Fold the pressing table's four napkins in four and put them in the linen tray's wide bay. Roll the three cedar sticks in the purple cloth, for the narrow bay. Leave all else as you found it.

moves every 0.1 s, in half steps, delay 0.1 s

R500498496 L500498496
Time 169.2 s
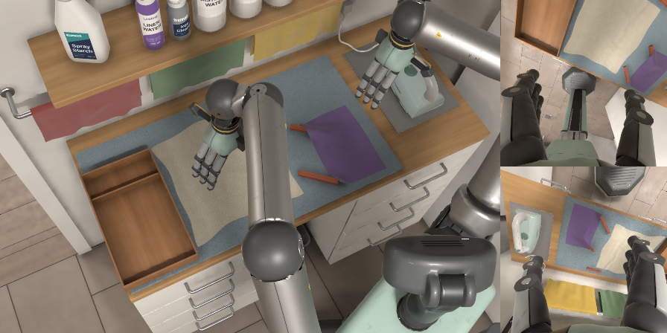C562 R586777456499600500432499426126t500425645i523574647m500574647r477574647e642708404 L493782405500600499568501573126t500576645i523426647m500426647r477426647e514716328

E510499
E535498
E569497
E600495
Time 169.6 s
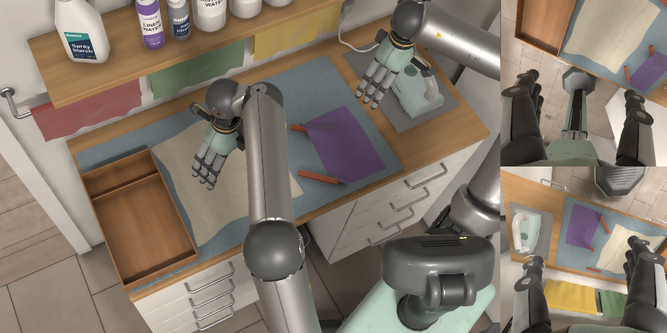C562 R586777456499600500432499426126t500425645i523574647m500574647r477574647e642708404 L493782405500600499568501574126t500576645i523426647m500426647r477426647e514716329

E618494
E617494
E599495
E565497
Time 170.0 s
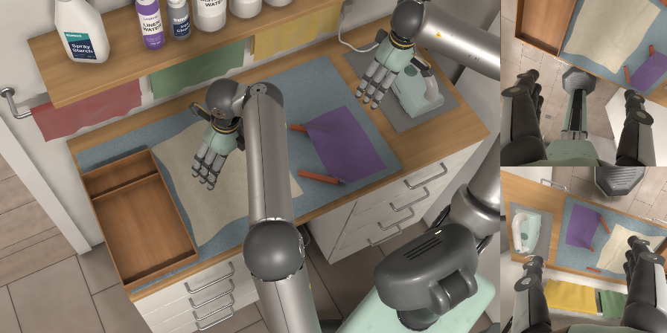C562 R586777456500600500432499426126t500425645i523574647m500574647r477574647e642708404 L493782405500600499568501574126t500576645i523426647m500426647r477426647e514716329

hold
hold
L501500496
hold
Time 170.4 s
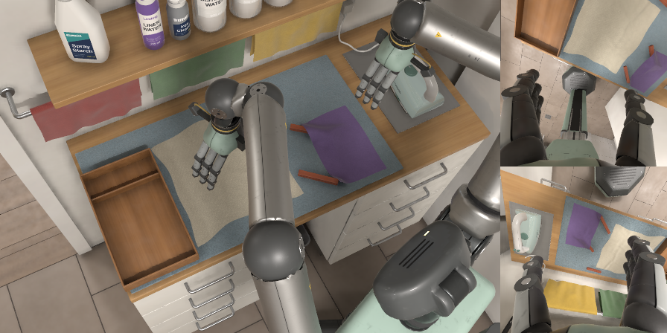C562 R586777456500600500432499426126t500425645i523574647m500574647r477574647e642708404 L493782405500600499568501574126t500576645i523426647m500426647r477426647e514716329

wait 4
R501500499
R504502501500500503500
R507506504500502506500
R509510505500502508500
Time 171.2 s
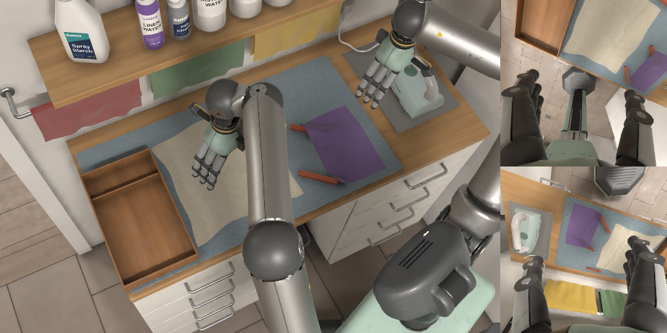C562 R587777457498600500432499427126t500425645i523574647m500574647r477574647e642709405 L493783405500600499568501574126t500576645i523426647m500426647r477426647e514716329

R509514508499502510500e522516509
R509516511498502511500e524516509
R509518511499502513500e530522514
R508522512498502514500e537530516
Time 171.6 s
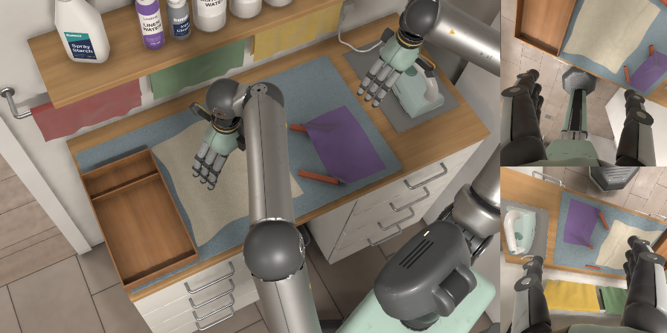C562 R588781460490600498431492428126t500425645i523574647m500574647r477574647e648712406 L493782405500600499568501573126t500576645i523426647m500426647r477426647e514716329

R506528514498502517500e539536517
R503532514498502520500e543542518
R499536510497502521500e546548521
R492540509495502523500e545554522
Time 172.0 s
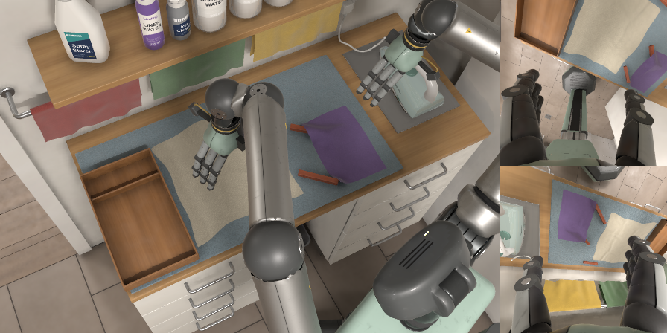C562 R589788463477597497432482429126t500425645i523574647m500574647r477574647e657720410 L493783405500600499568501574126t500576645i523426647m500426647r477426647e514716329

R485542508495502526500e543560524
R476544505494502527500e542566525
R466544501494502530500e538572527
R455544496493500531500e534580528
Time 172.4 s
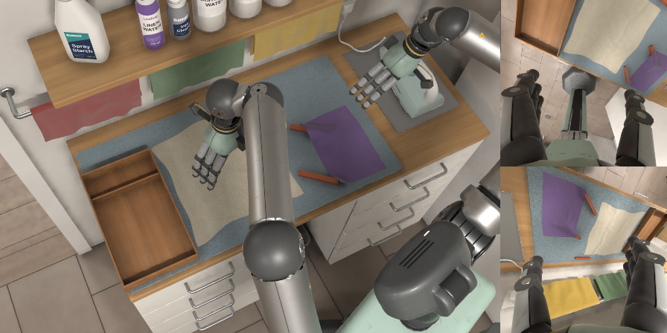C562 R584797466459591493436466431126t500425645i523574647m500574647r477574647e667733414 L493782405500600499568501574126t500576645i523426647m500426647r477426647e514716329

R444546489489500533500e525584532
R434556474481502532500e517590535
R426572453469504528500e507598539
R424582435458504524500e496602540
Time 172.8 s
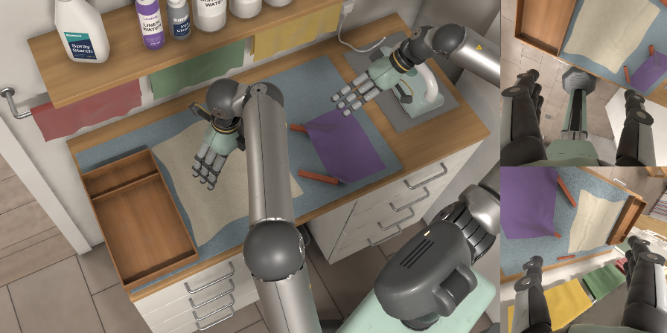C562 R571808462439577483446444438126t500425645i523574647m500574647r477574647e674750420 L493782405500600499568501574126t500576645i523426647m500426647r477426647e514716328

R435578435463500523500e493604531
R456564454478494521500e491594522
R469550474495488517500e485576519
R474542481503484514500
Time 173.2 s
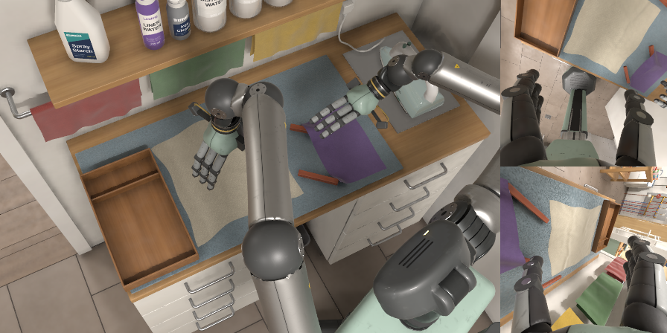C562 R558824451428561466458423451126t500425645i523574647m500574647r477574647e673772427 L493783405500600499568501574126t500576645i523426647m500426647r477426647e514716328

R468542473506482511500e474564522
R458540466509480511500e466560525
R449534464510476512500e454554529
R447534457510472510500e445546530
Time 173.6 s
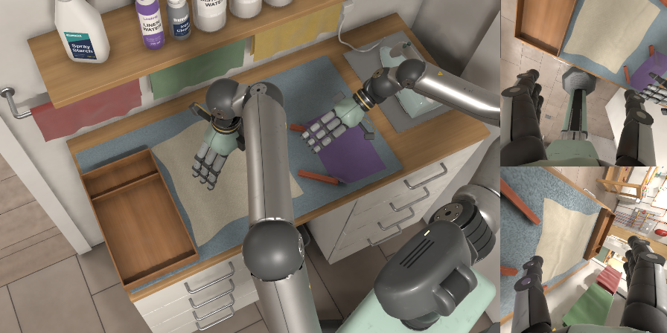C562 R550833446428556459473423442126t500425645i523574647m500574647r477574647e668784432 L493783405500600499568501574126t500576645i523426647m500426647r477426647e514716328

R444530454512470508500e439534528
R444528451516470506500e436526528
R446524450519468506500e432516530
R447520448520466505500e426506530
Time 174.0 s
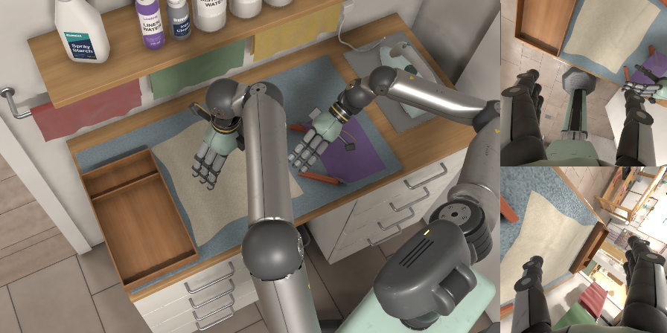C562 R538840436436557449492428431126t500425645i523574647m500574647r477574647e655792438 L493783405500600499568501574126t500576645i523426647m500426647r477426647e514716328

R453516451521466503500e423498530
R457516452523464502500e423490524
R463516460526464502500e424476523
R468512467527464500500e424466520
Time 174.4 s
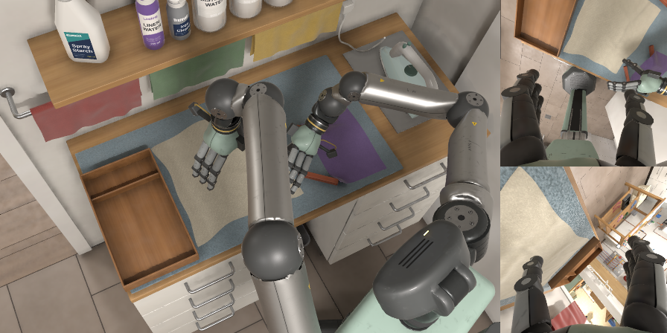C562 R528844426449564443514441421126t500425645i523574647m500574647r477574647e640792444 L493783405500600499568501574126t500576645i523426647m500426647r477426647e514716328

R475510474528466499500e427462517
R481508482530466497500e428458513
R485506489531468496500e432456508
R491506498530468495500e436448504
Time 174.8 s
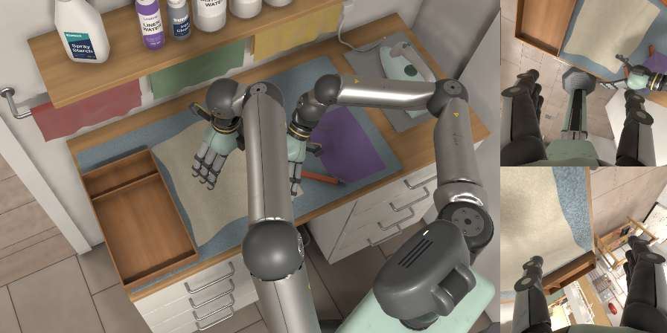C562 R523847422464576446535458416126t500425645i523574647m500574647r477574647e625784447 L493782405500600499568501573126t500576645i523426647m500426647r477426647e514716328

R496502507530470495500e442442498
R499496516531472493500e445444495
R501494520531474493500e452448493
R504492525531476493500e456446489
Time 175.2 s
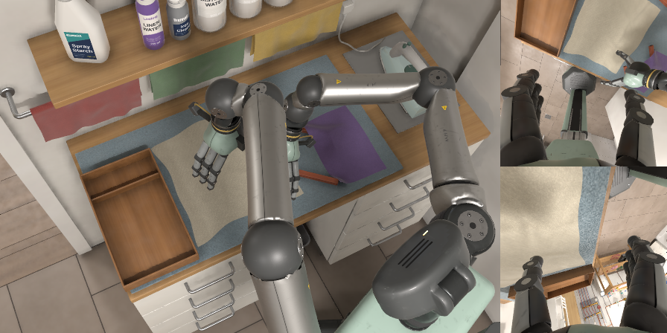C562 R522848425478588458552474418126t500425645i523574647m500574647r477574647e613772447 L493782405500600499568501573126t500576645i523426647m500426647r477426647e514716329

R507488531529478492500e463444487
R508482535527482492500e465444484
R510482536527484492500e468452484
R511480535525484491500e470454483
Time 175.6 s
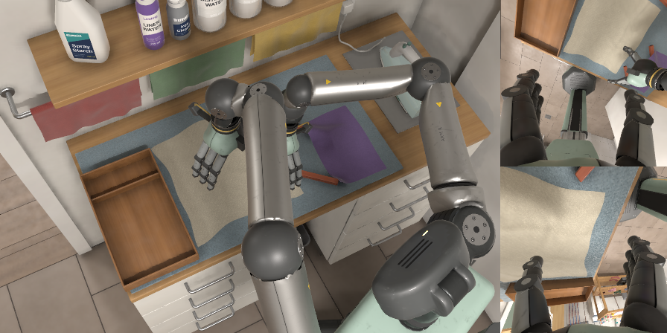C562 R524846433488596475563488423126t500425645i523574647m500574647r477574647e606760445 L493783405500600499568501574126t500576645i523426647m500426647r477426647e514716329

R511478532522486491500e472458483
R510478531520490494500e480462484
R510478531517490494500e482466484
R510480528515492495500e484472485
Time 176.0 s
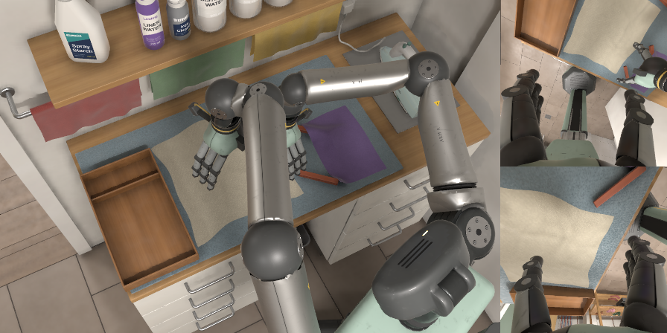C562 R527842441496599490570496429126t500425645i523574647m500574647r477574647e602751441 L493783405500600499568501574126t500576645i523426647m500426647r477426647e514716329

R508482521513494495500e487478488
R508484515510496495500e487482491
R506486511508496497500
R503492506506498497500
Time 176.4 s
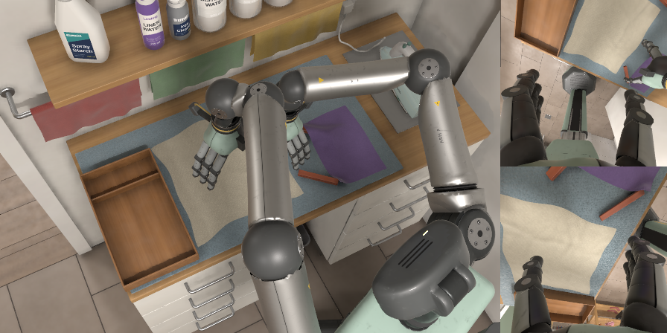C562 R528839446499600498573499432126t500425645i523574647m500574647r477574647e600745439 L493782405500600499568501573126t500576645i523426647m500426647r477426647e514716329

hold
hold
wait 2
R501496496
R501496493
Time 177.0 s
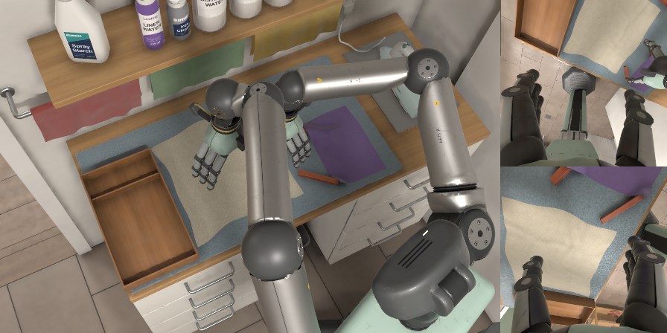C562 R528838447500600500573499432126t500425645i523574647m500574647r477574647e599744438 L493783405500600499568501574126t500576645i523426647m500426647r477426647e514716329

hold
hold
L500500494
L498506493500494500500t500496500i500504500m500504500r500504500
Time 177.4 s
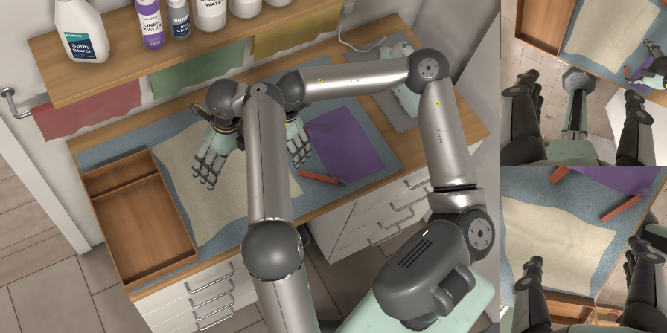C562 R528838446500600500573500432126t500425645i523574647m500574647r477574647e600744438 L493783405500600499568501573126t500576645i523426647m500426647r477426647e514716329

L497514492500488500500t500493500i500508500m500508500r500508500
L494522489500480500500t500490500i500510500m500510500r500510500
L492530488501474499500t500489500i500510500m500510500r500510500e470508491
L492534488503472500500t500491500i500510500m500510500r500510500
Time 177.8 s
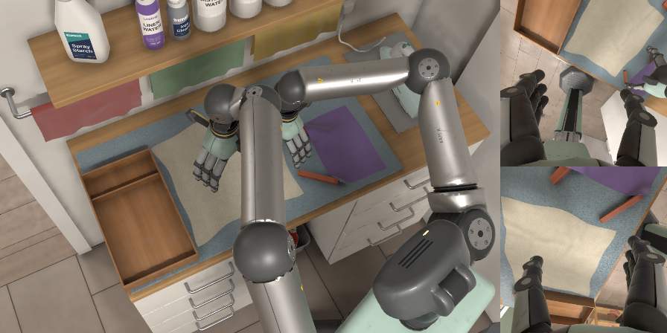C562 R529838446500600499573500432126t500425645i523574647m500574647r477574647e600744438 L492786404500600498559501581114t500567645i523436647m500436647r477436647e511717328

R500496497 L492534488501470501500t500493500i500510500m500510500r500510500
L492532488500472500500t500494500i500511500m500511500r500511500
L492532488500472500500t500494500i500511500m500511500r500511500
L492534488500472500500t500493500i500510500m500510500r500510500
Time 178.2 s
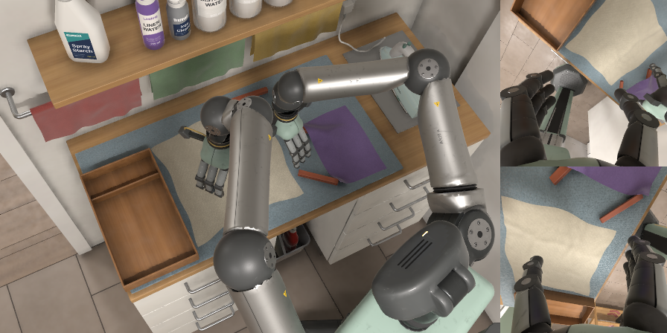C562 R528838446500600499573500432126t500425645i523574647m500574647r477574647e600744438 L490794402500600499541501591092t500559646i523448647m500448647r477448647e503719326

L492534488500472500500t500492499i500504500m500504500r500504500e477510495
L492532488500472500500t500491499i500504500m500504500r500504500
L492530488501472501500t500491500
L492534488503472500500t500495501i500505500m500505500r500505500
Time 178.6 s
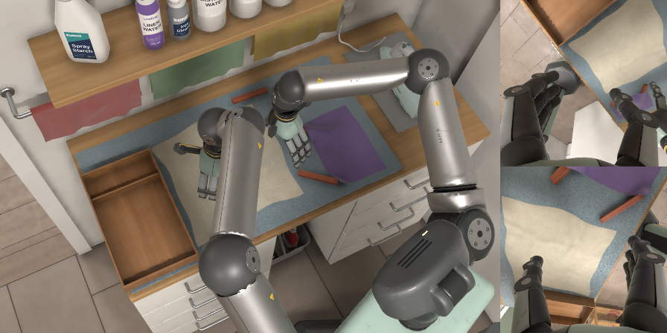C562 R528838447500600499573500432126t500425645i523574647m500574647r477574647e600744438 L488802400500600499520501598077t500550645i523455647m500455647r477455647e497721324

L492534488501472499500t500501500i500501500m500501500r500501500
L492534488500472500500t500499500
L492532488500472500500t500498500i500501500m500501500r500501500
L492532488500472500500t500486498i500507499m500507499r500507499
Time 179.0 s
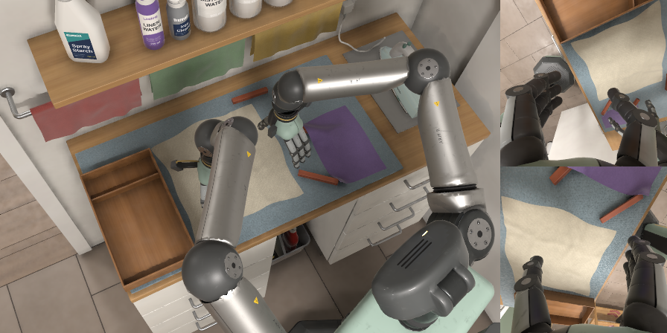C562 R528838447500600499573499432126t500425645i523574647m500574647r477574647e600744438 L487808399500600499502501600072t500548646i523458647m500458647r477458647e490725323

L492532488500472500500t500499500i500499500m500499500r500499500
L492534488500472500500t500499500i500499500m500499500r500499500
L491532489500472500500t500504500i500496500m500496500r500496500
L491534489500472500500
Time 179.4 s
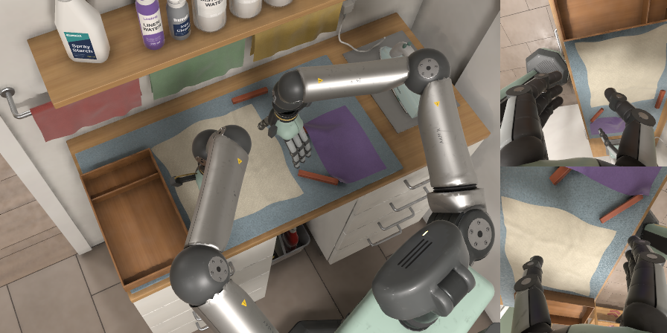C562 R528838447500600499573500432126t500425645i523574647m500574647r477574647e600744438 L485817397500600499478501598066t500543645i523459647m500459647r477459647e485730322

L492534488501472501500
L492532488503472500500
L492532488501472499500
L492532488500472500500
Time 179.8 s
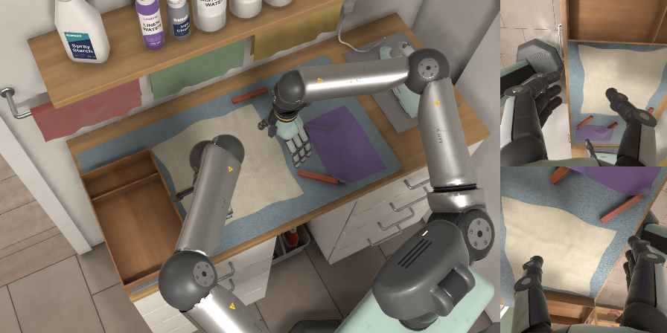C562 R528838447500600499573500432126t500425645i523574647m500574647r477574647e600744438 L483824395500600500458500591069t500545645i523457646m500457646r477457646e480735321

L492534488500472500500
L492532488500472500500
L491532489500472500500
L493530490500474500500
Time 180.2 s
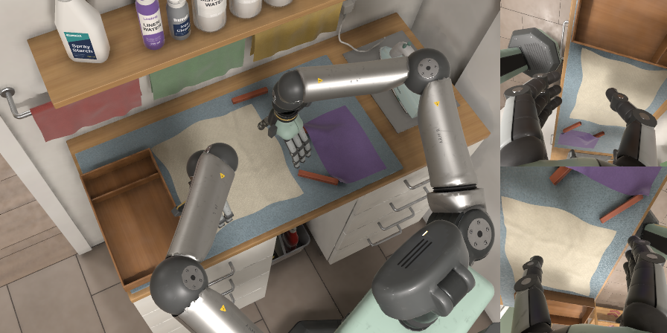C562 R528838447500600499573500432126t500425645i523574647m500574647r477574647e600744438 L481832393500600499440500580070t500545645i523457646m500457646r477457646e476740321

L494528489500476500500
L495520490501482501500
L498514493500488500500
L498506496500494500500
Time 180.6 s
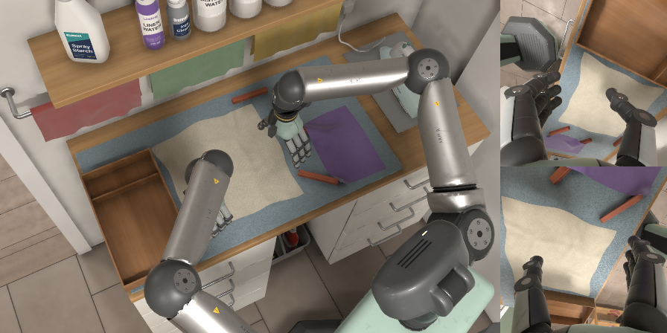C562 R528838447500600499573499432126t500425645i523574647m500574647r477574647e600744438 L480837392499600500428500569070t500545645i523457646m500457646r477457646e473744320

hold
hold
L503498497
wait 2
L501498496
L503496494
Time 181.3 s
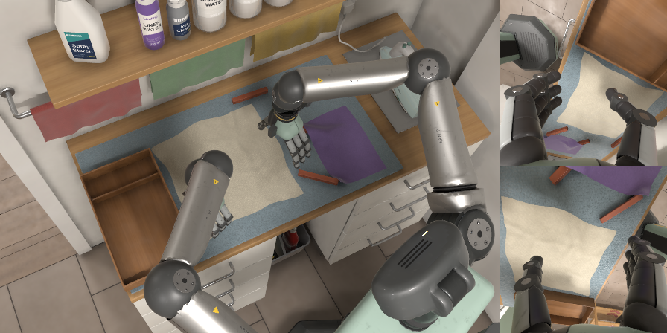C562 R528838447500600499573500432126t500425645i523574647m500574647r477574647e600744438 L480838392499600499427500568070t500545645i523457646m500457646r477457646e473745320

hold
hold
hold
B502503497
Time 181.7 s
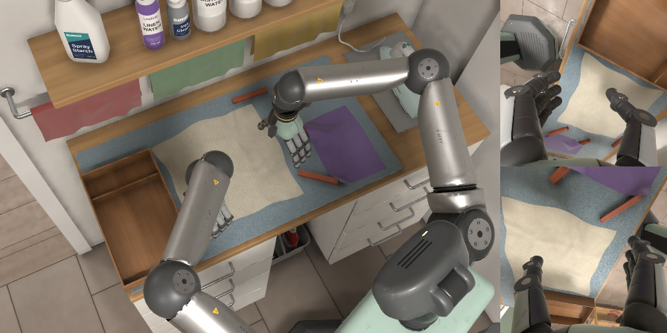C562 R528838446500600500573500432126t500425645i523574647m500574647r477574647e600744438 L480838391499600499427500568070t500545645i523457646m500457646r477457646e472745320

B508510488
L498500496 B517520476
B526530464
B533538454
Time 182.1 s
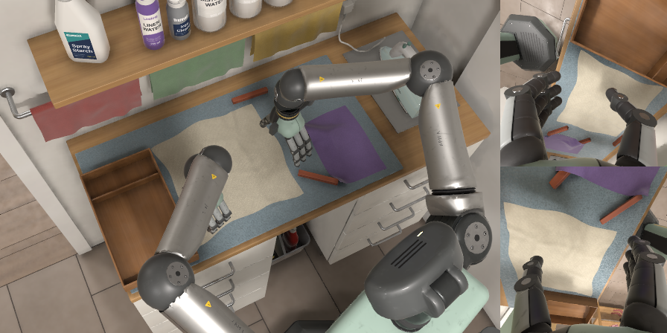C562 R529838448500600500570500428126t500425645i523574647m500574647r477574647e599744437 L478837396499600499430500572070t500545645i523457646m500457646r477457646e468745323

B538543448
B541546444
B541546443
B539544445
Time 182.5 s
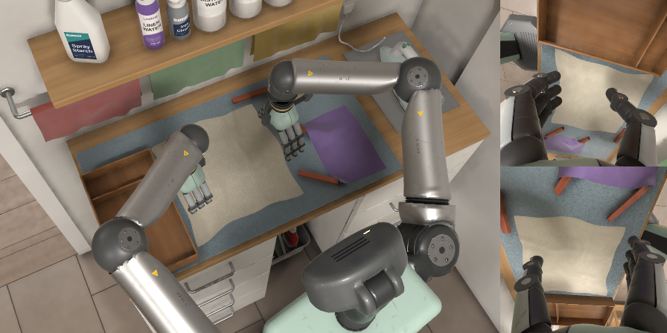C562 R526838455500600499558499418126t500425645i523574647m500574647r477574647e595744432 L467838411500600499442500582070t500545645i523457646m500457646r477457646e448745340

B535539451
B528532461
B520523471
B511513483
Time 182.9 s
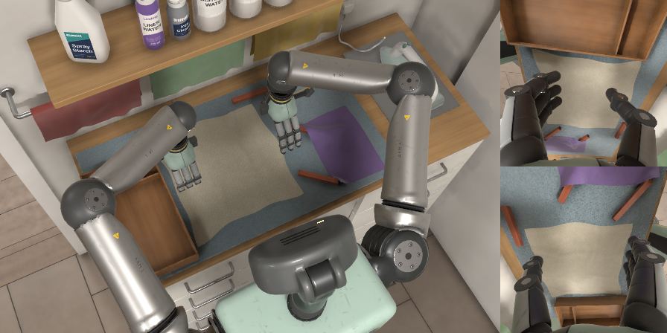C562 R525838461500600499546499411126t500425645i523574647m500574647r477574647e591744429 L461838425500600499454500589070t500545645i523457646m500457646r477457646e432745359

hold
hold
hold
hold
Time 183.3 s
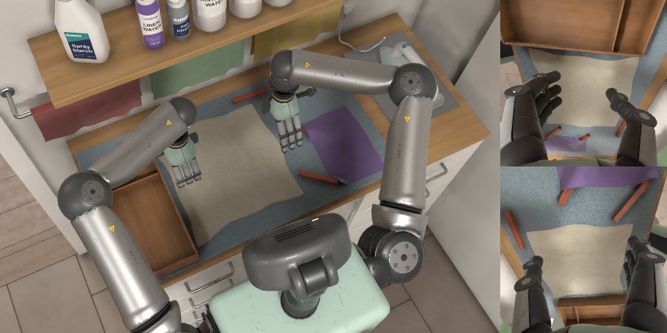C562 R527837461500600500544500410126t500425645i523574647m500574647r477574647e591744428 L462837426499600500456500590070t500545645i523457646m500457646r477457646e429745363

hold
hold
hold
hold
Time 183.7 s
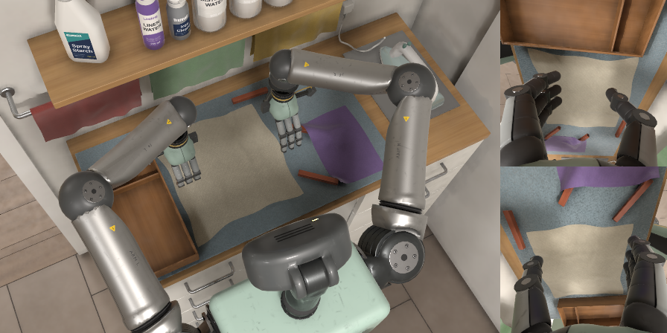C562 R526838461500600499544499410126t500425645i523574647m500574647r477574647e590744428 L461838427499600499456500590070t500545645i523457646m500457646r477457646e429745363

hold
hold
R498510499t500503500i500497500m500497500r500497500 L499512497t500497500i500503500m500503500r500503500
R498524499t500506500i500494500m500494500r500494500 L499526497i500502500m500502500r500502500
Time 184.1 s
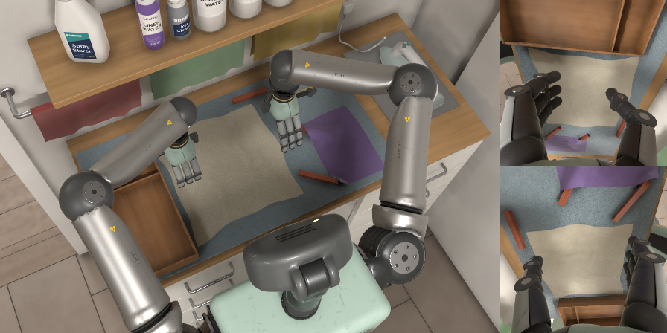C562 R527838461500600500544500410126t500425645i523574647m500574647r477574647e590744428 L462838427499600500456500590070t500545645i523457646m500457646r477457646e429745363

R500538500t500509500i500491500m500491500r500491500 L500542500t500486499i500507500m500507500r500507500
R499546502t500510500i500490500m500490500r500490500 L500550500t500498500i500502500m500502500r500502500
R499550502t500510500i500490500m500490500r500490500 L501556498t500495500i500503500m500503500r500503500
R499552502t500508499i500490499m500490499r500490499 L501556498t500502500i500501500m500501500r500501500
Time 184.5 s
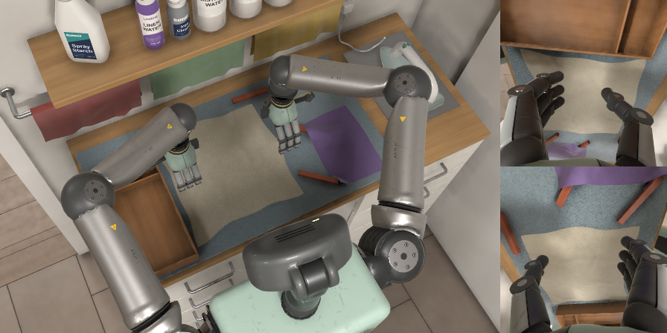C562 R527847462500600499544499410109t500435646i523562647m500562647r477562647e589748430 L462848427499600499456500590058t500538645i523462646m500462646r477462646e429750365

R499552502t500506499i500489499m500489499r500489499 L501556498i500501500m500501500r500501500
R499552502t500506500i500489500m500489500r500489500 L499556497t500502500i500499500m500499500r500499500
R499552502t500507500i500489500m500489500r500489500 L500556500i500499500m500499500r500499500
R500550500502500501500t500508499i500489500m500489500r500489500e493544512 L500556500
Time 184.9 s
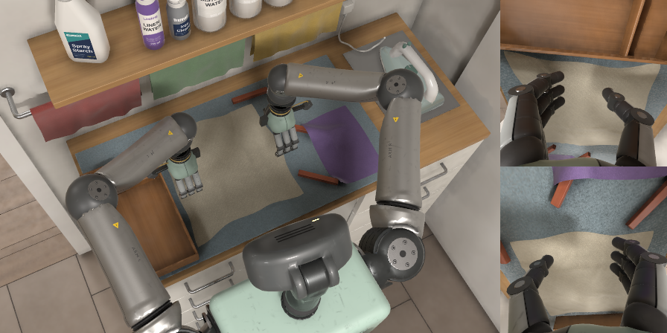C562 R526859463500600499544499410088t500443645i523549646m500549646r477549646e588755432 L462860427499600499456500590059t500539645i523462646m500462646r477462646e428757367

R500546500t500509500i500495500m500495500r500495500 L499552497503500499500
R502540501t500509500i500495500m500495500r500495500 L501546498
R500530500t500510500i500496500m500496500r500496500 L499534497
R498522499t500501500i500499500m500499500r500499500 L500524496
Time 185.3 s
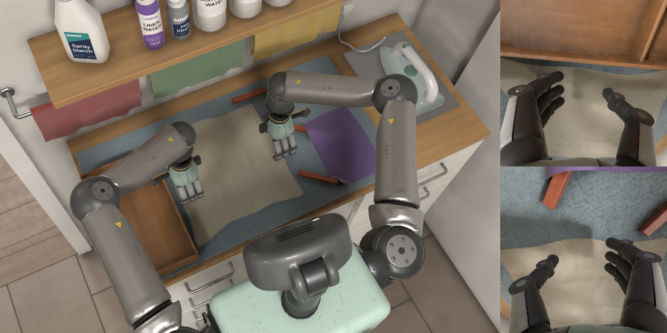C562 R526869464500600500544500410071t500452645i523541646m500541646r477541646e587762434 L462871427500600500456500590060t500539645i523462646m500462646r477462646e429764369

Rt500506500i500495500m500495500r500495500 L499512497
R499500497t500501500i500499500m500499500r500499500
Rt500504500i500499500m500499500r500499500
Rt500504500i500498500m500498500r500498500
Rt500514498i500493499m500493499r500493499
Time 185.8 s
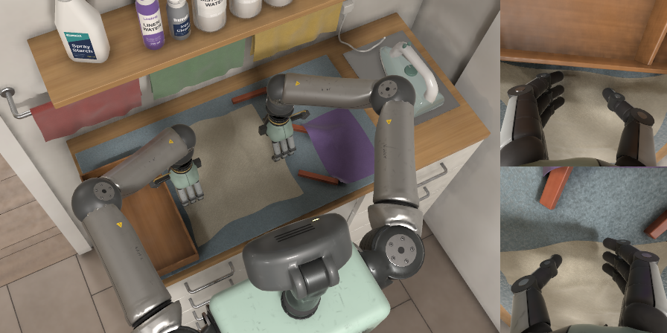C562 R526871464500600500544500410063t500456645i523538646m500538646r477538646e586764435 L462874427500600500456500590060t500539645i523462646m500462646r477462646e429767370

Rt500502500i500501500m500501500r500501500
hold
hold
Rt500498500
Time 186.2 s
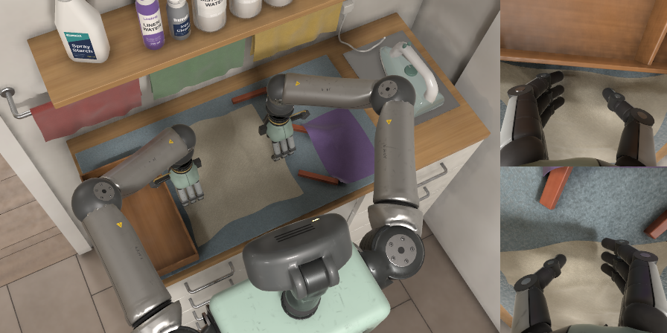C562 R526871464500600500544500410056t500462645i523536646m500536646r477536646e586764435 L462874427500600500456500590060t500539645i523462646m500462646r477462646e429767370

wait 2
R501500498
R501502498 L499502497
R501504496 L499504497
R500504496 L500504496
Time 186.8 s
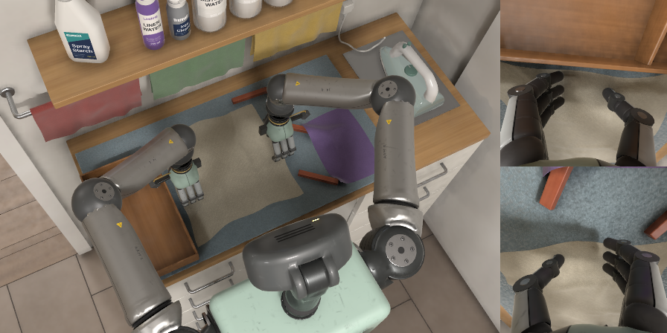C562 R526871464500600500544500410060t500460645i523538646m500538646r477538646e586764435 L462874427500600500456500590060t500539645i523462646m500462646r477462646e429767370

R499504497 L501504496
R499504497 L501504498
R499504497 L499504497
R499504497 L499504497
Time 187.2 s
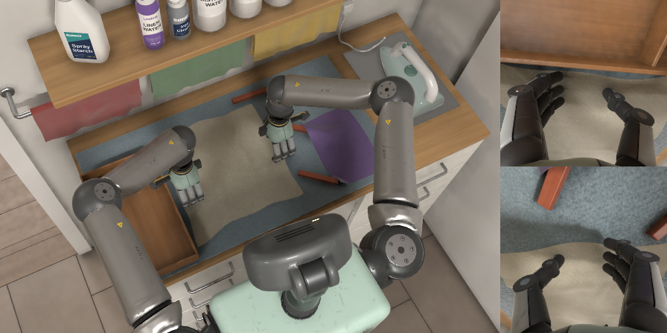C562 R526873464500600500544500410060t500460645i523538646m500538646r477538646e586765435 L462875427500600500456500590060t500539645i523462646m500462646r477462646e429768370

R501504498 L499506497i500501500
R501504498 L499506497500500500500m500501500
R498506499 L499504497r500501500
R498506499
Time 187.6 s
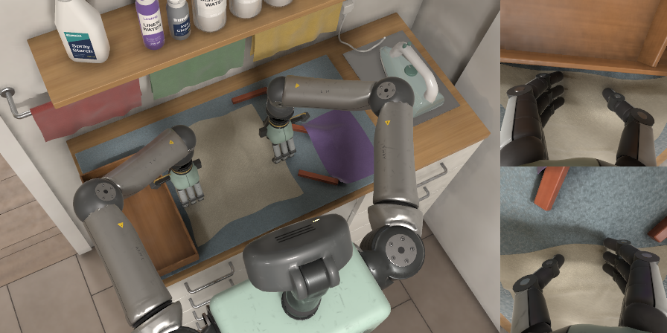C562 R527874464500600500544500410060t500460645i523538646m500538646r477538646e586766435 L462876427500600500456500590060t500539645i523462646m500462646r477462646e429768370

R499502497 L499504497i500501501
hold
Rm500499500r500499500 Lm500500501
hold
Lr500500501
R499502497
hold
R499504497m500499501r500499501 L499504497r500500499
hold
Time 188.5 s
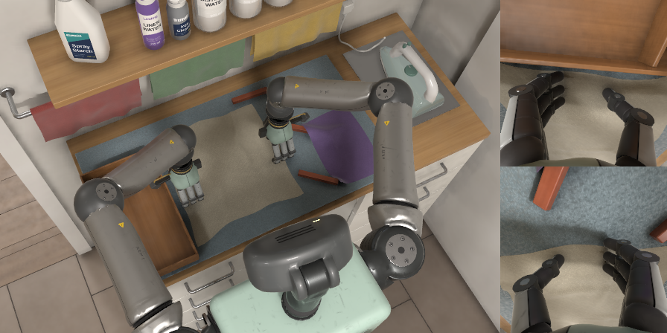C562 R526875464500600500544500410060t500460645i523538646m500538646r477538646e585767435 L462875427500600499456501590059t500539645i523462647m500462647r477463647e429768370

hold
Lr500499500
Lm500499500
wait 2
Rt500504500i500497500m500496500r500496500 Lt500497500i500504500m500504500r500503500
Rt500505500i500495500m500495500r500495500 Lt500495500i500505500m500505500r500505500
Rm500495500r500495500 Li500505500m500505500
Rt500505500i500495500m500495500r500495500 Lt500495500i500505500m500505500r500505500
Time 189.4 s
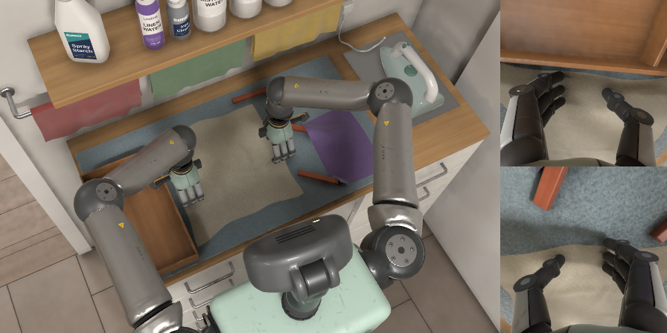C562 R526875464500600499544500410057t500462645i523536646m500537647r477537647e585767435 L462876427500600499456501590055t500537645i523464647m500464647r477464646e429768370

Rt500505500i500495500m500495500r500495500 Lt500495500i500505500m500505500r500505500
R501504498t500505500i500495500m500495500r500495500 Lt500495500i500505500m500505500
Rt500505500i500495500m500495500r500495500 Lt500495500i500505500m500505500r500505500
Rt500505500i500495500m500495500r500495500 Lt500495500i500505500m500505500r500505500
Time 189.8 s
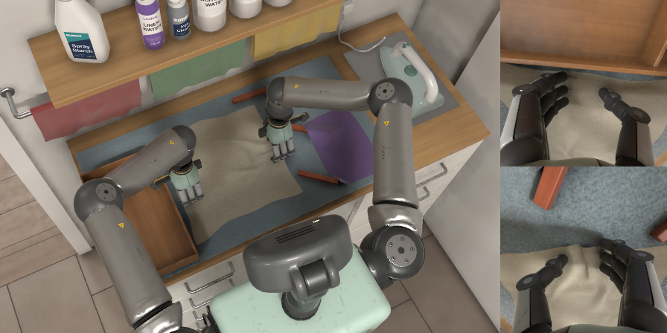C562 R526875464500600500544500410048t500466645i523530647m500532647r477532647e585767435 L462876427500600499456501590046t500532645i523468646m500469647r477469646e429768370

Rt500505500i500495500m500495500r500495500 Lt500495500i500505500m500505500
Rt500505500i500495500m500495500r500495500 Lt500495500i500504500m500505500r500504500
Rt500505500i500495500m500495500r500495500 Lt500495500i500504500m500505500r500504500
Rt500505500i500495500m500495500r500495500 L498504499t500495500i500504500m500505500r500504500
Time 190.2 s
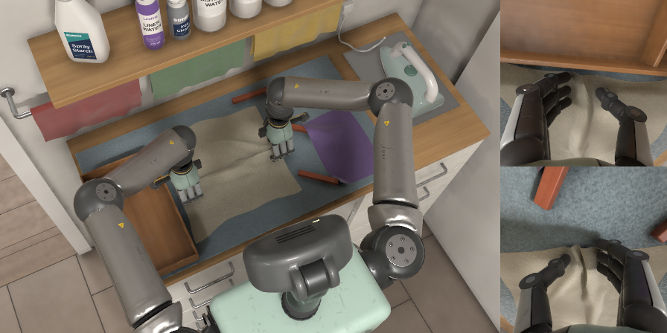C562 R526875464499600500544500410038t500471645i523525647m500527647r477527647e585767435 L462876427500600499456500590036t500527645i523473646m500473646r477474646e429768370

Rt500505500i500495500m500495500r500495500 Lt500495500i500504500m500504500r500504500
Rt500505500i500495500m500495500r500495500 Lt500495500i500504500m500504500r500504500
Rt500505500i500495500m500495500r500495500 Lt500495500i500504500m500504500r500504500
Rt500505500i500495500m500496500r500495500 Lt500495500i500504500m500504500r500504500
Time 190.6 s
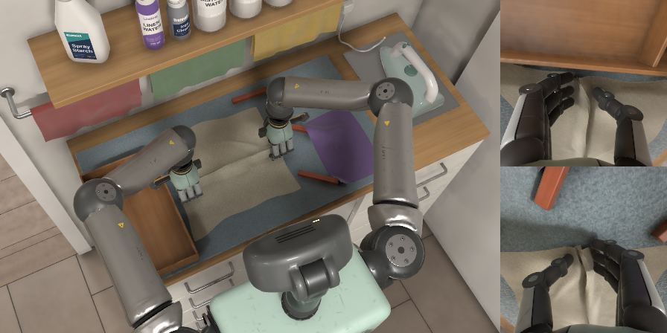C562 R526875464499600500544500410028t500476645i523519647m500521646r477522646e585767435 L462876427500600500456500590026t500522645i523477646m500478646r477479646e429768370

Rt500505500i500495500m500496500r500496500 Lt500495500m500504500r500504500
Rt500505500i500495500m500496500r500496500 Lt500495500i500503500m500504500r500504500
Rt500505500i500495500m500496500r500496500 Lt500495500i500503500m500504500r500504500
Rt500505500i500495500m500496500r500496500 Lt500496500m500504500r500504500
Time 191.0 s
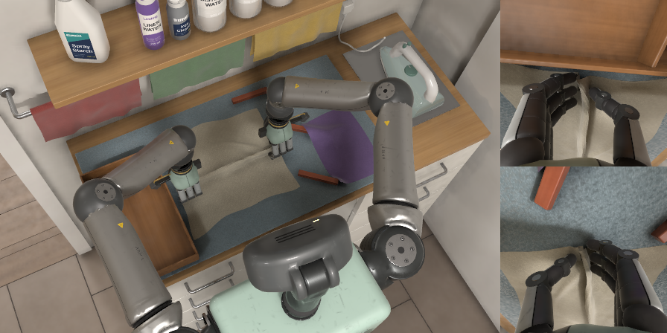C562 R526875464499600500544501410018t500481645i523513647m500516646r477517646e586767435 L462876427500600500456500590016t500517645i523481646m500483646r477484646e429768370

Rt500504500i500495500m500496500r500496500 L500506496t500496501i500503501m500504501r500504501
Rt500504500i500495500m500496500r500496500 Lt500496501i500503501m500504501r500504501
Rt500504500i500495500m500496500r500496500 Lt500495500i500503500m500504500r500504500
Rt500504500i500495500m500496500r500496500 L499506497t500494500i500504500m500505500r500505500
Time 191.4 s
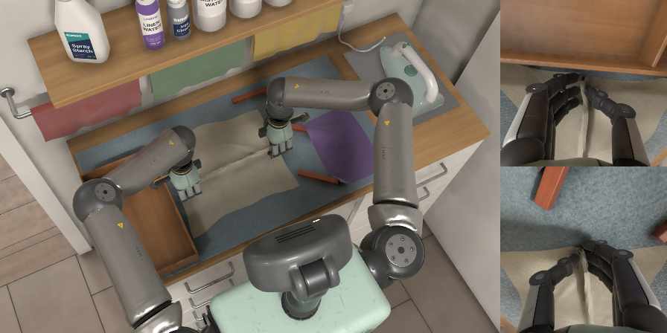C562 R526875464499600500544501410008t500485645i523507647m500512646r477512646e586767435 L462876427500600500456500590007t500512645i523485646m500487647r477488647e429768370

R501506496t500504501i500495500m500496501r500496501 L499504497t500494500i500504500m500505500r500506500
Rt500504501i500495500m500496501r500496501 Lt500495500i500504500m500505500
R501504496t500504500m500496500r500496500 L501506496t500497500i500504501m500506500r500506500
Rt500505500m500494500r500494500 Lt500499499i500504500m500502499r500506499
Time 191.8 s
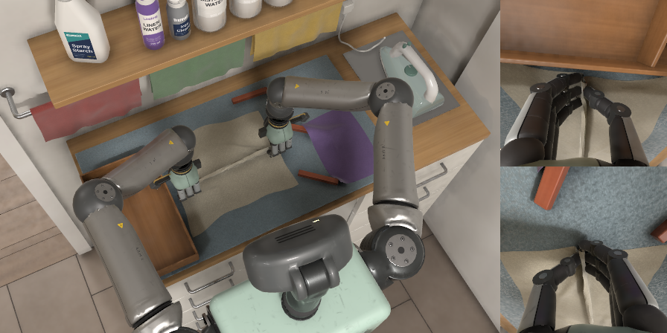C562 R526875464499600500544501410001t500489645i523502647m500508647r477508647e586767435 L462875427500600500456500590000t500508646i523489646m500490647r477494647e429768370

Rt500501499m500493499r500494499 L500506496i500505500
Rt500502499m500497499r500499500 L499506497t500499499i500506500r500503500
Rt500514493i500494497m500491496r500494497 Li500505500
R501504498t500525487i500488494m500486493r500489494 Li500505500m500501500
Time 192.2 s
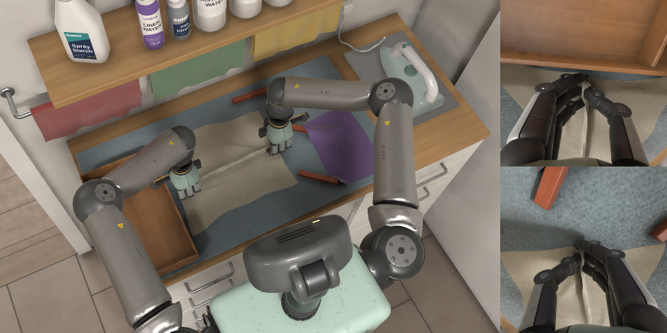C562 R526874464499600500544500410000t500489646i523500647m500507648r477503647e586766435 L462875427500600500456500590000t500508645i523494647m500490647r477499647e429768370

Rt500532480i500485491m500481490r500485491 Lt500493497i500503498m500504498r500503498
Rr500488493 Lt500482491i500508496m500510496r500509495
R501504496i500495497m500479491 L500504496t500472483i500512493m500516493r500515492
Ri500499500 Lt500471481i500512493m500518492r500515492
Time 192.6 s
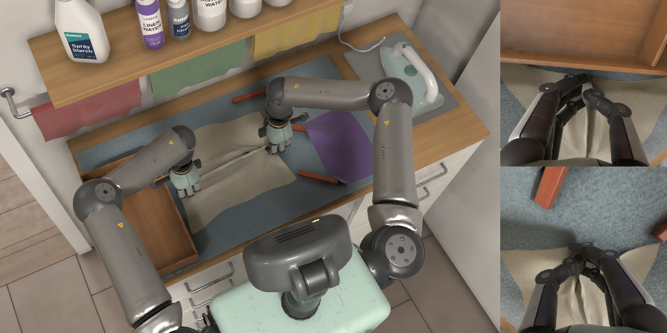C562 R526875464499600500544500410000t500493644i523486639m500510647r477498644e585766435 L462876428500600500456500590000t500507645i523499645m500490647r477501646e429768370

Rt500528482i500501501
Li500503499
R505506498 L496506494
hold
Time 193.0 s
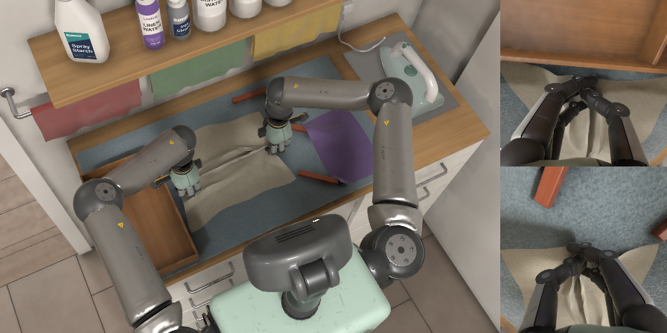C562 R526874464499600500545500410000t500493644i523486639m500510648r477498644e585766435 L462876428500600500456500590000t500504643i523510640m500488647r477505644e429768370

hold
R505504498
hold
R505506498
hold
hold
hold
R505504498
hold
hold
R505506498
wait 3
R505504498
hold
hold
R506506496
hold
hold
R505506498
hold
hold
R503498497 L498498495
R503490497 L498490495
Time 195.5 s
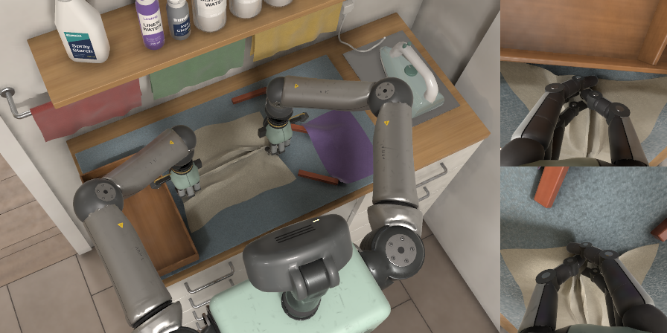C562 R526874464499600500545500410000t500494644i523486639m500511648r477498644e585766435 L462876428500600500456500590000t500504643i523510640m500488647r477505644e429768370

R503478499m500477490 L497476497
R501468498 L497466497
R501464496t500525483 L495462496m500522491
R501464496 L495464496
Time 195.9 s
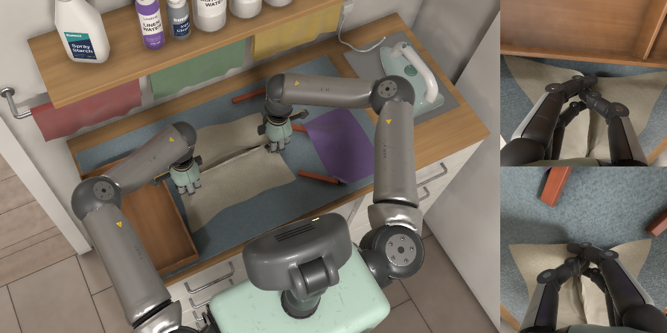C562 R525870464499600500545500410000t500496644i523486639m500512649r477498644e586764435 L463871428500600500456500590000t500502643i523510640m500487648r477505644e429766370

R503464499 L496460499
R503462499 L496450499t500477484m500524489
R503462497 L495458496t500480486
R503462499 L494464500
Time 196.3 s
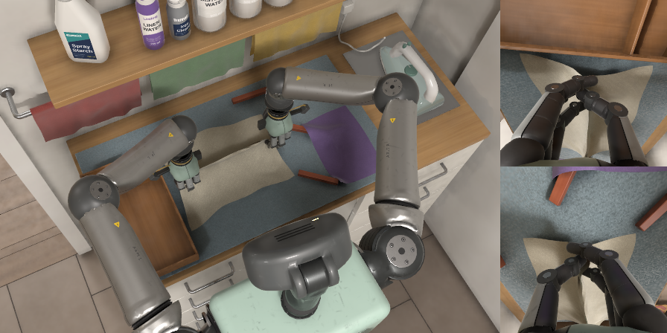C562 R525862464499600500545500411000t500496643i523486639m500512649r477498644e587761434 L463863428500600500456500590000t500498641i523510640m500485649r477506644e429761369

R502464501 L493464501
R501464503 L493464501
R502464501 L493458501i500501499
R505462498501502498500 L493446501t500483488m500528487
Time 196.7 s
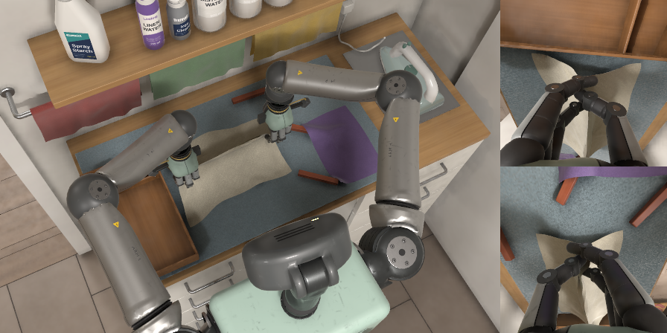C562 R525855464500600500545500411000t500496643i523486639m500512649r477498644e588757433 L462858429500600499456500590000t500494639i523510640m500482651r477505644e429758368

R506460496 L494438504
R507462499 L496440509t500490494i500501500m500531486
R506464502 L496442511r500514491
R507464503e490478494 L492448510500498500500i500502500m500531486r500516490
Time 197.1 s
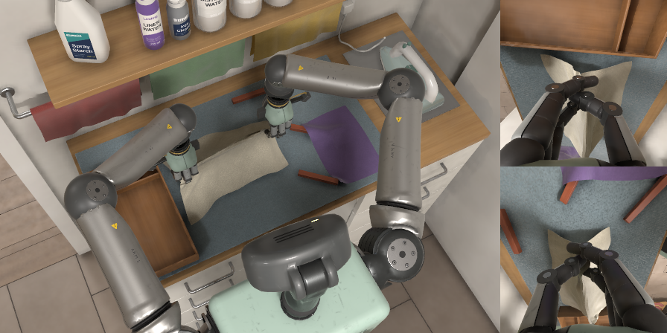C562 R525847464500600500544500410000t500497643i523486639m500513649r477497643e588753432 L462849429500600500456500590000t500487634i523511639m500481651r477507643e429754367

R502464501 L496464505t500491495i500502500r500504498e515478500
R500464500 L497466503e518472499
R500464500 L497468501t500517510i500484508m500514496r500482509e518472499
R501466498e488478493 L499470502t500517509i500483507r500481508e516476498
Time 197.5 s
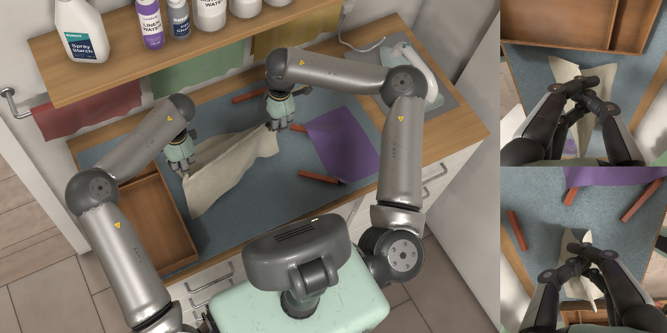C562 R525840465500600500544500410000t500498642i523486639m500513649r477496643e588749430 L461841431500600500456500590000t500488636i523513639m500481651r477514639e431748366

R501474498r500493496e486478492 L500476500t500516508
R501480498e485482494 L498484499m500510496
Rm500474488 L498490499t500487493i500508496m500518492r500508496
R499496497r500496498 L499496497t500502500i500499500m500506497r500499500
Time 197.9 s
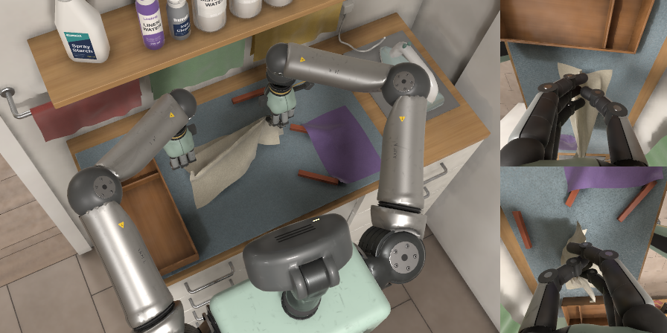C562 R525836465501600500544500410000t500499642i523486639m500514649r477492641e587744428 L460836432500600500456500590000t500505646i523497646m500490649r477497646e433744365

Rt500520486 Lm500505498
Lt500504500i500495502m500505498
Lt500501500i500498501m500505498r500498501
Lt500499499m500505498
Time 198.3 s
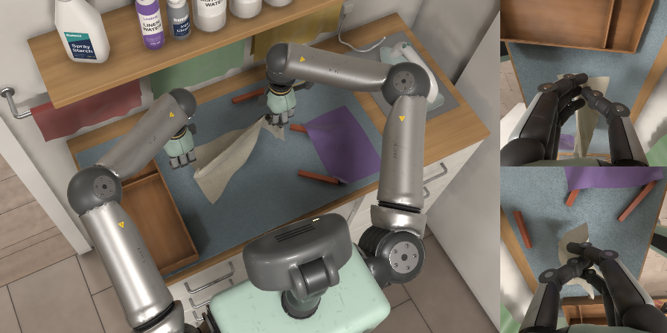C562 R525836465500600500544500410000t500501641i523486639m500515650r477490640e587744428 L460836432500600500456500590000t500506645i523497646m500491648r477497646e433743365

Lt500498499i500501500m500505498r500501500
Rm500472488
Lt500498499
hold
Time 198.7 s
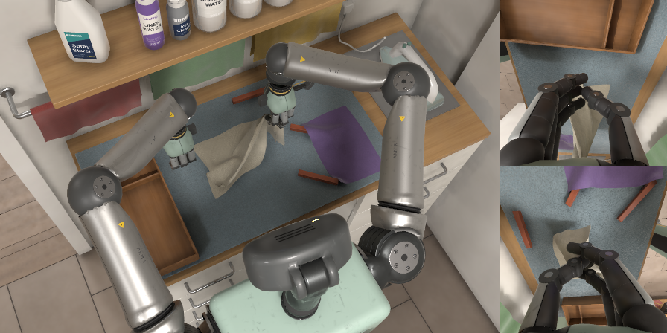C562 R525836465500600500544500410000t500501641i523486639m500515650r477489639e587744428 L460836432500600500456500590000t500505644i523497646m500491648r477497646e433743365

L501502498t500505501i500494501m500499499r500494501
L504506500t500524503i500475503m500486501r500475503
L508510501t500539502i500462502m500464500r500462502
L511514500t500539499i500462499m500468499r500462499
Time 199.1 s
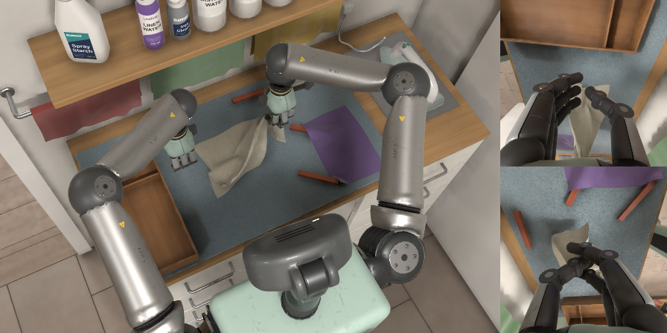C562 R525836465500600500544500410000t500501641i523486639m500515650r477489639e587744428 L461837432500600500456500590014t500517646i523484648m500484649r477484648e434744365

L513516501t500527498m500479498
L513518501m500487498
L512518503
L512518503m500495499
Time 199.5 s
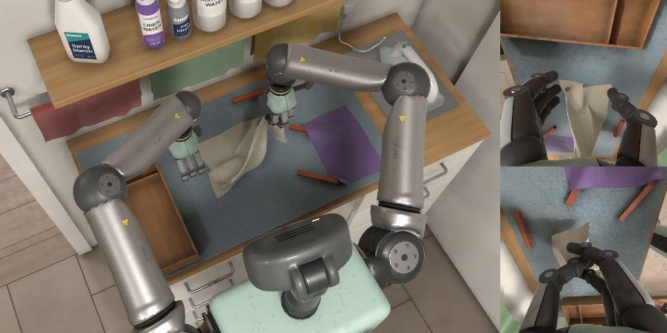C562 R525836465500600500544500410000t500501641i523486639m500515650r477489639e587744428 L464841433500600500456500590075t500548645i523453647m500455647r477453647e435746367

L512516503
L513518501
L513518501
L512518503
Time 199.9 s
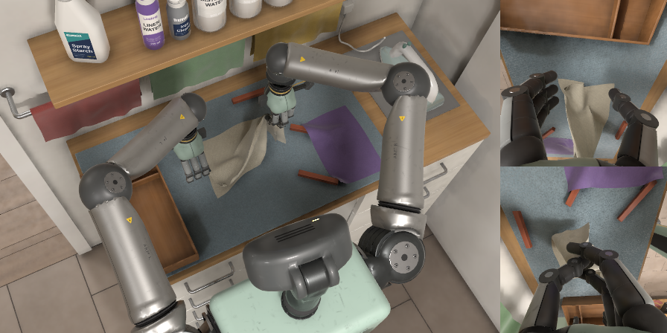C562 R525836465500600500544500410000t500501641i523486639m500515650r477489639e587744428 L467846434500600499456500590080t500549645i523452646m500452647r477452647e437749369

L510516502
L513518501
L513518501
L512516503
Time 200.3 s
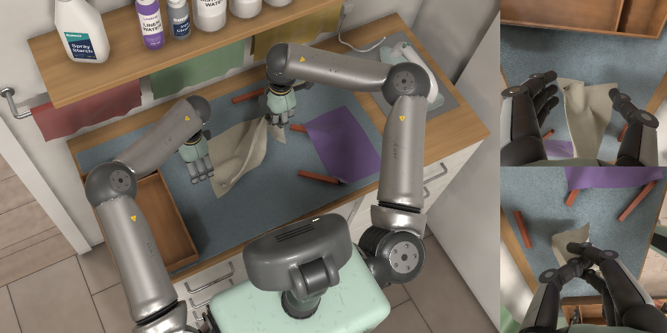C562 R525836465500600500544500410000t500501641i523486639m500515650r477489639e587744428 L469850435500600500456500590080t500550645i523452646m500452647r477452647e439752371

L510516502501500498500
L511516500
L508512501
L504506500
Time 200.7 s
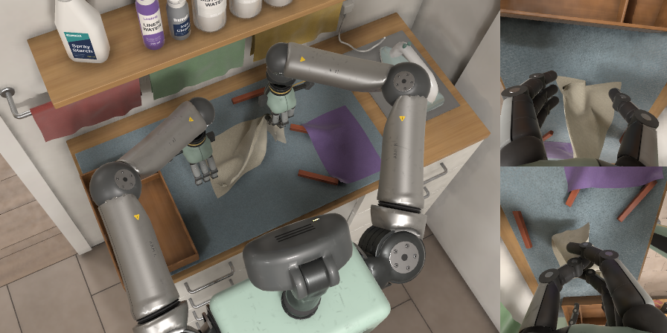C562 R525836465500600500544500410000t500501641i523486639m500515650r477489639e587744428 L472853436500600500456501590080t500550645i523452646m500452647r477452647e440754373

L503502499
L501500496
hold
hold
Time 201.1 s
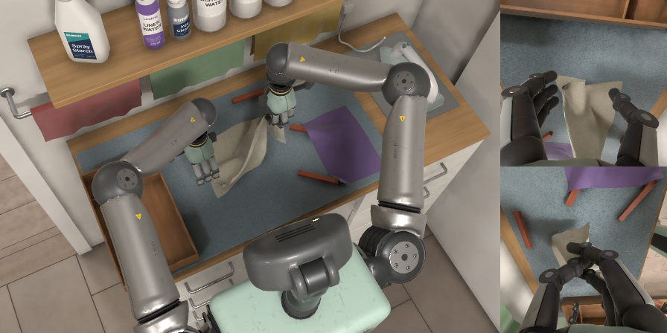C562 R525836465500600500544500410000t500501641i523486639m500515650r477489639e587744428 L473854437500600500456500590080t500550645i523452646m500452647r477452647e441755373

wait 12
L497498497
hold
hold
hold
Lt500501500i500499500r500499500
Lt500506501i500491500m500495501r500491500
Lt500513502i500469496m500486502r500469497
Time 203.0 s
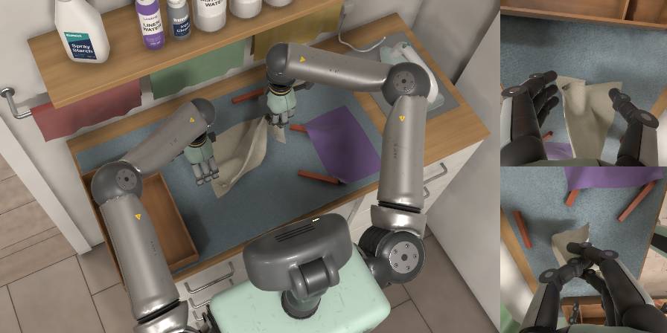C562 R525836465500600500544500410000t500501641i523486639m500515650r477489639e587744428 L472854436500600500456500590080t500550645i523452646m500452647r477452647e441755373

Lt500520501i500458491m500479500r500454488
Lt500518500i500461486m500480499r500460484
Li500475486r500480489
Lt500509498i500486490r500489491
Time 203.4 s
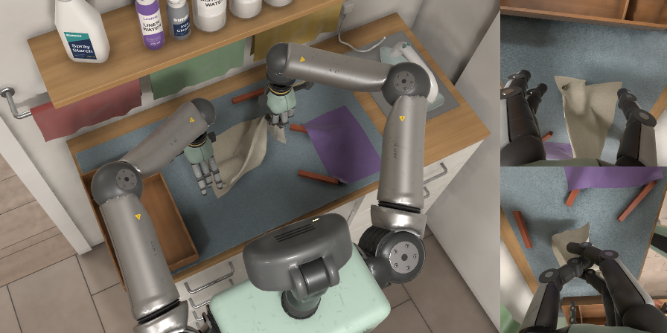C562 R525836465500600500544500410000t500501641i523486639m500515650r477489639e587744428 L472854436500600500456500590118t500567647i523411639m500431647r477409638e441755373

Lt500505499r500493495
Lt500503499
L501500496t500498500m500503500
L504500489t500494500m500506500
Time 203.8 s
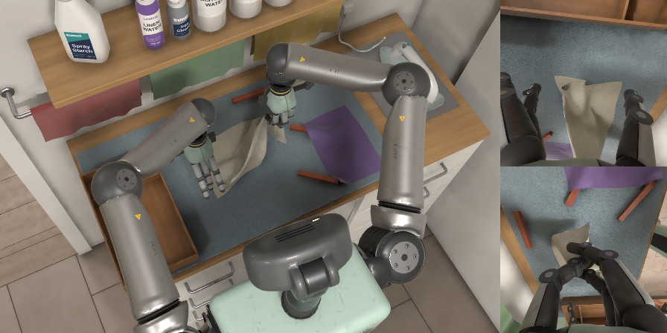C562 R525836465500600500544500410000t500501641i523486639m500515650r477489639e587744428 L472854436500600500456500590126t500575645i523397629m500426647r477398629e441755373

L509498482498500499500t500491500m500509500
L513498477496500499500t500490499m500510499
L519500473494500498500t500491499m500510499
L520502471494500498500t500492500m500510500
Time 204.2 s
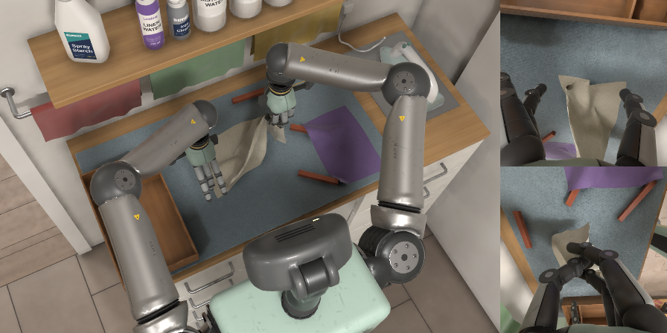C562 R525836465500600500544500410000t500501641i523486639m500515650r477489639e587744428 L474854434501600498456502590112t500566646i523397629m500436647r477397629e440755373

L520502471494500498500t500494500m500510500
L517504474495500496500t500494500m500511500
L517506474495500496500t500493499m500511500
L516506476496500499500t500493499m500505500
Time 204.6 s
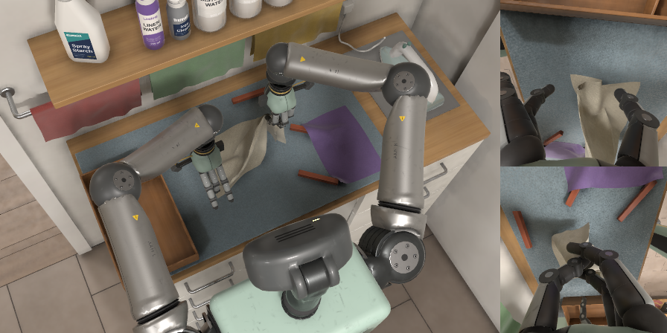C562 R525836465500600500544500410000t500501641i523486639m500515650r477489639e587744428 L479855428503600494456506589092t500558645i523397629m500449646r477397629e439756373

L515504478496500499500t500492499m500505500
L515504478494500498500t500492500
L513506479494500498500t500501500m500504500
L513508479495500496500t500492500i500502502m500518498r500503502
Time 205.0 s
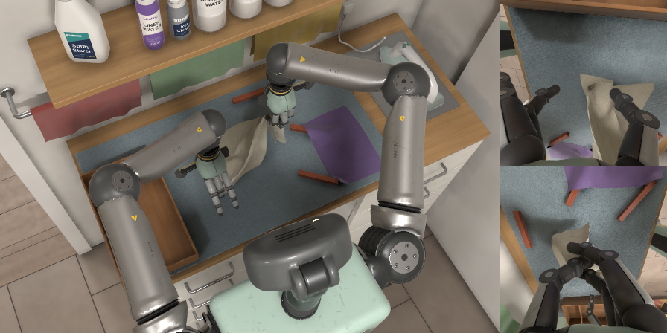C562 R525836465500600500544500410000t500501641i523486639m500515650r477489639e587744428 L482856424504600492456509589078t500551645i523397629m500455646r477397629e439757373

L512510481t500501500i500501500m500501500r500501500e505506504
L511510483496500499500t500497500r500499499
L511508483494500498500t500497500i500499499m500493501
L511510483494500498500t500497500i500498498m500496500
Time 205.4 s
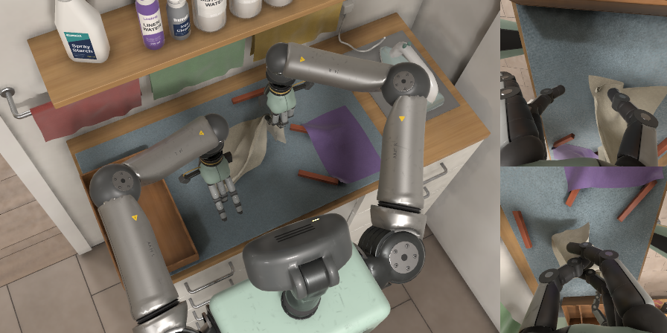C562 R525836465500600500544500410000t500501641i523486639m500515650r477489639e587744428 L485859420506599488456513589069t500548645i523400632m500461646r477399630e439758373

L510510487495500496500
L507510488495500496500i500496496
L506512490496500499500i500496496
L506512490496500499500
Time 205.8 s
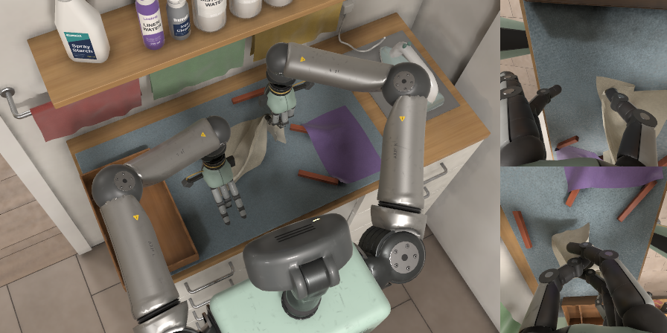C562 R525836465500600500544500410000t500501641i523486639m500515650r477489639e587744428 L487861418508598484456518588070t500545645i523401632m500457646r477397629e440760374

L506512490
L506514491498500499500
L506518491
L503520493
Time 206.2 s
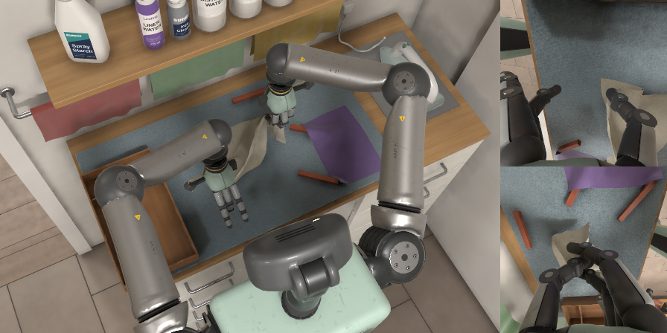C562 R525836465500600500544500410000t500501641i523486639m500515650r477489639e587744428 L489864416509598481457521588070t500545645i523401632m500457646r477397629e441762375

L503524493
L503522493
L502520494
L500516496
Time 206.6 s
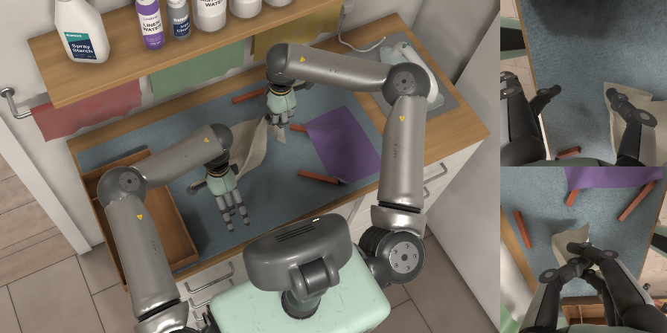C562 R525836465500600500544500410000t500501641i523486639m500515650r477489639e587744428 L490869415509598481457521588070t500545645i523401632m500457646r477397629e441766376

L499510497
hold
hold
hold
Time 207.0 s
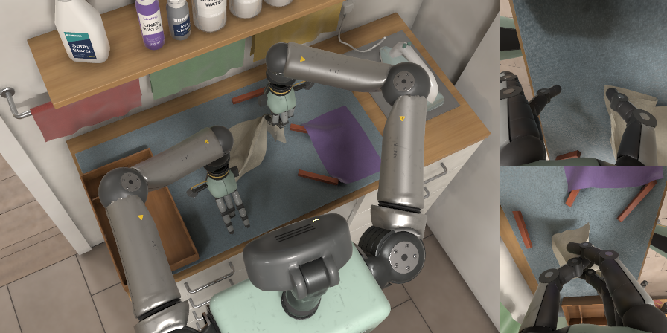C562 R525836465500600500544500410000t500501641i523486639m500515650r477489639e587744428 L490872415509598481457521588070t500545645i523401632m500457646r477397629e441767376

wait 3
L500500496
L500502496
hold
L499502497
hold
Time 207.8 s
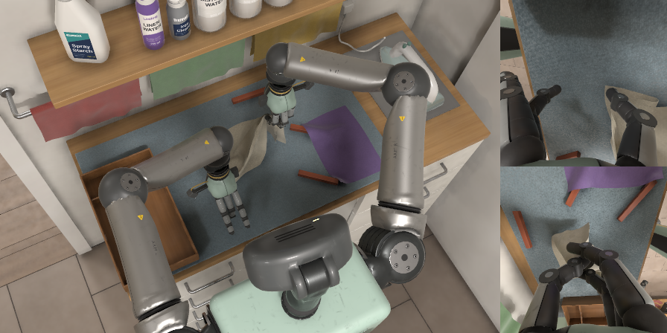C562 R525836465500600500544500410000t500501641i523486639m500515650r477489639e587744428 L490872415509598481457521588070t500545645i523401632m500457646r477397629e441768376

L499502497
hold
L501502496
L503502493
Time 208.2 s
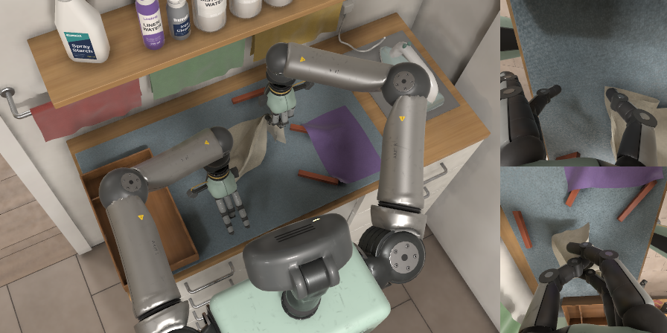C562 R525836465500600500544500410000t500501641i523486639m500515650r477489639e587744428 L490873415509598481457521588070t500545645i523401632m500457646r477397629e441768376

L506500485
L508502480
L510502476
L510502474t500499500
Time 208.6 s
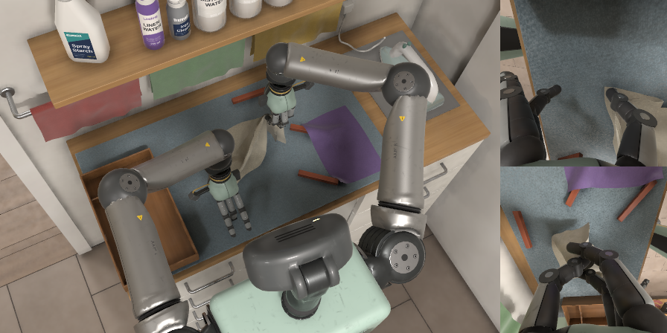C562 R525836465500600500544500410000t500501641i523486639m500515650r477489639e587744428 L491873413509598482457520588070t500545645i523401632m500457646r477397629e441768376

L510502474
L512502475
L512500475
L513502473
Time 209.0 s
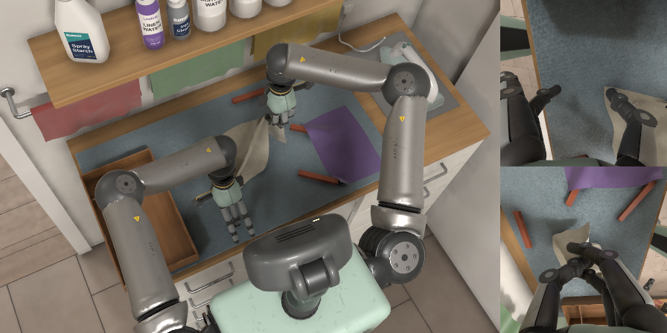C562 R525836465500600500544500410000t500501641i523486639m500515650r477489639e587744428 L494873408508598482456520588070t500545645i523401632m500457646r477397629e439769376

L510502474
L510502474
L512502475
L512502475
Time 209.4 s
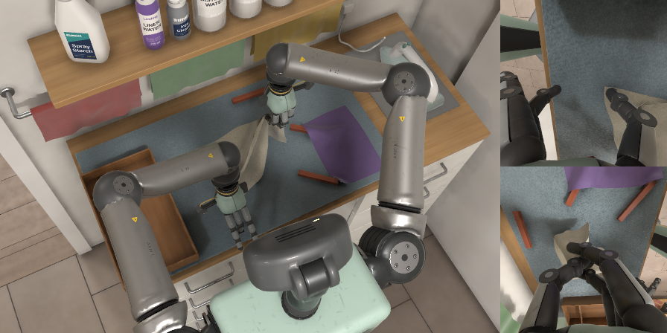C562 R525836465500600500544500410000t500501641i523486639m500515650r477489639e587744428 L496873404508598482456520588070t500545645i523401632m500457646r477397629e438769375

L512502475
L510500474
L510502474
L510502474
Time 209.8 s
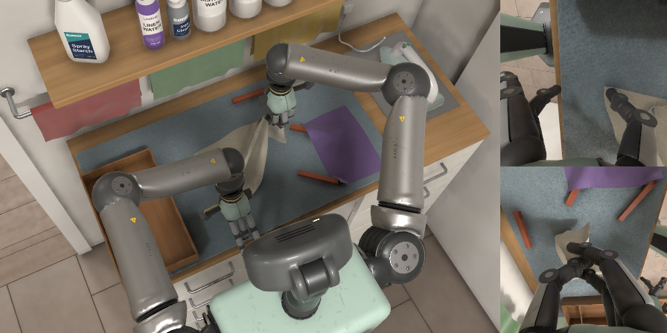C562 R525836465500600500544500410000t500501641i523486639m500515650r477489639e587744428 L499873399508598482457520588070t500545645i523401632m500457646r477397629e437770375

L512502475
L512502475t500498501
L513500473
L513502473
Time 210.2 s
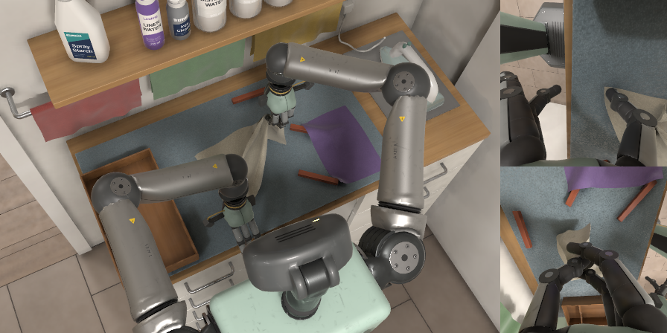C562 R525836465500600500544500410000t500501641i523486639m500515650r477489639e587744428 L501873394508598482456520588070t500545645i523401632m500457646r477397629e437770375

L512502477
L510502476t500499500
L509502478
L507502483
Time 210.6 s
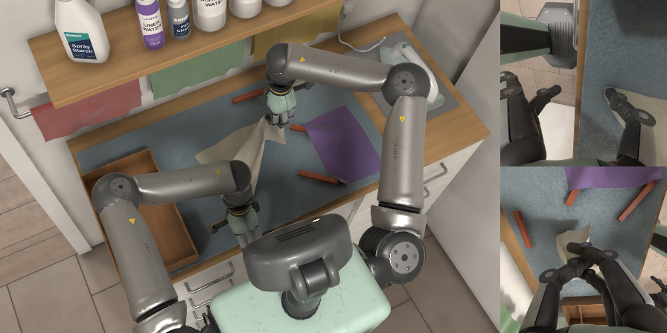C562 R525836465500600500544500410000t500501641i523486639m500515650r477489639e587744428 L504873390508598482456520588069t500544645i523401632m500457646r477397629e437771375

L505502487
hold
Lt500500499
hold
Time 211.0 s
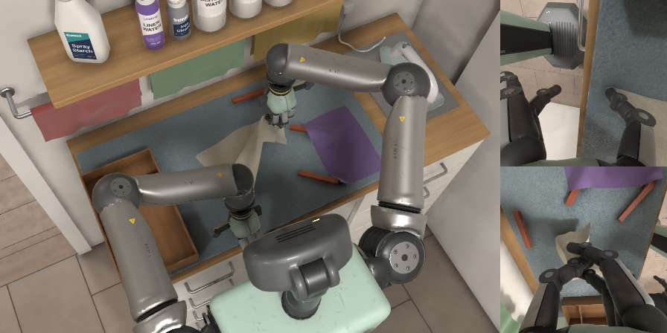C562 R525836465500600500544500410000t500501641i523486639m500515650r477489640e587744428 L505873388508598482456520588069t500544645i523401632m500457646r477397629e437771375

hold
hold
Lt500500501
hold
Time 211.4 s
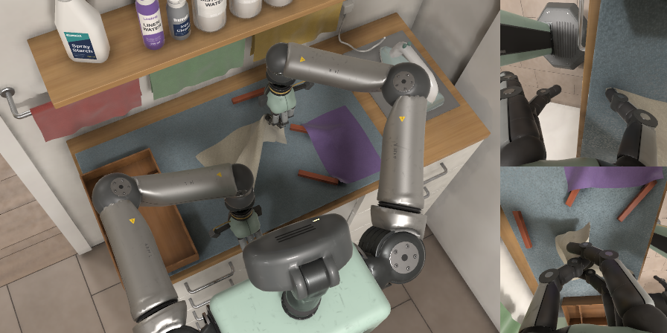C562 R525836465500600500544500410000t500501641i523486639m500515650r477489639e587744428 L505873388508598482457520588069t500544644i523401632m500457646r477397629e437771375

Lt500500501
hold
hold
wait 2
L499488497t500502500m500499500
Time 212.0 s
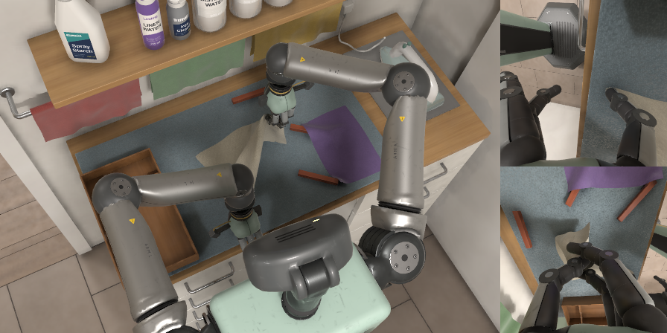C562 R525836465500600500544500410000t500501641i523486639m500515650r477489640e587744428 L505873388508598482456520588069t500544645i523401632m500457646r477397629e437771375

L499476497t500504500m500497500
L498466499503500499500
L497462503t500502500
L492462514504500501500
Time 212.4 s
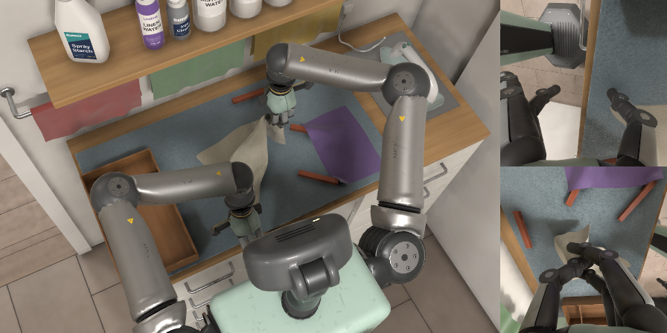C562 R525836465500600500544500410000t500501641i523486639m500515650r477489639e587744428 L505869388509598482457520588074t500547645i523401632m500455646r477397629e436769374

L489466528506500502500
L484472539506500502500
L479474547506500502500
L477478553507500503500
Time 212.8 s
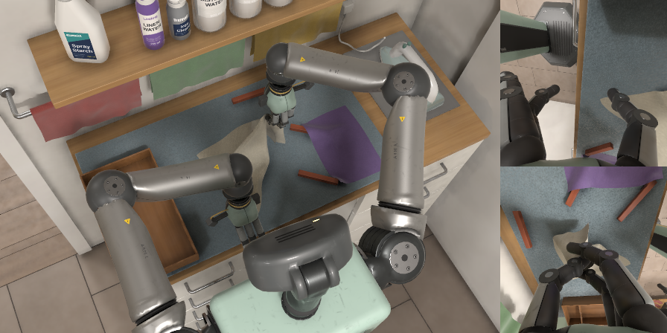C562 R525836465500600500544500410000t500501641i523486639m500515650r477489639e587744428 L503862394508599485456516589075t500547645i523401632m500455646r477397629e436764373

L478482556507500503500
L479488552507500505500
L480492550507500505500
L481496546507500503500
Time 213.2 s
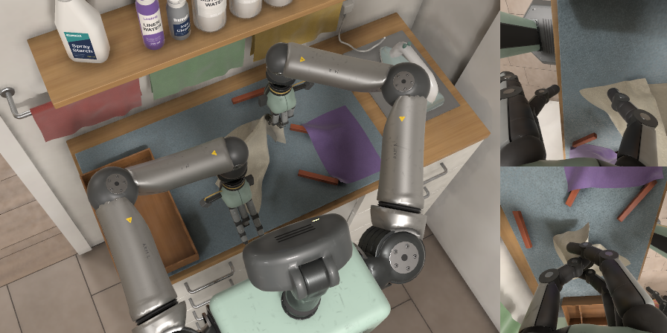C562 R525836465500600500544500410000t500501641i523486639m500515650r477489639e587744428 L498859406505599490456511589075t500547645i523401632m500455646r477397629e438760373

L481498546507500503500e515496506
L481502546507500503500e517496507
L482504545507500503500e519498507
L485506542507500503500
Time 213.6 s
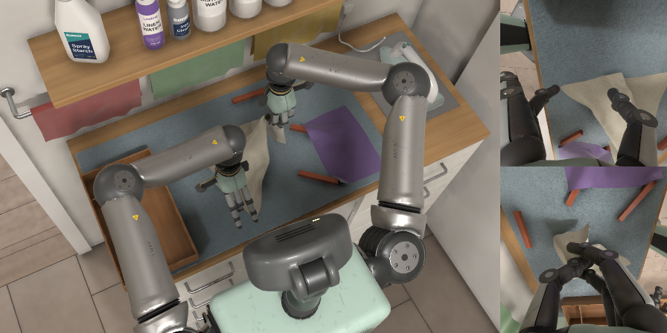C562 R525836465500600500544500410000t500501641i523486639m500515650r477489639e587744428 L494859417503600495456506590075t500547645i523401632m500455646r477397629e441759375

L485506537506500502500
L489506528506500502500
L492504520
L494502509
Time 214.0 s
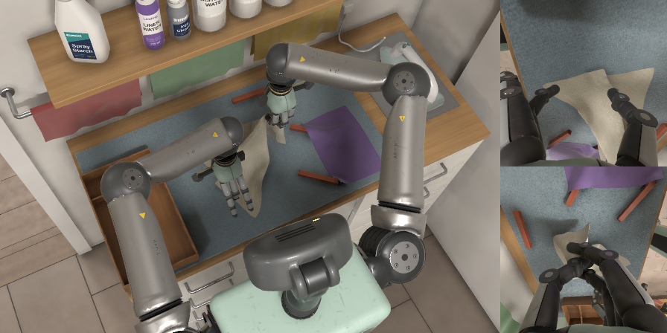C562 R525836465500600500544500410000t500501641i523486639m500515650r477489639e587744428 L491860426501600499456502590075t500547645i523401632m500455646r477397629e444760376

hold
hold
hold
L501502503500496500500t500497500i500496497m500504500
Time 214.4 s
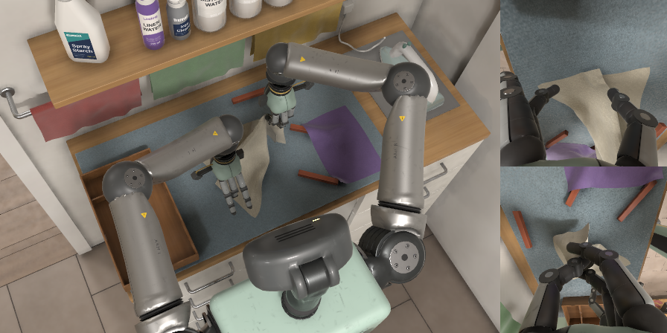C562 R525836465500600500544500410000t500501641i523486639m500515650r477489639e587744428 L491861427501600499456501590075t500547645i523401632m500455646r477397629e445760376

L501506509500494500500t500495500m500505500
L498512514502492501500m500505500
L499516519502490501500t500496500m500504500
L497516518500490500500m500505500r500501501
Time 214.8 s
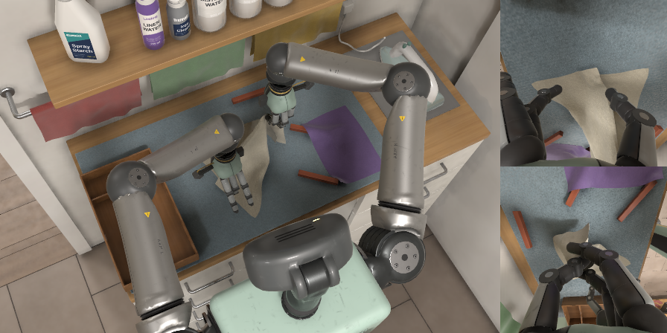C562 R525836465500600500544500410000t500501641i523486639m500515650r477489639e587744428 L491863430500600500452500588067t500544645i523398630m500459646r477397629e446762377

L498518514500490500500t500491499i500503502m500514498r500504504
L498520510502488501500t500498500i500500499m500500501r500500501
L497520507502488501500i500499499m500496501
L499520504502492501500
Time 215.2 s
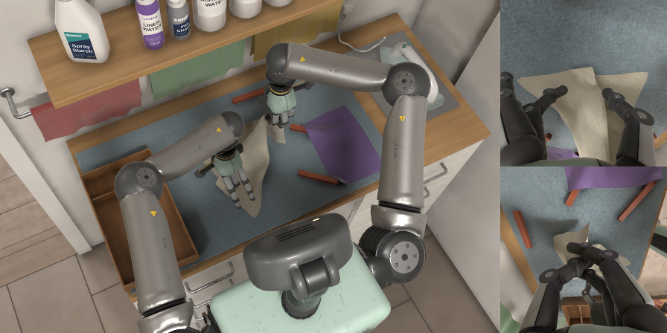C562 R525836465500600500544500410000t500501641i523486639m500515650r477489639e587744428 L491867434500600500445500583055t500539645i523399630m500465646r477398630e449765379

L501522498500496500500r500499499
L499522497500498500500
L499520497r500498498
L499516497
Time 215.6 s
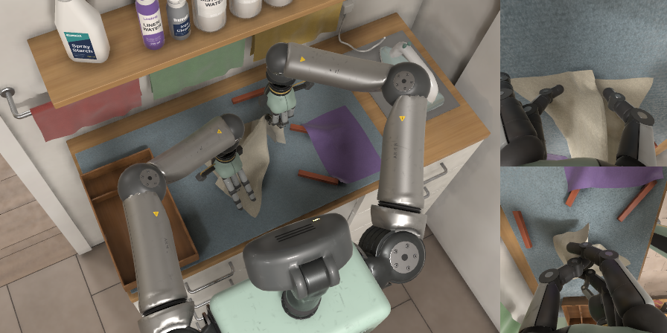C562 R525836465500600500544500410000t500501641i523486639m500515650r477489639e587744428 L491872435500600500442500581061t500540645i523397629m500461647r477399631e450769380

L499510497
hold
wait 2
L499500497
hold
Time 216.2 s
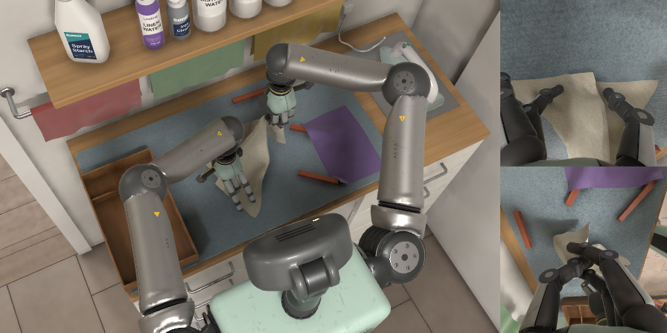C562 R525836465500600500544500410000t500501641i523486639m500515650r477489639e587744428 L491874435500600500442500582061t500540645i523397629m500461647r477399631e450771380

L500502496
L500502496
L499504497
L499502497
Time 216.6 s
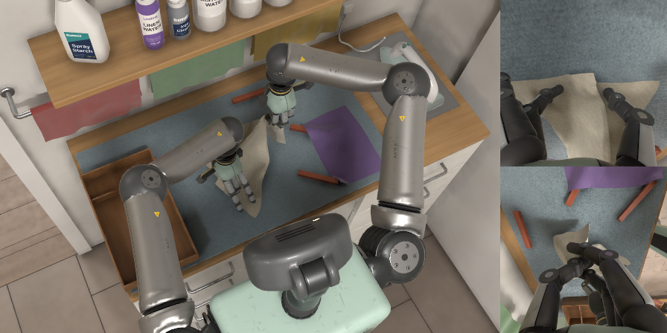C562 R525836465500600500544500410000t500501641i523486639m500515650r477489639e587744428 L491875435500600500442500582061t500540645i523397629m500461647r477399631e450771380

L500502496
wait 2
L499500497
hold
Lt500504500m500496500
Lt500507500m500492500
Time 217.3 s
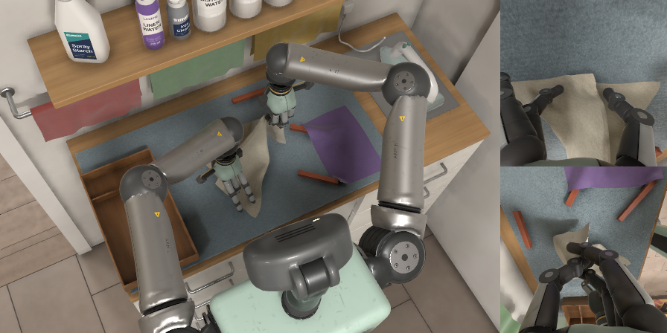C562 R525836465500600500544500410000t500501641i523486639m500515650r477489639e587744428 L491875435500600500442500582061t500540645i523397629m500461647r477399631e451772380

L499502497t500510500m500487499
Lt500512500m500483499
Lt500512500m500481499
Lt500512500m500480498
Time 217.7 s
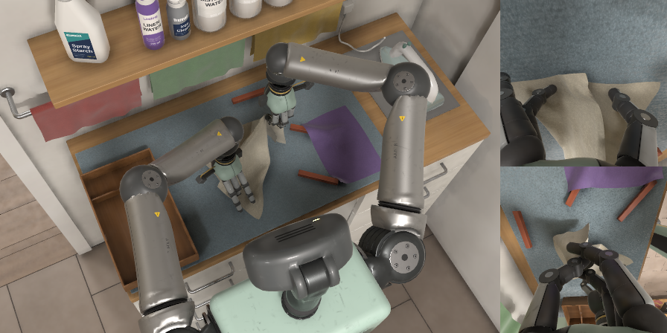C562 R525836465500600500544500410000t500501641i523486639m500515650r477489639e587744428 L491876435500600500442500581085t500551645i523397629m500447646r477399631e451772380

L500500496t500512500m500481498
L500500496t500514499
L499500497t500516498m500496501
L499502497t500518497m500499502
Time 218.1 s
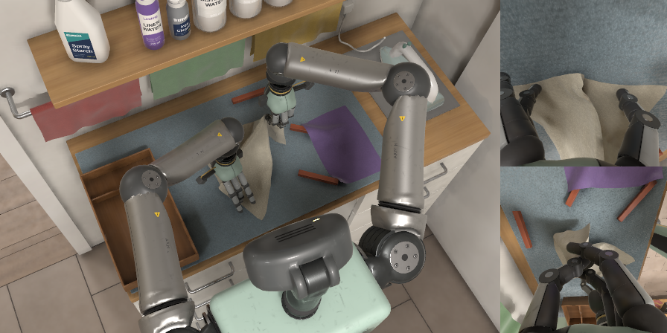C562 R525836465500600500544500410000t500501641i523486639m500515650r477489639e587744428 L491876434500600500442500582120t500564645i523397629m500426644r477399631e451772380

Lt500510499m500500502
hold
L499502497t500500501
Lt500499501m500502501
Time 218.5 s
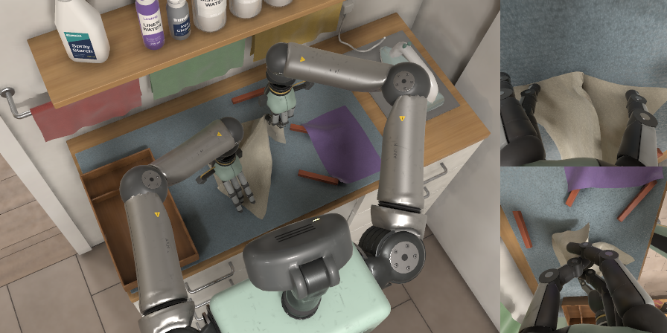C562 R525836465500600500544500410000t500501641i523486639m500515650r477489639e587744428 L491876435500600500442500581126t500577644i523397629m500425646r477399631e451772380

Lm500502502
hold
Lt500498501m500503502
hold
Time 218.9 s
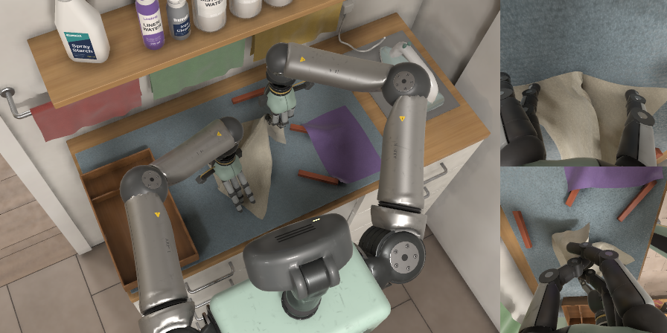C562 R525836465500600500544500410000t500501641i523486639m500515650r477489639e587744428 L491876435500600499442501581126t500577644i523397629m500424647r477399631e451772380

L500502496
Lm500504501
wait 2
L499490497m500504501
L499482497
L499476497m500501500
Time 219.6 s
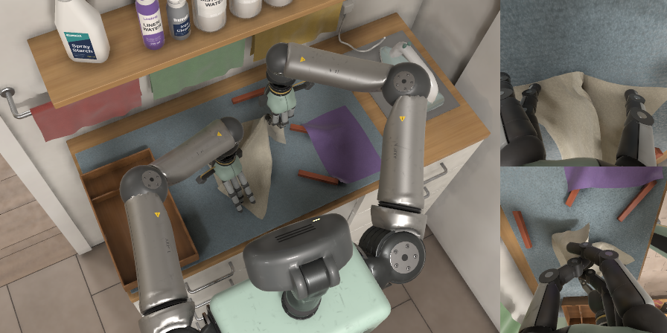C562 R525836465500600500544500410000t500501641i523486639m500515650r477489639e587744428 L491875435500600500442500582126t500576645i523397629m500427647r477399631e451772380

L500476496m500498499
Lt500501500
hold
L499498497m500499500
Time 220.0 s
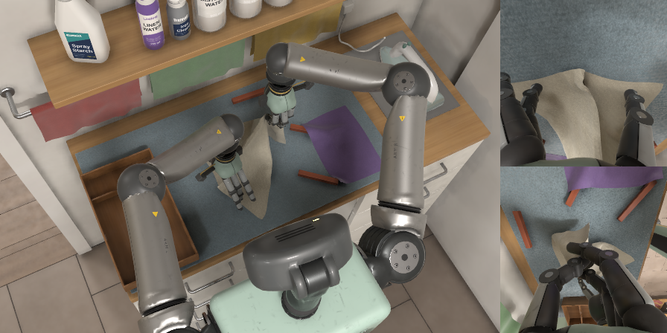C562 R525836465500600500544500410000t500501641i523486639m500515650r477489639e587744428 L491871434500600500442500581126t500576645i523397629m500427647r477399631e450769380

Lt500499500
Lt500498500m500503500r500499499
L500498494t500494500m500507500
L501498492500498500500t500492500m500509500
L500498489500496500500t500490500m500509500r500498498
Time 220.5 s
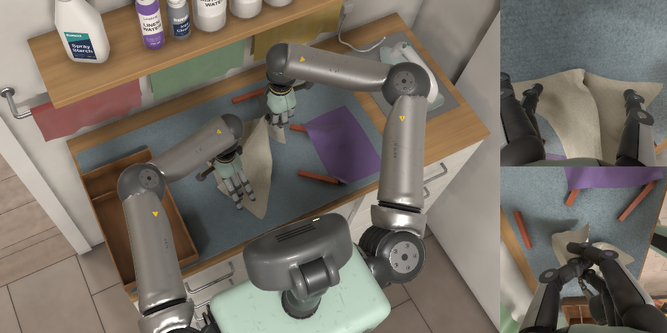C562 R525836465500600500544500410000t500501641i523486639m500515650r477489639e587744428 L491871434500600500442500581126t500573645i523397629m500430647r477399631e450769380

L499498487500496500500t500490500m500510500
L499498487500496500500t500491500m500510500
L498498488500496500500t500493500m500511500
L499498491500496500500t500494499m500511500
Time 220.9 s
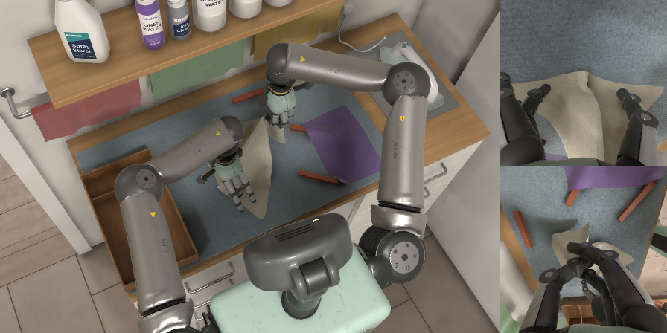C562 R525836465500600500544500410000t500501641i523486639m500515650r477489639e587744428 L491871432500600500440500580102t500562646i523397629m500442647r477400631e448769379

L499498493t500494499m500511500
Lt500493499m500511500
Lt500492500m500512500
Lt500491500m500512500
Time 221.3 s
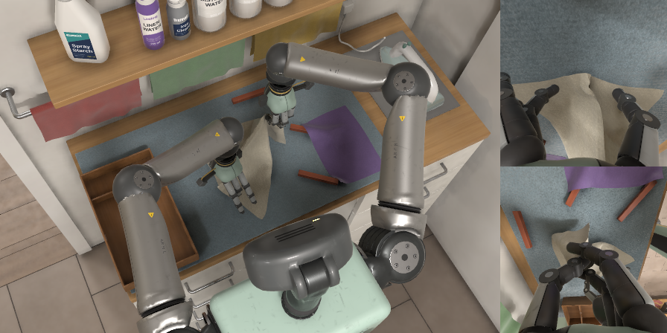C562 R525836465500600500544500410000t500501641i523486639m500515650r477489639e587744428 L491871431500600500438500579081t500555645i523397629m500455647r477400631e448769379

Lt500491500m500512500
Lt500491500m500510500
Lt500491500m500505500
Lt500491500m500504500
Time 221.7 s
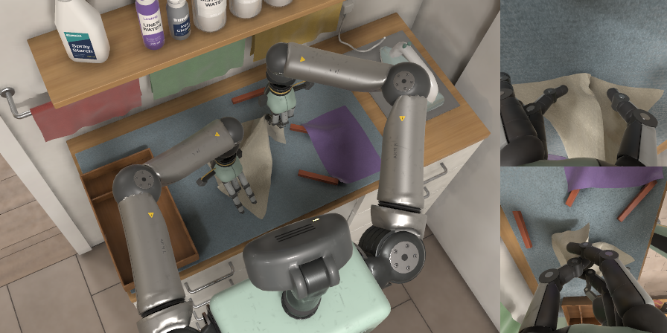C562 R525836465500600500544500410000t500501641i523486639m500515650r477489639e587744428 L491871431500600500438500579058t500545645i523397629m500469647r477400631e448769379

Lt500490500
Lt500489500
Lt500497500m500506499
Lt500489497i500504504m500518494r500500499
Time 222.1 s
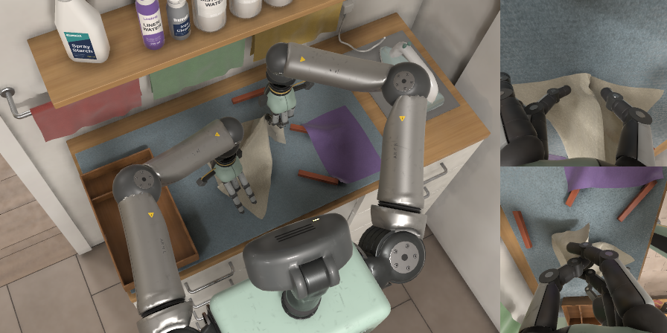C562 R525836465500600500544500410000t500501641i523486639m500515650r477489639e587744428 L491871431500600500438500579044t500535645i523397629m500473647r477400631e448769379

Lt500498500i500500501m500499500r500498498
L500506496t500497500r500496496
L500514496r500497498
L499520497i500499499
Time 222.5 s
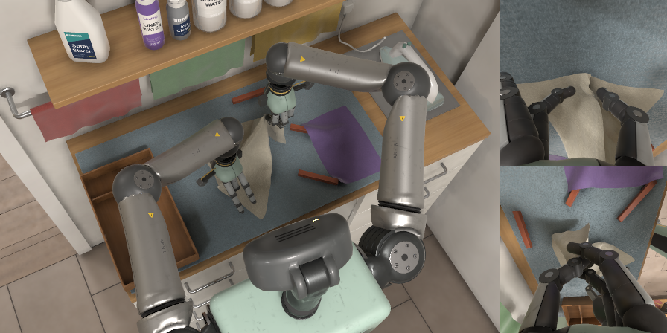C562 R525836465500600500544500410000t500501641i523486639m500515650r477489639e587744428 L491872431500600500438500579034t500530645i523399630m500477646r477401633e448769379

L499520497r500496497
L500514496i500498498
L500508496
L499506497
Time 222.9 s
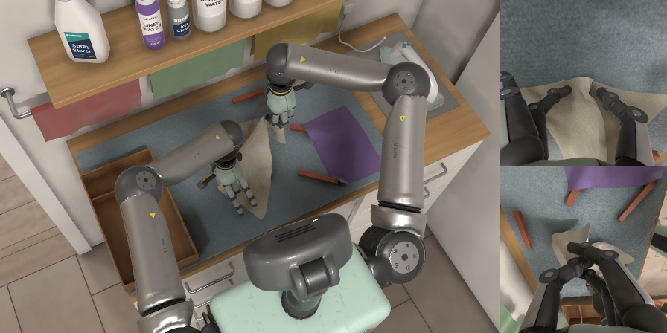C562 R525836465500600500544500410000t500501641i523486639m500515650r477489639e587744428 L491876431500600500438500579037t500529645i523399631m500474646r477398630e448772379

hold
L499504497t500499500
Lm500499501
hold
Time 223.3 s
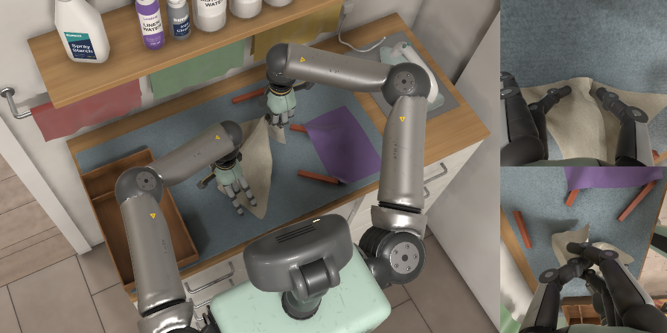C562 R525836465500600500544500410000t500501641i523486639m500515650r477489639e587744428 L491876431500600500438500579037t500529645i523399631m500473646r477399630e448772379

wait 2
Lt500498501i500498498m500502501
L500502496t500496500m500504500
Lt500495500
L499504497t500495500m500505500
Lt500495500
Lt500495500m500504500
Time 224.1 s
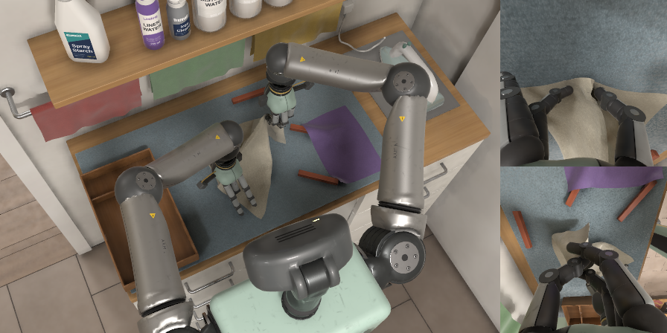C562 R525836465500600500544500410000t500501641i523486639m500515650r477489639e587744428 L491876431500600500438500579030t500525645i523400631m500477646r477399630e448772379

Lt500495500m500504500
Lt500495500
Lt500495500m500504500
Lt500496500
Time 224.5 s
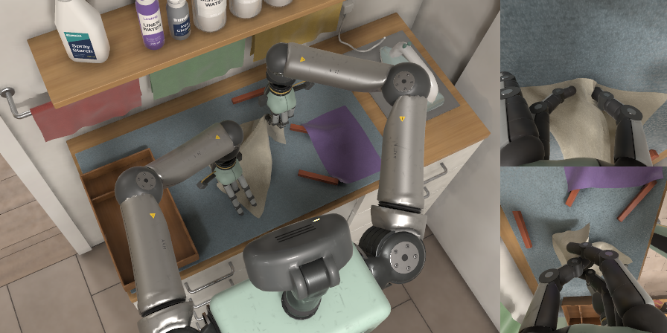C562 R525836465500600500544500410000t500501641i523486639m500515650r477489639e587744428 L491876432499600500438500579021t500520645i523400631m500481646r477399630e448772379

Lt500496500m500503500
Lt500496501m500503501
Lt500496501m500503501
Lt500496500m500504500
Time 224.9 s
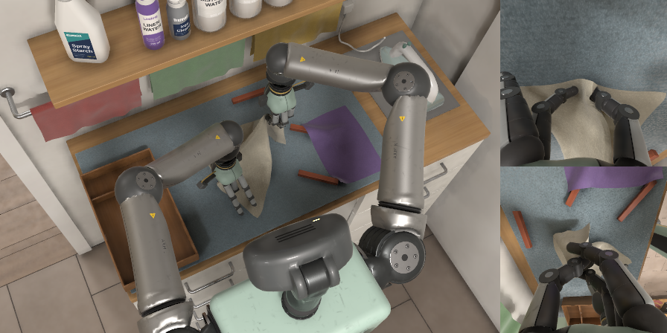C562 R525836465500600500544500410000t500501641i523486639m500515650r477489639e587744428 L491876432499600500438499579013t500516645i523400631m500485646r477399630e448772379

Lt500495500m500505500
Lt500495500m500505500
Lt500495500m500504500
Lt500496500m500504500
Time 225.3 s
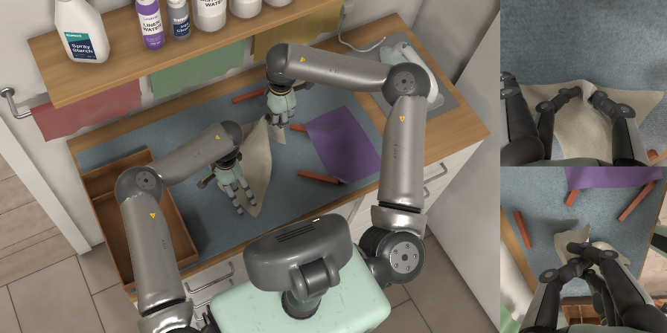C562 R525836465500600500544500410000t500501641i523486639m500515650r477489639e587744428 L491876432499600500438500579003t500511645i523400631m500490646r477399630e448772379

Lt500496500m500504500
Lt500501500m500505500
hold
L500504496t500490496i500499499m500514493r500500499
Lt500479489i500502501m500529482r500503502
Lt500469481i500505504m500541468r500505504
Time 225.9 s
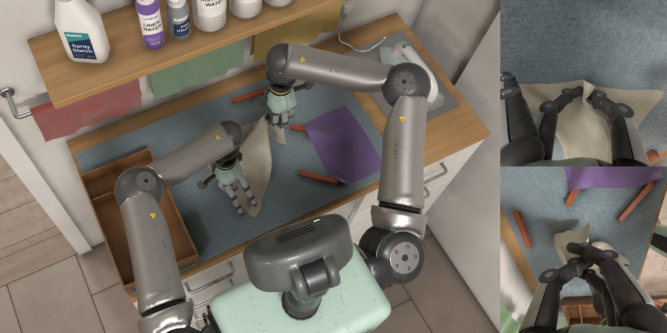C562 R525836465500600500544500410000t500501641i523486639m500515650r477489639e587744428 L491876431500600500438500579000t500510645i523400631m500493647r477399631e448772379

Li500506505r500506504
L500502496i500505503r500504503
Li500503502r500503502
Li500503502
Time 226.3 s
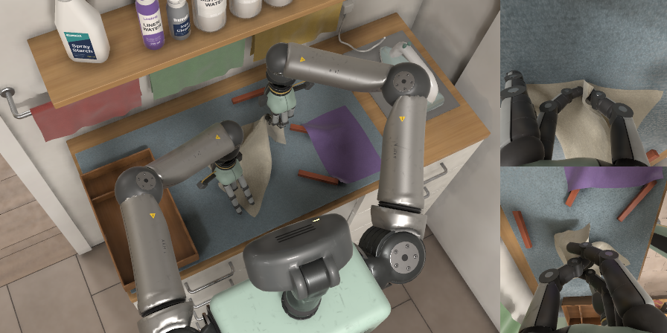C562 R525836465500600500544500410000t500501641i523486639m500515650r477489639e587744428 L491876431500600500438500579000t500509645i523408638m500493646r477410639e448772379

L500504496i500506504
Li500505503r500498499
Li500503502
Li500501501
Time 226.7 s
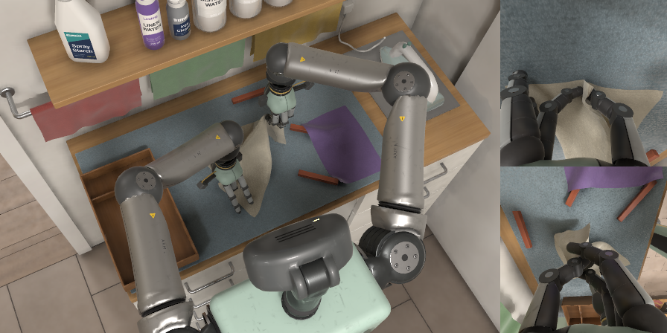C562 R525836465500600500544500410000t500501641i523486639m500515650r477489639e587744428 L491876431500600500438500579000t500509645i523413641m500493646r477413642e448772379

Li500501501
L499496497i500499499
L497492497i500497498
L496484499i500497498
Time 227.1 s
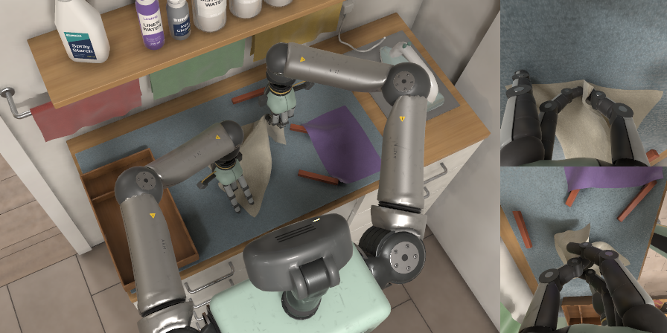C562 R525836465500600500544500410000t500501641i523486639m500515650r477489639e587744428 L491875431500600500438500579000t500509645i523414642m500493646r477411640e448772379

L494472498
L493464497
L491462496
L490464498
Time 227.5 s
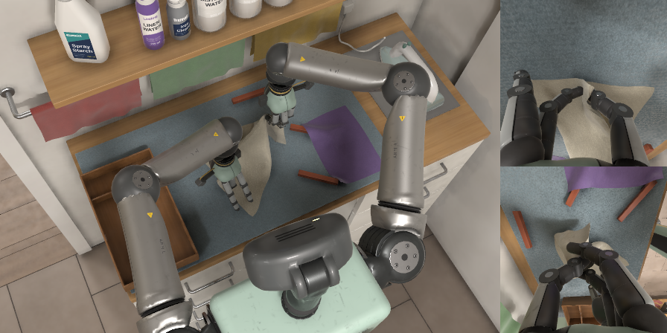C562 R525836465500600500544500410000t500501641i523486639m500515650r477489639e587744428 L490870432500600500438500579000t500509645i523414642m500493646r477411640e447769379

L489466500
L487466499500502500500
L487468499500504500500
L486468498500506500500
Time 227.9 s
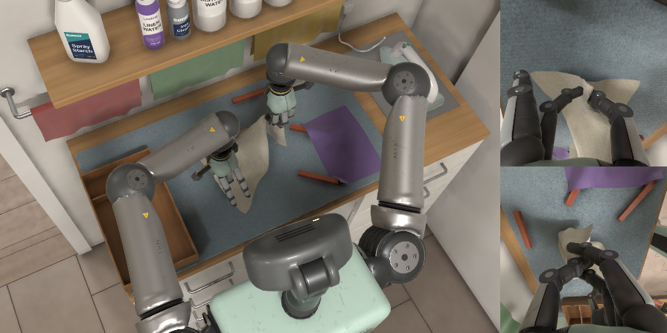C562 R525836465500600500544500410000t500501641i523486639m500515650r477489639e587744428 L488863432500600500439500579000t500509645i523414642m500493646r477411640e445764377

L486466498500506500500
L484468498500506500500
L481468499500506500500
L481470499501506498500e495476491
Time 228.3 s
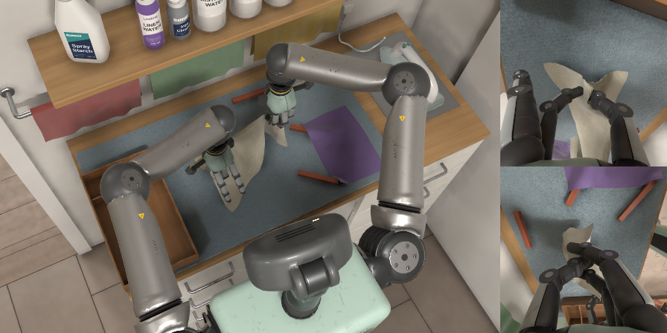C562 R525836465500600500544500410000t500501641i523486639m500515650r477489639e587744428 L484856432500600500442500582000t500509645i523414642m500493646r477411640e443760376

L480470501501506498500e497470490
L477470499500506500500e500466489
L475470498
L475472498500504500500
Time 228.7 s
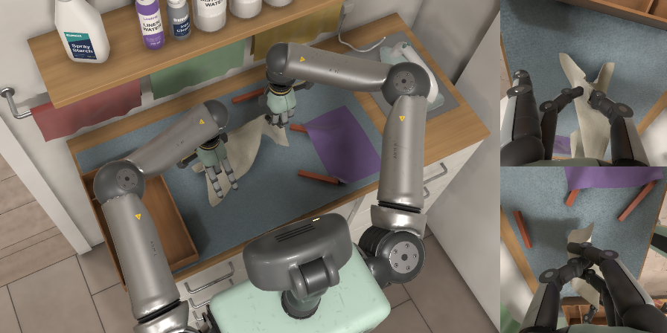C562 R525836465500600500544500410000t500502641i523486639m500515650r477489639e587744428 L481851433500600500446500584000t500509645i523414642m500493646r477411640e442753373

L475472498500506500500
L472472500500506500500
L472472500500506500500
L470474499500506500500
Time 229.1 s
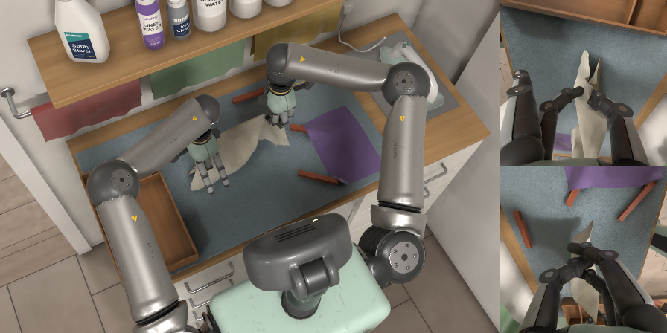C562 R525836465500600500544500410000t500502641i523486639m500515650r477489639e587744428 L474844434500600500449500586000t500509645i523413642m500493646r477411640e440749371

L468474498502506501500
L468476498502506501500
L471478497500504500500
L475480498500504500500
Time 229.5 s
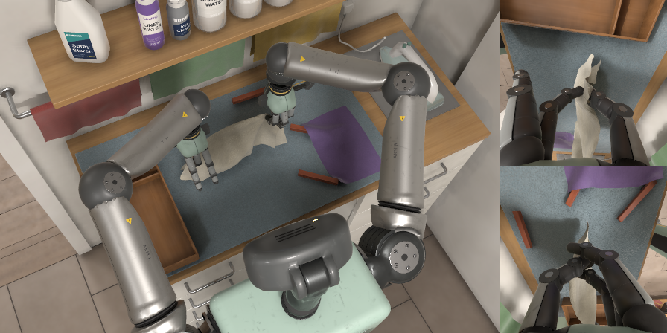C562 R525836465500600500544500410000t500502641i523486639m500515650r477489639e587744428 L468839434500600500453500588000t500509645i523413642m500493646r477411640e437746368

L479486498
L486490497500502500500
hold
hold
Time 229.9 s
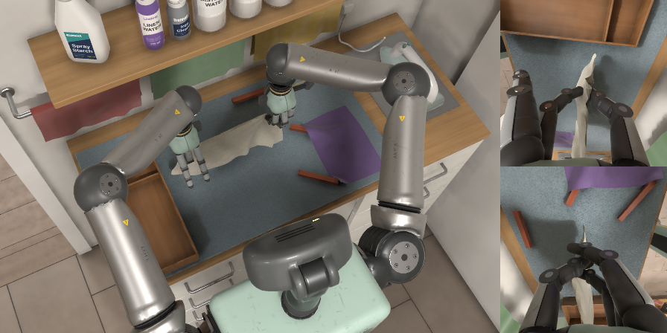C562 R525836465500600500544500410000t500502641i523486639m500515650r477489639e587744428 L464836434500600500455500589000t500509645i523413642m500493646r477411640e436744366

hold
hold
hold
hold
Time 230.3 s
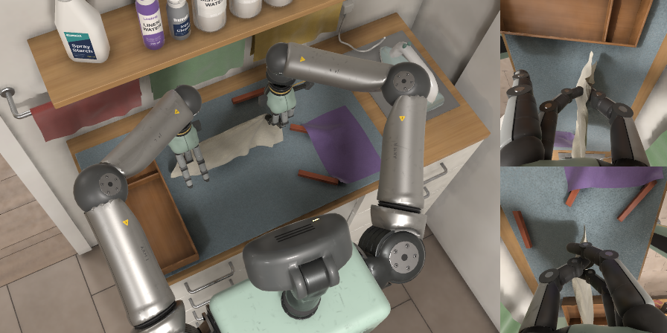C562 R525836465500600500544500410000t500502641i523486639m500515650r477489639e587744428 L464836434500600500455500589000t500509645i523413642m500493646r477411640e436744366

hold
L499498497
hold
hold
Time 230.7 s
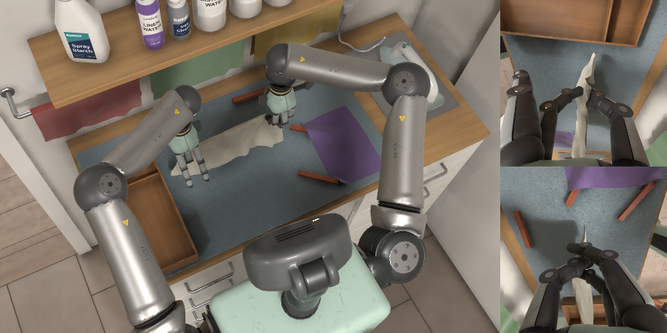C562 R525836465500600500544500410000t500502641i523486639m500515650r477489639e587744428 L464836434500600500455500589000t500509645i523413642m500493646r477411640e436744366

hold
R500504494 L500504494
R501510492 L499510491
R503516488 L500518489
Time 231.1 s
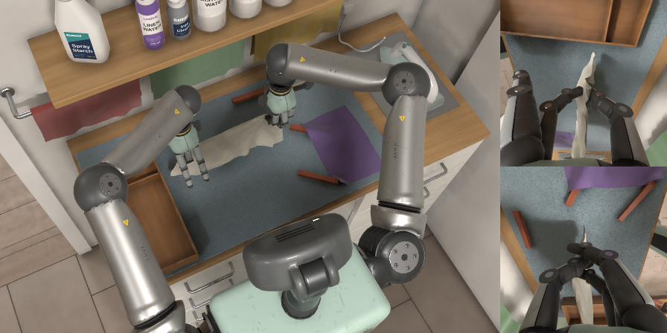C562 R525836465500600500544500410000t500502641i523486639m500515650r477489639e587744428 L464836434500600500455500589000t500509645i523413642m500493646r477411640e436744366

R504520484 L502522486
R505522483 L502522484500502500500
R505520483 L502522484
R505520483 L502520484
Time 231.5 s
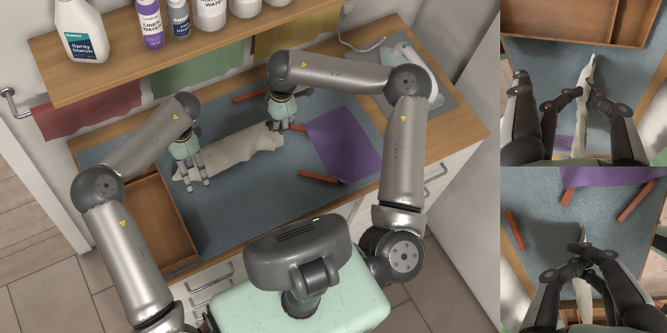C562 R526841462500600500544500410000t500502641i523486639m500515650r477489639e589746429 L464841432500600500456500590000t500509645i523413642m500493646r477411640e433747366

R506520481502500501500 L505520483
R508520480506500502500 L506520481
R508516480506500502500 L504518478
R508516480506500502500 L504516478
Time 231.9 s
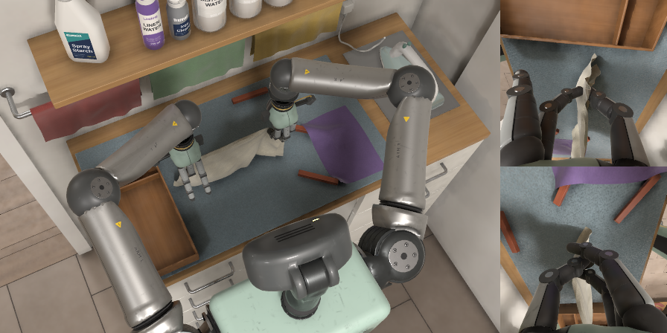C562 R527845459500600502544502410000t500502641i523486639m500515650r477489639e592749429 L465846429500600500456500590000t500509645i523413642m500493646r477411640e431749366

R506516479506500502500 L506516479
R509516478505500504500 L507518477
R510516476505500504500 L507518477e496504499
R510516476506500502500 L507516477
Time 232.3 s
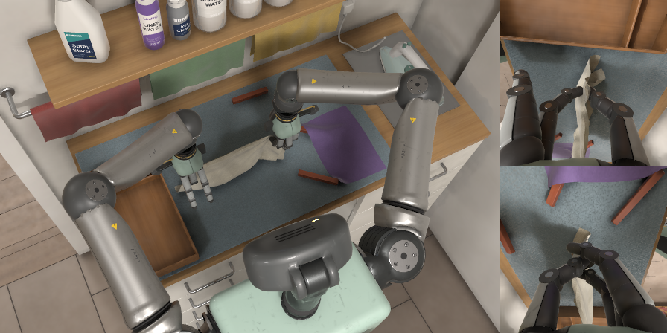C562 R529849455497600506544506410000t500502641i523486639m500515650r477489639e597751429 L466850424500600500456500590000t500509645i523413642m500493646r477411640e429751365

R510516476506500502500 L508514475
R509516478506500502500 L508516475
R509516478506500502500 L507516477
R510516476506500502500 L507516477
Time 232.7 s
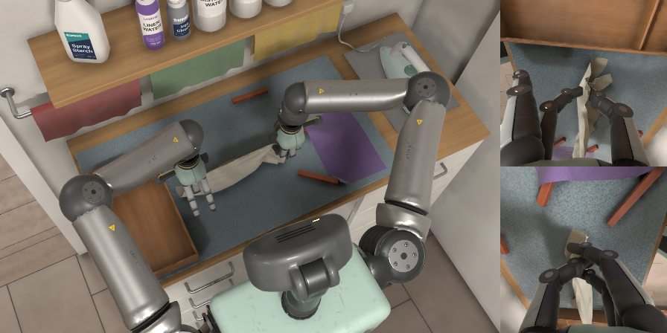C562 R531853450495599510544511411000t500502641i523486639m500515650r477489639e601753429 L468854420500600500456500590000t500509645i523413642m500493646r477411640e427752364

R512516477506500502500e512504498 L507516477
R510516476506500502500 L508516475
R509514478506500502500 L508516475
R509516478506500502500 L507516477
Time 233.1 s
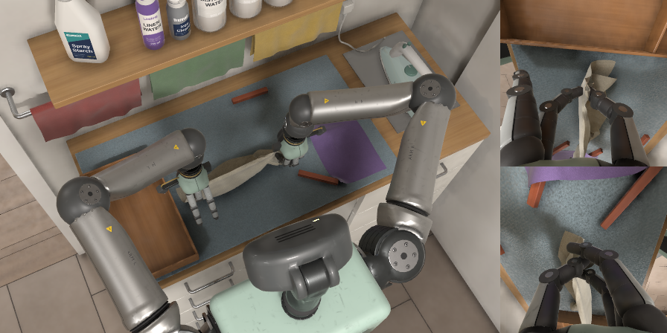C562 R533857446494599514544515411000t500502641i523486639m500515650r477489639e604754428 L470857415500600500456500590000t500509645i523413642m500493646r477411640e425754364

R509518478506500502500e516526504 L506516479
R509518478507500505500e518534503 L506518479
R509518478507500505500e514530502 L509518478
R509518478507500503500e508518501 L509518478
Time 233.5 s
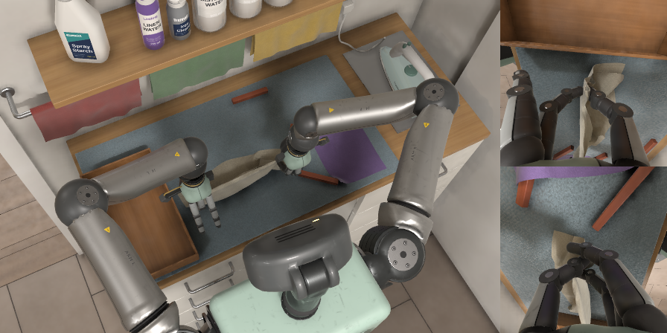C562 R535861442491598518543520412000t500502641i523486639m500515650r477489639e608759429 L472861411500600500456500590000t500509645i523413642m500493646r477411640e424756364

R509518478507500503500 L506516479
R509518478507500503500 L507518477
R509518478506500502500 L507518477
R509518478506500502500 L507518477
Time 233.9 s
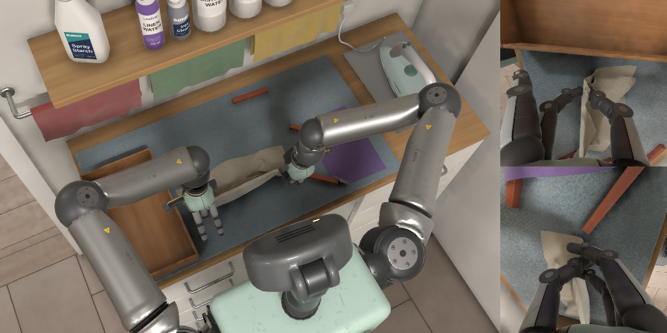C562 R537865438489597523542526413000t500502641i523486639m500515650r477489639e610762429 L474865407500600500456500590000t500509645i523413642m500493646r477411640e424758364

R509516478507500503500e513526501 L506516479
R512514477507500503500e515532500 L509516478
R512512477507500503500e513528499 L510514476
R510510476505500504500e507516499 L510514476
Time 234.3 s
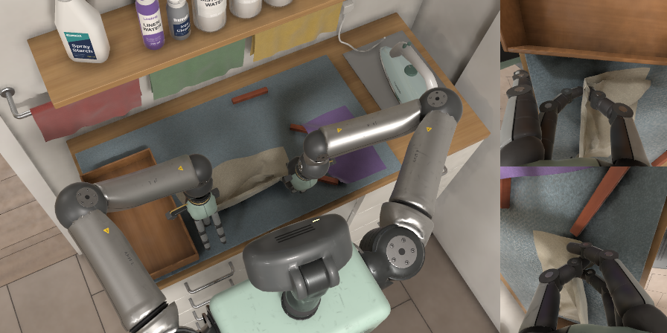C562 R539869433487595528542531415000t500502641i523486639m500515650r477489639e612767429 L475869402500600500456500590000t500509645i523413642m500493646r477411640e423761365

R510510476503500503500e507512499 L509512478
R510506476 L508510480
R509506478 L508510480
R507504481 L507508483
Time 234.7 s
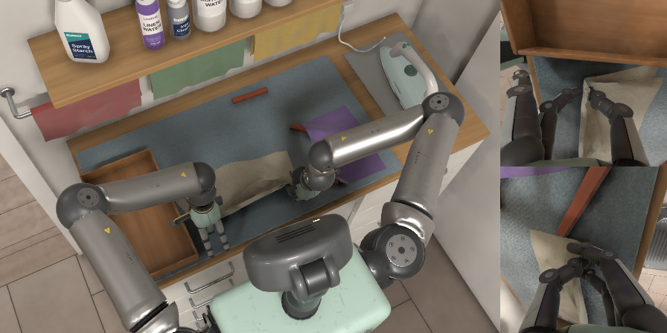C562 R541871429485594530541534415000t500502641i523486639m500515650r477489639e615770428 L478872398500600500456500590000t500509645i523413642m500493646r477411640e423762365

R505502487 L503504488
R503500493 L501500492
hold
hold
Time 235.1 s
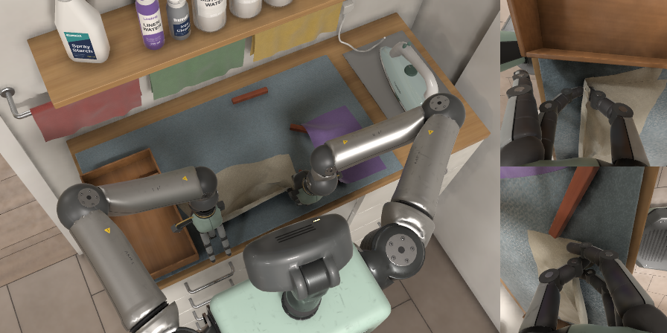C562 R543872426485594530541534415000t500502641i523486639m500515650r477489639e615771428 L479874396500600500456500590000t500509645i523413642m500493646r477411640e423763365

hold
R500498496497500497500t500515489i500503501m500475489r500502501 L502500494t500473484i500496497m500537473r500499499
R500498494495500496500t500500497i500516505m500487493r500514504 L503500493t500488493m500519488r500494496
R499500493493500495500t500483503i500527507m500500496r500521506 L503500493t500506499i500490493m500495498r500490492
R499500493493500497500t500476504i500530506m500506497r500524505 L503500493502498501500t500513500i500483487m500486500r500489491
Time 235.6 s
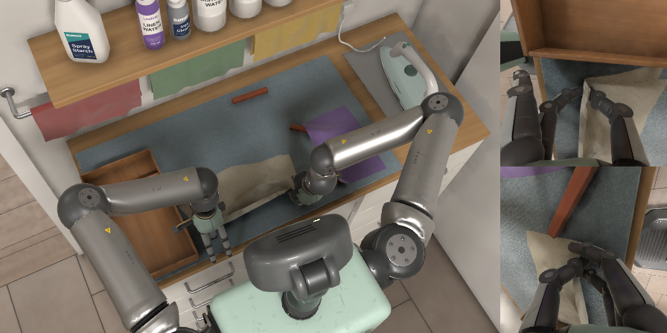C562 R543873426487595528542531415000t500501640i523490641m500515649r477493641e614771428 L479874395500600500456500590000t500509645i523413641m500493646r477410639e423764365

R499500491493500497500t500475505i500522503m500508498r500521503 L505500493t500515501i500485488m500484501
R501500492493500497500t500485503m500506500r500513502 L505498493t500511501i500492493m500488502r500495495
Rt500494501 L502498494t500505500i500496497m500496501
R499498497499500497500t500499500 Lt500501500i500497497
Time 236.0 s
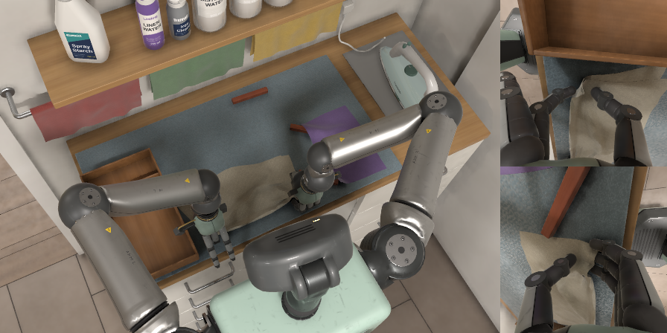C562 R543873424489597523543525413025t500478645i523519646m500521646r477518646e613770429 L480874394500600500455500590025t500522645i523400631m500479646r477399630e423764366

Li500498498r500499500
R499498497500500500500t500501500
hold
hold
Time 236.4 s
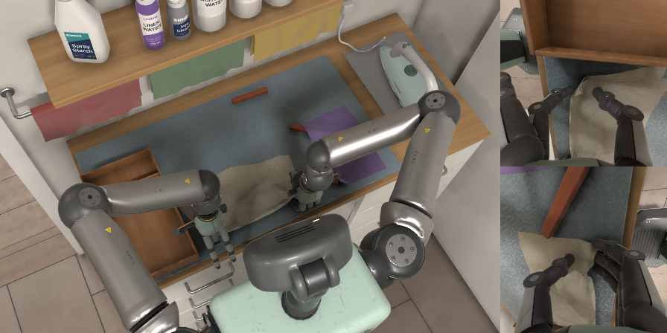C562 R543873424490597522543524413026t500477645i523521646m500521646r477520647e613770429 L480874394500600500455500590026t500523645i523398629m500479647r477397629e423764366

R502498490498500499500 L504498491
R505498483494500498500 L507500483
R510498476491500496500 L510500476
R514500471490500494500 L511498472
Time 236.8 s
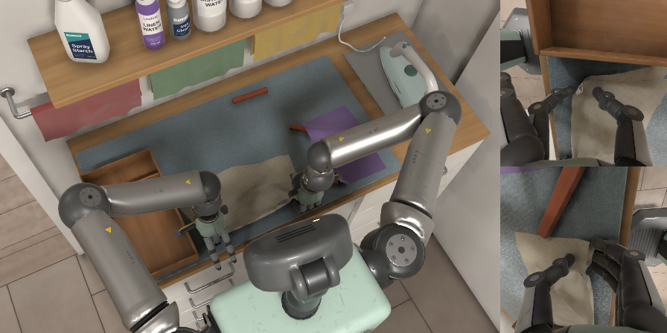C562 R543873423490597521543523413025t500478645i523521646m500521646r477520647e613770429 L481874393500600500455500590026t500523645i523398629m500479647r477398629e423764366

R513500473490500494500 L513498473
R510498476490500494500 L512498477
R507498483489500496500 L508498480
R502498490489500496500 L506498485
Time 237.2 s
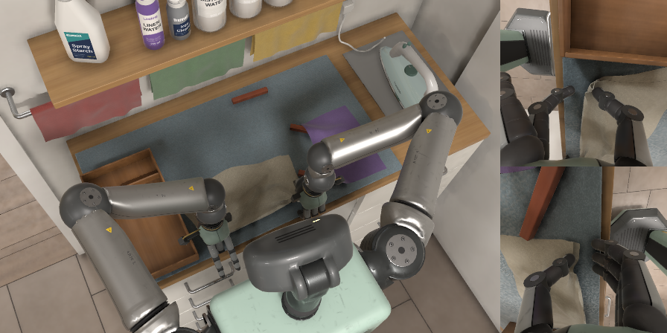C562 R546873417494599512544514411025t500478645i523521646m500521646r477520647e613770429 L484874387500600500456500590026t500523645i523398629m500479647r477398629e424764366

R500494496491500496500 L504494489
R500488496495500496500 L503490493
R501482496497500497500 L501484492e503482497
R499476497496500499500 L501478492e501482496
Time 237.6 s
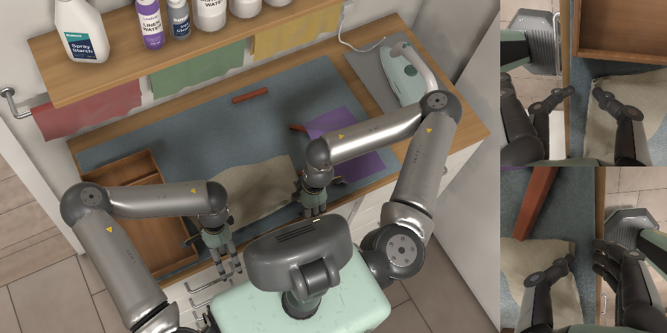C562 R547872416497600506544507411025t500478645i523521646m500521646r477520647e613769429 L485873385500600500456500590026t500523645i523398629m500479647r477398629e424764366

R499472497494500498500 L503470493e500478494
R499468497494500498500e497478497 L502468494e500480494
R499468497 L501468496498500499500
R499468497497500497500 L501470498
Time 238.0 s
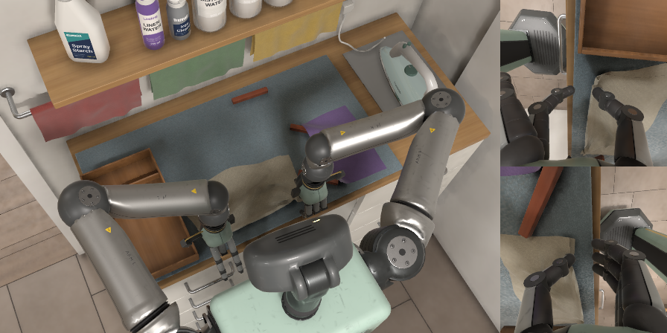C562 R547867416499600502544503410025t500478645i523521646m500521646r477520647e613765428 L485867384500600500455500590026t500523645i523398629m500479647r477398629e424759365

R499474497 L501476496
R499482497498500499500 L501480496
R499490497 L499488497
hold
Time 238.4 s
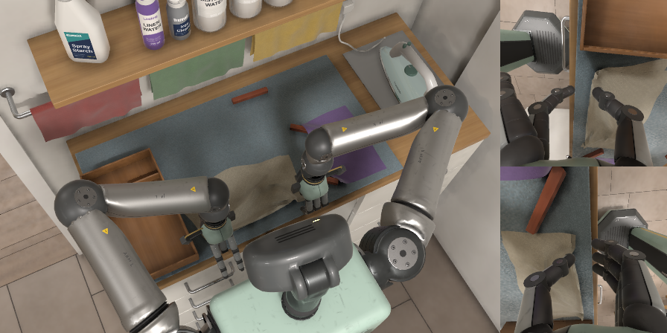C562 R547862416500600501544501410025t500478645i523521646m500521646r477520647e614762427 L486862384500600500455500590026t500523645i523398629m500479647r477398629e424756364

hold
hold
R501498498
Rt500497501i500505502m500503501r500505501
Rt500484505i500521504m500515504r500519503
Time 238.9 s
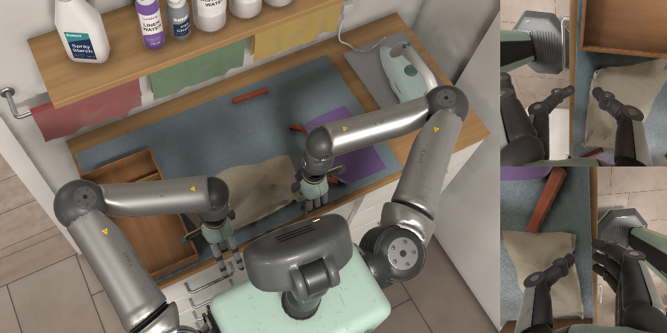C562 R547861416500600500544500410025t500478645i523521646m500521646r477520647e614762427 L485862384500600499455500590026t500523645i523398629m500479647r477398629e424755364

Rt500469505i500555498m500534504r500546501
Rt500456501i500563490m500544500r500568487
Rt500460496i500552483m500538496r500555484
Ri500528486
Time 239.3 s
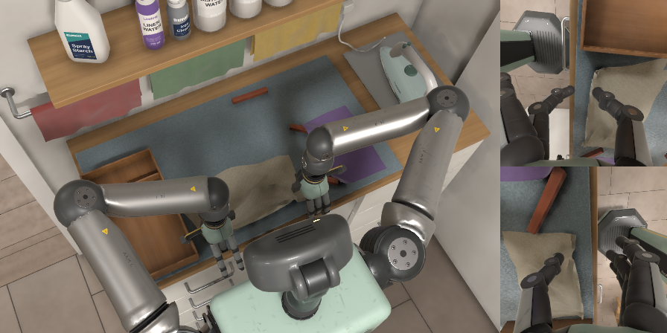C562 R547861416500600500544500410082t500452650i523569648m500552651r477564649e614762427 L485862384500600499455500590026t500523645i523398629m500479647r477398629e424755364

Rt500485495i500513491r500514491
Ri500509493r500509493
Rt500497499i500507494r500507494
R496498500500498500500t500502500m500497500r500505496 L501498498500498500500t500504500m500497500
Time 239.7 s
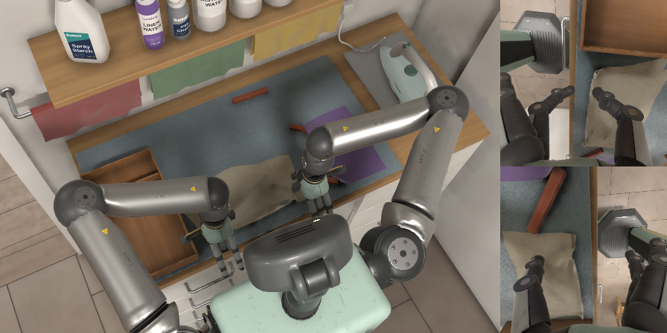C562 R547861416500600500544500410126t500426645i523597633m500574647r477598633e614762427 L485862384500600499455500590026t500523645i523398629m500479647r477398629e424755364

R489498506500492500500t500507500i500503498m500493500 L504498501500492500500t500507500m500493500
R482496512500484500500t500510500m500490500 L509500506500484500500t500510500m500490500
R475496518500476500500t500511499m500490499 L512500507500478500500t500511500m500489500
R471496523500472500500t500509499m500490499 L513498510502474501500t500511500m500489500
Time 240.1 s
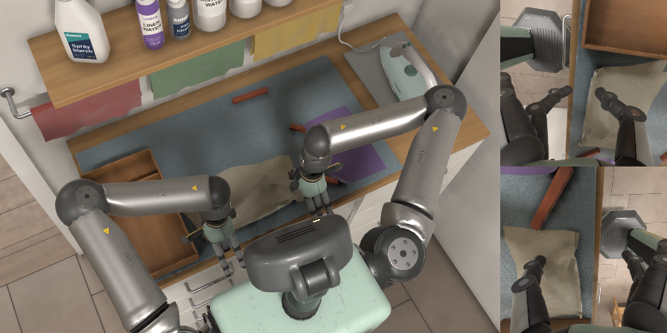C562 R545861418500600500550500413117t500431646i523603628m500566647r477603629e612762428 L486862385500600499450501587038t500528645i523398629m500473647r477398629e425756365

R470496522500472500500t500508500m500490500 L513498512502472501500
R470496520500472500500t500506500m500490500 L515498510501472498500
R470496520500472500500t500506500m500489500e465488507 L515498510501472498500
R468496520500472500500t500507499m500489500 L515498510500470500500
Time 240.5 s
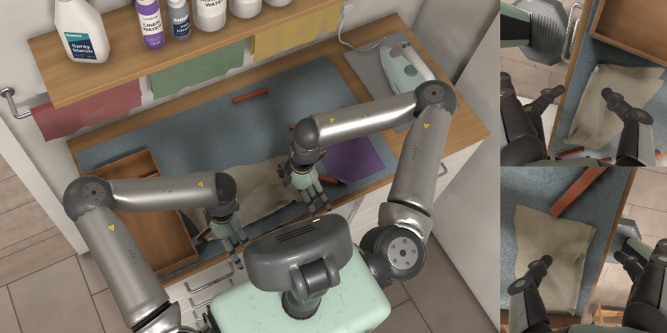C562 R540861423500600500565500424097t500440645i523603629m500555646r477603629e606761430 L489862388499600500436500576057t500538645i523398629m500463647r477398629e427757367

R469498518500472500500t500508499m500488500 L515500510500472500500t500501500
R470498516500472500500t500508500m500495500 L515500510500472500500
R468498515500472500500t500508500m500495500 L514498512500472500500
R468498515500472500500t500509500m500497500 L514498512501472498500e514502508
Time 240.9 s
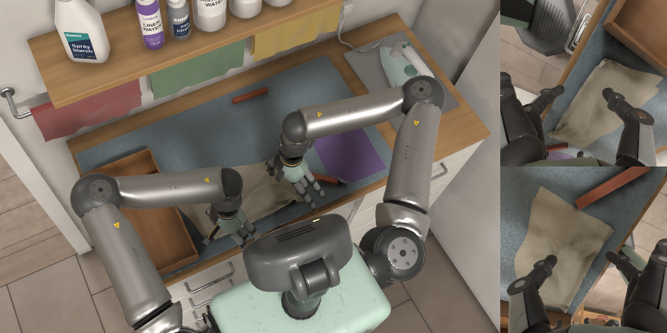C562 R532860428500600499581499442074t500449645i523603629m500541646r477603629e599759431 L493862391499600500419500559059t500539645i523398629m500462647r477398629e431759369

R469498513502472501500t500509500 L514498512501472498500
R470498511502472501500t500504500i500499501m500488499r500498502 L515498510500472500500
R470498510500472500500t500499500i500499500m500499500r500499500 L517498511502472501500
R470498510498472499500t500502500 L516500513503472499500
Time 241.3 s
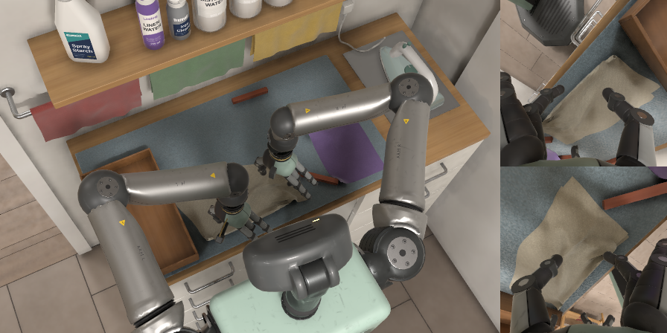C562 R526860431500600500592500460061t500458645i523603629m500536646r477603629e593758432 L496862394500600500408500540059t500539645i523398629m500462647r477398629e434760371

R468500509498472499500t500503500i500501499r500501499 L516500513503472499500e516502509
R469502507498472499500i500502498r500502498 L514502512503472499500e525486508
R468502504498472499500 L516502513503472499500e525486508
R468504504497474501500i500504496r500504496 L516504513503472499500
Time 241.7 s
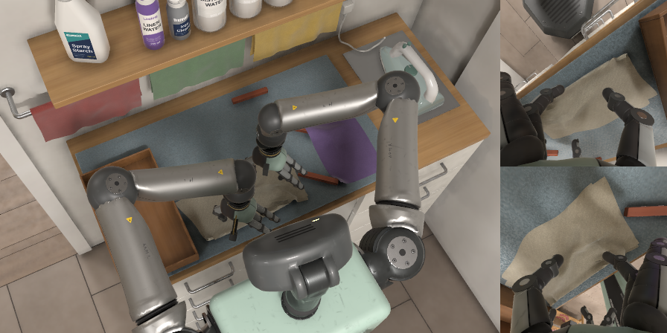C562 R519861434501600498598499481060t500459645i523599632m500537646r477600632e586758433 L500862398500600501402499520059t500539645i523398629m500462647r477398629e438759373

R467506506497474501500i500504496r500504496 L516506513502472501500
R465506506497472501500 L517508516502472501500
R466508504498472499500 L517508516504472500500
R467510502498472499500 L516508513504472500500
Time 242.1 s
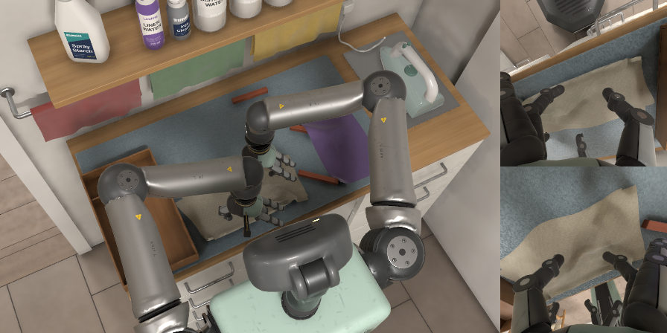C562 R512862435501600496600499502060t500460645i523599632m500538646r477599632e578758433 L504864401499600502400499498059t500539645i523398629m500462647r477398629e443760376

R468510500497472501500 L516508513503474499500
R466510499499472502500e457500495 L518510514503472499500
R466510499500472500500 L517512516503472499500
R467510497498474499500 L516512515502474501500
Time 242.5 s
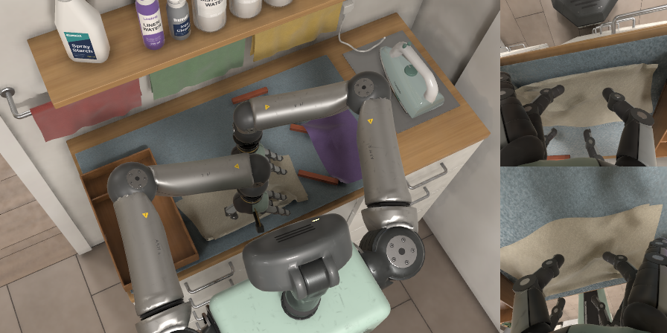C562 R505865436502600495597499523060t500460645i523599633m500538646r477599632e569759433 L508866405498600504403499477059t500539645i523398629m500462647r477398629e447764378

R469512496497476501500 L514510512502476501500
R475510497497480501500 L513508510504480500500
R483506495500484500500 L510506508504484500500
R489502496500490500500 L505502504502490501500
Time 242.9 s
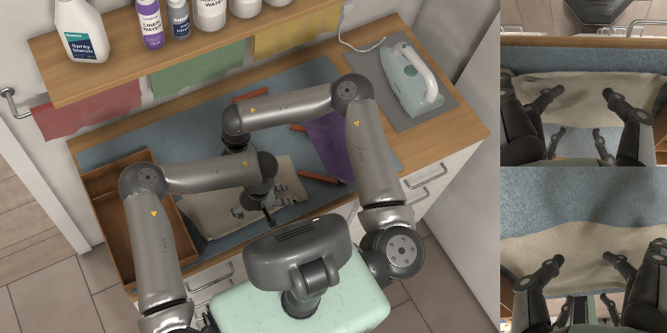C562 R498868436503600494592500540060t500460645i523599633m500538646r477599632e561759432 L511869409497600506408499460059t500539645i523398629m500462647r477398629e451767380

L503500499
R499500497
hold
hold
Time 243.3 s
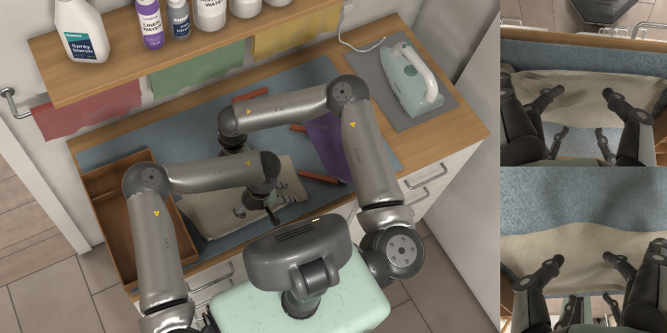C562 R497868436503600494590500544060t500460645i523599633m500538646r477599632e560760432 L512869409496600506410499456059t500539645i523398629m500462647r477398629e453768380

hold
R502502494 L500502496
R504506491 L501506496
R506510485498500499500 L502510494503500499500
R507512483496500499500 L500514494504500500500
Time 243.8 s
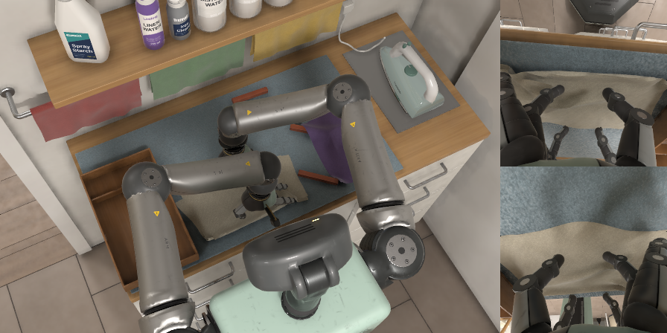C562 R497869435503600494590500544060t500460645i523599633m500538646r477599632e560760432 L512870409496600506410499456059t500539645i523398629m500462647r477398629e453768380

R507512483 L500514494
R506512485499500497500 L500512494504500501500
R505510487 L500508496
R503506488498500499500 L500506496
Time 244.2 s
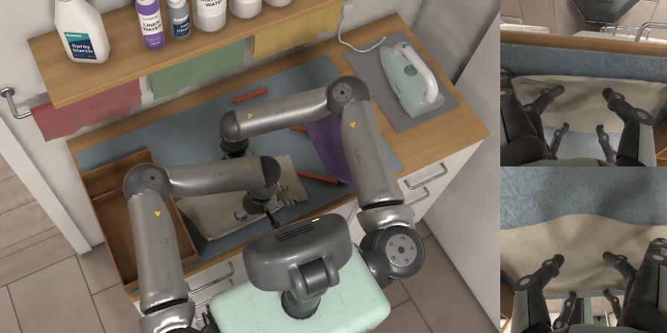C562 R499872432504600492590500544060t500460645i523599633m500538646r477599632e560762432 L512873409496600509410500456059t500539645i523398629m500462647r477398629e453770381

R501502492
hold
hold
hold
R499500497 L499502497
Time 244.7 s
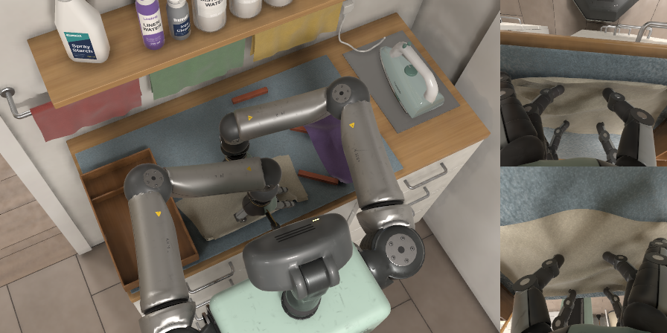C562 R499873431505599491590500544060t500460645i523599633m500538646r477599632e560763432 L512874408496599509410500456059t500539645i523398629m500462647r477398629e453771381

R501504498 L499504497
R501506498 L501504498
R501506498 L501504498
R500506496 L499504497
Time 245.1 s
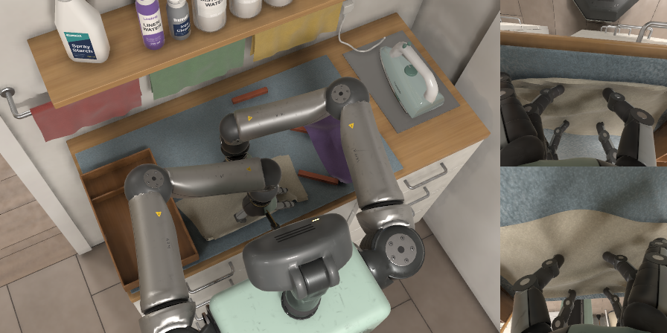C562 R499874431505599491590500544060t500460645i523599633m500538646r477599632e560764433 L512875408496599509410500456059t500539645i523398629m500462647r477398629e453772381

R500506496 L498504499
L498506499
hold
L498506499
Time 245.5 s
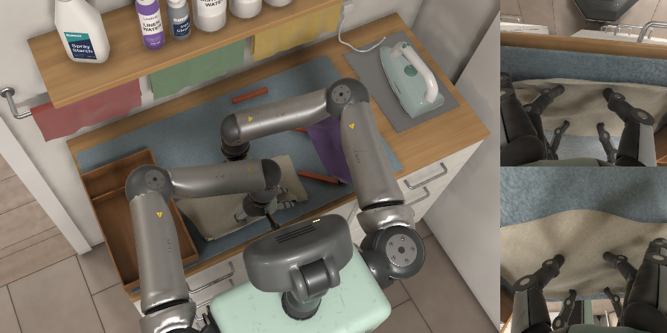C562 R499875431504600491590500544060t500461645i523599633m500538646r477599632e560764433 L512876408496599509410500456059t500539645i523398629m500462647r477398629e453772381

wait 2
Rt500503500m500497500r500503497 Lt500497500m500503500
Rt500505500m500495500 Lt500495500m500505500
L498504499
Rm500495500 Lm500505500
Rt500505500m500495500 L499504497t500495500m500505500
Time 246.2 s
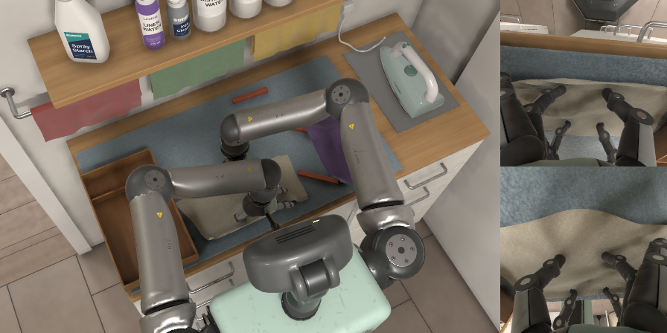C562 R499875431504600491590501544056t500462645i523599633m500535646r477599633e560764433 L512876408495599509410500456054t500538645i523398629m500465646r477398629e454772381

Lm500505500
Rt500505500m500495500 Lt500495500m500505500
Rt500505500 Lm500505500
Rm500496500 Lt500495500m500505500
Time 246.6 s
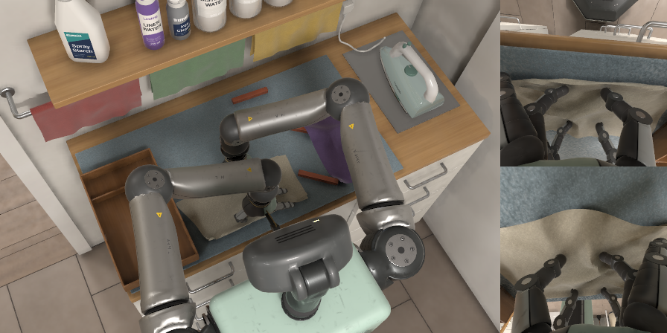C562 R499875431504599491590501544050t500464645i523599633m500532646r477599633e560764433 L512876408495599509410500456047t500535645i523398629m500470646r477398629e453772381

Rt500505500m500496500 Lm500505500
Rt500505500m500496500 Lt500495500m500505500
Rt500505500m500496500 Lm500504500
Rt500505500m500496500 Lt500495500m500504500
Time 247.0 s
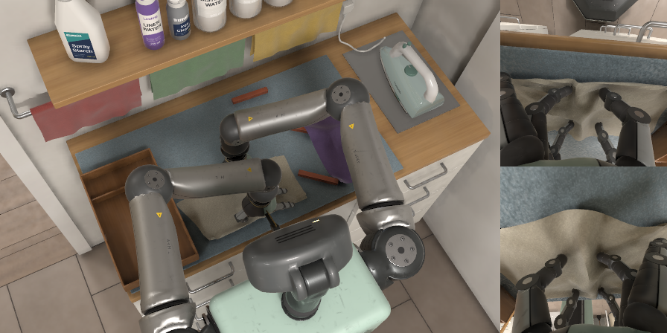C562 R499875431504599491590501544045t500465645i523599633m500528646r477599633e560764433 L512876408495599509410500456040t500533645i523398629m500475646r477398629e453772381

Rt500505500m500496501 Lm500504500
Rt500505500m500496501 Lt500495500m500504500
Rt500505500m500495500 Lm500504500
Rt500505500m500495500 Lt500495500m500504500
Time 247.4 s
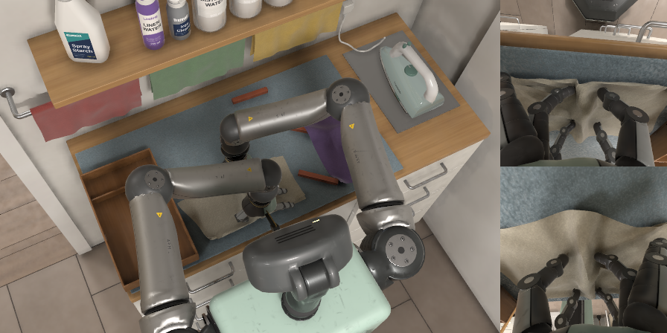C562 R499875431504600491590501544038t500468645i523599633m500524647r477599633e560764433 L512876408495599509410500456033t500530645i523398629m500479646r477398629e454772381

Rt500506500m500495500 Lm500504500
Rm500495500 Lt500495500m500504500
Rt500506500m500495500 Lm500504500
Rt500506500m500495500 Lt500495500m500504500
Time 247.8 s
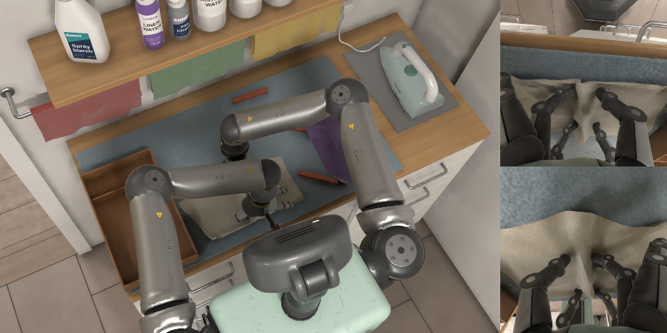C562 R499875431504600491590501544030t500470645i523599633m500518647r477599633e560764433 L512876408495599509410500456025t500527645i523398629m500484646r477398629e454772381

Rm500495500 Lm500504500
Rt500506500m500495500 Lt500496500m500504500
Rt500506500m500495500 Lt500496500m500504500
Rt500506500m500495500 Lt500496500m500504500
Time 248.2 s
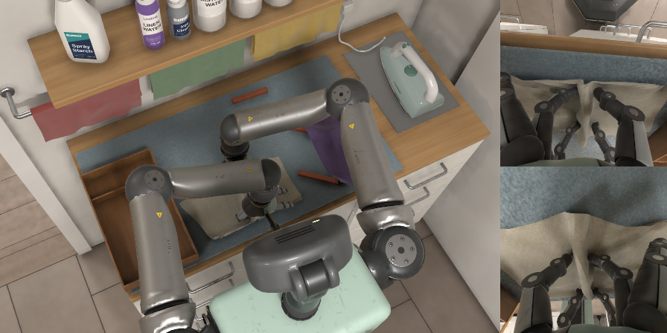C562 R499875431503600491590501544022t500473645i523599633m500513647r477599633e560764433 L512876408495599509410500456019t500524645i523398629m500488646r477398629e454772381

Rt500506500m500495500 Lt500496500m500504500
R504506500t500506500m500494500 Lt500496500m500504500
Rt500507500m500494500 Lm500504500
Rt500507499m500494499 Lt500496500m500504500
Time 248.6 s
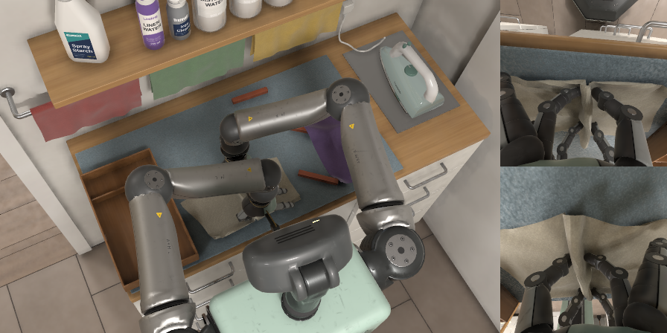C562 R499874431503599491590501544012t500477646i523599633m500507647r477599633e560764433 L512876408495599509410500456010t500521644i523398629m500492646r477398629e453772381

Rt500507499m500494499 Lm500504500
Rt500507499m500496500 Lt500496500m500504500
Lm500504500
Rt500505500 Lt500496500m500504500
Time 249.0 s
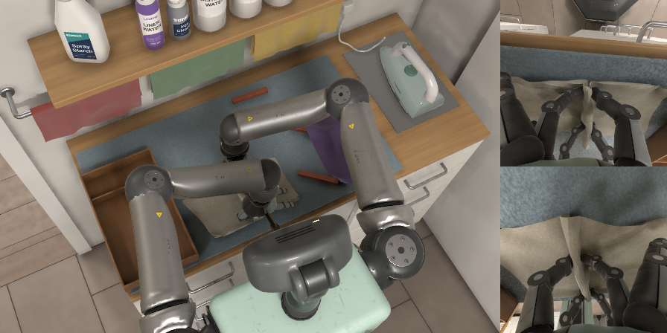C562 R499875431504599491590501544001t500482645i523599633m500502647r477599633e560764433 L512876408496599509410500456003t500518644i523398629m500497646r477398629e453772381

Rt500506500
Lt500496501
Rt500507499
Rt500508497i500503497m500489495 Lt500490496i500502502m500517491r500501501
R506506500t500519491i500501499m500472483r500501499 Lt500479489i500506505m500533477r500504503
Rt500529483i500498502m500460468r500498502 Lt500470482m500543464r500507506
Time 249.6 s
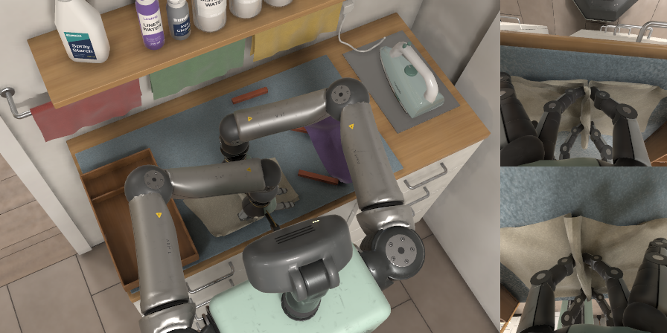C562 R499874431504600491590501544000t500484646i523599633m500502648r477599633e560764433 L512875408495599509410500456000t500515645i523398630m500498647r477398630e453772381

Rt500532481i500496503m500457463r500495504 Li500506505r500506505
Ri500495504m500458464r500495504 Li500506505m500542465r500506505
Ri500495504r500495504 Li500507505r500507505
R503506497i500495504r500496503 Li500507505
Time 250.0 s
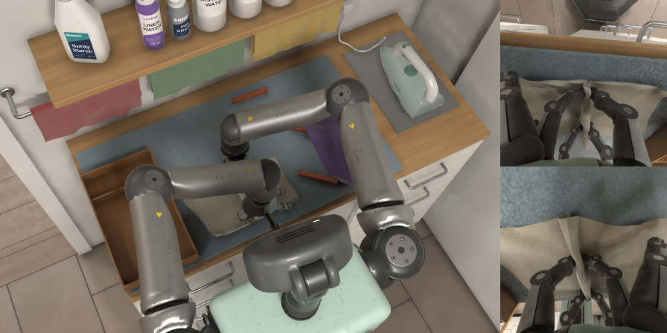C562 R499874431504599491590501544000t500485645i523594636m500501647r477594636e560764433 L512876408495599509410500456000t500515644i523405635m500499646r477405636e453772381

Rr500497502 Lr500504503
Li500504503r500504503
Rr500498501
Rr500498501 Li500501500r500501500
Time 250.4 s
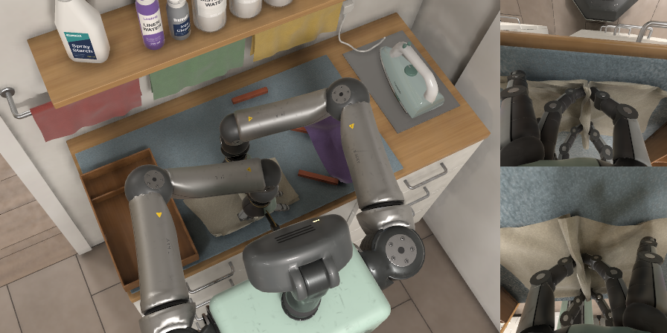C562 R499874431504600491590501544000t500485645i523588641m500501647r477590640e560764433 L512876408495599509410500456000t500515644i523411640m500499646r477410640e453772381

Rr500497502 Li500499499
Rr500496502
hold
R503502497 L500500500
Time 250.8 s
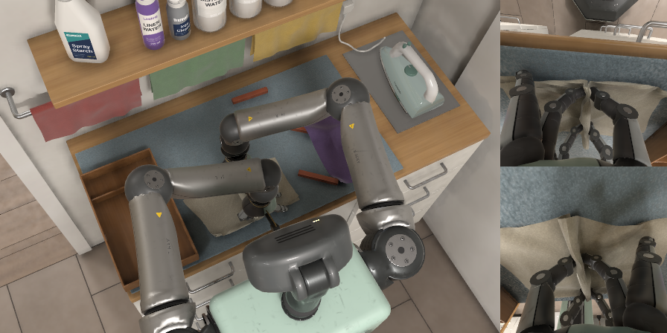C562 R499874431504600491590501544000t500485645i523587641m500501647r477585642e560764433 L512876408496599509410500456000t500515644i523416643m500499646r477416643e453772381

R503494497r500497501 L500492500
R504484495r500496502 L500482500
R503470493r500496502 L500468500
R501460492r500496502 L498462499e493472495
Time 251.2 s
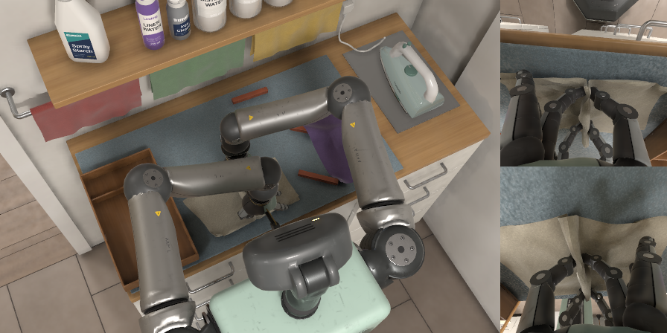C562 R500872431504599491590500544000t500485645i523587641m500501647r477581644e561763433 L512873409496599509410500456000t500515644i523416643m500499646r477416643e453771381

R498458495 L496460499e500458494
R497460497 L498460499e503454493
R498462499 L498460499e499464493
R497460501r500499500 L496460499e492474493
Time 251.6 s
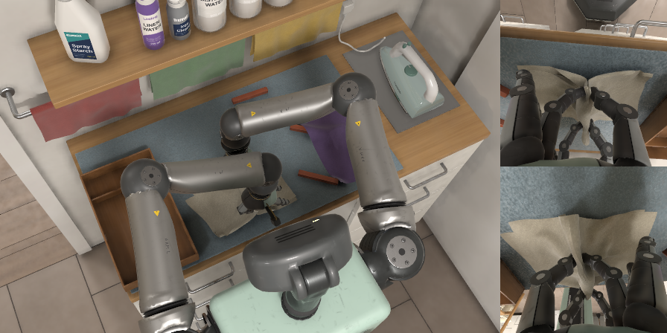C562 R500864430505599491590500544000t500485645i523587641m500501647r477578645e562758432 L512865409496599509410500456000t500515644i523416643m500499646r477416643e453763379

R496460499 L496460500e495470491
R494460498 L496462499e500460489
R493460497 L494460498e503452486
R494460498 L494460498
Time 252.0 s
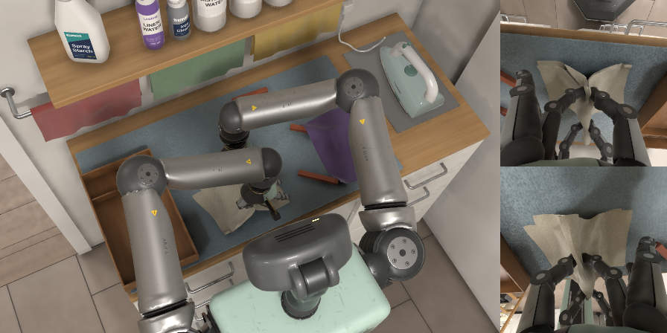C562 R499855431505599491590500544000t500485645i523587641m500501647r477577645e563753431 L511856410496599509410500456000t500515644i523416643m500499646r477416643e452755377

R494460500 L494460498
R492462499 L494462498
R492462499 L493462497
R493462497 L493464497
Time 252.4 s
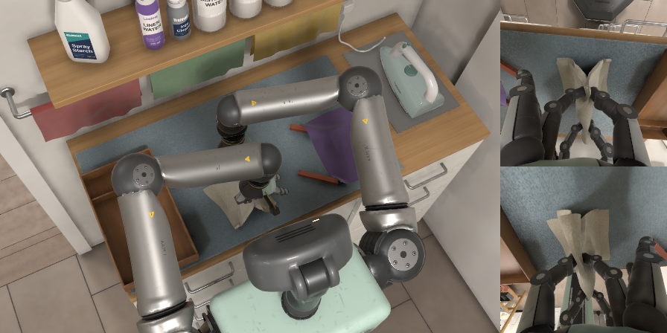C562 R497847431505599491590500544000t500485645i523587641m500501647r477577645e563748429 L510848410496599509410500456000t500515644i523416643m500499646r477416643e451748375

R493464497 L493464497
R493466497500504500500 L491464494500502500500e495472485
R493466497500508500500e494480489 L489466496500508500500e496460479
R493466495500510500500e491470484 L487466495500512500500e494460476
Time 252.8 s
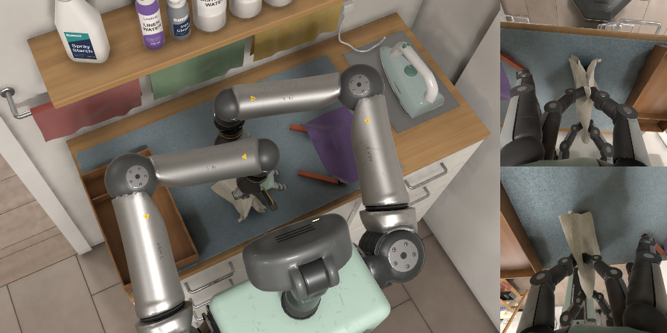C562 R496840431504599491591500542000t500485645i523587641m500501647r477577645e563745427 L508840409496599509410500457000t500515644i523416643m500499646r477416643e450743372

R491466494501512498500e490470483 L484466491500512500500e487468478
R490466494501514498500e490480487 L480468490500512500500
R487468495500514500500e490488492 L476468490500512500500
R489472496500514500500e492490493 L474470490500512500500
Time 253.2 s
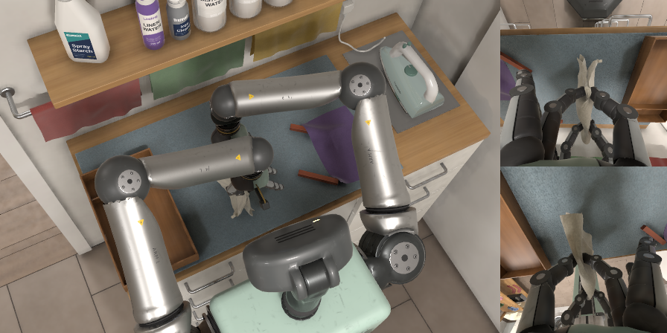C562 R494833430504599491594499534000t500485645i523587641m500501647r477577645e562739424 L504833408497599510406501465000t500515644i523416643m500499646r477416643e447736367

R489474496500512500500e489486489 L477472488502512501500
R491478494500510500500e490484487 L480478490502510501500
R494482493500508500500e489486489 L484482491500508500500
R495488496e492490493 L490488494
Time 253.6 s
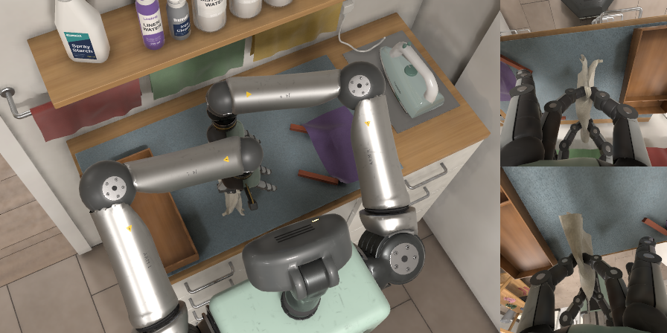C562 R492828430504599490597499526000t500485645i523587641m500501647r477577645e561735422 L499828407498599511404501473000t500515644i523416643m500499646r477416643e442732362

hold
hold
hold
hold
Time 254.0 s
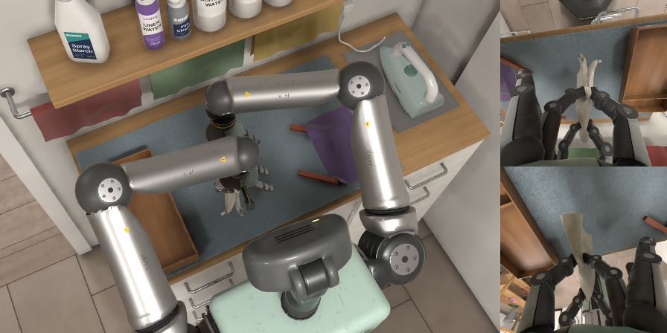C562 R491827430503599490597499525000t500485645i523587641m500501647r477577645e560734421 L499827407498599510403501474000t500515644i523416643m500499646r477416643e441731361

hold
R503498497 L501500496500502500500
L503500497
hold
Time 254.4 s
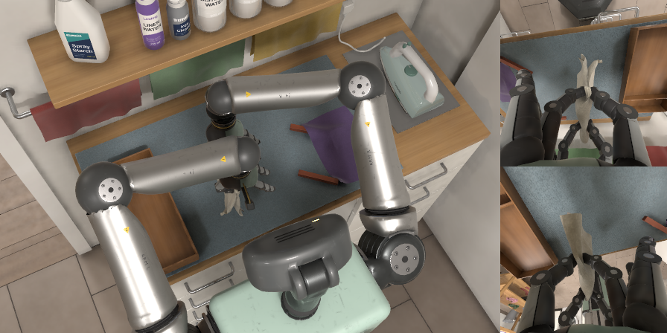C562 R491827430503599490597499525000t500485645i523587641m500501647r477577645e561734421 L499827406498599510403501475000t500515644i523416643m500499646r477416643e441731361

R501500498 L501498498
hold
hold
hold
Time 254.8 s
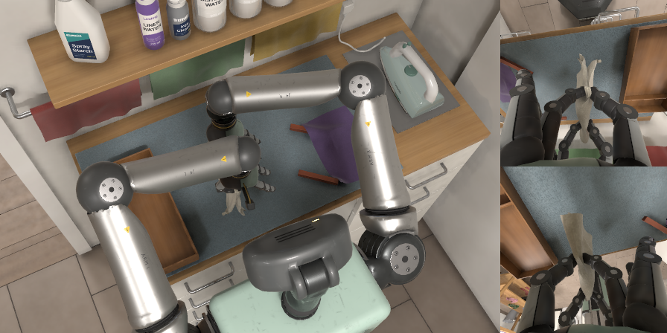C562 R492827430503599490597499525000t500485645i523587641m500501647r477577645e561734421 L499827406498599510403501475000t500515644i523416643m500499646r477416643e441731361

hold
hold
hold
hold
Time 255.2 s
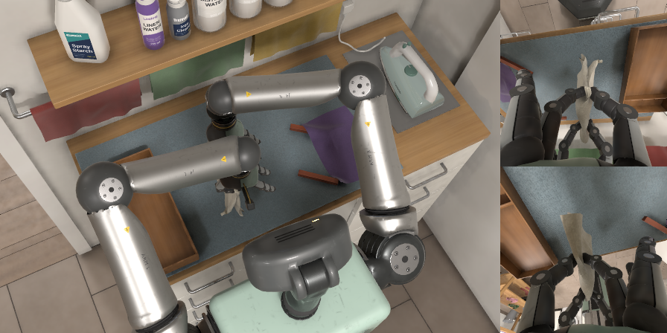C562 R492827430503599490597499525000t500485645i523587641m500501647r477577645e561734421 L499827406498599510403501475000t500515644i523416643m500499646r477416643e441731361

hold
hold
hold
hold
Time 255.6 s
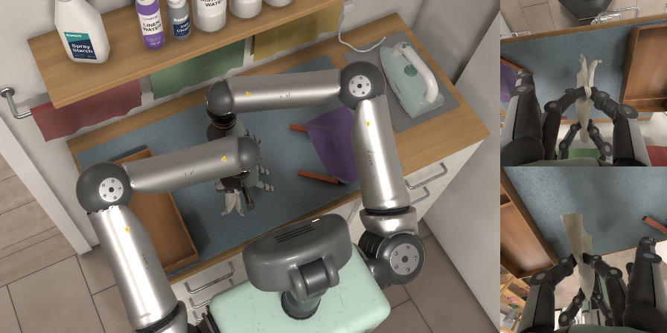C562 R492827430503599490597499525000t500485645i523587641m500501647r477577645e561734421 L499827406498599510403501475000t500515644i523416643m500499646r477416643e441731361

hold
hold
hold
hold
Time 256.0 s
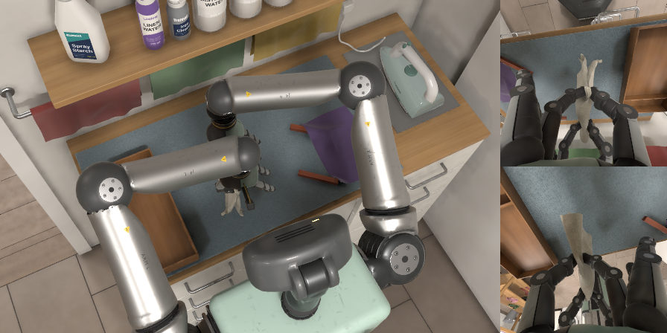C562 R492827430503599490597499525000t500485645i523587641m500501647r477577645e561734421 L499827406498599510403501475000t500515644i523416643m500499646r477416643e441731361

hold
hold
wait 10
R497498492500506500500 L492498493502504501500
R492496488500512500500 L482496486502510501500
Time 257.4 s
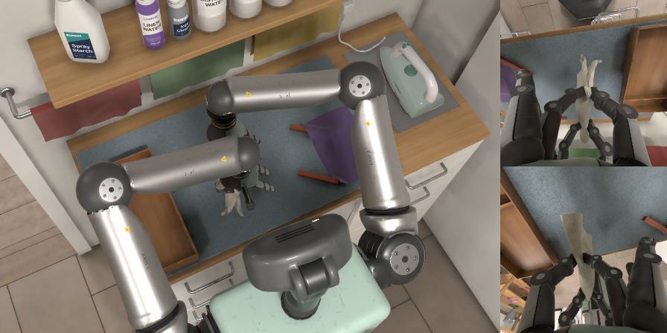C562 R492827430503599490597499525000t500485645i523587641m500501647r477577645e561734421 L499827406498599510403501475000t500515644i523416643m500499646r477416643e441731361

R488496482500516500500 L470496479500516500500
R484496476500520500500 L461496474500520500500
R481496473500522500500 L457496472499524502500
R480494475500524500500 L457494472499524502500
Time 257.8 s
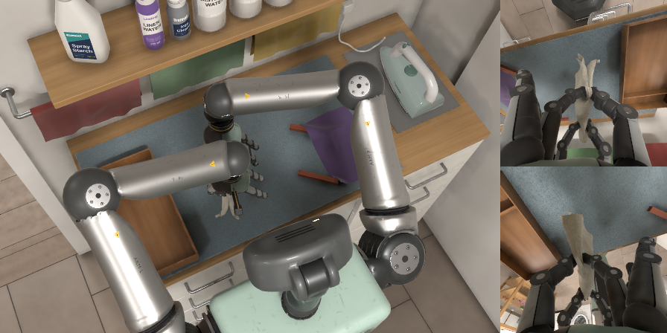C562 R489827427502599489599499513000t500485645i523587641m500501647r477577645e560735421 L493827403499599511401501486000t500515644i523416643m500499646r477416643e434731357

R483496474502524501500 L459494473502524501500
R483496474502522501500 L459496473502522501500
R483496472500522500500 L459498473499522502500e465498464
R481496473500524500500 L461498474499524502500e467496463
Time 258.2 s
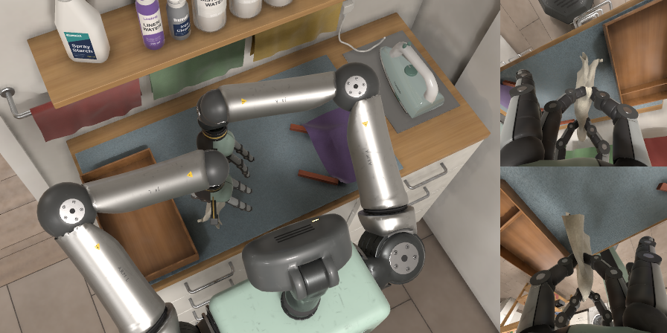C562 R485826421500599490600499496000t500485645i523587641m500501647r477577645e558736421 L484826397501599511400500504000t500515644i523416643m500499646r477416643e425731350

R483498474500524500500 L461496474499524502500
R481498471499522502500e488496493 L459496473499522502500
R482498469499522502500e486488488 L460498475500522500500
R482496469500524500500e485492490 L461498474500522500500
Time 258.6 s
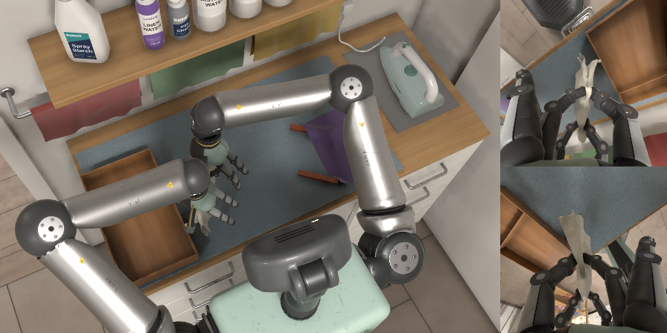C562 R480826416498599489598500479000t500485645i523587641m500501647r477577645e556736421 L475826392502599510402500521000t500515644i523416643m500499646r477416643e418730341

R480498468500524500500 L461498474499522502500
R480500470499522502500 L460498475501524503500
R480500468499522502500 L460498475501524503500
R479498468502524501500 L461498474499522502500
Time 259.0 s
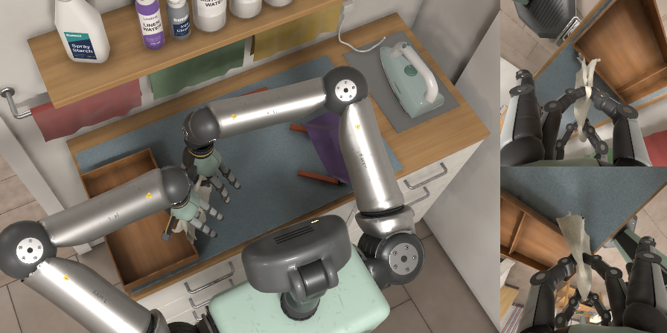C562 R476825409496599490592500462000t500485645i523587641m500501647r477577645e552736419 L466826387504599510407500538000t500515644i523416643m500499646r477416643e410732332

R477498465502524501500 L461500474500522500500
R476498462500522500500 L459500473500524500500e473510455
R476500462500522500500 L458498475499524502500e479508457
R478500463500524500500 L458498475499522502500e480512458
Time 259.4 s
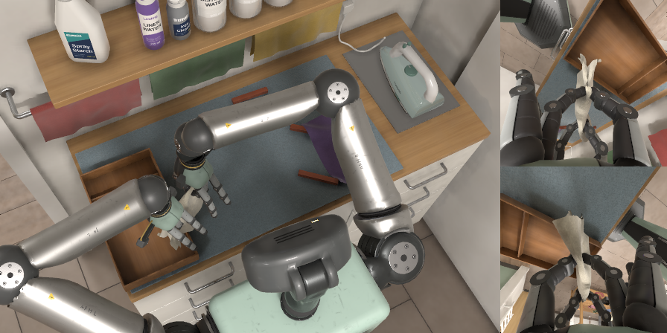C562 R470825402494599491584500446000t500485645i523587641m500501647r477577645e548737418 L457826381506599510415500553000t500515644i523416643m500499646r477416643e404735322

R478500463499524502500 L460500475499522502500e479516457
R476498462499522502500 L463500474499524502500e480516459
R479500461500522500500 L463500474499522502500e483516463
R480500459500524500500 L462500476499522502500e483516463
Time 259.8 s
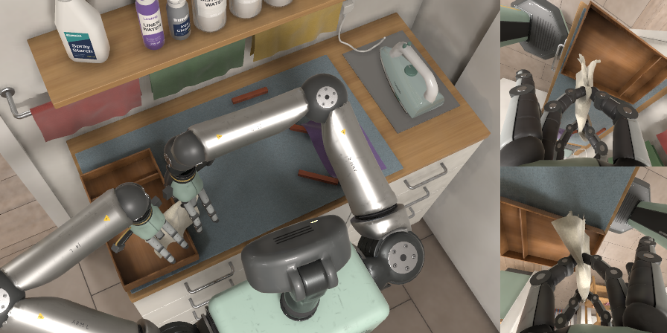C562 R465826394493599492574500432000t500485645i523587641m500501647r477577645e542739416 L448826376508599508426500568000t500515644i523416643m500499646r477416643e399738312

R480500459500524500500 L467500476499522502500e486516466
R481500462502522501500e474494479 L468500477499524502500e489514468
R484502464502522501500e476486475 L472500478499524502500e490514470
R487504462499522502500e478492480 L476504480500522500500e492514473
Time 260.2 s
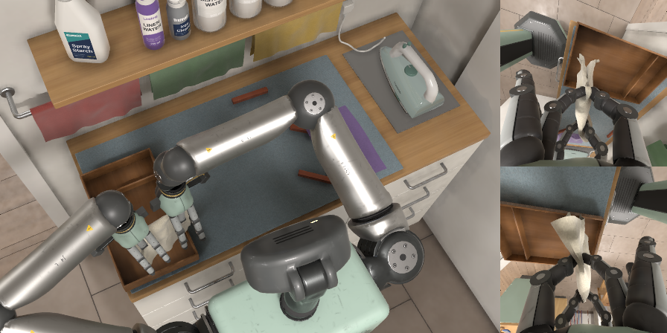C562 R459826386492599494561500421000t500485645i523587641m500501647r477577645e536739413 L440827371509599507439500579000t500515644i523416643m500498646r477416643e396741304

R492514467499520502500e477508488 L480514479499520502500
R495522470500518500500 L485522483499516502500
R496524477500514500500 L490524487499512502500
R499520482500510500500 L494520489500510500500
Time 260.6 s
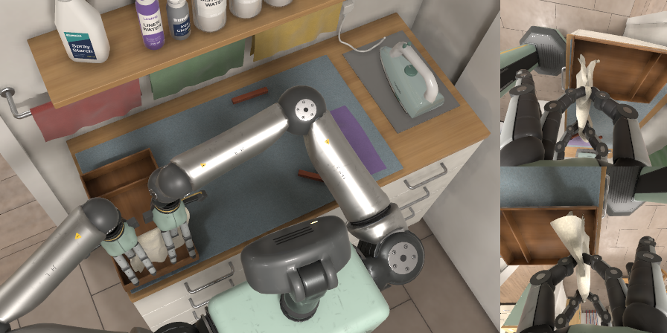C562 R457829379491599495548500412000t500485645i523587641m500501647r477577645e531739410 L435829367510599505452500587000t500515644i523416643m500498646r477416643e394744299

hold
R503500497 L503500499
L504498500
hold
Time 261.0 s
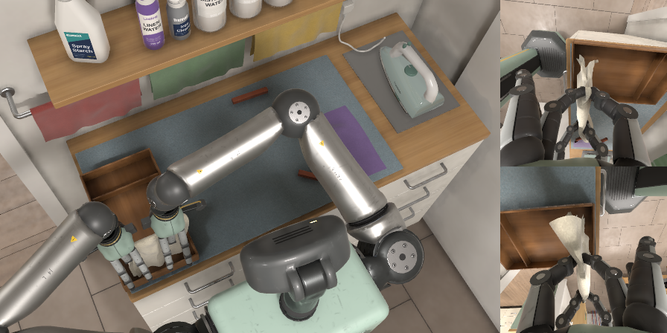C562 R456832376491599495544500410000t500485645i523587641m500501647r477577645e529741409 L434832366510599505456500590000t500515644i523415643m500498646r477416643e393746298

hold
hold
hold
hold
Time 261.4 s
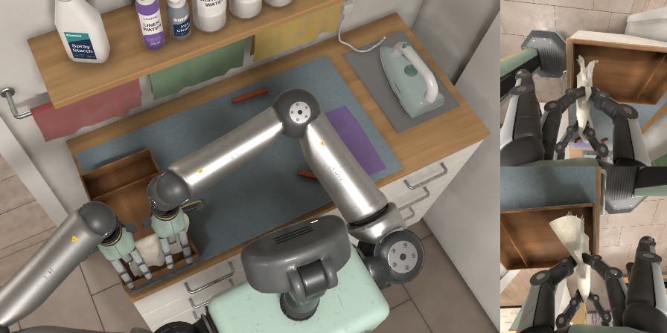C562 R456832377491599495544500410000t500485645i523587641m500501647r477577645e529741409 L434832366510599505455500590000t500515644i523415643m500498646r477416643e393747298

R506498500 L504496501
hold
L504498500
hold
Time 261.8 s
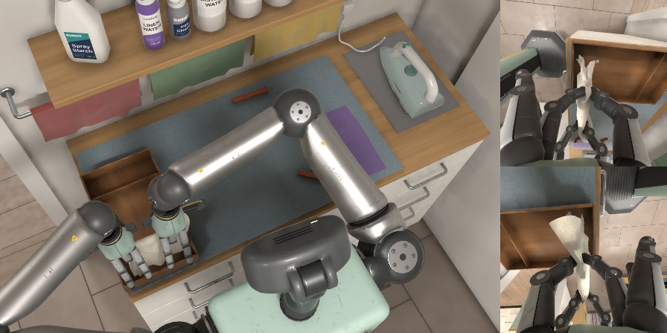C562 R456832377491599495544500410000t500485645i523587641m500501647r477577645e529741409 L434832366510599505455500589000t500515644i523415643m500498646r477416643e393746298

hold
hold
hold
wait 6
R503506499 L504504500
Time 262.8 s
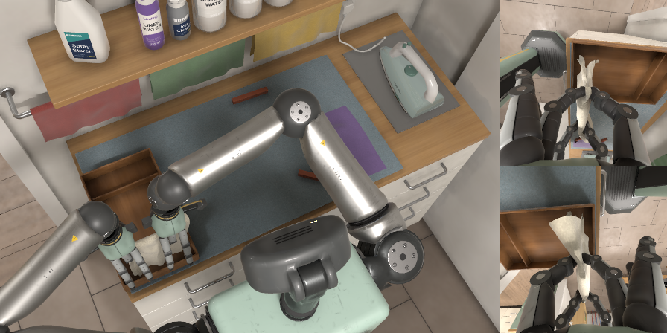C562 R456832377491599495544500410000t500485645i523587641m500501647r477577645e529741409 L434832366510599505455500589000t500515644i523415643m500498646r477416643e393746298

R503514499 L504512501
R502522501 L502522501
R501526503 L502526501
R501524503 L501526503499502502500
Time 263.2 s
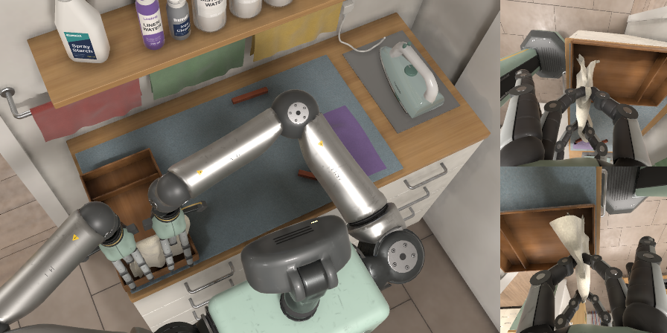C562 R456836377491599495544500410000t500485645i523587641m500501647r477577645e529743410 L434836366510599505455500589000t500515644i523415643m500498646r477416643e393747299

R501520503 L500522504
R499518508 L499516508
R496514516 L497514514
R494512521 L492512520
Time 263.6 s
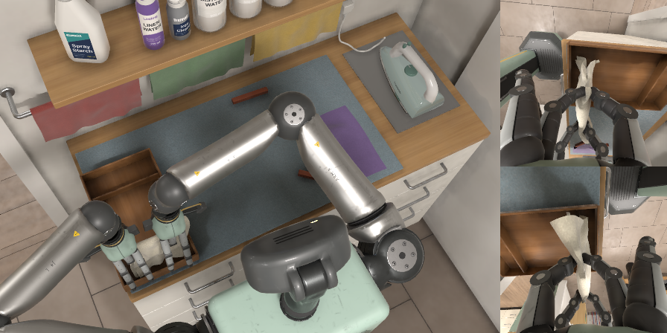C562 R455840379491599495544500410000t500485645i523587641m500501647r477577645e528746411 L433841368509599504456500590000t500515644i523415643m500498646r477416643e392749302

R490512524 L490510524
R490512524 L490512524
R493512523 L491512522
R494512521 L492514520
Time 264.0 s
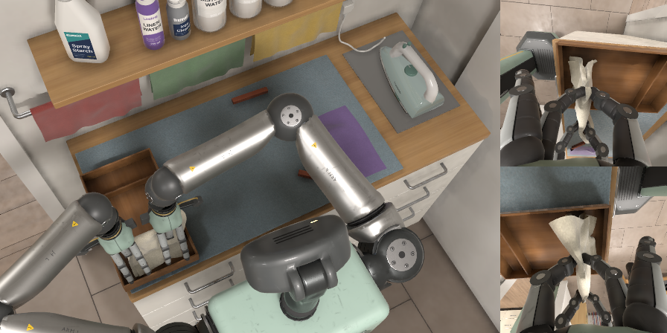C562 R453843384491599495544500410000t500485645i523587641m500501647r477577645e527748411 L431844373510599504456500590000t500515644i523415643m500498646r477416643e393750306

R494514519 L493514519e504498521
R493516517 L493516517
R493516517 L493516517
R495518517 L495516517
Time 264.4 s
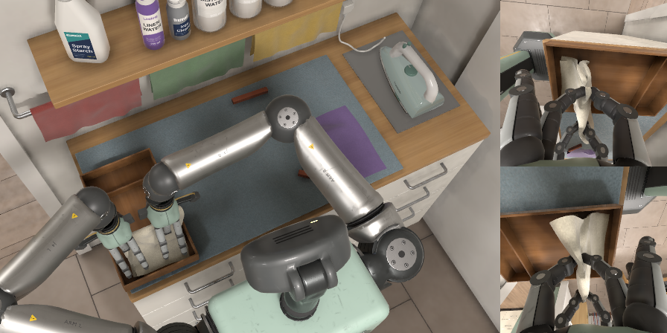C562 R451847388491599495544500410000t500485645i523587641m500501647r477577645e526750411 L429847377509599504456500590000t500515644i523415643m500498646r477416643e393750310

R495518517 L493516519e497518518
R493518517 L493518517e495524517
R493518517 L493518517e497522518
R493518517 L493518517
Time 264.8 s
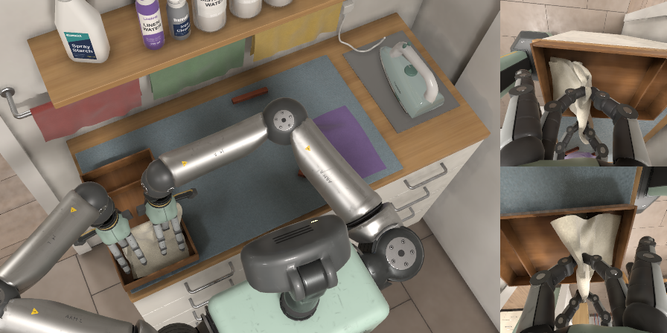C562 R449851392491599495544500410000t500485645i523587641m500501647r477577645e525753412 L427852381509599504456500590000t500515644i523415643m500498646r477416643e393753314

R495518517 L495518517
R495518517 L495518517
R495518517 L493518517
R496518516 L493518517
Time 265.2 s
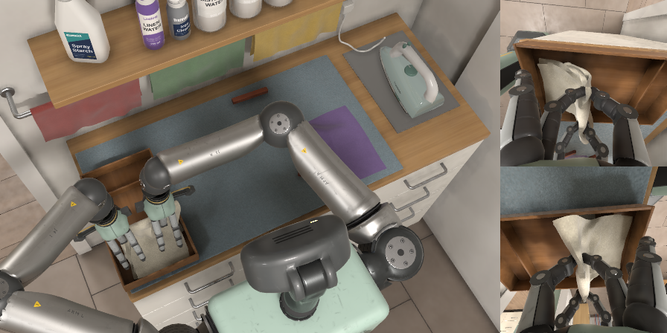C562 R447856396491599495544500410000t500485645i523587641m500501647r477577645e523756412 L425856386509599504456500590000t500515644i523415643m500498646r477416643e393756318

R493518517 L493518517
R493518517 L493516517
R494518515 L494518515
R496518516 L496518516
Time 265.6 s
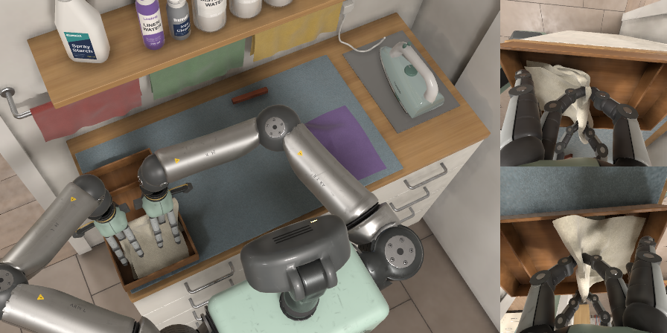C562 R445860400491599495544500410000t500485645i523587641m500501647r477577645e522759411 L423860389509599504456500590000t500515644i523415643m500498646r477416643e393758322

R495518517 L495518517
R495518517 L493518517
R495518517 L494518515
R493518517 L494518515
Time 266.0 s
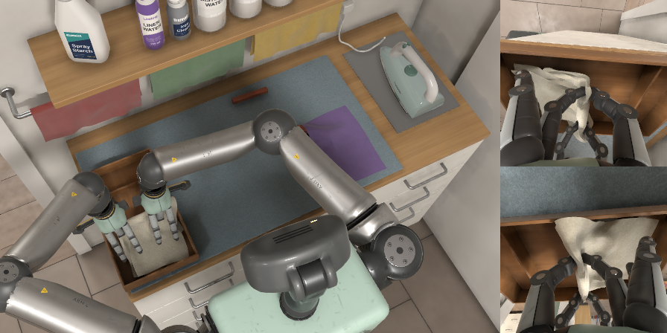C562 R443864404491599495544500410000t500485645i523587641m500501647r477577645e520763411 L421865393509599504456500590000t500515644i523415643m500498646r477416643e394760326

R493516517 L493516517
R493516517 L493516519
R495516517 L493514519
R495514517 L493512517
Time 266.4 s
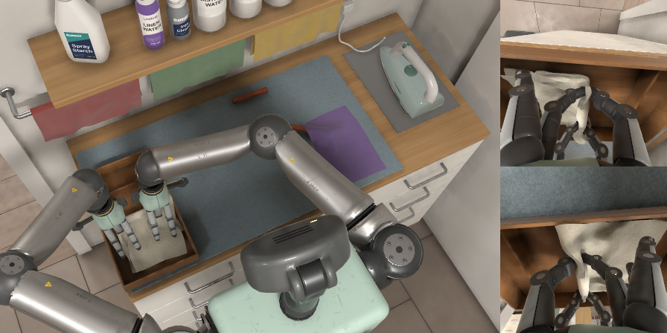C562 R441868408491599495544500410000t500485645i523587641m500501647r477577645e518766410 L419869397509599504456500590000t500515644i523415642m500498646r477416643e395762329

R496510516 L496510516
R496508511 L497508512e503518514
R497504507 L497504507e501518509
R500500504 L499502504e499516504
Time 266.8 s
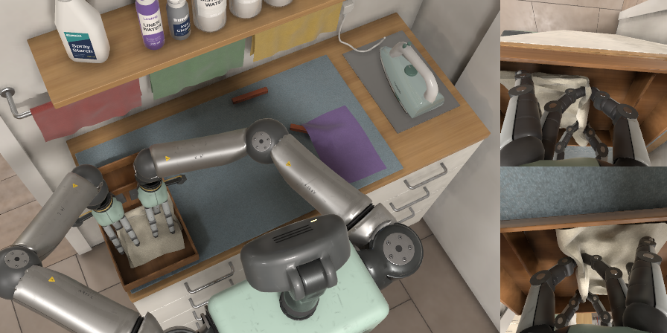C562 R439871411491599495544500410000t500485645i523587641m500501647r477577645e516769408 L417872401509599504456500590000t500515644i523415642m500498646r477416643e396764333

Le500510504
hold
hold
hold
hold
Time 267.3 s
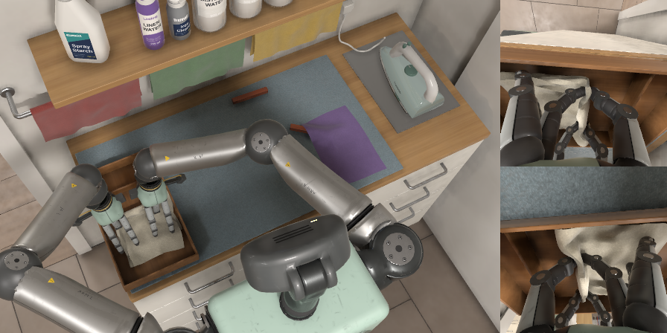C562 R439871412491599495544500410000t500485645i523587641m500501647r477577645e516769408 L417872401509599505456500590000t500515644i523415642m500498646r477416643e396766333

Rt500530483i500502498m500460468r500501499 L503498499500498500500t500472485i500497498m500540468r500494496
R502498501t500519490i500507495m500477483r500510495 L502496501t500482491i500496497m500524483r500493495
R503498503t500503497i500508494m500503496r500517491 Lt500498498i500489492m500497497r500487491
Rt500495500i500515489m500517500r500520488 L502498501t500506500i500483487m500483500r500481486
R502498501t500492501m500518501r500515490 L500498500t500507501m500482500
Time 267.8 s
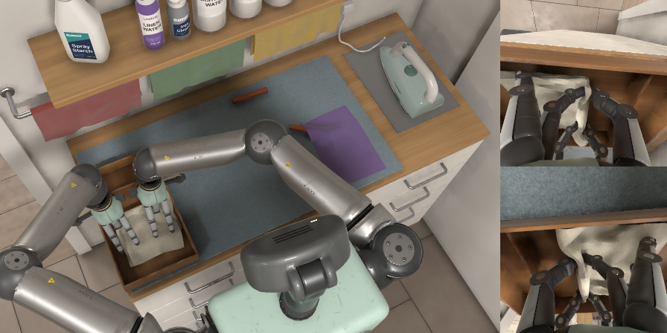C562 R439871412491599495544500410000t500486644i523590639m500503646r477587641e516769408 L417872401509599505455500590000t500514644i523414642m500497646r477413641e396766333

R502498501m500516502r500509493 L500498500t500508502m500484502r500490492
Rt500496501i500507494m500506501 L502498501t500504501i500493494m500494501
Rt500499500i500504496m500501500r500503497 Lt500501500i500496496
Rm500499500 Li500496496m500501500
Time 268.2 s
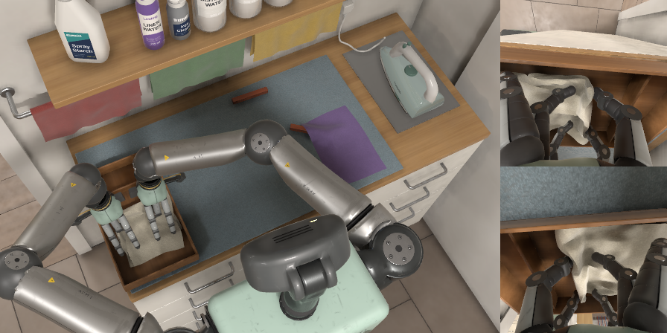C562 R439871413491599495544500410023t500479645i523600631m500520647r477601631e516769408 L417872402509599505456500590023t500521645i523401632m500480647r477398630e396766333

Ri500501499
R502498501 L502498501i500498498
R500498506 L498498506
R495498513500498500500 L495498513
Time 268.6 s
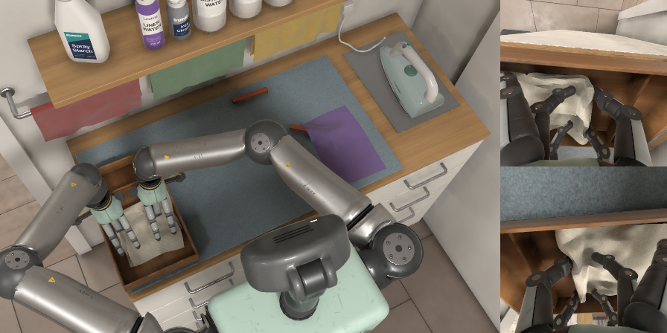C562 R439871413491599495544500410022t500479645i523603629m500520647r477603629e516769408 L417872402509599505456500590022t500521645i523401632m500480647r477397629e396766333

R491498522 L491498522
R490498526 L489498528i500497498
R492498520 L491496522
R496494511 L497494514i500496496
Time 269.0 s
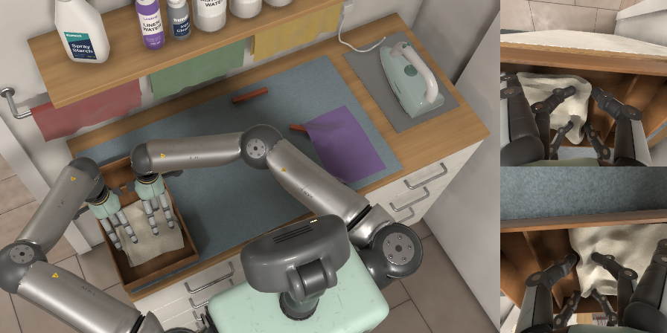C562 R436871417491599495545500411022t500479645i523603629m500520647r477603629e513771405 L414872406509599505456500590022t500521645i523401633m500480647r477397629e398767337

R501486507 L499486504
R503478503 L500478500
R504468501 L500468500
R506462502 L500462500
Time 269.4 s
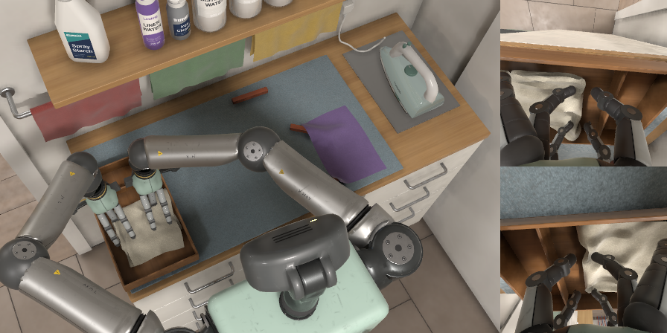C562 R435869420491599495545500411022t500479645i523603629m500520647r477603629e512771404 L413870408509599505456500590022t500521645i523398629m500480647r477397629e398766337

R506460502 L500460500
R506462500 L500460500
R506464500499500504500 L499464497501500498500e503480497
R508468501498500506500 L498468495501500496500
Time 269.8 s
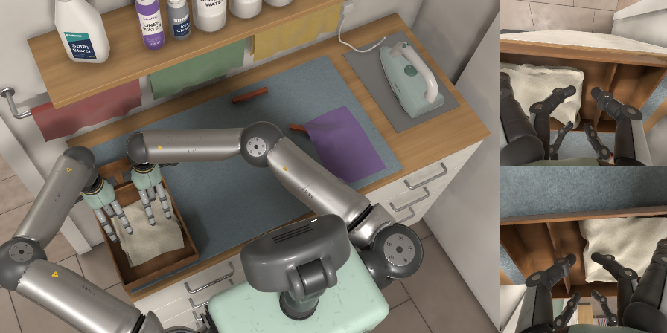C562 R436861420491599495545500411022t500479645i523603629m500520647r477603629e514766405 L412862409509599505455500590022t500521645i523397629m500480647r477397629e398762336

R512470503498500506500 L498470495502500494500
R513472501498500506500 L496470494503500493500
R514472502495500507500e525480519 L492470493503500493500
R516470502495500507500 L491470490503500493500
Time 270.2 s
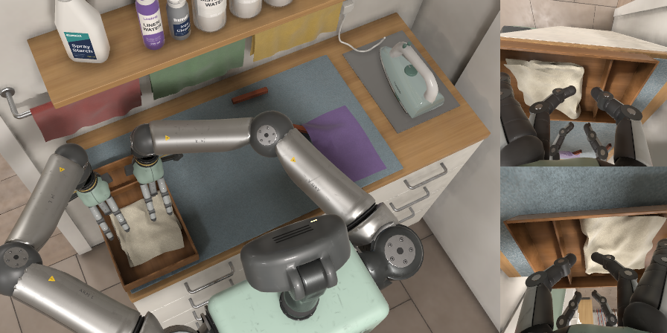C562 R437855421487599494545501411022t500479645i523603629m500520647r477603629e519761409 L411855408513599507455500589022t500521645i523397629m500480647r477397629e397759332

R518470503497500507500 L491470490504500495500
R518472503497500507500 L492472488504500495500
R521476502496500505500 L492474488502500494500
R518478503496500505500 L491476490502500494500
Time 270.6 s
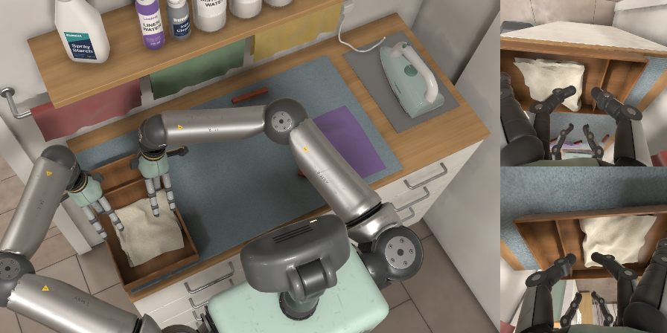C562 R440849421481598491545501411022t500479645i523603629m500520647r477603629e526756414 L409849406518598509455500589022t500521645i523397629m500480647r477397629e395758327

R514482502 L493482491501500496500
R513486501499500504500 L495486491501500496500
hold
hold
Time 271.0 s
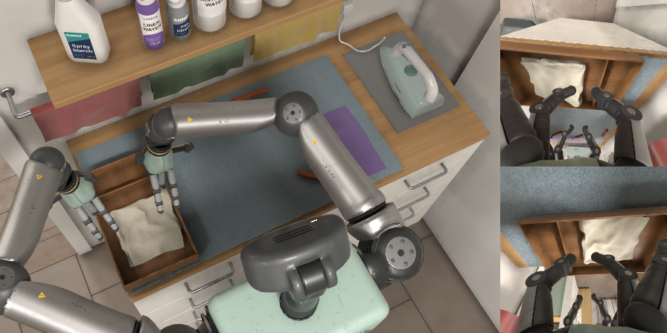C562 R442845422479597490545500411022t500479645i523603629m500520647r477603629e531754417 L407846404521597511455500589022t500521645i523397629m500480647r477397629e394757323

hold
hold
R505494504499504504500t500497500m500502500 L497494501501496496500t500503500m500498500
R506490511496508509500 L490490504505492493500
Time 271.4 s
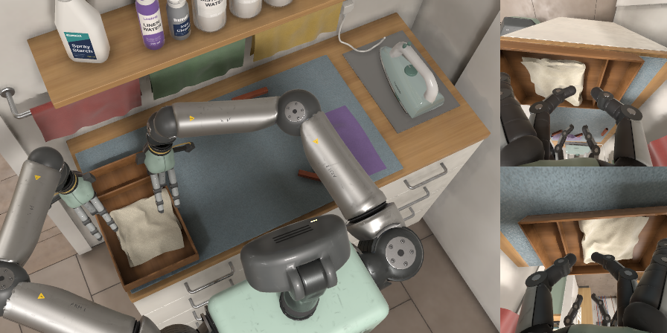C562 R443845422478597489544500410022t500479645i523603629m500520647r477603629e532754418 L407845404522597511455500589022t500521645i523397629m500480647r477397629e394757323

R509488521495512513500m500502500 L484486509507488488500m500498500
R508486527493516517500 L478484511510484485500
R508484529493518519500 L476484512510482485500
R508486529493518519500 L476486512511482483500
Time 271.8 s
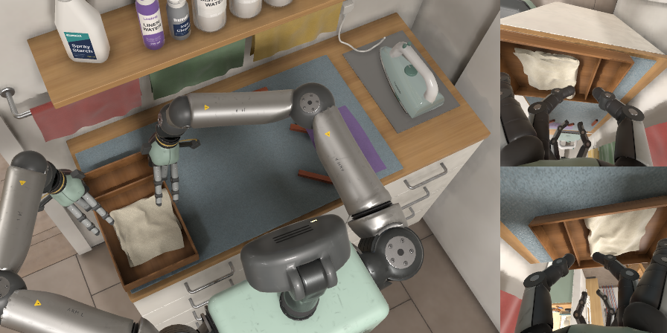C562 R443842427467594488535500406027t500477645i523603629m500522647r477603629e540756423 L402843407530594519446500584027t500523645i523397629m500478647r477397629e393759320

R506486528493518519500 L477484514511482483500
R506488528493520519500 L477486514511482483500
R506488528492518520500 L479486515511482483500
R506488528492518520500 L477488514511482483500
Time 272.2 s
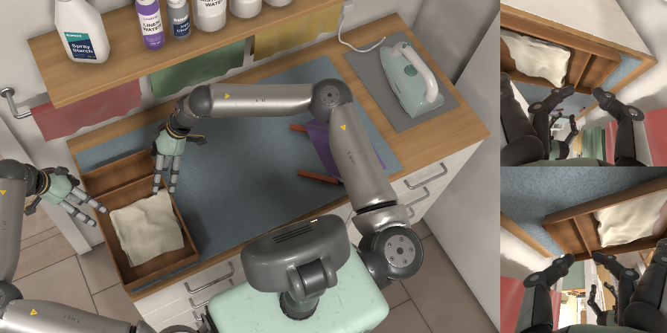C562 R444839433453588489521499402027t500477645i523603629m500522647r477603629e551760429 L397840411538587531435501576027t500523645i523397629m500478647r477397629e391763316

R504490527493518519500 L479488515511482483500
R502490527494518519500 L479488515511482483500
R502492527494518519500 L481492516511480483500
R502494527493518519500 L483492517510480485500
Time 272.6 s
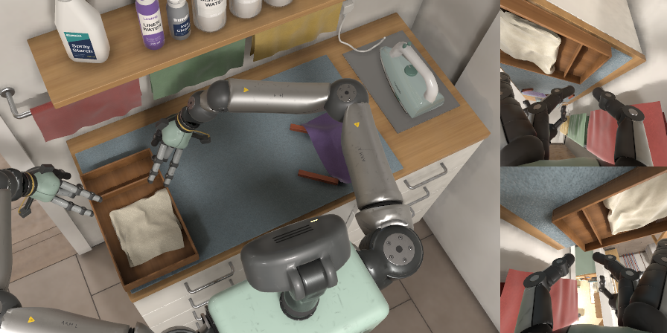C562 R443837440439579492508496400027t500477645i523603629m500522647r477603629e560765433 L392838415544579543426505567027t500523645i523397629m500478647r477397629e389767312

R500496526493518519500 L483492517510482485500
R500496526493518519500 L482494519511482483500
R498494527492518520500 L482496519511482483500
R498496525492518520500 L484496519511482483500
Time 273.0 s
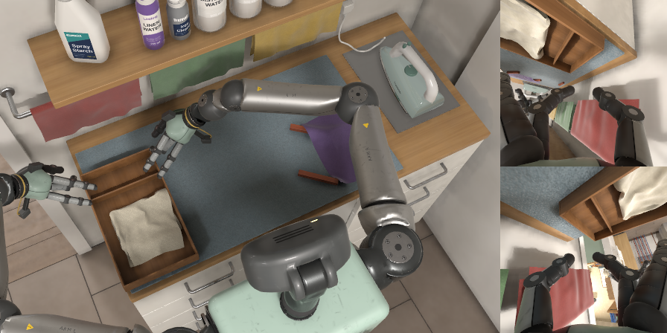C562 R443836446429570497495490401027t500477645i523603629m500522647r477603629e568772435 L388837419546570555418510556027t500523645i523397629m500478647r477397629e388772309

R498498525494518519500 L484496519513482484500
R498496527494518519500e518528503 L484496519513482484500
R498498527493520519500 L482496519511480483500
R498498527493520519500 L484496519511480483500
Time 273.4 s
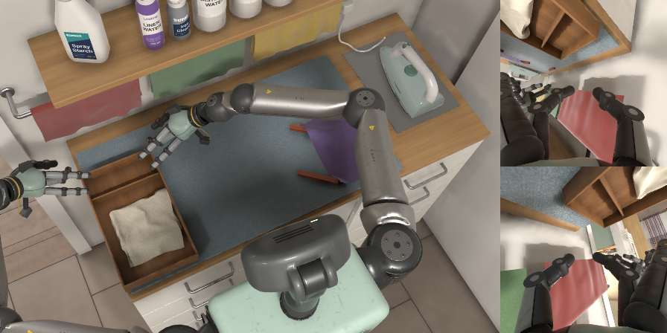C562 R441835453419559504483483403027t500477645i523603629m500522647r477603629e573778436 L384836424546559566413517546027t500523645i523397629m500478647r477397629e387778307

R498498527492518520500 L485496520511482483500
R496498526494518521500 L485496520511482483500
R496498526494518519500 L485498522511482483500
R494498526493518519500 L485498522510482485500
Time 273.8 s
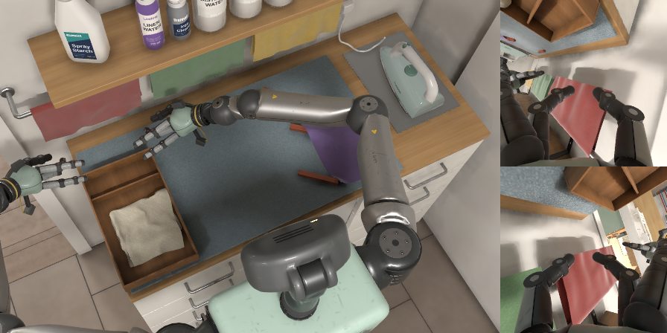C562 R440835459413548513473475407027t500477645i523603629m500522647r477603629e577786436 L380835429543548576410526535027t500523645i523397629m500478647r477397629e387784305

R495498524493518517500 L488498519510482485500
R494500519496516516500 L491498518510484487500
R496498516497512514500 L494498515508488490500
R497498512496508509500 L496498511507492494500
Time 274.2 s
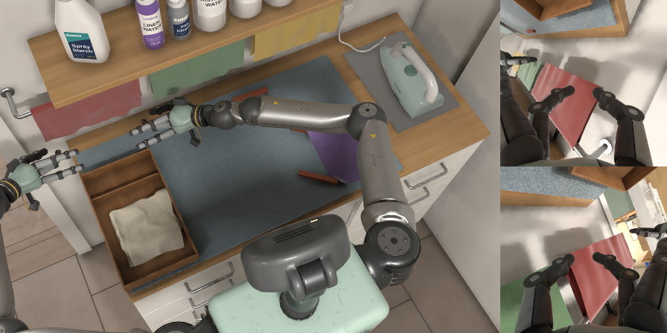C562 R438835464410538522465467412027t500477645i523603629m500522647r477603629e578792435 L376835434538538584409533526027t500523645i523397629m500478647r477397629e388789304

R500498504498504506500 L499498504503494497500
R503498499
hold
hold
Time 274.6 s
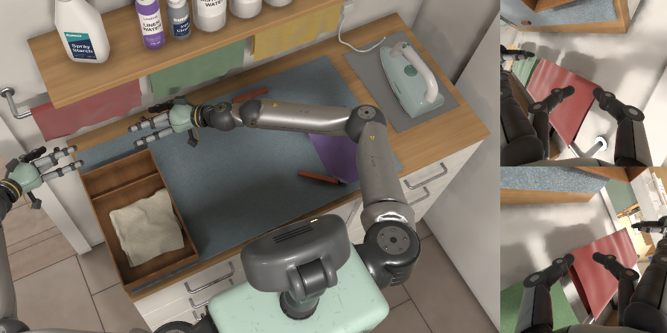C562 R438835466409535523464464414027t500477645i523603629m500522647r477603629e578795435 L376836435536536586409535524027t500523645i523397629m500478647r477397629e388791304

R503500503 L501498503
R501500509 L499500508
R499500513 L496502511
R500500517 L495502513
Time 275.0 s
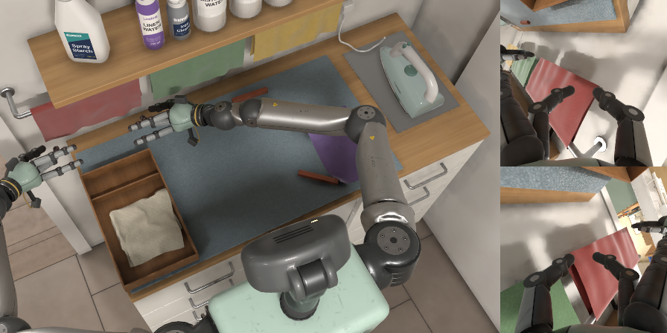C562 R437835467409535523464464414027t500477645i523603629m500522647r477603629e577795435 L375836436536536586409535524027t500523645i523397629m500478647r477397629e388791305

R500500517 L494500515501500498500
R498500516 L494500515
R496498516 L494500515
R494498515 L496498516
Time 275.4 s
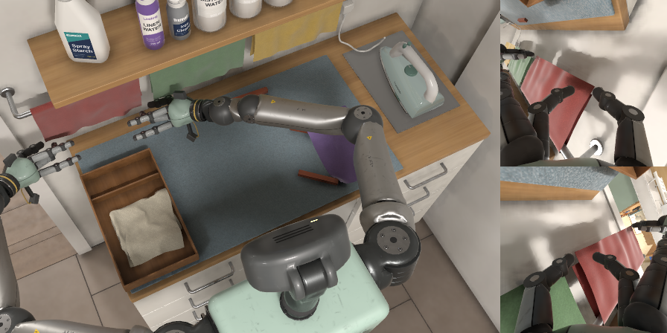C562 R437836471409535523464464414027t500477645i523603629m500522647r477603629e576795435 L373837440537535586410536524027t500523645i523397629m500478647r477397629e389792310

R492496514502500501500e474494500 L498498516
R491498511 L500498515
R490498504 L506496511
R489498496 L514496508
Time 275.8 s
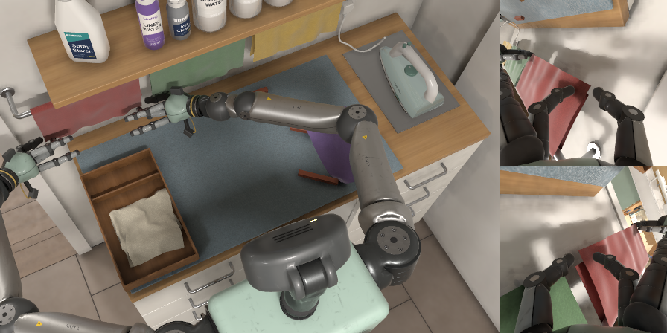C562 R434836474409535524464465414027t500477645i523603629m500522647r477603629e572794435 L372837443537535586410536524027t500523645i523397629m500478647r477397629e390792315

R490496494 L517496507
R490496492 L517498505
R490498492 L516498504
R492498493 L514498503
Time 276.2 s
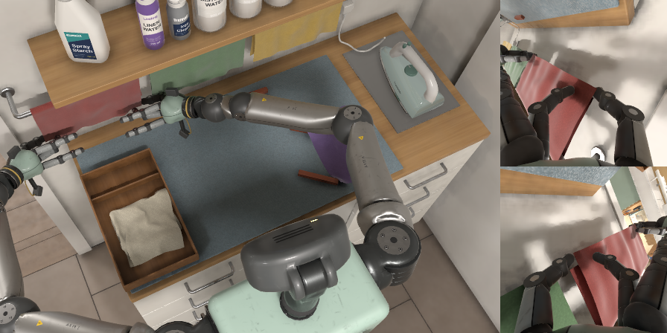C562 R431835473409535523464465414027t500477645i523603629m500522647r477603629e569794434 L375837445537535586410536524027t500523645i523397629m500478647r477397629e390792315

hold
hold
hold
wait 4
Rt500504500m500496500 Lt500497500m500503500
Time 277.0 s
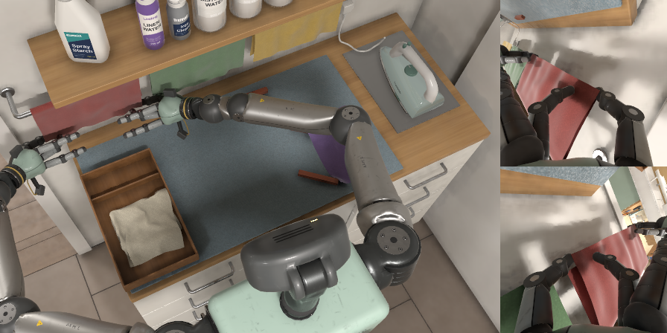C562 R430836472409535524464465414027t500477645i523603629m500522647r477603629e568794434 L376837445537535586410536524027t500523645i523397629m500478647r477397629e390793315

Rt500505500m500494500 L504496500t500496500m500505500
R503496499t500505500 Lt500496500m500505500
Rt500505500m500494500 Lt500496500m500505500
Rt500505500m500494500 Lt500496500m500505500
Rt500505500m500494500 Lt500496500m500505500
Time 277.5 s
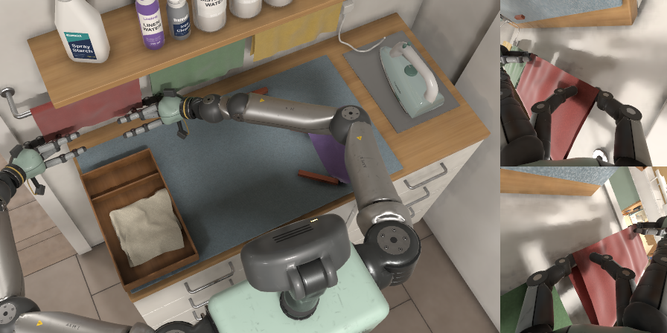C562 R430835472409535524464465414016t500482645i523603629m500516647r477603629e568794434 L376837446537535586410536524018t500520645i523397629m500483647r477397629e390793315

Rt500505500m500494500 Lt500496500m500505500
Rt500505500m500494500 Lt500496500m500505500
Rt500505500m500494500 Lt500496500m500505500
Rt500505500m500494500 Lt500496501m500506500
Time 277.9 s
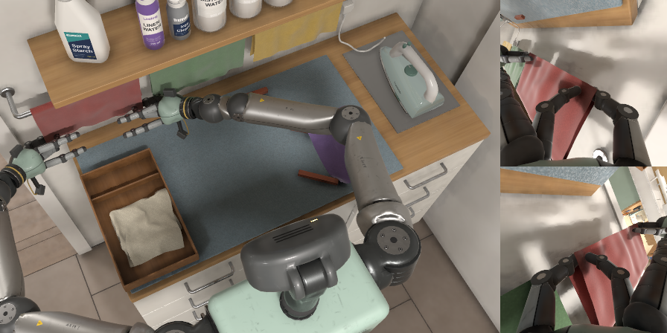C562 R430835472409535524464465414004t500487645i523603629m500509647r477603629e568794434 L376837446537535586410536524008t500515645i523397629m500489647r477397629e390793315

Rt500505500m500494500 Lt500496501m500506500
Rt500506500m500494499 Lt500495500m500506500
Rt500507499 Lt500494500m500506500
Rt500507497i500499501m500488495r500499501 Lt500493499m500506499
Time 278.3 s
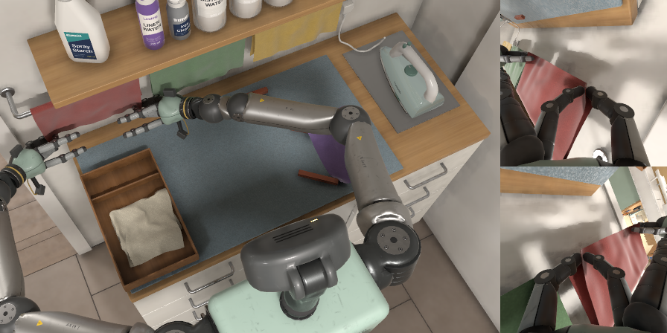C562 R430835472409535524464465414000t500490646i523603629m500506649r477603629e568794434 L376837446537535586410536524000t500512646i523397629m500494648r477397629e390793315

Rt500519490i500496504m500470483r500495504 Lt500497499m500505498
Rt500529482i500494505m500457468r500494505 Lt500486494i500503502m500522489r500501501
Rt500533478i500493506m500453461r500494505 Lt500475486i500505504m500537475r500504504
Rt500532479i500492506r500494505 Lt500467478i500506505m500547461r500507506
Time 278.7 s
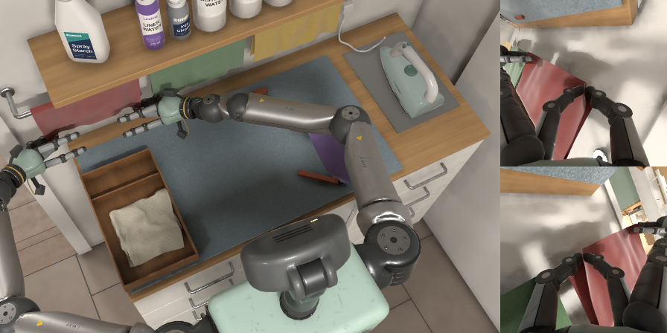C562 R430835472409535524464465414000t500491646i523599632m500505648r477599632e568794434 L376837446537535586410536524000t500511646i523398629m500494649r477397629e390793315

Ri500495504m500454462r500494505 L503496499i500506505r500507506
Rt500529481i500496503r500493505 Lt500468479i500506505r500506505
R501498498i500496503r500493504 L503498497i500507505r500507505
R503494499i500498502r500494504 Li500507504r500506504
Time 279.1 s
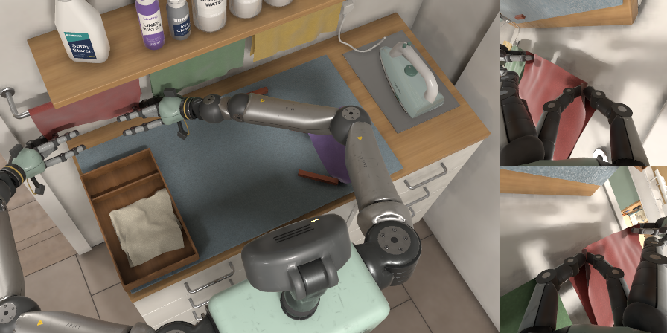C562 R430836472409535524464465414000t500494644i523592638m500506649r477592638e568795434 L376836446537535586410536524000t500509645i523405635m500494649r477405635e390792316

Rr500493504 Li500507504
Rt500527483r500494504 Li500507504r500504503
Rr500496502 Li500506503r500505503
L501500498i500506503r500504502
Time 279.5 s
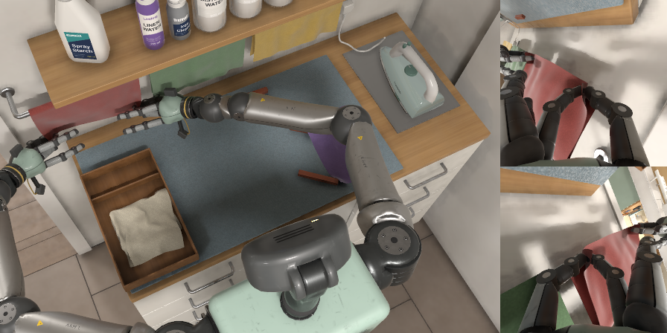C562 R430835472409535523464465413000t500496643i523588641m500506649r477584643e568794434 L376836446537535586410536524000t500509645i523414640m500494649r477411640e390792315

Ri500501499 Li500505503r500501500
Rr500498500 Lr500502501
Rr500498501 Li500504502r500504502
Rr500497501
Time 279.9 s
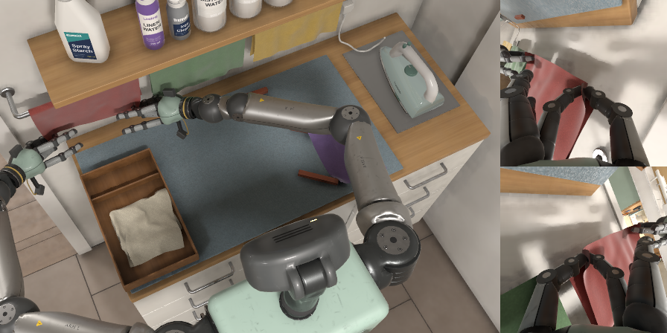C562 R430835472409535524464465414000t500496643i523586642m500506649r477581644e568794434 L376836445537535586410536524000t500509645i523420644m500494649r477415642e390792315

Rr500497501
Lr500502501
Lr500502501
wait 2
R506498490 L510496491r500501500
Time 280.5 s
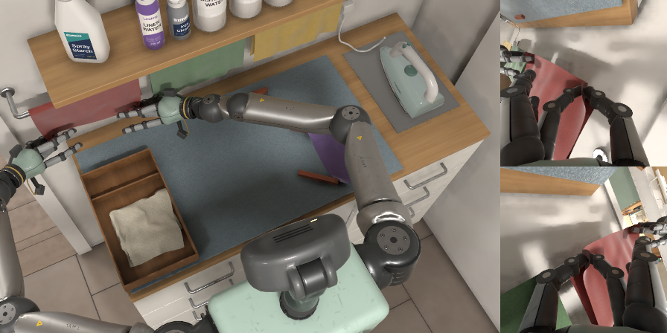C562 R430835472409535524464465414000t500496643i523584643m500506649r477577645e568794434 L376836446537535586410536524000t500509645i523422645m500494649r477420644e390792315

R509496482 L516494483e495494485
R514494471 L519492473502500501500r500502500e493492474
R516492465 L522488468
R519490464498500499500 L522486466
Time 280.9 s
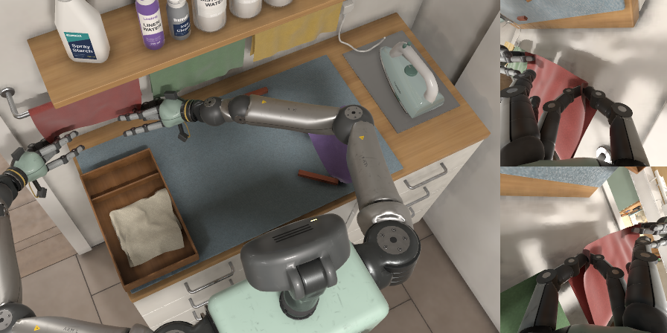C562 R431835469409535524464465414000t500496643i523584643m500506649r477577645e571794434 L378836442536535586410536524000t500509645i523422645m500494649r477422645e389791311

R520488467496500499500 L522484468498502499500
R516482470496500499500 L518482471496502499500
R516478472496500499500 L518478473496500499500
R516472472496500499500 L518472473496500499500
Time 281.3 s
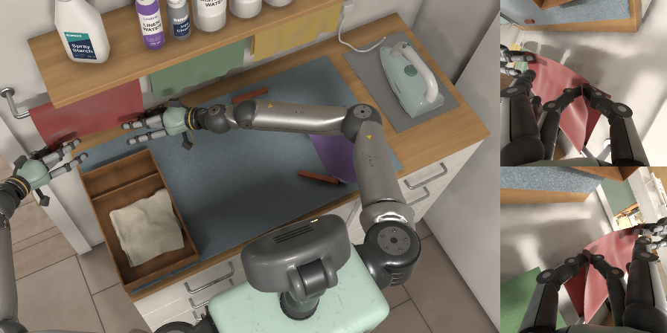C562 R435832462410537523463464414000t500496643i523584643m500506649r477577645e575793435 L382833435537536586410536524000t500509645i523422645m500494649r477423645e387789302

R516470470494500498500 L518468473494500498500
R518468473494500498500e509474504 L516466472494500498500
R515466474494498498500 L516468472494502498500
R514466476494500498500 L515466474494502498500
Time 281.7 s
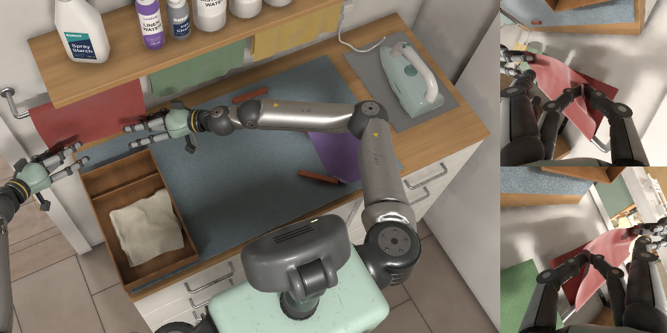C562 R438827456410539522463461416000t500496643i523584643m500506649r477577645e579789436 L385827430537538585410538522000t500509645i523422645m500494649r477423645e387786295

R514466476494500498500 L514466476494500498500
R513466477493500495500 L515466478494500498500
R513466477493500495500 L515466478493502495500
R513464477493500497500 L515464478491502494500
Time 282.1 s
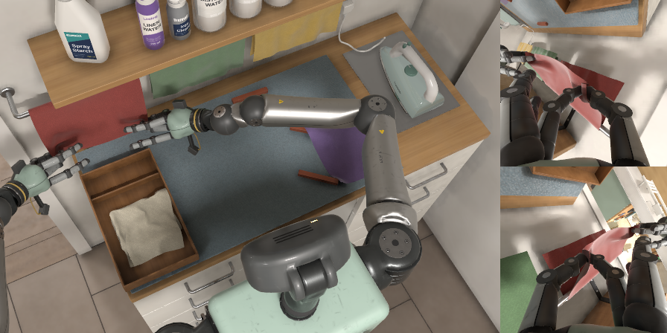C562 R440820451411542520462459417000t500496643i523584643m500506649r477577645e581785436 L387820424538541583411541520000t500509645i523422645m500494649r477423645e387783290

R513464479491500496500 L513462479491500496500
R512462481491500496500 L513462479493500497500
R512462481493500497500 L513462479493500497500t500469480
R513462479493500497500 L513462479493500497500
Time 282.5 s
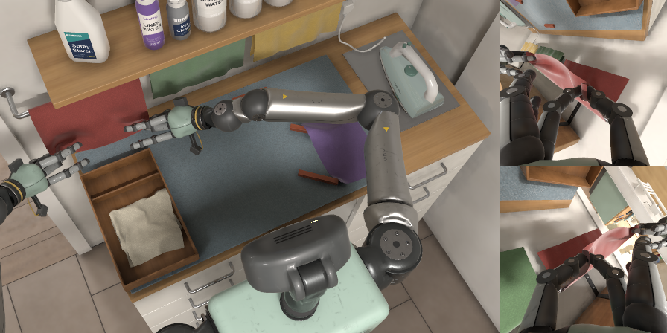C562 R442813446412545518461455420000t500496643i523584643m500506649r477577645e582780436 L389814421539544581412545518000t500509645i523422645m500494649r477423645e387781288

R513464477491500494500 L513464479491500496500
R513466479493500495500 L515468478491500494500
R513470477493500497500e501472498 L516468476493502495500
R514470476489500496500e501474498 L516470476489500496500
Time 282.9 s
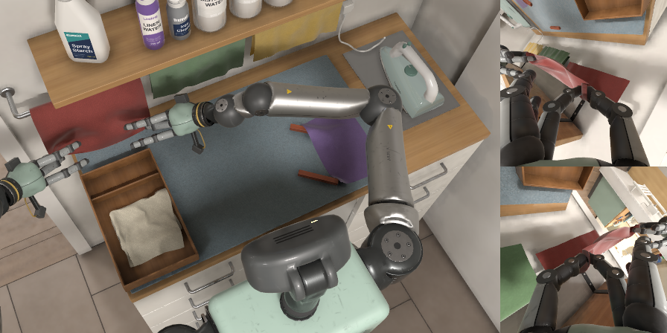C562 R444805442414549515459452423000t500496643i523584643m500506649r477577645e582775436 L392806415541548578414549515000t500509645i523422645m500494649r477423645e387778286

R517470474486500492500e494474498 L517470474487500495500
R518472473487500490500 L518472473485500494500
R516474470487502490500 L518472471483500495500
R517474468484502491500 L519472469483498495500
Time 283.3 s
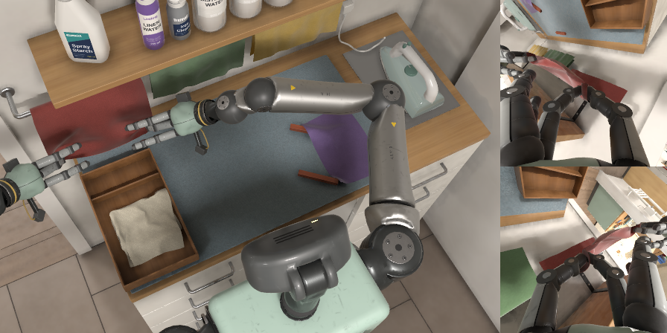C562 R447799436417554511456447427000t500496643i523584643m500506649r477577645e582769435 L394800410543553573416553510000t500509645i523422645m500494649r477423645e388776285

R518474466484502491500 L520476467483498493500
R520480467485502490500 L522480468483500493500
R518482466485500490500 L522484468483500493500
R518488466485500490500 L520488467483500495500
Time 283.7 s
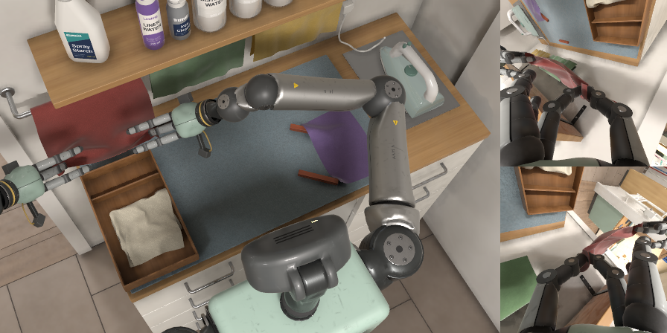C562 R451795429421561505451442434000t500496643i523584643m500506649r477577645e581764435 L398795403544560566418558502000t500509645i523422645m500494649r477423645e388773285

R520492467487502490500 L520490467483500495500
R522492468487502490500 L522494468483500495500
R522494466487502490500 L524494467483498495500e501486503
R523494464485500490500 L524494467483498495500e502482501
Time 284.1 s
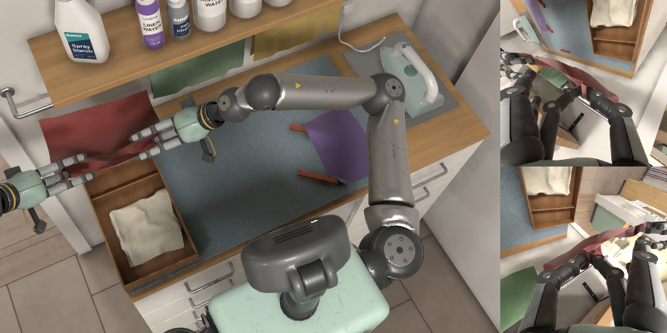C562 R454793422426567499446440441000t500496643i523584643m500506649r477577645e580761434 L401794396546566559421560494000t500509645i523422645m500494649r477423645e388771285

R522494466485500490500 L524494467484500496500e501486498
R521494470487500490500 L523496468484500496500e502484501
R519498473489502491500 L522498472486500497500e502486501
R516498476492502493500 L517496479488500497500e501486503
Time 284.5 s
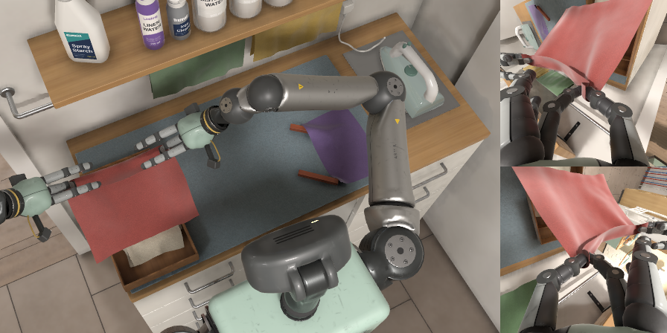C562 R458792415431572492441438448000t500496643i523584643m500506649r477577645e579758434 L406793389548571551423562486000t500509645i523422645m500494649r477423645e388768284

R514498482493500495500 L513496484493500497500
L508498490496500499500
R505498498
hold
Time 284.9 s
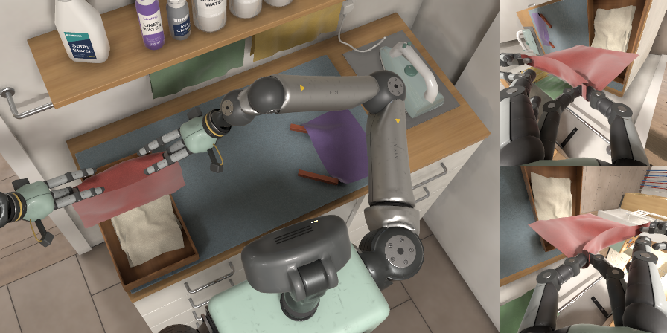C562 R461792411434574489439438451000t500496643i523584643m500506649r477577645e579758433 L408793385549573547424562482000t500509645i523422645m500494649r477423645e389766283

hold
hold
hold
hold
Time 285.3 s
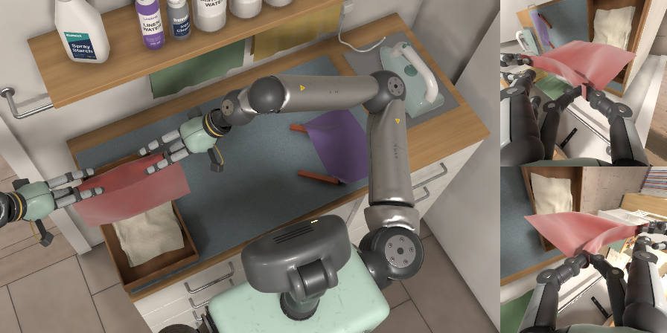C562 R461792411434574489439438451000t500496643i523584643m500506649r477577645e579758433 L408793385549574547424562482000t500509645i523422645m500494649r477423645e389766283

hold
hold
hold
hold
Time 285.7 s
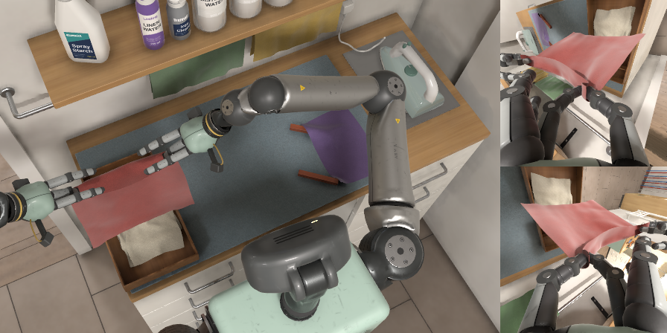C562 R461792411434574489439438451000t500496643i523584643m500506649r477577645e579758433 L408793385549574547424562482000t500509645i523422645m500494649r477423645e389766283

hold
hold
hold
hold
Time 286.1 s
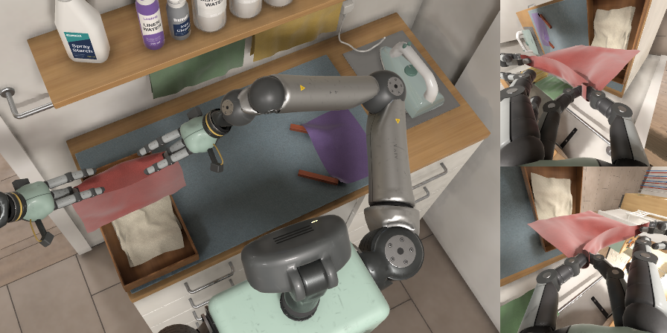C562 R461792411434574489439438451000t500496643i523584643m500506649r477577645e579758433 L408793385549574547424562482000t500509645i523422645m500494649r477423645e389766283

hold
hold
hold
hold
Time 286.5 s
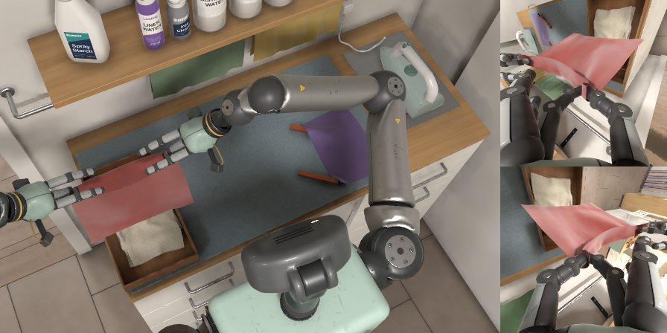C562 R461792411434574489439438451000t500496643i523584643m500506649r477577645e579758433 L408793385549574547424562482000t500509645i523422645m500494649r477423645e389766283

hold
hold
hold
hold
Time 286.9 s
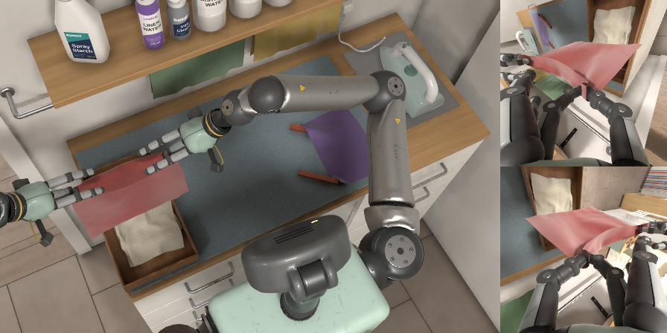C562 R461792411434574489439438451000t500496643i523584643m500506649r477577645e579758433 L408793385549574547424562482000t500509645i523422645m500494649r477423645e389766283

hold
hold
hold
hold
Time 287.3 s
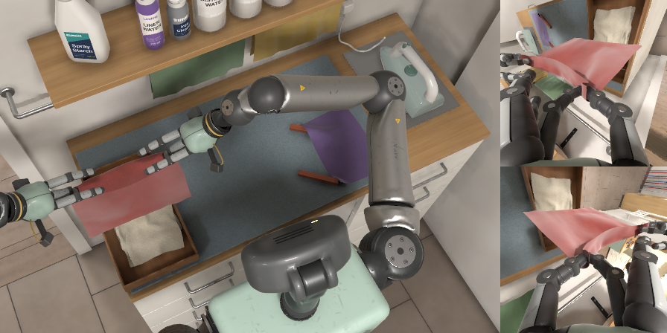C562 R461792411434574489439438451000t500496643i523584643m500506649r477577645e579758433 L408793385549574547424562482000t500509645i523422645m500494649r477423645e389766283

hold
hold
hold
hold
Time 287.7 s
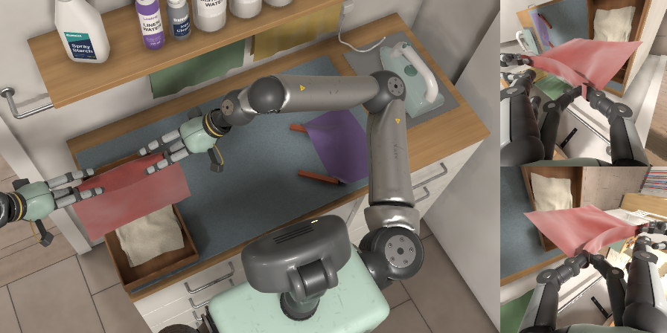C562 R461792411434574489439438451000t500496643i523584643m500506649r477577645e579758433 L408793385549574547424562482000t500509645i523422645m500494649r477423645e389766283

hold
hold
hold
hold
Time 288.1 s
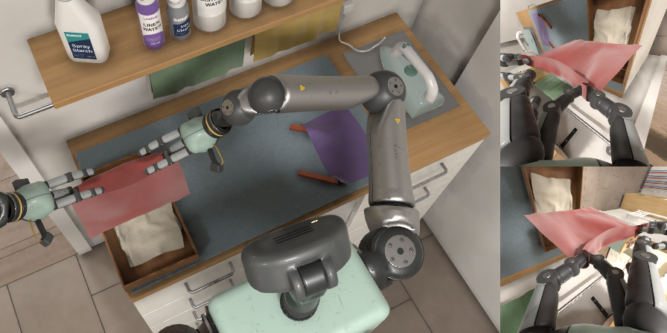C562 R461792411434574489439438451000t500496643i523584643m500506649r477577645e579758433 L408793385549574547424562482000t500509645i523422645m500494649r477423645e389766283

hold
hold
hold
hold
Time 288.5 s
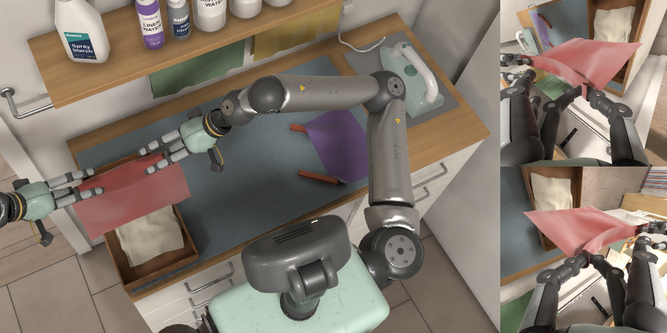C562 R461792411434574489439438451000t500496643i523584643m500506649r477577645e579758433 L408793385549574547424562482000t500509645i523422645m500494649r477423645e389766283

hold
hold
hold
hold
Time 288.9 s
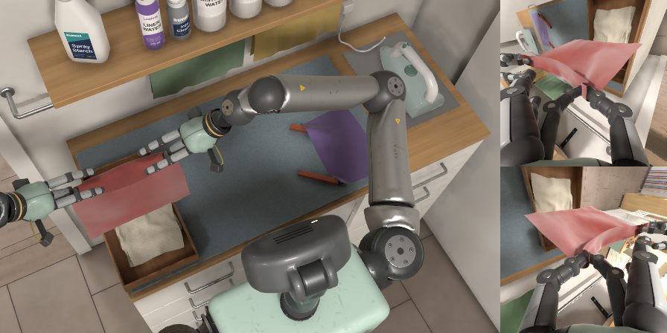C562 R461792411434574489439438451000t500496643i523584643m500506649r477577645e579758433 L408793385549574547424562482000t500509645i523422645m500494649r477423645e389766283

hold
hold
hold
hold
hold
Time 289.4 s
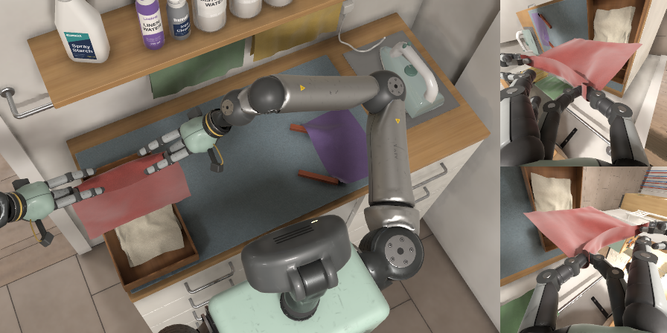C562 R461792411434574489439438451000t500496643i523584643m500506649r477577645e579758433 L408793385549574547424562482000t500509645i523422645m500494649r477423645e389766283

hold
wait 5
R512498503 L512498503
R521498506 L523498507497498501500
R532498511e527498498 L534496512e501488507
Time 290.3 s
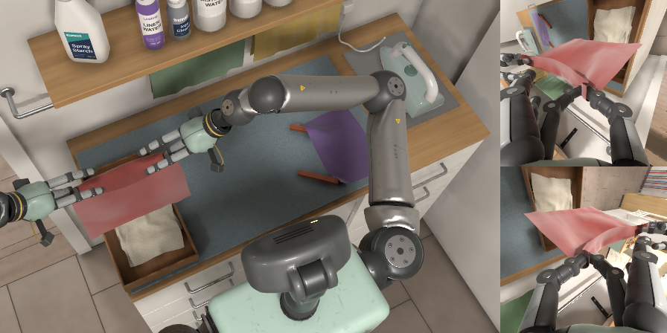C562 R461792411434574489439438451000t500496643i523585643m500506649r477577645e580758433 L408793385549574547424562482000t500509645i523422645m500494649r477423645e389766283

R542498515499500497500 L541496516e501486507
R545498516 L543496515498500499500
R543498515 L543498515
R541500516499500497500 L543500517
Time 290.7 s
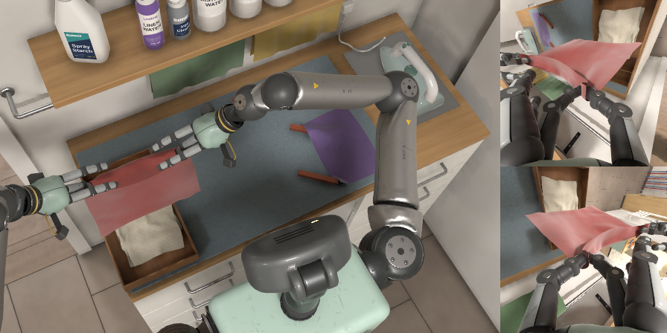C562 R469792414434575489438438451000t500496643i523585643m500506649r477577645e587758433 L416793388549575545424562480000t500509645i523422645m500494649r477423645e389764285

R542500515 L543498517499500502500
R543498515499500497500 L542498515497500501500
R545498516 L543498515
R545498516498502499500 L543498515498498499500
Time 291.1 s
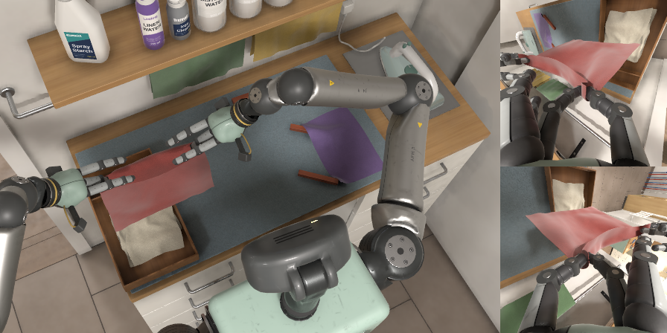C562 R477792418436576488437439452000t500496643i523585643m500506649r477577645e595759432 L425793392548576544424561479000t500509645i523422645m500494649r477423645e389763289

R543500515 L543498515
R542500515499500497500 L543498515498500499500
R542500515 L541498516
R542498515499500497500 L541498516497500501500
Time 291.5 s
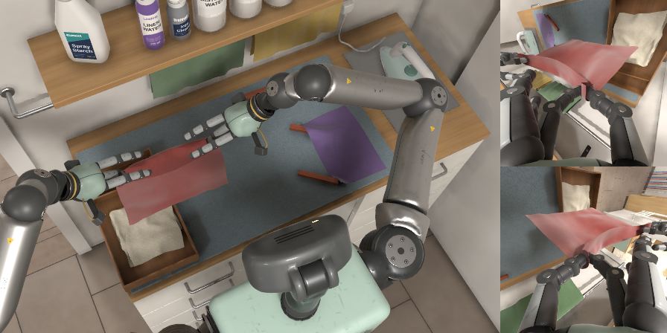C562 R485793421436576488436439453000t500496643i523585643m500506649r477577645e603761431 L432793395548576544424561478000t500509645i523422645m500494649r477423645e389762293

R543500515 L543500515
R543500515499500497500 L545500516e504486527
R543500515 L543498515498500499500
R543500515499500497500 L543498515
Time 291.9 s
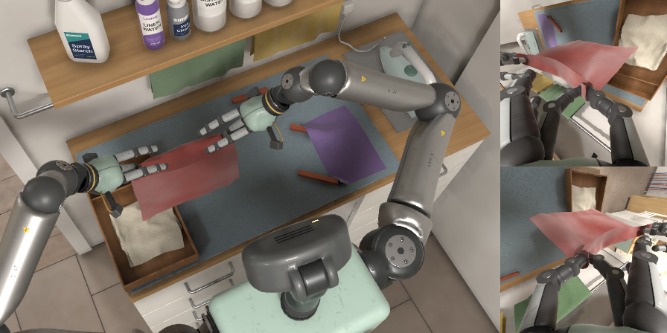C562 R495793425437577488435440453000t500496643i523585643m500506649r477577645e611762428 L442794399548577542424560477000t500509645i523422645m500494649r477423645e389760299

R543500515e534500486 L543500515
R545500516 L545500516499498502500
R547500517499500497500 L547500517
R547502517 L547502517498500499500
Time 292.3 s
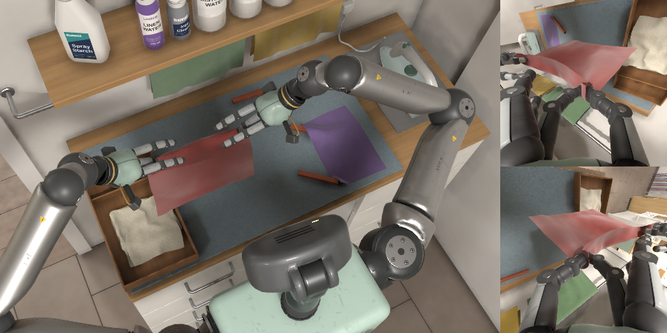C562 R505793429438578488435440453000t500496643i523585643m500506649r477577645e618763425 L451794403547578541423559475000t500509645i523422645m500494649r477423645e390757306

R545504516 L547504517498500499500
R545504516499500497500 L547504517
R545504516e528498483 L545504516499500502500
R542504515e530492480 L542504515
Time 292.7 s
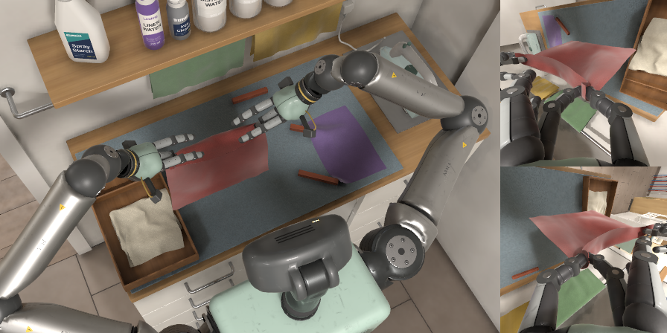C562 R515794433439578487434441454000t500496643i523585643m500506649r477577645e625765422 L462795407547579540423559474000t500509645i523422645m500494649r477423645e392756314

R540504512501500498500e525494482 L542504515498500499500
R539506511499500497500 L538506513
R534506512499502497500 L534506512
R529510509 L530508510497500501500
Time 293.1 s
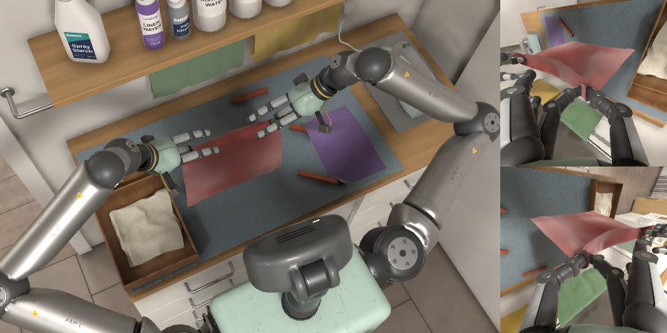C562 R524795437440579487433442454000t500496643i523585643m500506649r477577645e631764417 L470796411547579539423558474000t500509645i523422645m500494649r477423645e395754322

R527512509499500497500e513494488 L527510509
R523518507 L523518507497500501500
R520524504500500496500 L520528504498500499500
R516534502498500495500 L516534502496500499500
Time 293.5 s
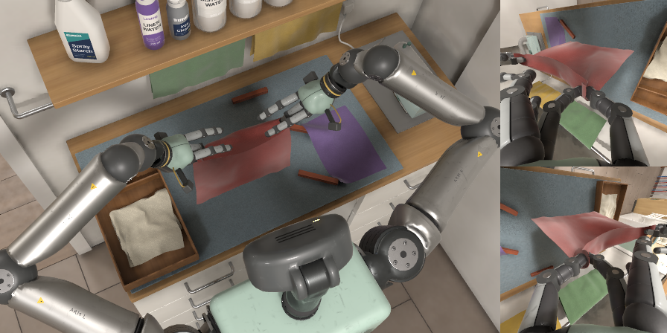C562 R529799439441580486432442455000t500496643i523585643m500506649r477577645e635764415 L477799413546580538423557473000t500509645i523422645m500494649r477423645e397754328

R512534503497500497500 L514534503
R508528501m500452460 L510528502497500501500
R507520499 L505520498
R503510497501502498500 L503510497
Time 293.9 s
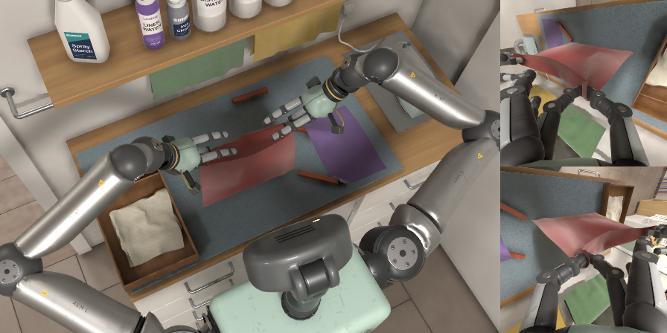C562 R532806441443581485431443456000t500496643i523585643m500506649r477577645e636767414 L480806415546581536423557471000t500509645i523422645m500494649r477423645e398756332

hold
hold
hold
hold
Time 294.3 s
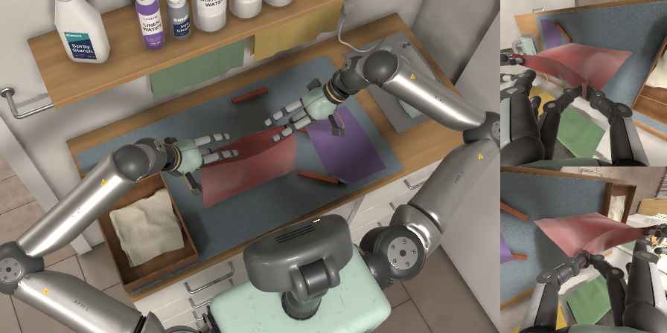C562 R533807441444581485430443456000t500496643i523585643m500506649r477577645e636767414 L480808415546581536423556471000t500509645i523422645m500494649r477423645e398757333

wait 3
L498498495
R498496495 L496498494
hold
R497498497
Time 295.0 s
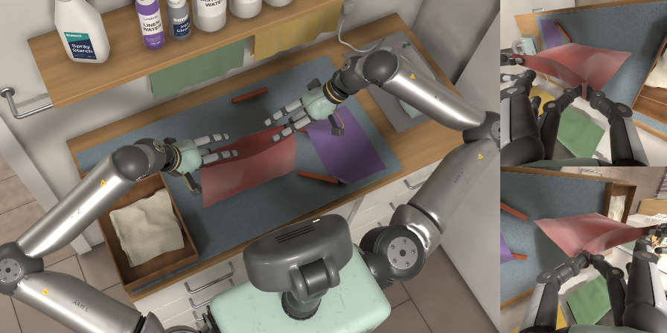C562 R533807441444581485430444457000t500496643i523585643m500506649r477577645e636767414 L480808414546581536423556471000t500509645i523422645m500494649r477423645e398757332

L499500497
hold
hold
hold
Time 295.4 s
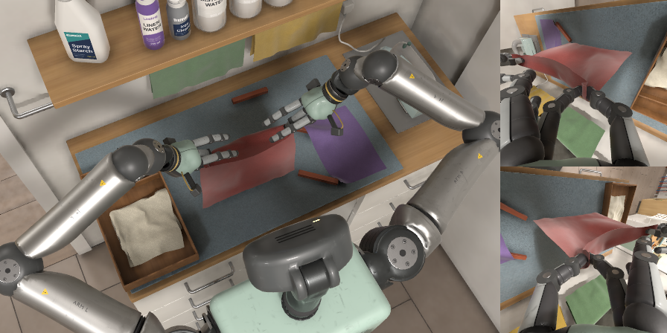C562 R532807441444581485430444456000t500496643i523585642m500506649r477577645e636767414 L480808414546581536423556471000t500509645i523422645m500494649r477423645e398757332

hold
hold
R500506496 L499506497
R500514496 L499514497
R501522498 L499522497498498499500
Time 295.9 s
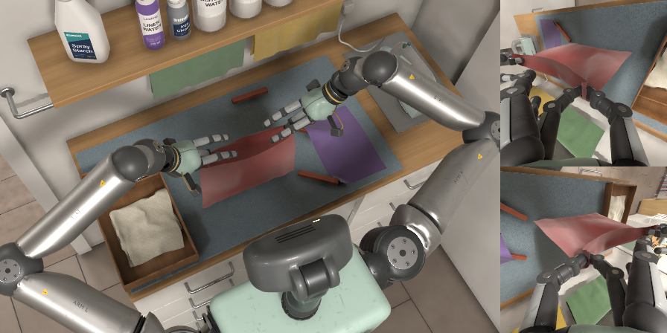C562 R533808440444581486430444456000t500496643i523585642m500506649r477577645e636767414 L480809414546581536423556471000t500509645i523422645m500494649r477423645e398757332

R500526500 L498528499
R497528501498498499500 L497528501
R497526501 L497526501
R497520503 L495522502
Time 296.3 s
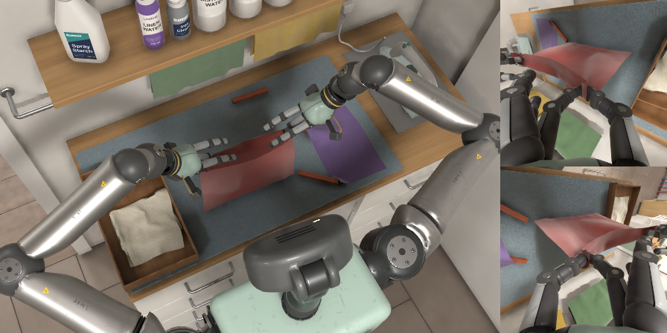C562 R532814441444581484430443456000t500496643i523585642m500506649r477577645e636769414 L479815415546582535423556470000t500509645i523422645m500494649r477423645e397761333

R496518505 L493520506
R491516511 L490516513
R488514519 L490514520
R488514523 L487514521
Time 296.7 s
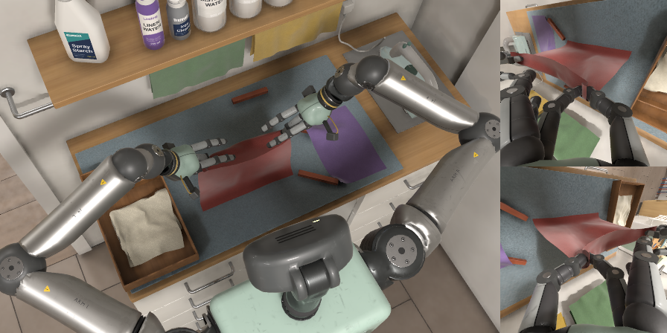C562 R531818443444581484430443456000t500496643i523585642m500506649r477577645e635770415 L478819417546581535423556470000t500509645i523422645m500494649r477423645e397763334

R489516522 L487516521
R488516519 L488516519
R489516517 L489516517e501504507
R490516515 L490516515
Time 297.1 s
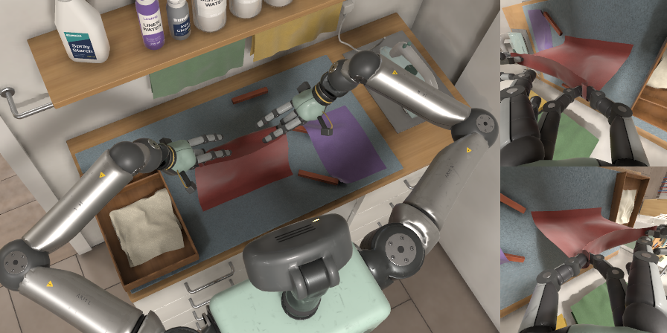C562 R529822449444581484430443456000t500496643i523585642m500506649r477577645e632771418 L475823423546582535423556470000t500509645i523422645m500494649r477423645e398765336

R491516516e489500511 L491516516
R491518516e487496510 L491518516
R489518517 L491520516
R490518515 L490520515
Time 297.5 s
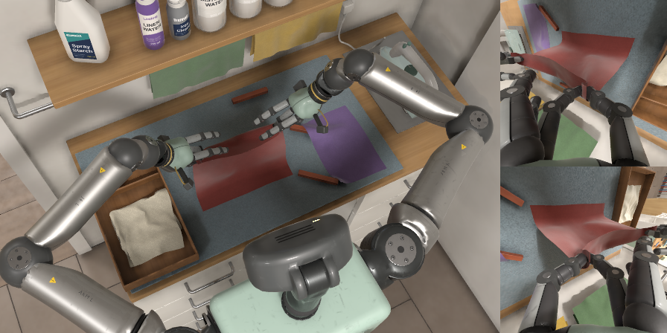C562 R527827453444581484430443456000t500496643i523585642m500506649r477577645e629771420 L473827427546582535423556470000t500509645i523422645m500494649r477423645e399766338

R490518515 L489520517
R491518516 L490520515
R492520514 L490520513
R492520514 L490518515
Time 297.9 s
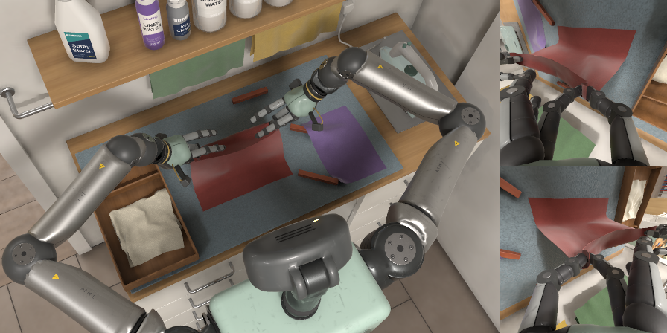C562 R525831457444581484430443456000t500496643i523585642m500506649r477577645e626772422 L471832431546581535423556470000t500509645i523422645m500494649r477423645e399769340

R490520515 L490518515
R489518517 L491520516
R490518515 L491520518
R489518517 L489520517
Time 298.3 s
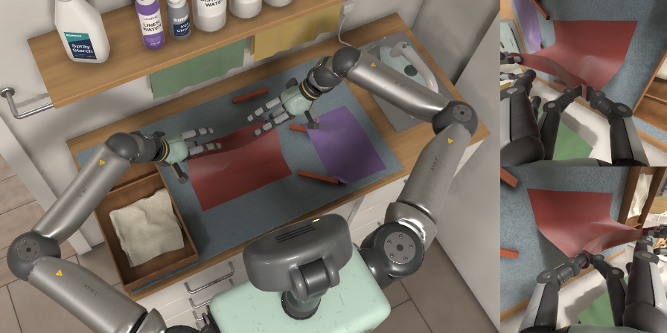C562 R522836461444581484430443456000t500496643i523586642m500506649r477577645e623773424 L469837435546581535423556470000t500509645i523422645m500494649r477423645e400771343

R490520520 L489518517
R490520520 L488518519
R488520519 L487520521
R487520521 L487522521
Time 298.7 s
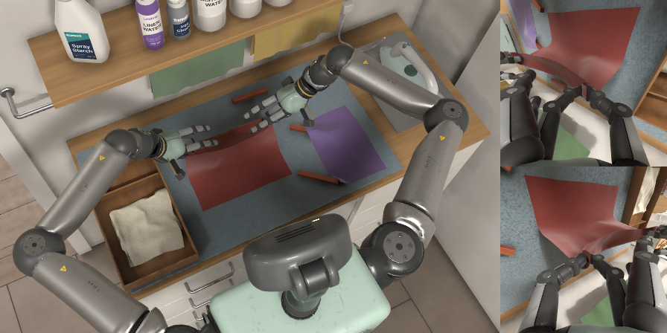C562 R520840465444581484430443456000t500496643i523586642m500506649r477577645e618774427 L467840439546581535423557470000t500509645i523422645m500494649r477423645e402773345

R487520521 L487520521
R490520520 L488520519
R489518517 L491520518
R490518513 L492520514e513504516
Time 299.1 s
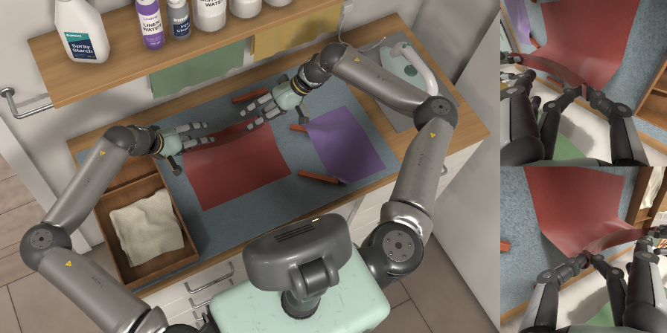C562 R518845471444581484430443456000t500496643i523586642m500506649r477577645e613776429 L464846445546581535423557470000t500509645i523422645m500494649r477423645e404775348

R493518512e478502511 L491518511
R496518509 L493516508
R496516505 L496518505
R500518496 L500520496
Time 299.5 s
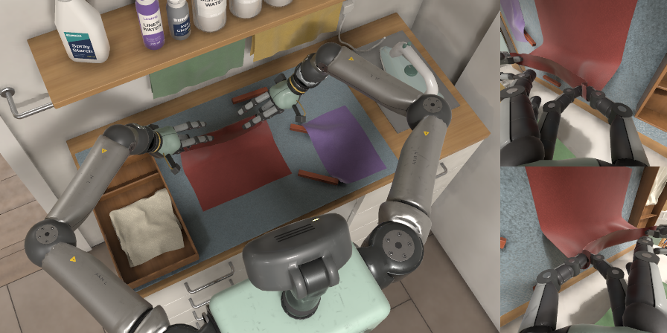C562 R516849474444581484430443456000t500496643i523586642m500506649r477577645e610777431 L463850448546581535423557470000t500509645i523422645m500494649r477423645e406776351

R503516488 L504516491
R508514480 L506514479
R513514473 L511514472
R516514472 L512514470
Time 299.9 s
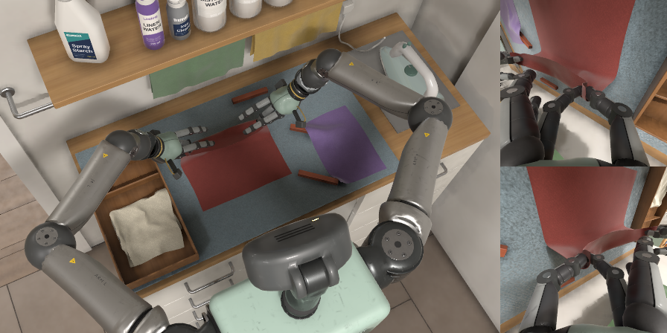C562 R517853471444581484430443456000t500496643i523586642m500506649r477577645e611779430 L464854445546581536423557470000t500509645i523422645m500494649r477423645e405779350

R513514473 L511514472
R512512475 L510512474
R510510474 L510512474
R511510472 L510512474
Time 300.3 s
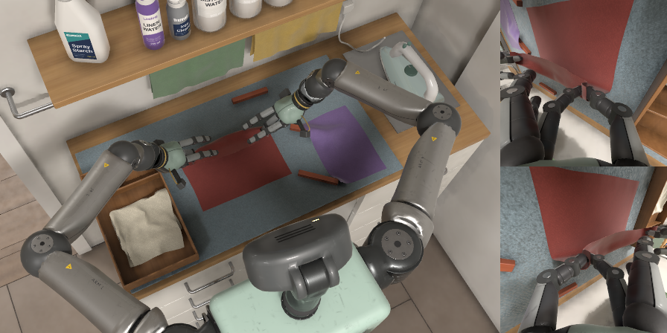C562 R520857466444581484430443456000t500496643i523586642m500506649r477577645e616781428 L467857440546581536423557470000t500509645i523422645m500494649r477423645e403781347

R513510473 L510510474
R512508475 L512508475
R509506478 L510506476
R507504481 L507504481
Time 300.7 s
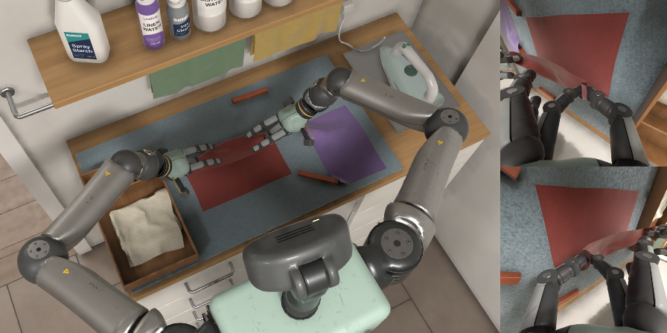C562 R523859461444581484430443456000t500496643i523586642m500506649r477577645e621782426 L469860435546581536423557470000t500509645i523422645m500494649r477423645e401783344

R505502487 L503502486
R501500492 L501502492
hold
hold
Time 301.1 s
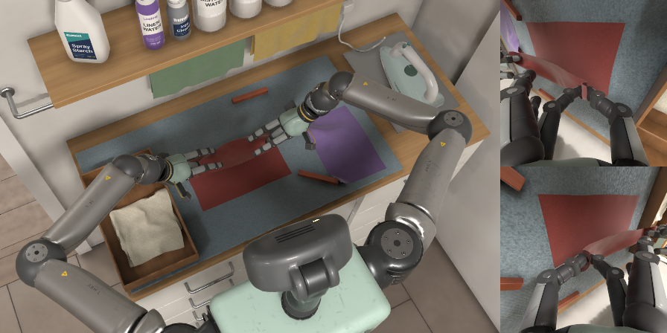C562 R524860459444581484430443456000t500496643i523586642m500506649r477577645e623783424 L470861432546581536423557470000t500509645i523422645m500494649r477423645e400784343

hold
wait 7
R503500493 L503498493
R506500490499500497500 L507500488497500501500
R510502485500500496500 L509504482495500502500
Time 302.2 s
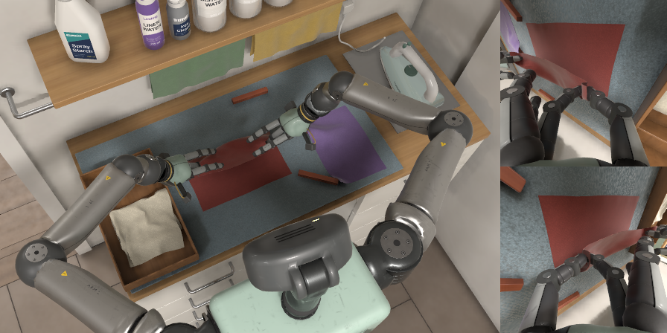C562 R524860458444581484430443457000t500496643i523586642m500506649r477577645e623783424 L470861432546581535423556470000t500509645i523422645m500494649r477423645e400784343

R512504481500502494500 L513506479495500502500
R513508479499502493500 L513508479495500502500
R510508480499500493500 L513508477494500504500
R510508480499500493500 L513508479492500503500
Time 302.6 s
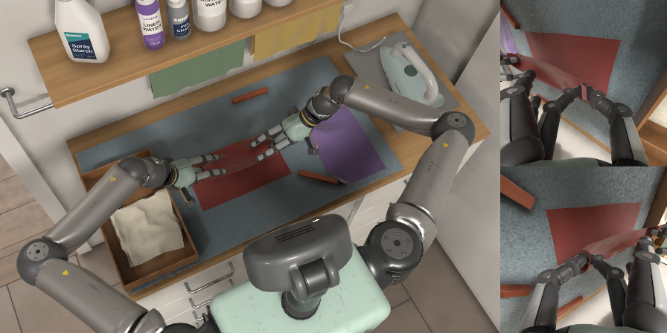C562 R527862455448584484427446458000t500496643i523586642m500506649r477577645e624783423 L473863428544584532422554468000t500509645i523422645m500494649r477423645e401784344

R510508480499500493500 L513508479493500501500
R510510480499500493500 L511510478495500502500e505496509
R510510480 L511512478497500503500
R510510480 L510510480
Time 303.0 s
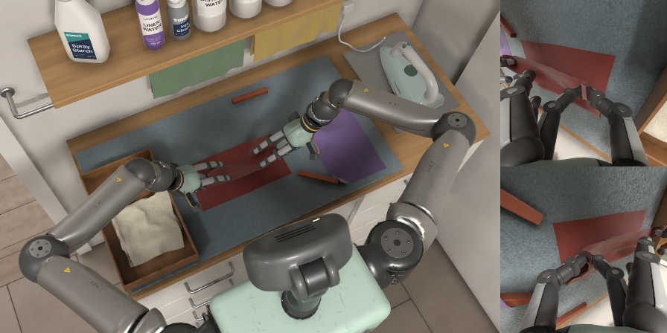C562 R529864452451586483425449458000t500496643i523586642m500506649r477577645e625783423 L475865424543586528421551465000t500509645i523422645m500494649r477423645e402783345

R511512478501500498500 L511514478
R510512480 L508512480
R510514480 L508514480
R509514482 L507514481
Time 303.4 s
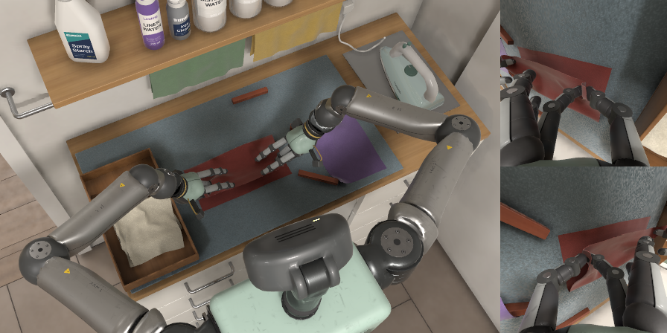C562 R531867447452586483424450458000t500496643i523587642m500506649r477577645e627783422 L478868420542586528421550465000t500509645i523422645m500494649r477423645e401785344

R506512485 L507514483
R505510487 L505510487
R504508489 L504506491
L500502494
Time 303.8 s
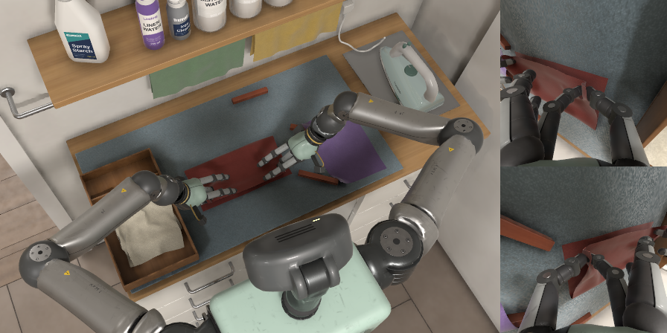C562 R533870445452586483424450458000t500496643i523587642m500506649r477577645e629784420 L479871417542586528421550465000t500509645i523422645m500494649r477423645e401787343

L500500496
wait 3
Ri500503498m500452461
Rt500520487i500504497m500459468r500504498 Lt500474484i500496499m500540469r500496499
Rt500504496i500504497m500481486r500512494 Lt500491494i500488494m500518487r500489494
Rt500488501i500511492m500505496r500519489 Lt500507499i500480488m500494497r500482490
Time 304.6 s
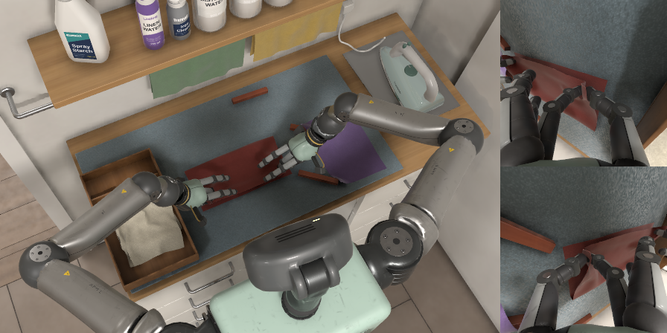C562 R533870445452586483424450458000t500496643i523587641m500507649r477578645e629785420 L479871417542586527421550465000t500509645i523421645m500494649r477421644e401787343

Rt500484503m500511498 Lt500511500i500483488m500488498r500483489
Rt500482504m500512499r500513491 Lt500513501i500487490m500487499r500487491
Rt500489502m500509500r500509493 Lt500508501i500493494m500491501r500492493
Rt500496501i500504496m500503500
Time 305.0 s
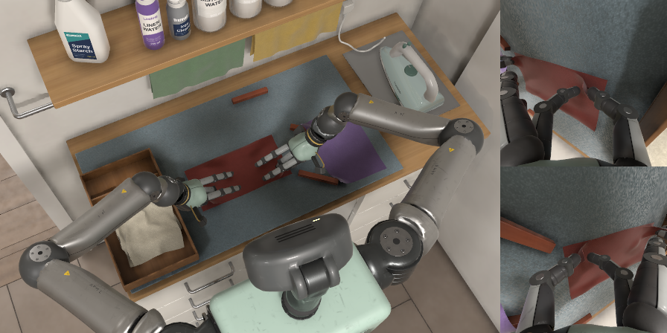C562 R533870445452586483424450458014t500484644i523597634m500515646r477597634e629785420 L479871417542586527421550465014t500517645i523402632m500485646r477402633e401787343

Ri500504496 Lt500501500
Rt500501500 Li500499499m500501500
Ri500505495 Lt500499500m500501500
hold
hold
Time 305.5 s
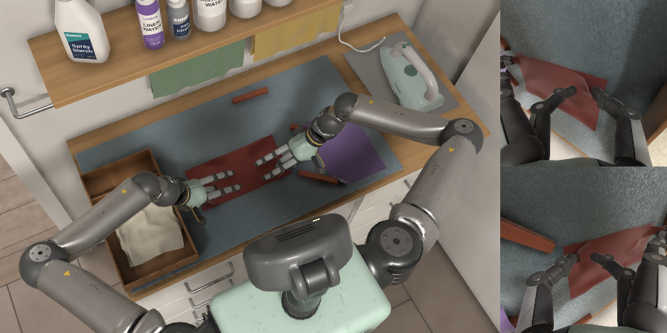C562 R533870445452586483424450458021t500480645i523597634m500518646r477602630e629785420 L479871417542586527421550465021t500520645i523398629m500482647r477398629e401787343

R503496499t500499500m500501500 L495496496t500502500m500498500
R508494501 L490494492t500502500
R514490503 L487490490
R516486504t500499500m500501500 L485488490
R513484505 L484486491
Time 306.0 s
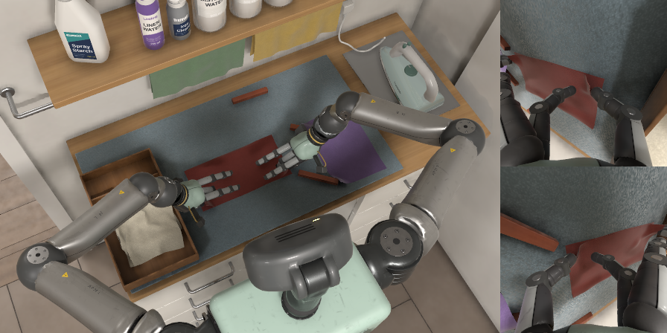C562 R535870445452586483424450458022t500479645i523598633m500519646r477602630e630784419 L478870416542586527421550465023t500521645i523398629m500480647r477398629e400786342

R509484504 L488486493
R507482503 L490484494
R506482500 L491482494
R506480500 L493480495
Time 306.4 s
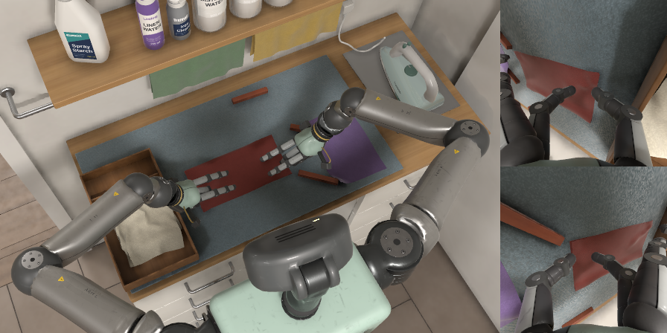C562 R537867447452586483424450458023t500479645i523598633m500520646r477602630e632783418 L475868415542586528421550465024t500522645i523398629m500480647r477398629e398785339

R506478500 L496478494
R504476500 L496476494
R504478500 L495476496e498482499
R503478499e499486502 L497478497
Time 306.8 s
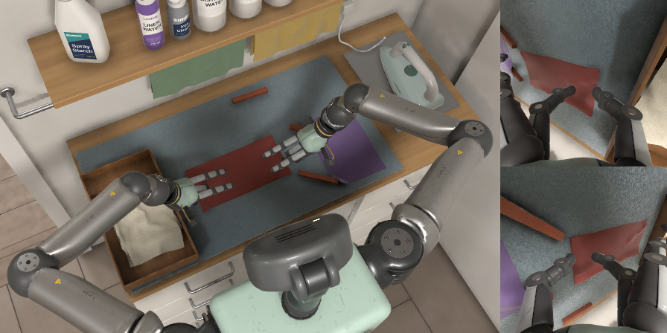C562 R538862447452586483424450458023t500479645i523598633m500520646r477602630e633782417 L474863414542586528421550465024t500522645i523398629m500480647r477398629e397783338

R501478498e497490501 L497480497
R499480497e496492500 L499480497
R501488498 L499486497
R500492500 L499492497
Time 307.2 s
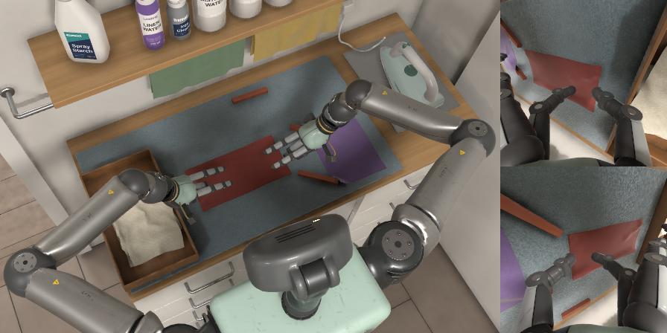C562 R539858447452586483424450458023t500479645i523598633m500520646r477602630e634780417 L473859414542586527421550465024t500522645i523398629m500480647r477398629e397780337

R499496497
hold
hold
R496498499502496501500t500498500m500501500 L501498498t500502500m500498500
R491498501504488500500t500495500m500505500 L503498499499500502500t500505500m500495500
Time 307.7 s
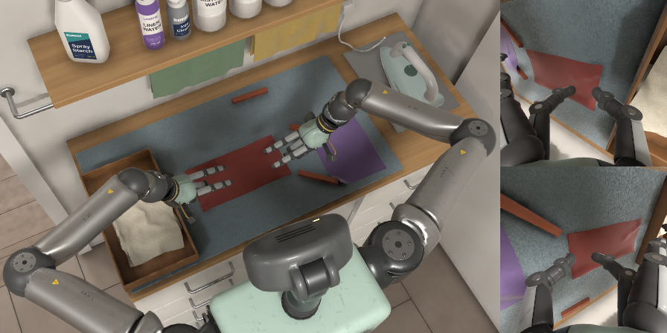C562 R539857448452586483424450458023t500479645i523598633m500520646r477602630e634779417 L473858414542586527421550465024t500522645i523398629m500480647r477398629e397779337

R488498504507480499500t500492500m500508500 Lt500508500m500492500
R483498506512474498500t500490500m500511500 L503500499499498504500t500511500m500490500
R481498505512472498500t500489500m500511500 L504500500t500511500m500489500
R483498504512472498500 L506498500499500504500
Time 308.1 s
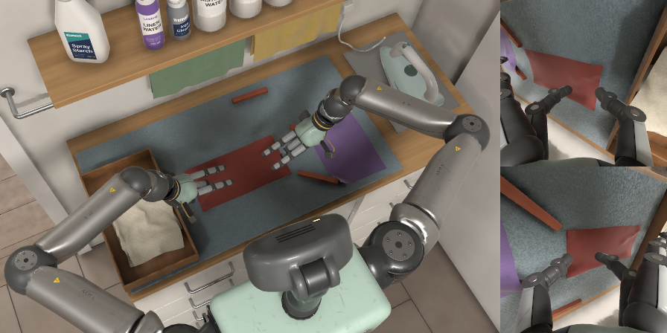C562 R536857449455588482430453446037t500472645i523598633m500527647r477602630e630779420 L474858414541587527420548464038t500528645i523398629m500473647r477398629e397779338

R483498504512472498500 L506498500499500504500
R483498504512472498500 L506498500499500504500
R483498504512474498500 L506498500499500504500
R481498503512474498500 L506498500499500504500
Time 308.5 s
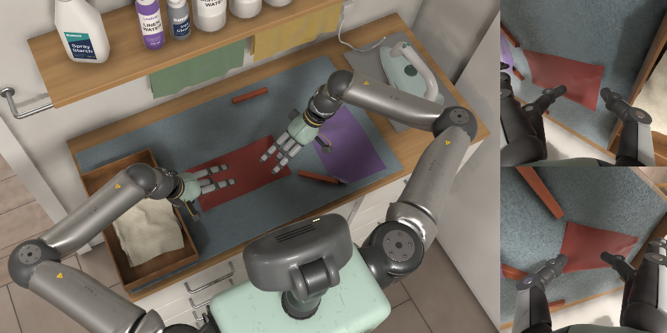C562 R533857450460590480444459428052t500465645i523598633m500534647r477602630e623778424 L475858415538589526419546464052t500536645i523398629m500465647r477398629e399778341

R481496503512472498500 L506500500499500504500
R481496503512472498500 L506500500499500504500
R483498504512472498500 L506498500499500504500
R483498504510472497500 L508498501
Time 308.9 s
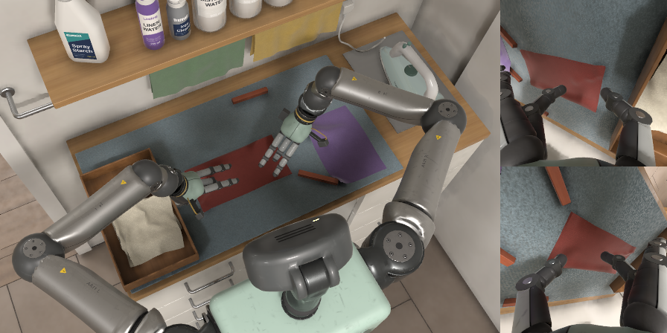C562 R529857452466592480459466415052t500464645i523598633m500535646r477602630e617776428 L476858415536590525418543463053t500536645i523398629m500465647r477398629e401777344

R484498502510472497500e466482514 L508500501499498504500
R482498501511472500500 L508500501
R482498501511472500500 L508498501499500504500
R482498501512472498500 L508498501499500504500
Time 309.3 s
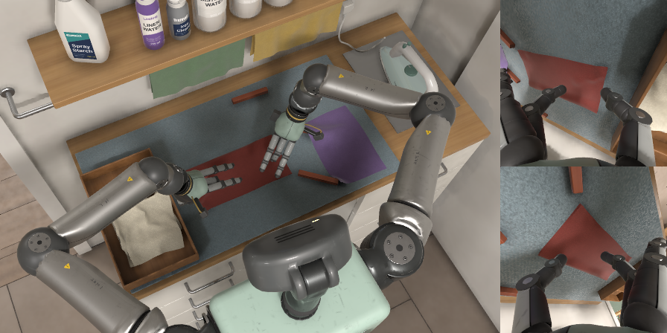C562 R526857453471594481478474406052t500464645i523598633m500535646r477602630e610773430 L478859416533591524417540462053t500536645i523398629m500465647r477398629e403777347

R484498502512472498500 L510500502499500504500
R484498502512472498500 L508500501499500504500
R485498500512474498500 L508498501499500504500
R483498500512474498500 L510498502499500504500
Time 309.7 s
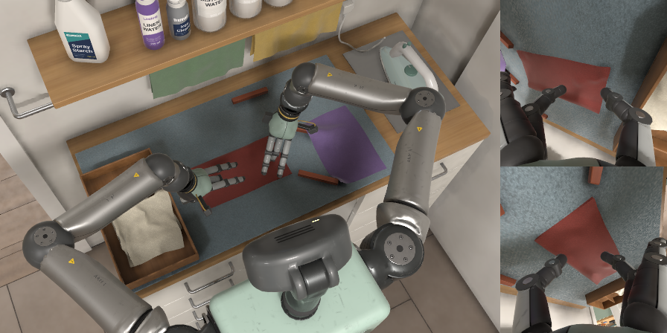C562 R522857454476595483499482402052t500464645i523598633m500535646r477602630e604771432 L480859417531592523416538461053t500536645i523398629m500465647r477398629e405776350

R483498500512472498500 L510500502499500504500
R485500500512472498500 L510500502499500504500
R485500500512472498500 L510500502499498504500
R485498500512472498500 L509500504499498504500
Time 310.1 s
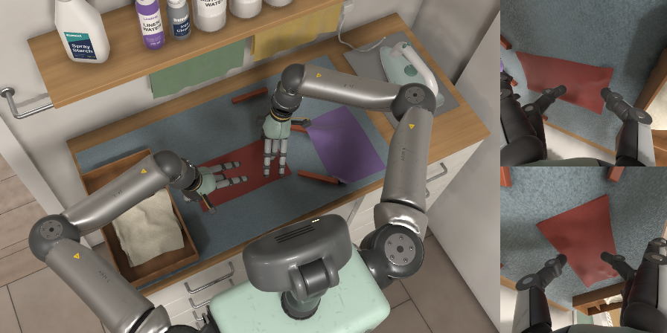C562 R519858454480597486519490402052t500464645i523598633m500535646r477602630e598769433 L482859418528594522415535461053t500536645i523398629m500465647r477398629e408775353

R483498500511472500500 L512500503499500504500
R485498500511472500500 L510498502499500504500
R486498498509472499500 L510498502499500504500
R486498498507472499500 L511500504498500506500
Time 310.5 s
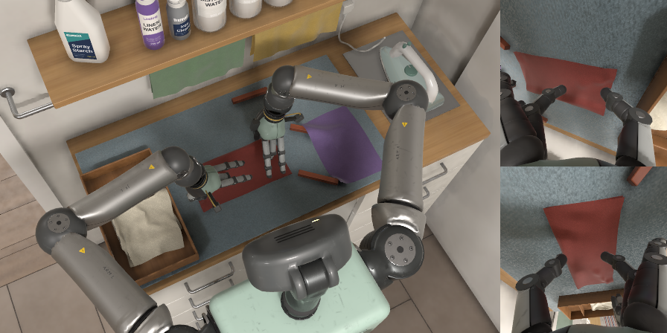C562 R515858455483598490539498408052t500464645i523598633m500535646r477602630e594767434 L484859419525595520414532460053t500536645i523398629m500465647r477398629e411774357

R483500500504470500500 L512500503500500506500
R483500500503470499500e464488503 L514500503500500506500e522490520
R483500500501470498500 L514502503498498506500e527492524
R483500500503470499500 L516502504498498506500e529496525
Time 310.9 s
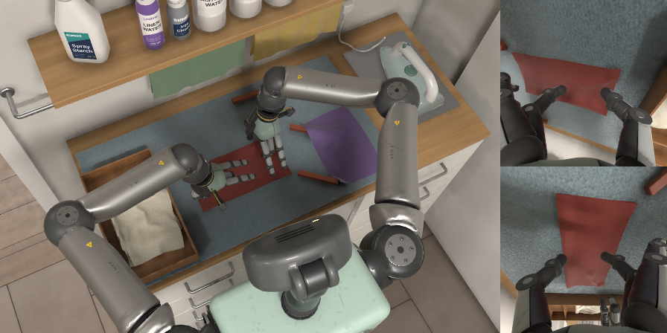C562 R512858455486599490559500419052t500464645i523598633m500535646r477602630e588765435 L486859420521596519413528460053t500536645i523398629m500465647r477398629e415773361

R482502497502470501500 L517502505498500506500e526494521
R484502498502470501500 L517500507498500506500e532496523
R483502500503470499500 L517500507498500506500
R481502499501472498500 L517502505498500506500
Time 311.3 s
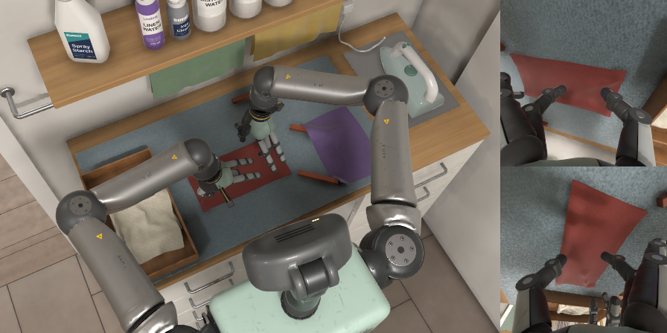C562 R508859456489599489576501435052t500464645i523598633m500535646r477602630e581764435 L489860422517597518412523458053t500536645i523398629m500465647r477398629e421771365

R482502497501472498500 L517504505498498506500
R484502498502470501500 L517502505498498506500
R483504500502470501500 L517502505497500507500
R484506498503470499500 L519504506497500507500
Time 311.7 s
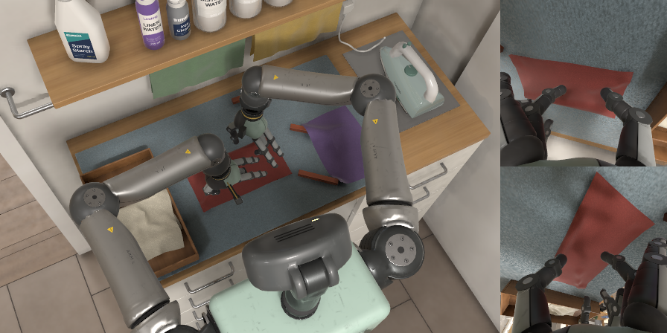C562 R505860456492599488587501450052t500464645i523598633m500535646r477602630e574763434 L493861423513598516412519457053t500536645i523398629m500465647r477398629e428771370

R482506497503470499500 L519504507498500506500
R484504498503470499500 L517504507498500506500
R484504498503470499500 L517506505498500506500
R484506496502470501500 L517506505498498506500
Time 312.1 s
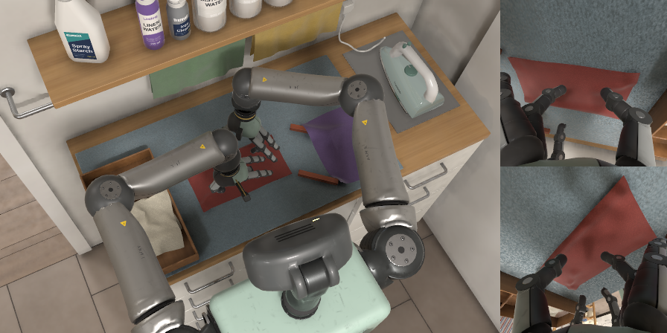C562 R501861456496599488597501474052t500464645i523598633m500535646r477602630e567762434 L497862426508599513411513457053t500536645i523398629m500465647r477398629e435770374

R486506497502472501500 L517506505498498506500e537492515
R488506497503472499500 L517506505498500506500e540484514
R487506495503470499500 L516506504498500506500e540486514
R489508496501470498500 L516506504498500506500e540492514
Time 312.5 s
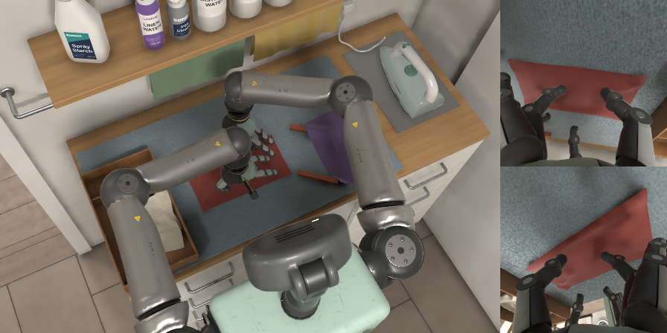C562 R498863456498599488600501496052t500464645i523598633m500535646r477602630e561762432 L501864427503599511410508456053t500536645i523398629m500465647r477398629e443769377

R489510496501470498500 L514508503498500506500
R491510496503470499500 L511510504498500506500
R491508494502470501500 L511510504498500506500
R494510493502472501500 L512510503500498506500
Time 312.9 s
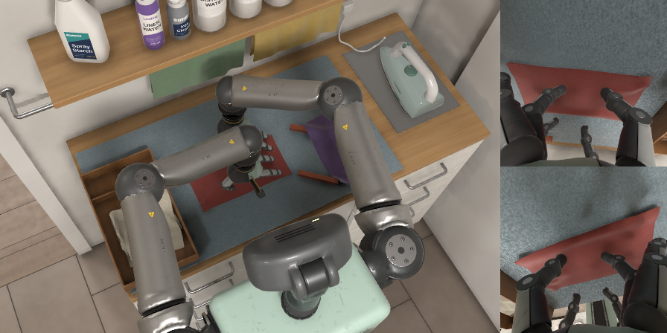C562 R496865456502599489599500516052t500464645i523598633m500535646r477602630e555762431 L503866428499600510410504456053t500536645i523398629m500465647r477398629e450768380

R496514494503478499500e482514497 L509514499
R496518494501482498500e483526500 L507520499
R495522496500486500500e483526500 L504522501
R495520496500488500500 L504522501
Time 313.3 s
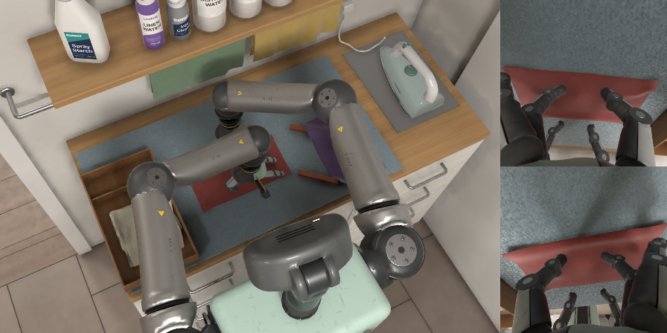C562 R495869455504599491593500537052t500464645i523598633m500535646r477602630e552764430 L506870429496600509411500455053t500536645i523398629m500465647r477398629e455770381

R498516495500490500500 L504518500
R500512496500492500500 L503512499500500500500
L501504498
hold
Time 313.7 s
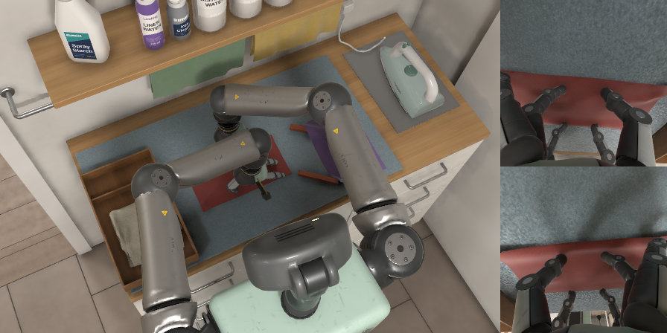C562 R494873455505599491590500544052t500464645i523598633m500535646r477602630e551766430 L506874430496600509411500455053t500536645i523398629m500465647r477398629e457773382

hold
R499500497 L499500497
R501502498 L499502497
R501506496 L499504497
R501506496 L499504497
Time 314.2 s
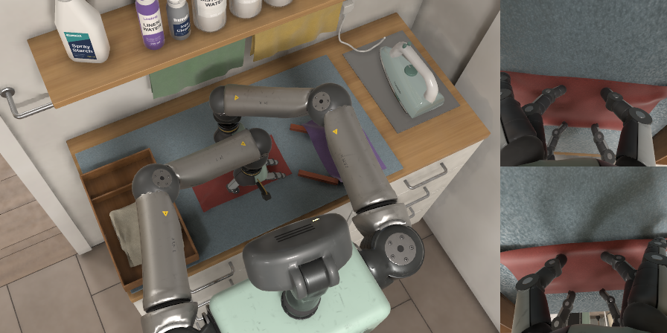C562 R494874455505599491590500544052t500464645i523598633m500535646r477602630e551767430 L506874430496600509411500455053t500536645i523398629m500465647r477398629e457773382

R500506496 L499504497
R500506496t500499500 L501504498
L501506498
Rt500498500 L499506497
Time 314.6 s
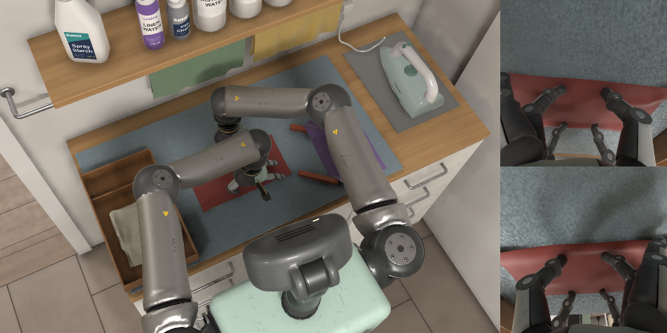C562 R494875455504599491590500544052t500465645i523598633m500535646r477602630e551767430 L506875430496599509411500455053t500536645i523398629m500465647r477398629e457774382

L499506497
R501506496t500497500
Lt500501500
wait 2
Rt500503500m500497500 Lt500497500m500503500
Rt500504500m500495500 Lt500495500m500505500
Rt500504500
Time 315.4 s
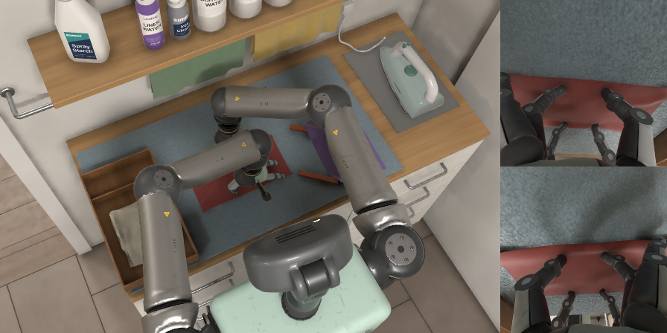C562 R494875455504600491590500544051t500465644i523598633m500534646r477602630e551767430 L507876430496599509411500455052t500536645i523398629m500466646r477398629e457774382

Rt500504500m500495500 L499504497m500505500
Rt500504500m500495500 Lt500496500m500505500
R503506497t500504500 Lt500495500
Rt500504500m500495500 Lm500505500
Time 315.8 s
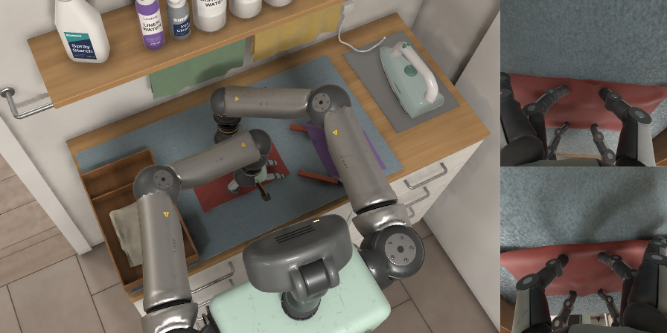C562 R494875455504600491590501544044t500467644i523598633m500529646r477602630e550767430 L506876430496599509411500455045t500533645i523398629m500471646r477398629e457774382

Rt500504500 Lt500496500
Rt500504500m500496500 Lt500496500m500504500
Rt500504500m500496500 Lt500496500m500504500
Rt500504500m500496500 L501506498t500496500m500504500
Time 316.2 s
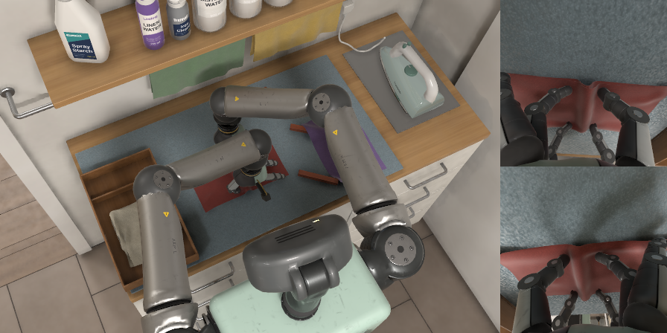C562 R493875455504600491590501544038t500469644i523598633m500525646r477602630e551767430 L506876430495599509411500455038t500531645i523398629m500475646r477398629e457774382

Rm500496500 Lt500496500m500504500
R503508497t500504500m500496500 L501504498t500496500m500504500
Rm500496500 Lt500496500m500504500
Rt500504500m500496500 Lt500496500m500504500
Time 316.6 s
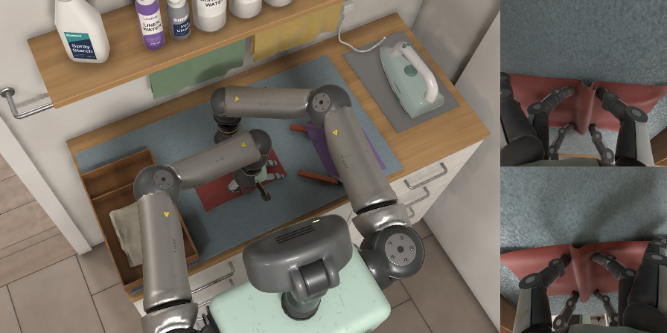C562 R493875454504600491590501544032t500471644i523598633m500521646r477602630e551767430 L506876430495599509411500455032t500528645i523398629m500479646r477398629e457774382

R505506498m500496500 L501506498t500496500m500504500
Rt500504501m500496501 Lt500496500m500504500
Rm500496501 Lm500504501
Rt500504500m500496500 L503504499t500496501m500504501
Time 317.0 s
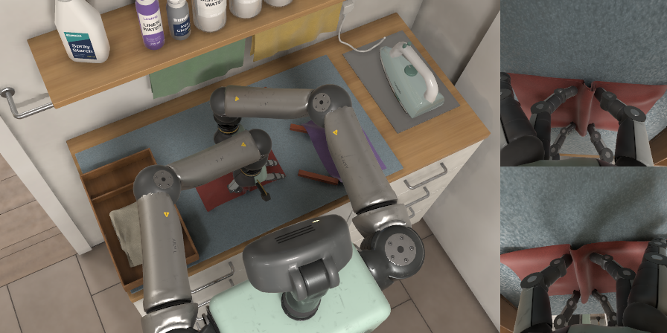C562 R493875454504600491590501544024t500474645i523598633m500516647r477602630e551767430 L506876430495599509411500455023t500525644i523398629m500484646r477398629e457774382

Rt500505500m500495500 Lm500504500
Rt500505500m500495500 Lt500496500m500505500
Rt500505500m500495500 Lt500495500m500505500
Rt500505500m500495500 Lt500495500m500505500
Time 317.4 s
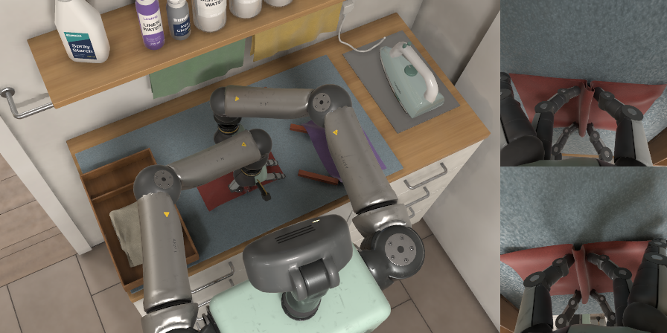C562 R494875454504600491590501544015t500478645i523598633m500511647r477602630e551767430 L506875430495599509411500455015t500522645i523398629m500489647r477398629e457774382

Rm500495500 Lt500495500m500505500
Rt500504500m500495500 Lt500495500m500505500
Rt500504500m500495500 Lt500496500m500505500
Rt500504500m500495500 Lt500496500m500505500
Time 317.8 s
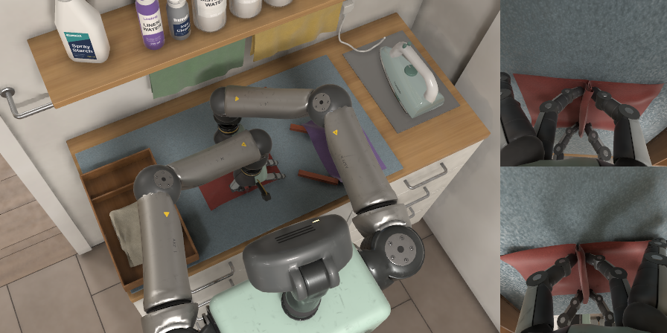C562 R494875455504600491590501544006t500482644i523598633m500505647r477602630e551767430 L506875431496599509411500455005t500517645i523398629m500494647r477398629e457774382

Rt500504501m500495500 Lt500496500m500505500
Lt500495498i500500501m500508496
Rt500505498i500504496m500491495 Lt500483492i500503503m500525485r500502502
Rt500518492i500502498m500473484r500497502 Lt500473485i500506505m500538471r500505504
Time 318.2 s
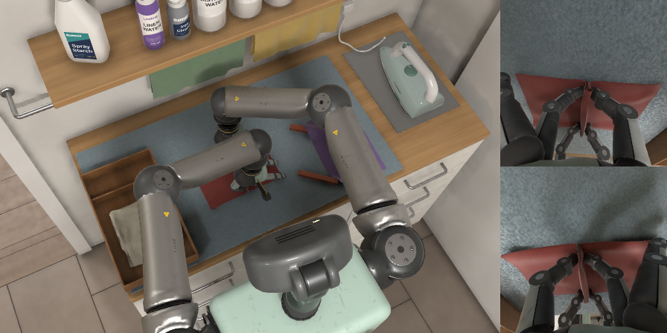C562 R494875455504600491590501544001t500484645i523598633m500503647r477602630e551767430 L506875431496599509411500455001t500516645i523397629m500497647r477398629e457774382

R503506499t500528485i500499501m500461470r500494505 Lt500470483i500506505m500541467r500506505
Rt500530483i500496503m500458465r500492506 Li500506505r500506505
R503506497i500495503r500494504 Li500506505r500506505
Ri500495504r500496503 L501506498i500507505r500507505
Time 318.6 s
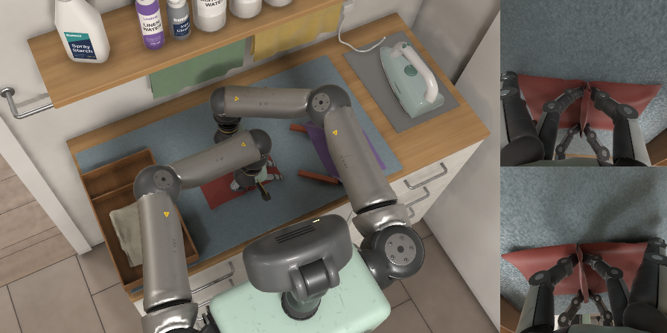C562 R494875455504599491590500544000t500485645i523594636m500502646r477592638e550767430 L506876431496599509411500455000t500515644i523404635m500497646r477404634e457774382

R503508497i500493504 Li500507505r500507504
Ri500493504r500501499 Li500506504r500507504
Li500506504r500507504
Ri500494503 Li500504502r500506504
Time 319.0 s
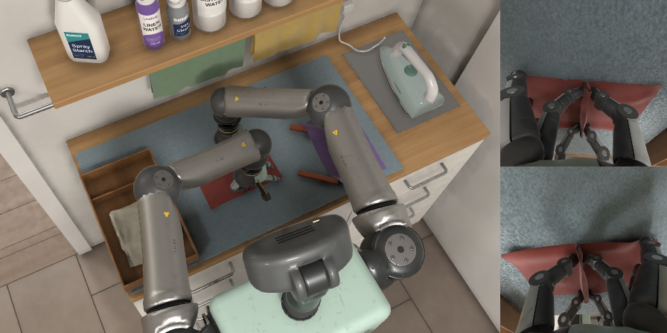C562 R494875455504600491590500544000t500485644i523587641m500502646r477589640e550767430 L506876431496599509411500455000t500515644i523411640m500497646r477412639e457774382

Ri500494503r500502499 Lr500506503
Ri500494503 Lr500507503
Ri500495502 Li500503501
Ri500497501 Li500504502
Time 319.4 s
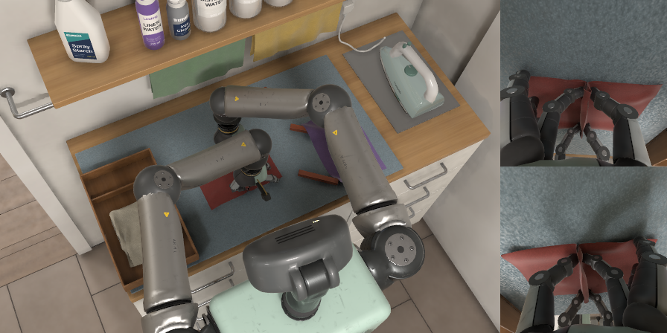C562 R494875455504600491590501544000t500485644i523580644m500502646r477587641e550767430 L506876431496599509411500455000t500515644i523416642m500497646r477421644e457774382

Li500504502r500501501
Li500504502
hold
R503502497 L501500498
R505494498501500498500 L499490497i500502500e498490499
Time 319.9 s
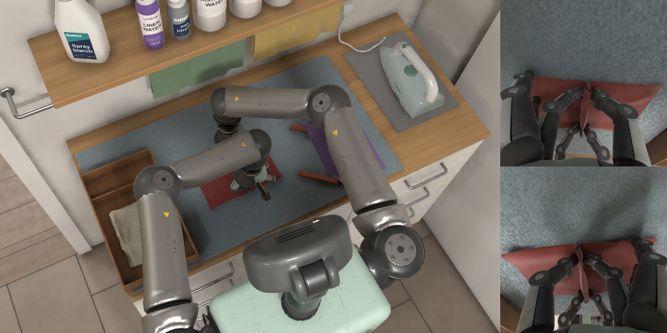C562 R494875455504600491590501544000t500485644i523577645m500502646r477588641e550767430 L506876431496599509411500455000t500515644i523421645m500497646r477422645e457774382

R505480498 L499476497499502497500i500501500e501474498
R504462495 L499460497e500460496
R503452493 L498450495500502500500
R501448492501502498500 L496446494
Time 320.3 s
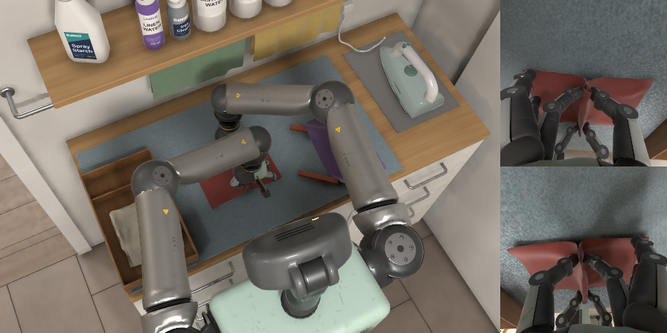C562 R494871455505599491590500544000t500485644i523577645m500502646r477588641e552765430 L506871431497600508410501456000t500515644i523423645m500497646r477422645e457769381

R499448491 L495448491500502500500
R499448491500502500500 L495450491
R499448491 L496450490500504500500
R498450488500502500500 L501450487
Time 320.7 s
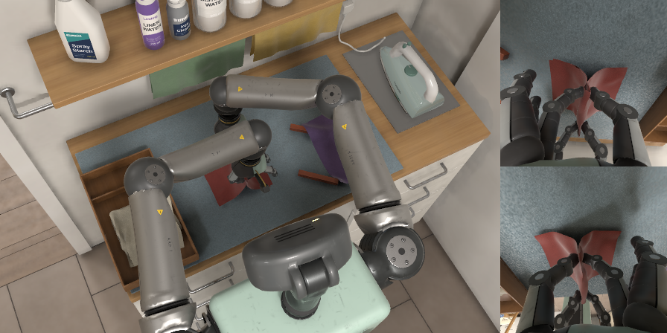C562 R495859453505600492590499543000t500485644i523577645m500502646r477588640e554758430 L505859429497600508410501457000t500515644i523422645m500497646r477422645e455762380

R499454487500504500500 L497452486500504500500e496464490
R499458487500506500500 L495458485500506500500e499454487
R498460484500510500500 L492460482500510500500e495458485
R494460483500516500500 L489460478500514500500e485464483
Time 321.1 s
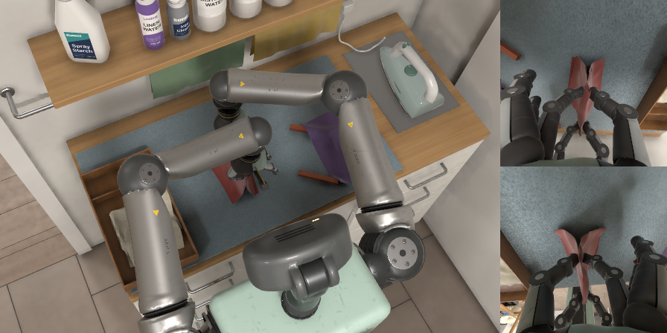C562 R494849451504600491592500539000t500485644i523577645m500502646r477588640e556752428 L505849427497600509408500461000t500515644i523422645m500497646r477422645e453753377

R492462477501518498500 L483462474500518500500
R489462474501518498500 L476464469500518500500
R488466471500518500500e496478490 L471466465500518500500
R489468470500518500500e496474488 L469468464500518500500
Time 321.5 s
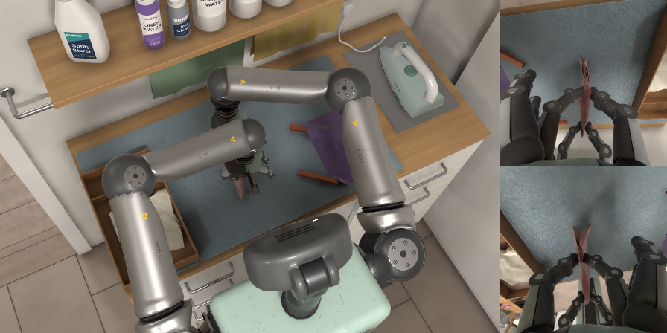C562 R492841447503600491596499527000t500485644i523577645m500502646r477588640e557748427 L501841422498600509404501473000t500515644i523422645m500497646r477422645e448746373

R487472469500518500500e496482490 L467470463500520500500
R486476466500520500500e495488491 L467476463499520502500
R485482468500520500500e493486491 L467482465499518502500
R487488469500520500500e492488493 L468488468500518500500
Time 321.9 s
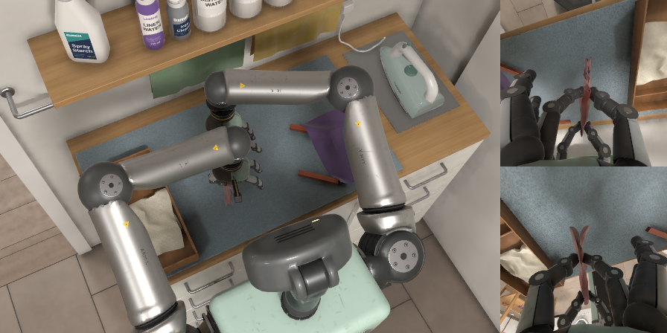C562 R489836440502600491599499513000t500485644i523577645m500502646r477588640e558743425 L494836414499600510401500488000t500515644i523422645m500497646r477422645e439741366

R487492469500520500500e493494495 L465492469500520500500
R485496468500522500500 L465496469499522502500
R485496468500524500500 L464496471497524501500
R483498467500524500500 L464496471498524499500
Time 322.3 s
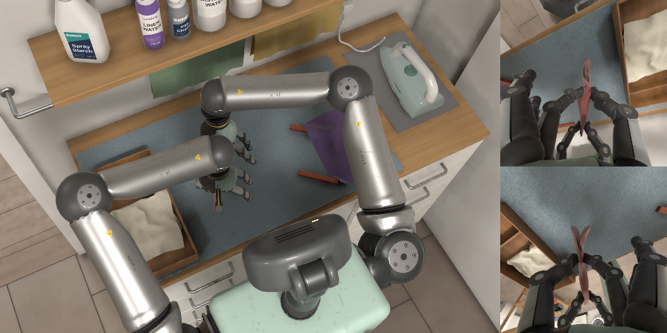C562 R486834434501600491600499497000t500485644i523577645m500502646r477588640e557741424 L486835408501600509400500503000t500515644i523422645m500497646r477422645e430739360

R483498467499524502500 L463496470500524500500
R482496465500522500500 L461498469502524501500e465492464
R482496465500522500500 L461498469499524502500
R480498464500524500500e484494491 L461496469499522502500
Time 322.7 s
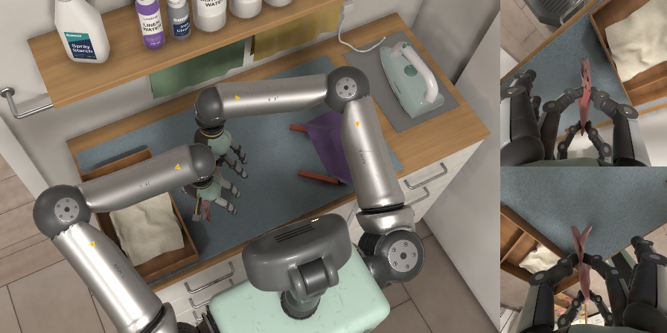C562 R482834427499600491598499479000t500485644i523577645m500502646r477588640e556743424 L478834402503600509402501522000t500515644i523422645m500497646r477422645e422738353

R480498464500524500500e483490489 L460498471500522500500
R480496464500524500500e484496491 L458498470500524500500
R480496464499522502500 L459498468499524502500
R481498462500522500500 L461498469499524502500
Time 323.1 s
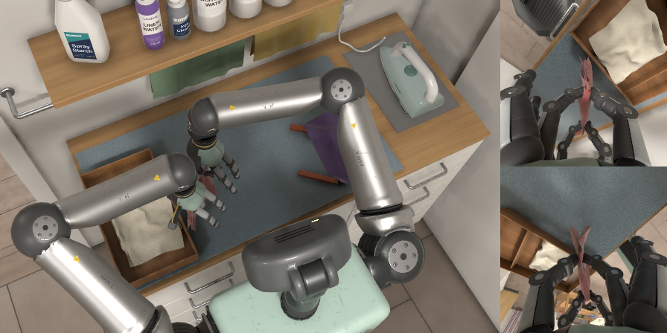C562 R477833420497600491592499462000t500485644i523577645m500502646r477588640e553741423 L469834395504600508408501538000t500515644i523422645m500497646r477422645e414738344

R481498462500524500500 L462498472499522502500
R479500461500524500500 L460498471500522500500
R479500461500524500500 L461498469500524500500
R482498460500522500500 L463498470499524502500
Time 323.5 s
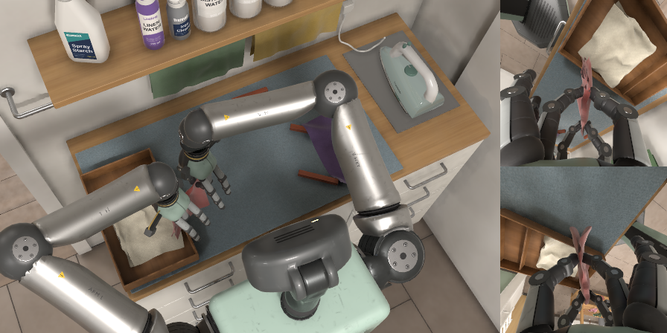C562 R472833412496600491584499446000t500485644i523577645m500502646r477588640e549743422 L460834389506600507416501554000t500515644i523422645m500497646r477422645e407739335

R482498460501522503500 L463498470499522502500e480502459
R480500459502522501500 L464498471499522502500e479502457
R479500457500524500500 L464500471499522502500e478508459
R477498454500524500500e473492482 L463500470499522502500e479510457
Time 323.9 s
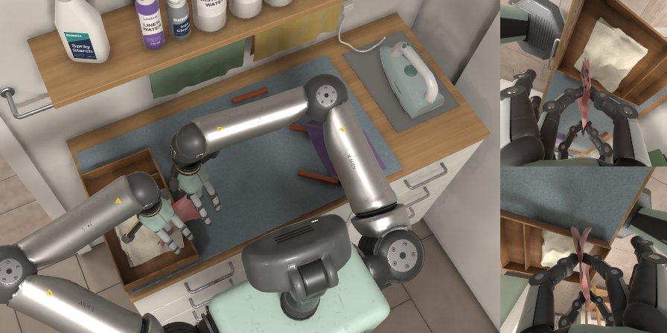C562 R467833403494600493574499433000t500485644i523577645m500501646r477588640e544744421 L451834383507600506426501568000t500515644i523422645m500497646r477422645e402740325

R479500455500522500500e472486478 L463500468499524502500e480510458
R480500453499522502500e471494480 L465500469500524500500e483512457
R479500455499522502500e471506486 L467500469500522500500
R480500458500522500500 L470500473499522502500
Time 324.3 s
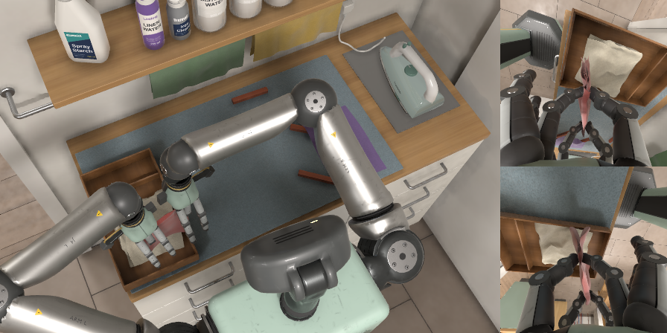C562 R463834394493600493563499422000t500485644i523577645m500501646r477588640e538743416 L444834377508600505438501578000t500515644i523422645m500497646r477422645e397742315

R484504459500522500500 L473504476499522502500
R488508465499520502500 L480506481499518502500
R493510474499516502500 L485508483499516502500
R497512481502510501500 L492512488499512502500
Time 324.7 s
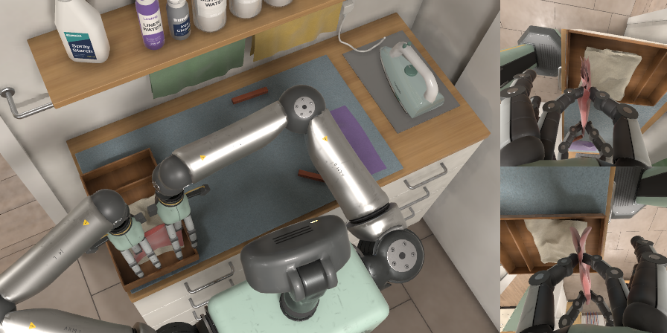C562 R458835385492600494548499412000t500485644i523577645m500501646r477588640e533745414 L437835372508600504452501588000t500514644i523422645m500497646r477422645e395745308

R501510487500506500500 L497512492500506500500
R502506494
R503500499
hold
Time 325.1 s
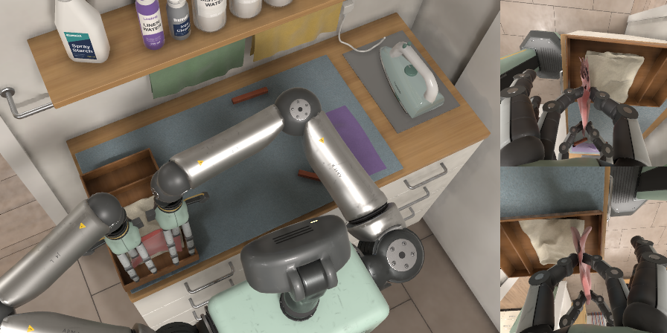C562 R457837383492600495544499410000t500485644i523577645m500501646r477588640e531747414 L436837370509600503456501590000t500514644i523422645m500497646r477422645e394747306

hold
hold
hold
R504500500 L504498501
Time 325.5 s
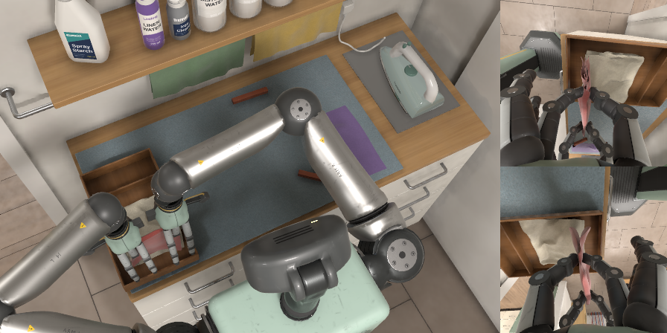C562 R457837383492600494545499411000t500485644i523577645m500501646r477588640e531747414 L436837370509600503456501590000t500514644i523422645m500497646r477422645e394747306

R506500502 L506498502
hold
R504498500 L504498500502502501500
hold
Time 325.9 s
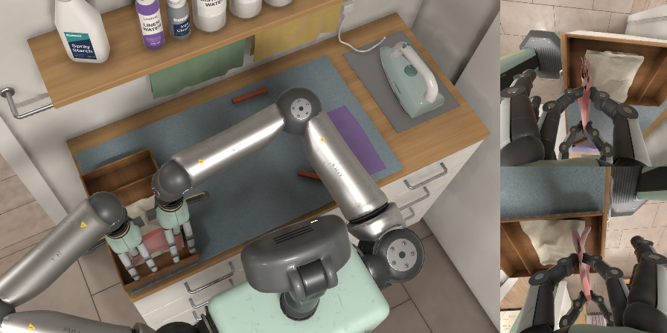C562 R458837384492600494545499411000t500485644i523577645m500501646r477588640e531747414 L436837371509600503456501590000t500514644i523422645m500497646r477422645e394746307

L501498496500500500500
hold
hold
hold
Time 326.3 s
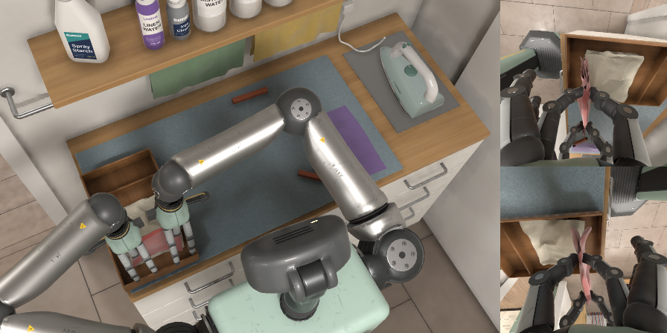C562 R458837384492600494545499411000t500485644i523577645m500501646r477588640e531747414 L436837371509600504456501590000t500514644i523422645m500497646r477422645e394747307

hold
hold
hold
hold
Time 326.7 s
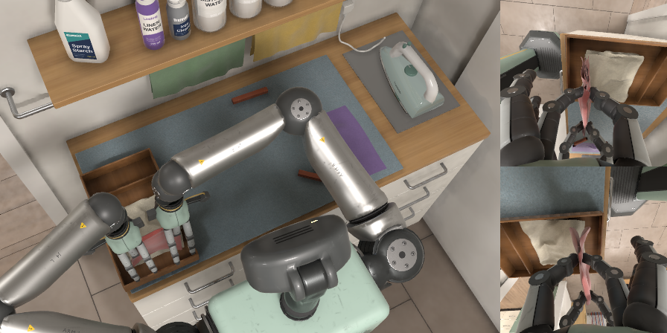C562 R458837384492600494545499411000t500485644i523577645m500501646r477588640e531747414 L436837371509600504456501590000t500514644i523422645m500497646r477422645e394747307

hold
hold
hold
hold
hold
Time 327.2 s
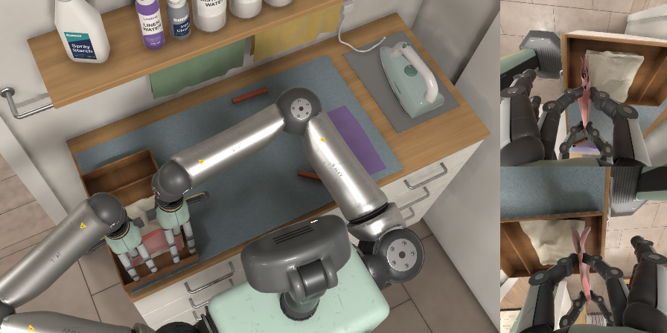C562 R458837384492600494545499411000t500485644i523577645m500501646r477588640e531747414 L436837371509600504456501590000t500514644i523422645m500497646r477422645e394747307

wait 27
R503504499502502501500 L502506501
R500510500 L502512501
R499518502 L501520503
R499522504 L499524504502500501500
R498522506502500501500 L498524506
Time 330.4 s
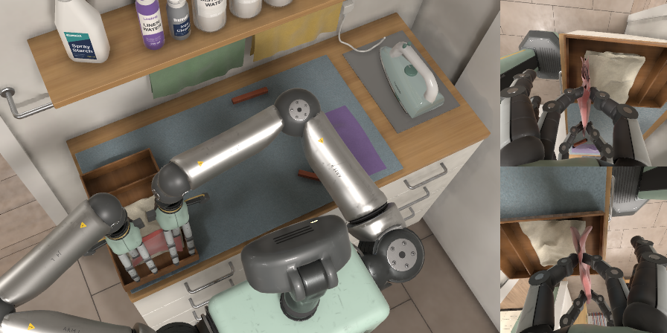C562 R457840384492600495544499410000t500485644i523577645m500501646r477588640e530748414 L436840371509600503456501590000t500514644i523422645m500497646r477422645e393748308

R497520507 L499520508
R496516511 L497516512
R494514515 L494514515
R494512519 L493512519
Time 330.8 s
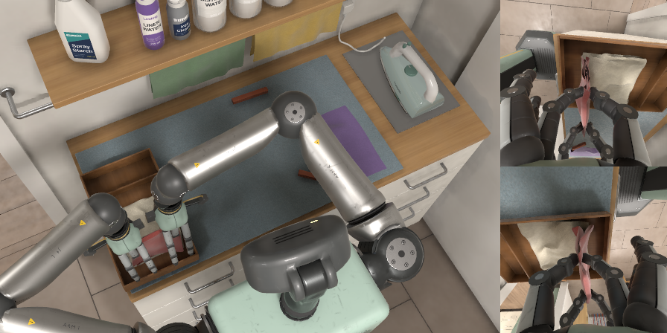C562 R456844386491600496544500410000t500485644i523577645m500501646r477588640e529751414 L435845373509600504456500590000t500514644i523422645m500497646r477422645e393750310

R492512520 L491510522
R491512522 L491510522
R494512521 L492512520
R494512519 L493514519e505500519
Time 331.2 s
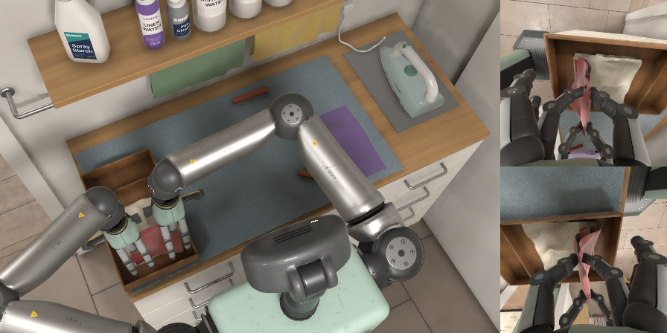C562 R454847390492600496544500410000t500485644i523577645m500501646r477588640e528753414 L432848378509600504456500590000t500514644i523422645m500497646r477422645e393751314

R493514517 L495514517
R493516517 L495514517
R495516517 L494516515
R496518516 L493518517
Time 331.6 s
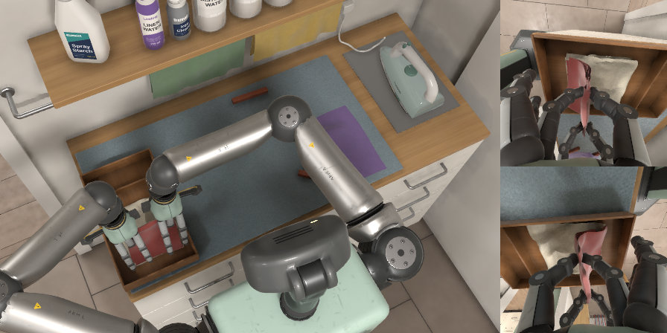C562 R452851395491600496544500410000t500485644i523577645m500501646r477588640e527755414 L431852382509600504456500590000t500514644i523422645m500497646r477422645e394752317

R494520515 L494520515
R494520515 L494520515
R497520514 L494520515
R496520516 L496518516
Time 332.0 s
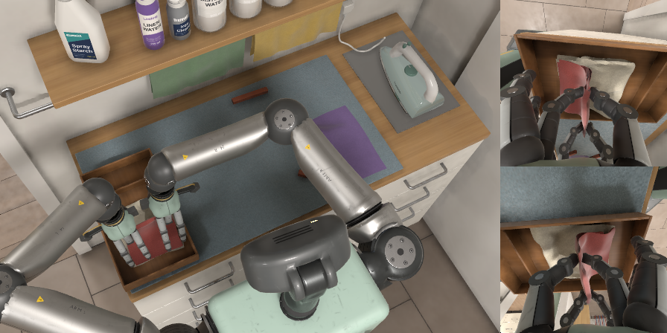C562 R450855398492600496544500410000t500485644i523577645m500501646r477588640e526758414 L428856386509600504456500590000t500514644i523422645m500497646r477422645e394754321

R496520516 L496518516
R494518515 L494520515
R494518515 L494520515
R494518515 L495518513e500526517
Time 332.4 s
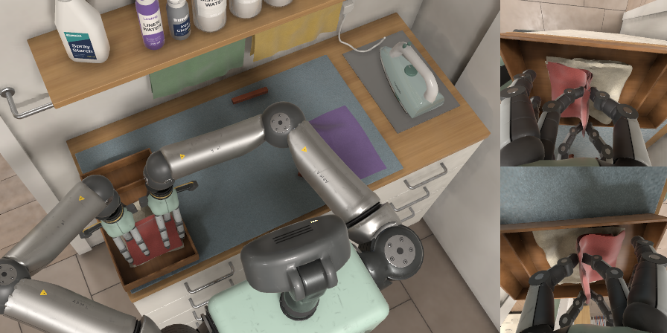C562 R448860402491600496544500410000t500485644i523577645m500501646r477588640e524761414 L427861389509600504456500590000t500514644i523422645m500497646r477422645e395756324

R496518516 L494516515e498528514
R494518515 L494518515
R493516517 L495516517
R495514517 L493514517
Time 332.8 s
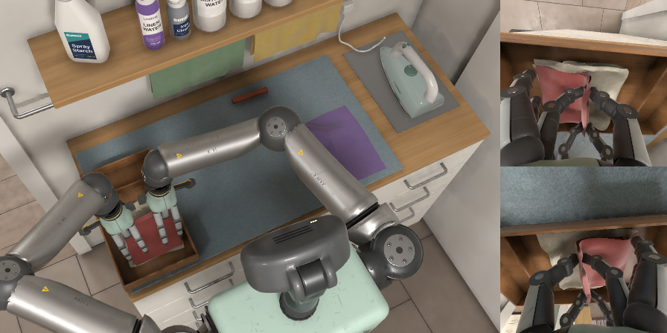C562 R446864405491600496544500410000t500485644i523577645m500501646r477588640e522764413 L425865393509600504456500590000t500514644i523422645m500497646r477422645e395761327

R495512517 L493514517
R493510517 L493510517
R494510515 L495508517
R497506512 L497506512
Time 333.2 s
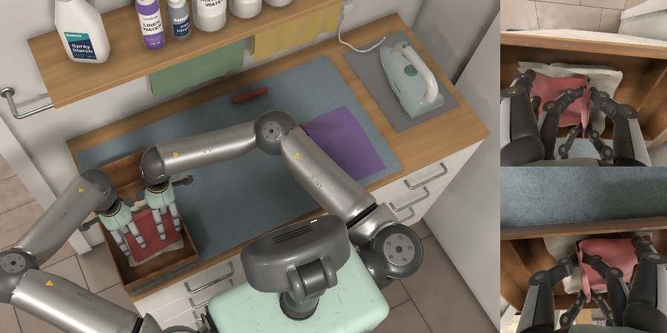C562 R444868410491600496544500410000t500485644i523577645m500501646r477588640e521767412 L423868397509600504456500590000t500514644i523422645m500497646r477422645e396762331

R498502510 L497502507
R500500504 L499498504
L502498501
hold
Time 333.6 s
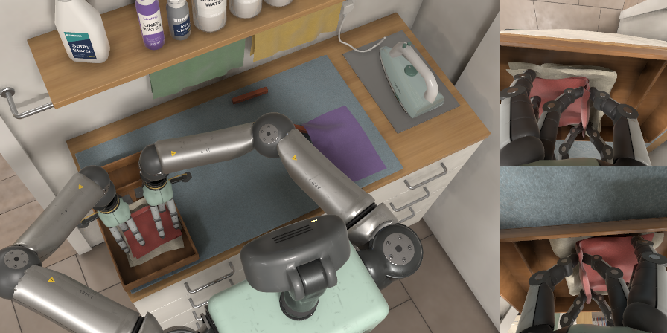C562 R443869412491600496544500410000t500485644i523577645m500501646r477588640e520768412 L422870399509600504456500590000t500514644i523422645m500497646r477422645e396763332

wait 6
R502496501 L502496501
Rt500525487i500505498m500466474r500503498 Lt500476488i500495498m500533476r500496498
R502496501t500510495i500516492m500490491r500504497 L501496503t500491496i500487493m500510492r500486492
R502496501t500497500i500523486m500513500r500510492 L501496503t500504500i500479487m500489499r500482489
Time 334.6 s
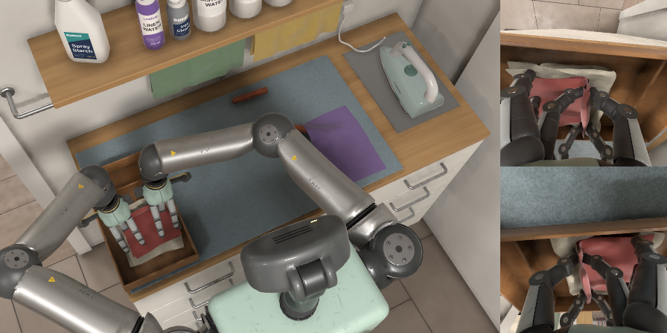C562 R443869412491600496544500410000t500485644i523578645m500502646r477589640e520768412 L422869399508600505456500590000t500514644i523421645m500497646r477422645e396763333

R501496503t500494501m500518501 L502494501t500507501m500484500r500483489
Rt500492502i500510492m500518501r500509493 L502494501t500509502i500488491m500483502r500487490
Rm500510501 Lt500506501i500493495m500490501r500492494
R503498499t500498500i500503497m500503500 Lt500502501m500497501
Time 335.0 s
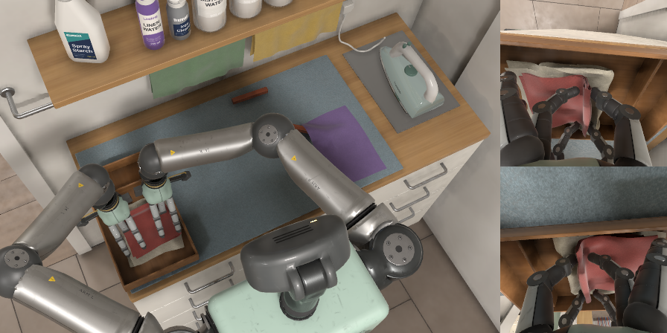C562 R443868413491600496544500410018t500481645i523600632m500517646r477595636e519768411 L422869400508600505456500590018t500519644i523401632m500483646r477402633e396763333

Rr500504497
Rm500499500r500504496
Rt500498500i500503497m500501500 L502498501t500502500i500499499m500499500
R500498506500498500500t500497500m500502500 L499498508m500498500
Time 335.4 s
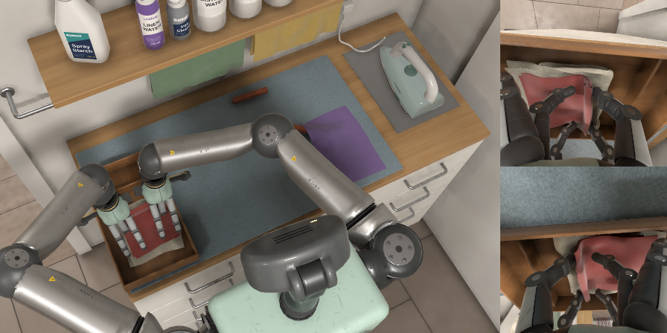C562 R443868413491600496544500410023t500479645i523600631m500520647r477600631e519768411 L421869400508600505456500590023t500521645i523399630m500480647r477397629e397763333

R495498517 L496498516
R490496524 L490498524498498499500
R490496526 L487496527
R492492520 L492492520
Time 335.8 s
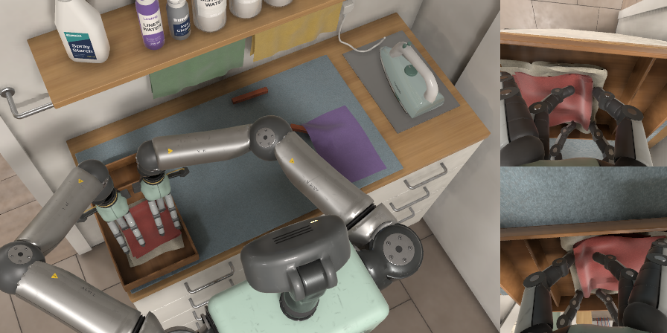C562 R441868416492600496545500411027t500477645i523600631m500522647r477602629e518769410 L420869403509600504456500590027t500523645i523399630m500478647r477397629e398763336

R497486512 L497488512
R503474508500500500500 L500474504
R507464505 L501462503
R507458503e503472497 L501458503
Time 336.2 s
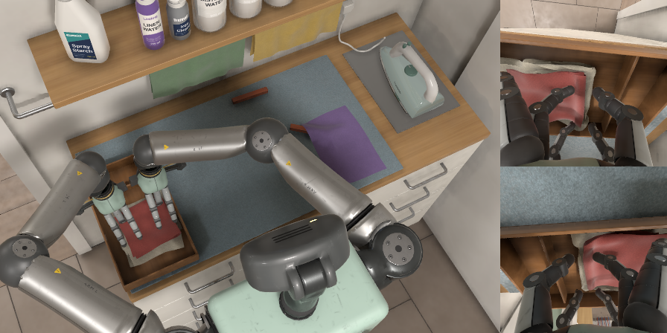C562 R440865420492600496545500411027t500477645i523600631m500522647r477602629e516768408 L418866407509600504455501589027t500523645i523399630m500478647r477397629e399762337

R509458504 L502460501
R511466504499500502500 L503464499501500498500
R512472503498500506500 L503470499501500496500
R516474504498500506500 L504474500502500494500
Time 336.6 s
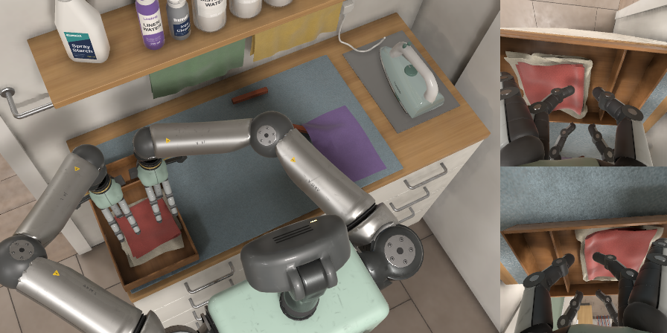C562 R441857421491600496545500411027t500477645i523600631m500522647r477602629e519762409 L418858407509599504455500589027t500523645i523399630m500478647r477397629e399758336

R519474507496500505500 L506474500504500495500
R522476509496500505500 L506474500504500495500
R525476508498500506500 L506476500502500494500e501488496
R527478509498500506500 L508478501502500494500
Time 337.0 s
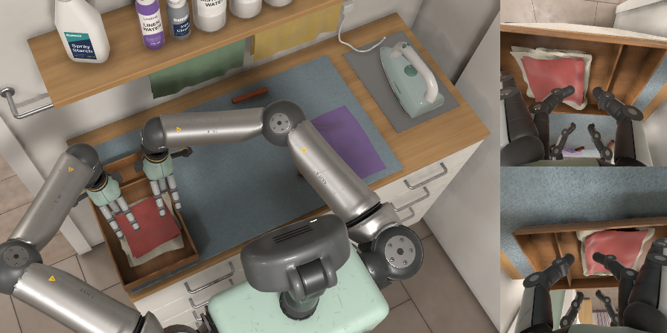C562 R444852422487599493545500411027t500477645i523600631m500522647r477602629e525758414 L419853408513599507455500589027t500523645i523399630m500478647r477397629e398757333

R530478512498500506500 L509476504502500494500
R532480513496500505500 L510480502502500494500
R533480513495500507500 L512480503504500495500
R535484514 L512482503504500495500
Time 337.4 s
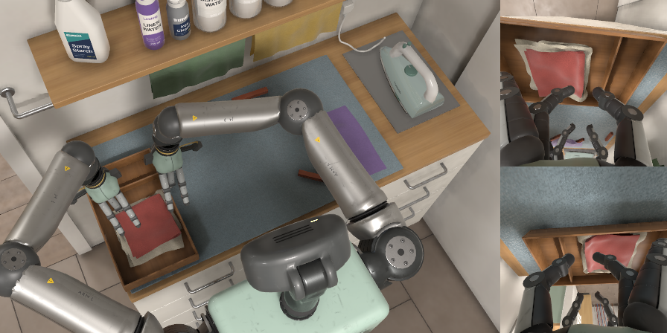C562 R449847425483598492545500411027t500477645i523600631m500522647r477602629e534755420 L420848408518598508455501589027t500523645i523399630m500478647r477397629e398755331

R538484518498500506500 L512484503502500494500
R537486515498500506500 L512486503502500494500
R535490514496500505500 L511488504
R528492511 L509492504501500496500
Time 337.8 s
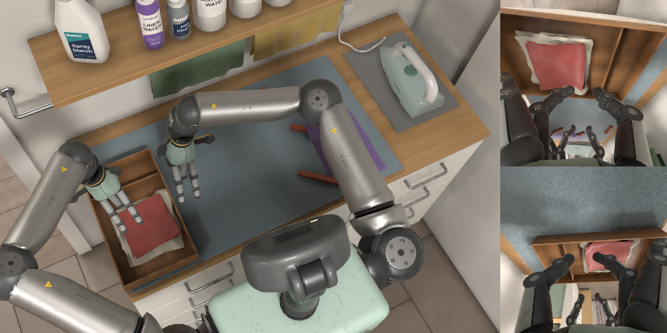C562 R457844428479597490545500410027t500477645i523600631m500522647r477602629e545754425 L422845409521597510455500589027t500523645i523399630m500478647r477397629e397754329

R520494508499500504500 L508494501
R512496503
hold
hold
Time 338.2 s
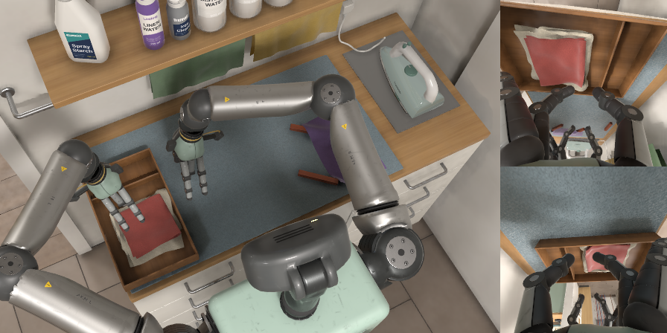C562 R461843430477597488545500410027t500477645i523600631m500522647r477602629e551754427 L423844410523597511455501589027t500523645i523399630m500478647r477397629e397754329

L503498499
R504498501 L504498500
R515498506499502502500 L509496504503498497500
R528496511497506507500 L515494506505494493500
R542494519496512511500 L522492511506490490500
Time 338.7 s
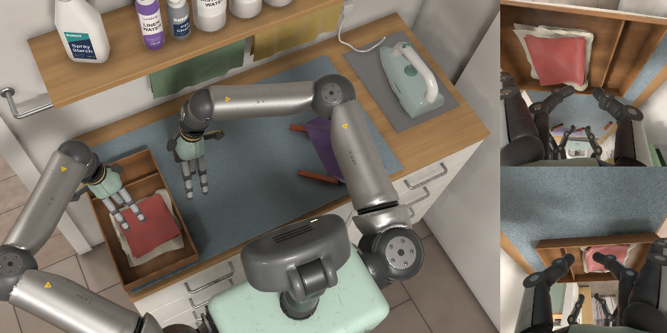C562 R461843431476596488544500410027t500477645i523600631m500522647r477602629e552754428 L424844410524596512455500589027t500523645i523399630m500478647r477397629e397755329

R550492526494514515500 L527490518507486488500
R553492530493514517500 L526490521508484486500
R553492530494516515500e578514514 L525488523510484487500
R549492533494516515500e578514510 L523490522510484487500
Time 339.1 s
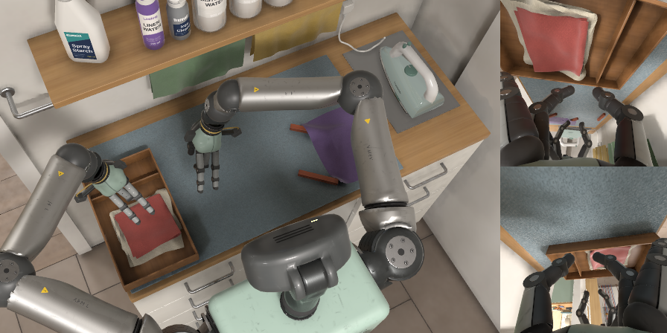C562 R471842436466593488535501406027t500477645i523600631m500522647r477602629e569757432 L429842414531593519446500584027t500523645i523399630m500478647r477397629e395758327

R546492531493516517500e575520506 L522490522510484485500
R545494533491516516500 L521492523510484485500
R544492535494514515500 L520492525510486487500
R543494537494514515500 L519492527510486487500
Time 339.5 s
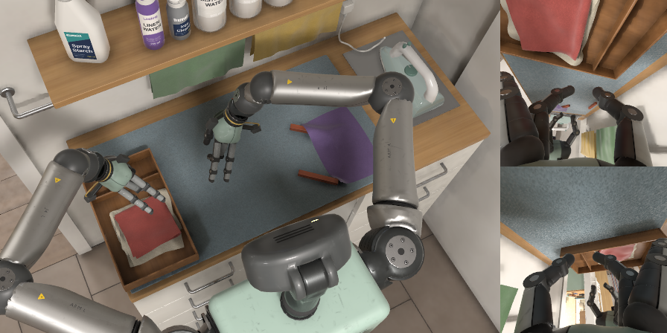C562 R480840444454588488523499403027t500477645i523600631m500522647r477602629e586760434 L434841420537588529436501577027t500523645i523399630m500478647r477397629e393762325

R542494536494516515500 L517492526509484484500
R538494535493516517500 L517492526509484484500
R537494536493516517500 L515492528510484487500
R536494538494516515500 L515494528510486487500
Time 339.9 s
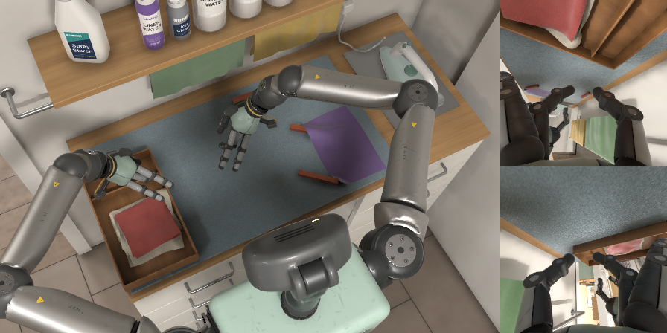C562 R489839452443581490512497401027t500477645i523600631m500522647r477602629e601765432 L437839426543581539428504569027t500523645i523399630m500478647r477397629e392766324

R534494538494514515500 L515494528510486485500
R533496537494514515500 L512494529510484485500
R530494538493516517500 L512494529510484487500
R528494537493516517500 L511494530510484487500
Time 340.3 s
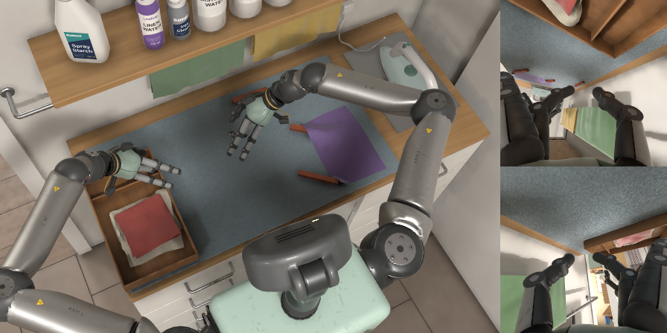C562 R496838461433574494501493400027t500477645i523600631m500522647r477602629e611771430 L441838433546574550421508561027t500523645i523399630m500478647r477397629e391771323

R529494535494516515500 L511494530510484487500
R529496535494516515500 L510494530510484485500
R527496539494516515500e522514489 L510494530510484485500
R526496538493516517500e521512491 L508498529510484485500e501518507
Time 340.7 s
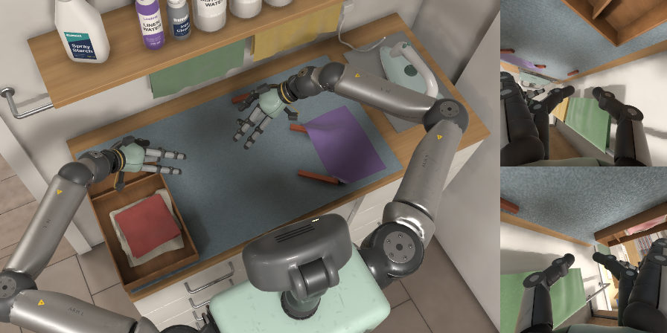C562 R502837470424565499490487401027t500477645i523600631m500522647r477602629e619775426 L443837441546565560416512552027t500523645i523399630m500478647r477397629e391776324

R521494539495516517500e520518493 L506496533510484485500
R520496541495518517500 L504496534510484485500
R517496543493518517500 L503498536510484485500
R516496547493518517500 L500496539510482485500
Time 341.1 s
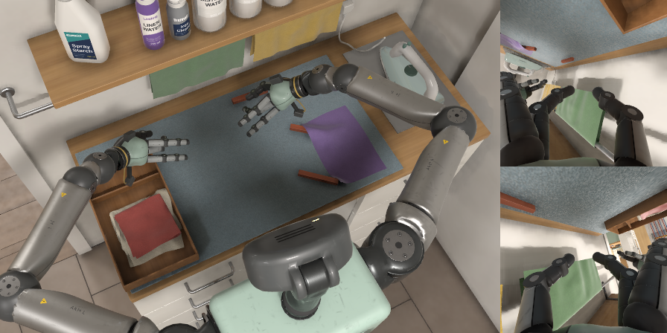C562 R507836479417556506480481404027t500477645i523600631m500522647r477602629e624779424 L445836448546556569412519543027t500523645i523399630m500478647r477397629e392780325

R513496548493516517500 L498496542510482485500
R510496549493516517500 L497496544510482485500
R508496551495518517500 L498498542510484485500
R505496545495516517500 L497498540510484485500
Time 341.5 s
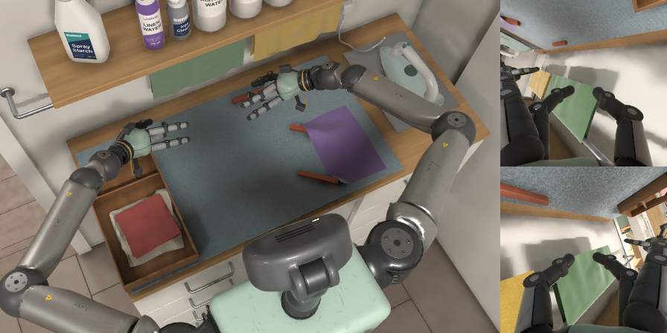C562 R510835490412546514471473408027t500477645i523600631m500522647r477602629e625783423 L444836458542546579409527532027t500523645i523399630m500478647r477397629e393786329

R505498541495514513500 L497498535510486487500
R504496532496512511500 L497498529508488490500
R503498520499510508500 L497498518505492493500
R501496509
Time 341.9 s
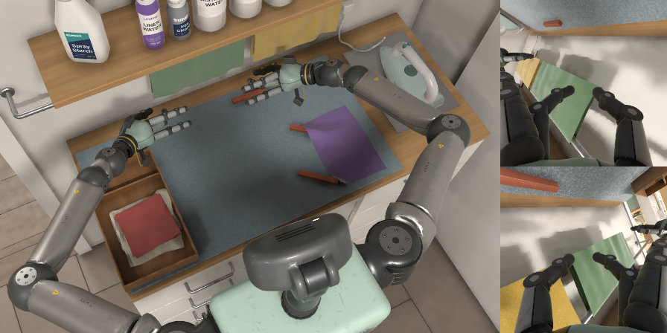C562 R511835500410537521465465413027t500477645i523600631m500522647r477602629e623787424 L444836467537537585409534525027t500523645i523399630m500478647r477397629e396792333

L498498499
R499496497500500500500 L499498497
hold
hold
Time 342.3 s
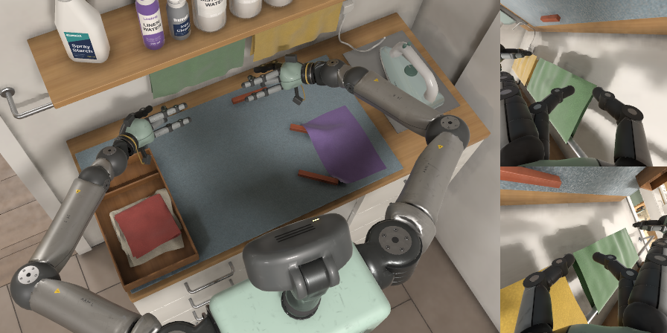C562 R511835502410536523464465414027t500477645i523600631m500522647r477602629e623788424 L444836468536536586409535524027t500523645i523399630m500478647r477397629e396793334

hold
hold
R500498496
R498496495 L498498495
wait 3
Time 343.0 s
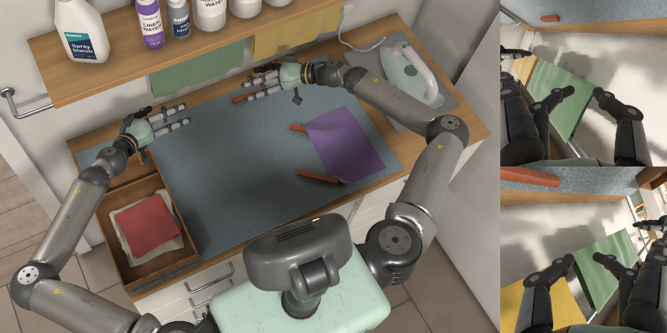C562 R511835501410536523464465414027t500477645i523600631m500522647r477602629e623788424 L443836468536536586409535524027t500523645i523399630m500478647r477397629e396793333

R498498499 L499498502
R497498501 L498498506
R495498502 L497500512
R493496506 L497500514e509498521
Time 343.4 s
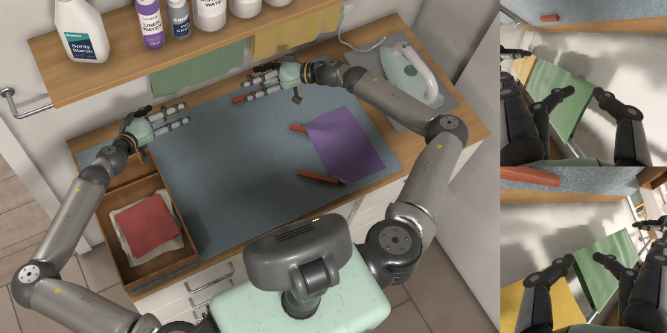C562 R510835502410536523464465414027t500477645i523600631m500522647r477602629e623788424 L443836469536536586409535524027t500523645i523399630m500478647r477397629e396793334

R493496508e483498510 L498500516e511498522
R493496508 L496498516e511500522
R493496508 L496498516501500498500e511502520
R493496508 L496500516
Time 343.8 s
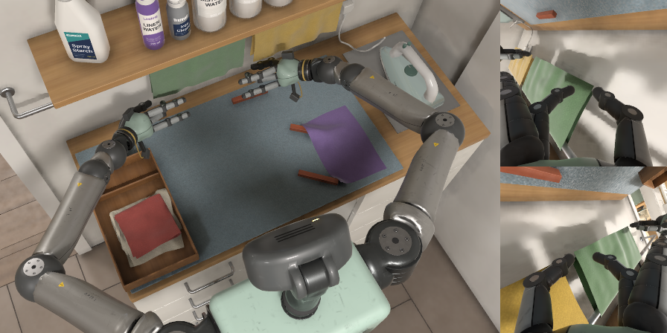C562 R509834504410536523464465414027t500477645i523600631m500522647r477602629e620787425 L442836473536536586409535524027t500523645i523399630m500478647r477397629e398792338

R490496509499500502500 L498498516
R489498511 L498498516
R487498510 L496498516
R487496510 L497498514
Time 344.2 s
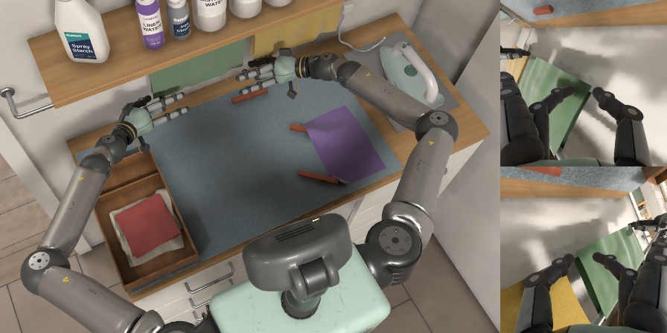C562 R507834507409535523464464414027t500477645i523600631m500522647r477602629e617788427 L442836477537535586410535524027t500523645i523399630m500478647r477397629e400793341

R488496504 L503498510
R487498495 L511498504
R485498490 L514498503
R486496488 L514498503
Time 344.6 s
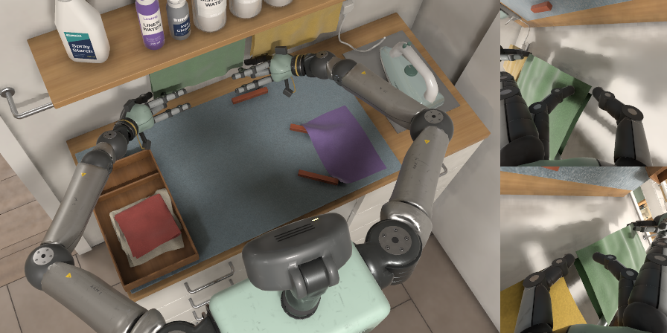C562 R504834508409535523464464414027t500477645i523600631m500522647r477602629e615788428 L442836480537535586410535524027t500523645i523399630m500478647r477397629e402793344

R487496490 L512498503
R490498492 L510498502
L506498500
hold
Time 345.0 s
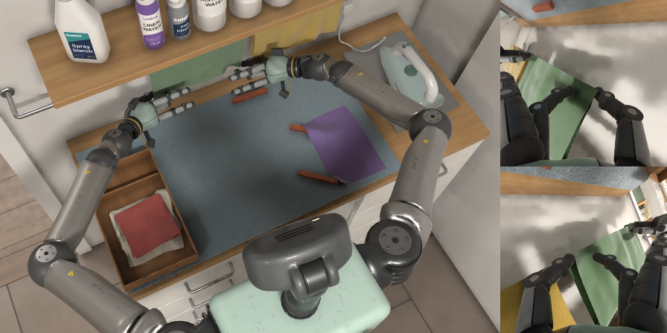C562 R501834506409535523464464414027t500477645i523600631m500522647r477602629e614788428 L445836481537535586410535524027t500523645i523399630m500478647r477397629e403793345

hold
R499498497
hold
hold
hold
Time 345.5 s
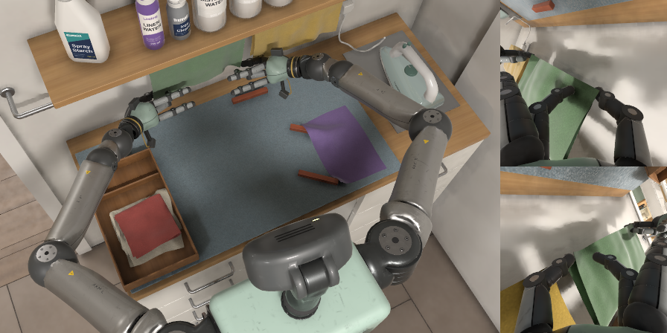C562 R501834506409535523464464414027t500477645i523600631m500522647r477602629e614788429 L445836481537535586410535524027t500523645i523399630m500478647r477397629e403793345

hold
R503498497
R508498501
R509498504
R509500506
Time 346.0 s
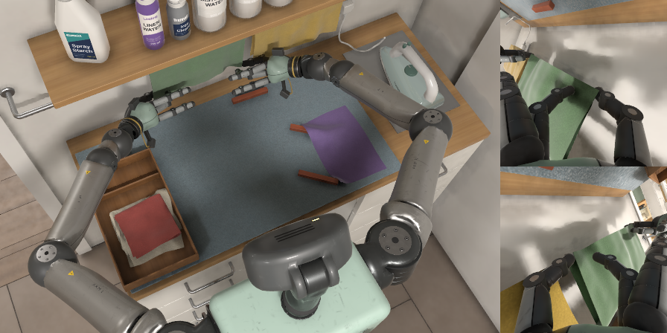C562 R502834507409535523464464414027t500477645i523600631m500522647r477602629e614788428 L445836481537535586410535524027t500523645i523399630m500478647r477397629e403793345

R504500506
R500500506
R494500504
R492498503
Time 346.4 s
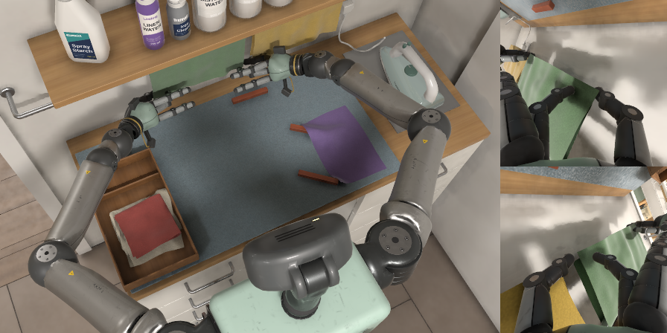C562 R503835509409535523464464414027t500477645i523600631m500522647r477602629e613789429 L445836481537535586410535524027t500523645i523399630m500478647r477397629e403793345

R492498499
R491498494
R490498492
R489496491
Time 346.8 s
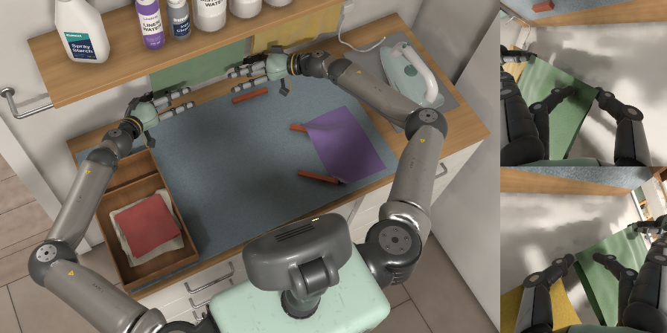C562 R501835509409535523464464414027t500477645i523600631m500522647r477602629e612789429 L445836481537535586410535524027t500523645i523399630m500478647r477397629e403793345

R491498490
R492498493
hold
hold
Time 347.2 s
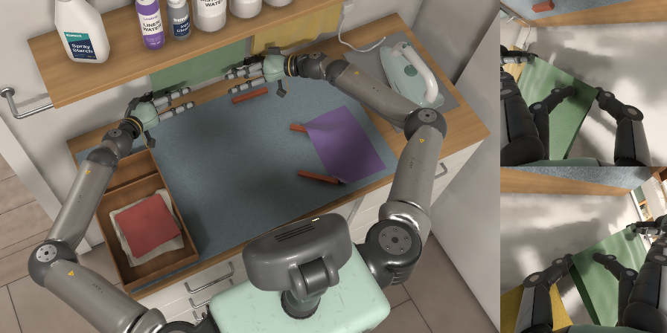C562 R499835508409535523464464414027t500477645i523600631m500522647r477602629e611789429 L445836481537535586410535524027t500523645i523399630m500478647r477397629e403793345

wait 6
R500496496t500503500i500502498m500497500 Lt500496500m500504500
Rt500505500m500495500 L501496496t500494500m500506500
R501494496m500495500
R501494496t500505500m500495500 L500494496t500494500m500506500
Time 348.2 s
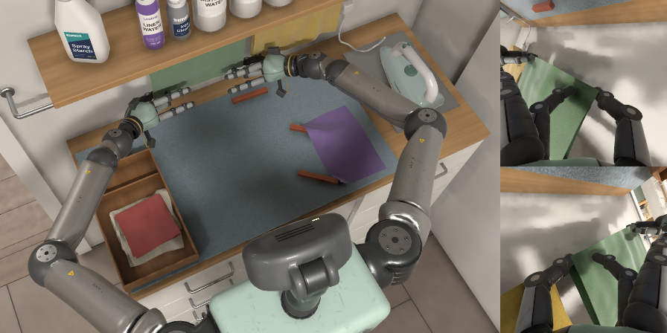C562 R499835508409535523464464414023t500478645i523600632m500520647r477602629e611789429 L446836481537535586410535524022t500521645i523399630m500481647r477397629e403793345

R500494496t500505500m500495500 Lt500494500m500506500
R500496496t500505500m500495500 Lt500494500m500506500
Rt500505500m500495500 Lt500494500m500506500
Rt500505500m500495500 Lt500494500m500506500
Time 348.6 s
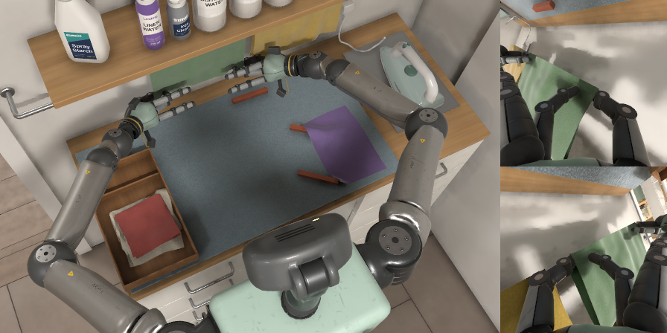C562 R499834508409535523464464414012t500484645i523600632m500514647r477602629e612789429 L445836481537535586410535524008t500514645i523399630m500488647r477397629e403793345

Rt500505500m500495500 Lt500494500m500506500
Rt500505500m500495500 Lt500494500m500506500
Rt500505500m500495500 Lt500494499m500507499
Rt500505500m500495500 Lt500492499m500508498
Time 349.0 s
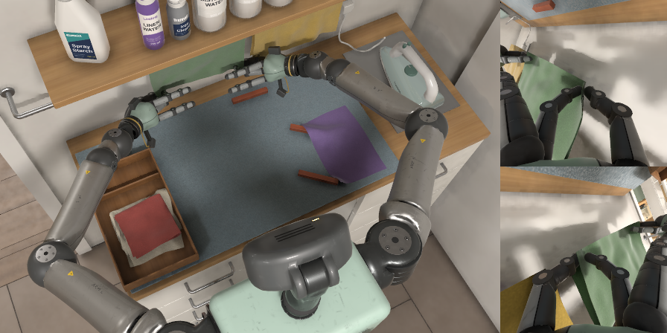C562 R500834508409535523464464414001t500489645i523600632m500508647r477602629e612789429 L445836481537535586410535524000t500509646i523399630m500492648r477397629e403793345

Rt500505500m500494500 Lt500486493i500500499m500521489r500501501
Rt500506499m500493499 Lt500475485i500503502m500537475r500504504
Rt500503499m500496498 Lt500467477i500506505m500548461r500507506
Rt500515493i500501499m500477488r500497503 Lt500467478i500506504m500548462r500507506
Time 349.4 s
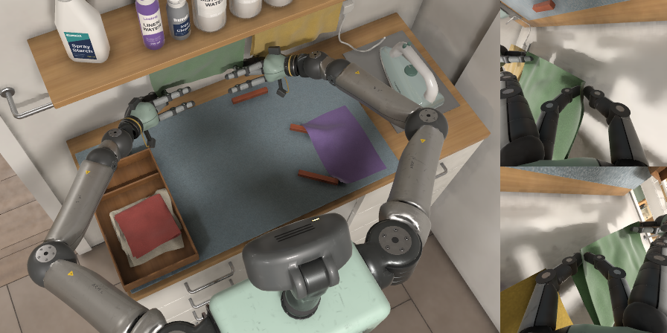C562 R500834508409535523464464414000t500491646i523600632m500507649r477602629e612789429 L445836481537535586410535524000t500508646i523402633m500492649r477399630e403793345

Rt500526485i500498501m500462474r500495504 Li500504503r500507505
Rt500532479i500495504m500454463r500494505 Li500503502r500507505
Ri500495504r500494505 Lr500505504
Ri500496503r500494505 Lr500507504
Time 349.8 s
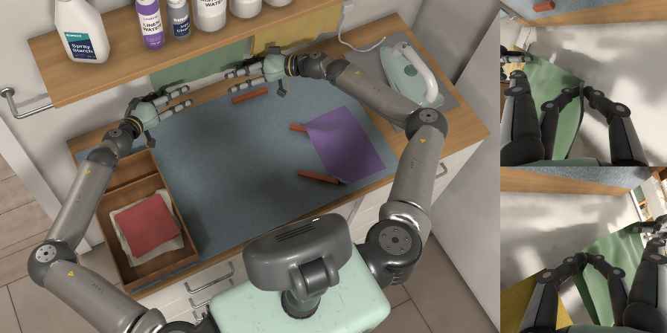C562 R500834508409535523464464414000t500493646i523595636m500505648r477598633e612789429 L446836481537535586410535524000t500508646i523411640m500492648r477408638e403793345

Ri500497502r500493505 Li500499499r500504503
Rr500493504 Lr500501500
Rt500526482i500499501m500453462r500493504
Rr500493504
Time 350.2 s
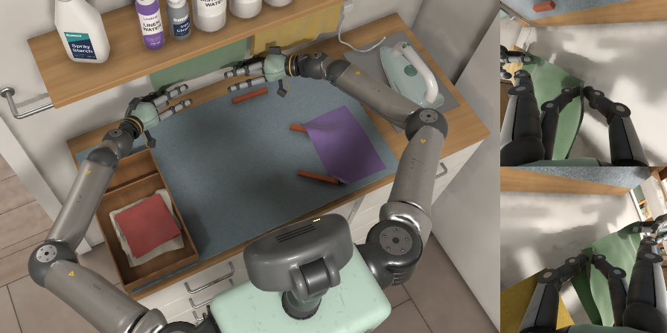C562 R500834508409535523464464414000t500497643i523589640m500508649r477590639e612789429 L446836481537535586410535524000t500508646i523415642m500492648r477415642e403793345

Rt500525484r500493504
Rr500493504
Rr500494503
Rm500452461r500495502
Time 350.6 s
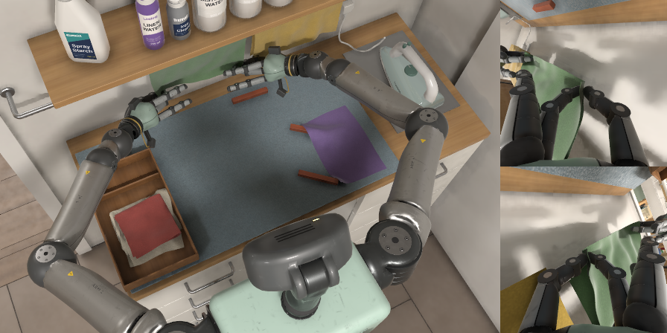C562 R500834508409535523464464414000t500498642i523589640m500508649r477582643e612789429 L446836481537535586410535524000t500508646i523416643m500492648r477416643e403793345

hold
hold
hold
hold
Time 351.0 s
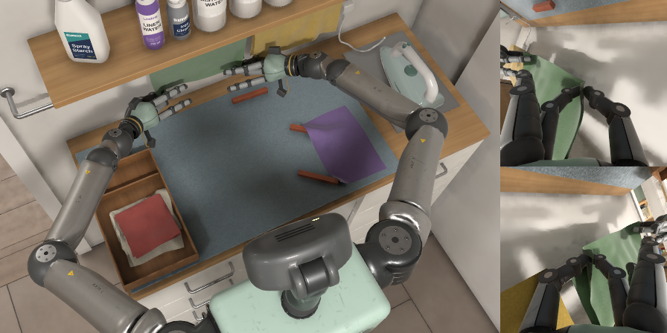C562 R500834508409535523464464414000t500499642i523589640m500509650r477577645e612789429 L446836481537535586410535524000t500508646i523416643m500492648r477416643e403793345

hold
hold
Rt500520487
hold
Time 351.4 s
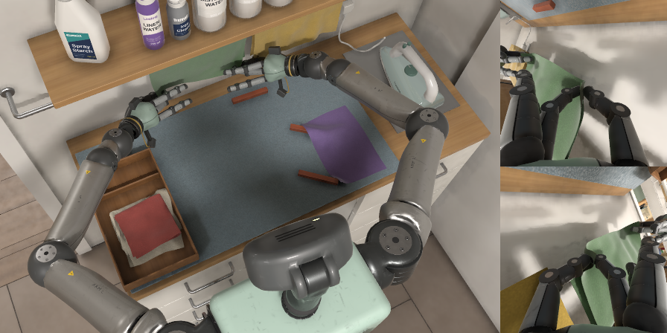C562 R500834507409535523464464414000t500502640i523589640m500510650r477577645e612789429 L446836481537535586410535524000t500508646i523416643m500492648r477416643e403793345

hold
hold
hold
hold
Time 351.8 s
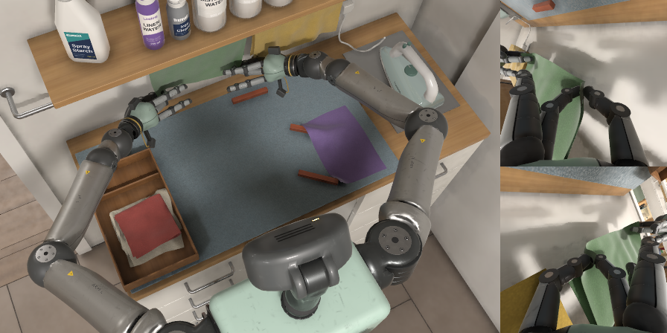C562 R499834507409535523464464414000t500502640i523589640m500510650r477577645e612789429 L445836481537535586410535524000t500508646i523416643m500492648r477416643e403793345

hold
hold
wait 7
R503498488 L506498490
R506496479 L512496481
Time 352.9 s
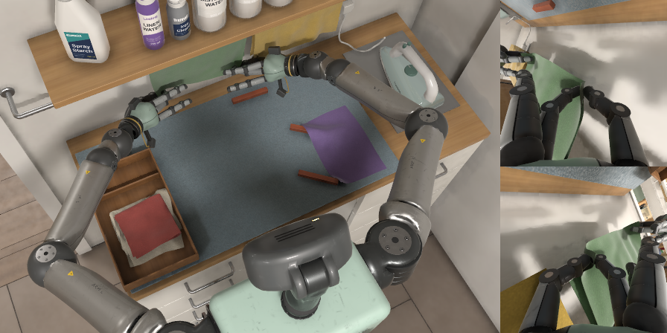C562 R500834507409535523464464414000t500502640i523589640m500510650r477577645e612789429 L446836481537535586410535524000t500508646i523416643m500492648r477416643e403793345

R510494470 L518494473
R512494464503500499500 L522492468500498500500
R513492462 L520490467
R514490465499500497500 L518488466e489492485
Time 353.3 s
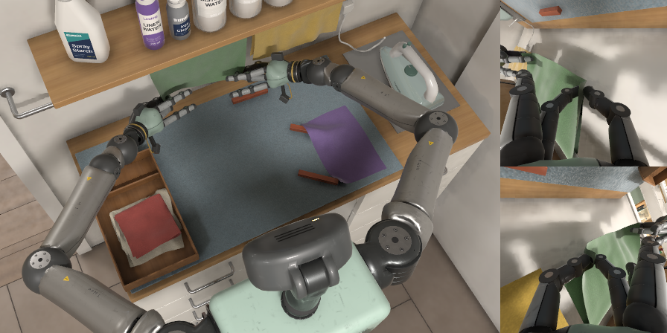C562 R502834501409535524464465414000t500502640i523589640m500510650r477577645e617788427 L450835475536535586409535523000t500508646i523416643m500492648r477416643e401793342

R513488467496500499500e522486489 L515484467498500499500
R513484467496500499500 L515480469496500499500
R515476469496500499500 L515476469495500496500
R514472471495500496500 L515474469495500496500
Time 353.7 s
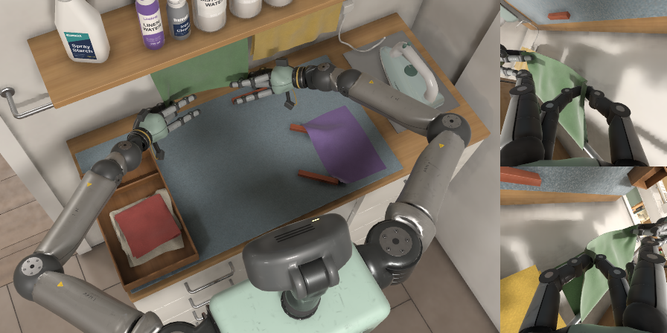C562 R505831494410537523463463415000t500502640i523589640m500510650r477577645e623786424 L453831469536537586410537522000t500508646i523416643m500492648r477416643e398791338

R513470473495500496500 L513472473496502499500
R510472476496500499500 L512472477496502499500
R505476483496500499500 L507478481
R505482487 L503484486498500499500
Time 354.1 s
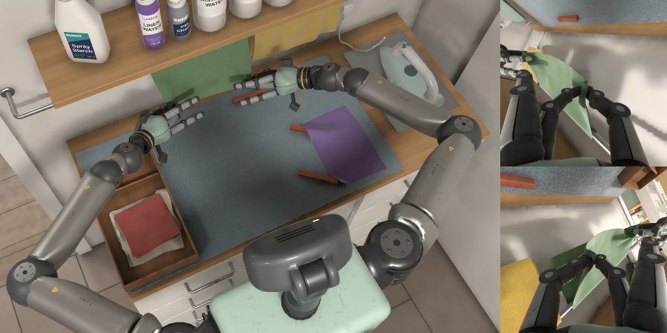C562 R507825489411539522462461416000t500502640i523589640m500510650r477577645e628783421 L456826464537539584410539521000t500508646i523416643m500492648r477416643e396788334

L501490492
R500496496 L501494496
hold
hold
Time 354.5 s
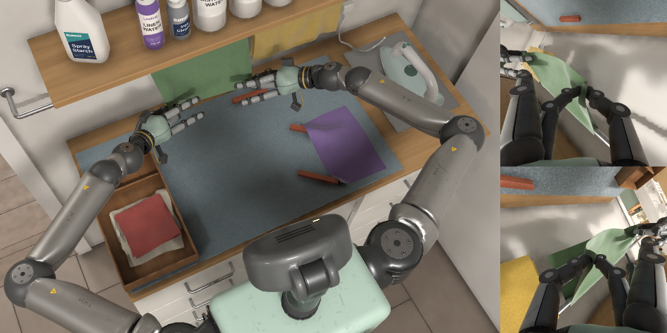C562 R508824488411540522462461416000t500502640i523589640m500510650r477577645e629782420 L456825463537539584410539521000t500508646i523416643m500492648r477416643e395786334

hold
hold
R503490493498500499500 L503492493498500499500
R505484487496500499500 L505486487494500498500
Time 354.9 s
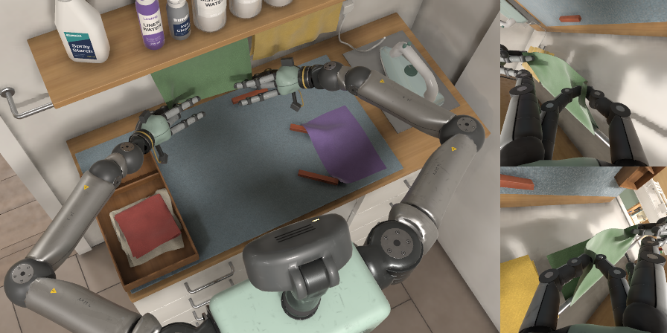C562 R508824488411540522462461416000t500502640i523589640m500510650r477577645e629782420 L456825463537539584410539521000t500508646i523416643m500492648r477416643e395786334

R508476480493500495500 L507476481493500497500
R512474475491500494500 L512472475491500496500
R513470473491500494500 L513470473491498494500
R511472472491500496500 L511474472491498494500
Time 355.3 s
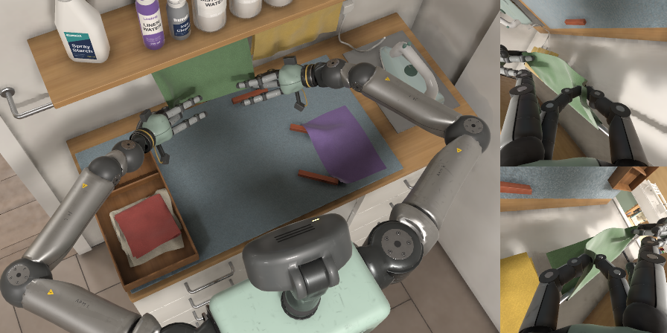C562 R510819484412544520461458418000t500502640i523589640m500510650r477577645e631780419 L458820459538543582411543518000t500508646i523416643m500492648r477416643e395783333

R511472472491502496500 L511474472491500496500e497474497
R513476473490502494500 L516476470489502496500
R514474471490500494500 L520478467489502496500
R513476468491500494500 L521482463489502496500
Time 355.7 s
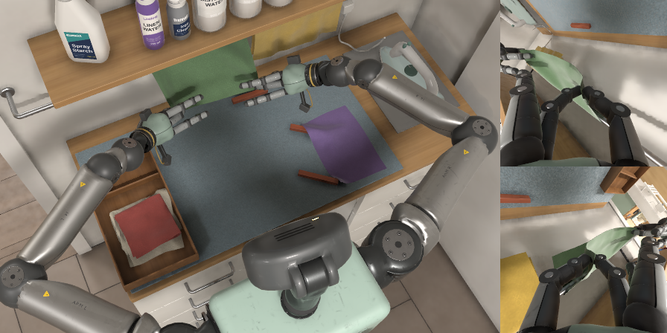C562 R513814479414548517458453422000t500502640i523589640m500510650r477577645e634777417 L459814455538547579413547514000t500508646i523416643m500492649r477416643e394778331

R515476467490500494500 L526482457486502497500
R517474464488500493500 L531484450484502496500
R518474462489502491500 L538484444483504495500
R518474460487502490500 L542486437481506494500
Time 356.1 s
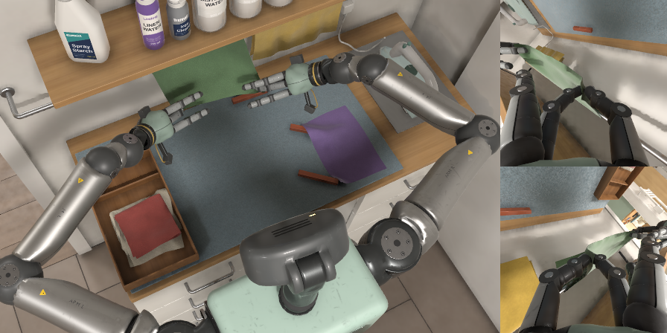C562 R515810474417553513456449426000t500502640i523589640m500510650r477577645e636775415 L460810452537552577414551507000t500511647i523416643m500494649r477416643e394774330

R521472459487502490500 L544484434481506494500
R517476464487500490500 L516476461485498494500
R508486475485500490500 L512486477483498493500
R506492479485502490500 L509496478481498494500e508474507
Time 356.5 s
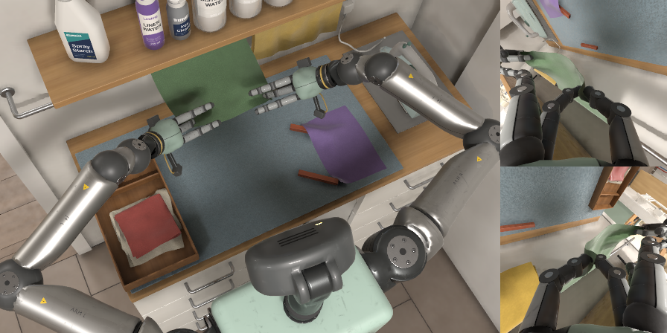C562 R520805465420560508451445432000t500502640i523589640m500510650r477577645e637773413 L468806439542560568417555502000t500508646i523416643m500493649r477416643e394770329

R510492474485502490500e500486500 L513492473483500495500
R517490464487502490500 L519490464484500496500
R518490460487502488500 L519490463484498496500
R518494462487500488500 L517494464484498496500
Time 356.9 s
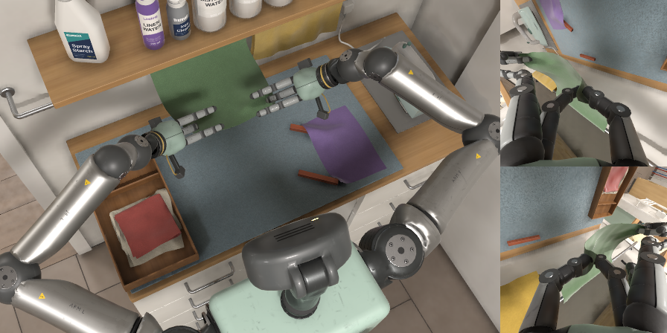C562 R522804460425566503446442439000t500502640i523589640m500510650r477577645e637770413 L470805434543567561419558494000t500508646i523416643m500493648r477416643e395765330

R513496467487500488500 L515498467484498496500
R513500468487502488500 L515500469483498495500
R513498467487502488500 L515500467483500495500
R516496465487500488500m500450459 L516498465484500498500
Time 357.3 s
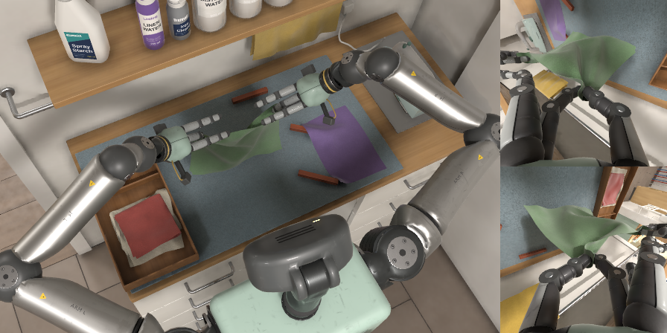C562 R526804452431572497440441445000t500502640i523589640m500510650r477577645e637768413 L474805427544572553421559485000t500508646i523416643m500493648r477416643e396763331

R515498463487500488500 L517498464484500498500
R514500465487502488500 L517498464484498496500
R513500467489502491500 L515500467484498496500
R512498470490500492500 L513502473486500497500
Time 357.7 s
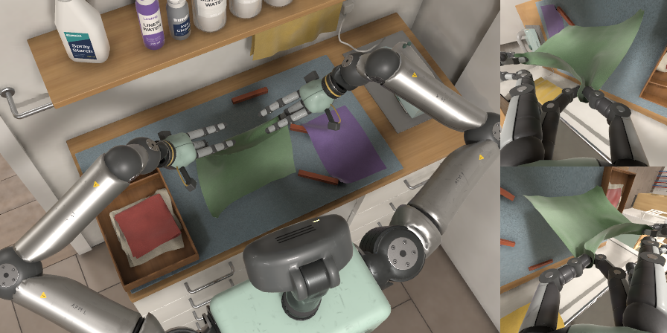C562 R529804445437577491435441452000t500502640i523589640m500510650r477577645e637767413 L477805420545577544422559478000t500508646i523416643m500493648r477416643e396761331

R511500478492500493500 L511502478490500498500
R507500483494500493500 L507500481492500499500e502490501
R503500488
R500498494
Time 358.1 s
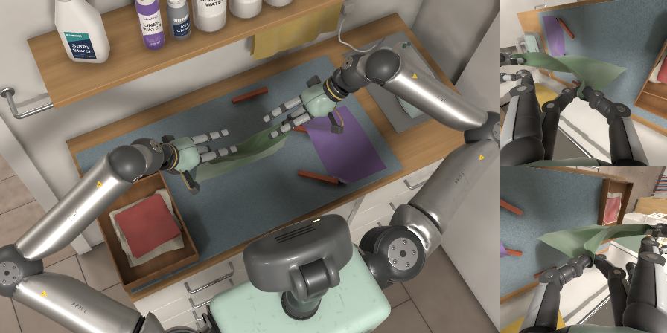C562 R532805441441580487432442455000t500502640i523589640m500510650r477577645e637767413 L479805415546580539423558473000t500508646i523416643m500493648r477416643e397759332

hold
hold
hold
hold
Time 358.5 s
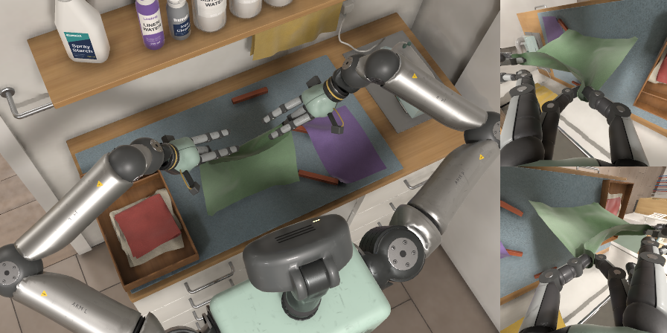C562 R532805441441580487432442455000t500502640i523589640m500510650r477577645e637766413 L479805415546580538423558473000t500508646i523416643m500493648r477416643e397759332

hold
hold
hold
hold
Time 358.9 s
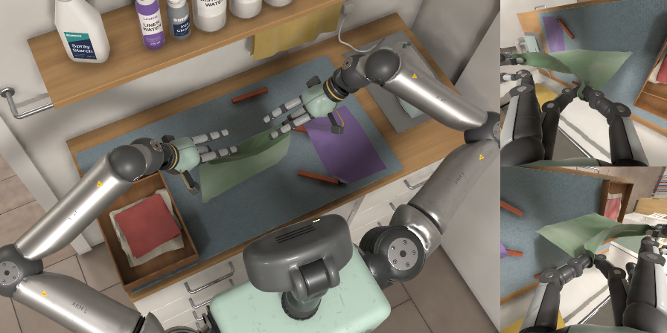C562 R532805441441580487432442455000t500502640i523589640m500510650r477577645e637766413 L479805415546580538423558473000t500508646i523416643m500493648r477416643e397759332

hold
hold
hold
hold
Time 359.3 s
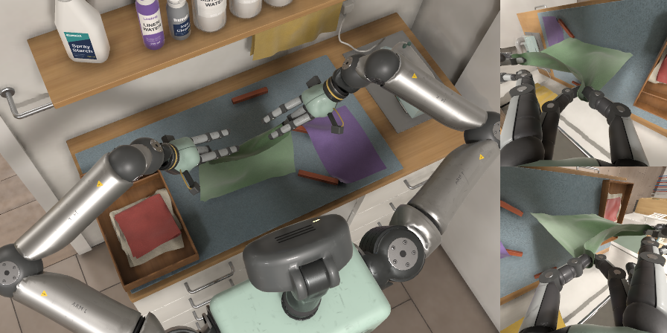C562 R532805441441580487432442455000t500502640i523589640m500510650r477577645e637766413 L479805415546580538423558473000t500508646i523416643m500493648r477416643e397759332

hold
hold
hold
hold
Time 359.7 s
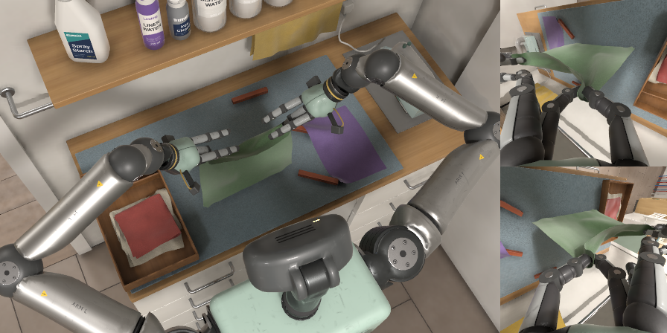C562 R532805441441580487432442455000t500502640i523589640m500510650r477577645e637766413 L479805415546580538423558473000t500508646i523416643m500493648r477416643e397759332

hold
hold
hold
hold
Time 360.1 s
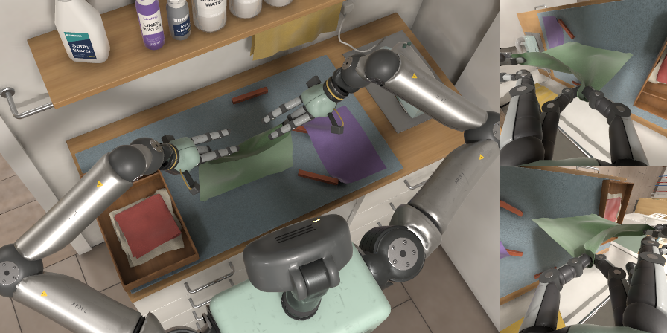C562 R532805441441580487432442455000t500502640i523589640m500510650r477577645e637766413 L479805415546580538423558473000t500508646i523416643m500493648r477416643e397759332

hold
hold
hold
hold
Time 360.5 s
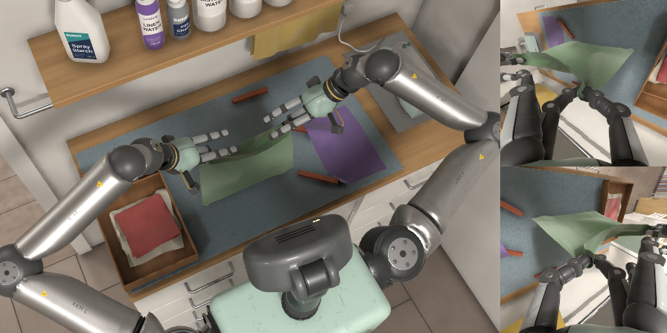C562 R532805441441580487432442455000t500502640i523589640m500510650r477577645e637766413 L479805415546580538423558473000t500508646i523416643m500493648r477416643e397759332

hold
hold
hold
hold
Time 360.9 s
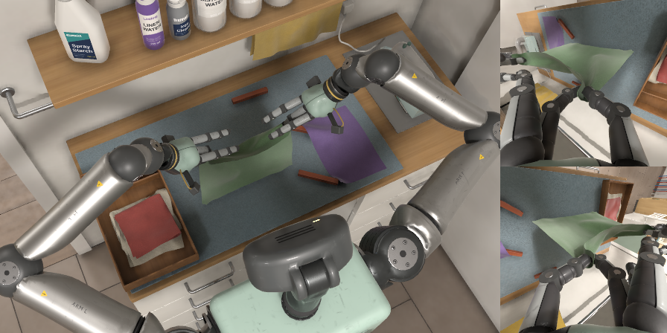C562 R532805441441580487432442455000t500502640i523589640m500510650r477577645e637766413 L479805415546580538423558473000t500508646i523416643m500493648r477416643e397759332

hold
hold
hold
hold
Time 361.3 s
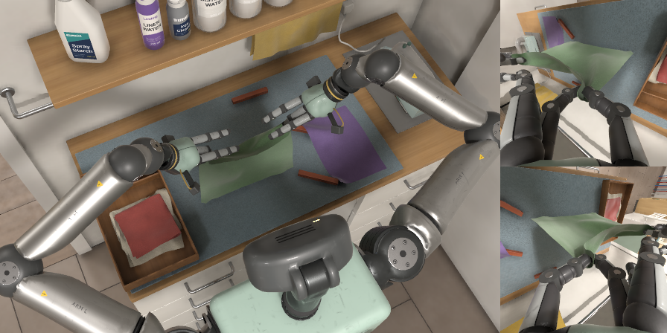C562 R532805441441580487432442455000t500502640i523589640m500510650r477577645e637766413 L479805415546580538423558473000t500508646i523416643m500493648r477416643e397759332

hold
hold
hold
hold
R500506496 L500506496
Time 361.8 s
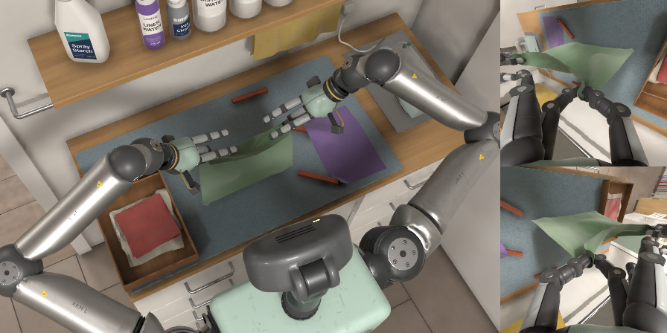C562 R532805441441580487432442455000t500502640i523589640m500510650r477577645e637766413 L479805415546580538423558473000t500508646i523416643m500493648r477416643e397759332

R501514496 L500516496
R501522498498500499500 L500524496498498499500
R501528498499500497500 L499528497
R501530498499500497500 L499530497497500501500
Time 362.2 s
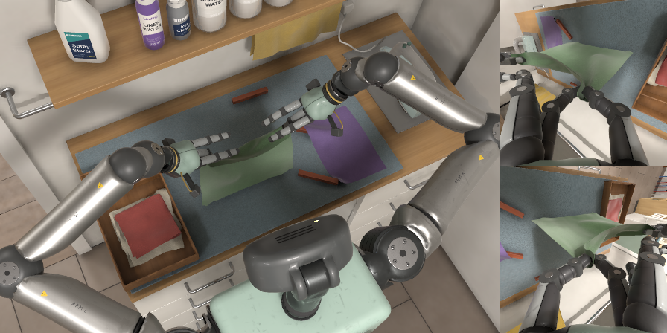C562 R532809441441580486432442455000t500502640i523589640m500510650r477577645e637768413 L479809415546580538423558472000t500508646i523416643m500493648r477416643e397761332

R501528498499500497500 L499528497497500501500
R501524498499500497500 L499524497498500499500
R501522498499500497500 L499524497498500499500
R497520501e494498504 L496522500
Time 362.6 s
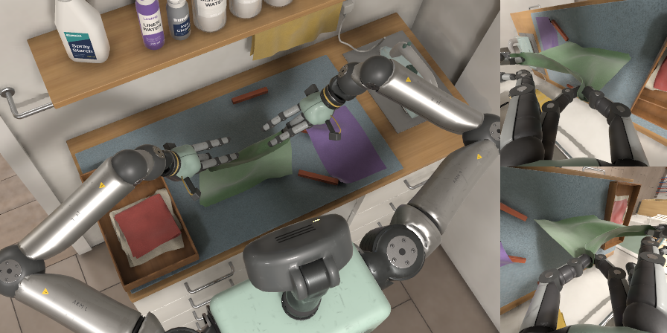C562 R532815441443581485431443456000t500502640i523589640m500510650r477577645e637769414 L479816415546581536423557471000t500508646i523416643m500493648r477416643e396764333

R493518506 L495518507
R490516513 L490516515
R487516521 L487516521
R488516523 L487516521
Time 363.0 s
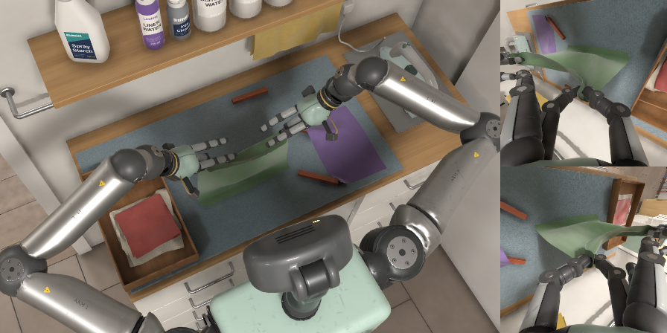C562 R531819444443581485431443456000t500502640i523589640m500510650r477577645e636769415 L478820418546581536423557471000t500508646i523416643m500493648r477416643e397766334

R490516520 L487516521500500500500
R489516517500502500500 L489516517
R490518515 L491518516
R490518515 L489518517
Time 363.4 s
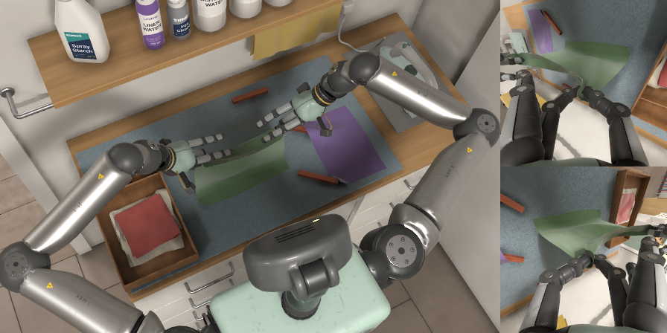C562 R528823449443581485430443457000t500502640i523589640m500510650r477577645e632770417 L475824423546581536423557471000t500508645i523416643m500493648r477416643e397768336

R491518516 L489518517e506502511
R491518516 L490518515
R491518516 L491518516
R490518515 L491520516
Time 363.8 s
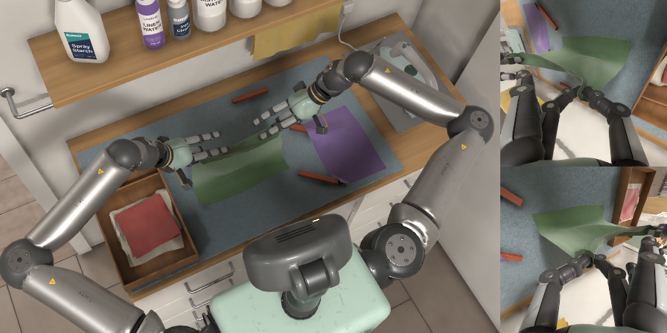C562 R527827453443581485430443457000t500502640i523589640m500510650r477577645e630771420 L473828427546581536423557471000t500508645i523416643m500493648r477416643e398769338

R489518517 L490520515
R491518516 L490520515
R491520516 L490518515
R490520515 L491518516
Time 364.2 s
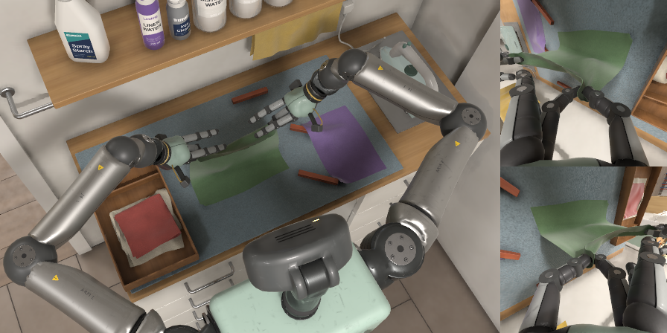C562 R524832457443581485430443457000t500502640i523589640m500510650r477577645e626772422 L471833431546581536423557471000t500508645i523416643m500493648r477416643e399771340

R490518515 L491520516
R491518516 L490520515
R491520518 L489518517
R488518519 L488518519
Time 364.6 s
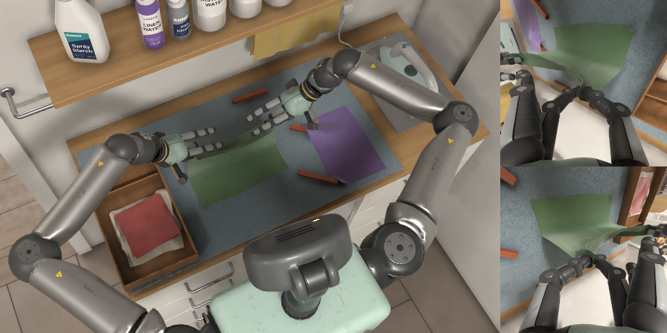C562 R522837462443581485430443457000t500502640i523589640m500510650r477577645e623773424 L469837435546581536423557471000t500508645i523415643m500493648r477416643e400774343

R488518519 L488520519
R488518519 L487520521
R487520521 L487520521
R489520522e471498514 L487520521
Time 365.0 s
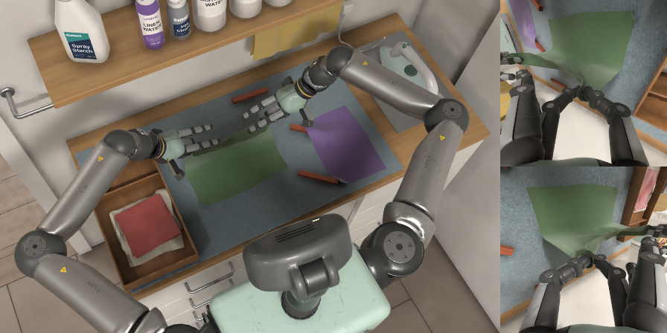C562 R520841466443581485430443457000t500502640i523589640m500510650r477577645e619774427 L467842440546581536423557471000t500508645i523415643m500493648r477416643e402776345

R489520522 L488520519
R488518519 L489520517
R490520515501500498500 L491520516
R492518514 L491518516
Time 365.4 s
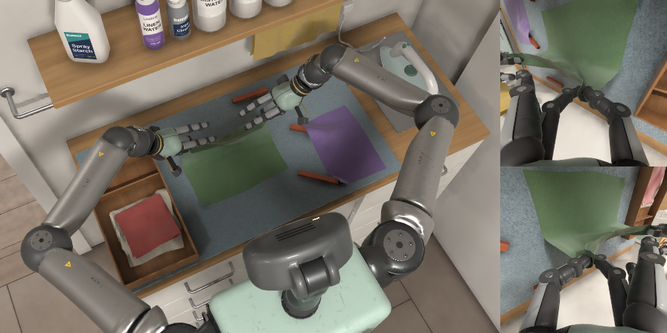C562 R517846471443581485430443457000t500502640i523589640m500510650r477577645e613775429 L464847445547581536423557471000t500508645i523415643m500493648r477416643e404777348

R494518510 L492518510
R496516505 L496518505
R498516499 L500516500
R504516491 L502516490
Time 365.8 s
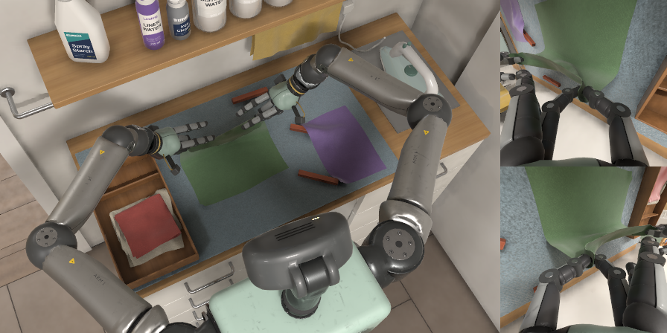C562 R516850474444581485430443457000t500502640i523589640m500510650r477577645e610776431 L463851448547581536423557471000t500508645i523415643m500493648r477416643e405779350

R507514481 L506514481
R510514474 L510514474
R514514471 L512514470
R514512471 L511514472
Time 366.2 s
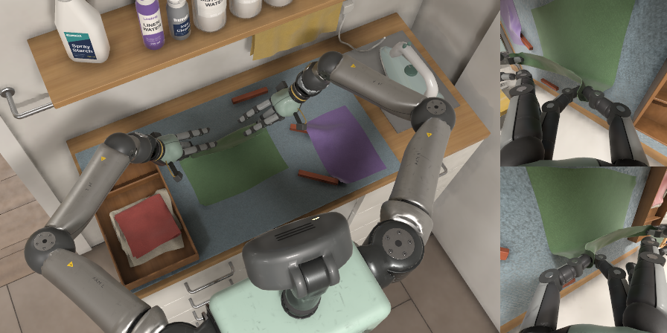C562 R518854470444581485430443457000t500502640i523589640m500510650r477577645e613778430 L465855444546581536423557471000t500508645i523415643m500493648r477416643e404782349

R513512473 L511512472
R513512473 L510512474
R512512475 L510512474
R510510474 L510510474
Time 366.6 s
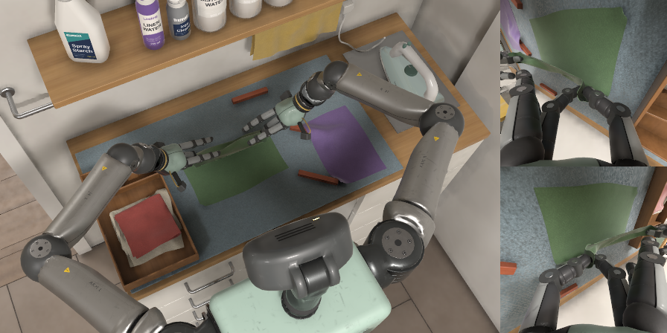C562 R521857465444581485430443457000t500502640i523589640m500510650r477577645e618780427 L467858438546581536423557471000t500507645i523415643m500493648r477416643e402784346

R513508473 L510508474
R512508475 L510508474e494500493
R510506476e511500494 L512508477
R507504481 L507504481
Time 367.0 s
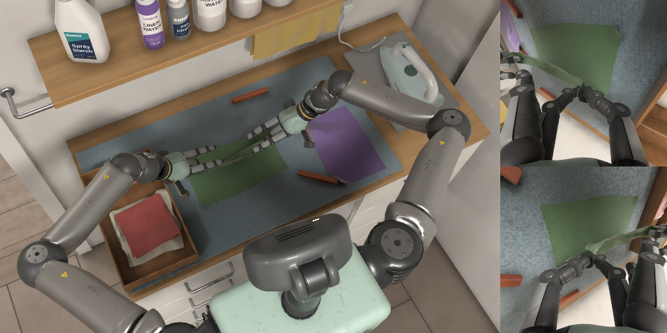C562 R523860460443581485430443457000t500502640i523589640m500510650r477577645e622782425 L470861433546581536423557471000t500507645i523415643m500493648r477416643e400785343

R505500487 L505500487
L502502490
L500500496
hold
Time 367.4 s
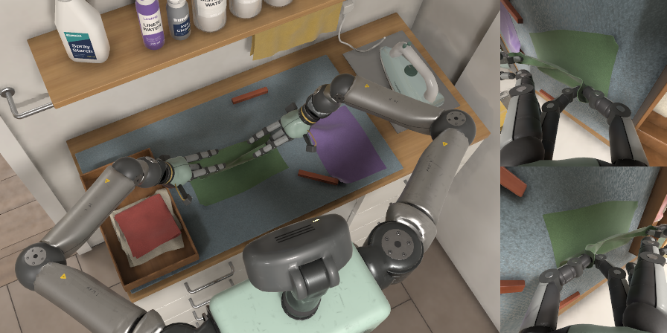C562 R524860458443581485430443457000t500502640i523589640m500510650r477577645e624781424 L471861431547581536423557471000t500507645i523415643m500493648r477416643e400786342

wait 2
R502500494499500497500 L502500494497500501500
R504502491 L506504490495498502500
R506506490500500496500 L510508487494498504500
R510508487499500491500 L511510483492500503500
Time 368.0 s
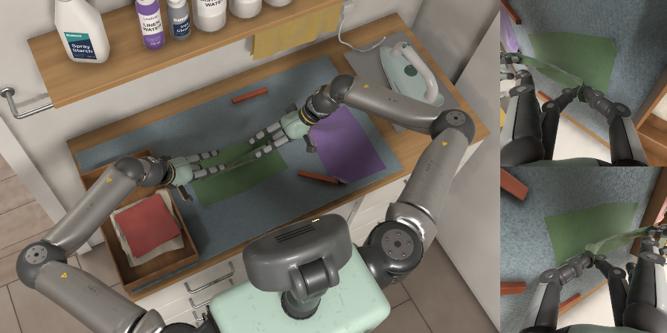C562 R525861457445582485429444457000t500502640i523589640m500510650r477577645e624781424 L471862430545582535423556469000t500507645i523415643m500493648r477416643e400785342

R508508486497500490500 L512510481492500503500
R506510485497500490500 L512510481492500503500
R508510486499500491500 L512512481492500503500
R508510486499500493500 L511512483492500503500
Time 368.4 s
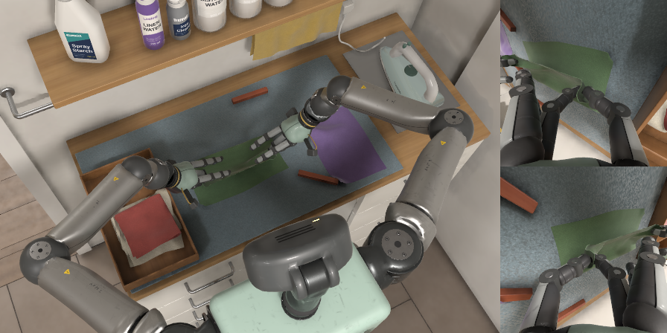C562 R527864454450585483425448458000t500502640i523589640m500510650r477577645e623781424 L474864427543585530421551466000t500507645i523415643m500493648r477416643e401785345

R509512484 L509512482
R509514484501500498500 L509512482
R509514484 L507514481
R507512483 L507514481
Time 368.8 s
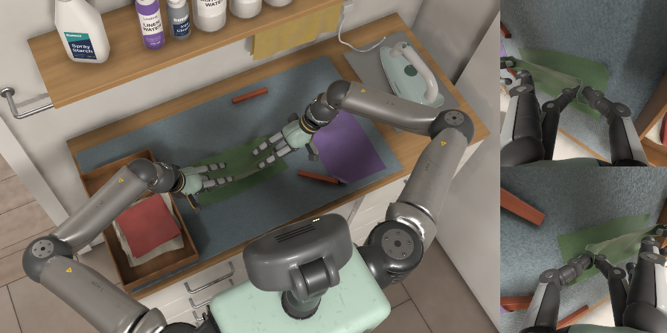C562 R529866452452586483424450458000t500502640i523589640m500510650r477577645e624782424 L476867424542587527421549464000t500507645i523415643m500493648r477416643e402786346

R506512485 L507512481
R505512487 L506512485
R504510489 L504510489
R503506493 L504506491
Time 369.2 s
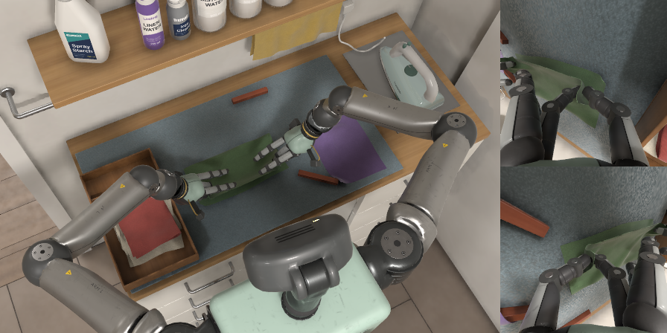C562 R530869449452586483424450458000t500502640i523589640m500510650r477577645e625783423 L477870420542587527421549464000t500507645i523415643m500493648r477416643e402788344

R502502494
hold
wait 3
Rt500518488m500453465r500502499 Lt500471481m500544466r500495497
Rt500504497i500506496m500470480r500511495 Lt500485490i500489492m500527482r500489492
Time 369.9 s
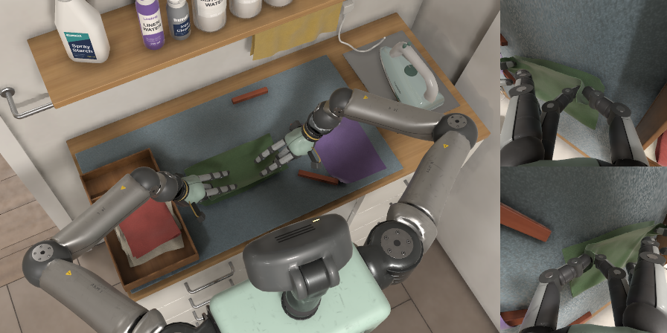C562 R531871448452586483424450458000t500502640i523589640m500510650r477577645e626783423 L478871420542587527421550465000t500507645i523415643m500493648r477416643e402789344

Rt500487503i500510493m500496493r500515492 Lt500504498i500485489m500501495r500484488
Rt500479505i500508494m500508497r500518489 Lt500512499i500485488m500489498r500487491
Rt500477506i500505496m500509497r500513491 Lt500513501m500488499
Rt500481504i500504497m500509499r500511491 Lt500511501i500493494
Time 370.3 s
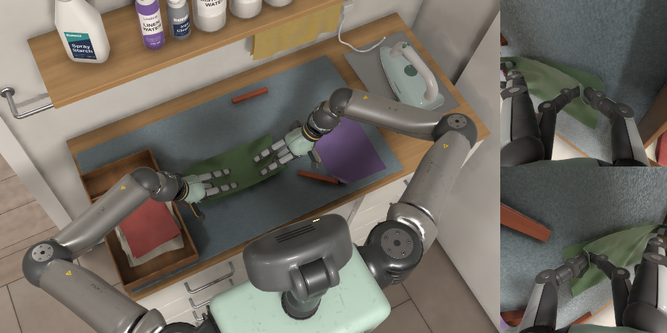C562 R531870448452586483424450458000t500494642i523596635m500511647r477592638e626783423 L478871420542587527421550465002t500511644i523405636m500491645r477406636e402789344

Rt500493501i500504496m500504500 Lt500505501i500494495m500496501r500494495
Rt500499500i500504496 Lt500501500i500494495
Rm500499501
Ri500502498m500499500
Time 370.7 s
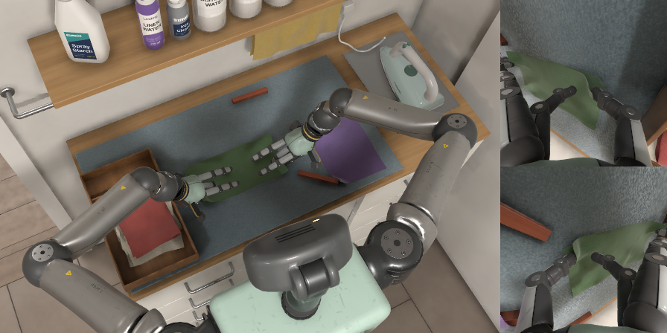C562 R531870449452586483424450458023t500478645i523598633m500519646r477602629e626783423 L478871420542587527421550465021t500520645i523399631m500481647r477398630e402789344

hold
Ri500505496
hold
hold
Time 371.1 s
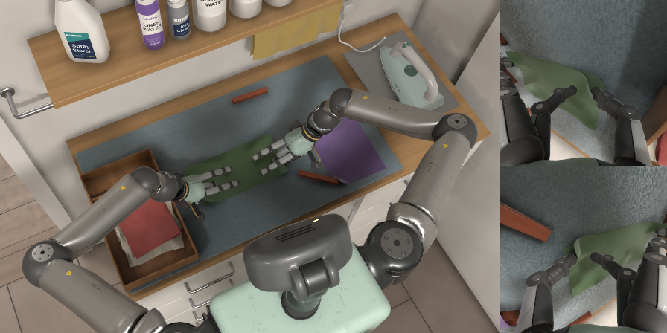C562 R531870449452586483424450458021t500479645i523597634m500518646r477603629e626783423 L478871420542587527421550465020t500520645i523397629m500482647r477397629e402789344

R504496500t500499500m500502500 L496496494t500502500m500498500
R507494503i500502498 L490494492
R511490504 L487490490m500499500
R515486506 L485488490
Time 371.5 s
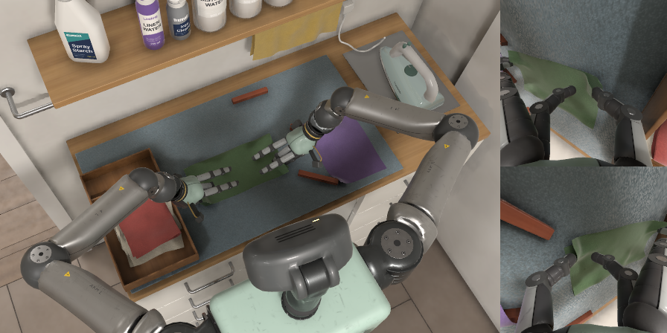C562 R532870449452586483424450458023t500479645i523601631m500520646r477603629e626783422 L477871419542587527421550464023t500521645i523397629m500480647r477397629e401789343

R513484505 L487484490
R509484504i500503497 L489484491
R508484501 L490482494
R508482501 L491482494
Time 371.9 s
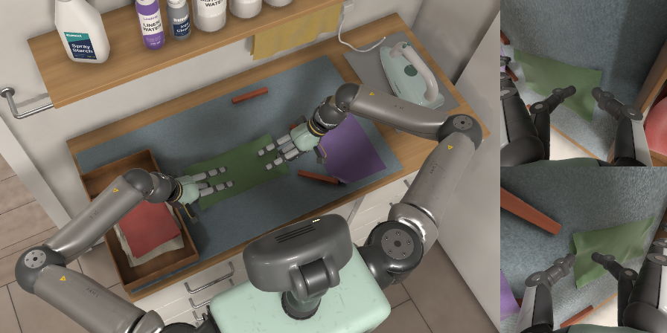C562 R534867451452586483424450458024t500479645i523601631m500520646r477603629e628782421 L474868418542587527421550465024t500522645i523397629m500480647r477397629e399787341

R506478500 L494480493
R506478500 L496480494
R504478500 L495478496
R502476501 L495476496
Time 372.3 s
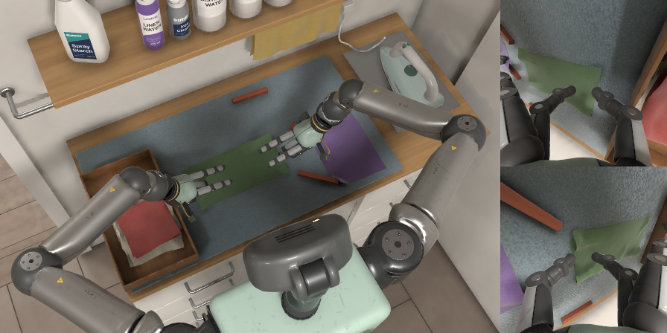C562 R536863451452586483424450458024t500479645i523601631m500520646r477603629e629781420 L473864417542587527421550465024t500522645i523397629m500480647r477397629e398785339

R502476501 L497476497e499482502
R503478499 L499480497
R501482496 L499482497
R499486497e498490506 L500486496
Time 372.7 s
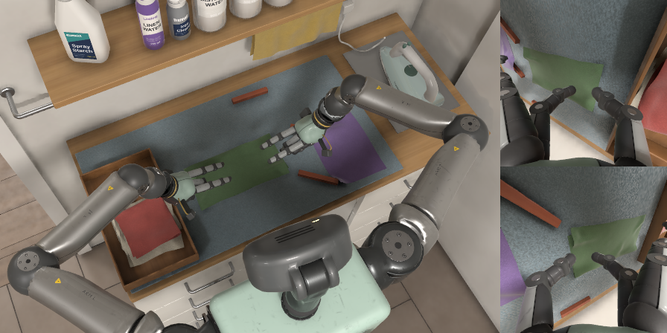C562 R537858452452586483424450458024t500479645i523601631m500520646r477603629e630780420 L472859417542587527421549464024t500522645i523397629m500480647r477397629e398782339

R499492497e496490505
hold
hold
hold
R496498499502494501500t500498500m500501500 L501498498t500501500m500498500
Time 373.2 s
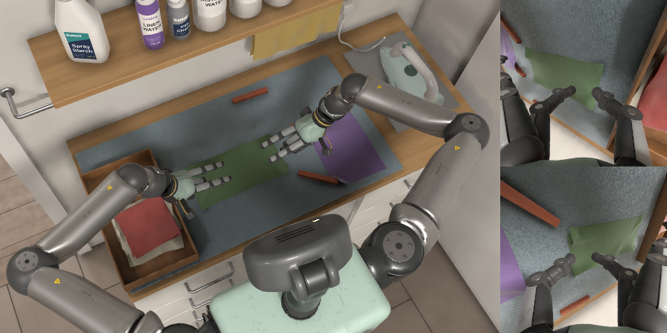C562 R537857452453586483424450458024t500479645i523601631m500520646r477603629e630778420 L472858416542587527421549464024t500522645i523397629m500480647r477397629e397781338

R491498501504488500500t500495500m500505500 L503498499499500502500t500505500m500495500
R486498503507480499500t500492500m500508500 L503498499499500504500t500508500m500492500
R483498504510474497500t500489500m500511500 L503498499499498504500t500511500m500490500
R483496504512472498500t500489500m500511500 L503498499499498504500t500511500m500489500
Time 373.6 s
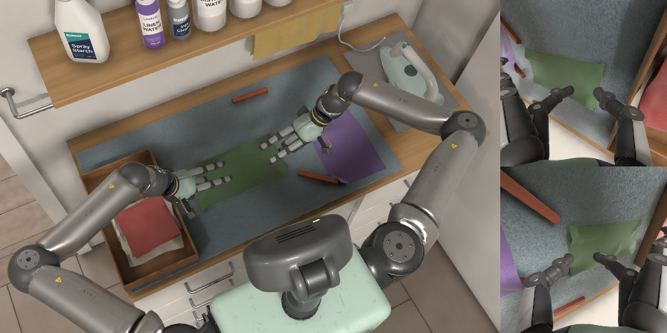C562 R535857452454587482428452450031t500475645i523601631m500524646r477603629e627778422 L473858417541587526420548464031t500525645i523397629m500476647r477397629e398781340

R484496502512472498500 L504498500499500504500
R484498502512472498500 L507498499
R483498504512474498500 L507500499499500504500
R482498501512472498500 L506500500
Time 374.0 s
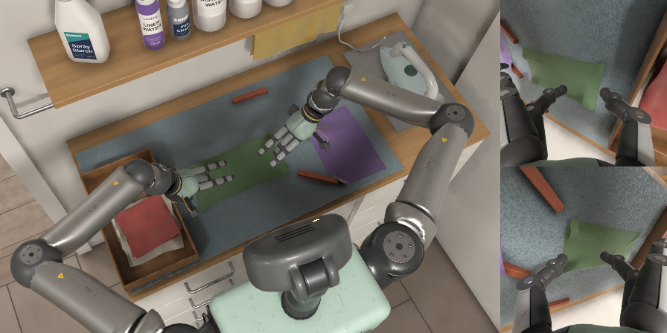C562 R532857454460589480440457432051t500465645i523601631m500534646r477603629e621776425 L474858417539589526419546463051t500535645i523397629m500466647r477397629e399780342

R482498501512472498500 L506498500499500504500
R484498502511472500500 L506498500499500504500
R484498502511472500500 L508498501500500504500
R484498502512474498500 L508500501500498504500
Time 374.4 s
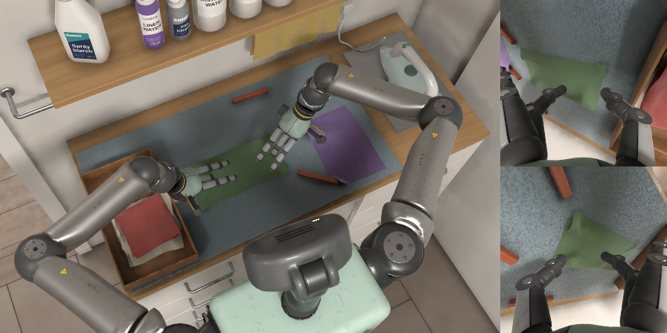C562 R528857455464591480453463419053t500464645i523601631m500535646r477603629e615774428 L475858417536590525418543463053t500536645i523397629m500465647r477397629e401779345

R482498501512472498500 L509500499499500504500
R482498501512472498500e465482512 L506498500499500504500
R482498501512472498500 L506498500499500504500
R484496502512472498500 L508498501499500504500
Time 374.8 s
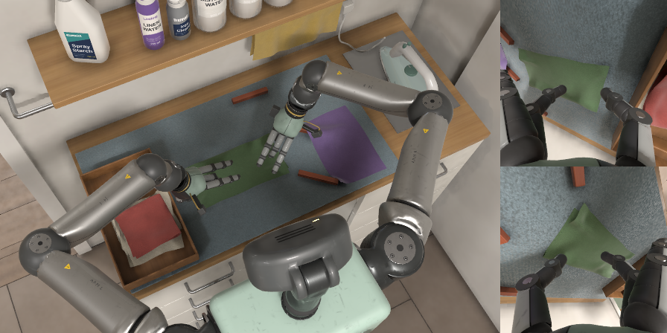C562 R525858456470593480474472408053t500464645i523601631m500535646r477603629e608771431 L477858418533591524417540462053t500536645i523397629m500465647r477397629e403778347

R485498500512472498500 L510500502499500504500
R485498500512472498500 L510500502499498504500
R485498500512474498500 L509500499499498504500
R483498500512472498500 L510498502499500504500
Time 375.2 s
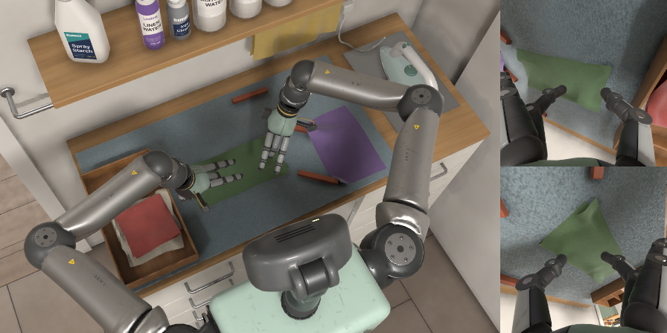C562 R521858456475595482494480402053t500464645i523601631m500535646r477603629e602769432 L478859419530592523416537461053t500536645i523397629m500465647r477397629e405778350

R483498500512472498500 L508500501
R483498500512472498500 L510500502499500504500
R486498498511472500500 L510500502
R486498498511472500500 L510498502499500504500
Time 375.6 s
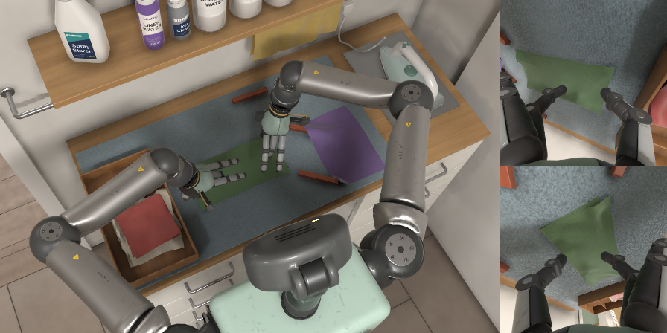C562 R518858457480597486514488402053t500464645i523601631m500535646r477603629e596767434 L480859420528593522415535461053t500536645i523397629m500465647r477397629e408777354

R486498498512474498500 L510500502499500504500
R484498498512474498500 L510500502499500504500
R484500498512472498500 L510500502499500504500
R486500498509470499500 L510498502499500504500
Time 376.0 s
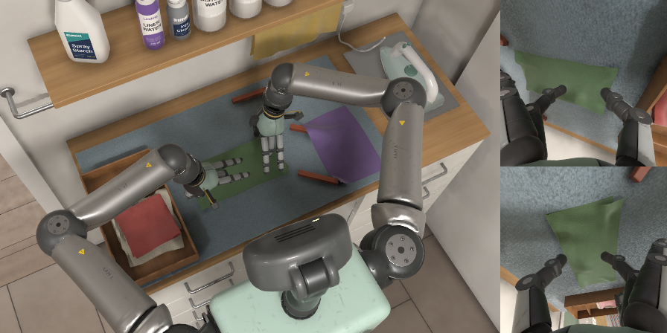C562 R515858457483598490534496406053t500464645i523601631m500535646r477603629e592765434 L482859421526594521414532460053t500536645i523397629m500465647r477397629e411776357

R486498498504470500500e470488501 L510498502498498506500
R484498498503472499500 L514500503498498506500
R486500498503472499500 L513500505498500506500
R484500498503470499500 L513502505498500506500
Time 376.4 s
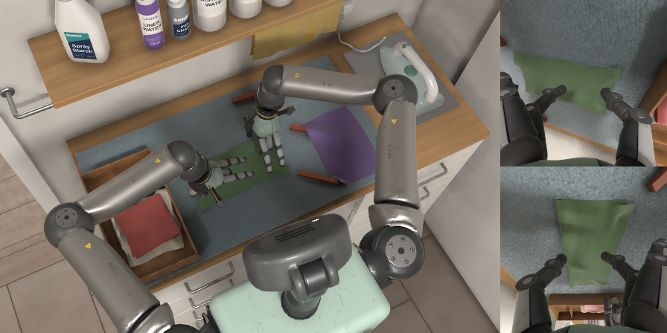C562 R511858458486599491554500416053t500464645i523601631m500535646r477603629e586762434 L485859422522596519413528459053t500536645i523397629m500465647r477397629e415775360

R483500500503470499500 L516502504498500506500
R484502498503470499500 L516502504498500506500
R484502498500470500500 L516500504498500506500
R484502498500470500500 L517500505497498507500
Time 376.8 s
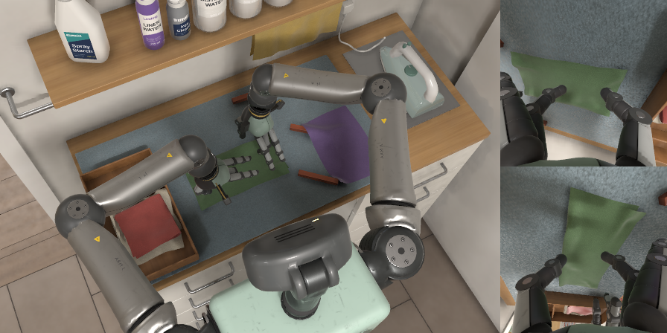C562 R508859458489599490572501430053t500464645i523601631m500535646r477603629e580761434 L488860423518597517412524459053t500536645i523397629m500465647r477397629e420774365

R482502497503470499500 L519502506499498508500
R482502497503470499500 L519502506500500506500
R482504497503470499500 L517502507498500506500
R484504498503472499500 L517504505498500506500
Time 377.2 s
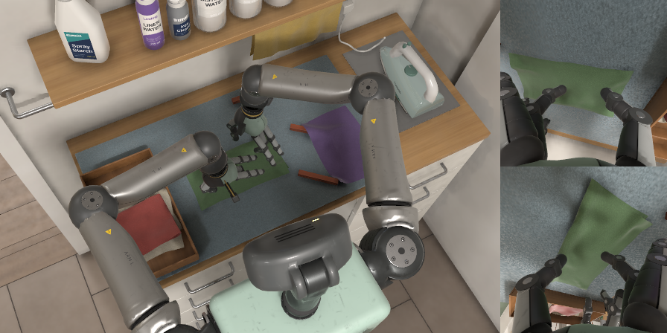C562 R504860458492599488586501449053t500464645i523601631m500535646r477603629e573760434 L492861425513598516411518458053t500536645i523397629m500465647r477397629e426774369

R484504498502470501500 L517504505498500506500e535494520
R484504498502470501500 L517504505498500506500e536486519
R484506496503470499500 L519504507498500506500e536482517
R485506494503470499500 L519506506498498506500e538490518
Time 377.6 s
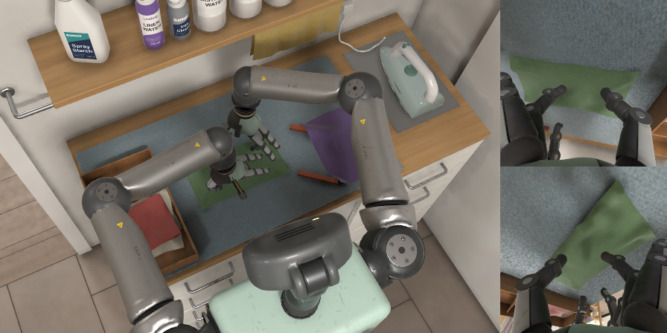C562 R500861458495599488595501469053t500464645i523601631m500535646r477603629e566759433 L495862427508599514411514457053t500536645i523397629m500465647r477397629e433771373

R486504497503470499500 L519504507498498506500e538490518
R486506497503470499500 L516508504498500506500e537492515
R487508495501472498500 L516508504498500506500e535500514
R489506496500472500500e472514495 L516506504498500506500e535500514
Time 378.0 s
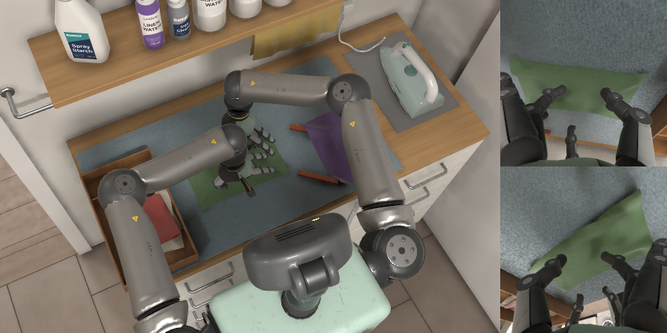C562 R497863458498599489600501492053t500464645i523601631m500535646r477603629e560759431 L499864429504599512410509456053t500536645i523397629m500465647r477397629e441769377

R489506496502470501500e475514497 L516506504498500506500e538494513
R491510494503470499500 L514508503498500506500e540490512
R489508496503470499500e472512495 L513506505498500506500e539490509
R491510494503470499500e477518497 L512508503498500506500e535502510
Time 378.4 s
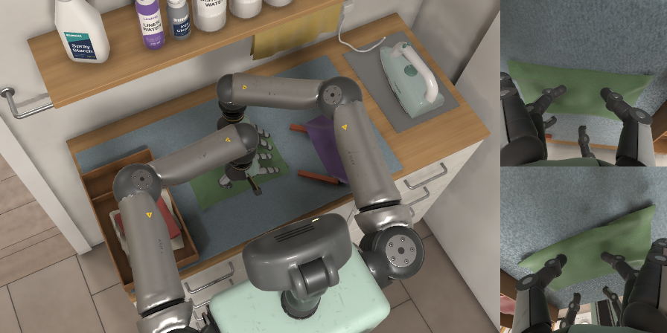C562 R495865457501599489599500514053t500464645i523601631m500535646r477603629e555761430 L502866430499599510410504456053t500536645i523397629m500465647r477397629e449767379

R494512493503472499500e482516497 L510512502500498506500e531506508
R493514495500478500500 L510516502e527506507
R495518496500482500500 L508518501e519508506
R498520495500484500500 L506520500e517506505
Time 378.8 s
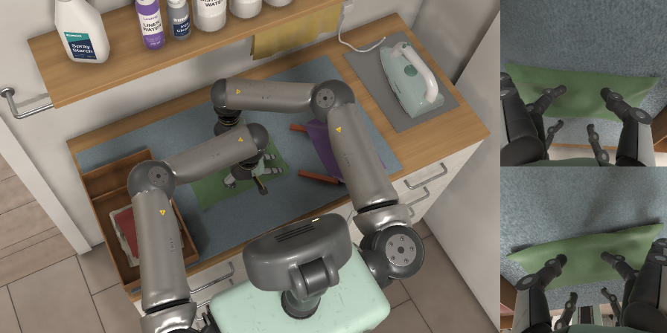C562 R494868457503600491594500534053t500464645i523601631m500535646r477603629e551763430 L504869432495599509411500455053t500536645i523397629m500465647r477397629e456767381

R498520495500486500500 L504522500e516506504
R498518495500490500500e493524501 L503518499
R499512497502494501500e495524502 L501512498
Re497514501 L501506498
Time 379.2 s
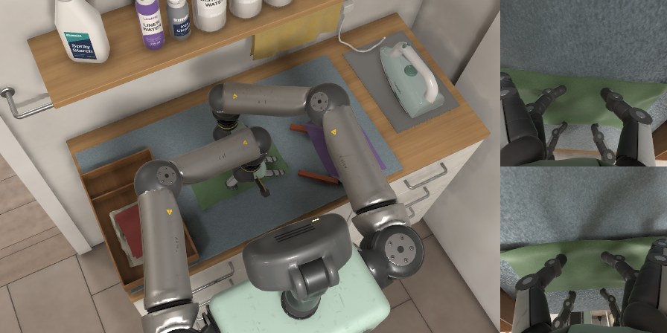C562 R493872456504600491590500543053t500464645i523601631m500535646r477603629e550766430 L505873432495599509411500455053t500536645i523397629m500465647r477397629e459769382

hold
hold
R500498496
hold
R500502496 L499502497
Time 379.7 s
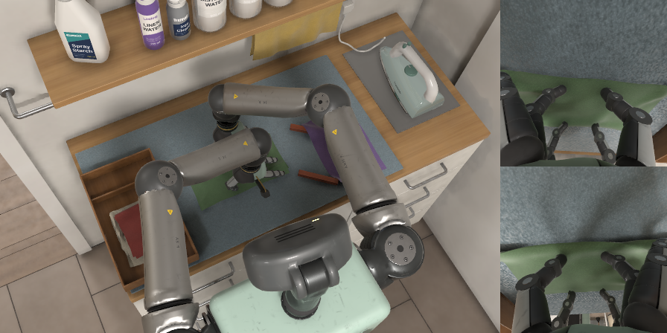C562 R493873456504600492590500544053t500464645i523601631m500535646r477603629e550767430 L506874432496599509411500455053t500536645i523397629m500465647r477397629e459769382

R500504496 L499504497
R499506497 L499504497
R501506498 L499504497
R501506496 L499504497
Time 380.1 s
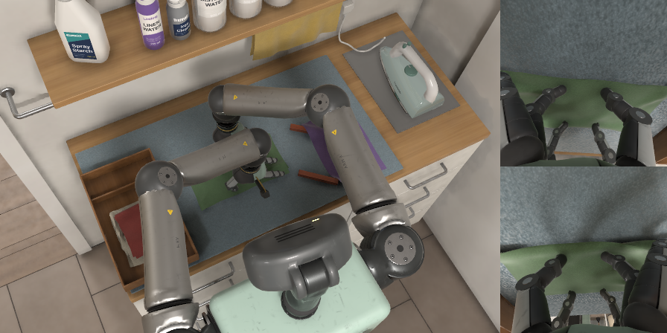C562 R493874456504600492590500544053t500464645i523601631m500535646r477603629e550768430 L505875432496599509411500455053t500536645i523397629m500465647r477397629e459770382

R501506496t500499500 L499506497
hold
Lt500501500
Rt500499500
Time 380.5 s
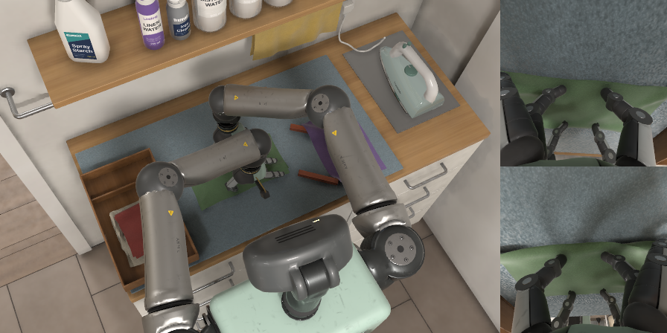C562 R493875456504600492590500544053t500464645i523601631m500535646r477603629e550768430 L505875432495599509411500455053t500536645i523397629m500465647r477397629e459770382

R501506496 L499506497
hold
Rt500499500
Rt500501500i500502498m500499500 Lt500499501m500502500
Rt500505500m500495500 Lt500496500m500505500
L499504497t500495500
Lm500505500
Rt500505500m500496500 Lt500495500m500505500
Rm500496500 Lm500505500
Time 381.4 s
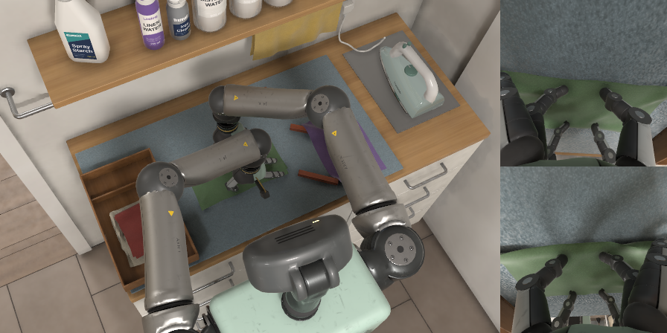C562 R493875456504600492590500544047t500466645i523600632m500531646r477603629e550768430 L505875432495599509411500455047t500534645i523397629m500469647r477397629e459770382

Rt500505500m500496500 Lt500495500m500505500
Rm500496500 Lm500505500
Rt500505500m500496500 L501506498t500495500m500505500
Rm500496500 Lm500505500
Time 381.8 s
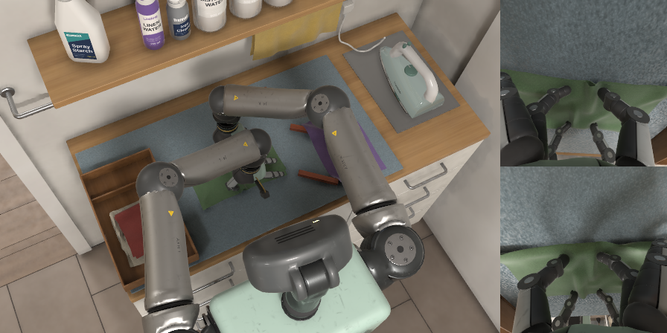C562 R493875456503600492590501544041t500469645i523600632m500528646r477603629e550768430 L505875432495599509411500455039t500531645i523397629m500474647r477397629e459770382

Rt500505500m500496500 L501504498t500496500m500505500
R503508499m500496500 Lt500496500m500505500
Rt500504500m500496500 Lt500496500m500505500
R503506497t500504500m500496500 Lt500496500m500505500
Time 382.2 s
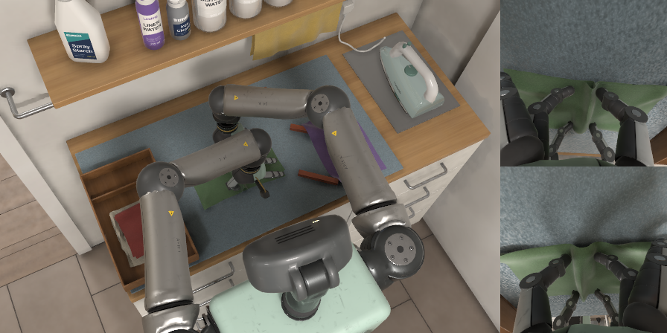C562 R493875456503600492590501544034t500472645i523600632m500523646r477603629e550769430 L505875432495599509411500455031t500528645i523397629m500479646r477397629e459770382

Rt500504500m500496500 L501506498t500496500m500505500
Rt500504500m500496500 Lt500496500m500504500
Rt500504500 Lt500496500m500504500
Rt500504500m500496500 L501504496t500496500m500504500
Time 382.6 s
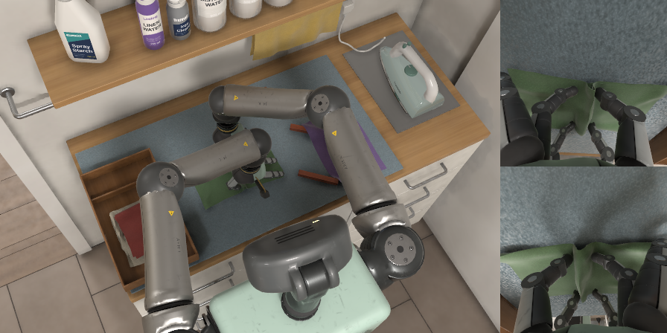C562 R493875456503600492590501544026t500475645i523600632m500519646r477603629e550768430 L505875432495599509411500455023t500525645i523397629m500484646r477397629e460770382

Rt500504501 Lt500496500m500504500
Rm500496501 L501506498t500496500m500504500
Rt500504500 Lm500504500
Rt500505500m500496500 L501504498t500497501m500504501
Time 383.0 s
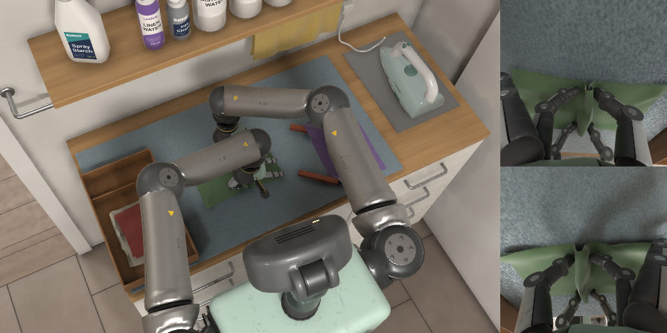C562 R493875456503600492590501544020t500477645i523600632m500515646r477603629e550768430 L505876432495599509411500455015t500521644i523397629m500489646r477397629e459770382

Rt500505500m500495500 Lt500497501m500504501
Rt500505500m500495500 Lt500496500m500505500
Rt500505500m500495500 Lt500495500m500506500
Rt500504500m500495500 Lm500506500
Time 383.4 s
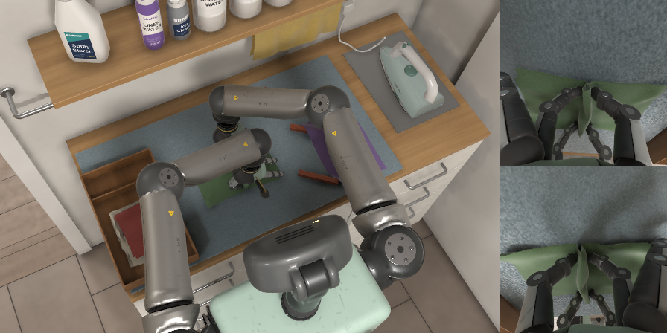C562 R493875456503600492590501544010t500482645i523600632m500510647r477603629e550768430 L505875432495599509411500455007t500518645i523397629m500493647r477397629e459770382

Rt500504500m500495500 Lt500496500m500505500
Rt500504500m500495500 Lt500495500
Rm500495500 Lt500493498i500501500m500511495r500501501
Rt500499500m500495500 Lt500482492i500503503m500527483r500504503
Rt500511495i500501499m500483491r500498502 Lt500471484i500506505m500540468r500506505
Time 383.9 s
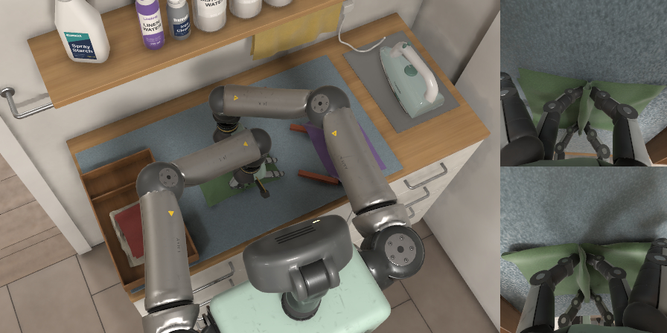C562 R493875456504600492590500544002t500485645i523600632m500505647r477603629e550768430 L505875432495599509411500455001t500516645i523398630m500497647r477397629e459770382

Rt500522489i500498501m500468479r500495504 Lt500469482i500506505m500542464r500506505
R501506498t500531482i500495504m500459466r500494505 Li500508506m500542465r500506505
Ri500494504r500494505 Li500506504r500506505
Rt500530483i500496503m500460467r500494505 Li500503502r500507505
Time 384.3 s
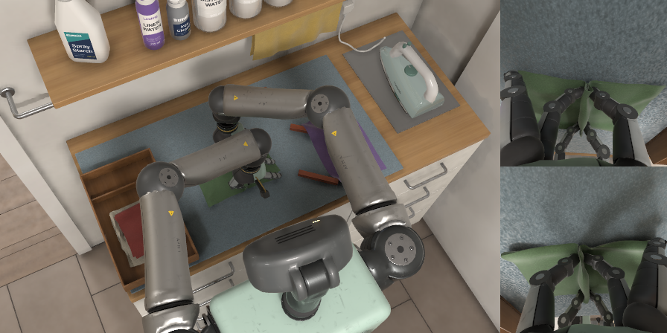C562 R493875456504600492590500544000t500486644i523597634m500503646r477600631e550768430 L505875432495599509411500455000t500515645i523406636m500498646r477403634e459770382

Ri500498502r500493505 Lr500506504
Rr500493504 Li500498499
Ri500499500r500493504 Lr500504502
Rr500493504 Lr500504502
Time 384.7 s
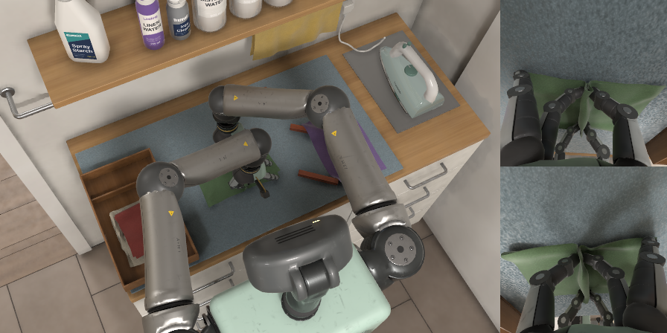C562 R493875456504600492590500544000t500486644i523590640m500503646r477591638e550768430 L505875432495599509411500455000t500515645i523413642m500498646r477411640e459770382

Ri500497502r500493504 Lr500504502
Ri500495503r500493503 Lr500505502
Rr500494503 Lr500505502
Ri500498501r500495503 Lr500505502
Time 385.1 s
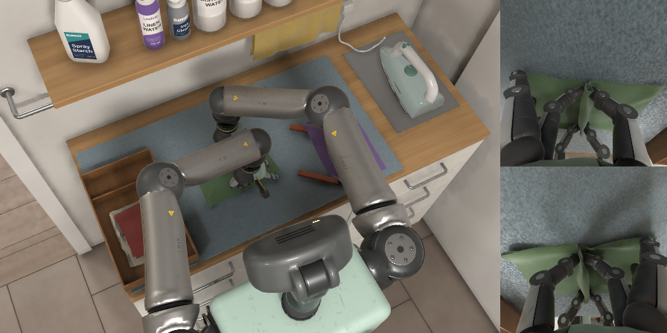C562 R493875456504600492590500544000t500486644i523587641m500503646r477582643e550768430 L505875432495599509411500455000t500515645i523411640m500498646r477416643e459770382

Ri500498501r500497502 Lr500504502
hold
Ri500498501
hold
hold
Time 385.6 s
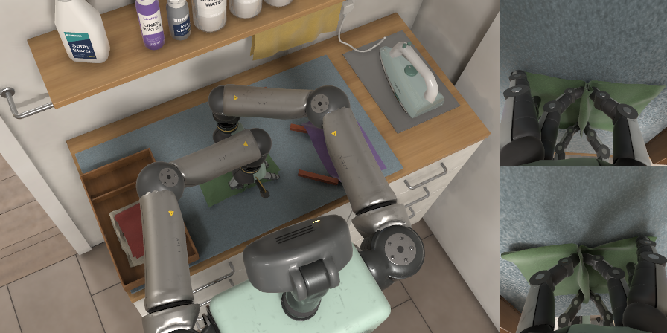C562 R493875456504600492590500544000t500486644i523583643m500503646r477578645e550768430 L505875432495599509411500455000t500515645i523411640m500498646r477422645e459770382

Ri500498500
hold
Ri500498501
Ri500497501
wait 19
R503496499 L499494497498502499500
R503484497499500497500 L499484497e501484498
R501468496 L499466497e501468496
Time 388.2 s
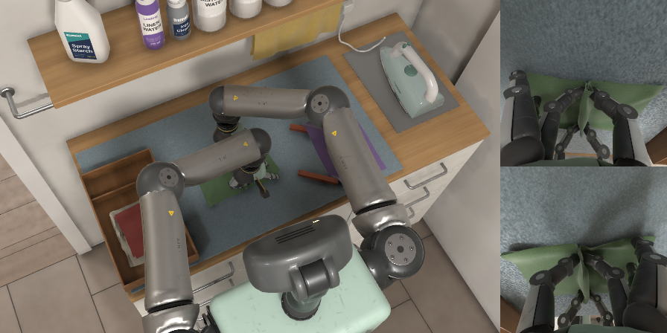C562 R493875456504600492590500544000t500486644i523577645m500503646r477578645e550768430 L505875432495600509410500456000t500515645i523411640m500498646r477423645e459770382

R502454494 L498454495
R503446493 L497448492501502498500
R501448492 L497448490
R499448493500502500500 L497448492500502500500
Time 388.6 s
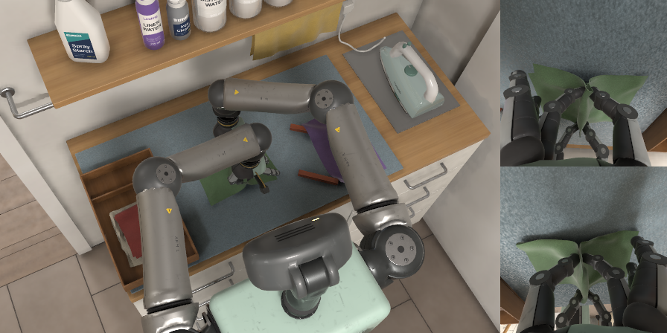C562 R494866456505600491590500544000t500486644i523577645m500503646r477578645e551763430 L505867432496600509410500457000t500515645i523411640m500498646r477423645e458763381

R497450490 L497450492
R500450489500504500500 L498450488500502500500e498460488
R498452488 L497452486498504499500e498460488
R499456487498506499500 L495454485500506500500
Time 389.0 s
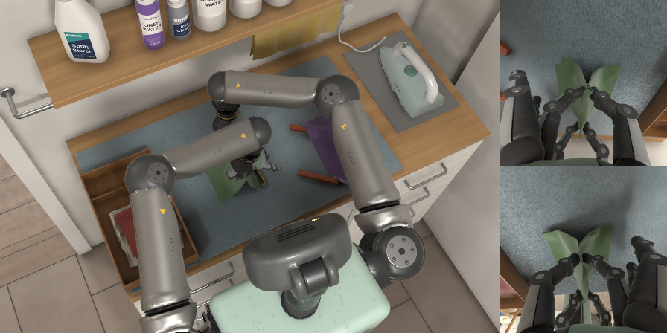C562 R493855455504600491591500542000t500486644i523577645m500503646r477578645e554756429 L504856431496600509409500458000t500515645i523411640m500498646r477423645e456755378

R497458486498508499500 L494460483500508500500
R496462483500512500500 L489462480500512500500
R493460480501516498500 L484460476500516500500
R493460475500518500500e497478490 L479460472500518500500
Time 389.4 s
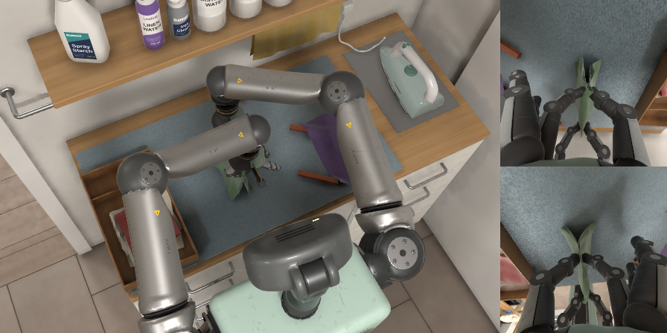C562 R493846452504599491593500537000t500486644i523577645m500503646r477578645e555751428 L503847428497600509407500464000t500515645i523411640m500498646r477423645e453749375

R490462472500518500500e499472487 L476462469500518500500
R490464470500518500500e496478490 L473464465499518502500
R487468469500518500500e495484491 L471468465499518502500
R487474469500518500500e495484491 L469472464500518500500
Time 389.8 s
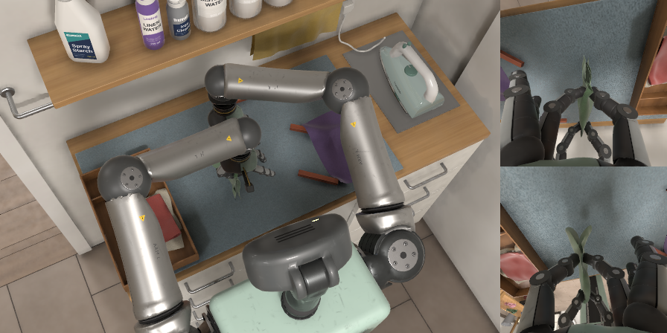C562 R491838447503599490597500524000t500486644i523577645m500503646r477578645e556746426 L498839422498600509403500477000t500515645i523411640m500498646r477423645e446743370

R486478471500518500500e494480489 L467478465500518500500
R485484468500520500500 L466484467500520500500
R486490466500520500500 L468490466500520500500
R487494467500520500500 L468494468499520502500e466488471
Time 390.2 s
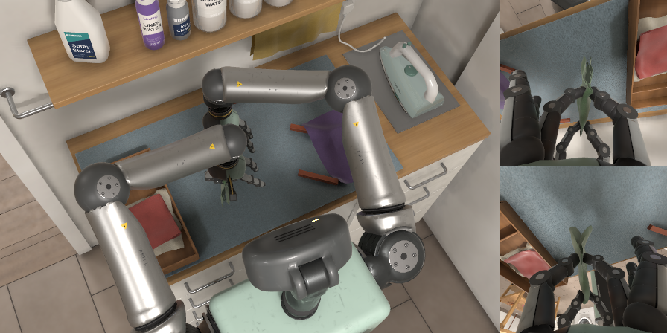C562 R488834441501599490599500510000t500486644i523577645m500503646r477578645e556742424 L491834415499600510400500491000t500515645i523411640m500498646r477423645e437738364

R487496469500522500500 L467496469499522502500e468490472
R487496469500524500500e493498497 L467496469497524501500e464494471
R484496465500524500500e490490492 L466496467498524499500e463496470
R483496463500522500500e490494494 L464498466500522500500
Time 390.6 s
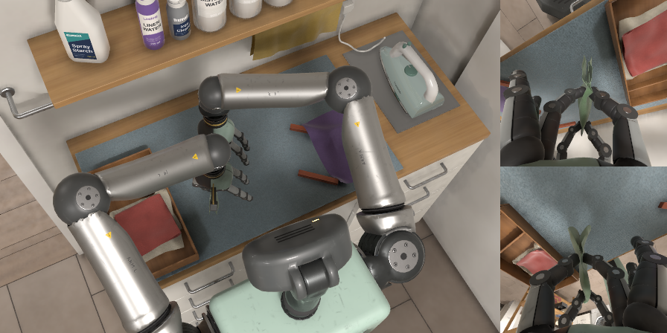C562 R484833434500599490600500493000t500486644i523577645m500503646r477578645e556742424 L484833408501600509400500507000t500515645i523411640m500498646r477423645e429736357

R483496461500522500500 L461498467500522500500
R484498464500524500500 L463498468499524502500
R483498463500524500500 L461498467499524502500
R483498463500524500500 L461498467500522500500
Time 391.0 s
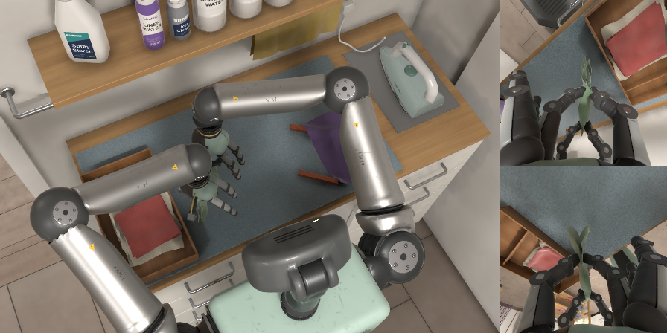C562 R481832427498599490597499476000t500486644i523577645m500503646r477578645e554741423 L476833401503600508403500525000t500515645i523411640m500498646r477423645e421735350

R481498462499522502500 L461496467500522500500
R480498459500522500500 L461496467499524502500
R482498460500524500500 L461498469499524502500
R482498460500524500500 L461498469500522500500
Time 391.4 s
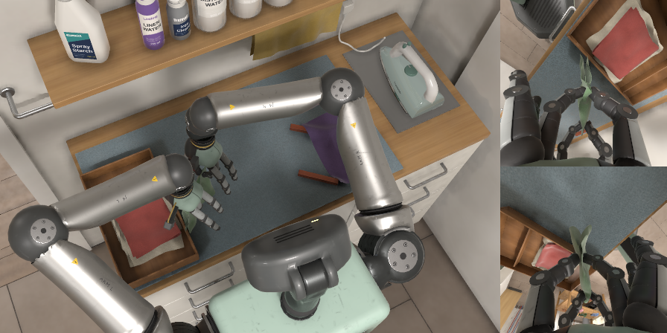C562 R476832419497599490592499460000t500486644i523577645m500503646r477578645e552743423 L467833394504600508409500541000t500515645i523411640m500498646r477423645e413736341

R481498462500522500500e480494490 L461498469500522500500
R480498459500522500500e479484483 L463498470501524503500
R480498459502524501500e479494487 L463500470501524503500
R480498459500524500500e478504491 L462500472499524502500
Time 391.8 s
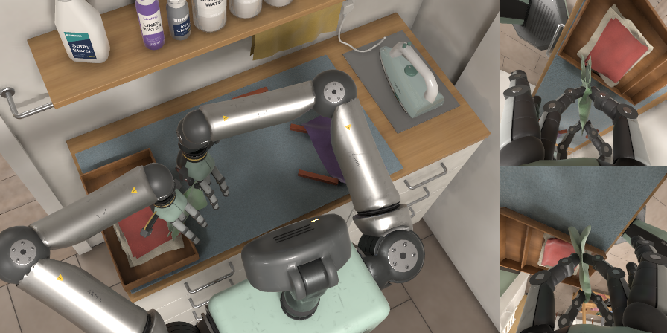C562 R471832410495599491583499444000t500486644i523577645m500503646r477578645e548742421 L458833388505600507417500556000t500515645i523411640m500498646r477423645e406737331

R478500459499524502500 L462498472500524500500
R477500461499524502500 L460498471500522500500
R476500458500522500500 L459500473499522502500
R474500457500524500500 L459500473499524502500
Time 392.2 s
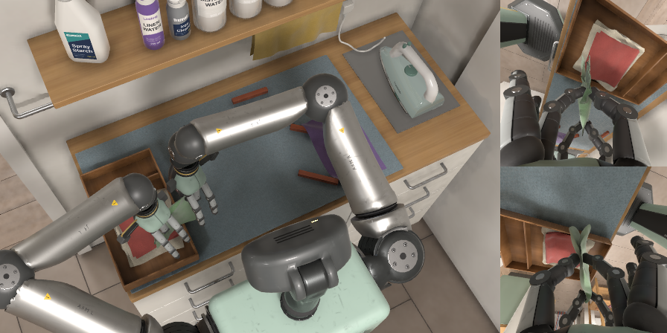C562 R466832402493599492572499430000t500486644i523577645m500503646r477578645e543743419 L449833382507600507429500570000t500515645i523411640m500498646r477423645e401739321

R475500455502524501500 L462500472499524502500
R479502457502524501500 L466500473499524502500
R480502459499522502500 L469502475499522502500
R484504465499520502500 L474504479500520500500
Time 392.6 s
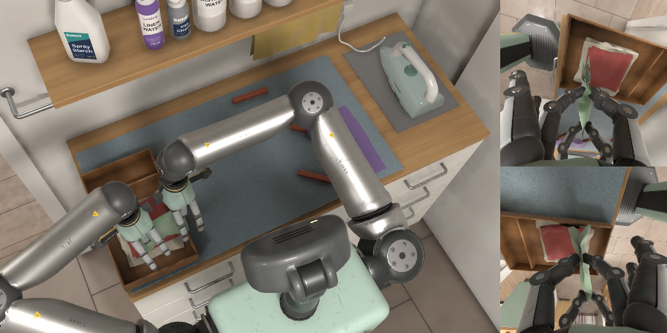C562 R460833392492600494558500418000t500486644i523577645m500503646r477578645e536744416 L441833376508600505443500582000t500515645i523411640m500498646r477423645e397742312

R490506470500518500500e479496483 L481506484499518502500
R494510476500514500500e483490483 L487510488499514502500
R498512484500510500500e487496488 L493512491500510500500
Re493500495
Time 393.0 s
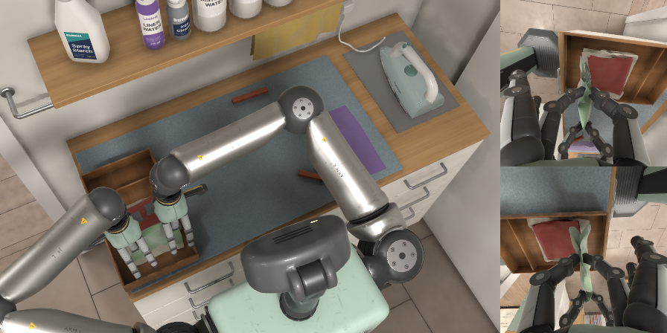C562 R456834386491600495546499411000t500486644i523577645m500503646r477578645e532744413 L435835373508600504454500589000t500515645i523411640m500498646r477423645e395745308

R503502497 L503502499
hold
hold
hold
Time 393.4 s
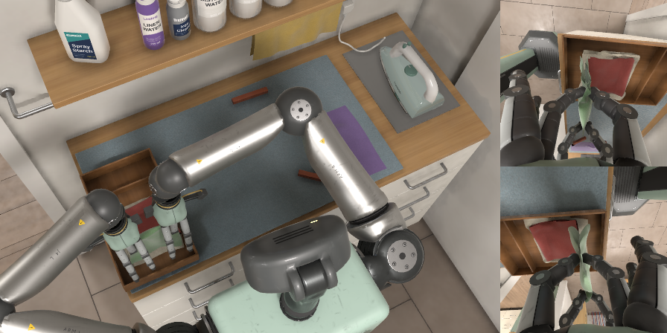C562 R456836385492600495545499410000t500486644i523577645m500503646r477578645e531744412 L435836372509600504456500590000t500515645i523411640m500498646r477423645e394746307

hold
hold
hold
R506500502 L504498500
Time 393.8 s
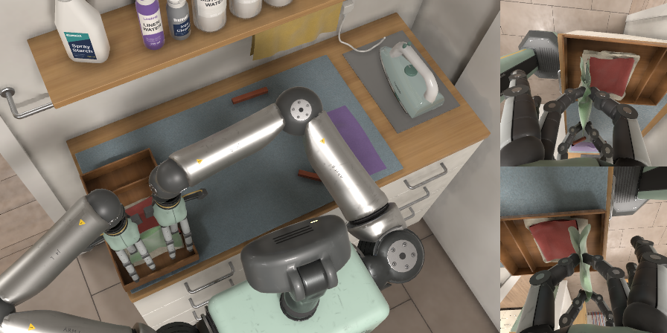C562 R456836385492600495545499411000t500486644i523577645m500503646r477578645e531744412 L435836372509600504456500590000t500515645i523411640m500498646r477423645e394746307

L506498500
hold
hold
hold
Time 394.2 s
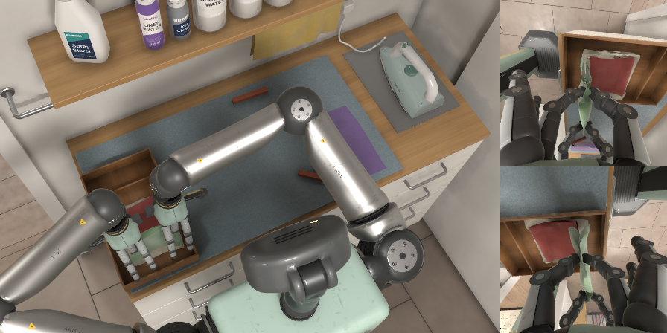C562 R457836385492600495545499411000t500486644i523577645m500503646r477578645e531744413 L435836373509600504456500590000t500515645i523411640m500498646r477423645e394746308

hold
hold
hold
hold
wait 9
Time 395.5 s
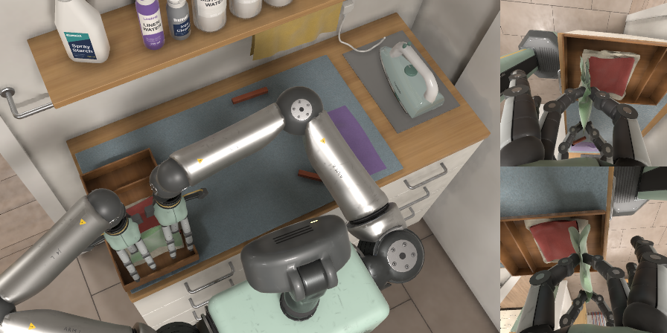C562 R457836385492600495545499411000t500486644i523577645m500503646r477578645e531744412 L435836372509600504456500590000t500515645i523411640m500498646r477423645e394746307

hold
hold
hold
hold
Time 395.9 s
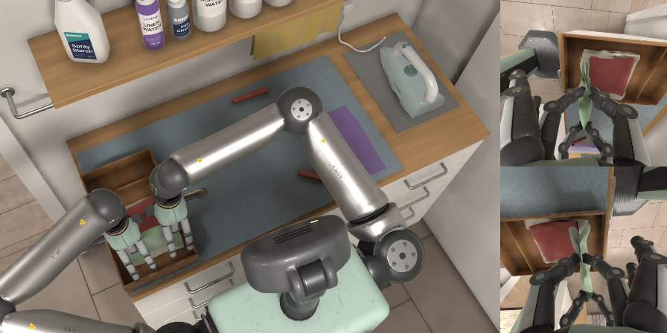C562 R457836385492600495545499411000t500486644i523577645m500503646r477578645e531744412 L435836372509600504456500590000t500515645i523411640m500498646r477423645e394746307

hold
hold
hold
hold
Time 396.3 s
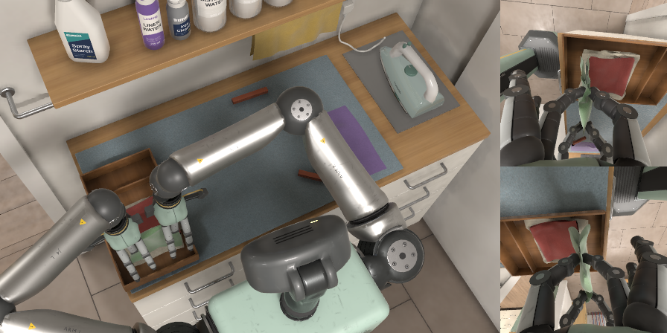C562 R457836385492600495545499411000t500486644i523577645m500503646r477578645e531744412 L435836372509600504456500590000t500515645i523411640m500498646r477423645e394746307

hold
hold
hold
hold
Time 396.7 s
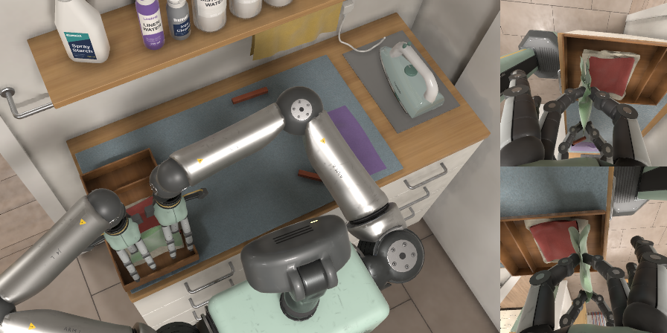C562 R457836385492600495545499411000t500486644i523577645m500503646r477578645e531744412 L435836372509600504456500590000t500515645i523411640m500498646r477423645e394746307

hold
hold
hold
hold
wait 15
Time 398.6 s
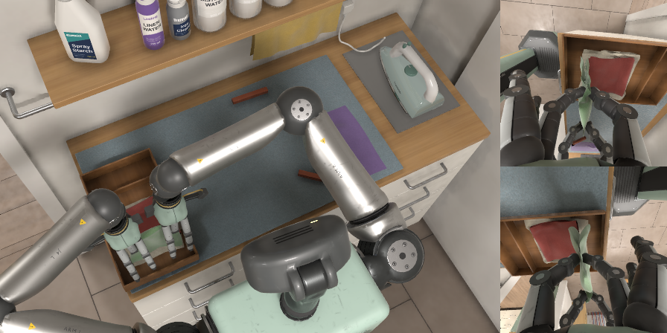C562 R457836385492600495545499411000t500486644i523577645m500503646r477578645e531744412 L435836372509600504456500590000t500515645i523411640m500498646r477423645e394746307

hold
hold
hold
hold
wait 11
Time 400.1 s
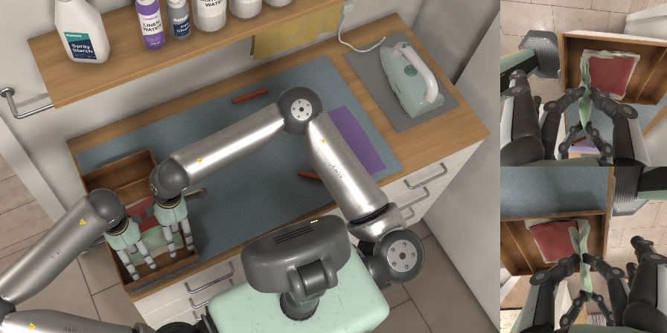C562 R457836385492600495545499411000t500486644i523577645m500503646r477578645e531744412 L435836372509600504456500590000t500515645i523411640m500498646r477423645e394746307

hold
hold
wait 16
R502504501 L502504501
R501510503 L501512503
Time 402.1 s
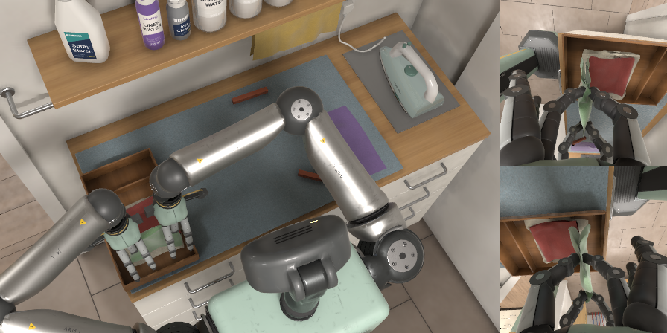C562 R457836385492600495545499411000t500486644i523577645m500503646r477578645e531744412 L435836373509600504456500590000t500515645i523411640m500498646r477423645e394746307

R499518504502500501500 L498518506
R497522507 L496522509
R496520511 L496522511
R497518514 L495520513502500501500
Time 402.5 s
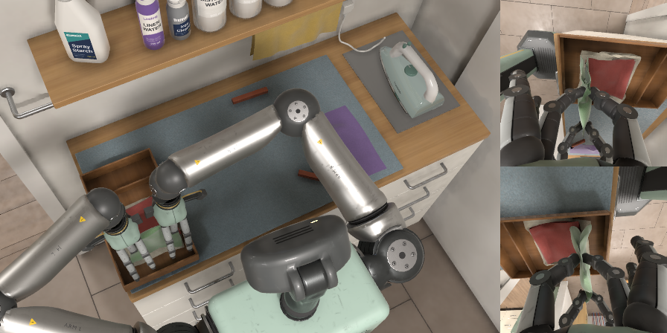C562 R456840387492600496545500410000t500486644i523577645m500503646r477578645e530746413 L434841374509600504456501590000t500515645i523411640m500498646r477423645e394747309

R495514517 L495514517
R493512519 L494512521
R491510522 L491510522e505498519
R491512522 L491510522
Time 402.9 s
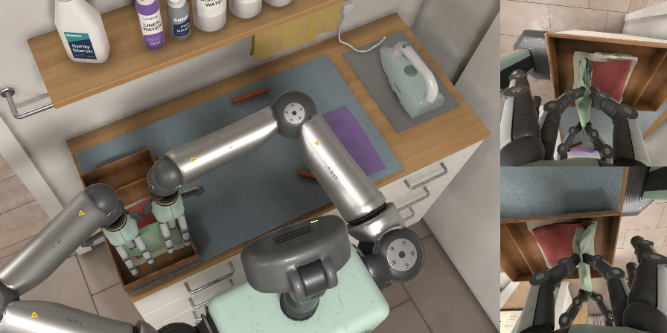C562 R453844391491600496545500411000t500486644i523577645m500503646r477578645e529749413 L432845378508600504456500590000t500515645i523411640m500498646r477423645e394749313

R494512521 L492512520
R494514519 L493514519
R493516519 L493516519
R493518517 L493516519
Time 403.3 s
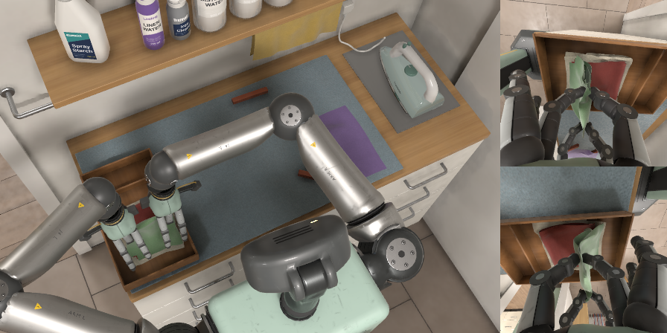C562 R451847396491600496545500411000t500486644i523577645m500503646r477578645e528751413 L430848383508600504456500590000t500515645i523411640m500498646r477423645e395749317

R493518517 L493518517
R493518517 L496520516
R496520516 L496520516e499518519
R496522516 L494520515e497526518
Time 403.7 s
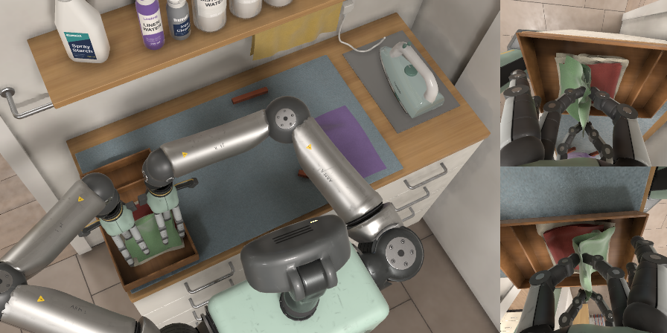C562 R449851400491600496545500410000t500486644i523577645m500503646r477578645e526754413 L428852387508600504456500590000t500515645i523411640m500498646r477423645e395751320

R494520515 L493520517e496526516
R494520515 L494520515
R496520516 L494520515
R496520516 L494520515
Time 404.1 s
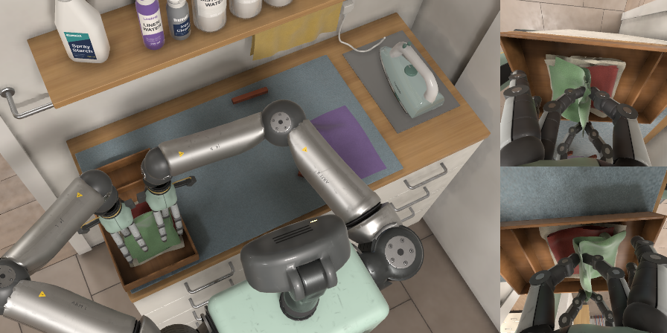C562 R447856403491600496545500410000t500486644i523577645m500503646r477578645e524757413 L426857391508600504456500590000t500515645i523411640m500498646r477423645e394756324

R495520517 L495518517
R495520517 L493518517
R493518517 L494518515
R493516517 L493518517
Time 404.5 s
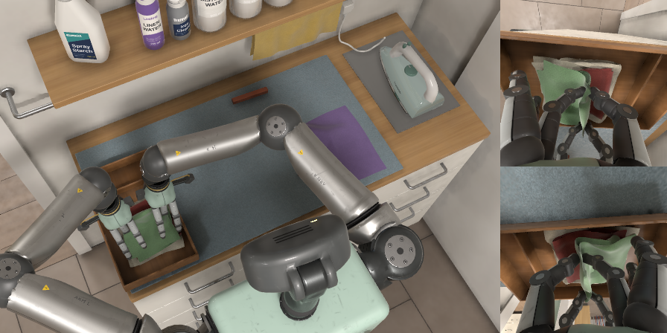C562 R446861407491600496545500410000t500486644i523577645m500503646r477578645e523761412 L424862395508600504456500590000t500515645i523411640m500498646r477423645e395758327

R493516517 L493516517
R493514517 L493514517
R495512517 L495512517
R495508517 L495508517
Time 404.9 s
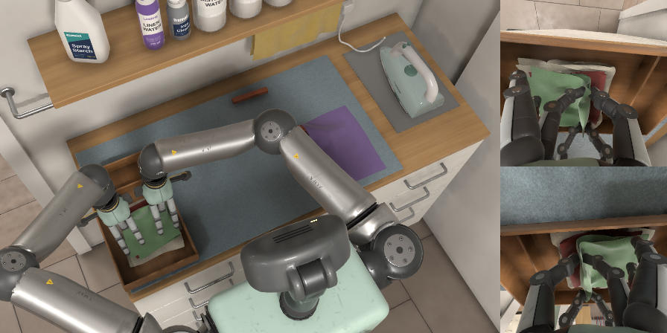C562 R443865411491600496545500410000t500486644i523577645m500503646r477578645e520764411 L422866398508600504456500590000t500515645i523411640m500498646r477423645e396760331

R495506513 L495504513
R497504507 L496502509
R500500504
L502498501
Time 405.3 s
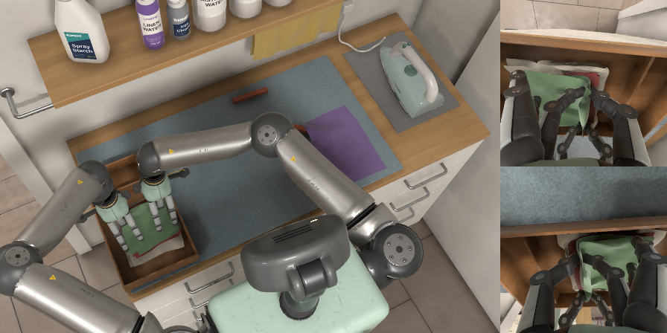C562 R442866414491600496545500410000t500486644i523577645m500503646r477578645e519766410 L421867401508600504456500590000t500515645i523411640m500498646r477423645e397762333

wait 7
Rt500528484i500502500m500462470r500501499 Lt500472484m500540468r500499499
R502496501t500518491i500509496m500477484r500510495 L502496501t500482491i500496497m500524483r500490495
Rt500502498i500515492m500503497r500519489 L501496503t500497498i500493495m500498497r500483490
R502496501t500494501i500520487m500516501r500518489 L501496503t500505500i500487490m500484500r500484491
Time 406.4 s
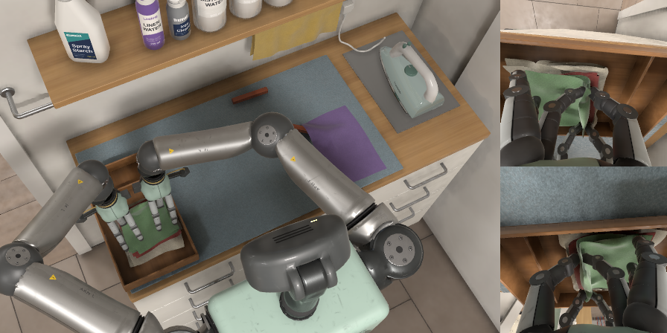C562 R442866414491600496545500410000t500486644i523581644m500503646r477580644e519766410 L421867402508600505456500590000t500515645i523411640m500498646r477420644e397762334

R502496501500502500500t500492501i500517488m500517501r500513491 L502496501498500499500t500507501m500482501r500487491
R501496503t500491502r500509493 L502494501t500508501m500484501r500489492
Rt500496501m500505501 Lt500504501m500494501
Li500497497
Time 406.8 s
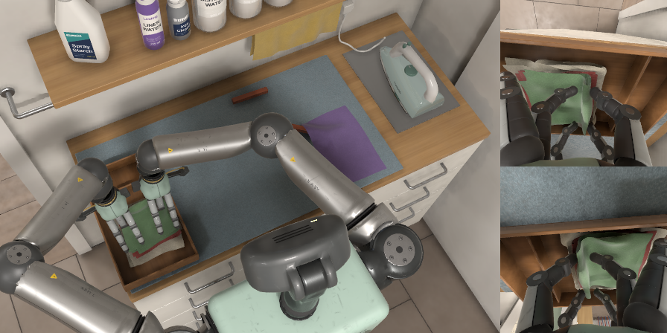C562 R441866415491600496544500410020t500481645i523601631m500519646r477600632e518766410 L420866402509600504456501590021t500520645i523400632m500481646r477402633e398761334

Ri500501499m500499500 Lm500501500
hold
Rt500499500m500501500 L502498501t500501500i500497497m500499500
R500498506t500497500m500502500 L499498508t500502500m500498500
R496496516 L496498516
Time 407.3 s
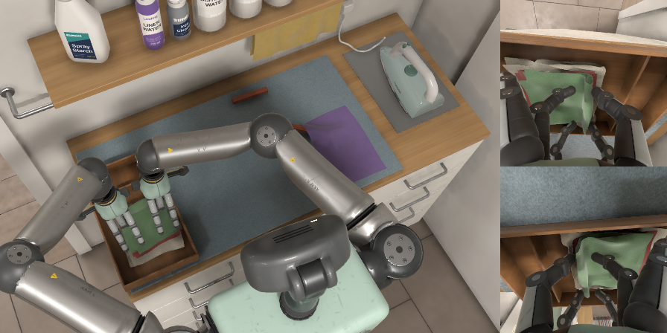C562 R441866415491600496544500410023t500479645i523601630m500520647r477602630e518766410 L420866403509600504456500590024t500522645i523400631m500480647r477398629e398761334

R490496524m500502500 L490498524502500501500
R488496525 L489496528
R492494520 L492492520
R497488512 L497486512
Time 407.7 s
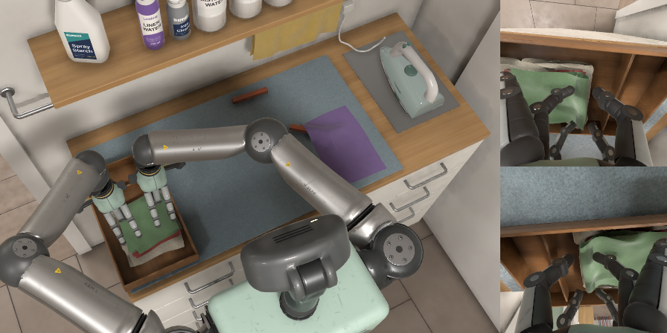C562 R439865420491600496544500410028t500476645i523601630m500522647r477602630e516767408 L418866408509600504456500590027t500523645i523400631m500478647r477398629e399762338

R503476508 L500476506
R507464505 L501466503
R507460503 L502460501e506478500
R507460503 L502458501e508474501
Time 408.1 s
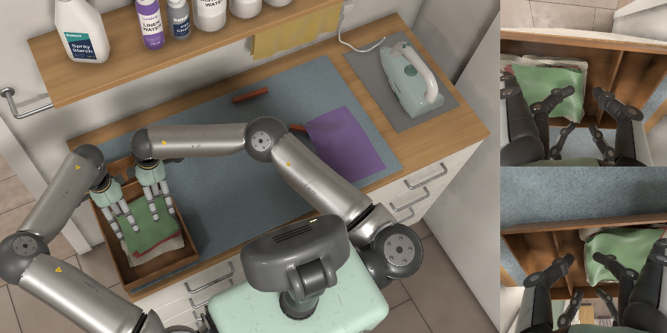C562 R439860422491600496544500410028t500476645i523601630m500522647r477602630e516765407 L417861409509600505456500590027t500523645i523400631m500478647r477398629e400760338

R509466504499498502500 L502464501501500498500
R514472503499498504500 L503470499501500496500
R515476506498500506500 L503476499501500496500
R517476507498500506500 L504476500502500494500
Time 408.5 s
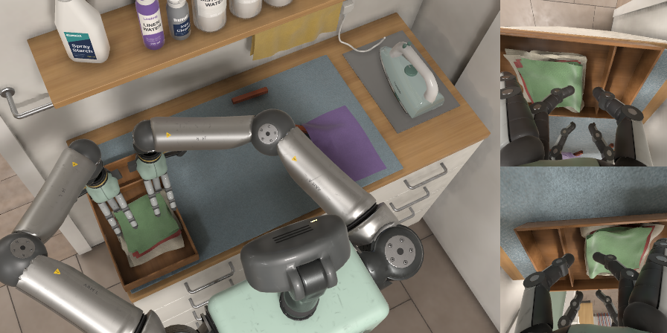C562 R440853423490599495545500410028t500476645i523601630m500522647r477602630e519760409 L417854410510599505456500590027t500523645i523400631m500478647r477398629e400755336

R523478507498500506500 L506478500502500494500
R525478508496500505500 L508478501502500494500
R526480510496500505500e531484519 L508480501504500495500
R530482512498500506500 L508480501504500495500
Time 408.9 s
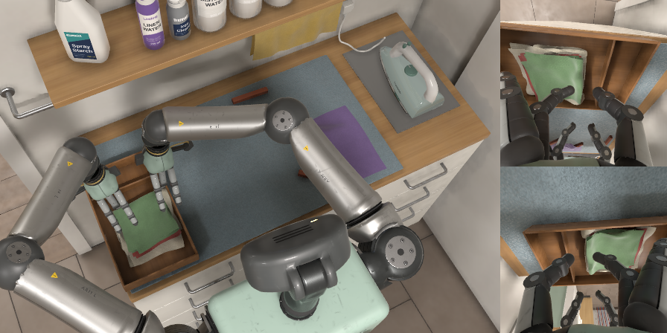C562 R444849425486599493544500410028t500476645i523601630m500522647r477602630e526757414 L418849410514599507456500590027t500523645i523400631m500478647r477398629e399754334

R534484512498500506500 L510482502502500494500
R535484514495500507500 L511482504502500494500
R537486515495500507500 L513486505502500494500
R539488516498500506500 L513488505504500495500
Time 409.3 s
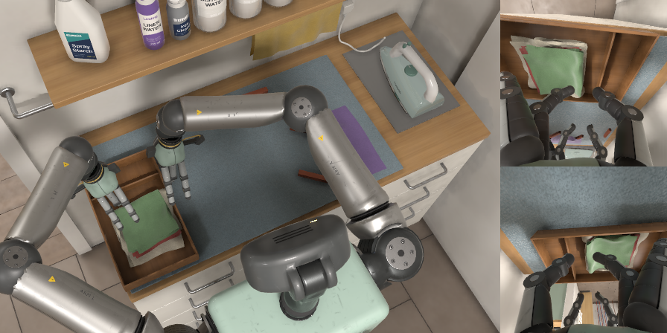C562 R450845428481598491544500410028t500476645i523601630m500522647r477602630e535753420 L420846411519598509456500590027t500523645i523400631m500478647r477398629e399754332

R537490515498500506500 L512490503504500495500
R533492513 L511492500502500494500
R528494511497500503500 L510494502
R522496509 L507496503501500498500
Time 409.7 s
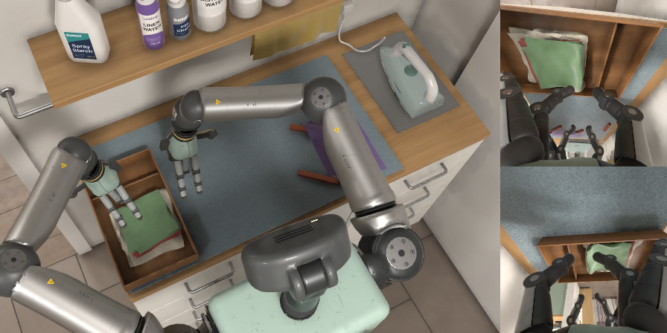C562 R457844431478597490544501410028t500476645i523601630m500522647r477602630e545752424 L422844412522597511456500590027t500523645i523400631m500478647r477398629e398754331

R514498503499500502500 L506496500501500498500
hold
hold
L503498499
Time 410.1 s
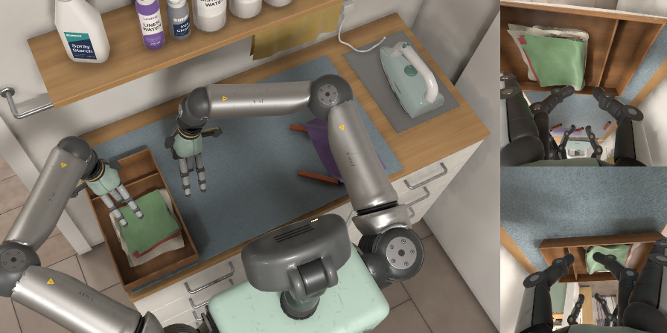C562 R459843433476597489544500410028t500476645i523601630m500522647r477602630e549752426 L422844412523597511456500590027t500523645i523400631m500478647r477398629e398754331

R504498500
R515498506499502504500 L511498504503496499500
R529496514498506506500 L520496508504494495500
R546494521496510509500 L532492513506492491500
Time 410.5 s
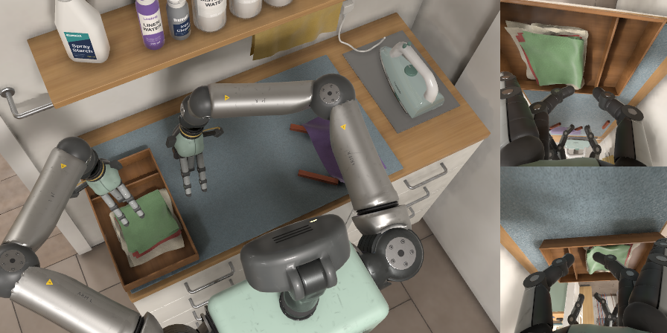C562 R461843434475596489543500410028t500476645i523601630m500522647r477602630e550753427 L423844413524596513454499589027t500523645i523400631m500478647r477398629e398755331

R555494524495512513500 L538490518506488490500
R559494530495512513500 L539492522507486488500
R556494531495512513500 L536492523507486488500
R555494531495514513500 L534494522507488488500
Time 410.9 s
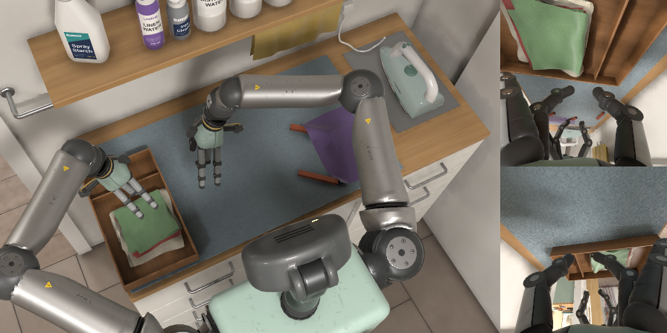C562 R472842440466593488535501406028t500476645i523601630m500522647r477602630e566755431 L431843418530593520446500584027t500523645i523400631m500478647r477398629e397757330

R555494531493514512500e572514508 L534492522507488488500
R554494532495512513500e572512503 L535492525508486486500
R553494534495512513500 L533492526510486487500
R551494534495514513500 L533492526509488489500
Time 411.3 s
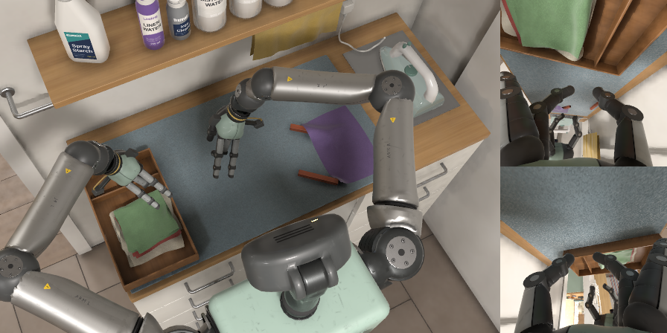C562 R483841447456589488526500403028t500476645i523601630m500522647r477602630e584757433 L438841424536589528438501579027t500523645i523400631m500478647r477398629e396761330

R549492533495514513500 L533492526507488488500e501512509
R549494533495512513500 L532492528507486488500e501512509
R549496535495512513500 L530494527509486489500e501516509
R546496536495512513500 L530494527509488489500
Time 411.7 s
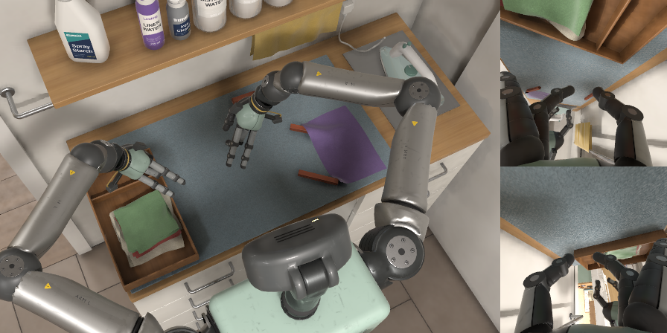C562 R493840455446584490516498401028t500476645i523601630m500522647r477602630e599761432 L445840430541584536431502572027t500523645i523400631m500478647r477398629e396764331

R546494536495514513500 L529494529507488488500
R546494536495514513500 L527494530507486488500
R546494536495514513500 L527494528508486486500
R544494535495512513500 L527494528510486487500
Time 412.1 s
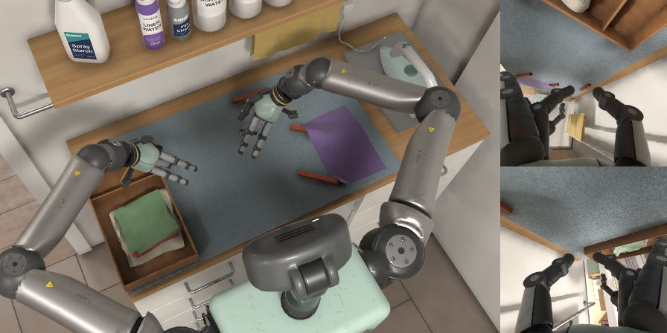C562 R503839463438578492506495400028t500476645i523601630m500522647r477602630e611766429 L451839437544578545424505565027t500523645i523400631m500478647r477398629e396767333

R543494537495512513500 L527494530509486489500
R542496536495514513500 L525494529509488489500
R542496536495514513500 L525494529507488488500
R542494536495512513500 L525496529507486488500
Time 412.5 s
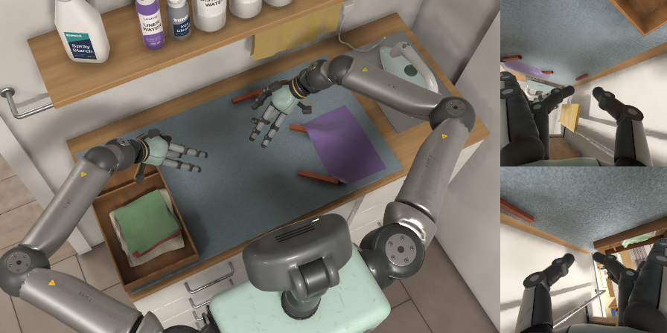C562 R512838472430571496497491400028t500476645i523601630m500522647r477602630e620770425 L457838444546571553419509558027t500523645i523400631m500478647r477398629e396772335

R542494536495512513500 L524494531509486489500
R542494536495514513500e522510487 L524496531510488487500
R540496535495514513500 L524494531508488486500
R538494539497514514500 L522496530507486488500e509516521
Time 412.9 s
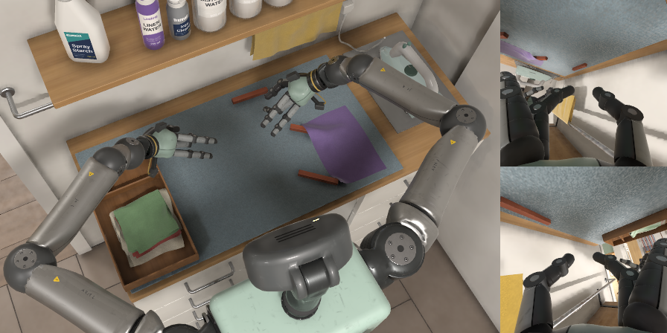C562 R521837480423564500488486402028t500476645i523601630m500522647r477602630e627773422 L463837452547564561415514550027t500523645i523400631m500478647r477398629e398777338

R536496538494514515500 L522496530509486489500
R536494540494514515500 L521496534510486487500
R533496541495514513500 L520496536510486487500
R531496545495514513500 L517496537510484487500
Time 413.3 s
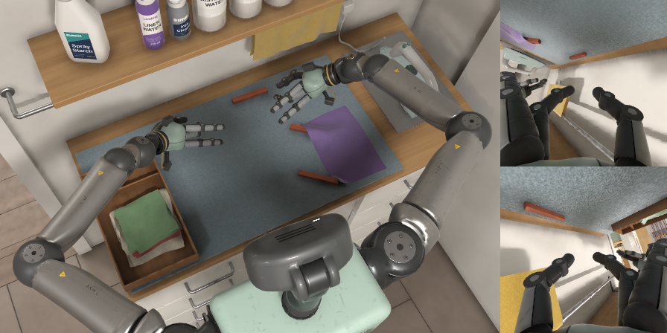C562 R529836490417555506480480404028t500476645i523601630m500522647r477602630e631777419 L468836460545556570411519542027t500523645i523400631m500478647r477398629e400781342

R531496547494516515500 L517496539508484486500
R528494548496516516500 L514496540507486488500
R528494548497514514500 L516496541509486489500
R526494549495514513500 L513498542510486487500
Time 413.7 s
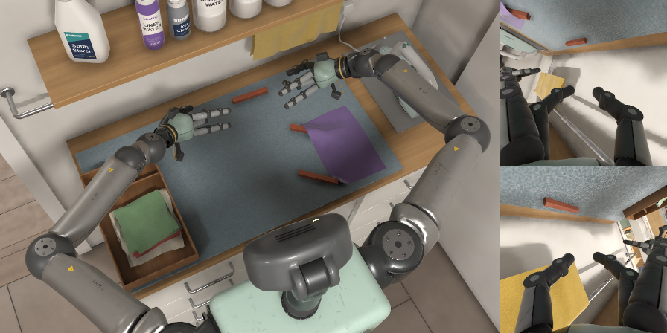C562 R536835501413547513472474408028t500476645i523601630m500522647r477602630e631780419 L472836469542547577409526533027t500523645i523400631m500478647r477398629e403787347

R524496548495514513500 L513496542510486487500
R523496546497514514500 L512498539507486488500
R520496541497512512500 L510496534506488490500
R516496530496510509500 L507496526506492491500
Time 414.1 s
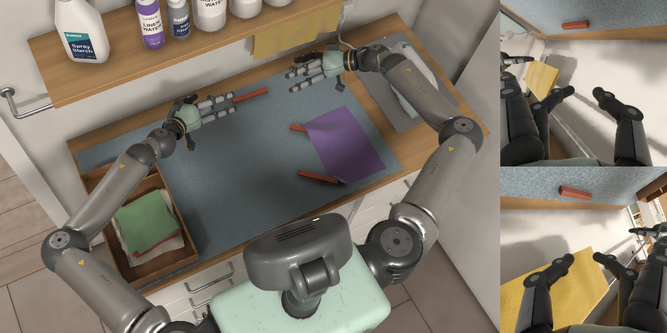C562 R541835512410539520466467412028t500476645i523601630m500522647r477602630e629784420 L475836479538539584409533526027t500523645i523400631m500478647r477398629e408793352

R509494521498508506500 L504496517505494493500e517508517
R503496508 L501498507503496497500
R500496500
hold
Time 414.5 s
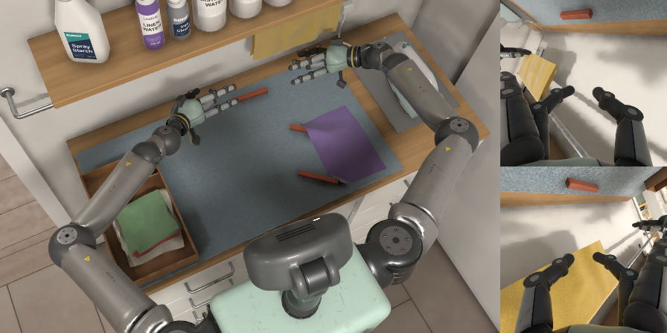C562 R543834516410536523464465414028t500476645i523601630m500522647r477602630e628786421 L476835483536536586409535523027t500523645i523400631m500478647r477398629e411795355

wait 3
R497496497 L497498497
R493496495499500502500 L495498496
hold
R498496495
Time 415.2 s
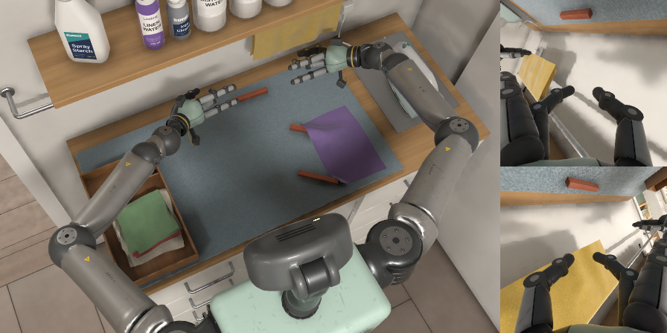C562 R543834516410536524464464414028t500476645i523601630m500522647r477602630e627786421 L475835483536536586409535523027t500523645i523400631m500478647r477398629e411795355

L500498496
hold
B500498500
B500491500
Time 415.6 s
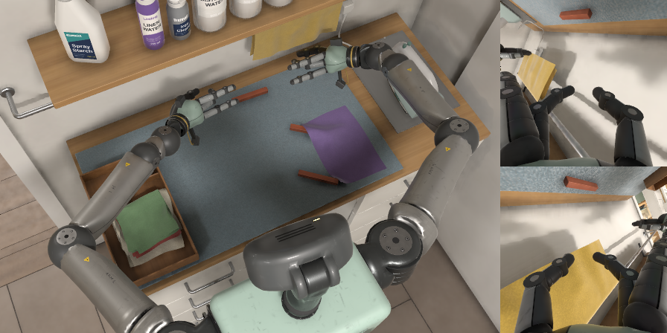C562 R543834516409535523464464414028t500476645i523601630m500522647r477602630e628786421 L475835483536536586409535523027t500523645i523400631m500478647r477398629e411795355

B500478500
B500464500
B499454500
B499448500
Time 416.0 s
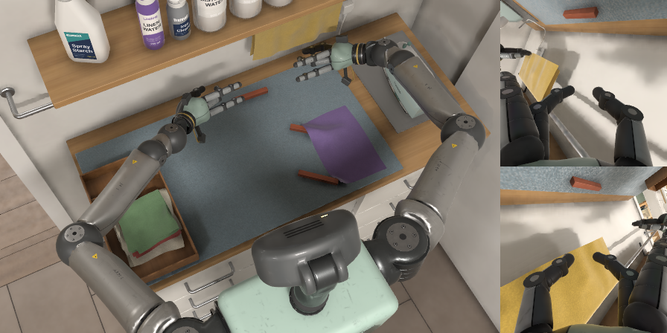C562 R549833519410536524464465414028t500476645i523601630m500522647r477602630e635786425 L482835486536535586410536523027t500523645i523400631m500478647r477398629e419795359

B499445500
B500449500
B500455500
B500466500
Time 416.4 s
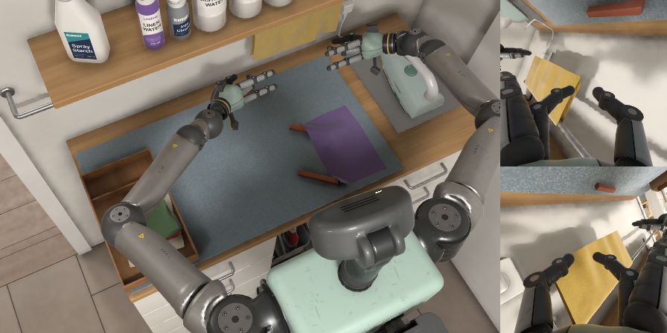C562 R572834530409535523464464414028t500476645i523601630m500522647r477602630e656786435 L504835497536536586409535523027t500523645i523400631m500478647r477398629e439795369

B500478500
B500491499
hold
hold
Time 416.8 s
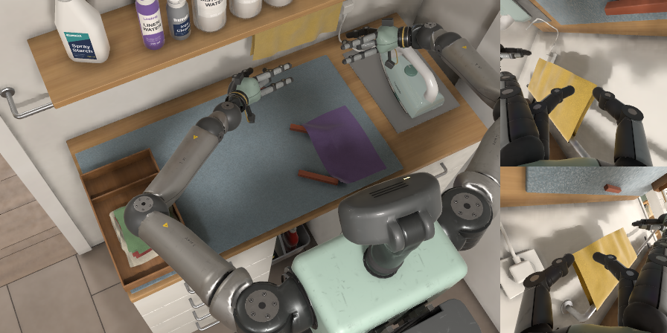C562 R581834535409535523464464414028t500476645i523601630m500522647r477602630e665786440 L514835501536536586409535523027t500523645i523400631m500478647r477398629e448795373

hold
hold
hold
hold
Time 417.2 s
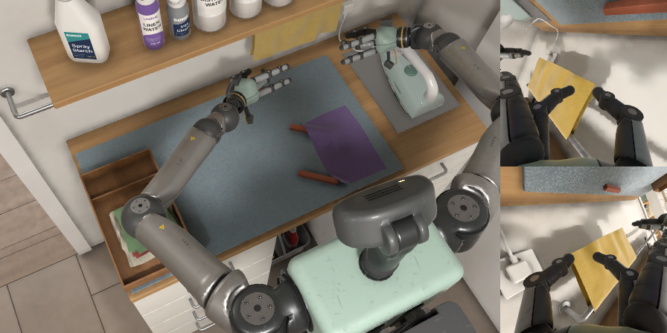C562 R580834534410535524464464414028t500476645i523601630m500522647r477602630e665786439 L513835501536536586409535523027t500523645i523400631m500478647r477398629e449795373

hold
hold
hold
R498498499 L499498502
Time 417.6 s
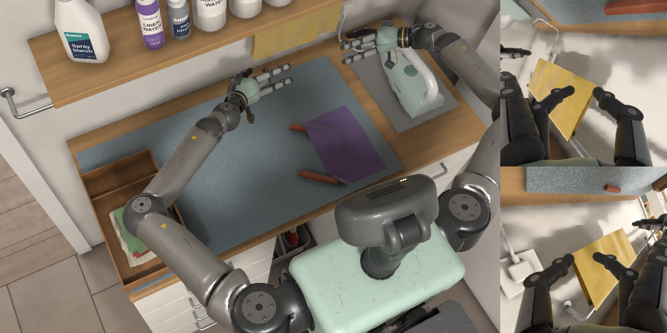C562 R581834534409535524464464414028t500476645i523601630m500522647r477602630e665786439 L513835501536536586409535523027t500523645i523400631m500478647r477398629e449795373

R497498501 L500500506
R494496504 L498502510
R493496508 L497502514
R490496509 L496500516
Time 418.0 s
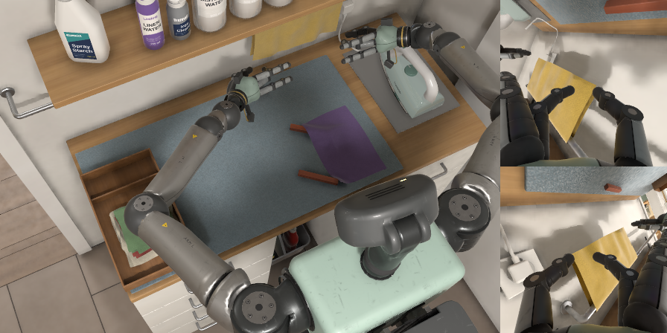C562 R580834535409535523464464414028t500476645i523601630m500522647r477602630e664787440 L513836503536536586409535523027t500523645i523400631m500478647r477398629e450795374

R491496507 L496500516
R491496507 L497500514
R490496509 L497500514
R490496509 L496500516
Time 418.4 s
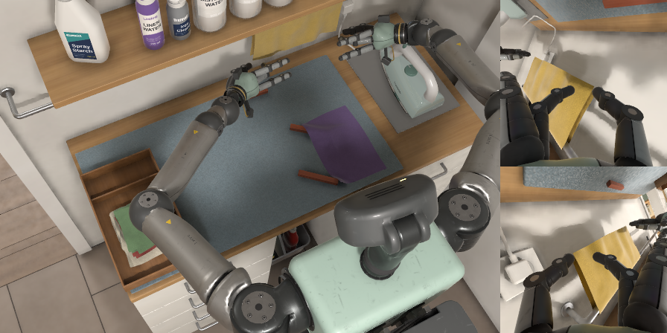C562 R578834538409535523464464414028t500476645i523601630m500522647r477602630e661787442 L512836507536536586409535524027t500523645i523400631m500478647r477398629e452795377

R488496508 L496500516
R488496508 L496498516
R487496510 L497496514
R487498510 L497496514
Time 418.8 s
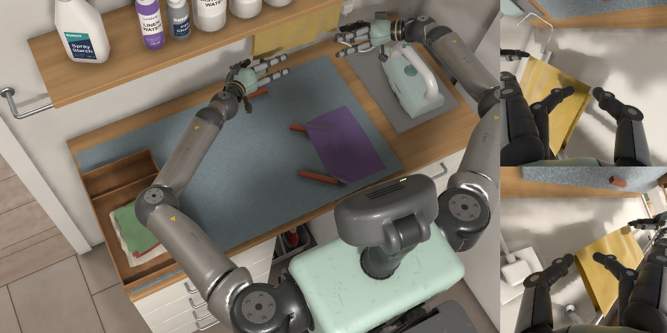C562 R576834540409535523464464414028t500476645i523601630m500522647r477602630e657787444 L512837511536536586409535523027t500523645i523400631m500478647r477398629e455796379

R488498508 L497498514
R487498501 L503498510
R485496494 L509498506
R487496488 L512498503
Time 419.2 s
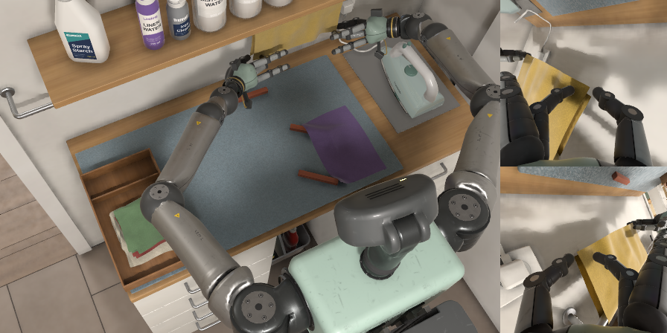C562 R573834543409535523464464414028t500476645i523601630m500522647r477602630e654788446 L512837515536536586409535524027t500523645i523400631m500478647r477398629e458796382

R486496488 L514496501
R487498490 L514496503
R488498491502500501500 L509498504
hold
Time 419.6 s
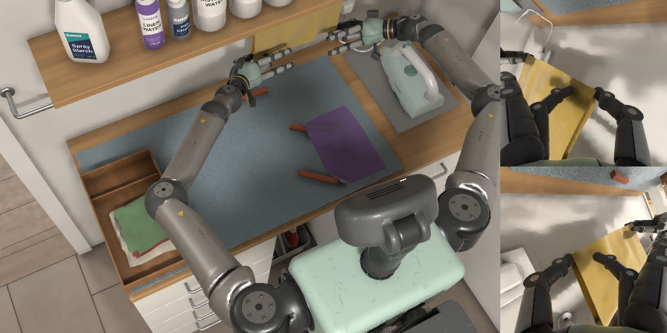C562 R571834541409535524464464414028t500476645i523601630m500522647r477602630e654788446 L515836516536536586409535524027t500523645i523400631m500478647r477398629e460796383

hold
hold
hold
hold
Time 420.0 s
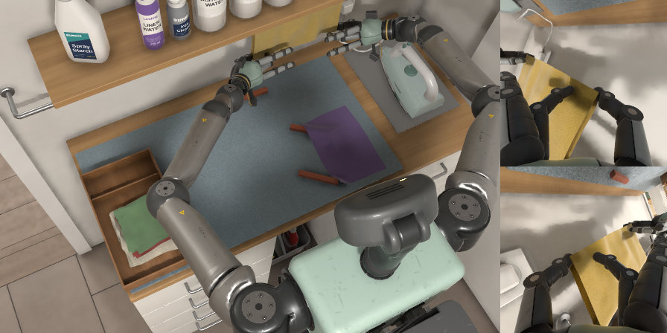C562 R570834541409535524464465414028t500476645i523601630m500522647r477602630e654788445 L515837516536536586409535523027t500523645i523400631m500478647r477398629e461796384

hold
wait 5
R500496496t500504500m500496500 L500496494t500496500i500497498m500504500
Rt500506500m500494500 L501494492t500494500m500505500
R500496494 L501494492m500505500
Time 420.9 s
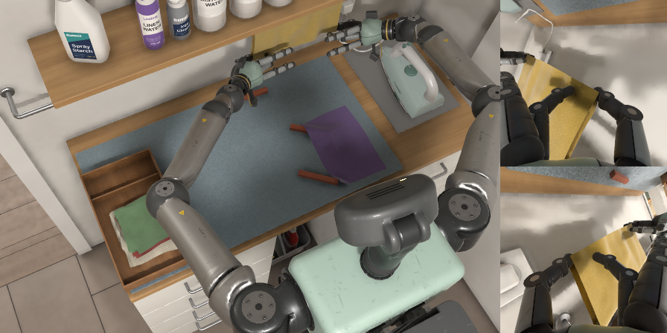C562 R570834541409535524464465414025t500478645i523601630m500520647r477602630e655788445 L515836516536536586409535524024t500522645i523399631m500480647r477398629e460796384

R500496494t500506500m500494500 L500494494t500494500m500505500
R500496496t500506500m500494500 Lt500494500m500505500
Rt500506500m500494500 Lt500494500m500505500
Rt500506500m500494500 Lt500494500m500505500
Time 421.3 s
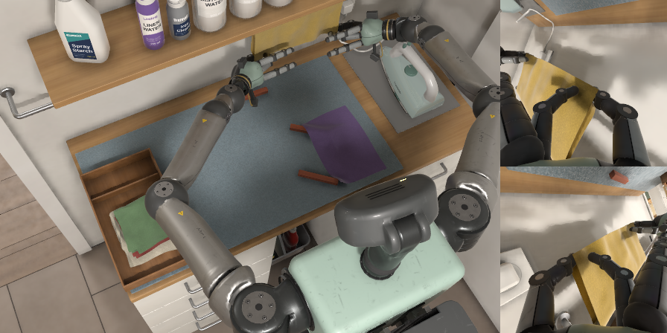C562 R570834541409535524464465414011t500484645i523601630m500513647r477602630e655788445 L516836515536536586409535523011t500515645i523398629m500486647r477398629e460796383

Rt500506500m500494500 Lt500494500m500505500
Rt500506500m500494500 Lt500494500m500505500
Rt500506500m500494500 Lt500494500m500506500
Rt500506499m500494499 Lt500494500m500506500
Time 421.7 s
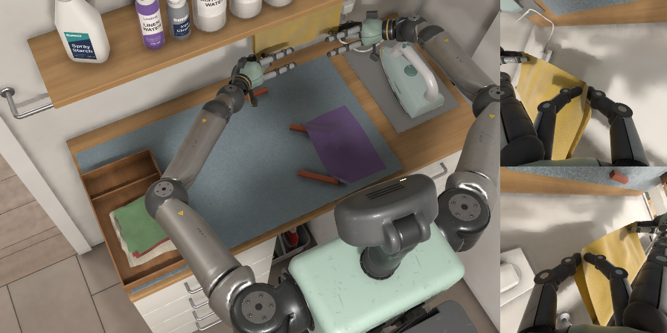C562 R570834541409535524464465414000t500490646i523601630m500508648r477602630e655788445 L516836515536536586409535523000t500509645i523397629m500491647r477398629e460796383

Rt500507499m500492499 Lt500493499m500507499
Rt500507497i500501499m500489495 Lt500496498m500505498
Rt500519490i500499501m500471483r500498502 Lt500484492i500503503m500523488r500502502
Rt500530481i500496504m500457468r500495505 Lt500474484i500506505m500538475r500505504
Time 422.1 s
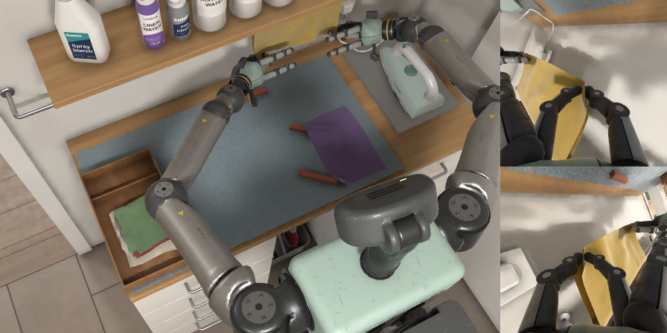C562 R570834541409535524464465414000t500491646i523601631m500507649r477602630e655788445 L516836515536536586409535523000t500508647i523398629m500491648r477398629e460796383

Rt500533478i500493506m500453462r500492506 Lt500467478i500506505m500547464r500506505
Ri500493506m500454463r500493505 Li500506505r500506505
Rt500531480i500494505r500494505 Li500506505r500506505
Ri500494504r500493504 Li500507505r500506505
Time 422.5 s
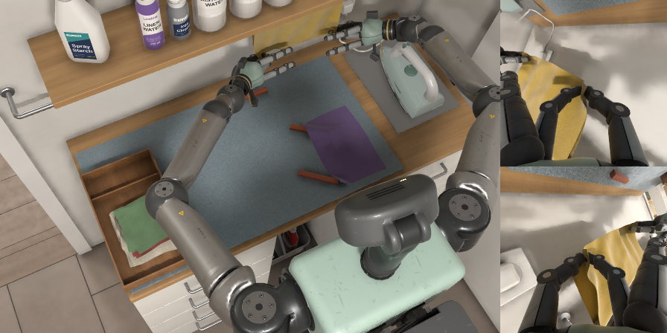C562 R570834541409535524464465414000t500495644i523594636m500507648r477594636e655788445 L516836516536536586409535523000t500507646i523404635m500491648r477404635e460796383

R498496495500500500500t500528482r500493504 Li500506504r500506505
Ri500497502r500493504 Li500504503
Ri500496502r500493504 Li500505503
Rm500452461r500493504
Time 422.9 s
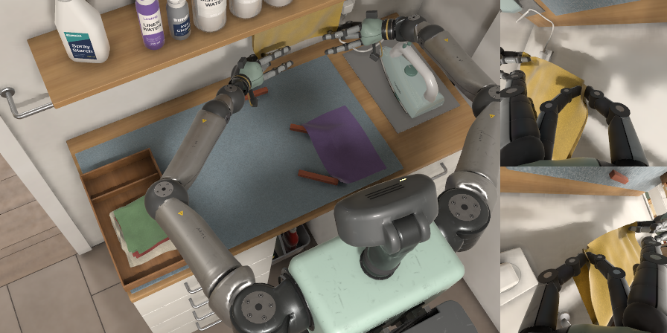C562 R570833541409535524464464414000t500497643i523589640m500508649r477586641e655788445 L516836515536536586409535523000t500507646i523410640m500491648r477411640e460796383

Ri500497502r500494503 Li500502501
Ri500496502r500496502 L500496496i500502501r500499499
Rr500497501 Li500502501
Rt500525483i500498501 Li500503501
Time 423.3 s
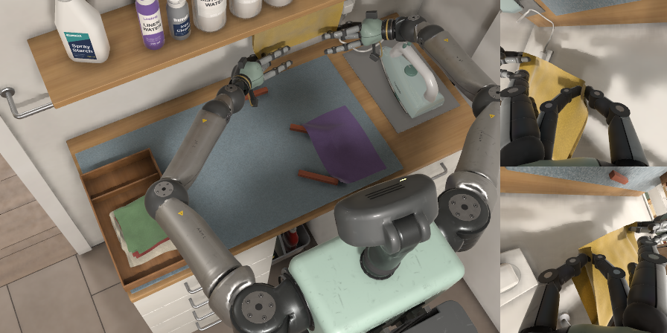C562 R570833541410535524463465414000t500498643i523584643m500508650r477579645e655788445 L516836515536536586409535523000t500507646i523415642m500491648r477414642e460796383

Ri500498501 Li500503501
Ri500497501 Li500503501
Ri500498501 Li500504502
Ri500498501 Li500504502
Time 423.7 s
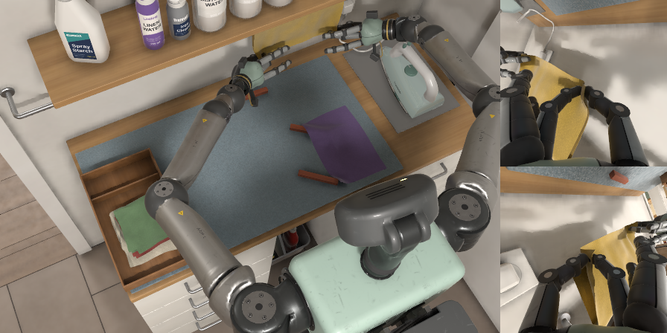C562 R570834541409535524464464414000t500499642i523580644m500509650r477578645e655788445 L516836515536536586409535523000t500507646i523419644m500491648r477416643e460796383

Ri500498501
hold
Ri500499500
Ri500499500
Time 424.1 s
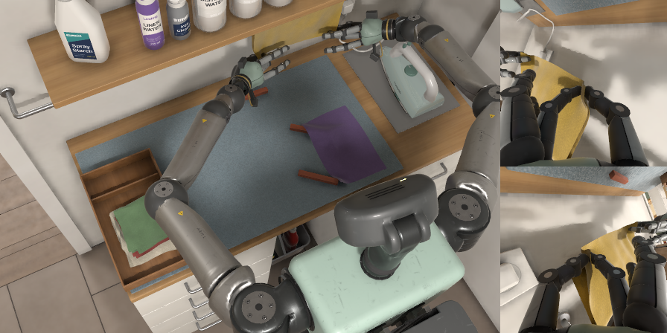C562 R570833541409535524464464414000t500499642i523578645m500509650r477578645e655788445 L516836515536536586409535523000t500507646i523422645m500491648r477416643e460796383

R501496492 L503498493
R504496484 L509498484
R505496476 L512494475
R508496469 L515490467e487494490
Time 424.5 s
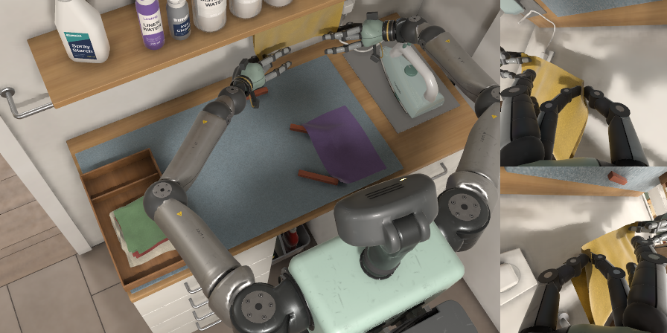C562 R570833540409535524464464414000t500499642i523578645m500509650r477578645e656787445 L517836514536536586409535523000t500507646i523422645m500491648r477416643e459796383

R510496465 L519490464e487494490
R512496464 L516488465501500498500e488500491
R512492466499498497500 L517486468499502497500e487496488
R513486468497498497500 L515482469497502497500
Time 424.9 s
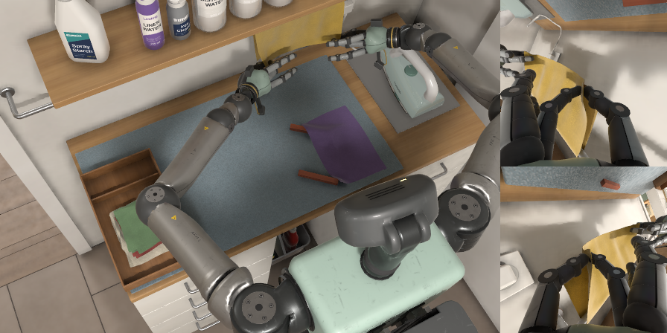C562 R573833532410535524464465414000t500499642i523578645m500509650r477578645e664787440 L521834507536535586410536523000t500507646i523422645m500491648r477416643e455795380

R512480470494500498500 L513478468496500499500
R515476469494500498500 L513472468494500498500
R512470470496500499500 L512472470
R510468474496500499500 L512472475496500499500
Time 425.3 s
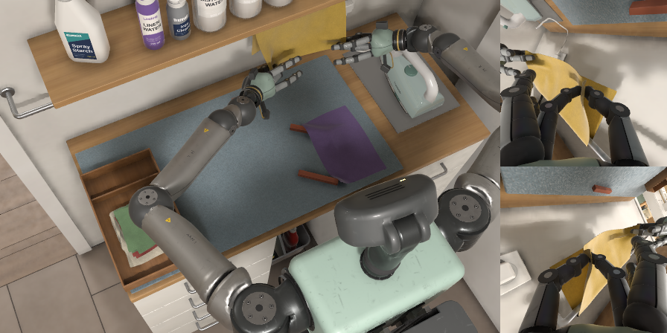C562 R576829526410538522463462415000t500499642i523578645m500509650r477578645e670784437 L524829500537538585410538523000t500507646i523422645m500491648r477416643e452792377

R508474480496500499500 L507476481497500497500
R504478484 L505480487
R503486488499498497500 L502488490498500499500
hold
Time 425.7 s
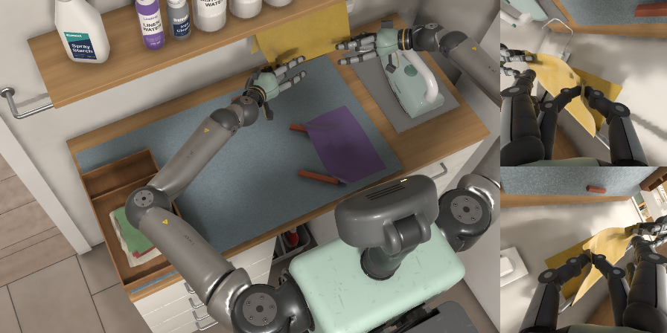C562 R578824523411539522462461416000t500499642i523578645m500509650r477578645e673782433 L526825497538539584411540522000t500507646i523422645m500491648r477416643e450790376

hold
hold
hold
hold
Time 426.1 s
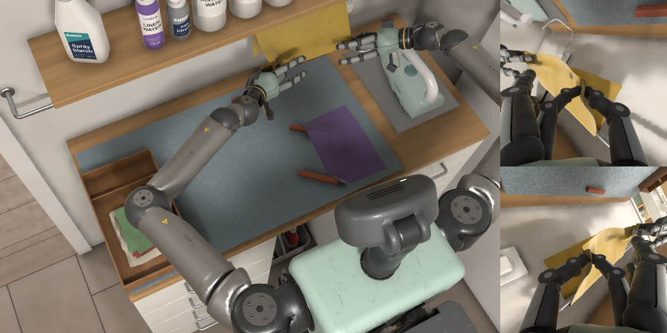C562 R578824522411540521463461416000t500499642i523578645m500509650r477578645e674781433 L526825497538539584411540521000t500507646i523422645m500491648r477416643e450790376

hold
hold
hold
hold
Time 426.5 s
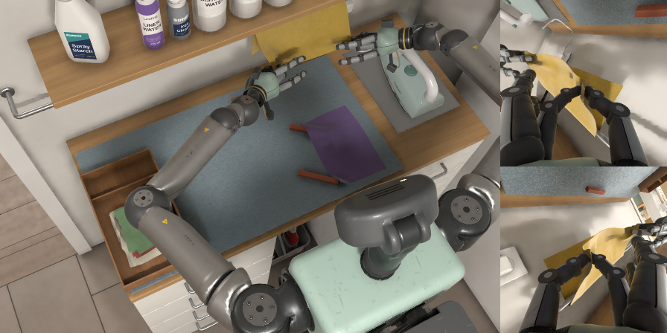C562 R578824522411540521463461416000t500499642i523578645m500509650r477578645e674781433 L526825497538539584411540521000t500507646i523422645m500491648r477416643e450790376

hold
hold
hold
hold
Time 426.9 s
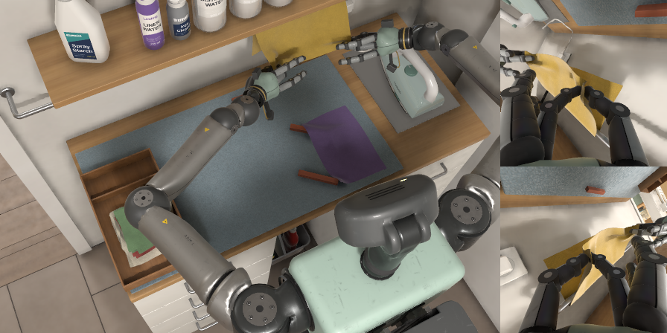C562 R578824522411540521463461416000t500499642i523578645m500509650r477578645e674781433 L526825497538539584411540521000t500507646i523422645m500491648r477416643e450790376

hold
hold
hold
hold
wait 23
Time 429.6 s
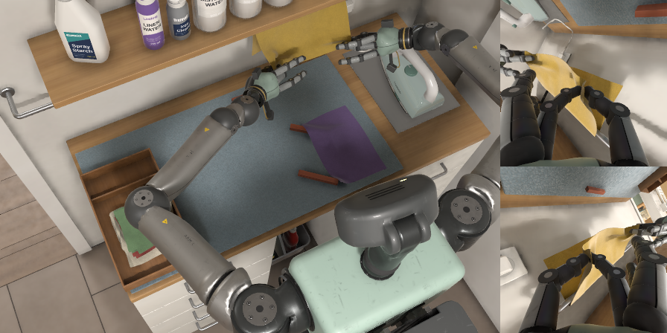C562 R578824522411540521463461416000t500499642i523578645m500509650r477578645e674781433 L526825497538539584411540521000t500507646i523422645m500491648r477416643e450790376

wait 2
R501490492498500499500 L501490492498500499500
R504484484494502498500 L506482485494500498500
R510474476493502497500 L509474478493500497500
R512470470491500494500 L512470470491500496500
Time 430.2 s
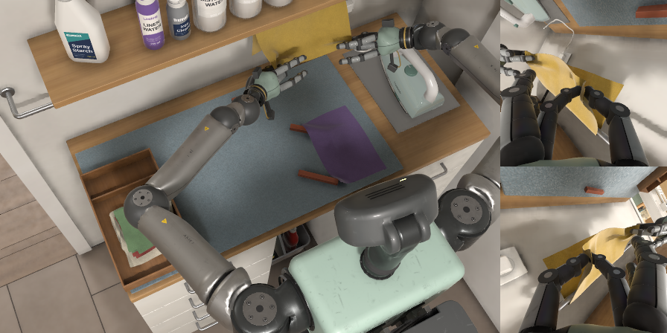C562 R578822521411541521462460417000t500499642i523578645m500509650r477578645e674781433 L526823496538541583411541521000t500507646i523422645m500491648r477416643e450789376

R511466468490500494500 L511466468489498496500e496470500
R510468470490500494500e509482495 L511468468489498496500
R511472468490500494500 L511472468489500496500
R509472467490500494500 L511470468490500494500
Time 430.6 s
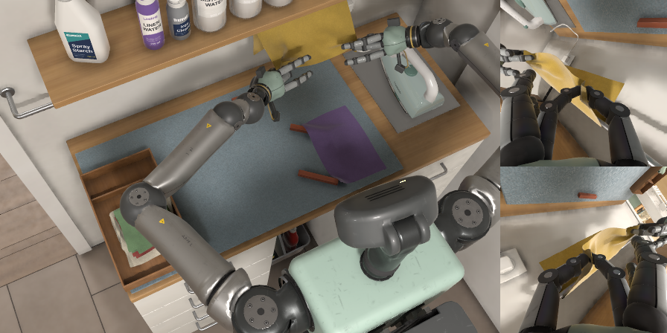C562 R581816515413546518460455420000t500499642i523578645m500509650r477578645e678778429 L529817490538546580412545516000t500507646i523422645m500491648r477416643e449783376

R512476466488502493500 L510476465489500496500
R510474465488502493500 L512474466489500496500
R510476463486500492500 L512476464485498494500
R509476462484500491500 L510476463483498493500
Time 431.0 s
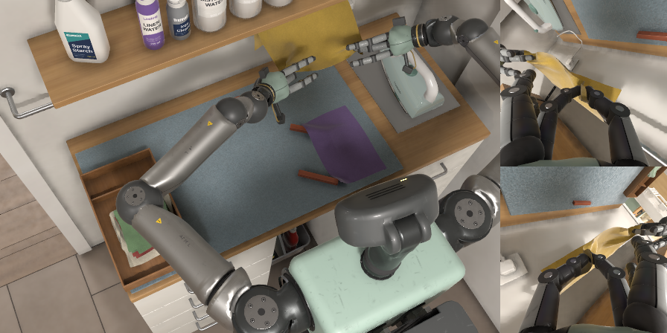C562 R583811508415551515457451425000t500499642i523578645m500509650r477578645e680776427 L531812483540551576414549512000t500507646i523422645m500491648r477416643e448778375

R507476462485502490500 L509478461483500495500
R504478458485502490500 L506476459483498495500
R504478458485502490500 L504480457483498493500
R503480456486500488500 L506480457483498493500
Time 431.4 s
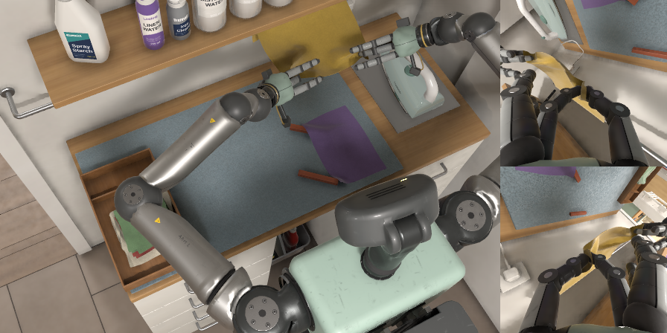C562 R585807501419558510452446431000t500499642i523578645m500509650r477578645e682774425 L533808475541558570416554504000t500507646i523422645m500491648r477416643e448773374

R500482457486500488500 L503484460481498494500
R497486458485500490500 L501488460483500495500
R499490461487502490500 L499490461485500494500
R495492459488502491500 L495492459485498494500
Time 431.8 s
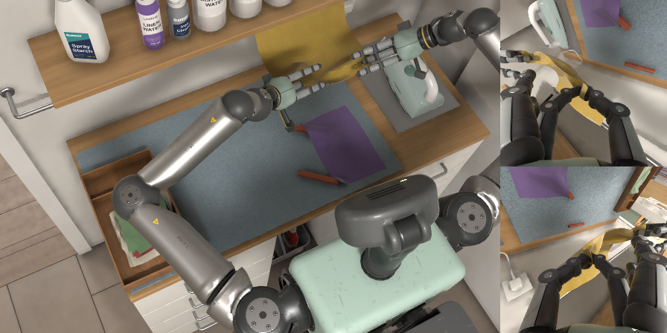C562 R586804492424565504447442438000t500499642i523578645m500509650r477578645e681772425 L534805466543565563418557496000t500507646i523422645m500491648r477416643e447769373

R493492458488500491500 L494494457486498497500
R490494455490500492500 L492496456488500497500
R488496454490500494500 L487494456488500497500
R486496455490500494500 L484494455486500497500e487488480
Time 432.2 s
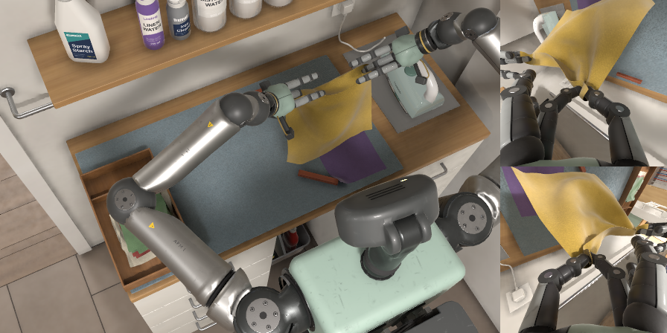C562 R585803483429570500443441443000t500499642i523578645m500509650r477578645e681771425 L533804458544570556420559489000t500507646i523422645m500491648r477416643e445768370

R483494457490500492500e491488507 L484496455486500497500e484488476
R480494458488500491500 L480498458489500496500
R477494461488500491500 L477496461489500496500
R476498464490500492500 L474498464488498497500
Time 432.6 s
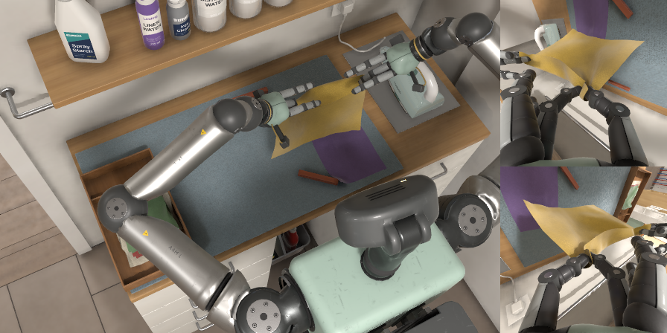C562 R581802474433574494439440448000t500499642i523578645m500509650r477578645e681769426 L529803449546574550422560484000t500507646i523422645m500491648r477416643e441766365

R474498468493500495500 L474496468490498498500
R473498470495502496500 L474498473492500499500
R472496474495500496500 L472498474
R468498472497500497500 L468498472496500500500
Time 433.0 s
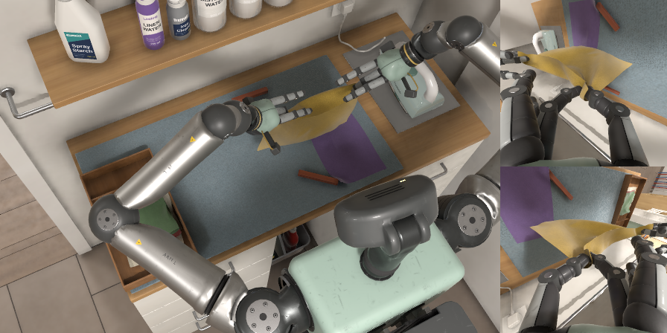C562 R576802468436576490436440452000t500499642i523578645m500509650r477578645e678768428 L524803442547576545423560478000t500507646i523422645m500491648r477416643e438766360

R466498471 L466500471
R465498473 L468500472498500499500
R467498474498500499500 L465500473498500499500
R467498474499500497500 L465498473
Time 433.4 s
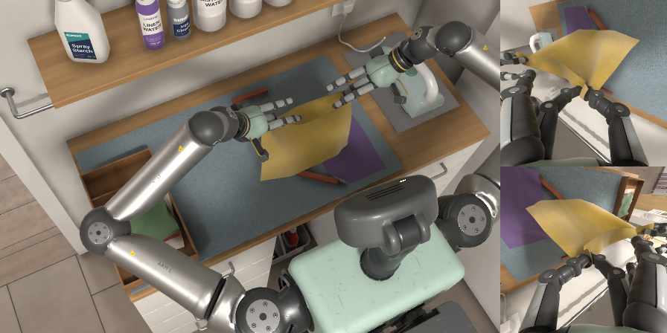C562 R569802462437577489435441453000t500499642i523578645m500509650r477578645e675767430 L517803437547577543423559477000t500507646i523422645m500491648r477415643e434767354

R465498473499500497500e479488515 L465500473497500501500
R464500472e477488514 L464500472496500500500
R463500474498500499500e474488516 L461500474
R463500474498500499500 L463500474
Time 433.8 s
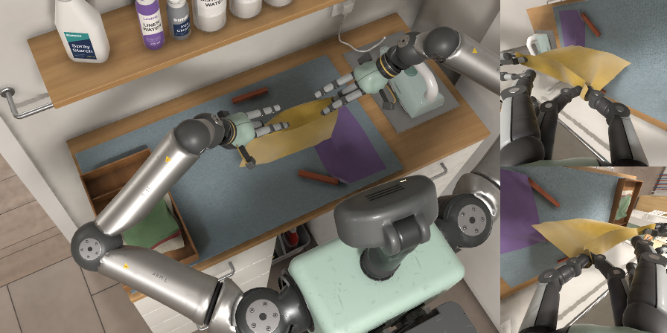C562 R562803457439578489434441454000t500499642i523578645m500509650r477578645e672765433 L509803431547578541423559476000t500507646i523422645m500491648r477415643e431768346

R463498474499500497500 L463500474497500501500
R463498474499500497500 L463500474
R463500474 L464500477498500499500
R465502475498500499500 L462500476496500499500e492498467
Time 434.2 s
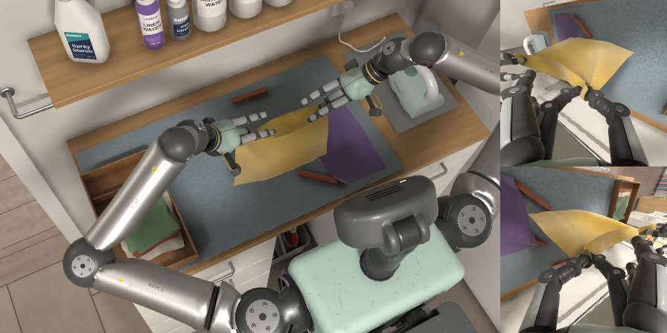C562 R553803452440579488433442454000t500499642i523578645m500509650r477578645e666763437 L501803426546579540423558475000t500507646i523422645m500491648r477415643e428769339

R466500478 L463500474
R464500477499500497500 L464500477497500501500
R464502477 L466504478
R465502480499500497500 L465504480497500501500
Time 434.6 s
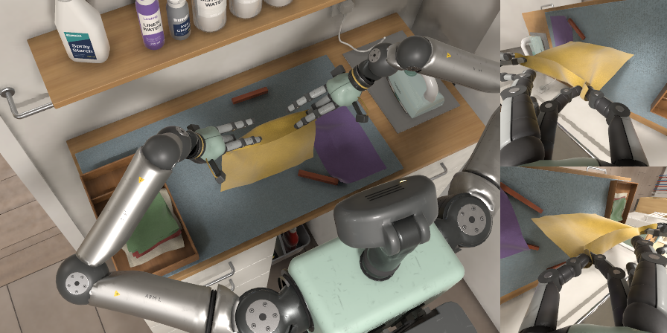C562 R545803447441580487432442455000t500499642i523578645m500509650r477578645e660761441 L493804422547579539423558474000t500507646i523422645m500491648r477415643e426769331

R465504480 L466504478496500500500
R468506478498500499500 L466506478496498500500e498494473
R470506479497502497500 L470506479e499488470
R473506483 L473506483497500501500e498492478
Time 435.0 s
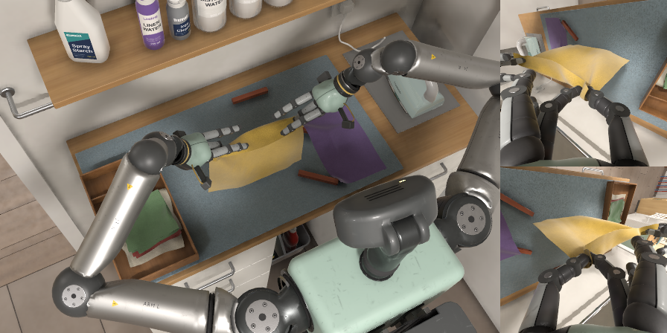C562 R538805443442580486431442456000t500499642i523578645m500509650r477578645e653760444 L485805418547580537423558472000t500507646i523422645m500491648r477415643e425769325

R479504487 L477504487
R487504490 L485504490
L494502493
hold
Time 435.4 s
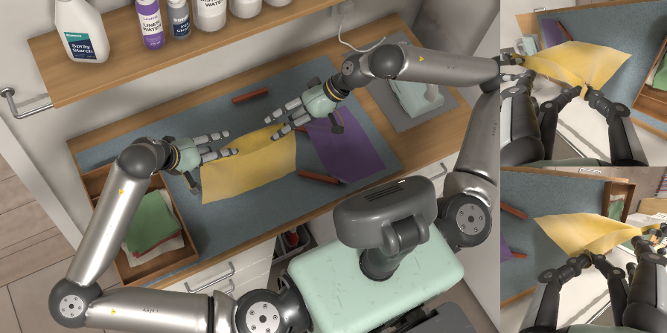C562 R532806441443581485430443457000t500499642i523578645m500509650r477578645e648759446 L480806415547581536423557471000t500507646i523422645m500491648r477415643e425768320

R503498499
hold
hold
hold
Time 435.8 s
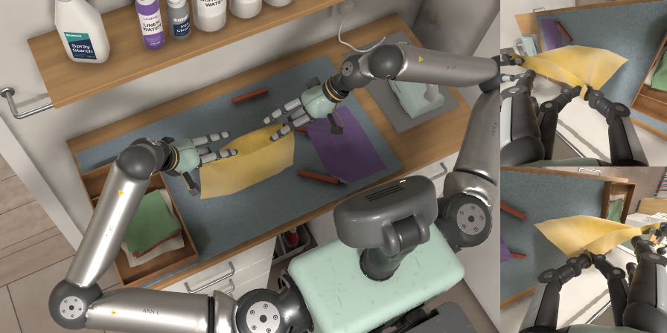C562 R532806441443581485430443457000t500499642i523578645m500509650r477578645e648759446 L479807415546581536423557471000t500507646i523422645m500491648r477415643e425768320

hold
hold
R504498500 L503498499
hold
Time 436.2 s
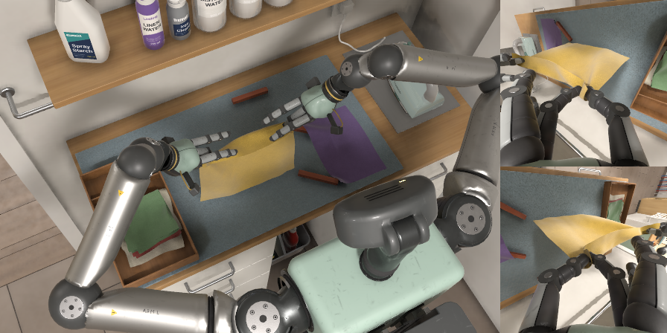C562 R532806441443581485430443457000t500499642i523578645m500509650r477578645e648759446 L479807415546581536423557471000t500507646i523422645m500491648r477415643e425768320

hold
L503500499
hold
hold
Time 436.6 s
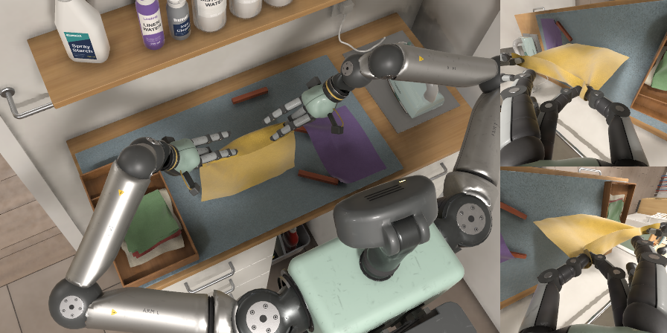C562 R532806441443581485430443457000t500499642i523578645m500509650r477578645e648759446 L479807415546581536423557471000t500507646i523422645m500491648r477415643e425768320

hold
hold
hold
hold
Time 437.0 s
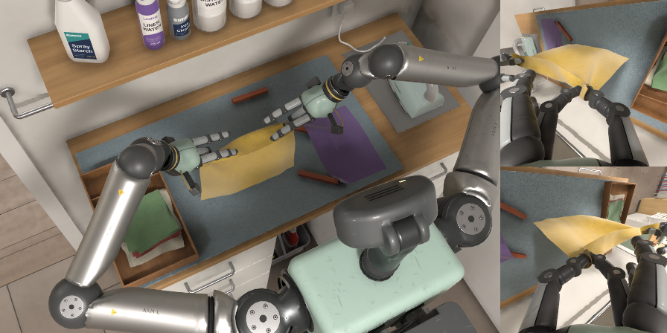C562 R532806441443581485430443457000t500499642i523578645m500509650r477578645e648759446 L480807415546581536423557471000t500507646i523422645m500491648r477415643e425768320

hold
hold
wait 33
R503508497 L503506499
R503516497e498502499 L503514499498500499500
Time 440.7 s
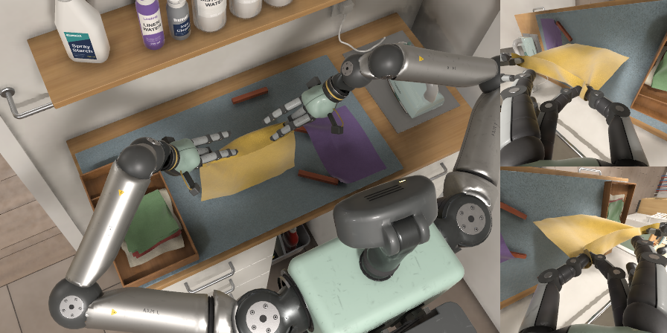C562 R532806441443581485430443457000t500499642i523578645m500509650r477578645e648759446 L480807415546581536423557471000t500507646i523422645m500491648r477415642e425768320

R503522499498498499500 L501522498
R503526499 L501528498
R501528498 L501528498
R501526498 L503526499
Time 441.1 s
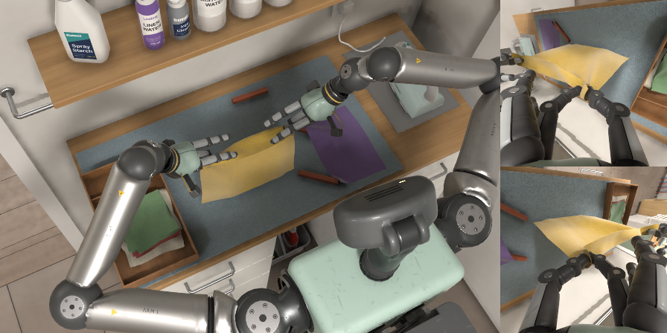C562 R533811441443581484430443457000t500499642i523578645m500509650r477578645e648761446 L479811415547581535423557471000t500507646i523422645m500491648r477415642e425770320

R502522501 L500522500
R500520506501500498500 L498518506
R494516515 L494514515
R489514522 L491512522
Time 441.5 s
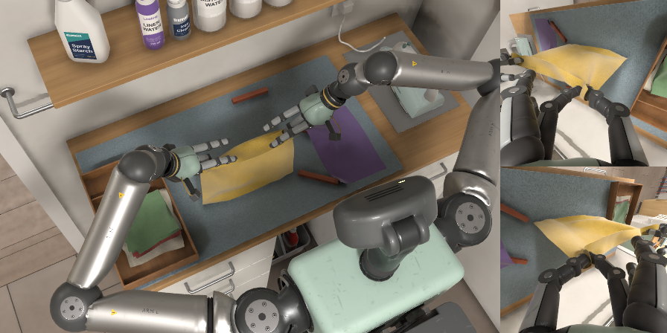C562 R532816442444581484430443457000t500499642i523578645m500509650r477578645e648763447 L479817415547581535423557471000t500507646i523422645m500491648r477415642e425773320

R488512525 L487514527
R488512525 L487514527
R489514522 L489514522
R492516520 L491514518
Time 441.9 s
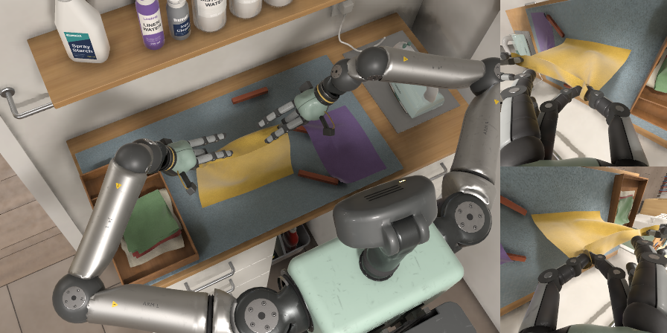C562 R530819446444581484430444457000t500499642i523578645m500509650r477578645e644764449 L477820421547581535423557471000t500507646i523422645m500491648r477414642e425773324

R493516519 L493516519
R493518517 L493518519
R493518519e490500504 L491518518
R493520519e485504505 L491520516
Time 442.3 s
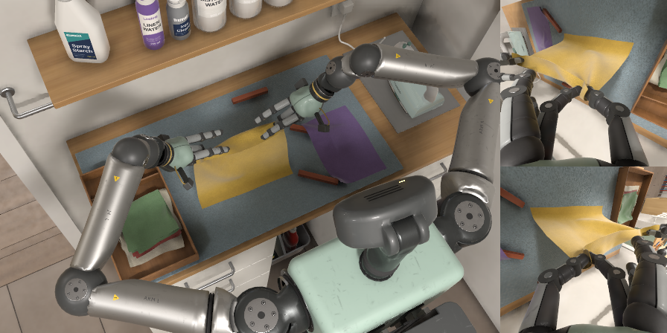C562 R527823452444581484430444457000t500499642i523578645m500509650r477578645e642766450 L474824426547581535423557471000t500507646i523422645m500491648r477414642e425775328

R491518516e487506506 L493520517
R492520514 L493520517
R493520517 L491518516
R493522517 L493520517
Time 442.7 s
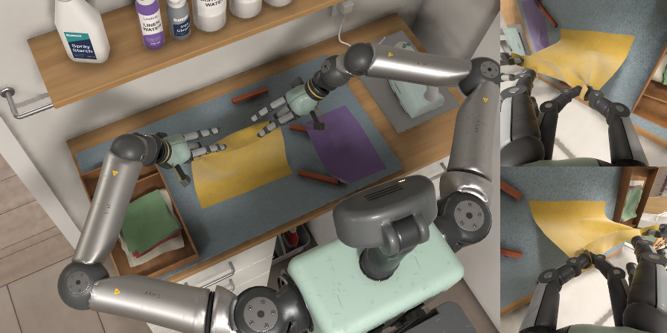C562 R525828456444581485430443457000t500499642i523578645m500509650r477578645e639767450 L472829430547581535423557471000t500507646i523422645m500491648r477414642e426776331

R493520519 L493520517
R493520519 L493520517
R491520516 L491520516
R492520514 L491520516
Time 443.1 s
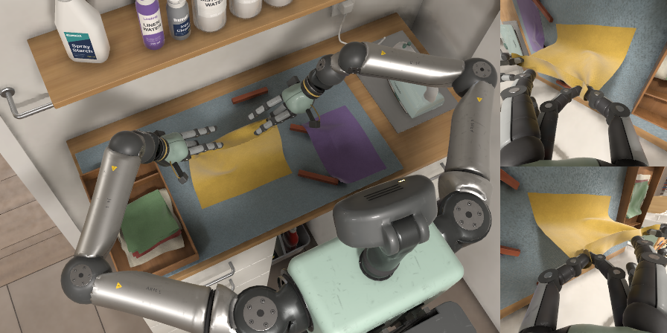C562 R523833460444581484430443457000t500499642i523578645m500509650r477578645e637769451 L470833434547581535423557471000t500507646i523422645m500491648r477414642e426778334

R493520517 L491520518e504500521
R493520519 L492520520
R492520520 L492518520
R491520522 L490520520
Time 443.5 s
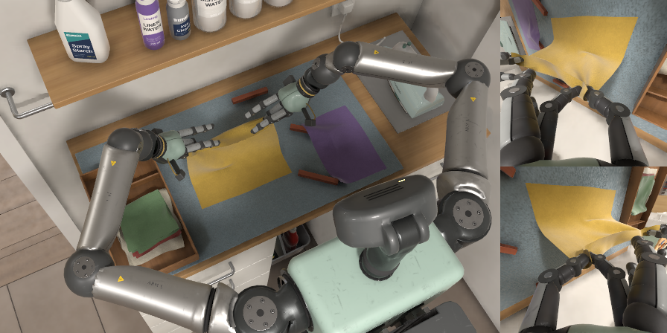C562 R521837464444581485430444457000t500499642i523578645m500509650r477578645e634771452 L468838438547581535423557471000t500507646i523422645m500491648r477414642e427778338

R488520523 L489520522
R489520522 L491520522
R492520520 L489520522
R492520520 L492520520
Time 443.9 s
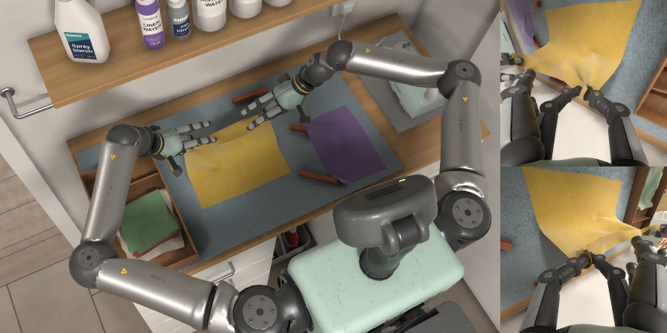C562 R519842469444581484430443457000t500499642i523578645m500509650r477578645e629773453 L466842443547581535423557471000t500507646i523422645m500491648r477414642e429780342

R491520518 L493520519
R491520516 L493520517
R495518513 L493518512
R496518509 L496518509
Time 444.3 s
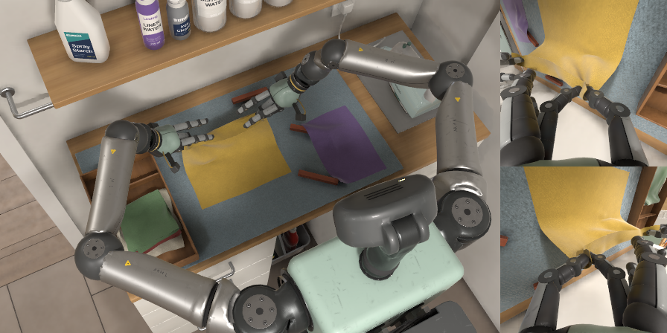C562 R516847474444581485430443457000t500499642i523578645m500509650r477578645e625775454 L463848448547581535423557471000t500507646i523422645m500491648r477414642e430782347

R499518504 L499518504
R503518499 L501518498
R506516490 L504516489
R512516481 L510516480
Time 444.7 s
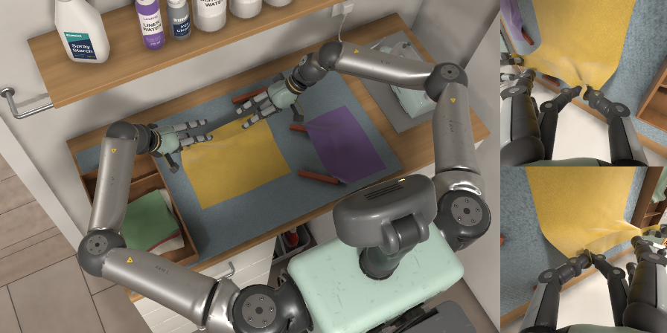C562 R515851475444581485430443457000t500499642i523578645m500509650r477578645e624778454 L462852449547581535423557471000t500507646i523422645m500491648r477414642e431783349

R515514474 L513514473
R516514472 L514514471
R516514472e513502499 L514512471
R515512474e513504501 L515512474
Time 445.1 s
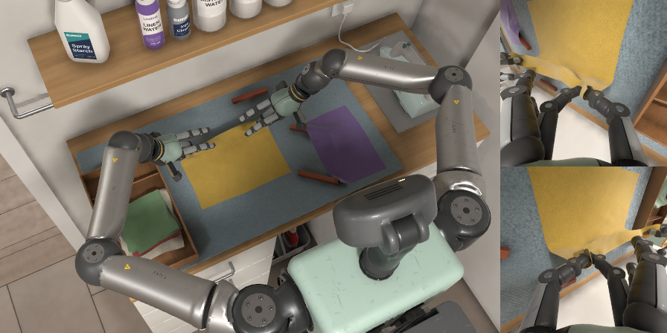C562 R518855471444581485430444457000t500499642i523578645m500509650r477578645e628780454 L465856445547581536423557471000t500507646i523422645m500491648r477414642e429786344

R514510475e513510501 L512512475
R515512474e512508498 L512510475e495500485
R515510474 L512508475
R515508474 L515508474
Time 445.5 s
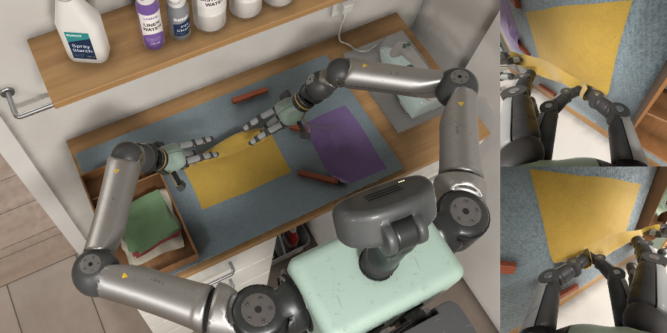C562 R521858465444581485430444457000t500499642i523578645m500509650r477578645e632781453 L467859439547581535423557471000t500507646i523422645m500491648r477414642e428787339

R514508475 L515510474
R511506478 L511504478
R509504482 L509504482
R508502486 L506504485
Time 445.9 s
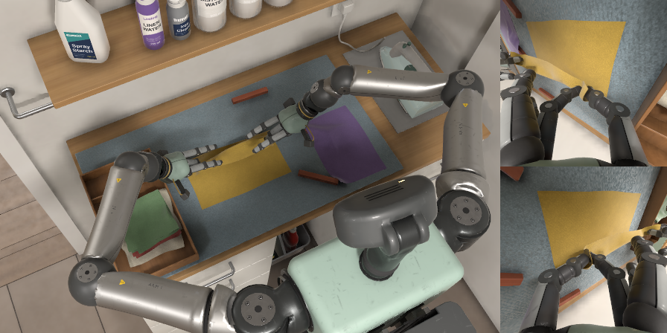C562 R523860460444581485430443457000t500499642i523578645m500509650r477578645e635782452 L470860434547581536423557471000t500507646i523422645m500491648r477414642e427788335

hold
hold
hold
hold
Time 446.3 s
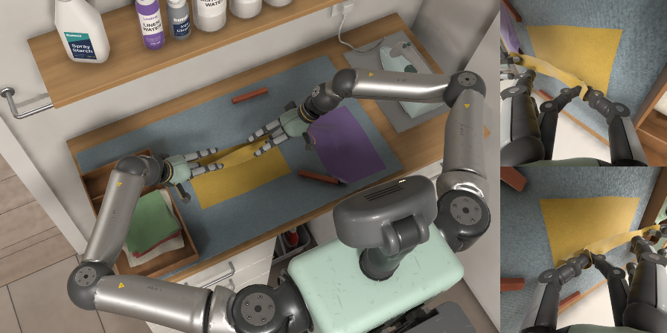C562 R524860459444581485430443457000t500499642i523578645m500509650r477578645e636782452 L470861432547581536423557471000t500507646i523422645m500491648r477414642e427788333

L503498499499500502500
hold
hold
R505500493 L505500493498500499500
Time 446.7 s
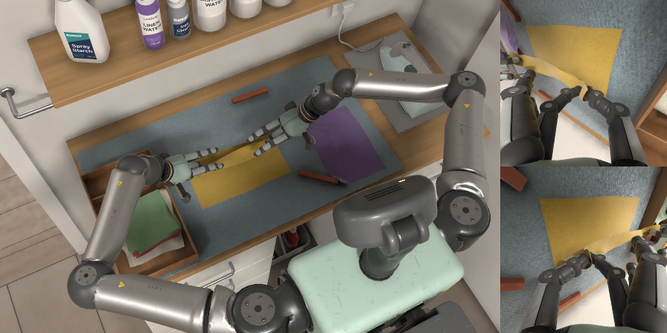C562 R524860459444581485430443457000t500499642i523578645m500509650r477578645e636782452 L470861433546581535423557471000t500507646i523422645m500491648r477414642e427788334

R509502488499500497500 L509502488497500501500
R513504484498500495500 L513504484495500502500
R514506480499500493500 L516506481494498504500
R515508478499500493500 L516508481494498504500
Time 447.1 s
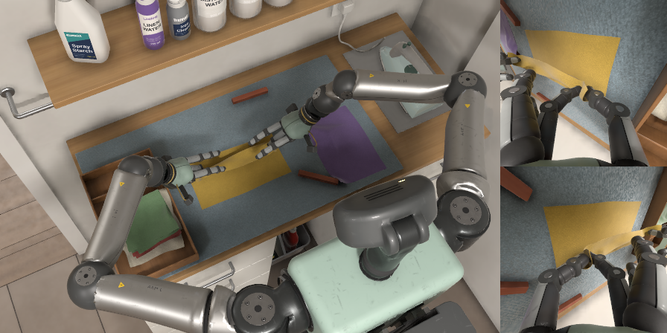C562 R526861457446583484428445458000t500499642i523578645m500509650r477578645e637782452 L472862430546583533422555469000t500507646i523422645m500491648r477413642e427788333

R514510480499500493500 L515510478492500503500
R514510482499500493500 L514510480492500503500
R512512481499500493500 L514510482492500503500
R512512481500500494500 L514512480495500502500
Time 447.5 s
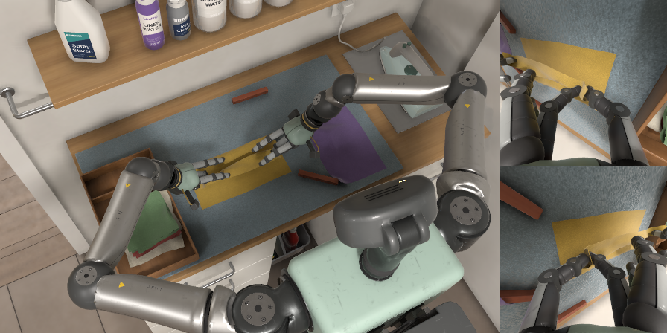C562 R529864453450585483425448458000t500499642i523578645m500509650r477578645e637783452 L475865426543586529421551466000t500507646i523422645m500491648r477413642e427788333

R512514481500500496500 L513512479497500501500
R512514481 L511514478
R511516483 L512514481
R510514487 L511514483
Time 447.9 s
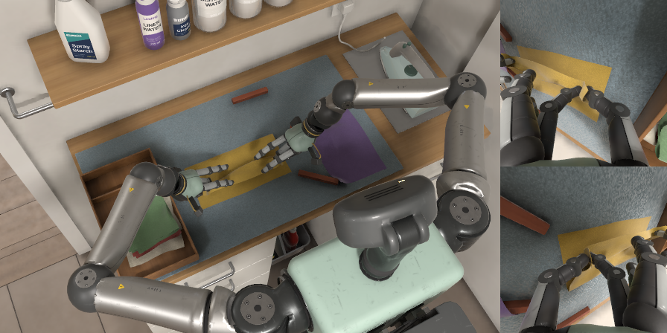C562 R531867449453586483424450458000t500499642i523578645m500509650r477578645e637784452 L477868422542586527421550465000t500507646i523422645m500491648r477413642e426789332

R509514488 L509514484
R506512490 L505512487
R506508491 L506508491
L504502495
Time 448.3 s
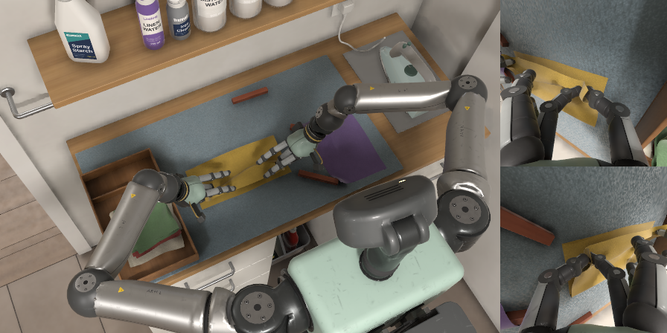C562 R532870447452586483424450458000t500499642i523578645m500509650r477578645e638786452 L479871419542586527421550465000t500507646i523422645m500491648r477413642e426791330

hold
hold
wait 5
Lr500497498
Rt500518489i500504498m500458469r500504498 Lt500473482i500496498m500540471r500496497
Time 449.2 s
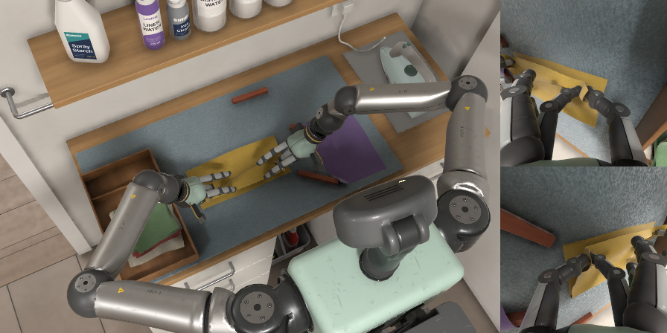C562 R532870446452586483424450458000t500499642i523578645m500509650r477578645e638786451 L479871419542586527421550465000t500507646i523422645m500491648r477413642e426791330

Rt500502497i500513493m500479485r500514492 Lt500490492i500486492m500519488r500496497
Rt500485502i500522486m500503495r500518490 Lt500508498i500481488m500497497r500490492
Rt500481503i500519487m500509497r500518488 Lt500512499i500483489m500490499r500489492
R500498500t500479504i500513490m500510498r500513490 Lt500513500i500488491m500488500
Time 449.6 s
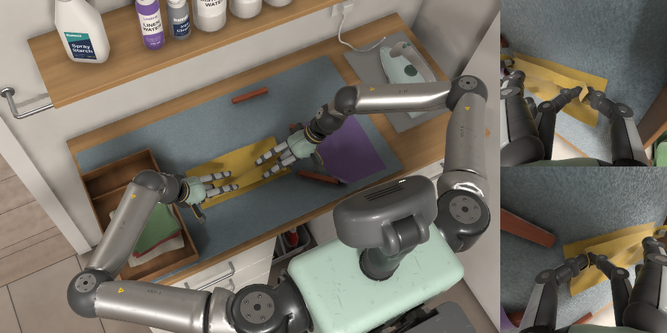C562 R532870446452586483424450458000t500494642i523594636m500511647r477593637e638786451 L479871419542586527421550465001t500510644i523408637m500491645r477410640e426791330

Rt500487502i500506495m500508500 Lt500509501i500493494m500491502
Rt500495501m500503500 Lt500503501m500497501r500496497
Rt500500501m500500501 Lr500496497
Lm500501500r500496496
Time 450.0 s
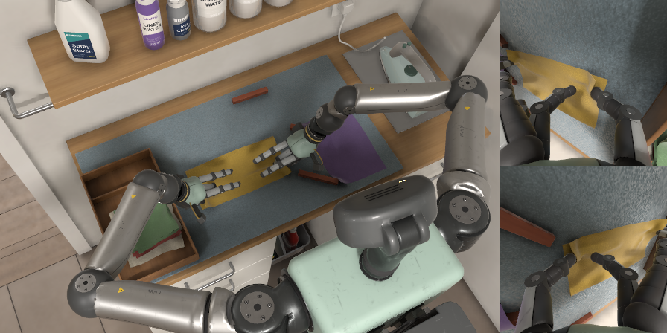C562 R532870447452586483424450458022t500479645i523602629m500519646r477602629e638786451 L479871419542586527421550465021t500520645i523398630m500481647r477402634e426791330

Lr500496496
Rt500501500
Lr500498498
hold
Lr500495495
Lr500494495
hold
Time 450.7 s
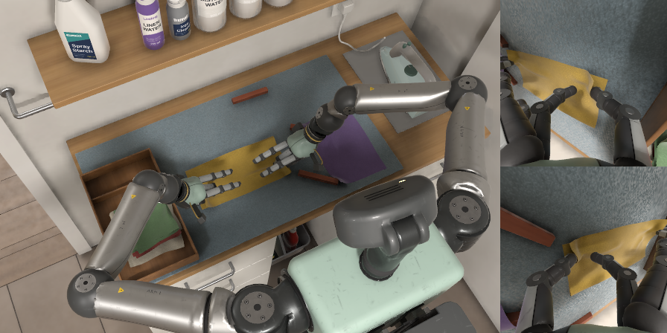C562 R532870447452586483424450458021t500480645i523602629m500518647r477602629e638786452 L479871419542586527421550465020t500520645i523398629m500482647r477403634e426791330

Lr500496496
R504498500t500499500m500502500 L500498496t500502500m500498500r500498498
R508496501 L494496493
R514490503m500501500 L490492492m500499500
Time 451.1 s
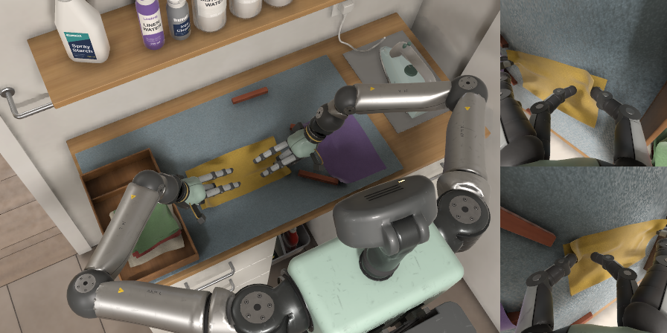C562 R533870447453586483424450458022t500480645i523602629m500519647r477602629e638786451 L479871418542586527421550465022t500520645i523398629m500481647r477398630e426791330

R518488503e509488499 L487488490
R516486502 L487486490
R514484503 L490484492
R511484504 L491482494
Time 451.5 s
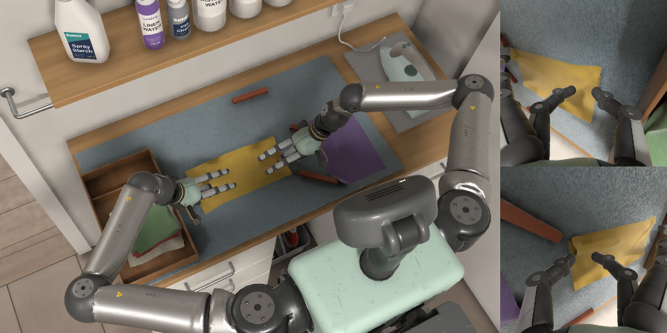C562 R536868448452586483424450458023t500479645i523602629m500520647r477602629e641784451 L476869417542586527421550465023t500522645i523398629m500480647r477398629e426790327

R509482504 L493482495
R508482501 L495482496
R506480500 L495480496
R506478500 L497476497
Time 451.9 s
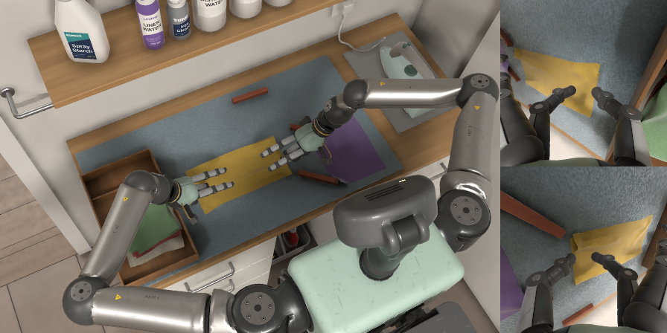C562 R537864449453586483424450458023t500479645i523602629m500520647r477602629e643782450 L474865416542586527421550465024t500522645i523398629m500480647r477398629e425788326

R506476502 L498476495
R506476500 L500478496
R504478500 L499478497
R503482499 L501480498
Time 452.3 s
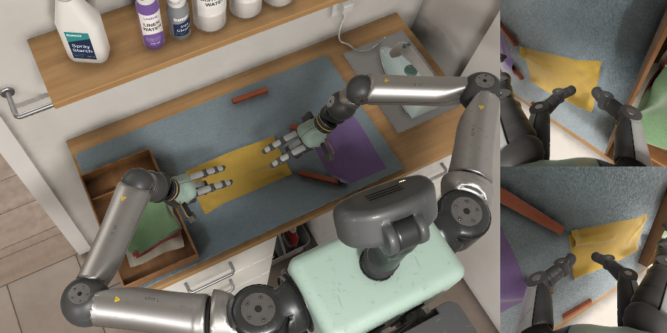C562 R538860449452586483424450458023t500479645i523602629m500520647r477602629e645780450 L473861416542586527421550465024t500522645i523398629m500480647r477398629e425787324

R501486498 L501486498
R501490498 L501492498
hold
hold
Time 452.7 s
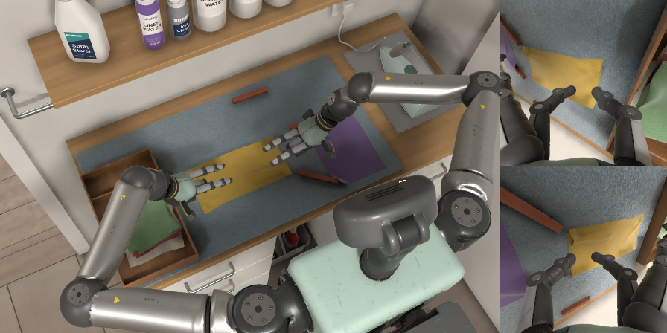C562 R538857449453586483424450458023t500479645i523602629m500520647r477602629e645779450 L473858416542586527421550465024t500522645i523398629m500480647r477398629e425786324

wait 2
Le501516507
Le503528503
Le504534506
Le505534504
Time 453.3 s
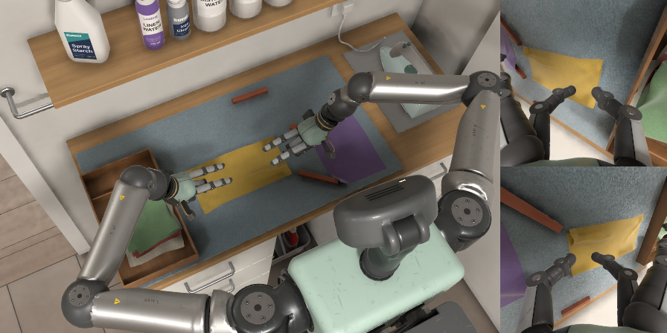C562 R538857449453586483424450458023t500479645i523602629m500520647r477602629e645779450 L473858416542586527421550465024t500522645i523398629m500480647r477398629e425788324

Le505532509
Rt500499500m500501500 Lm500499500e505528509
R501498498t500495500m500504500 L502498501501506503500t500504500m500496500
Rt500492500m500508500 L502498505502512505500t500508500m500492500
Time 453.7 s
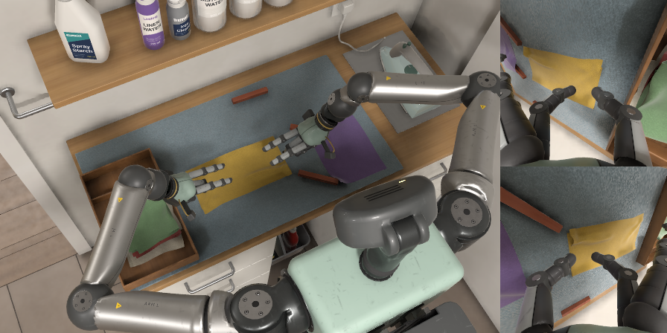C562 R538857449453586483424450458023t500479645i523602629m500520647r477602629e645779450 L473858416542586527421550465024t500522645i523398629m500480647r477398629e426795324

R499498497501500498500t500490500m500510500 L504496512503520508500t500511500m500490500e501484529
R497500497501500496500t500488500m500511500 L505496515504526510500t500512500m500489500e502478538
R495500496503500497500m500508500 L504496517506528511500m500492500e503476536
R497498497503502497500 L505500515504528510500t500505499
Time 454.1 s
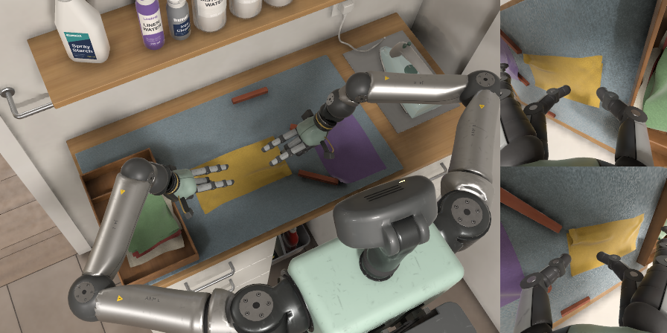C562 R538857449454587483423451458043t500469645i523602629m500530647r477602629e644778450 L473858418541588524414546478043t500531646i523398629m500470647r477398629e426793330

R498498495501502496500 L504498512504528510500
R496498494501500496500 L506498513505528509500
R496498494503500497500 L505496515507526509500t500501500
R495498496503500497500 L506498513506526511500
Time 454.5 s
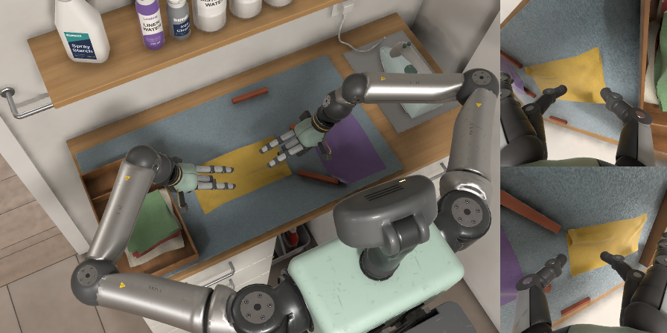C562 R537857448456589485422454458052t500464645i523602629m500534647r477602629e641778451 L474858421540590519409541499052t500536645i523398629m500466647r477398629e428790337

R495498496501500496500 L506498513504528510500
R493500495501500496500 L507498516504528510500
R494500493503500497500 L507498516506528511500
R494500493503500497500 L506498513506528511500
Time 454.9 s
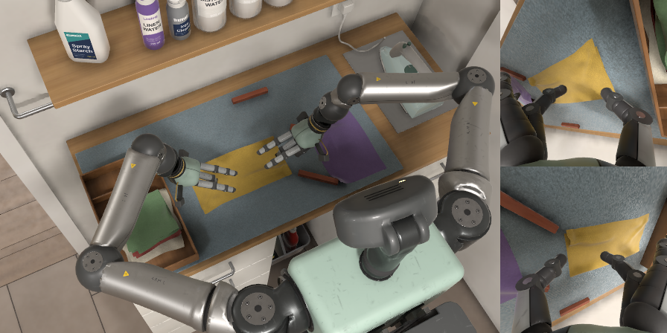C562 R535858448458590486421457457052t500464645i523602629m500534647r477602629e638777452 L475858425537592514408534519053t500536645i523398629m500466647r477398629e430789344

R494498493501500496500 L506496513504528510500
R494498493501500496500 L507498514504528510500
R493500495503502497500 L507498514507528509500
R493500495503502497500 L508498512507528509500
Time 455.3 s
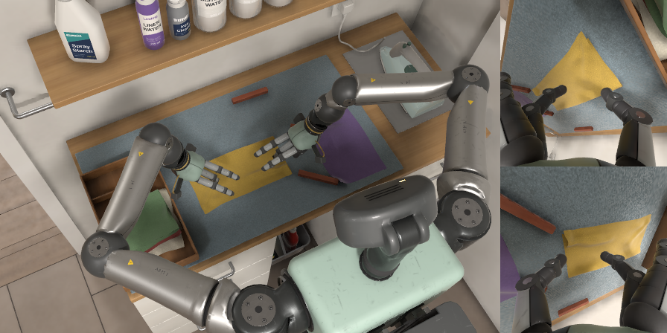C562 R534858447461591488420459457052t500464645i523602629m500534647r477602629e635776452 L476858428532594511412526540053t500537645i523398629m500466647r477398629e432787350

R492500493501500496500 L508498512506528511500
R492498493501500496500e475488503 L507498514504528510500
R494500493501500496500e480488503 L507498514504528510500
R491500494503500497500e480492503 L508498512506526511500
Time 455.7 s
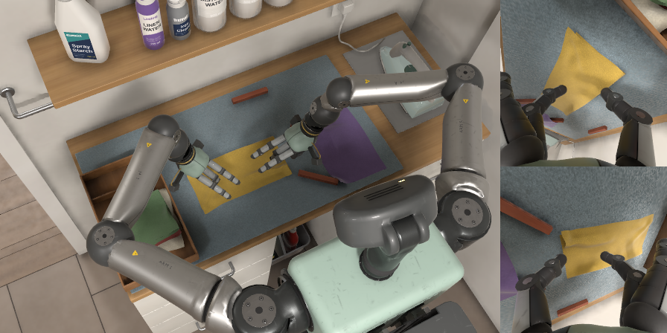C562 R532858446463592489418462457052t500464645i523602629m500534647r477602629e631775453 L477858431528595509420518557053t500537645i523398629m500466647r477398629e435785356

R492500493503500497500e480500503 L509498510506526511500
R492496493501500496500 L508494512507528509500
R492500493501500496500 L511498511505528509500
R491500494503500497500 L508500512504528510500
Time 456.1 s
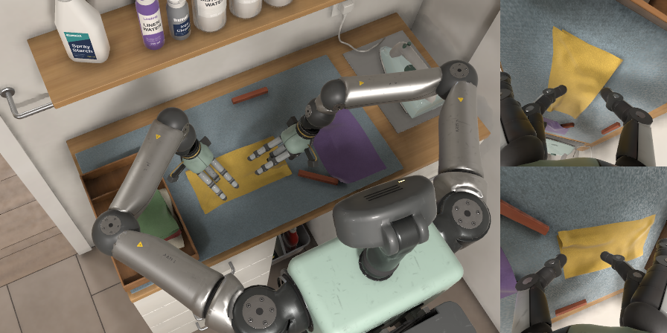C562 R530858445465593491417465456052t500464645i523602629m500534647r477602629e628774454 L478858434523597508434509575053t500537645i523398629m500466647r477398629e437783360

R491500494503500497500 L508498512506528511500
R490500492501502496500 L511498511506528511500
R490500492502502494500 L511498511503528508500
R490500492504500495500 L509498510502528505500
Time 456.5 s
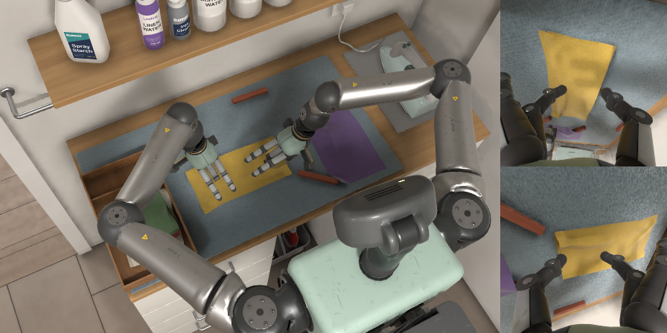C562 R528859444468594493416468456052t500464645i523602629m500534647r477602629e623773454 L480858437517598508451501587053t500537645i523398629m500466647r477398629e440781365

R490500494504500495500 L508498512503530503500
R488500493504500495500 L512500513501530503500
R488500493504500495500 L512500513501530503500
R487500490502500494500 L513502512501530503500
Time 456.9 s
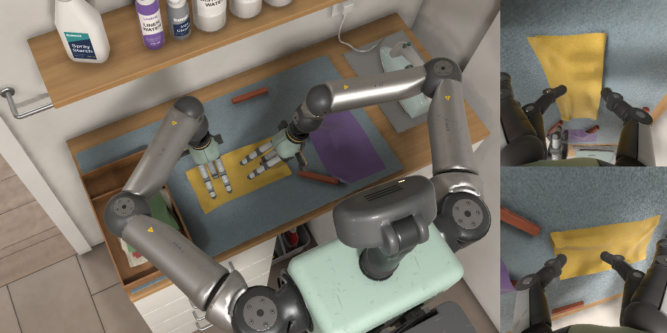C562 R525859443471596495415472455052t500464645i523602629m500534647r477602629e618772454 L482858440516599506472499596053t500537645i523398629m500466647r477398629e443780369

R487500490503502493500 L513502512501530503500
R485502490505502493500 L512502513500530500500
R485502490504500495500 L512502513500528500500
R485502490504500495500 L514504514501528503500
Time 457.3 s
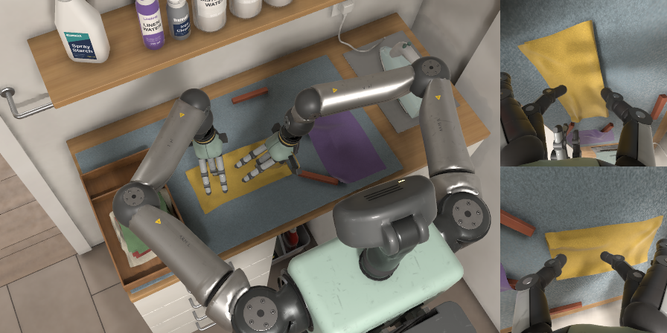C562 R522860441476597498413478455052t500464645i523602629m500534647r477602629e610771454 L484859443516599502495499600053t500537645i523398629m500466647r477398629e447778374

R485502490504500495500 L516504513501530503500
R485504490504500495500 L514504512501530503500
R483504489502502494500 L514504512501530503500
R483504489502502494500 L514506512501530503500
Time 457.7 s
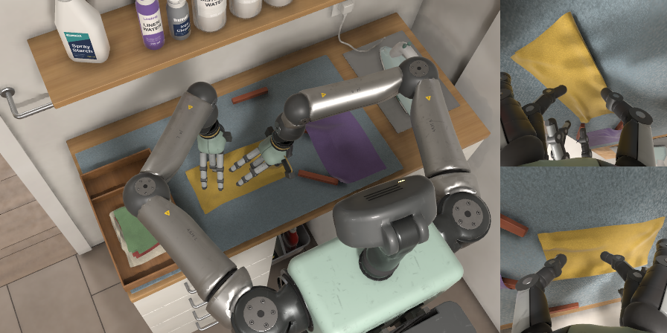C562 R519861439480598500413482455052t500464645i523602629m500534647r477602629e603771453 L487860447515599499517498599053t500537645i523398629m500466647r477398629e452777379

R483504489505500493500 L513506512501530503500
R485504490505500493500 L513506512501530503500
R483504489504500495500e461490489 L513506510501530503500
R485504490504500495500e462484487 L513508510500530500500
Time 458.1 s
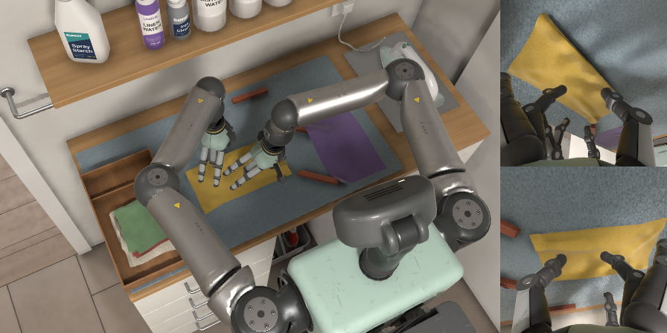C562 R515862437485599503412487455052t500464645i523602629m500534647r477602629e595770451 L489862450513599496539498592053t500537645i523398629m500466647r477398629e458776384

R485504490504502495500e459482484 L513508510499530502500
R485506490502502494500e463488485 L513508510501528503500
R486506492502500494500 L512508507501528503500
R487506490504500495500 L510510506501530503500
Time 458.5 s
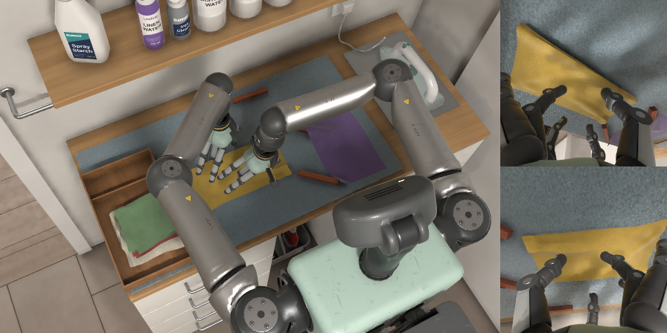C562 R511864435489599505411492456052t500464645i523602629m500534647r477602629e587767448 L492864452511599494559499581053t500537645i523398629m500466647r477398629e464775388

R488508491504500495500 L511510504501530503500
R488508491504500495500 L511508504502530501500
R490508494504500495500e469500485 L510510502502530501500
R490510492504502495500e468494483 L508512501501528503500
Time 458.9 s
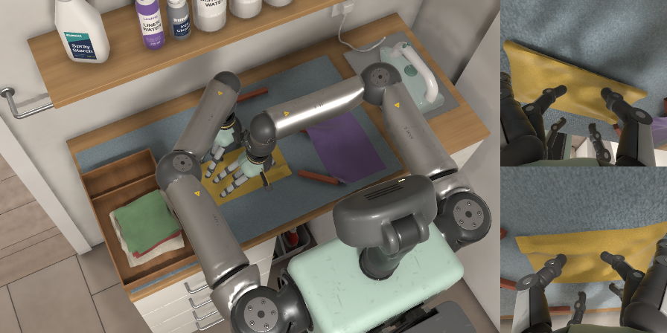C562 R508865434493599508410497456052t500464645i523602629m500534647r477602629e580767445 L494866454508599492575499566053t500537645i523398629m500466647r477398629e469775391

R491514494e475496486 L506516500499522502500
R493518495501500498500e479498487 L506520500500518500500
R495520496 L506522500500514500500
R495522496 L503520499500512500500
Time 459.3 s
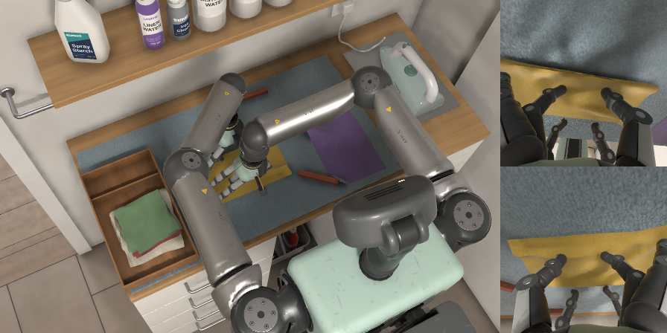C562 R506869433496599509410500456052t500464645i523602629m500534647r477602629e575766442 L495870455506599491586499551053t500537645i523398629m500466647r477398629e473776393

R498520495 L503516499500510500500
R499512497 L503512497502508501500
R501506498 L503506497
hold
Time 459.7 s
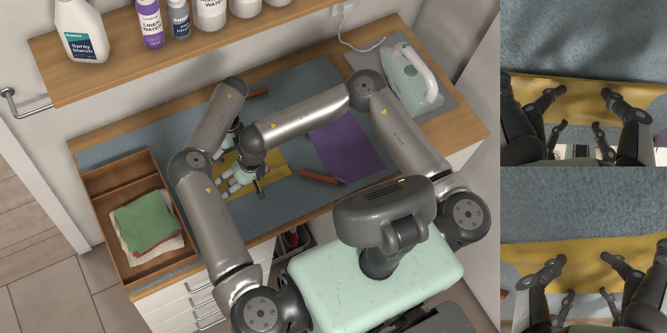C562 R505873433496599509410500456052t500464645i523602629m500534647r477602629e573769442 L495874455505599491590499544053t500537645i523398629m500466647r477398629e474778394

hold
hold
R503500499 L501500496
R503502499 L501502496
R501504498 L501504496
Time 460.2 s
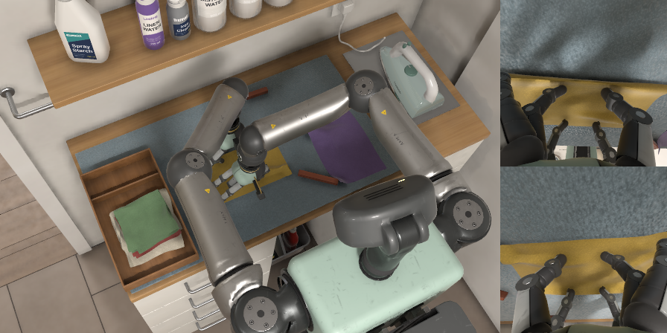C562 R505874433496599509410500456052t500464645i523602629m500534647r477602629e573769442 L495874455505599491590499544053t500537645i523398629m500466647r477398629e474778394

R501506498 L501506496
R501506498 L501506496
R503506499m500501500 L501506496m500499500
Lm500499500
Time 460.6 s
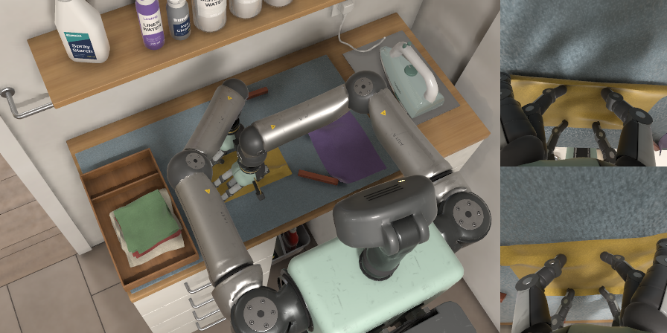C562 R505875432495599509410500456052t500464645i523602629m500533646r477602629e573770442 L495875455505599491590499544053t500537645i523398629m500466647r477398629e474779394

Rm500502500
hold
Rm500502501 Lm500498501
Rt500499499m500502501
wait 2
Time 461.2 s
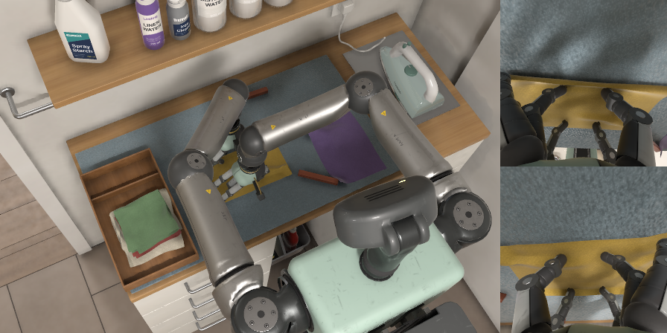C562 R505875433495599509410500456052t500464645i523602629m500534646r477602629e573770442 L495875455505600491590500544053t500537645i523398629m500466646r477398629e474779394

Rt500504500m500498501 Lt500496500m500503501
Rm500496501 L503506497t500495500m500504501
R503506499 Lt500495500m500505500
Rt500504500m500496500 L503504497t500495500
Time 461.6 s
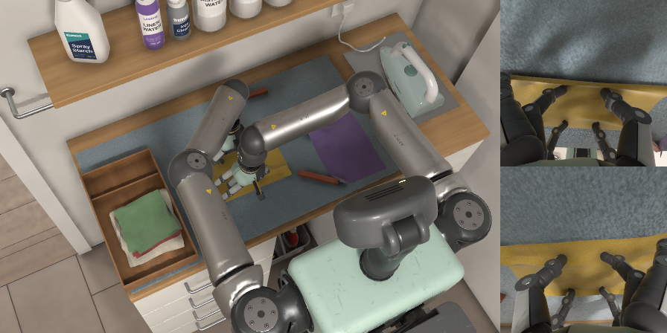C562 R505875432495599509410499456050t500466645i523602629m500533646r477602629e573770442 L495875455504600491590500544050t500534645i523398629m500466646r477398629e474779394

Rt500505500m500496500 Lt500495500m500505500
Lt500495500
Rt500505500 L501506496t500495500m500504501
R503504499 Lt500495500m500504501
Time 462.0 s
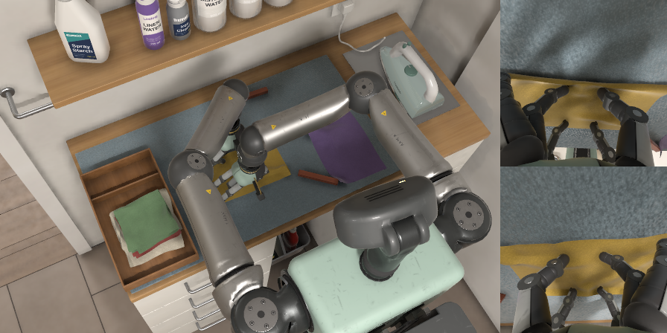C562 R505875432495599509410499456045t500469645i523602629m500532646r477602629e573770442 L495875455505599491590500544042t500530645i523398629m500470646r477398629e474779394

Rt500505500 Lt500495500m500504501
Rm500496500 L503506499t500495500m500505500
R504506501t500505500 Lt500495500
Rm500496501 Lt500495500m500505500
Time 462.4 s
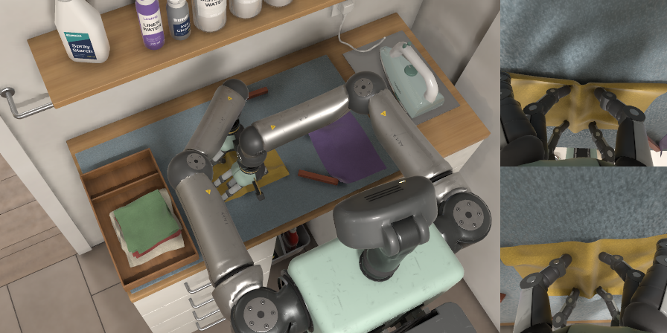C562 R505875432495599509410500456040t500473645i523602629m500531646r477602629e573770442 L495875455505599491590500544034t500525645i523398629m500473646r477398629e474779394

Rt500504500m500496501 L503504497t500495500
Rt500505500 Lt500495500m500504501
R503504499m500496500 Lt500495500m500504501
Rt500505500m500495500 L501506496t500495500m500504500
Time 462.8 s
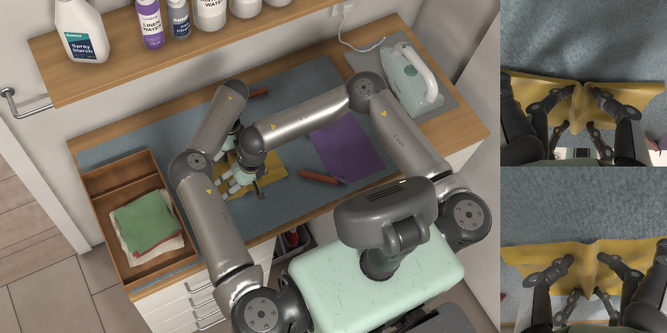C562 R505875433495599509410499456035t500476645i523602629m500529646r477602629e573770442 L495875455505599491590499544025t500520645i523398629m500477646r477398629e474779394

Rt500505500 Lt500495500m500505500
R504506500m500496500 Lt500495500m500505500
R503506499t500505500m500496500 Lt500495500
Rt500505500m500496500 Lt500495500m500504500
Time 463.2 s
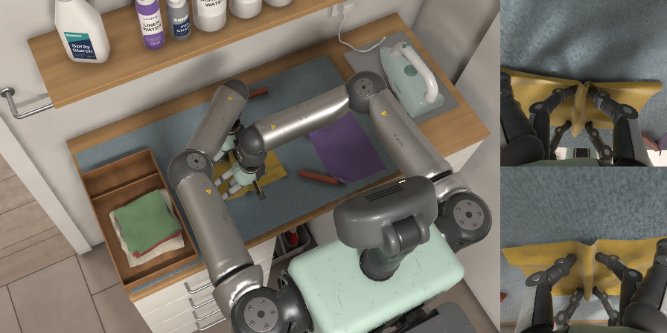C562 R505875433495599509410500456027t500480645i523602629m500525646r477602629e573770442 L496875455505599491590499544015t500515645i523398629m500482646r477398629e474779394

Rt500505500 Lt500495500m500504500
R499504497t500505500m500496501 Lt500495500
Rt500505500m500496501 Lt500495500m500504500
Rt500505500m500496500 Lt500496500
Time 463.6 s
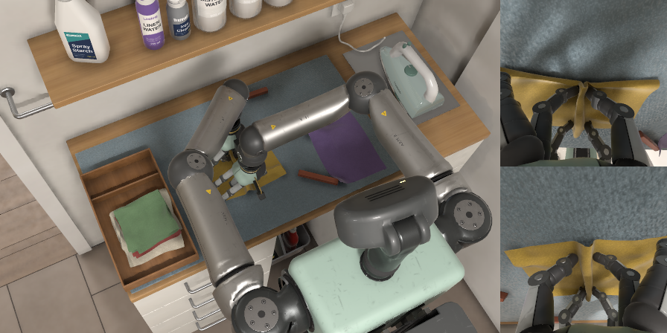C562 R506875433496599509410501456021t500483645i523602629m500522646r477602629e572770442 L496875455505599491590499544006t500510645i523398629m500486646r477398629e474779394

R501506498t500505500m500495500 Lt500496500m500504500
Rt500505500m500495500 Lt500496500
Rt500506500m500495500 Lt500501500m500504500
Rt500506500m500495500 L497506497t500501500m500505500
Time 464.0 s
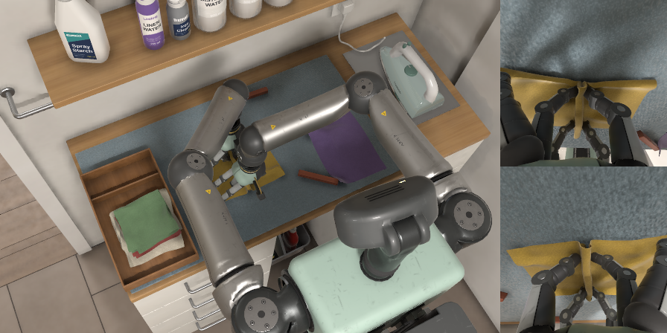C562 R506875433496599509410500456011t500487645i523602629m500516647r477602629e573770442 L496875455505599491590499544001t500507645i523398629m500488646r477398629e474779394

Rt500506499m500495500
R497504497t500506499m500495500 Lm500505500
Rt500506500m500495500 Lt500493497i500500501m500509496
R499506497t500505500m500495500 Lt500482491i500503503m500525486r500505504
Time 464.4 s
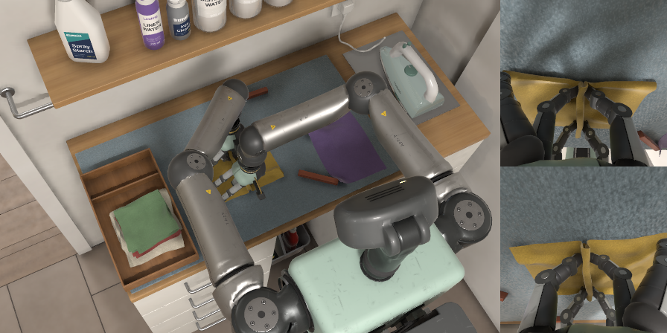C562 R506875433496599509410501456002t500492645i523602629m500511647r477602629e572770442 L495875455505599491590499544001t500509645i523398629m500490647r477398629e474779394

Rt500506500m500494500 Lt500472483i500506505m500538473r500506505
R501506498t500503499m500496499 Lt500470480i500506505m500541469r500506505
Rt500515493i500498502m500479490r500498502 Li500506505r500506505
R499506497t500526485i500496504m500463477r500496504 Lt500470481i500506505r500507505
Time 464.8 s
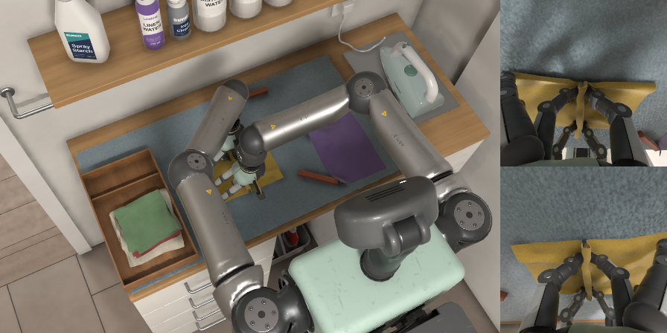C562 R506874433496599509410500456001t500493647i523602629m500511648r477602629e573770442 L495875455505599491590499544000t500508645i523402633m500491646r477403634e474779394

Rt500533478i500494505m500454466r500494505 Li500507505r500507505
Ri500494505m500455466r500494505 Li500507505r500507504
Ri500494505r500494505 Li500506504r500507504
R501504498i500493505r500493505 Li500505503r500507504
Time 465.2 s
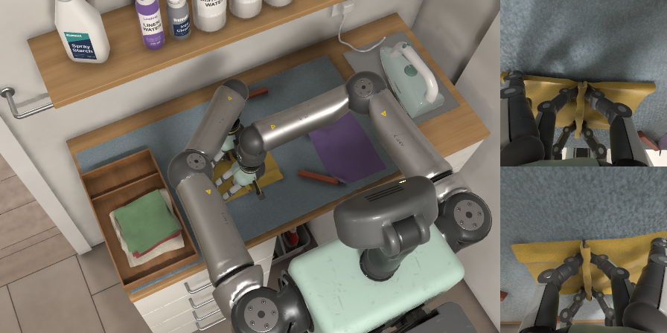C562 R505874433496599509410500456000t500493646i523597634m500511647r477597634e572770442 L495875455505599491590499544000t500508645i523410639m500491646r477411639e474779394

Ri500493505r500493505 Lr500507504
R501506498i500494504r500494504
Ri500494504r500494504 Li500503501
Rr500495503
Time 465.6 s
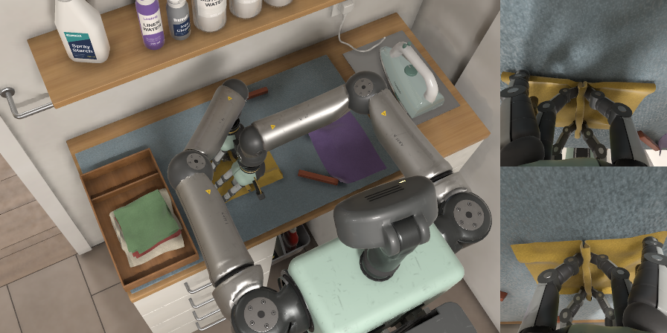C562 R505874433496599509410500456000t500493646i523589639m500511647r477590639e572770442 L495875455505599491590499544000t500508645i523415642m500491646r477419644e474779394

Li500503501r500501500
Li500504502
Rr500498501 Li500505502r500501500
R501500498r500498501 L501500496r500502501
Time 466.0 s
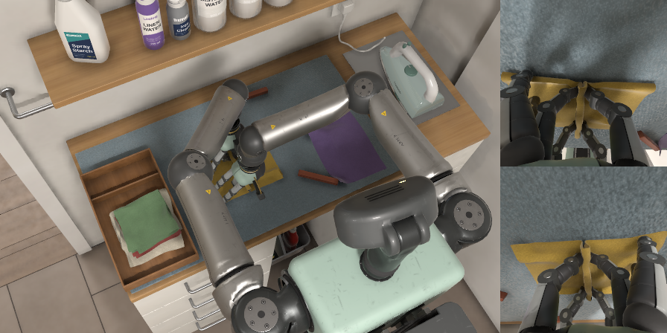C562 R505874433496599509410500456000t500493646i523585642m500511647r477585642e573770442 L495875455505599491590499544000t500508645i523419644m500491646r477421645e474779394

R500492500 L501490496
R502478501r500498501 L500476496497500501500
R503460499 L500458494
R505452498499498502500t500530481m500457470r500498501 L503448493499498502500
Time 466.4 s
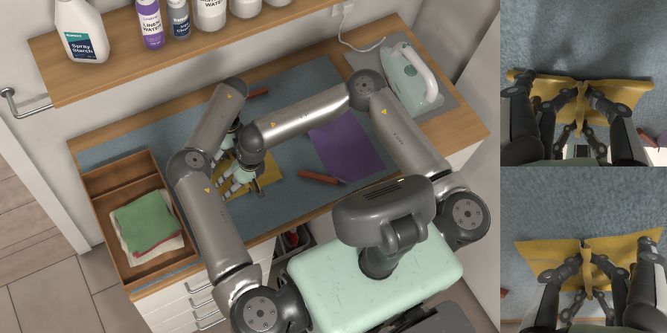C562 R505873433496599509410500456000t500493646i523585642m500511647r477583643e573769442 L495874455505599490590500544000t500508645i523423645m500491646r477422645e474778394

R503450497499496502500t500525485i500499501m500464478r500497501 L502448490499496502500e499464497
R502450494500496500500t500519490i500498501m500472485r500496502 L501450492500496500500e500456496
R502450494500496500500t500517491i500499500m500475487r500497501 L499450491500496500500e500452494
R503452493500494500500i500502499r500498501e505462493 L500450489500496500500e501454492
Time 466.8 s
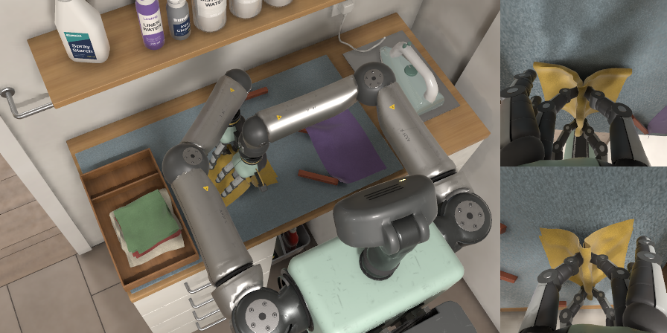C562 R506861433495599509411499454000t500493646i523584643m500511648r477579645e576762442 L495861453504599490589501546000t500508645i523423645m500491646r477423646e472769392

R503450493i500500499r500499500e503450486 L502452490500494500500e501456492
R504452491500494500500i500499500r500499500e503454486 L500454489500492500500e501458492
R506456490501490498500i500500499e506466491 L499456487500492500500e501460487
R506460490500486500500i500497501e509474495 L498460484498488499500e496462483
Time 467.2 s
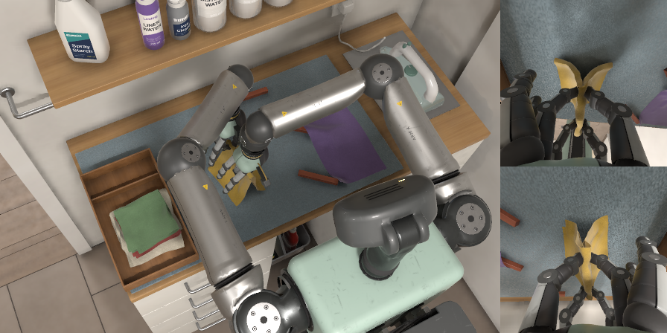C562 R506850431494599509414499449000t500493646i523583643m500511648r477577645e577752440 L495851451505599491586501551000t500508645i523423645m500491646r477423646e471759390

R505462487500480500500i500496502 L496460479498480499500e490464481
R504460484498478499500i500494503r500501500 L493460475500476500500e484464476
R503460482500476500500 L490460472500476500500e480464470
R503462482500476500500 L487460467500476500500e476468469
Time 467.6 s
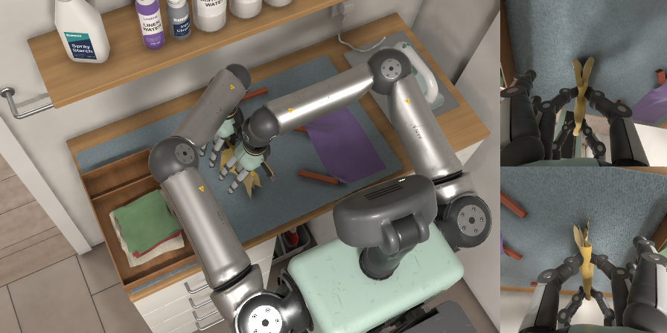C562 R507842429493599507422499437000t500493646i523579645m500511648r477578645e580746439 L493843447506599491578501563000t500508645i523423645m500491646r477423646e468750385

R505464483500476500500i500499500 L486464464500476500500e471478469
R504468480500476500500 L484468464500476500500e472480467
R501472481500476500500 L484472464498476499500e475478466
R500476483499476497500 L484476465498476499500e477478467
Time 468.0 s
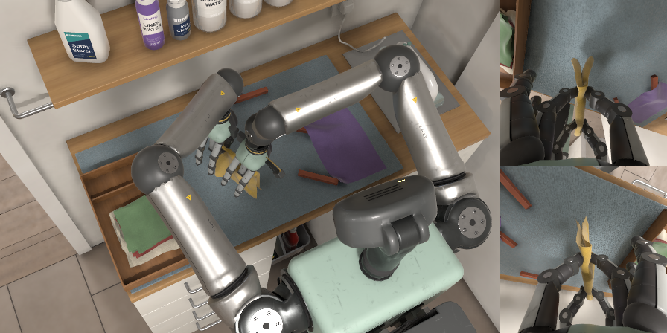C562 R507835425491599507435499424000t500493646i523577645m500511648r477578645e582741437 L490836440508599493565501576000t500508645i523423645m500491646r477423646e462744377

R500482485500476500500 L486482466500476500500
R499488487500476500500 L486488466500478500500
R497492490500478500500 L485492468500476500500
R495494491500478500500 L485494468500476500500
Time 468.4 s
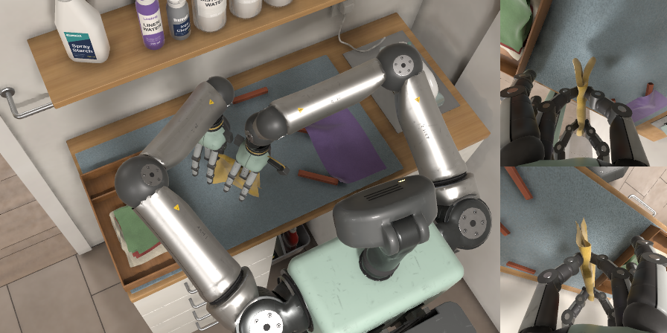C562 R507832422491599505450500413000t500493646i523577645m500511648r477578645e583738436 L486832433509599494551500586000t500508645i523423645m500491646r477423646e456740369

R496496490500476500500 L485496468500476500500
R494496489500476500500 L487496469498476499500
R491496490500476500500 L486494471498476499500
R491496490500476500500 L484494470500478500500e481498471
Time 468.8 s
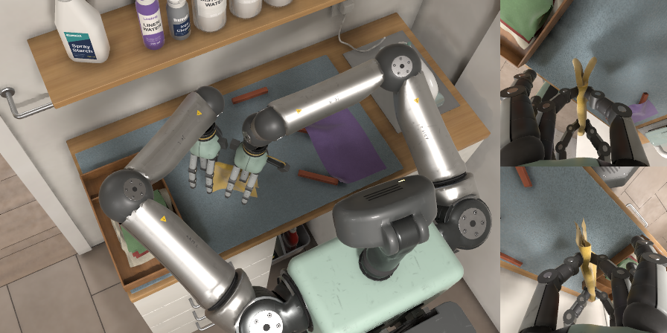C562 R505831420490599503466500406000t500493646i523577645m500511648r477578645e582737435 L483832426510599495534501594000t500508645i523423645m500491646r477423646e449741363

R491496490500476500500 L484496470500476500500e486488466
R489496489500476500500 L485498468500476500500e486490466
R489496489500476500500 L485496468500476500500e482498469
R489498489500476500500 L485496468500476500500
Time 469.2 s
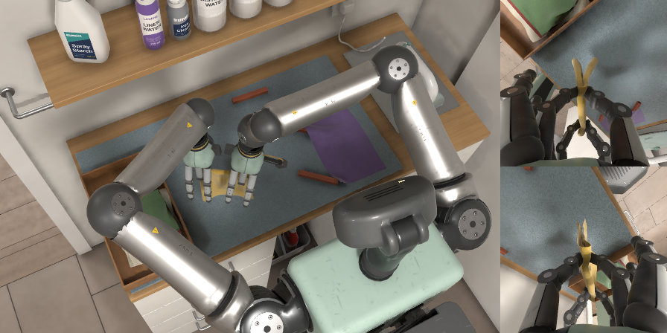C562 R502830418490599502484500401000t500493646i523577645m500511648r477578645e580736433 L479831420511599498517501599000t500508645i523423645m500491646r477423646e445740355

R487498488499476502500 L485498468500476500500
R487498488499476502500 L487498469500476500500
R489496489500478500500 L487496469500476500500
R489498489500476500500 L487496467500476500500
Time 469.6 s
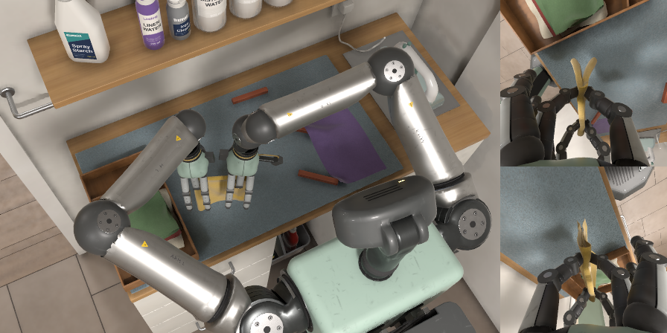C562 R499830416489599499502500400000t500493646i523577645m500511648r477578645e578736432 L475831413511599500498500600000t500508645i523423645m500491646r477423646e440741347

R488498487500476500500 L488498465500476500500
R489498485500476500500t500520489m500470484 L490498466500476500500
R491498486500476500500t500523487m500466480 L491498464499476502500
R491498484500476500500t500526484m500463476 L492498460497476501500
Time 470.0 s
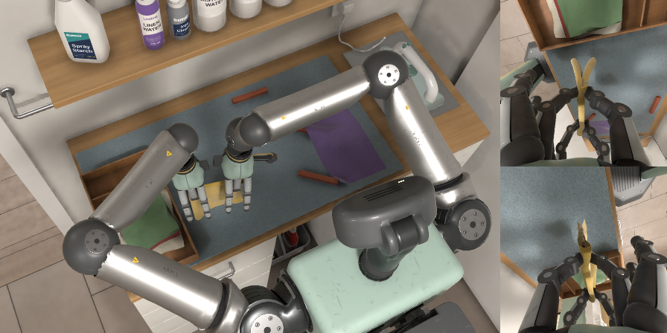C562 R495830413490599497520499402000t500493646i523577645m500511648r477578645e574735429 L472831406511599502480500598000t500508645i523423645m500491646r477423646e436743339

R492498482500478500500t500528482m500459472 L492498460498476499500
R492500482500478500500t500531480m500456468 L494498461500478500500
R492500482500478500500t500532479m500455466 L496500462500480500500
R495498485500482500500 L496500466499482502500e493504469
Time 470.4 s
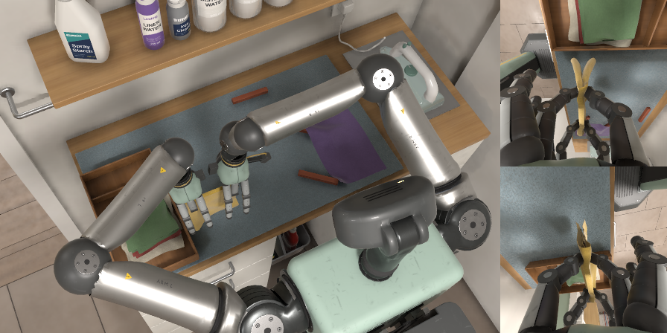C562 R492830409490599496537499407000t500494646i523577645m500511647r477578645e571735427 L471831398511599504464500593000t500508645i523423645m500491646r477423646e432746331

R498498488500488500500 L497498475499486502500
R503500493500492500500 L500498485
L500498494498498499500
hold
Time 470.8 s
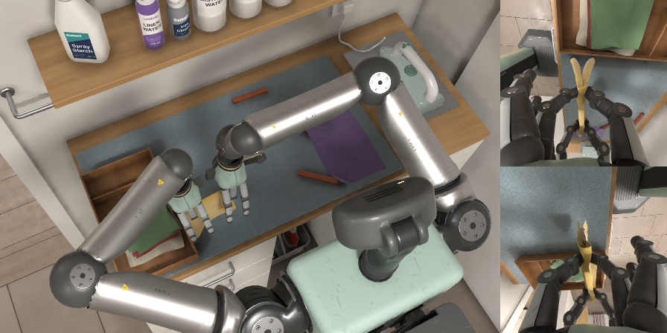C562 R491830406491599495545499411000t500494646i523577645m500511647r477578645e569735425 L470831394510599505456500590000t500508645i523423645m500491646r477423646e431747325

hold
hold
hold
B500503500
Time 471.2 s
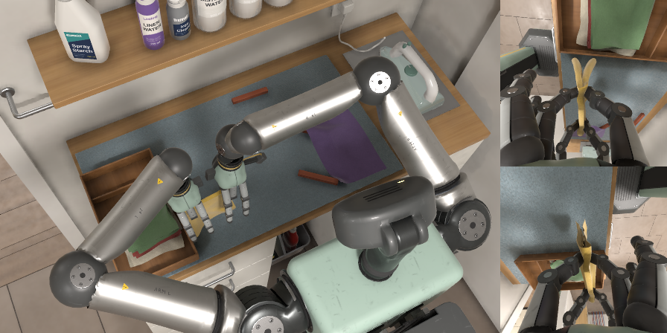C562 R491830406491599495545499411000t500494646i523577645m500511647r477578645e569735425 L470831394511599504456501590000t500508645i523423645m500491646r477423646e431747325

B500511500
B500524500
B500537500
B500547500
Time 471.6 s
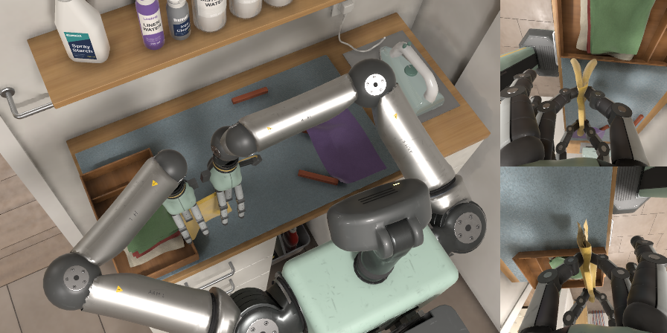C562 R486830404490599494545499411000t500494646i523577645m500511647r477578645e565735423 L465830392510599504456501590000t500508645i523423645m500491646r477423646e427747323

B500552500
B500554500
B500550500
L506498500499500502500 B500543500
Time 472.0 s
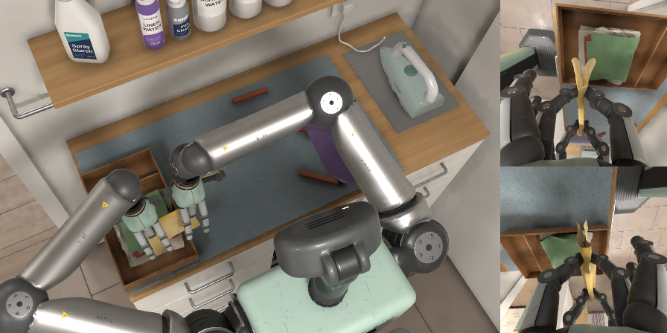C562 R467830394491599495545499411000t500494646i523577645m500511647r477578645e546735413 L446831382511599504456501590000t500508645i523423645m500491646r477423646e407747313

B500534500
L508496501 B500522500
hold
hold
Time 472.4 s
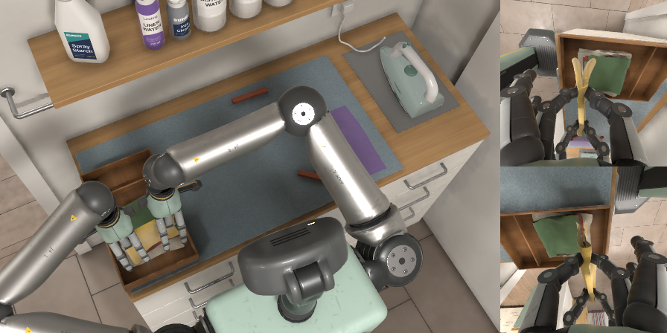C562 R453830387491599495545499411000t500494646i523577645m500511647r477578645e533735407 L432831375511599504456501590000t500508645i523423645m500491646r477423646e394747307

hold
hold
hold
hold
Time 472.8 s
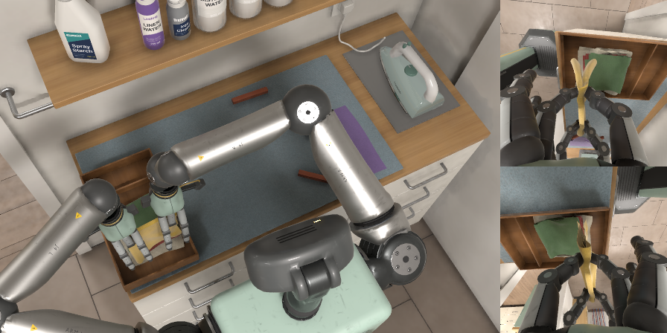C562 R454830388490599494545499411000t500494646i523577645m500511647r477578645e533735407 L434831376510599504456501590000t500508645i523423645m500491646r477423646e394747307

hold
hold
hold
R504498500 L504498500
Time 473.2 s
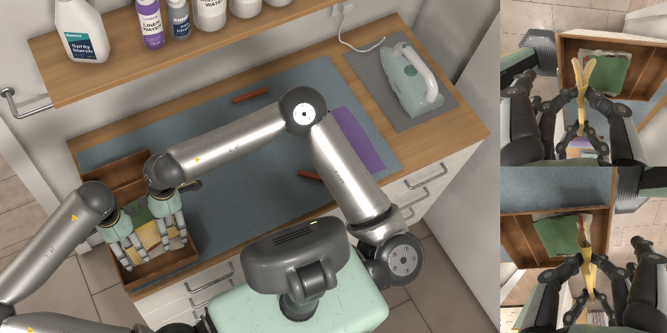C562 R453830388491599495545499411000t500494646i523577645m500511647r477578645e532735407 L432831375510599504456501590000t500508645i523423645m500491646r477423646e394747307

R503498499500500500500
hold
hold
hold
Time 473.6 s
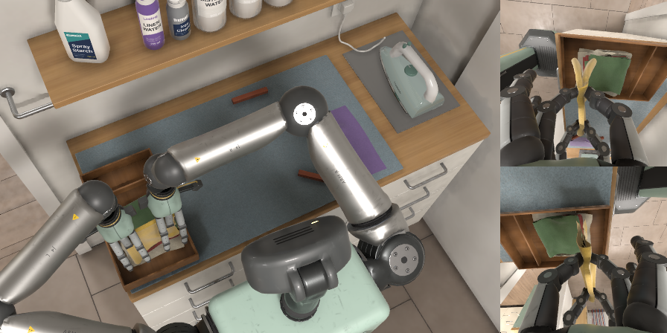C562 R453830388491599494545499411000t500494646i523577645m500511647r477578645e532735407 L433831375510599504456501590000t500508645i523423645m500491646r477423646e394747307

hold
hold
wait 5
R504506500 L503506499
R503514499 L504514500
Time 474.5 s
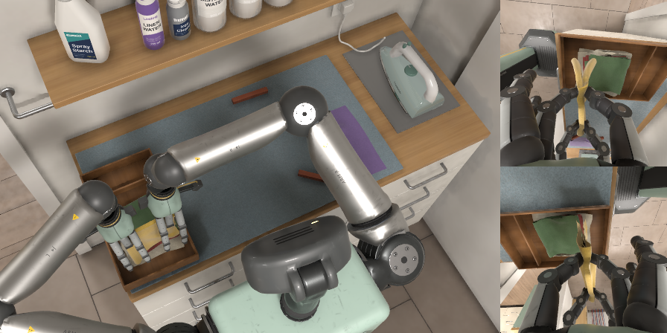C562 R453830388491599494545499411000t500494646i523577645m500511647r477578645e532735407 L433831375510599504456501590000t500508645i523423645m500491646r477423646e394747307

R501522498 L504520500
R501526498503502499500t500530481m500457470r500499500 L504524501501500503500
R501526498t500525486i500498501m500464478r500498501 L504526500
R501522498t500519490i500496502m500471485r500497501 L504522500
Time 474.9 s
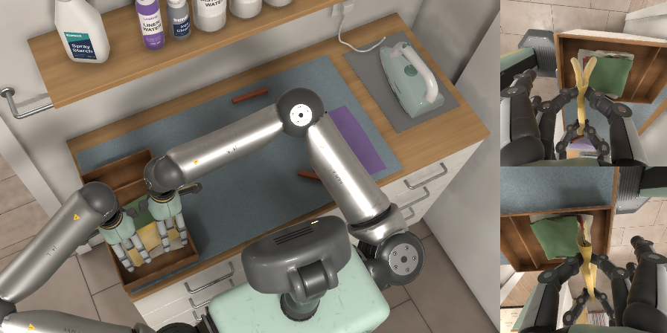C562 R453834388491599495545499410000t500494646i523577645m500511647r477578645e530737407 L433834375510599504456501590000t500508645i523423645m500491646r477423646e393748308

R501518503t500517491i500498501m500474487 L503518503
R499514508r500500499 L501514509
R496512516i500502499 L495512517499500502500
R491510522r500502499 L491510522
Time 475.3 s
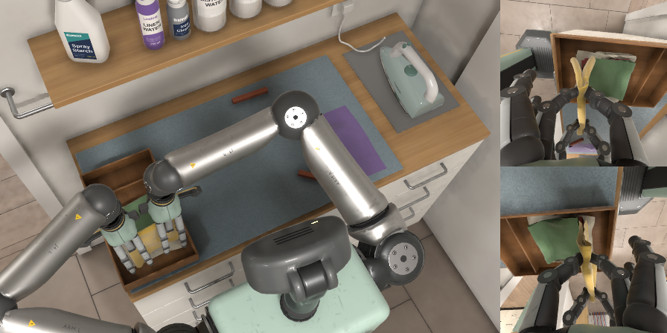C562 R452839388491600496544500410000t500494646i523575646m500511648r477575646e529740407 L433840376509599504456500590000t500508645i523423645m500491646r477423646e393750310

R490512524i500502499 L490510524
R491512522 L491512522
R493512519r500501500 L492514520
R493514517502500501500 L493514517
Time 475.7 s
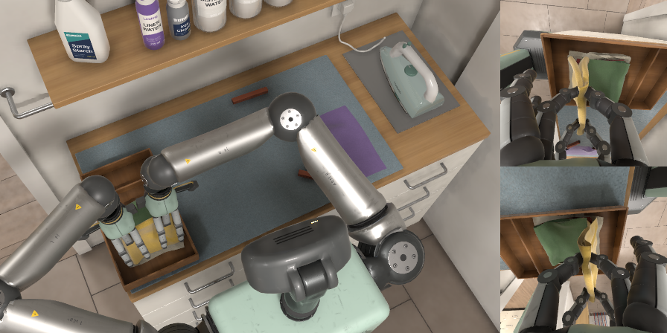C562 R450842394491600495544500410000t500494646i523577645m500511648r477577645e527743408 L430843382508600504456500590000t500508645i523423645m500491646r477423646e394751315

R495516517 L493514517502500501500
R496518516 L494516515e504502517
R495518517 L495518517
R496518516 L495518517
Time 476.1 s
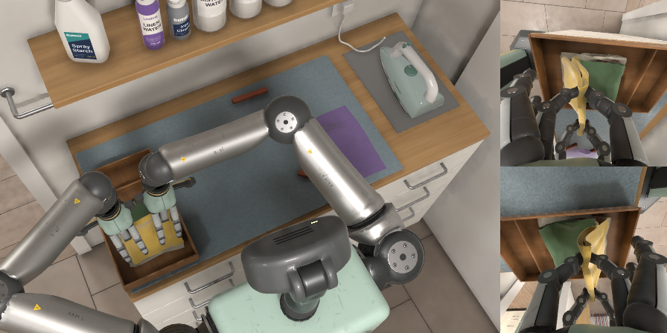C562 R448846398491600496544500410000t500494646i523577645m500511648r477578645e525745408 L428846385509600504456500590000t500508645i523423645m500491646r477423646e394752318

R496518516 L494518515
R494520515 L494518515
R494520515 L494520515
R495520513 L494520515
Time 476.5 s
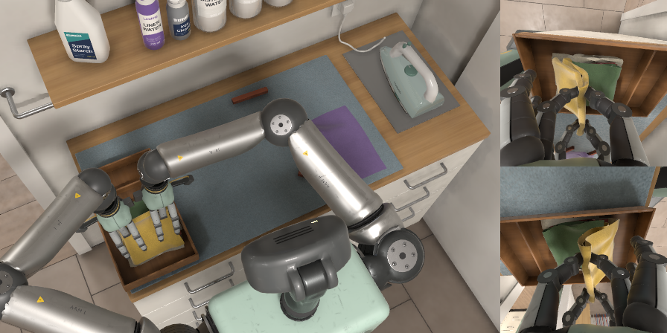C562 R446850401491600496544500410000t500494646i523577645m500511648r477578645e523749408 L426851389508600504456500590000t500508645i523423645m500491646r477423646e395754321

R496518516 L497520514
R496518516 L496520516
R496518516 L494520515
R494520515 L494518515
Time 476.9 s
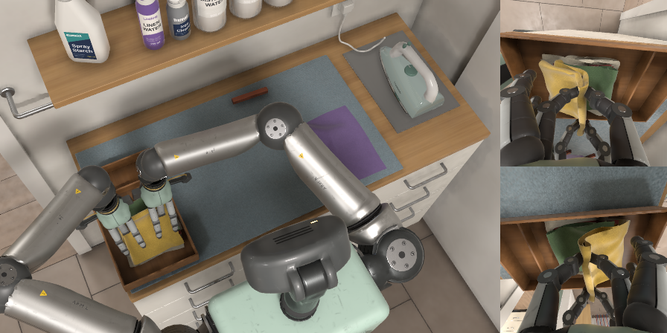C562 R444855405491600496544500410000t500494646i523577645m500511648r477578645e522752408 L425856393508600504456500590000t500508645i523423645m500491646r477423646e395756325

R494518515 L494516515
R496518516 L496518516
R496516516 L496516516
R493516517 L495516517
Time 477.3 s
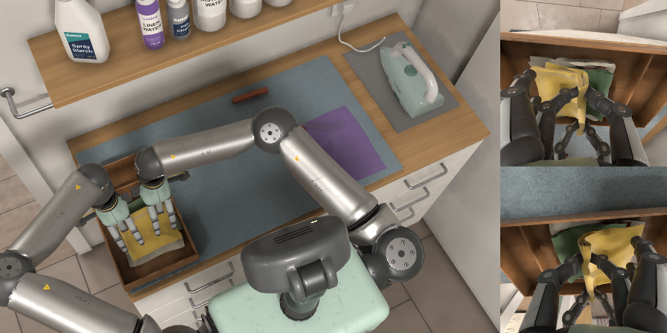C562 R443859408491600496544500410000t500494646i523577645m500511648r477578645e520756408 L423860396508600504456500590000t500508645i523423645m500491646r477423646e396758328

R493514517 L493514517
R493514517e488530497 L493512517
R495510517e486532497 L493510517
R496508516e487528495 L496508516
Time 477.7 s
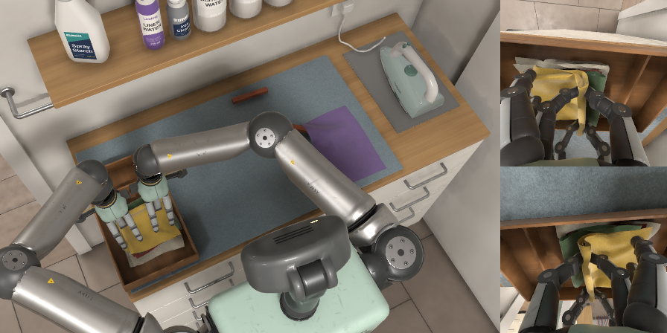C562 R440863412491600496544500410000t500494646i523577645m500511648r477578645e518760407 L421864400508600504456500590000t500508645i523423645m500491646r477423646e397760332

R497504512e491522496 L497504514
R499502508e491522496 L497502507
Re491514494 L499500504
hold
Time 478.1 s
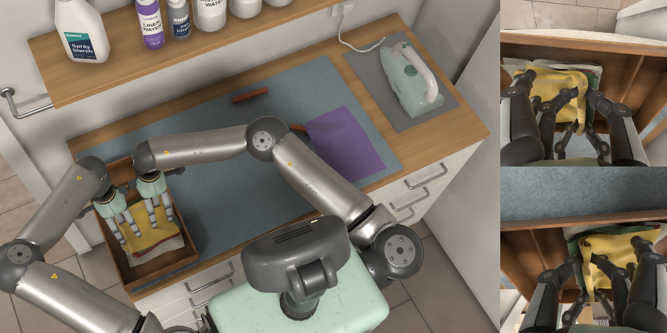C562 R439865416491600496544500410000t500494646i523577645m500511648r477578645e516765407 L419865403508600504456500590000t500508645i523423645m500491646r477423646e398761334

hold
R503498499500500500500
hold
hold
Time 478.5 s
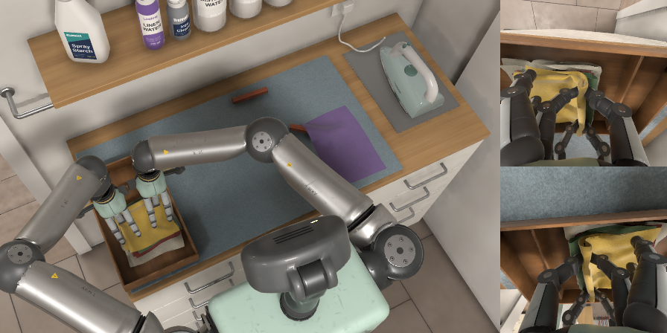C562 R439865416491600496544500410000t500494646i523577645m500511648r477578645e516765407 L419865404508600505456500590000t500508645i523423645m500491646r477423646e398761335

hold
hold
R505500498
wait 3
R503496499t500514493i500503499m500477489r500502499 Lt500473483i500497499m500537474r500497499
R502496501t500503496i500512494m500489494r500512494 L502496501t500488492i500489494m500521488r500488493
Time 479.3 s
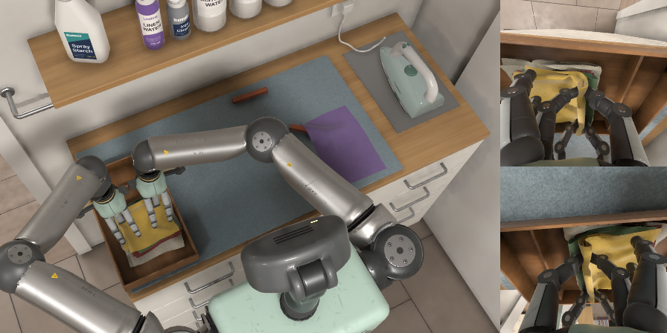C562 R439865416491600496544500410000t500494646i523577645m500511648r477578645e516765407 L419866404508600505456500590000t500508645i523423645m500491646r477423645e398761335

R504496501t500490499i500522487m500503498r500518490 L501496503498500499500t500506499i500482490m500498499r500486492
R504496501t500486499i500518489m500509499r500514491 L501496503t500513500i500484490m500490501r500481488
R503494503t500485500i500512491m500511500r500511492 L502496501t500514501i500487491m500487501r500487491
Rt500491500i500506494m500507501r500509493 L502496501t500510501i500491492m500490501r500490492
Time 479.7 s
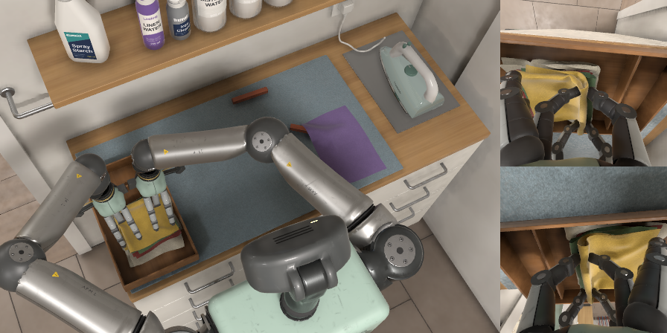C562 R439864416491600496544500410012t500485645i523597634m500515646r477594636e516765407 L419865404509600504456501590010t500515644i523405635m500487646r477404635e398761335

R503496499t500496500r500508494 Lt500504500m500496500
Ri500503498 L503496499t500501500
R503498499i500502498 Li500498499m500501500r500496496
Rt500501500i500504496 Li500500501r500497497
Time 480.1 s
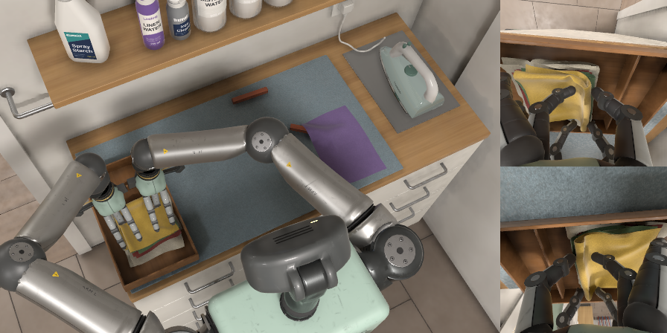C562 R439864416491600496544500410023t500479645i523599632m500520647r477601630e516765407 L419865404509600504456501590023t500521645i523398629m500480646r477400631e398761335

Li500500501
R503498499t500498500m500502500r500502498 L502498501t500502500m500497500r500496497
R500498506 L498498506
R496498516m500502500 L495498513t500502500i500499499r500498498
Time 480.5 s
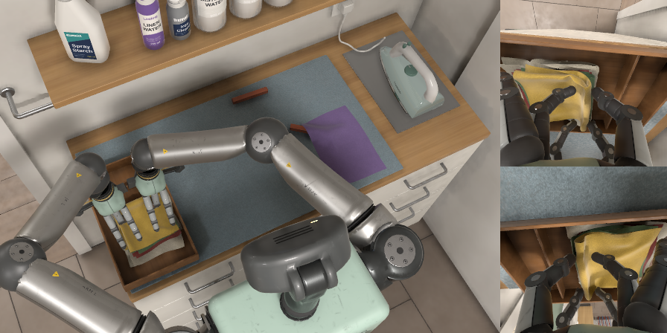C562 R439864417491600496544500410024t500478645i523602629m500520647r477601631e516765407 L419865405509600504456501590024t500522645i523399630m500480646r477398630e398761336

R493498523 L492498520502498501500i500498498
R492496525498498499500 L490496524
R493490517 L493490519
R498484510 L498484510
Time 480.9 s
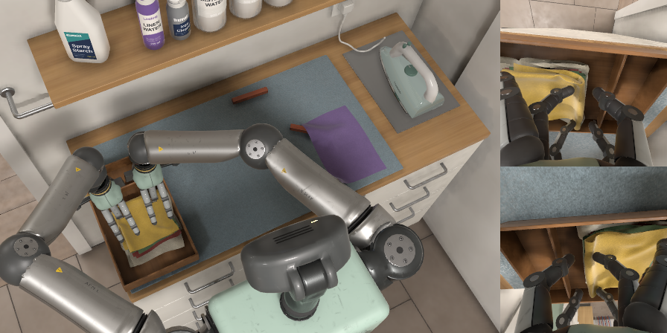C562 R436864422492600495545499411027t500477645i523602629m500522647r477601631e513767404 L416865409509600504455500589027t500523645i523399631m500478646r477397629e400761338

R504474506 L500472504
R507464505 L501464503e507480503
R509460504 L501460503
R509462504 L504460501
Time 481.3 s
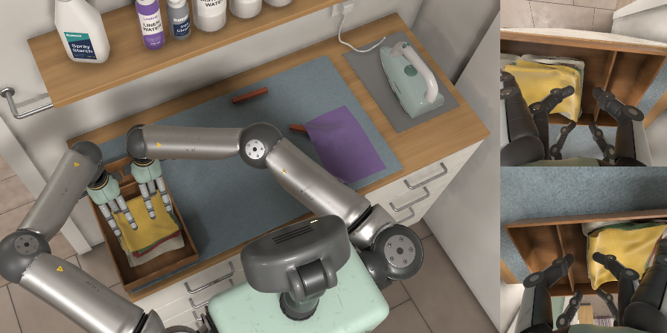C562 R436858423492600495545499411027t500477645i523602629m500522647r477601631e513765403 L416859411508600505455500589028t500523645i523399631m500478646r477397629e401758338

R510468502499500502500 L503468499501500498500
R512474503499502504500 L503474499501500496500
R517480505498502506500 L503478499502500494500
R519480506498500506500 L504478500502500494500
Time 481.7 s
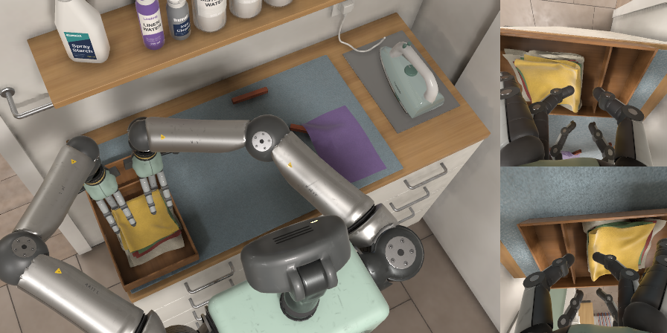C562 R438852424490599495544500410027t500477645i523602629m500522647r477601631e516760405 L416852411510599505455500589028t500523645i523399631m500478646r477397629e401755337

R523480507498498506500 L508480501502500494500
R524480510495500507500 L508480501504502495500
R526482510495500507500 L508482501504500495500
R530484512498500506500 L510482502502500494500
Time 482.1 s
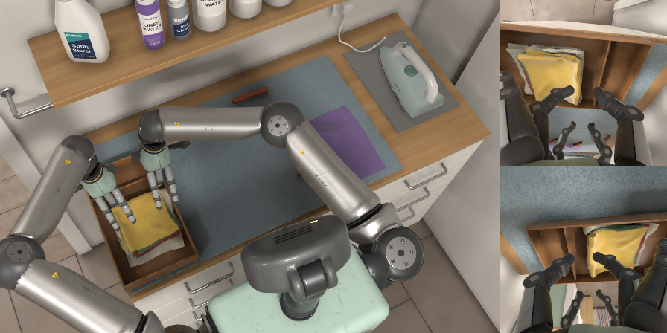C562 R442848426485599492544500410027t500477645i523602629m500522647r477601631e524757411 L417848411515599508456499590028t500523645i523399631m500478646r477397629e400754335

R532484511498500506500 L510484502502500494500
R535484514496500505500 L509484504502500494500
R537488515496500505500 L512488503502500494500
R539490516498500506500 L514490503504500495500
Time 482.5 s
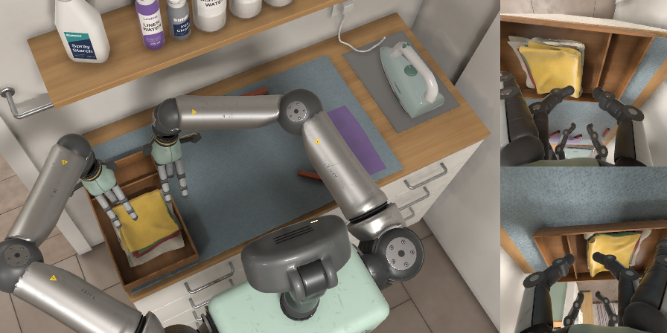C562 R448845429482598490544500410027t500477645i523602629m500522647r477601631e533754418 L418845412519598509455500590028t500523645i523399631m500478646r477397629e399754333

R539492516498500506500 L514492503504500495500
R535494514498500506500 L512492503502500494500
R529496509 L510496502
R521498506497500501500e515496506 L506498500501500498500
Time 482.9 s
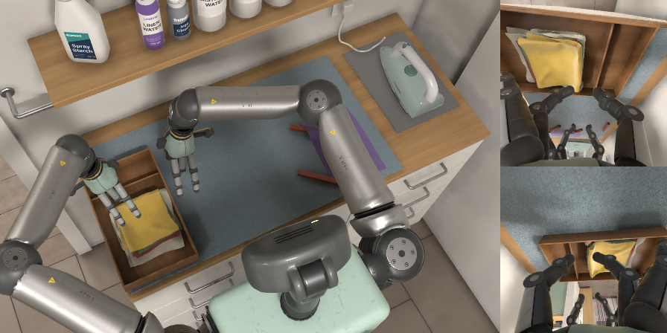C562 R455844433478597489544500410027t500477645i523602629m500522647r477601631e543753423 L421844413523597511455500590028t500523645i523399631m500478646r477397629e399755332

R511498504 L504498500
hold
hold
hold
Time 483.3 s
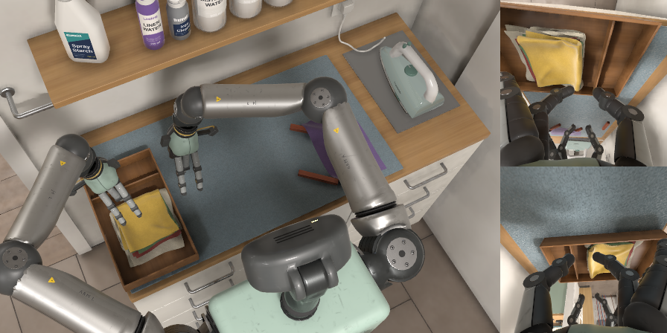C562 R457843434477597488544499410027t500477645i523602629m500522647r477601631e545752424 L421844414523597512456500590028t500523645i523399631m500478646r477397629e398755332

hold
B500495500
B500485500
B500473500
R512498503 B500463500
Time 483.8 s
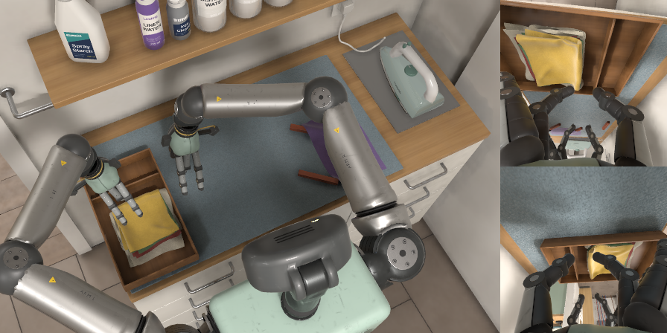C562 R458844434478597488544499410027t500477645i523602629m500522647r477601631e548752425 L422844414524596512455500590028t500523645i523399631m500478646r477397629e401755333

B500454500
B500446500
B500441500
B500437500
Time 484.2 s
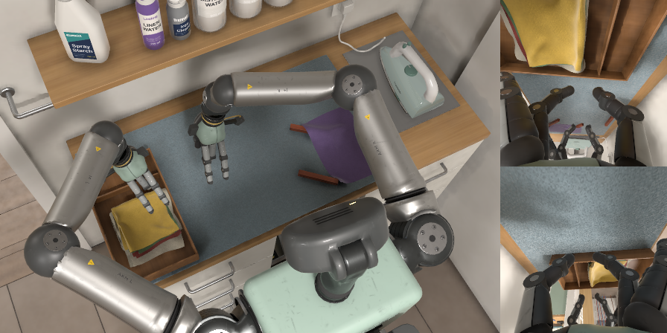C562 R477843443477597488544499410027t500477645i523602629m500522647r477601631e566752434 L441844424523597511456500590028t500523645i523399631m500478646r477397629e418755342

B500434500
B500432500
B500434500
B500437500
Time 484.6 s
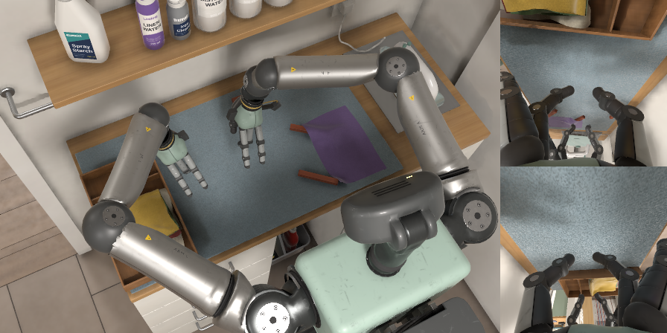C562 R502844456478597488544499410027t500477645i523602629m500522647r477601631e590752446 L466844436523597512455500590028t500523645i523399631m500478646r477397629e443755354

B500442500
B500447500
B500455500
B500464500
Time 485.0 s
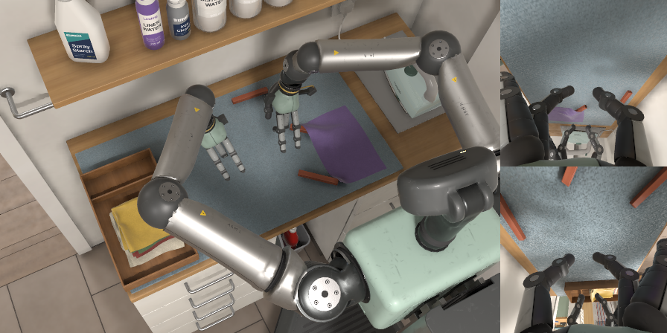C562 R525843467477597488544499410027t500477645i523602629m500522647r477601631e613752458 L489844447523597511455500590028t500523645i523399631m500478646r477397629e466755366

B500475500
B500486500
hold
hold
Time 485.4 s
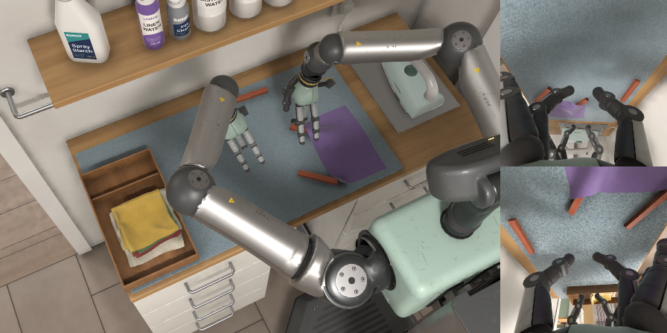C562 R536843473477597488544499410027t500477645i523602629m500522647r477601631e624752463 L500844453523597511456500590028t500523645i523399631m500478646r477397629e477755371

hold
hold
hold
R511500504500504500500t500499500m500501500
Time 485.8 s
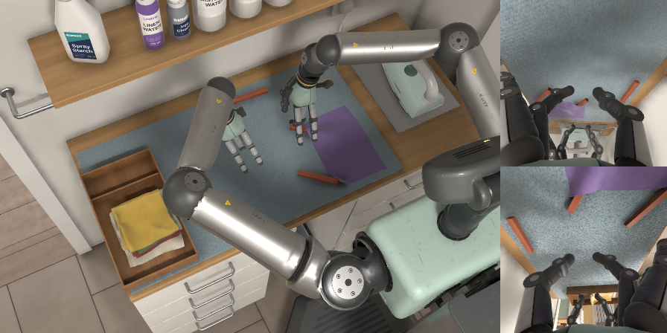C562 R535844472478597488544499410027t500477645i523602629m500522647r477601631e623752463 L499844452523597512455500590028t500523645i523399631m500478646r477397629e477755371

R513502505500510500500t500498500m500502500
R514506508500516500500
R517508511500520500500t500498500
R521512513500524500500
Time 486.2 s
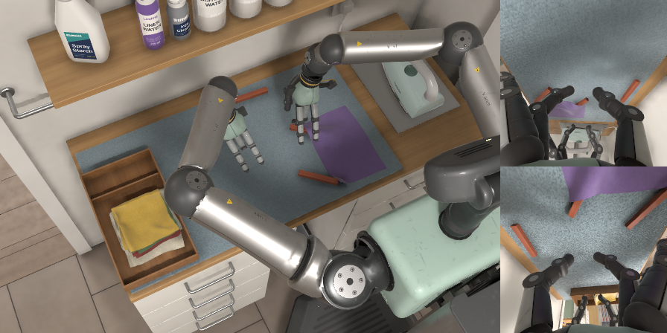C562 R537844474477597490538499408030t500475645i523602629m500523647r477601631e625753464 L499844453523597512456500590028t500523645i523399631m500478646r477397629e477755371

R521516513502524501500
R519518512502522501500
R518520509500522500500
R516522509500524500500
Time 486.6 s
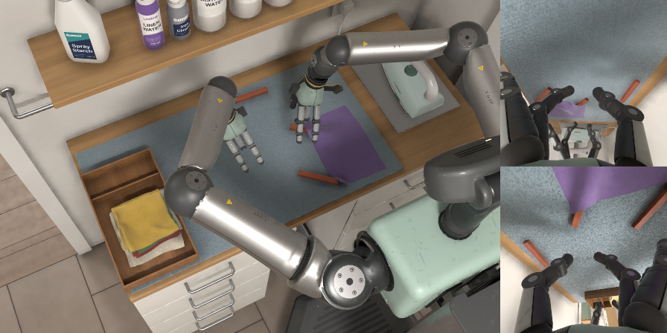C562 R540848477475597494522500402031t500474645i523602629m500524647r477601631e630755467 L499844453523597512455500590028t500523645i523399631m500478646r477397629e477755371

R514524508500524500500
R512526507500522500500
R512528507501522498500
R511528504503522499500
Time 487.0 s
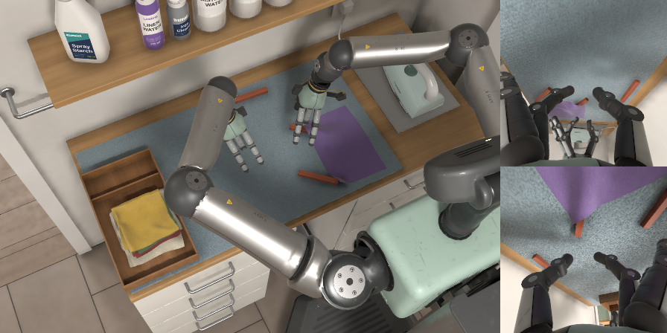C562 R543853479475597498504499400032t500474645i523602629m500524647r477601631e632760468 L499844453523597512455500590028t500523645i523399631m500478646r477397629e477755371

R507530503502522501500
R506530502500522500500
R506530500500522500500
R504534500500518500500
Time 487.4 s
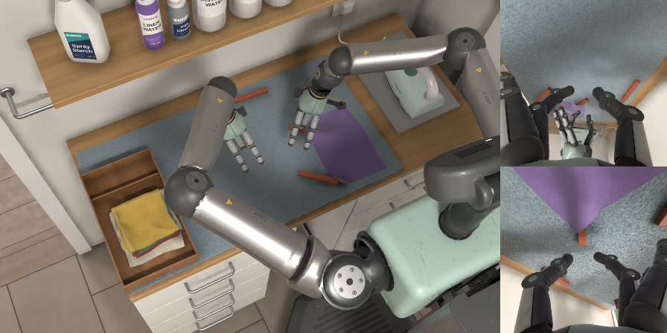C562 R544860480476597503487500401032t500474645i523602629m500524647r477601631e632764469 L499844452523597512455500590028t500523645i523399631m500478646r477397629e477755371

R503534499500510500500
R503536499502504501500
R503536499e492516499
R505532498e490514498
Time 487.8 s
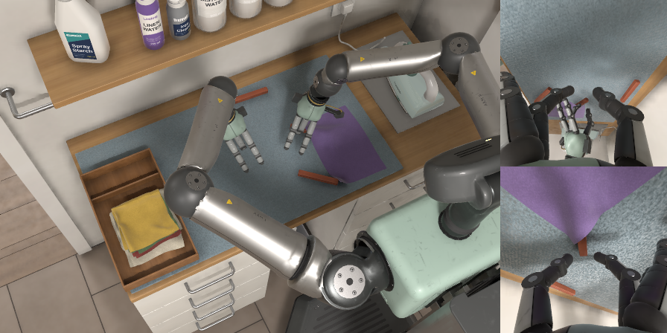C562 R544868480476597505478500402032t500474645i523602629m500524647r477601631e631769470 L499844453523597512455500590028t500523645i523399631m500478646r477397629e477755371

R503520499500500500500e494516500
R503510499e492514499
hold
hold
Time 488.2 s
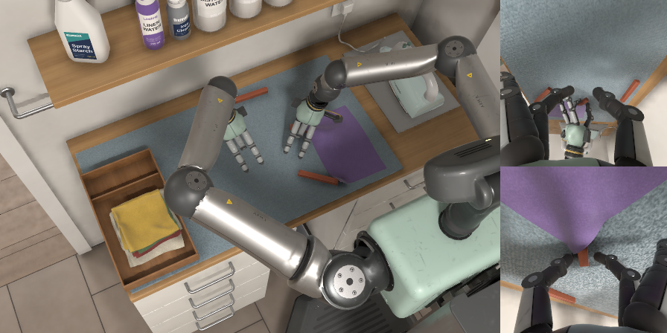C562 R544873480476597505478500402032t500474645i523602629m500524647r477601631e630772470 L499844453523597512455500590028t500523645i523399631m500478646r477397629e477755371

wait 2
R503500499
R501504498
R501504498
R500502500
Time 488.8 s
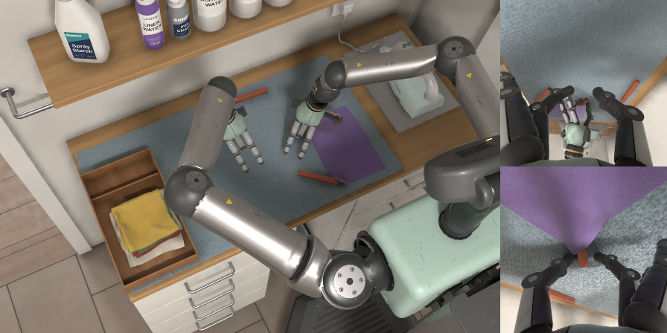C562 R544874480476597505478500402032t500474645i523602629m500524647r477601631e630772470 L499844452523597512455500590028t500523645i523399631m500478646r477397629e477755371

R502500501
hold
Rm500501500
hold
Rt500503500m500496500r500502498
Rt500505500m500495500
Rm500495500
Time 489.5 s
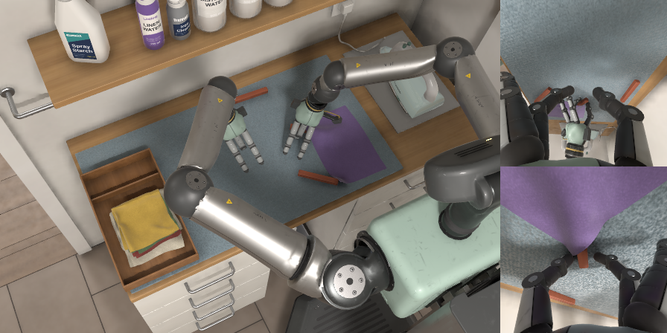C562 R544874480476597505478500402029t500475645i523602629m500523647r477601631e629773470 L499844452523597512455500590028t500523645i523399631m500478646r477397629e477754371

Rt500505500m500495500r500502498
Rt500505500m500495500
Rt500505500m500495500
Rt500505500m500495500
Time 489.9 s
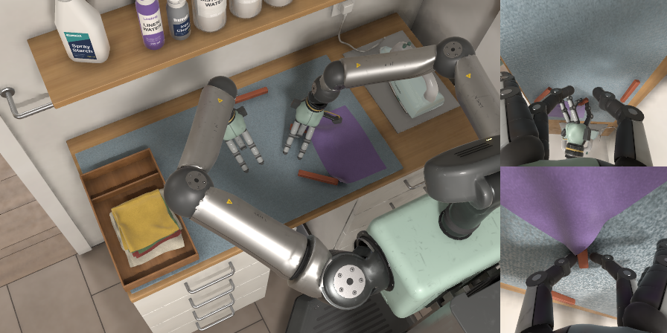C562 R544874480476597505478500402018t500481645i523602629m500517647r477600631e629773470 L499844452523597512455500590028t500523645i523399631m500478646r477397629e477754371

Rt500505500m500495500
Rt500502500m500499500
Rt500507497i500498502m500488495r500501499
Rt500514494i500496504m500478490r500498501
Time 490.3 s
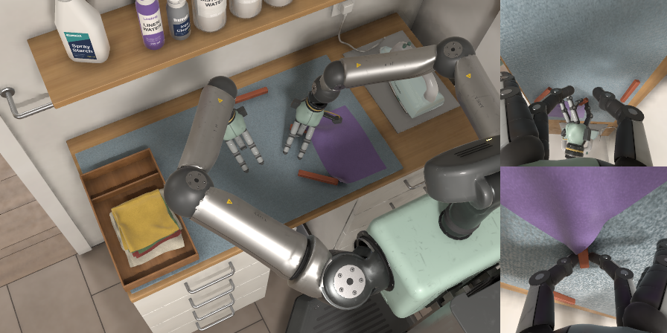C562 R544874480476597505478500402013t500484645i523602629m500515647r477600632e629773470 L499844452523597512455500590028t500523645i523399631m500478646r477397629e477754371

Rt500520491i500494505m500471485r500495504
Rt500514494i500494505m500479490r500494505
Rt500508497i500494505m500487495r500495504
Ri500493505
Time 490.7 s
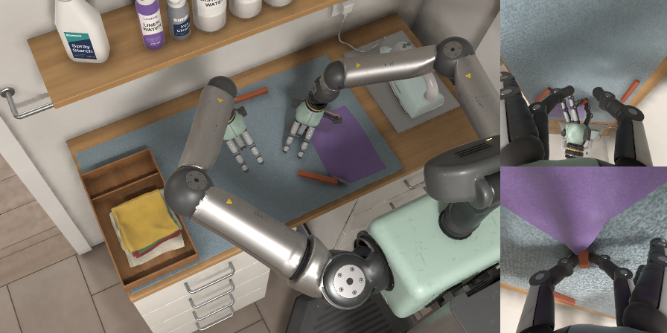C562 R544874480476597505478500402010t500485645i523596634m500513646r477593638e629773470 L499844453523597512456500590028t500523645i523399631m500478646r477397629e477755371

Rr500497502
Ri500494504
Ri500493504
hold
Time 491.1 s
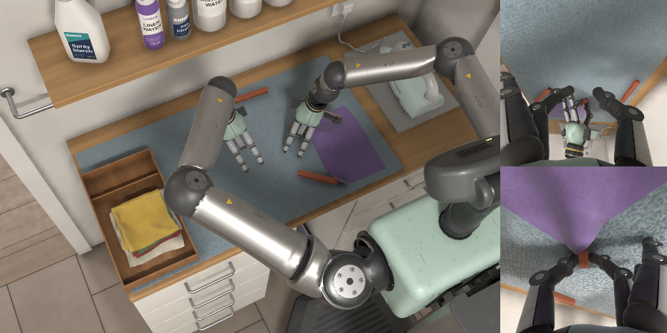C562 R544874480476597505478500402011t500485645i523589640m500513647r477589640e629773470 L499844453523597512455500590028t500523645i523399631m500478646r477397629e477754371

R498498499i500495503r500498501
R493498501i500495502
R487496501
R482496501i500497501r500497502
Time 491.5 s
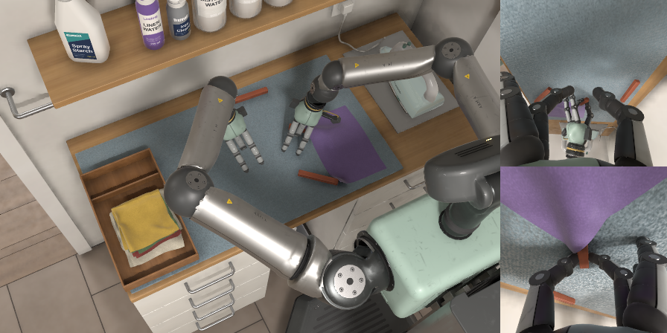C562 R543874481476597505478500402011t500485645i523582643m500513647r477587641e628773469 L499844453523597512455500590028t500523645i523399631m500478646r477397629e477754371

R481498503i500496502r500497502
R481498503
R481498503r500499500
R481498503t500511496i500499500m500483493r500501499
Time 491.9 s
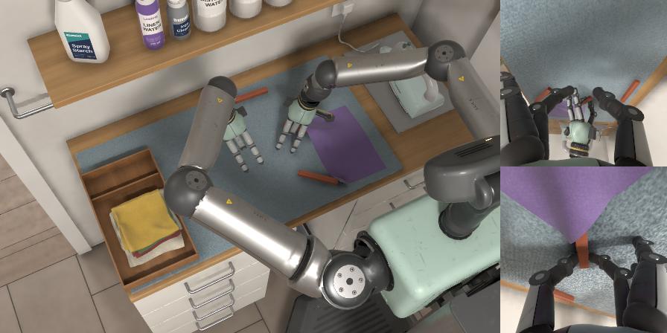C562 R538874482476597505478500402011t500485645i523578645m500513647r477584643e624773468 L499844453523597512455500590028t500523645i523399631m500478646r477397629e477754371

R481498503t500512495m500481491r500500499
R481498503t500513494m500479490r500498501
R481498503r500496502
R481498503t500508497i500499501m500486495r500495502
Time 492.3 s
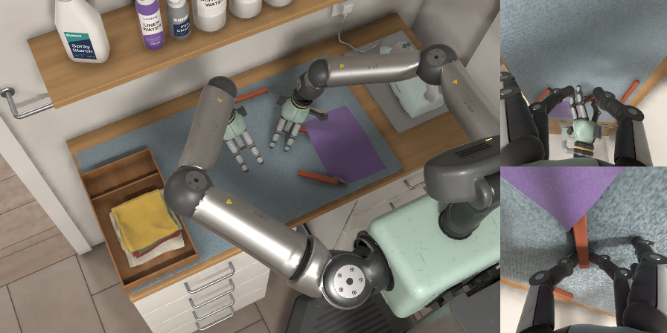C562 R533874483477597505478500402010t500485644i523578645m500513646r477583643e619774466 L499844453523597512455500590028t500523645i523399631m500478646r477397629e477754371

R483498504
R481496503r500497501
R481496503t500510496m500483492
R482496501t500512495i500500499m500480490
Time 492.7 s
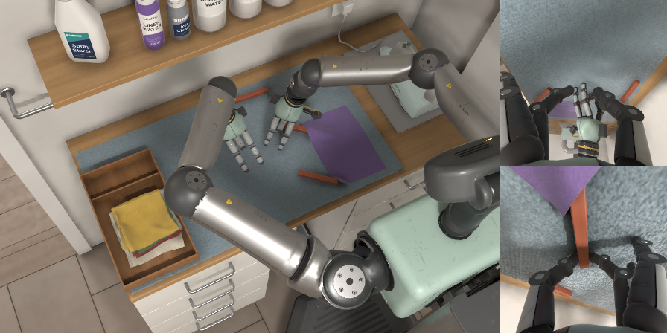C562 R529874484477597505478500402011t500485645i523577645m500513647r477578645e615775463 L499844453523597512455500590028t500523645i523399631m500478646r477397629e477754371

R483492504t500508497i500500499m500486494
R484486502
R491484501i500501500
R498482499
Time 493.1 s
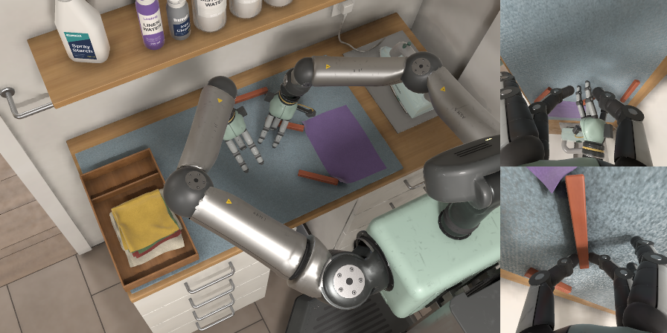C562 R525872484477597505478500402011t500485645i523577645m500513647r477578645e610776461 L499844453523597512455500590028t500523645i523399631m500478646r477397629e477754371

R504480500
R507480499
R507482499
R505486498
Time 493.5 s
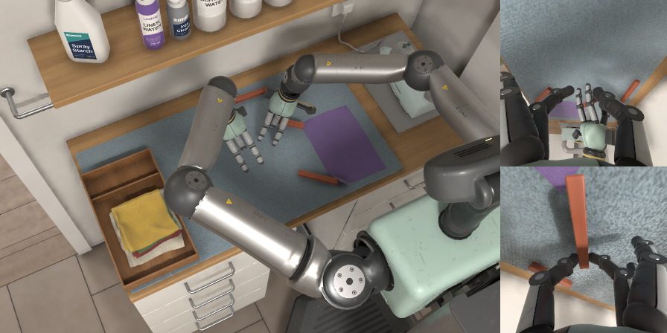C562 R525869485476597505478500402011t500485645i523578645m500513647r477578645e611774461 L499844453523597512456500590028t500523645i523399631m500478646r477397629e477754371

hold
R503496499
hold
hold
R513496494500496500500
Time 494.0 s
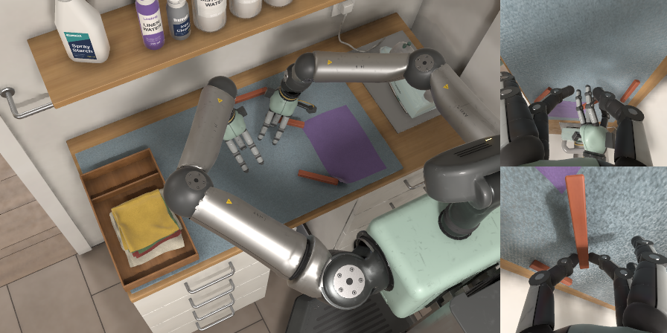C562 R525867485476597505478500402011t500485645i523578645m500513647r477578645e611773461 L499844453523597512455500590028t500523645i523399631m500478646r477397629e477754371

R524494488499492502500
R535492482497486501500
R543492479498482499500
R546494477498480499500e536484517
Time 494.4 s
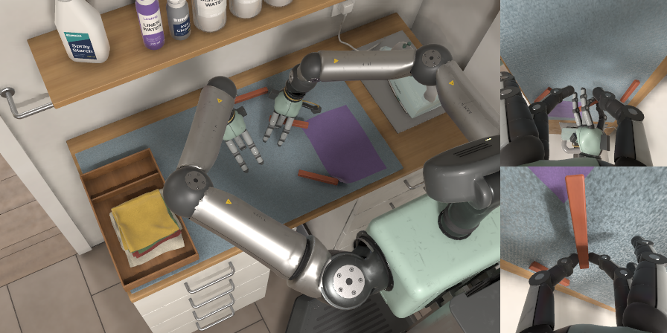C562 R529867482476597503484499401011t500485645i523578645m500513647r477578645e616771464 L499844452523597512455500590028t500523645i523399631m500478646r477397629e477754371

R546494476496480499500e537482515
R545494475496482499500
R546496477496482499500
R546498477497480501500
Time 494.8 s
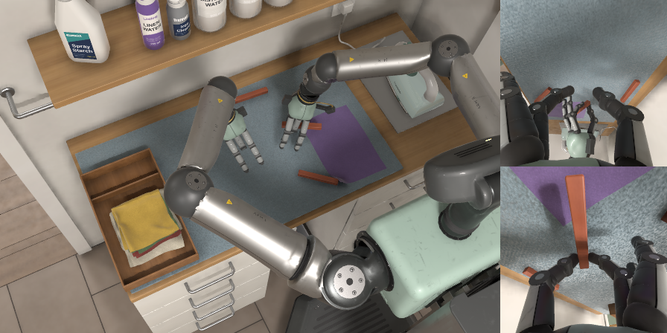C562 R538866477476597498498498400011t500485645i523578645m500513647r477578645e625767467 L499844452523597512455500590028t500523645i523399631m500478646r477397629e477755371

R546498477497480501500
R546498476498482499500
R546498476496482499500
R547500474496482499500
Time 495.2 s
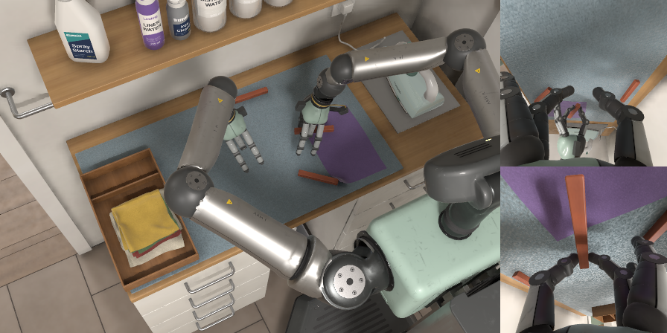C562 R548865472477597494513497401011t500485645i523578645m500513647r477578645e634765470 L499844453523597512455500590028t500523645i523399631m500478646r477397629e477755371

R548500472498482499500
R550502473498484499500
R550504473498484499500e535490505
R548504472498482499500
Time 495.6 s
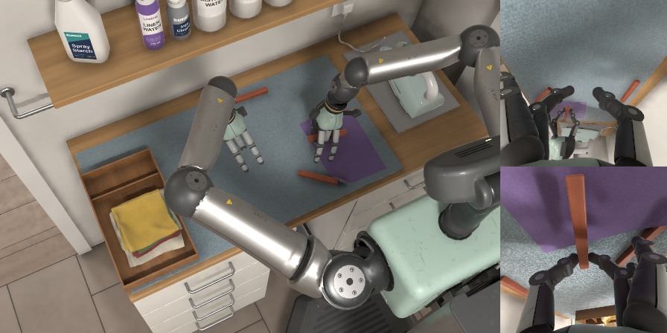C562 R558866467478597489526495403011t500485645i523578645m500513647r477578645e642764472 L499844453523597512455500590028t500523645i523399631m500478646r477397629e477755371

R545506473498482499500
R542508476496484500500
R537510478496484500500
R530514484498488499500
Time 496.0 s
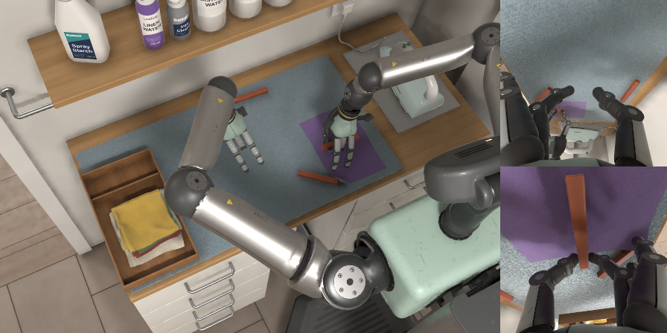C562 R566867462480597486537494407011t500485645i523578645m500513647r477578645e649763473 L499844452523597512455500590028t500523645i523399631m500478646r477397629e477755371

R522518487501492498500
R514520491500496500500
R509518495
R505510498
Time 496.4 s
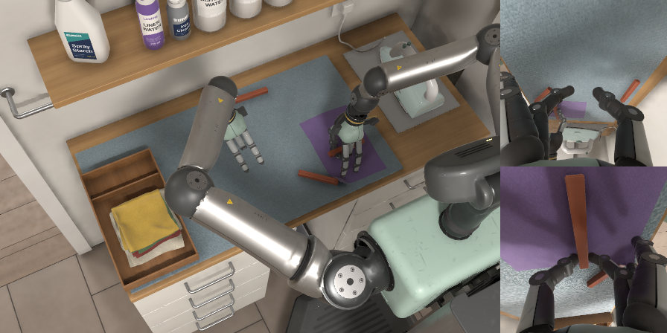C562 R572871458481597483544493410011t500485645i523578645m500513647r477578645e652765473 L499844453523597512455500590028t500523645i523399631m500478646r477397629e477755371

hold
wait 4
R501500498
hold
R501498498
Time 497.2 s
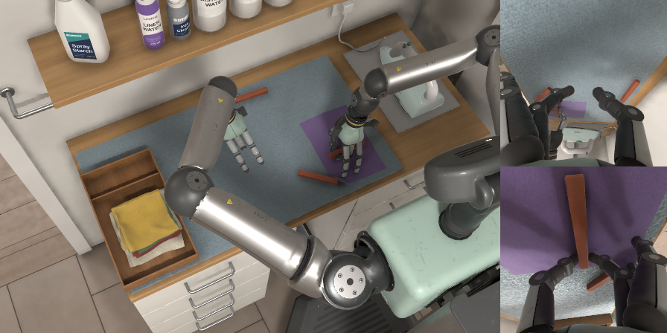C562 R572873458481597483544493410011t500485645i523578645m500513647r477578645e652766474 L499844453523597512455500590028t500523645i523399631m500478646r477397629e477755371

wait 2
R501500498
R501502498
hold
R503502499
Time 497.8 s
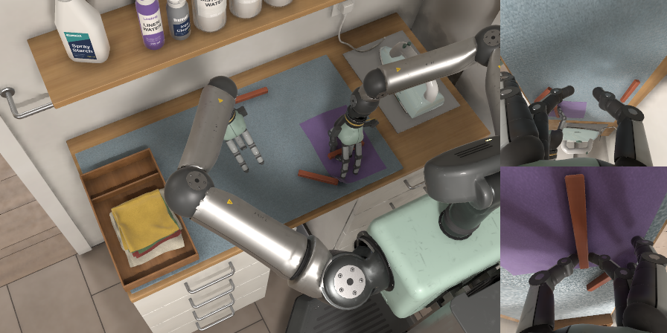C562 R572873458481597483544493410011t500485645i523578645m500513647r477578645e652766474 L499844453523597512455500590028t500523645i523399631m500478646r477397629e477755371

R503502499
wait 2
Rt500506498m500489496
Rt500502499m500496499
Rt500499500m500501500
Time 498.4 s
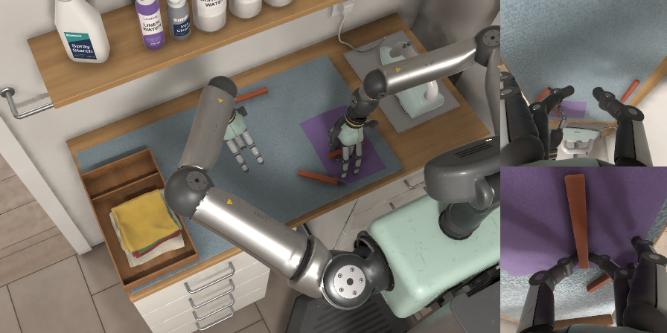C562 R572874458481597483544493410011t500485645i523578645m500513647r477578645e652766474 L499844453523597512455500590028t500523645i523399631m500478646r477397629e477755371

hold
Rt500499500
Rt500499500m500500499
Rt500497500m500503500
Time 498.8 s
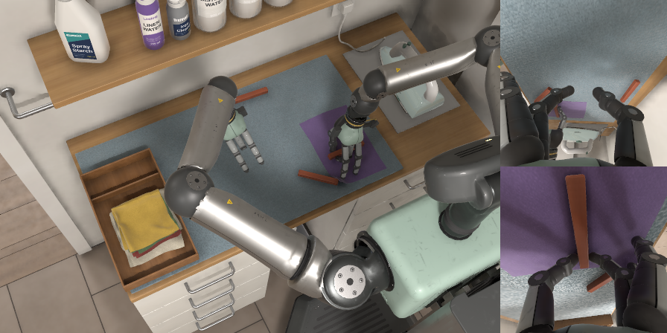C562 R572874458481597483544493410014t500483645i523578645m500515647r477578645e652766474 L499844453523597512455500590028t500523645i523399631m500478646r477397629e477755371

Rt500493500i500508496m500508500r500508496
Rt500492500i500516491m500508500r500516491
Rt500495500i500517490m500505500r500516490
Ri500515490r500515490
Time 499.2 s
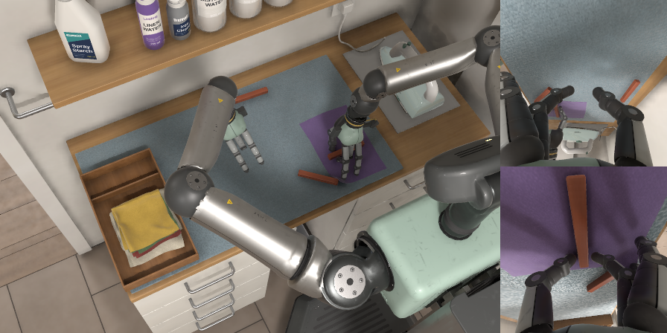C562 R572874458481597483544493410025t500478645i523585642m500521647r477585641e652766474 L499844453523597512455500590028t500523645i523399631m500478646r477397629e477755371

Ri500510492
Ri500506495r500507495
Ri500504497r500503497
hold
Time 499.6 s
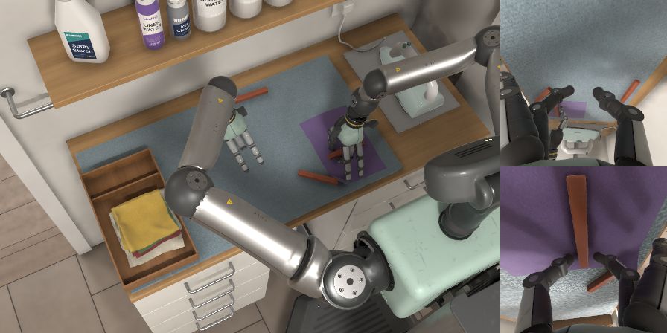C562 R572874458481597483544493410029t500476645i523600631m500523647r477601631e652766474 L499844453523597512455500590028t500523645i523399631m500478646r477397629e477755371

Ri500501499r500502498
hold
Lt500502500m500498500
R501496498 L503498503501504503500t500506500m500495500
R501490498 L503500508502510505500t500509500m500491500
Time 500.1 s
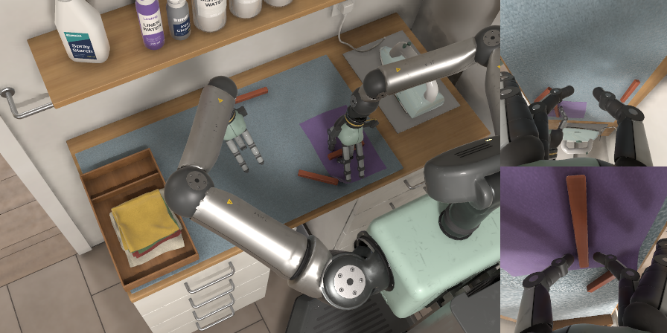C562 R572874458481597483544493410029t500476645i523602629m500523647r477601631e652766474 L499844453523597512456500590029t500524645i523399631m500477646r477397629e477755371

R501486498501502498500 L505500515503518508500t500511500m500489500
R503484499 L507500520503522510500t500512500m500489500
R501482498500502500500 L508500523503522510500t500512500m500489500
R501484498500504500500 L508502523504522510500t500513500m500488500
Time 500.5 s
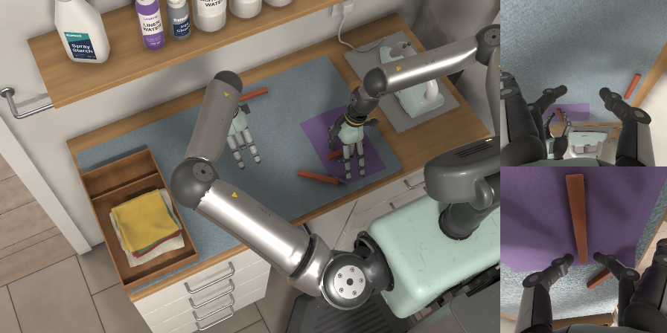C562 R572871458482597484543493410029t500476645i523602629m500523647r477601631e652765473 L500845456519598510468496595053t500536645i523399631m500465646r477397629e479753375

R501486498 L508502523504524510500t500513500m500488500
R499488497501504498500 L508502523504524510500t500513500m500488500
R498490495501508498500 L510504523504524510500t500513500m500488500
R499492493501510498500 L510504523504524512500t500512500m500488500
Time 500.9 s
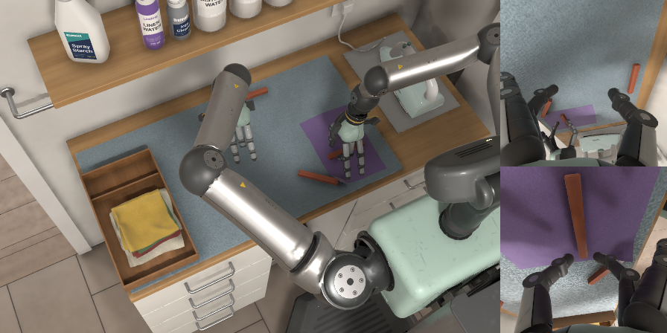C562 R571868458482597484540493409029t500476645i523602629m500523647r477601631e652763473 L501846462514598511486491599082t500550645i523399631m500451647r477397629e483752381

R497492492503512497500 L508504523504522512500t500512500m500489500
R494492489504514495500 L510504523504522510500t500512500m500489500
R493492486501514496500 L510506523504522510500t500513500m500489500
R491494484501514496500 L508506523504524510500t500512500m500489500
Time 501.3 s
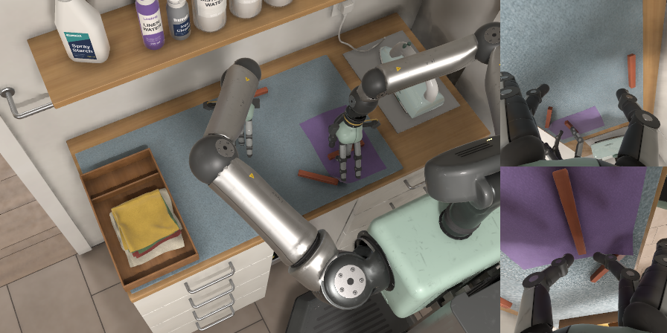C562 R570867456483598488531493405029t500476645i523602629m500523647r477601631e650763473 L503847467508599512504488599110t500564646i523399631m500436647r477397629e488751387

R492496482501514496500 L510506523504524510500t500507500m500492500
R490494481503514497500e474492494 L510506523504522510500t500506499
R489494480503514497500 L512506524504522510500
R489494478501514496500 L510506523504524510500
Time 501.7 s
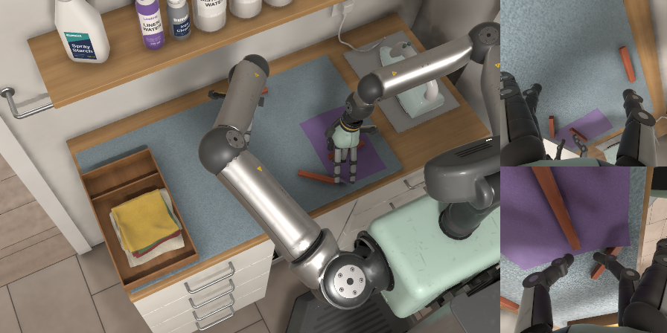C562 R568866453484598491520494402029t500475645i523602629m500523647r477601631e646762472 L504849473503599513523486596126t500574645i523399631m500426647r477397629e493751392

R489496478501514496500 L509508525504524510500t500501500e519514527
R489496480502514494500 L511510526504522510500e519516527
R488498482502514494500 L509510527504522510500e524510527
R488498482503514497500 L509508525504524510500e523510524
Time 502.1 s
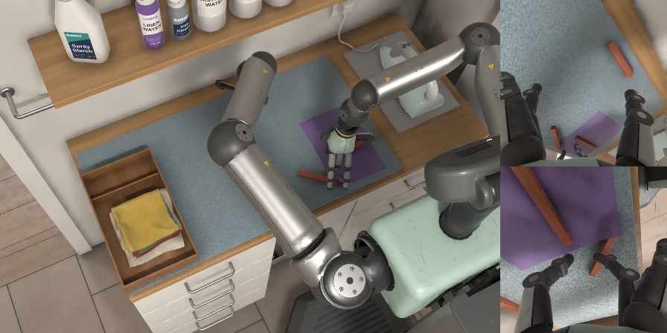C562 R565865449487599493509495401029t500475645i523602629m500523647r477601631e640761471 L506851479498599516541486590126t500576645i523399631m500426647r477397629e497752397

R490498481503514497500 L510508528504524510500
R490498481501514496500 L510508528504522512500
R489500480501514496500 L510510530504522512500e522524526
R489502480501514496500 L511510532504524510500
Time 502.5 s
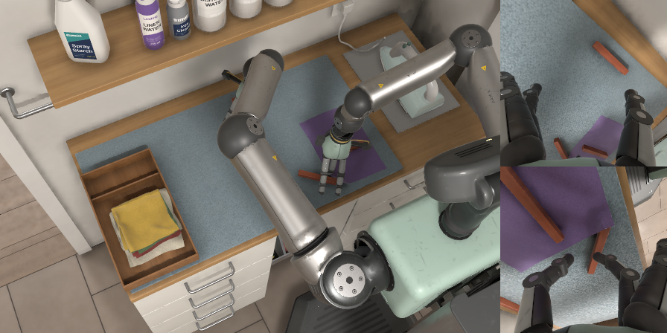C562 R563865445489599496498496400029t500475645i523602629m500523647r477601631e634761470 L508853486493598520557488581126t500576645i523399631m500426647r477397629e502753401

R487504480501514496500 L510512534504524510500
R489504480503514497500 L508512533504522510500e525522523
R489502480503512497500 L511514532504522510500e520532521
R490504483501512496500 L510514530504522510500
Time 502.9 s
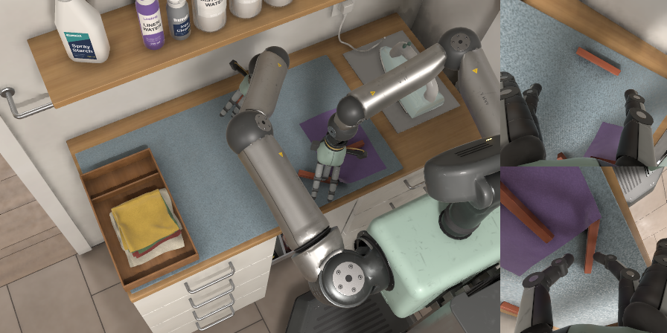C562 R560867441492600499488498401029t500475645i523602629m500523647r477601631e628762468 L509856494490597524571490570126t500576645i523399631m500426647r477397629e506758406

R491506486501514496500 L507514526504524510500
R496508490501514496500 L506514524504524510500e516524515
R499508493501510496500 L503516520504522510500e510530513
R500512496503506499500 L502520516504522510500e507526509
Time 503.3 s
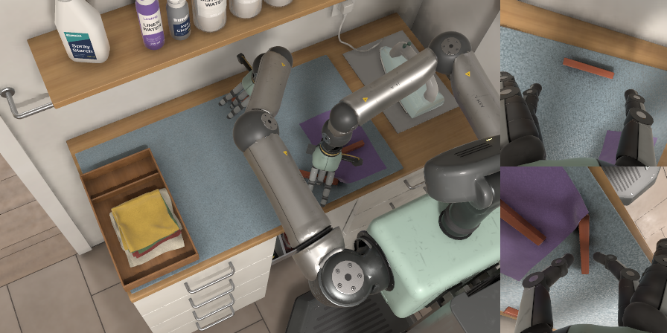C562 R558868439495600500478499402029t500476645i523602629m500523647r477601631e623763466 L511860500488595529583494555126t500576645i523399631m500426647r477397629e510762409

R501516496 L501520513504522510500
R503518497500502500500 L501520507503520508500
R501516498 L502514505503514508500
R501512498 L501510503502510505500
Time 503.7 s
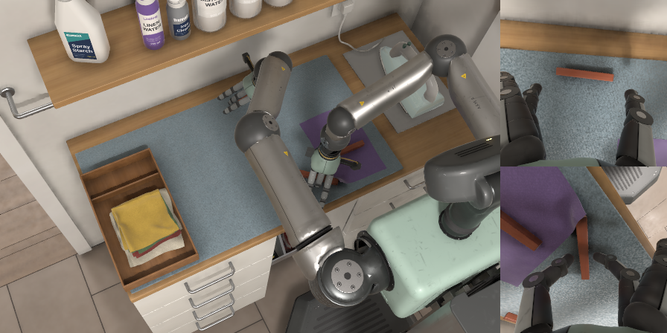C562 R558872439495600501476500403029t500475645i523602629m500523647r477601631e621766466 L511864503486593533591499542126t500576645i523399630m500426647r477397629e510766410

L502506501501506503500
L499500497502502501500
hold
hold
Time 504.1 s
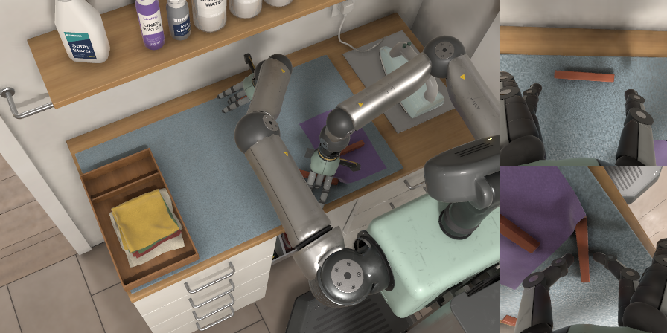C562 R558873439495600501476500403029t500476645i523602629m500523647r477601631e621767466 L511866503486593535592500538126t500576645i523399630m500426647r477397629e510767411

hold
L503498499
L501500503
L498504506
R500500500 L496508509
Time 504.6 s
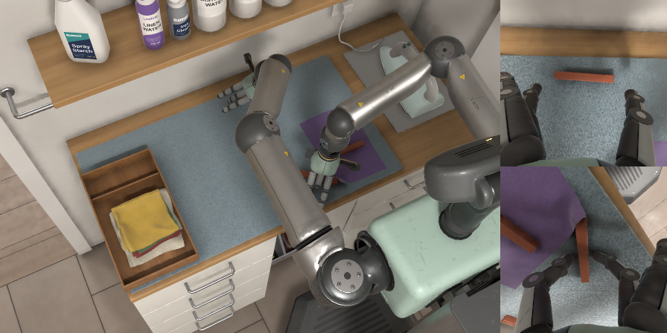C562 R558873438495600501476500403029t500475645i523602629m500523647r477601631e621767466 L510866504486593535592500539126t500576645i523399630m500426647r477397629e511767411

L495514513
R503502499 L496518516e520536515
R503502499 L494520515e518540514
R503502499 L496520511e519542512
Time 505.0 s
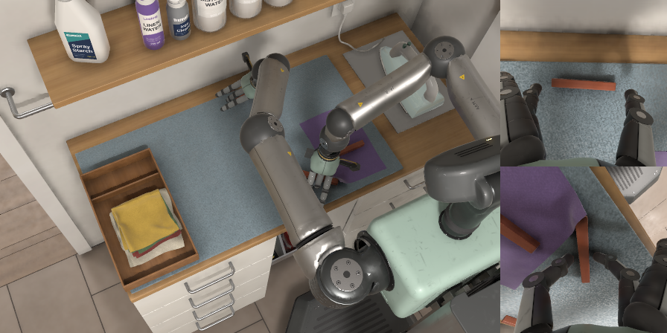C562 R558874439495600501476500403029t500475645i523602629m500523647r477601631e621767466 L509870508486593535592500538126t500576645i523399630m500426647r477397629e513771413

R501502498 L497520507e517534511
L499518504
R503500499 L497510501
R503500499 L500506500
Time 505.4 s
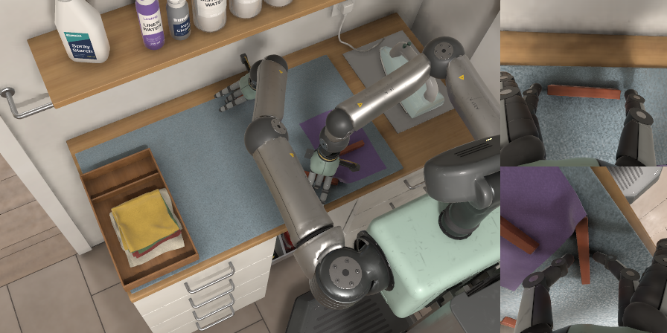C562 R558874439495600501476500403029t500475645i523602629m500523647r477601631e621768466 L508874510486593535592500538126t500576645i523399630m500426647r477397629e516777414

hold
hold
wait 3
L500496494
hold
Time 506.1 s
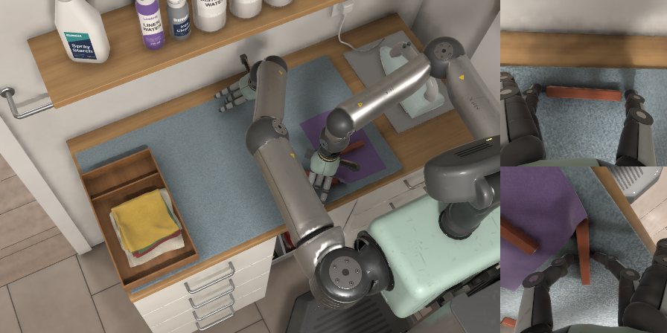C562 R558874439495600501476500403029t500475645i523602629m500523647r477601631e621768466 L508875510486593535592500538126t500576645i523399630m500426647r477397629e517778415

hold
hold
Rt500504500m500496500r500502498 L501500496t500496500i500499499m500503500
Rt500505500m500494500 L502500494t500493500m500507500
Rt500505500 Lt500490500m500509500
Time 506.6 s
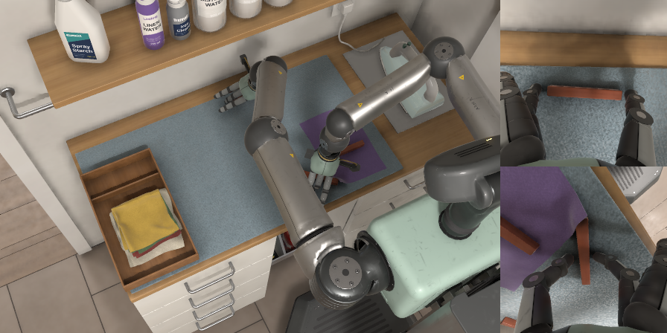C562 R558874439495600501476500403028t500476645i523602629m500522647r477601631e621768466 L508875510486593535592500538126t500575645i523399630m500427647r477397629e516778414

Rt500505500m500494500 Lt500498501m500504501r500501501
Rt500505500m500494500 Lt500492502i500501500m500514503r500505504
Rt500505500m500494500 Lt500484504i500503503m500527504r500506505
Rt500505500m500494500 Lt500478504i500506505m500532503r500506505
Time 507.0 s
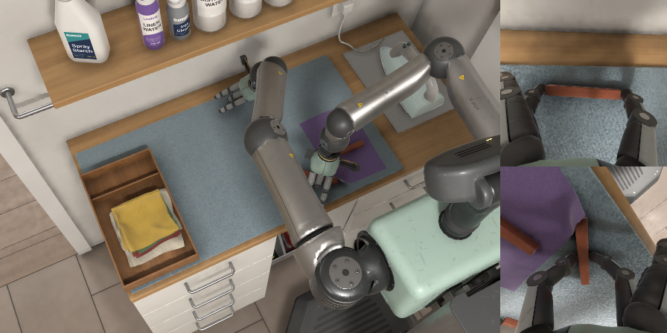C562 R558874439495600501476500403015t500482645i523602629m500515647r477600631e621768466 L508875509486593535592500538117t500569646i523400632m500434648r477398630e516778414

Rt500504498m500493497r500502498 Li500506504r500506505
R501500498t500510495i500495504m500482491r500499500 Lt500478503i500506504m500532502r500506505
Rt500517492i500494505m500473485r500496503 Li500505503r500507505
Rt500518492i500494505m500472485r500494504 Li500507504r500507504
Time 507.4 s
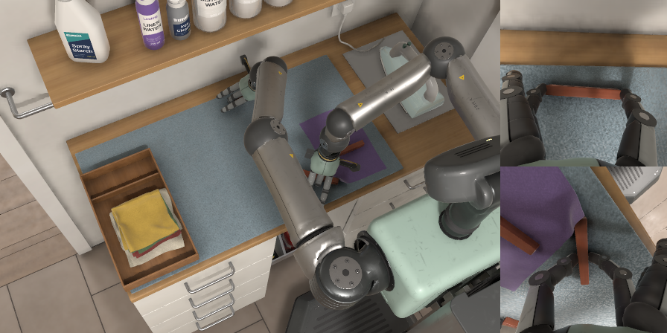C562 R558874439495600501476500403011t500484645i523601630m500513647r477599632e621768466 L508875509486593535592500538114t500567646i523408638m500436648r477406636e516778414

Rt500518492i500494505r500495503
Ri500494505r500498502 Li500507504r500506503
Ri500493505 Li500507504r500507504
R501498498i500493504r500501499
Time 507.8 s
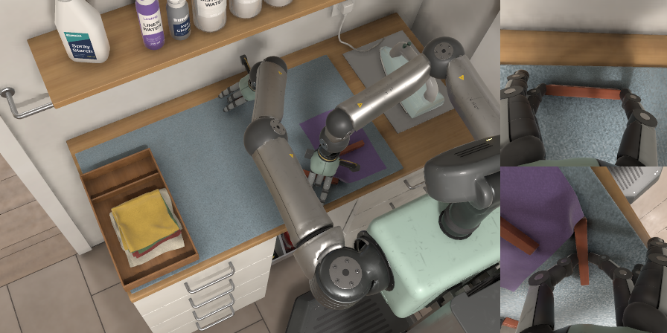C562 R558874439495600501476500403010t500484644i523594636m500512646r477588640e621768466 L508875509486593535592500538114t500567646i523415642m500436648r477413641e516778414

R494496500i500494504 L502494494m500533502r500506503
R487494501i500493504r500498501 L503486493
R480488503i500493504r500496502 L506476490
R479480504500498500500i500496502r500495503 L507470488
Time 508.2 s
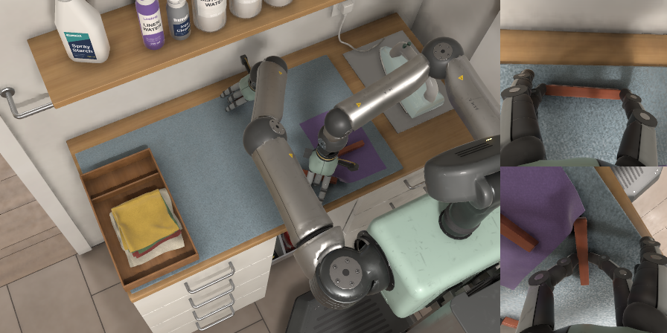C562 R557874439495600501476500403010t500484644i523586641m500512646r477589640e620768465 L508874509486593535592500538113t500567646i523420645m500435648r477420644e515777414

R486478509496494500500i500497501r500495503 L508472486
R496480511492488499500 L506480485
R504480517489486500500i500497501 L507484488
R511482520489484500500 L507486488
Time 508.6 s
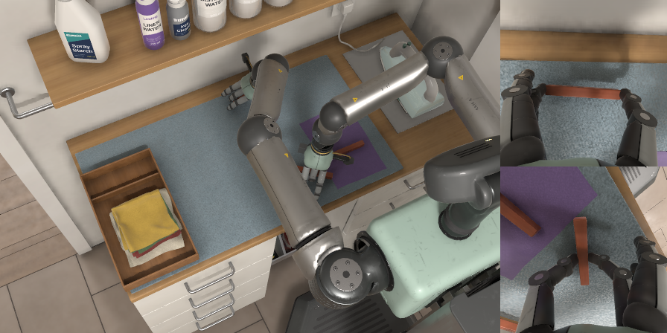C562 R553870441496600498480497402010t500484644i523581644m500512646r477583643e619766465 L509869506486593535592500539113t500567646i523420645m500435648r477421645e512772412

R517484522489484500500 L507486488
R517486522488484497500 L507488488
R517488522488484497500 L506490485
R519490523490484498500 L506492485
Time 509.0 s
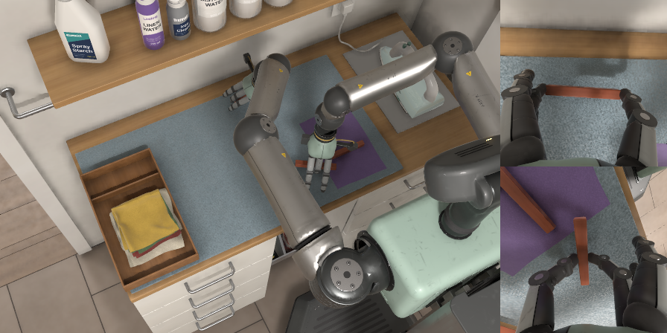C562 R556867446497599489492489401010t500484644i523579645m500512646r477582644e625764467 L510866504486593535592500539113t500567646i523420645m500435648r477421645e510769410

R520494521489484500500 L506492485
R520496521487484499500 L507490483
R519498523488484497500e506496502 L509492482
R521498523490484498500e501492498 L510494480
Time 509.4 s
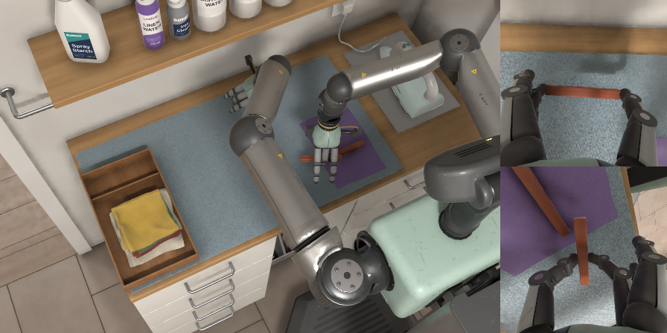C562 R560866451500598480504480402010t500484644i523579645m500512646r477582644e629763468 L511865501486593535592500539113t500567646i523420645m500435648r477421645e507767409

R521498523489484500500 L509494478
R523498524489484500500 L509492478
R524498525490484498500 L511492478
R525498523488484497500 L512494477
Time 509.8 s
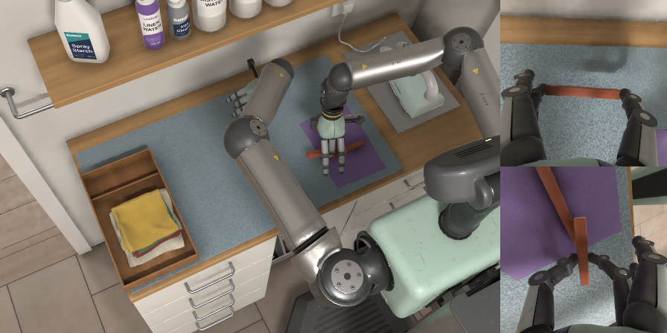C562 R564866456503596472516472405010t500484644i523579645m500512646r477582644e630762468 L513864497486593535592500539113t500567646i523420645m500435648r477421645e504765407

R523498522488484497500 L510496476
R523498522489484500500 L510496476
R524498520489484500500 L510496476
R525498519490484498500 L510496476
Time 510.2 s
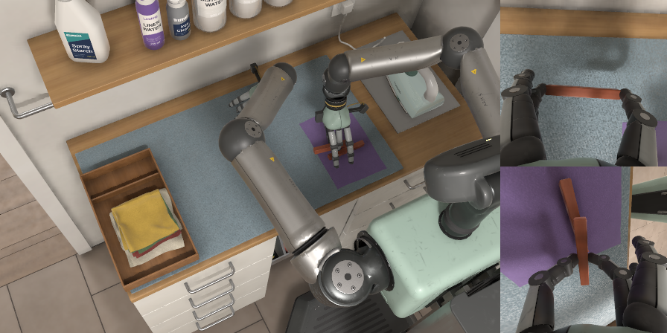C562 R569865461508593465527464411010t500484644i523579645m500512646r477582644e630762468 L515863493486593535592500539113t500567646i523420645m500436648r477421645e502763404

R524500516490484498500 L511496478
R523504513492486499500 L511496478
R521512513494490500500 L511498478
R518518509496492499500 L508500480
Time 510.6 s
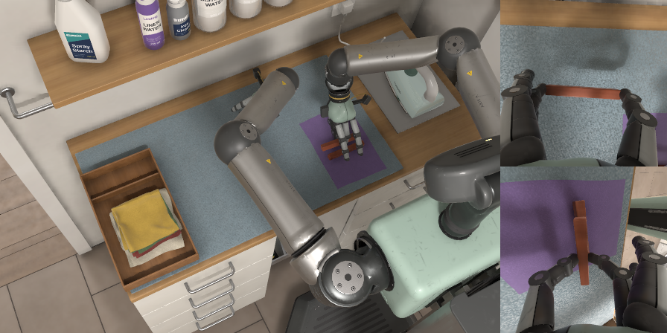C562 R574866465513590459537457418010t500484644i523579645m500512646r477582644e627762467 L517863488486593535592500539113t500567646i523420645m500436648r477421645e500762402

R515516506496494499500 L507498483
R509512504 L505498487
hold
R503500499500500500500
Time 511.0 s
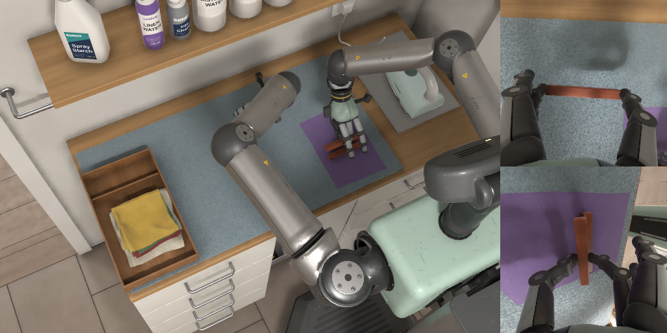C562 R577869467516589457540455421010t500484644i523579645m500512646r477582644e626764467 L519863485486593535592500539113t500567646i523420645m500436648r477421645e498761401

R503498497
hold
hold
R503502499
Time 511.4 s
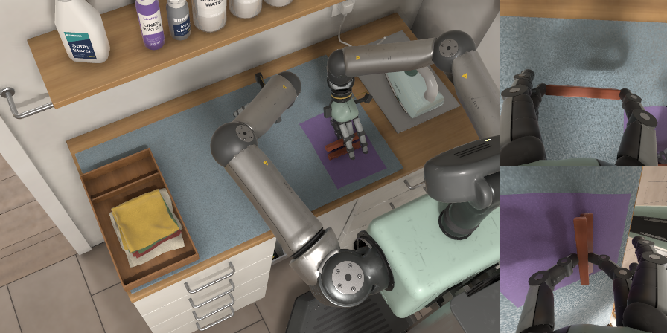C562 R578870467516589457541455421010t500484644i523579645m500512646r477582644e626764467 L519863485486593535592500539113t500567646i523420645m500436648r477421645e498761401

R503504499
R503506499
R503506499
R503506499
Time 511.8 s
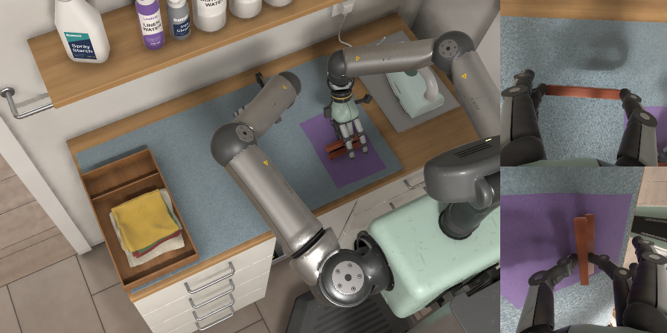C562 R578871468516589457540455421010t500484644i523579645m500512646r477582644e626765467 L519863485486593534592500539113t500567646i523420645m500436648r477421645e498761401

R503504499
R503502499
hold
hold
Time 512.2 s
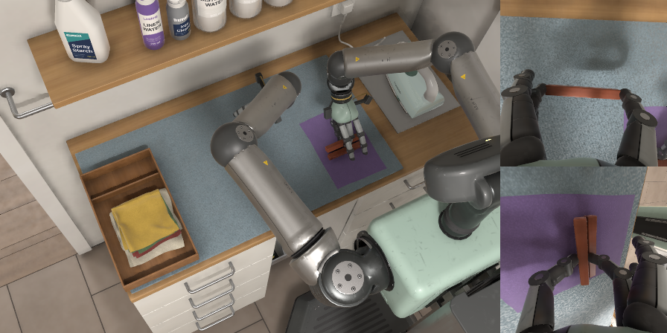C562 R578872468516589457540455421010t500484644i523579645m500512646r477582644e626766467 L519863485486593534592500539113t500567646i523420645m500436648r477421645e498761401

hold
Rt500509496m500486494
Rt500499500m500499500
Rm500501500
hold
Rt500499500
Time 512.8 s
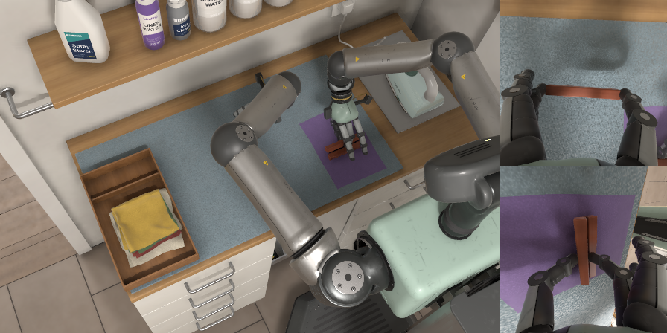C562 R578872468516589457540455421012t500483645i523579645m500513647r477582644e626766467 L519863485486593534592500539113t500567646i523420645m500436648r477421645e498761401

Rm500500499
Rt500495500i500502499m500504500r500501499
Rt500494500i500512494m500507500r500510493
Ri500517490m500505500r500515490
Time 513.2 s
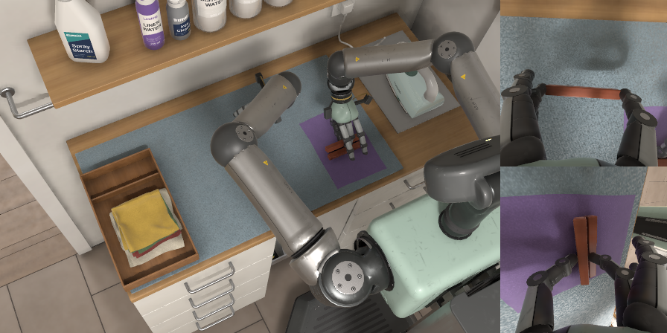C562 R578872468516589457540455421015t500482645i523579645m500514647r477582644e626766467 L519863485486593534592500539113t500567646i523420645m500435648r477421645e498761401

Rt500499500i500515490
Rt500501500i500512491r500510492
Ri500508494r500507494
Ri500506496
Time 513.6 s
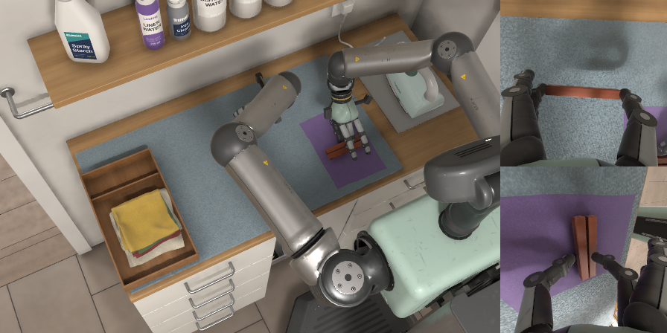C562 R578872468516589457540455421025t500477645i523597634m500520647r477597634e626766467 L519863485486593534592500539113t500567646i523420645m500436648r477421645e498761401

hold
hold
R500490500501500503500t500497500i500501499m500503500r500501499 L511498494
R501480503503500503500 L522498489
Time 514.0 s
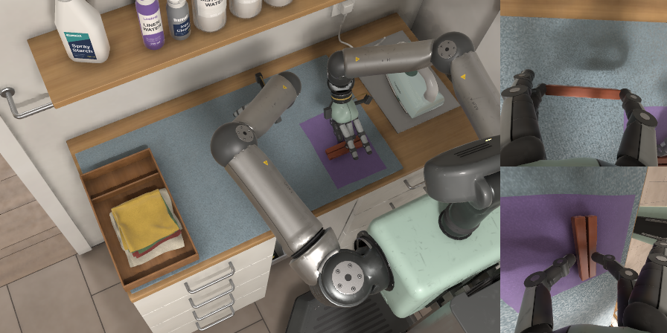C562 R578872468516589457540455421024t500478645i523601631m500520647r477602630e626766467 L519863485486593534592500539113t500567646i523420645m500436648r477421645e498761401

R505474504506500502500i500502498 L533496483
R507474503507500503500 L541498478500498500500
R513478501509500506500 L545498479
R518482499509500506500 L547498480
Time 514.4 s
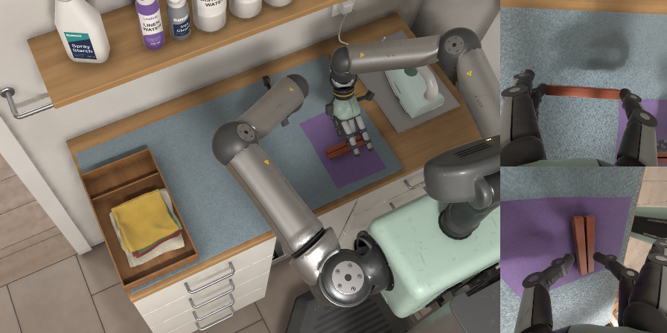C562 R578867469514591460541458419029t500476645i523601631m500523647r477602629e629762468 L525863481486593534592500539113t500567646i523420645m500436648r477421645e499761401

R524484499509502506500 L547498480
R527488498509502506500 L545498479500498500500
R529488497509500506500 L545500479
R534490496509500506500 L545500479
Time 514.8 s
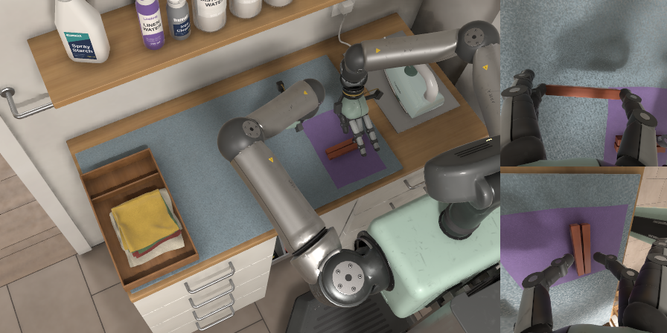C562 R583864469509594466542466416030t500475645i523601631m500523647r477602629e639758470 L534863477485593534592500540113t500567646i523420645m500436648r477421645e502760404

R536492497509500506500 L545500479
R535492494509500506500 L547498480
R533494494509500506500 L545500479500498500500
R532496496509500506500 L545500479
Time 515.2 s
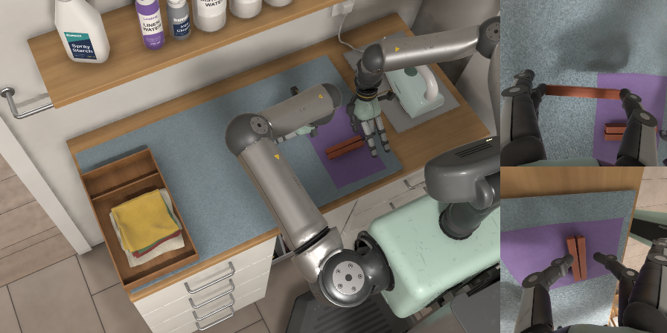C562 R590863469505596473544473414030t500475645i523601631m500523647r477602629e650755471 L544863473485593534592500540113t500567646i523420645m500436648r477421645e506760406

R530498495509502506500 L545500479
R529498492509502506500 L544500481
R529498492507500503500 L545500479500498500500e530498516
R527498491507500503500 L547500480e532498517
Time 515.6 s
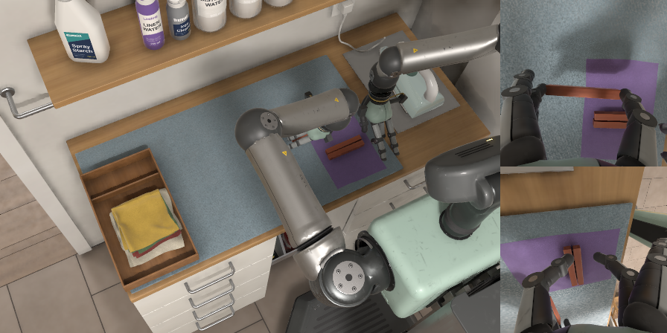C562 R596863468501598479544481412030t500475645i523601631m500523647r477602629e661754471 L554863469485593534591500541113t500567646i523420645m500436648r477421645e511760409

R527498491507500505500e539510500 L545500479e530502516
R528498490507500505500e545516501 L547502480e531502515
R528500490507500505500e539518499 L546504482
R528500490509500504500e540514497 L544504481500498500500
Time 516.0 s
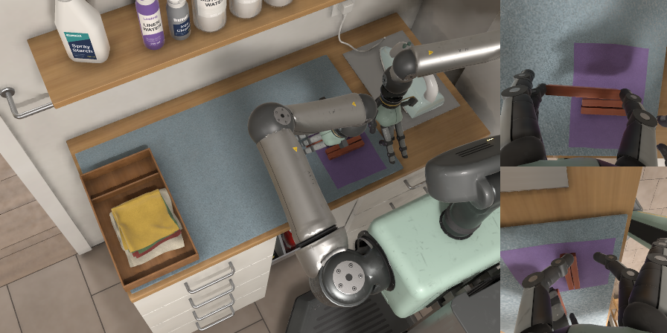C562 R602862467497599484544487411030t500475645i523601631m500523647r477602629e670755470 L564864465484593534591500542113t500567646i523420645m500436648r477421645e518760413

R526500489509502504500 L545504479
R525498486507502505500 L544504481
R525498486507500505500 L542504482
R524500488507500503500 L540506481
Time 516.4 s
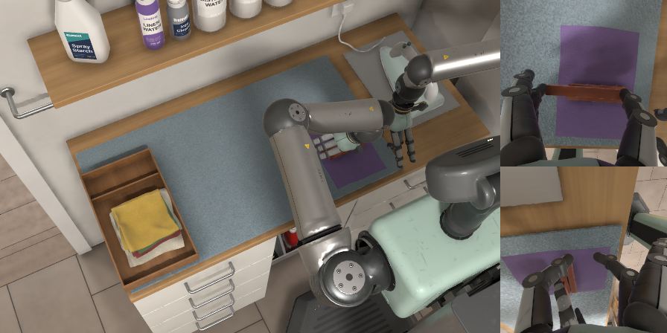C562 R608863465494599490544494410030t500475645i523601631m500523647r477602629e679757469 L573865462484593534590500543113t500567646i523420645m500436648r477421645e526761416

R522502489506500502500 L535512482
R518504488504500501500 L529516486
R513504490504500501500 L522514489
R507502492 L514512491
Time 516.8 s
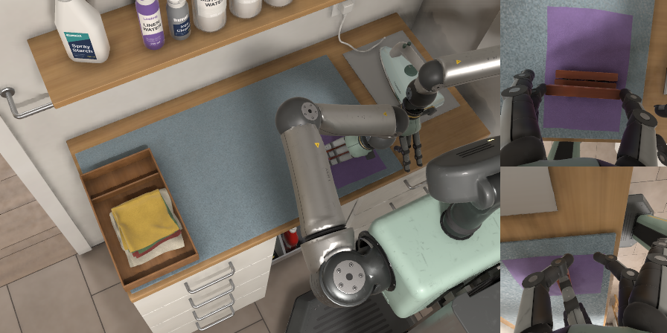C562 R613863463491599494544499410030t500475645i523601631m500523647r477602629e685758467 L581868459484593534590500543113t500567646i523420645m500436648r477421645e533763418

R505500493 L507506492
hold
R499498497 L499498497
hold
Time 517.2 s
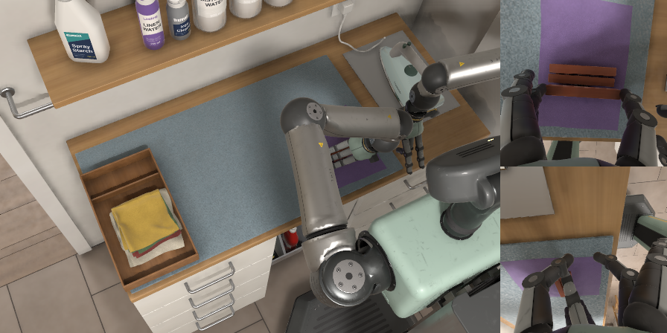C562 R614864463491599495544500410030t500475645i523601631m500523647r477602629e687759467 L583870458484593534590500543113t500567646i523420645m500435648r477421645e535765419

hold
hold
L499498497500498500500
R497498497 L498498499
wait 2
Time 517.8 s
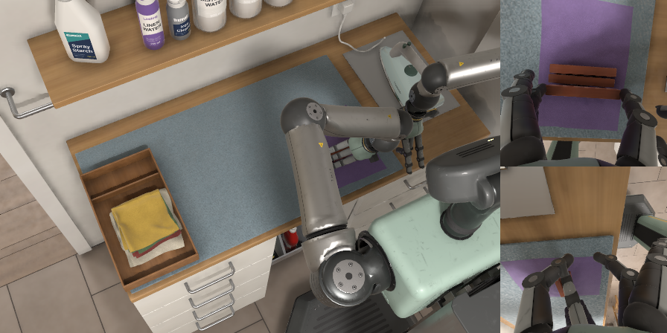C562 R614864463491599495544499410030t500475645i523601631m500523647r477602629e687759467 L583870458483593534590500544113t500567646i523420645m500435648r477421645e535765419

hold
L499502497
L497506497
L496508494
L495508496
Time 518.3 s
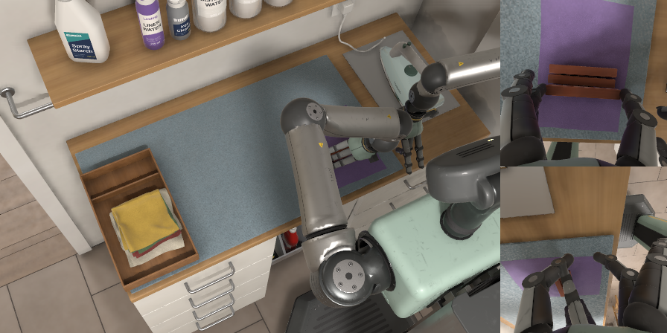C562 R614864463491599495544499410030t500475645i523601631m500523647r477602629e687759467 L583870458483593534590500544113t500567646i523420645m500435648r477421645e535765419

L497510497
L499498497
hold
hold
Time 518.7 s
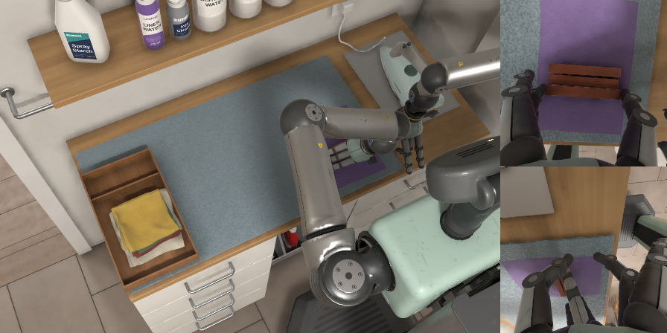C562 R614864463491599495544499410030t500475645i523601631m500523647r477602629e687759467 L583872458483593534590500544113t500567646i523420645m500435648r477421645e534766419

L498498495
hold
L499498497
L499498497
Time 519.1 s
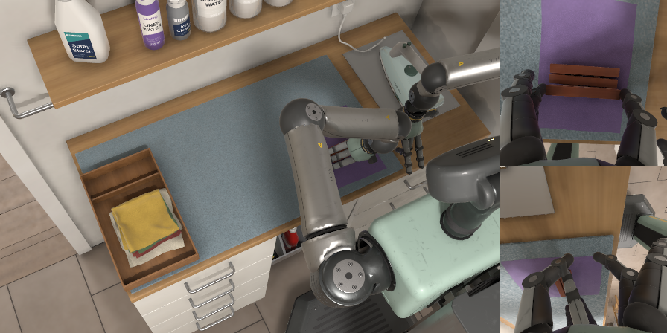C562 R614864463491599495544499410030t500475645i523601631m500523647r477602629e687759467 L583871458483593534590500544113t500567646i523420645m500435648r477421645e534766419

L500498496
L499500493
hold
L500502496
L499504497
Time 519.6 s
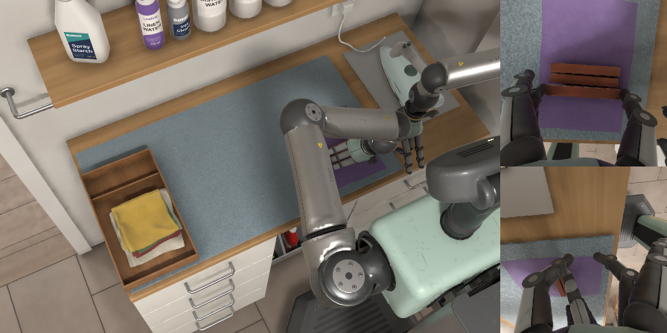C562 R614864463491599495544499410030t500475645i523601631m500523647r477602629e687759467 L583871457483593534590500544113t500567646i523420645m500435648r477421645e534766419

L499506497
L499506497
L499506497
L499506497
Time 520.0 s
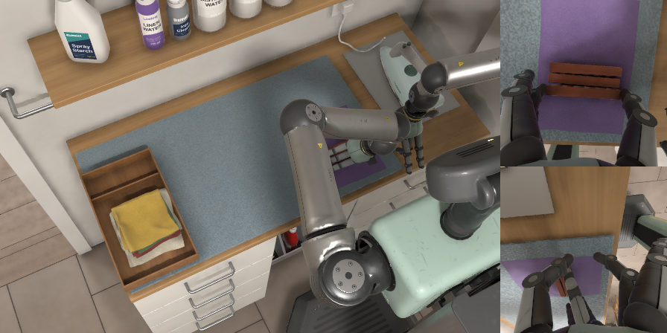C562 R614864463491599495544499410030t500475645i523601631m500523647r477602629e687759467 L583872457483593534590500544113t500567646i523420645m500435648r477421645e534767419

L499506497
L499504497
hold
hold
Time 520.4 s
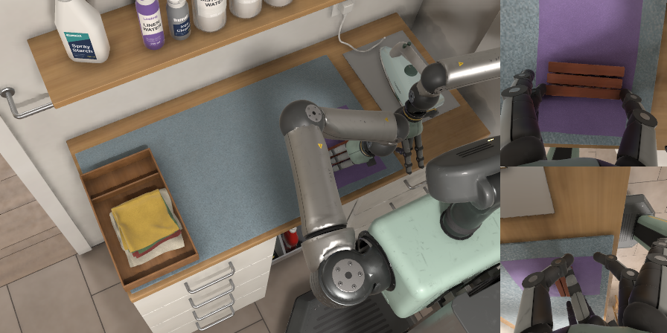C562 R614864463491599495544499410030t500475645i523601631m500523647r477602629e687759467 L582874457483593534590500544113t500567646i523420645m500435648r477421645e534768420

hold
Lt500479503r500501500
Lt500486503i500494497m500523503r500495497
Lt500499502i500484490m500505503r500484491
Lt500508499i500484490m500492499r500482489
Lt500508499i500487491m500490498
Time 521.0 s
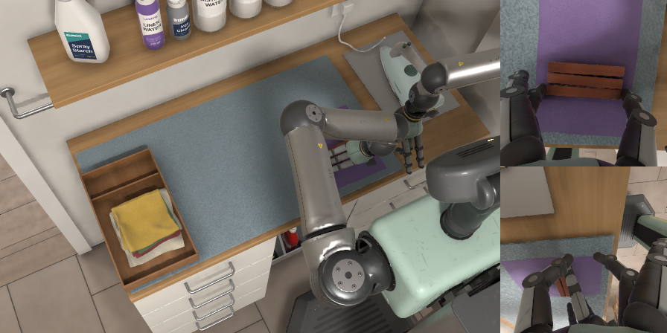C562 R614864463491599495544499410030t500475645i523601631m500523647r477602629e687759467 L582874457483593534590500544116t500569646i523411639m500434648r477412640e535768420

Lt500508498i500490492m500490497r500489491
Lt500503499i500493494m500496499
Lr500495496
L500496496
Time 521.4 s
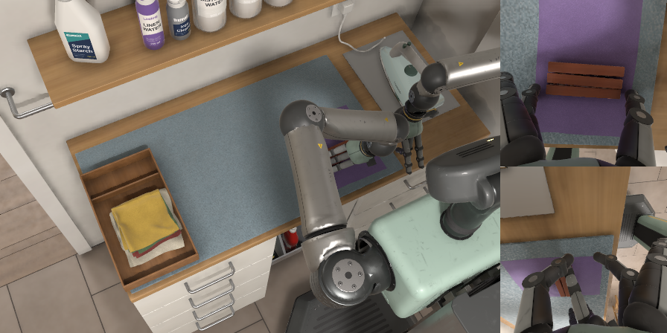C562 R614864463491599495544499410030t500475645i523601631m500523647r477602629e687759467 L582874457483593534590500544126t500576645i523399630m500425646r477399630e534768420

L502490494m500501500
L502482494
L501478492
L499478491
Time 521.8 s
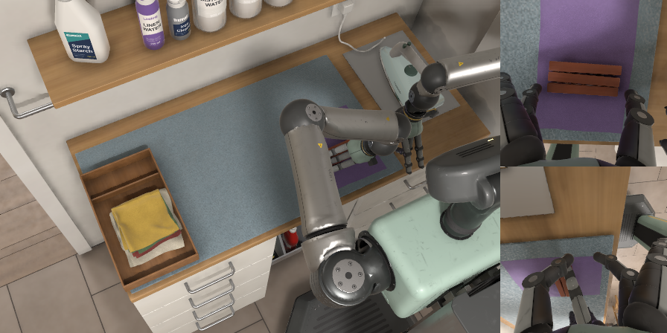C562 R614864463491599495544499410030t500475645i523601631m500523647r477602629e687759467 L583872457483593534590500544126t500576645i523398629m500426647r477397629e534767420

L500486494
hold
hold
hold
hold
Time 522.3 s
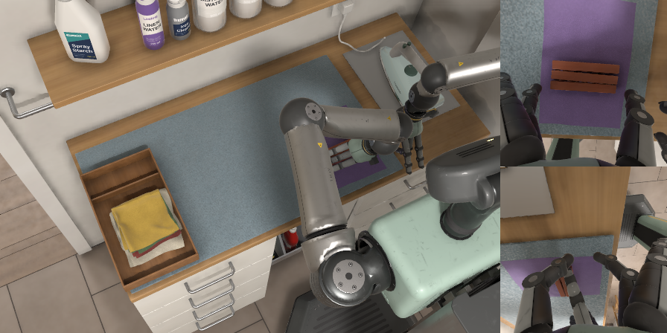C562 R614864463491599495544499410030t500475645i523601631m500523647r477602629e687759467 L583870456483593534590500544126t500576645i523398629m500426646r477397629e534765419

Rm500501500 L500496496499496497500t500498500m500502500
L499492493500490496500t500494500m500506500
L497486492500486496500t500491500m500509500e503480497
L497484490499482493500t500490500m500510500e504470495
L498484488497480492500t500490500m500510500e500480496
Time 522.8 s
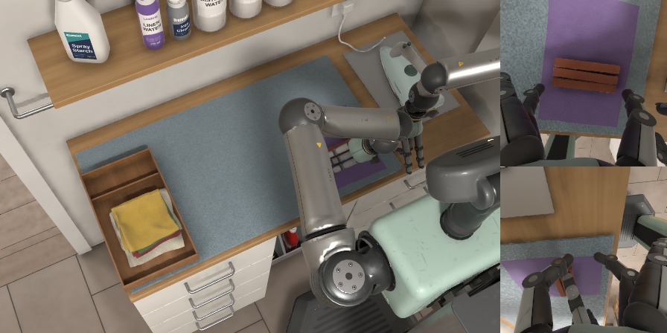C562 R614864463491599495544499410030t500475645i523601631m500524647r477602629e687759467 L583868455483593532587498549120t500570645i523398629m500433647r477397629e534763419

L496486490497478492500t500491500m500510500e493494497
L494490489497478492500t500493500m500510500
L493494491499478493500t500494500m500511500
L496496490499480493500t500494500m500511500e497492497
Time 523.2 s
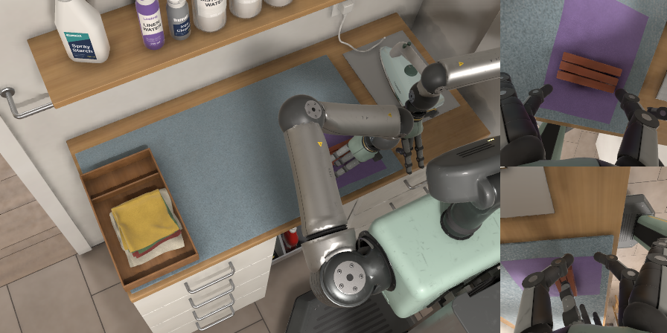C562 R614864463491599495544499410031t500475645i523601631m500524647r477602629e687759467 L582866453484595528578495563096t500559645i523397629m500445647r477397629e533760418

L496494490497480492500t500493500m500512500e502478494
R500498496 L494494489497480492500t500492499m500512500e498484495
R498498495 L493494491499478493500t500491499m500512500e488498497
L491496490499478493500t500491500m500511500
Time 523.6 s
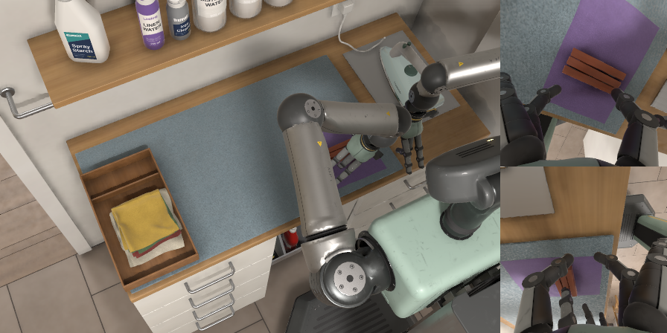C562 R614864463491599495544499410031t500475645i523601631m500524647r477602629e687759467 L581865452485596523567492574076t500552645i523397629m500459647r477397629e532757417

R495498496 L491496490497480492500t500491500m500511500
L492496488497480492500t500491500m500511500
R498498495 L494496489499478493500t500491500m500505500
R496500494 L494496489499478493500t500490500m500504500
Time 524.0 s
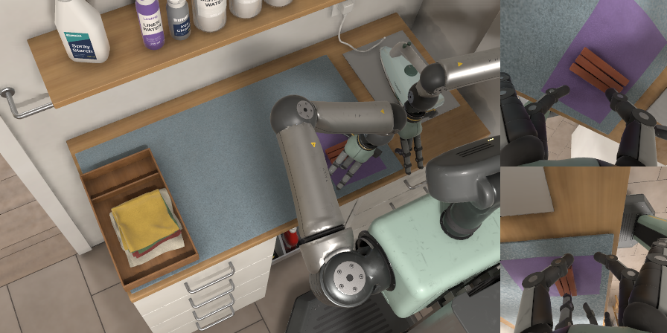C562 R614864462491599495544499410031t500475645i523601631m500524647r477602629e686759467 L579864450487597519553491584053t500543645i523397629m500472647r477397629e528759416

R496500494 L491496490497480492500t500489500
R496498494 L491496490497480492500t500488500
R496498494 L493498491499480493500t500497499i500501500m500507498
R496498494 L495498491499480493500t500489497i500504503m500519494r500505504
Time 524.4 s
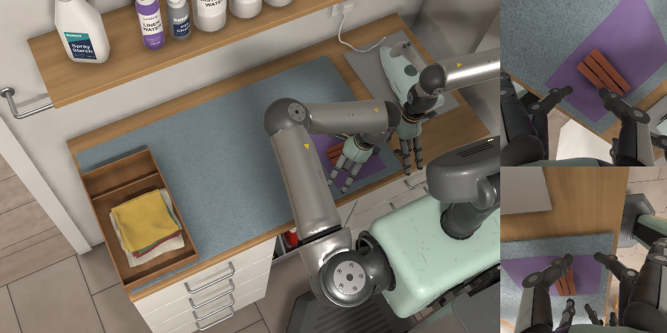C562 R613864462491599495544499410031t500475645i523601631m500524647r477602629e685759468 L578864448489598515539490592038t500531645i523397629m500476647r477397629e525760415

R496500494 L496498490497480492500t500497500i500499500m500499500r500500501e491492494
R496500494 L496498490497478492500t500497500m500498501e499478493
R494498493 L495496491499478493500t500500501m500490503
R494498493 L495498491499480493500r500499499
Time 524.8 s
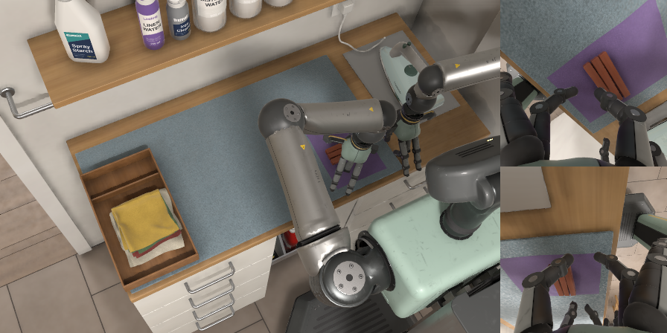C562 R612865461491599495544499410031t500475645i523601631m500524647r477602629e684759468 L577864446492599512523490597026t500526644i523398630m500482645r477399630e522758414

R492500493 L496500490497480492500
R488500491 L496500488497480492500
R487500490 L498500488499478493500
R485500490 L498502488499478493500
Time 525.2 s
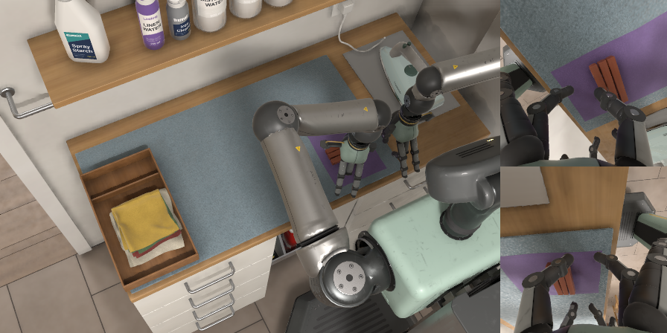C562 R611865460491599495544499410031t500475645i523601631m500524647r477602629e683759469 L577864445496599509507491599031t500526645i523398629m500477647r477398629e519759413

R484502487 L498504488499480493500
R484502487 L498504488497480492500
R482502486 L498504488497480492500
R482504486502500501500 L498504488499478493500
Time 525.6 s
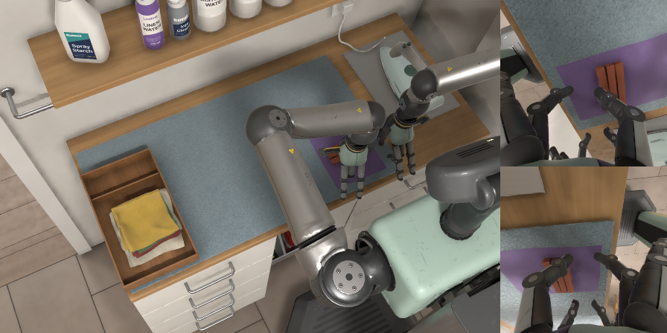C562 R607865458491599495544499410031t500475645i523601631m500524647r477602629e679759470 L577865443500600507491493599031t500526645i523398629m500477647r477398629e515762412

R482504486 L497506490499478493500
R484504487 L499508491499480493500
R484506487 L499508493499480493500
R486508488 L498510495497480492500
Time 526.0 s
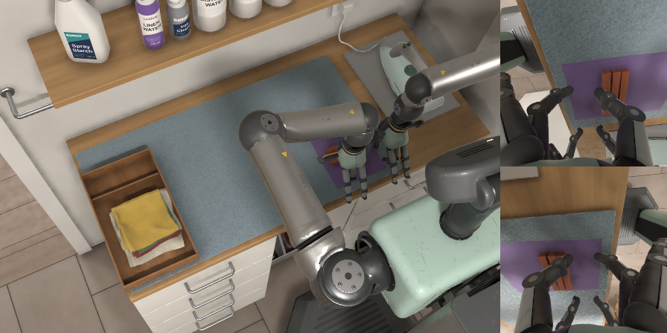C562 R604866456491599496544500410031t500475645i523601631m500524647r477602629e674760471 L576866441503600506476495597031t500526645i523398629m500477647r477398629e512765411

R487508488 L499512497499480493500
R489514489 L501518498498484495500
R491520490e481508505 L501522498500488496500
R494520493 L501520498499492497500
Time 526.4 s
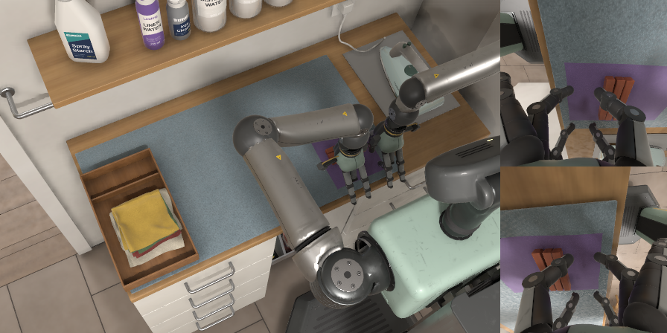C562 R601869453491599496544500410031t500475645i523601631m500524647r477602629e670761472 L577870441508600505461498592031t500526645i523398629m500477647r477398629e509769410

R496514494 L501516498499494497500
R498506495 L501508498
hold
hold
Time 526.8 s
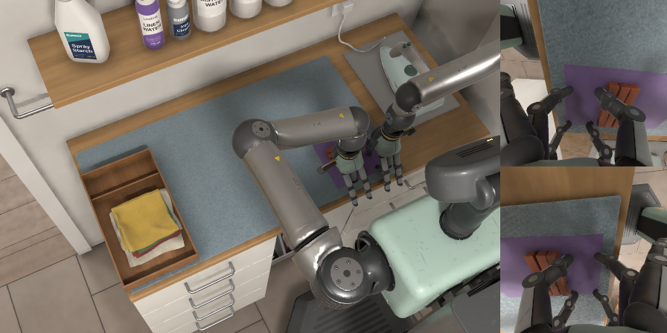C562 R600873452491599495544500410031t500475645i523601631m500524647r477602629e668763473 L577873441509599505457500590031t500526645i523398629m500477647r477398629e509773410

R500500496 L500500496
R501504496 L500504494
R501506496 L501506492
R501504496 L500504494
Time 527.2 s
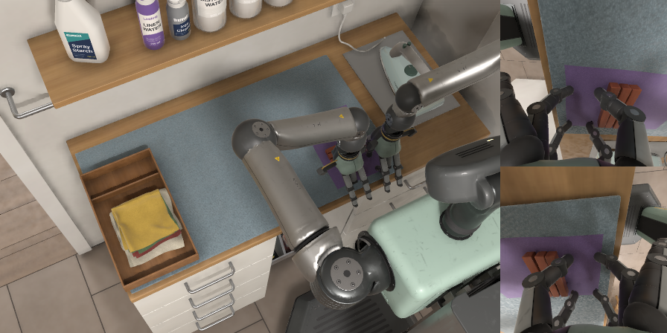C562 R600873452491599495544500410031t500475645i523601631m500524647r477602629e668763473 L577874440509599505457500590031t500526645i523398629m500477647r477398629e509773410

L500502496
hold
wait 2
R499500497
R499502497 L499502497
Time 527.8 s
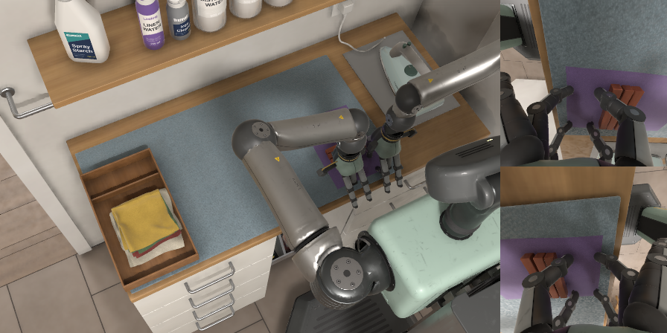C562 R600874452491599495544500410031t500475645i523601631m500524647r477602629e668764473 L577875440509599505457500590031t500526645i523398629m500477647r477398629e509773410

R499504497 L501504498
R499504497 L501504498
R499504497 L501504498
R499506497t500499500 L499504497
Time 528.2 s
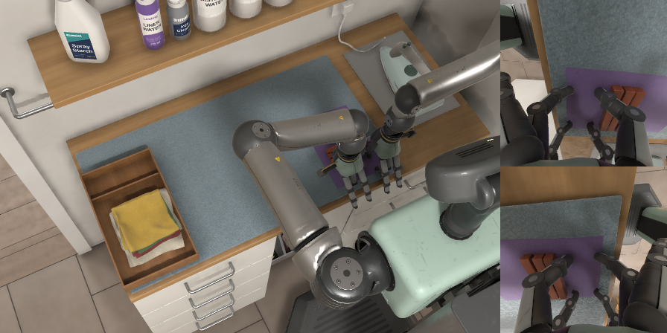C562 R600875452491599496544500410030t500475645i523601631m500524646r477602629e667764473 L577875440509599505457500590031t500526645i523398629m500477647r477398629e509774410

L499506497
hold
Rt500499501 L498504499m500498501
Rm500500501
hold
Lm500498501
Lm500497501
R499504497t500503500i500502498m500497500 Lt500497500m500502501
Rt500504500m500495500 Lt500496500m500503501
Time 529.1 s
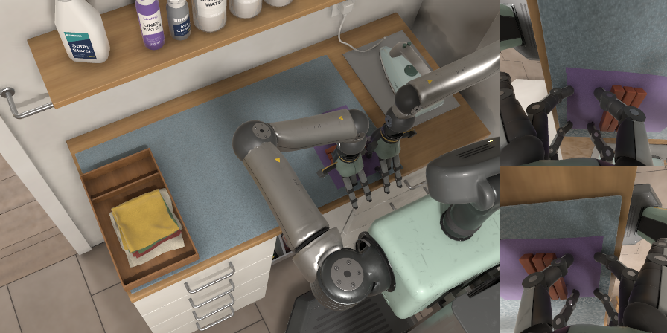C562 R600875452491599496544500410030t500475645i523601631m500524646r477602629e667764473 L577876440509599505457500590030t500525645i523398629m500477646r477398629e509774410

Rt500505500 Lt500496500
Rt500505500m500495500 Lt500496500m500504500
Rm500496500 Lt500496500m500504500
Rt500505500m500496500 Lt500496500m500504500
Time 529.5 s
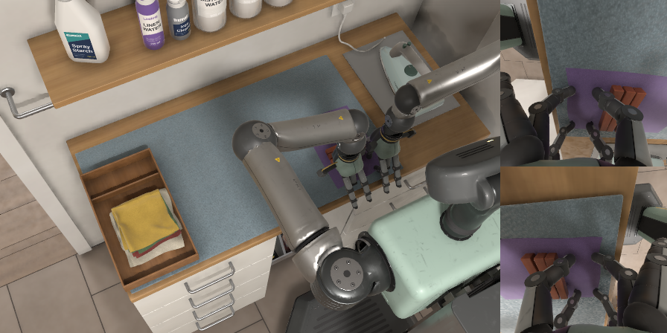C562 R600875452491599496544501410022t500479645i523600631m500519646r477602629e667764473 L577876440509599505457500590023t500522645i523398629m500481646r477398629e509774410

Rm500496500 Lt500495500m500504501
Rt500505500m500496500 Lm500503501
Rt500505500m500496500 Lt500495500m500504501
R501506496m500496500 Lt500495500m500504500
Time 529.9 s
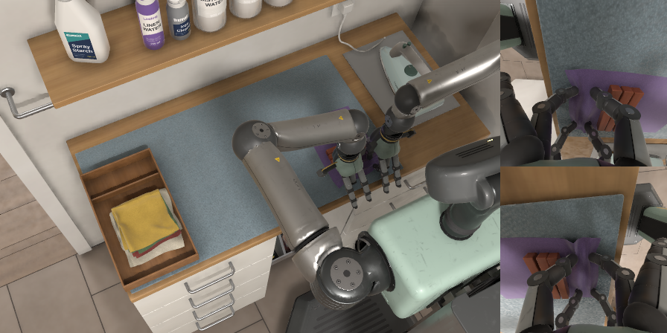C562 R600874452490599496544501410014t500483645i523600631m500514646r477602629e667764473 L577876440509599505457499590015t500518645i523398629m500485646r477398629e509774410

Rt500505500m500496500 Lt500495500m500504500
Rm500496500 Lt500495500m500504500
Rt500504500m500496500 Lt500495500m500504500
Rt500505500m500496500 Lt500495500m500504501
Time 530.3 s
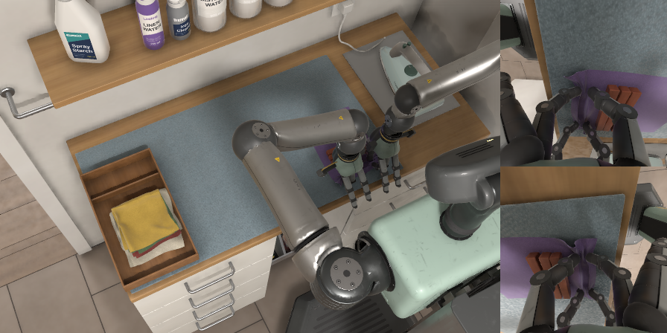C562 R599874452490599496544501410006t500486645i523600631m500510646r477602629e667764473 L577876440509599505457499590007t500515645i523398629m500490646r477398629e509774410

R503504493m500495500 Lt500494500m500504501
Rt500505500 L502504494t500494500m500505500
Rt500505500m500495500 Lt500494500m500505500
R501506496m500495500 Lt500494500m500506500
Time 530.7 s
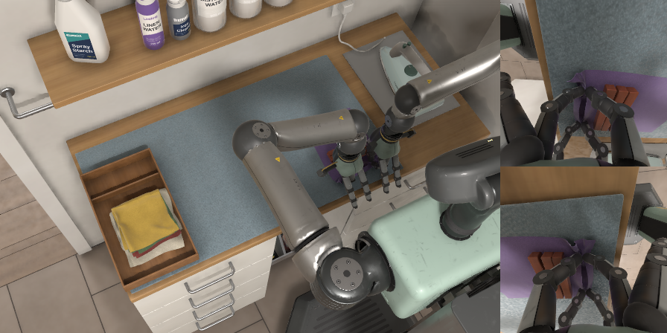C562 R599874452490599496544501410000t500490645i523600631m500506647r477602629e667764473 L577875440509599505457499590000t500511646i523398629m500494647r477398629e509774411

Rt500501500m500494500 Lt500495499
Rt500511495i500501499m500483491r500498502 L500506496t500486493i500502502m500519490r500502502
R503506497t500523487i500498501m500468478r500496503 L500506496t500474485i500506505m500535476r500505504
Rt500531480i500495504m500459465r500494505 Lt500466478m500544463r500506505
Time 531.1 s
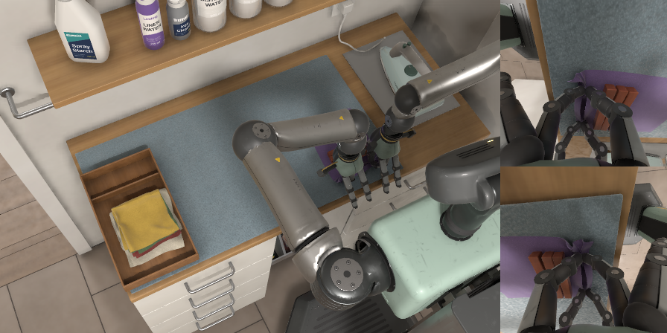C562 R600874452490599496544501410000t500491645i523599632m500502647r477602630e667764473 L577875440509599505457499590000t500511646i523398630m500496648r477399630e509774410

Rt500530481i500494505r500494505 Li500506505m500541466r500506505
R501504496i500496503m500460466r500494505 Lt500470481i500506505r500506505
Ri500497502r500493505 Li500507505r500507505
Ri500497502m500459466r500493504 Li500507505r500507504
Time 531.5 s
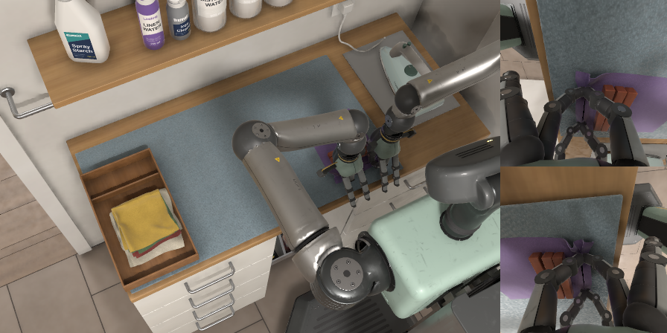C562 R600874452491599496544500410000t500493644i523592638m500503647r477595636e667764473 L577876440509599505457500590000t500507644i523406636m500498647r477406636e509774410

Ri500497502r500493504 L501504498i500507504r500507504
Ri500497502r500493504 Li500507504m500542465r500507504
Rr500494503 Lm500542465r500507504
Rr500494503 Li500506503r500507504
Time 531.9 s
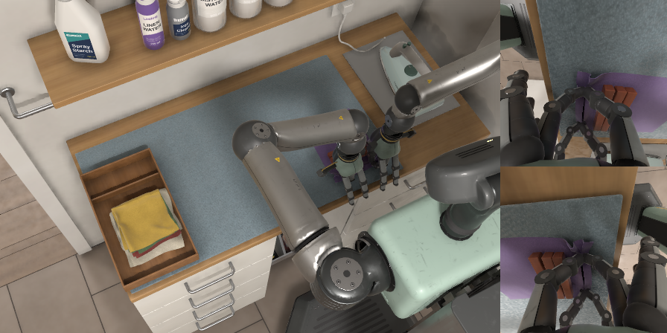C562 R600874452491599496544500410000t500493644i523588640m500503647r477586641e667764473 L577876440509599505457500590000t500507645i523415642m500497647r477415641e509774410

Rr500495503 Lr500507503
R501502498 L500502496i500504502
R501498498r500496502 L500498496i500504502
R501494496 L501494498
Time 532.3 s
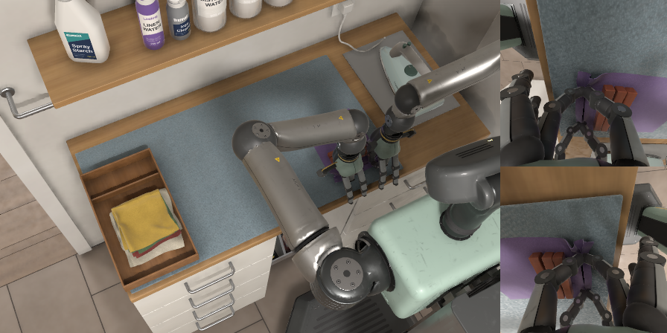C562 R600874452491599496544500410000t500493644i523588641m500503647r477580644e667764473 L577875440509599505457500590000t500507645i523420644m500497647r477422645e509774410

R500492496 L501490498
R499490497r500499501 L499488497t500472483m500540468
R498488499 L499490497t500477487i500503501m500533476r500502501
R497488501 L498490499t500483491m500526484r500503502
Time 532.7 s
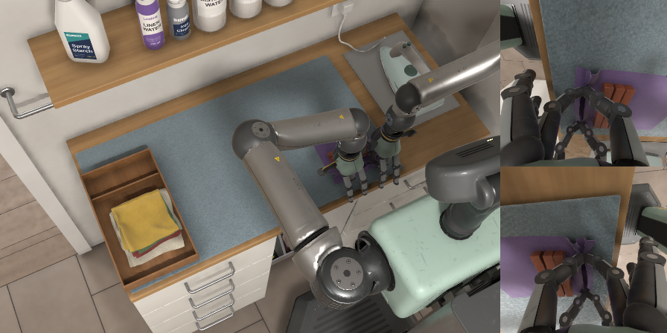C562 R600873452491599496544500410000t500493644i523588641m500503647r477578645e668764473 L577874440509599505457500590000t500507645i523422645m500497647r477423645e508773410

R497490501 L497490501t500480490m500529481r500502501
R499494502 L497492503t500478488i500500499m500533477r500499500
R500496500 Lt500486494i500497498m500520488r500496498
Lt500485493i500492497r500492496
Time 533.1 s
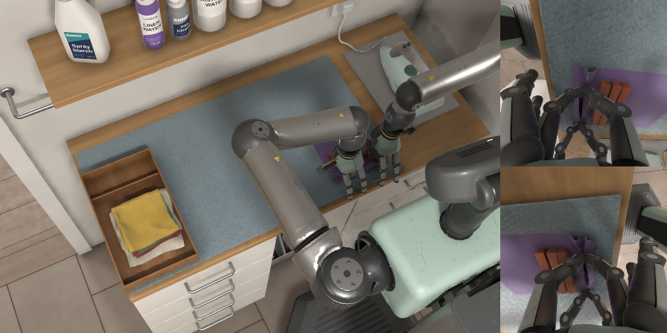C562 R599871453491599495544500410000t500493644i523588641m500503647r477578645e668763472 L577872441509599505457500590000t500507645i523425646m500497647r477424646e508772410

Lt500483492i500491496m500523486r500491496
Lt500485493i500502501m500521487r500502501
Lt500489494i500507503m500516490r500507503
Lt500493496m500511493r500507503
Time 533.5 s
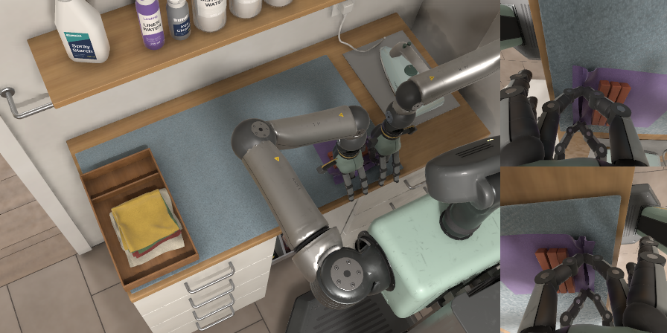C562 R599871453491599495544500410000t500493644i523588641m500503647r477578645e668762472 L577872441509599505457500590000t500507645i523420644m500495647r477419644e508772410

Lt500496497i500507503m500508495r500507503
Lt500499499i500506502m500504498r500506502
R499498497 L500498496t500502499i500499500m500501499r500501500
R499496497 L502498494t500509500i500484492m500492500r500486493
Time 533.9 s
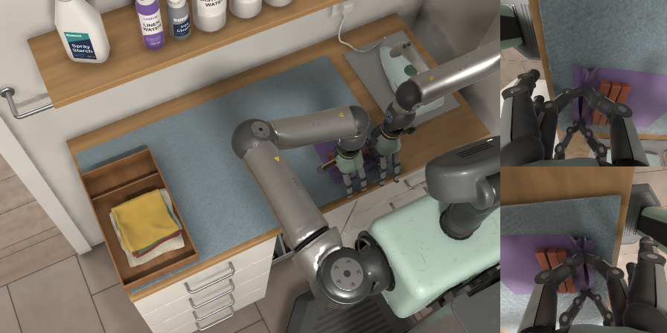C562 R599871453491599495544500410000t500493644i523588641m500503647r477578645e668762472 L577872441509599505457500590000t500508644i523428647m500494647r477428647e508772410

R498492499 L502496494t500516500i500475486m500484500r500475486
R498488499 L503496493t500515501i500482490m500484501r500478488
R498486499 L502494490i500487491r500483488
R498486499 L502494490t500505500i500491493m500496500r500491493
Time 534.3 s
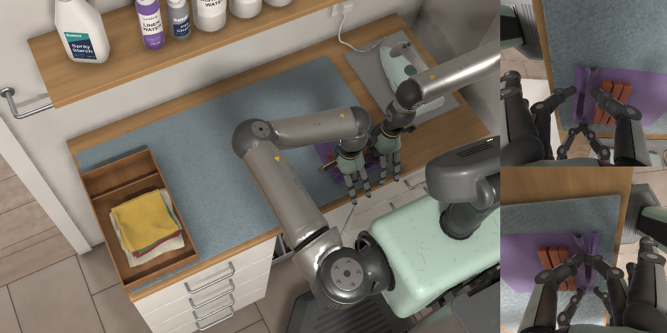C562 R599870453491599496544500410000t500493644i523588641m500503647r477578645e668762472 L577872440509599505457500590024t500521645i523404635m500480647r477404635e508772410

R498488499 L504496491t500501500i500495496
R499490497t500527483i500499501m500461468r500499500 L503496493
R499492497t500522487i500495503m500468476r500494502 L503496493i500498498
R500492500t500515491m500476484r500493503 Lm500501500
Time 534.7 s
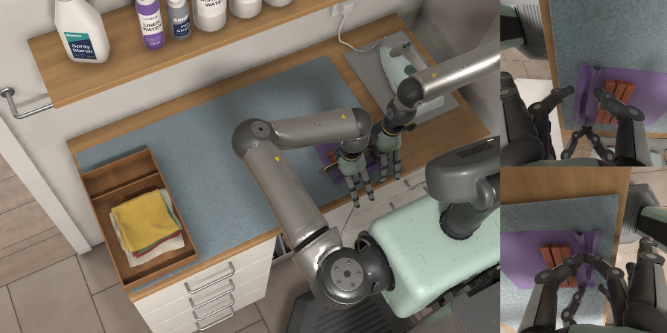C562 R599868453491599495544500410000t500493644i523588641m500503647r477577645e669760472 L578871439509599505457500590028t500524645i523399630m500478647r477398629e508772410

Rt500509495i500495503m500485491r500493503 L500498496t500499500i500499499
Rt500502498i500498501m500495496r500493502
Rt500499499i500505497m500499498r500502499
Ri500510494m500499499r500511495
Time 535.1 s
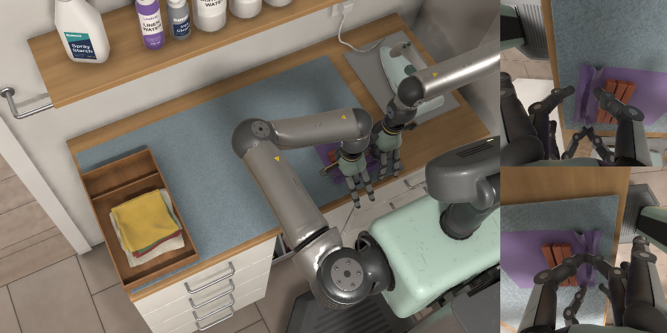C562 R599867454491599495544500410000t500492644i523580645m500505646r477568649e669760472 L578871438509599505457500590027t500523645i523398629m500479647r477398629e508771410

Ri500510493r500516493
R497498497i500508494r500514493
R494498500i500506496r500510495 L496498500 B498499500
R492498503i500507495r500507497 L490498503 B495498500
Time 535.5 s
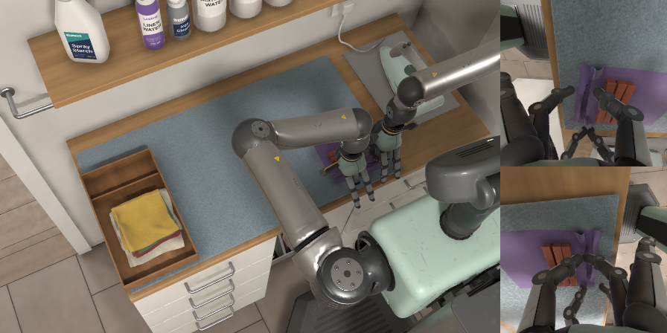C562 R599867454491599495544500410000t500490643i523588640m500506646r477584642e669760472 L578871438509599505457500590026t500523645i523398629m500479647r477398629e508771410

R490498504t500494501i500514489m500503501r500517488 L487498506 B493496500
R487498506t500497501m500502501 L486498507 B492495500
R483498510t500499501m500501501 L483498510 B491495500
R480500513t500500501 L480500513 B489495500
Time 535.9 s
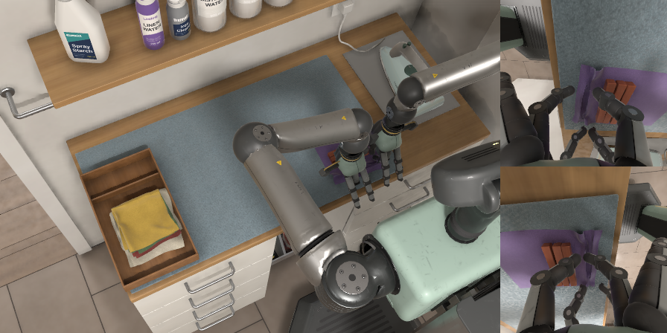C562 R599867453491599496544500410002t500487644i523601631m500507647r477600631e670760470 L578871438509599505457500590026t500523645i523398629m500479647r477398629e509771407

R475500514t500501501m500499500 L475500514 B488494500
R475498514t500502500 L475498514 B487493500
R477498514t500503500m500498500 L475496514 B486493500
R477498514t500504500e478494500 L475498514 B486492500
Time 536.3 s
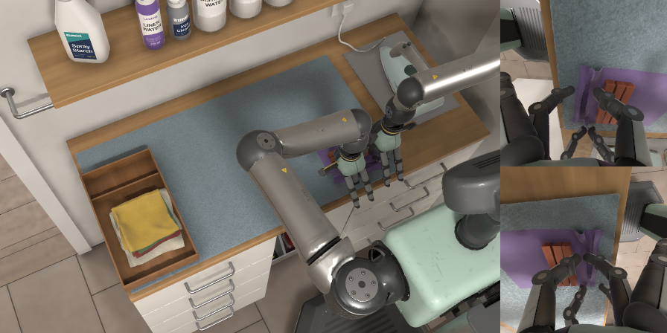C562 R599867454491599495544500410000t500489645i523603629m500507647r477602629e670760467 L578871438509599505457500590026t500523645i523398629m500479647r477398629e511771402

R474498516 L475500514 B486492500
R474498516t500504500 L474500516 B486493500
R477500514t500508497i500499501m500485493r500499502 L474498516 B487494499
R478498513t500518490i500496503m500469481r500496503 L478498513 B488494499
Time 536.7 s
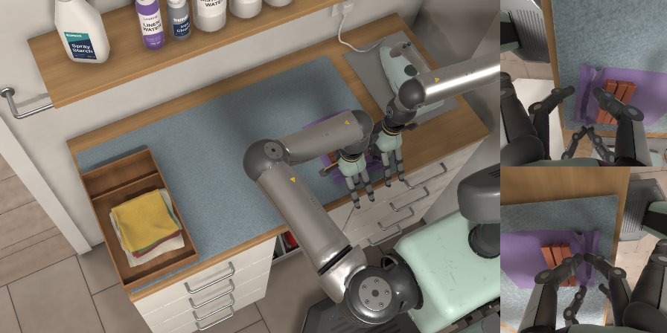C562 R599867453491599495544500410000t500491645i523603629m500506648r477602629e671760463 L578871438509599505457500590026t500523645i523398629m500479647r477398629e515771397

R478498511t500519489i500492507m500469480r500494505 L480500512 B489494500
R483498510t500511493i500494505m500480488r500494505 L483500510 B491495500
R486498507t500504497i500494505m500490494r500494505 L486498507 B492496500
R489498506t500499499i500492506m500497498r500493505 L490498504e502494501 B494497500
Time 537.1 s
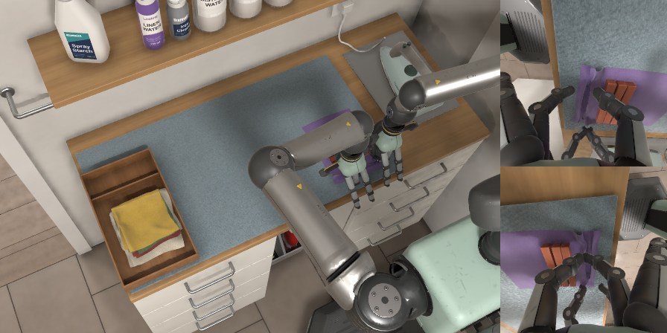C562 R599867453491599495544500410000t500492644i523596635m500504647r477596634e671760460 L578871438509599505457500590026t500523645i523398629m500479647r477398629e518771393

R490498503i500496503r500493504 L490498503 B496497500
R496498500i500500499m500497498r500493504 B498498500
Rt500501499i500503498r500497502
Ri500504497r500500501
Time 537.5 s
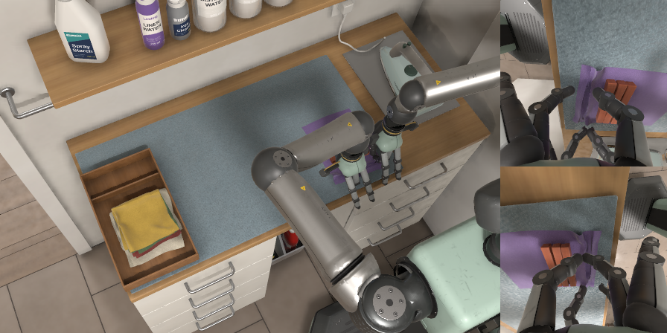C562 R599867453491599495544500410000t500490644i523591639m500505646r477588639e672760459 L578871438509599505457500590026t500523645i523398629m500479647r477398629e519770391

R499498497m500497499r500502499
hold
Ri500503498r500501499
hold
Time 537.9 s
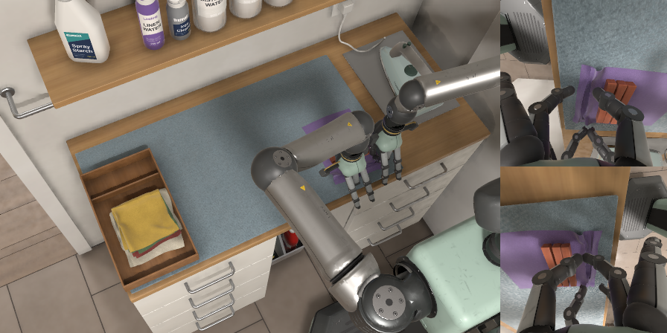C562 R599867453491599495544500410000t500490644i523593637m500505646r477589639e672760459 L578871438509599505457500590026t500523645i523398629m500479647r477398629e519770391

Rr500501499
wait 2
R501500496t500501500i500501499m500498499r500502499 L500498500t500497500m500504500
R502504494t500496500i500504497m500504500r500506496 L497498501t500495500m500505500
R503508493t500492501i500506495m500511501r500509494 L497500503m500505500
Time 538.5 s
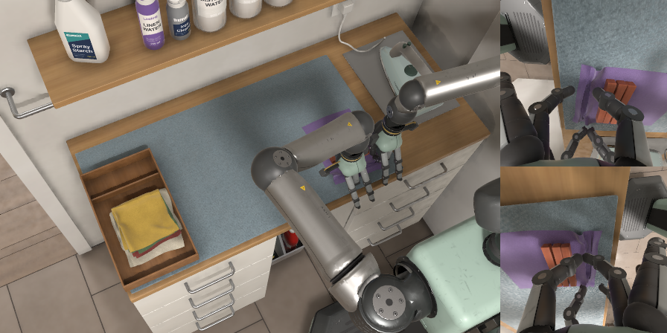C562 R599867453491599496544500410000t500490644i523595635m500505646r477591638e672760459 L578871438509599505457500590025t500523645i523398629m500479647r477398629e519770391

R503510493t500491501i500506494m500513501r500509493 L497502503t500496500m500504500
R502512494m500509501r500507494 L499502502t500498499m500505498
R502512494t500497500m500504500 L499504502t500492497i500504503m500514494r500504503
R502512494t500499500i500502498r500503497 L497506501t500498500i500500499m500501500r500500499
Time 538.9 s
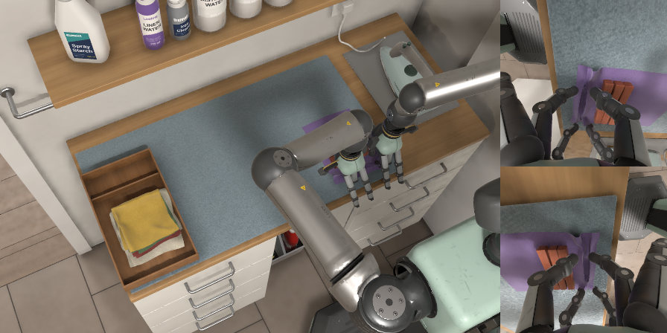C562 R600869452491599495544500410016t500482645i523600632m500516647r477600632e672762459 L578871439509599505457500590015t500518645i523398629m500485646r477398629e520770391

R501512496i500502498 L498506499t500497499i500501500m500504499r500501501
R501510498r500503498 L501508498t500503502i500497498m500494503r500497498
R501508496 L501508498t500501501i500499500
R501508496t500501500i500502498m500499499r500503497 L501508498i500499499
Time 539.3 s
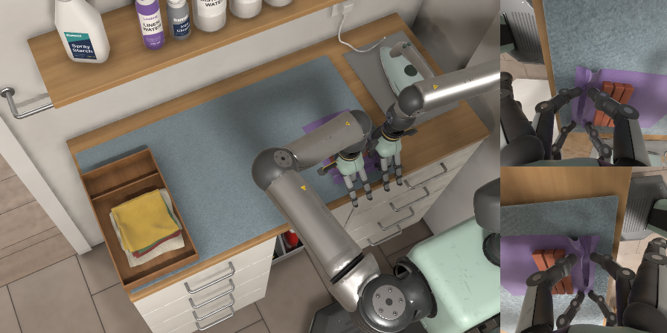C562 R600872452491599495544500410018t500481645i523598634m500517647r477600632e671763460 L577873440509599505457500590007t500515644i523398630m500490645r477398630e520771392

R501506498 L501504498
Rm500499500 L501502498
Lm500499500
hold
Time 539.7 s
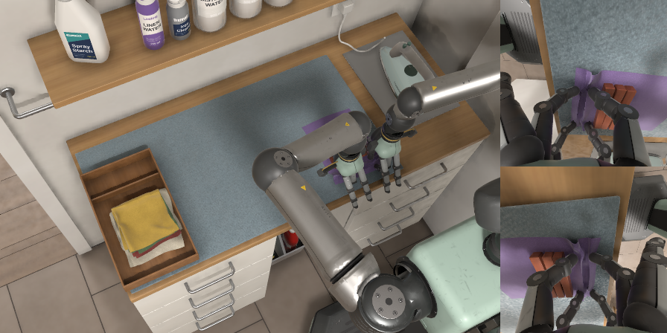C562 R600874452491599495544500410016t500482645i523596635m500516646r477602629e671764460 L578874440509599505457500590012t500516645i523398629m500486646r477397629e520772392

hold
L499498497
hold
hold
R503498499
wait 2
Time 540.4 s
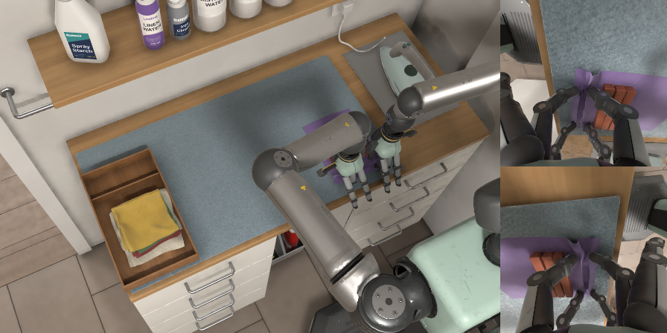C562 R600874452491599495544500410016t500482644i523596635m500516647r477603629e671764460 L577874440509599505457500590012t500516645i523398629m500486647r477397629e520772392

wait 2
R499500497 L501500498
R500502496 L501502498
R500504496 L501504498
R501504498
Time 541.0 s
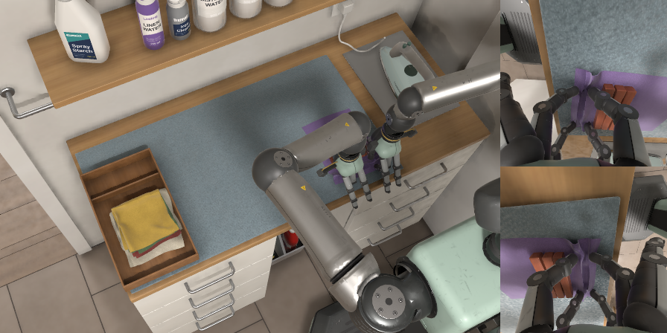C562 R600874452491599495544500410016t500482644i523596635m500516647r477603629e671764460 L577875440509599505457500590012t500516645i523398629m500486647r477397629e520772392

R501504498 L501502498
hold
hold
hold
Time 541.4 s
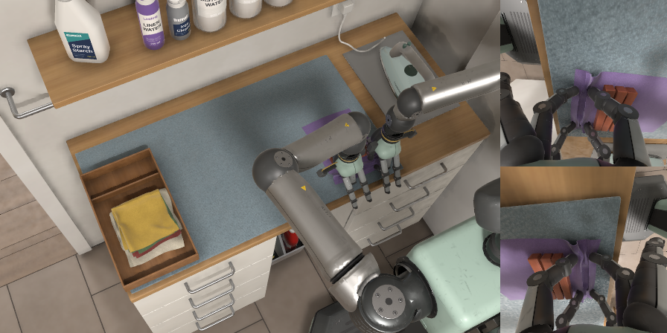C562 R600875452491599496544500410016t500482645i523596635m500516646r477603629e671765460 L578876440509599505457500590012t500516645i523398629m500486646r477397629e520773392

R501502498t500500501m500501500 L501500498
L501502498
R501504498 L501504498
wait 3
Lt500501501
Lm500499501
hold
hold
Rm500499500
R501504496t500495500m500503500 L501504496t500505501m500495501
R502504494t500490500m500508500 L502504494t500510501m500490501
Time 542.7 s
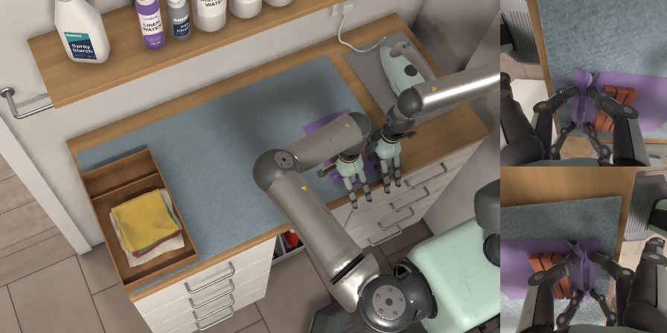C562 R600875452491599496544501410016t500483645i523596635m500516646r477603629e671765460 L578876440509599505457500590012t500516645i523398629m500486646r477397629e520773392

R503504493t500485500m500513500 L503504493t500515500m500485500
R504504491t500483501m500515501 L504502491t500519500m500481500
R504502489t500485501m500513501 L504502489t500518499m500482500
R506504490t500488501m500511501 L505502487t500514499m500486500
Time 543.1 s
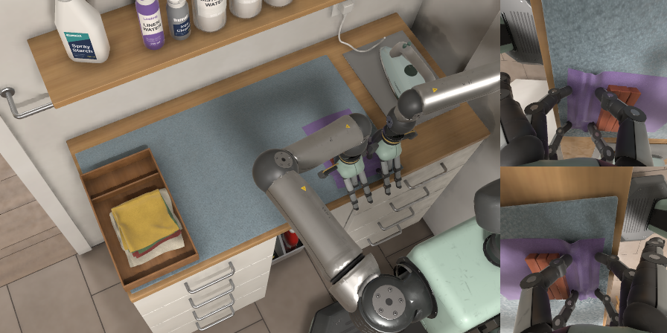C562 R600875451491599496544500410034t500473644i523596635m500525646r477603629e671765460 L578876439509599505457500590034t500527645i523398629m500475646r477397629e520773392

R506504490 L505504487t500501500
R506504490t500501500i500507494m500498500r500499501 L505504487t500495500m500494501
R507504488t500512498i500504496m500486497r500496504 L505502487m500496502
R507504488t500522495i500501499m500472492r500494505 L505502487t500497500i500500501m500500501
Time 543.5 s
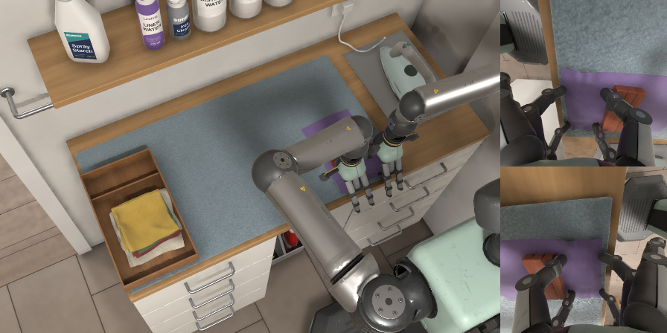C562 R601875449491599496544500410046t500465645i523597634m500529646r477602629e672765460 L579876437510599505457500590050t500534645i523398629m500466645r477397629e520773392

R507504488t500528491i500497502m500465485r500494505 L505504487t500485497i500502502m500523495r500503502
R505502487t500520494i500496503m500479491r500494505 L505504487t500474491i500505505m500540485r500506505
R504500489t500509499i500496503m500496501r500494505 L503502488t500472490i500506505m500540483r500506505
R504500489t500491505i500506495m500521510r500506494 L503500488t500481494i500506505m500520492r500506505
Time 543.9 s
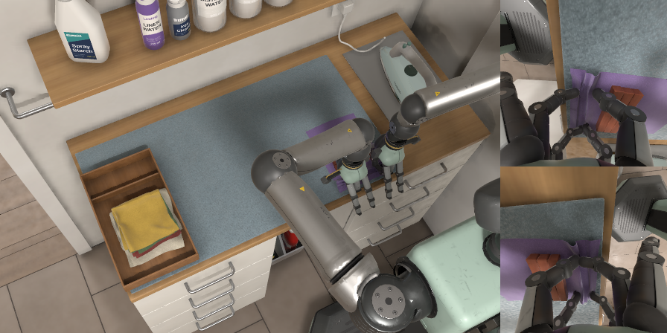C562 R602875447491599496544500410000t500487640i523591639m500500637r477596635e672766460 L580876435509599505457500590005t500517641i523400631m500494638r477401632e519774392

R504502489t500487505m500524509r500505495 L504500489t500512506i500496497m500477512r500495496
R504504489t500482504m500523506r500505496 L506502490t500516506m500473511
R504506489t500481503m500515502 L504504489t500518505m500474509
R504506491t500482503i500506495m500513502r500504497 L504506489t500515503m500484503
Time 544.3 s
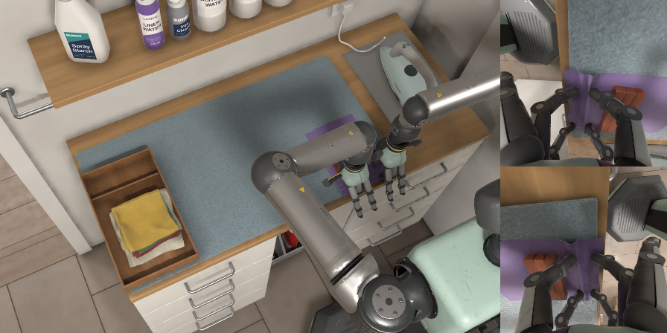C562 R603875445491599496544500410023t500479643i523593637m500520645r477597634e673766460 L581876433509599505457500590019t500519642i523399630m500483644r477399630e519774391

R505506493t500484502m500511502r500504496 L502508490t500512502m500486503
R504506495t500486502m500503500r500504496 L501506492t500511501
R501506496t500487502m500499500 L500504494t500511501m500499500
R501504496m500497500 L500504496t500512501
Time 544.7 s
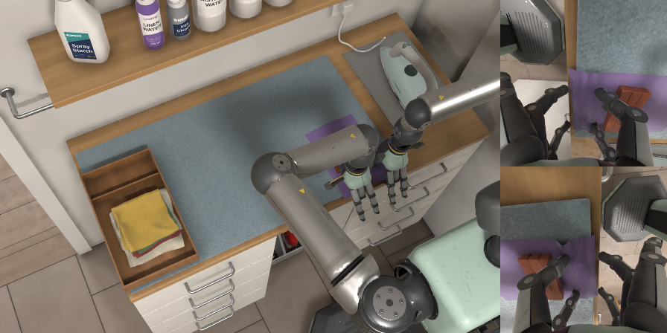C562 R604875443490599496544501410043t500469644i523594636m500530647r477599633e673766460 L582876431509599505457499590041t500527643i523398629m500468647r477397629e519774391

Rt500491502
Rt500493502
Rt500495502 Lt500506502m500501500
Rt500496502 Lt500504502
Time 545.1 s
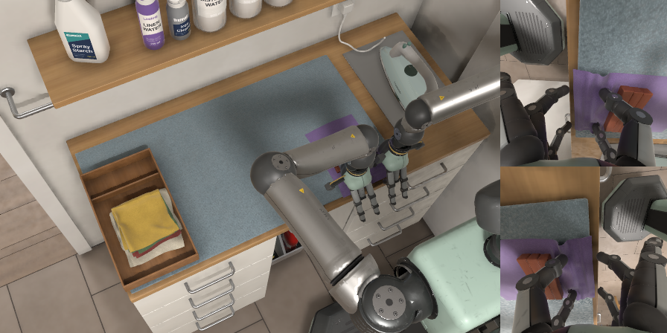C562 R604875443490599496544501410044t500466645i523594636m500528647r477599633e674766460 L582876430509599505457499590045t500534644i523398629m500470647r477397629e519774391

Rt500497502 Lt500503502
R501506498t500498501 L498504499t500502502
R503504497t500498501 L499504497
R505504493t500499501 L502504494t500501502
R506504491t500501500 L504504491t500501501
R507504488t500502500 L504504489t500500501
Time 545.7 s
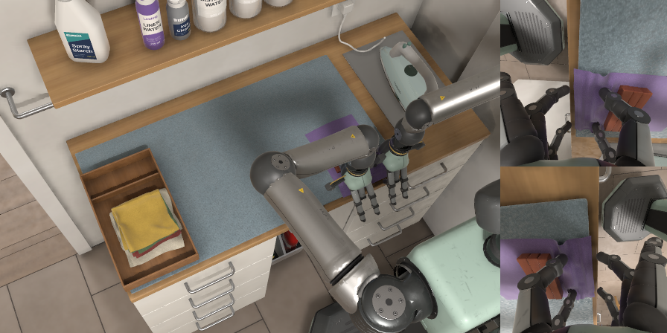C562 R605874442490599496544501410045t500465646i523594636m500528647r477599633e674765460 L582876430509599506457499590045t500534645i523398629m500471647r477397629e519774391

R508504486t500504499 L505504487t500498500
R508504486t500506499 L505502487t500496500
R508502486t500507499 L505502487t500494500
R508502486t500507499 L505502487t500494499
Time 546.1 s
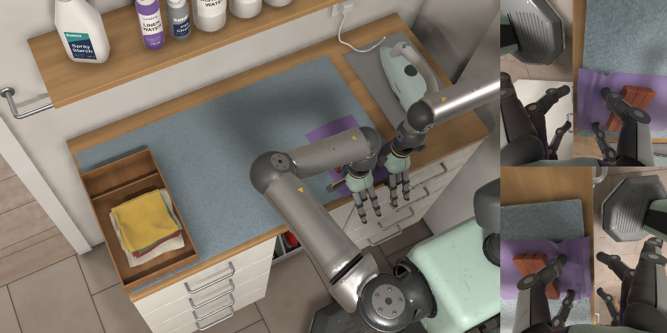C562 R605874441490599496544501410045t500465646i523594636m500528647r477599633e674765460 L583876429509599506457499590047t500536646i523398629m500471647r477397629e519774391

R505502487t500506499 L505504487t500494499
R504502489t500505499 Lt500494499
R504504491t500505499 L502502490
Lt500495499
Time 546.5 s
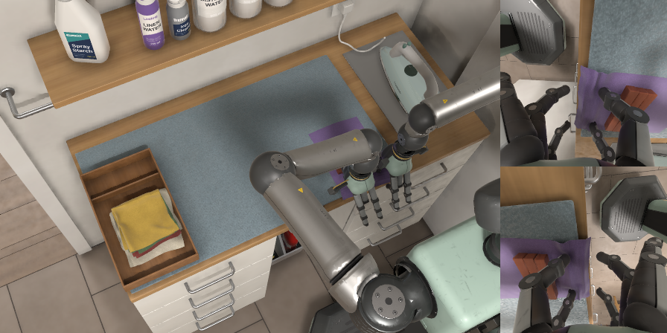C562 R607875439490599496544501410040t500470645i523594636m500528647r477599633e675766460 L584876427509599506457499590044t500532645i523398629m500471647r477397629e518774391

hold
hold
hold
R502502494
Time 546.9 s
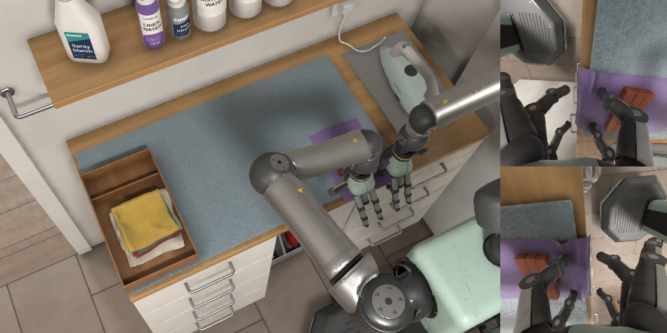C562 R607875438490599496544501410039t500471645i523594636m500528647r477599633e675766460 L584876426509599505457499590041t500529645i523398629m500471647r477397629e518774391

Rt500502500 L502502494
R503504493 L503502493t500498500
R504504491 L504504489
R506504490 L505504487t500499500
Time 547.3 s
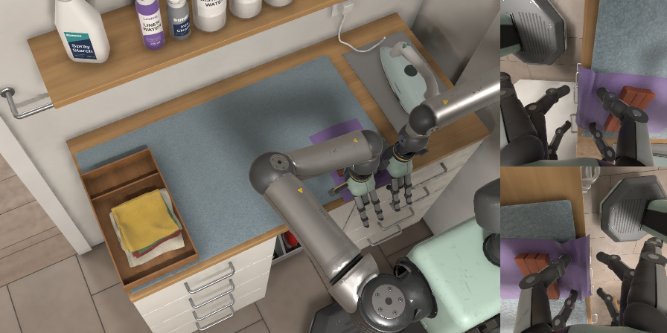C562 R607875438490599496544501410039t500471645i523594636m500528647r477599633e675766460 L584876426509599505457499590041t500529645i523398629m500471647r477397629e518774391

R506504490 L506504485
R506504490 L505504487
R504504489t500501500 L505504487
R504504491 L505504487
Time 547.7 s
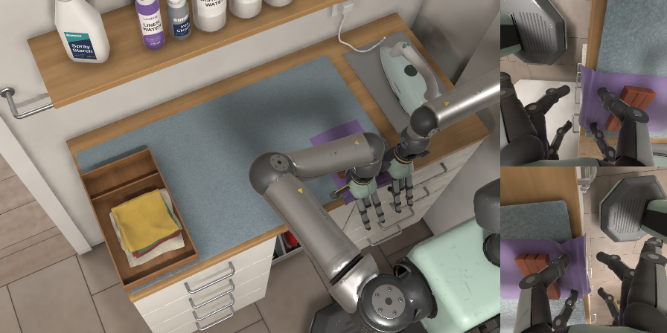C562 R608875436490599496544501410039t500471645i523594636m500528647r477599633e675766460 L585876424509599506457499590042t500531645i523398629m500471647r477397629e518774391

R504504491 L504502489
L504504491
hold
R502504494t500503500
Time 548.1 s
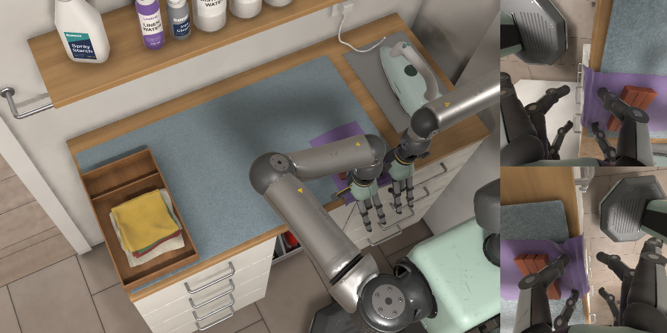C562 R608875436490599496544501410040t500470645i523594636m500528647r477599633e675766460 L586876423509599506457499590042t500531645i523398629m500471647r477397629e518775391

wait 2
R502498494t500501500m500502500 L502496494t500499500m500498500
R504492495t500497500m500506500 L500490494t500503500m500495500
R511494500503500503500t500493500m500508500 L490492492504500500500t500507500m500493500
R516500502508500507500t500493500 L481498488510500502500m500495500
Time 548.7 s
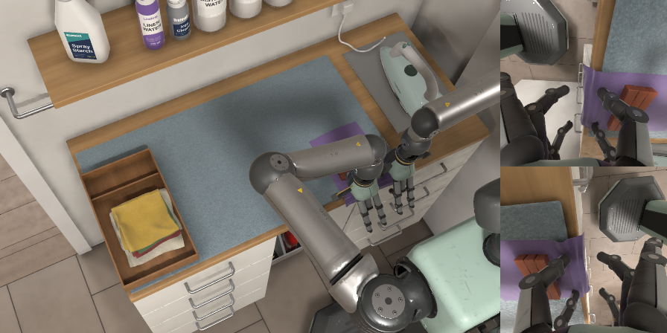C562 R608874435491599496544500410042t500470645i523594636m500530647r477599633e675766460 L586875422509599505457500590044t500531645i523398629m500469647r477397629e518774391

R515504500512500509500 L484504487516500504500
R507506499515498510500t500497500 L493504491517500505500
R503506497517498511500 L500506494519500507500
R501506496517500511500 L501506496519500507500
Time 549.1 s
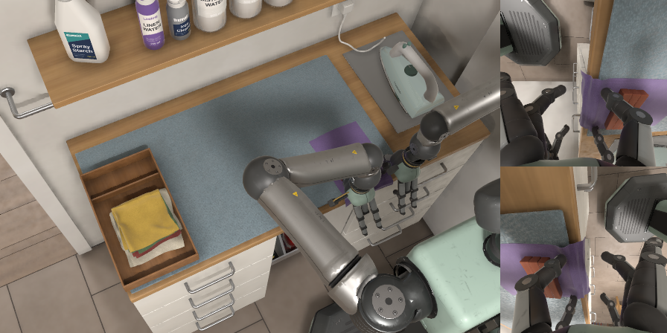C562 R611875436484599504544510411054t500464645i523594636m500536647r477599632e680767460 L583875420507599515457490590054t500537645i523397629m500465647r477397629e515774388

R501506496517500511500 L501506496519500507500
R501506496519498512500 L501506496520500508500
R501506496520500510500 L501506496520500508500
R501506496518500509500 L502506494519500507500
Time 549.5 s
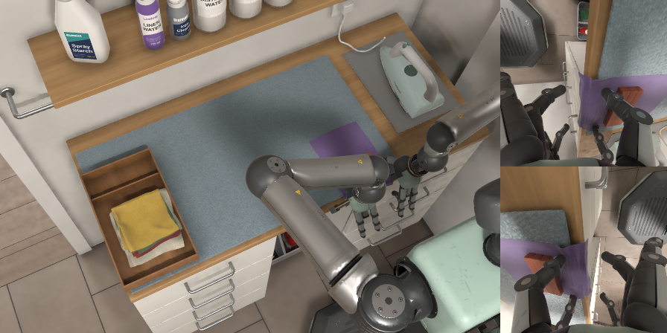C562 R611876436476596517543526413055t500463645i523594636m500536647r477599632e681769461 L583877420501596529458474587055t500537645i523397629m500464647r477397629e517776390

R500506496516498509500 L500506494517500507500
R501504496514500508500e489508500 L501506496515500506500
R501502496512500507500 L501504498513502505500
R499500497509500506500 L501502498509502504500
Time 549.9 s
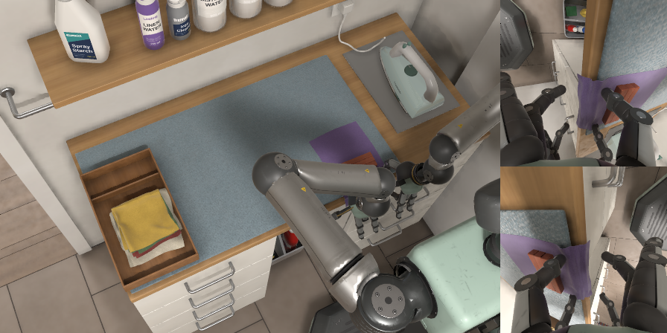C562 R611878436470591528541538417055t500463645i523594636m500536647r477599632e678772461 L583878420497591541460462583055t500537645i523397629m500464647r477397629e521778393

L501500496506500502500
R501500498502500501500
hold
L499498497
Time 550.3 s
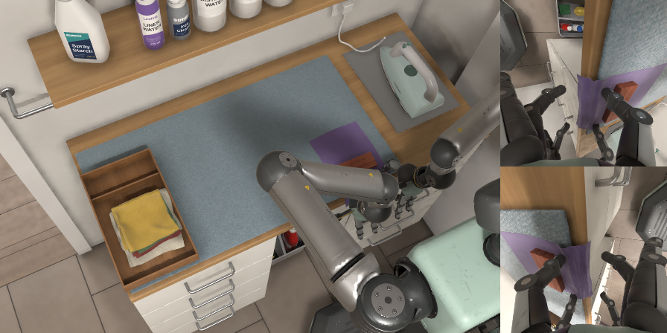C562 R611878436468589531540543419055t500463645i523594636m500536647r477599632e677773461 L583879420496589545461457582055t500537645i523397629m500464647r477397629e522779394

R499498497
R499498497504500501500 L498500499502500501500
R498500499505500504500 L500500500506500502500
R497502501509500506500 L499502502509500504500
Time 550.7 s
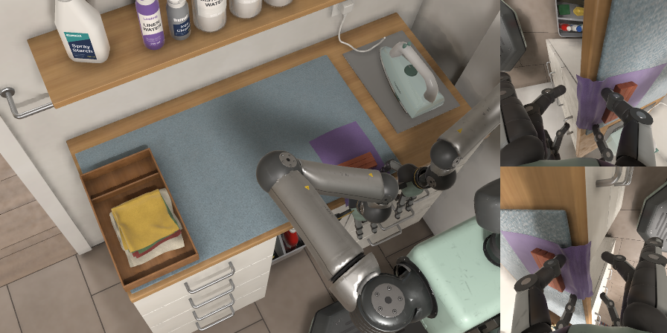C562 R611878436467589533539544420055t500463645i523594636m500536647r477599632e677773461 L583879420495589546461456581055t500537645i523397629m500464647r477397629e522779394

R497504501513500505500e496530500 L499504502513500505500
R498504499513500505500 L497504501513498505500
R497504501512500507500e502534501 L498504499512500507500e529502518
R497504501514500508500 L499504502514500508500
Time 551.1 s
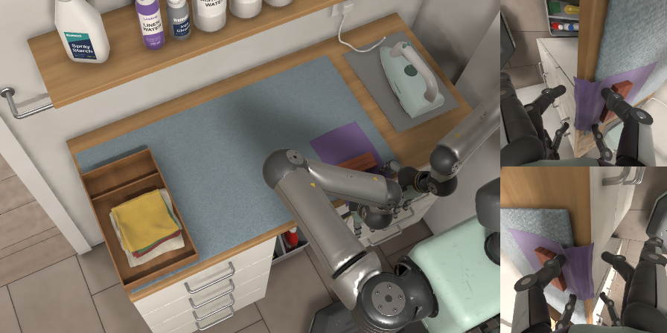C562 R610879437464584540537552423055t500463645i523594636m500536647r477599632e676778461 L582880421492584553462448577055t500537645i523397629m500464647r477397629e526780396

R499502502514500508500 L501502503515500506500e542498523
R497500501513498505500 L500502500511500504500e541490521
R496502499511500504500 L498502499510500506500
R496500499509500506500e498512499 L500500500509500504500e536492517
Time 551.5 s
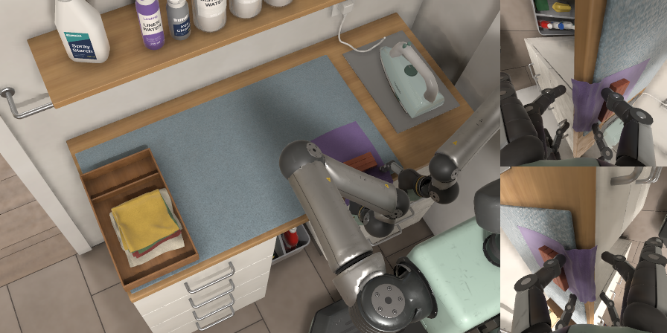C562 R610880438459578547535561429055t500463645i523594636m500536647r477599632e674783461 L582881422488578561465439572055t500537645i523397629m500464647r477397629e535780401

R498498499507500505500 L500500500506500502500e530486512
R501500498
hold
hold
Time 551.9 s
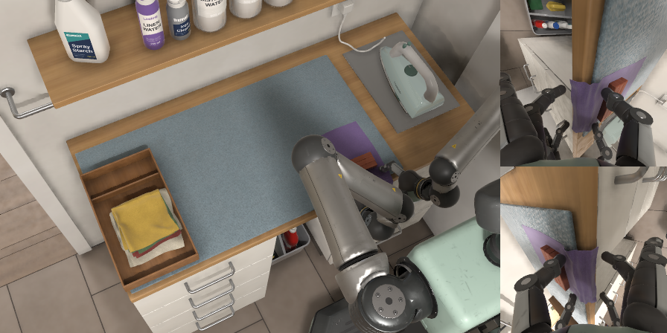C562 R610880439457575550533565431055t500463645i523594636m500536647r477599632e674786461 L582881423487576564467436569055t500537645i523397629m500464647r477397629e542778404

hold
hold
hold
R500496496
R498496495 L501500496
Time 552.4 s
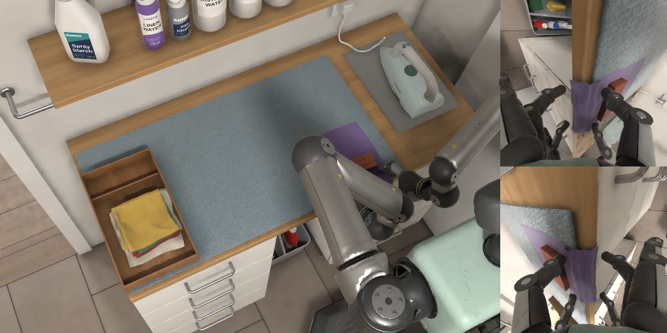C562 R610880439458575550533565431055t500463645i523594636m500536647r477599632e674786461 L582881423487576564467436570055t500537645i523397629m500464647r477397629e542778404

hold
hold
hold
Rt500498500m500502500 L501498496502500501500t500502500m500498500
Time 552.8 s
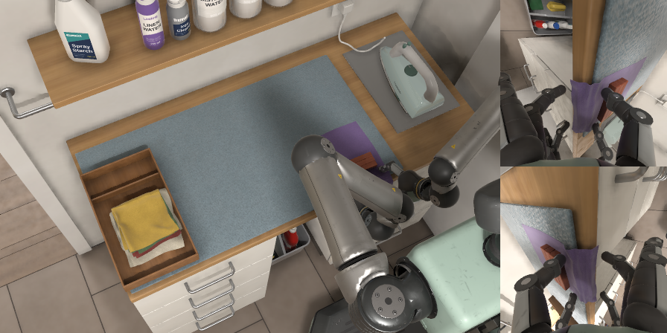C562 R609880438457575550533564431055t500463645i523594636m500536647r477599632e673786461 L582881423487576564467436570055t500537645i523397629m500464647r477397629e542778404

R501502496 L500500496e516492509
R501504498503500499500e500502500 L498502495502498501500e523488507
R503506499 L498504495504498501500e527492509
R503504499503502499500e497500501 Le519496506
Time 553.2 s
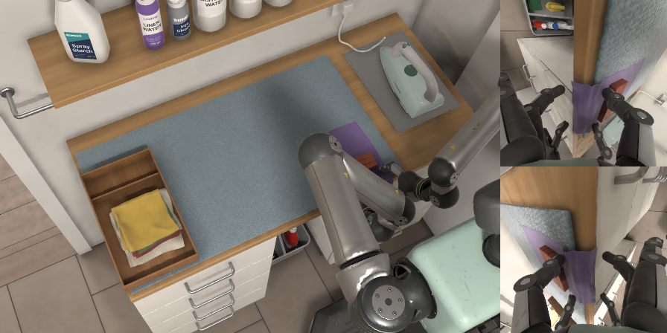C562 R610881439458575551533565432058t500461645i523594636m500537647r477599632e673787461 L581881423486575565466435568058t500539645i523397629m500463647r477397629e545777405

R500504500e500510500 L499504497501500503500
R497500501e502500501 L497500501
R495498502e499488504 L497498503
R495498502 L494496504
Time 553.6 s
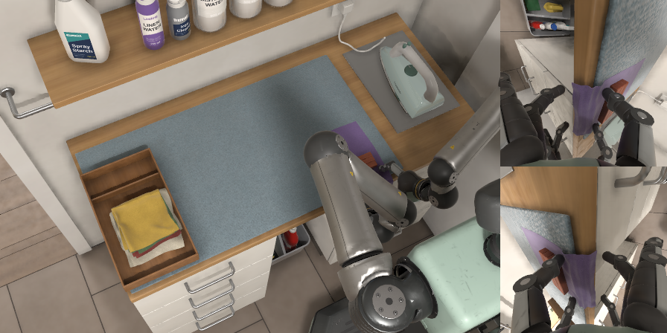C562 R610882440458575552533565432059t500461645i523594636m500537647r477599632e674787461 L581882423485574565467434568058t500539645i523397629m500463647r477397629e549777406

R494498504 L495498507
R497498503 L496498505
R497498503e508494501 L497498503
Re511500500
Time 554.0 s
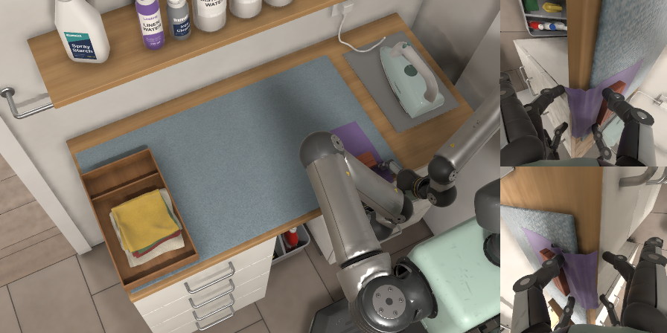C562 R609882441458575552533565432059t500461645i523594636m500537647r477599632e673784461 L580882425485574565467434568058t500539645i523397629m500463647r477397629e546776405

L501498498
Rt500501500
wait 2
L501498498
R497496497 L500496500
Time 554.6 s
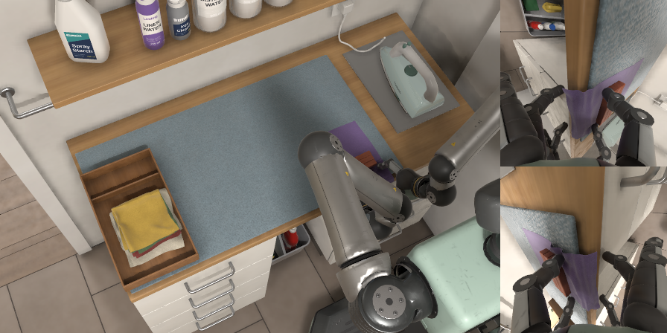C562 R609882441458575552533565432059t500460645i523594636m500537647r477599632e675784461 L580882425485574565467434568058t500539645i523397629m500463647r477397629e545776405

R497494497 L500494500
R497492497 L498492499
R498490499 L498492499
R498488499502500501500 L501490498
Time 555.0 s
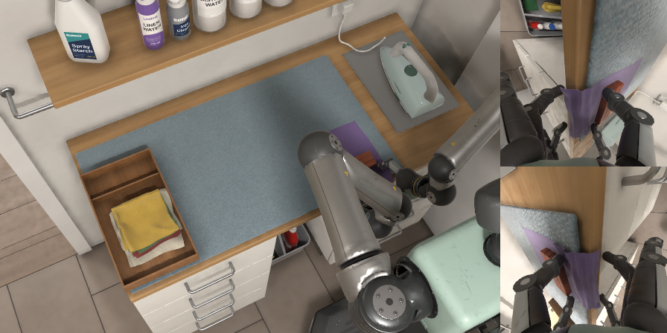C562 R609881441458575552533565432059t500461645i523594636m500537647r477599632e675785461 L580881426485574565467434568058t500539645i523397629m500463647r477397629e545775405

R496488499 L501490498
R497488497 L501490498
R498488495m500499500 L501490498
R498490495 L501490498
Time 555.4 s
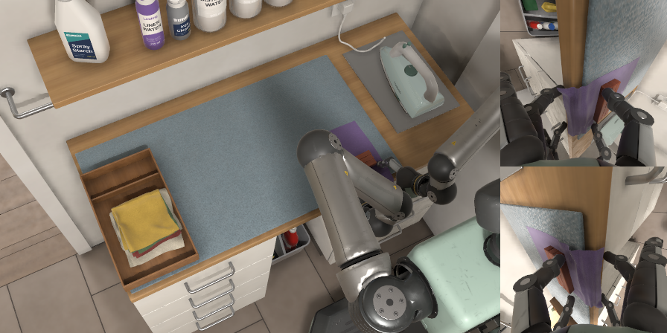C562 R608879442458575552533566432060t500461645i523594636m500538647r477599632e675785461 L580879426485574565467434568058t500539645i523397629m500463647r477397629e544773404

R499490497 L501490496
R499488497 L501490496
R499488497 L501490496
R497490497 L501490498
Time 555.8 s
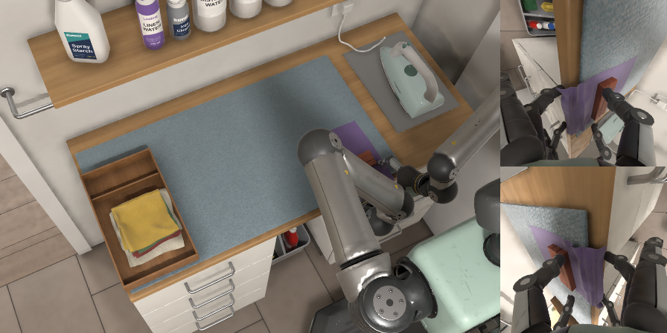C562 R608877441458575552533566432059t500461645i523594636m500538647r477599632e674785461 L580877426485574565467434568058t500539645i523397629m500463647r477397629e544772404

R497490497 L501492498
R498488495 L501492498
R498488495m500498500 L501490496
R497490497 L500490496
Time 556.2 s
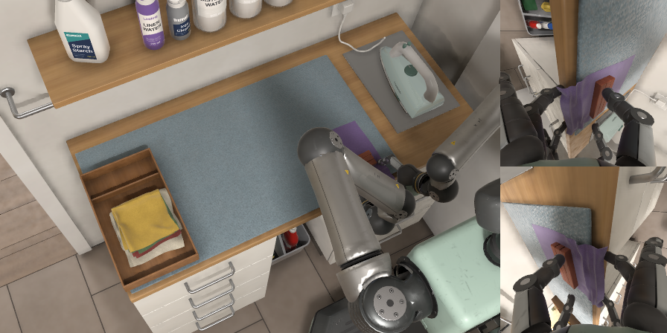C562 R608875441458575552533566432060t500461645i523594636m500538647r477599632e673785461 L580876426485574565467434568058t500539645i523397629m500463647r477397629e544770404

R499490497 L501492496
R500490496 L501492498
R500490496 L501492498e503486499
Rm500498499 Le513480501
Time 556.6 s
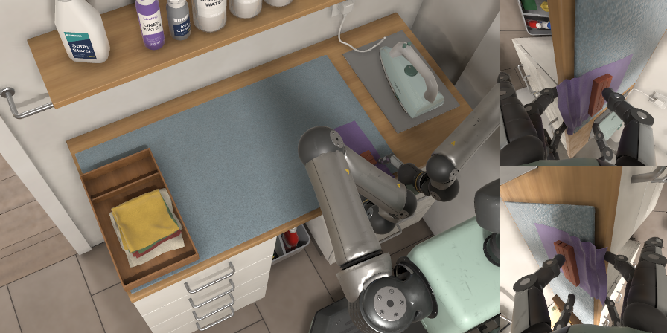C562 R608874441458575552533566432059t500461645i523594636m500538647r477599632e671784461 L580874426485574565467434568058t500539645i523397629m500463647r477397629e545769404

R497494497
R499496497 L501498496
Rm500498500
hold
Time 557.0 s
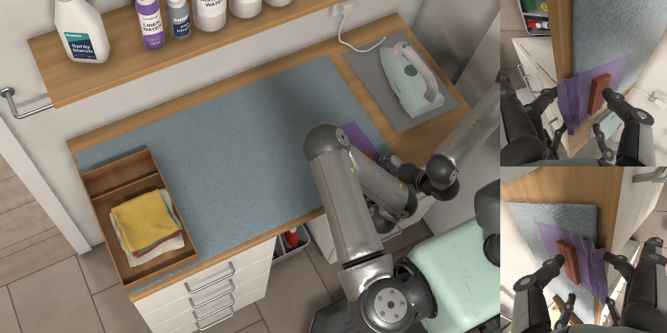C562 R608873441458575552533566432058t500461645i523594636m500537646r477599632e670783461 L580874426485574565467434568058t500539645i523397629m500463647r477397629e547767404

hold
R500496496 L499496497
R500494496 L499494497
R498492495m500499501e492490499 L501492498
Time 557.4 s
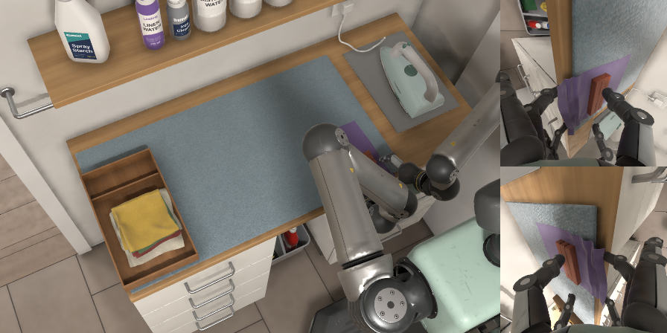C562 R608872441458575552533566432058t500461645i523594636m500537646r477599632e670783461 L580873426485574565467434568058t500539645i523397629m500463647r477397629e546766404

R497492497e489480500 L501492496
R499494497
Rm500499500
hold
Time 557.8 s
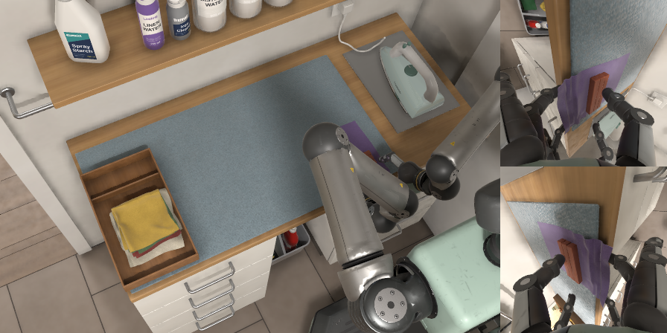C562 R608871441458575552533566432059t500461645i523594636m500538647r477599632e668780461 L580872426485574565467434568058t500539645i523397629m500463647r477397629e547765404

R500498496
hold
hold
R500502494498500499500t500502500i500508493 L500502494t500498500m500502500
R503504493496500499500t500505500 L504504491501502498500t500495500m500505500
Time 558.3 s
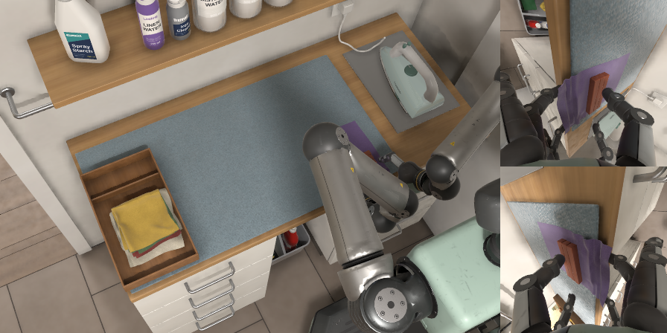C562 R608872441458575552533566432059t500461645i523594636m500538647r477599632e668780461 L580872426485574565467434568058t500539645i523397629m500463647r477397629e547765404

R505504493494500498500t500508500m500500499 L504504491
R503504493493500497500t500511500 L503502493t500495500m500505500
R500502494491500496500t500512500m500501500 L503502493t500495500m500505500
R500502494487500495500t500503500m500498500r500504497 L502502494498500499500t500495500m500505500
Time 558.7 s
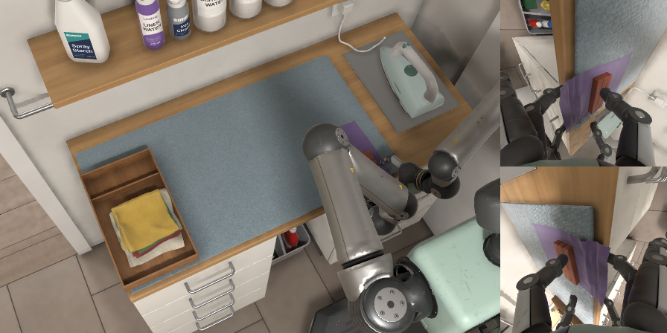C562 R608873441459577549534562430051t500468645i523598633m500537646r477599632e673781461 L581873425486574565467434568049t500535645i523397629m500467647r477397629e547767404

R500502496486500492500t500507498i500503498m500484498r500502498 L502502494t500495500m500505500
R498502495486500492500t500502500i500504496m500499500r500503497 Lt500495500m500506500
R498502495485500494500t500505500m500499500 L500502494498500499500t500495500m500506500
R500502496483500493500m500500501 L500502494t500495500m500505500
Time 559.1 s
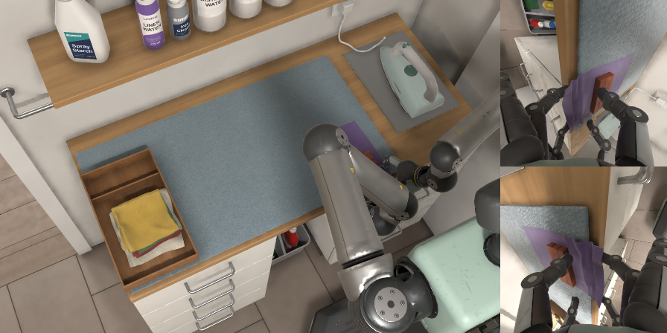C562 R608874440463584541537554424036t500475644i523600631m500529646r477601631e679779461 L581874425487575565467435568038t500529645i523397629m500473647r477397629e547767404

R498500499482500491500m500494500 L502500494498500499500t500495500m500506500
R498500499482500491500m500490500 L502500494t500495500m500506500
R497500501482500491500t500503499m500495499 L502500494498500499500t500495500m500506500
R499500502482500491500t500516495i500497503m500479493r500496504 L502502494t500495500m500506500
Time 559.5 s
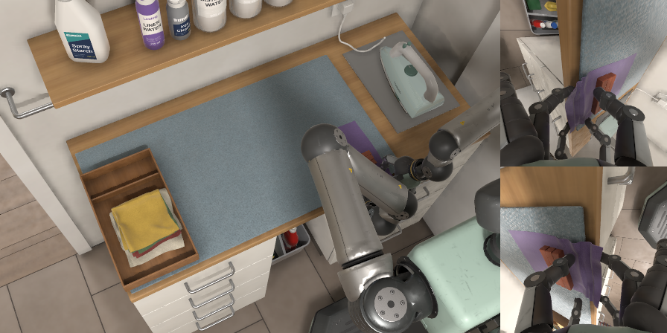C562 R608875440468590530540541418031t500478645i523602629m500527646r477602629e683777461 L581875424487576564467436569026t500524645i523397629m500480647r477397629e546767404

R497500501484500491500t500500501i500500501m500500501r500501500 L502502494t500495500m500506500
R497500501485500494500t500497501m500500502e502490501 L502502494498500499500t500495500m500506500
R497500501485500494500t500493502i500501499r500501499 L500500494t500495500m500506500
R497498501488500493500r500501499 L500500494t500495500m500506500
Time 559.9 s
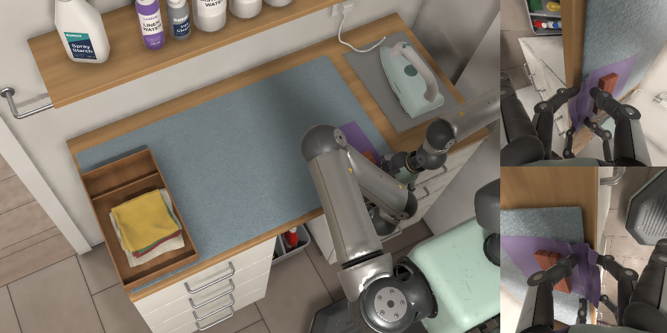C562 R608875440474595518542528414019t500482644i523602629m500519646r477602630e685775461 L582875424487577563466437570013t500518645i523397629m500487647r477397629e546767404

R498498499490500494500i500502498 Lt500495500m500506500
R498500499491500496500 L502500494499500497500t500495500m500506499
R500500500494500498500 Lt500495500m500506499
R500498500496500499500 L500498496500500500500t500495500m500506500
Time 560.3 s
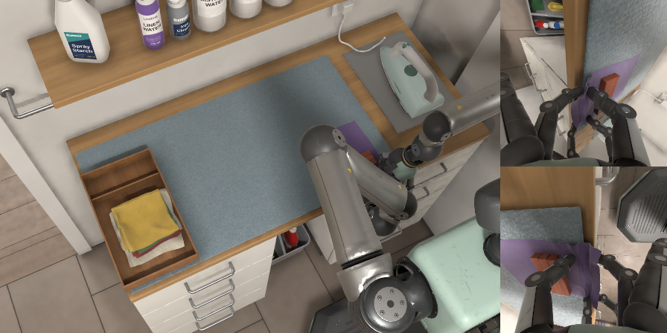C562 R608875441478597510543519412023t500479645i523601631m500520647r477601630e685774461 L582876423488577562466438571001t500513645i523397629m500494647r477397629e545768404

Lt500495500
Lt500494499
Lt500493497m500511495
Lt500481490i500504503m500529482r500503502
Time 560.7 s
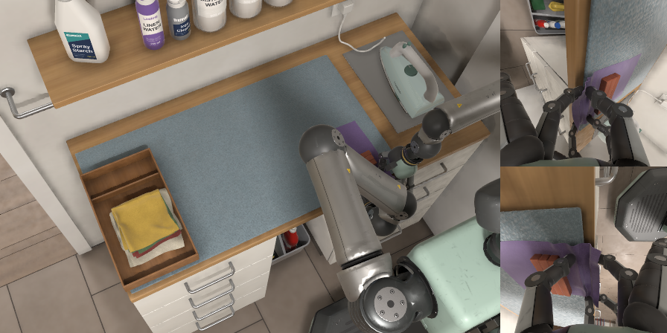C562 R608875441478597508543517411023t500479645i523601631m500520647r477601630e685774461 L582876423488578562466438571000t500511646i523397629m500495649r477397629e545768404

Rt500499500 Lt500471483i500506505m500542468r500506505
Lt500468479i500506505m500546462r500506505
Lt500469480i500506505r500506505
Li500506505r500506505
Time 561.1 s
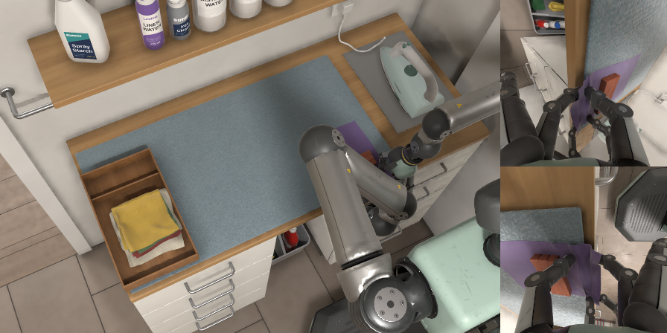C562 R608875441478597508543517411024t500478645i523601631m500520647r477601630e685774461 L582876423488578562466438571000t500509645i523403634m500495648r477403634e545768404

Li500507505r500507505
R501500498 Lt500470481i500507504r500507505
Lr500504503
Li500506503r500504502
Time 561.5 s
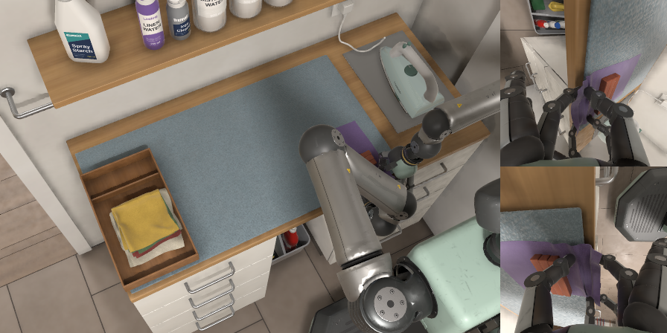C562 R608875441478597508543517411024t500478645i523601631m500520647r477601630e685774461 L582876423488578562466438571000t500509644i523412640m500495648r477410640e545768404

Li500507504r500501500
Li500507504r500501500
R499498497t500503500i500502498m500497500 Li500506503r500504502
Rt500504500m500495500 Lr500506503
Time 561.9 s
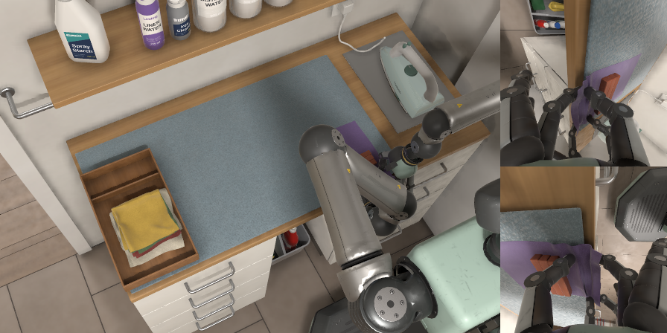C562 R608875441478597508543517411024t500478645i523601631m500520647r477601630e686774461 L582876423488578562466438571000t500509644i523419644m500495648r477413641e545768404

R500496496t500504500m500495500
Rt500504500m500495500 Li500502500r500504502
R500494496t500504500m500495500 Lr500504502
Rt500504500m500495500
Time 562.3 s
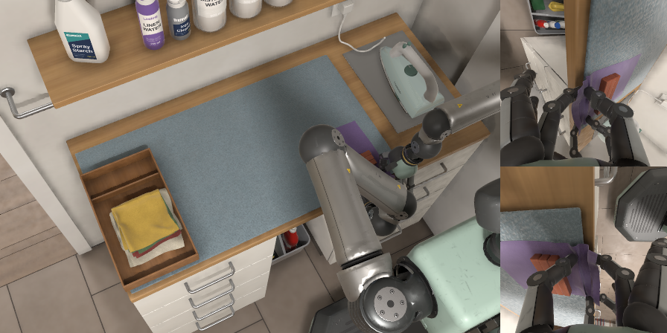C562 R608875441478597508543517411014t500482645i523600631m500514647r477601630e685774461 L582876423488578562466438571000t500509644i523423645m500495648r477419644e545768404

R502496494t500504500m500495500
Rt500504500m500495500
R500498494t500504500m500495500 Lr500501500
R501498492t500504500m500495500
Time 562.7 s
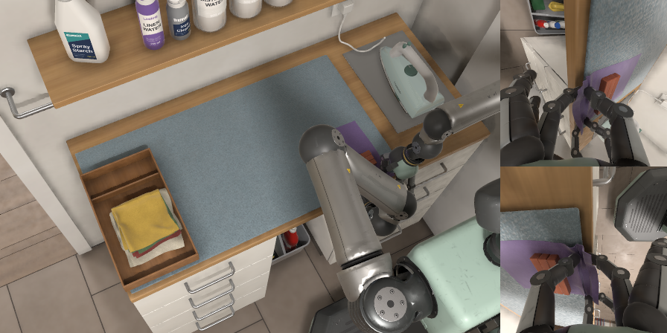C562 R608875440478597508543517411004t500487645i523600631m500509647r477601630e686774461 L582875423488578562466438571000t500509644i523423645m500495648r477422645e545768404

Rt500504500m500494500
Rt500505500m500494500
Rt500505500m500494499
Rt500506500
Rt500508496i500502498m500486493r500501499
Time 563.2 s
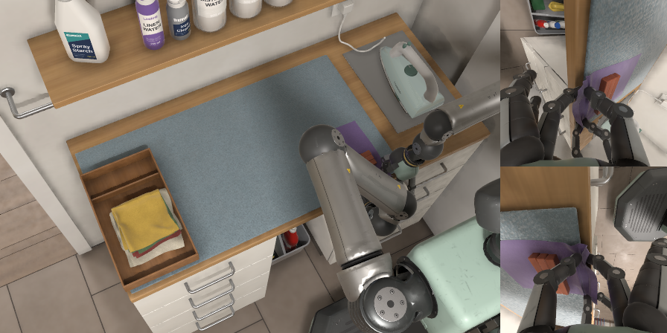C562 R609875440478597508543517411000t500489646i523600631m500506649r477601630e686774461 L582875423488578562466438571000t500509644i523423645m500495648r477422645e545768404

Rt500520489i500499500m500469481r500498501
Rt500525486i500496503m500462475r500495504
Rt500525486i500494505m500463475r500493505
Ri500495503m500463475r500495504
Rt500526485i500497502m500462474r500497502
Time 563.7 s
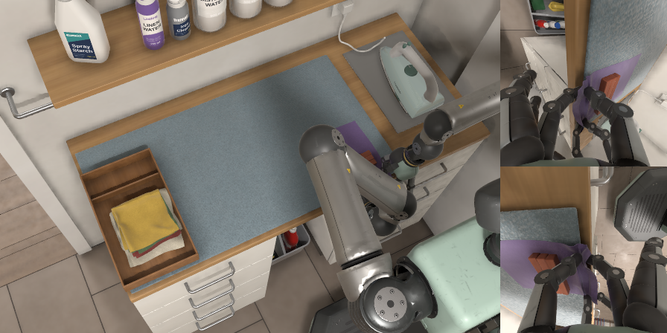C562 R609875440478597508543517411000t500489646i523593637m500505648r477593637e686774461 L582876423488578562466438571000t500509644i523423645m500495648r477422645e545768404

Ri500498502m500461473r500499501
Rt500527484i500494504m500461472
Ri500496502m500460471r500498501
Rt500527484i500499500m500460470r500499501
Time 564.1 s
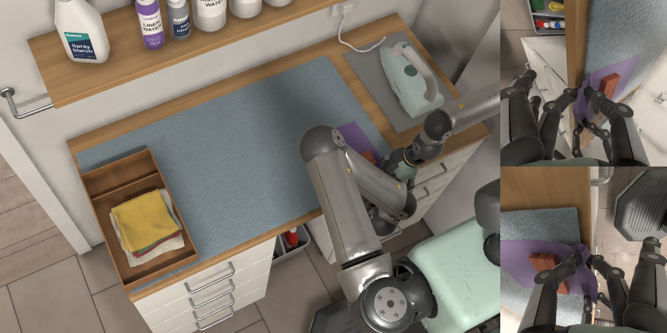C562 R609875440478597508543517411000t500490646i523590640m500505648r477590639e686774461 L582876423488578562466438571000t500509644i523423645m500495648r477422645e545768404

Rt500528483m500459469r500498501
Rm500458469r500498501
Rt500529483m500458468
Rt500529482m500457467r500497501
Rm500456466r500497502
Rt500530481m500456465r500496502
Rm500455464r500496502
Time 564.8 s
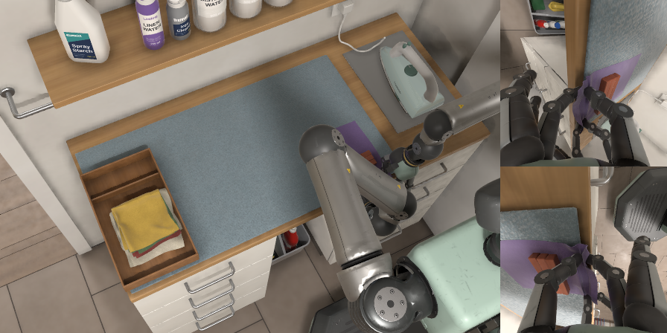C562 R609875440478597508543517411000t500490645i523584643m500505648r477585642e686774461 L582876423488578562466438571000t500509644i523423645m500495648r477422645e545768404

Rt500531480m500455463r500498501
Rr500498501
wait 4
Rr500499500
hold
Rr500499500
Rr500498500
hold
hold
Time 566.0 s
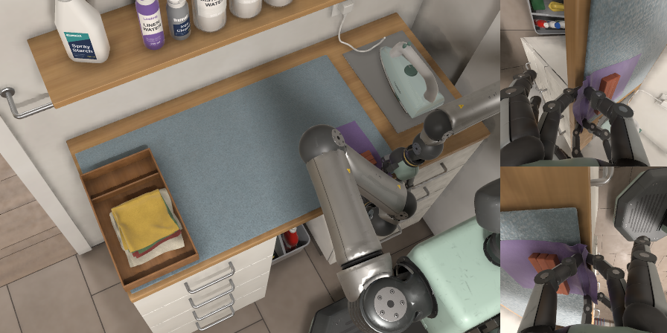C562 R609875440478597508543517411000t500491645i523584643m500505648r477577645e686774461 L582876423488578562466438571000t500509644i523423645m500495648r477422645e545768404

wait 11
Rt500530481m500454462
hold
hold
hold
hold
hold
R498494499 L498494499496500499500
R497488501499500497500 L497490503491500496500
R497484503497502497500 L493484506486498492500
R495480502495502496500 L493478508484498491500
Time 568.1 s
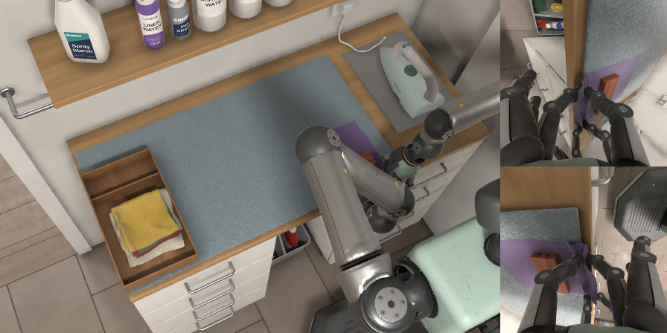C562 R609874440479597508543517411000t500491645i523584643m500505648r477577645e685773461 L582875423489580559465441573000t500509644i523423645m500495648r477422645e541766402

R496480505495500496500 L494478509482500491500
R495480507494500498500 L494480509480502490500
R495482507493500497500 L494482509480500490500
R495486507493500497500 L494484509480500490500e462480470
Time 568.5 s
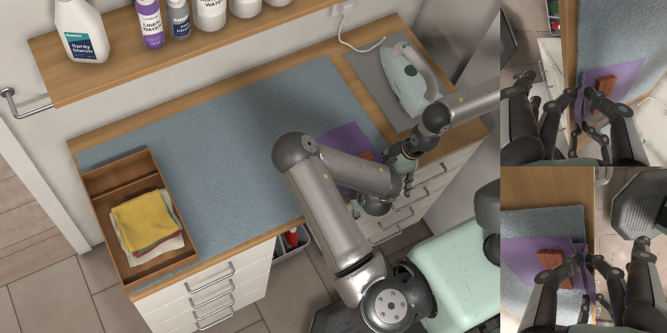C562 R608870442481598504543512410000t500491645i523584643m500505648r477577645e685770460 L581871425494588548461454580000t500509644i523423645m500495648r477422645e528760395

R495486507493500497500 L494484510482500491500
R496486509493500495500 L494484510482500491500
R494486509493500495500 L493484512480500490500
R494486510493500497500 L491486512480500490500
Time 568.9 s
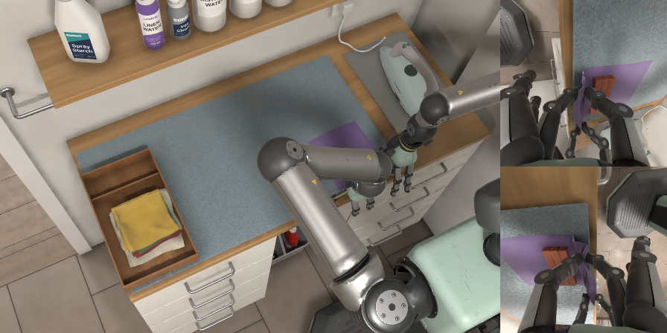C562 R607867444484599499543506410000t500491645i523584643m500505648r477577645e685769460 L580868427500594535458468585000t500509644i523423645m500495648r477422645e521756389

R494488510493500497500 L493488512480500490500
R494490510493500497500 L494490510480500490500
R494490510493500495500 L493490512482500491500
R494492510493500495500 L493492512482500491500
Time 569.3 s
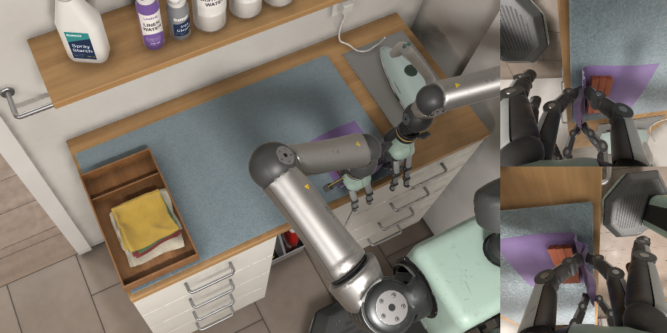C562 R605865446486599493543500410000t500491645i523584643m500505648r477577645e684768460 L578866430507598521456484589000t500509644i523423645m500495648r477422645e517756386

R494494510491500496500 L493496512480500490500
R494496510491500496500 L493498512480500490500
R493500512490500494500 L492498514480500490500
R492502514486500492500 L492498514482500491500
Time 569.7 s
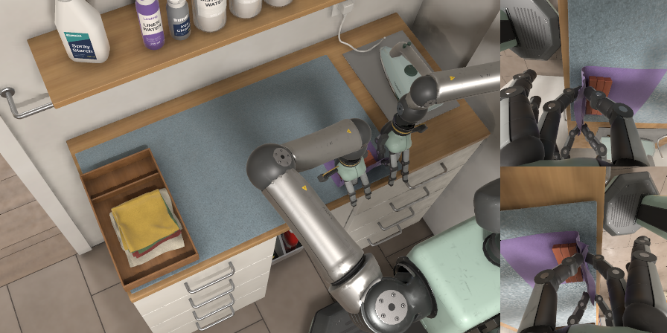C562 R604863449489599487543493410000t500491645i523584643m500505648r477577645e681767460 L577865433514599507456500590000t500509644i523423645m500495648r477422645e517757386

R494502515484500491500 L490500513482500491500
R492500514486500492500 L490502515480500490500
R492500514486502492500 L491504516480502490500
R492502514486500492500 L494504515482502491500
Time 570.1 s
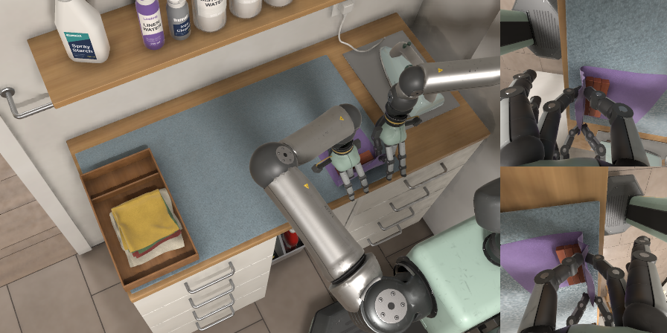C562 R602864452495597476543480412000t500491645i523584643m500505648r477577645e675768461 L575865437521597492456516589000t500509644i523423645m500495648r477422645e519760389

R492504514485500494500 L492504514481500493500
R492504514483500493500e452502496 L491506512480500492500
R493504512484500491500e443496492 L493506512480500490500
R493504512484500491500e438490488 L493506512482500491500
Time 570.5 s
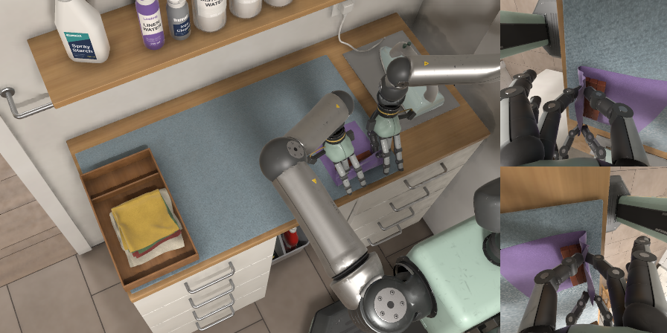C562 R601865456500594465541468415000t500491645i523584643m500505648r477577645e667769460 L574866440527594478459532585000t500509644i523423645m500495648r477422645e524763393

R493508512482500491500 L494510510482500491500
R493508512482500491500 L494510510482500491500
R494510509482500491500 L494512509482500491500
R495510507486502492500e428516475 L495512507483500493500
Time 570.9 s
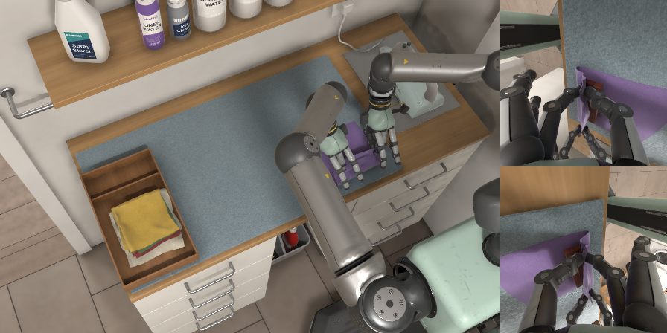C562 R599867458507588452539454420000t500491645i523584643m500505648r477577645e654769458 L572868443534587465461547580000t500509644i523423645m500495648r477422645e533767399

R496508505489502496500e441512476 L499508504489500496500
R497504503493500497500e452508481 L499504502493500497500
Re469508486
hold
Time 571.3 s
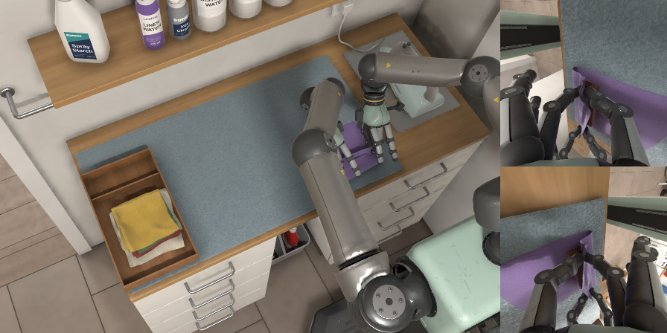C562 R598869460510582444536445425000t500491645i523584643m500505648r477577645e643771454 L571870445538582457463556575000t500509644i523423645m500495648r477422645e543772404

R501498496500500500500
L501500496
hold
hold
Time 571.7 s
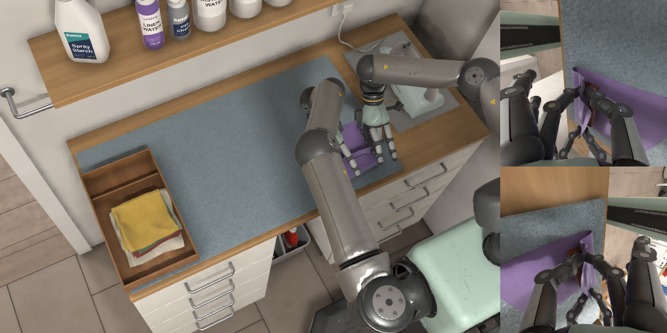C562 R598869460510582444536444425000t500491645i523584643m500505648r477577645e642771453 L571870445538582457464556574000t500509644i523423645m500495648r477422645e543772404

hold
R504498495
R505498493
hold
hold
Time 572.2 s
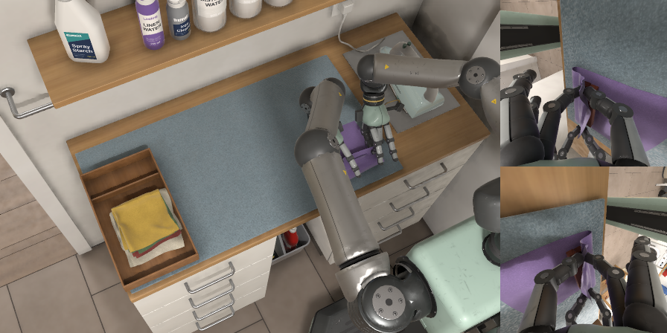C562 R599869460510582444536444425000t500491645i523584643m500505648r477577645e642771454 L571870445538582457463556574000t500509644i523423645m500495648r477422645e543772404

hold
R498498499 L499498497
R496498505 L498498499
R495500507 L497500501
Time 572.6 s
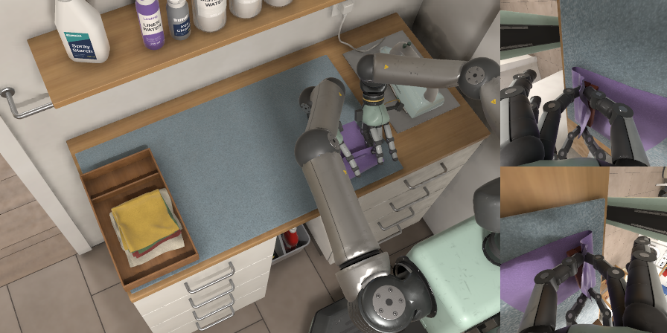C562 R598869460510582444536444425000t500491645i523584643m500505648r477577645e642771454 L571870445538582457463556574000t500509644i523423645m500495648r477422645e543772404

R498500506
hold
hold
R501498496 L501498496
hold
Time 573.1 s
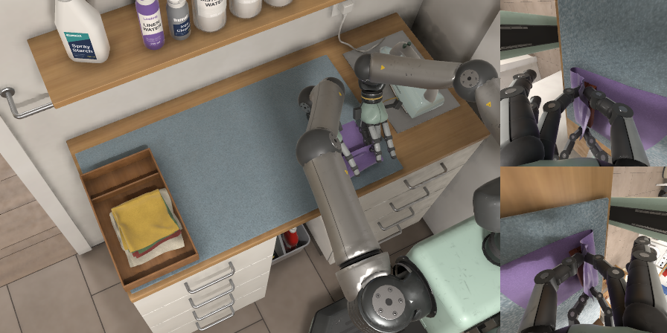C562 R598869462510582444536444425000t500491645i523584643m500505648r477577645e639772452 L571870445538582457463556574000t500509644i523423645m500495648r477422645e544772404

Ri500507495m500455463r500501500 Lt500471482i500499500m500546463
R501500498502500501500t500521488m500466475r500506498 L501500498503500499500t500479488i500494498m500535475r500493497
R501502498506500502500t500503497i500514491m500491492r500518491 L500500500506500500500t500497497i500486493m500509492r500486492
R502502501506502502500t500489500i500519486m500511498r500518489 L498500499507500503500t500510500i500480487m500489498r500479487
R502502501507502505500t500486501m500514499r500517488 L500500500507500503500t500513501i500484489m500486499r500482487
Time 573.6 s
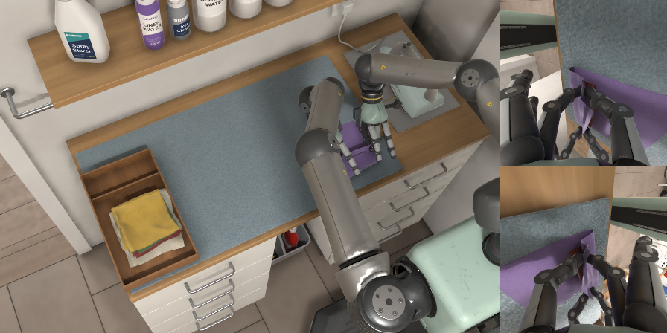C562 R597870462510583445536446424000t500492644i523587641m500506648r477585642e640772453 L571870446538583459464554576000t500509644i523416642m500494648r477416642e543772404

R500502500512500507500t500485502i500509492m500515500 L497502501510500506500t500514502i500489492m500484500
R501502503518500509500t500492501m500508500r500508493 L497502503518500509500t500509501m500492500r500495495
R498500506522500511500t500498500i500504497m500502500r500504496 L496500505523500512500t500503500i500496497m500498500r500497498
R495500507523500512500i500502498r500503497 L495498507525500512500
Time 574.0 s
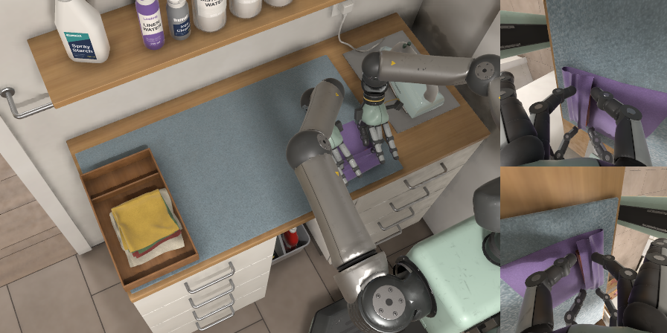C562 R597870464505588453538454420024t500479645i523599632m500520646r477600631e649771456 L570871447534588466462546580023t500521645i523400631m500480646r477399630e537770401

R495500507523500512500t500501500i500504497r500503497 L495498507523500512500t500499500
R496500509522500511500 L494500509522500511500
R496500511520500510500i500501499 L496500511520500510500
R494500510518500509500 L496498511517498507500
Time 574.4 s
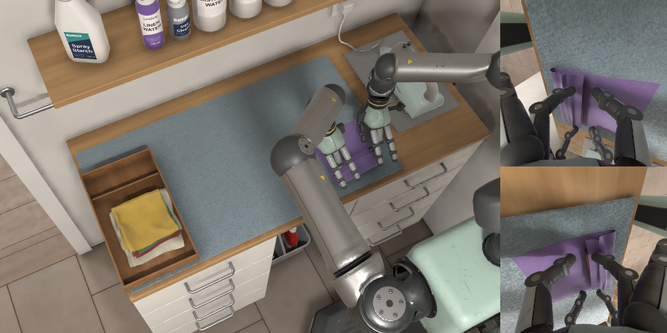C562 R596871466498595468541472413023t500479645i523603629m500520646r477600632e659768459 L569872449526595482459528587023t500521645i523397629m500480646r477397629e529767397

R494498510515500506500i500501499r500504496 L494498510513500505500
R494496510511500504500i500502498 L492496510511500504500
R494496510 L493496512507500503500
R494496510504500501500 L493496512506500502500
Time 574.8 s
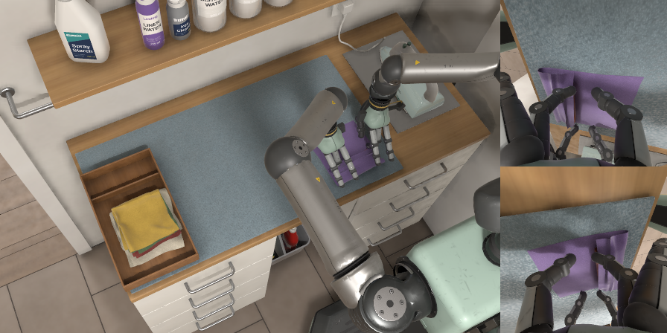C562 R594871469493597479542484411023t500479645i523601631m500520646r477600631e663767459 L568872453522597492457517589023t500521645i523397629m500481646r477397629e526766395

R494492510506500502500 L496492511504500501500
R494488509506500502500 L496486509504500501500
R497482507504500501500 L495482507506500502500
R498482506504500501500 L496482505505500504500
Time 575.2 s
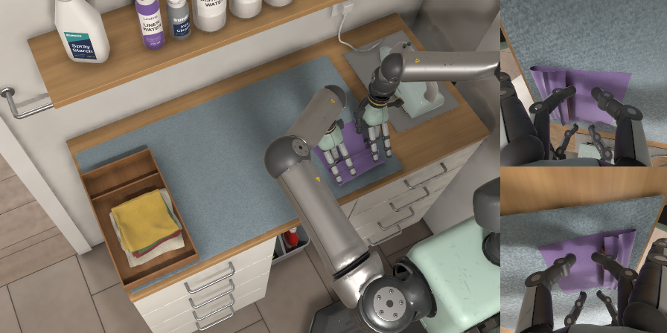C562 R593870472492598482542487410023t500479645i523601631m500520646r477600631e663767459 L566870456520598495457513589023t500521645i523397629m500481646r477397629e526765395

R497486503 L497486501
hold
hold
hold
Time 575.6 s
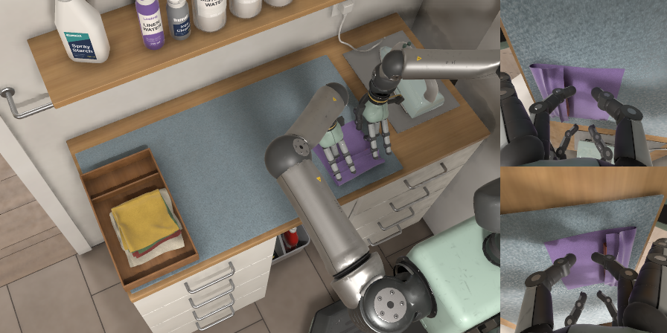C562 R592867473491598484543489410023t500479645i523601631m500520646r477600631e663765459 L566868457519598497457511590023t500521645i523397629m500481646r477397629e526763395

hold
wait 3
Rt500497501i500501499m500502501r500503498
Rt500484505i500495504m500515504r500496503
Rt500465505i500488508m500535504r500487509
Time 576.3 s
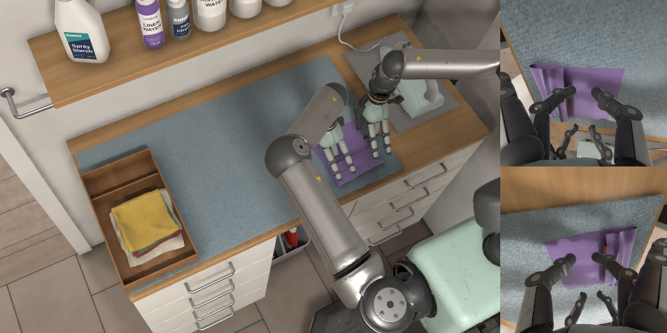C562 R592867473491598484543489410025t500478645i523600632m500521647r477601631e663765459 L566868457519598497457511590023t500521645i523397629m500481646r477397629e526763395

Rt500456501i500482512m500542501r500479514
Rt500461496i500481510m500538496r500478512
Ri500488505m500524495
Rt500485495i500496500
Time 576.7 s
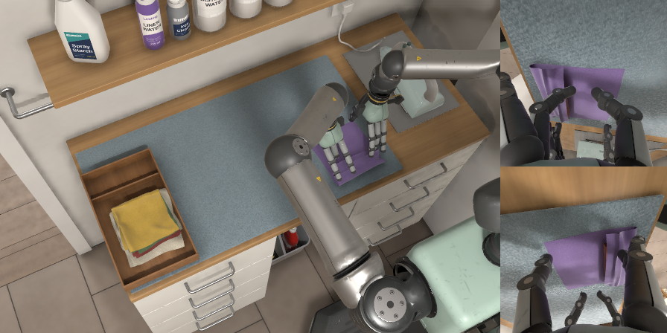C562 R592867473491598484543489410113t500435648i523575648m500566649r477579645e663765459 L566868457519598497457511590023t500521645i523397629m500481646r477397629e526763395

Rt500492498i500501498
hold
hold
R499496493502498501500t500504500i500498499m500496500r500496500 L494496489502500501500t500504500m500496500
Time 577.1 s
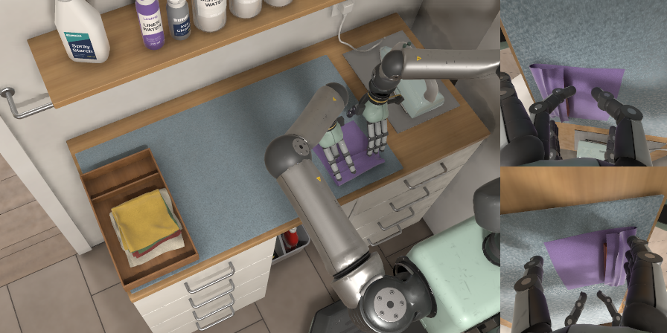C562 R592867473491598484543489410126t500425645i523573647m500574647r477574646e663765459 L566868457519598497457511590023t500521645i523397629m500481646r477397629e526763395

R498494484504498500500t500508500i500494500m500493500r500493500 L485490479504500501500t500508500m500492500e479486483
R497492475505498498500t500510500i500491500m500490500r500491500 L475484466507500503500t500511500m500489500e464480471
R497490471505498498500t500509499i500490500m500490500r500490500 L468482457509500504500t500512500m500489500e454478460
R495490470505496498500t500508499i500490499m500490500r500490500 L465484452507500503500t500510500m500491500
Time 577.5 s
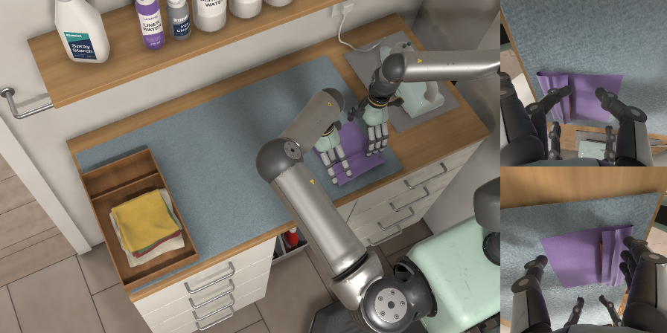C562 R592866470492599486544491411113t500433646i523565647m500564647r477565647e663764459 L562866452517599501457506590039t500529645i523397629m500472646r477397629e521760391

R497492471506496496500t500507499i500490499m500490499r500489499 L465484454507500503500
R496496473506496496500t500506500i500490500m500489500r500489500 L465488454509500504500
R496496473505496498500t500506500i500495500m500495500r500490500 L465488454509500506500
R496496473507496499500t500507500i500495500m500495500r500495500 L465492452507500505500
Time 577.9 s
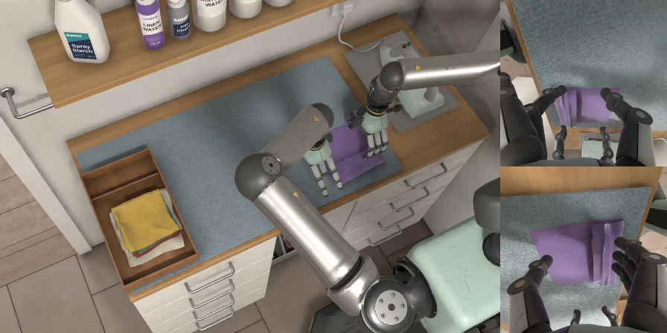C562 R591865464494599490546494412093t500441645i523553647m500552646r477552647e662762458 L554863442515599508457499590053t500536645i523397629m500465646r477397629e511757380

R497496475507498499500t500508500i500495500m500496500r500497500 L467494452507500505500
R496498477505498498500t500502500i500498500m500498500r500498500 L467498452507500503500
R496500479503498497500t500511500i500493500m500492500r500492500 L467498454507500503500
R496502479503498497500t500500499i500498500m500499500r500499500 L467498454507500505500e472494452
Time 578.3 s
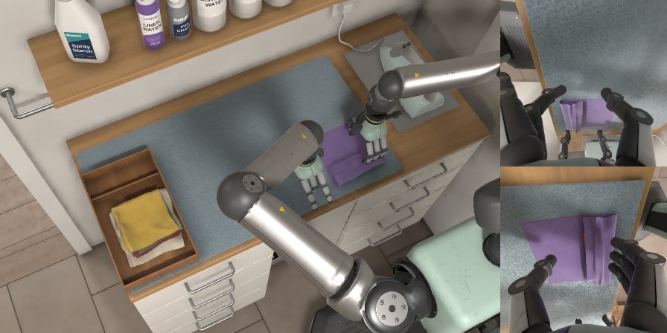C562 R589865460496600494548497412084t500447645i523549647m500548647r477547647e660761458 L546863432512598513457493590054t500537645i523397629m500465646r477397629e502755369

R497504480503498499500t500502499 L467500452507498505500
R497506480503498499500t500500499m500502500 L468500451507498505500e467512444
R497506480503498499500 L468500451507500505500e465526441
R497508481505498498500t500501500 L468502451507500505500e467526437
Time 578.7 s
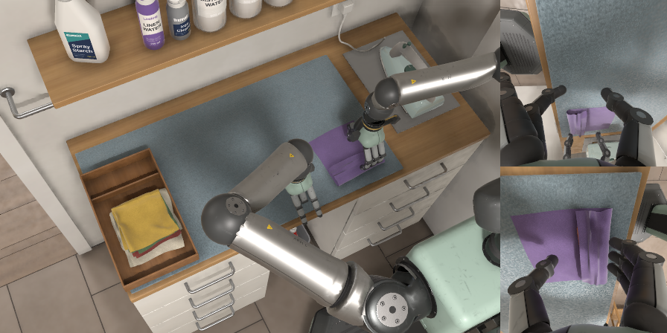C562 R588866455497600497549498413079t500450645i523546647m500547647r477546647e658761457 L539863422509598519456487589054t500537645i523397629m500465646r477397629e495756357

R496508483 L469502453507500503500e470528434
R498508484503498499500 L470504456506500502500e475532438
R499508487503498499500 L475504460505500504500e482526448
R499508491503498499500 L483504467
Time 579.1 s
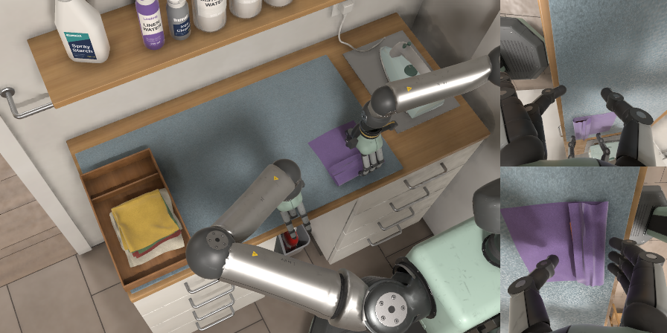C562 R587868452499600499550500414078t500451645i523546647m500547647r477547647e655762457 L532864413507597524457482588054t500537645i523397629m500465646r477397629e488762343

R500506494 L489502478503500503500
L496500490
hold
L503498499
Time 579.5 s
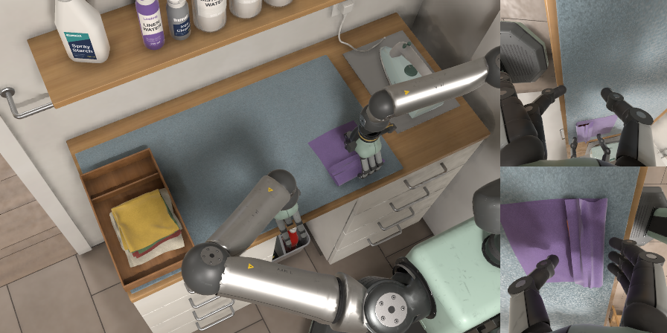C562 R587869451499600500551500414078t500451645i523546647m500547647r477547647e653763456 L530864409505597526457479588054t500537645i523397629m500465646r477397629e486764336

hold
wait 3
R504498501 L504498501
hold
hold
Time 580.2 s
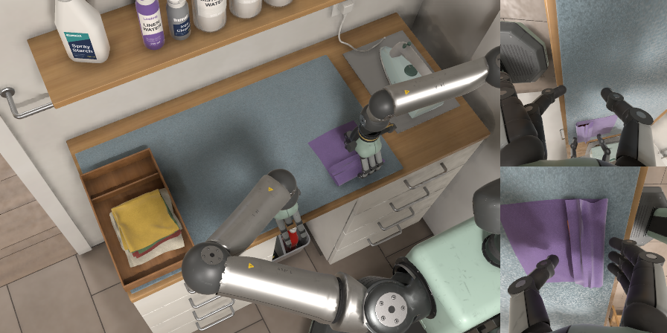C562 R587869451499600500551500414078t500451645i523546647m500547647r477547647e653763456 L530864409505597525457479588054t500537645i523397629m500465646r477397629e487764336

hold
R503502499
R503506497
R503510497
R503514497
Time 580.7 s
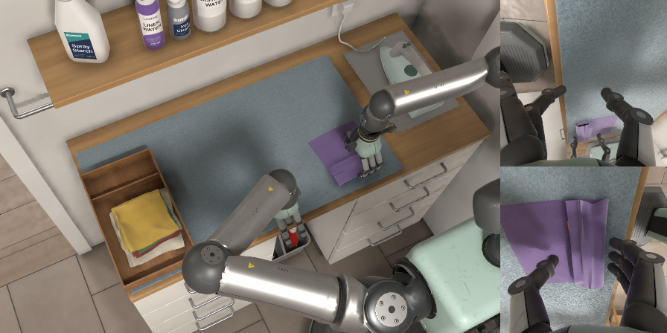C562 R587870451499600500551500414078t500451645i523546647m500547647r477547647e653763456 L530864409505597525457479588054t500537645i523397629m500465646r477397629e487764336

R503514497501500498500
R503512497
R503508499
R503506499
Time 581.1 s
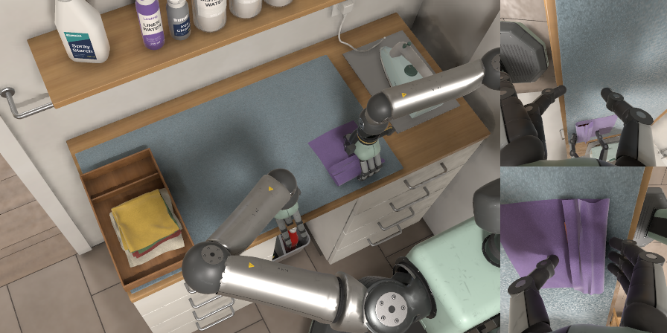C562 R587873451500600500551500414078t500451645i523546647m500547647r477547647e652765456 L530864409505597525457479588054t500537645i523397629m500465646r477397629e487764336

hold
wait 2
Rt500504500i500497500m500496500r500496500
Rt500505500i500495500m500495500r500495500
Rt500505500m500495500r500495500
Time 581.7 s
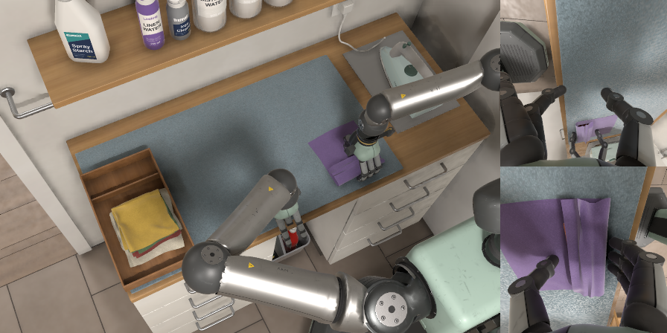C562 R587874451500600500551500414077t500451645i523546647m500546647r477546647e652766457 L530864409505597525457479588054t500537645i523397629m500465646r477397629e487764336

Ri500495500m500495500r500495500
Rt500505500i500495500m500495500r500495500
Rt500505500i500495500m500495500r500495500
Rt500505500i500495500m500495500r500495500
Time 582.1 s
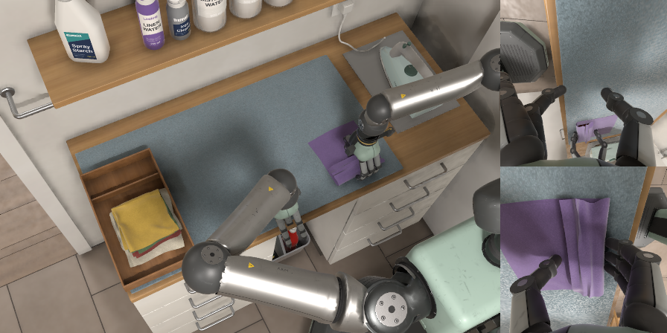C562 R587874451500600500551500414066t500456645i523540647m500540647r477540647e652766457 L530864409505597525457479588054t500537645i523397629m500465646r477397629e487764336

Rt500505500i500495500m500495500r500495500
Rt500505500i500495500m500495500r500495500
Rt500505500i500495500m500495500r500495500
Rt500505500i500495500m500495500r500495500
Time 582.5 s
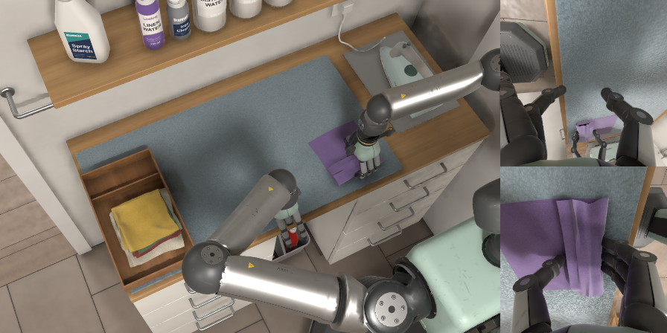C562 R587874451500600500551500414055t500462645i523535647m500534647r477534647e652766457 L530864409505597525457479588054t500537645i523397629m500465646r477397629e487764336

Rt500505500i500495500m500495500r500495500
Rt500505500i500495500m500495500r500495500
Rt500499500i500495500m500495500r500495500
Rt500499500i500495500m500495500r500495500
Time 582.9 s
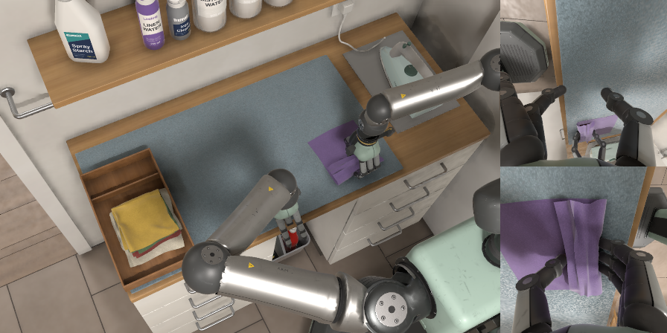C562 R587874451500600500551500414046t500466645i523530647m500530647r477530647e652766457 L530864409505597525457479588054t500537645i523397629m500465646r477397629e487764336

Ri500494500m500495500r500494500
Ri500494500m500494500r500494500
Rt500501500i500494500m500494500r500494500
Rt500501500i500493500m500494500r500494500
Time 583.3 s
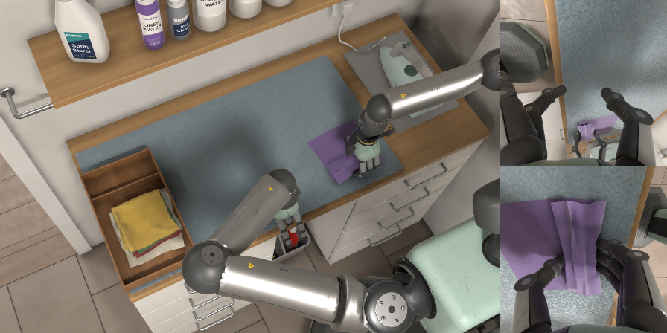C562 R587874451500600500551500414046t500462645i523526647m500526647r477526647e652766456 L530864409505597525457479588054t500537645i523397629m500465646r477397629e487764336

Rt500501499i500493499m500493499r500493499
Rt500501500i500492499m500493499r500493499
Rt500501500i500497499m500493499r500493499
Rt500501500m500499499r500493499
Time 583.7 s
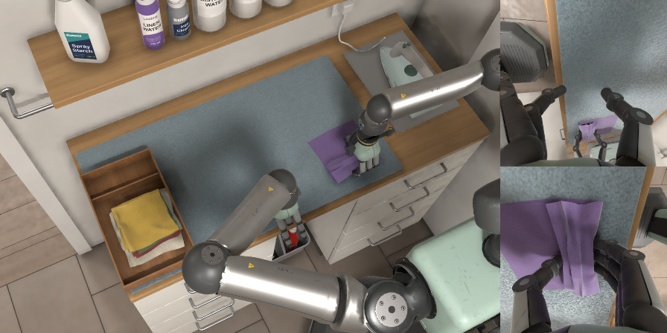C562 R587874451500600500551500414045t500458645i523522647m500522647r477521647e652766456 L530864409505597525457479588054t500537645i523397629m500465646r477397629e487764336

Rt500500499i500498499m500499499r500498499
Rt500507499i500495498m500496498r500496498
Rt500515498i500492497m500493498r500493497
Rt500520497i500490497m500491497r500491497
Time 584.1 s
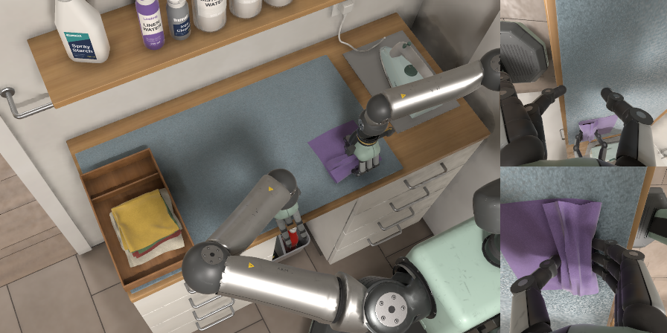C562 R587874451500600500551500414046t500456645i523520647m500520646r477519647e652766457 L530864409505597525457479588054t500537645i523397629m500465646r477397629e487764336

Rm500491498
hold
hold
hold
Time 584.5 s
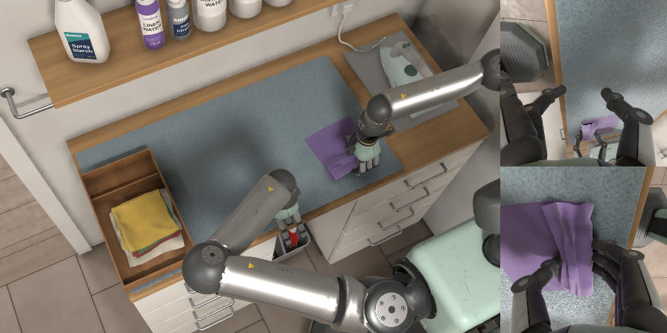C562 R587874451500600500551500414043t500458644i523519646m500519646r477519646e652766457 L530864409505597525457479588054t500537645i523397629m500465646r477397629e487764336

hold
hold
hold
hold
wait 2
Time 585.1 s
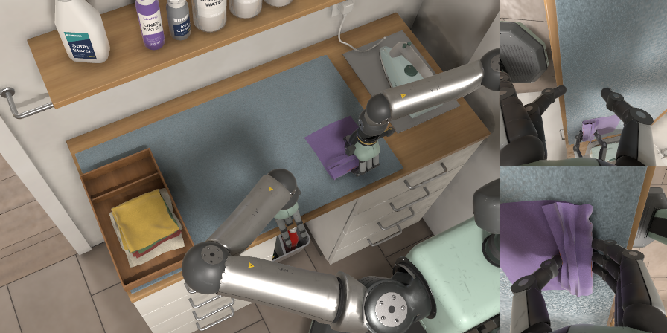C562 R587874451500600500551500414043t500458644i523519646m500519646r477519646e652766457 L530864409505597525457479588054t500537645i523397629m500465646r477397629e487764336

hold
hold
hold
hold
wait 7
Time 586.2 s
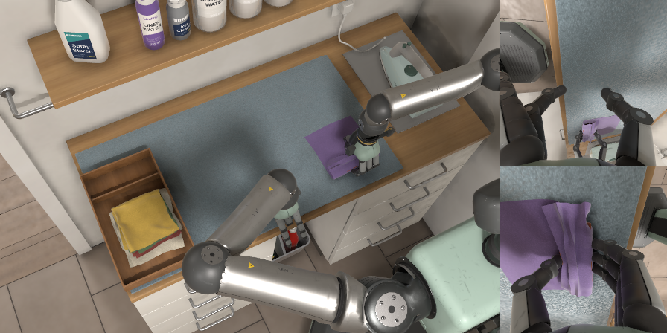C562 R587874451500600500551500414043t500458644i523519646m500519646r477519646e652766457 L530864409505597525457479588054t500537645i523397629m500465646r477397629e487764336

hold
hold
hold
hold
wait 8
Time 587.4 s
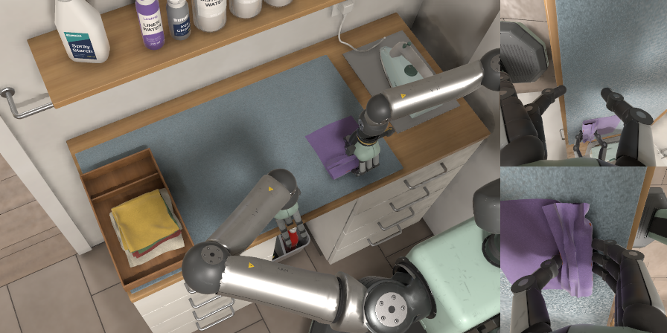C562 R587874451500600500551500414043t500458644i523519646m500519647r477519646e652766457 L530864409505597525457479588054t500537645i523397629m500465646r477397629e487764336

hold
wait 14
R503494499t500517498
R502486501499502502500t500516498i500492498m500492498r500492498
R502474501t500515498m500493498r500493498
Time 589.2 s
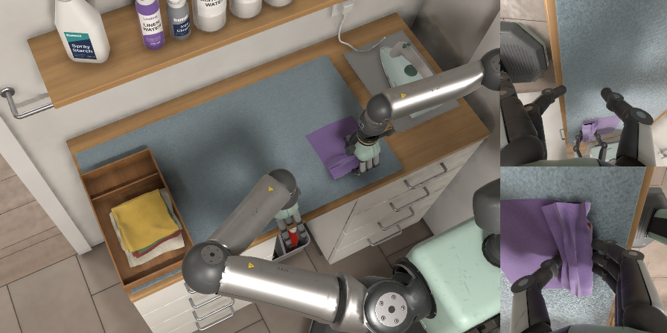C562 R587873451500600500551500414043t500458644i523519646m500519647r477519646e652766456 L530864409505597525457479588054t500537645i523397629m500465646r477397629e487764336

R502462501
R502450501t500514499e502468494
R502442501e503462493
R503432499e507462492
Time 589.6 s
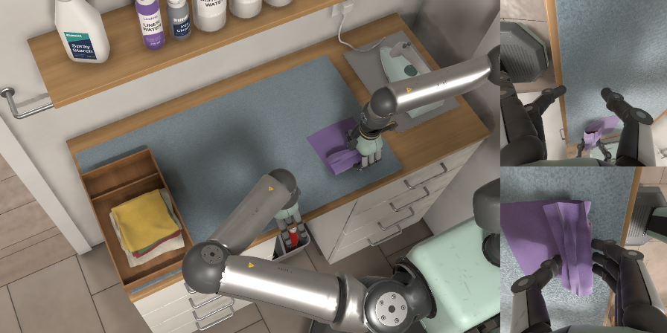C562 R587865451500600500550500413044t500458645i523519647m500519647r477519646e654761456 L530864409505597525457479588054t500537645i523397629m500465646r477397629e487764336

R503430497e508460490
R503430499
R503430499
R501432496500496500500
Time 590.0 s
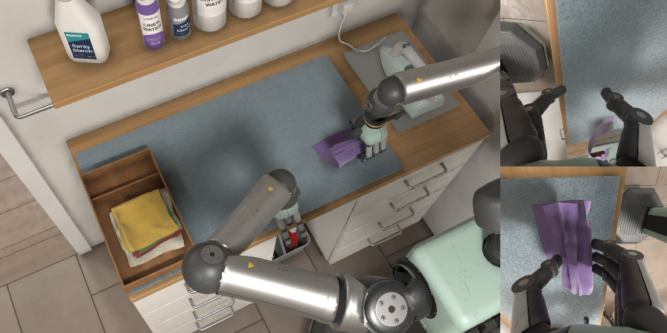C562 R587850451499600500550500413043t500458645i523519647m500519647r477519646e657752454 L530864409505597525457479588054t500537645i523397629m500465646r477397629e487764336

R503434497500492500500e503454482
R501442498500486500500e499448476
R501450498500478500500e498456478
R500460496500472500500e496470483
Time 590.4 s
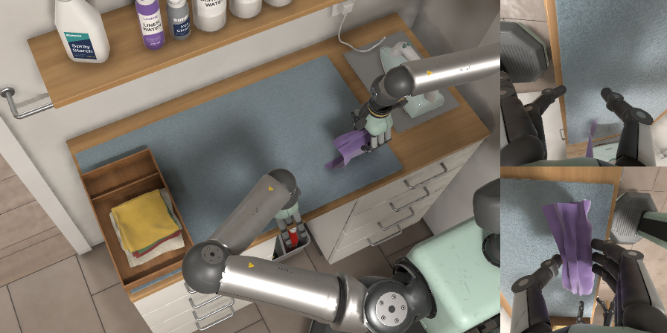C562 R587837451499600500557501418043t500458645i523519647m500519647r477519646e658742451 L530864409505597525457479588054t500537645i523397629m500465646r477397629e487764336

R500468496498468499500e495476485
R498474495498464499500e494482487
R496476494500462500500
R497482492500462500500
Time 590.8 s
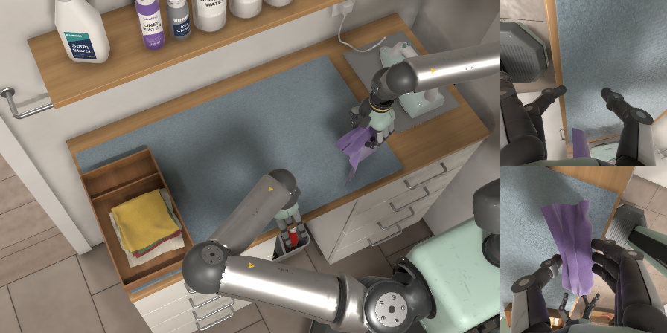C562 R586830450500600500576500435043t500458645i523519647m500519647r477519646e658736447 L530864409505597525457479588054t500537645i523397629m500465646r477397629e487764336

R499488491500462500500
R500492489500462500500
R499496487500462500500
R497498486500462500500
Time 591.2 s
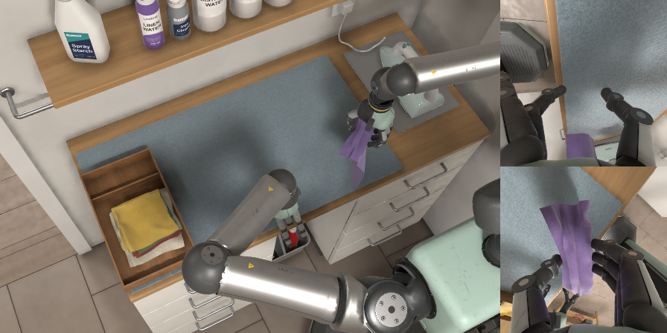C562 R585828449500600500590500456043t500458645i523519647m500519647r477519646e657733445 L530864409505597525457479588054t500537645i523397629m500465646r477397629e487764336

R497498486500462500500
R496498483499462502500
R495498481499462502500
R495498481500462500500
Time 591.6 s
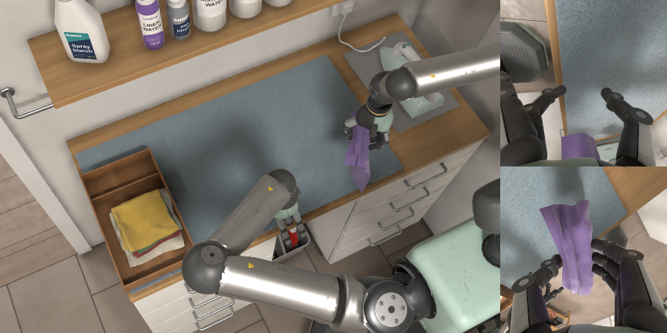C562 R583828445500600500599500487043t500458645i523519647m500519647r477519646e656731444 L530864409505597525457479588054t500537645i523397629m500465646r477397629e487764336

R495496481500462500500
R493496480500462500500
R493498480500462500500
R491498479500462500500
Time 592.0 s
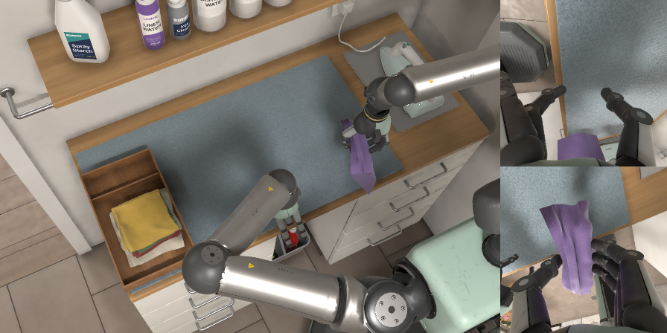C562 R582828441500600500599500516043t500458645i523519647m500519647r477519646e654730442 L530864409505597525457479588054t500537645i523397629m500465646r477397629e487764336

R491498479500462500500
R491498479500462500500
R491498479500462500500
R491498479499462502500
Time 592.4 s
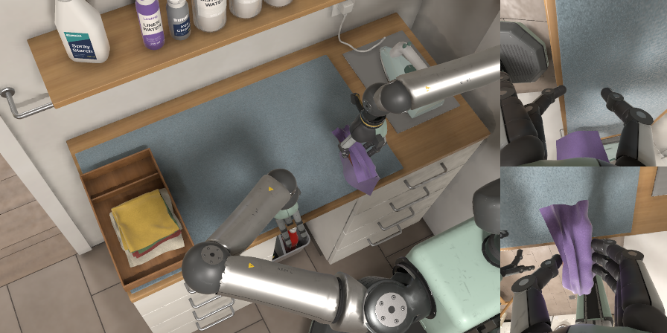C562 R579828437500600500590500543043t500458645i523519647m500519647r477519646e651728439 L530864409505597525457479588054t500537645i523397629m500465646r477397629e487764336

R491498479499462502500
R490498481500462500500
R490498481498462499500
R490498483498462499500
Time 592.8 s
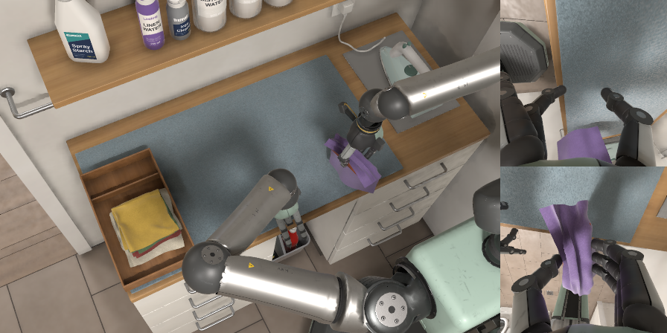C562 R577828433500600500576500565043t500458645i523519647m500519647r477519646e648726437 L530864409505597525457479588054t500537645i523397629m500465646r477397629e487764336

R490498483500462500500
R491498486500462500500
R491498486499462502500
R491498486499464502500
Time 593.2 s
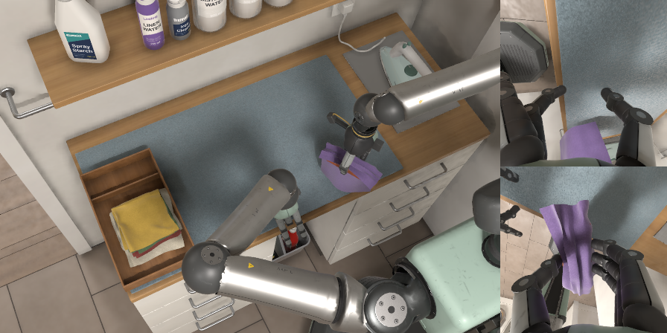C562 R573828429500600499551500586043t500458645i523519647m500519647r477519646e645725434 L530864409505597525457479588054t500537645i523397629m500465646r477397629e487764336

R493498486500464500500
R492498488500462500500
R492498488500462500500
R494498489500462500500
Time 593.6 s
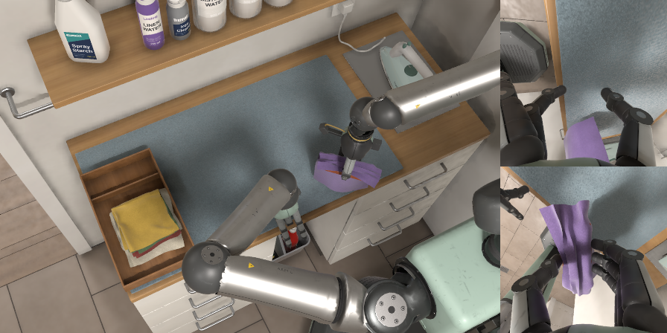C562 R571828427500600499525501597043t500458645i523519647m500519647r477519646e642724431 L530864409505597525457479588054t500537645i523397629m500465646r477397629e487764336

R496498488500462500500
R498498488500462500500
R497500490500462500500
R499500493499464502500
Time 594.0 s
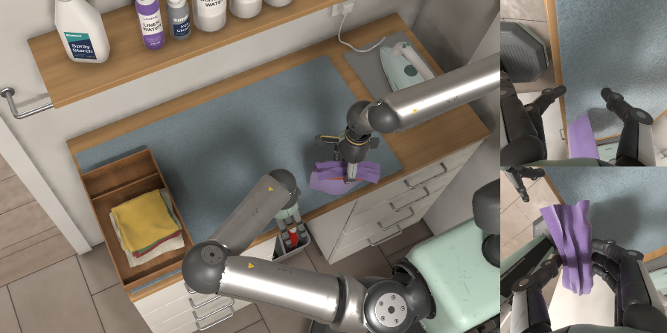C562 R569828424501600500496500600043t500458645i523519647m500519647r477519646e640722428 L530864409505597525457479588054t500537645i523397629m500465646r477397629e487764336

R500500494499466502500
R503498493500468500500e492484477
R503500493500472500500e490484477
R503500493500476500500
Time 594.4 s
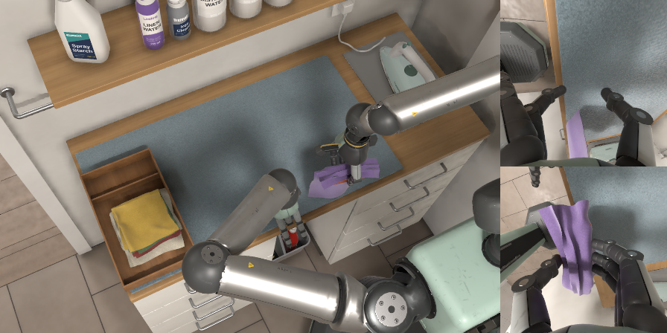C562 R569828423501600500471501596043t500458645i523519647m500519647r477519646e639720425 L530864409505597525457479588054t500537645i523397629m500465646r477397629e487764336

R503500493500480500500
R504500495500486500500
R503500497500490500500
R503500497
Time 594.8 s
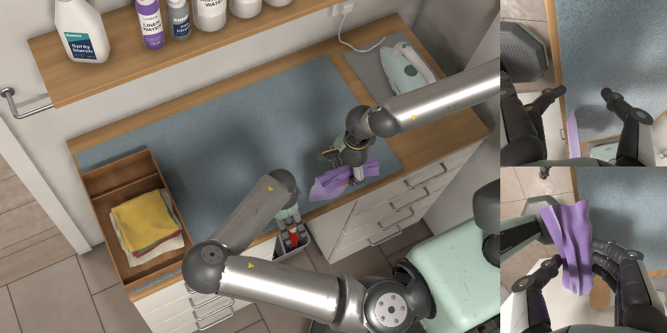C562 R569829422501600500459501591043t500458645i523519647m500519647r477519646e638718423 L530864409505597525457479588054t500537645i523397629m500465646r477397629e487764336

R504500495500498500500
hold
hold
R503498499
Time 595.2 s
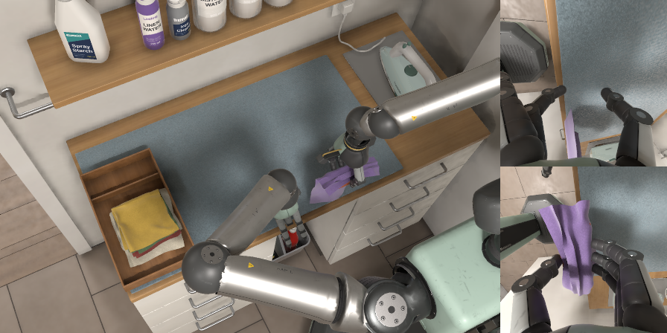C562 R569829421501600500457501590043t500458645i523519647m500519647r477519646e638718423 L530864409505597525457479588054t500537645i523397629m500465646r477397629e487764336

hold
hold
hold
hold
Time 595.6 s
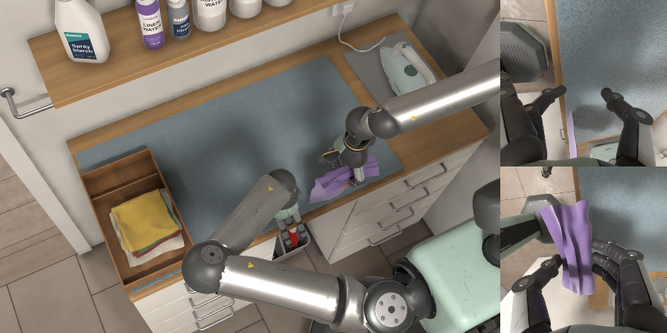C562 R569829421501600499457501590043t500458645i523519647m500519647r477519647e638718423 L530864409505597525457479588054t500537645i523397629m500465646r477397629e487764336

hold
hold
hold
hold
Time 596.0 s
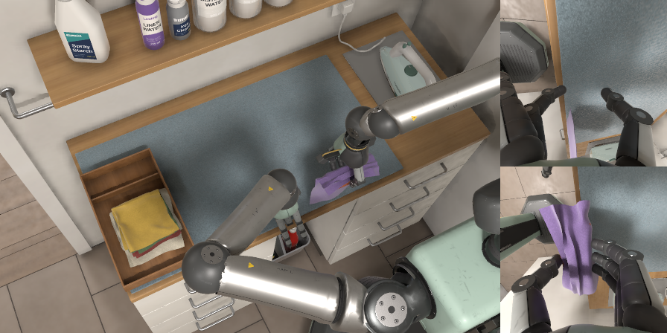C562 R569829421501600499457501590043t500458645i523519647m500519647r477519646e638718423 L530864409505597525457479588054t500537645i523397629m500465646r477397629e487764336

hold
hold
hold
hold
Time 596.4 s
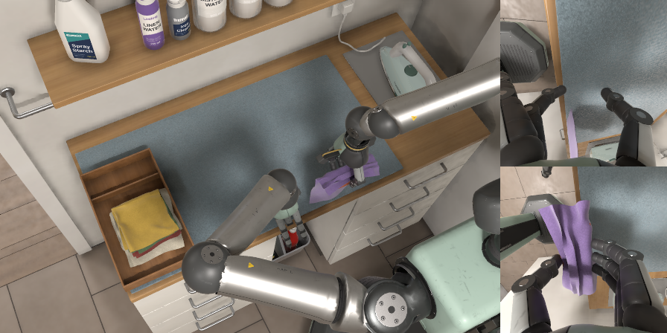C562 R569829421501600499457501590043t500458645i523519647m500519647r477519646e638718423 L530864409505597525457479588054t500537645i523397629m500465646r477397629e487764336

hold
hold
hold
hold
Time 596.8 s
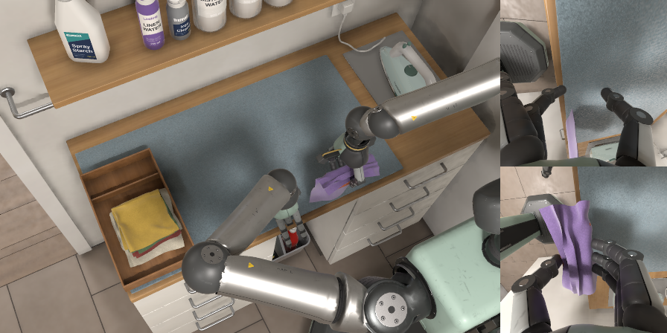C562 R569829421501600499457501590043t500458645i523519647m500519647r477519646e638718423 L530864409505597525457479588054t500537645i523397629m500465646r477397629e487764336

hold
hold
hold
hold
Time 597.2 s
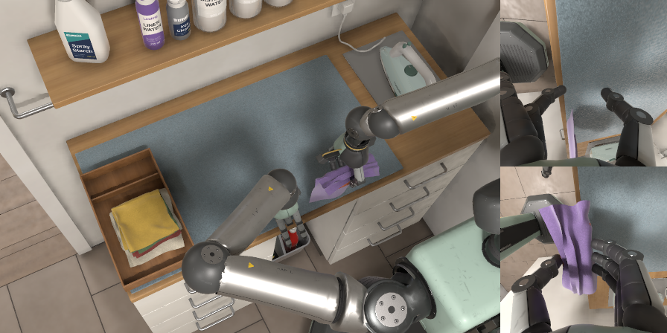C562 R569829421501600499457501590043t500458645i523519647m500519647r477519646e638718423 L530864409505597525457479588054t500537645i523397629m500465646r477397629e487764336

hold
hold
hold
hold
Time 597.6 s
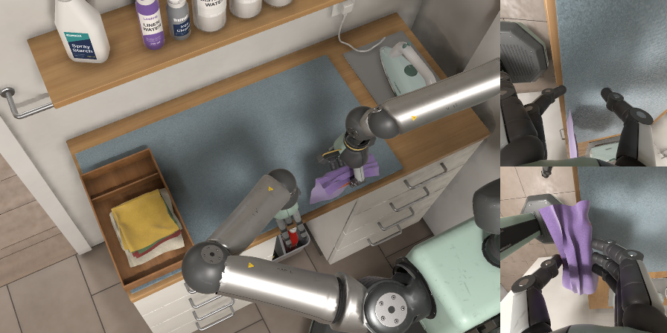C562 R569829421501600499457501590043t500458645i523519647m500519647r477519646e638718423 L530864409505597525457479588054t500537645i523397629m500465646r477397629e487764336

hold
hold
hold
hold
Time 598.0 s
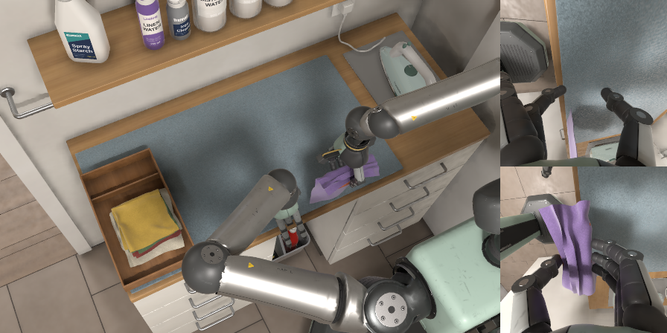C562 R569829421501600499457501590043t500458645i523519647m500519647r477519646e638718423 L530864409505597525457479588054t500537645i523397629m500465646r477397629e487764336

hold
hold
hold
hold
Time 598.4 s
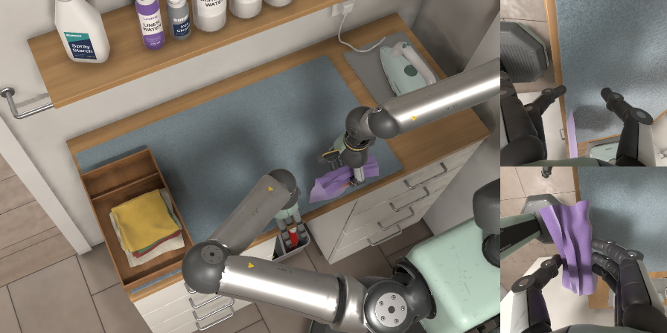C562 R569829421501600499457501590043t500458645i523519647m500519647r477519646e638718423 L530864409505597525457479588054t500537645i523397629m500465646r477397629e487764336

hold
hold
hold
hold
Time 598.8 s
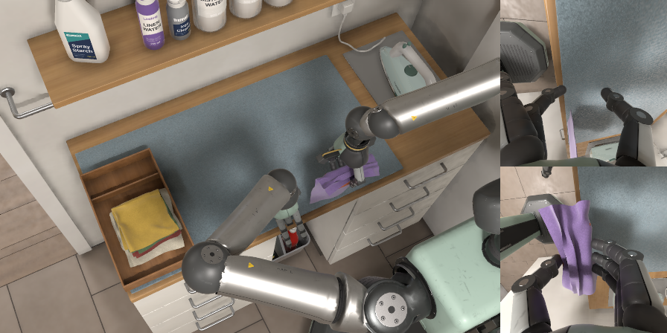C562 R569829421501600499457501590043t500458645i523519647m500519647r477519646e638718423 L530864409505597525457479588054t500537645i523397629m500465646r477397629e487764336

hold
hold
hold
hold
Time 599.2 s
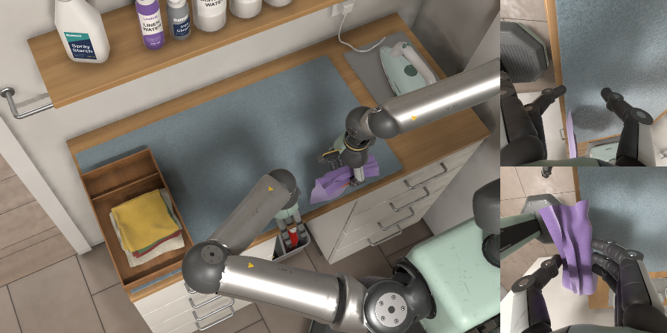C562 R569829421501600499457501590043t500458645i523519647m500519647r477519646e638718423 L530864409505597525457479588054t500537645i523397629m500465646r477397629e487764336

hold
hold
hold
hold
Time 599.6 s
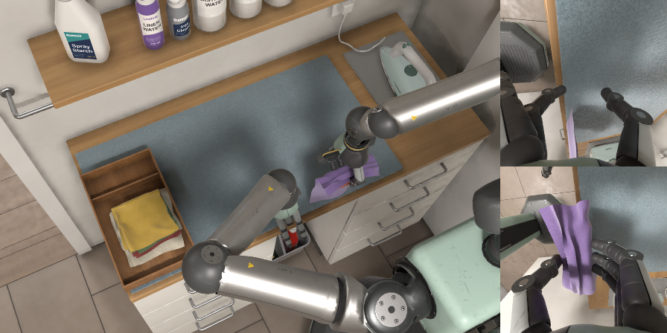C562 R569829421501600499457501590043t500458645i523519647m500519647r477519646e638718423 L530864409505597525457479588054t500537645i523397629m500465646r477397629e487764336

R509498488501498503500
R513500477
R517502468
R522506461
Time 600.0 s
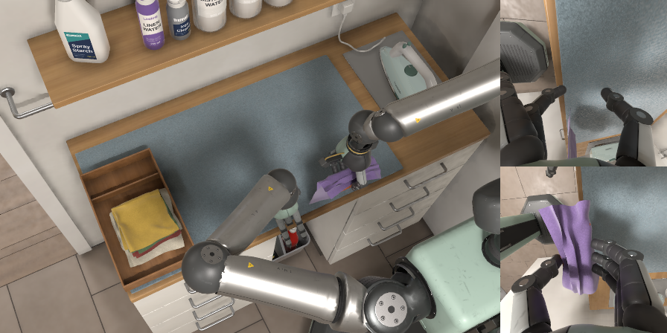C562 R570829419500600500457500590043t500458645i523519647m500519647r477519646e639718423 L530864409505597525457479588054t500537645i523397629m500465646r477397629e487764336

R521512463
R516518470
R514528475
R512538481
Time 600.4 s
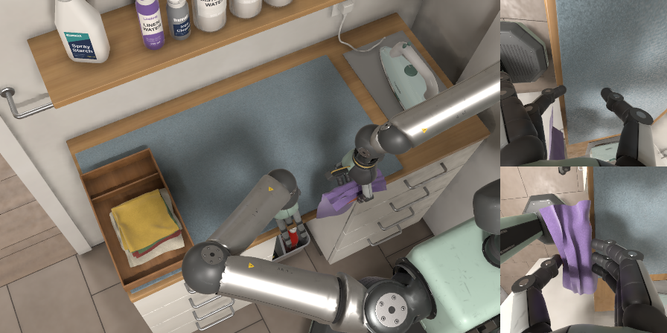C562 R574832412500600500456500590043t500458645i523519647m500519647r477519646e639718423 L530864409505597525457479588054t500537645i523397629m500465646r477397629e487764336

R508544490
R503544497
R500538506
R496532516
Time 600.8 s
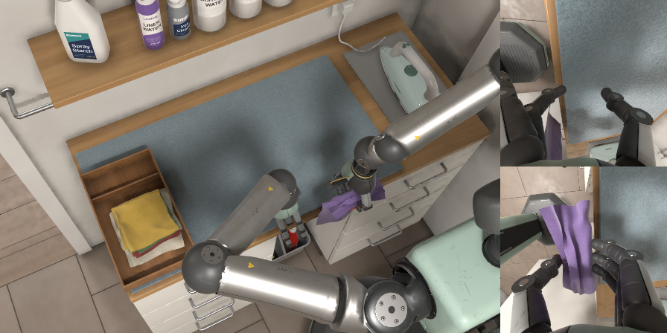C562 R575842410500600500457500590043t500458645i523519647m500519647r477519646e635722425 L530864409505597525457479588054t500537645i523397629m500465646r477397629e487764336

R491524527
R484518535
R483514538
R484514539
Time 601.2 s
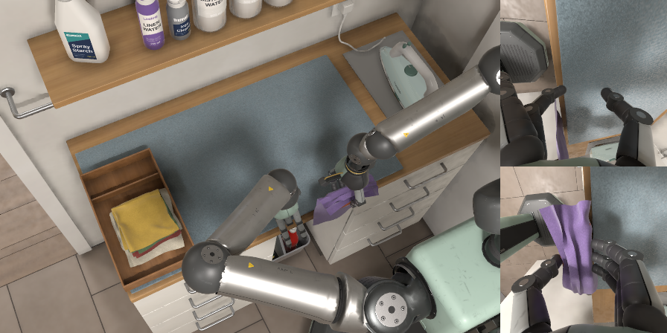C562 R572848416500600500457500590043t500458645i523519647m500519647r477519646e632727427 L530864409505597525457479588054t500537645i523397629m500465646r477397629e487764336

R485514537502498501500
R486516535
R487518533
R487520533
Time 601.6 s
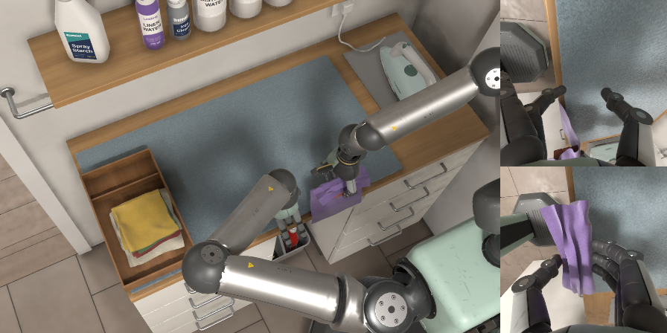C562 R568852424500600500456500590043t500458645i523519647m500519647r477519646e629730429 L530864409505597525457479588054t500537645i523397629m500465646r477397629e487764336

R487522532
R487524532
R488528530
R489528528
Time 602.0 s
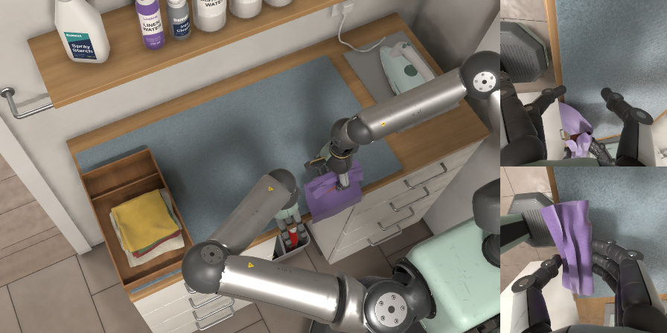C562 R564857432500600500456500590043t500458645i523519647m500519647r477519646e626735430 L530864409505597525457479588054t500537645i523397629m500465646r477397629e487764336

R490530526
R490532524
R490532524
R491532522
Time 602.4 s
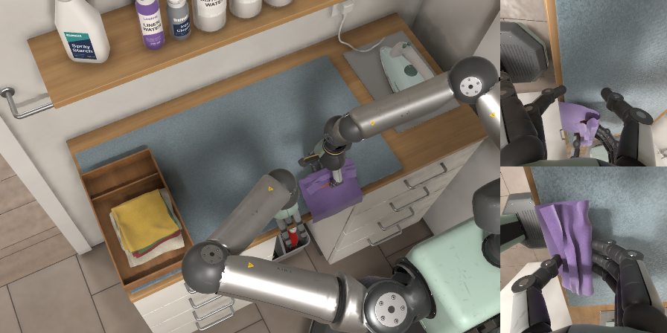C562 R561864437500600500456500590043t500458645i523519647m500519647r477519646e623742432 L530864409505597525457479588054t500537645i523397629m500465646r477397629e487764336

R492530520
R494526521
R496518516
R497512512
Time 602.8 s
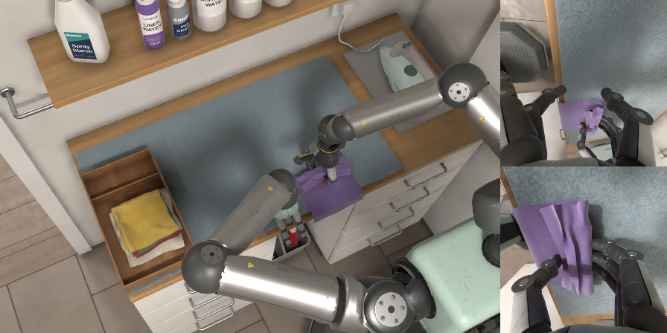C562 R559871442500600500456500590043t500458645i523519647m500519647r477519646e620748433 L530864409505597525457479588054t500537645i523397629m500465646r477397629e487764336

hold
hold
hold
hold
hold
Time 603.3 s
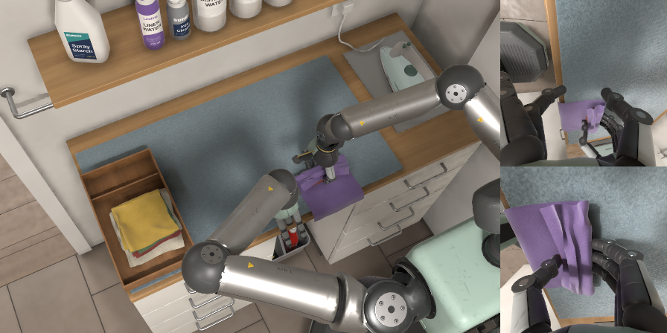C562 R559872443500600500456500590043t500458645i523519647m500519647r477519646e619750433 L530864409505597525457479588054t500537645i523397629m500465646r477397629e487764336

hold
hold
hold
hold
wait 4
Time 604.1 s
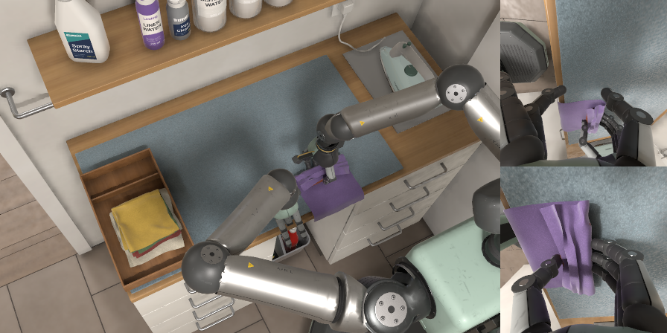C562 R559872443500600500456500590043t500458645i523519647m500519647r477519646e619750433 L530864409505597525457479588054t500537645i523397629m500465646r477397629e487764336

hold
hold
hold
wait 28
R499500504500502500500
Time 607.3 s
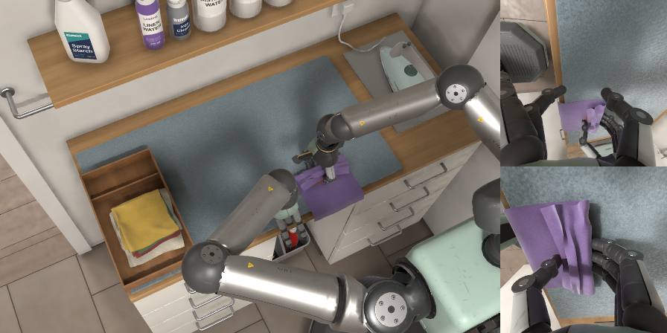C562 R559872443500600500456500590043t500458645i523519647m500519647r477519646e619750433 L530864409505597525457479588054t500537645i523397629m500465646r477397629e487764336

R497502507
R496502509
R496502511
R497502512
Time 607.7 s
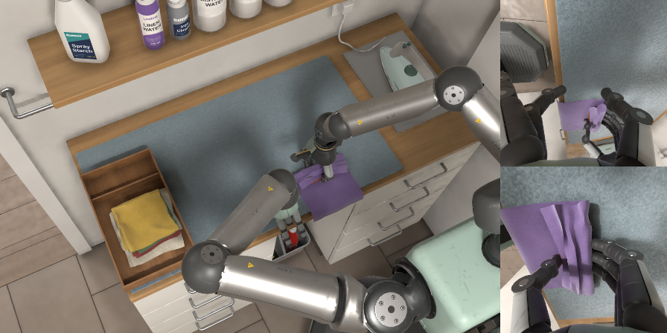C562 R557873445500600500457500590043t500458645i523519647m500519647r477519646e619751433 L530864409505597525457479588054t500537645i523397629m500465646r477397629e487764336

R498502510
hold
R502500501
R503500499
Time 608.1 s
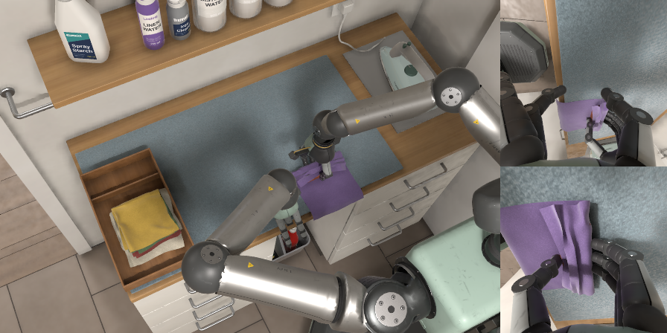C562 R557873447500600500457500590043t500458645i523519647m500519647r477519646e618753433 L530864409505597525457479588054t500537645i523397629m500465646r477397629e487764336

R503500499
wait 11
R503500499t500513498i500494498m500494498r500494498
R504500500498500499500t500507499i500504500m500504500r500504500
Rt500497500i500518501m500518501r500518501
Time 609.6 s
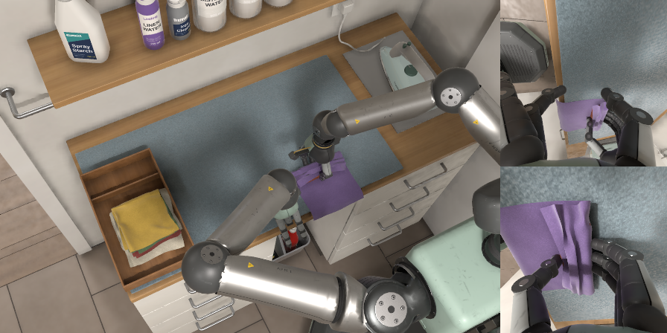C562 R556874447500600500457500590043t500458645i523519647m500519647r477519647e618753433 L530864409505597525457479588054t500537645i523397629m500465646r477397629e487764336

Rt500491500i500526500m500526500r500526500
Rt500489500i500526499m500525499r500526499
R503498497t500492500i500516499
R504496495
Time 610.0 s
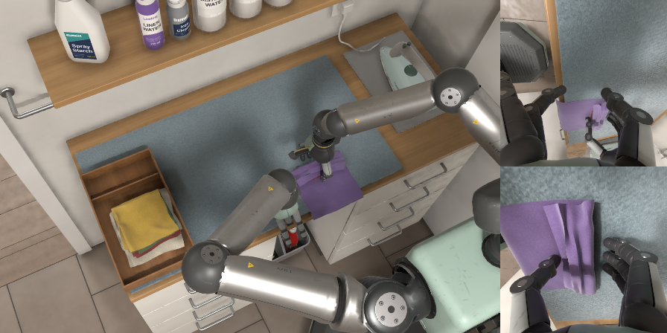C562 R557874447500600499457501590072t500453645i523542647m500542647r477542647e618753433 L530864409505597525457479588054t500537645i523397629m500465646r477397629e487764336

R504496495r500503500
R504494495
R505490493
R505486493
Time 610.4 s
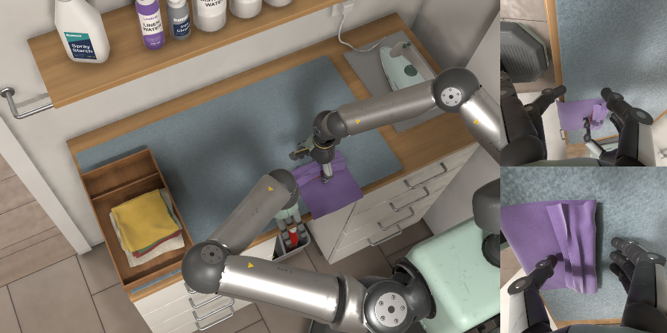C562 R557874446500600499457501590082t500449645i523549647m500549646r477550646e618753433 L530864409505597525457479588054t500537645i523397629m500465646r477397629e487764336

R506480496
R506474496
R506470496
R505468493
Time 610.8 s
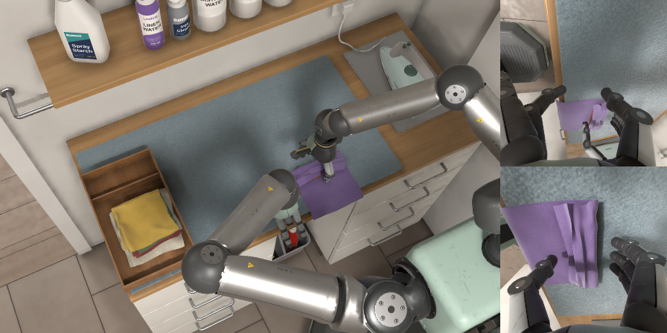C562 R557870445500600500457500590083t500449645i523549647m500549646r477550646e619750432 L530864409505597525457479588054t500537645i523397629m500465646r477397629e487764336

R505470493
R504476495
R505486498
R503492499
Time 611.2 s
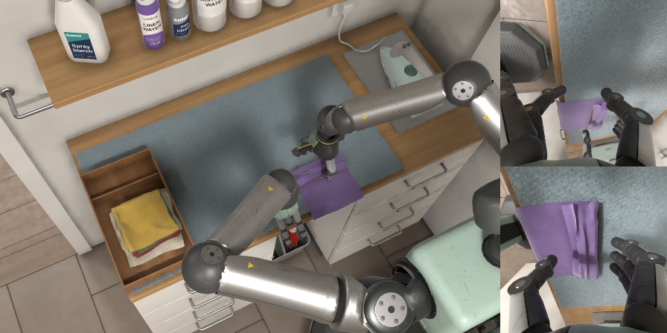C562 R558864444500600500457500590083t500449645i523549647m500549646r477550646e621745432 L530864409505597525457479588054t500537645i523397629m500465646r477397629e487764336

hold
hold
hold
Rt500498501i500504500m500502501r500503500
Rt500492502i500512500m500508502r500511500
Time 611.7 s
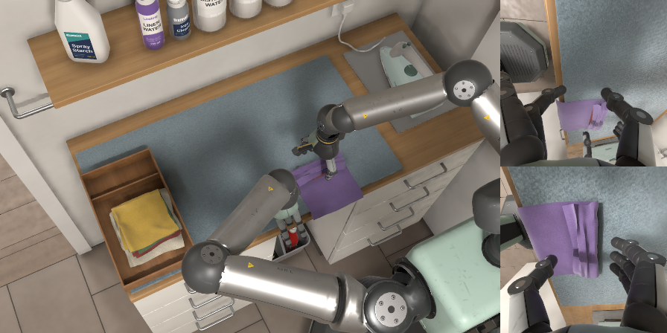C562 R558863444500600499457501590083t500449645i523549647m500549646r477550646e621745432 L530864409505597525457479588054t500537645i523397629m500465646r477397629e487764336

Rt500484502i500534495m500516502r500533495
Rt500481500i500541489m500520500r500545485
Rt500483498i500533486m500516498r500532487
Ri500516491r500518490
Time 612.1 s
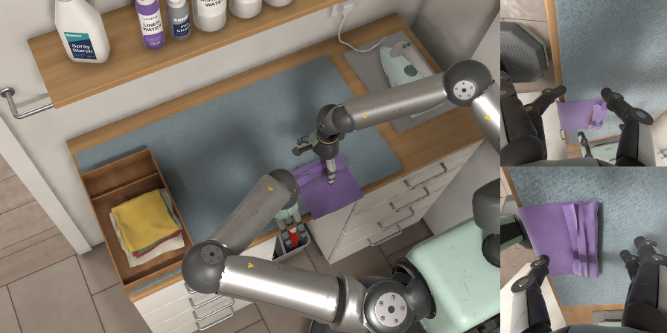C562 R558863444500600499457501590119t500432647i523587640m500569648r477588639e621745432 L530864409505597525457479588054t500537645i523397629m500465646r477397629e487764336

Ri500512491m500503499r500507495
Rr500506495
hold
R504498500502504501500t500504500m500496500 Lt500501500m500499500
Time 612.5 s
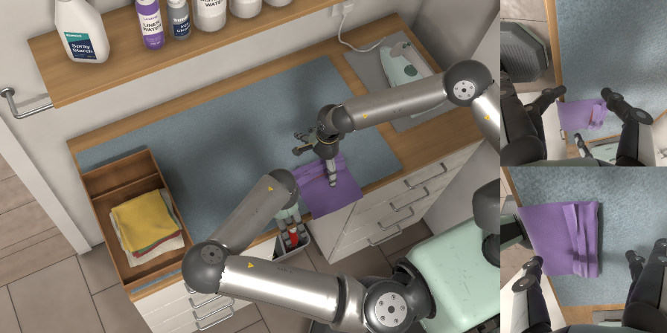C562 R558863444500600499457501590126t500425645i523602630m500574646r477600631e621745432 L530864409505597525457479588054t500537645i523397629m500465646r477397629e487764336

R509498499502508501500t500508500m500492500
R511496500500514500500t500511500m500490500
R511496500500522500500t500511500m500490500
R512498498500530500500t500509500m500490500
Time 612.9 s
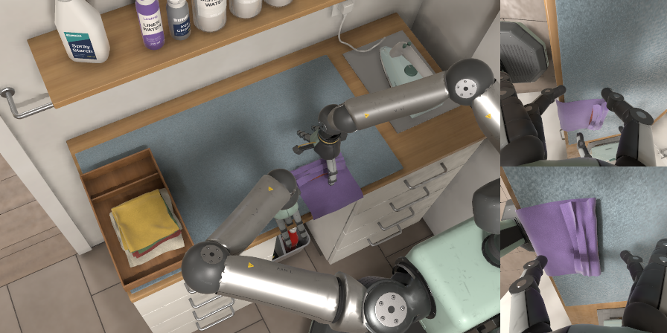C562 R559863445500600500464500593113t500434645i523603629m500564647r477602629e622744432 L530864409505597525457479588055t500537645i523397629m500465646r477397629e487764336

R512498496500536500500t500507500m500490500
R512498496500538500500t500506500m500489500
R512498496502538501500t500506500m500489500
R512498496502538501500t500507500m500489500
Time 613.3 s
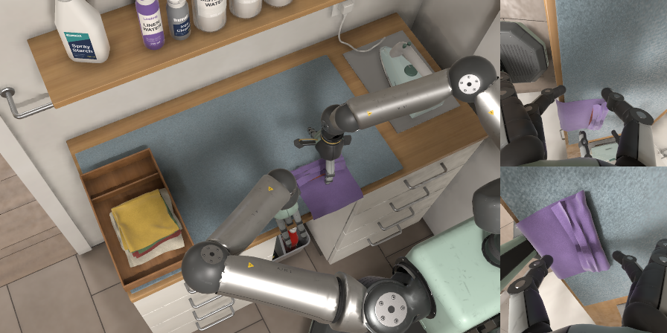C562 R561863444500600500490500600091t500442645i523603629m500551647r477602629e624745435 L530864409505597525457479588055t500537645i523397629m500465646r477397629e487764336

R513496494499538502500t500508500m500489500
R515498495500538500500t500508500m500490500e515520521
R512498496500538500500t500509500m500495500e514524523
R512498496500538500500t500509500m500496500
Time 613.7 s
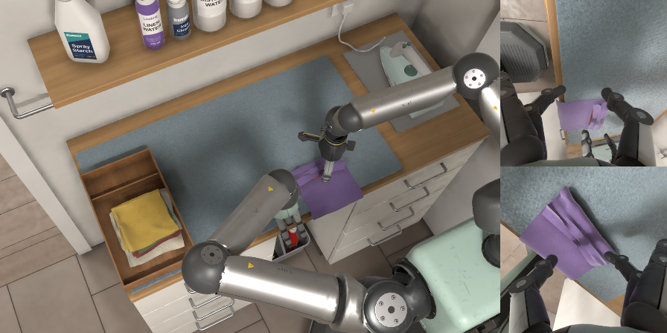C562 R563863443500600500519500598071t500450645i523603629m500539647r477602629e627747438 L530864409505597525457479588055t500537645i523397629m500465646r477397629e487764336

R513498494500540500500t500509500
R514498493500540500500t500508500
R513498494500538500500t500505499i500499501m500487498r500499501
R513498494500538500500t500500499i500500499m500499500r500501500
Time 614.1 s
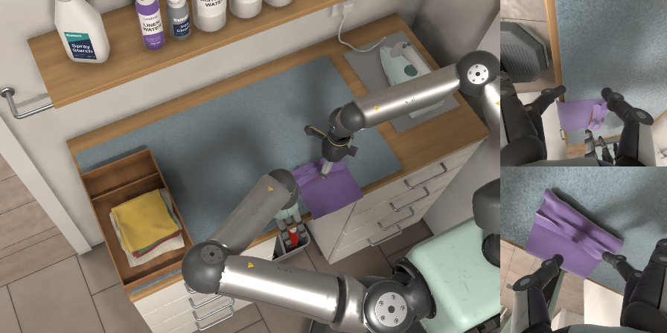C562 R565862443500600500547500588059t500459645i523603629m500536647r477602629e630750442 L530864409505597525457479588055t500537645i523397629m500465646r477397629e487764336

R514498493500538500500t500502499
R516500491502538501500t500502500
R515500489500538500500i500502498
R516498491500538500500i500502498
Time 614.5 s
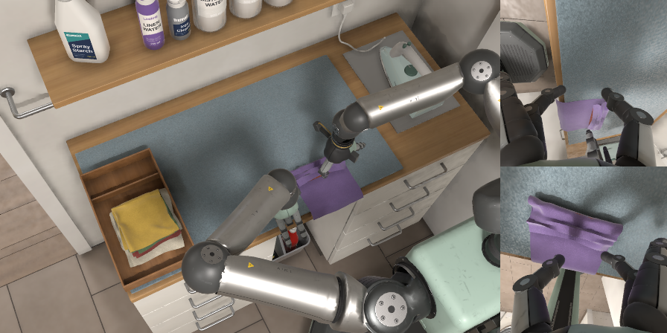C562 R568862441500600500570500571056t500461645i523599632m500535647r477603629e633752444 L530864409505597525457479588055t500537645i523397629m500465646r477397629e487764336

R517498490500538500500
R518500488500538500500
R518500488500538500500i500502498
R519500486502538501500
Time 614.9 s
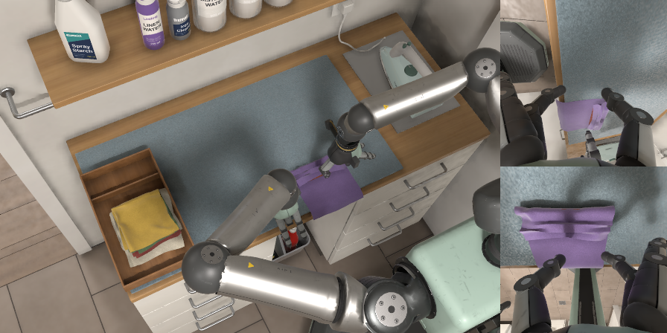C562 R571862439501600500588500548055t500462645i523598633m500535647r477603629e636754447 L530864409505597525457479588055t500537645i523397629m500465646r477397629e487764336

R518498488501538503500
R519498486501538503500i500502498
R519500486501538503500
R517500485501538503500i500504497
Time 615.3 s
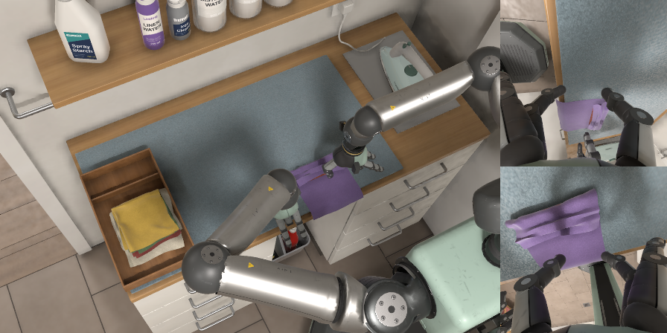C562 R574862436499600501598501520055t500462645i523596635m500535647r477603629e640755449 L530864409505597525457479588055t500537645i523397629m500465646r477397629e487764336

R518500488503538503500 L505498498502500501500
R518500488502538505500i500505496 L510498497
R516498487501538507500i500504496 L517498496504500501500
R516500487501538507500i500504496 L520500497
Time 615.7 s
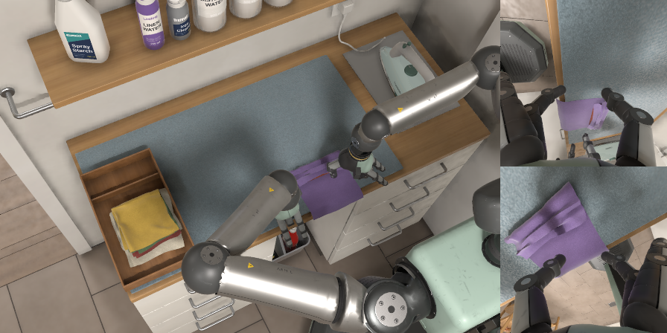C562 R577863434497600502600504492055t500462645i523599632m500535647r477603629e643758452 L531864409505596526457478588055t500537645i523397629m500465646r477397629e486764336

R516500487503536508500e511502504 L523500496506500502500
R514500486503536508500i500502498 L527502496507500503500
R514500486504536510500 L528502494507500505500
R514502486504534512500 L533502494507500505500
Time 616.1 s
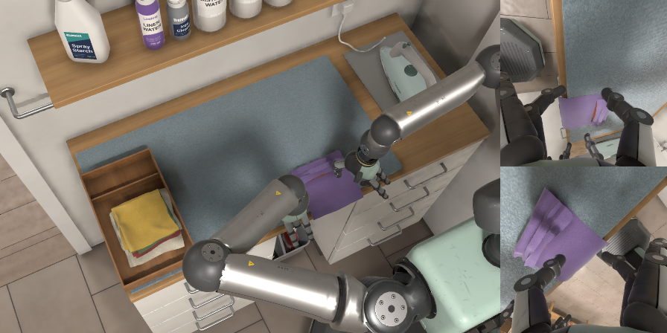C562 R580863431492599506593510464055t500462645i523598633m500535647r477603629e646758453 L535865408503595531458474587055t500537645i523397629m500464646r477397629e487765337

R514504486506532513500 L535502494509500504500
R514504486506532513500i500503498 L534502496509500504500
R512506486505532515500 L532502496509500504500
R512506487507530516500i500504496e498502499 L532504496509500506500
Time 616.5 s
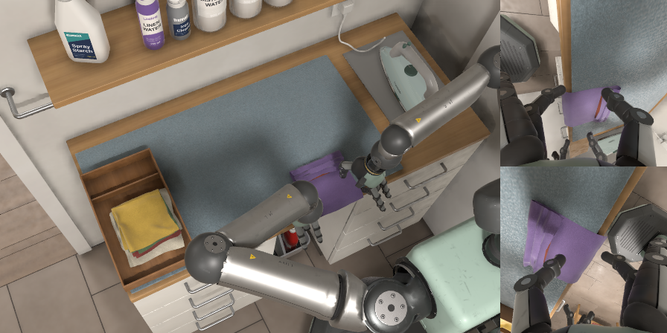C562 R582864428485598513580520443055t500462645i523598633m500535647r477603629e649761455 L542866408500593536459467585055t500537645i523397629m500464646r477397629e487766341

R512508487507528516500i500504497e494496498 L532506496509500506500
R512508487507526516500e496502500 L531506497509500504500
R511508489507524516500e492508499 L529504499509500504500
R510510491509522516500 L525506497509500506500
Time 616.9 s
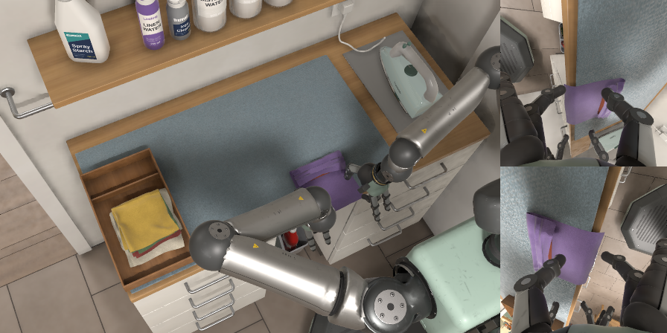C562 R584866426477595521563531429055t500462645i523602629m500535647r477603629e648761454 L548867407497590543460460582055t500537645i523397629m500464646r477397629e489767348

R510514491510520517500 L525510497509500506500
R508516490510516517500 L524514499511500504500
R507518492510514517500 L526516500513500505500
R507520492513512516500 L527518498513500505500e517524543
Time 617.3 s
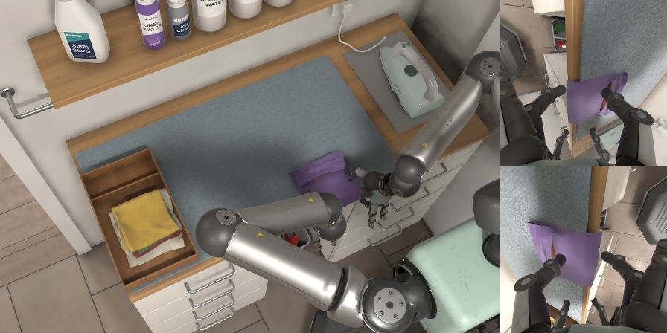C562 R585869425469590531548543424055t500462645i523602629m500535647r477603629e644764453 L553870407494587549461453579055t500538645i523397629m500464646r477397629e492770356

R506520491514510514500 L524520499512500507500e519534540
R506520491513506512500 L520520499512500507500e514548529
R505520493511504511500e457514474 L519520501510500506500e510552523
R504516495510504508500e457506474 L514518501511500504500e508540512
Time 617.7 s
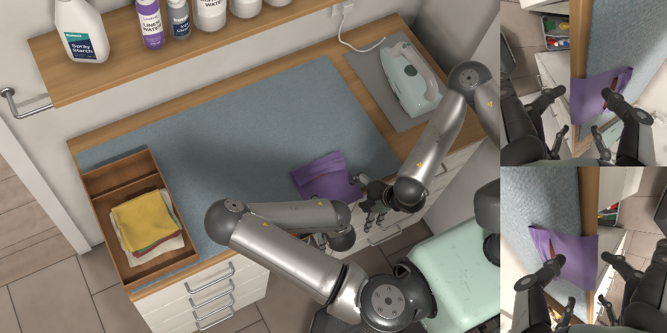C562 R586874424463583541538554425055t500462645i523602629m500535647r477603629e634769450 L557874407490582557464444574055t500538645i523397629m500464646r477397629e495777365

R501510498509502506500e457500472 L512512503511500504500e504530506
R503512499509500504500e462498472 L506512500507500505500
R502510501509500504500e466498471 L506510502507500505500e494512493
R501510503507500503500e475504477 L504510501e493498491
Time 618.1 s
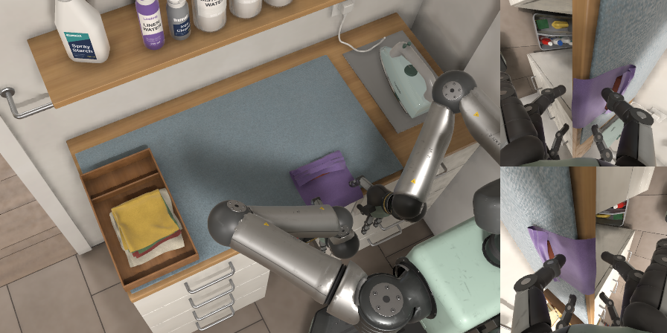C562 R586877423460578547535561429055t500462645i523602629m500535647r477603629e624770443 L558878408488577562466438571055t500538645i523397629m500464646r477397629e497785367

R499510502507500503500 L502508501506500502500e498478499
R499508504505500504500 L502506505e507466516
R500506506503500503500 L501504509504500501500e517464528
R501504507504500501500 L503502508e517470528
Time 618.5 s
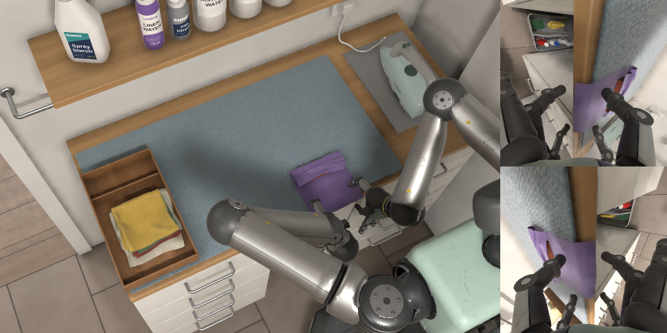C562 R585879425458575550533565431055t500462645i523602629m500535647r477603629e619771439 L557880409486575565466435568055t500538645i523397629m500464646r477397629e497782367

Le507484516
Le500494504
R501498496 Le502496501
Le499498502
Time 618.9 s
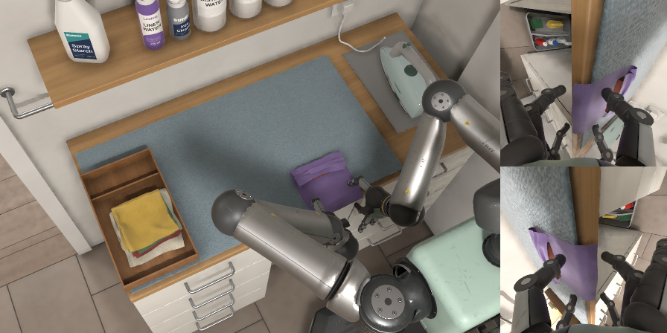C562 R585879425458575551533566432055t500462645i523602629m500535647r477603629e619772439 L557880410486575565467435568055t500538645i523397629m500464646r477397629e499779370

Le500498500
Le501500498
Le497500501
hold
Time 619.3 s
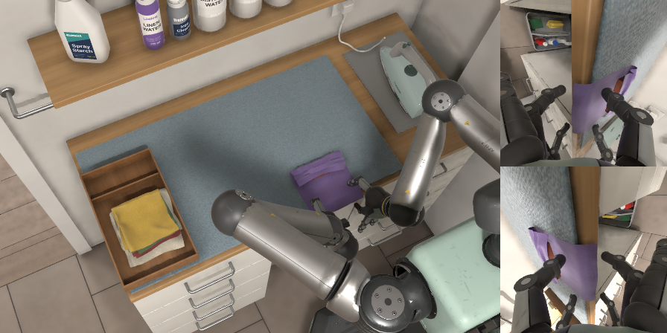C562 R585880425458575551533566432055t500462645i523602629m500535647r477603629e619772439 L558880410486575565467435568055t500538645i523397629m500464646r477397629e499779370

R504498501 L500498504
R505498504 L500498511501500503500
R503498508 L499498514
R500498511 L497500512e490512483
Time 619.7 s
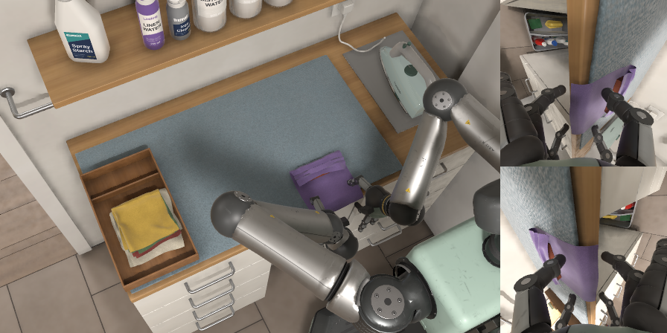C562 R585879426458575551533566432055t500462645i523602629m500535647r477603629e619772439 L557880411486574565468434568055t500538645i523397629m500464646r477397629e499779370

R501496509 L501496509e487516478
R502494505 L502494505e487520478
R502492501 L503490503
R503490499 L502490501
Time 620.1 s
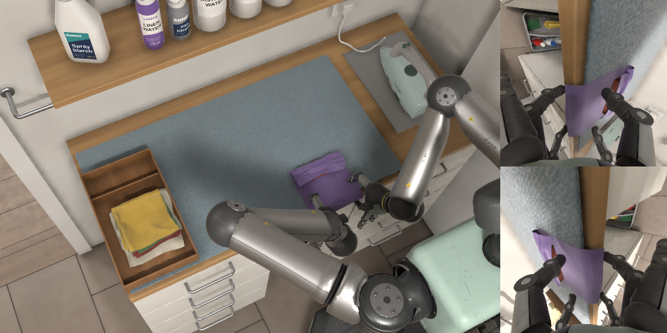C562 R585879428458575552533566432055t500462645i523602629m500535647r477603629e622771441 L557880413486574565467434568055t500538645i523397629m500464646r477397629e496783366

R503488499 L504488501
R503488499 L504486500
R503486499 L503486499
R503484499 L501484498
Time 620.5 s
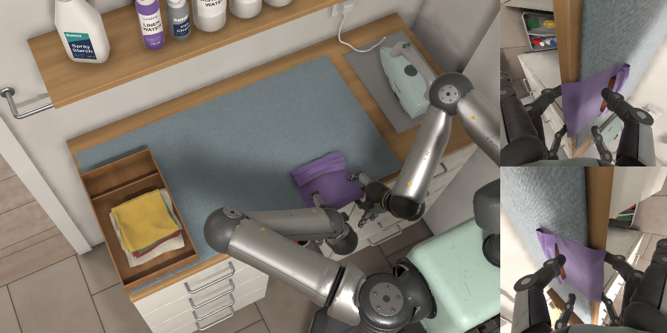C562 R585877428458575551533565432055t500462645i523602629m500535647r477603629e622769441 L557877413486574565468434568055t500538645i523397629m500464646r477397629e495786363

R503484499 L503484499
R503484499 L504484500
R503486499 L504484500e507502516
R502486501 L502484501e507496516
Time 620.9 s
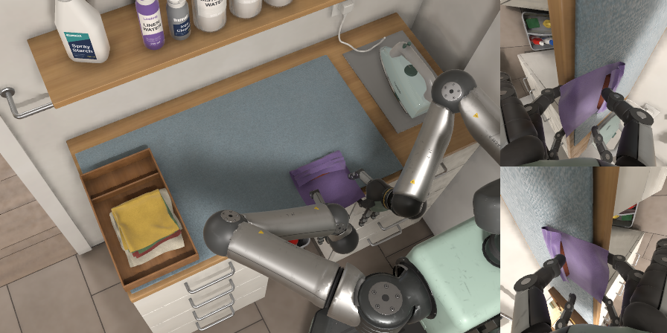C562 R585874428458575551533566432055t500462645i523602629m500535647r477603629e623767441 L557875413486574565468434568055t500538645i523397629m500464646r477397629e495788362

R502486501 L501486503e504494512
R502488501 L501488503e501496507
R499490502 L500490504e500494504
R499494502 L501494503e499496502
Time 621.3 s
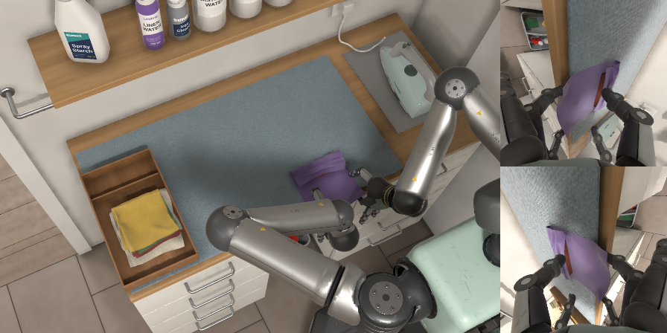C562 R585871429458575551533566432055t500462645i523602629m500535647r477603629e624764442 L556872414486574565468434568055t500538645i523397629m500464646r477397629e496787365

R502496501 Le497498501
hold
hold
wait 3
L504496500
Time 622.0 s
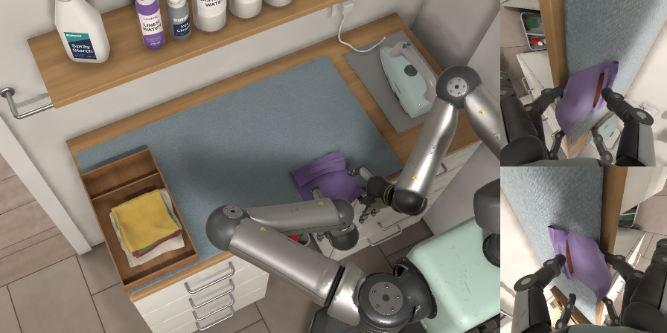C562 R585870429458575551533566432055t500462645i523602629m500535647r477603629e625763442 L556872414486574565468434568055t500538645i523397629m500464646r477397629e496786365

hold
hold
hold
R504502495t500503500m500496500 L506500496t500497500m500503500
R505504493499502502500t500505500m500495500 L507504494498500499500t500495500m500505500
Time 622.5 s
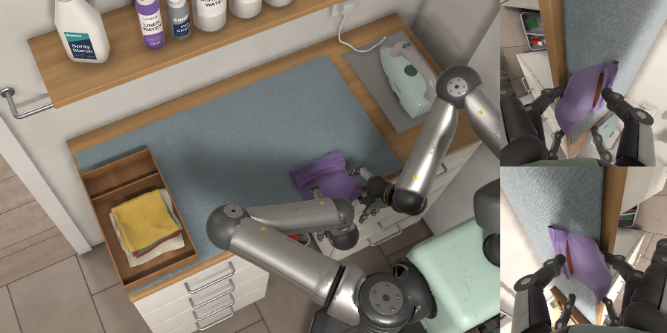C562 R585870429458575551533566432055t500462645i523602629m500535647r477603629e625763442 L556871415486574565468434568055t500538645i523397629m500464646r477397629e496786365

R505504493m500495500 L507504492
R505502493500500500500t500505500m500495500 L507502494t500495500m500505500
R505502493t500505500m500495500 L507502494t500495500m500505500
R504502495t500505500m500495500 Lt500495500
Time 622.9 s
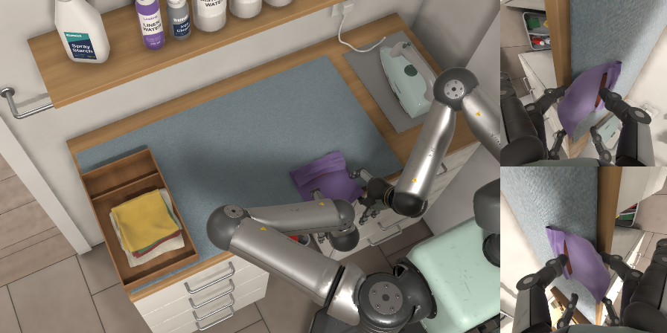C562 R585871428458575551532565432046t500467645i523602629m500530647r477603629e623765441 L557873413486575565467435568046t500533645i523397629m500469646r477397629e496787365

R504502495t500505500m500495500 L504500495t500495500m500504500
R504502495t500505500m500495500 L506502496t500495500m500504500
R504504495t500505500m500495500 L507502494t500495500m500504500
R504502495t500505500m500495500 L507502494t500495500m500504500
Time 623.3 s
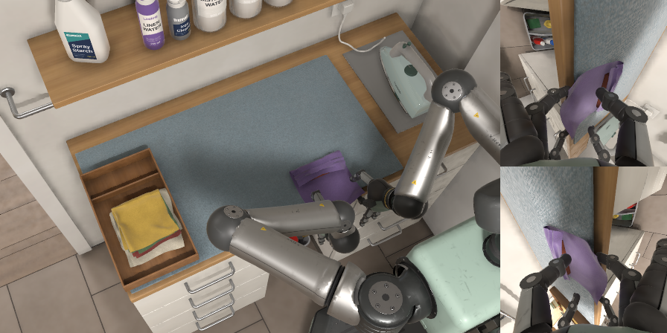C562 R585872428458575551533565432034t500472645i523602629m500524647r477603629e622765441 L557873413486575565467435568036t500528645i523397629m500474646r477397629e496788365

R504502495t500505500m500495500 Lt500495500m500504500
R505502493t500505500m500495500 L506500496t500495500m500504500
R505502493t500505500m500495500 L506502496t500495500m500504500
R506502496t500505500m500495500 L507502494t500495500m500504500
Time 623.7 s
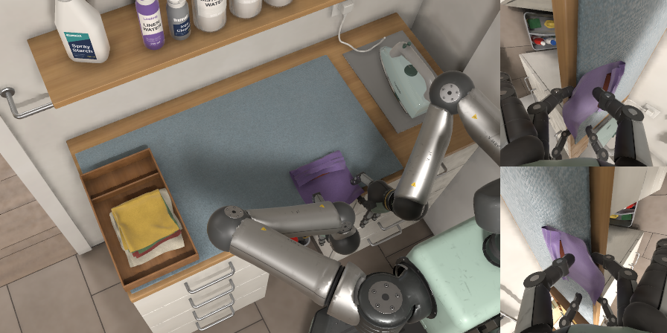C562 R586873427458575551533565432023t500478645i523602629m500518647r477603629e621767440 L557874412486575565467435568025t500522645i523397629m500479646r477397629e496789365

R506502496t500505500m500494500 Lt500495500m500504500
R504504495t500505500m500494500 L506500496t500495500m500504500
R504504495t500505500m500494500 L506502496t500496500m500504500
R504502495t500505500m500494500 L507502494t500496500m500504500
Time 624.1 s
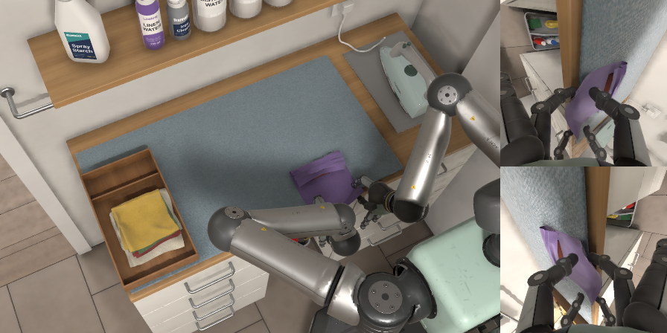C562 R586874426458575551533565432011t500483645i523602629m500512647r477603629e620767439 L558875411486575565467435568015t500517645i523397629m500483646r477397629e497790365

R504500495t500505500m500494500 L504500495t500496500m500504500
R504500495t500505500m500494500 Lt500496500m500504500
Rt500505500m500494500 L505498498t500496500m500504500
Rt500505500m500494499 Lt500496500m500504500
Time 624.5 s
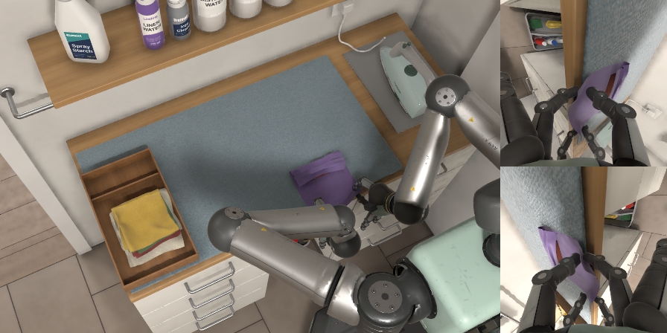C562 R586875425458575551533565432000t500488645i523602629m500506647r477603629e619768439 L558876410486575565467435568006t500512645i523397629m500488646r477397629e497790365

Rt500506500 L504498500t500496500m500504500
Rt500507497m500488495r500499501 Lt500496500m500505500
Rt500519490i500495504m500471482r500496503 Lt500495500m500505500
Rt500529482i500494505m500457467r500494505 Lm500506500
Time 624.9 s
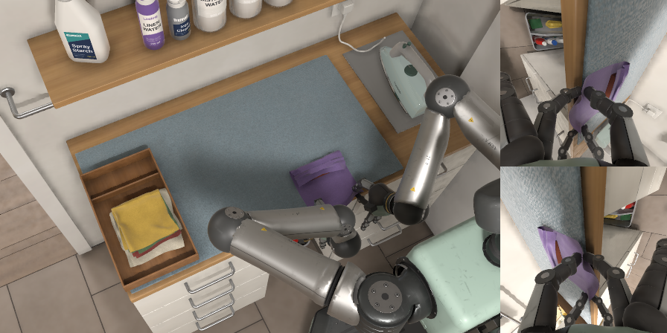C562 R587875425458575551533565432000t500489646i523602629m500506649r477603629e619768439 L558876411486575565467435568000t500509645i523397629m500491647r477397629e497791365

Rt500532480i500494505m500453462r500494505 Lt500494499m500507499
Ri500494505r500494505 Lt500487494i500502502m500520490r500502501
Ri500494505m500455463r500494505 Lt500475486i500505504m500536477r500504504
Rt500531480i500493505r500493505 Lt500467478i500506505m500546463r500506505
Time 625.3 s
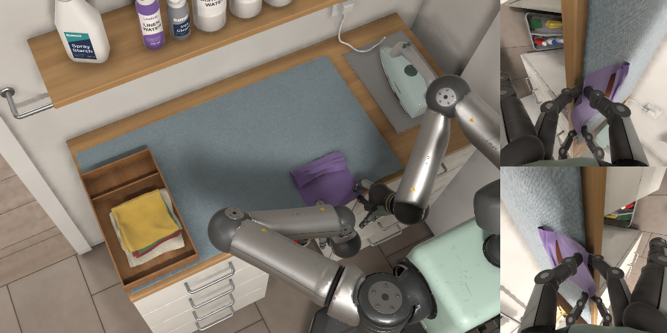C562 R587875425458575551533565432000t500491645i523596635m500504648r477596635e620768439 L558876410486575565467435568000t500509646i523398629m500492649r477398630e497791365

Ri500493504r500493505 Li500506505r500506505
Ri500496503r500496503 Li500506505r500506505
Ri500495503r500497502 Li500506505r500506505
Ri500495503r500499500 Li500507505r500507505
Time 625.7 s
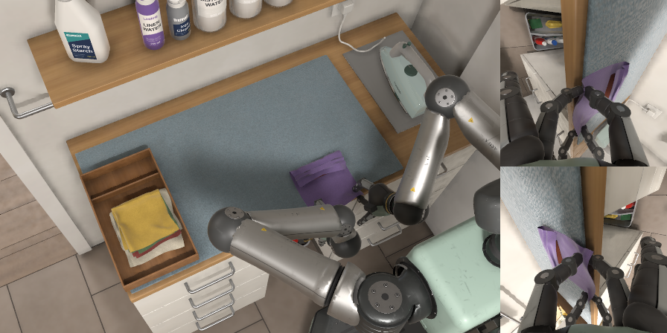C562 R586875425458575552533566432000t500491645i523588640m500504648r477589640e619768439 L558876410486575565467435568000t500508646i523404635m500492648r477404635e497791365

Ri500498501
Rt500530481i500499501r500499501
Ri500498501r500495503 Li500502501r500503502
Ri500499500r500496502 Li500502501r500503502
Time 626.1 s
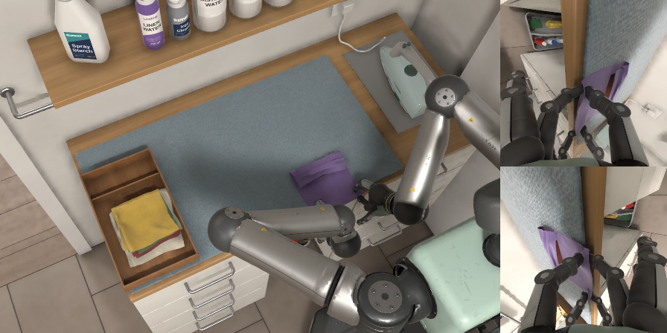C562 R587875425458575551533565432000t500492644i523585642m500505648r477588640e619768439 L558876411486575565467435568000t500508646i523411640m500492648r477411640e497791365

Ri500502499m500454462r500501499 Li500503502
Ri500500499 Li500504502
hold
Ri500499500 Li500502501
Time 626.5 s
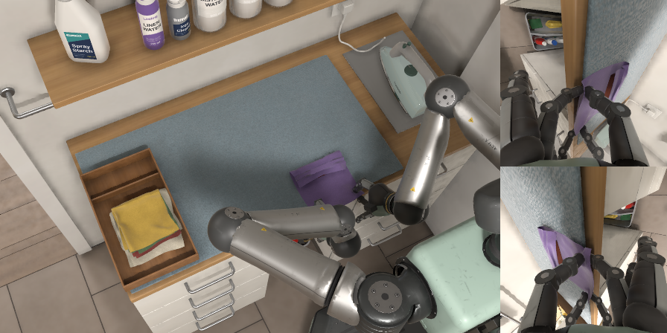C562 R586875425458575551533565432000t500492644i523585642m500505648r477583644e619768439 L558876411486575565467435568000t500508646i523414642m500492648r477414642e497791365

Ri500496502 Li500502501
Ri500495502 Li500503501
Li500502501
Ri500497501 Li500502501
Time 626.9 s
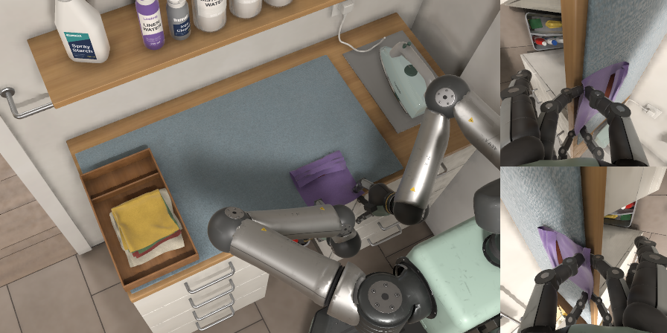C562 R586875425458575551533565432000t500492644i523580644m500505648r477584643e619768439 L558876410486575565467435568000t500508646i523418643m500492648r477414642e497791365

Li500503501
Li500502501
Li500502501
hold
hold
Li500501500
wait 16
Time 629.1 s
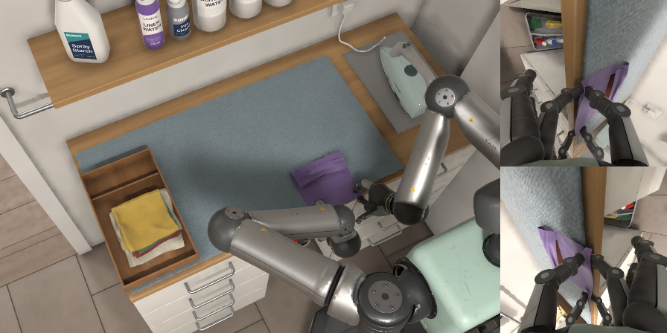C562 R586875425458575551533565432000t500493644i523578645m500505648r477584643e619768439 L558876411486575565467435568000t500508646i523422645m500492648r477414642e497791365

hold
hold
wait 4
R501492503498500499500 L504488501499500497500
R500482506494500498500 L501478507497500497500e498486499
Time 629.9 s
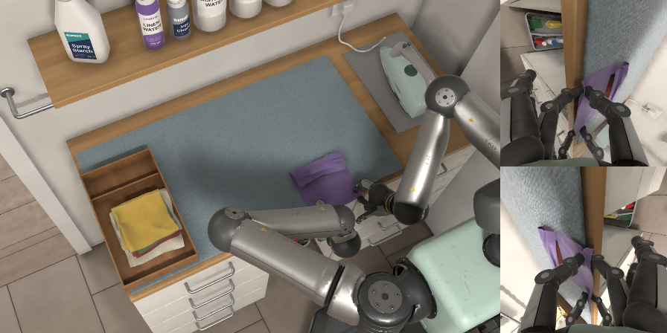C562 R586875425458575551533565432000t500493644i523578645m500505648r477584643e619768439 L558876411486575565467435568000t500508646i523422645m500492648r477414642e497791365

R497472512491500494500 L497470512491500496500e497478501
R496468516488500493500 L497466514487500495500
R495470517485500494500 L495466517485500494500
R493474517483500493500 L495472517484500491500
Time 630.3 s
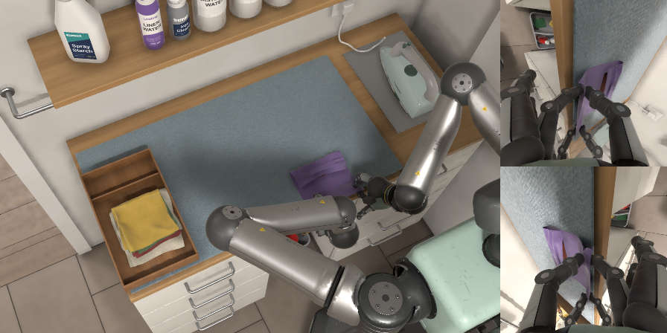C562 R585870428461579547535560428000t500493644i523578645m500506649r477584643e629762445 L557870413488579560465440572000t500508646i523422645m500492648r477414642e496786365

R493476517484500491500 L493476519484500491500m500545465
R493478517484500491500 L494482515484500491500
R493482519483500493500 L492480520483500493500
R493482519483500493500e550486516 L493482517483500493500
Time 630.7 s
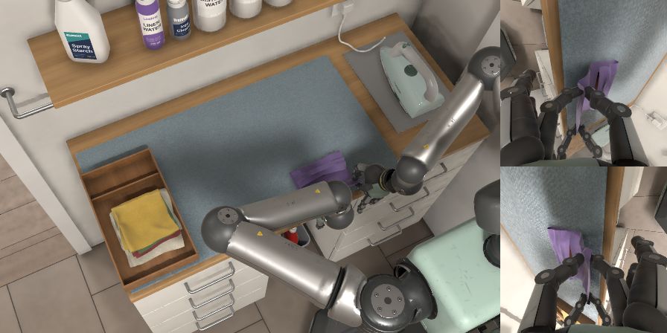C562 R584865431466586537538549422000t500493644i523578645m500506649r477584643e643757451 L555866417493586551462450578000t500508646i523422645m500493647r477414642e493779361

R495486517483500493500t500528482e539488509 L495484517484500491500
R493486517483500493500 L493484517486500492500
R493486517483500493500 L491486516486500492500
R493488517484500491500 L493488517484500491500
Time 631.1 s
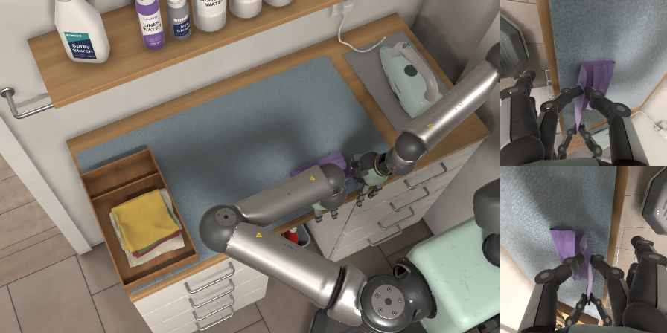C562 R582862436470592526540537416000t500493644i523578645m500506649r477584643e652754454 L554862420498591540459462583000t500508645i523422645m500492648r477414642e493775360

R493490517484500491500 L493490519483500493500
R493492519486500492500 L493492519483500493500m500546464
R493494519485500494500 L492492520484500491500
R492494520483500493500 L492492520486500492500
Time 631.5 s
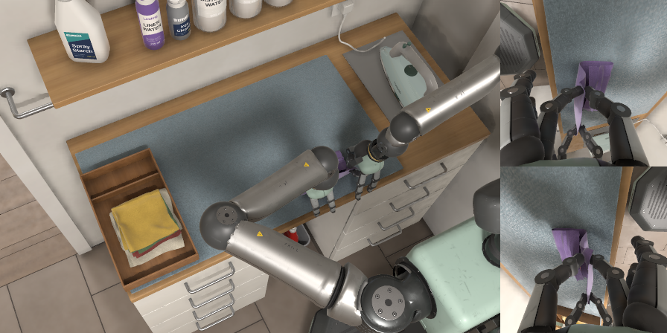C562 R580860439476596515542525413000t500493644i523578645m500506649r477584643e656754455 L552861424503596529458475587000t500508645i523422645m500492648r477414642e494772361

R491494522484500491500 L490494520486500492500
R491494522486500492500 L491496522484500491500e513492522
R489496522485500494500 L491496522483500493500e517490528
R491496522483500493500 L491496522485500494500e519490529
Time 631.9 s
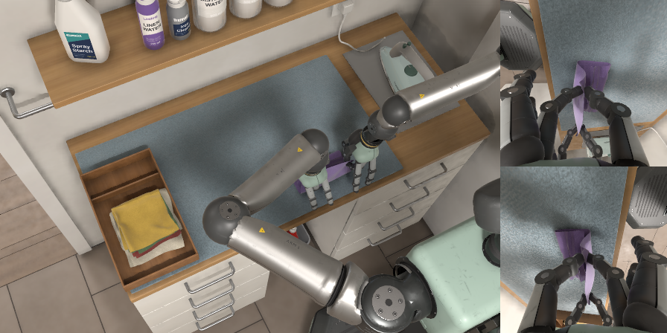C562 R578859444481598504543512411000t500493644i523578645m500506649r477584643e657755455 L549860429509598518456488589000t500508645i523422645m500492648r477414642e495771364

R491498522484500491500 L491500522486500492500e517492526
R489500522486502492500 L491500522486500492500e519494529
R490504520486502492500 L490504520484500491500e522492532
R491506522483500493500 L490506520483500493500e526490536
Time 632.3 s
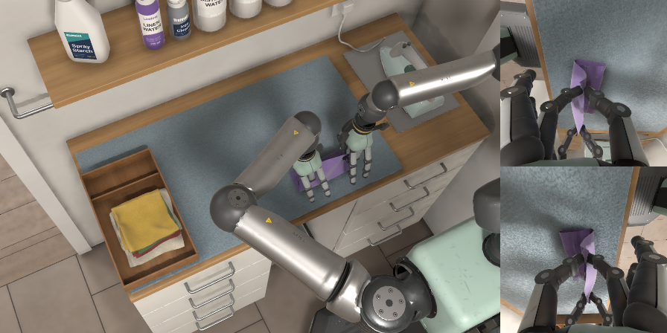C562 R575859449487599492543499410000t500493644i523578645m500506649r477584643e654756455 L547860434515599506456501590000t500508645i523422645m500492648r477414642e499769369

R491508522483500493500 L493508523486502492500
R506498490506500502500 L501496503499500502500t500470481r500499499
R511492478
Lr500501500
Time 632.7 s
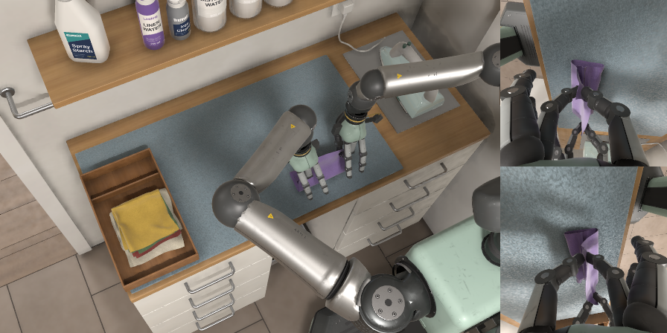C562 R573860453491598483543489410000t500493644i523578645m500506649r477584643e651758455 L546860436517598503456505590000t500505644i523422645m500492648r477414642e500768371

Lr500503501
Lr500504502
Lr500505502
Lr500505502
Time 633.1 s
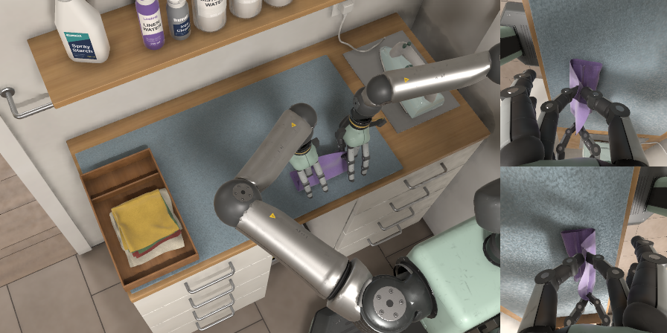C562 R574859450488599488543495410000t500493644i523578645m500506649r477584643e652757455 L546860436517599503456505590000t500504644i523422645m500492648r477416643e500768371

Lr500504502
Lr500503501
hold
hold
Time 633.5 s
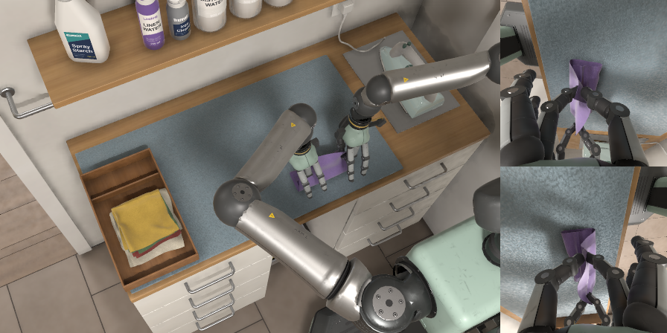C562 R574859450488599488543494410000t500493644i523578645m500506649r477584643e652757455 L546860436517599503456504590000t500504644i523422645m500492648r477421645e500768371

hold
hold
hold
hold
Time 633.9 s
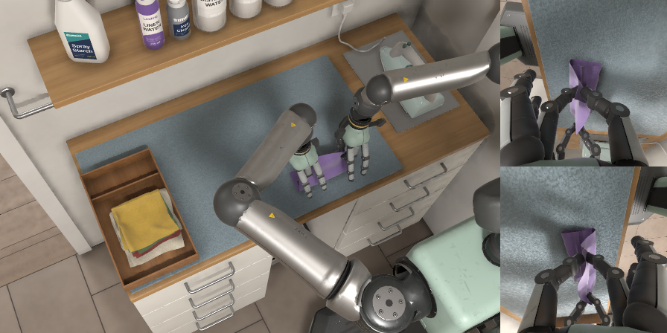C562 R574859450488599488543494410000t500493644i523578645m500506649r477584643e652757455 L546860436517599503456504590000t500504644i523422645m500492648r477423645e500768371

hold
hold
hold
hold
hold
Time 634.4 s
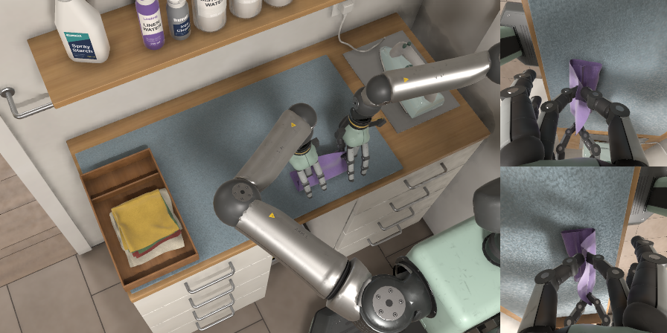C562 R574859450488599488543494410000t500493644i523578645m500506649r477584643e652757455 L546860436517599503456504590000t500504644i523422645m500492648r477423645e500768371

hold
hold
hold
hold
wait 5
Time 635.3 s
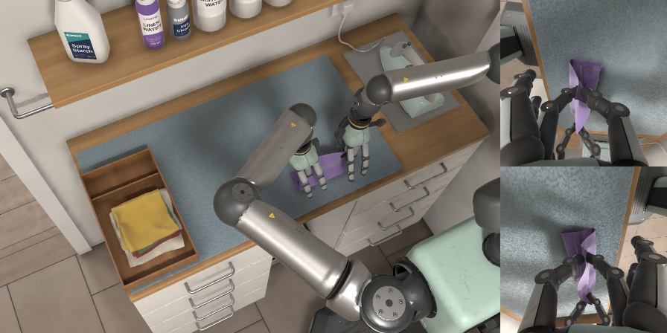C562 R574859450488599488543494410000t500493644i523578645m500506649r477584643e652757455 L546860436517599503456504590000t500504644i523422645m500492648r477423645e500768371

hold
hold
hold
hold
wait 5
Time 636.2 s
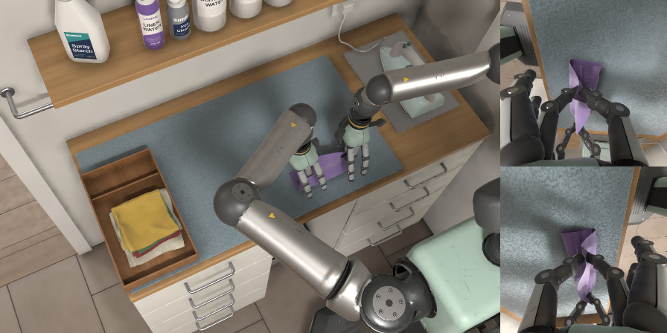C562 R574859450488599488543494410000t500493644i523578645m500506649r477584643e652757455 L546860436517599503456504590000t500504644i523422645m500491649r477423645e500768371

hold
hold
hold
hold
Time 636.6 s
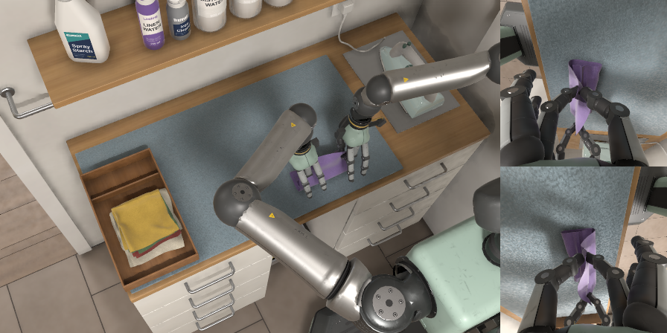C562 R574859450488599488543494410000t500493644i523578645m500506649r477584643e652757455 L546860436517599503456504590000t500503643i523422645m500491649r477423645e500768371

hold
L501498498
hold
Lm500547462
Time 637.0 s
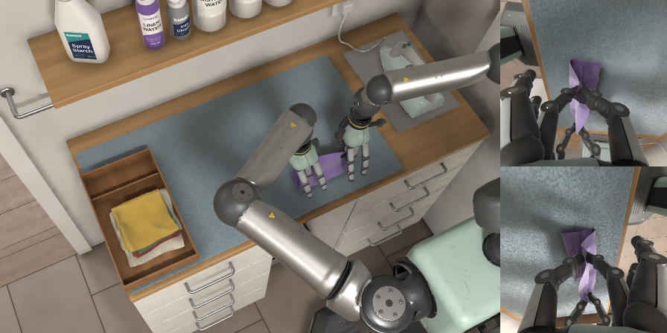C562 R574859450488599488543494410000t500493644i523578645m500506649r477584643e652757455 L546860436517599503456504590000t500503643i523422645m500491649r477423645e500768371

hold
hold
R501500503498500499500 L502500501498500499500
R500500506496500499500t500524486m500458468 L499502502496500499500t500477486m500542470
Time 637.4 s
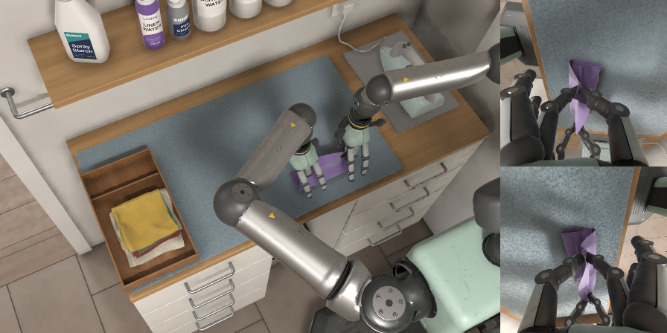C562 R574859450489599488543494410000t500493644i523578645m500506649r477585643e652757455 L546860436517599503456505590000t500503643i523422645m500491649r477423645e500768371

R497502507494500498500t500521489m500462474 L498504506493500497500t500480489m500538475
R496504511493500497500t500519490m500465477 L497506507491500496500t500483490m500535478
R495506513491500494500t500517492m500467480 L496508509488502497500t500484492m500532481
R495506513491500494500t500516492m500469481 L494508509488502497500t500485492m500531482e523492529
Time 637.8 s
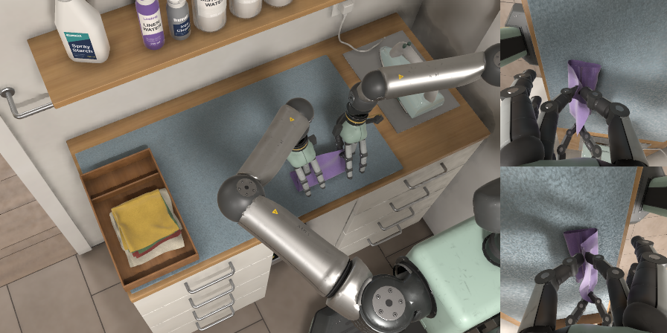C562 R573860453491598483543489411000t500493644i523578645m500506649r477585643e650759454 L545861438519598497456511589000t500504644i523422645m500491649r477423645e502769374

R496508511491500496500t500515493m500470482 L496508509491500496500t500486493m500529483e527492530
R496508511491500496500t500514493m500471483 L496508511491500496500t500487494m500528484e527496530
R495508513491500496500t500514494m500472484 L496510511491500496500m500528485e527500530
R495510513491500496500t500513494 L495510513491500494500t500488494m500527485
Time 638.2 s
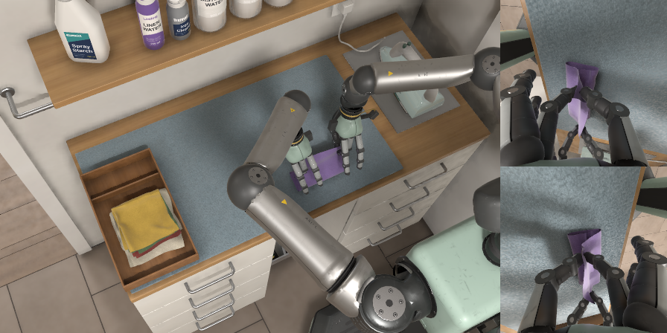C562 R572862456495597477543481412000t500493644i523578645m500506649r477585643e645761453 L543863440522597489457519588000t500504644i523422645m500490649r477423645e507768380

R495510513491502496500m500473484 L495512513490500494500
R495512513491500496500m500473485 L496512511489500496500e537506536
R495514513491500494500 L496514511491500496500m500527486e538502535
R496516511491500494500 L495514513493500497500m500526486e540508535
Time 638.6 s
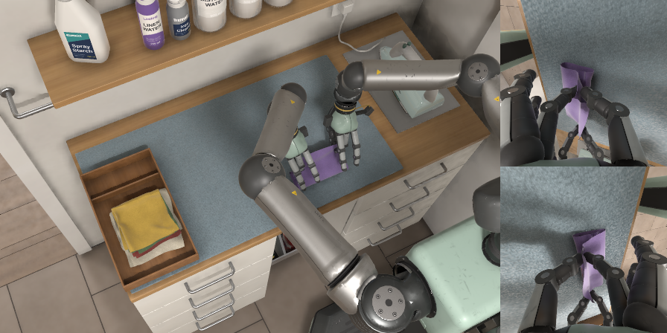C562 R570865459498595469542473413000t500493644i523578645m500506649r477585643e638765451 L542866443526595482458528586000t500504644i523422645m500490649r477423645e513769386

R496516509493500497500 L496516511493500497500e538518535
R497516507494500498500t500512494 L497518507493500497500e539520533
R498514506494500498500m500474485 L499516504494500498500
R499510504 L500508504
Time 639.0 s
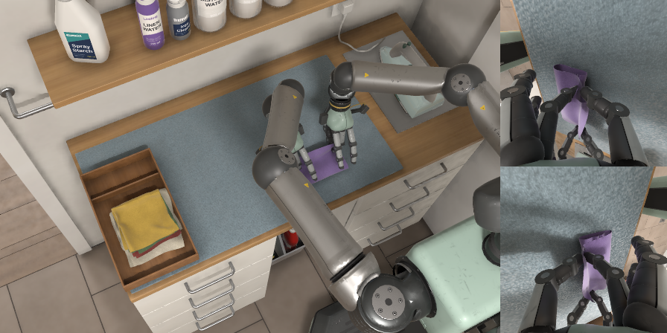C562 R569869461500593464541467415000t500493644i523578645m500506649r477585643e631770448 L541870446528593477459534585000t500504644i523422645m500490649r477423645e520771392

L502504501t500489495
L503500499500500500500
hold
hold
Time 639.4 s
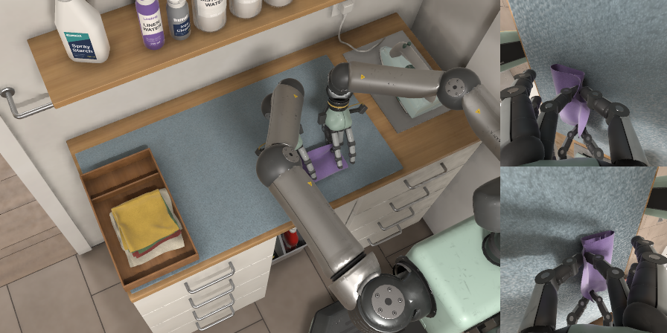C562 R569870462501593463541466415000t500493644i523578645m500506649r477585643e628771446 L540871447528593476459534584000t500504644i523422645m500490649r477423645e523772394

hold
R503498499
L500500494
hold
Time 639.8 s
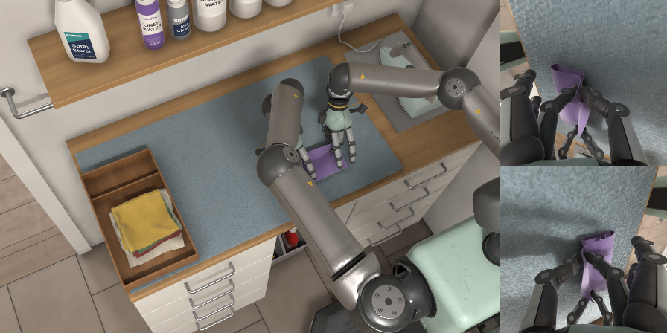C562 R569870462501593463541466415000t500493644i523578645m500506649r477585643e628771446 L540871447528593476459534584000t500504644i523422645m500490649r477423645e523772394

L500500496
hold
hold
hold
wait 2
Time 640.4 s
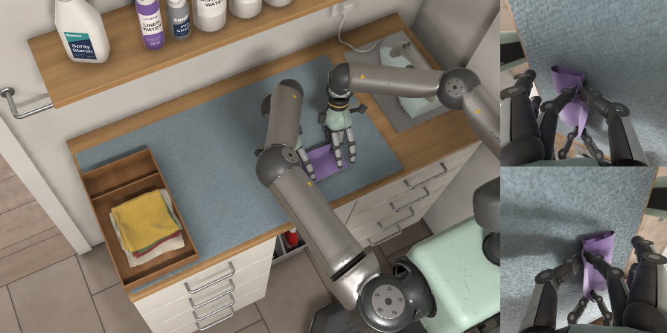C562 R569870462501593463541466415000t500493644i523578645m500506649r477585643e628771446 L540871446528593476459534584000t500504644i523422645m500490649r477423645e522772394

hold
hold
hold
hold
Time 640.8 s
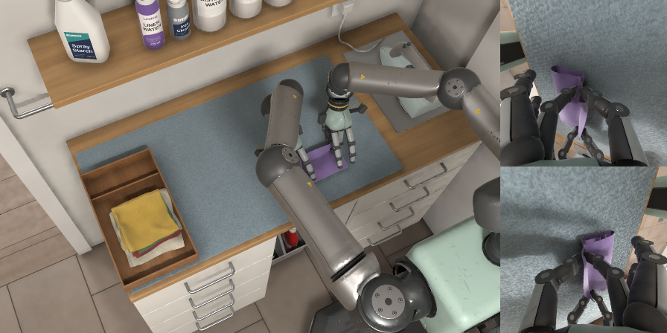C562 R569870462501593463541466415000t500493644i523578645m500506649r477585643e628771446 L540871446528593476459534584000t500504644i523422645m500490649r477423645e522772394

hold
hold
hold
hold
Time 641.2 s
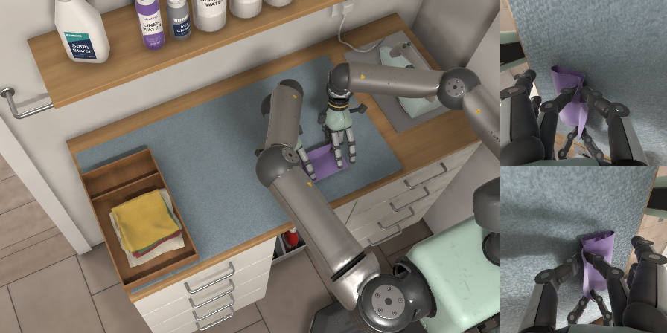C562 R569870462501593463541466415000t500493644i523578645m500506649r477585643e628771446 L540871446528593476459534584000t500504644i523422645m500490649r477423645e522772394

hold
hold
hold
hold
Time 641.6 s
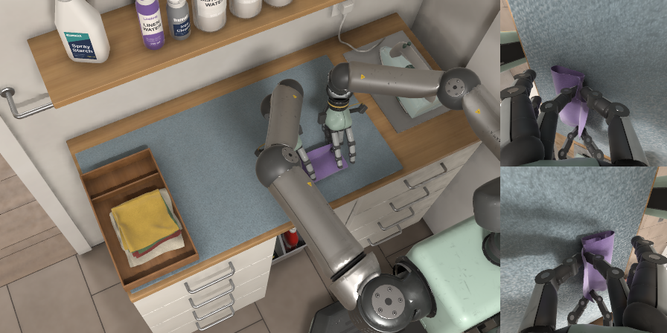C562 R569870462501593463541466415000t500493644i523578645m500506649r477585643e628771446 L540871446528593476459534584000t500504644i523422645m500490649r477423645e522772394

hold
hold
hold
hold
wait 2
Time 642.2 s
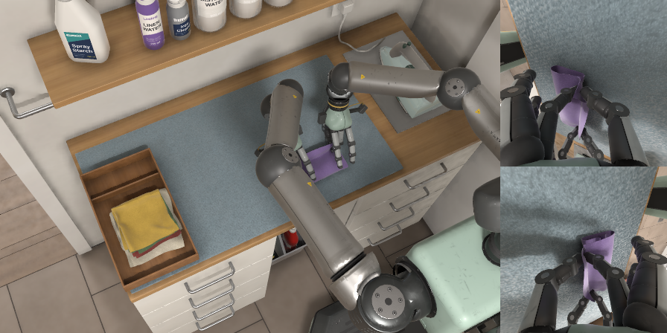C562 R569870462501593463541466415000t500493644i523578645m500506649r477585643e628771446 L540871446528593476459534584000t500504644i523422645m500490649r477423645e522772394

hold
hold
hold
hold
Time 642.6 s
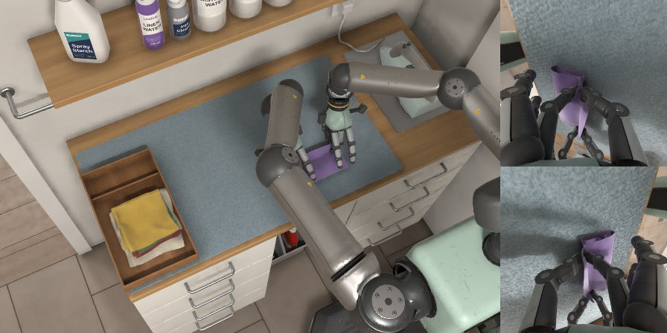C562 R569870462501593463541466415000t500493644i523578645m500506649r477585642e628771446 L540871446528593476459534584000t500504644i523422645m500490649r477423645e522772394

hold
hold
hold
hold
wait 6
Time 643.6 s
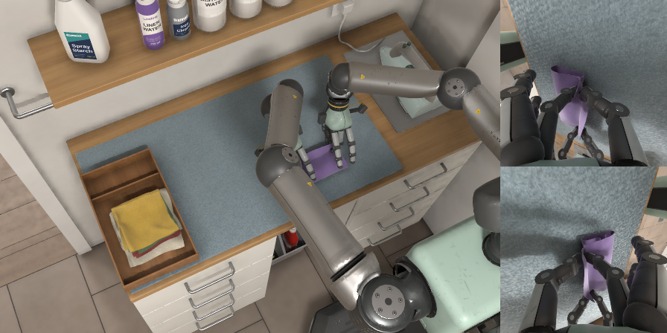C562 R569870462501593463541466415000t500493644i523578645m500506649r477585642e628771446 L540871446528593476459534584000t500504644i523422645m500490649r477423645e522772394

hold
hold
hold
hold
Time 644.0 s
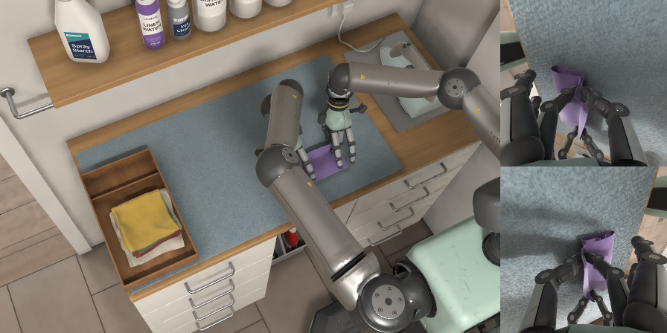C562 R569870462501593463541466415000t500493644i523578645m500506649r477585642e628771446 L540871446528593476459534584000t500504644i523422645m500490649r477423645e522772394

hold
hold
hold
hold
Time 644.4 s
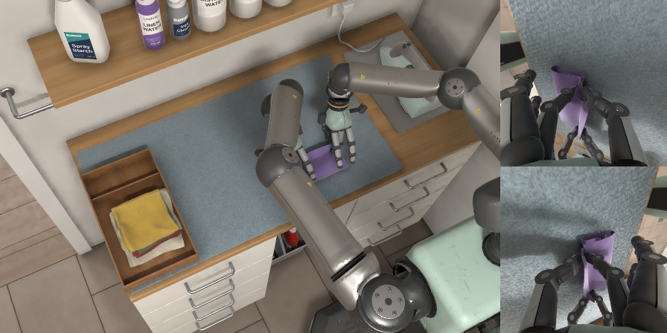C562 R569870462501593463541466415000t500493644i523578645m500506649r477585642e628771446 L540871446528593476459534584000t500504644i523422645m500490649r477423645e522772394

hold
R503498499 L501498498
R501498503 L499498502
R500500504 L500498504
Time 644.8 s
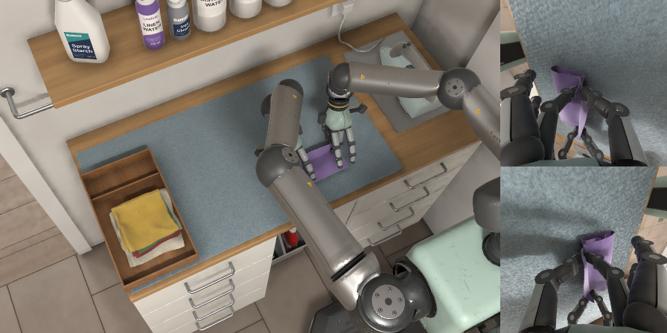C562 R569870462501593463541466415000t500493644i523578645m500506649r477585642e628771446 L540871447528593476459534584000t500504644i523422645m500490649r477423645e522772394

R500500504 L500500504
R500500504 L499500502
L500498500
hold
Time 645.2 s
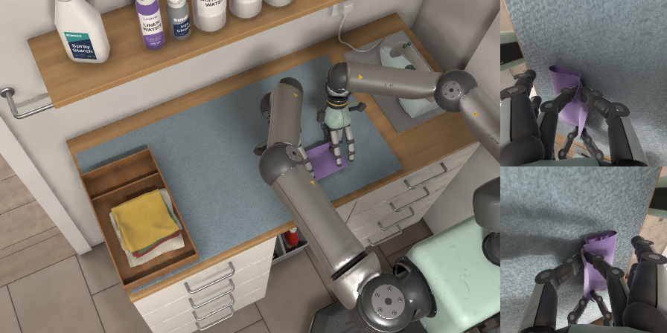C562 R568870464501593463541466415000t500493644i523578645m500506649r477586642e626772445 L539872448528593476459534584000t500504644i523422645m500490649r477423645e524773395

hold
hold
hold
hold
hold
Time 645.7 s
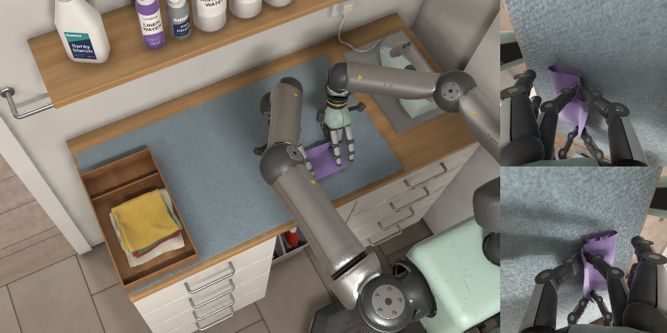C562 R568870464501593463541466415000t500493644i523578645m500506649r477586642e626773445 L539871448528593476459534584000t500504644i523422645m500490649r477423645e524773395

hold
hold
R503502497t500511495i500501500m500475486r500504497 L504502495502500501500t500489495i500499500m500525487r500499500
R503504497502500501500t500504497i500509496m500486491r500508494 L504504495504500501500t500497497i500491496m500515491r500491496
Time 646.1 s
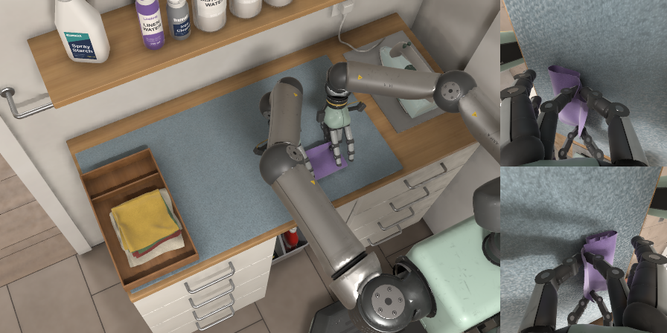C562 R568870464501593463541466415000t500493644i523578645m500506649r477586642e626773445 L539871448528593476459534584000t500504644i523422645m500490649r477423645e524773395

R501504496505500504500t500493500i500514492m500503496r500515489 L503502497506500502500t500510500i500483491m500500496r500482490
R503502499507500505500t500487501i500520487m500512498r500514490 L501500498507500503500t500516501i500483490m500492497
R503500503509500504500t500486501i500517487m500514498 L499498502511500504500t500517501i500489492m500490498r500487491
R500500506511500504500i500510492m500511500 L500500506512500507500t500512501i500494495r500489492
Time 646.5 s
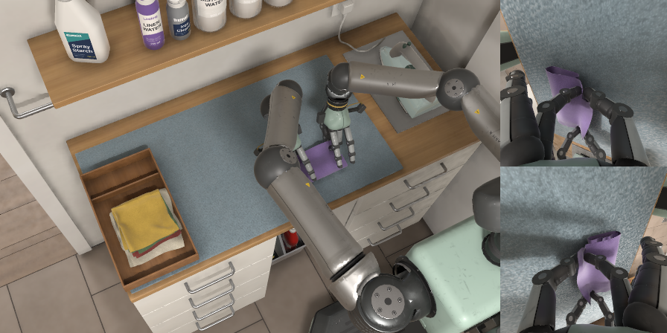C562 R568871464499594466542470414004t500488644i523591638m500509646r477596635e629772447 L539872448527594480458530586003t500511644i523407637m500489646r477408638e521772393

R498500510512500507500t500496500i500505496m500505500r500504496 L496500509512500507500t500505500i500493494
R496502509514500508500 L496502511513500505500i500494495
R496504511512500507500 L496502511513500505500m500500501
R496504511513500505500 L496504511512500507500
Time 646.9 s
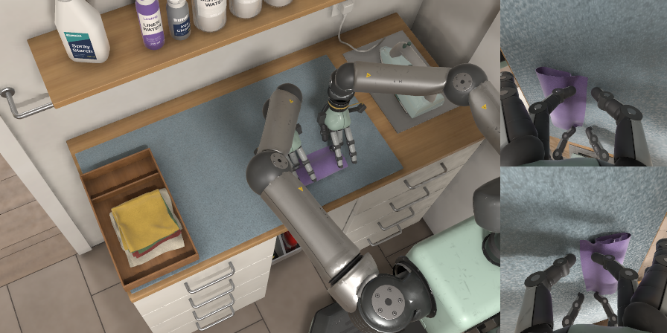C562 R567872466495597475543479412023t500479645i523602629m500519646r477601630e633771449 L538873451523597489457520588023t500521645i523399631m500480646r477398630e517772389

R497504512511500504500 L494502510510500506500
R496502511509500506500 L496502511509500504500
R496502511507500505500 L496502511507500503500
R496502509506500502500 L496502509506500502500
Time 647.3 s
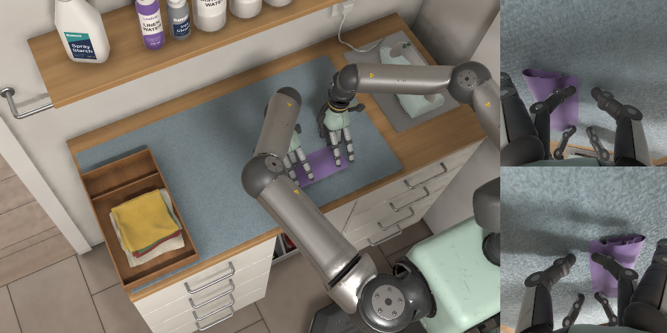C562 R565873470491598482543488411023t500479645i523602629m500520646r477602629e635770450 L537874454519598496457512589022t500521645i523397629m500481647r477398629e514772387

R496498509506500502500 L496498509506500502500
R496494509 L496494509506500502500
R497486507504500501500 L497488507505500504500
R501480503506500502500 L499480504
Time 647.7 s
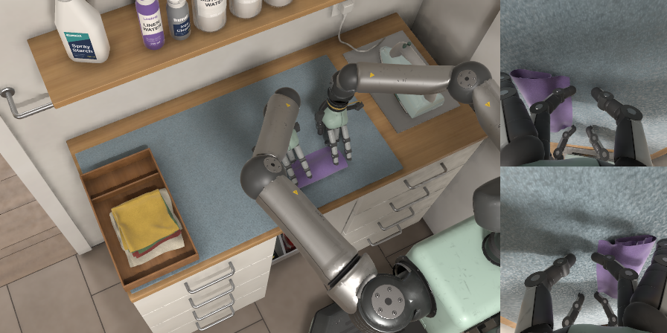C562 R564873472490598486543492410023t500479645i523602629m500520646r477602629e635770450 L535874456518598500457507590022t500521645i523397629m500481647r477398629e514772387

R503472497505500504500 L501472498504500501500
R506466491505500504500 L506466491506500502500
R510462487506500502500 L509462484507500503500
R510464480507500503500 L510462480507500503500
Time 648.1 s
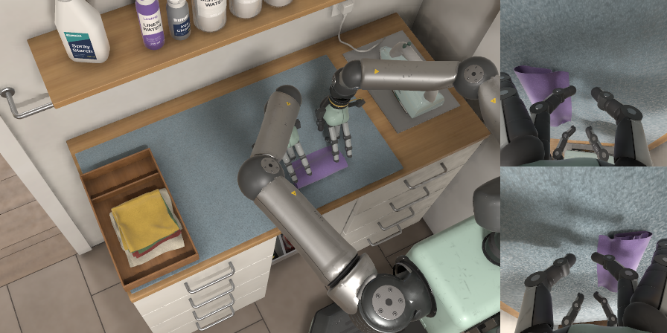C562 R564868472487599490544496410023t500479645i523602629m500520646r477602629e638766451 L535869457516599503457504590022t500521645i523397629m500481647r477398629e512769385

R508478486 L508476486
hold
hold
hold
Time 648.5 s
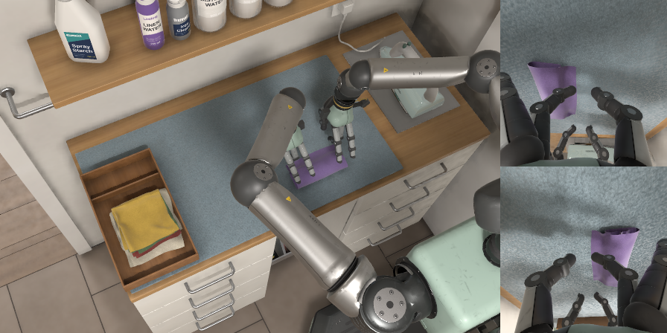C562 R565863470486599493543500410023t500479645i523602629m500520646r477602629e642762452 L536864454514599507457500590022t500521645i523397629m500481647r477398629e509766381

R503498497
hold
L503496497
hold
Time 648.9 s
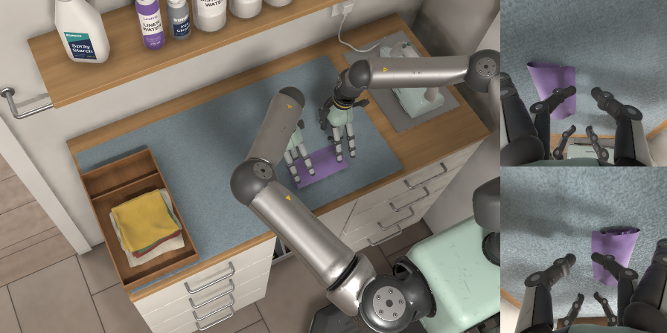C562 R565863470486599493544499410023t500479645i523602629m500520646r477602629e642762452 L536864454515599506457501590022t500521645i523397629m500481647r477398629e509766381

hold
L501498498
hold
hold
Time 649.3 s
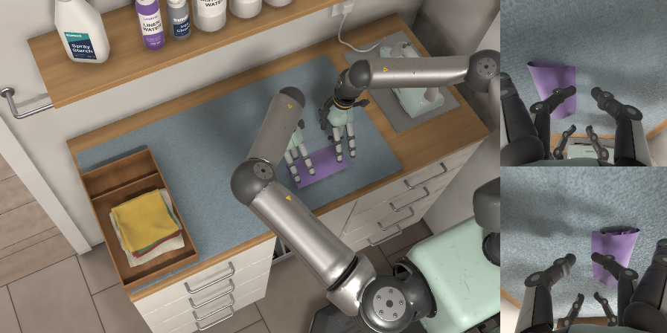C562 R565863470486599493543499410023t500479645i523602629m500520646r477602629e642762452 L536864454515599506457501590022t500521645i523397629m500481647r477398629e509766381

Lt500503502i500502502m500497501r500501501
Lt500516505i500508506m500484504r500508506
Lt500532505i500516511m500467504r500518512
Lt500546500i500523514m500454499r500524514
Lt500542496i500520511r500520511
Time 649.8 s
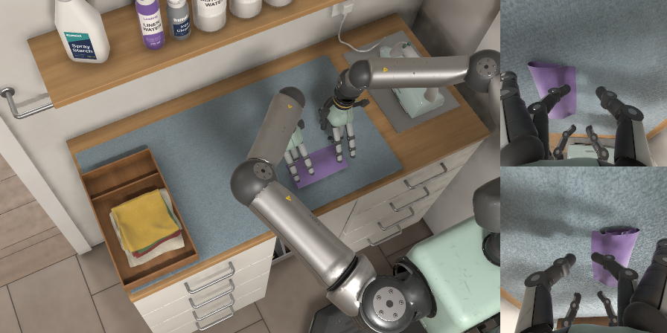C562 R565863470486599493544499410023t500479645i523602629m500520646r477602629e642762452 L536864454515599506457500590051t500534649i523406636m500465651r477406636e509766381

Lt500528495m500476495
Lt500515496i500507503
Li500503501
Lt500502498
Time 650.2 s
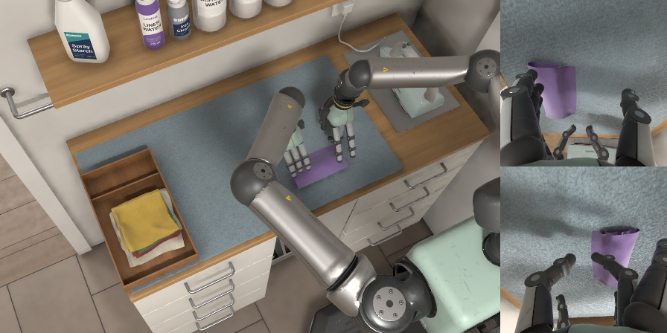C562 R565863470486599493544499410023t500479645i523602629m500520646r477602629e642762452 L536864454515599506457500590126t500574646i523425646m500428647r477425646e509766381

R507498499 L504498495t500497499i500504500m500503500r500504500
R516494498 L507498492499498502500t500493499i500507500m500507500r500507500
R525490497502500501500 L513496490499498504500t500491500i500509500m500510500r500510500
R536488497 L519496486498500506500t500490500i500510500m500510500r500510500
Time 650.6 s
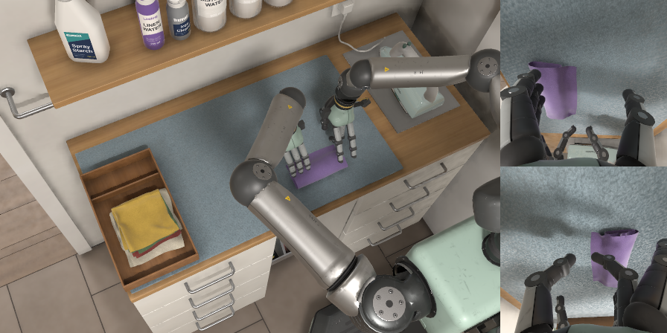C562 R566863470486599493544499410023t500479645i523602629m500520646r477602629e643762453 L537864454514599506456501590123t500572645i523430647m500430647r477430647e509766381

R543488496502500501500 L522496483498500506500t500491500i500510500m500510500r500510500
R543488494504500501500 L522496483498500506500t500492500i500510500m500510500r500510500
R542486493 L524498484498500506500t500494500i500504500m500509500r500509500
R542486493502500501500 L526498484498500506500t500494500i500504500m500504500r500504500
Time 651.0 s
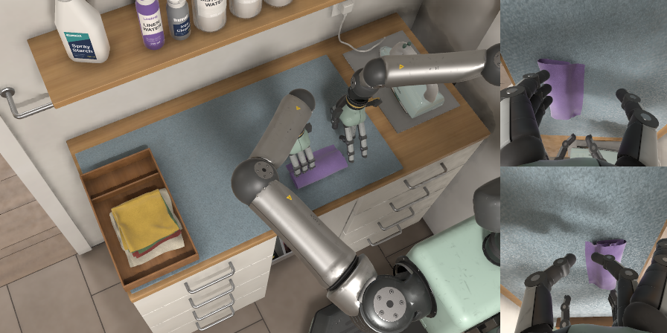C562 R574861469485599495544502410023t500479645i523602629m500520646r477602629e652759455 L541864450510599505456500590100t500561646i523443647m500443647r477443647e509764381

R540488490502500501500 L527500485498500506500t500493500i500504500m500503500r500503500
R540490490 L529500486498498506500t500499499i500504500r500502500
R541490488502500501500 L534500486498498506500t500499499i500503500
R541490488504500501500 L537502489498500506500t500498500
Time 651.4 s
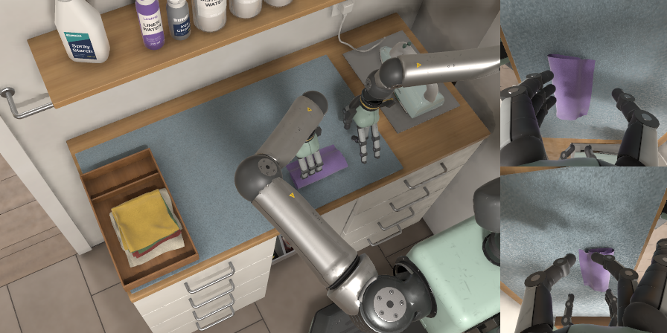C562 R583858468485599496543503410023t500479645i523602629m500520646r477602629e662756457 L546864448506600503456500590089t500555646i523447647m500448647r477448647e511764383

R542490487 L537504489497500507500i500502500m500502500r500502500
R540490486501500503500e537488500 L535504488497498507500t500499500i500501500m500500499r500501500
R538490485502500501500 L532506491t500498500i500501500
R539490483504500501500 L525508491499500504500i500499500m500499500
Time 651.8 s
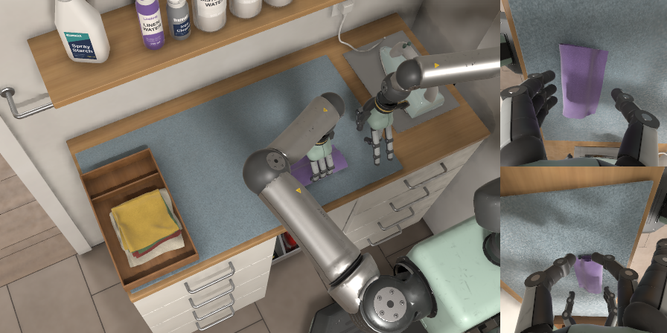C562 R591856465483599498543506410023t500479645i523602629m500520646r477602629e671754457 L553865445501600501455499589086t500554645i523449647m500450647r477449647e516764387

R537492483 L518510492
R535492484502500501500 L514514493e513506512
R527492485 L511514494e510504508
R520494488 L506512496
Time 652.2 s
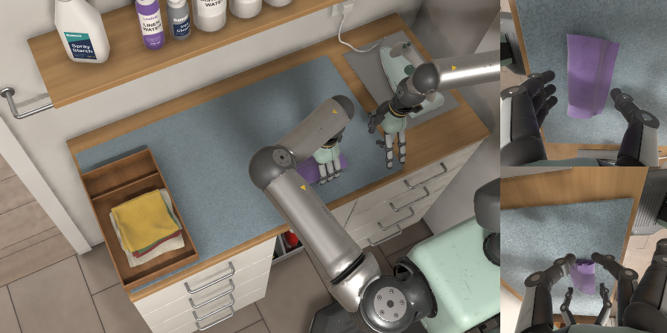C562 R599855462482598500543508410023t500479645i523602629m500520646r477602629e680752457 L558867444499600501455499589086t500553645i523449647m500449647r477449647e518765389

R513498490 L503506497
R504498495
hold
hold
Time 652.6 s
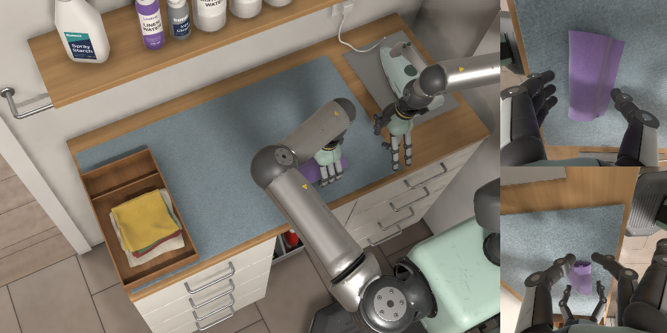C562 R602854461482598501543508410023t500479645i523602629m500520646r477602629e683752457 L559869444499600501455499589086t500553645i523449647m500449647r477449647e519765390

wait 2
L499500497
R497498497
hold
L499498497
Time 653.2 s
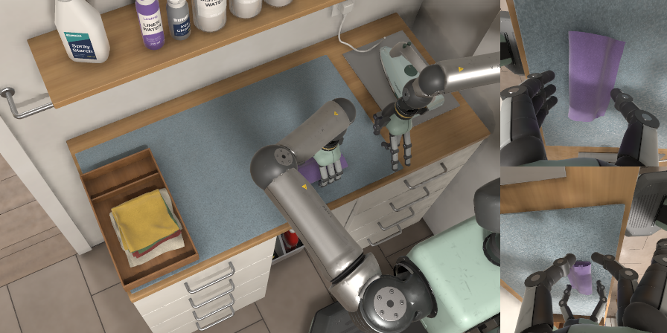C562 R602854461482598500543508410023t500479645i523602629m500520646r477602629e683752457 L559869444499600501455499589086t500553645i523449647m500449647r477449647e519766390

hold
R501498498
hold
L501502498
L499508497498500499500
L500514496
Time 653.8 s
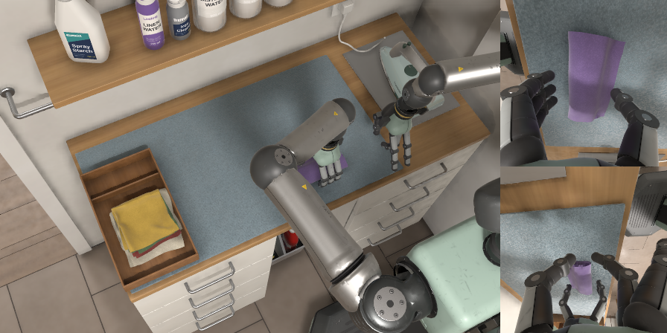C562 R602854461482598500543508410023t500479645i523602629m500520646r477602629e683752457 L558870444499600501455499589086t500553645i523449647m500449647r477449647e519766390

L501516496
L501516496
L500514496
L500510496
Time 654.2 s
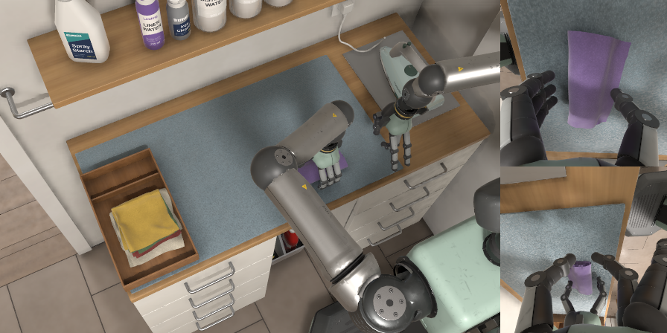C562 R602854461482598500543508410023t500479645i523602629m500520646r477602629e683752457 L559874443500600500455500589086t500553645i523449647m500449647r477449647e519768391

L499506497
L501504498
hold
hold
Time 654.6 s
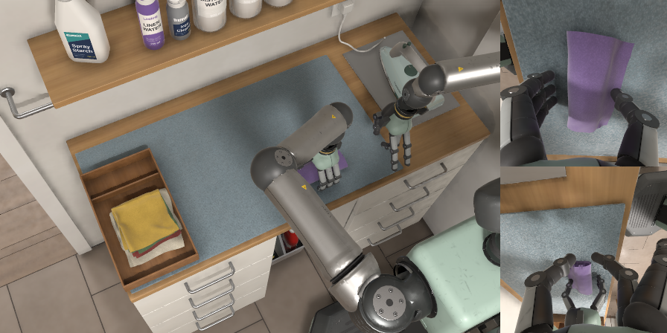C562 R602854461482598500543508410023t500479645i523602629m500520646r477602629e683752457 L559875443500600500455500589086t500553645i523449647m500449647r477449647e519769391

hold
Lt500497500i500503500m500503500r500503500
Lt500495500i500505500m500505500r500504500
Lr500504500
Li500505500m500505500r500505500
Li500505500m500505500r500505500
Lt500498500i500505500m500505500r500505500
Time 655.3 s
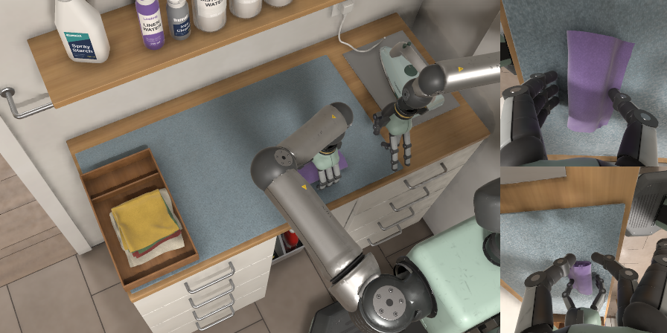C562 R602854461482598500543508410023t500479645i523602629m500520646r477602629e683752457 L559875443500600500455500589077t500549645i523454647m500453647r477454647e519769391

Lt500497500i500505500m500505500r500505500
Lt500497500i500505500m500505500r500505500
Lt500496500i500505500m500505500r500505500
Li500505500m500505500r500505500
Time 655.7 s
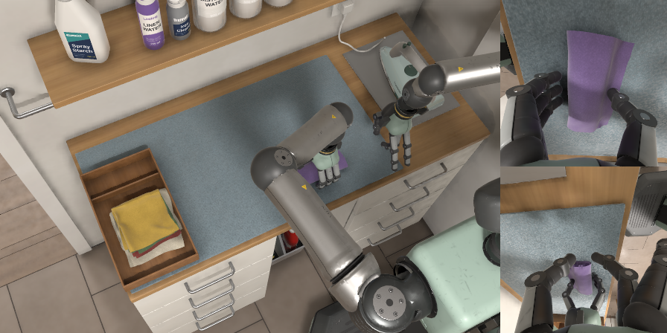C562 R602854461482598500543508410023t500479645i523602629m500520646r477602629e683752457 L559875443500600500455500589069t500546645i523459647m500459647r477460647e519769391

Lt500496500i500505500m500505500r500505500
Lt500496500i500505500m500505500r500505500
Lt500495500i500505500m500505500r500505500
Lt500495500i500505500m500505500r500505500
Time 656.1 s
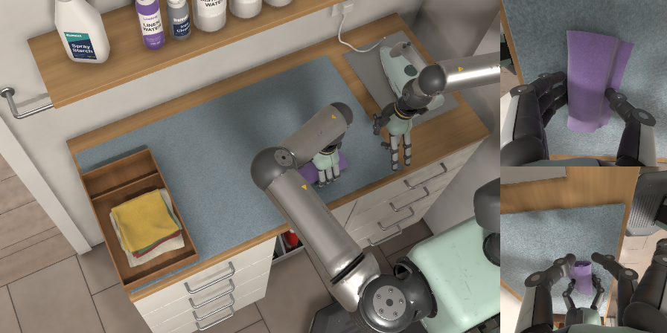C562 R602854461482598500543508410023t500479645i523602629m500520646r477602629e683752457 L559875443500600500455500589060t500543645i523465647m500465647r477465647e519769391

Lt500495500i500505500m500505500r500505500
Lt500495500i500505500m500505500r500505500
Lt500495500i500505500m500505500r500506500
Lt500495500i500505500m500505500r500506500
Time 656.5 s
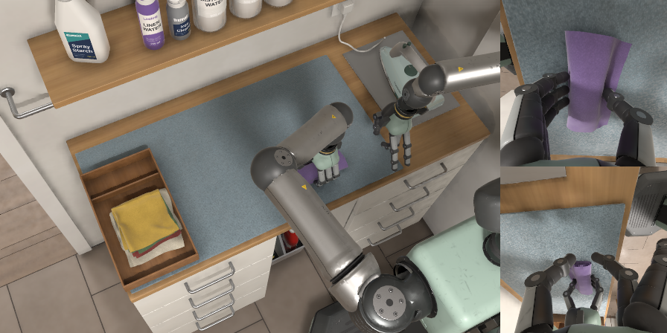C562 R602854461482598500543508410023t500479645i523602629m500520646r477602629e683752457 L559875443500600500455500589049t500538645i523471647m500471647r477471647e519769391

Lt500494500i500506500m500506500r500506500
Lt500499500r500506500
Lt500499499i500506499m500506499r500507499
Li500507499m500507499r500508499
Lt500499499i500507499m500507499r500508499
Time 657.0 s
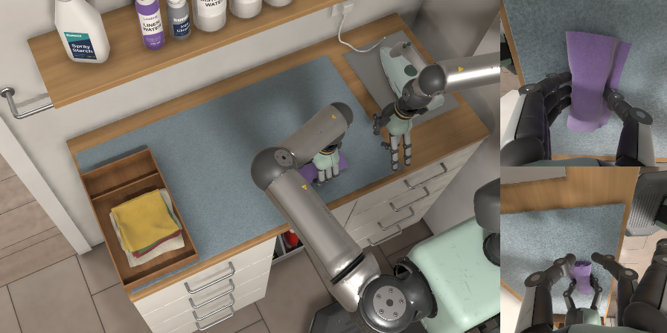C562 R602854461482598500543508410023t500479645i523602629m500520646r477602629e683752457 L559875443500600500455500589047t500540646i523474647m500475647r477475648e519769391

Lt500500499r500507499
Lt500500499i500506500m500506500r500507499
Li500506500m500506500r500507499
Lt500499500m500506499r500507499
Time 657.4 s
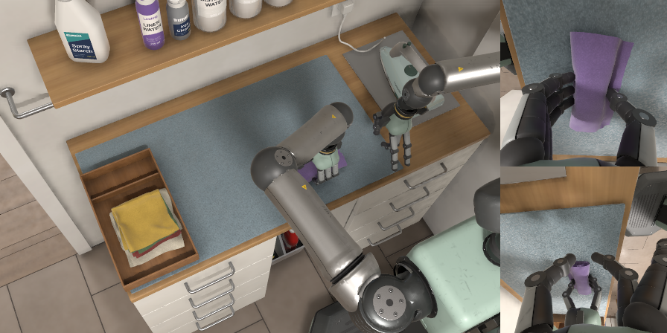C562 R602854461482598500543508410023t500479645i523602629m500520646r477602629e683752457 L559875443500600500455500589047t500544645i523479647m500479647r477479647e519769391

Lt500499500i500507499m500507499r500507499
Lt500499500i500507499m500507499r500507499
Lt500499500i500507499r500507499
Lt500499500i500506499m500506499r500507499
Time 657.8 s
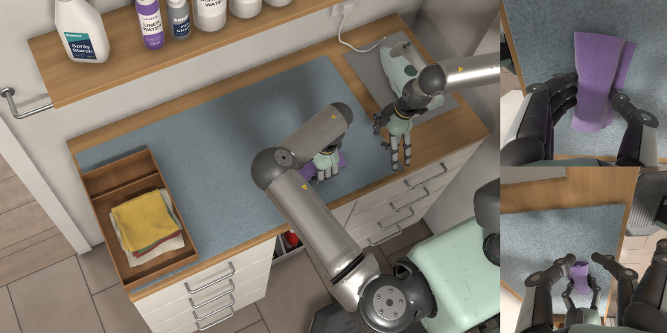C562 R602854461482598500543508410023t500479645i523602629m500520646r477602629e683752457 L559875443500600500455500589046t500548644i523483647m500484647r477484647e519769391

Li500506499m500506499r500507499
L499498497i500506499m500506499r500507499
Li500506499m500506499r500507499
Li500506499m500506499r500507499
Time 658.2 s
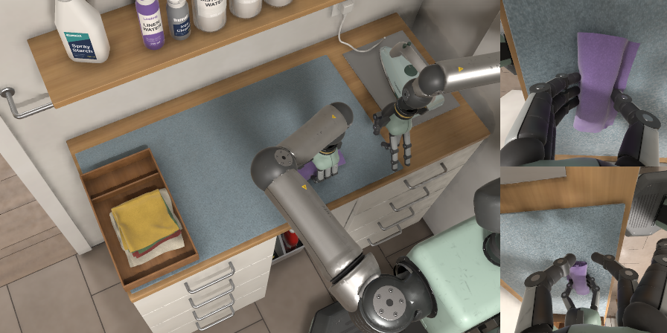C562 R602854461482598500543508410023t500479645i523602629m500520646r477602629e683752457 L559875443500600500455500589046t500551644i523487647m500488647r477488647e519769391

Lt500493501i500502499m500502499r500503499
Lt500488501i500504499m500504499r500504498
Lt500484500i500505498m500505498r500506497
Lt500485500
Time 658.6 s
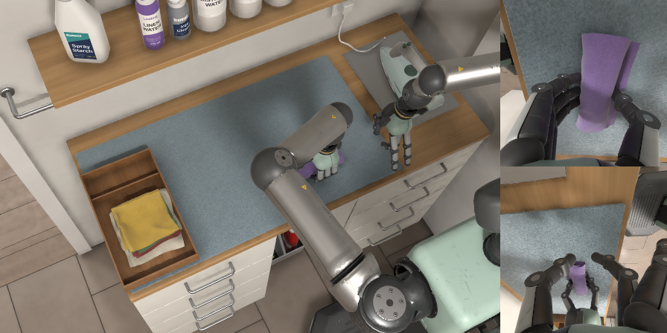C562 R602854461482598500543508410023t500479645i523602629m500520646r477602629e683752457 L558875443500600500455500589045t500552645i523489647m500489647r477489648e519769391

hold
hold
hold
hold
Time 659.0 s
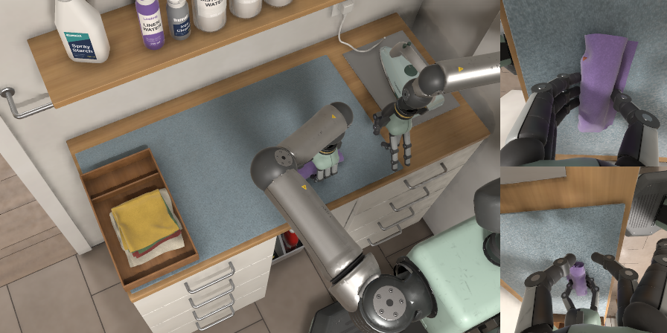C562 R602854461482598500543508410023t500479645i523602629m500520646r477602629e683752457 L558875443500600500455500589044t500551645i523489647m500489647r477489647e519769391

hold
hold
hold
hold
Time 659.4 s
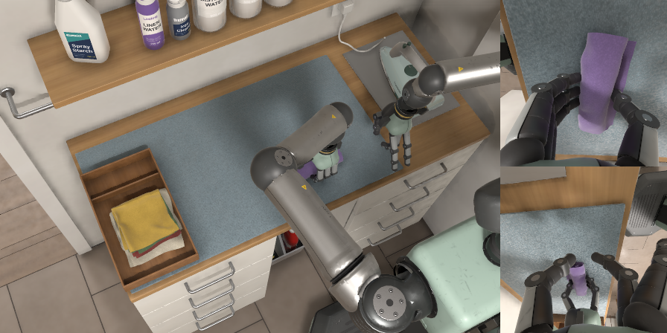C562 R602854461482598500543508410023t500479645i523602629m500520646r477602629e683752457 L558875443500600500455500589044t500551645i523489647m500489647r477489647e519769391

hold
hold
hold
L501496498
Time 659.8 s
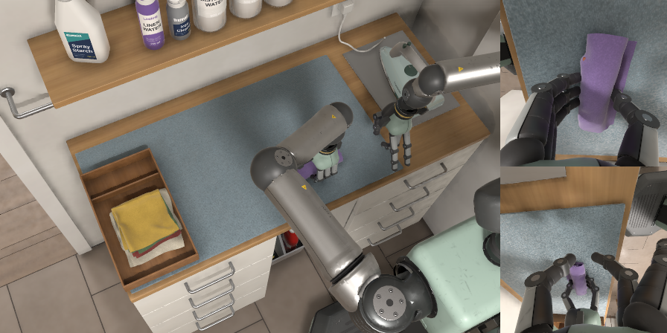C562 R602854461482598500543508410023t500479645i523602629m500520646r477602629e683752457 L558875443500600500455500589044t500551645i523489647m500489647r477489647e519769391

L501492498
L501484498
L498476499
R501498498502500501500 L495466502501502498500
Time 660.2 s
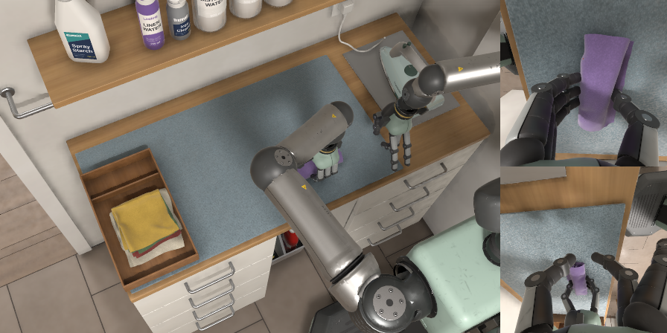C562 R602854461482598500543508410023t500479645i523602629m500520646r477602629e683752457 L558873443500600500455500589044t500551645i523489647m500489647r477489647e519768391

L490458504501504498500
L482452508
L476450512500502500500
L469450518
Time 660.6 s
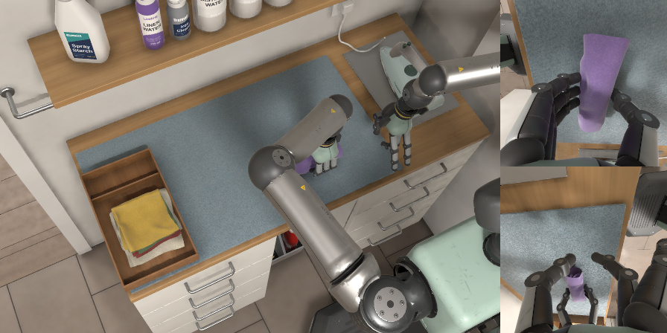C562 R602854461482598501543509410023t500479645i523602629m500520646r477602629e683752457 L556865445500600500457500590044t500550645i523489647m500489647r477489647e518764389

L465458518
L462464519
L464472516
L474480511
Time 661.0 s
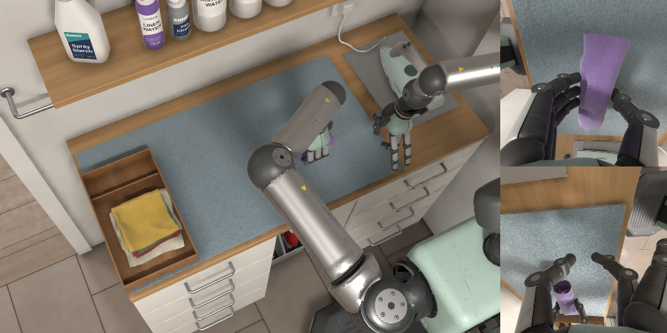C562 R602854461482598501543509410023t500479645i523602629m500520646r477602629e683752457 L549856449501600500457500590044t500550645i523488647m500489647r477489647e517759387

L484488507
hold
L498498499
hold
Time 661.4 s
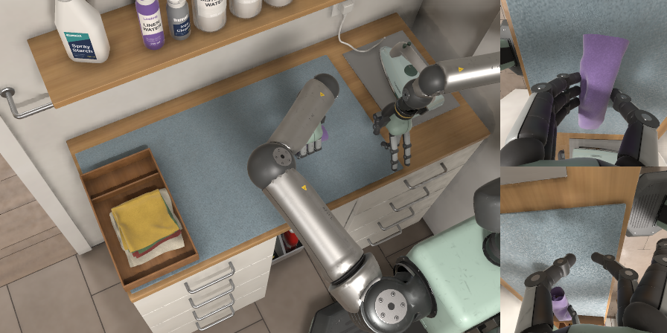C562 R602854461482598501543509410023t500479645i523602629m500520646r477602629e683752457 L545854452501600500457500590043t500550645i523488647m500489647r477489647e517758387

hold
hold
hold
hold
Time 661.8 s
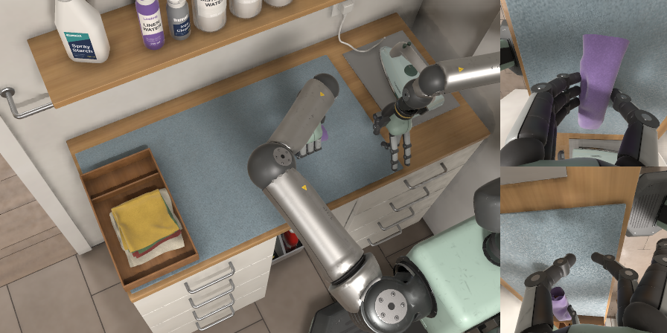C562 R602854461482598501543509410023t500479645i523602629m500520646r477602629e683752457 L545854452500600500457500590043t500550645i523488647m500489647r477489647e517758387

hold
hold
hold
hold
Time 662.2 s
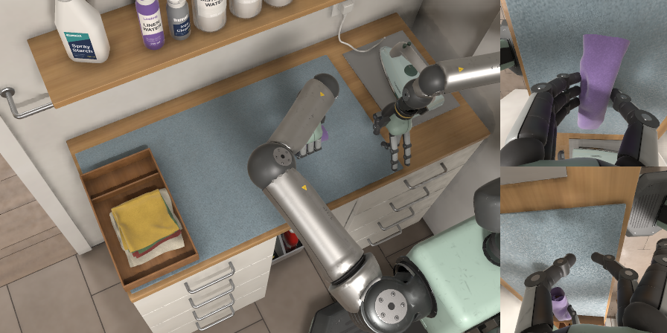C562 R602854461482598501543509410023t500479645i523602629m500520646r477602629e683752457 L545854452500600500457500590043t500550645i523488647m500489647r477489647e517758387

hold
hold
hold
hold
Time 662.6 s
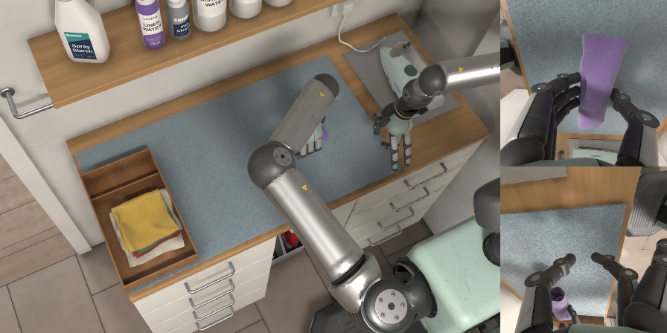C562 R602854461482598501543509410023t500479645i523602629m500520646r477602629e683752457 L545854452500600500457500590043t500550645i523488647m500489647r477489647e517758387

hold
hold
hold
hold
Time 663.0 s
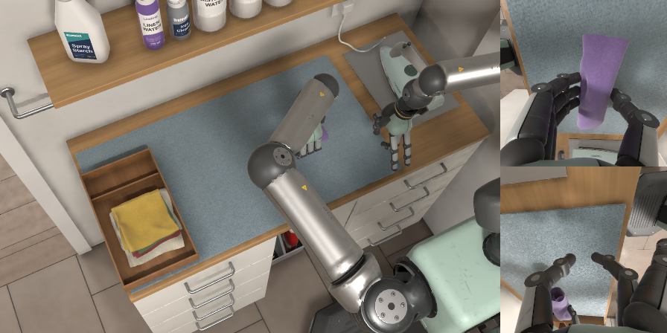C562 R602854461482598501543509410023t500479645i523602629m500520646r477602629e683752457 L545854452500600500457500590043t500550645i523488647m500489647r477489647e517758387

hold
hold
hold
hold
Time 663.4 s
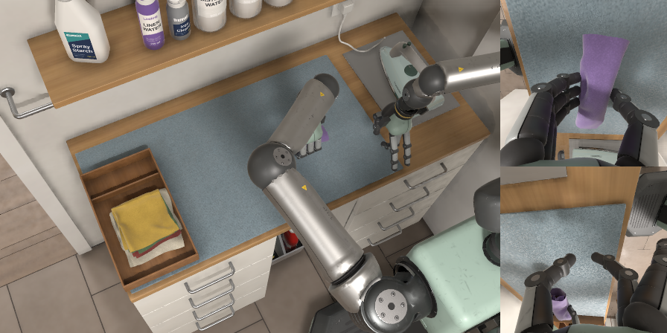C562 R602854461482598501543509410023t500479645i523602629m500520646r477602629e683752457 L545854452500600500457500590043t500550645i523488647m500489647r477489647e517758387

hold
hold
hold
hold
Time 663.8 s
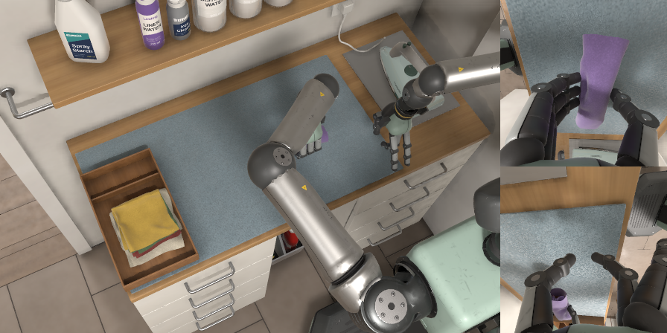C562 R602854461482598501543509410023t500479645i523602629m500520646r477602629e683752457 L545854452500600500457500590043t500550645i523488647m500489647r477489647e517758387

hold
hold
hold
hold
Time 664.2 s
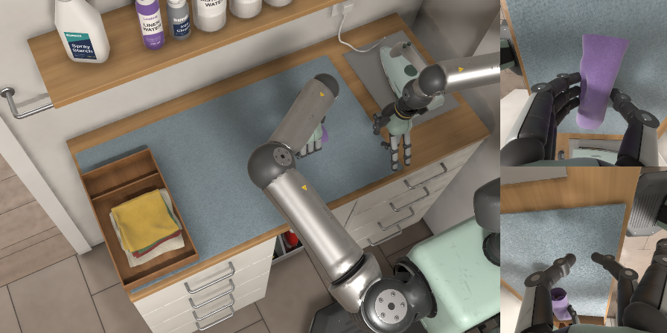C562 R602854461482598501543509410023t500479645i523602629m500520646r477602629e683752457 L545854452500600500457500590043t500550645i523488647m500489647r477489647e517758387

hold
hold
hold
hold
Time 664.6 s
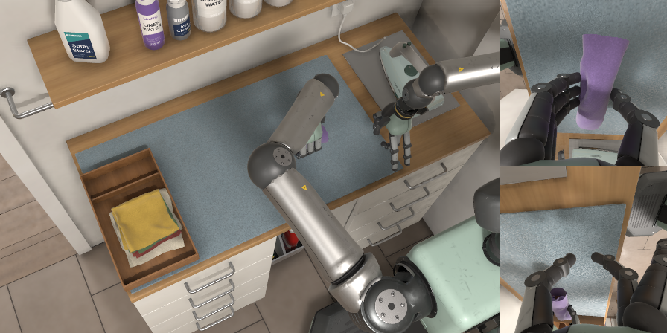C562 R602854461482598501543509410023t500479645i523602629m500520646r477602629e683752457 L545854452500600500457500590043t500550645i523488647m500489647r477489647e517758387

hold
hold
hold
hold
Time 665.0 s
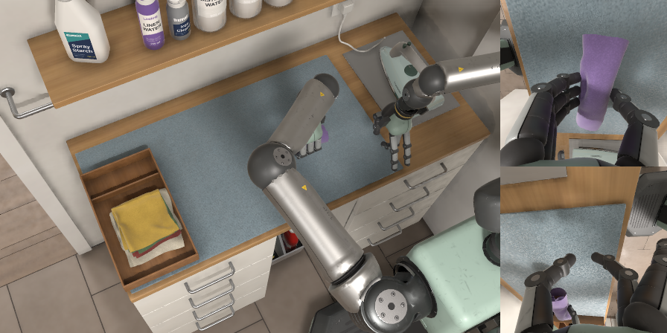C562 R602854461482598501543509410023t500479645i523602629m500520646r477602629e683752457 L545854452500600500457500590043t500550645i523488647m500489647r477489647e517758387

hold
hold
hold
hold
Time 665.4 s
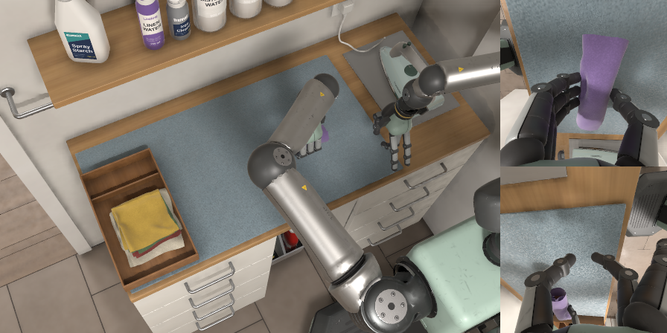C562 R602854461482598501543509410023t500479645i523602629m500520646r477602629e683752457 L545854452500600500457500590043t500550645i523488647m500489647r477489647e517758387

hold
hold
hold
B501503500
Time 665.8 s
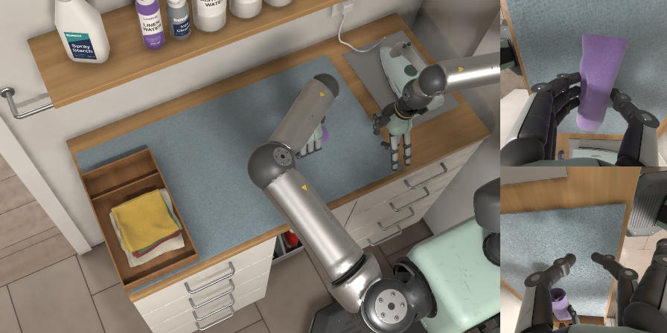C562 R602854461482598501543509410023t500479645i523602629m500520646r477602629e683752457 L545854452500600500457500590043t500550645i523488647m500489647r477489647e517758387

B503514500
B506530500
B509543499
B511549499
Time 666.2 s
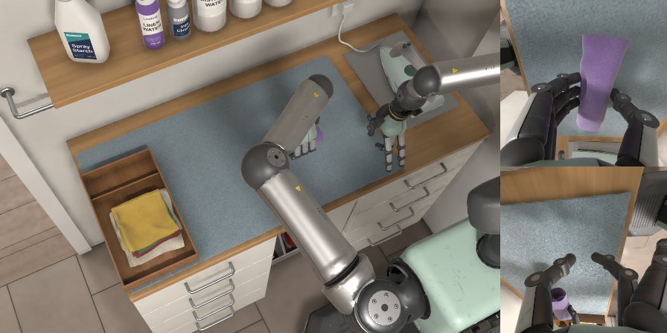C562 R595854459481598501543509410023t500479645i523602629m500520646r477602629e677752455 L538853450500600500457500590043t500550645i523488647m500489647r477489647e511758385

R491498494 B510547500
B508539500
B505524499
hold
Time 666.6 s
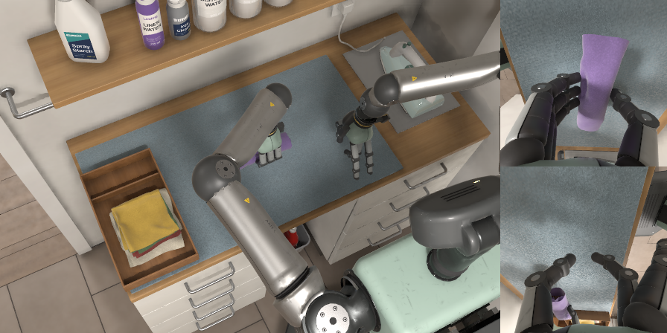C562 R573854454483599501543509410023t500479645i523602629m500520646r477602629e657752450 L516854445501600500457501590043t500550645i523488647m500489647r477489647e492758380

hold
B500499500
hold
B501503501
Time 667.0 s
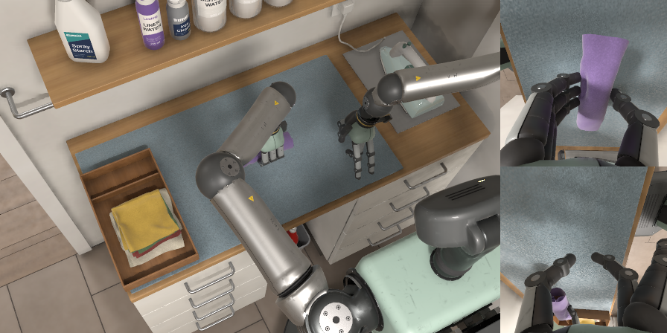C562 R576854454482598501543509410023t500479645i523602629m500520646r477602629e656752449 L519853445500600500457500590043t500550645i523488647m500489647r477489647e490758380

B501504501
B501505500
B501504499
B501504499
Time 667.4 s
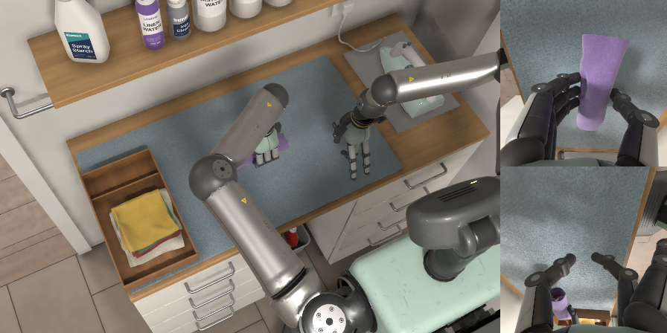C562 R572854453482598501543509410023t500479645i523602629m500520646r477602629e654752449 L515854444501600500457500590043t500550645i523488647m500489647r477489647e488758380

B501505500
B501506500
B501506500
B501507500
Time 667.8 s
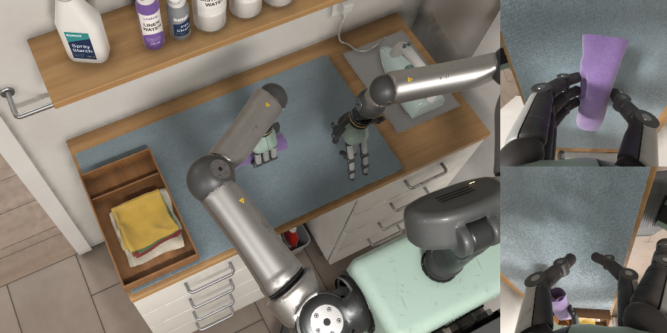C562 R571854453482598501543509410023t500479645i523602629m500520646r477602629e652752449 L514854444500600500457500590043t500550645i523488647m500489647r477489647e486758379

B501508500
B502508500
B502508500
B502508500
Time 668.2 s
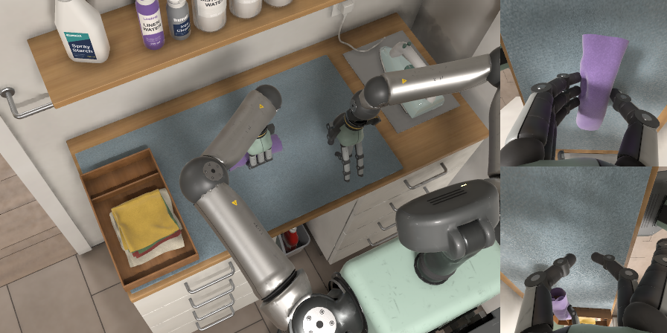C562 R567854452482598501543509410023t500479645i523602629m500520646r477602629e649752448 L510854443500600500457500590043t500550645i523488647m500489647r477489647e483758378

B502509500
B502509500
B502510500
B502510500
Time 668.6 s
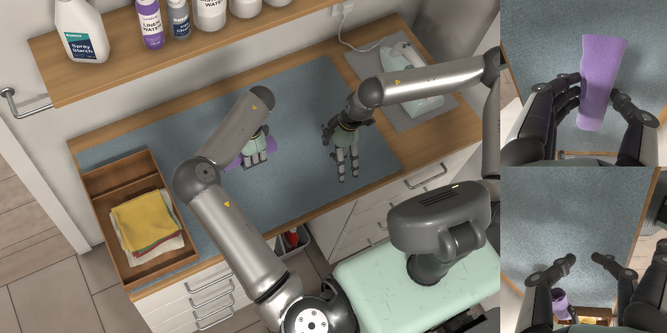C562 R563854451482598501543509410023t500479645i523602629m500520646r477602629e645752447 L507854442500600500457500590043t500550645i523488647m500489647r477489647e479758378

B502510500
B502510500
B502511500
B502511499
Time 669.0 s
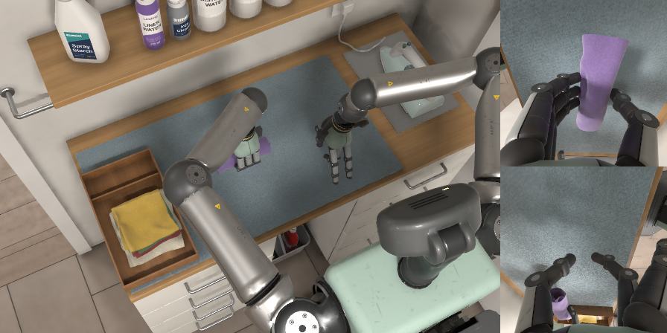C562 R559854450482598501543509410023t500479645i523602629m500520646r477602629e641752446 L502854441500600500457500590043t500550645i523488647m500489647r477489647e475758376

B503511499
B503511500
B502510500
B502510500
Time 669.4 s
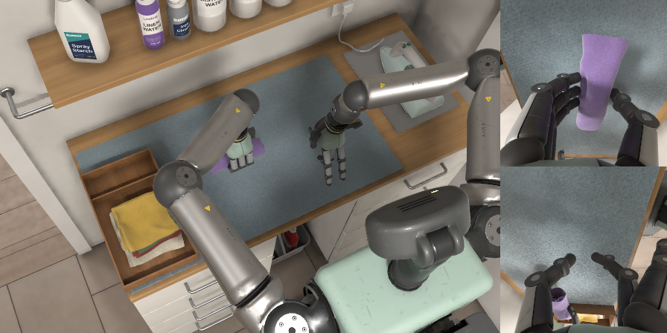C562 R554854449482598501543509410023t500479645i523602629m500520646r477602629e636752444 L497854440501600500457500590043t500550645i523488647m500489647r477489647e470758375

B502511500
B502511500
B502511500
B503510500
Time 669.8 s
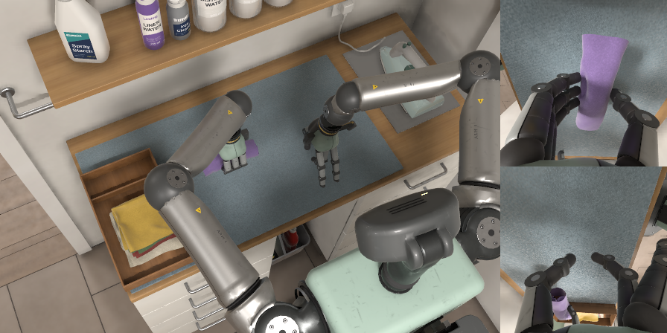C562 R550854448482598501543509410023t500479645i523602629m500520646r477602629e632752443 L493854439501600500457500590043t500550645i523488647m500489647r477489647e466758374

B503510500
B502510500
B502510500
B502509500
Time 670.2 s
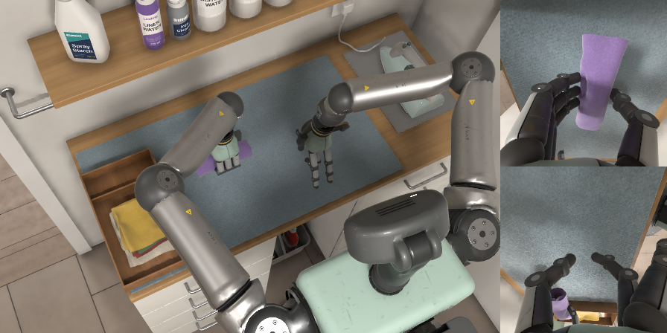C562 R545854447482598501543509410023t500479645i523602629m500520646r477602629e627752442 L489854438501600500457500590043t500550645i523488647m500489647r477489647e461758373

B502509500
B502509499
B502509499
B501508500
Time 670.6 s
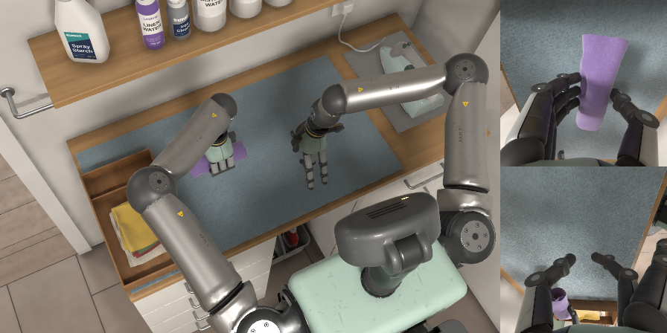C562 R542854446482598501543509410023t500479645i523602629m500520646r477602629e623752441 L485854437501600500457500591043t500550645i523488647m500489647r477489647e458758372

B501507500
B502507500
B502507500
B501506500
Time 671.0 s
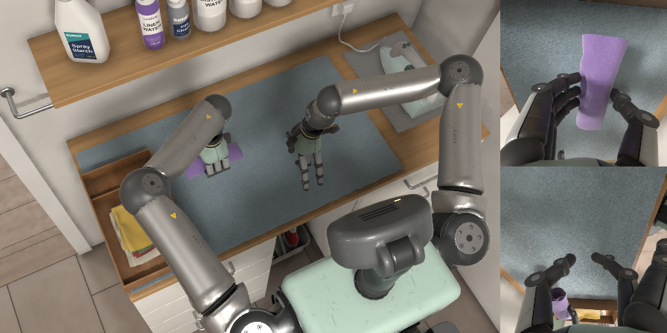C562 R539854445482598501543509410023t500479645i523602629m500520646r477602629e620752440 L482854436500600500457500591043t500550645i523488647m500489647r477489647e454758371

B501505500
B501505500
B501504500
B501504500
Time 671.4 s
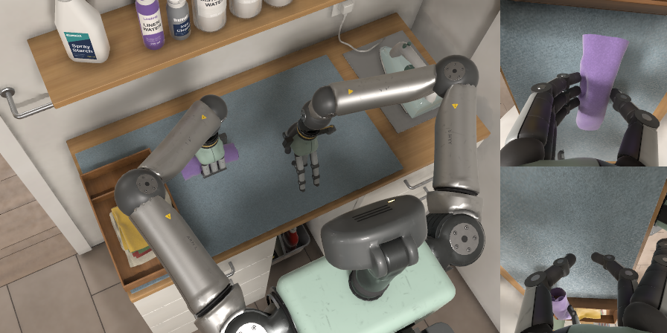C562 R536854444482598501543509410023t500479645i523602629m500520646r477602629e618752440 L480854436500600500457500591043t500550645i523488647m500489647r477489647e452758371

B501503500
B500503500
hold
B500501500
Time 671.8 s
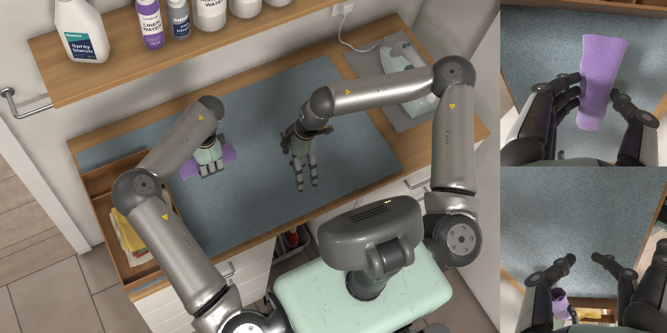C562 R535854444482598501543509410023t500479645i523602629m500520646r477602629e616752439 L478854435501600500457500590043t500550645i523488647m500489647r477489647e450758371

hold
B501502500
B501505500
B501506500
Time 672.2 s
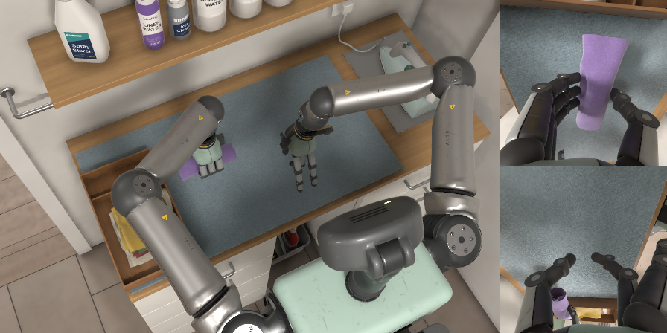C562 R535854444482598501543509410023t500479645i523602629m500520646r477602629e616752439 L478854435500600500457500590043t500550645i523488647m500489647r477489647e450758370

hold
hold
hold
hold
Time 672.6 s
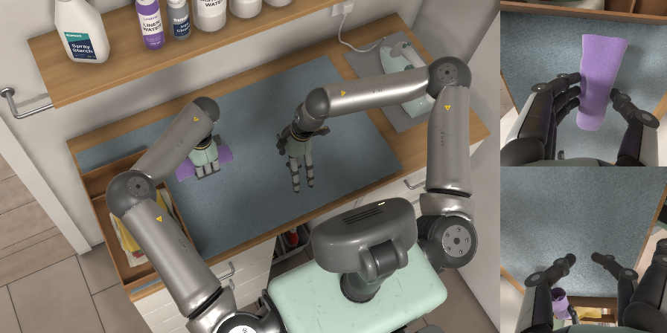C562 R533854443482598501543509410023t500479645i523602629m500520646r477602629e614752439 L476854435501600500457500590043t500550645i523488647m500489647r477489647e448758370

hold
hold
hold
hold
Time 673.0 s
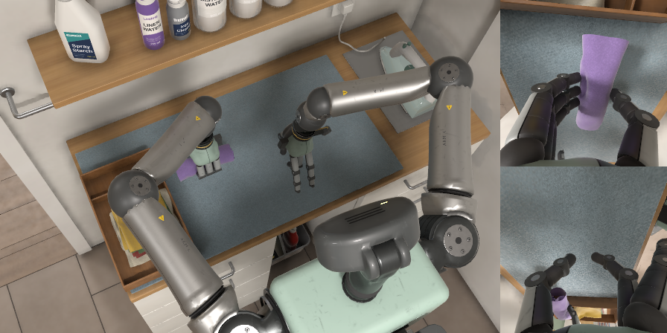C562 R533854444482598501543509410023t500479645i523602629m500520646r477602629e614752439 L476854435500600500457500591043t500550645i523488647m500489647r477489647e449758370

hold
hold
hold
hold
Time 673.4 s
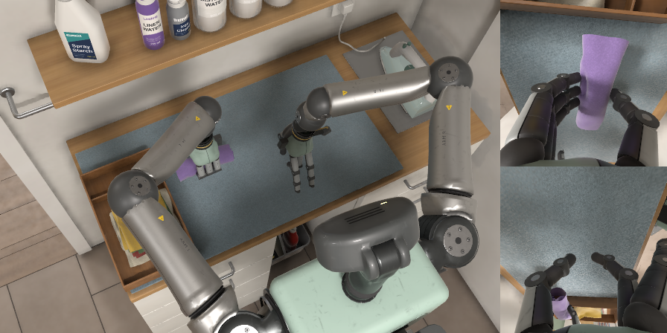C562 R533854444482598501543509410023t500479645i523602629m500520646r477602629e614752439 L476854435500600500457500590043t500550645i523488647m500489647r477489647e449758370

hold
hold
hold
hold
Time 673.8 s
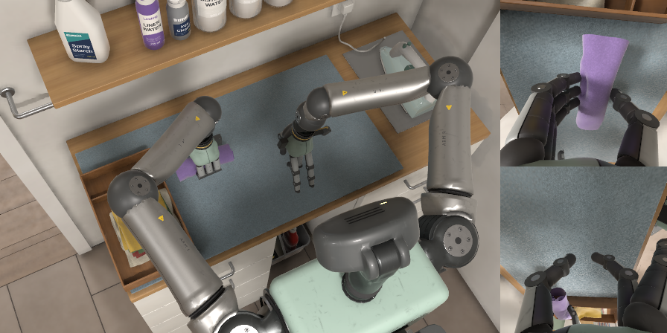C562 R533854444482598501543509410023t500479645i523602629m500520646r477602629e614752439 L476854435500600500457500590043t500550645i523488647m500489647r477489647e449758370

hold
hold
hold
hold
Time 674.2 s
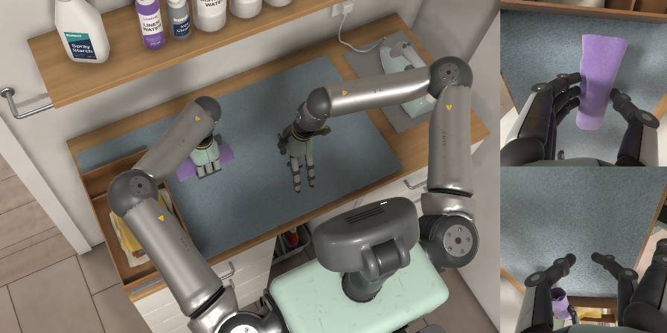C562 R533854444482598501543509410023t500479645i523602629m500520646r477602629e614752439 L476854435500600500457500590043t500550645i523488647m500489647r477489647e449758370

hold
hold
hold
hold
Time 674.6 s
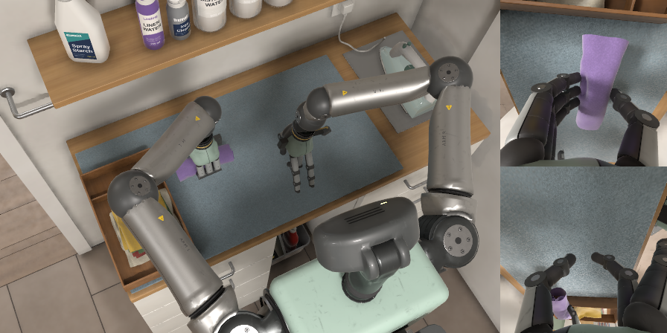C562 R533854444482598501543509410023t500479645i523602629m500520646r477602629e614752439 L476854435500600500457500590043t500550645i523488647m500489647r477489647e449758370

hold
hold
hold
hold
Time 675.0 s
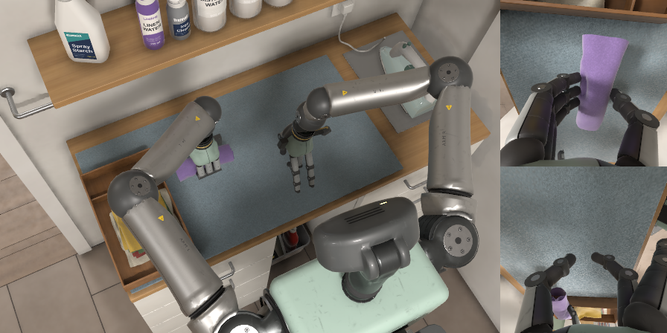C562 R533854444482598501543509410023t500479645i523602629m500520646r477602629e614752439 L476854435500600500457500590043t500550645i523488647m500489647r477489647e449758370

hold
hold
hold
hold
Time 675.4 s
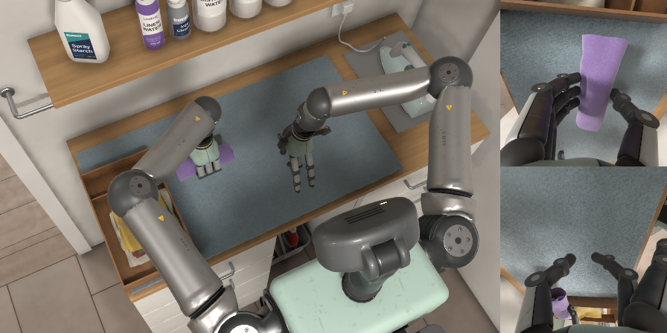C562 R533854444482598501543509410023t500479645i523602629m500520646r477602629e614752439 L476854435500600500457500590043t500550645i523488647m500489647r477489647e449758370

hold
hold
hold
hold
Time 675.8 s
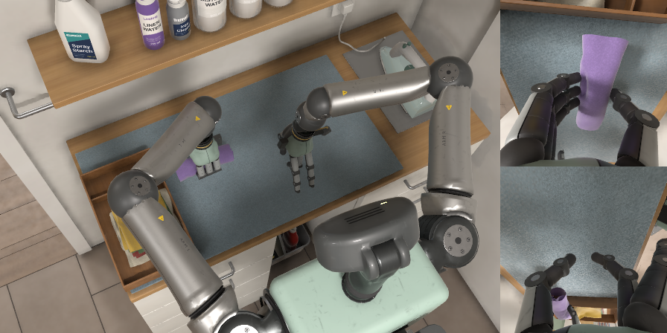C562 R533854444482598501543509410023t500479645i523602629m500520646r477602629e614752439 L476854435500600500457500590043t500550645i523488647m500489647r477489647e449758370

hold
hold
hold
hold
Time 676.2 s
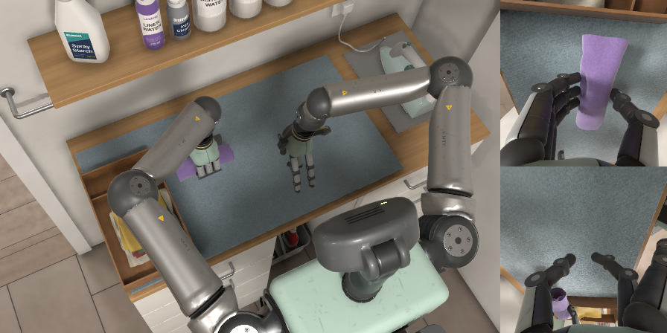C562 R533854444482598501543509410023t500479645i523602629m500520646r477602629e614752439 L476854435500600500457500590043t500550645i523488647m500489647r477489647e449758370

hold
hold
hold
hold
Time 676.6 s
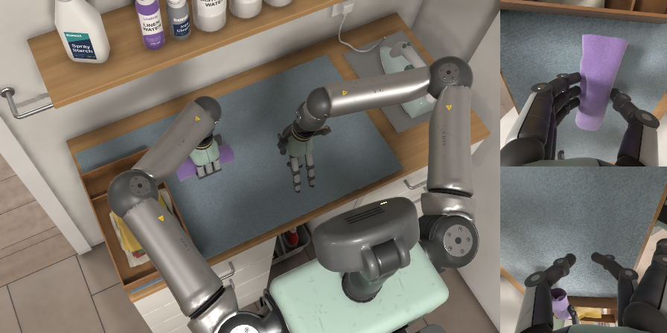C562 R533854444482598501543509410023t500479645i523602629m500520646r477602629e614752439 L476854435500600500457500590043t500550645i523488647m500489647r477489647e449758370

hold
hold
hold
hold
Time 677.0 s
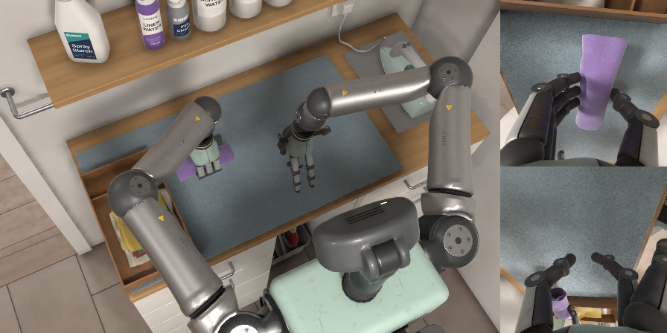C562 R533854444482598501543509410023t500479645i523602629m500520646r477602629e614752439 L476854435500600500457500590043t500550645i523488647m500489647r477489647e449758370

hold
hold
hold
L489496496
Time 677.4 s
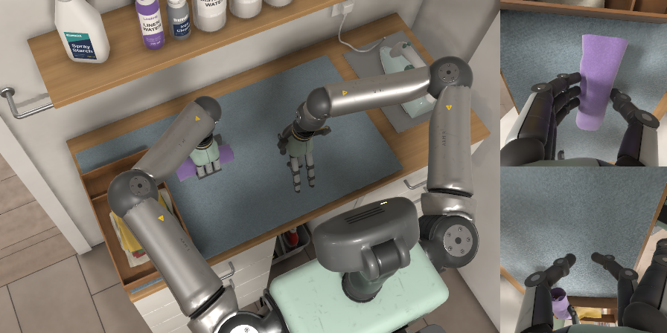C562 R533854444482598501543509410023t500479645i523602629m500520646r477602629e614752439 L476854435500600500457500590043t500550645i523488647m500489647r477489647e449758370

L475496497
L461496495
L451496494
L445494493
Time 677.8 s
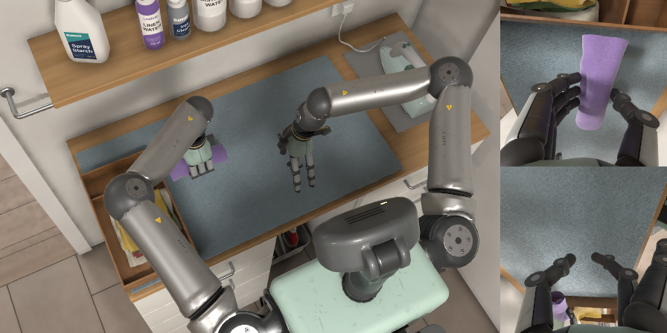C562 R533854444482598501543509410023t500479645i523602629m500520646r477602629e614752439 L470853435501600500457500591043t500550645i523488647m500489647r477489647e447757368

L445496493
L446496496
L448496495501498503500
L446496494
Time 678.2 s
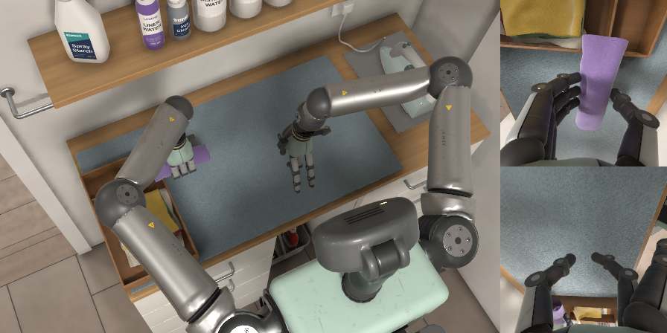C562 R533854444482598501543509410023t500479645i523602629m500520646r477602629e614752439 L460853434501600500458500591043t500550645i523488647m500489647r477489647e443758365

L445498493
L446498494
L447500492
L446500494
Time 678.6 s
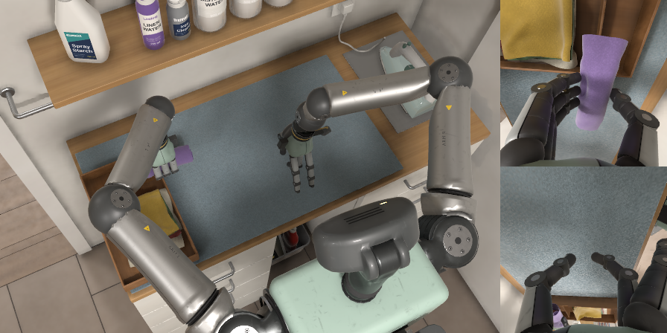C562 R533854444482598501543509410023t500479645i523602629m500520646r477602629e614752439 L446853433500600500457500590043t500550645i523488647m500489647r477489647e440758362

L446500494
L446502494
L447502492
L447502492
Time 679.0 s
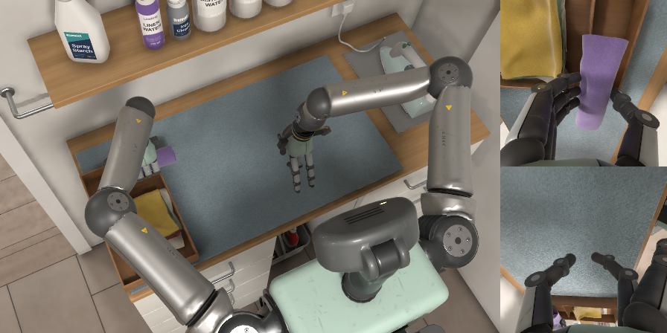C562 R533854444482598501543509410023t500479645i523602629m500520646r477602629e614752439 L434854433500600500457500590043t500550645i523488647m500489647r477489647e439759361

L450504491
L457510490
L461512489
L469512490
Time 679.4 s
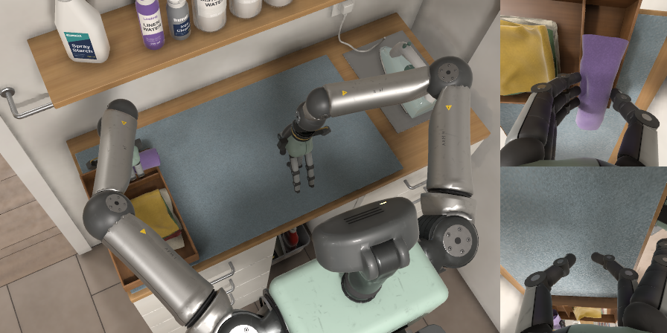C562 R533854444482598501543509410023t500479645i523602629m500520646r477602629e614752439 L424855431500600500457500590043t500550645i523488647m500489647r477489647e437761360

L481508493
L491504494
hold
hold
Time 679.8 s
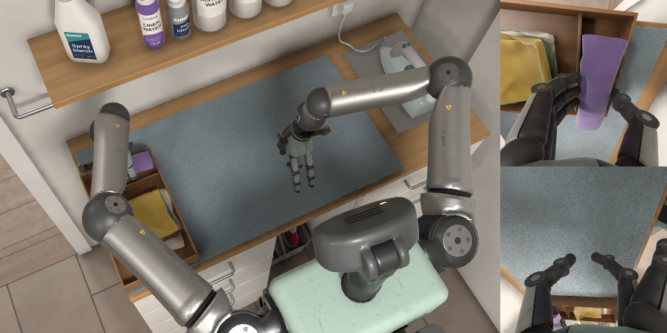C562 R533854444482598501543509410023t500479645i523602629m500520646r477602629e614752439 L420857430500600500457500590043t500550645i523488647m500489647r477489647e437762360

hold
hold
hold
hold
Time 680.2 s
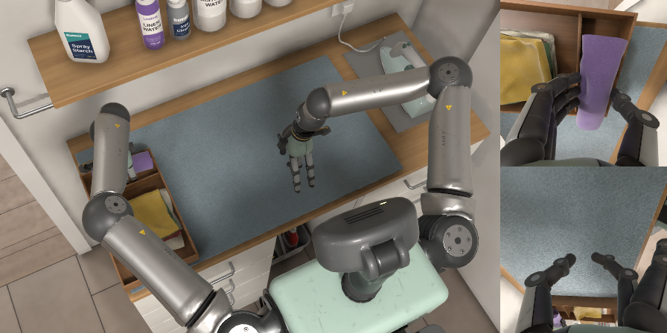C562 R533854444482598501543509410023t500479645i523602629m500520646r477602629e614752439 L420857430500600500457500590043t500550645i523488647m500489647r477489647e437762360

hold
hold
hold
hold
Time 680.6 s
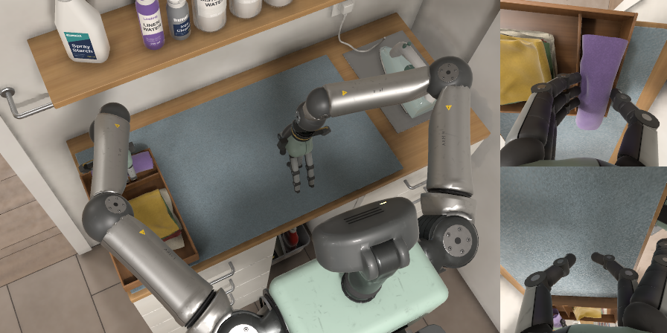C562 R533854444482598501543509410023t500479645i523602629m500520646r477602629e614752439 L420857430500600500457500590043t500550645i523488647m500489647r477489647e437762360

hold
hold
hold
hold
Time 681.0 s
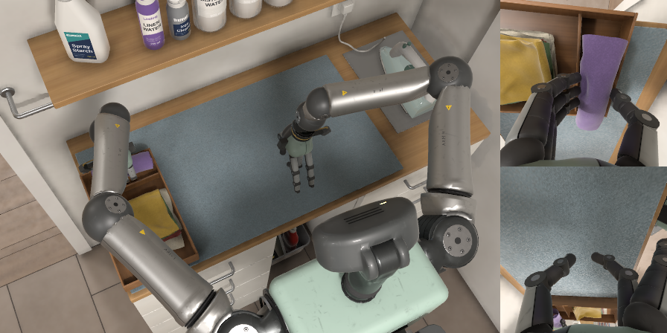C562 R533854444482598501543509410023t500479645i523602629m500520646r477602629e614752439 L420857430500600500457500590043t500550645i523488647m500489647r477489647e437762360

hold
hold
hold
hold
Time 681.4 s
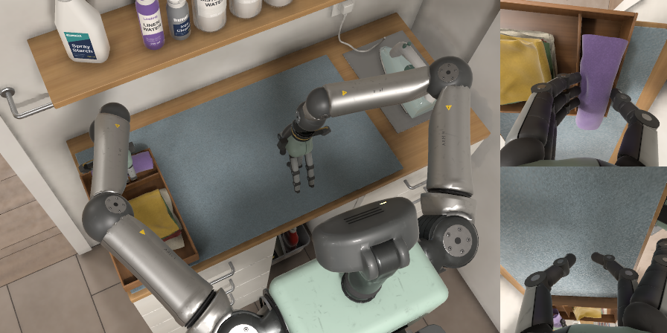C562 R533854444482598501543509410023t500479645i523602629m500520646r477602629e614752439 L420857430500600500457500590043t500550645i523488647m500489647r477489647e437762360

hold
hold
hold
hold
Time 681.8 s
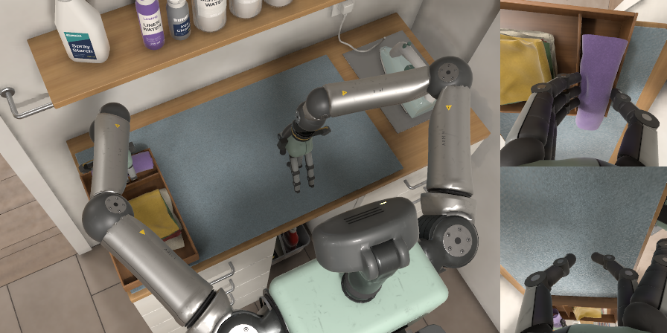C562 R533854444482598501543509410023t500479645i523602629m500520646r477602629e614752439 L420857430500600500457500590043t500550645i523488647m500489647r477489647e437762360

hold
hold
hold
hold
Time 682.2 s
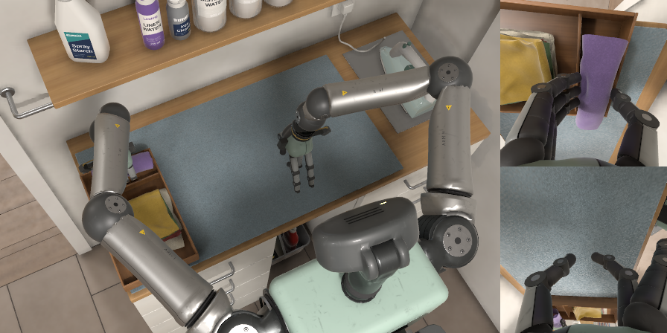C562 R533854444482598501543509410023t500479645i523602629m500520646r477602629e614752439 L420857430500600500457500590043t500550645i523488647m500489647r477489647e437762360

hold
Lt500493499i500505499m500505499r500505499
Lt500499500i500499501m500499501r500499501
Lt500497501i500502502m500501502r500500502
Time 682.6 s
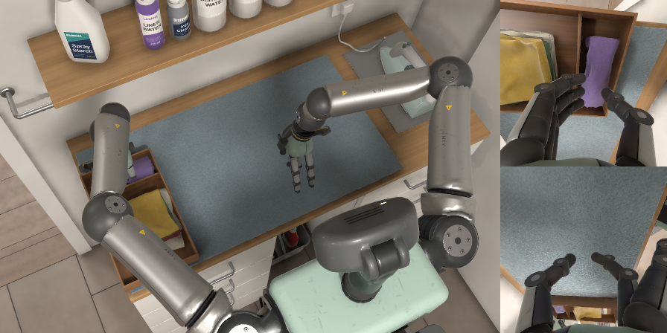C562 R533854444482598501543509410023t500479645i523602629m500520646r477602629e614752439 L420857430500600500457500590023t500537644i523495645m500495645r477496645e437762360

L501502498t500496500i500501501m500501501
L499502497t500496500
Lt500495500i500501500m500501500
Lt500496500
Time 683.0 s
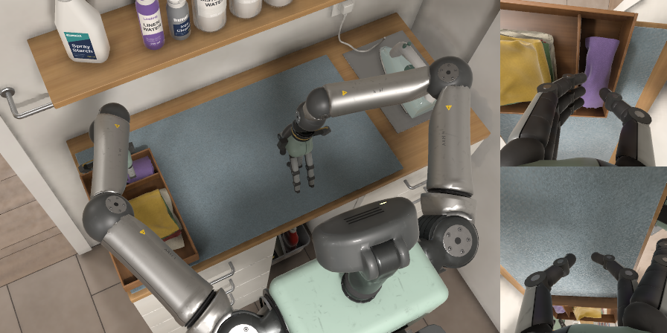C562 R533854444482598501543509410023t500479645i523602629m500520646r477602629e614752439 L419858430500600500457500590020t500534645i523496647m500496647r477495647e437763360

Lt500496500
Lt500496500
Lt500496500
Lt500496500
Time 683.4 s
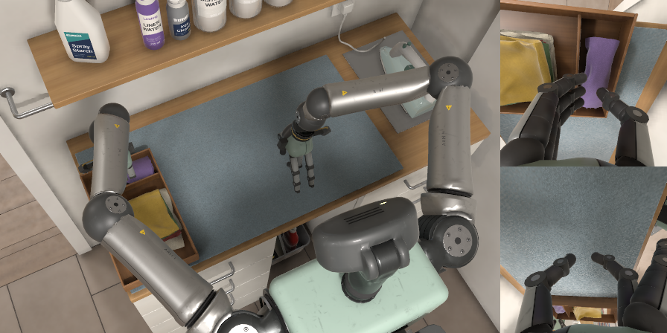C562 R533854444482598501543509410023t500479645i523602629m500520646r477602629e614752439 L419858430500600500457500590015t500529645i523496647m500496647r477496647e437763360

Lt500496500
Lt500496500
Lt500496500
Lt500496500
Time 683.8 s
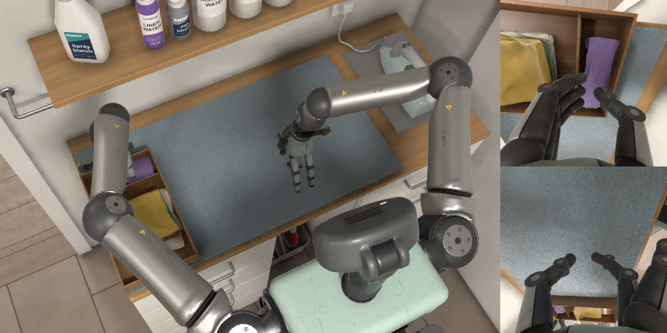C562 R533854444482598501543509410023t500479645i523602629m500520646r477602629e614752439 L419858430500600500457500590011t500525645i523496647m500496647r477496647e437763360

Lt500496500
Lt500496500
Lt500496500
Lt500496500
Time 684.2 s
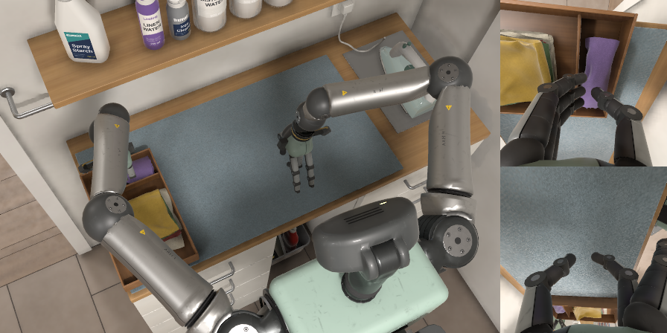C562 R533854444482598501543509410023t500479645i523602629m500520646r477602629e614752439 L419858430500600500457500590007t500520645i523496647m500496647r477496647e437763360

Lt500496500
Lt500496501
Rt500496500m500504500 L503496497t500498501i500490500m500490500r500490500
Rt500493500m500507500 L507490498t500502500i500487500m500487500r500487500
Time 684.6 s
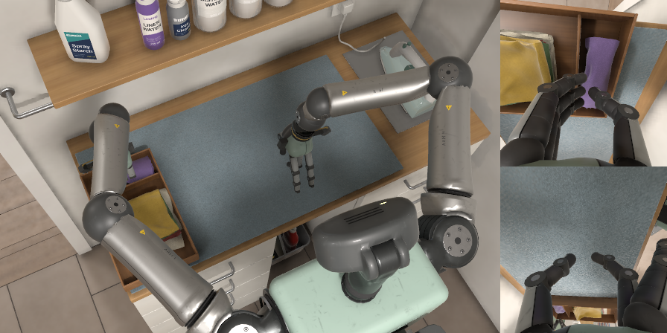C562 R533854444482598501543509410023t500479645i523602629m500520646r477602629e614752439 L419858430500600500457500590003t500516645i523496647m500496647r477495647e437763360

Rt500490500m500510500 L512484498t500507500i500485500m500485500r500485500
Rt500488500m500511500 L516478498t500510500i500486500m500487500r500487500
Rt500488500m500512500 L517474496t500512500i500487500m500487500r500488500
Rt500488500m500512500 L519474495t500512500i500488500m500488500r500488500
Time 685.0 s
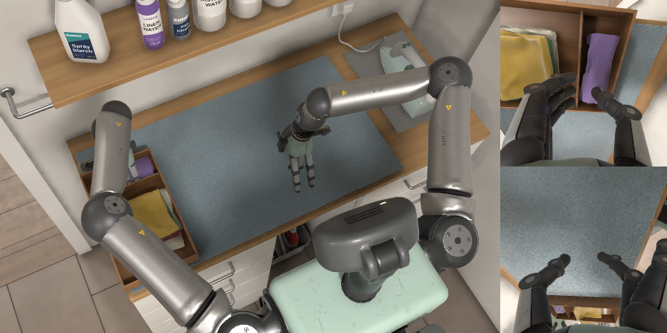C562 R533854444482598501543509410041t500470645i523602629m500529646r477602629e614752439 L421855430500600500457499590022t500521645i523481647m500481647r477481647e437761359

Rt500488500m500512500 L521478495t500512500i500488500m500488500r500488500
Rt500487500m500512500 L520482497t500512500i500488500m500488500r500488500
Rt500487500m500511500 L522484498498500499500t500512500i500488500m500488500r500488500
Rt500487500m500511500 L522486498t500513500i500488500m500488500r500488500
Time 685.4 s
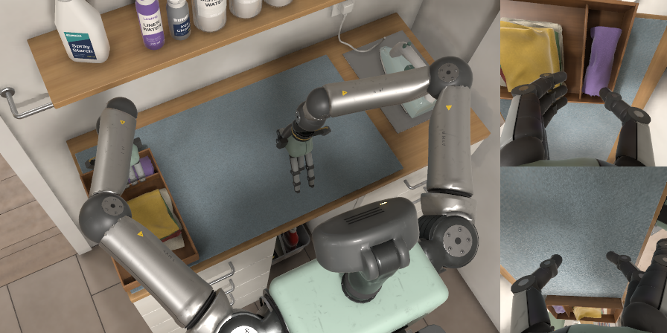C562 R533854444482598501543509410073t500455645i523602629m500545647r477602629e614752439 L426850430500600500457500590053t500536645i523464647m500465647r477465647e436758358

Rt500487500m500511500 L524486499t500513500i500488500m500488500r500488500
Rt500487500m500512500 L524486499t500513500i500489500m500488500r500488500
Rt500489500m500510500 L524484499t500513500i500489500m500488500r500488500
L525486497t500512500i500489500m500489500r500489500
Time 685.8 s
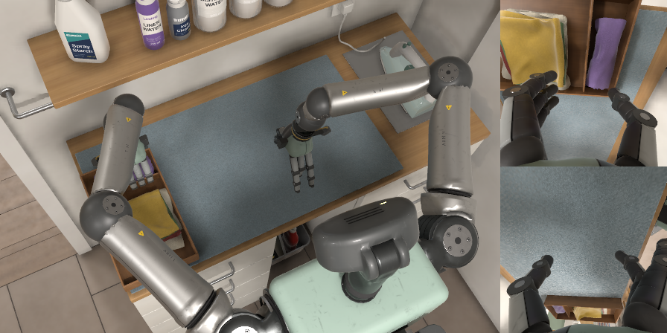C562 R533854444482598501543509410101t500440645i523602629m500559647r477602629e614752439 L431847430500600500457500590082t500550646i523450647m500450647r477450647e437756358

L525486497t500513499i500488499m500489499r500489499
Rt500499500 L527488498t500510499
L528488500i500495500m500495500
L528488500t500503500i500498500m500498500r500498500e512490509
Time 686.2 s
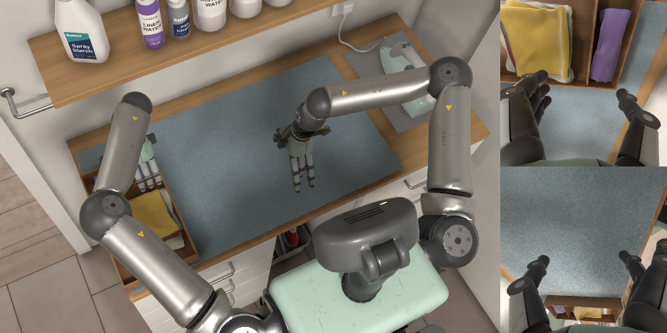C562 R533854444482598501543509410110t500435645i523602629m500563647r477602629e614752439 L436845430500600500457500590107t500563645i523438646m500438646r477439646e437755358

L528488500t500501500e514482508
L530490499e514482508
L530492499
L530492499
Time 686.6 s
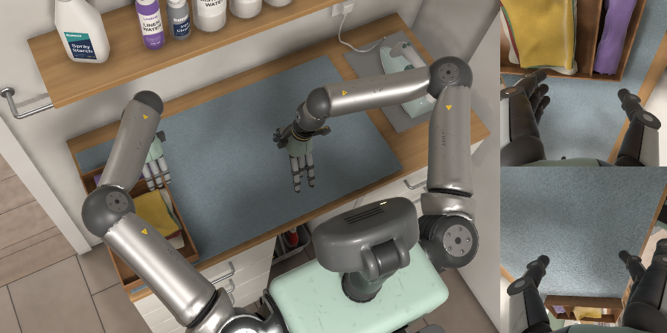C562 R533854444482598501543509410110t500435645i523602629m500563647r477602629e614752439 L442843430500600500457500590110t500565645i523437647m500437647r477437646e439751358

L530492499
L532494500
L532494500
L530496499
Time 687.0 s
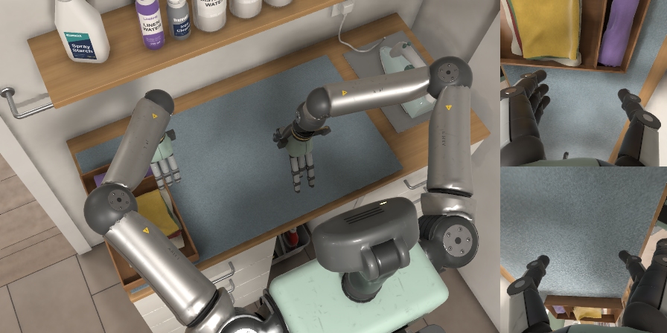C562 R533854444482598501543509410110t500435645i523602629m500563647r477602629e614752439 L448842431500600500457500590110t500565645i523437647m500437647r477437647e440750359

L526498499
L520498499
L513498499
hold
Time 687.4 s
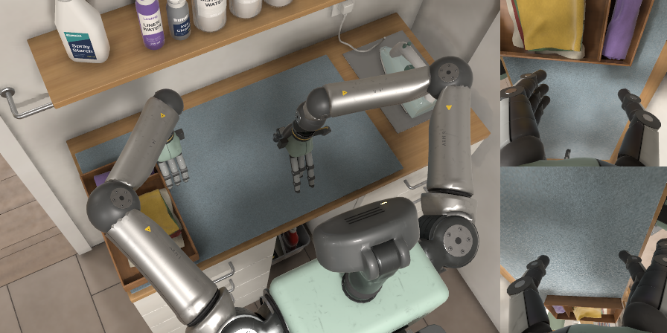C562 R533854444482598501543509410110t500435645i523602629m500563647r477602629e614752439 L453842431500600500456500590110t500565645i523437647m500437647r477437647e442750360

hold
hold
hold
hold
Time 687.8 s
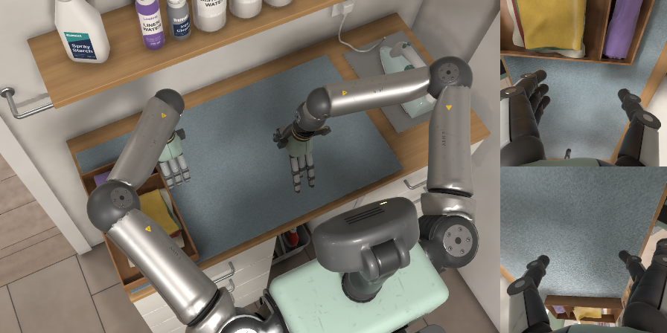C562 R533854444482598501543509410110t500435645i523602629m500563647r477602629e614752439 L454842431500600500457500590110t500565645i523437647m500437647r477437647e442750360

hold
hold
hold
hold
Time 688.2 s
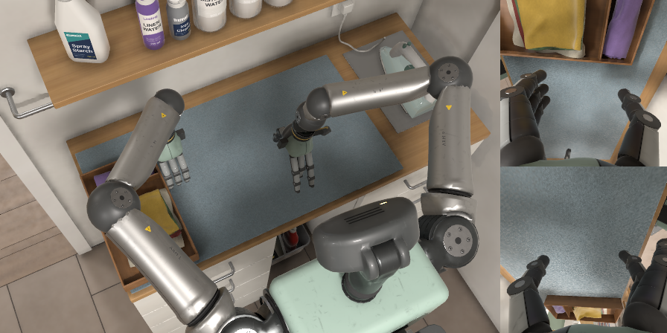C562 R533854444482598501543509410110t500435645i523602629m500563647r477602629e614752439 L453842431500600500457500590110t500565645i523437647m500437647r477437647e442750360

done
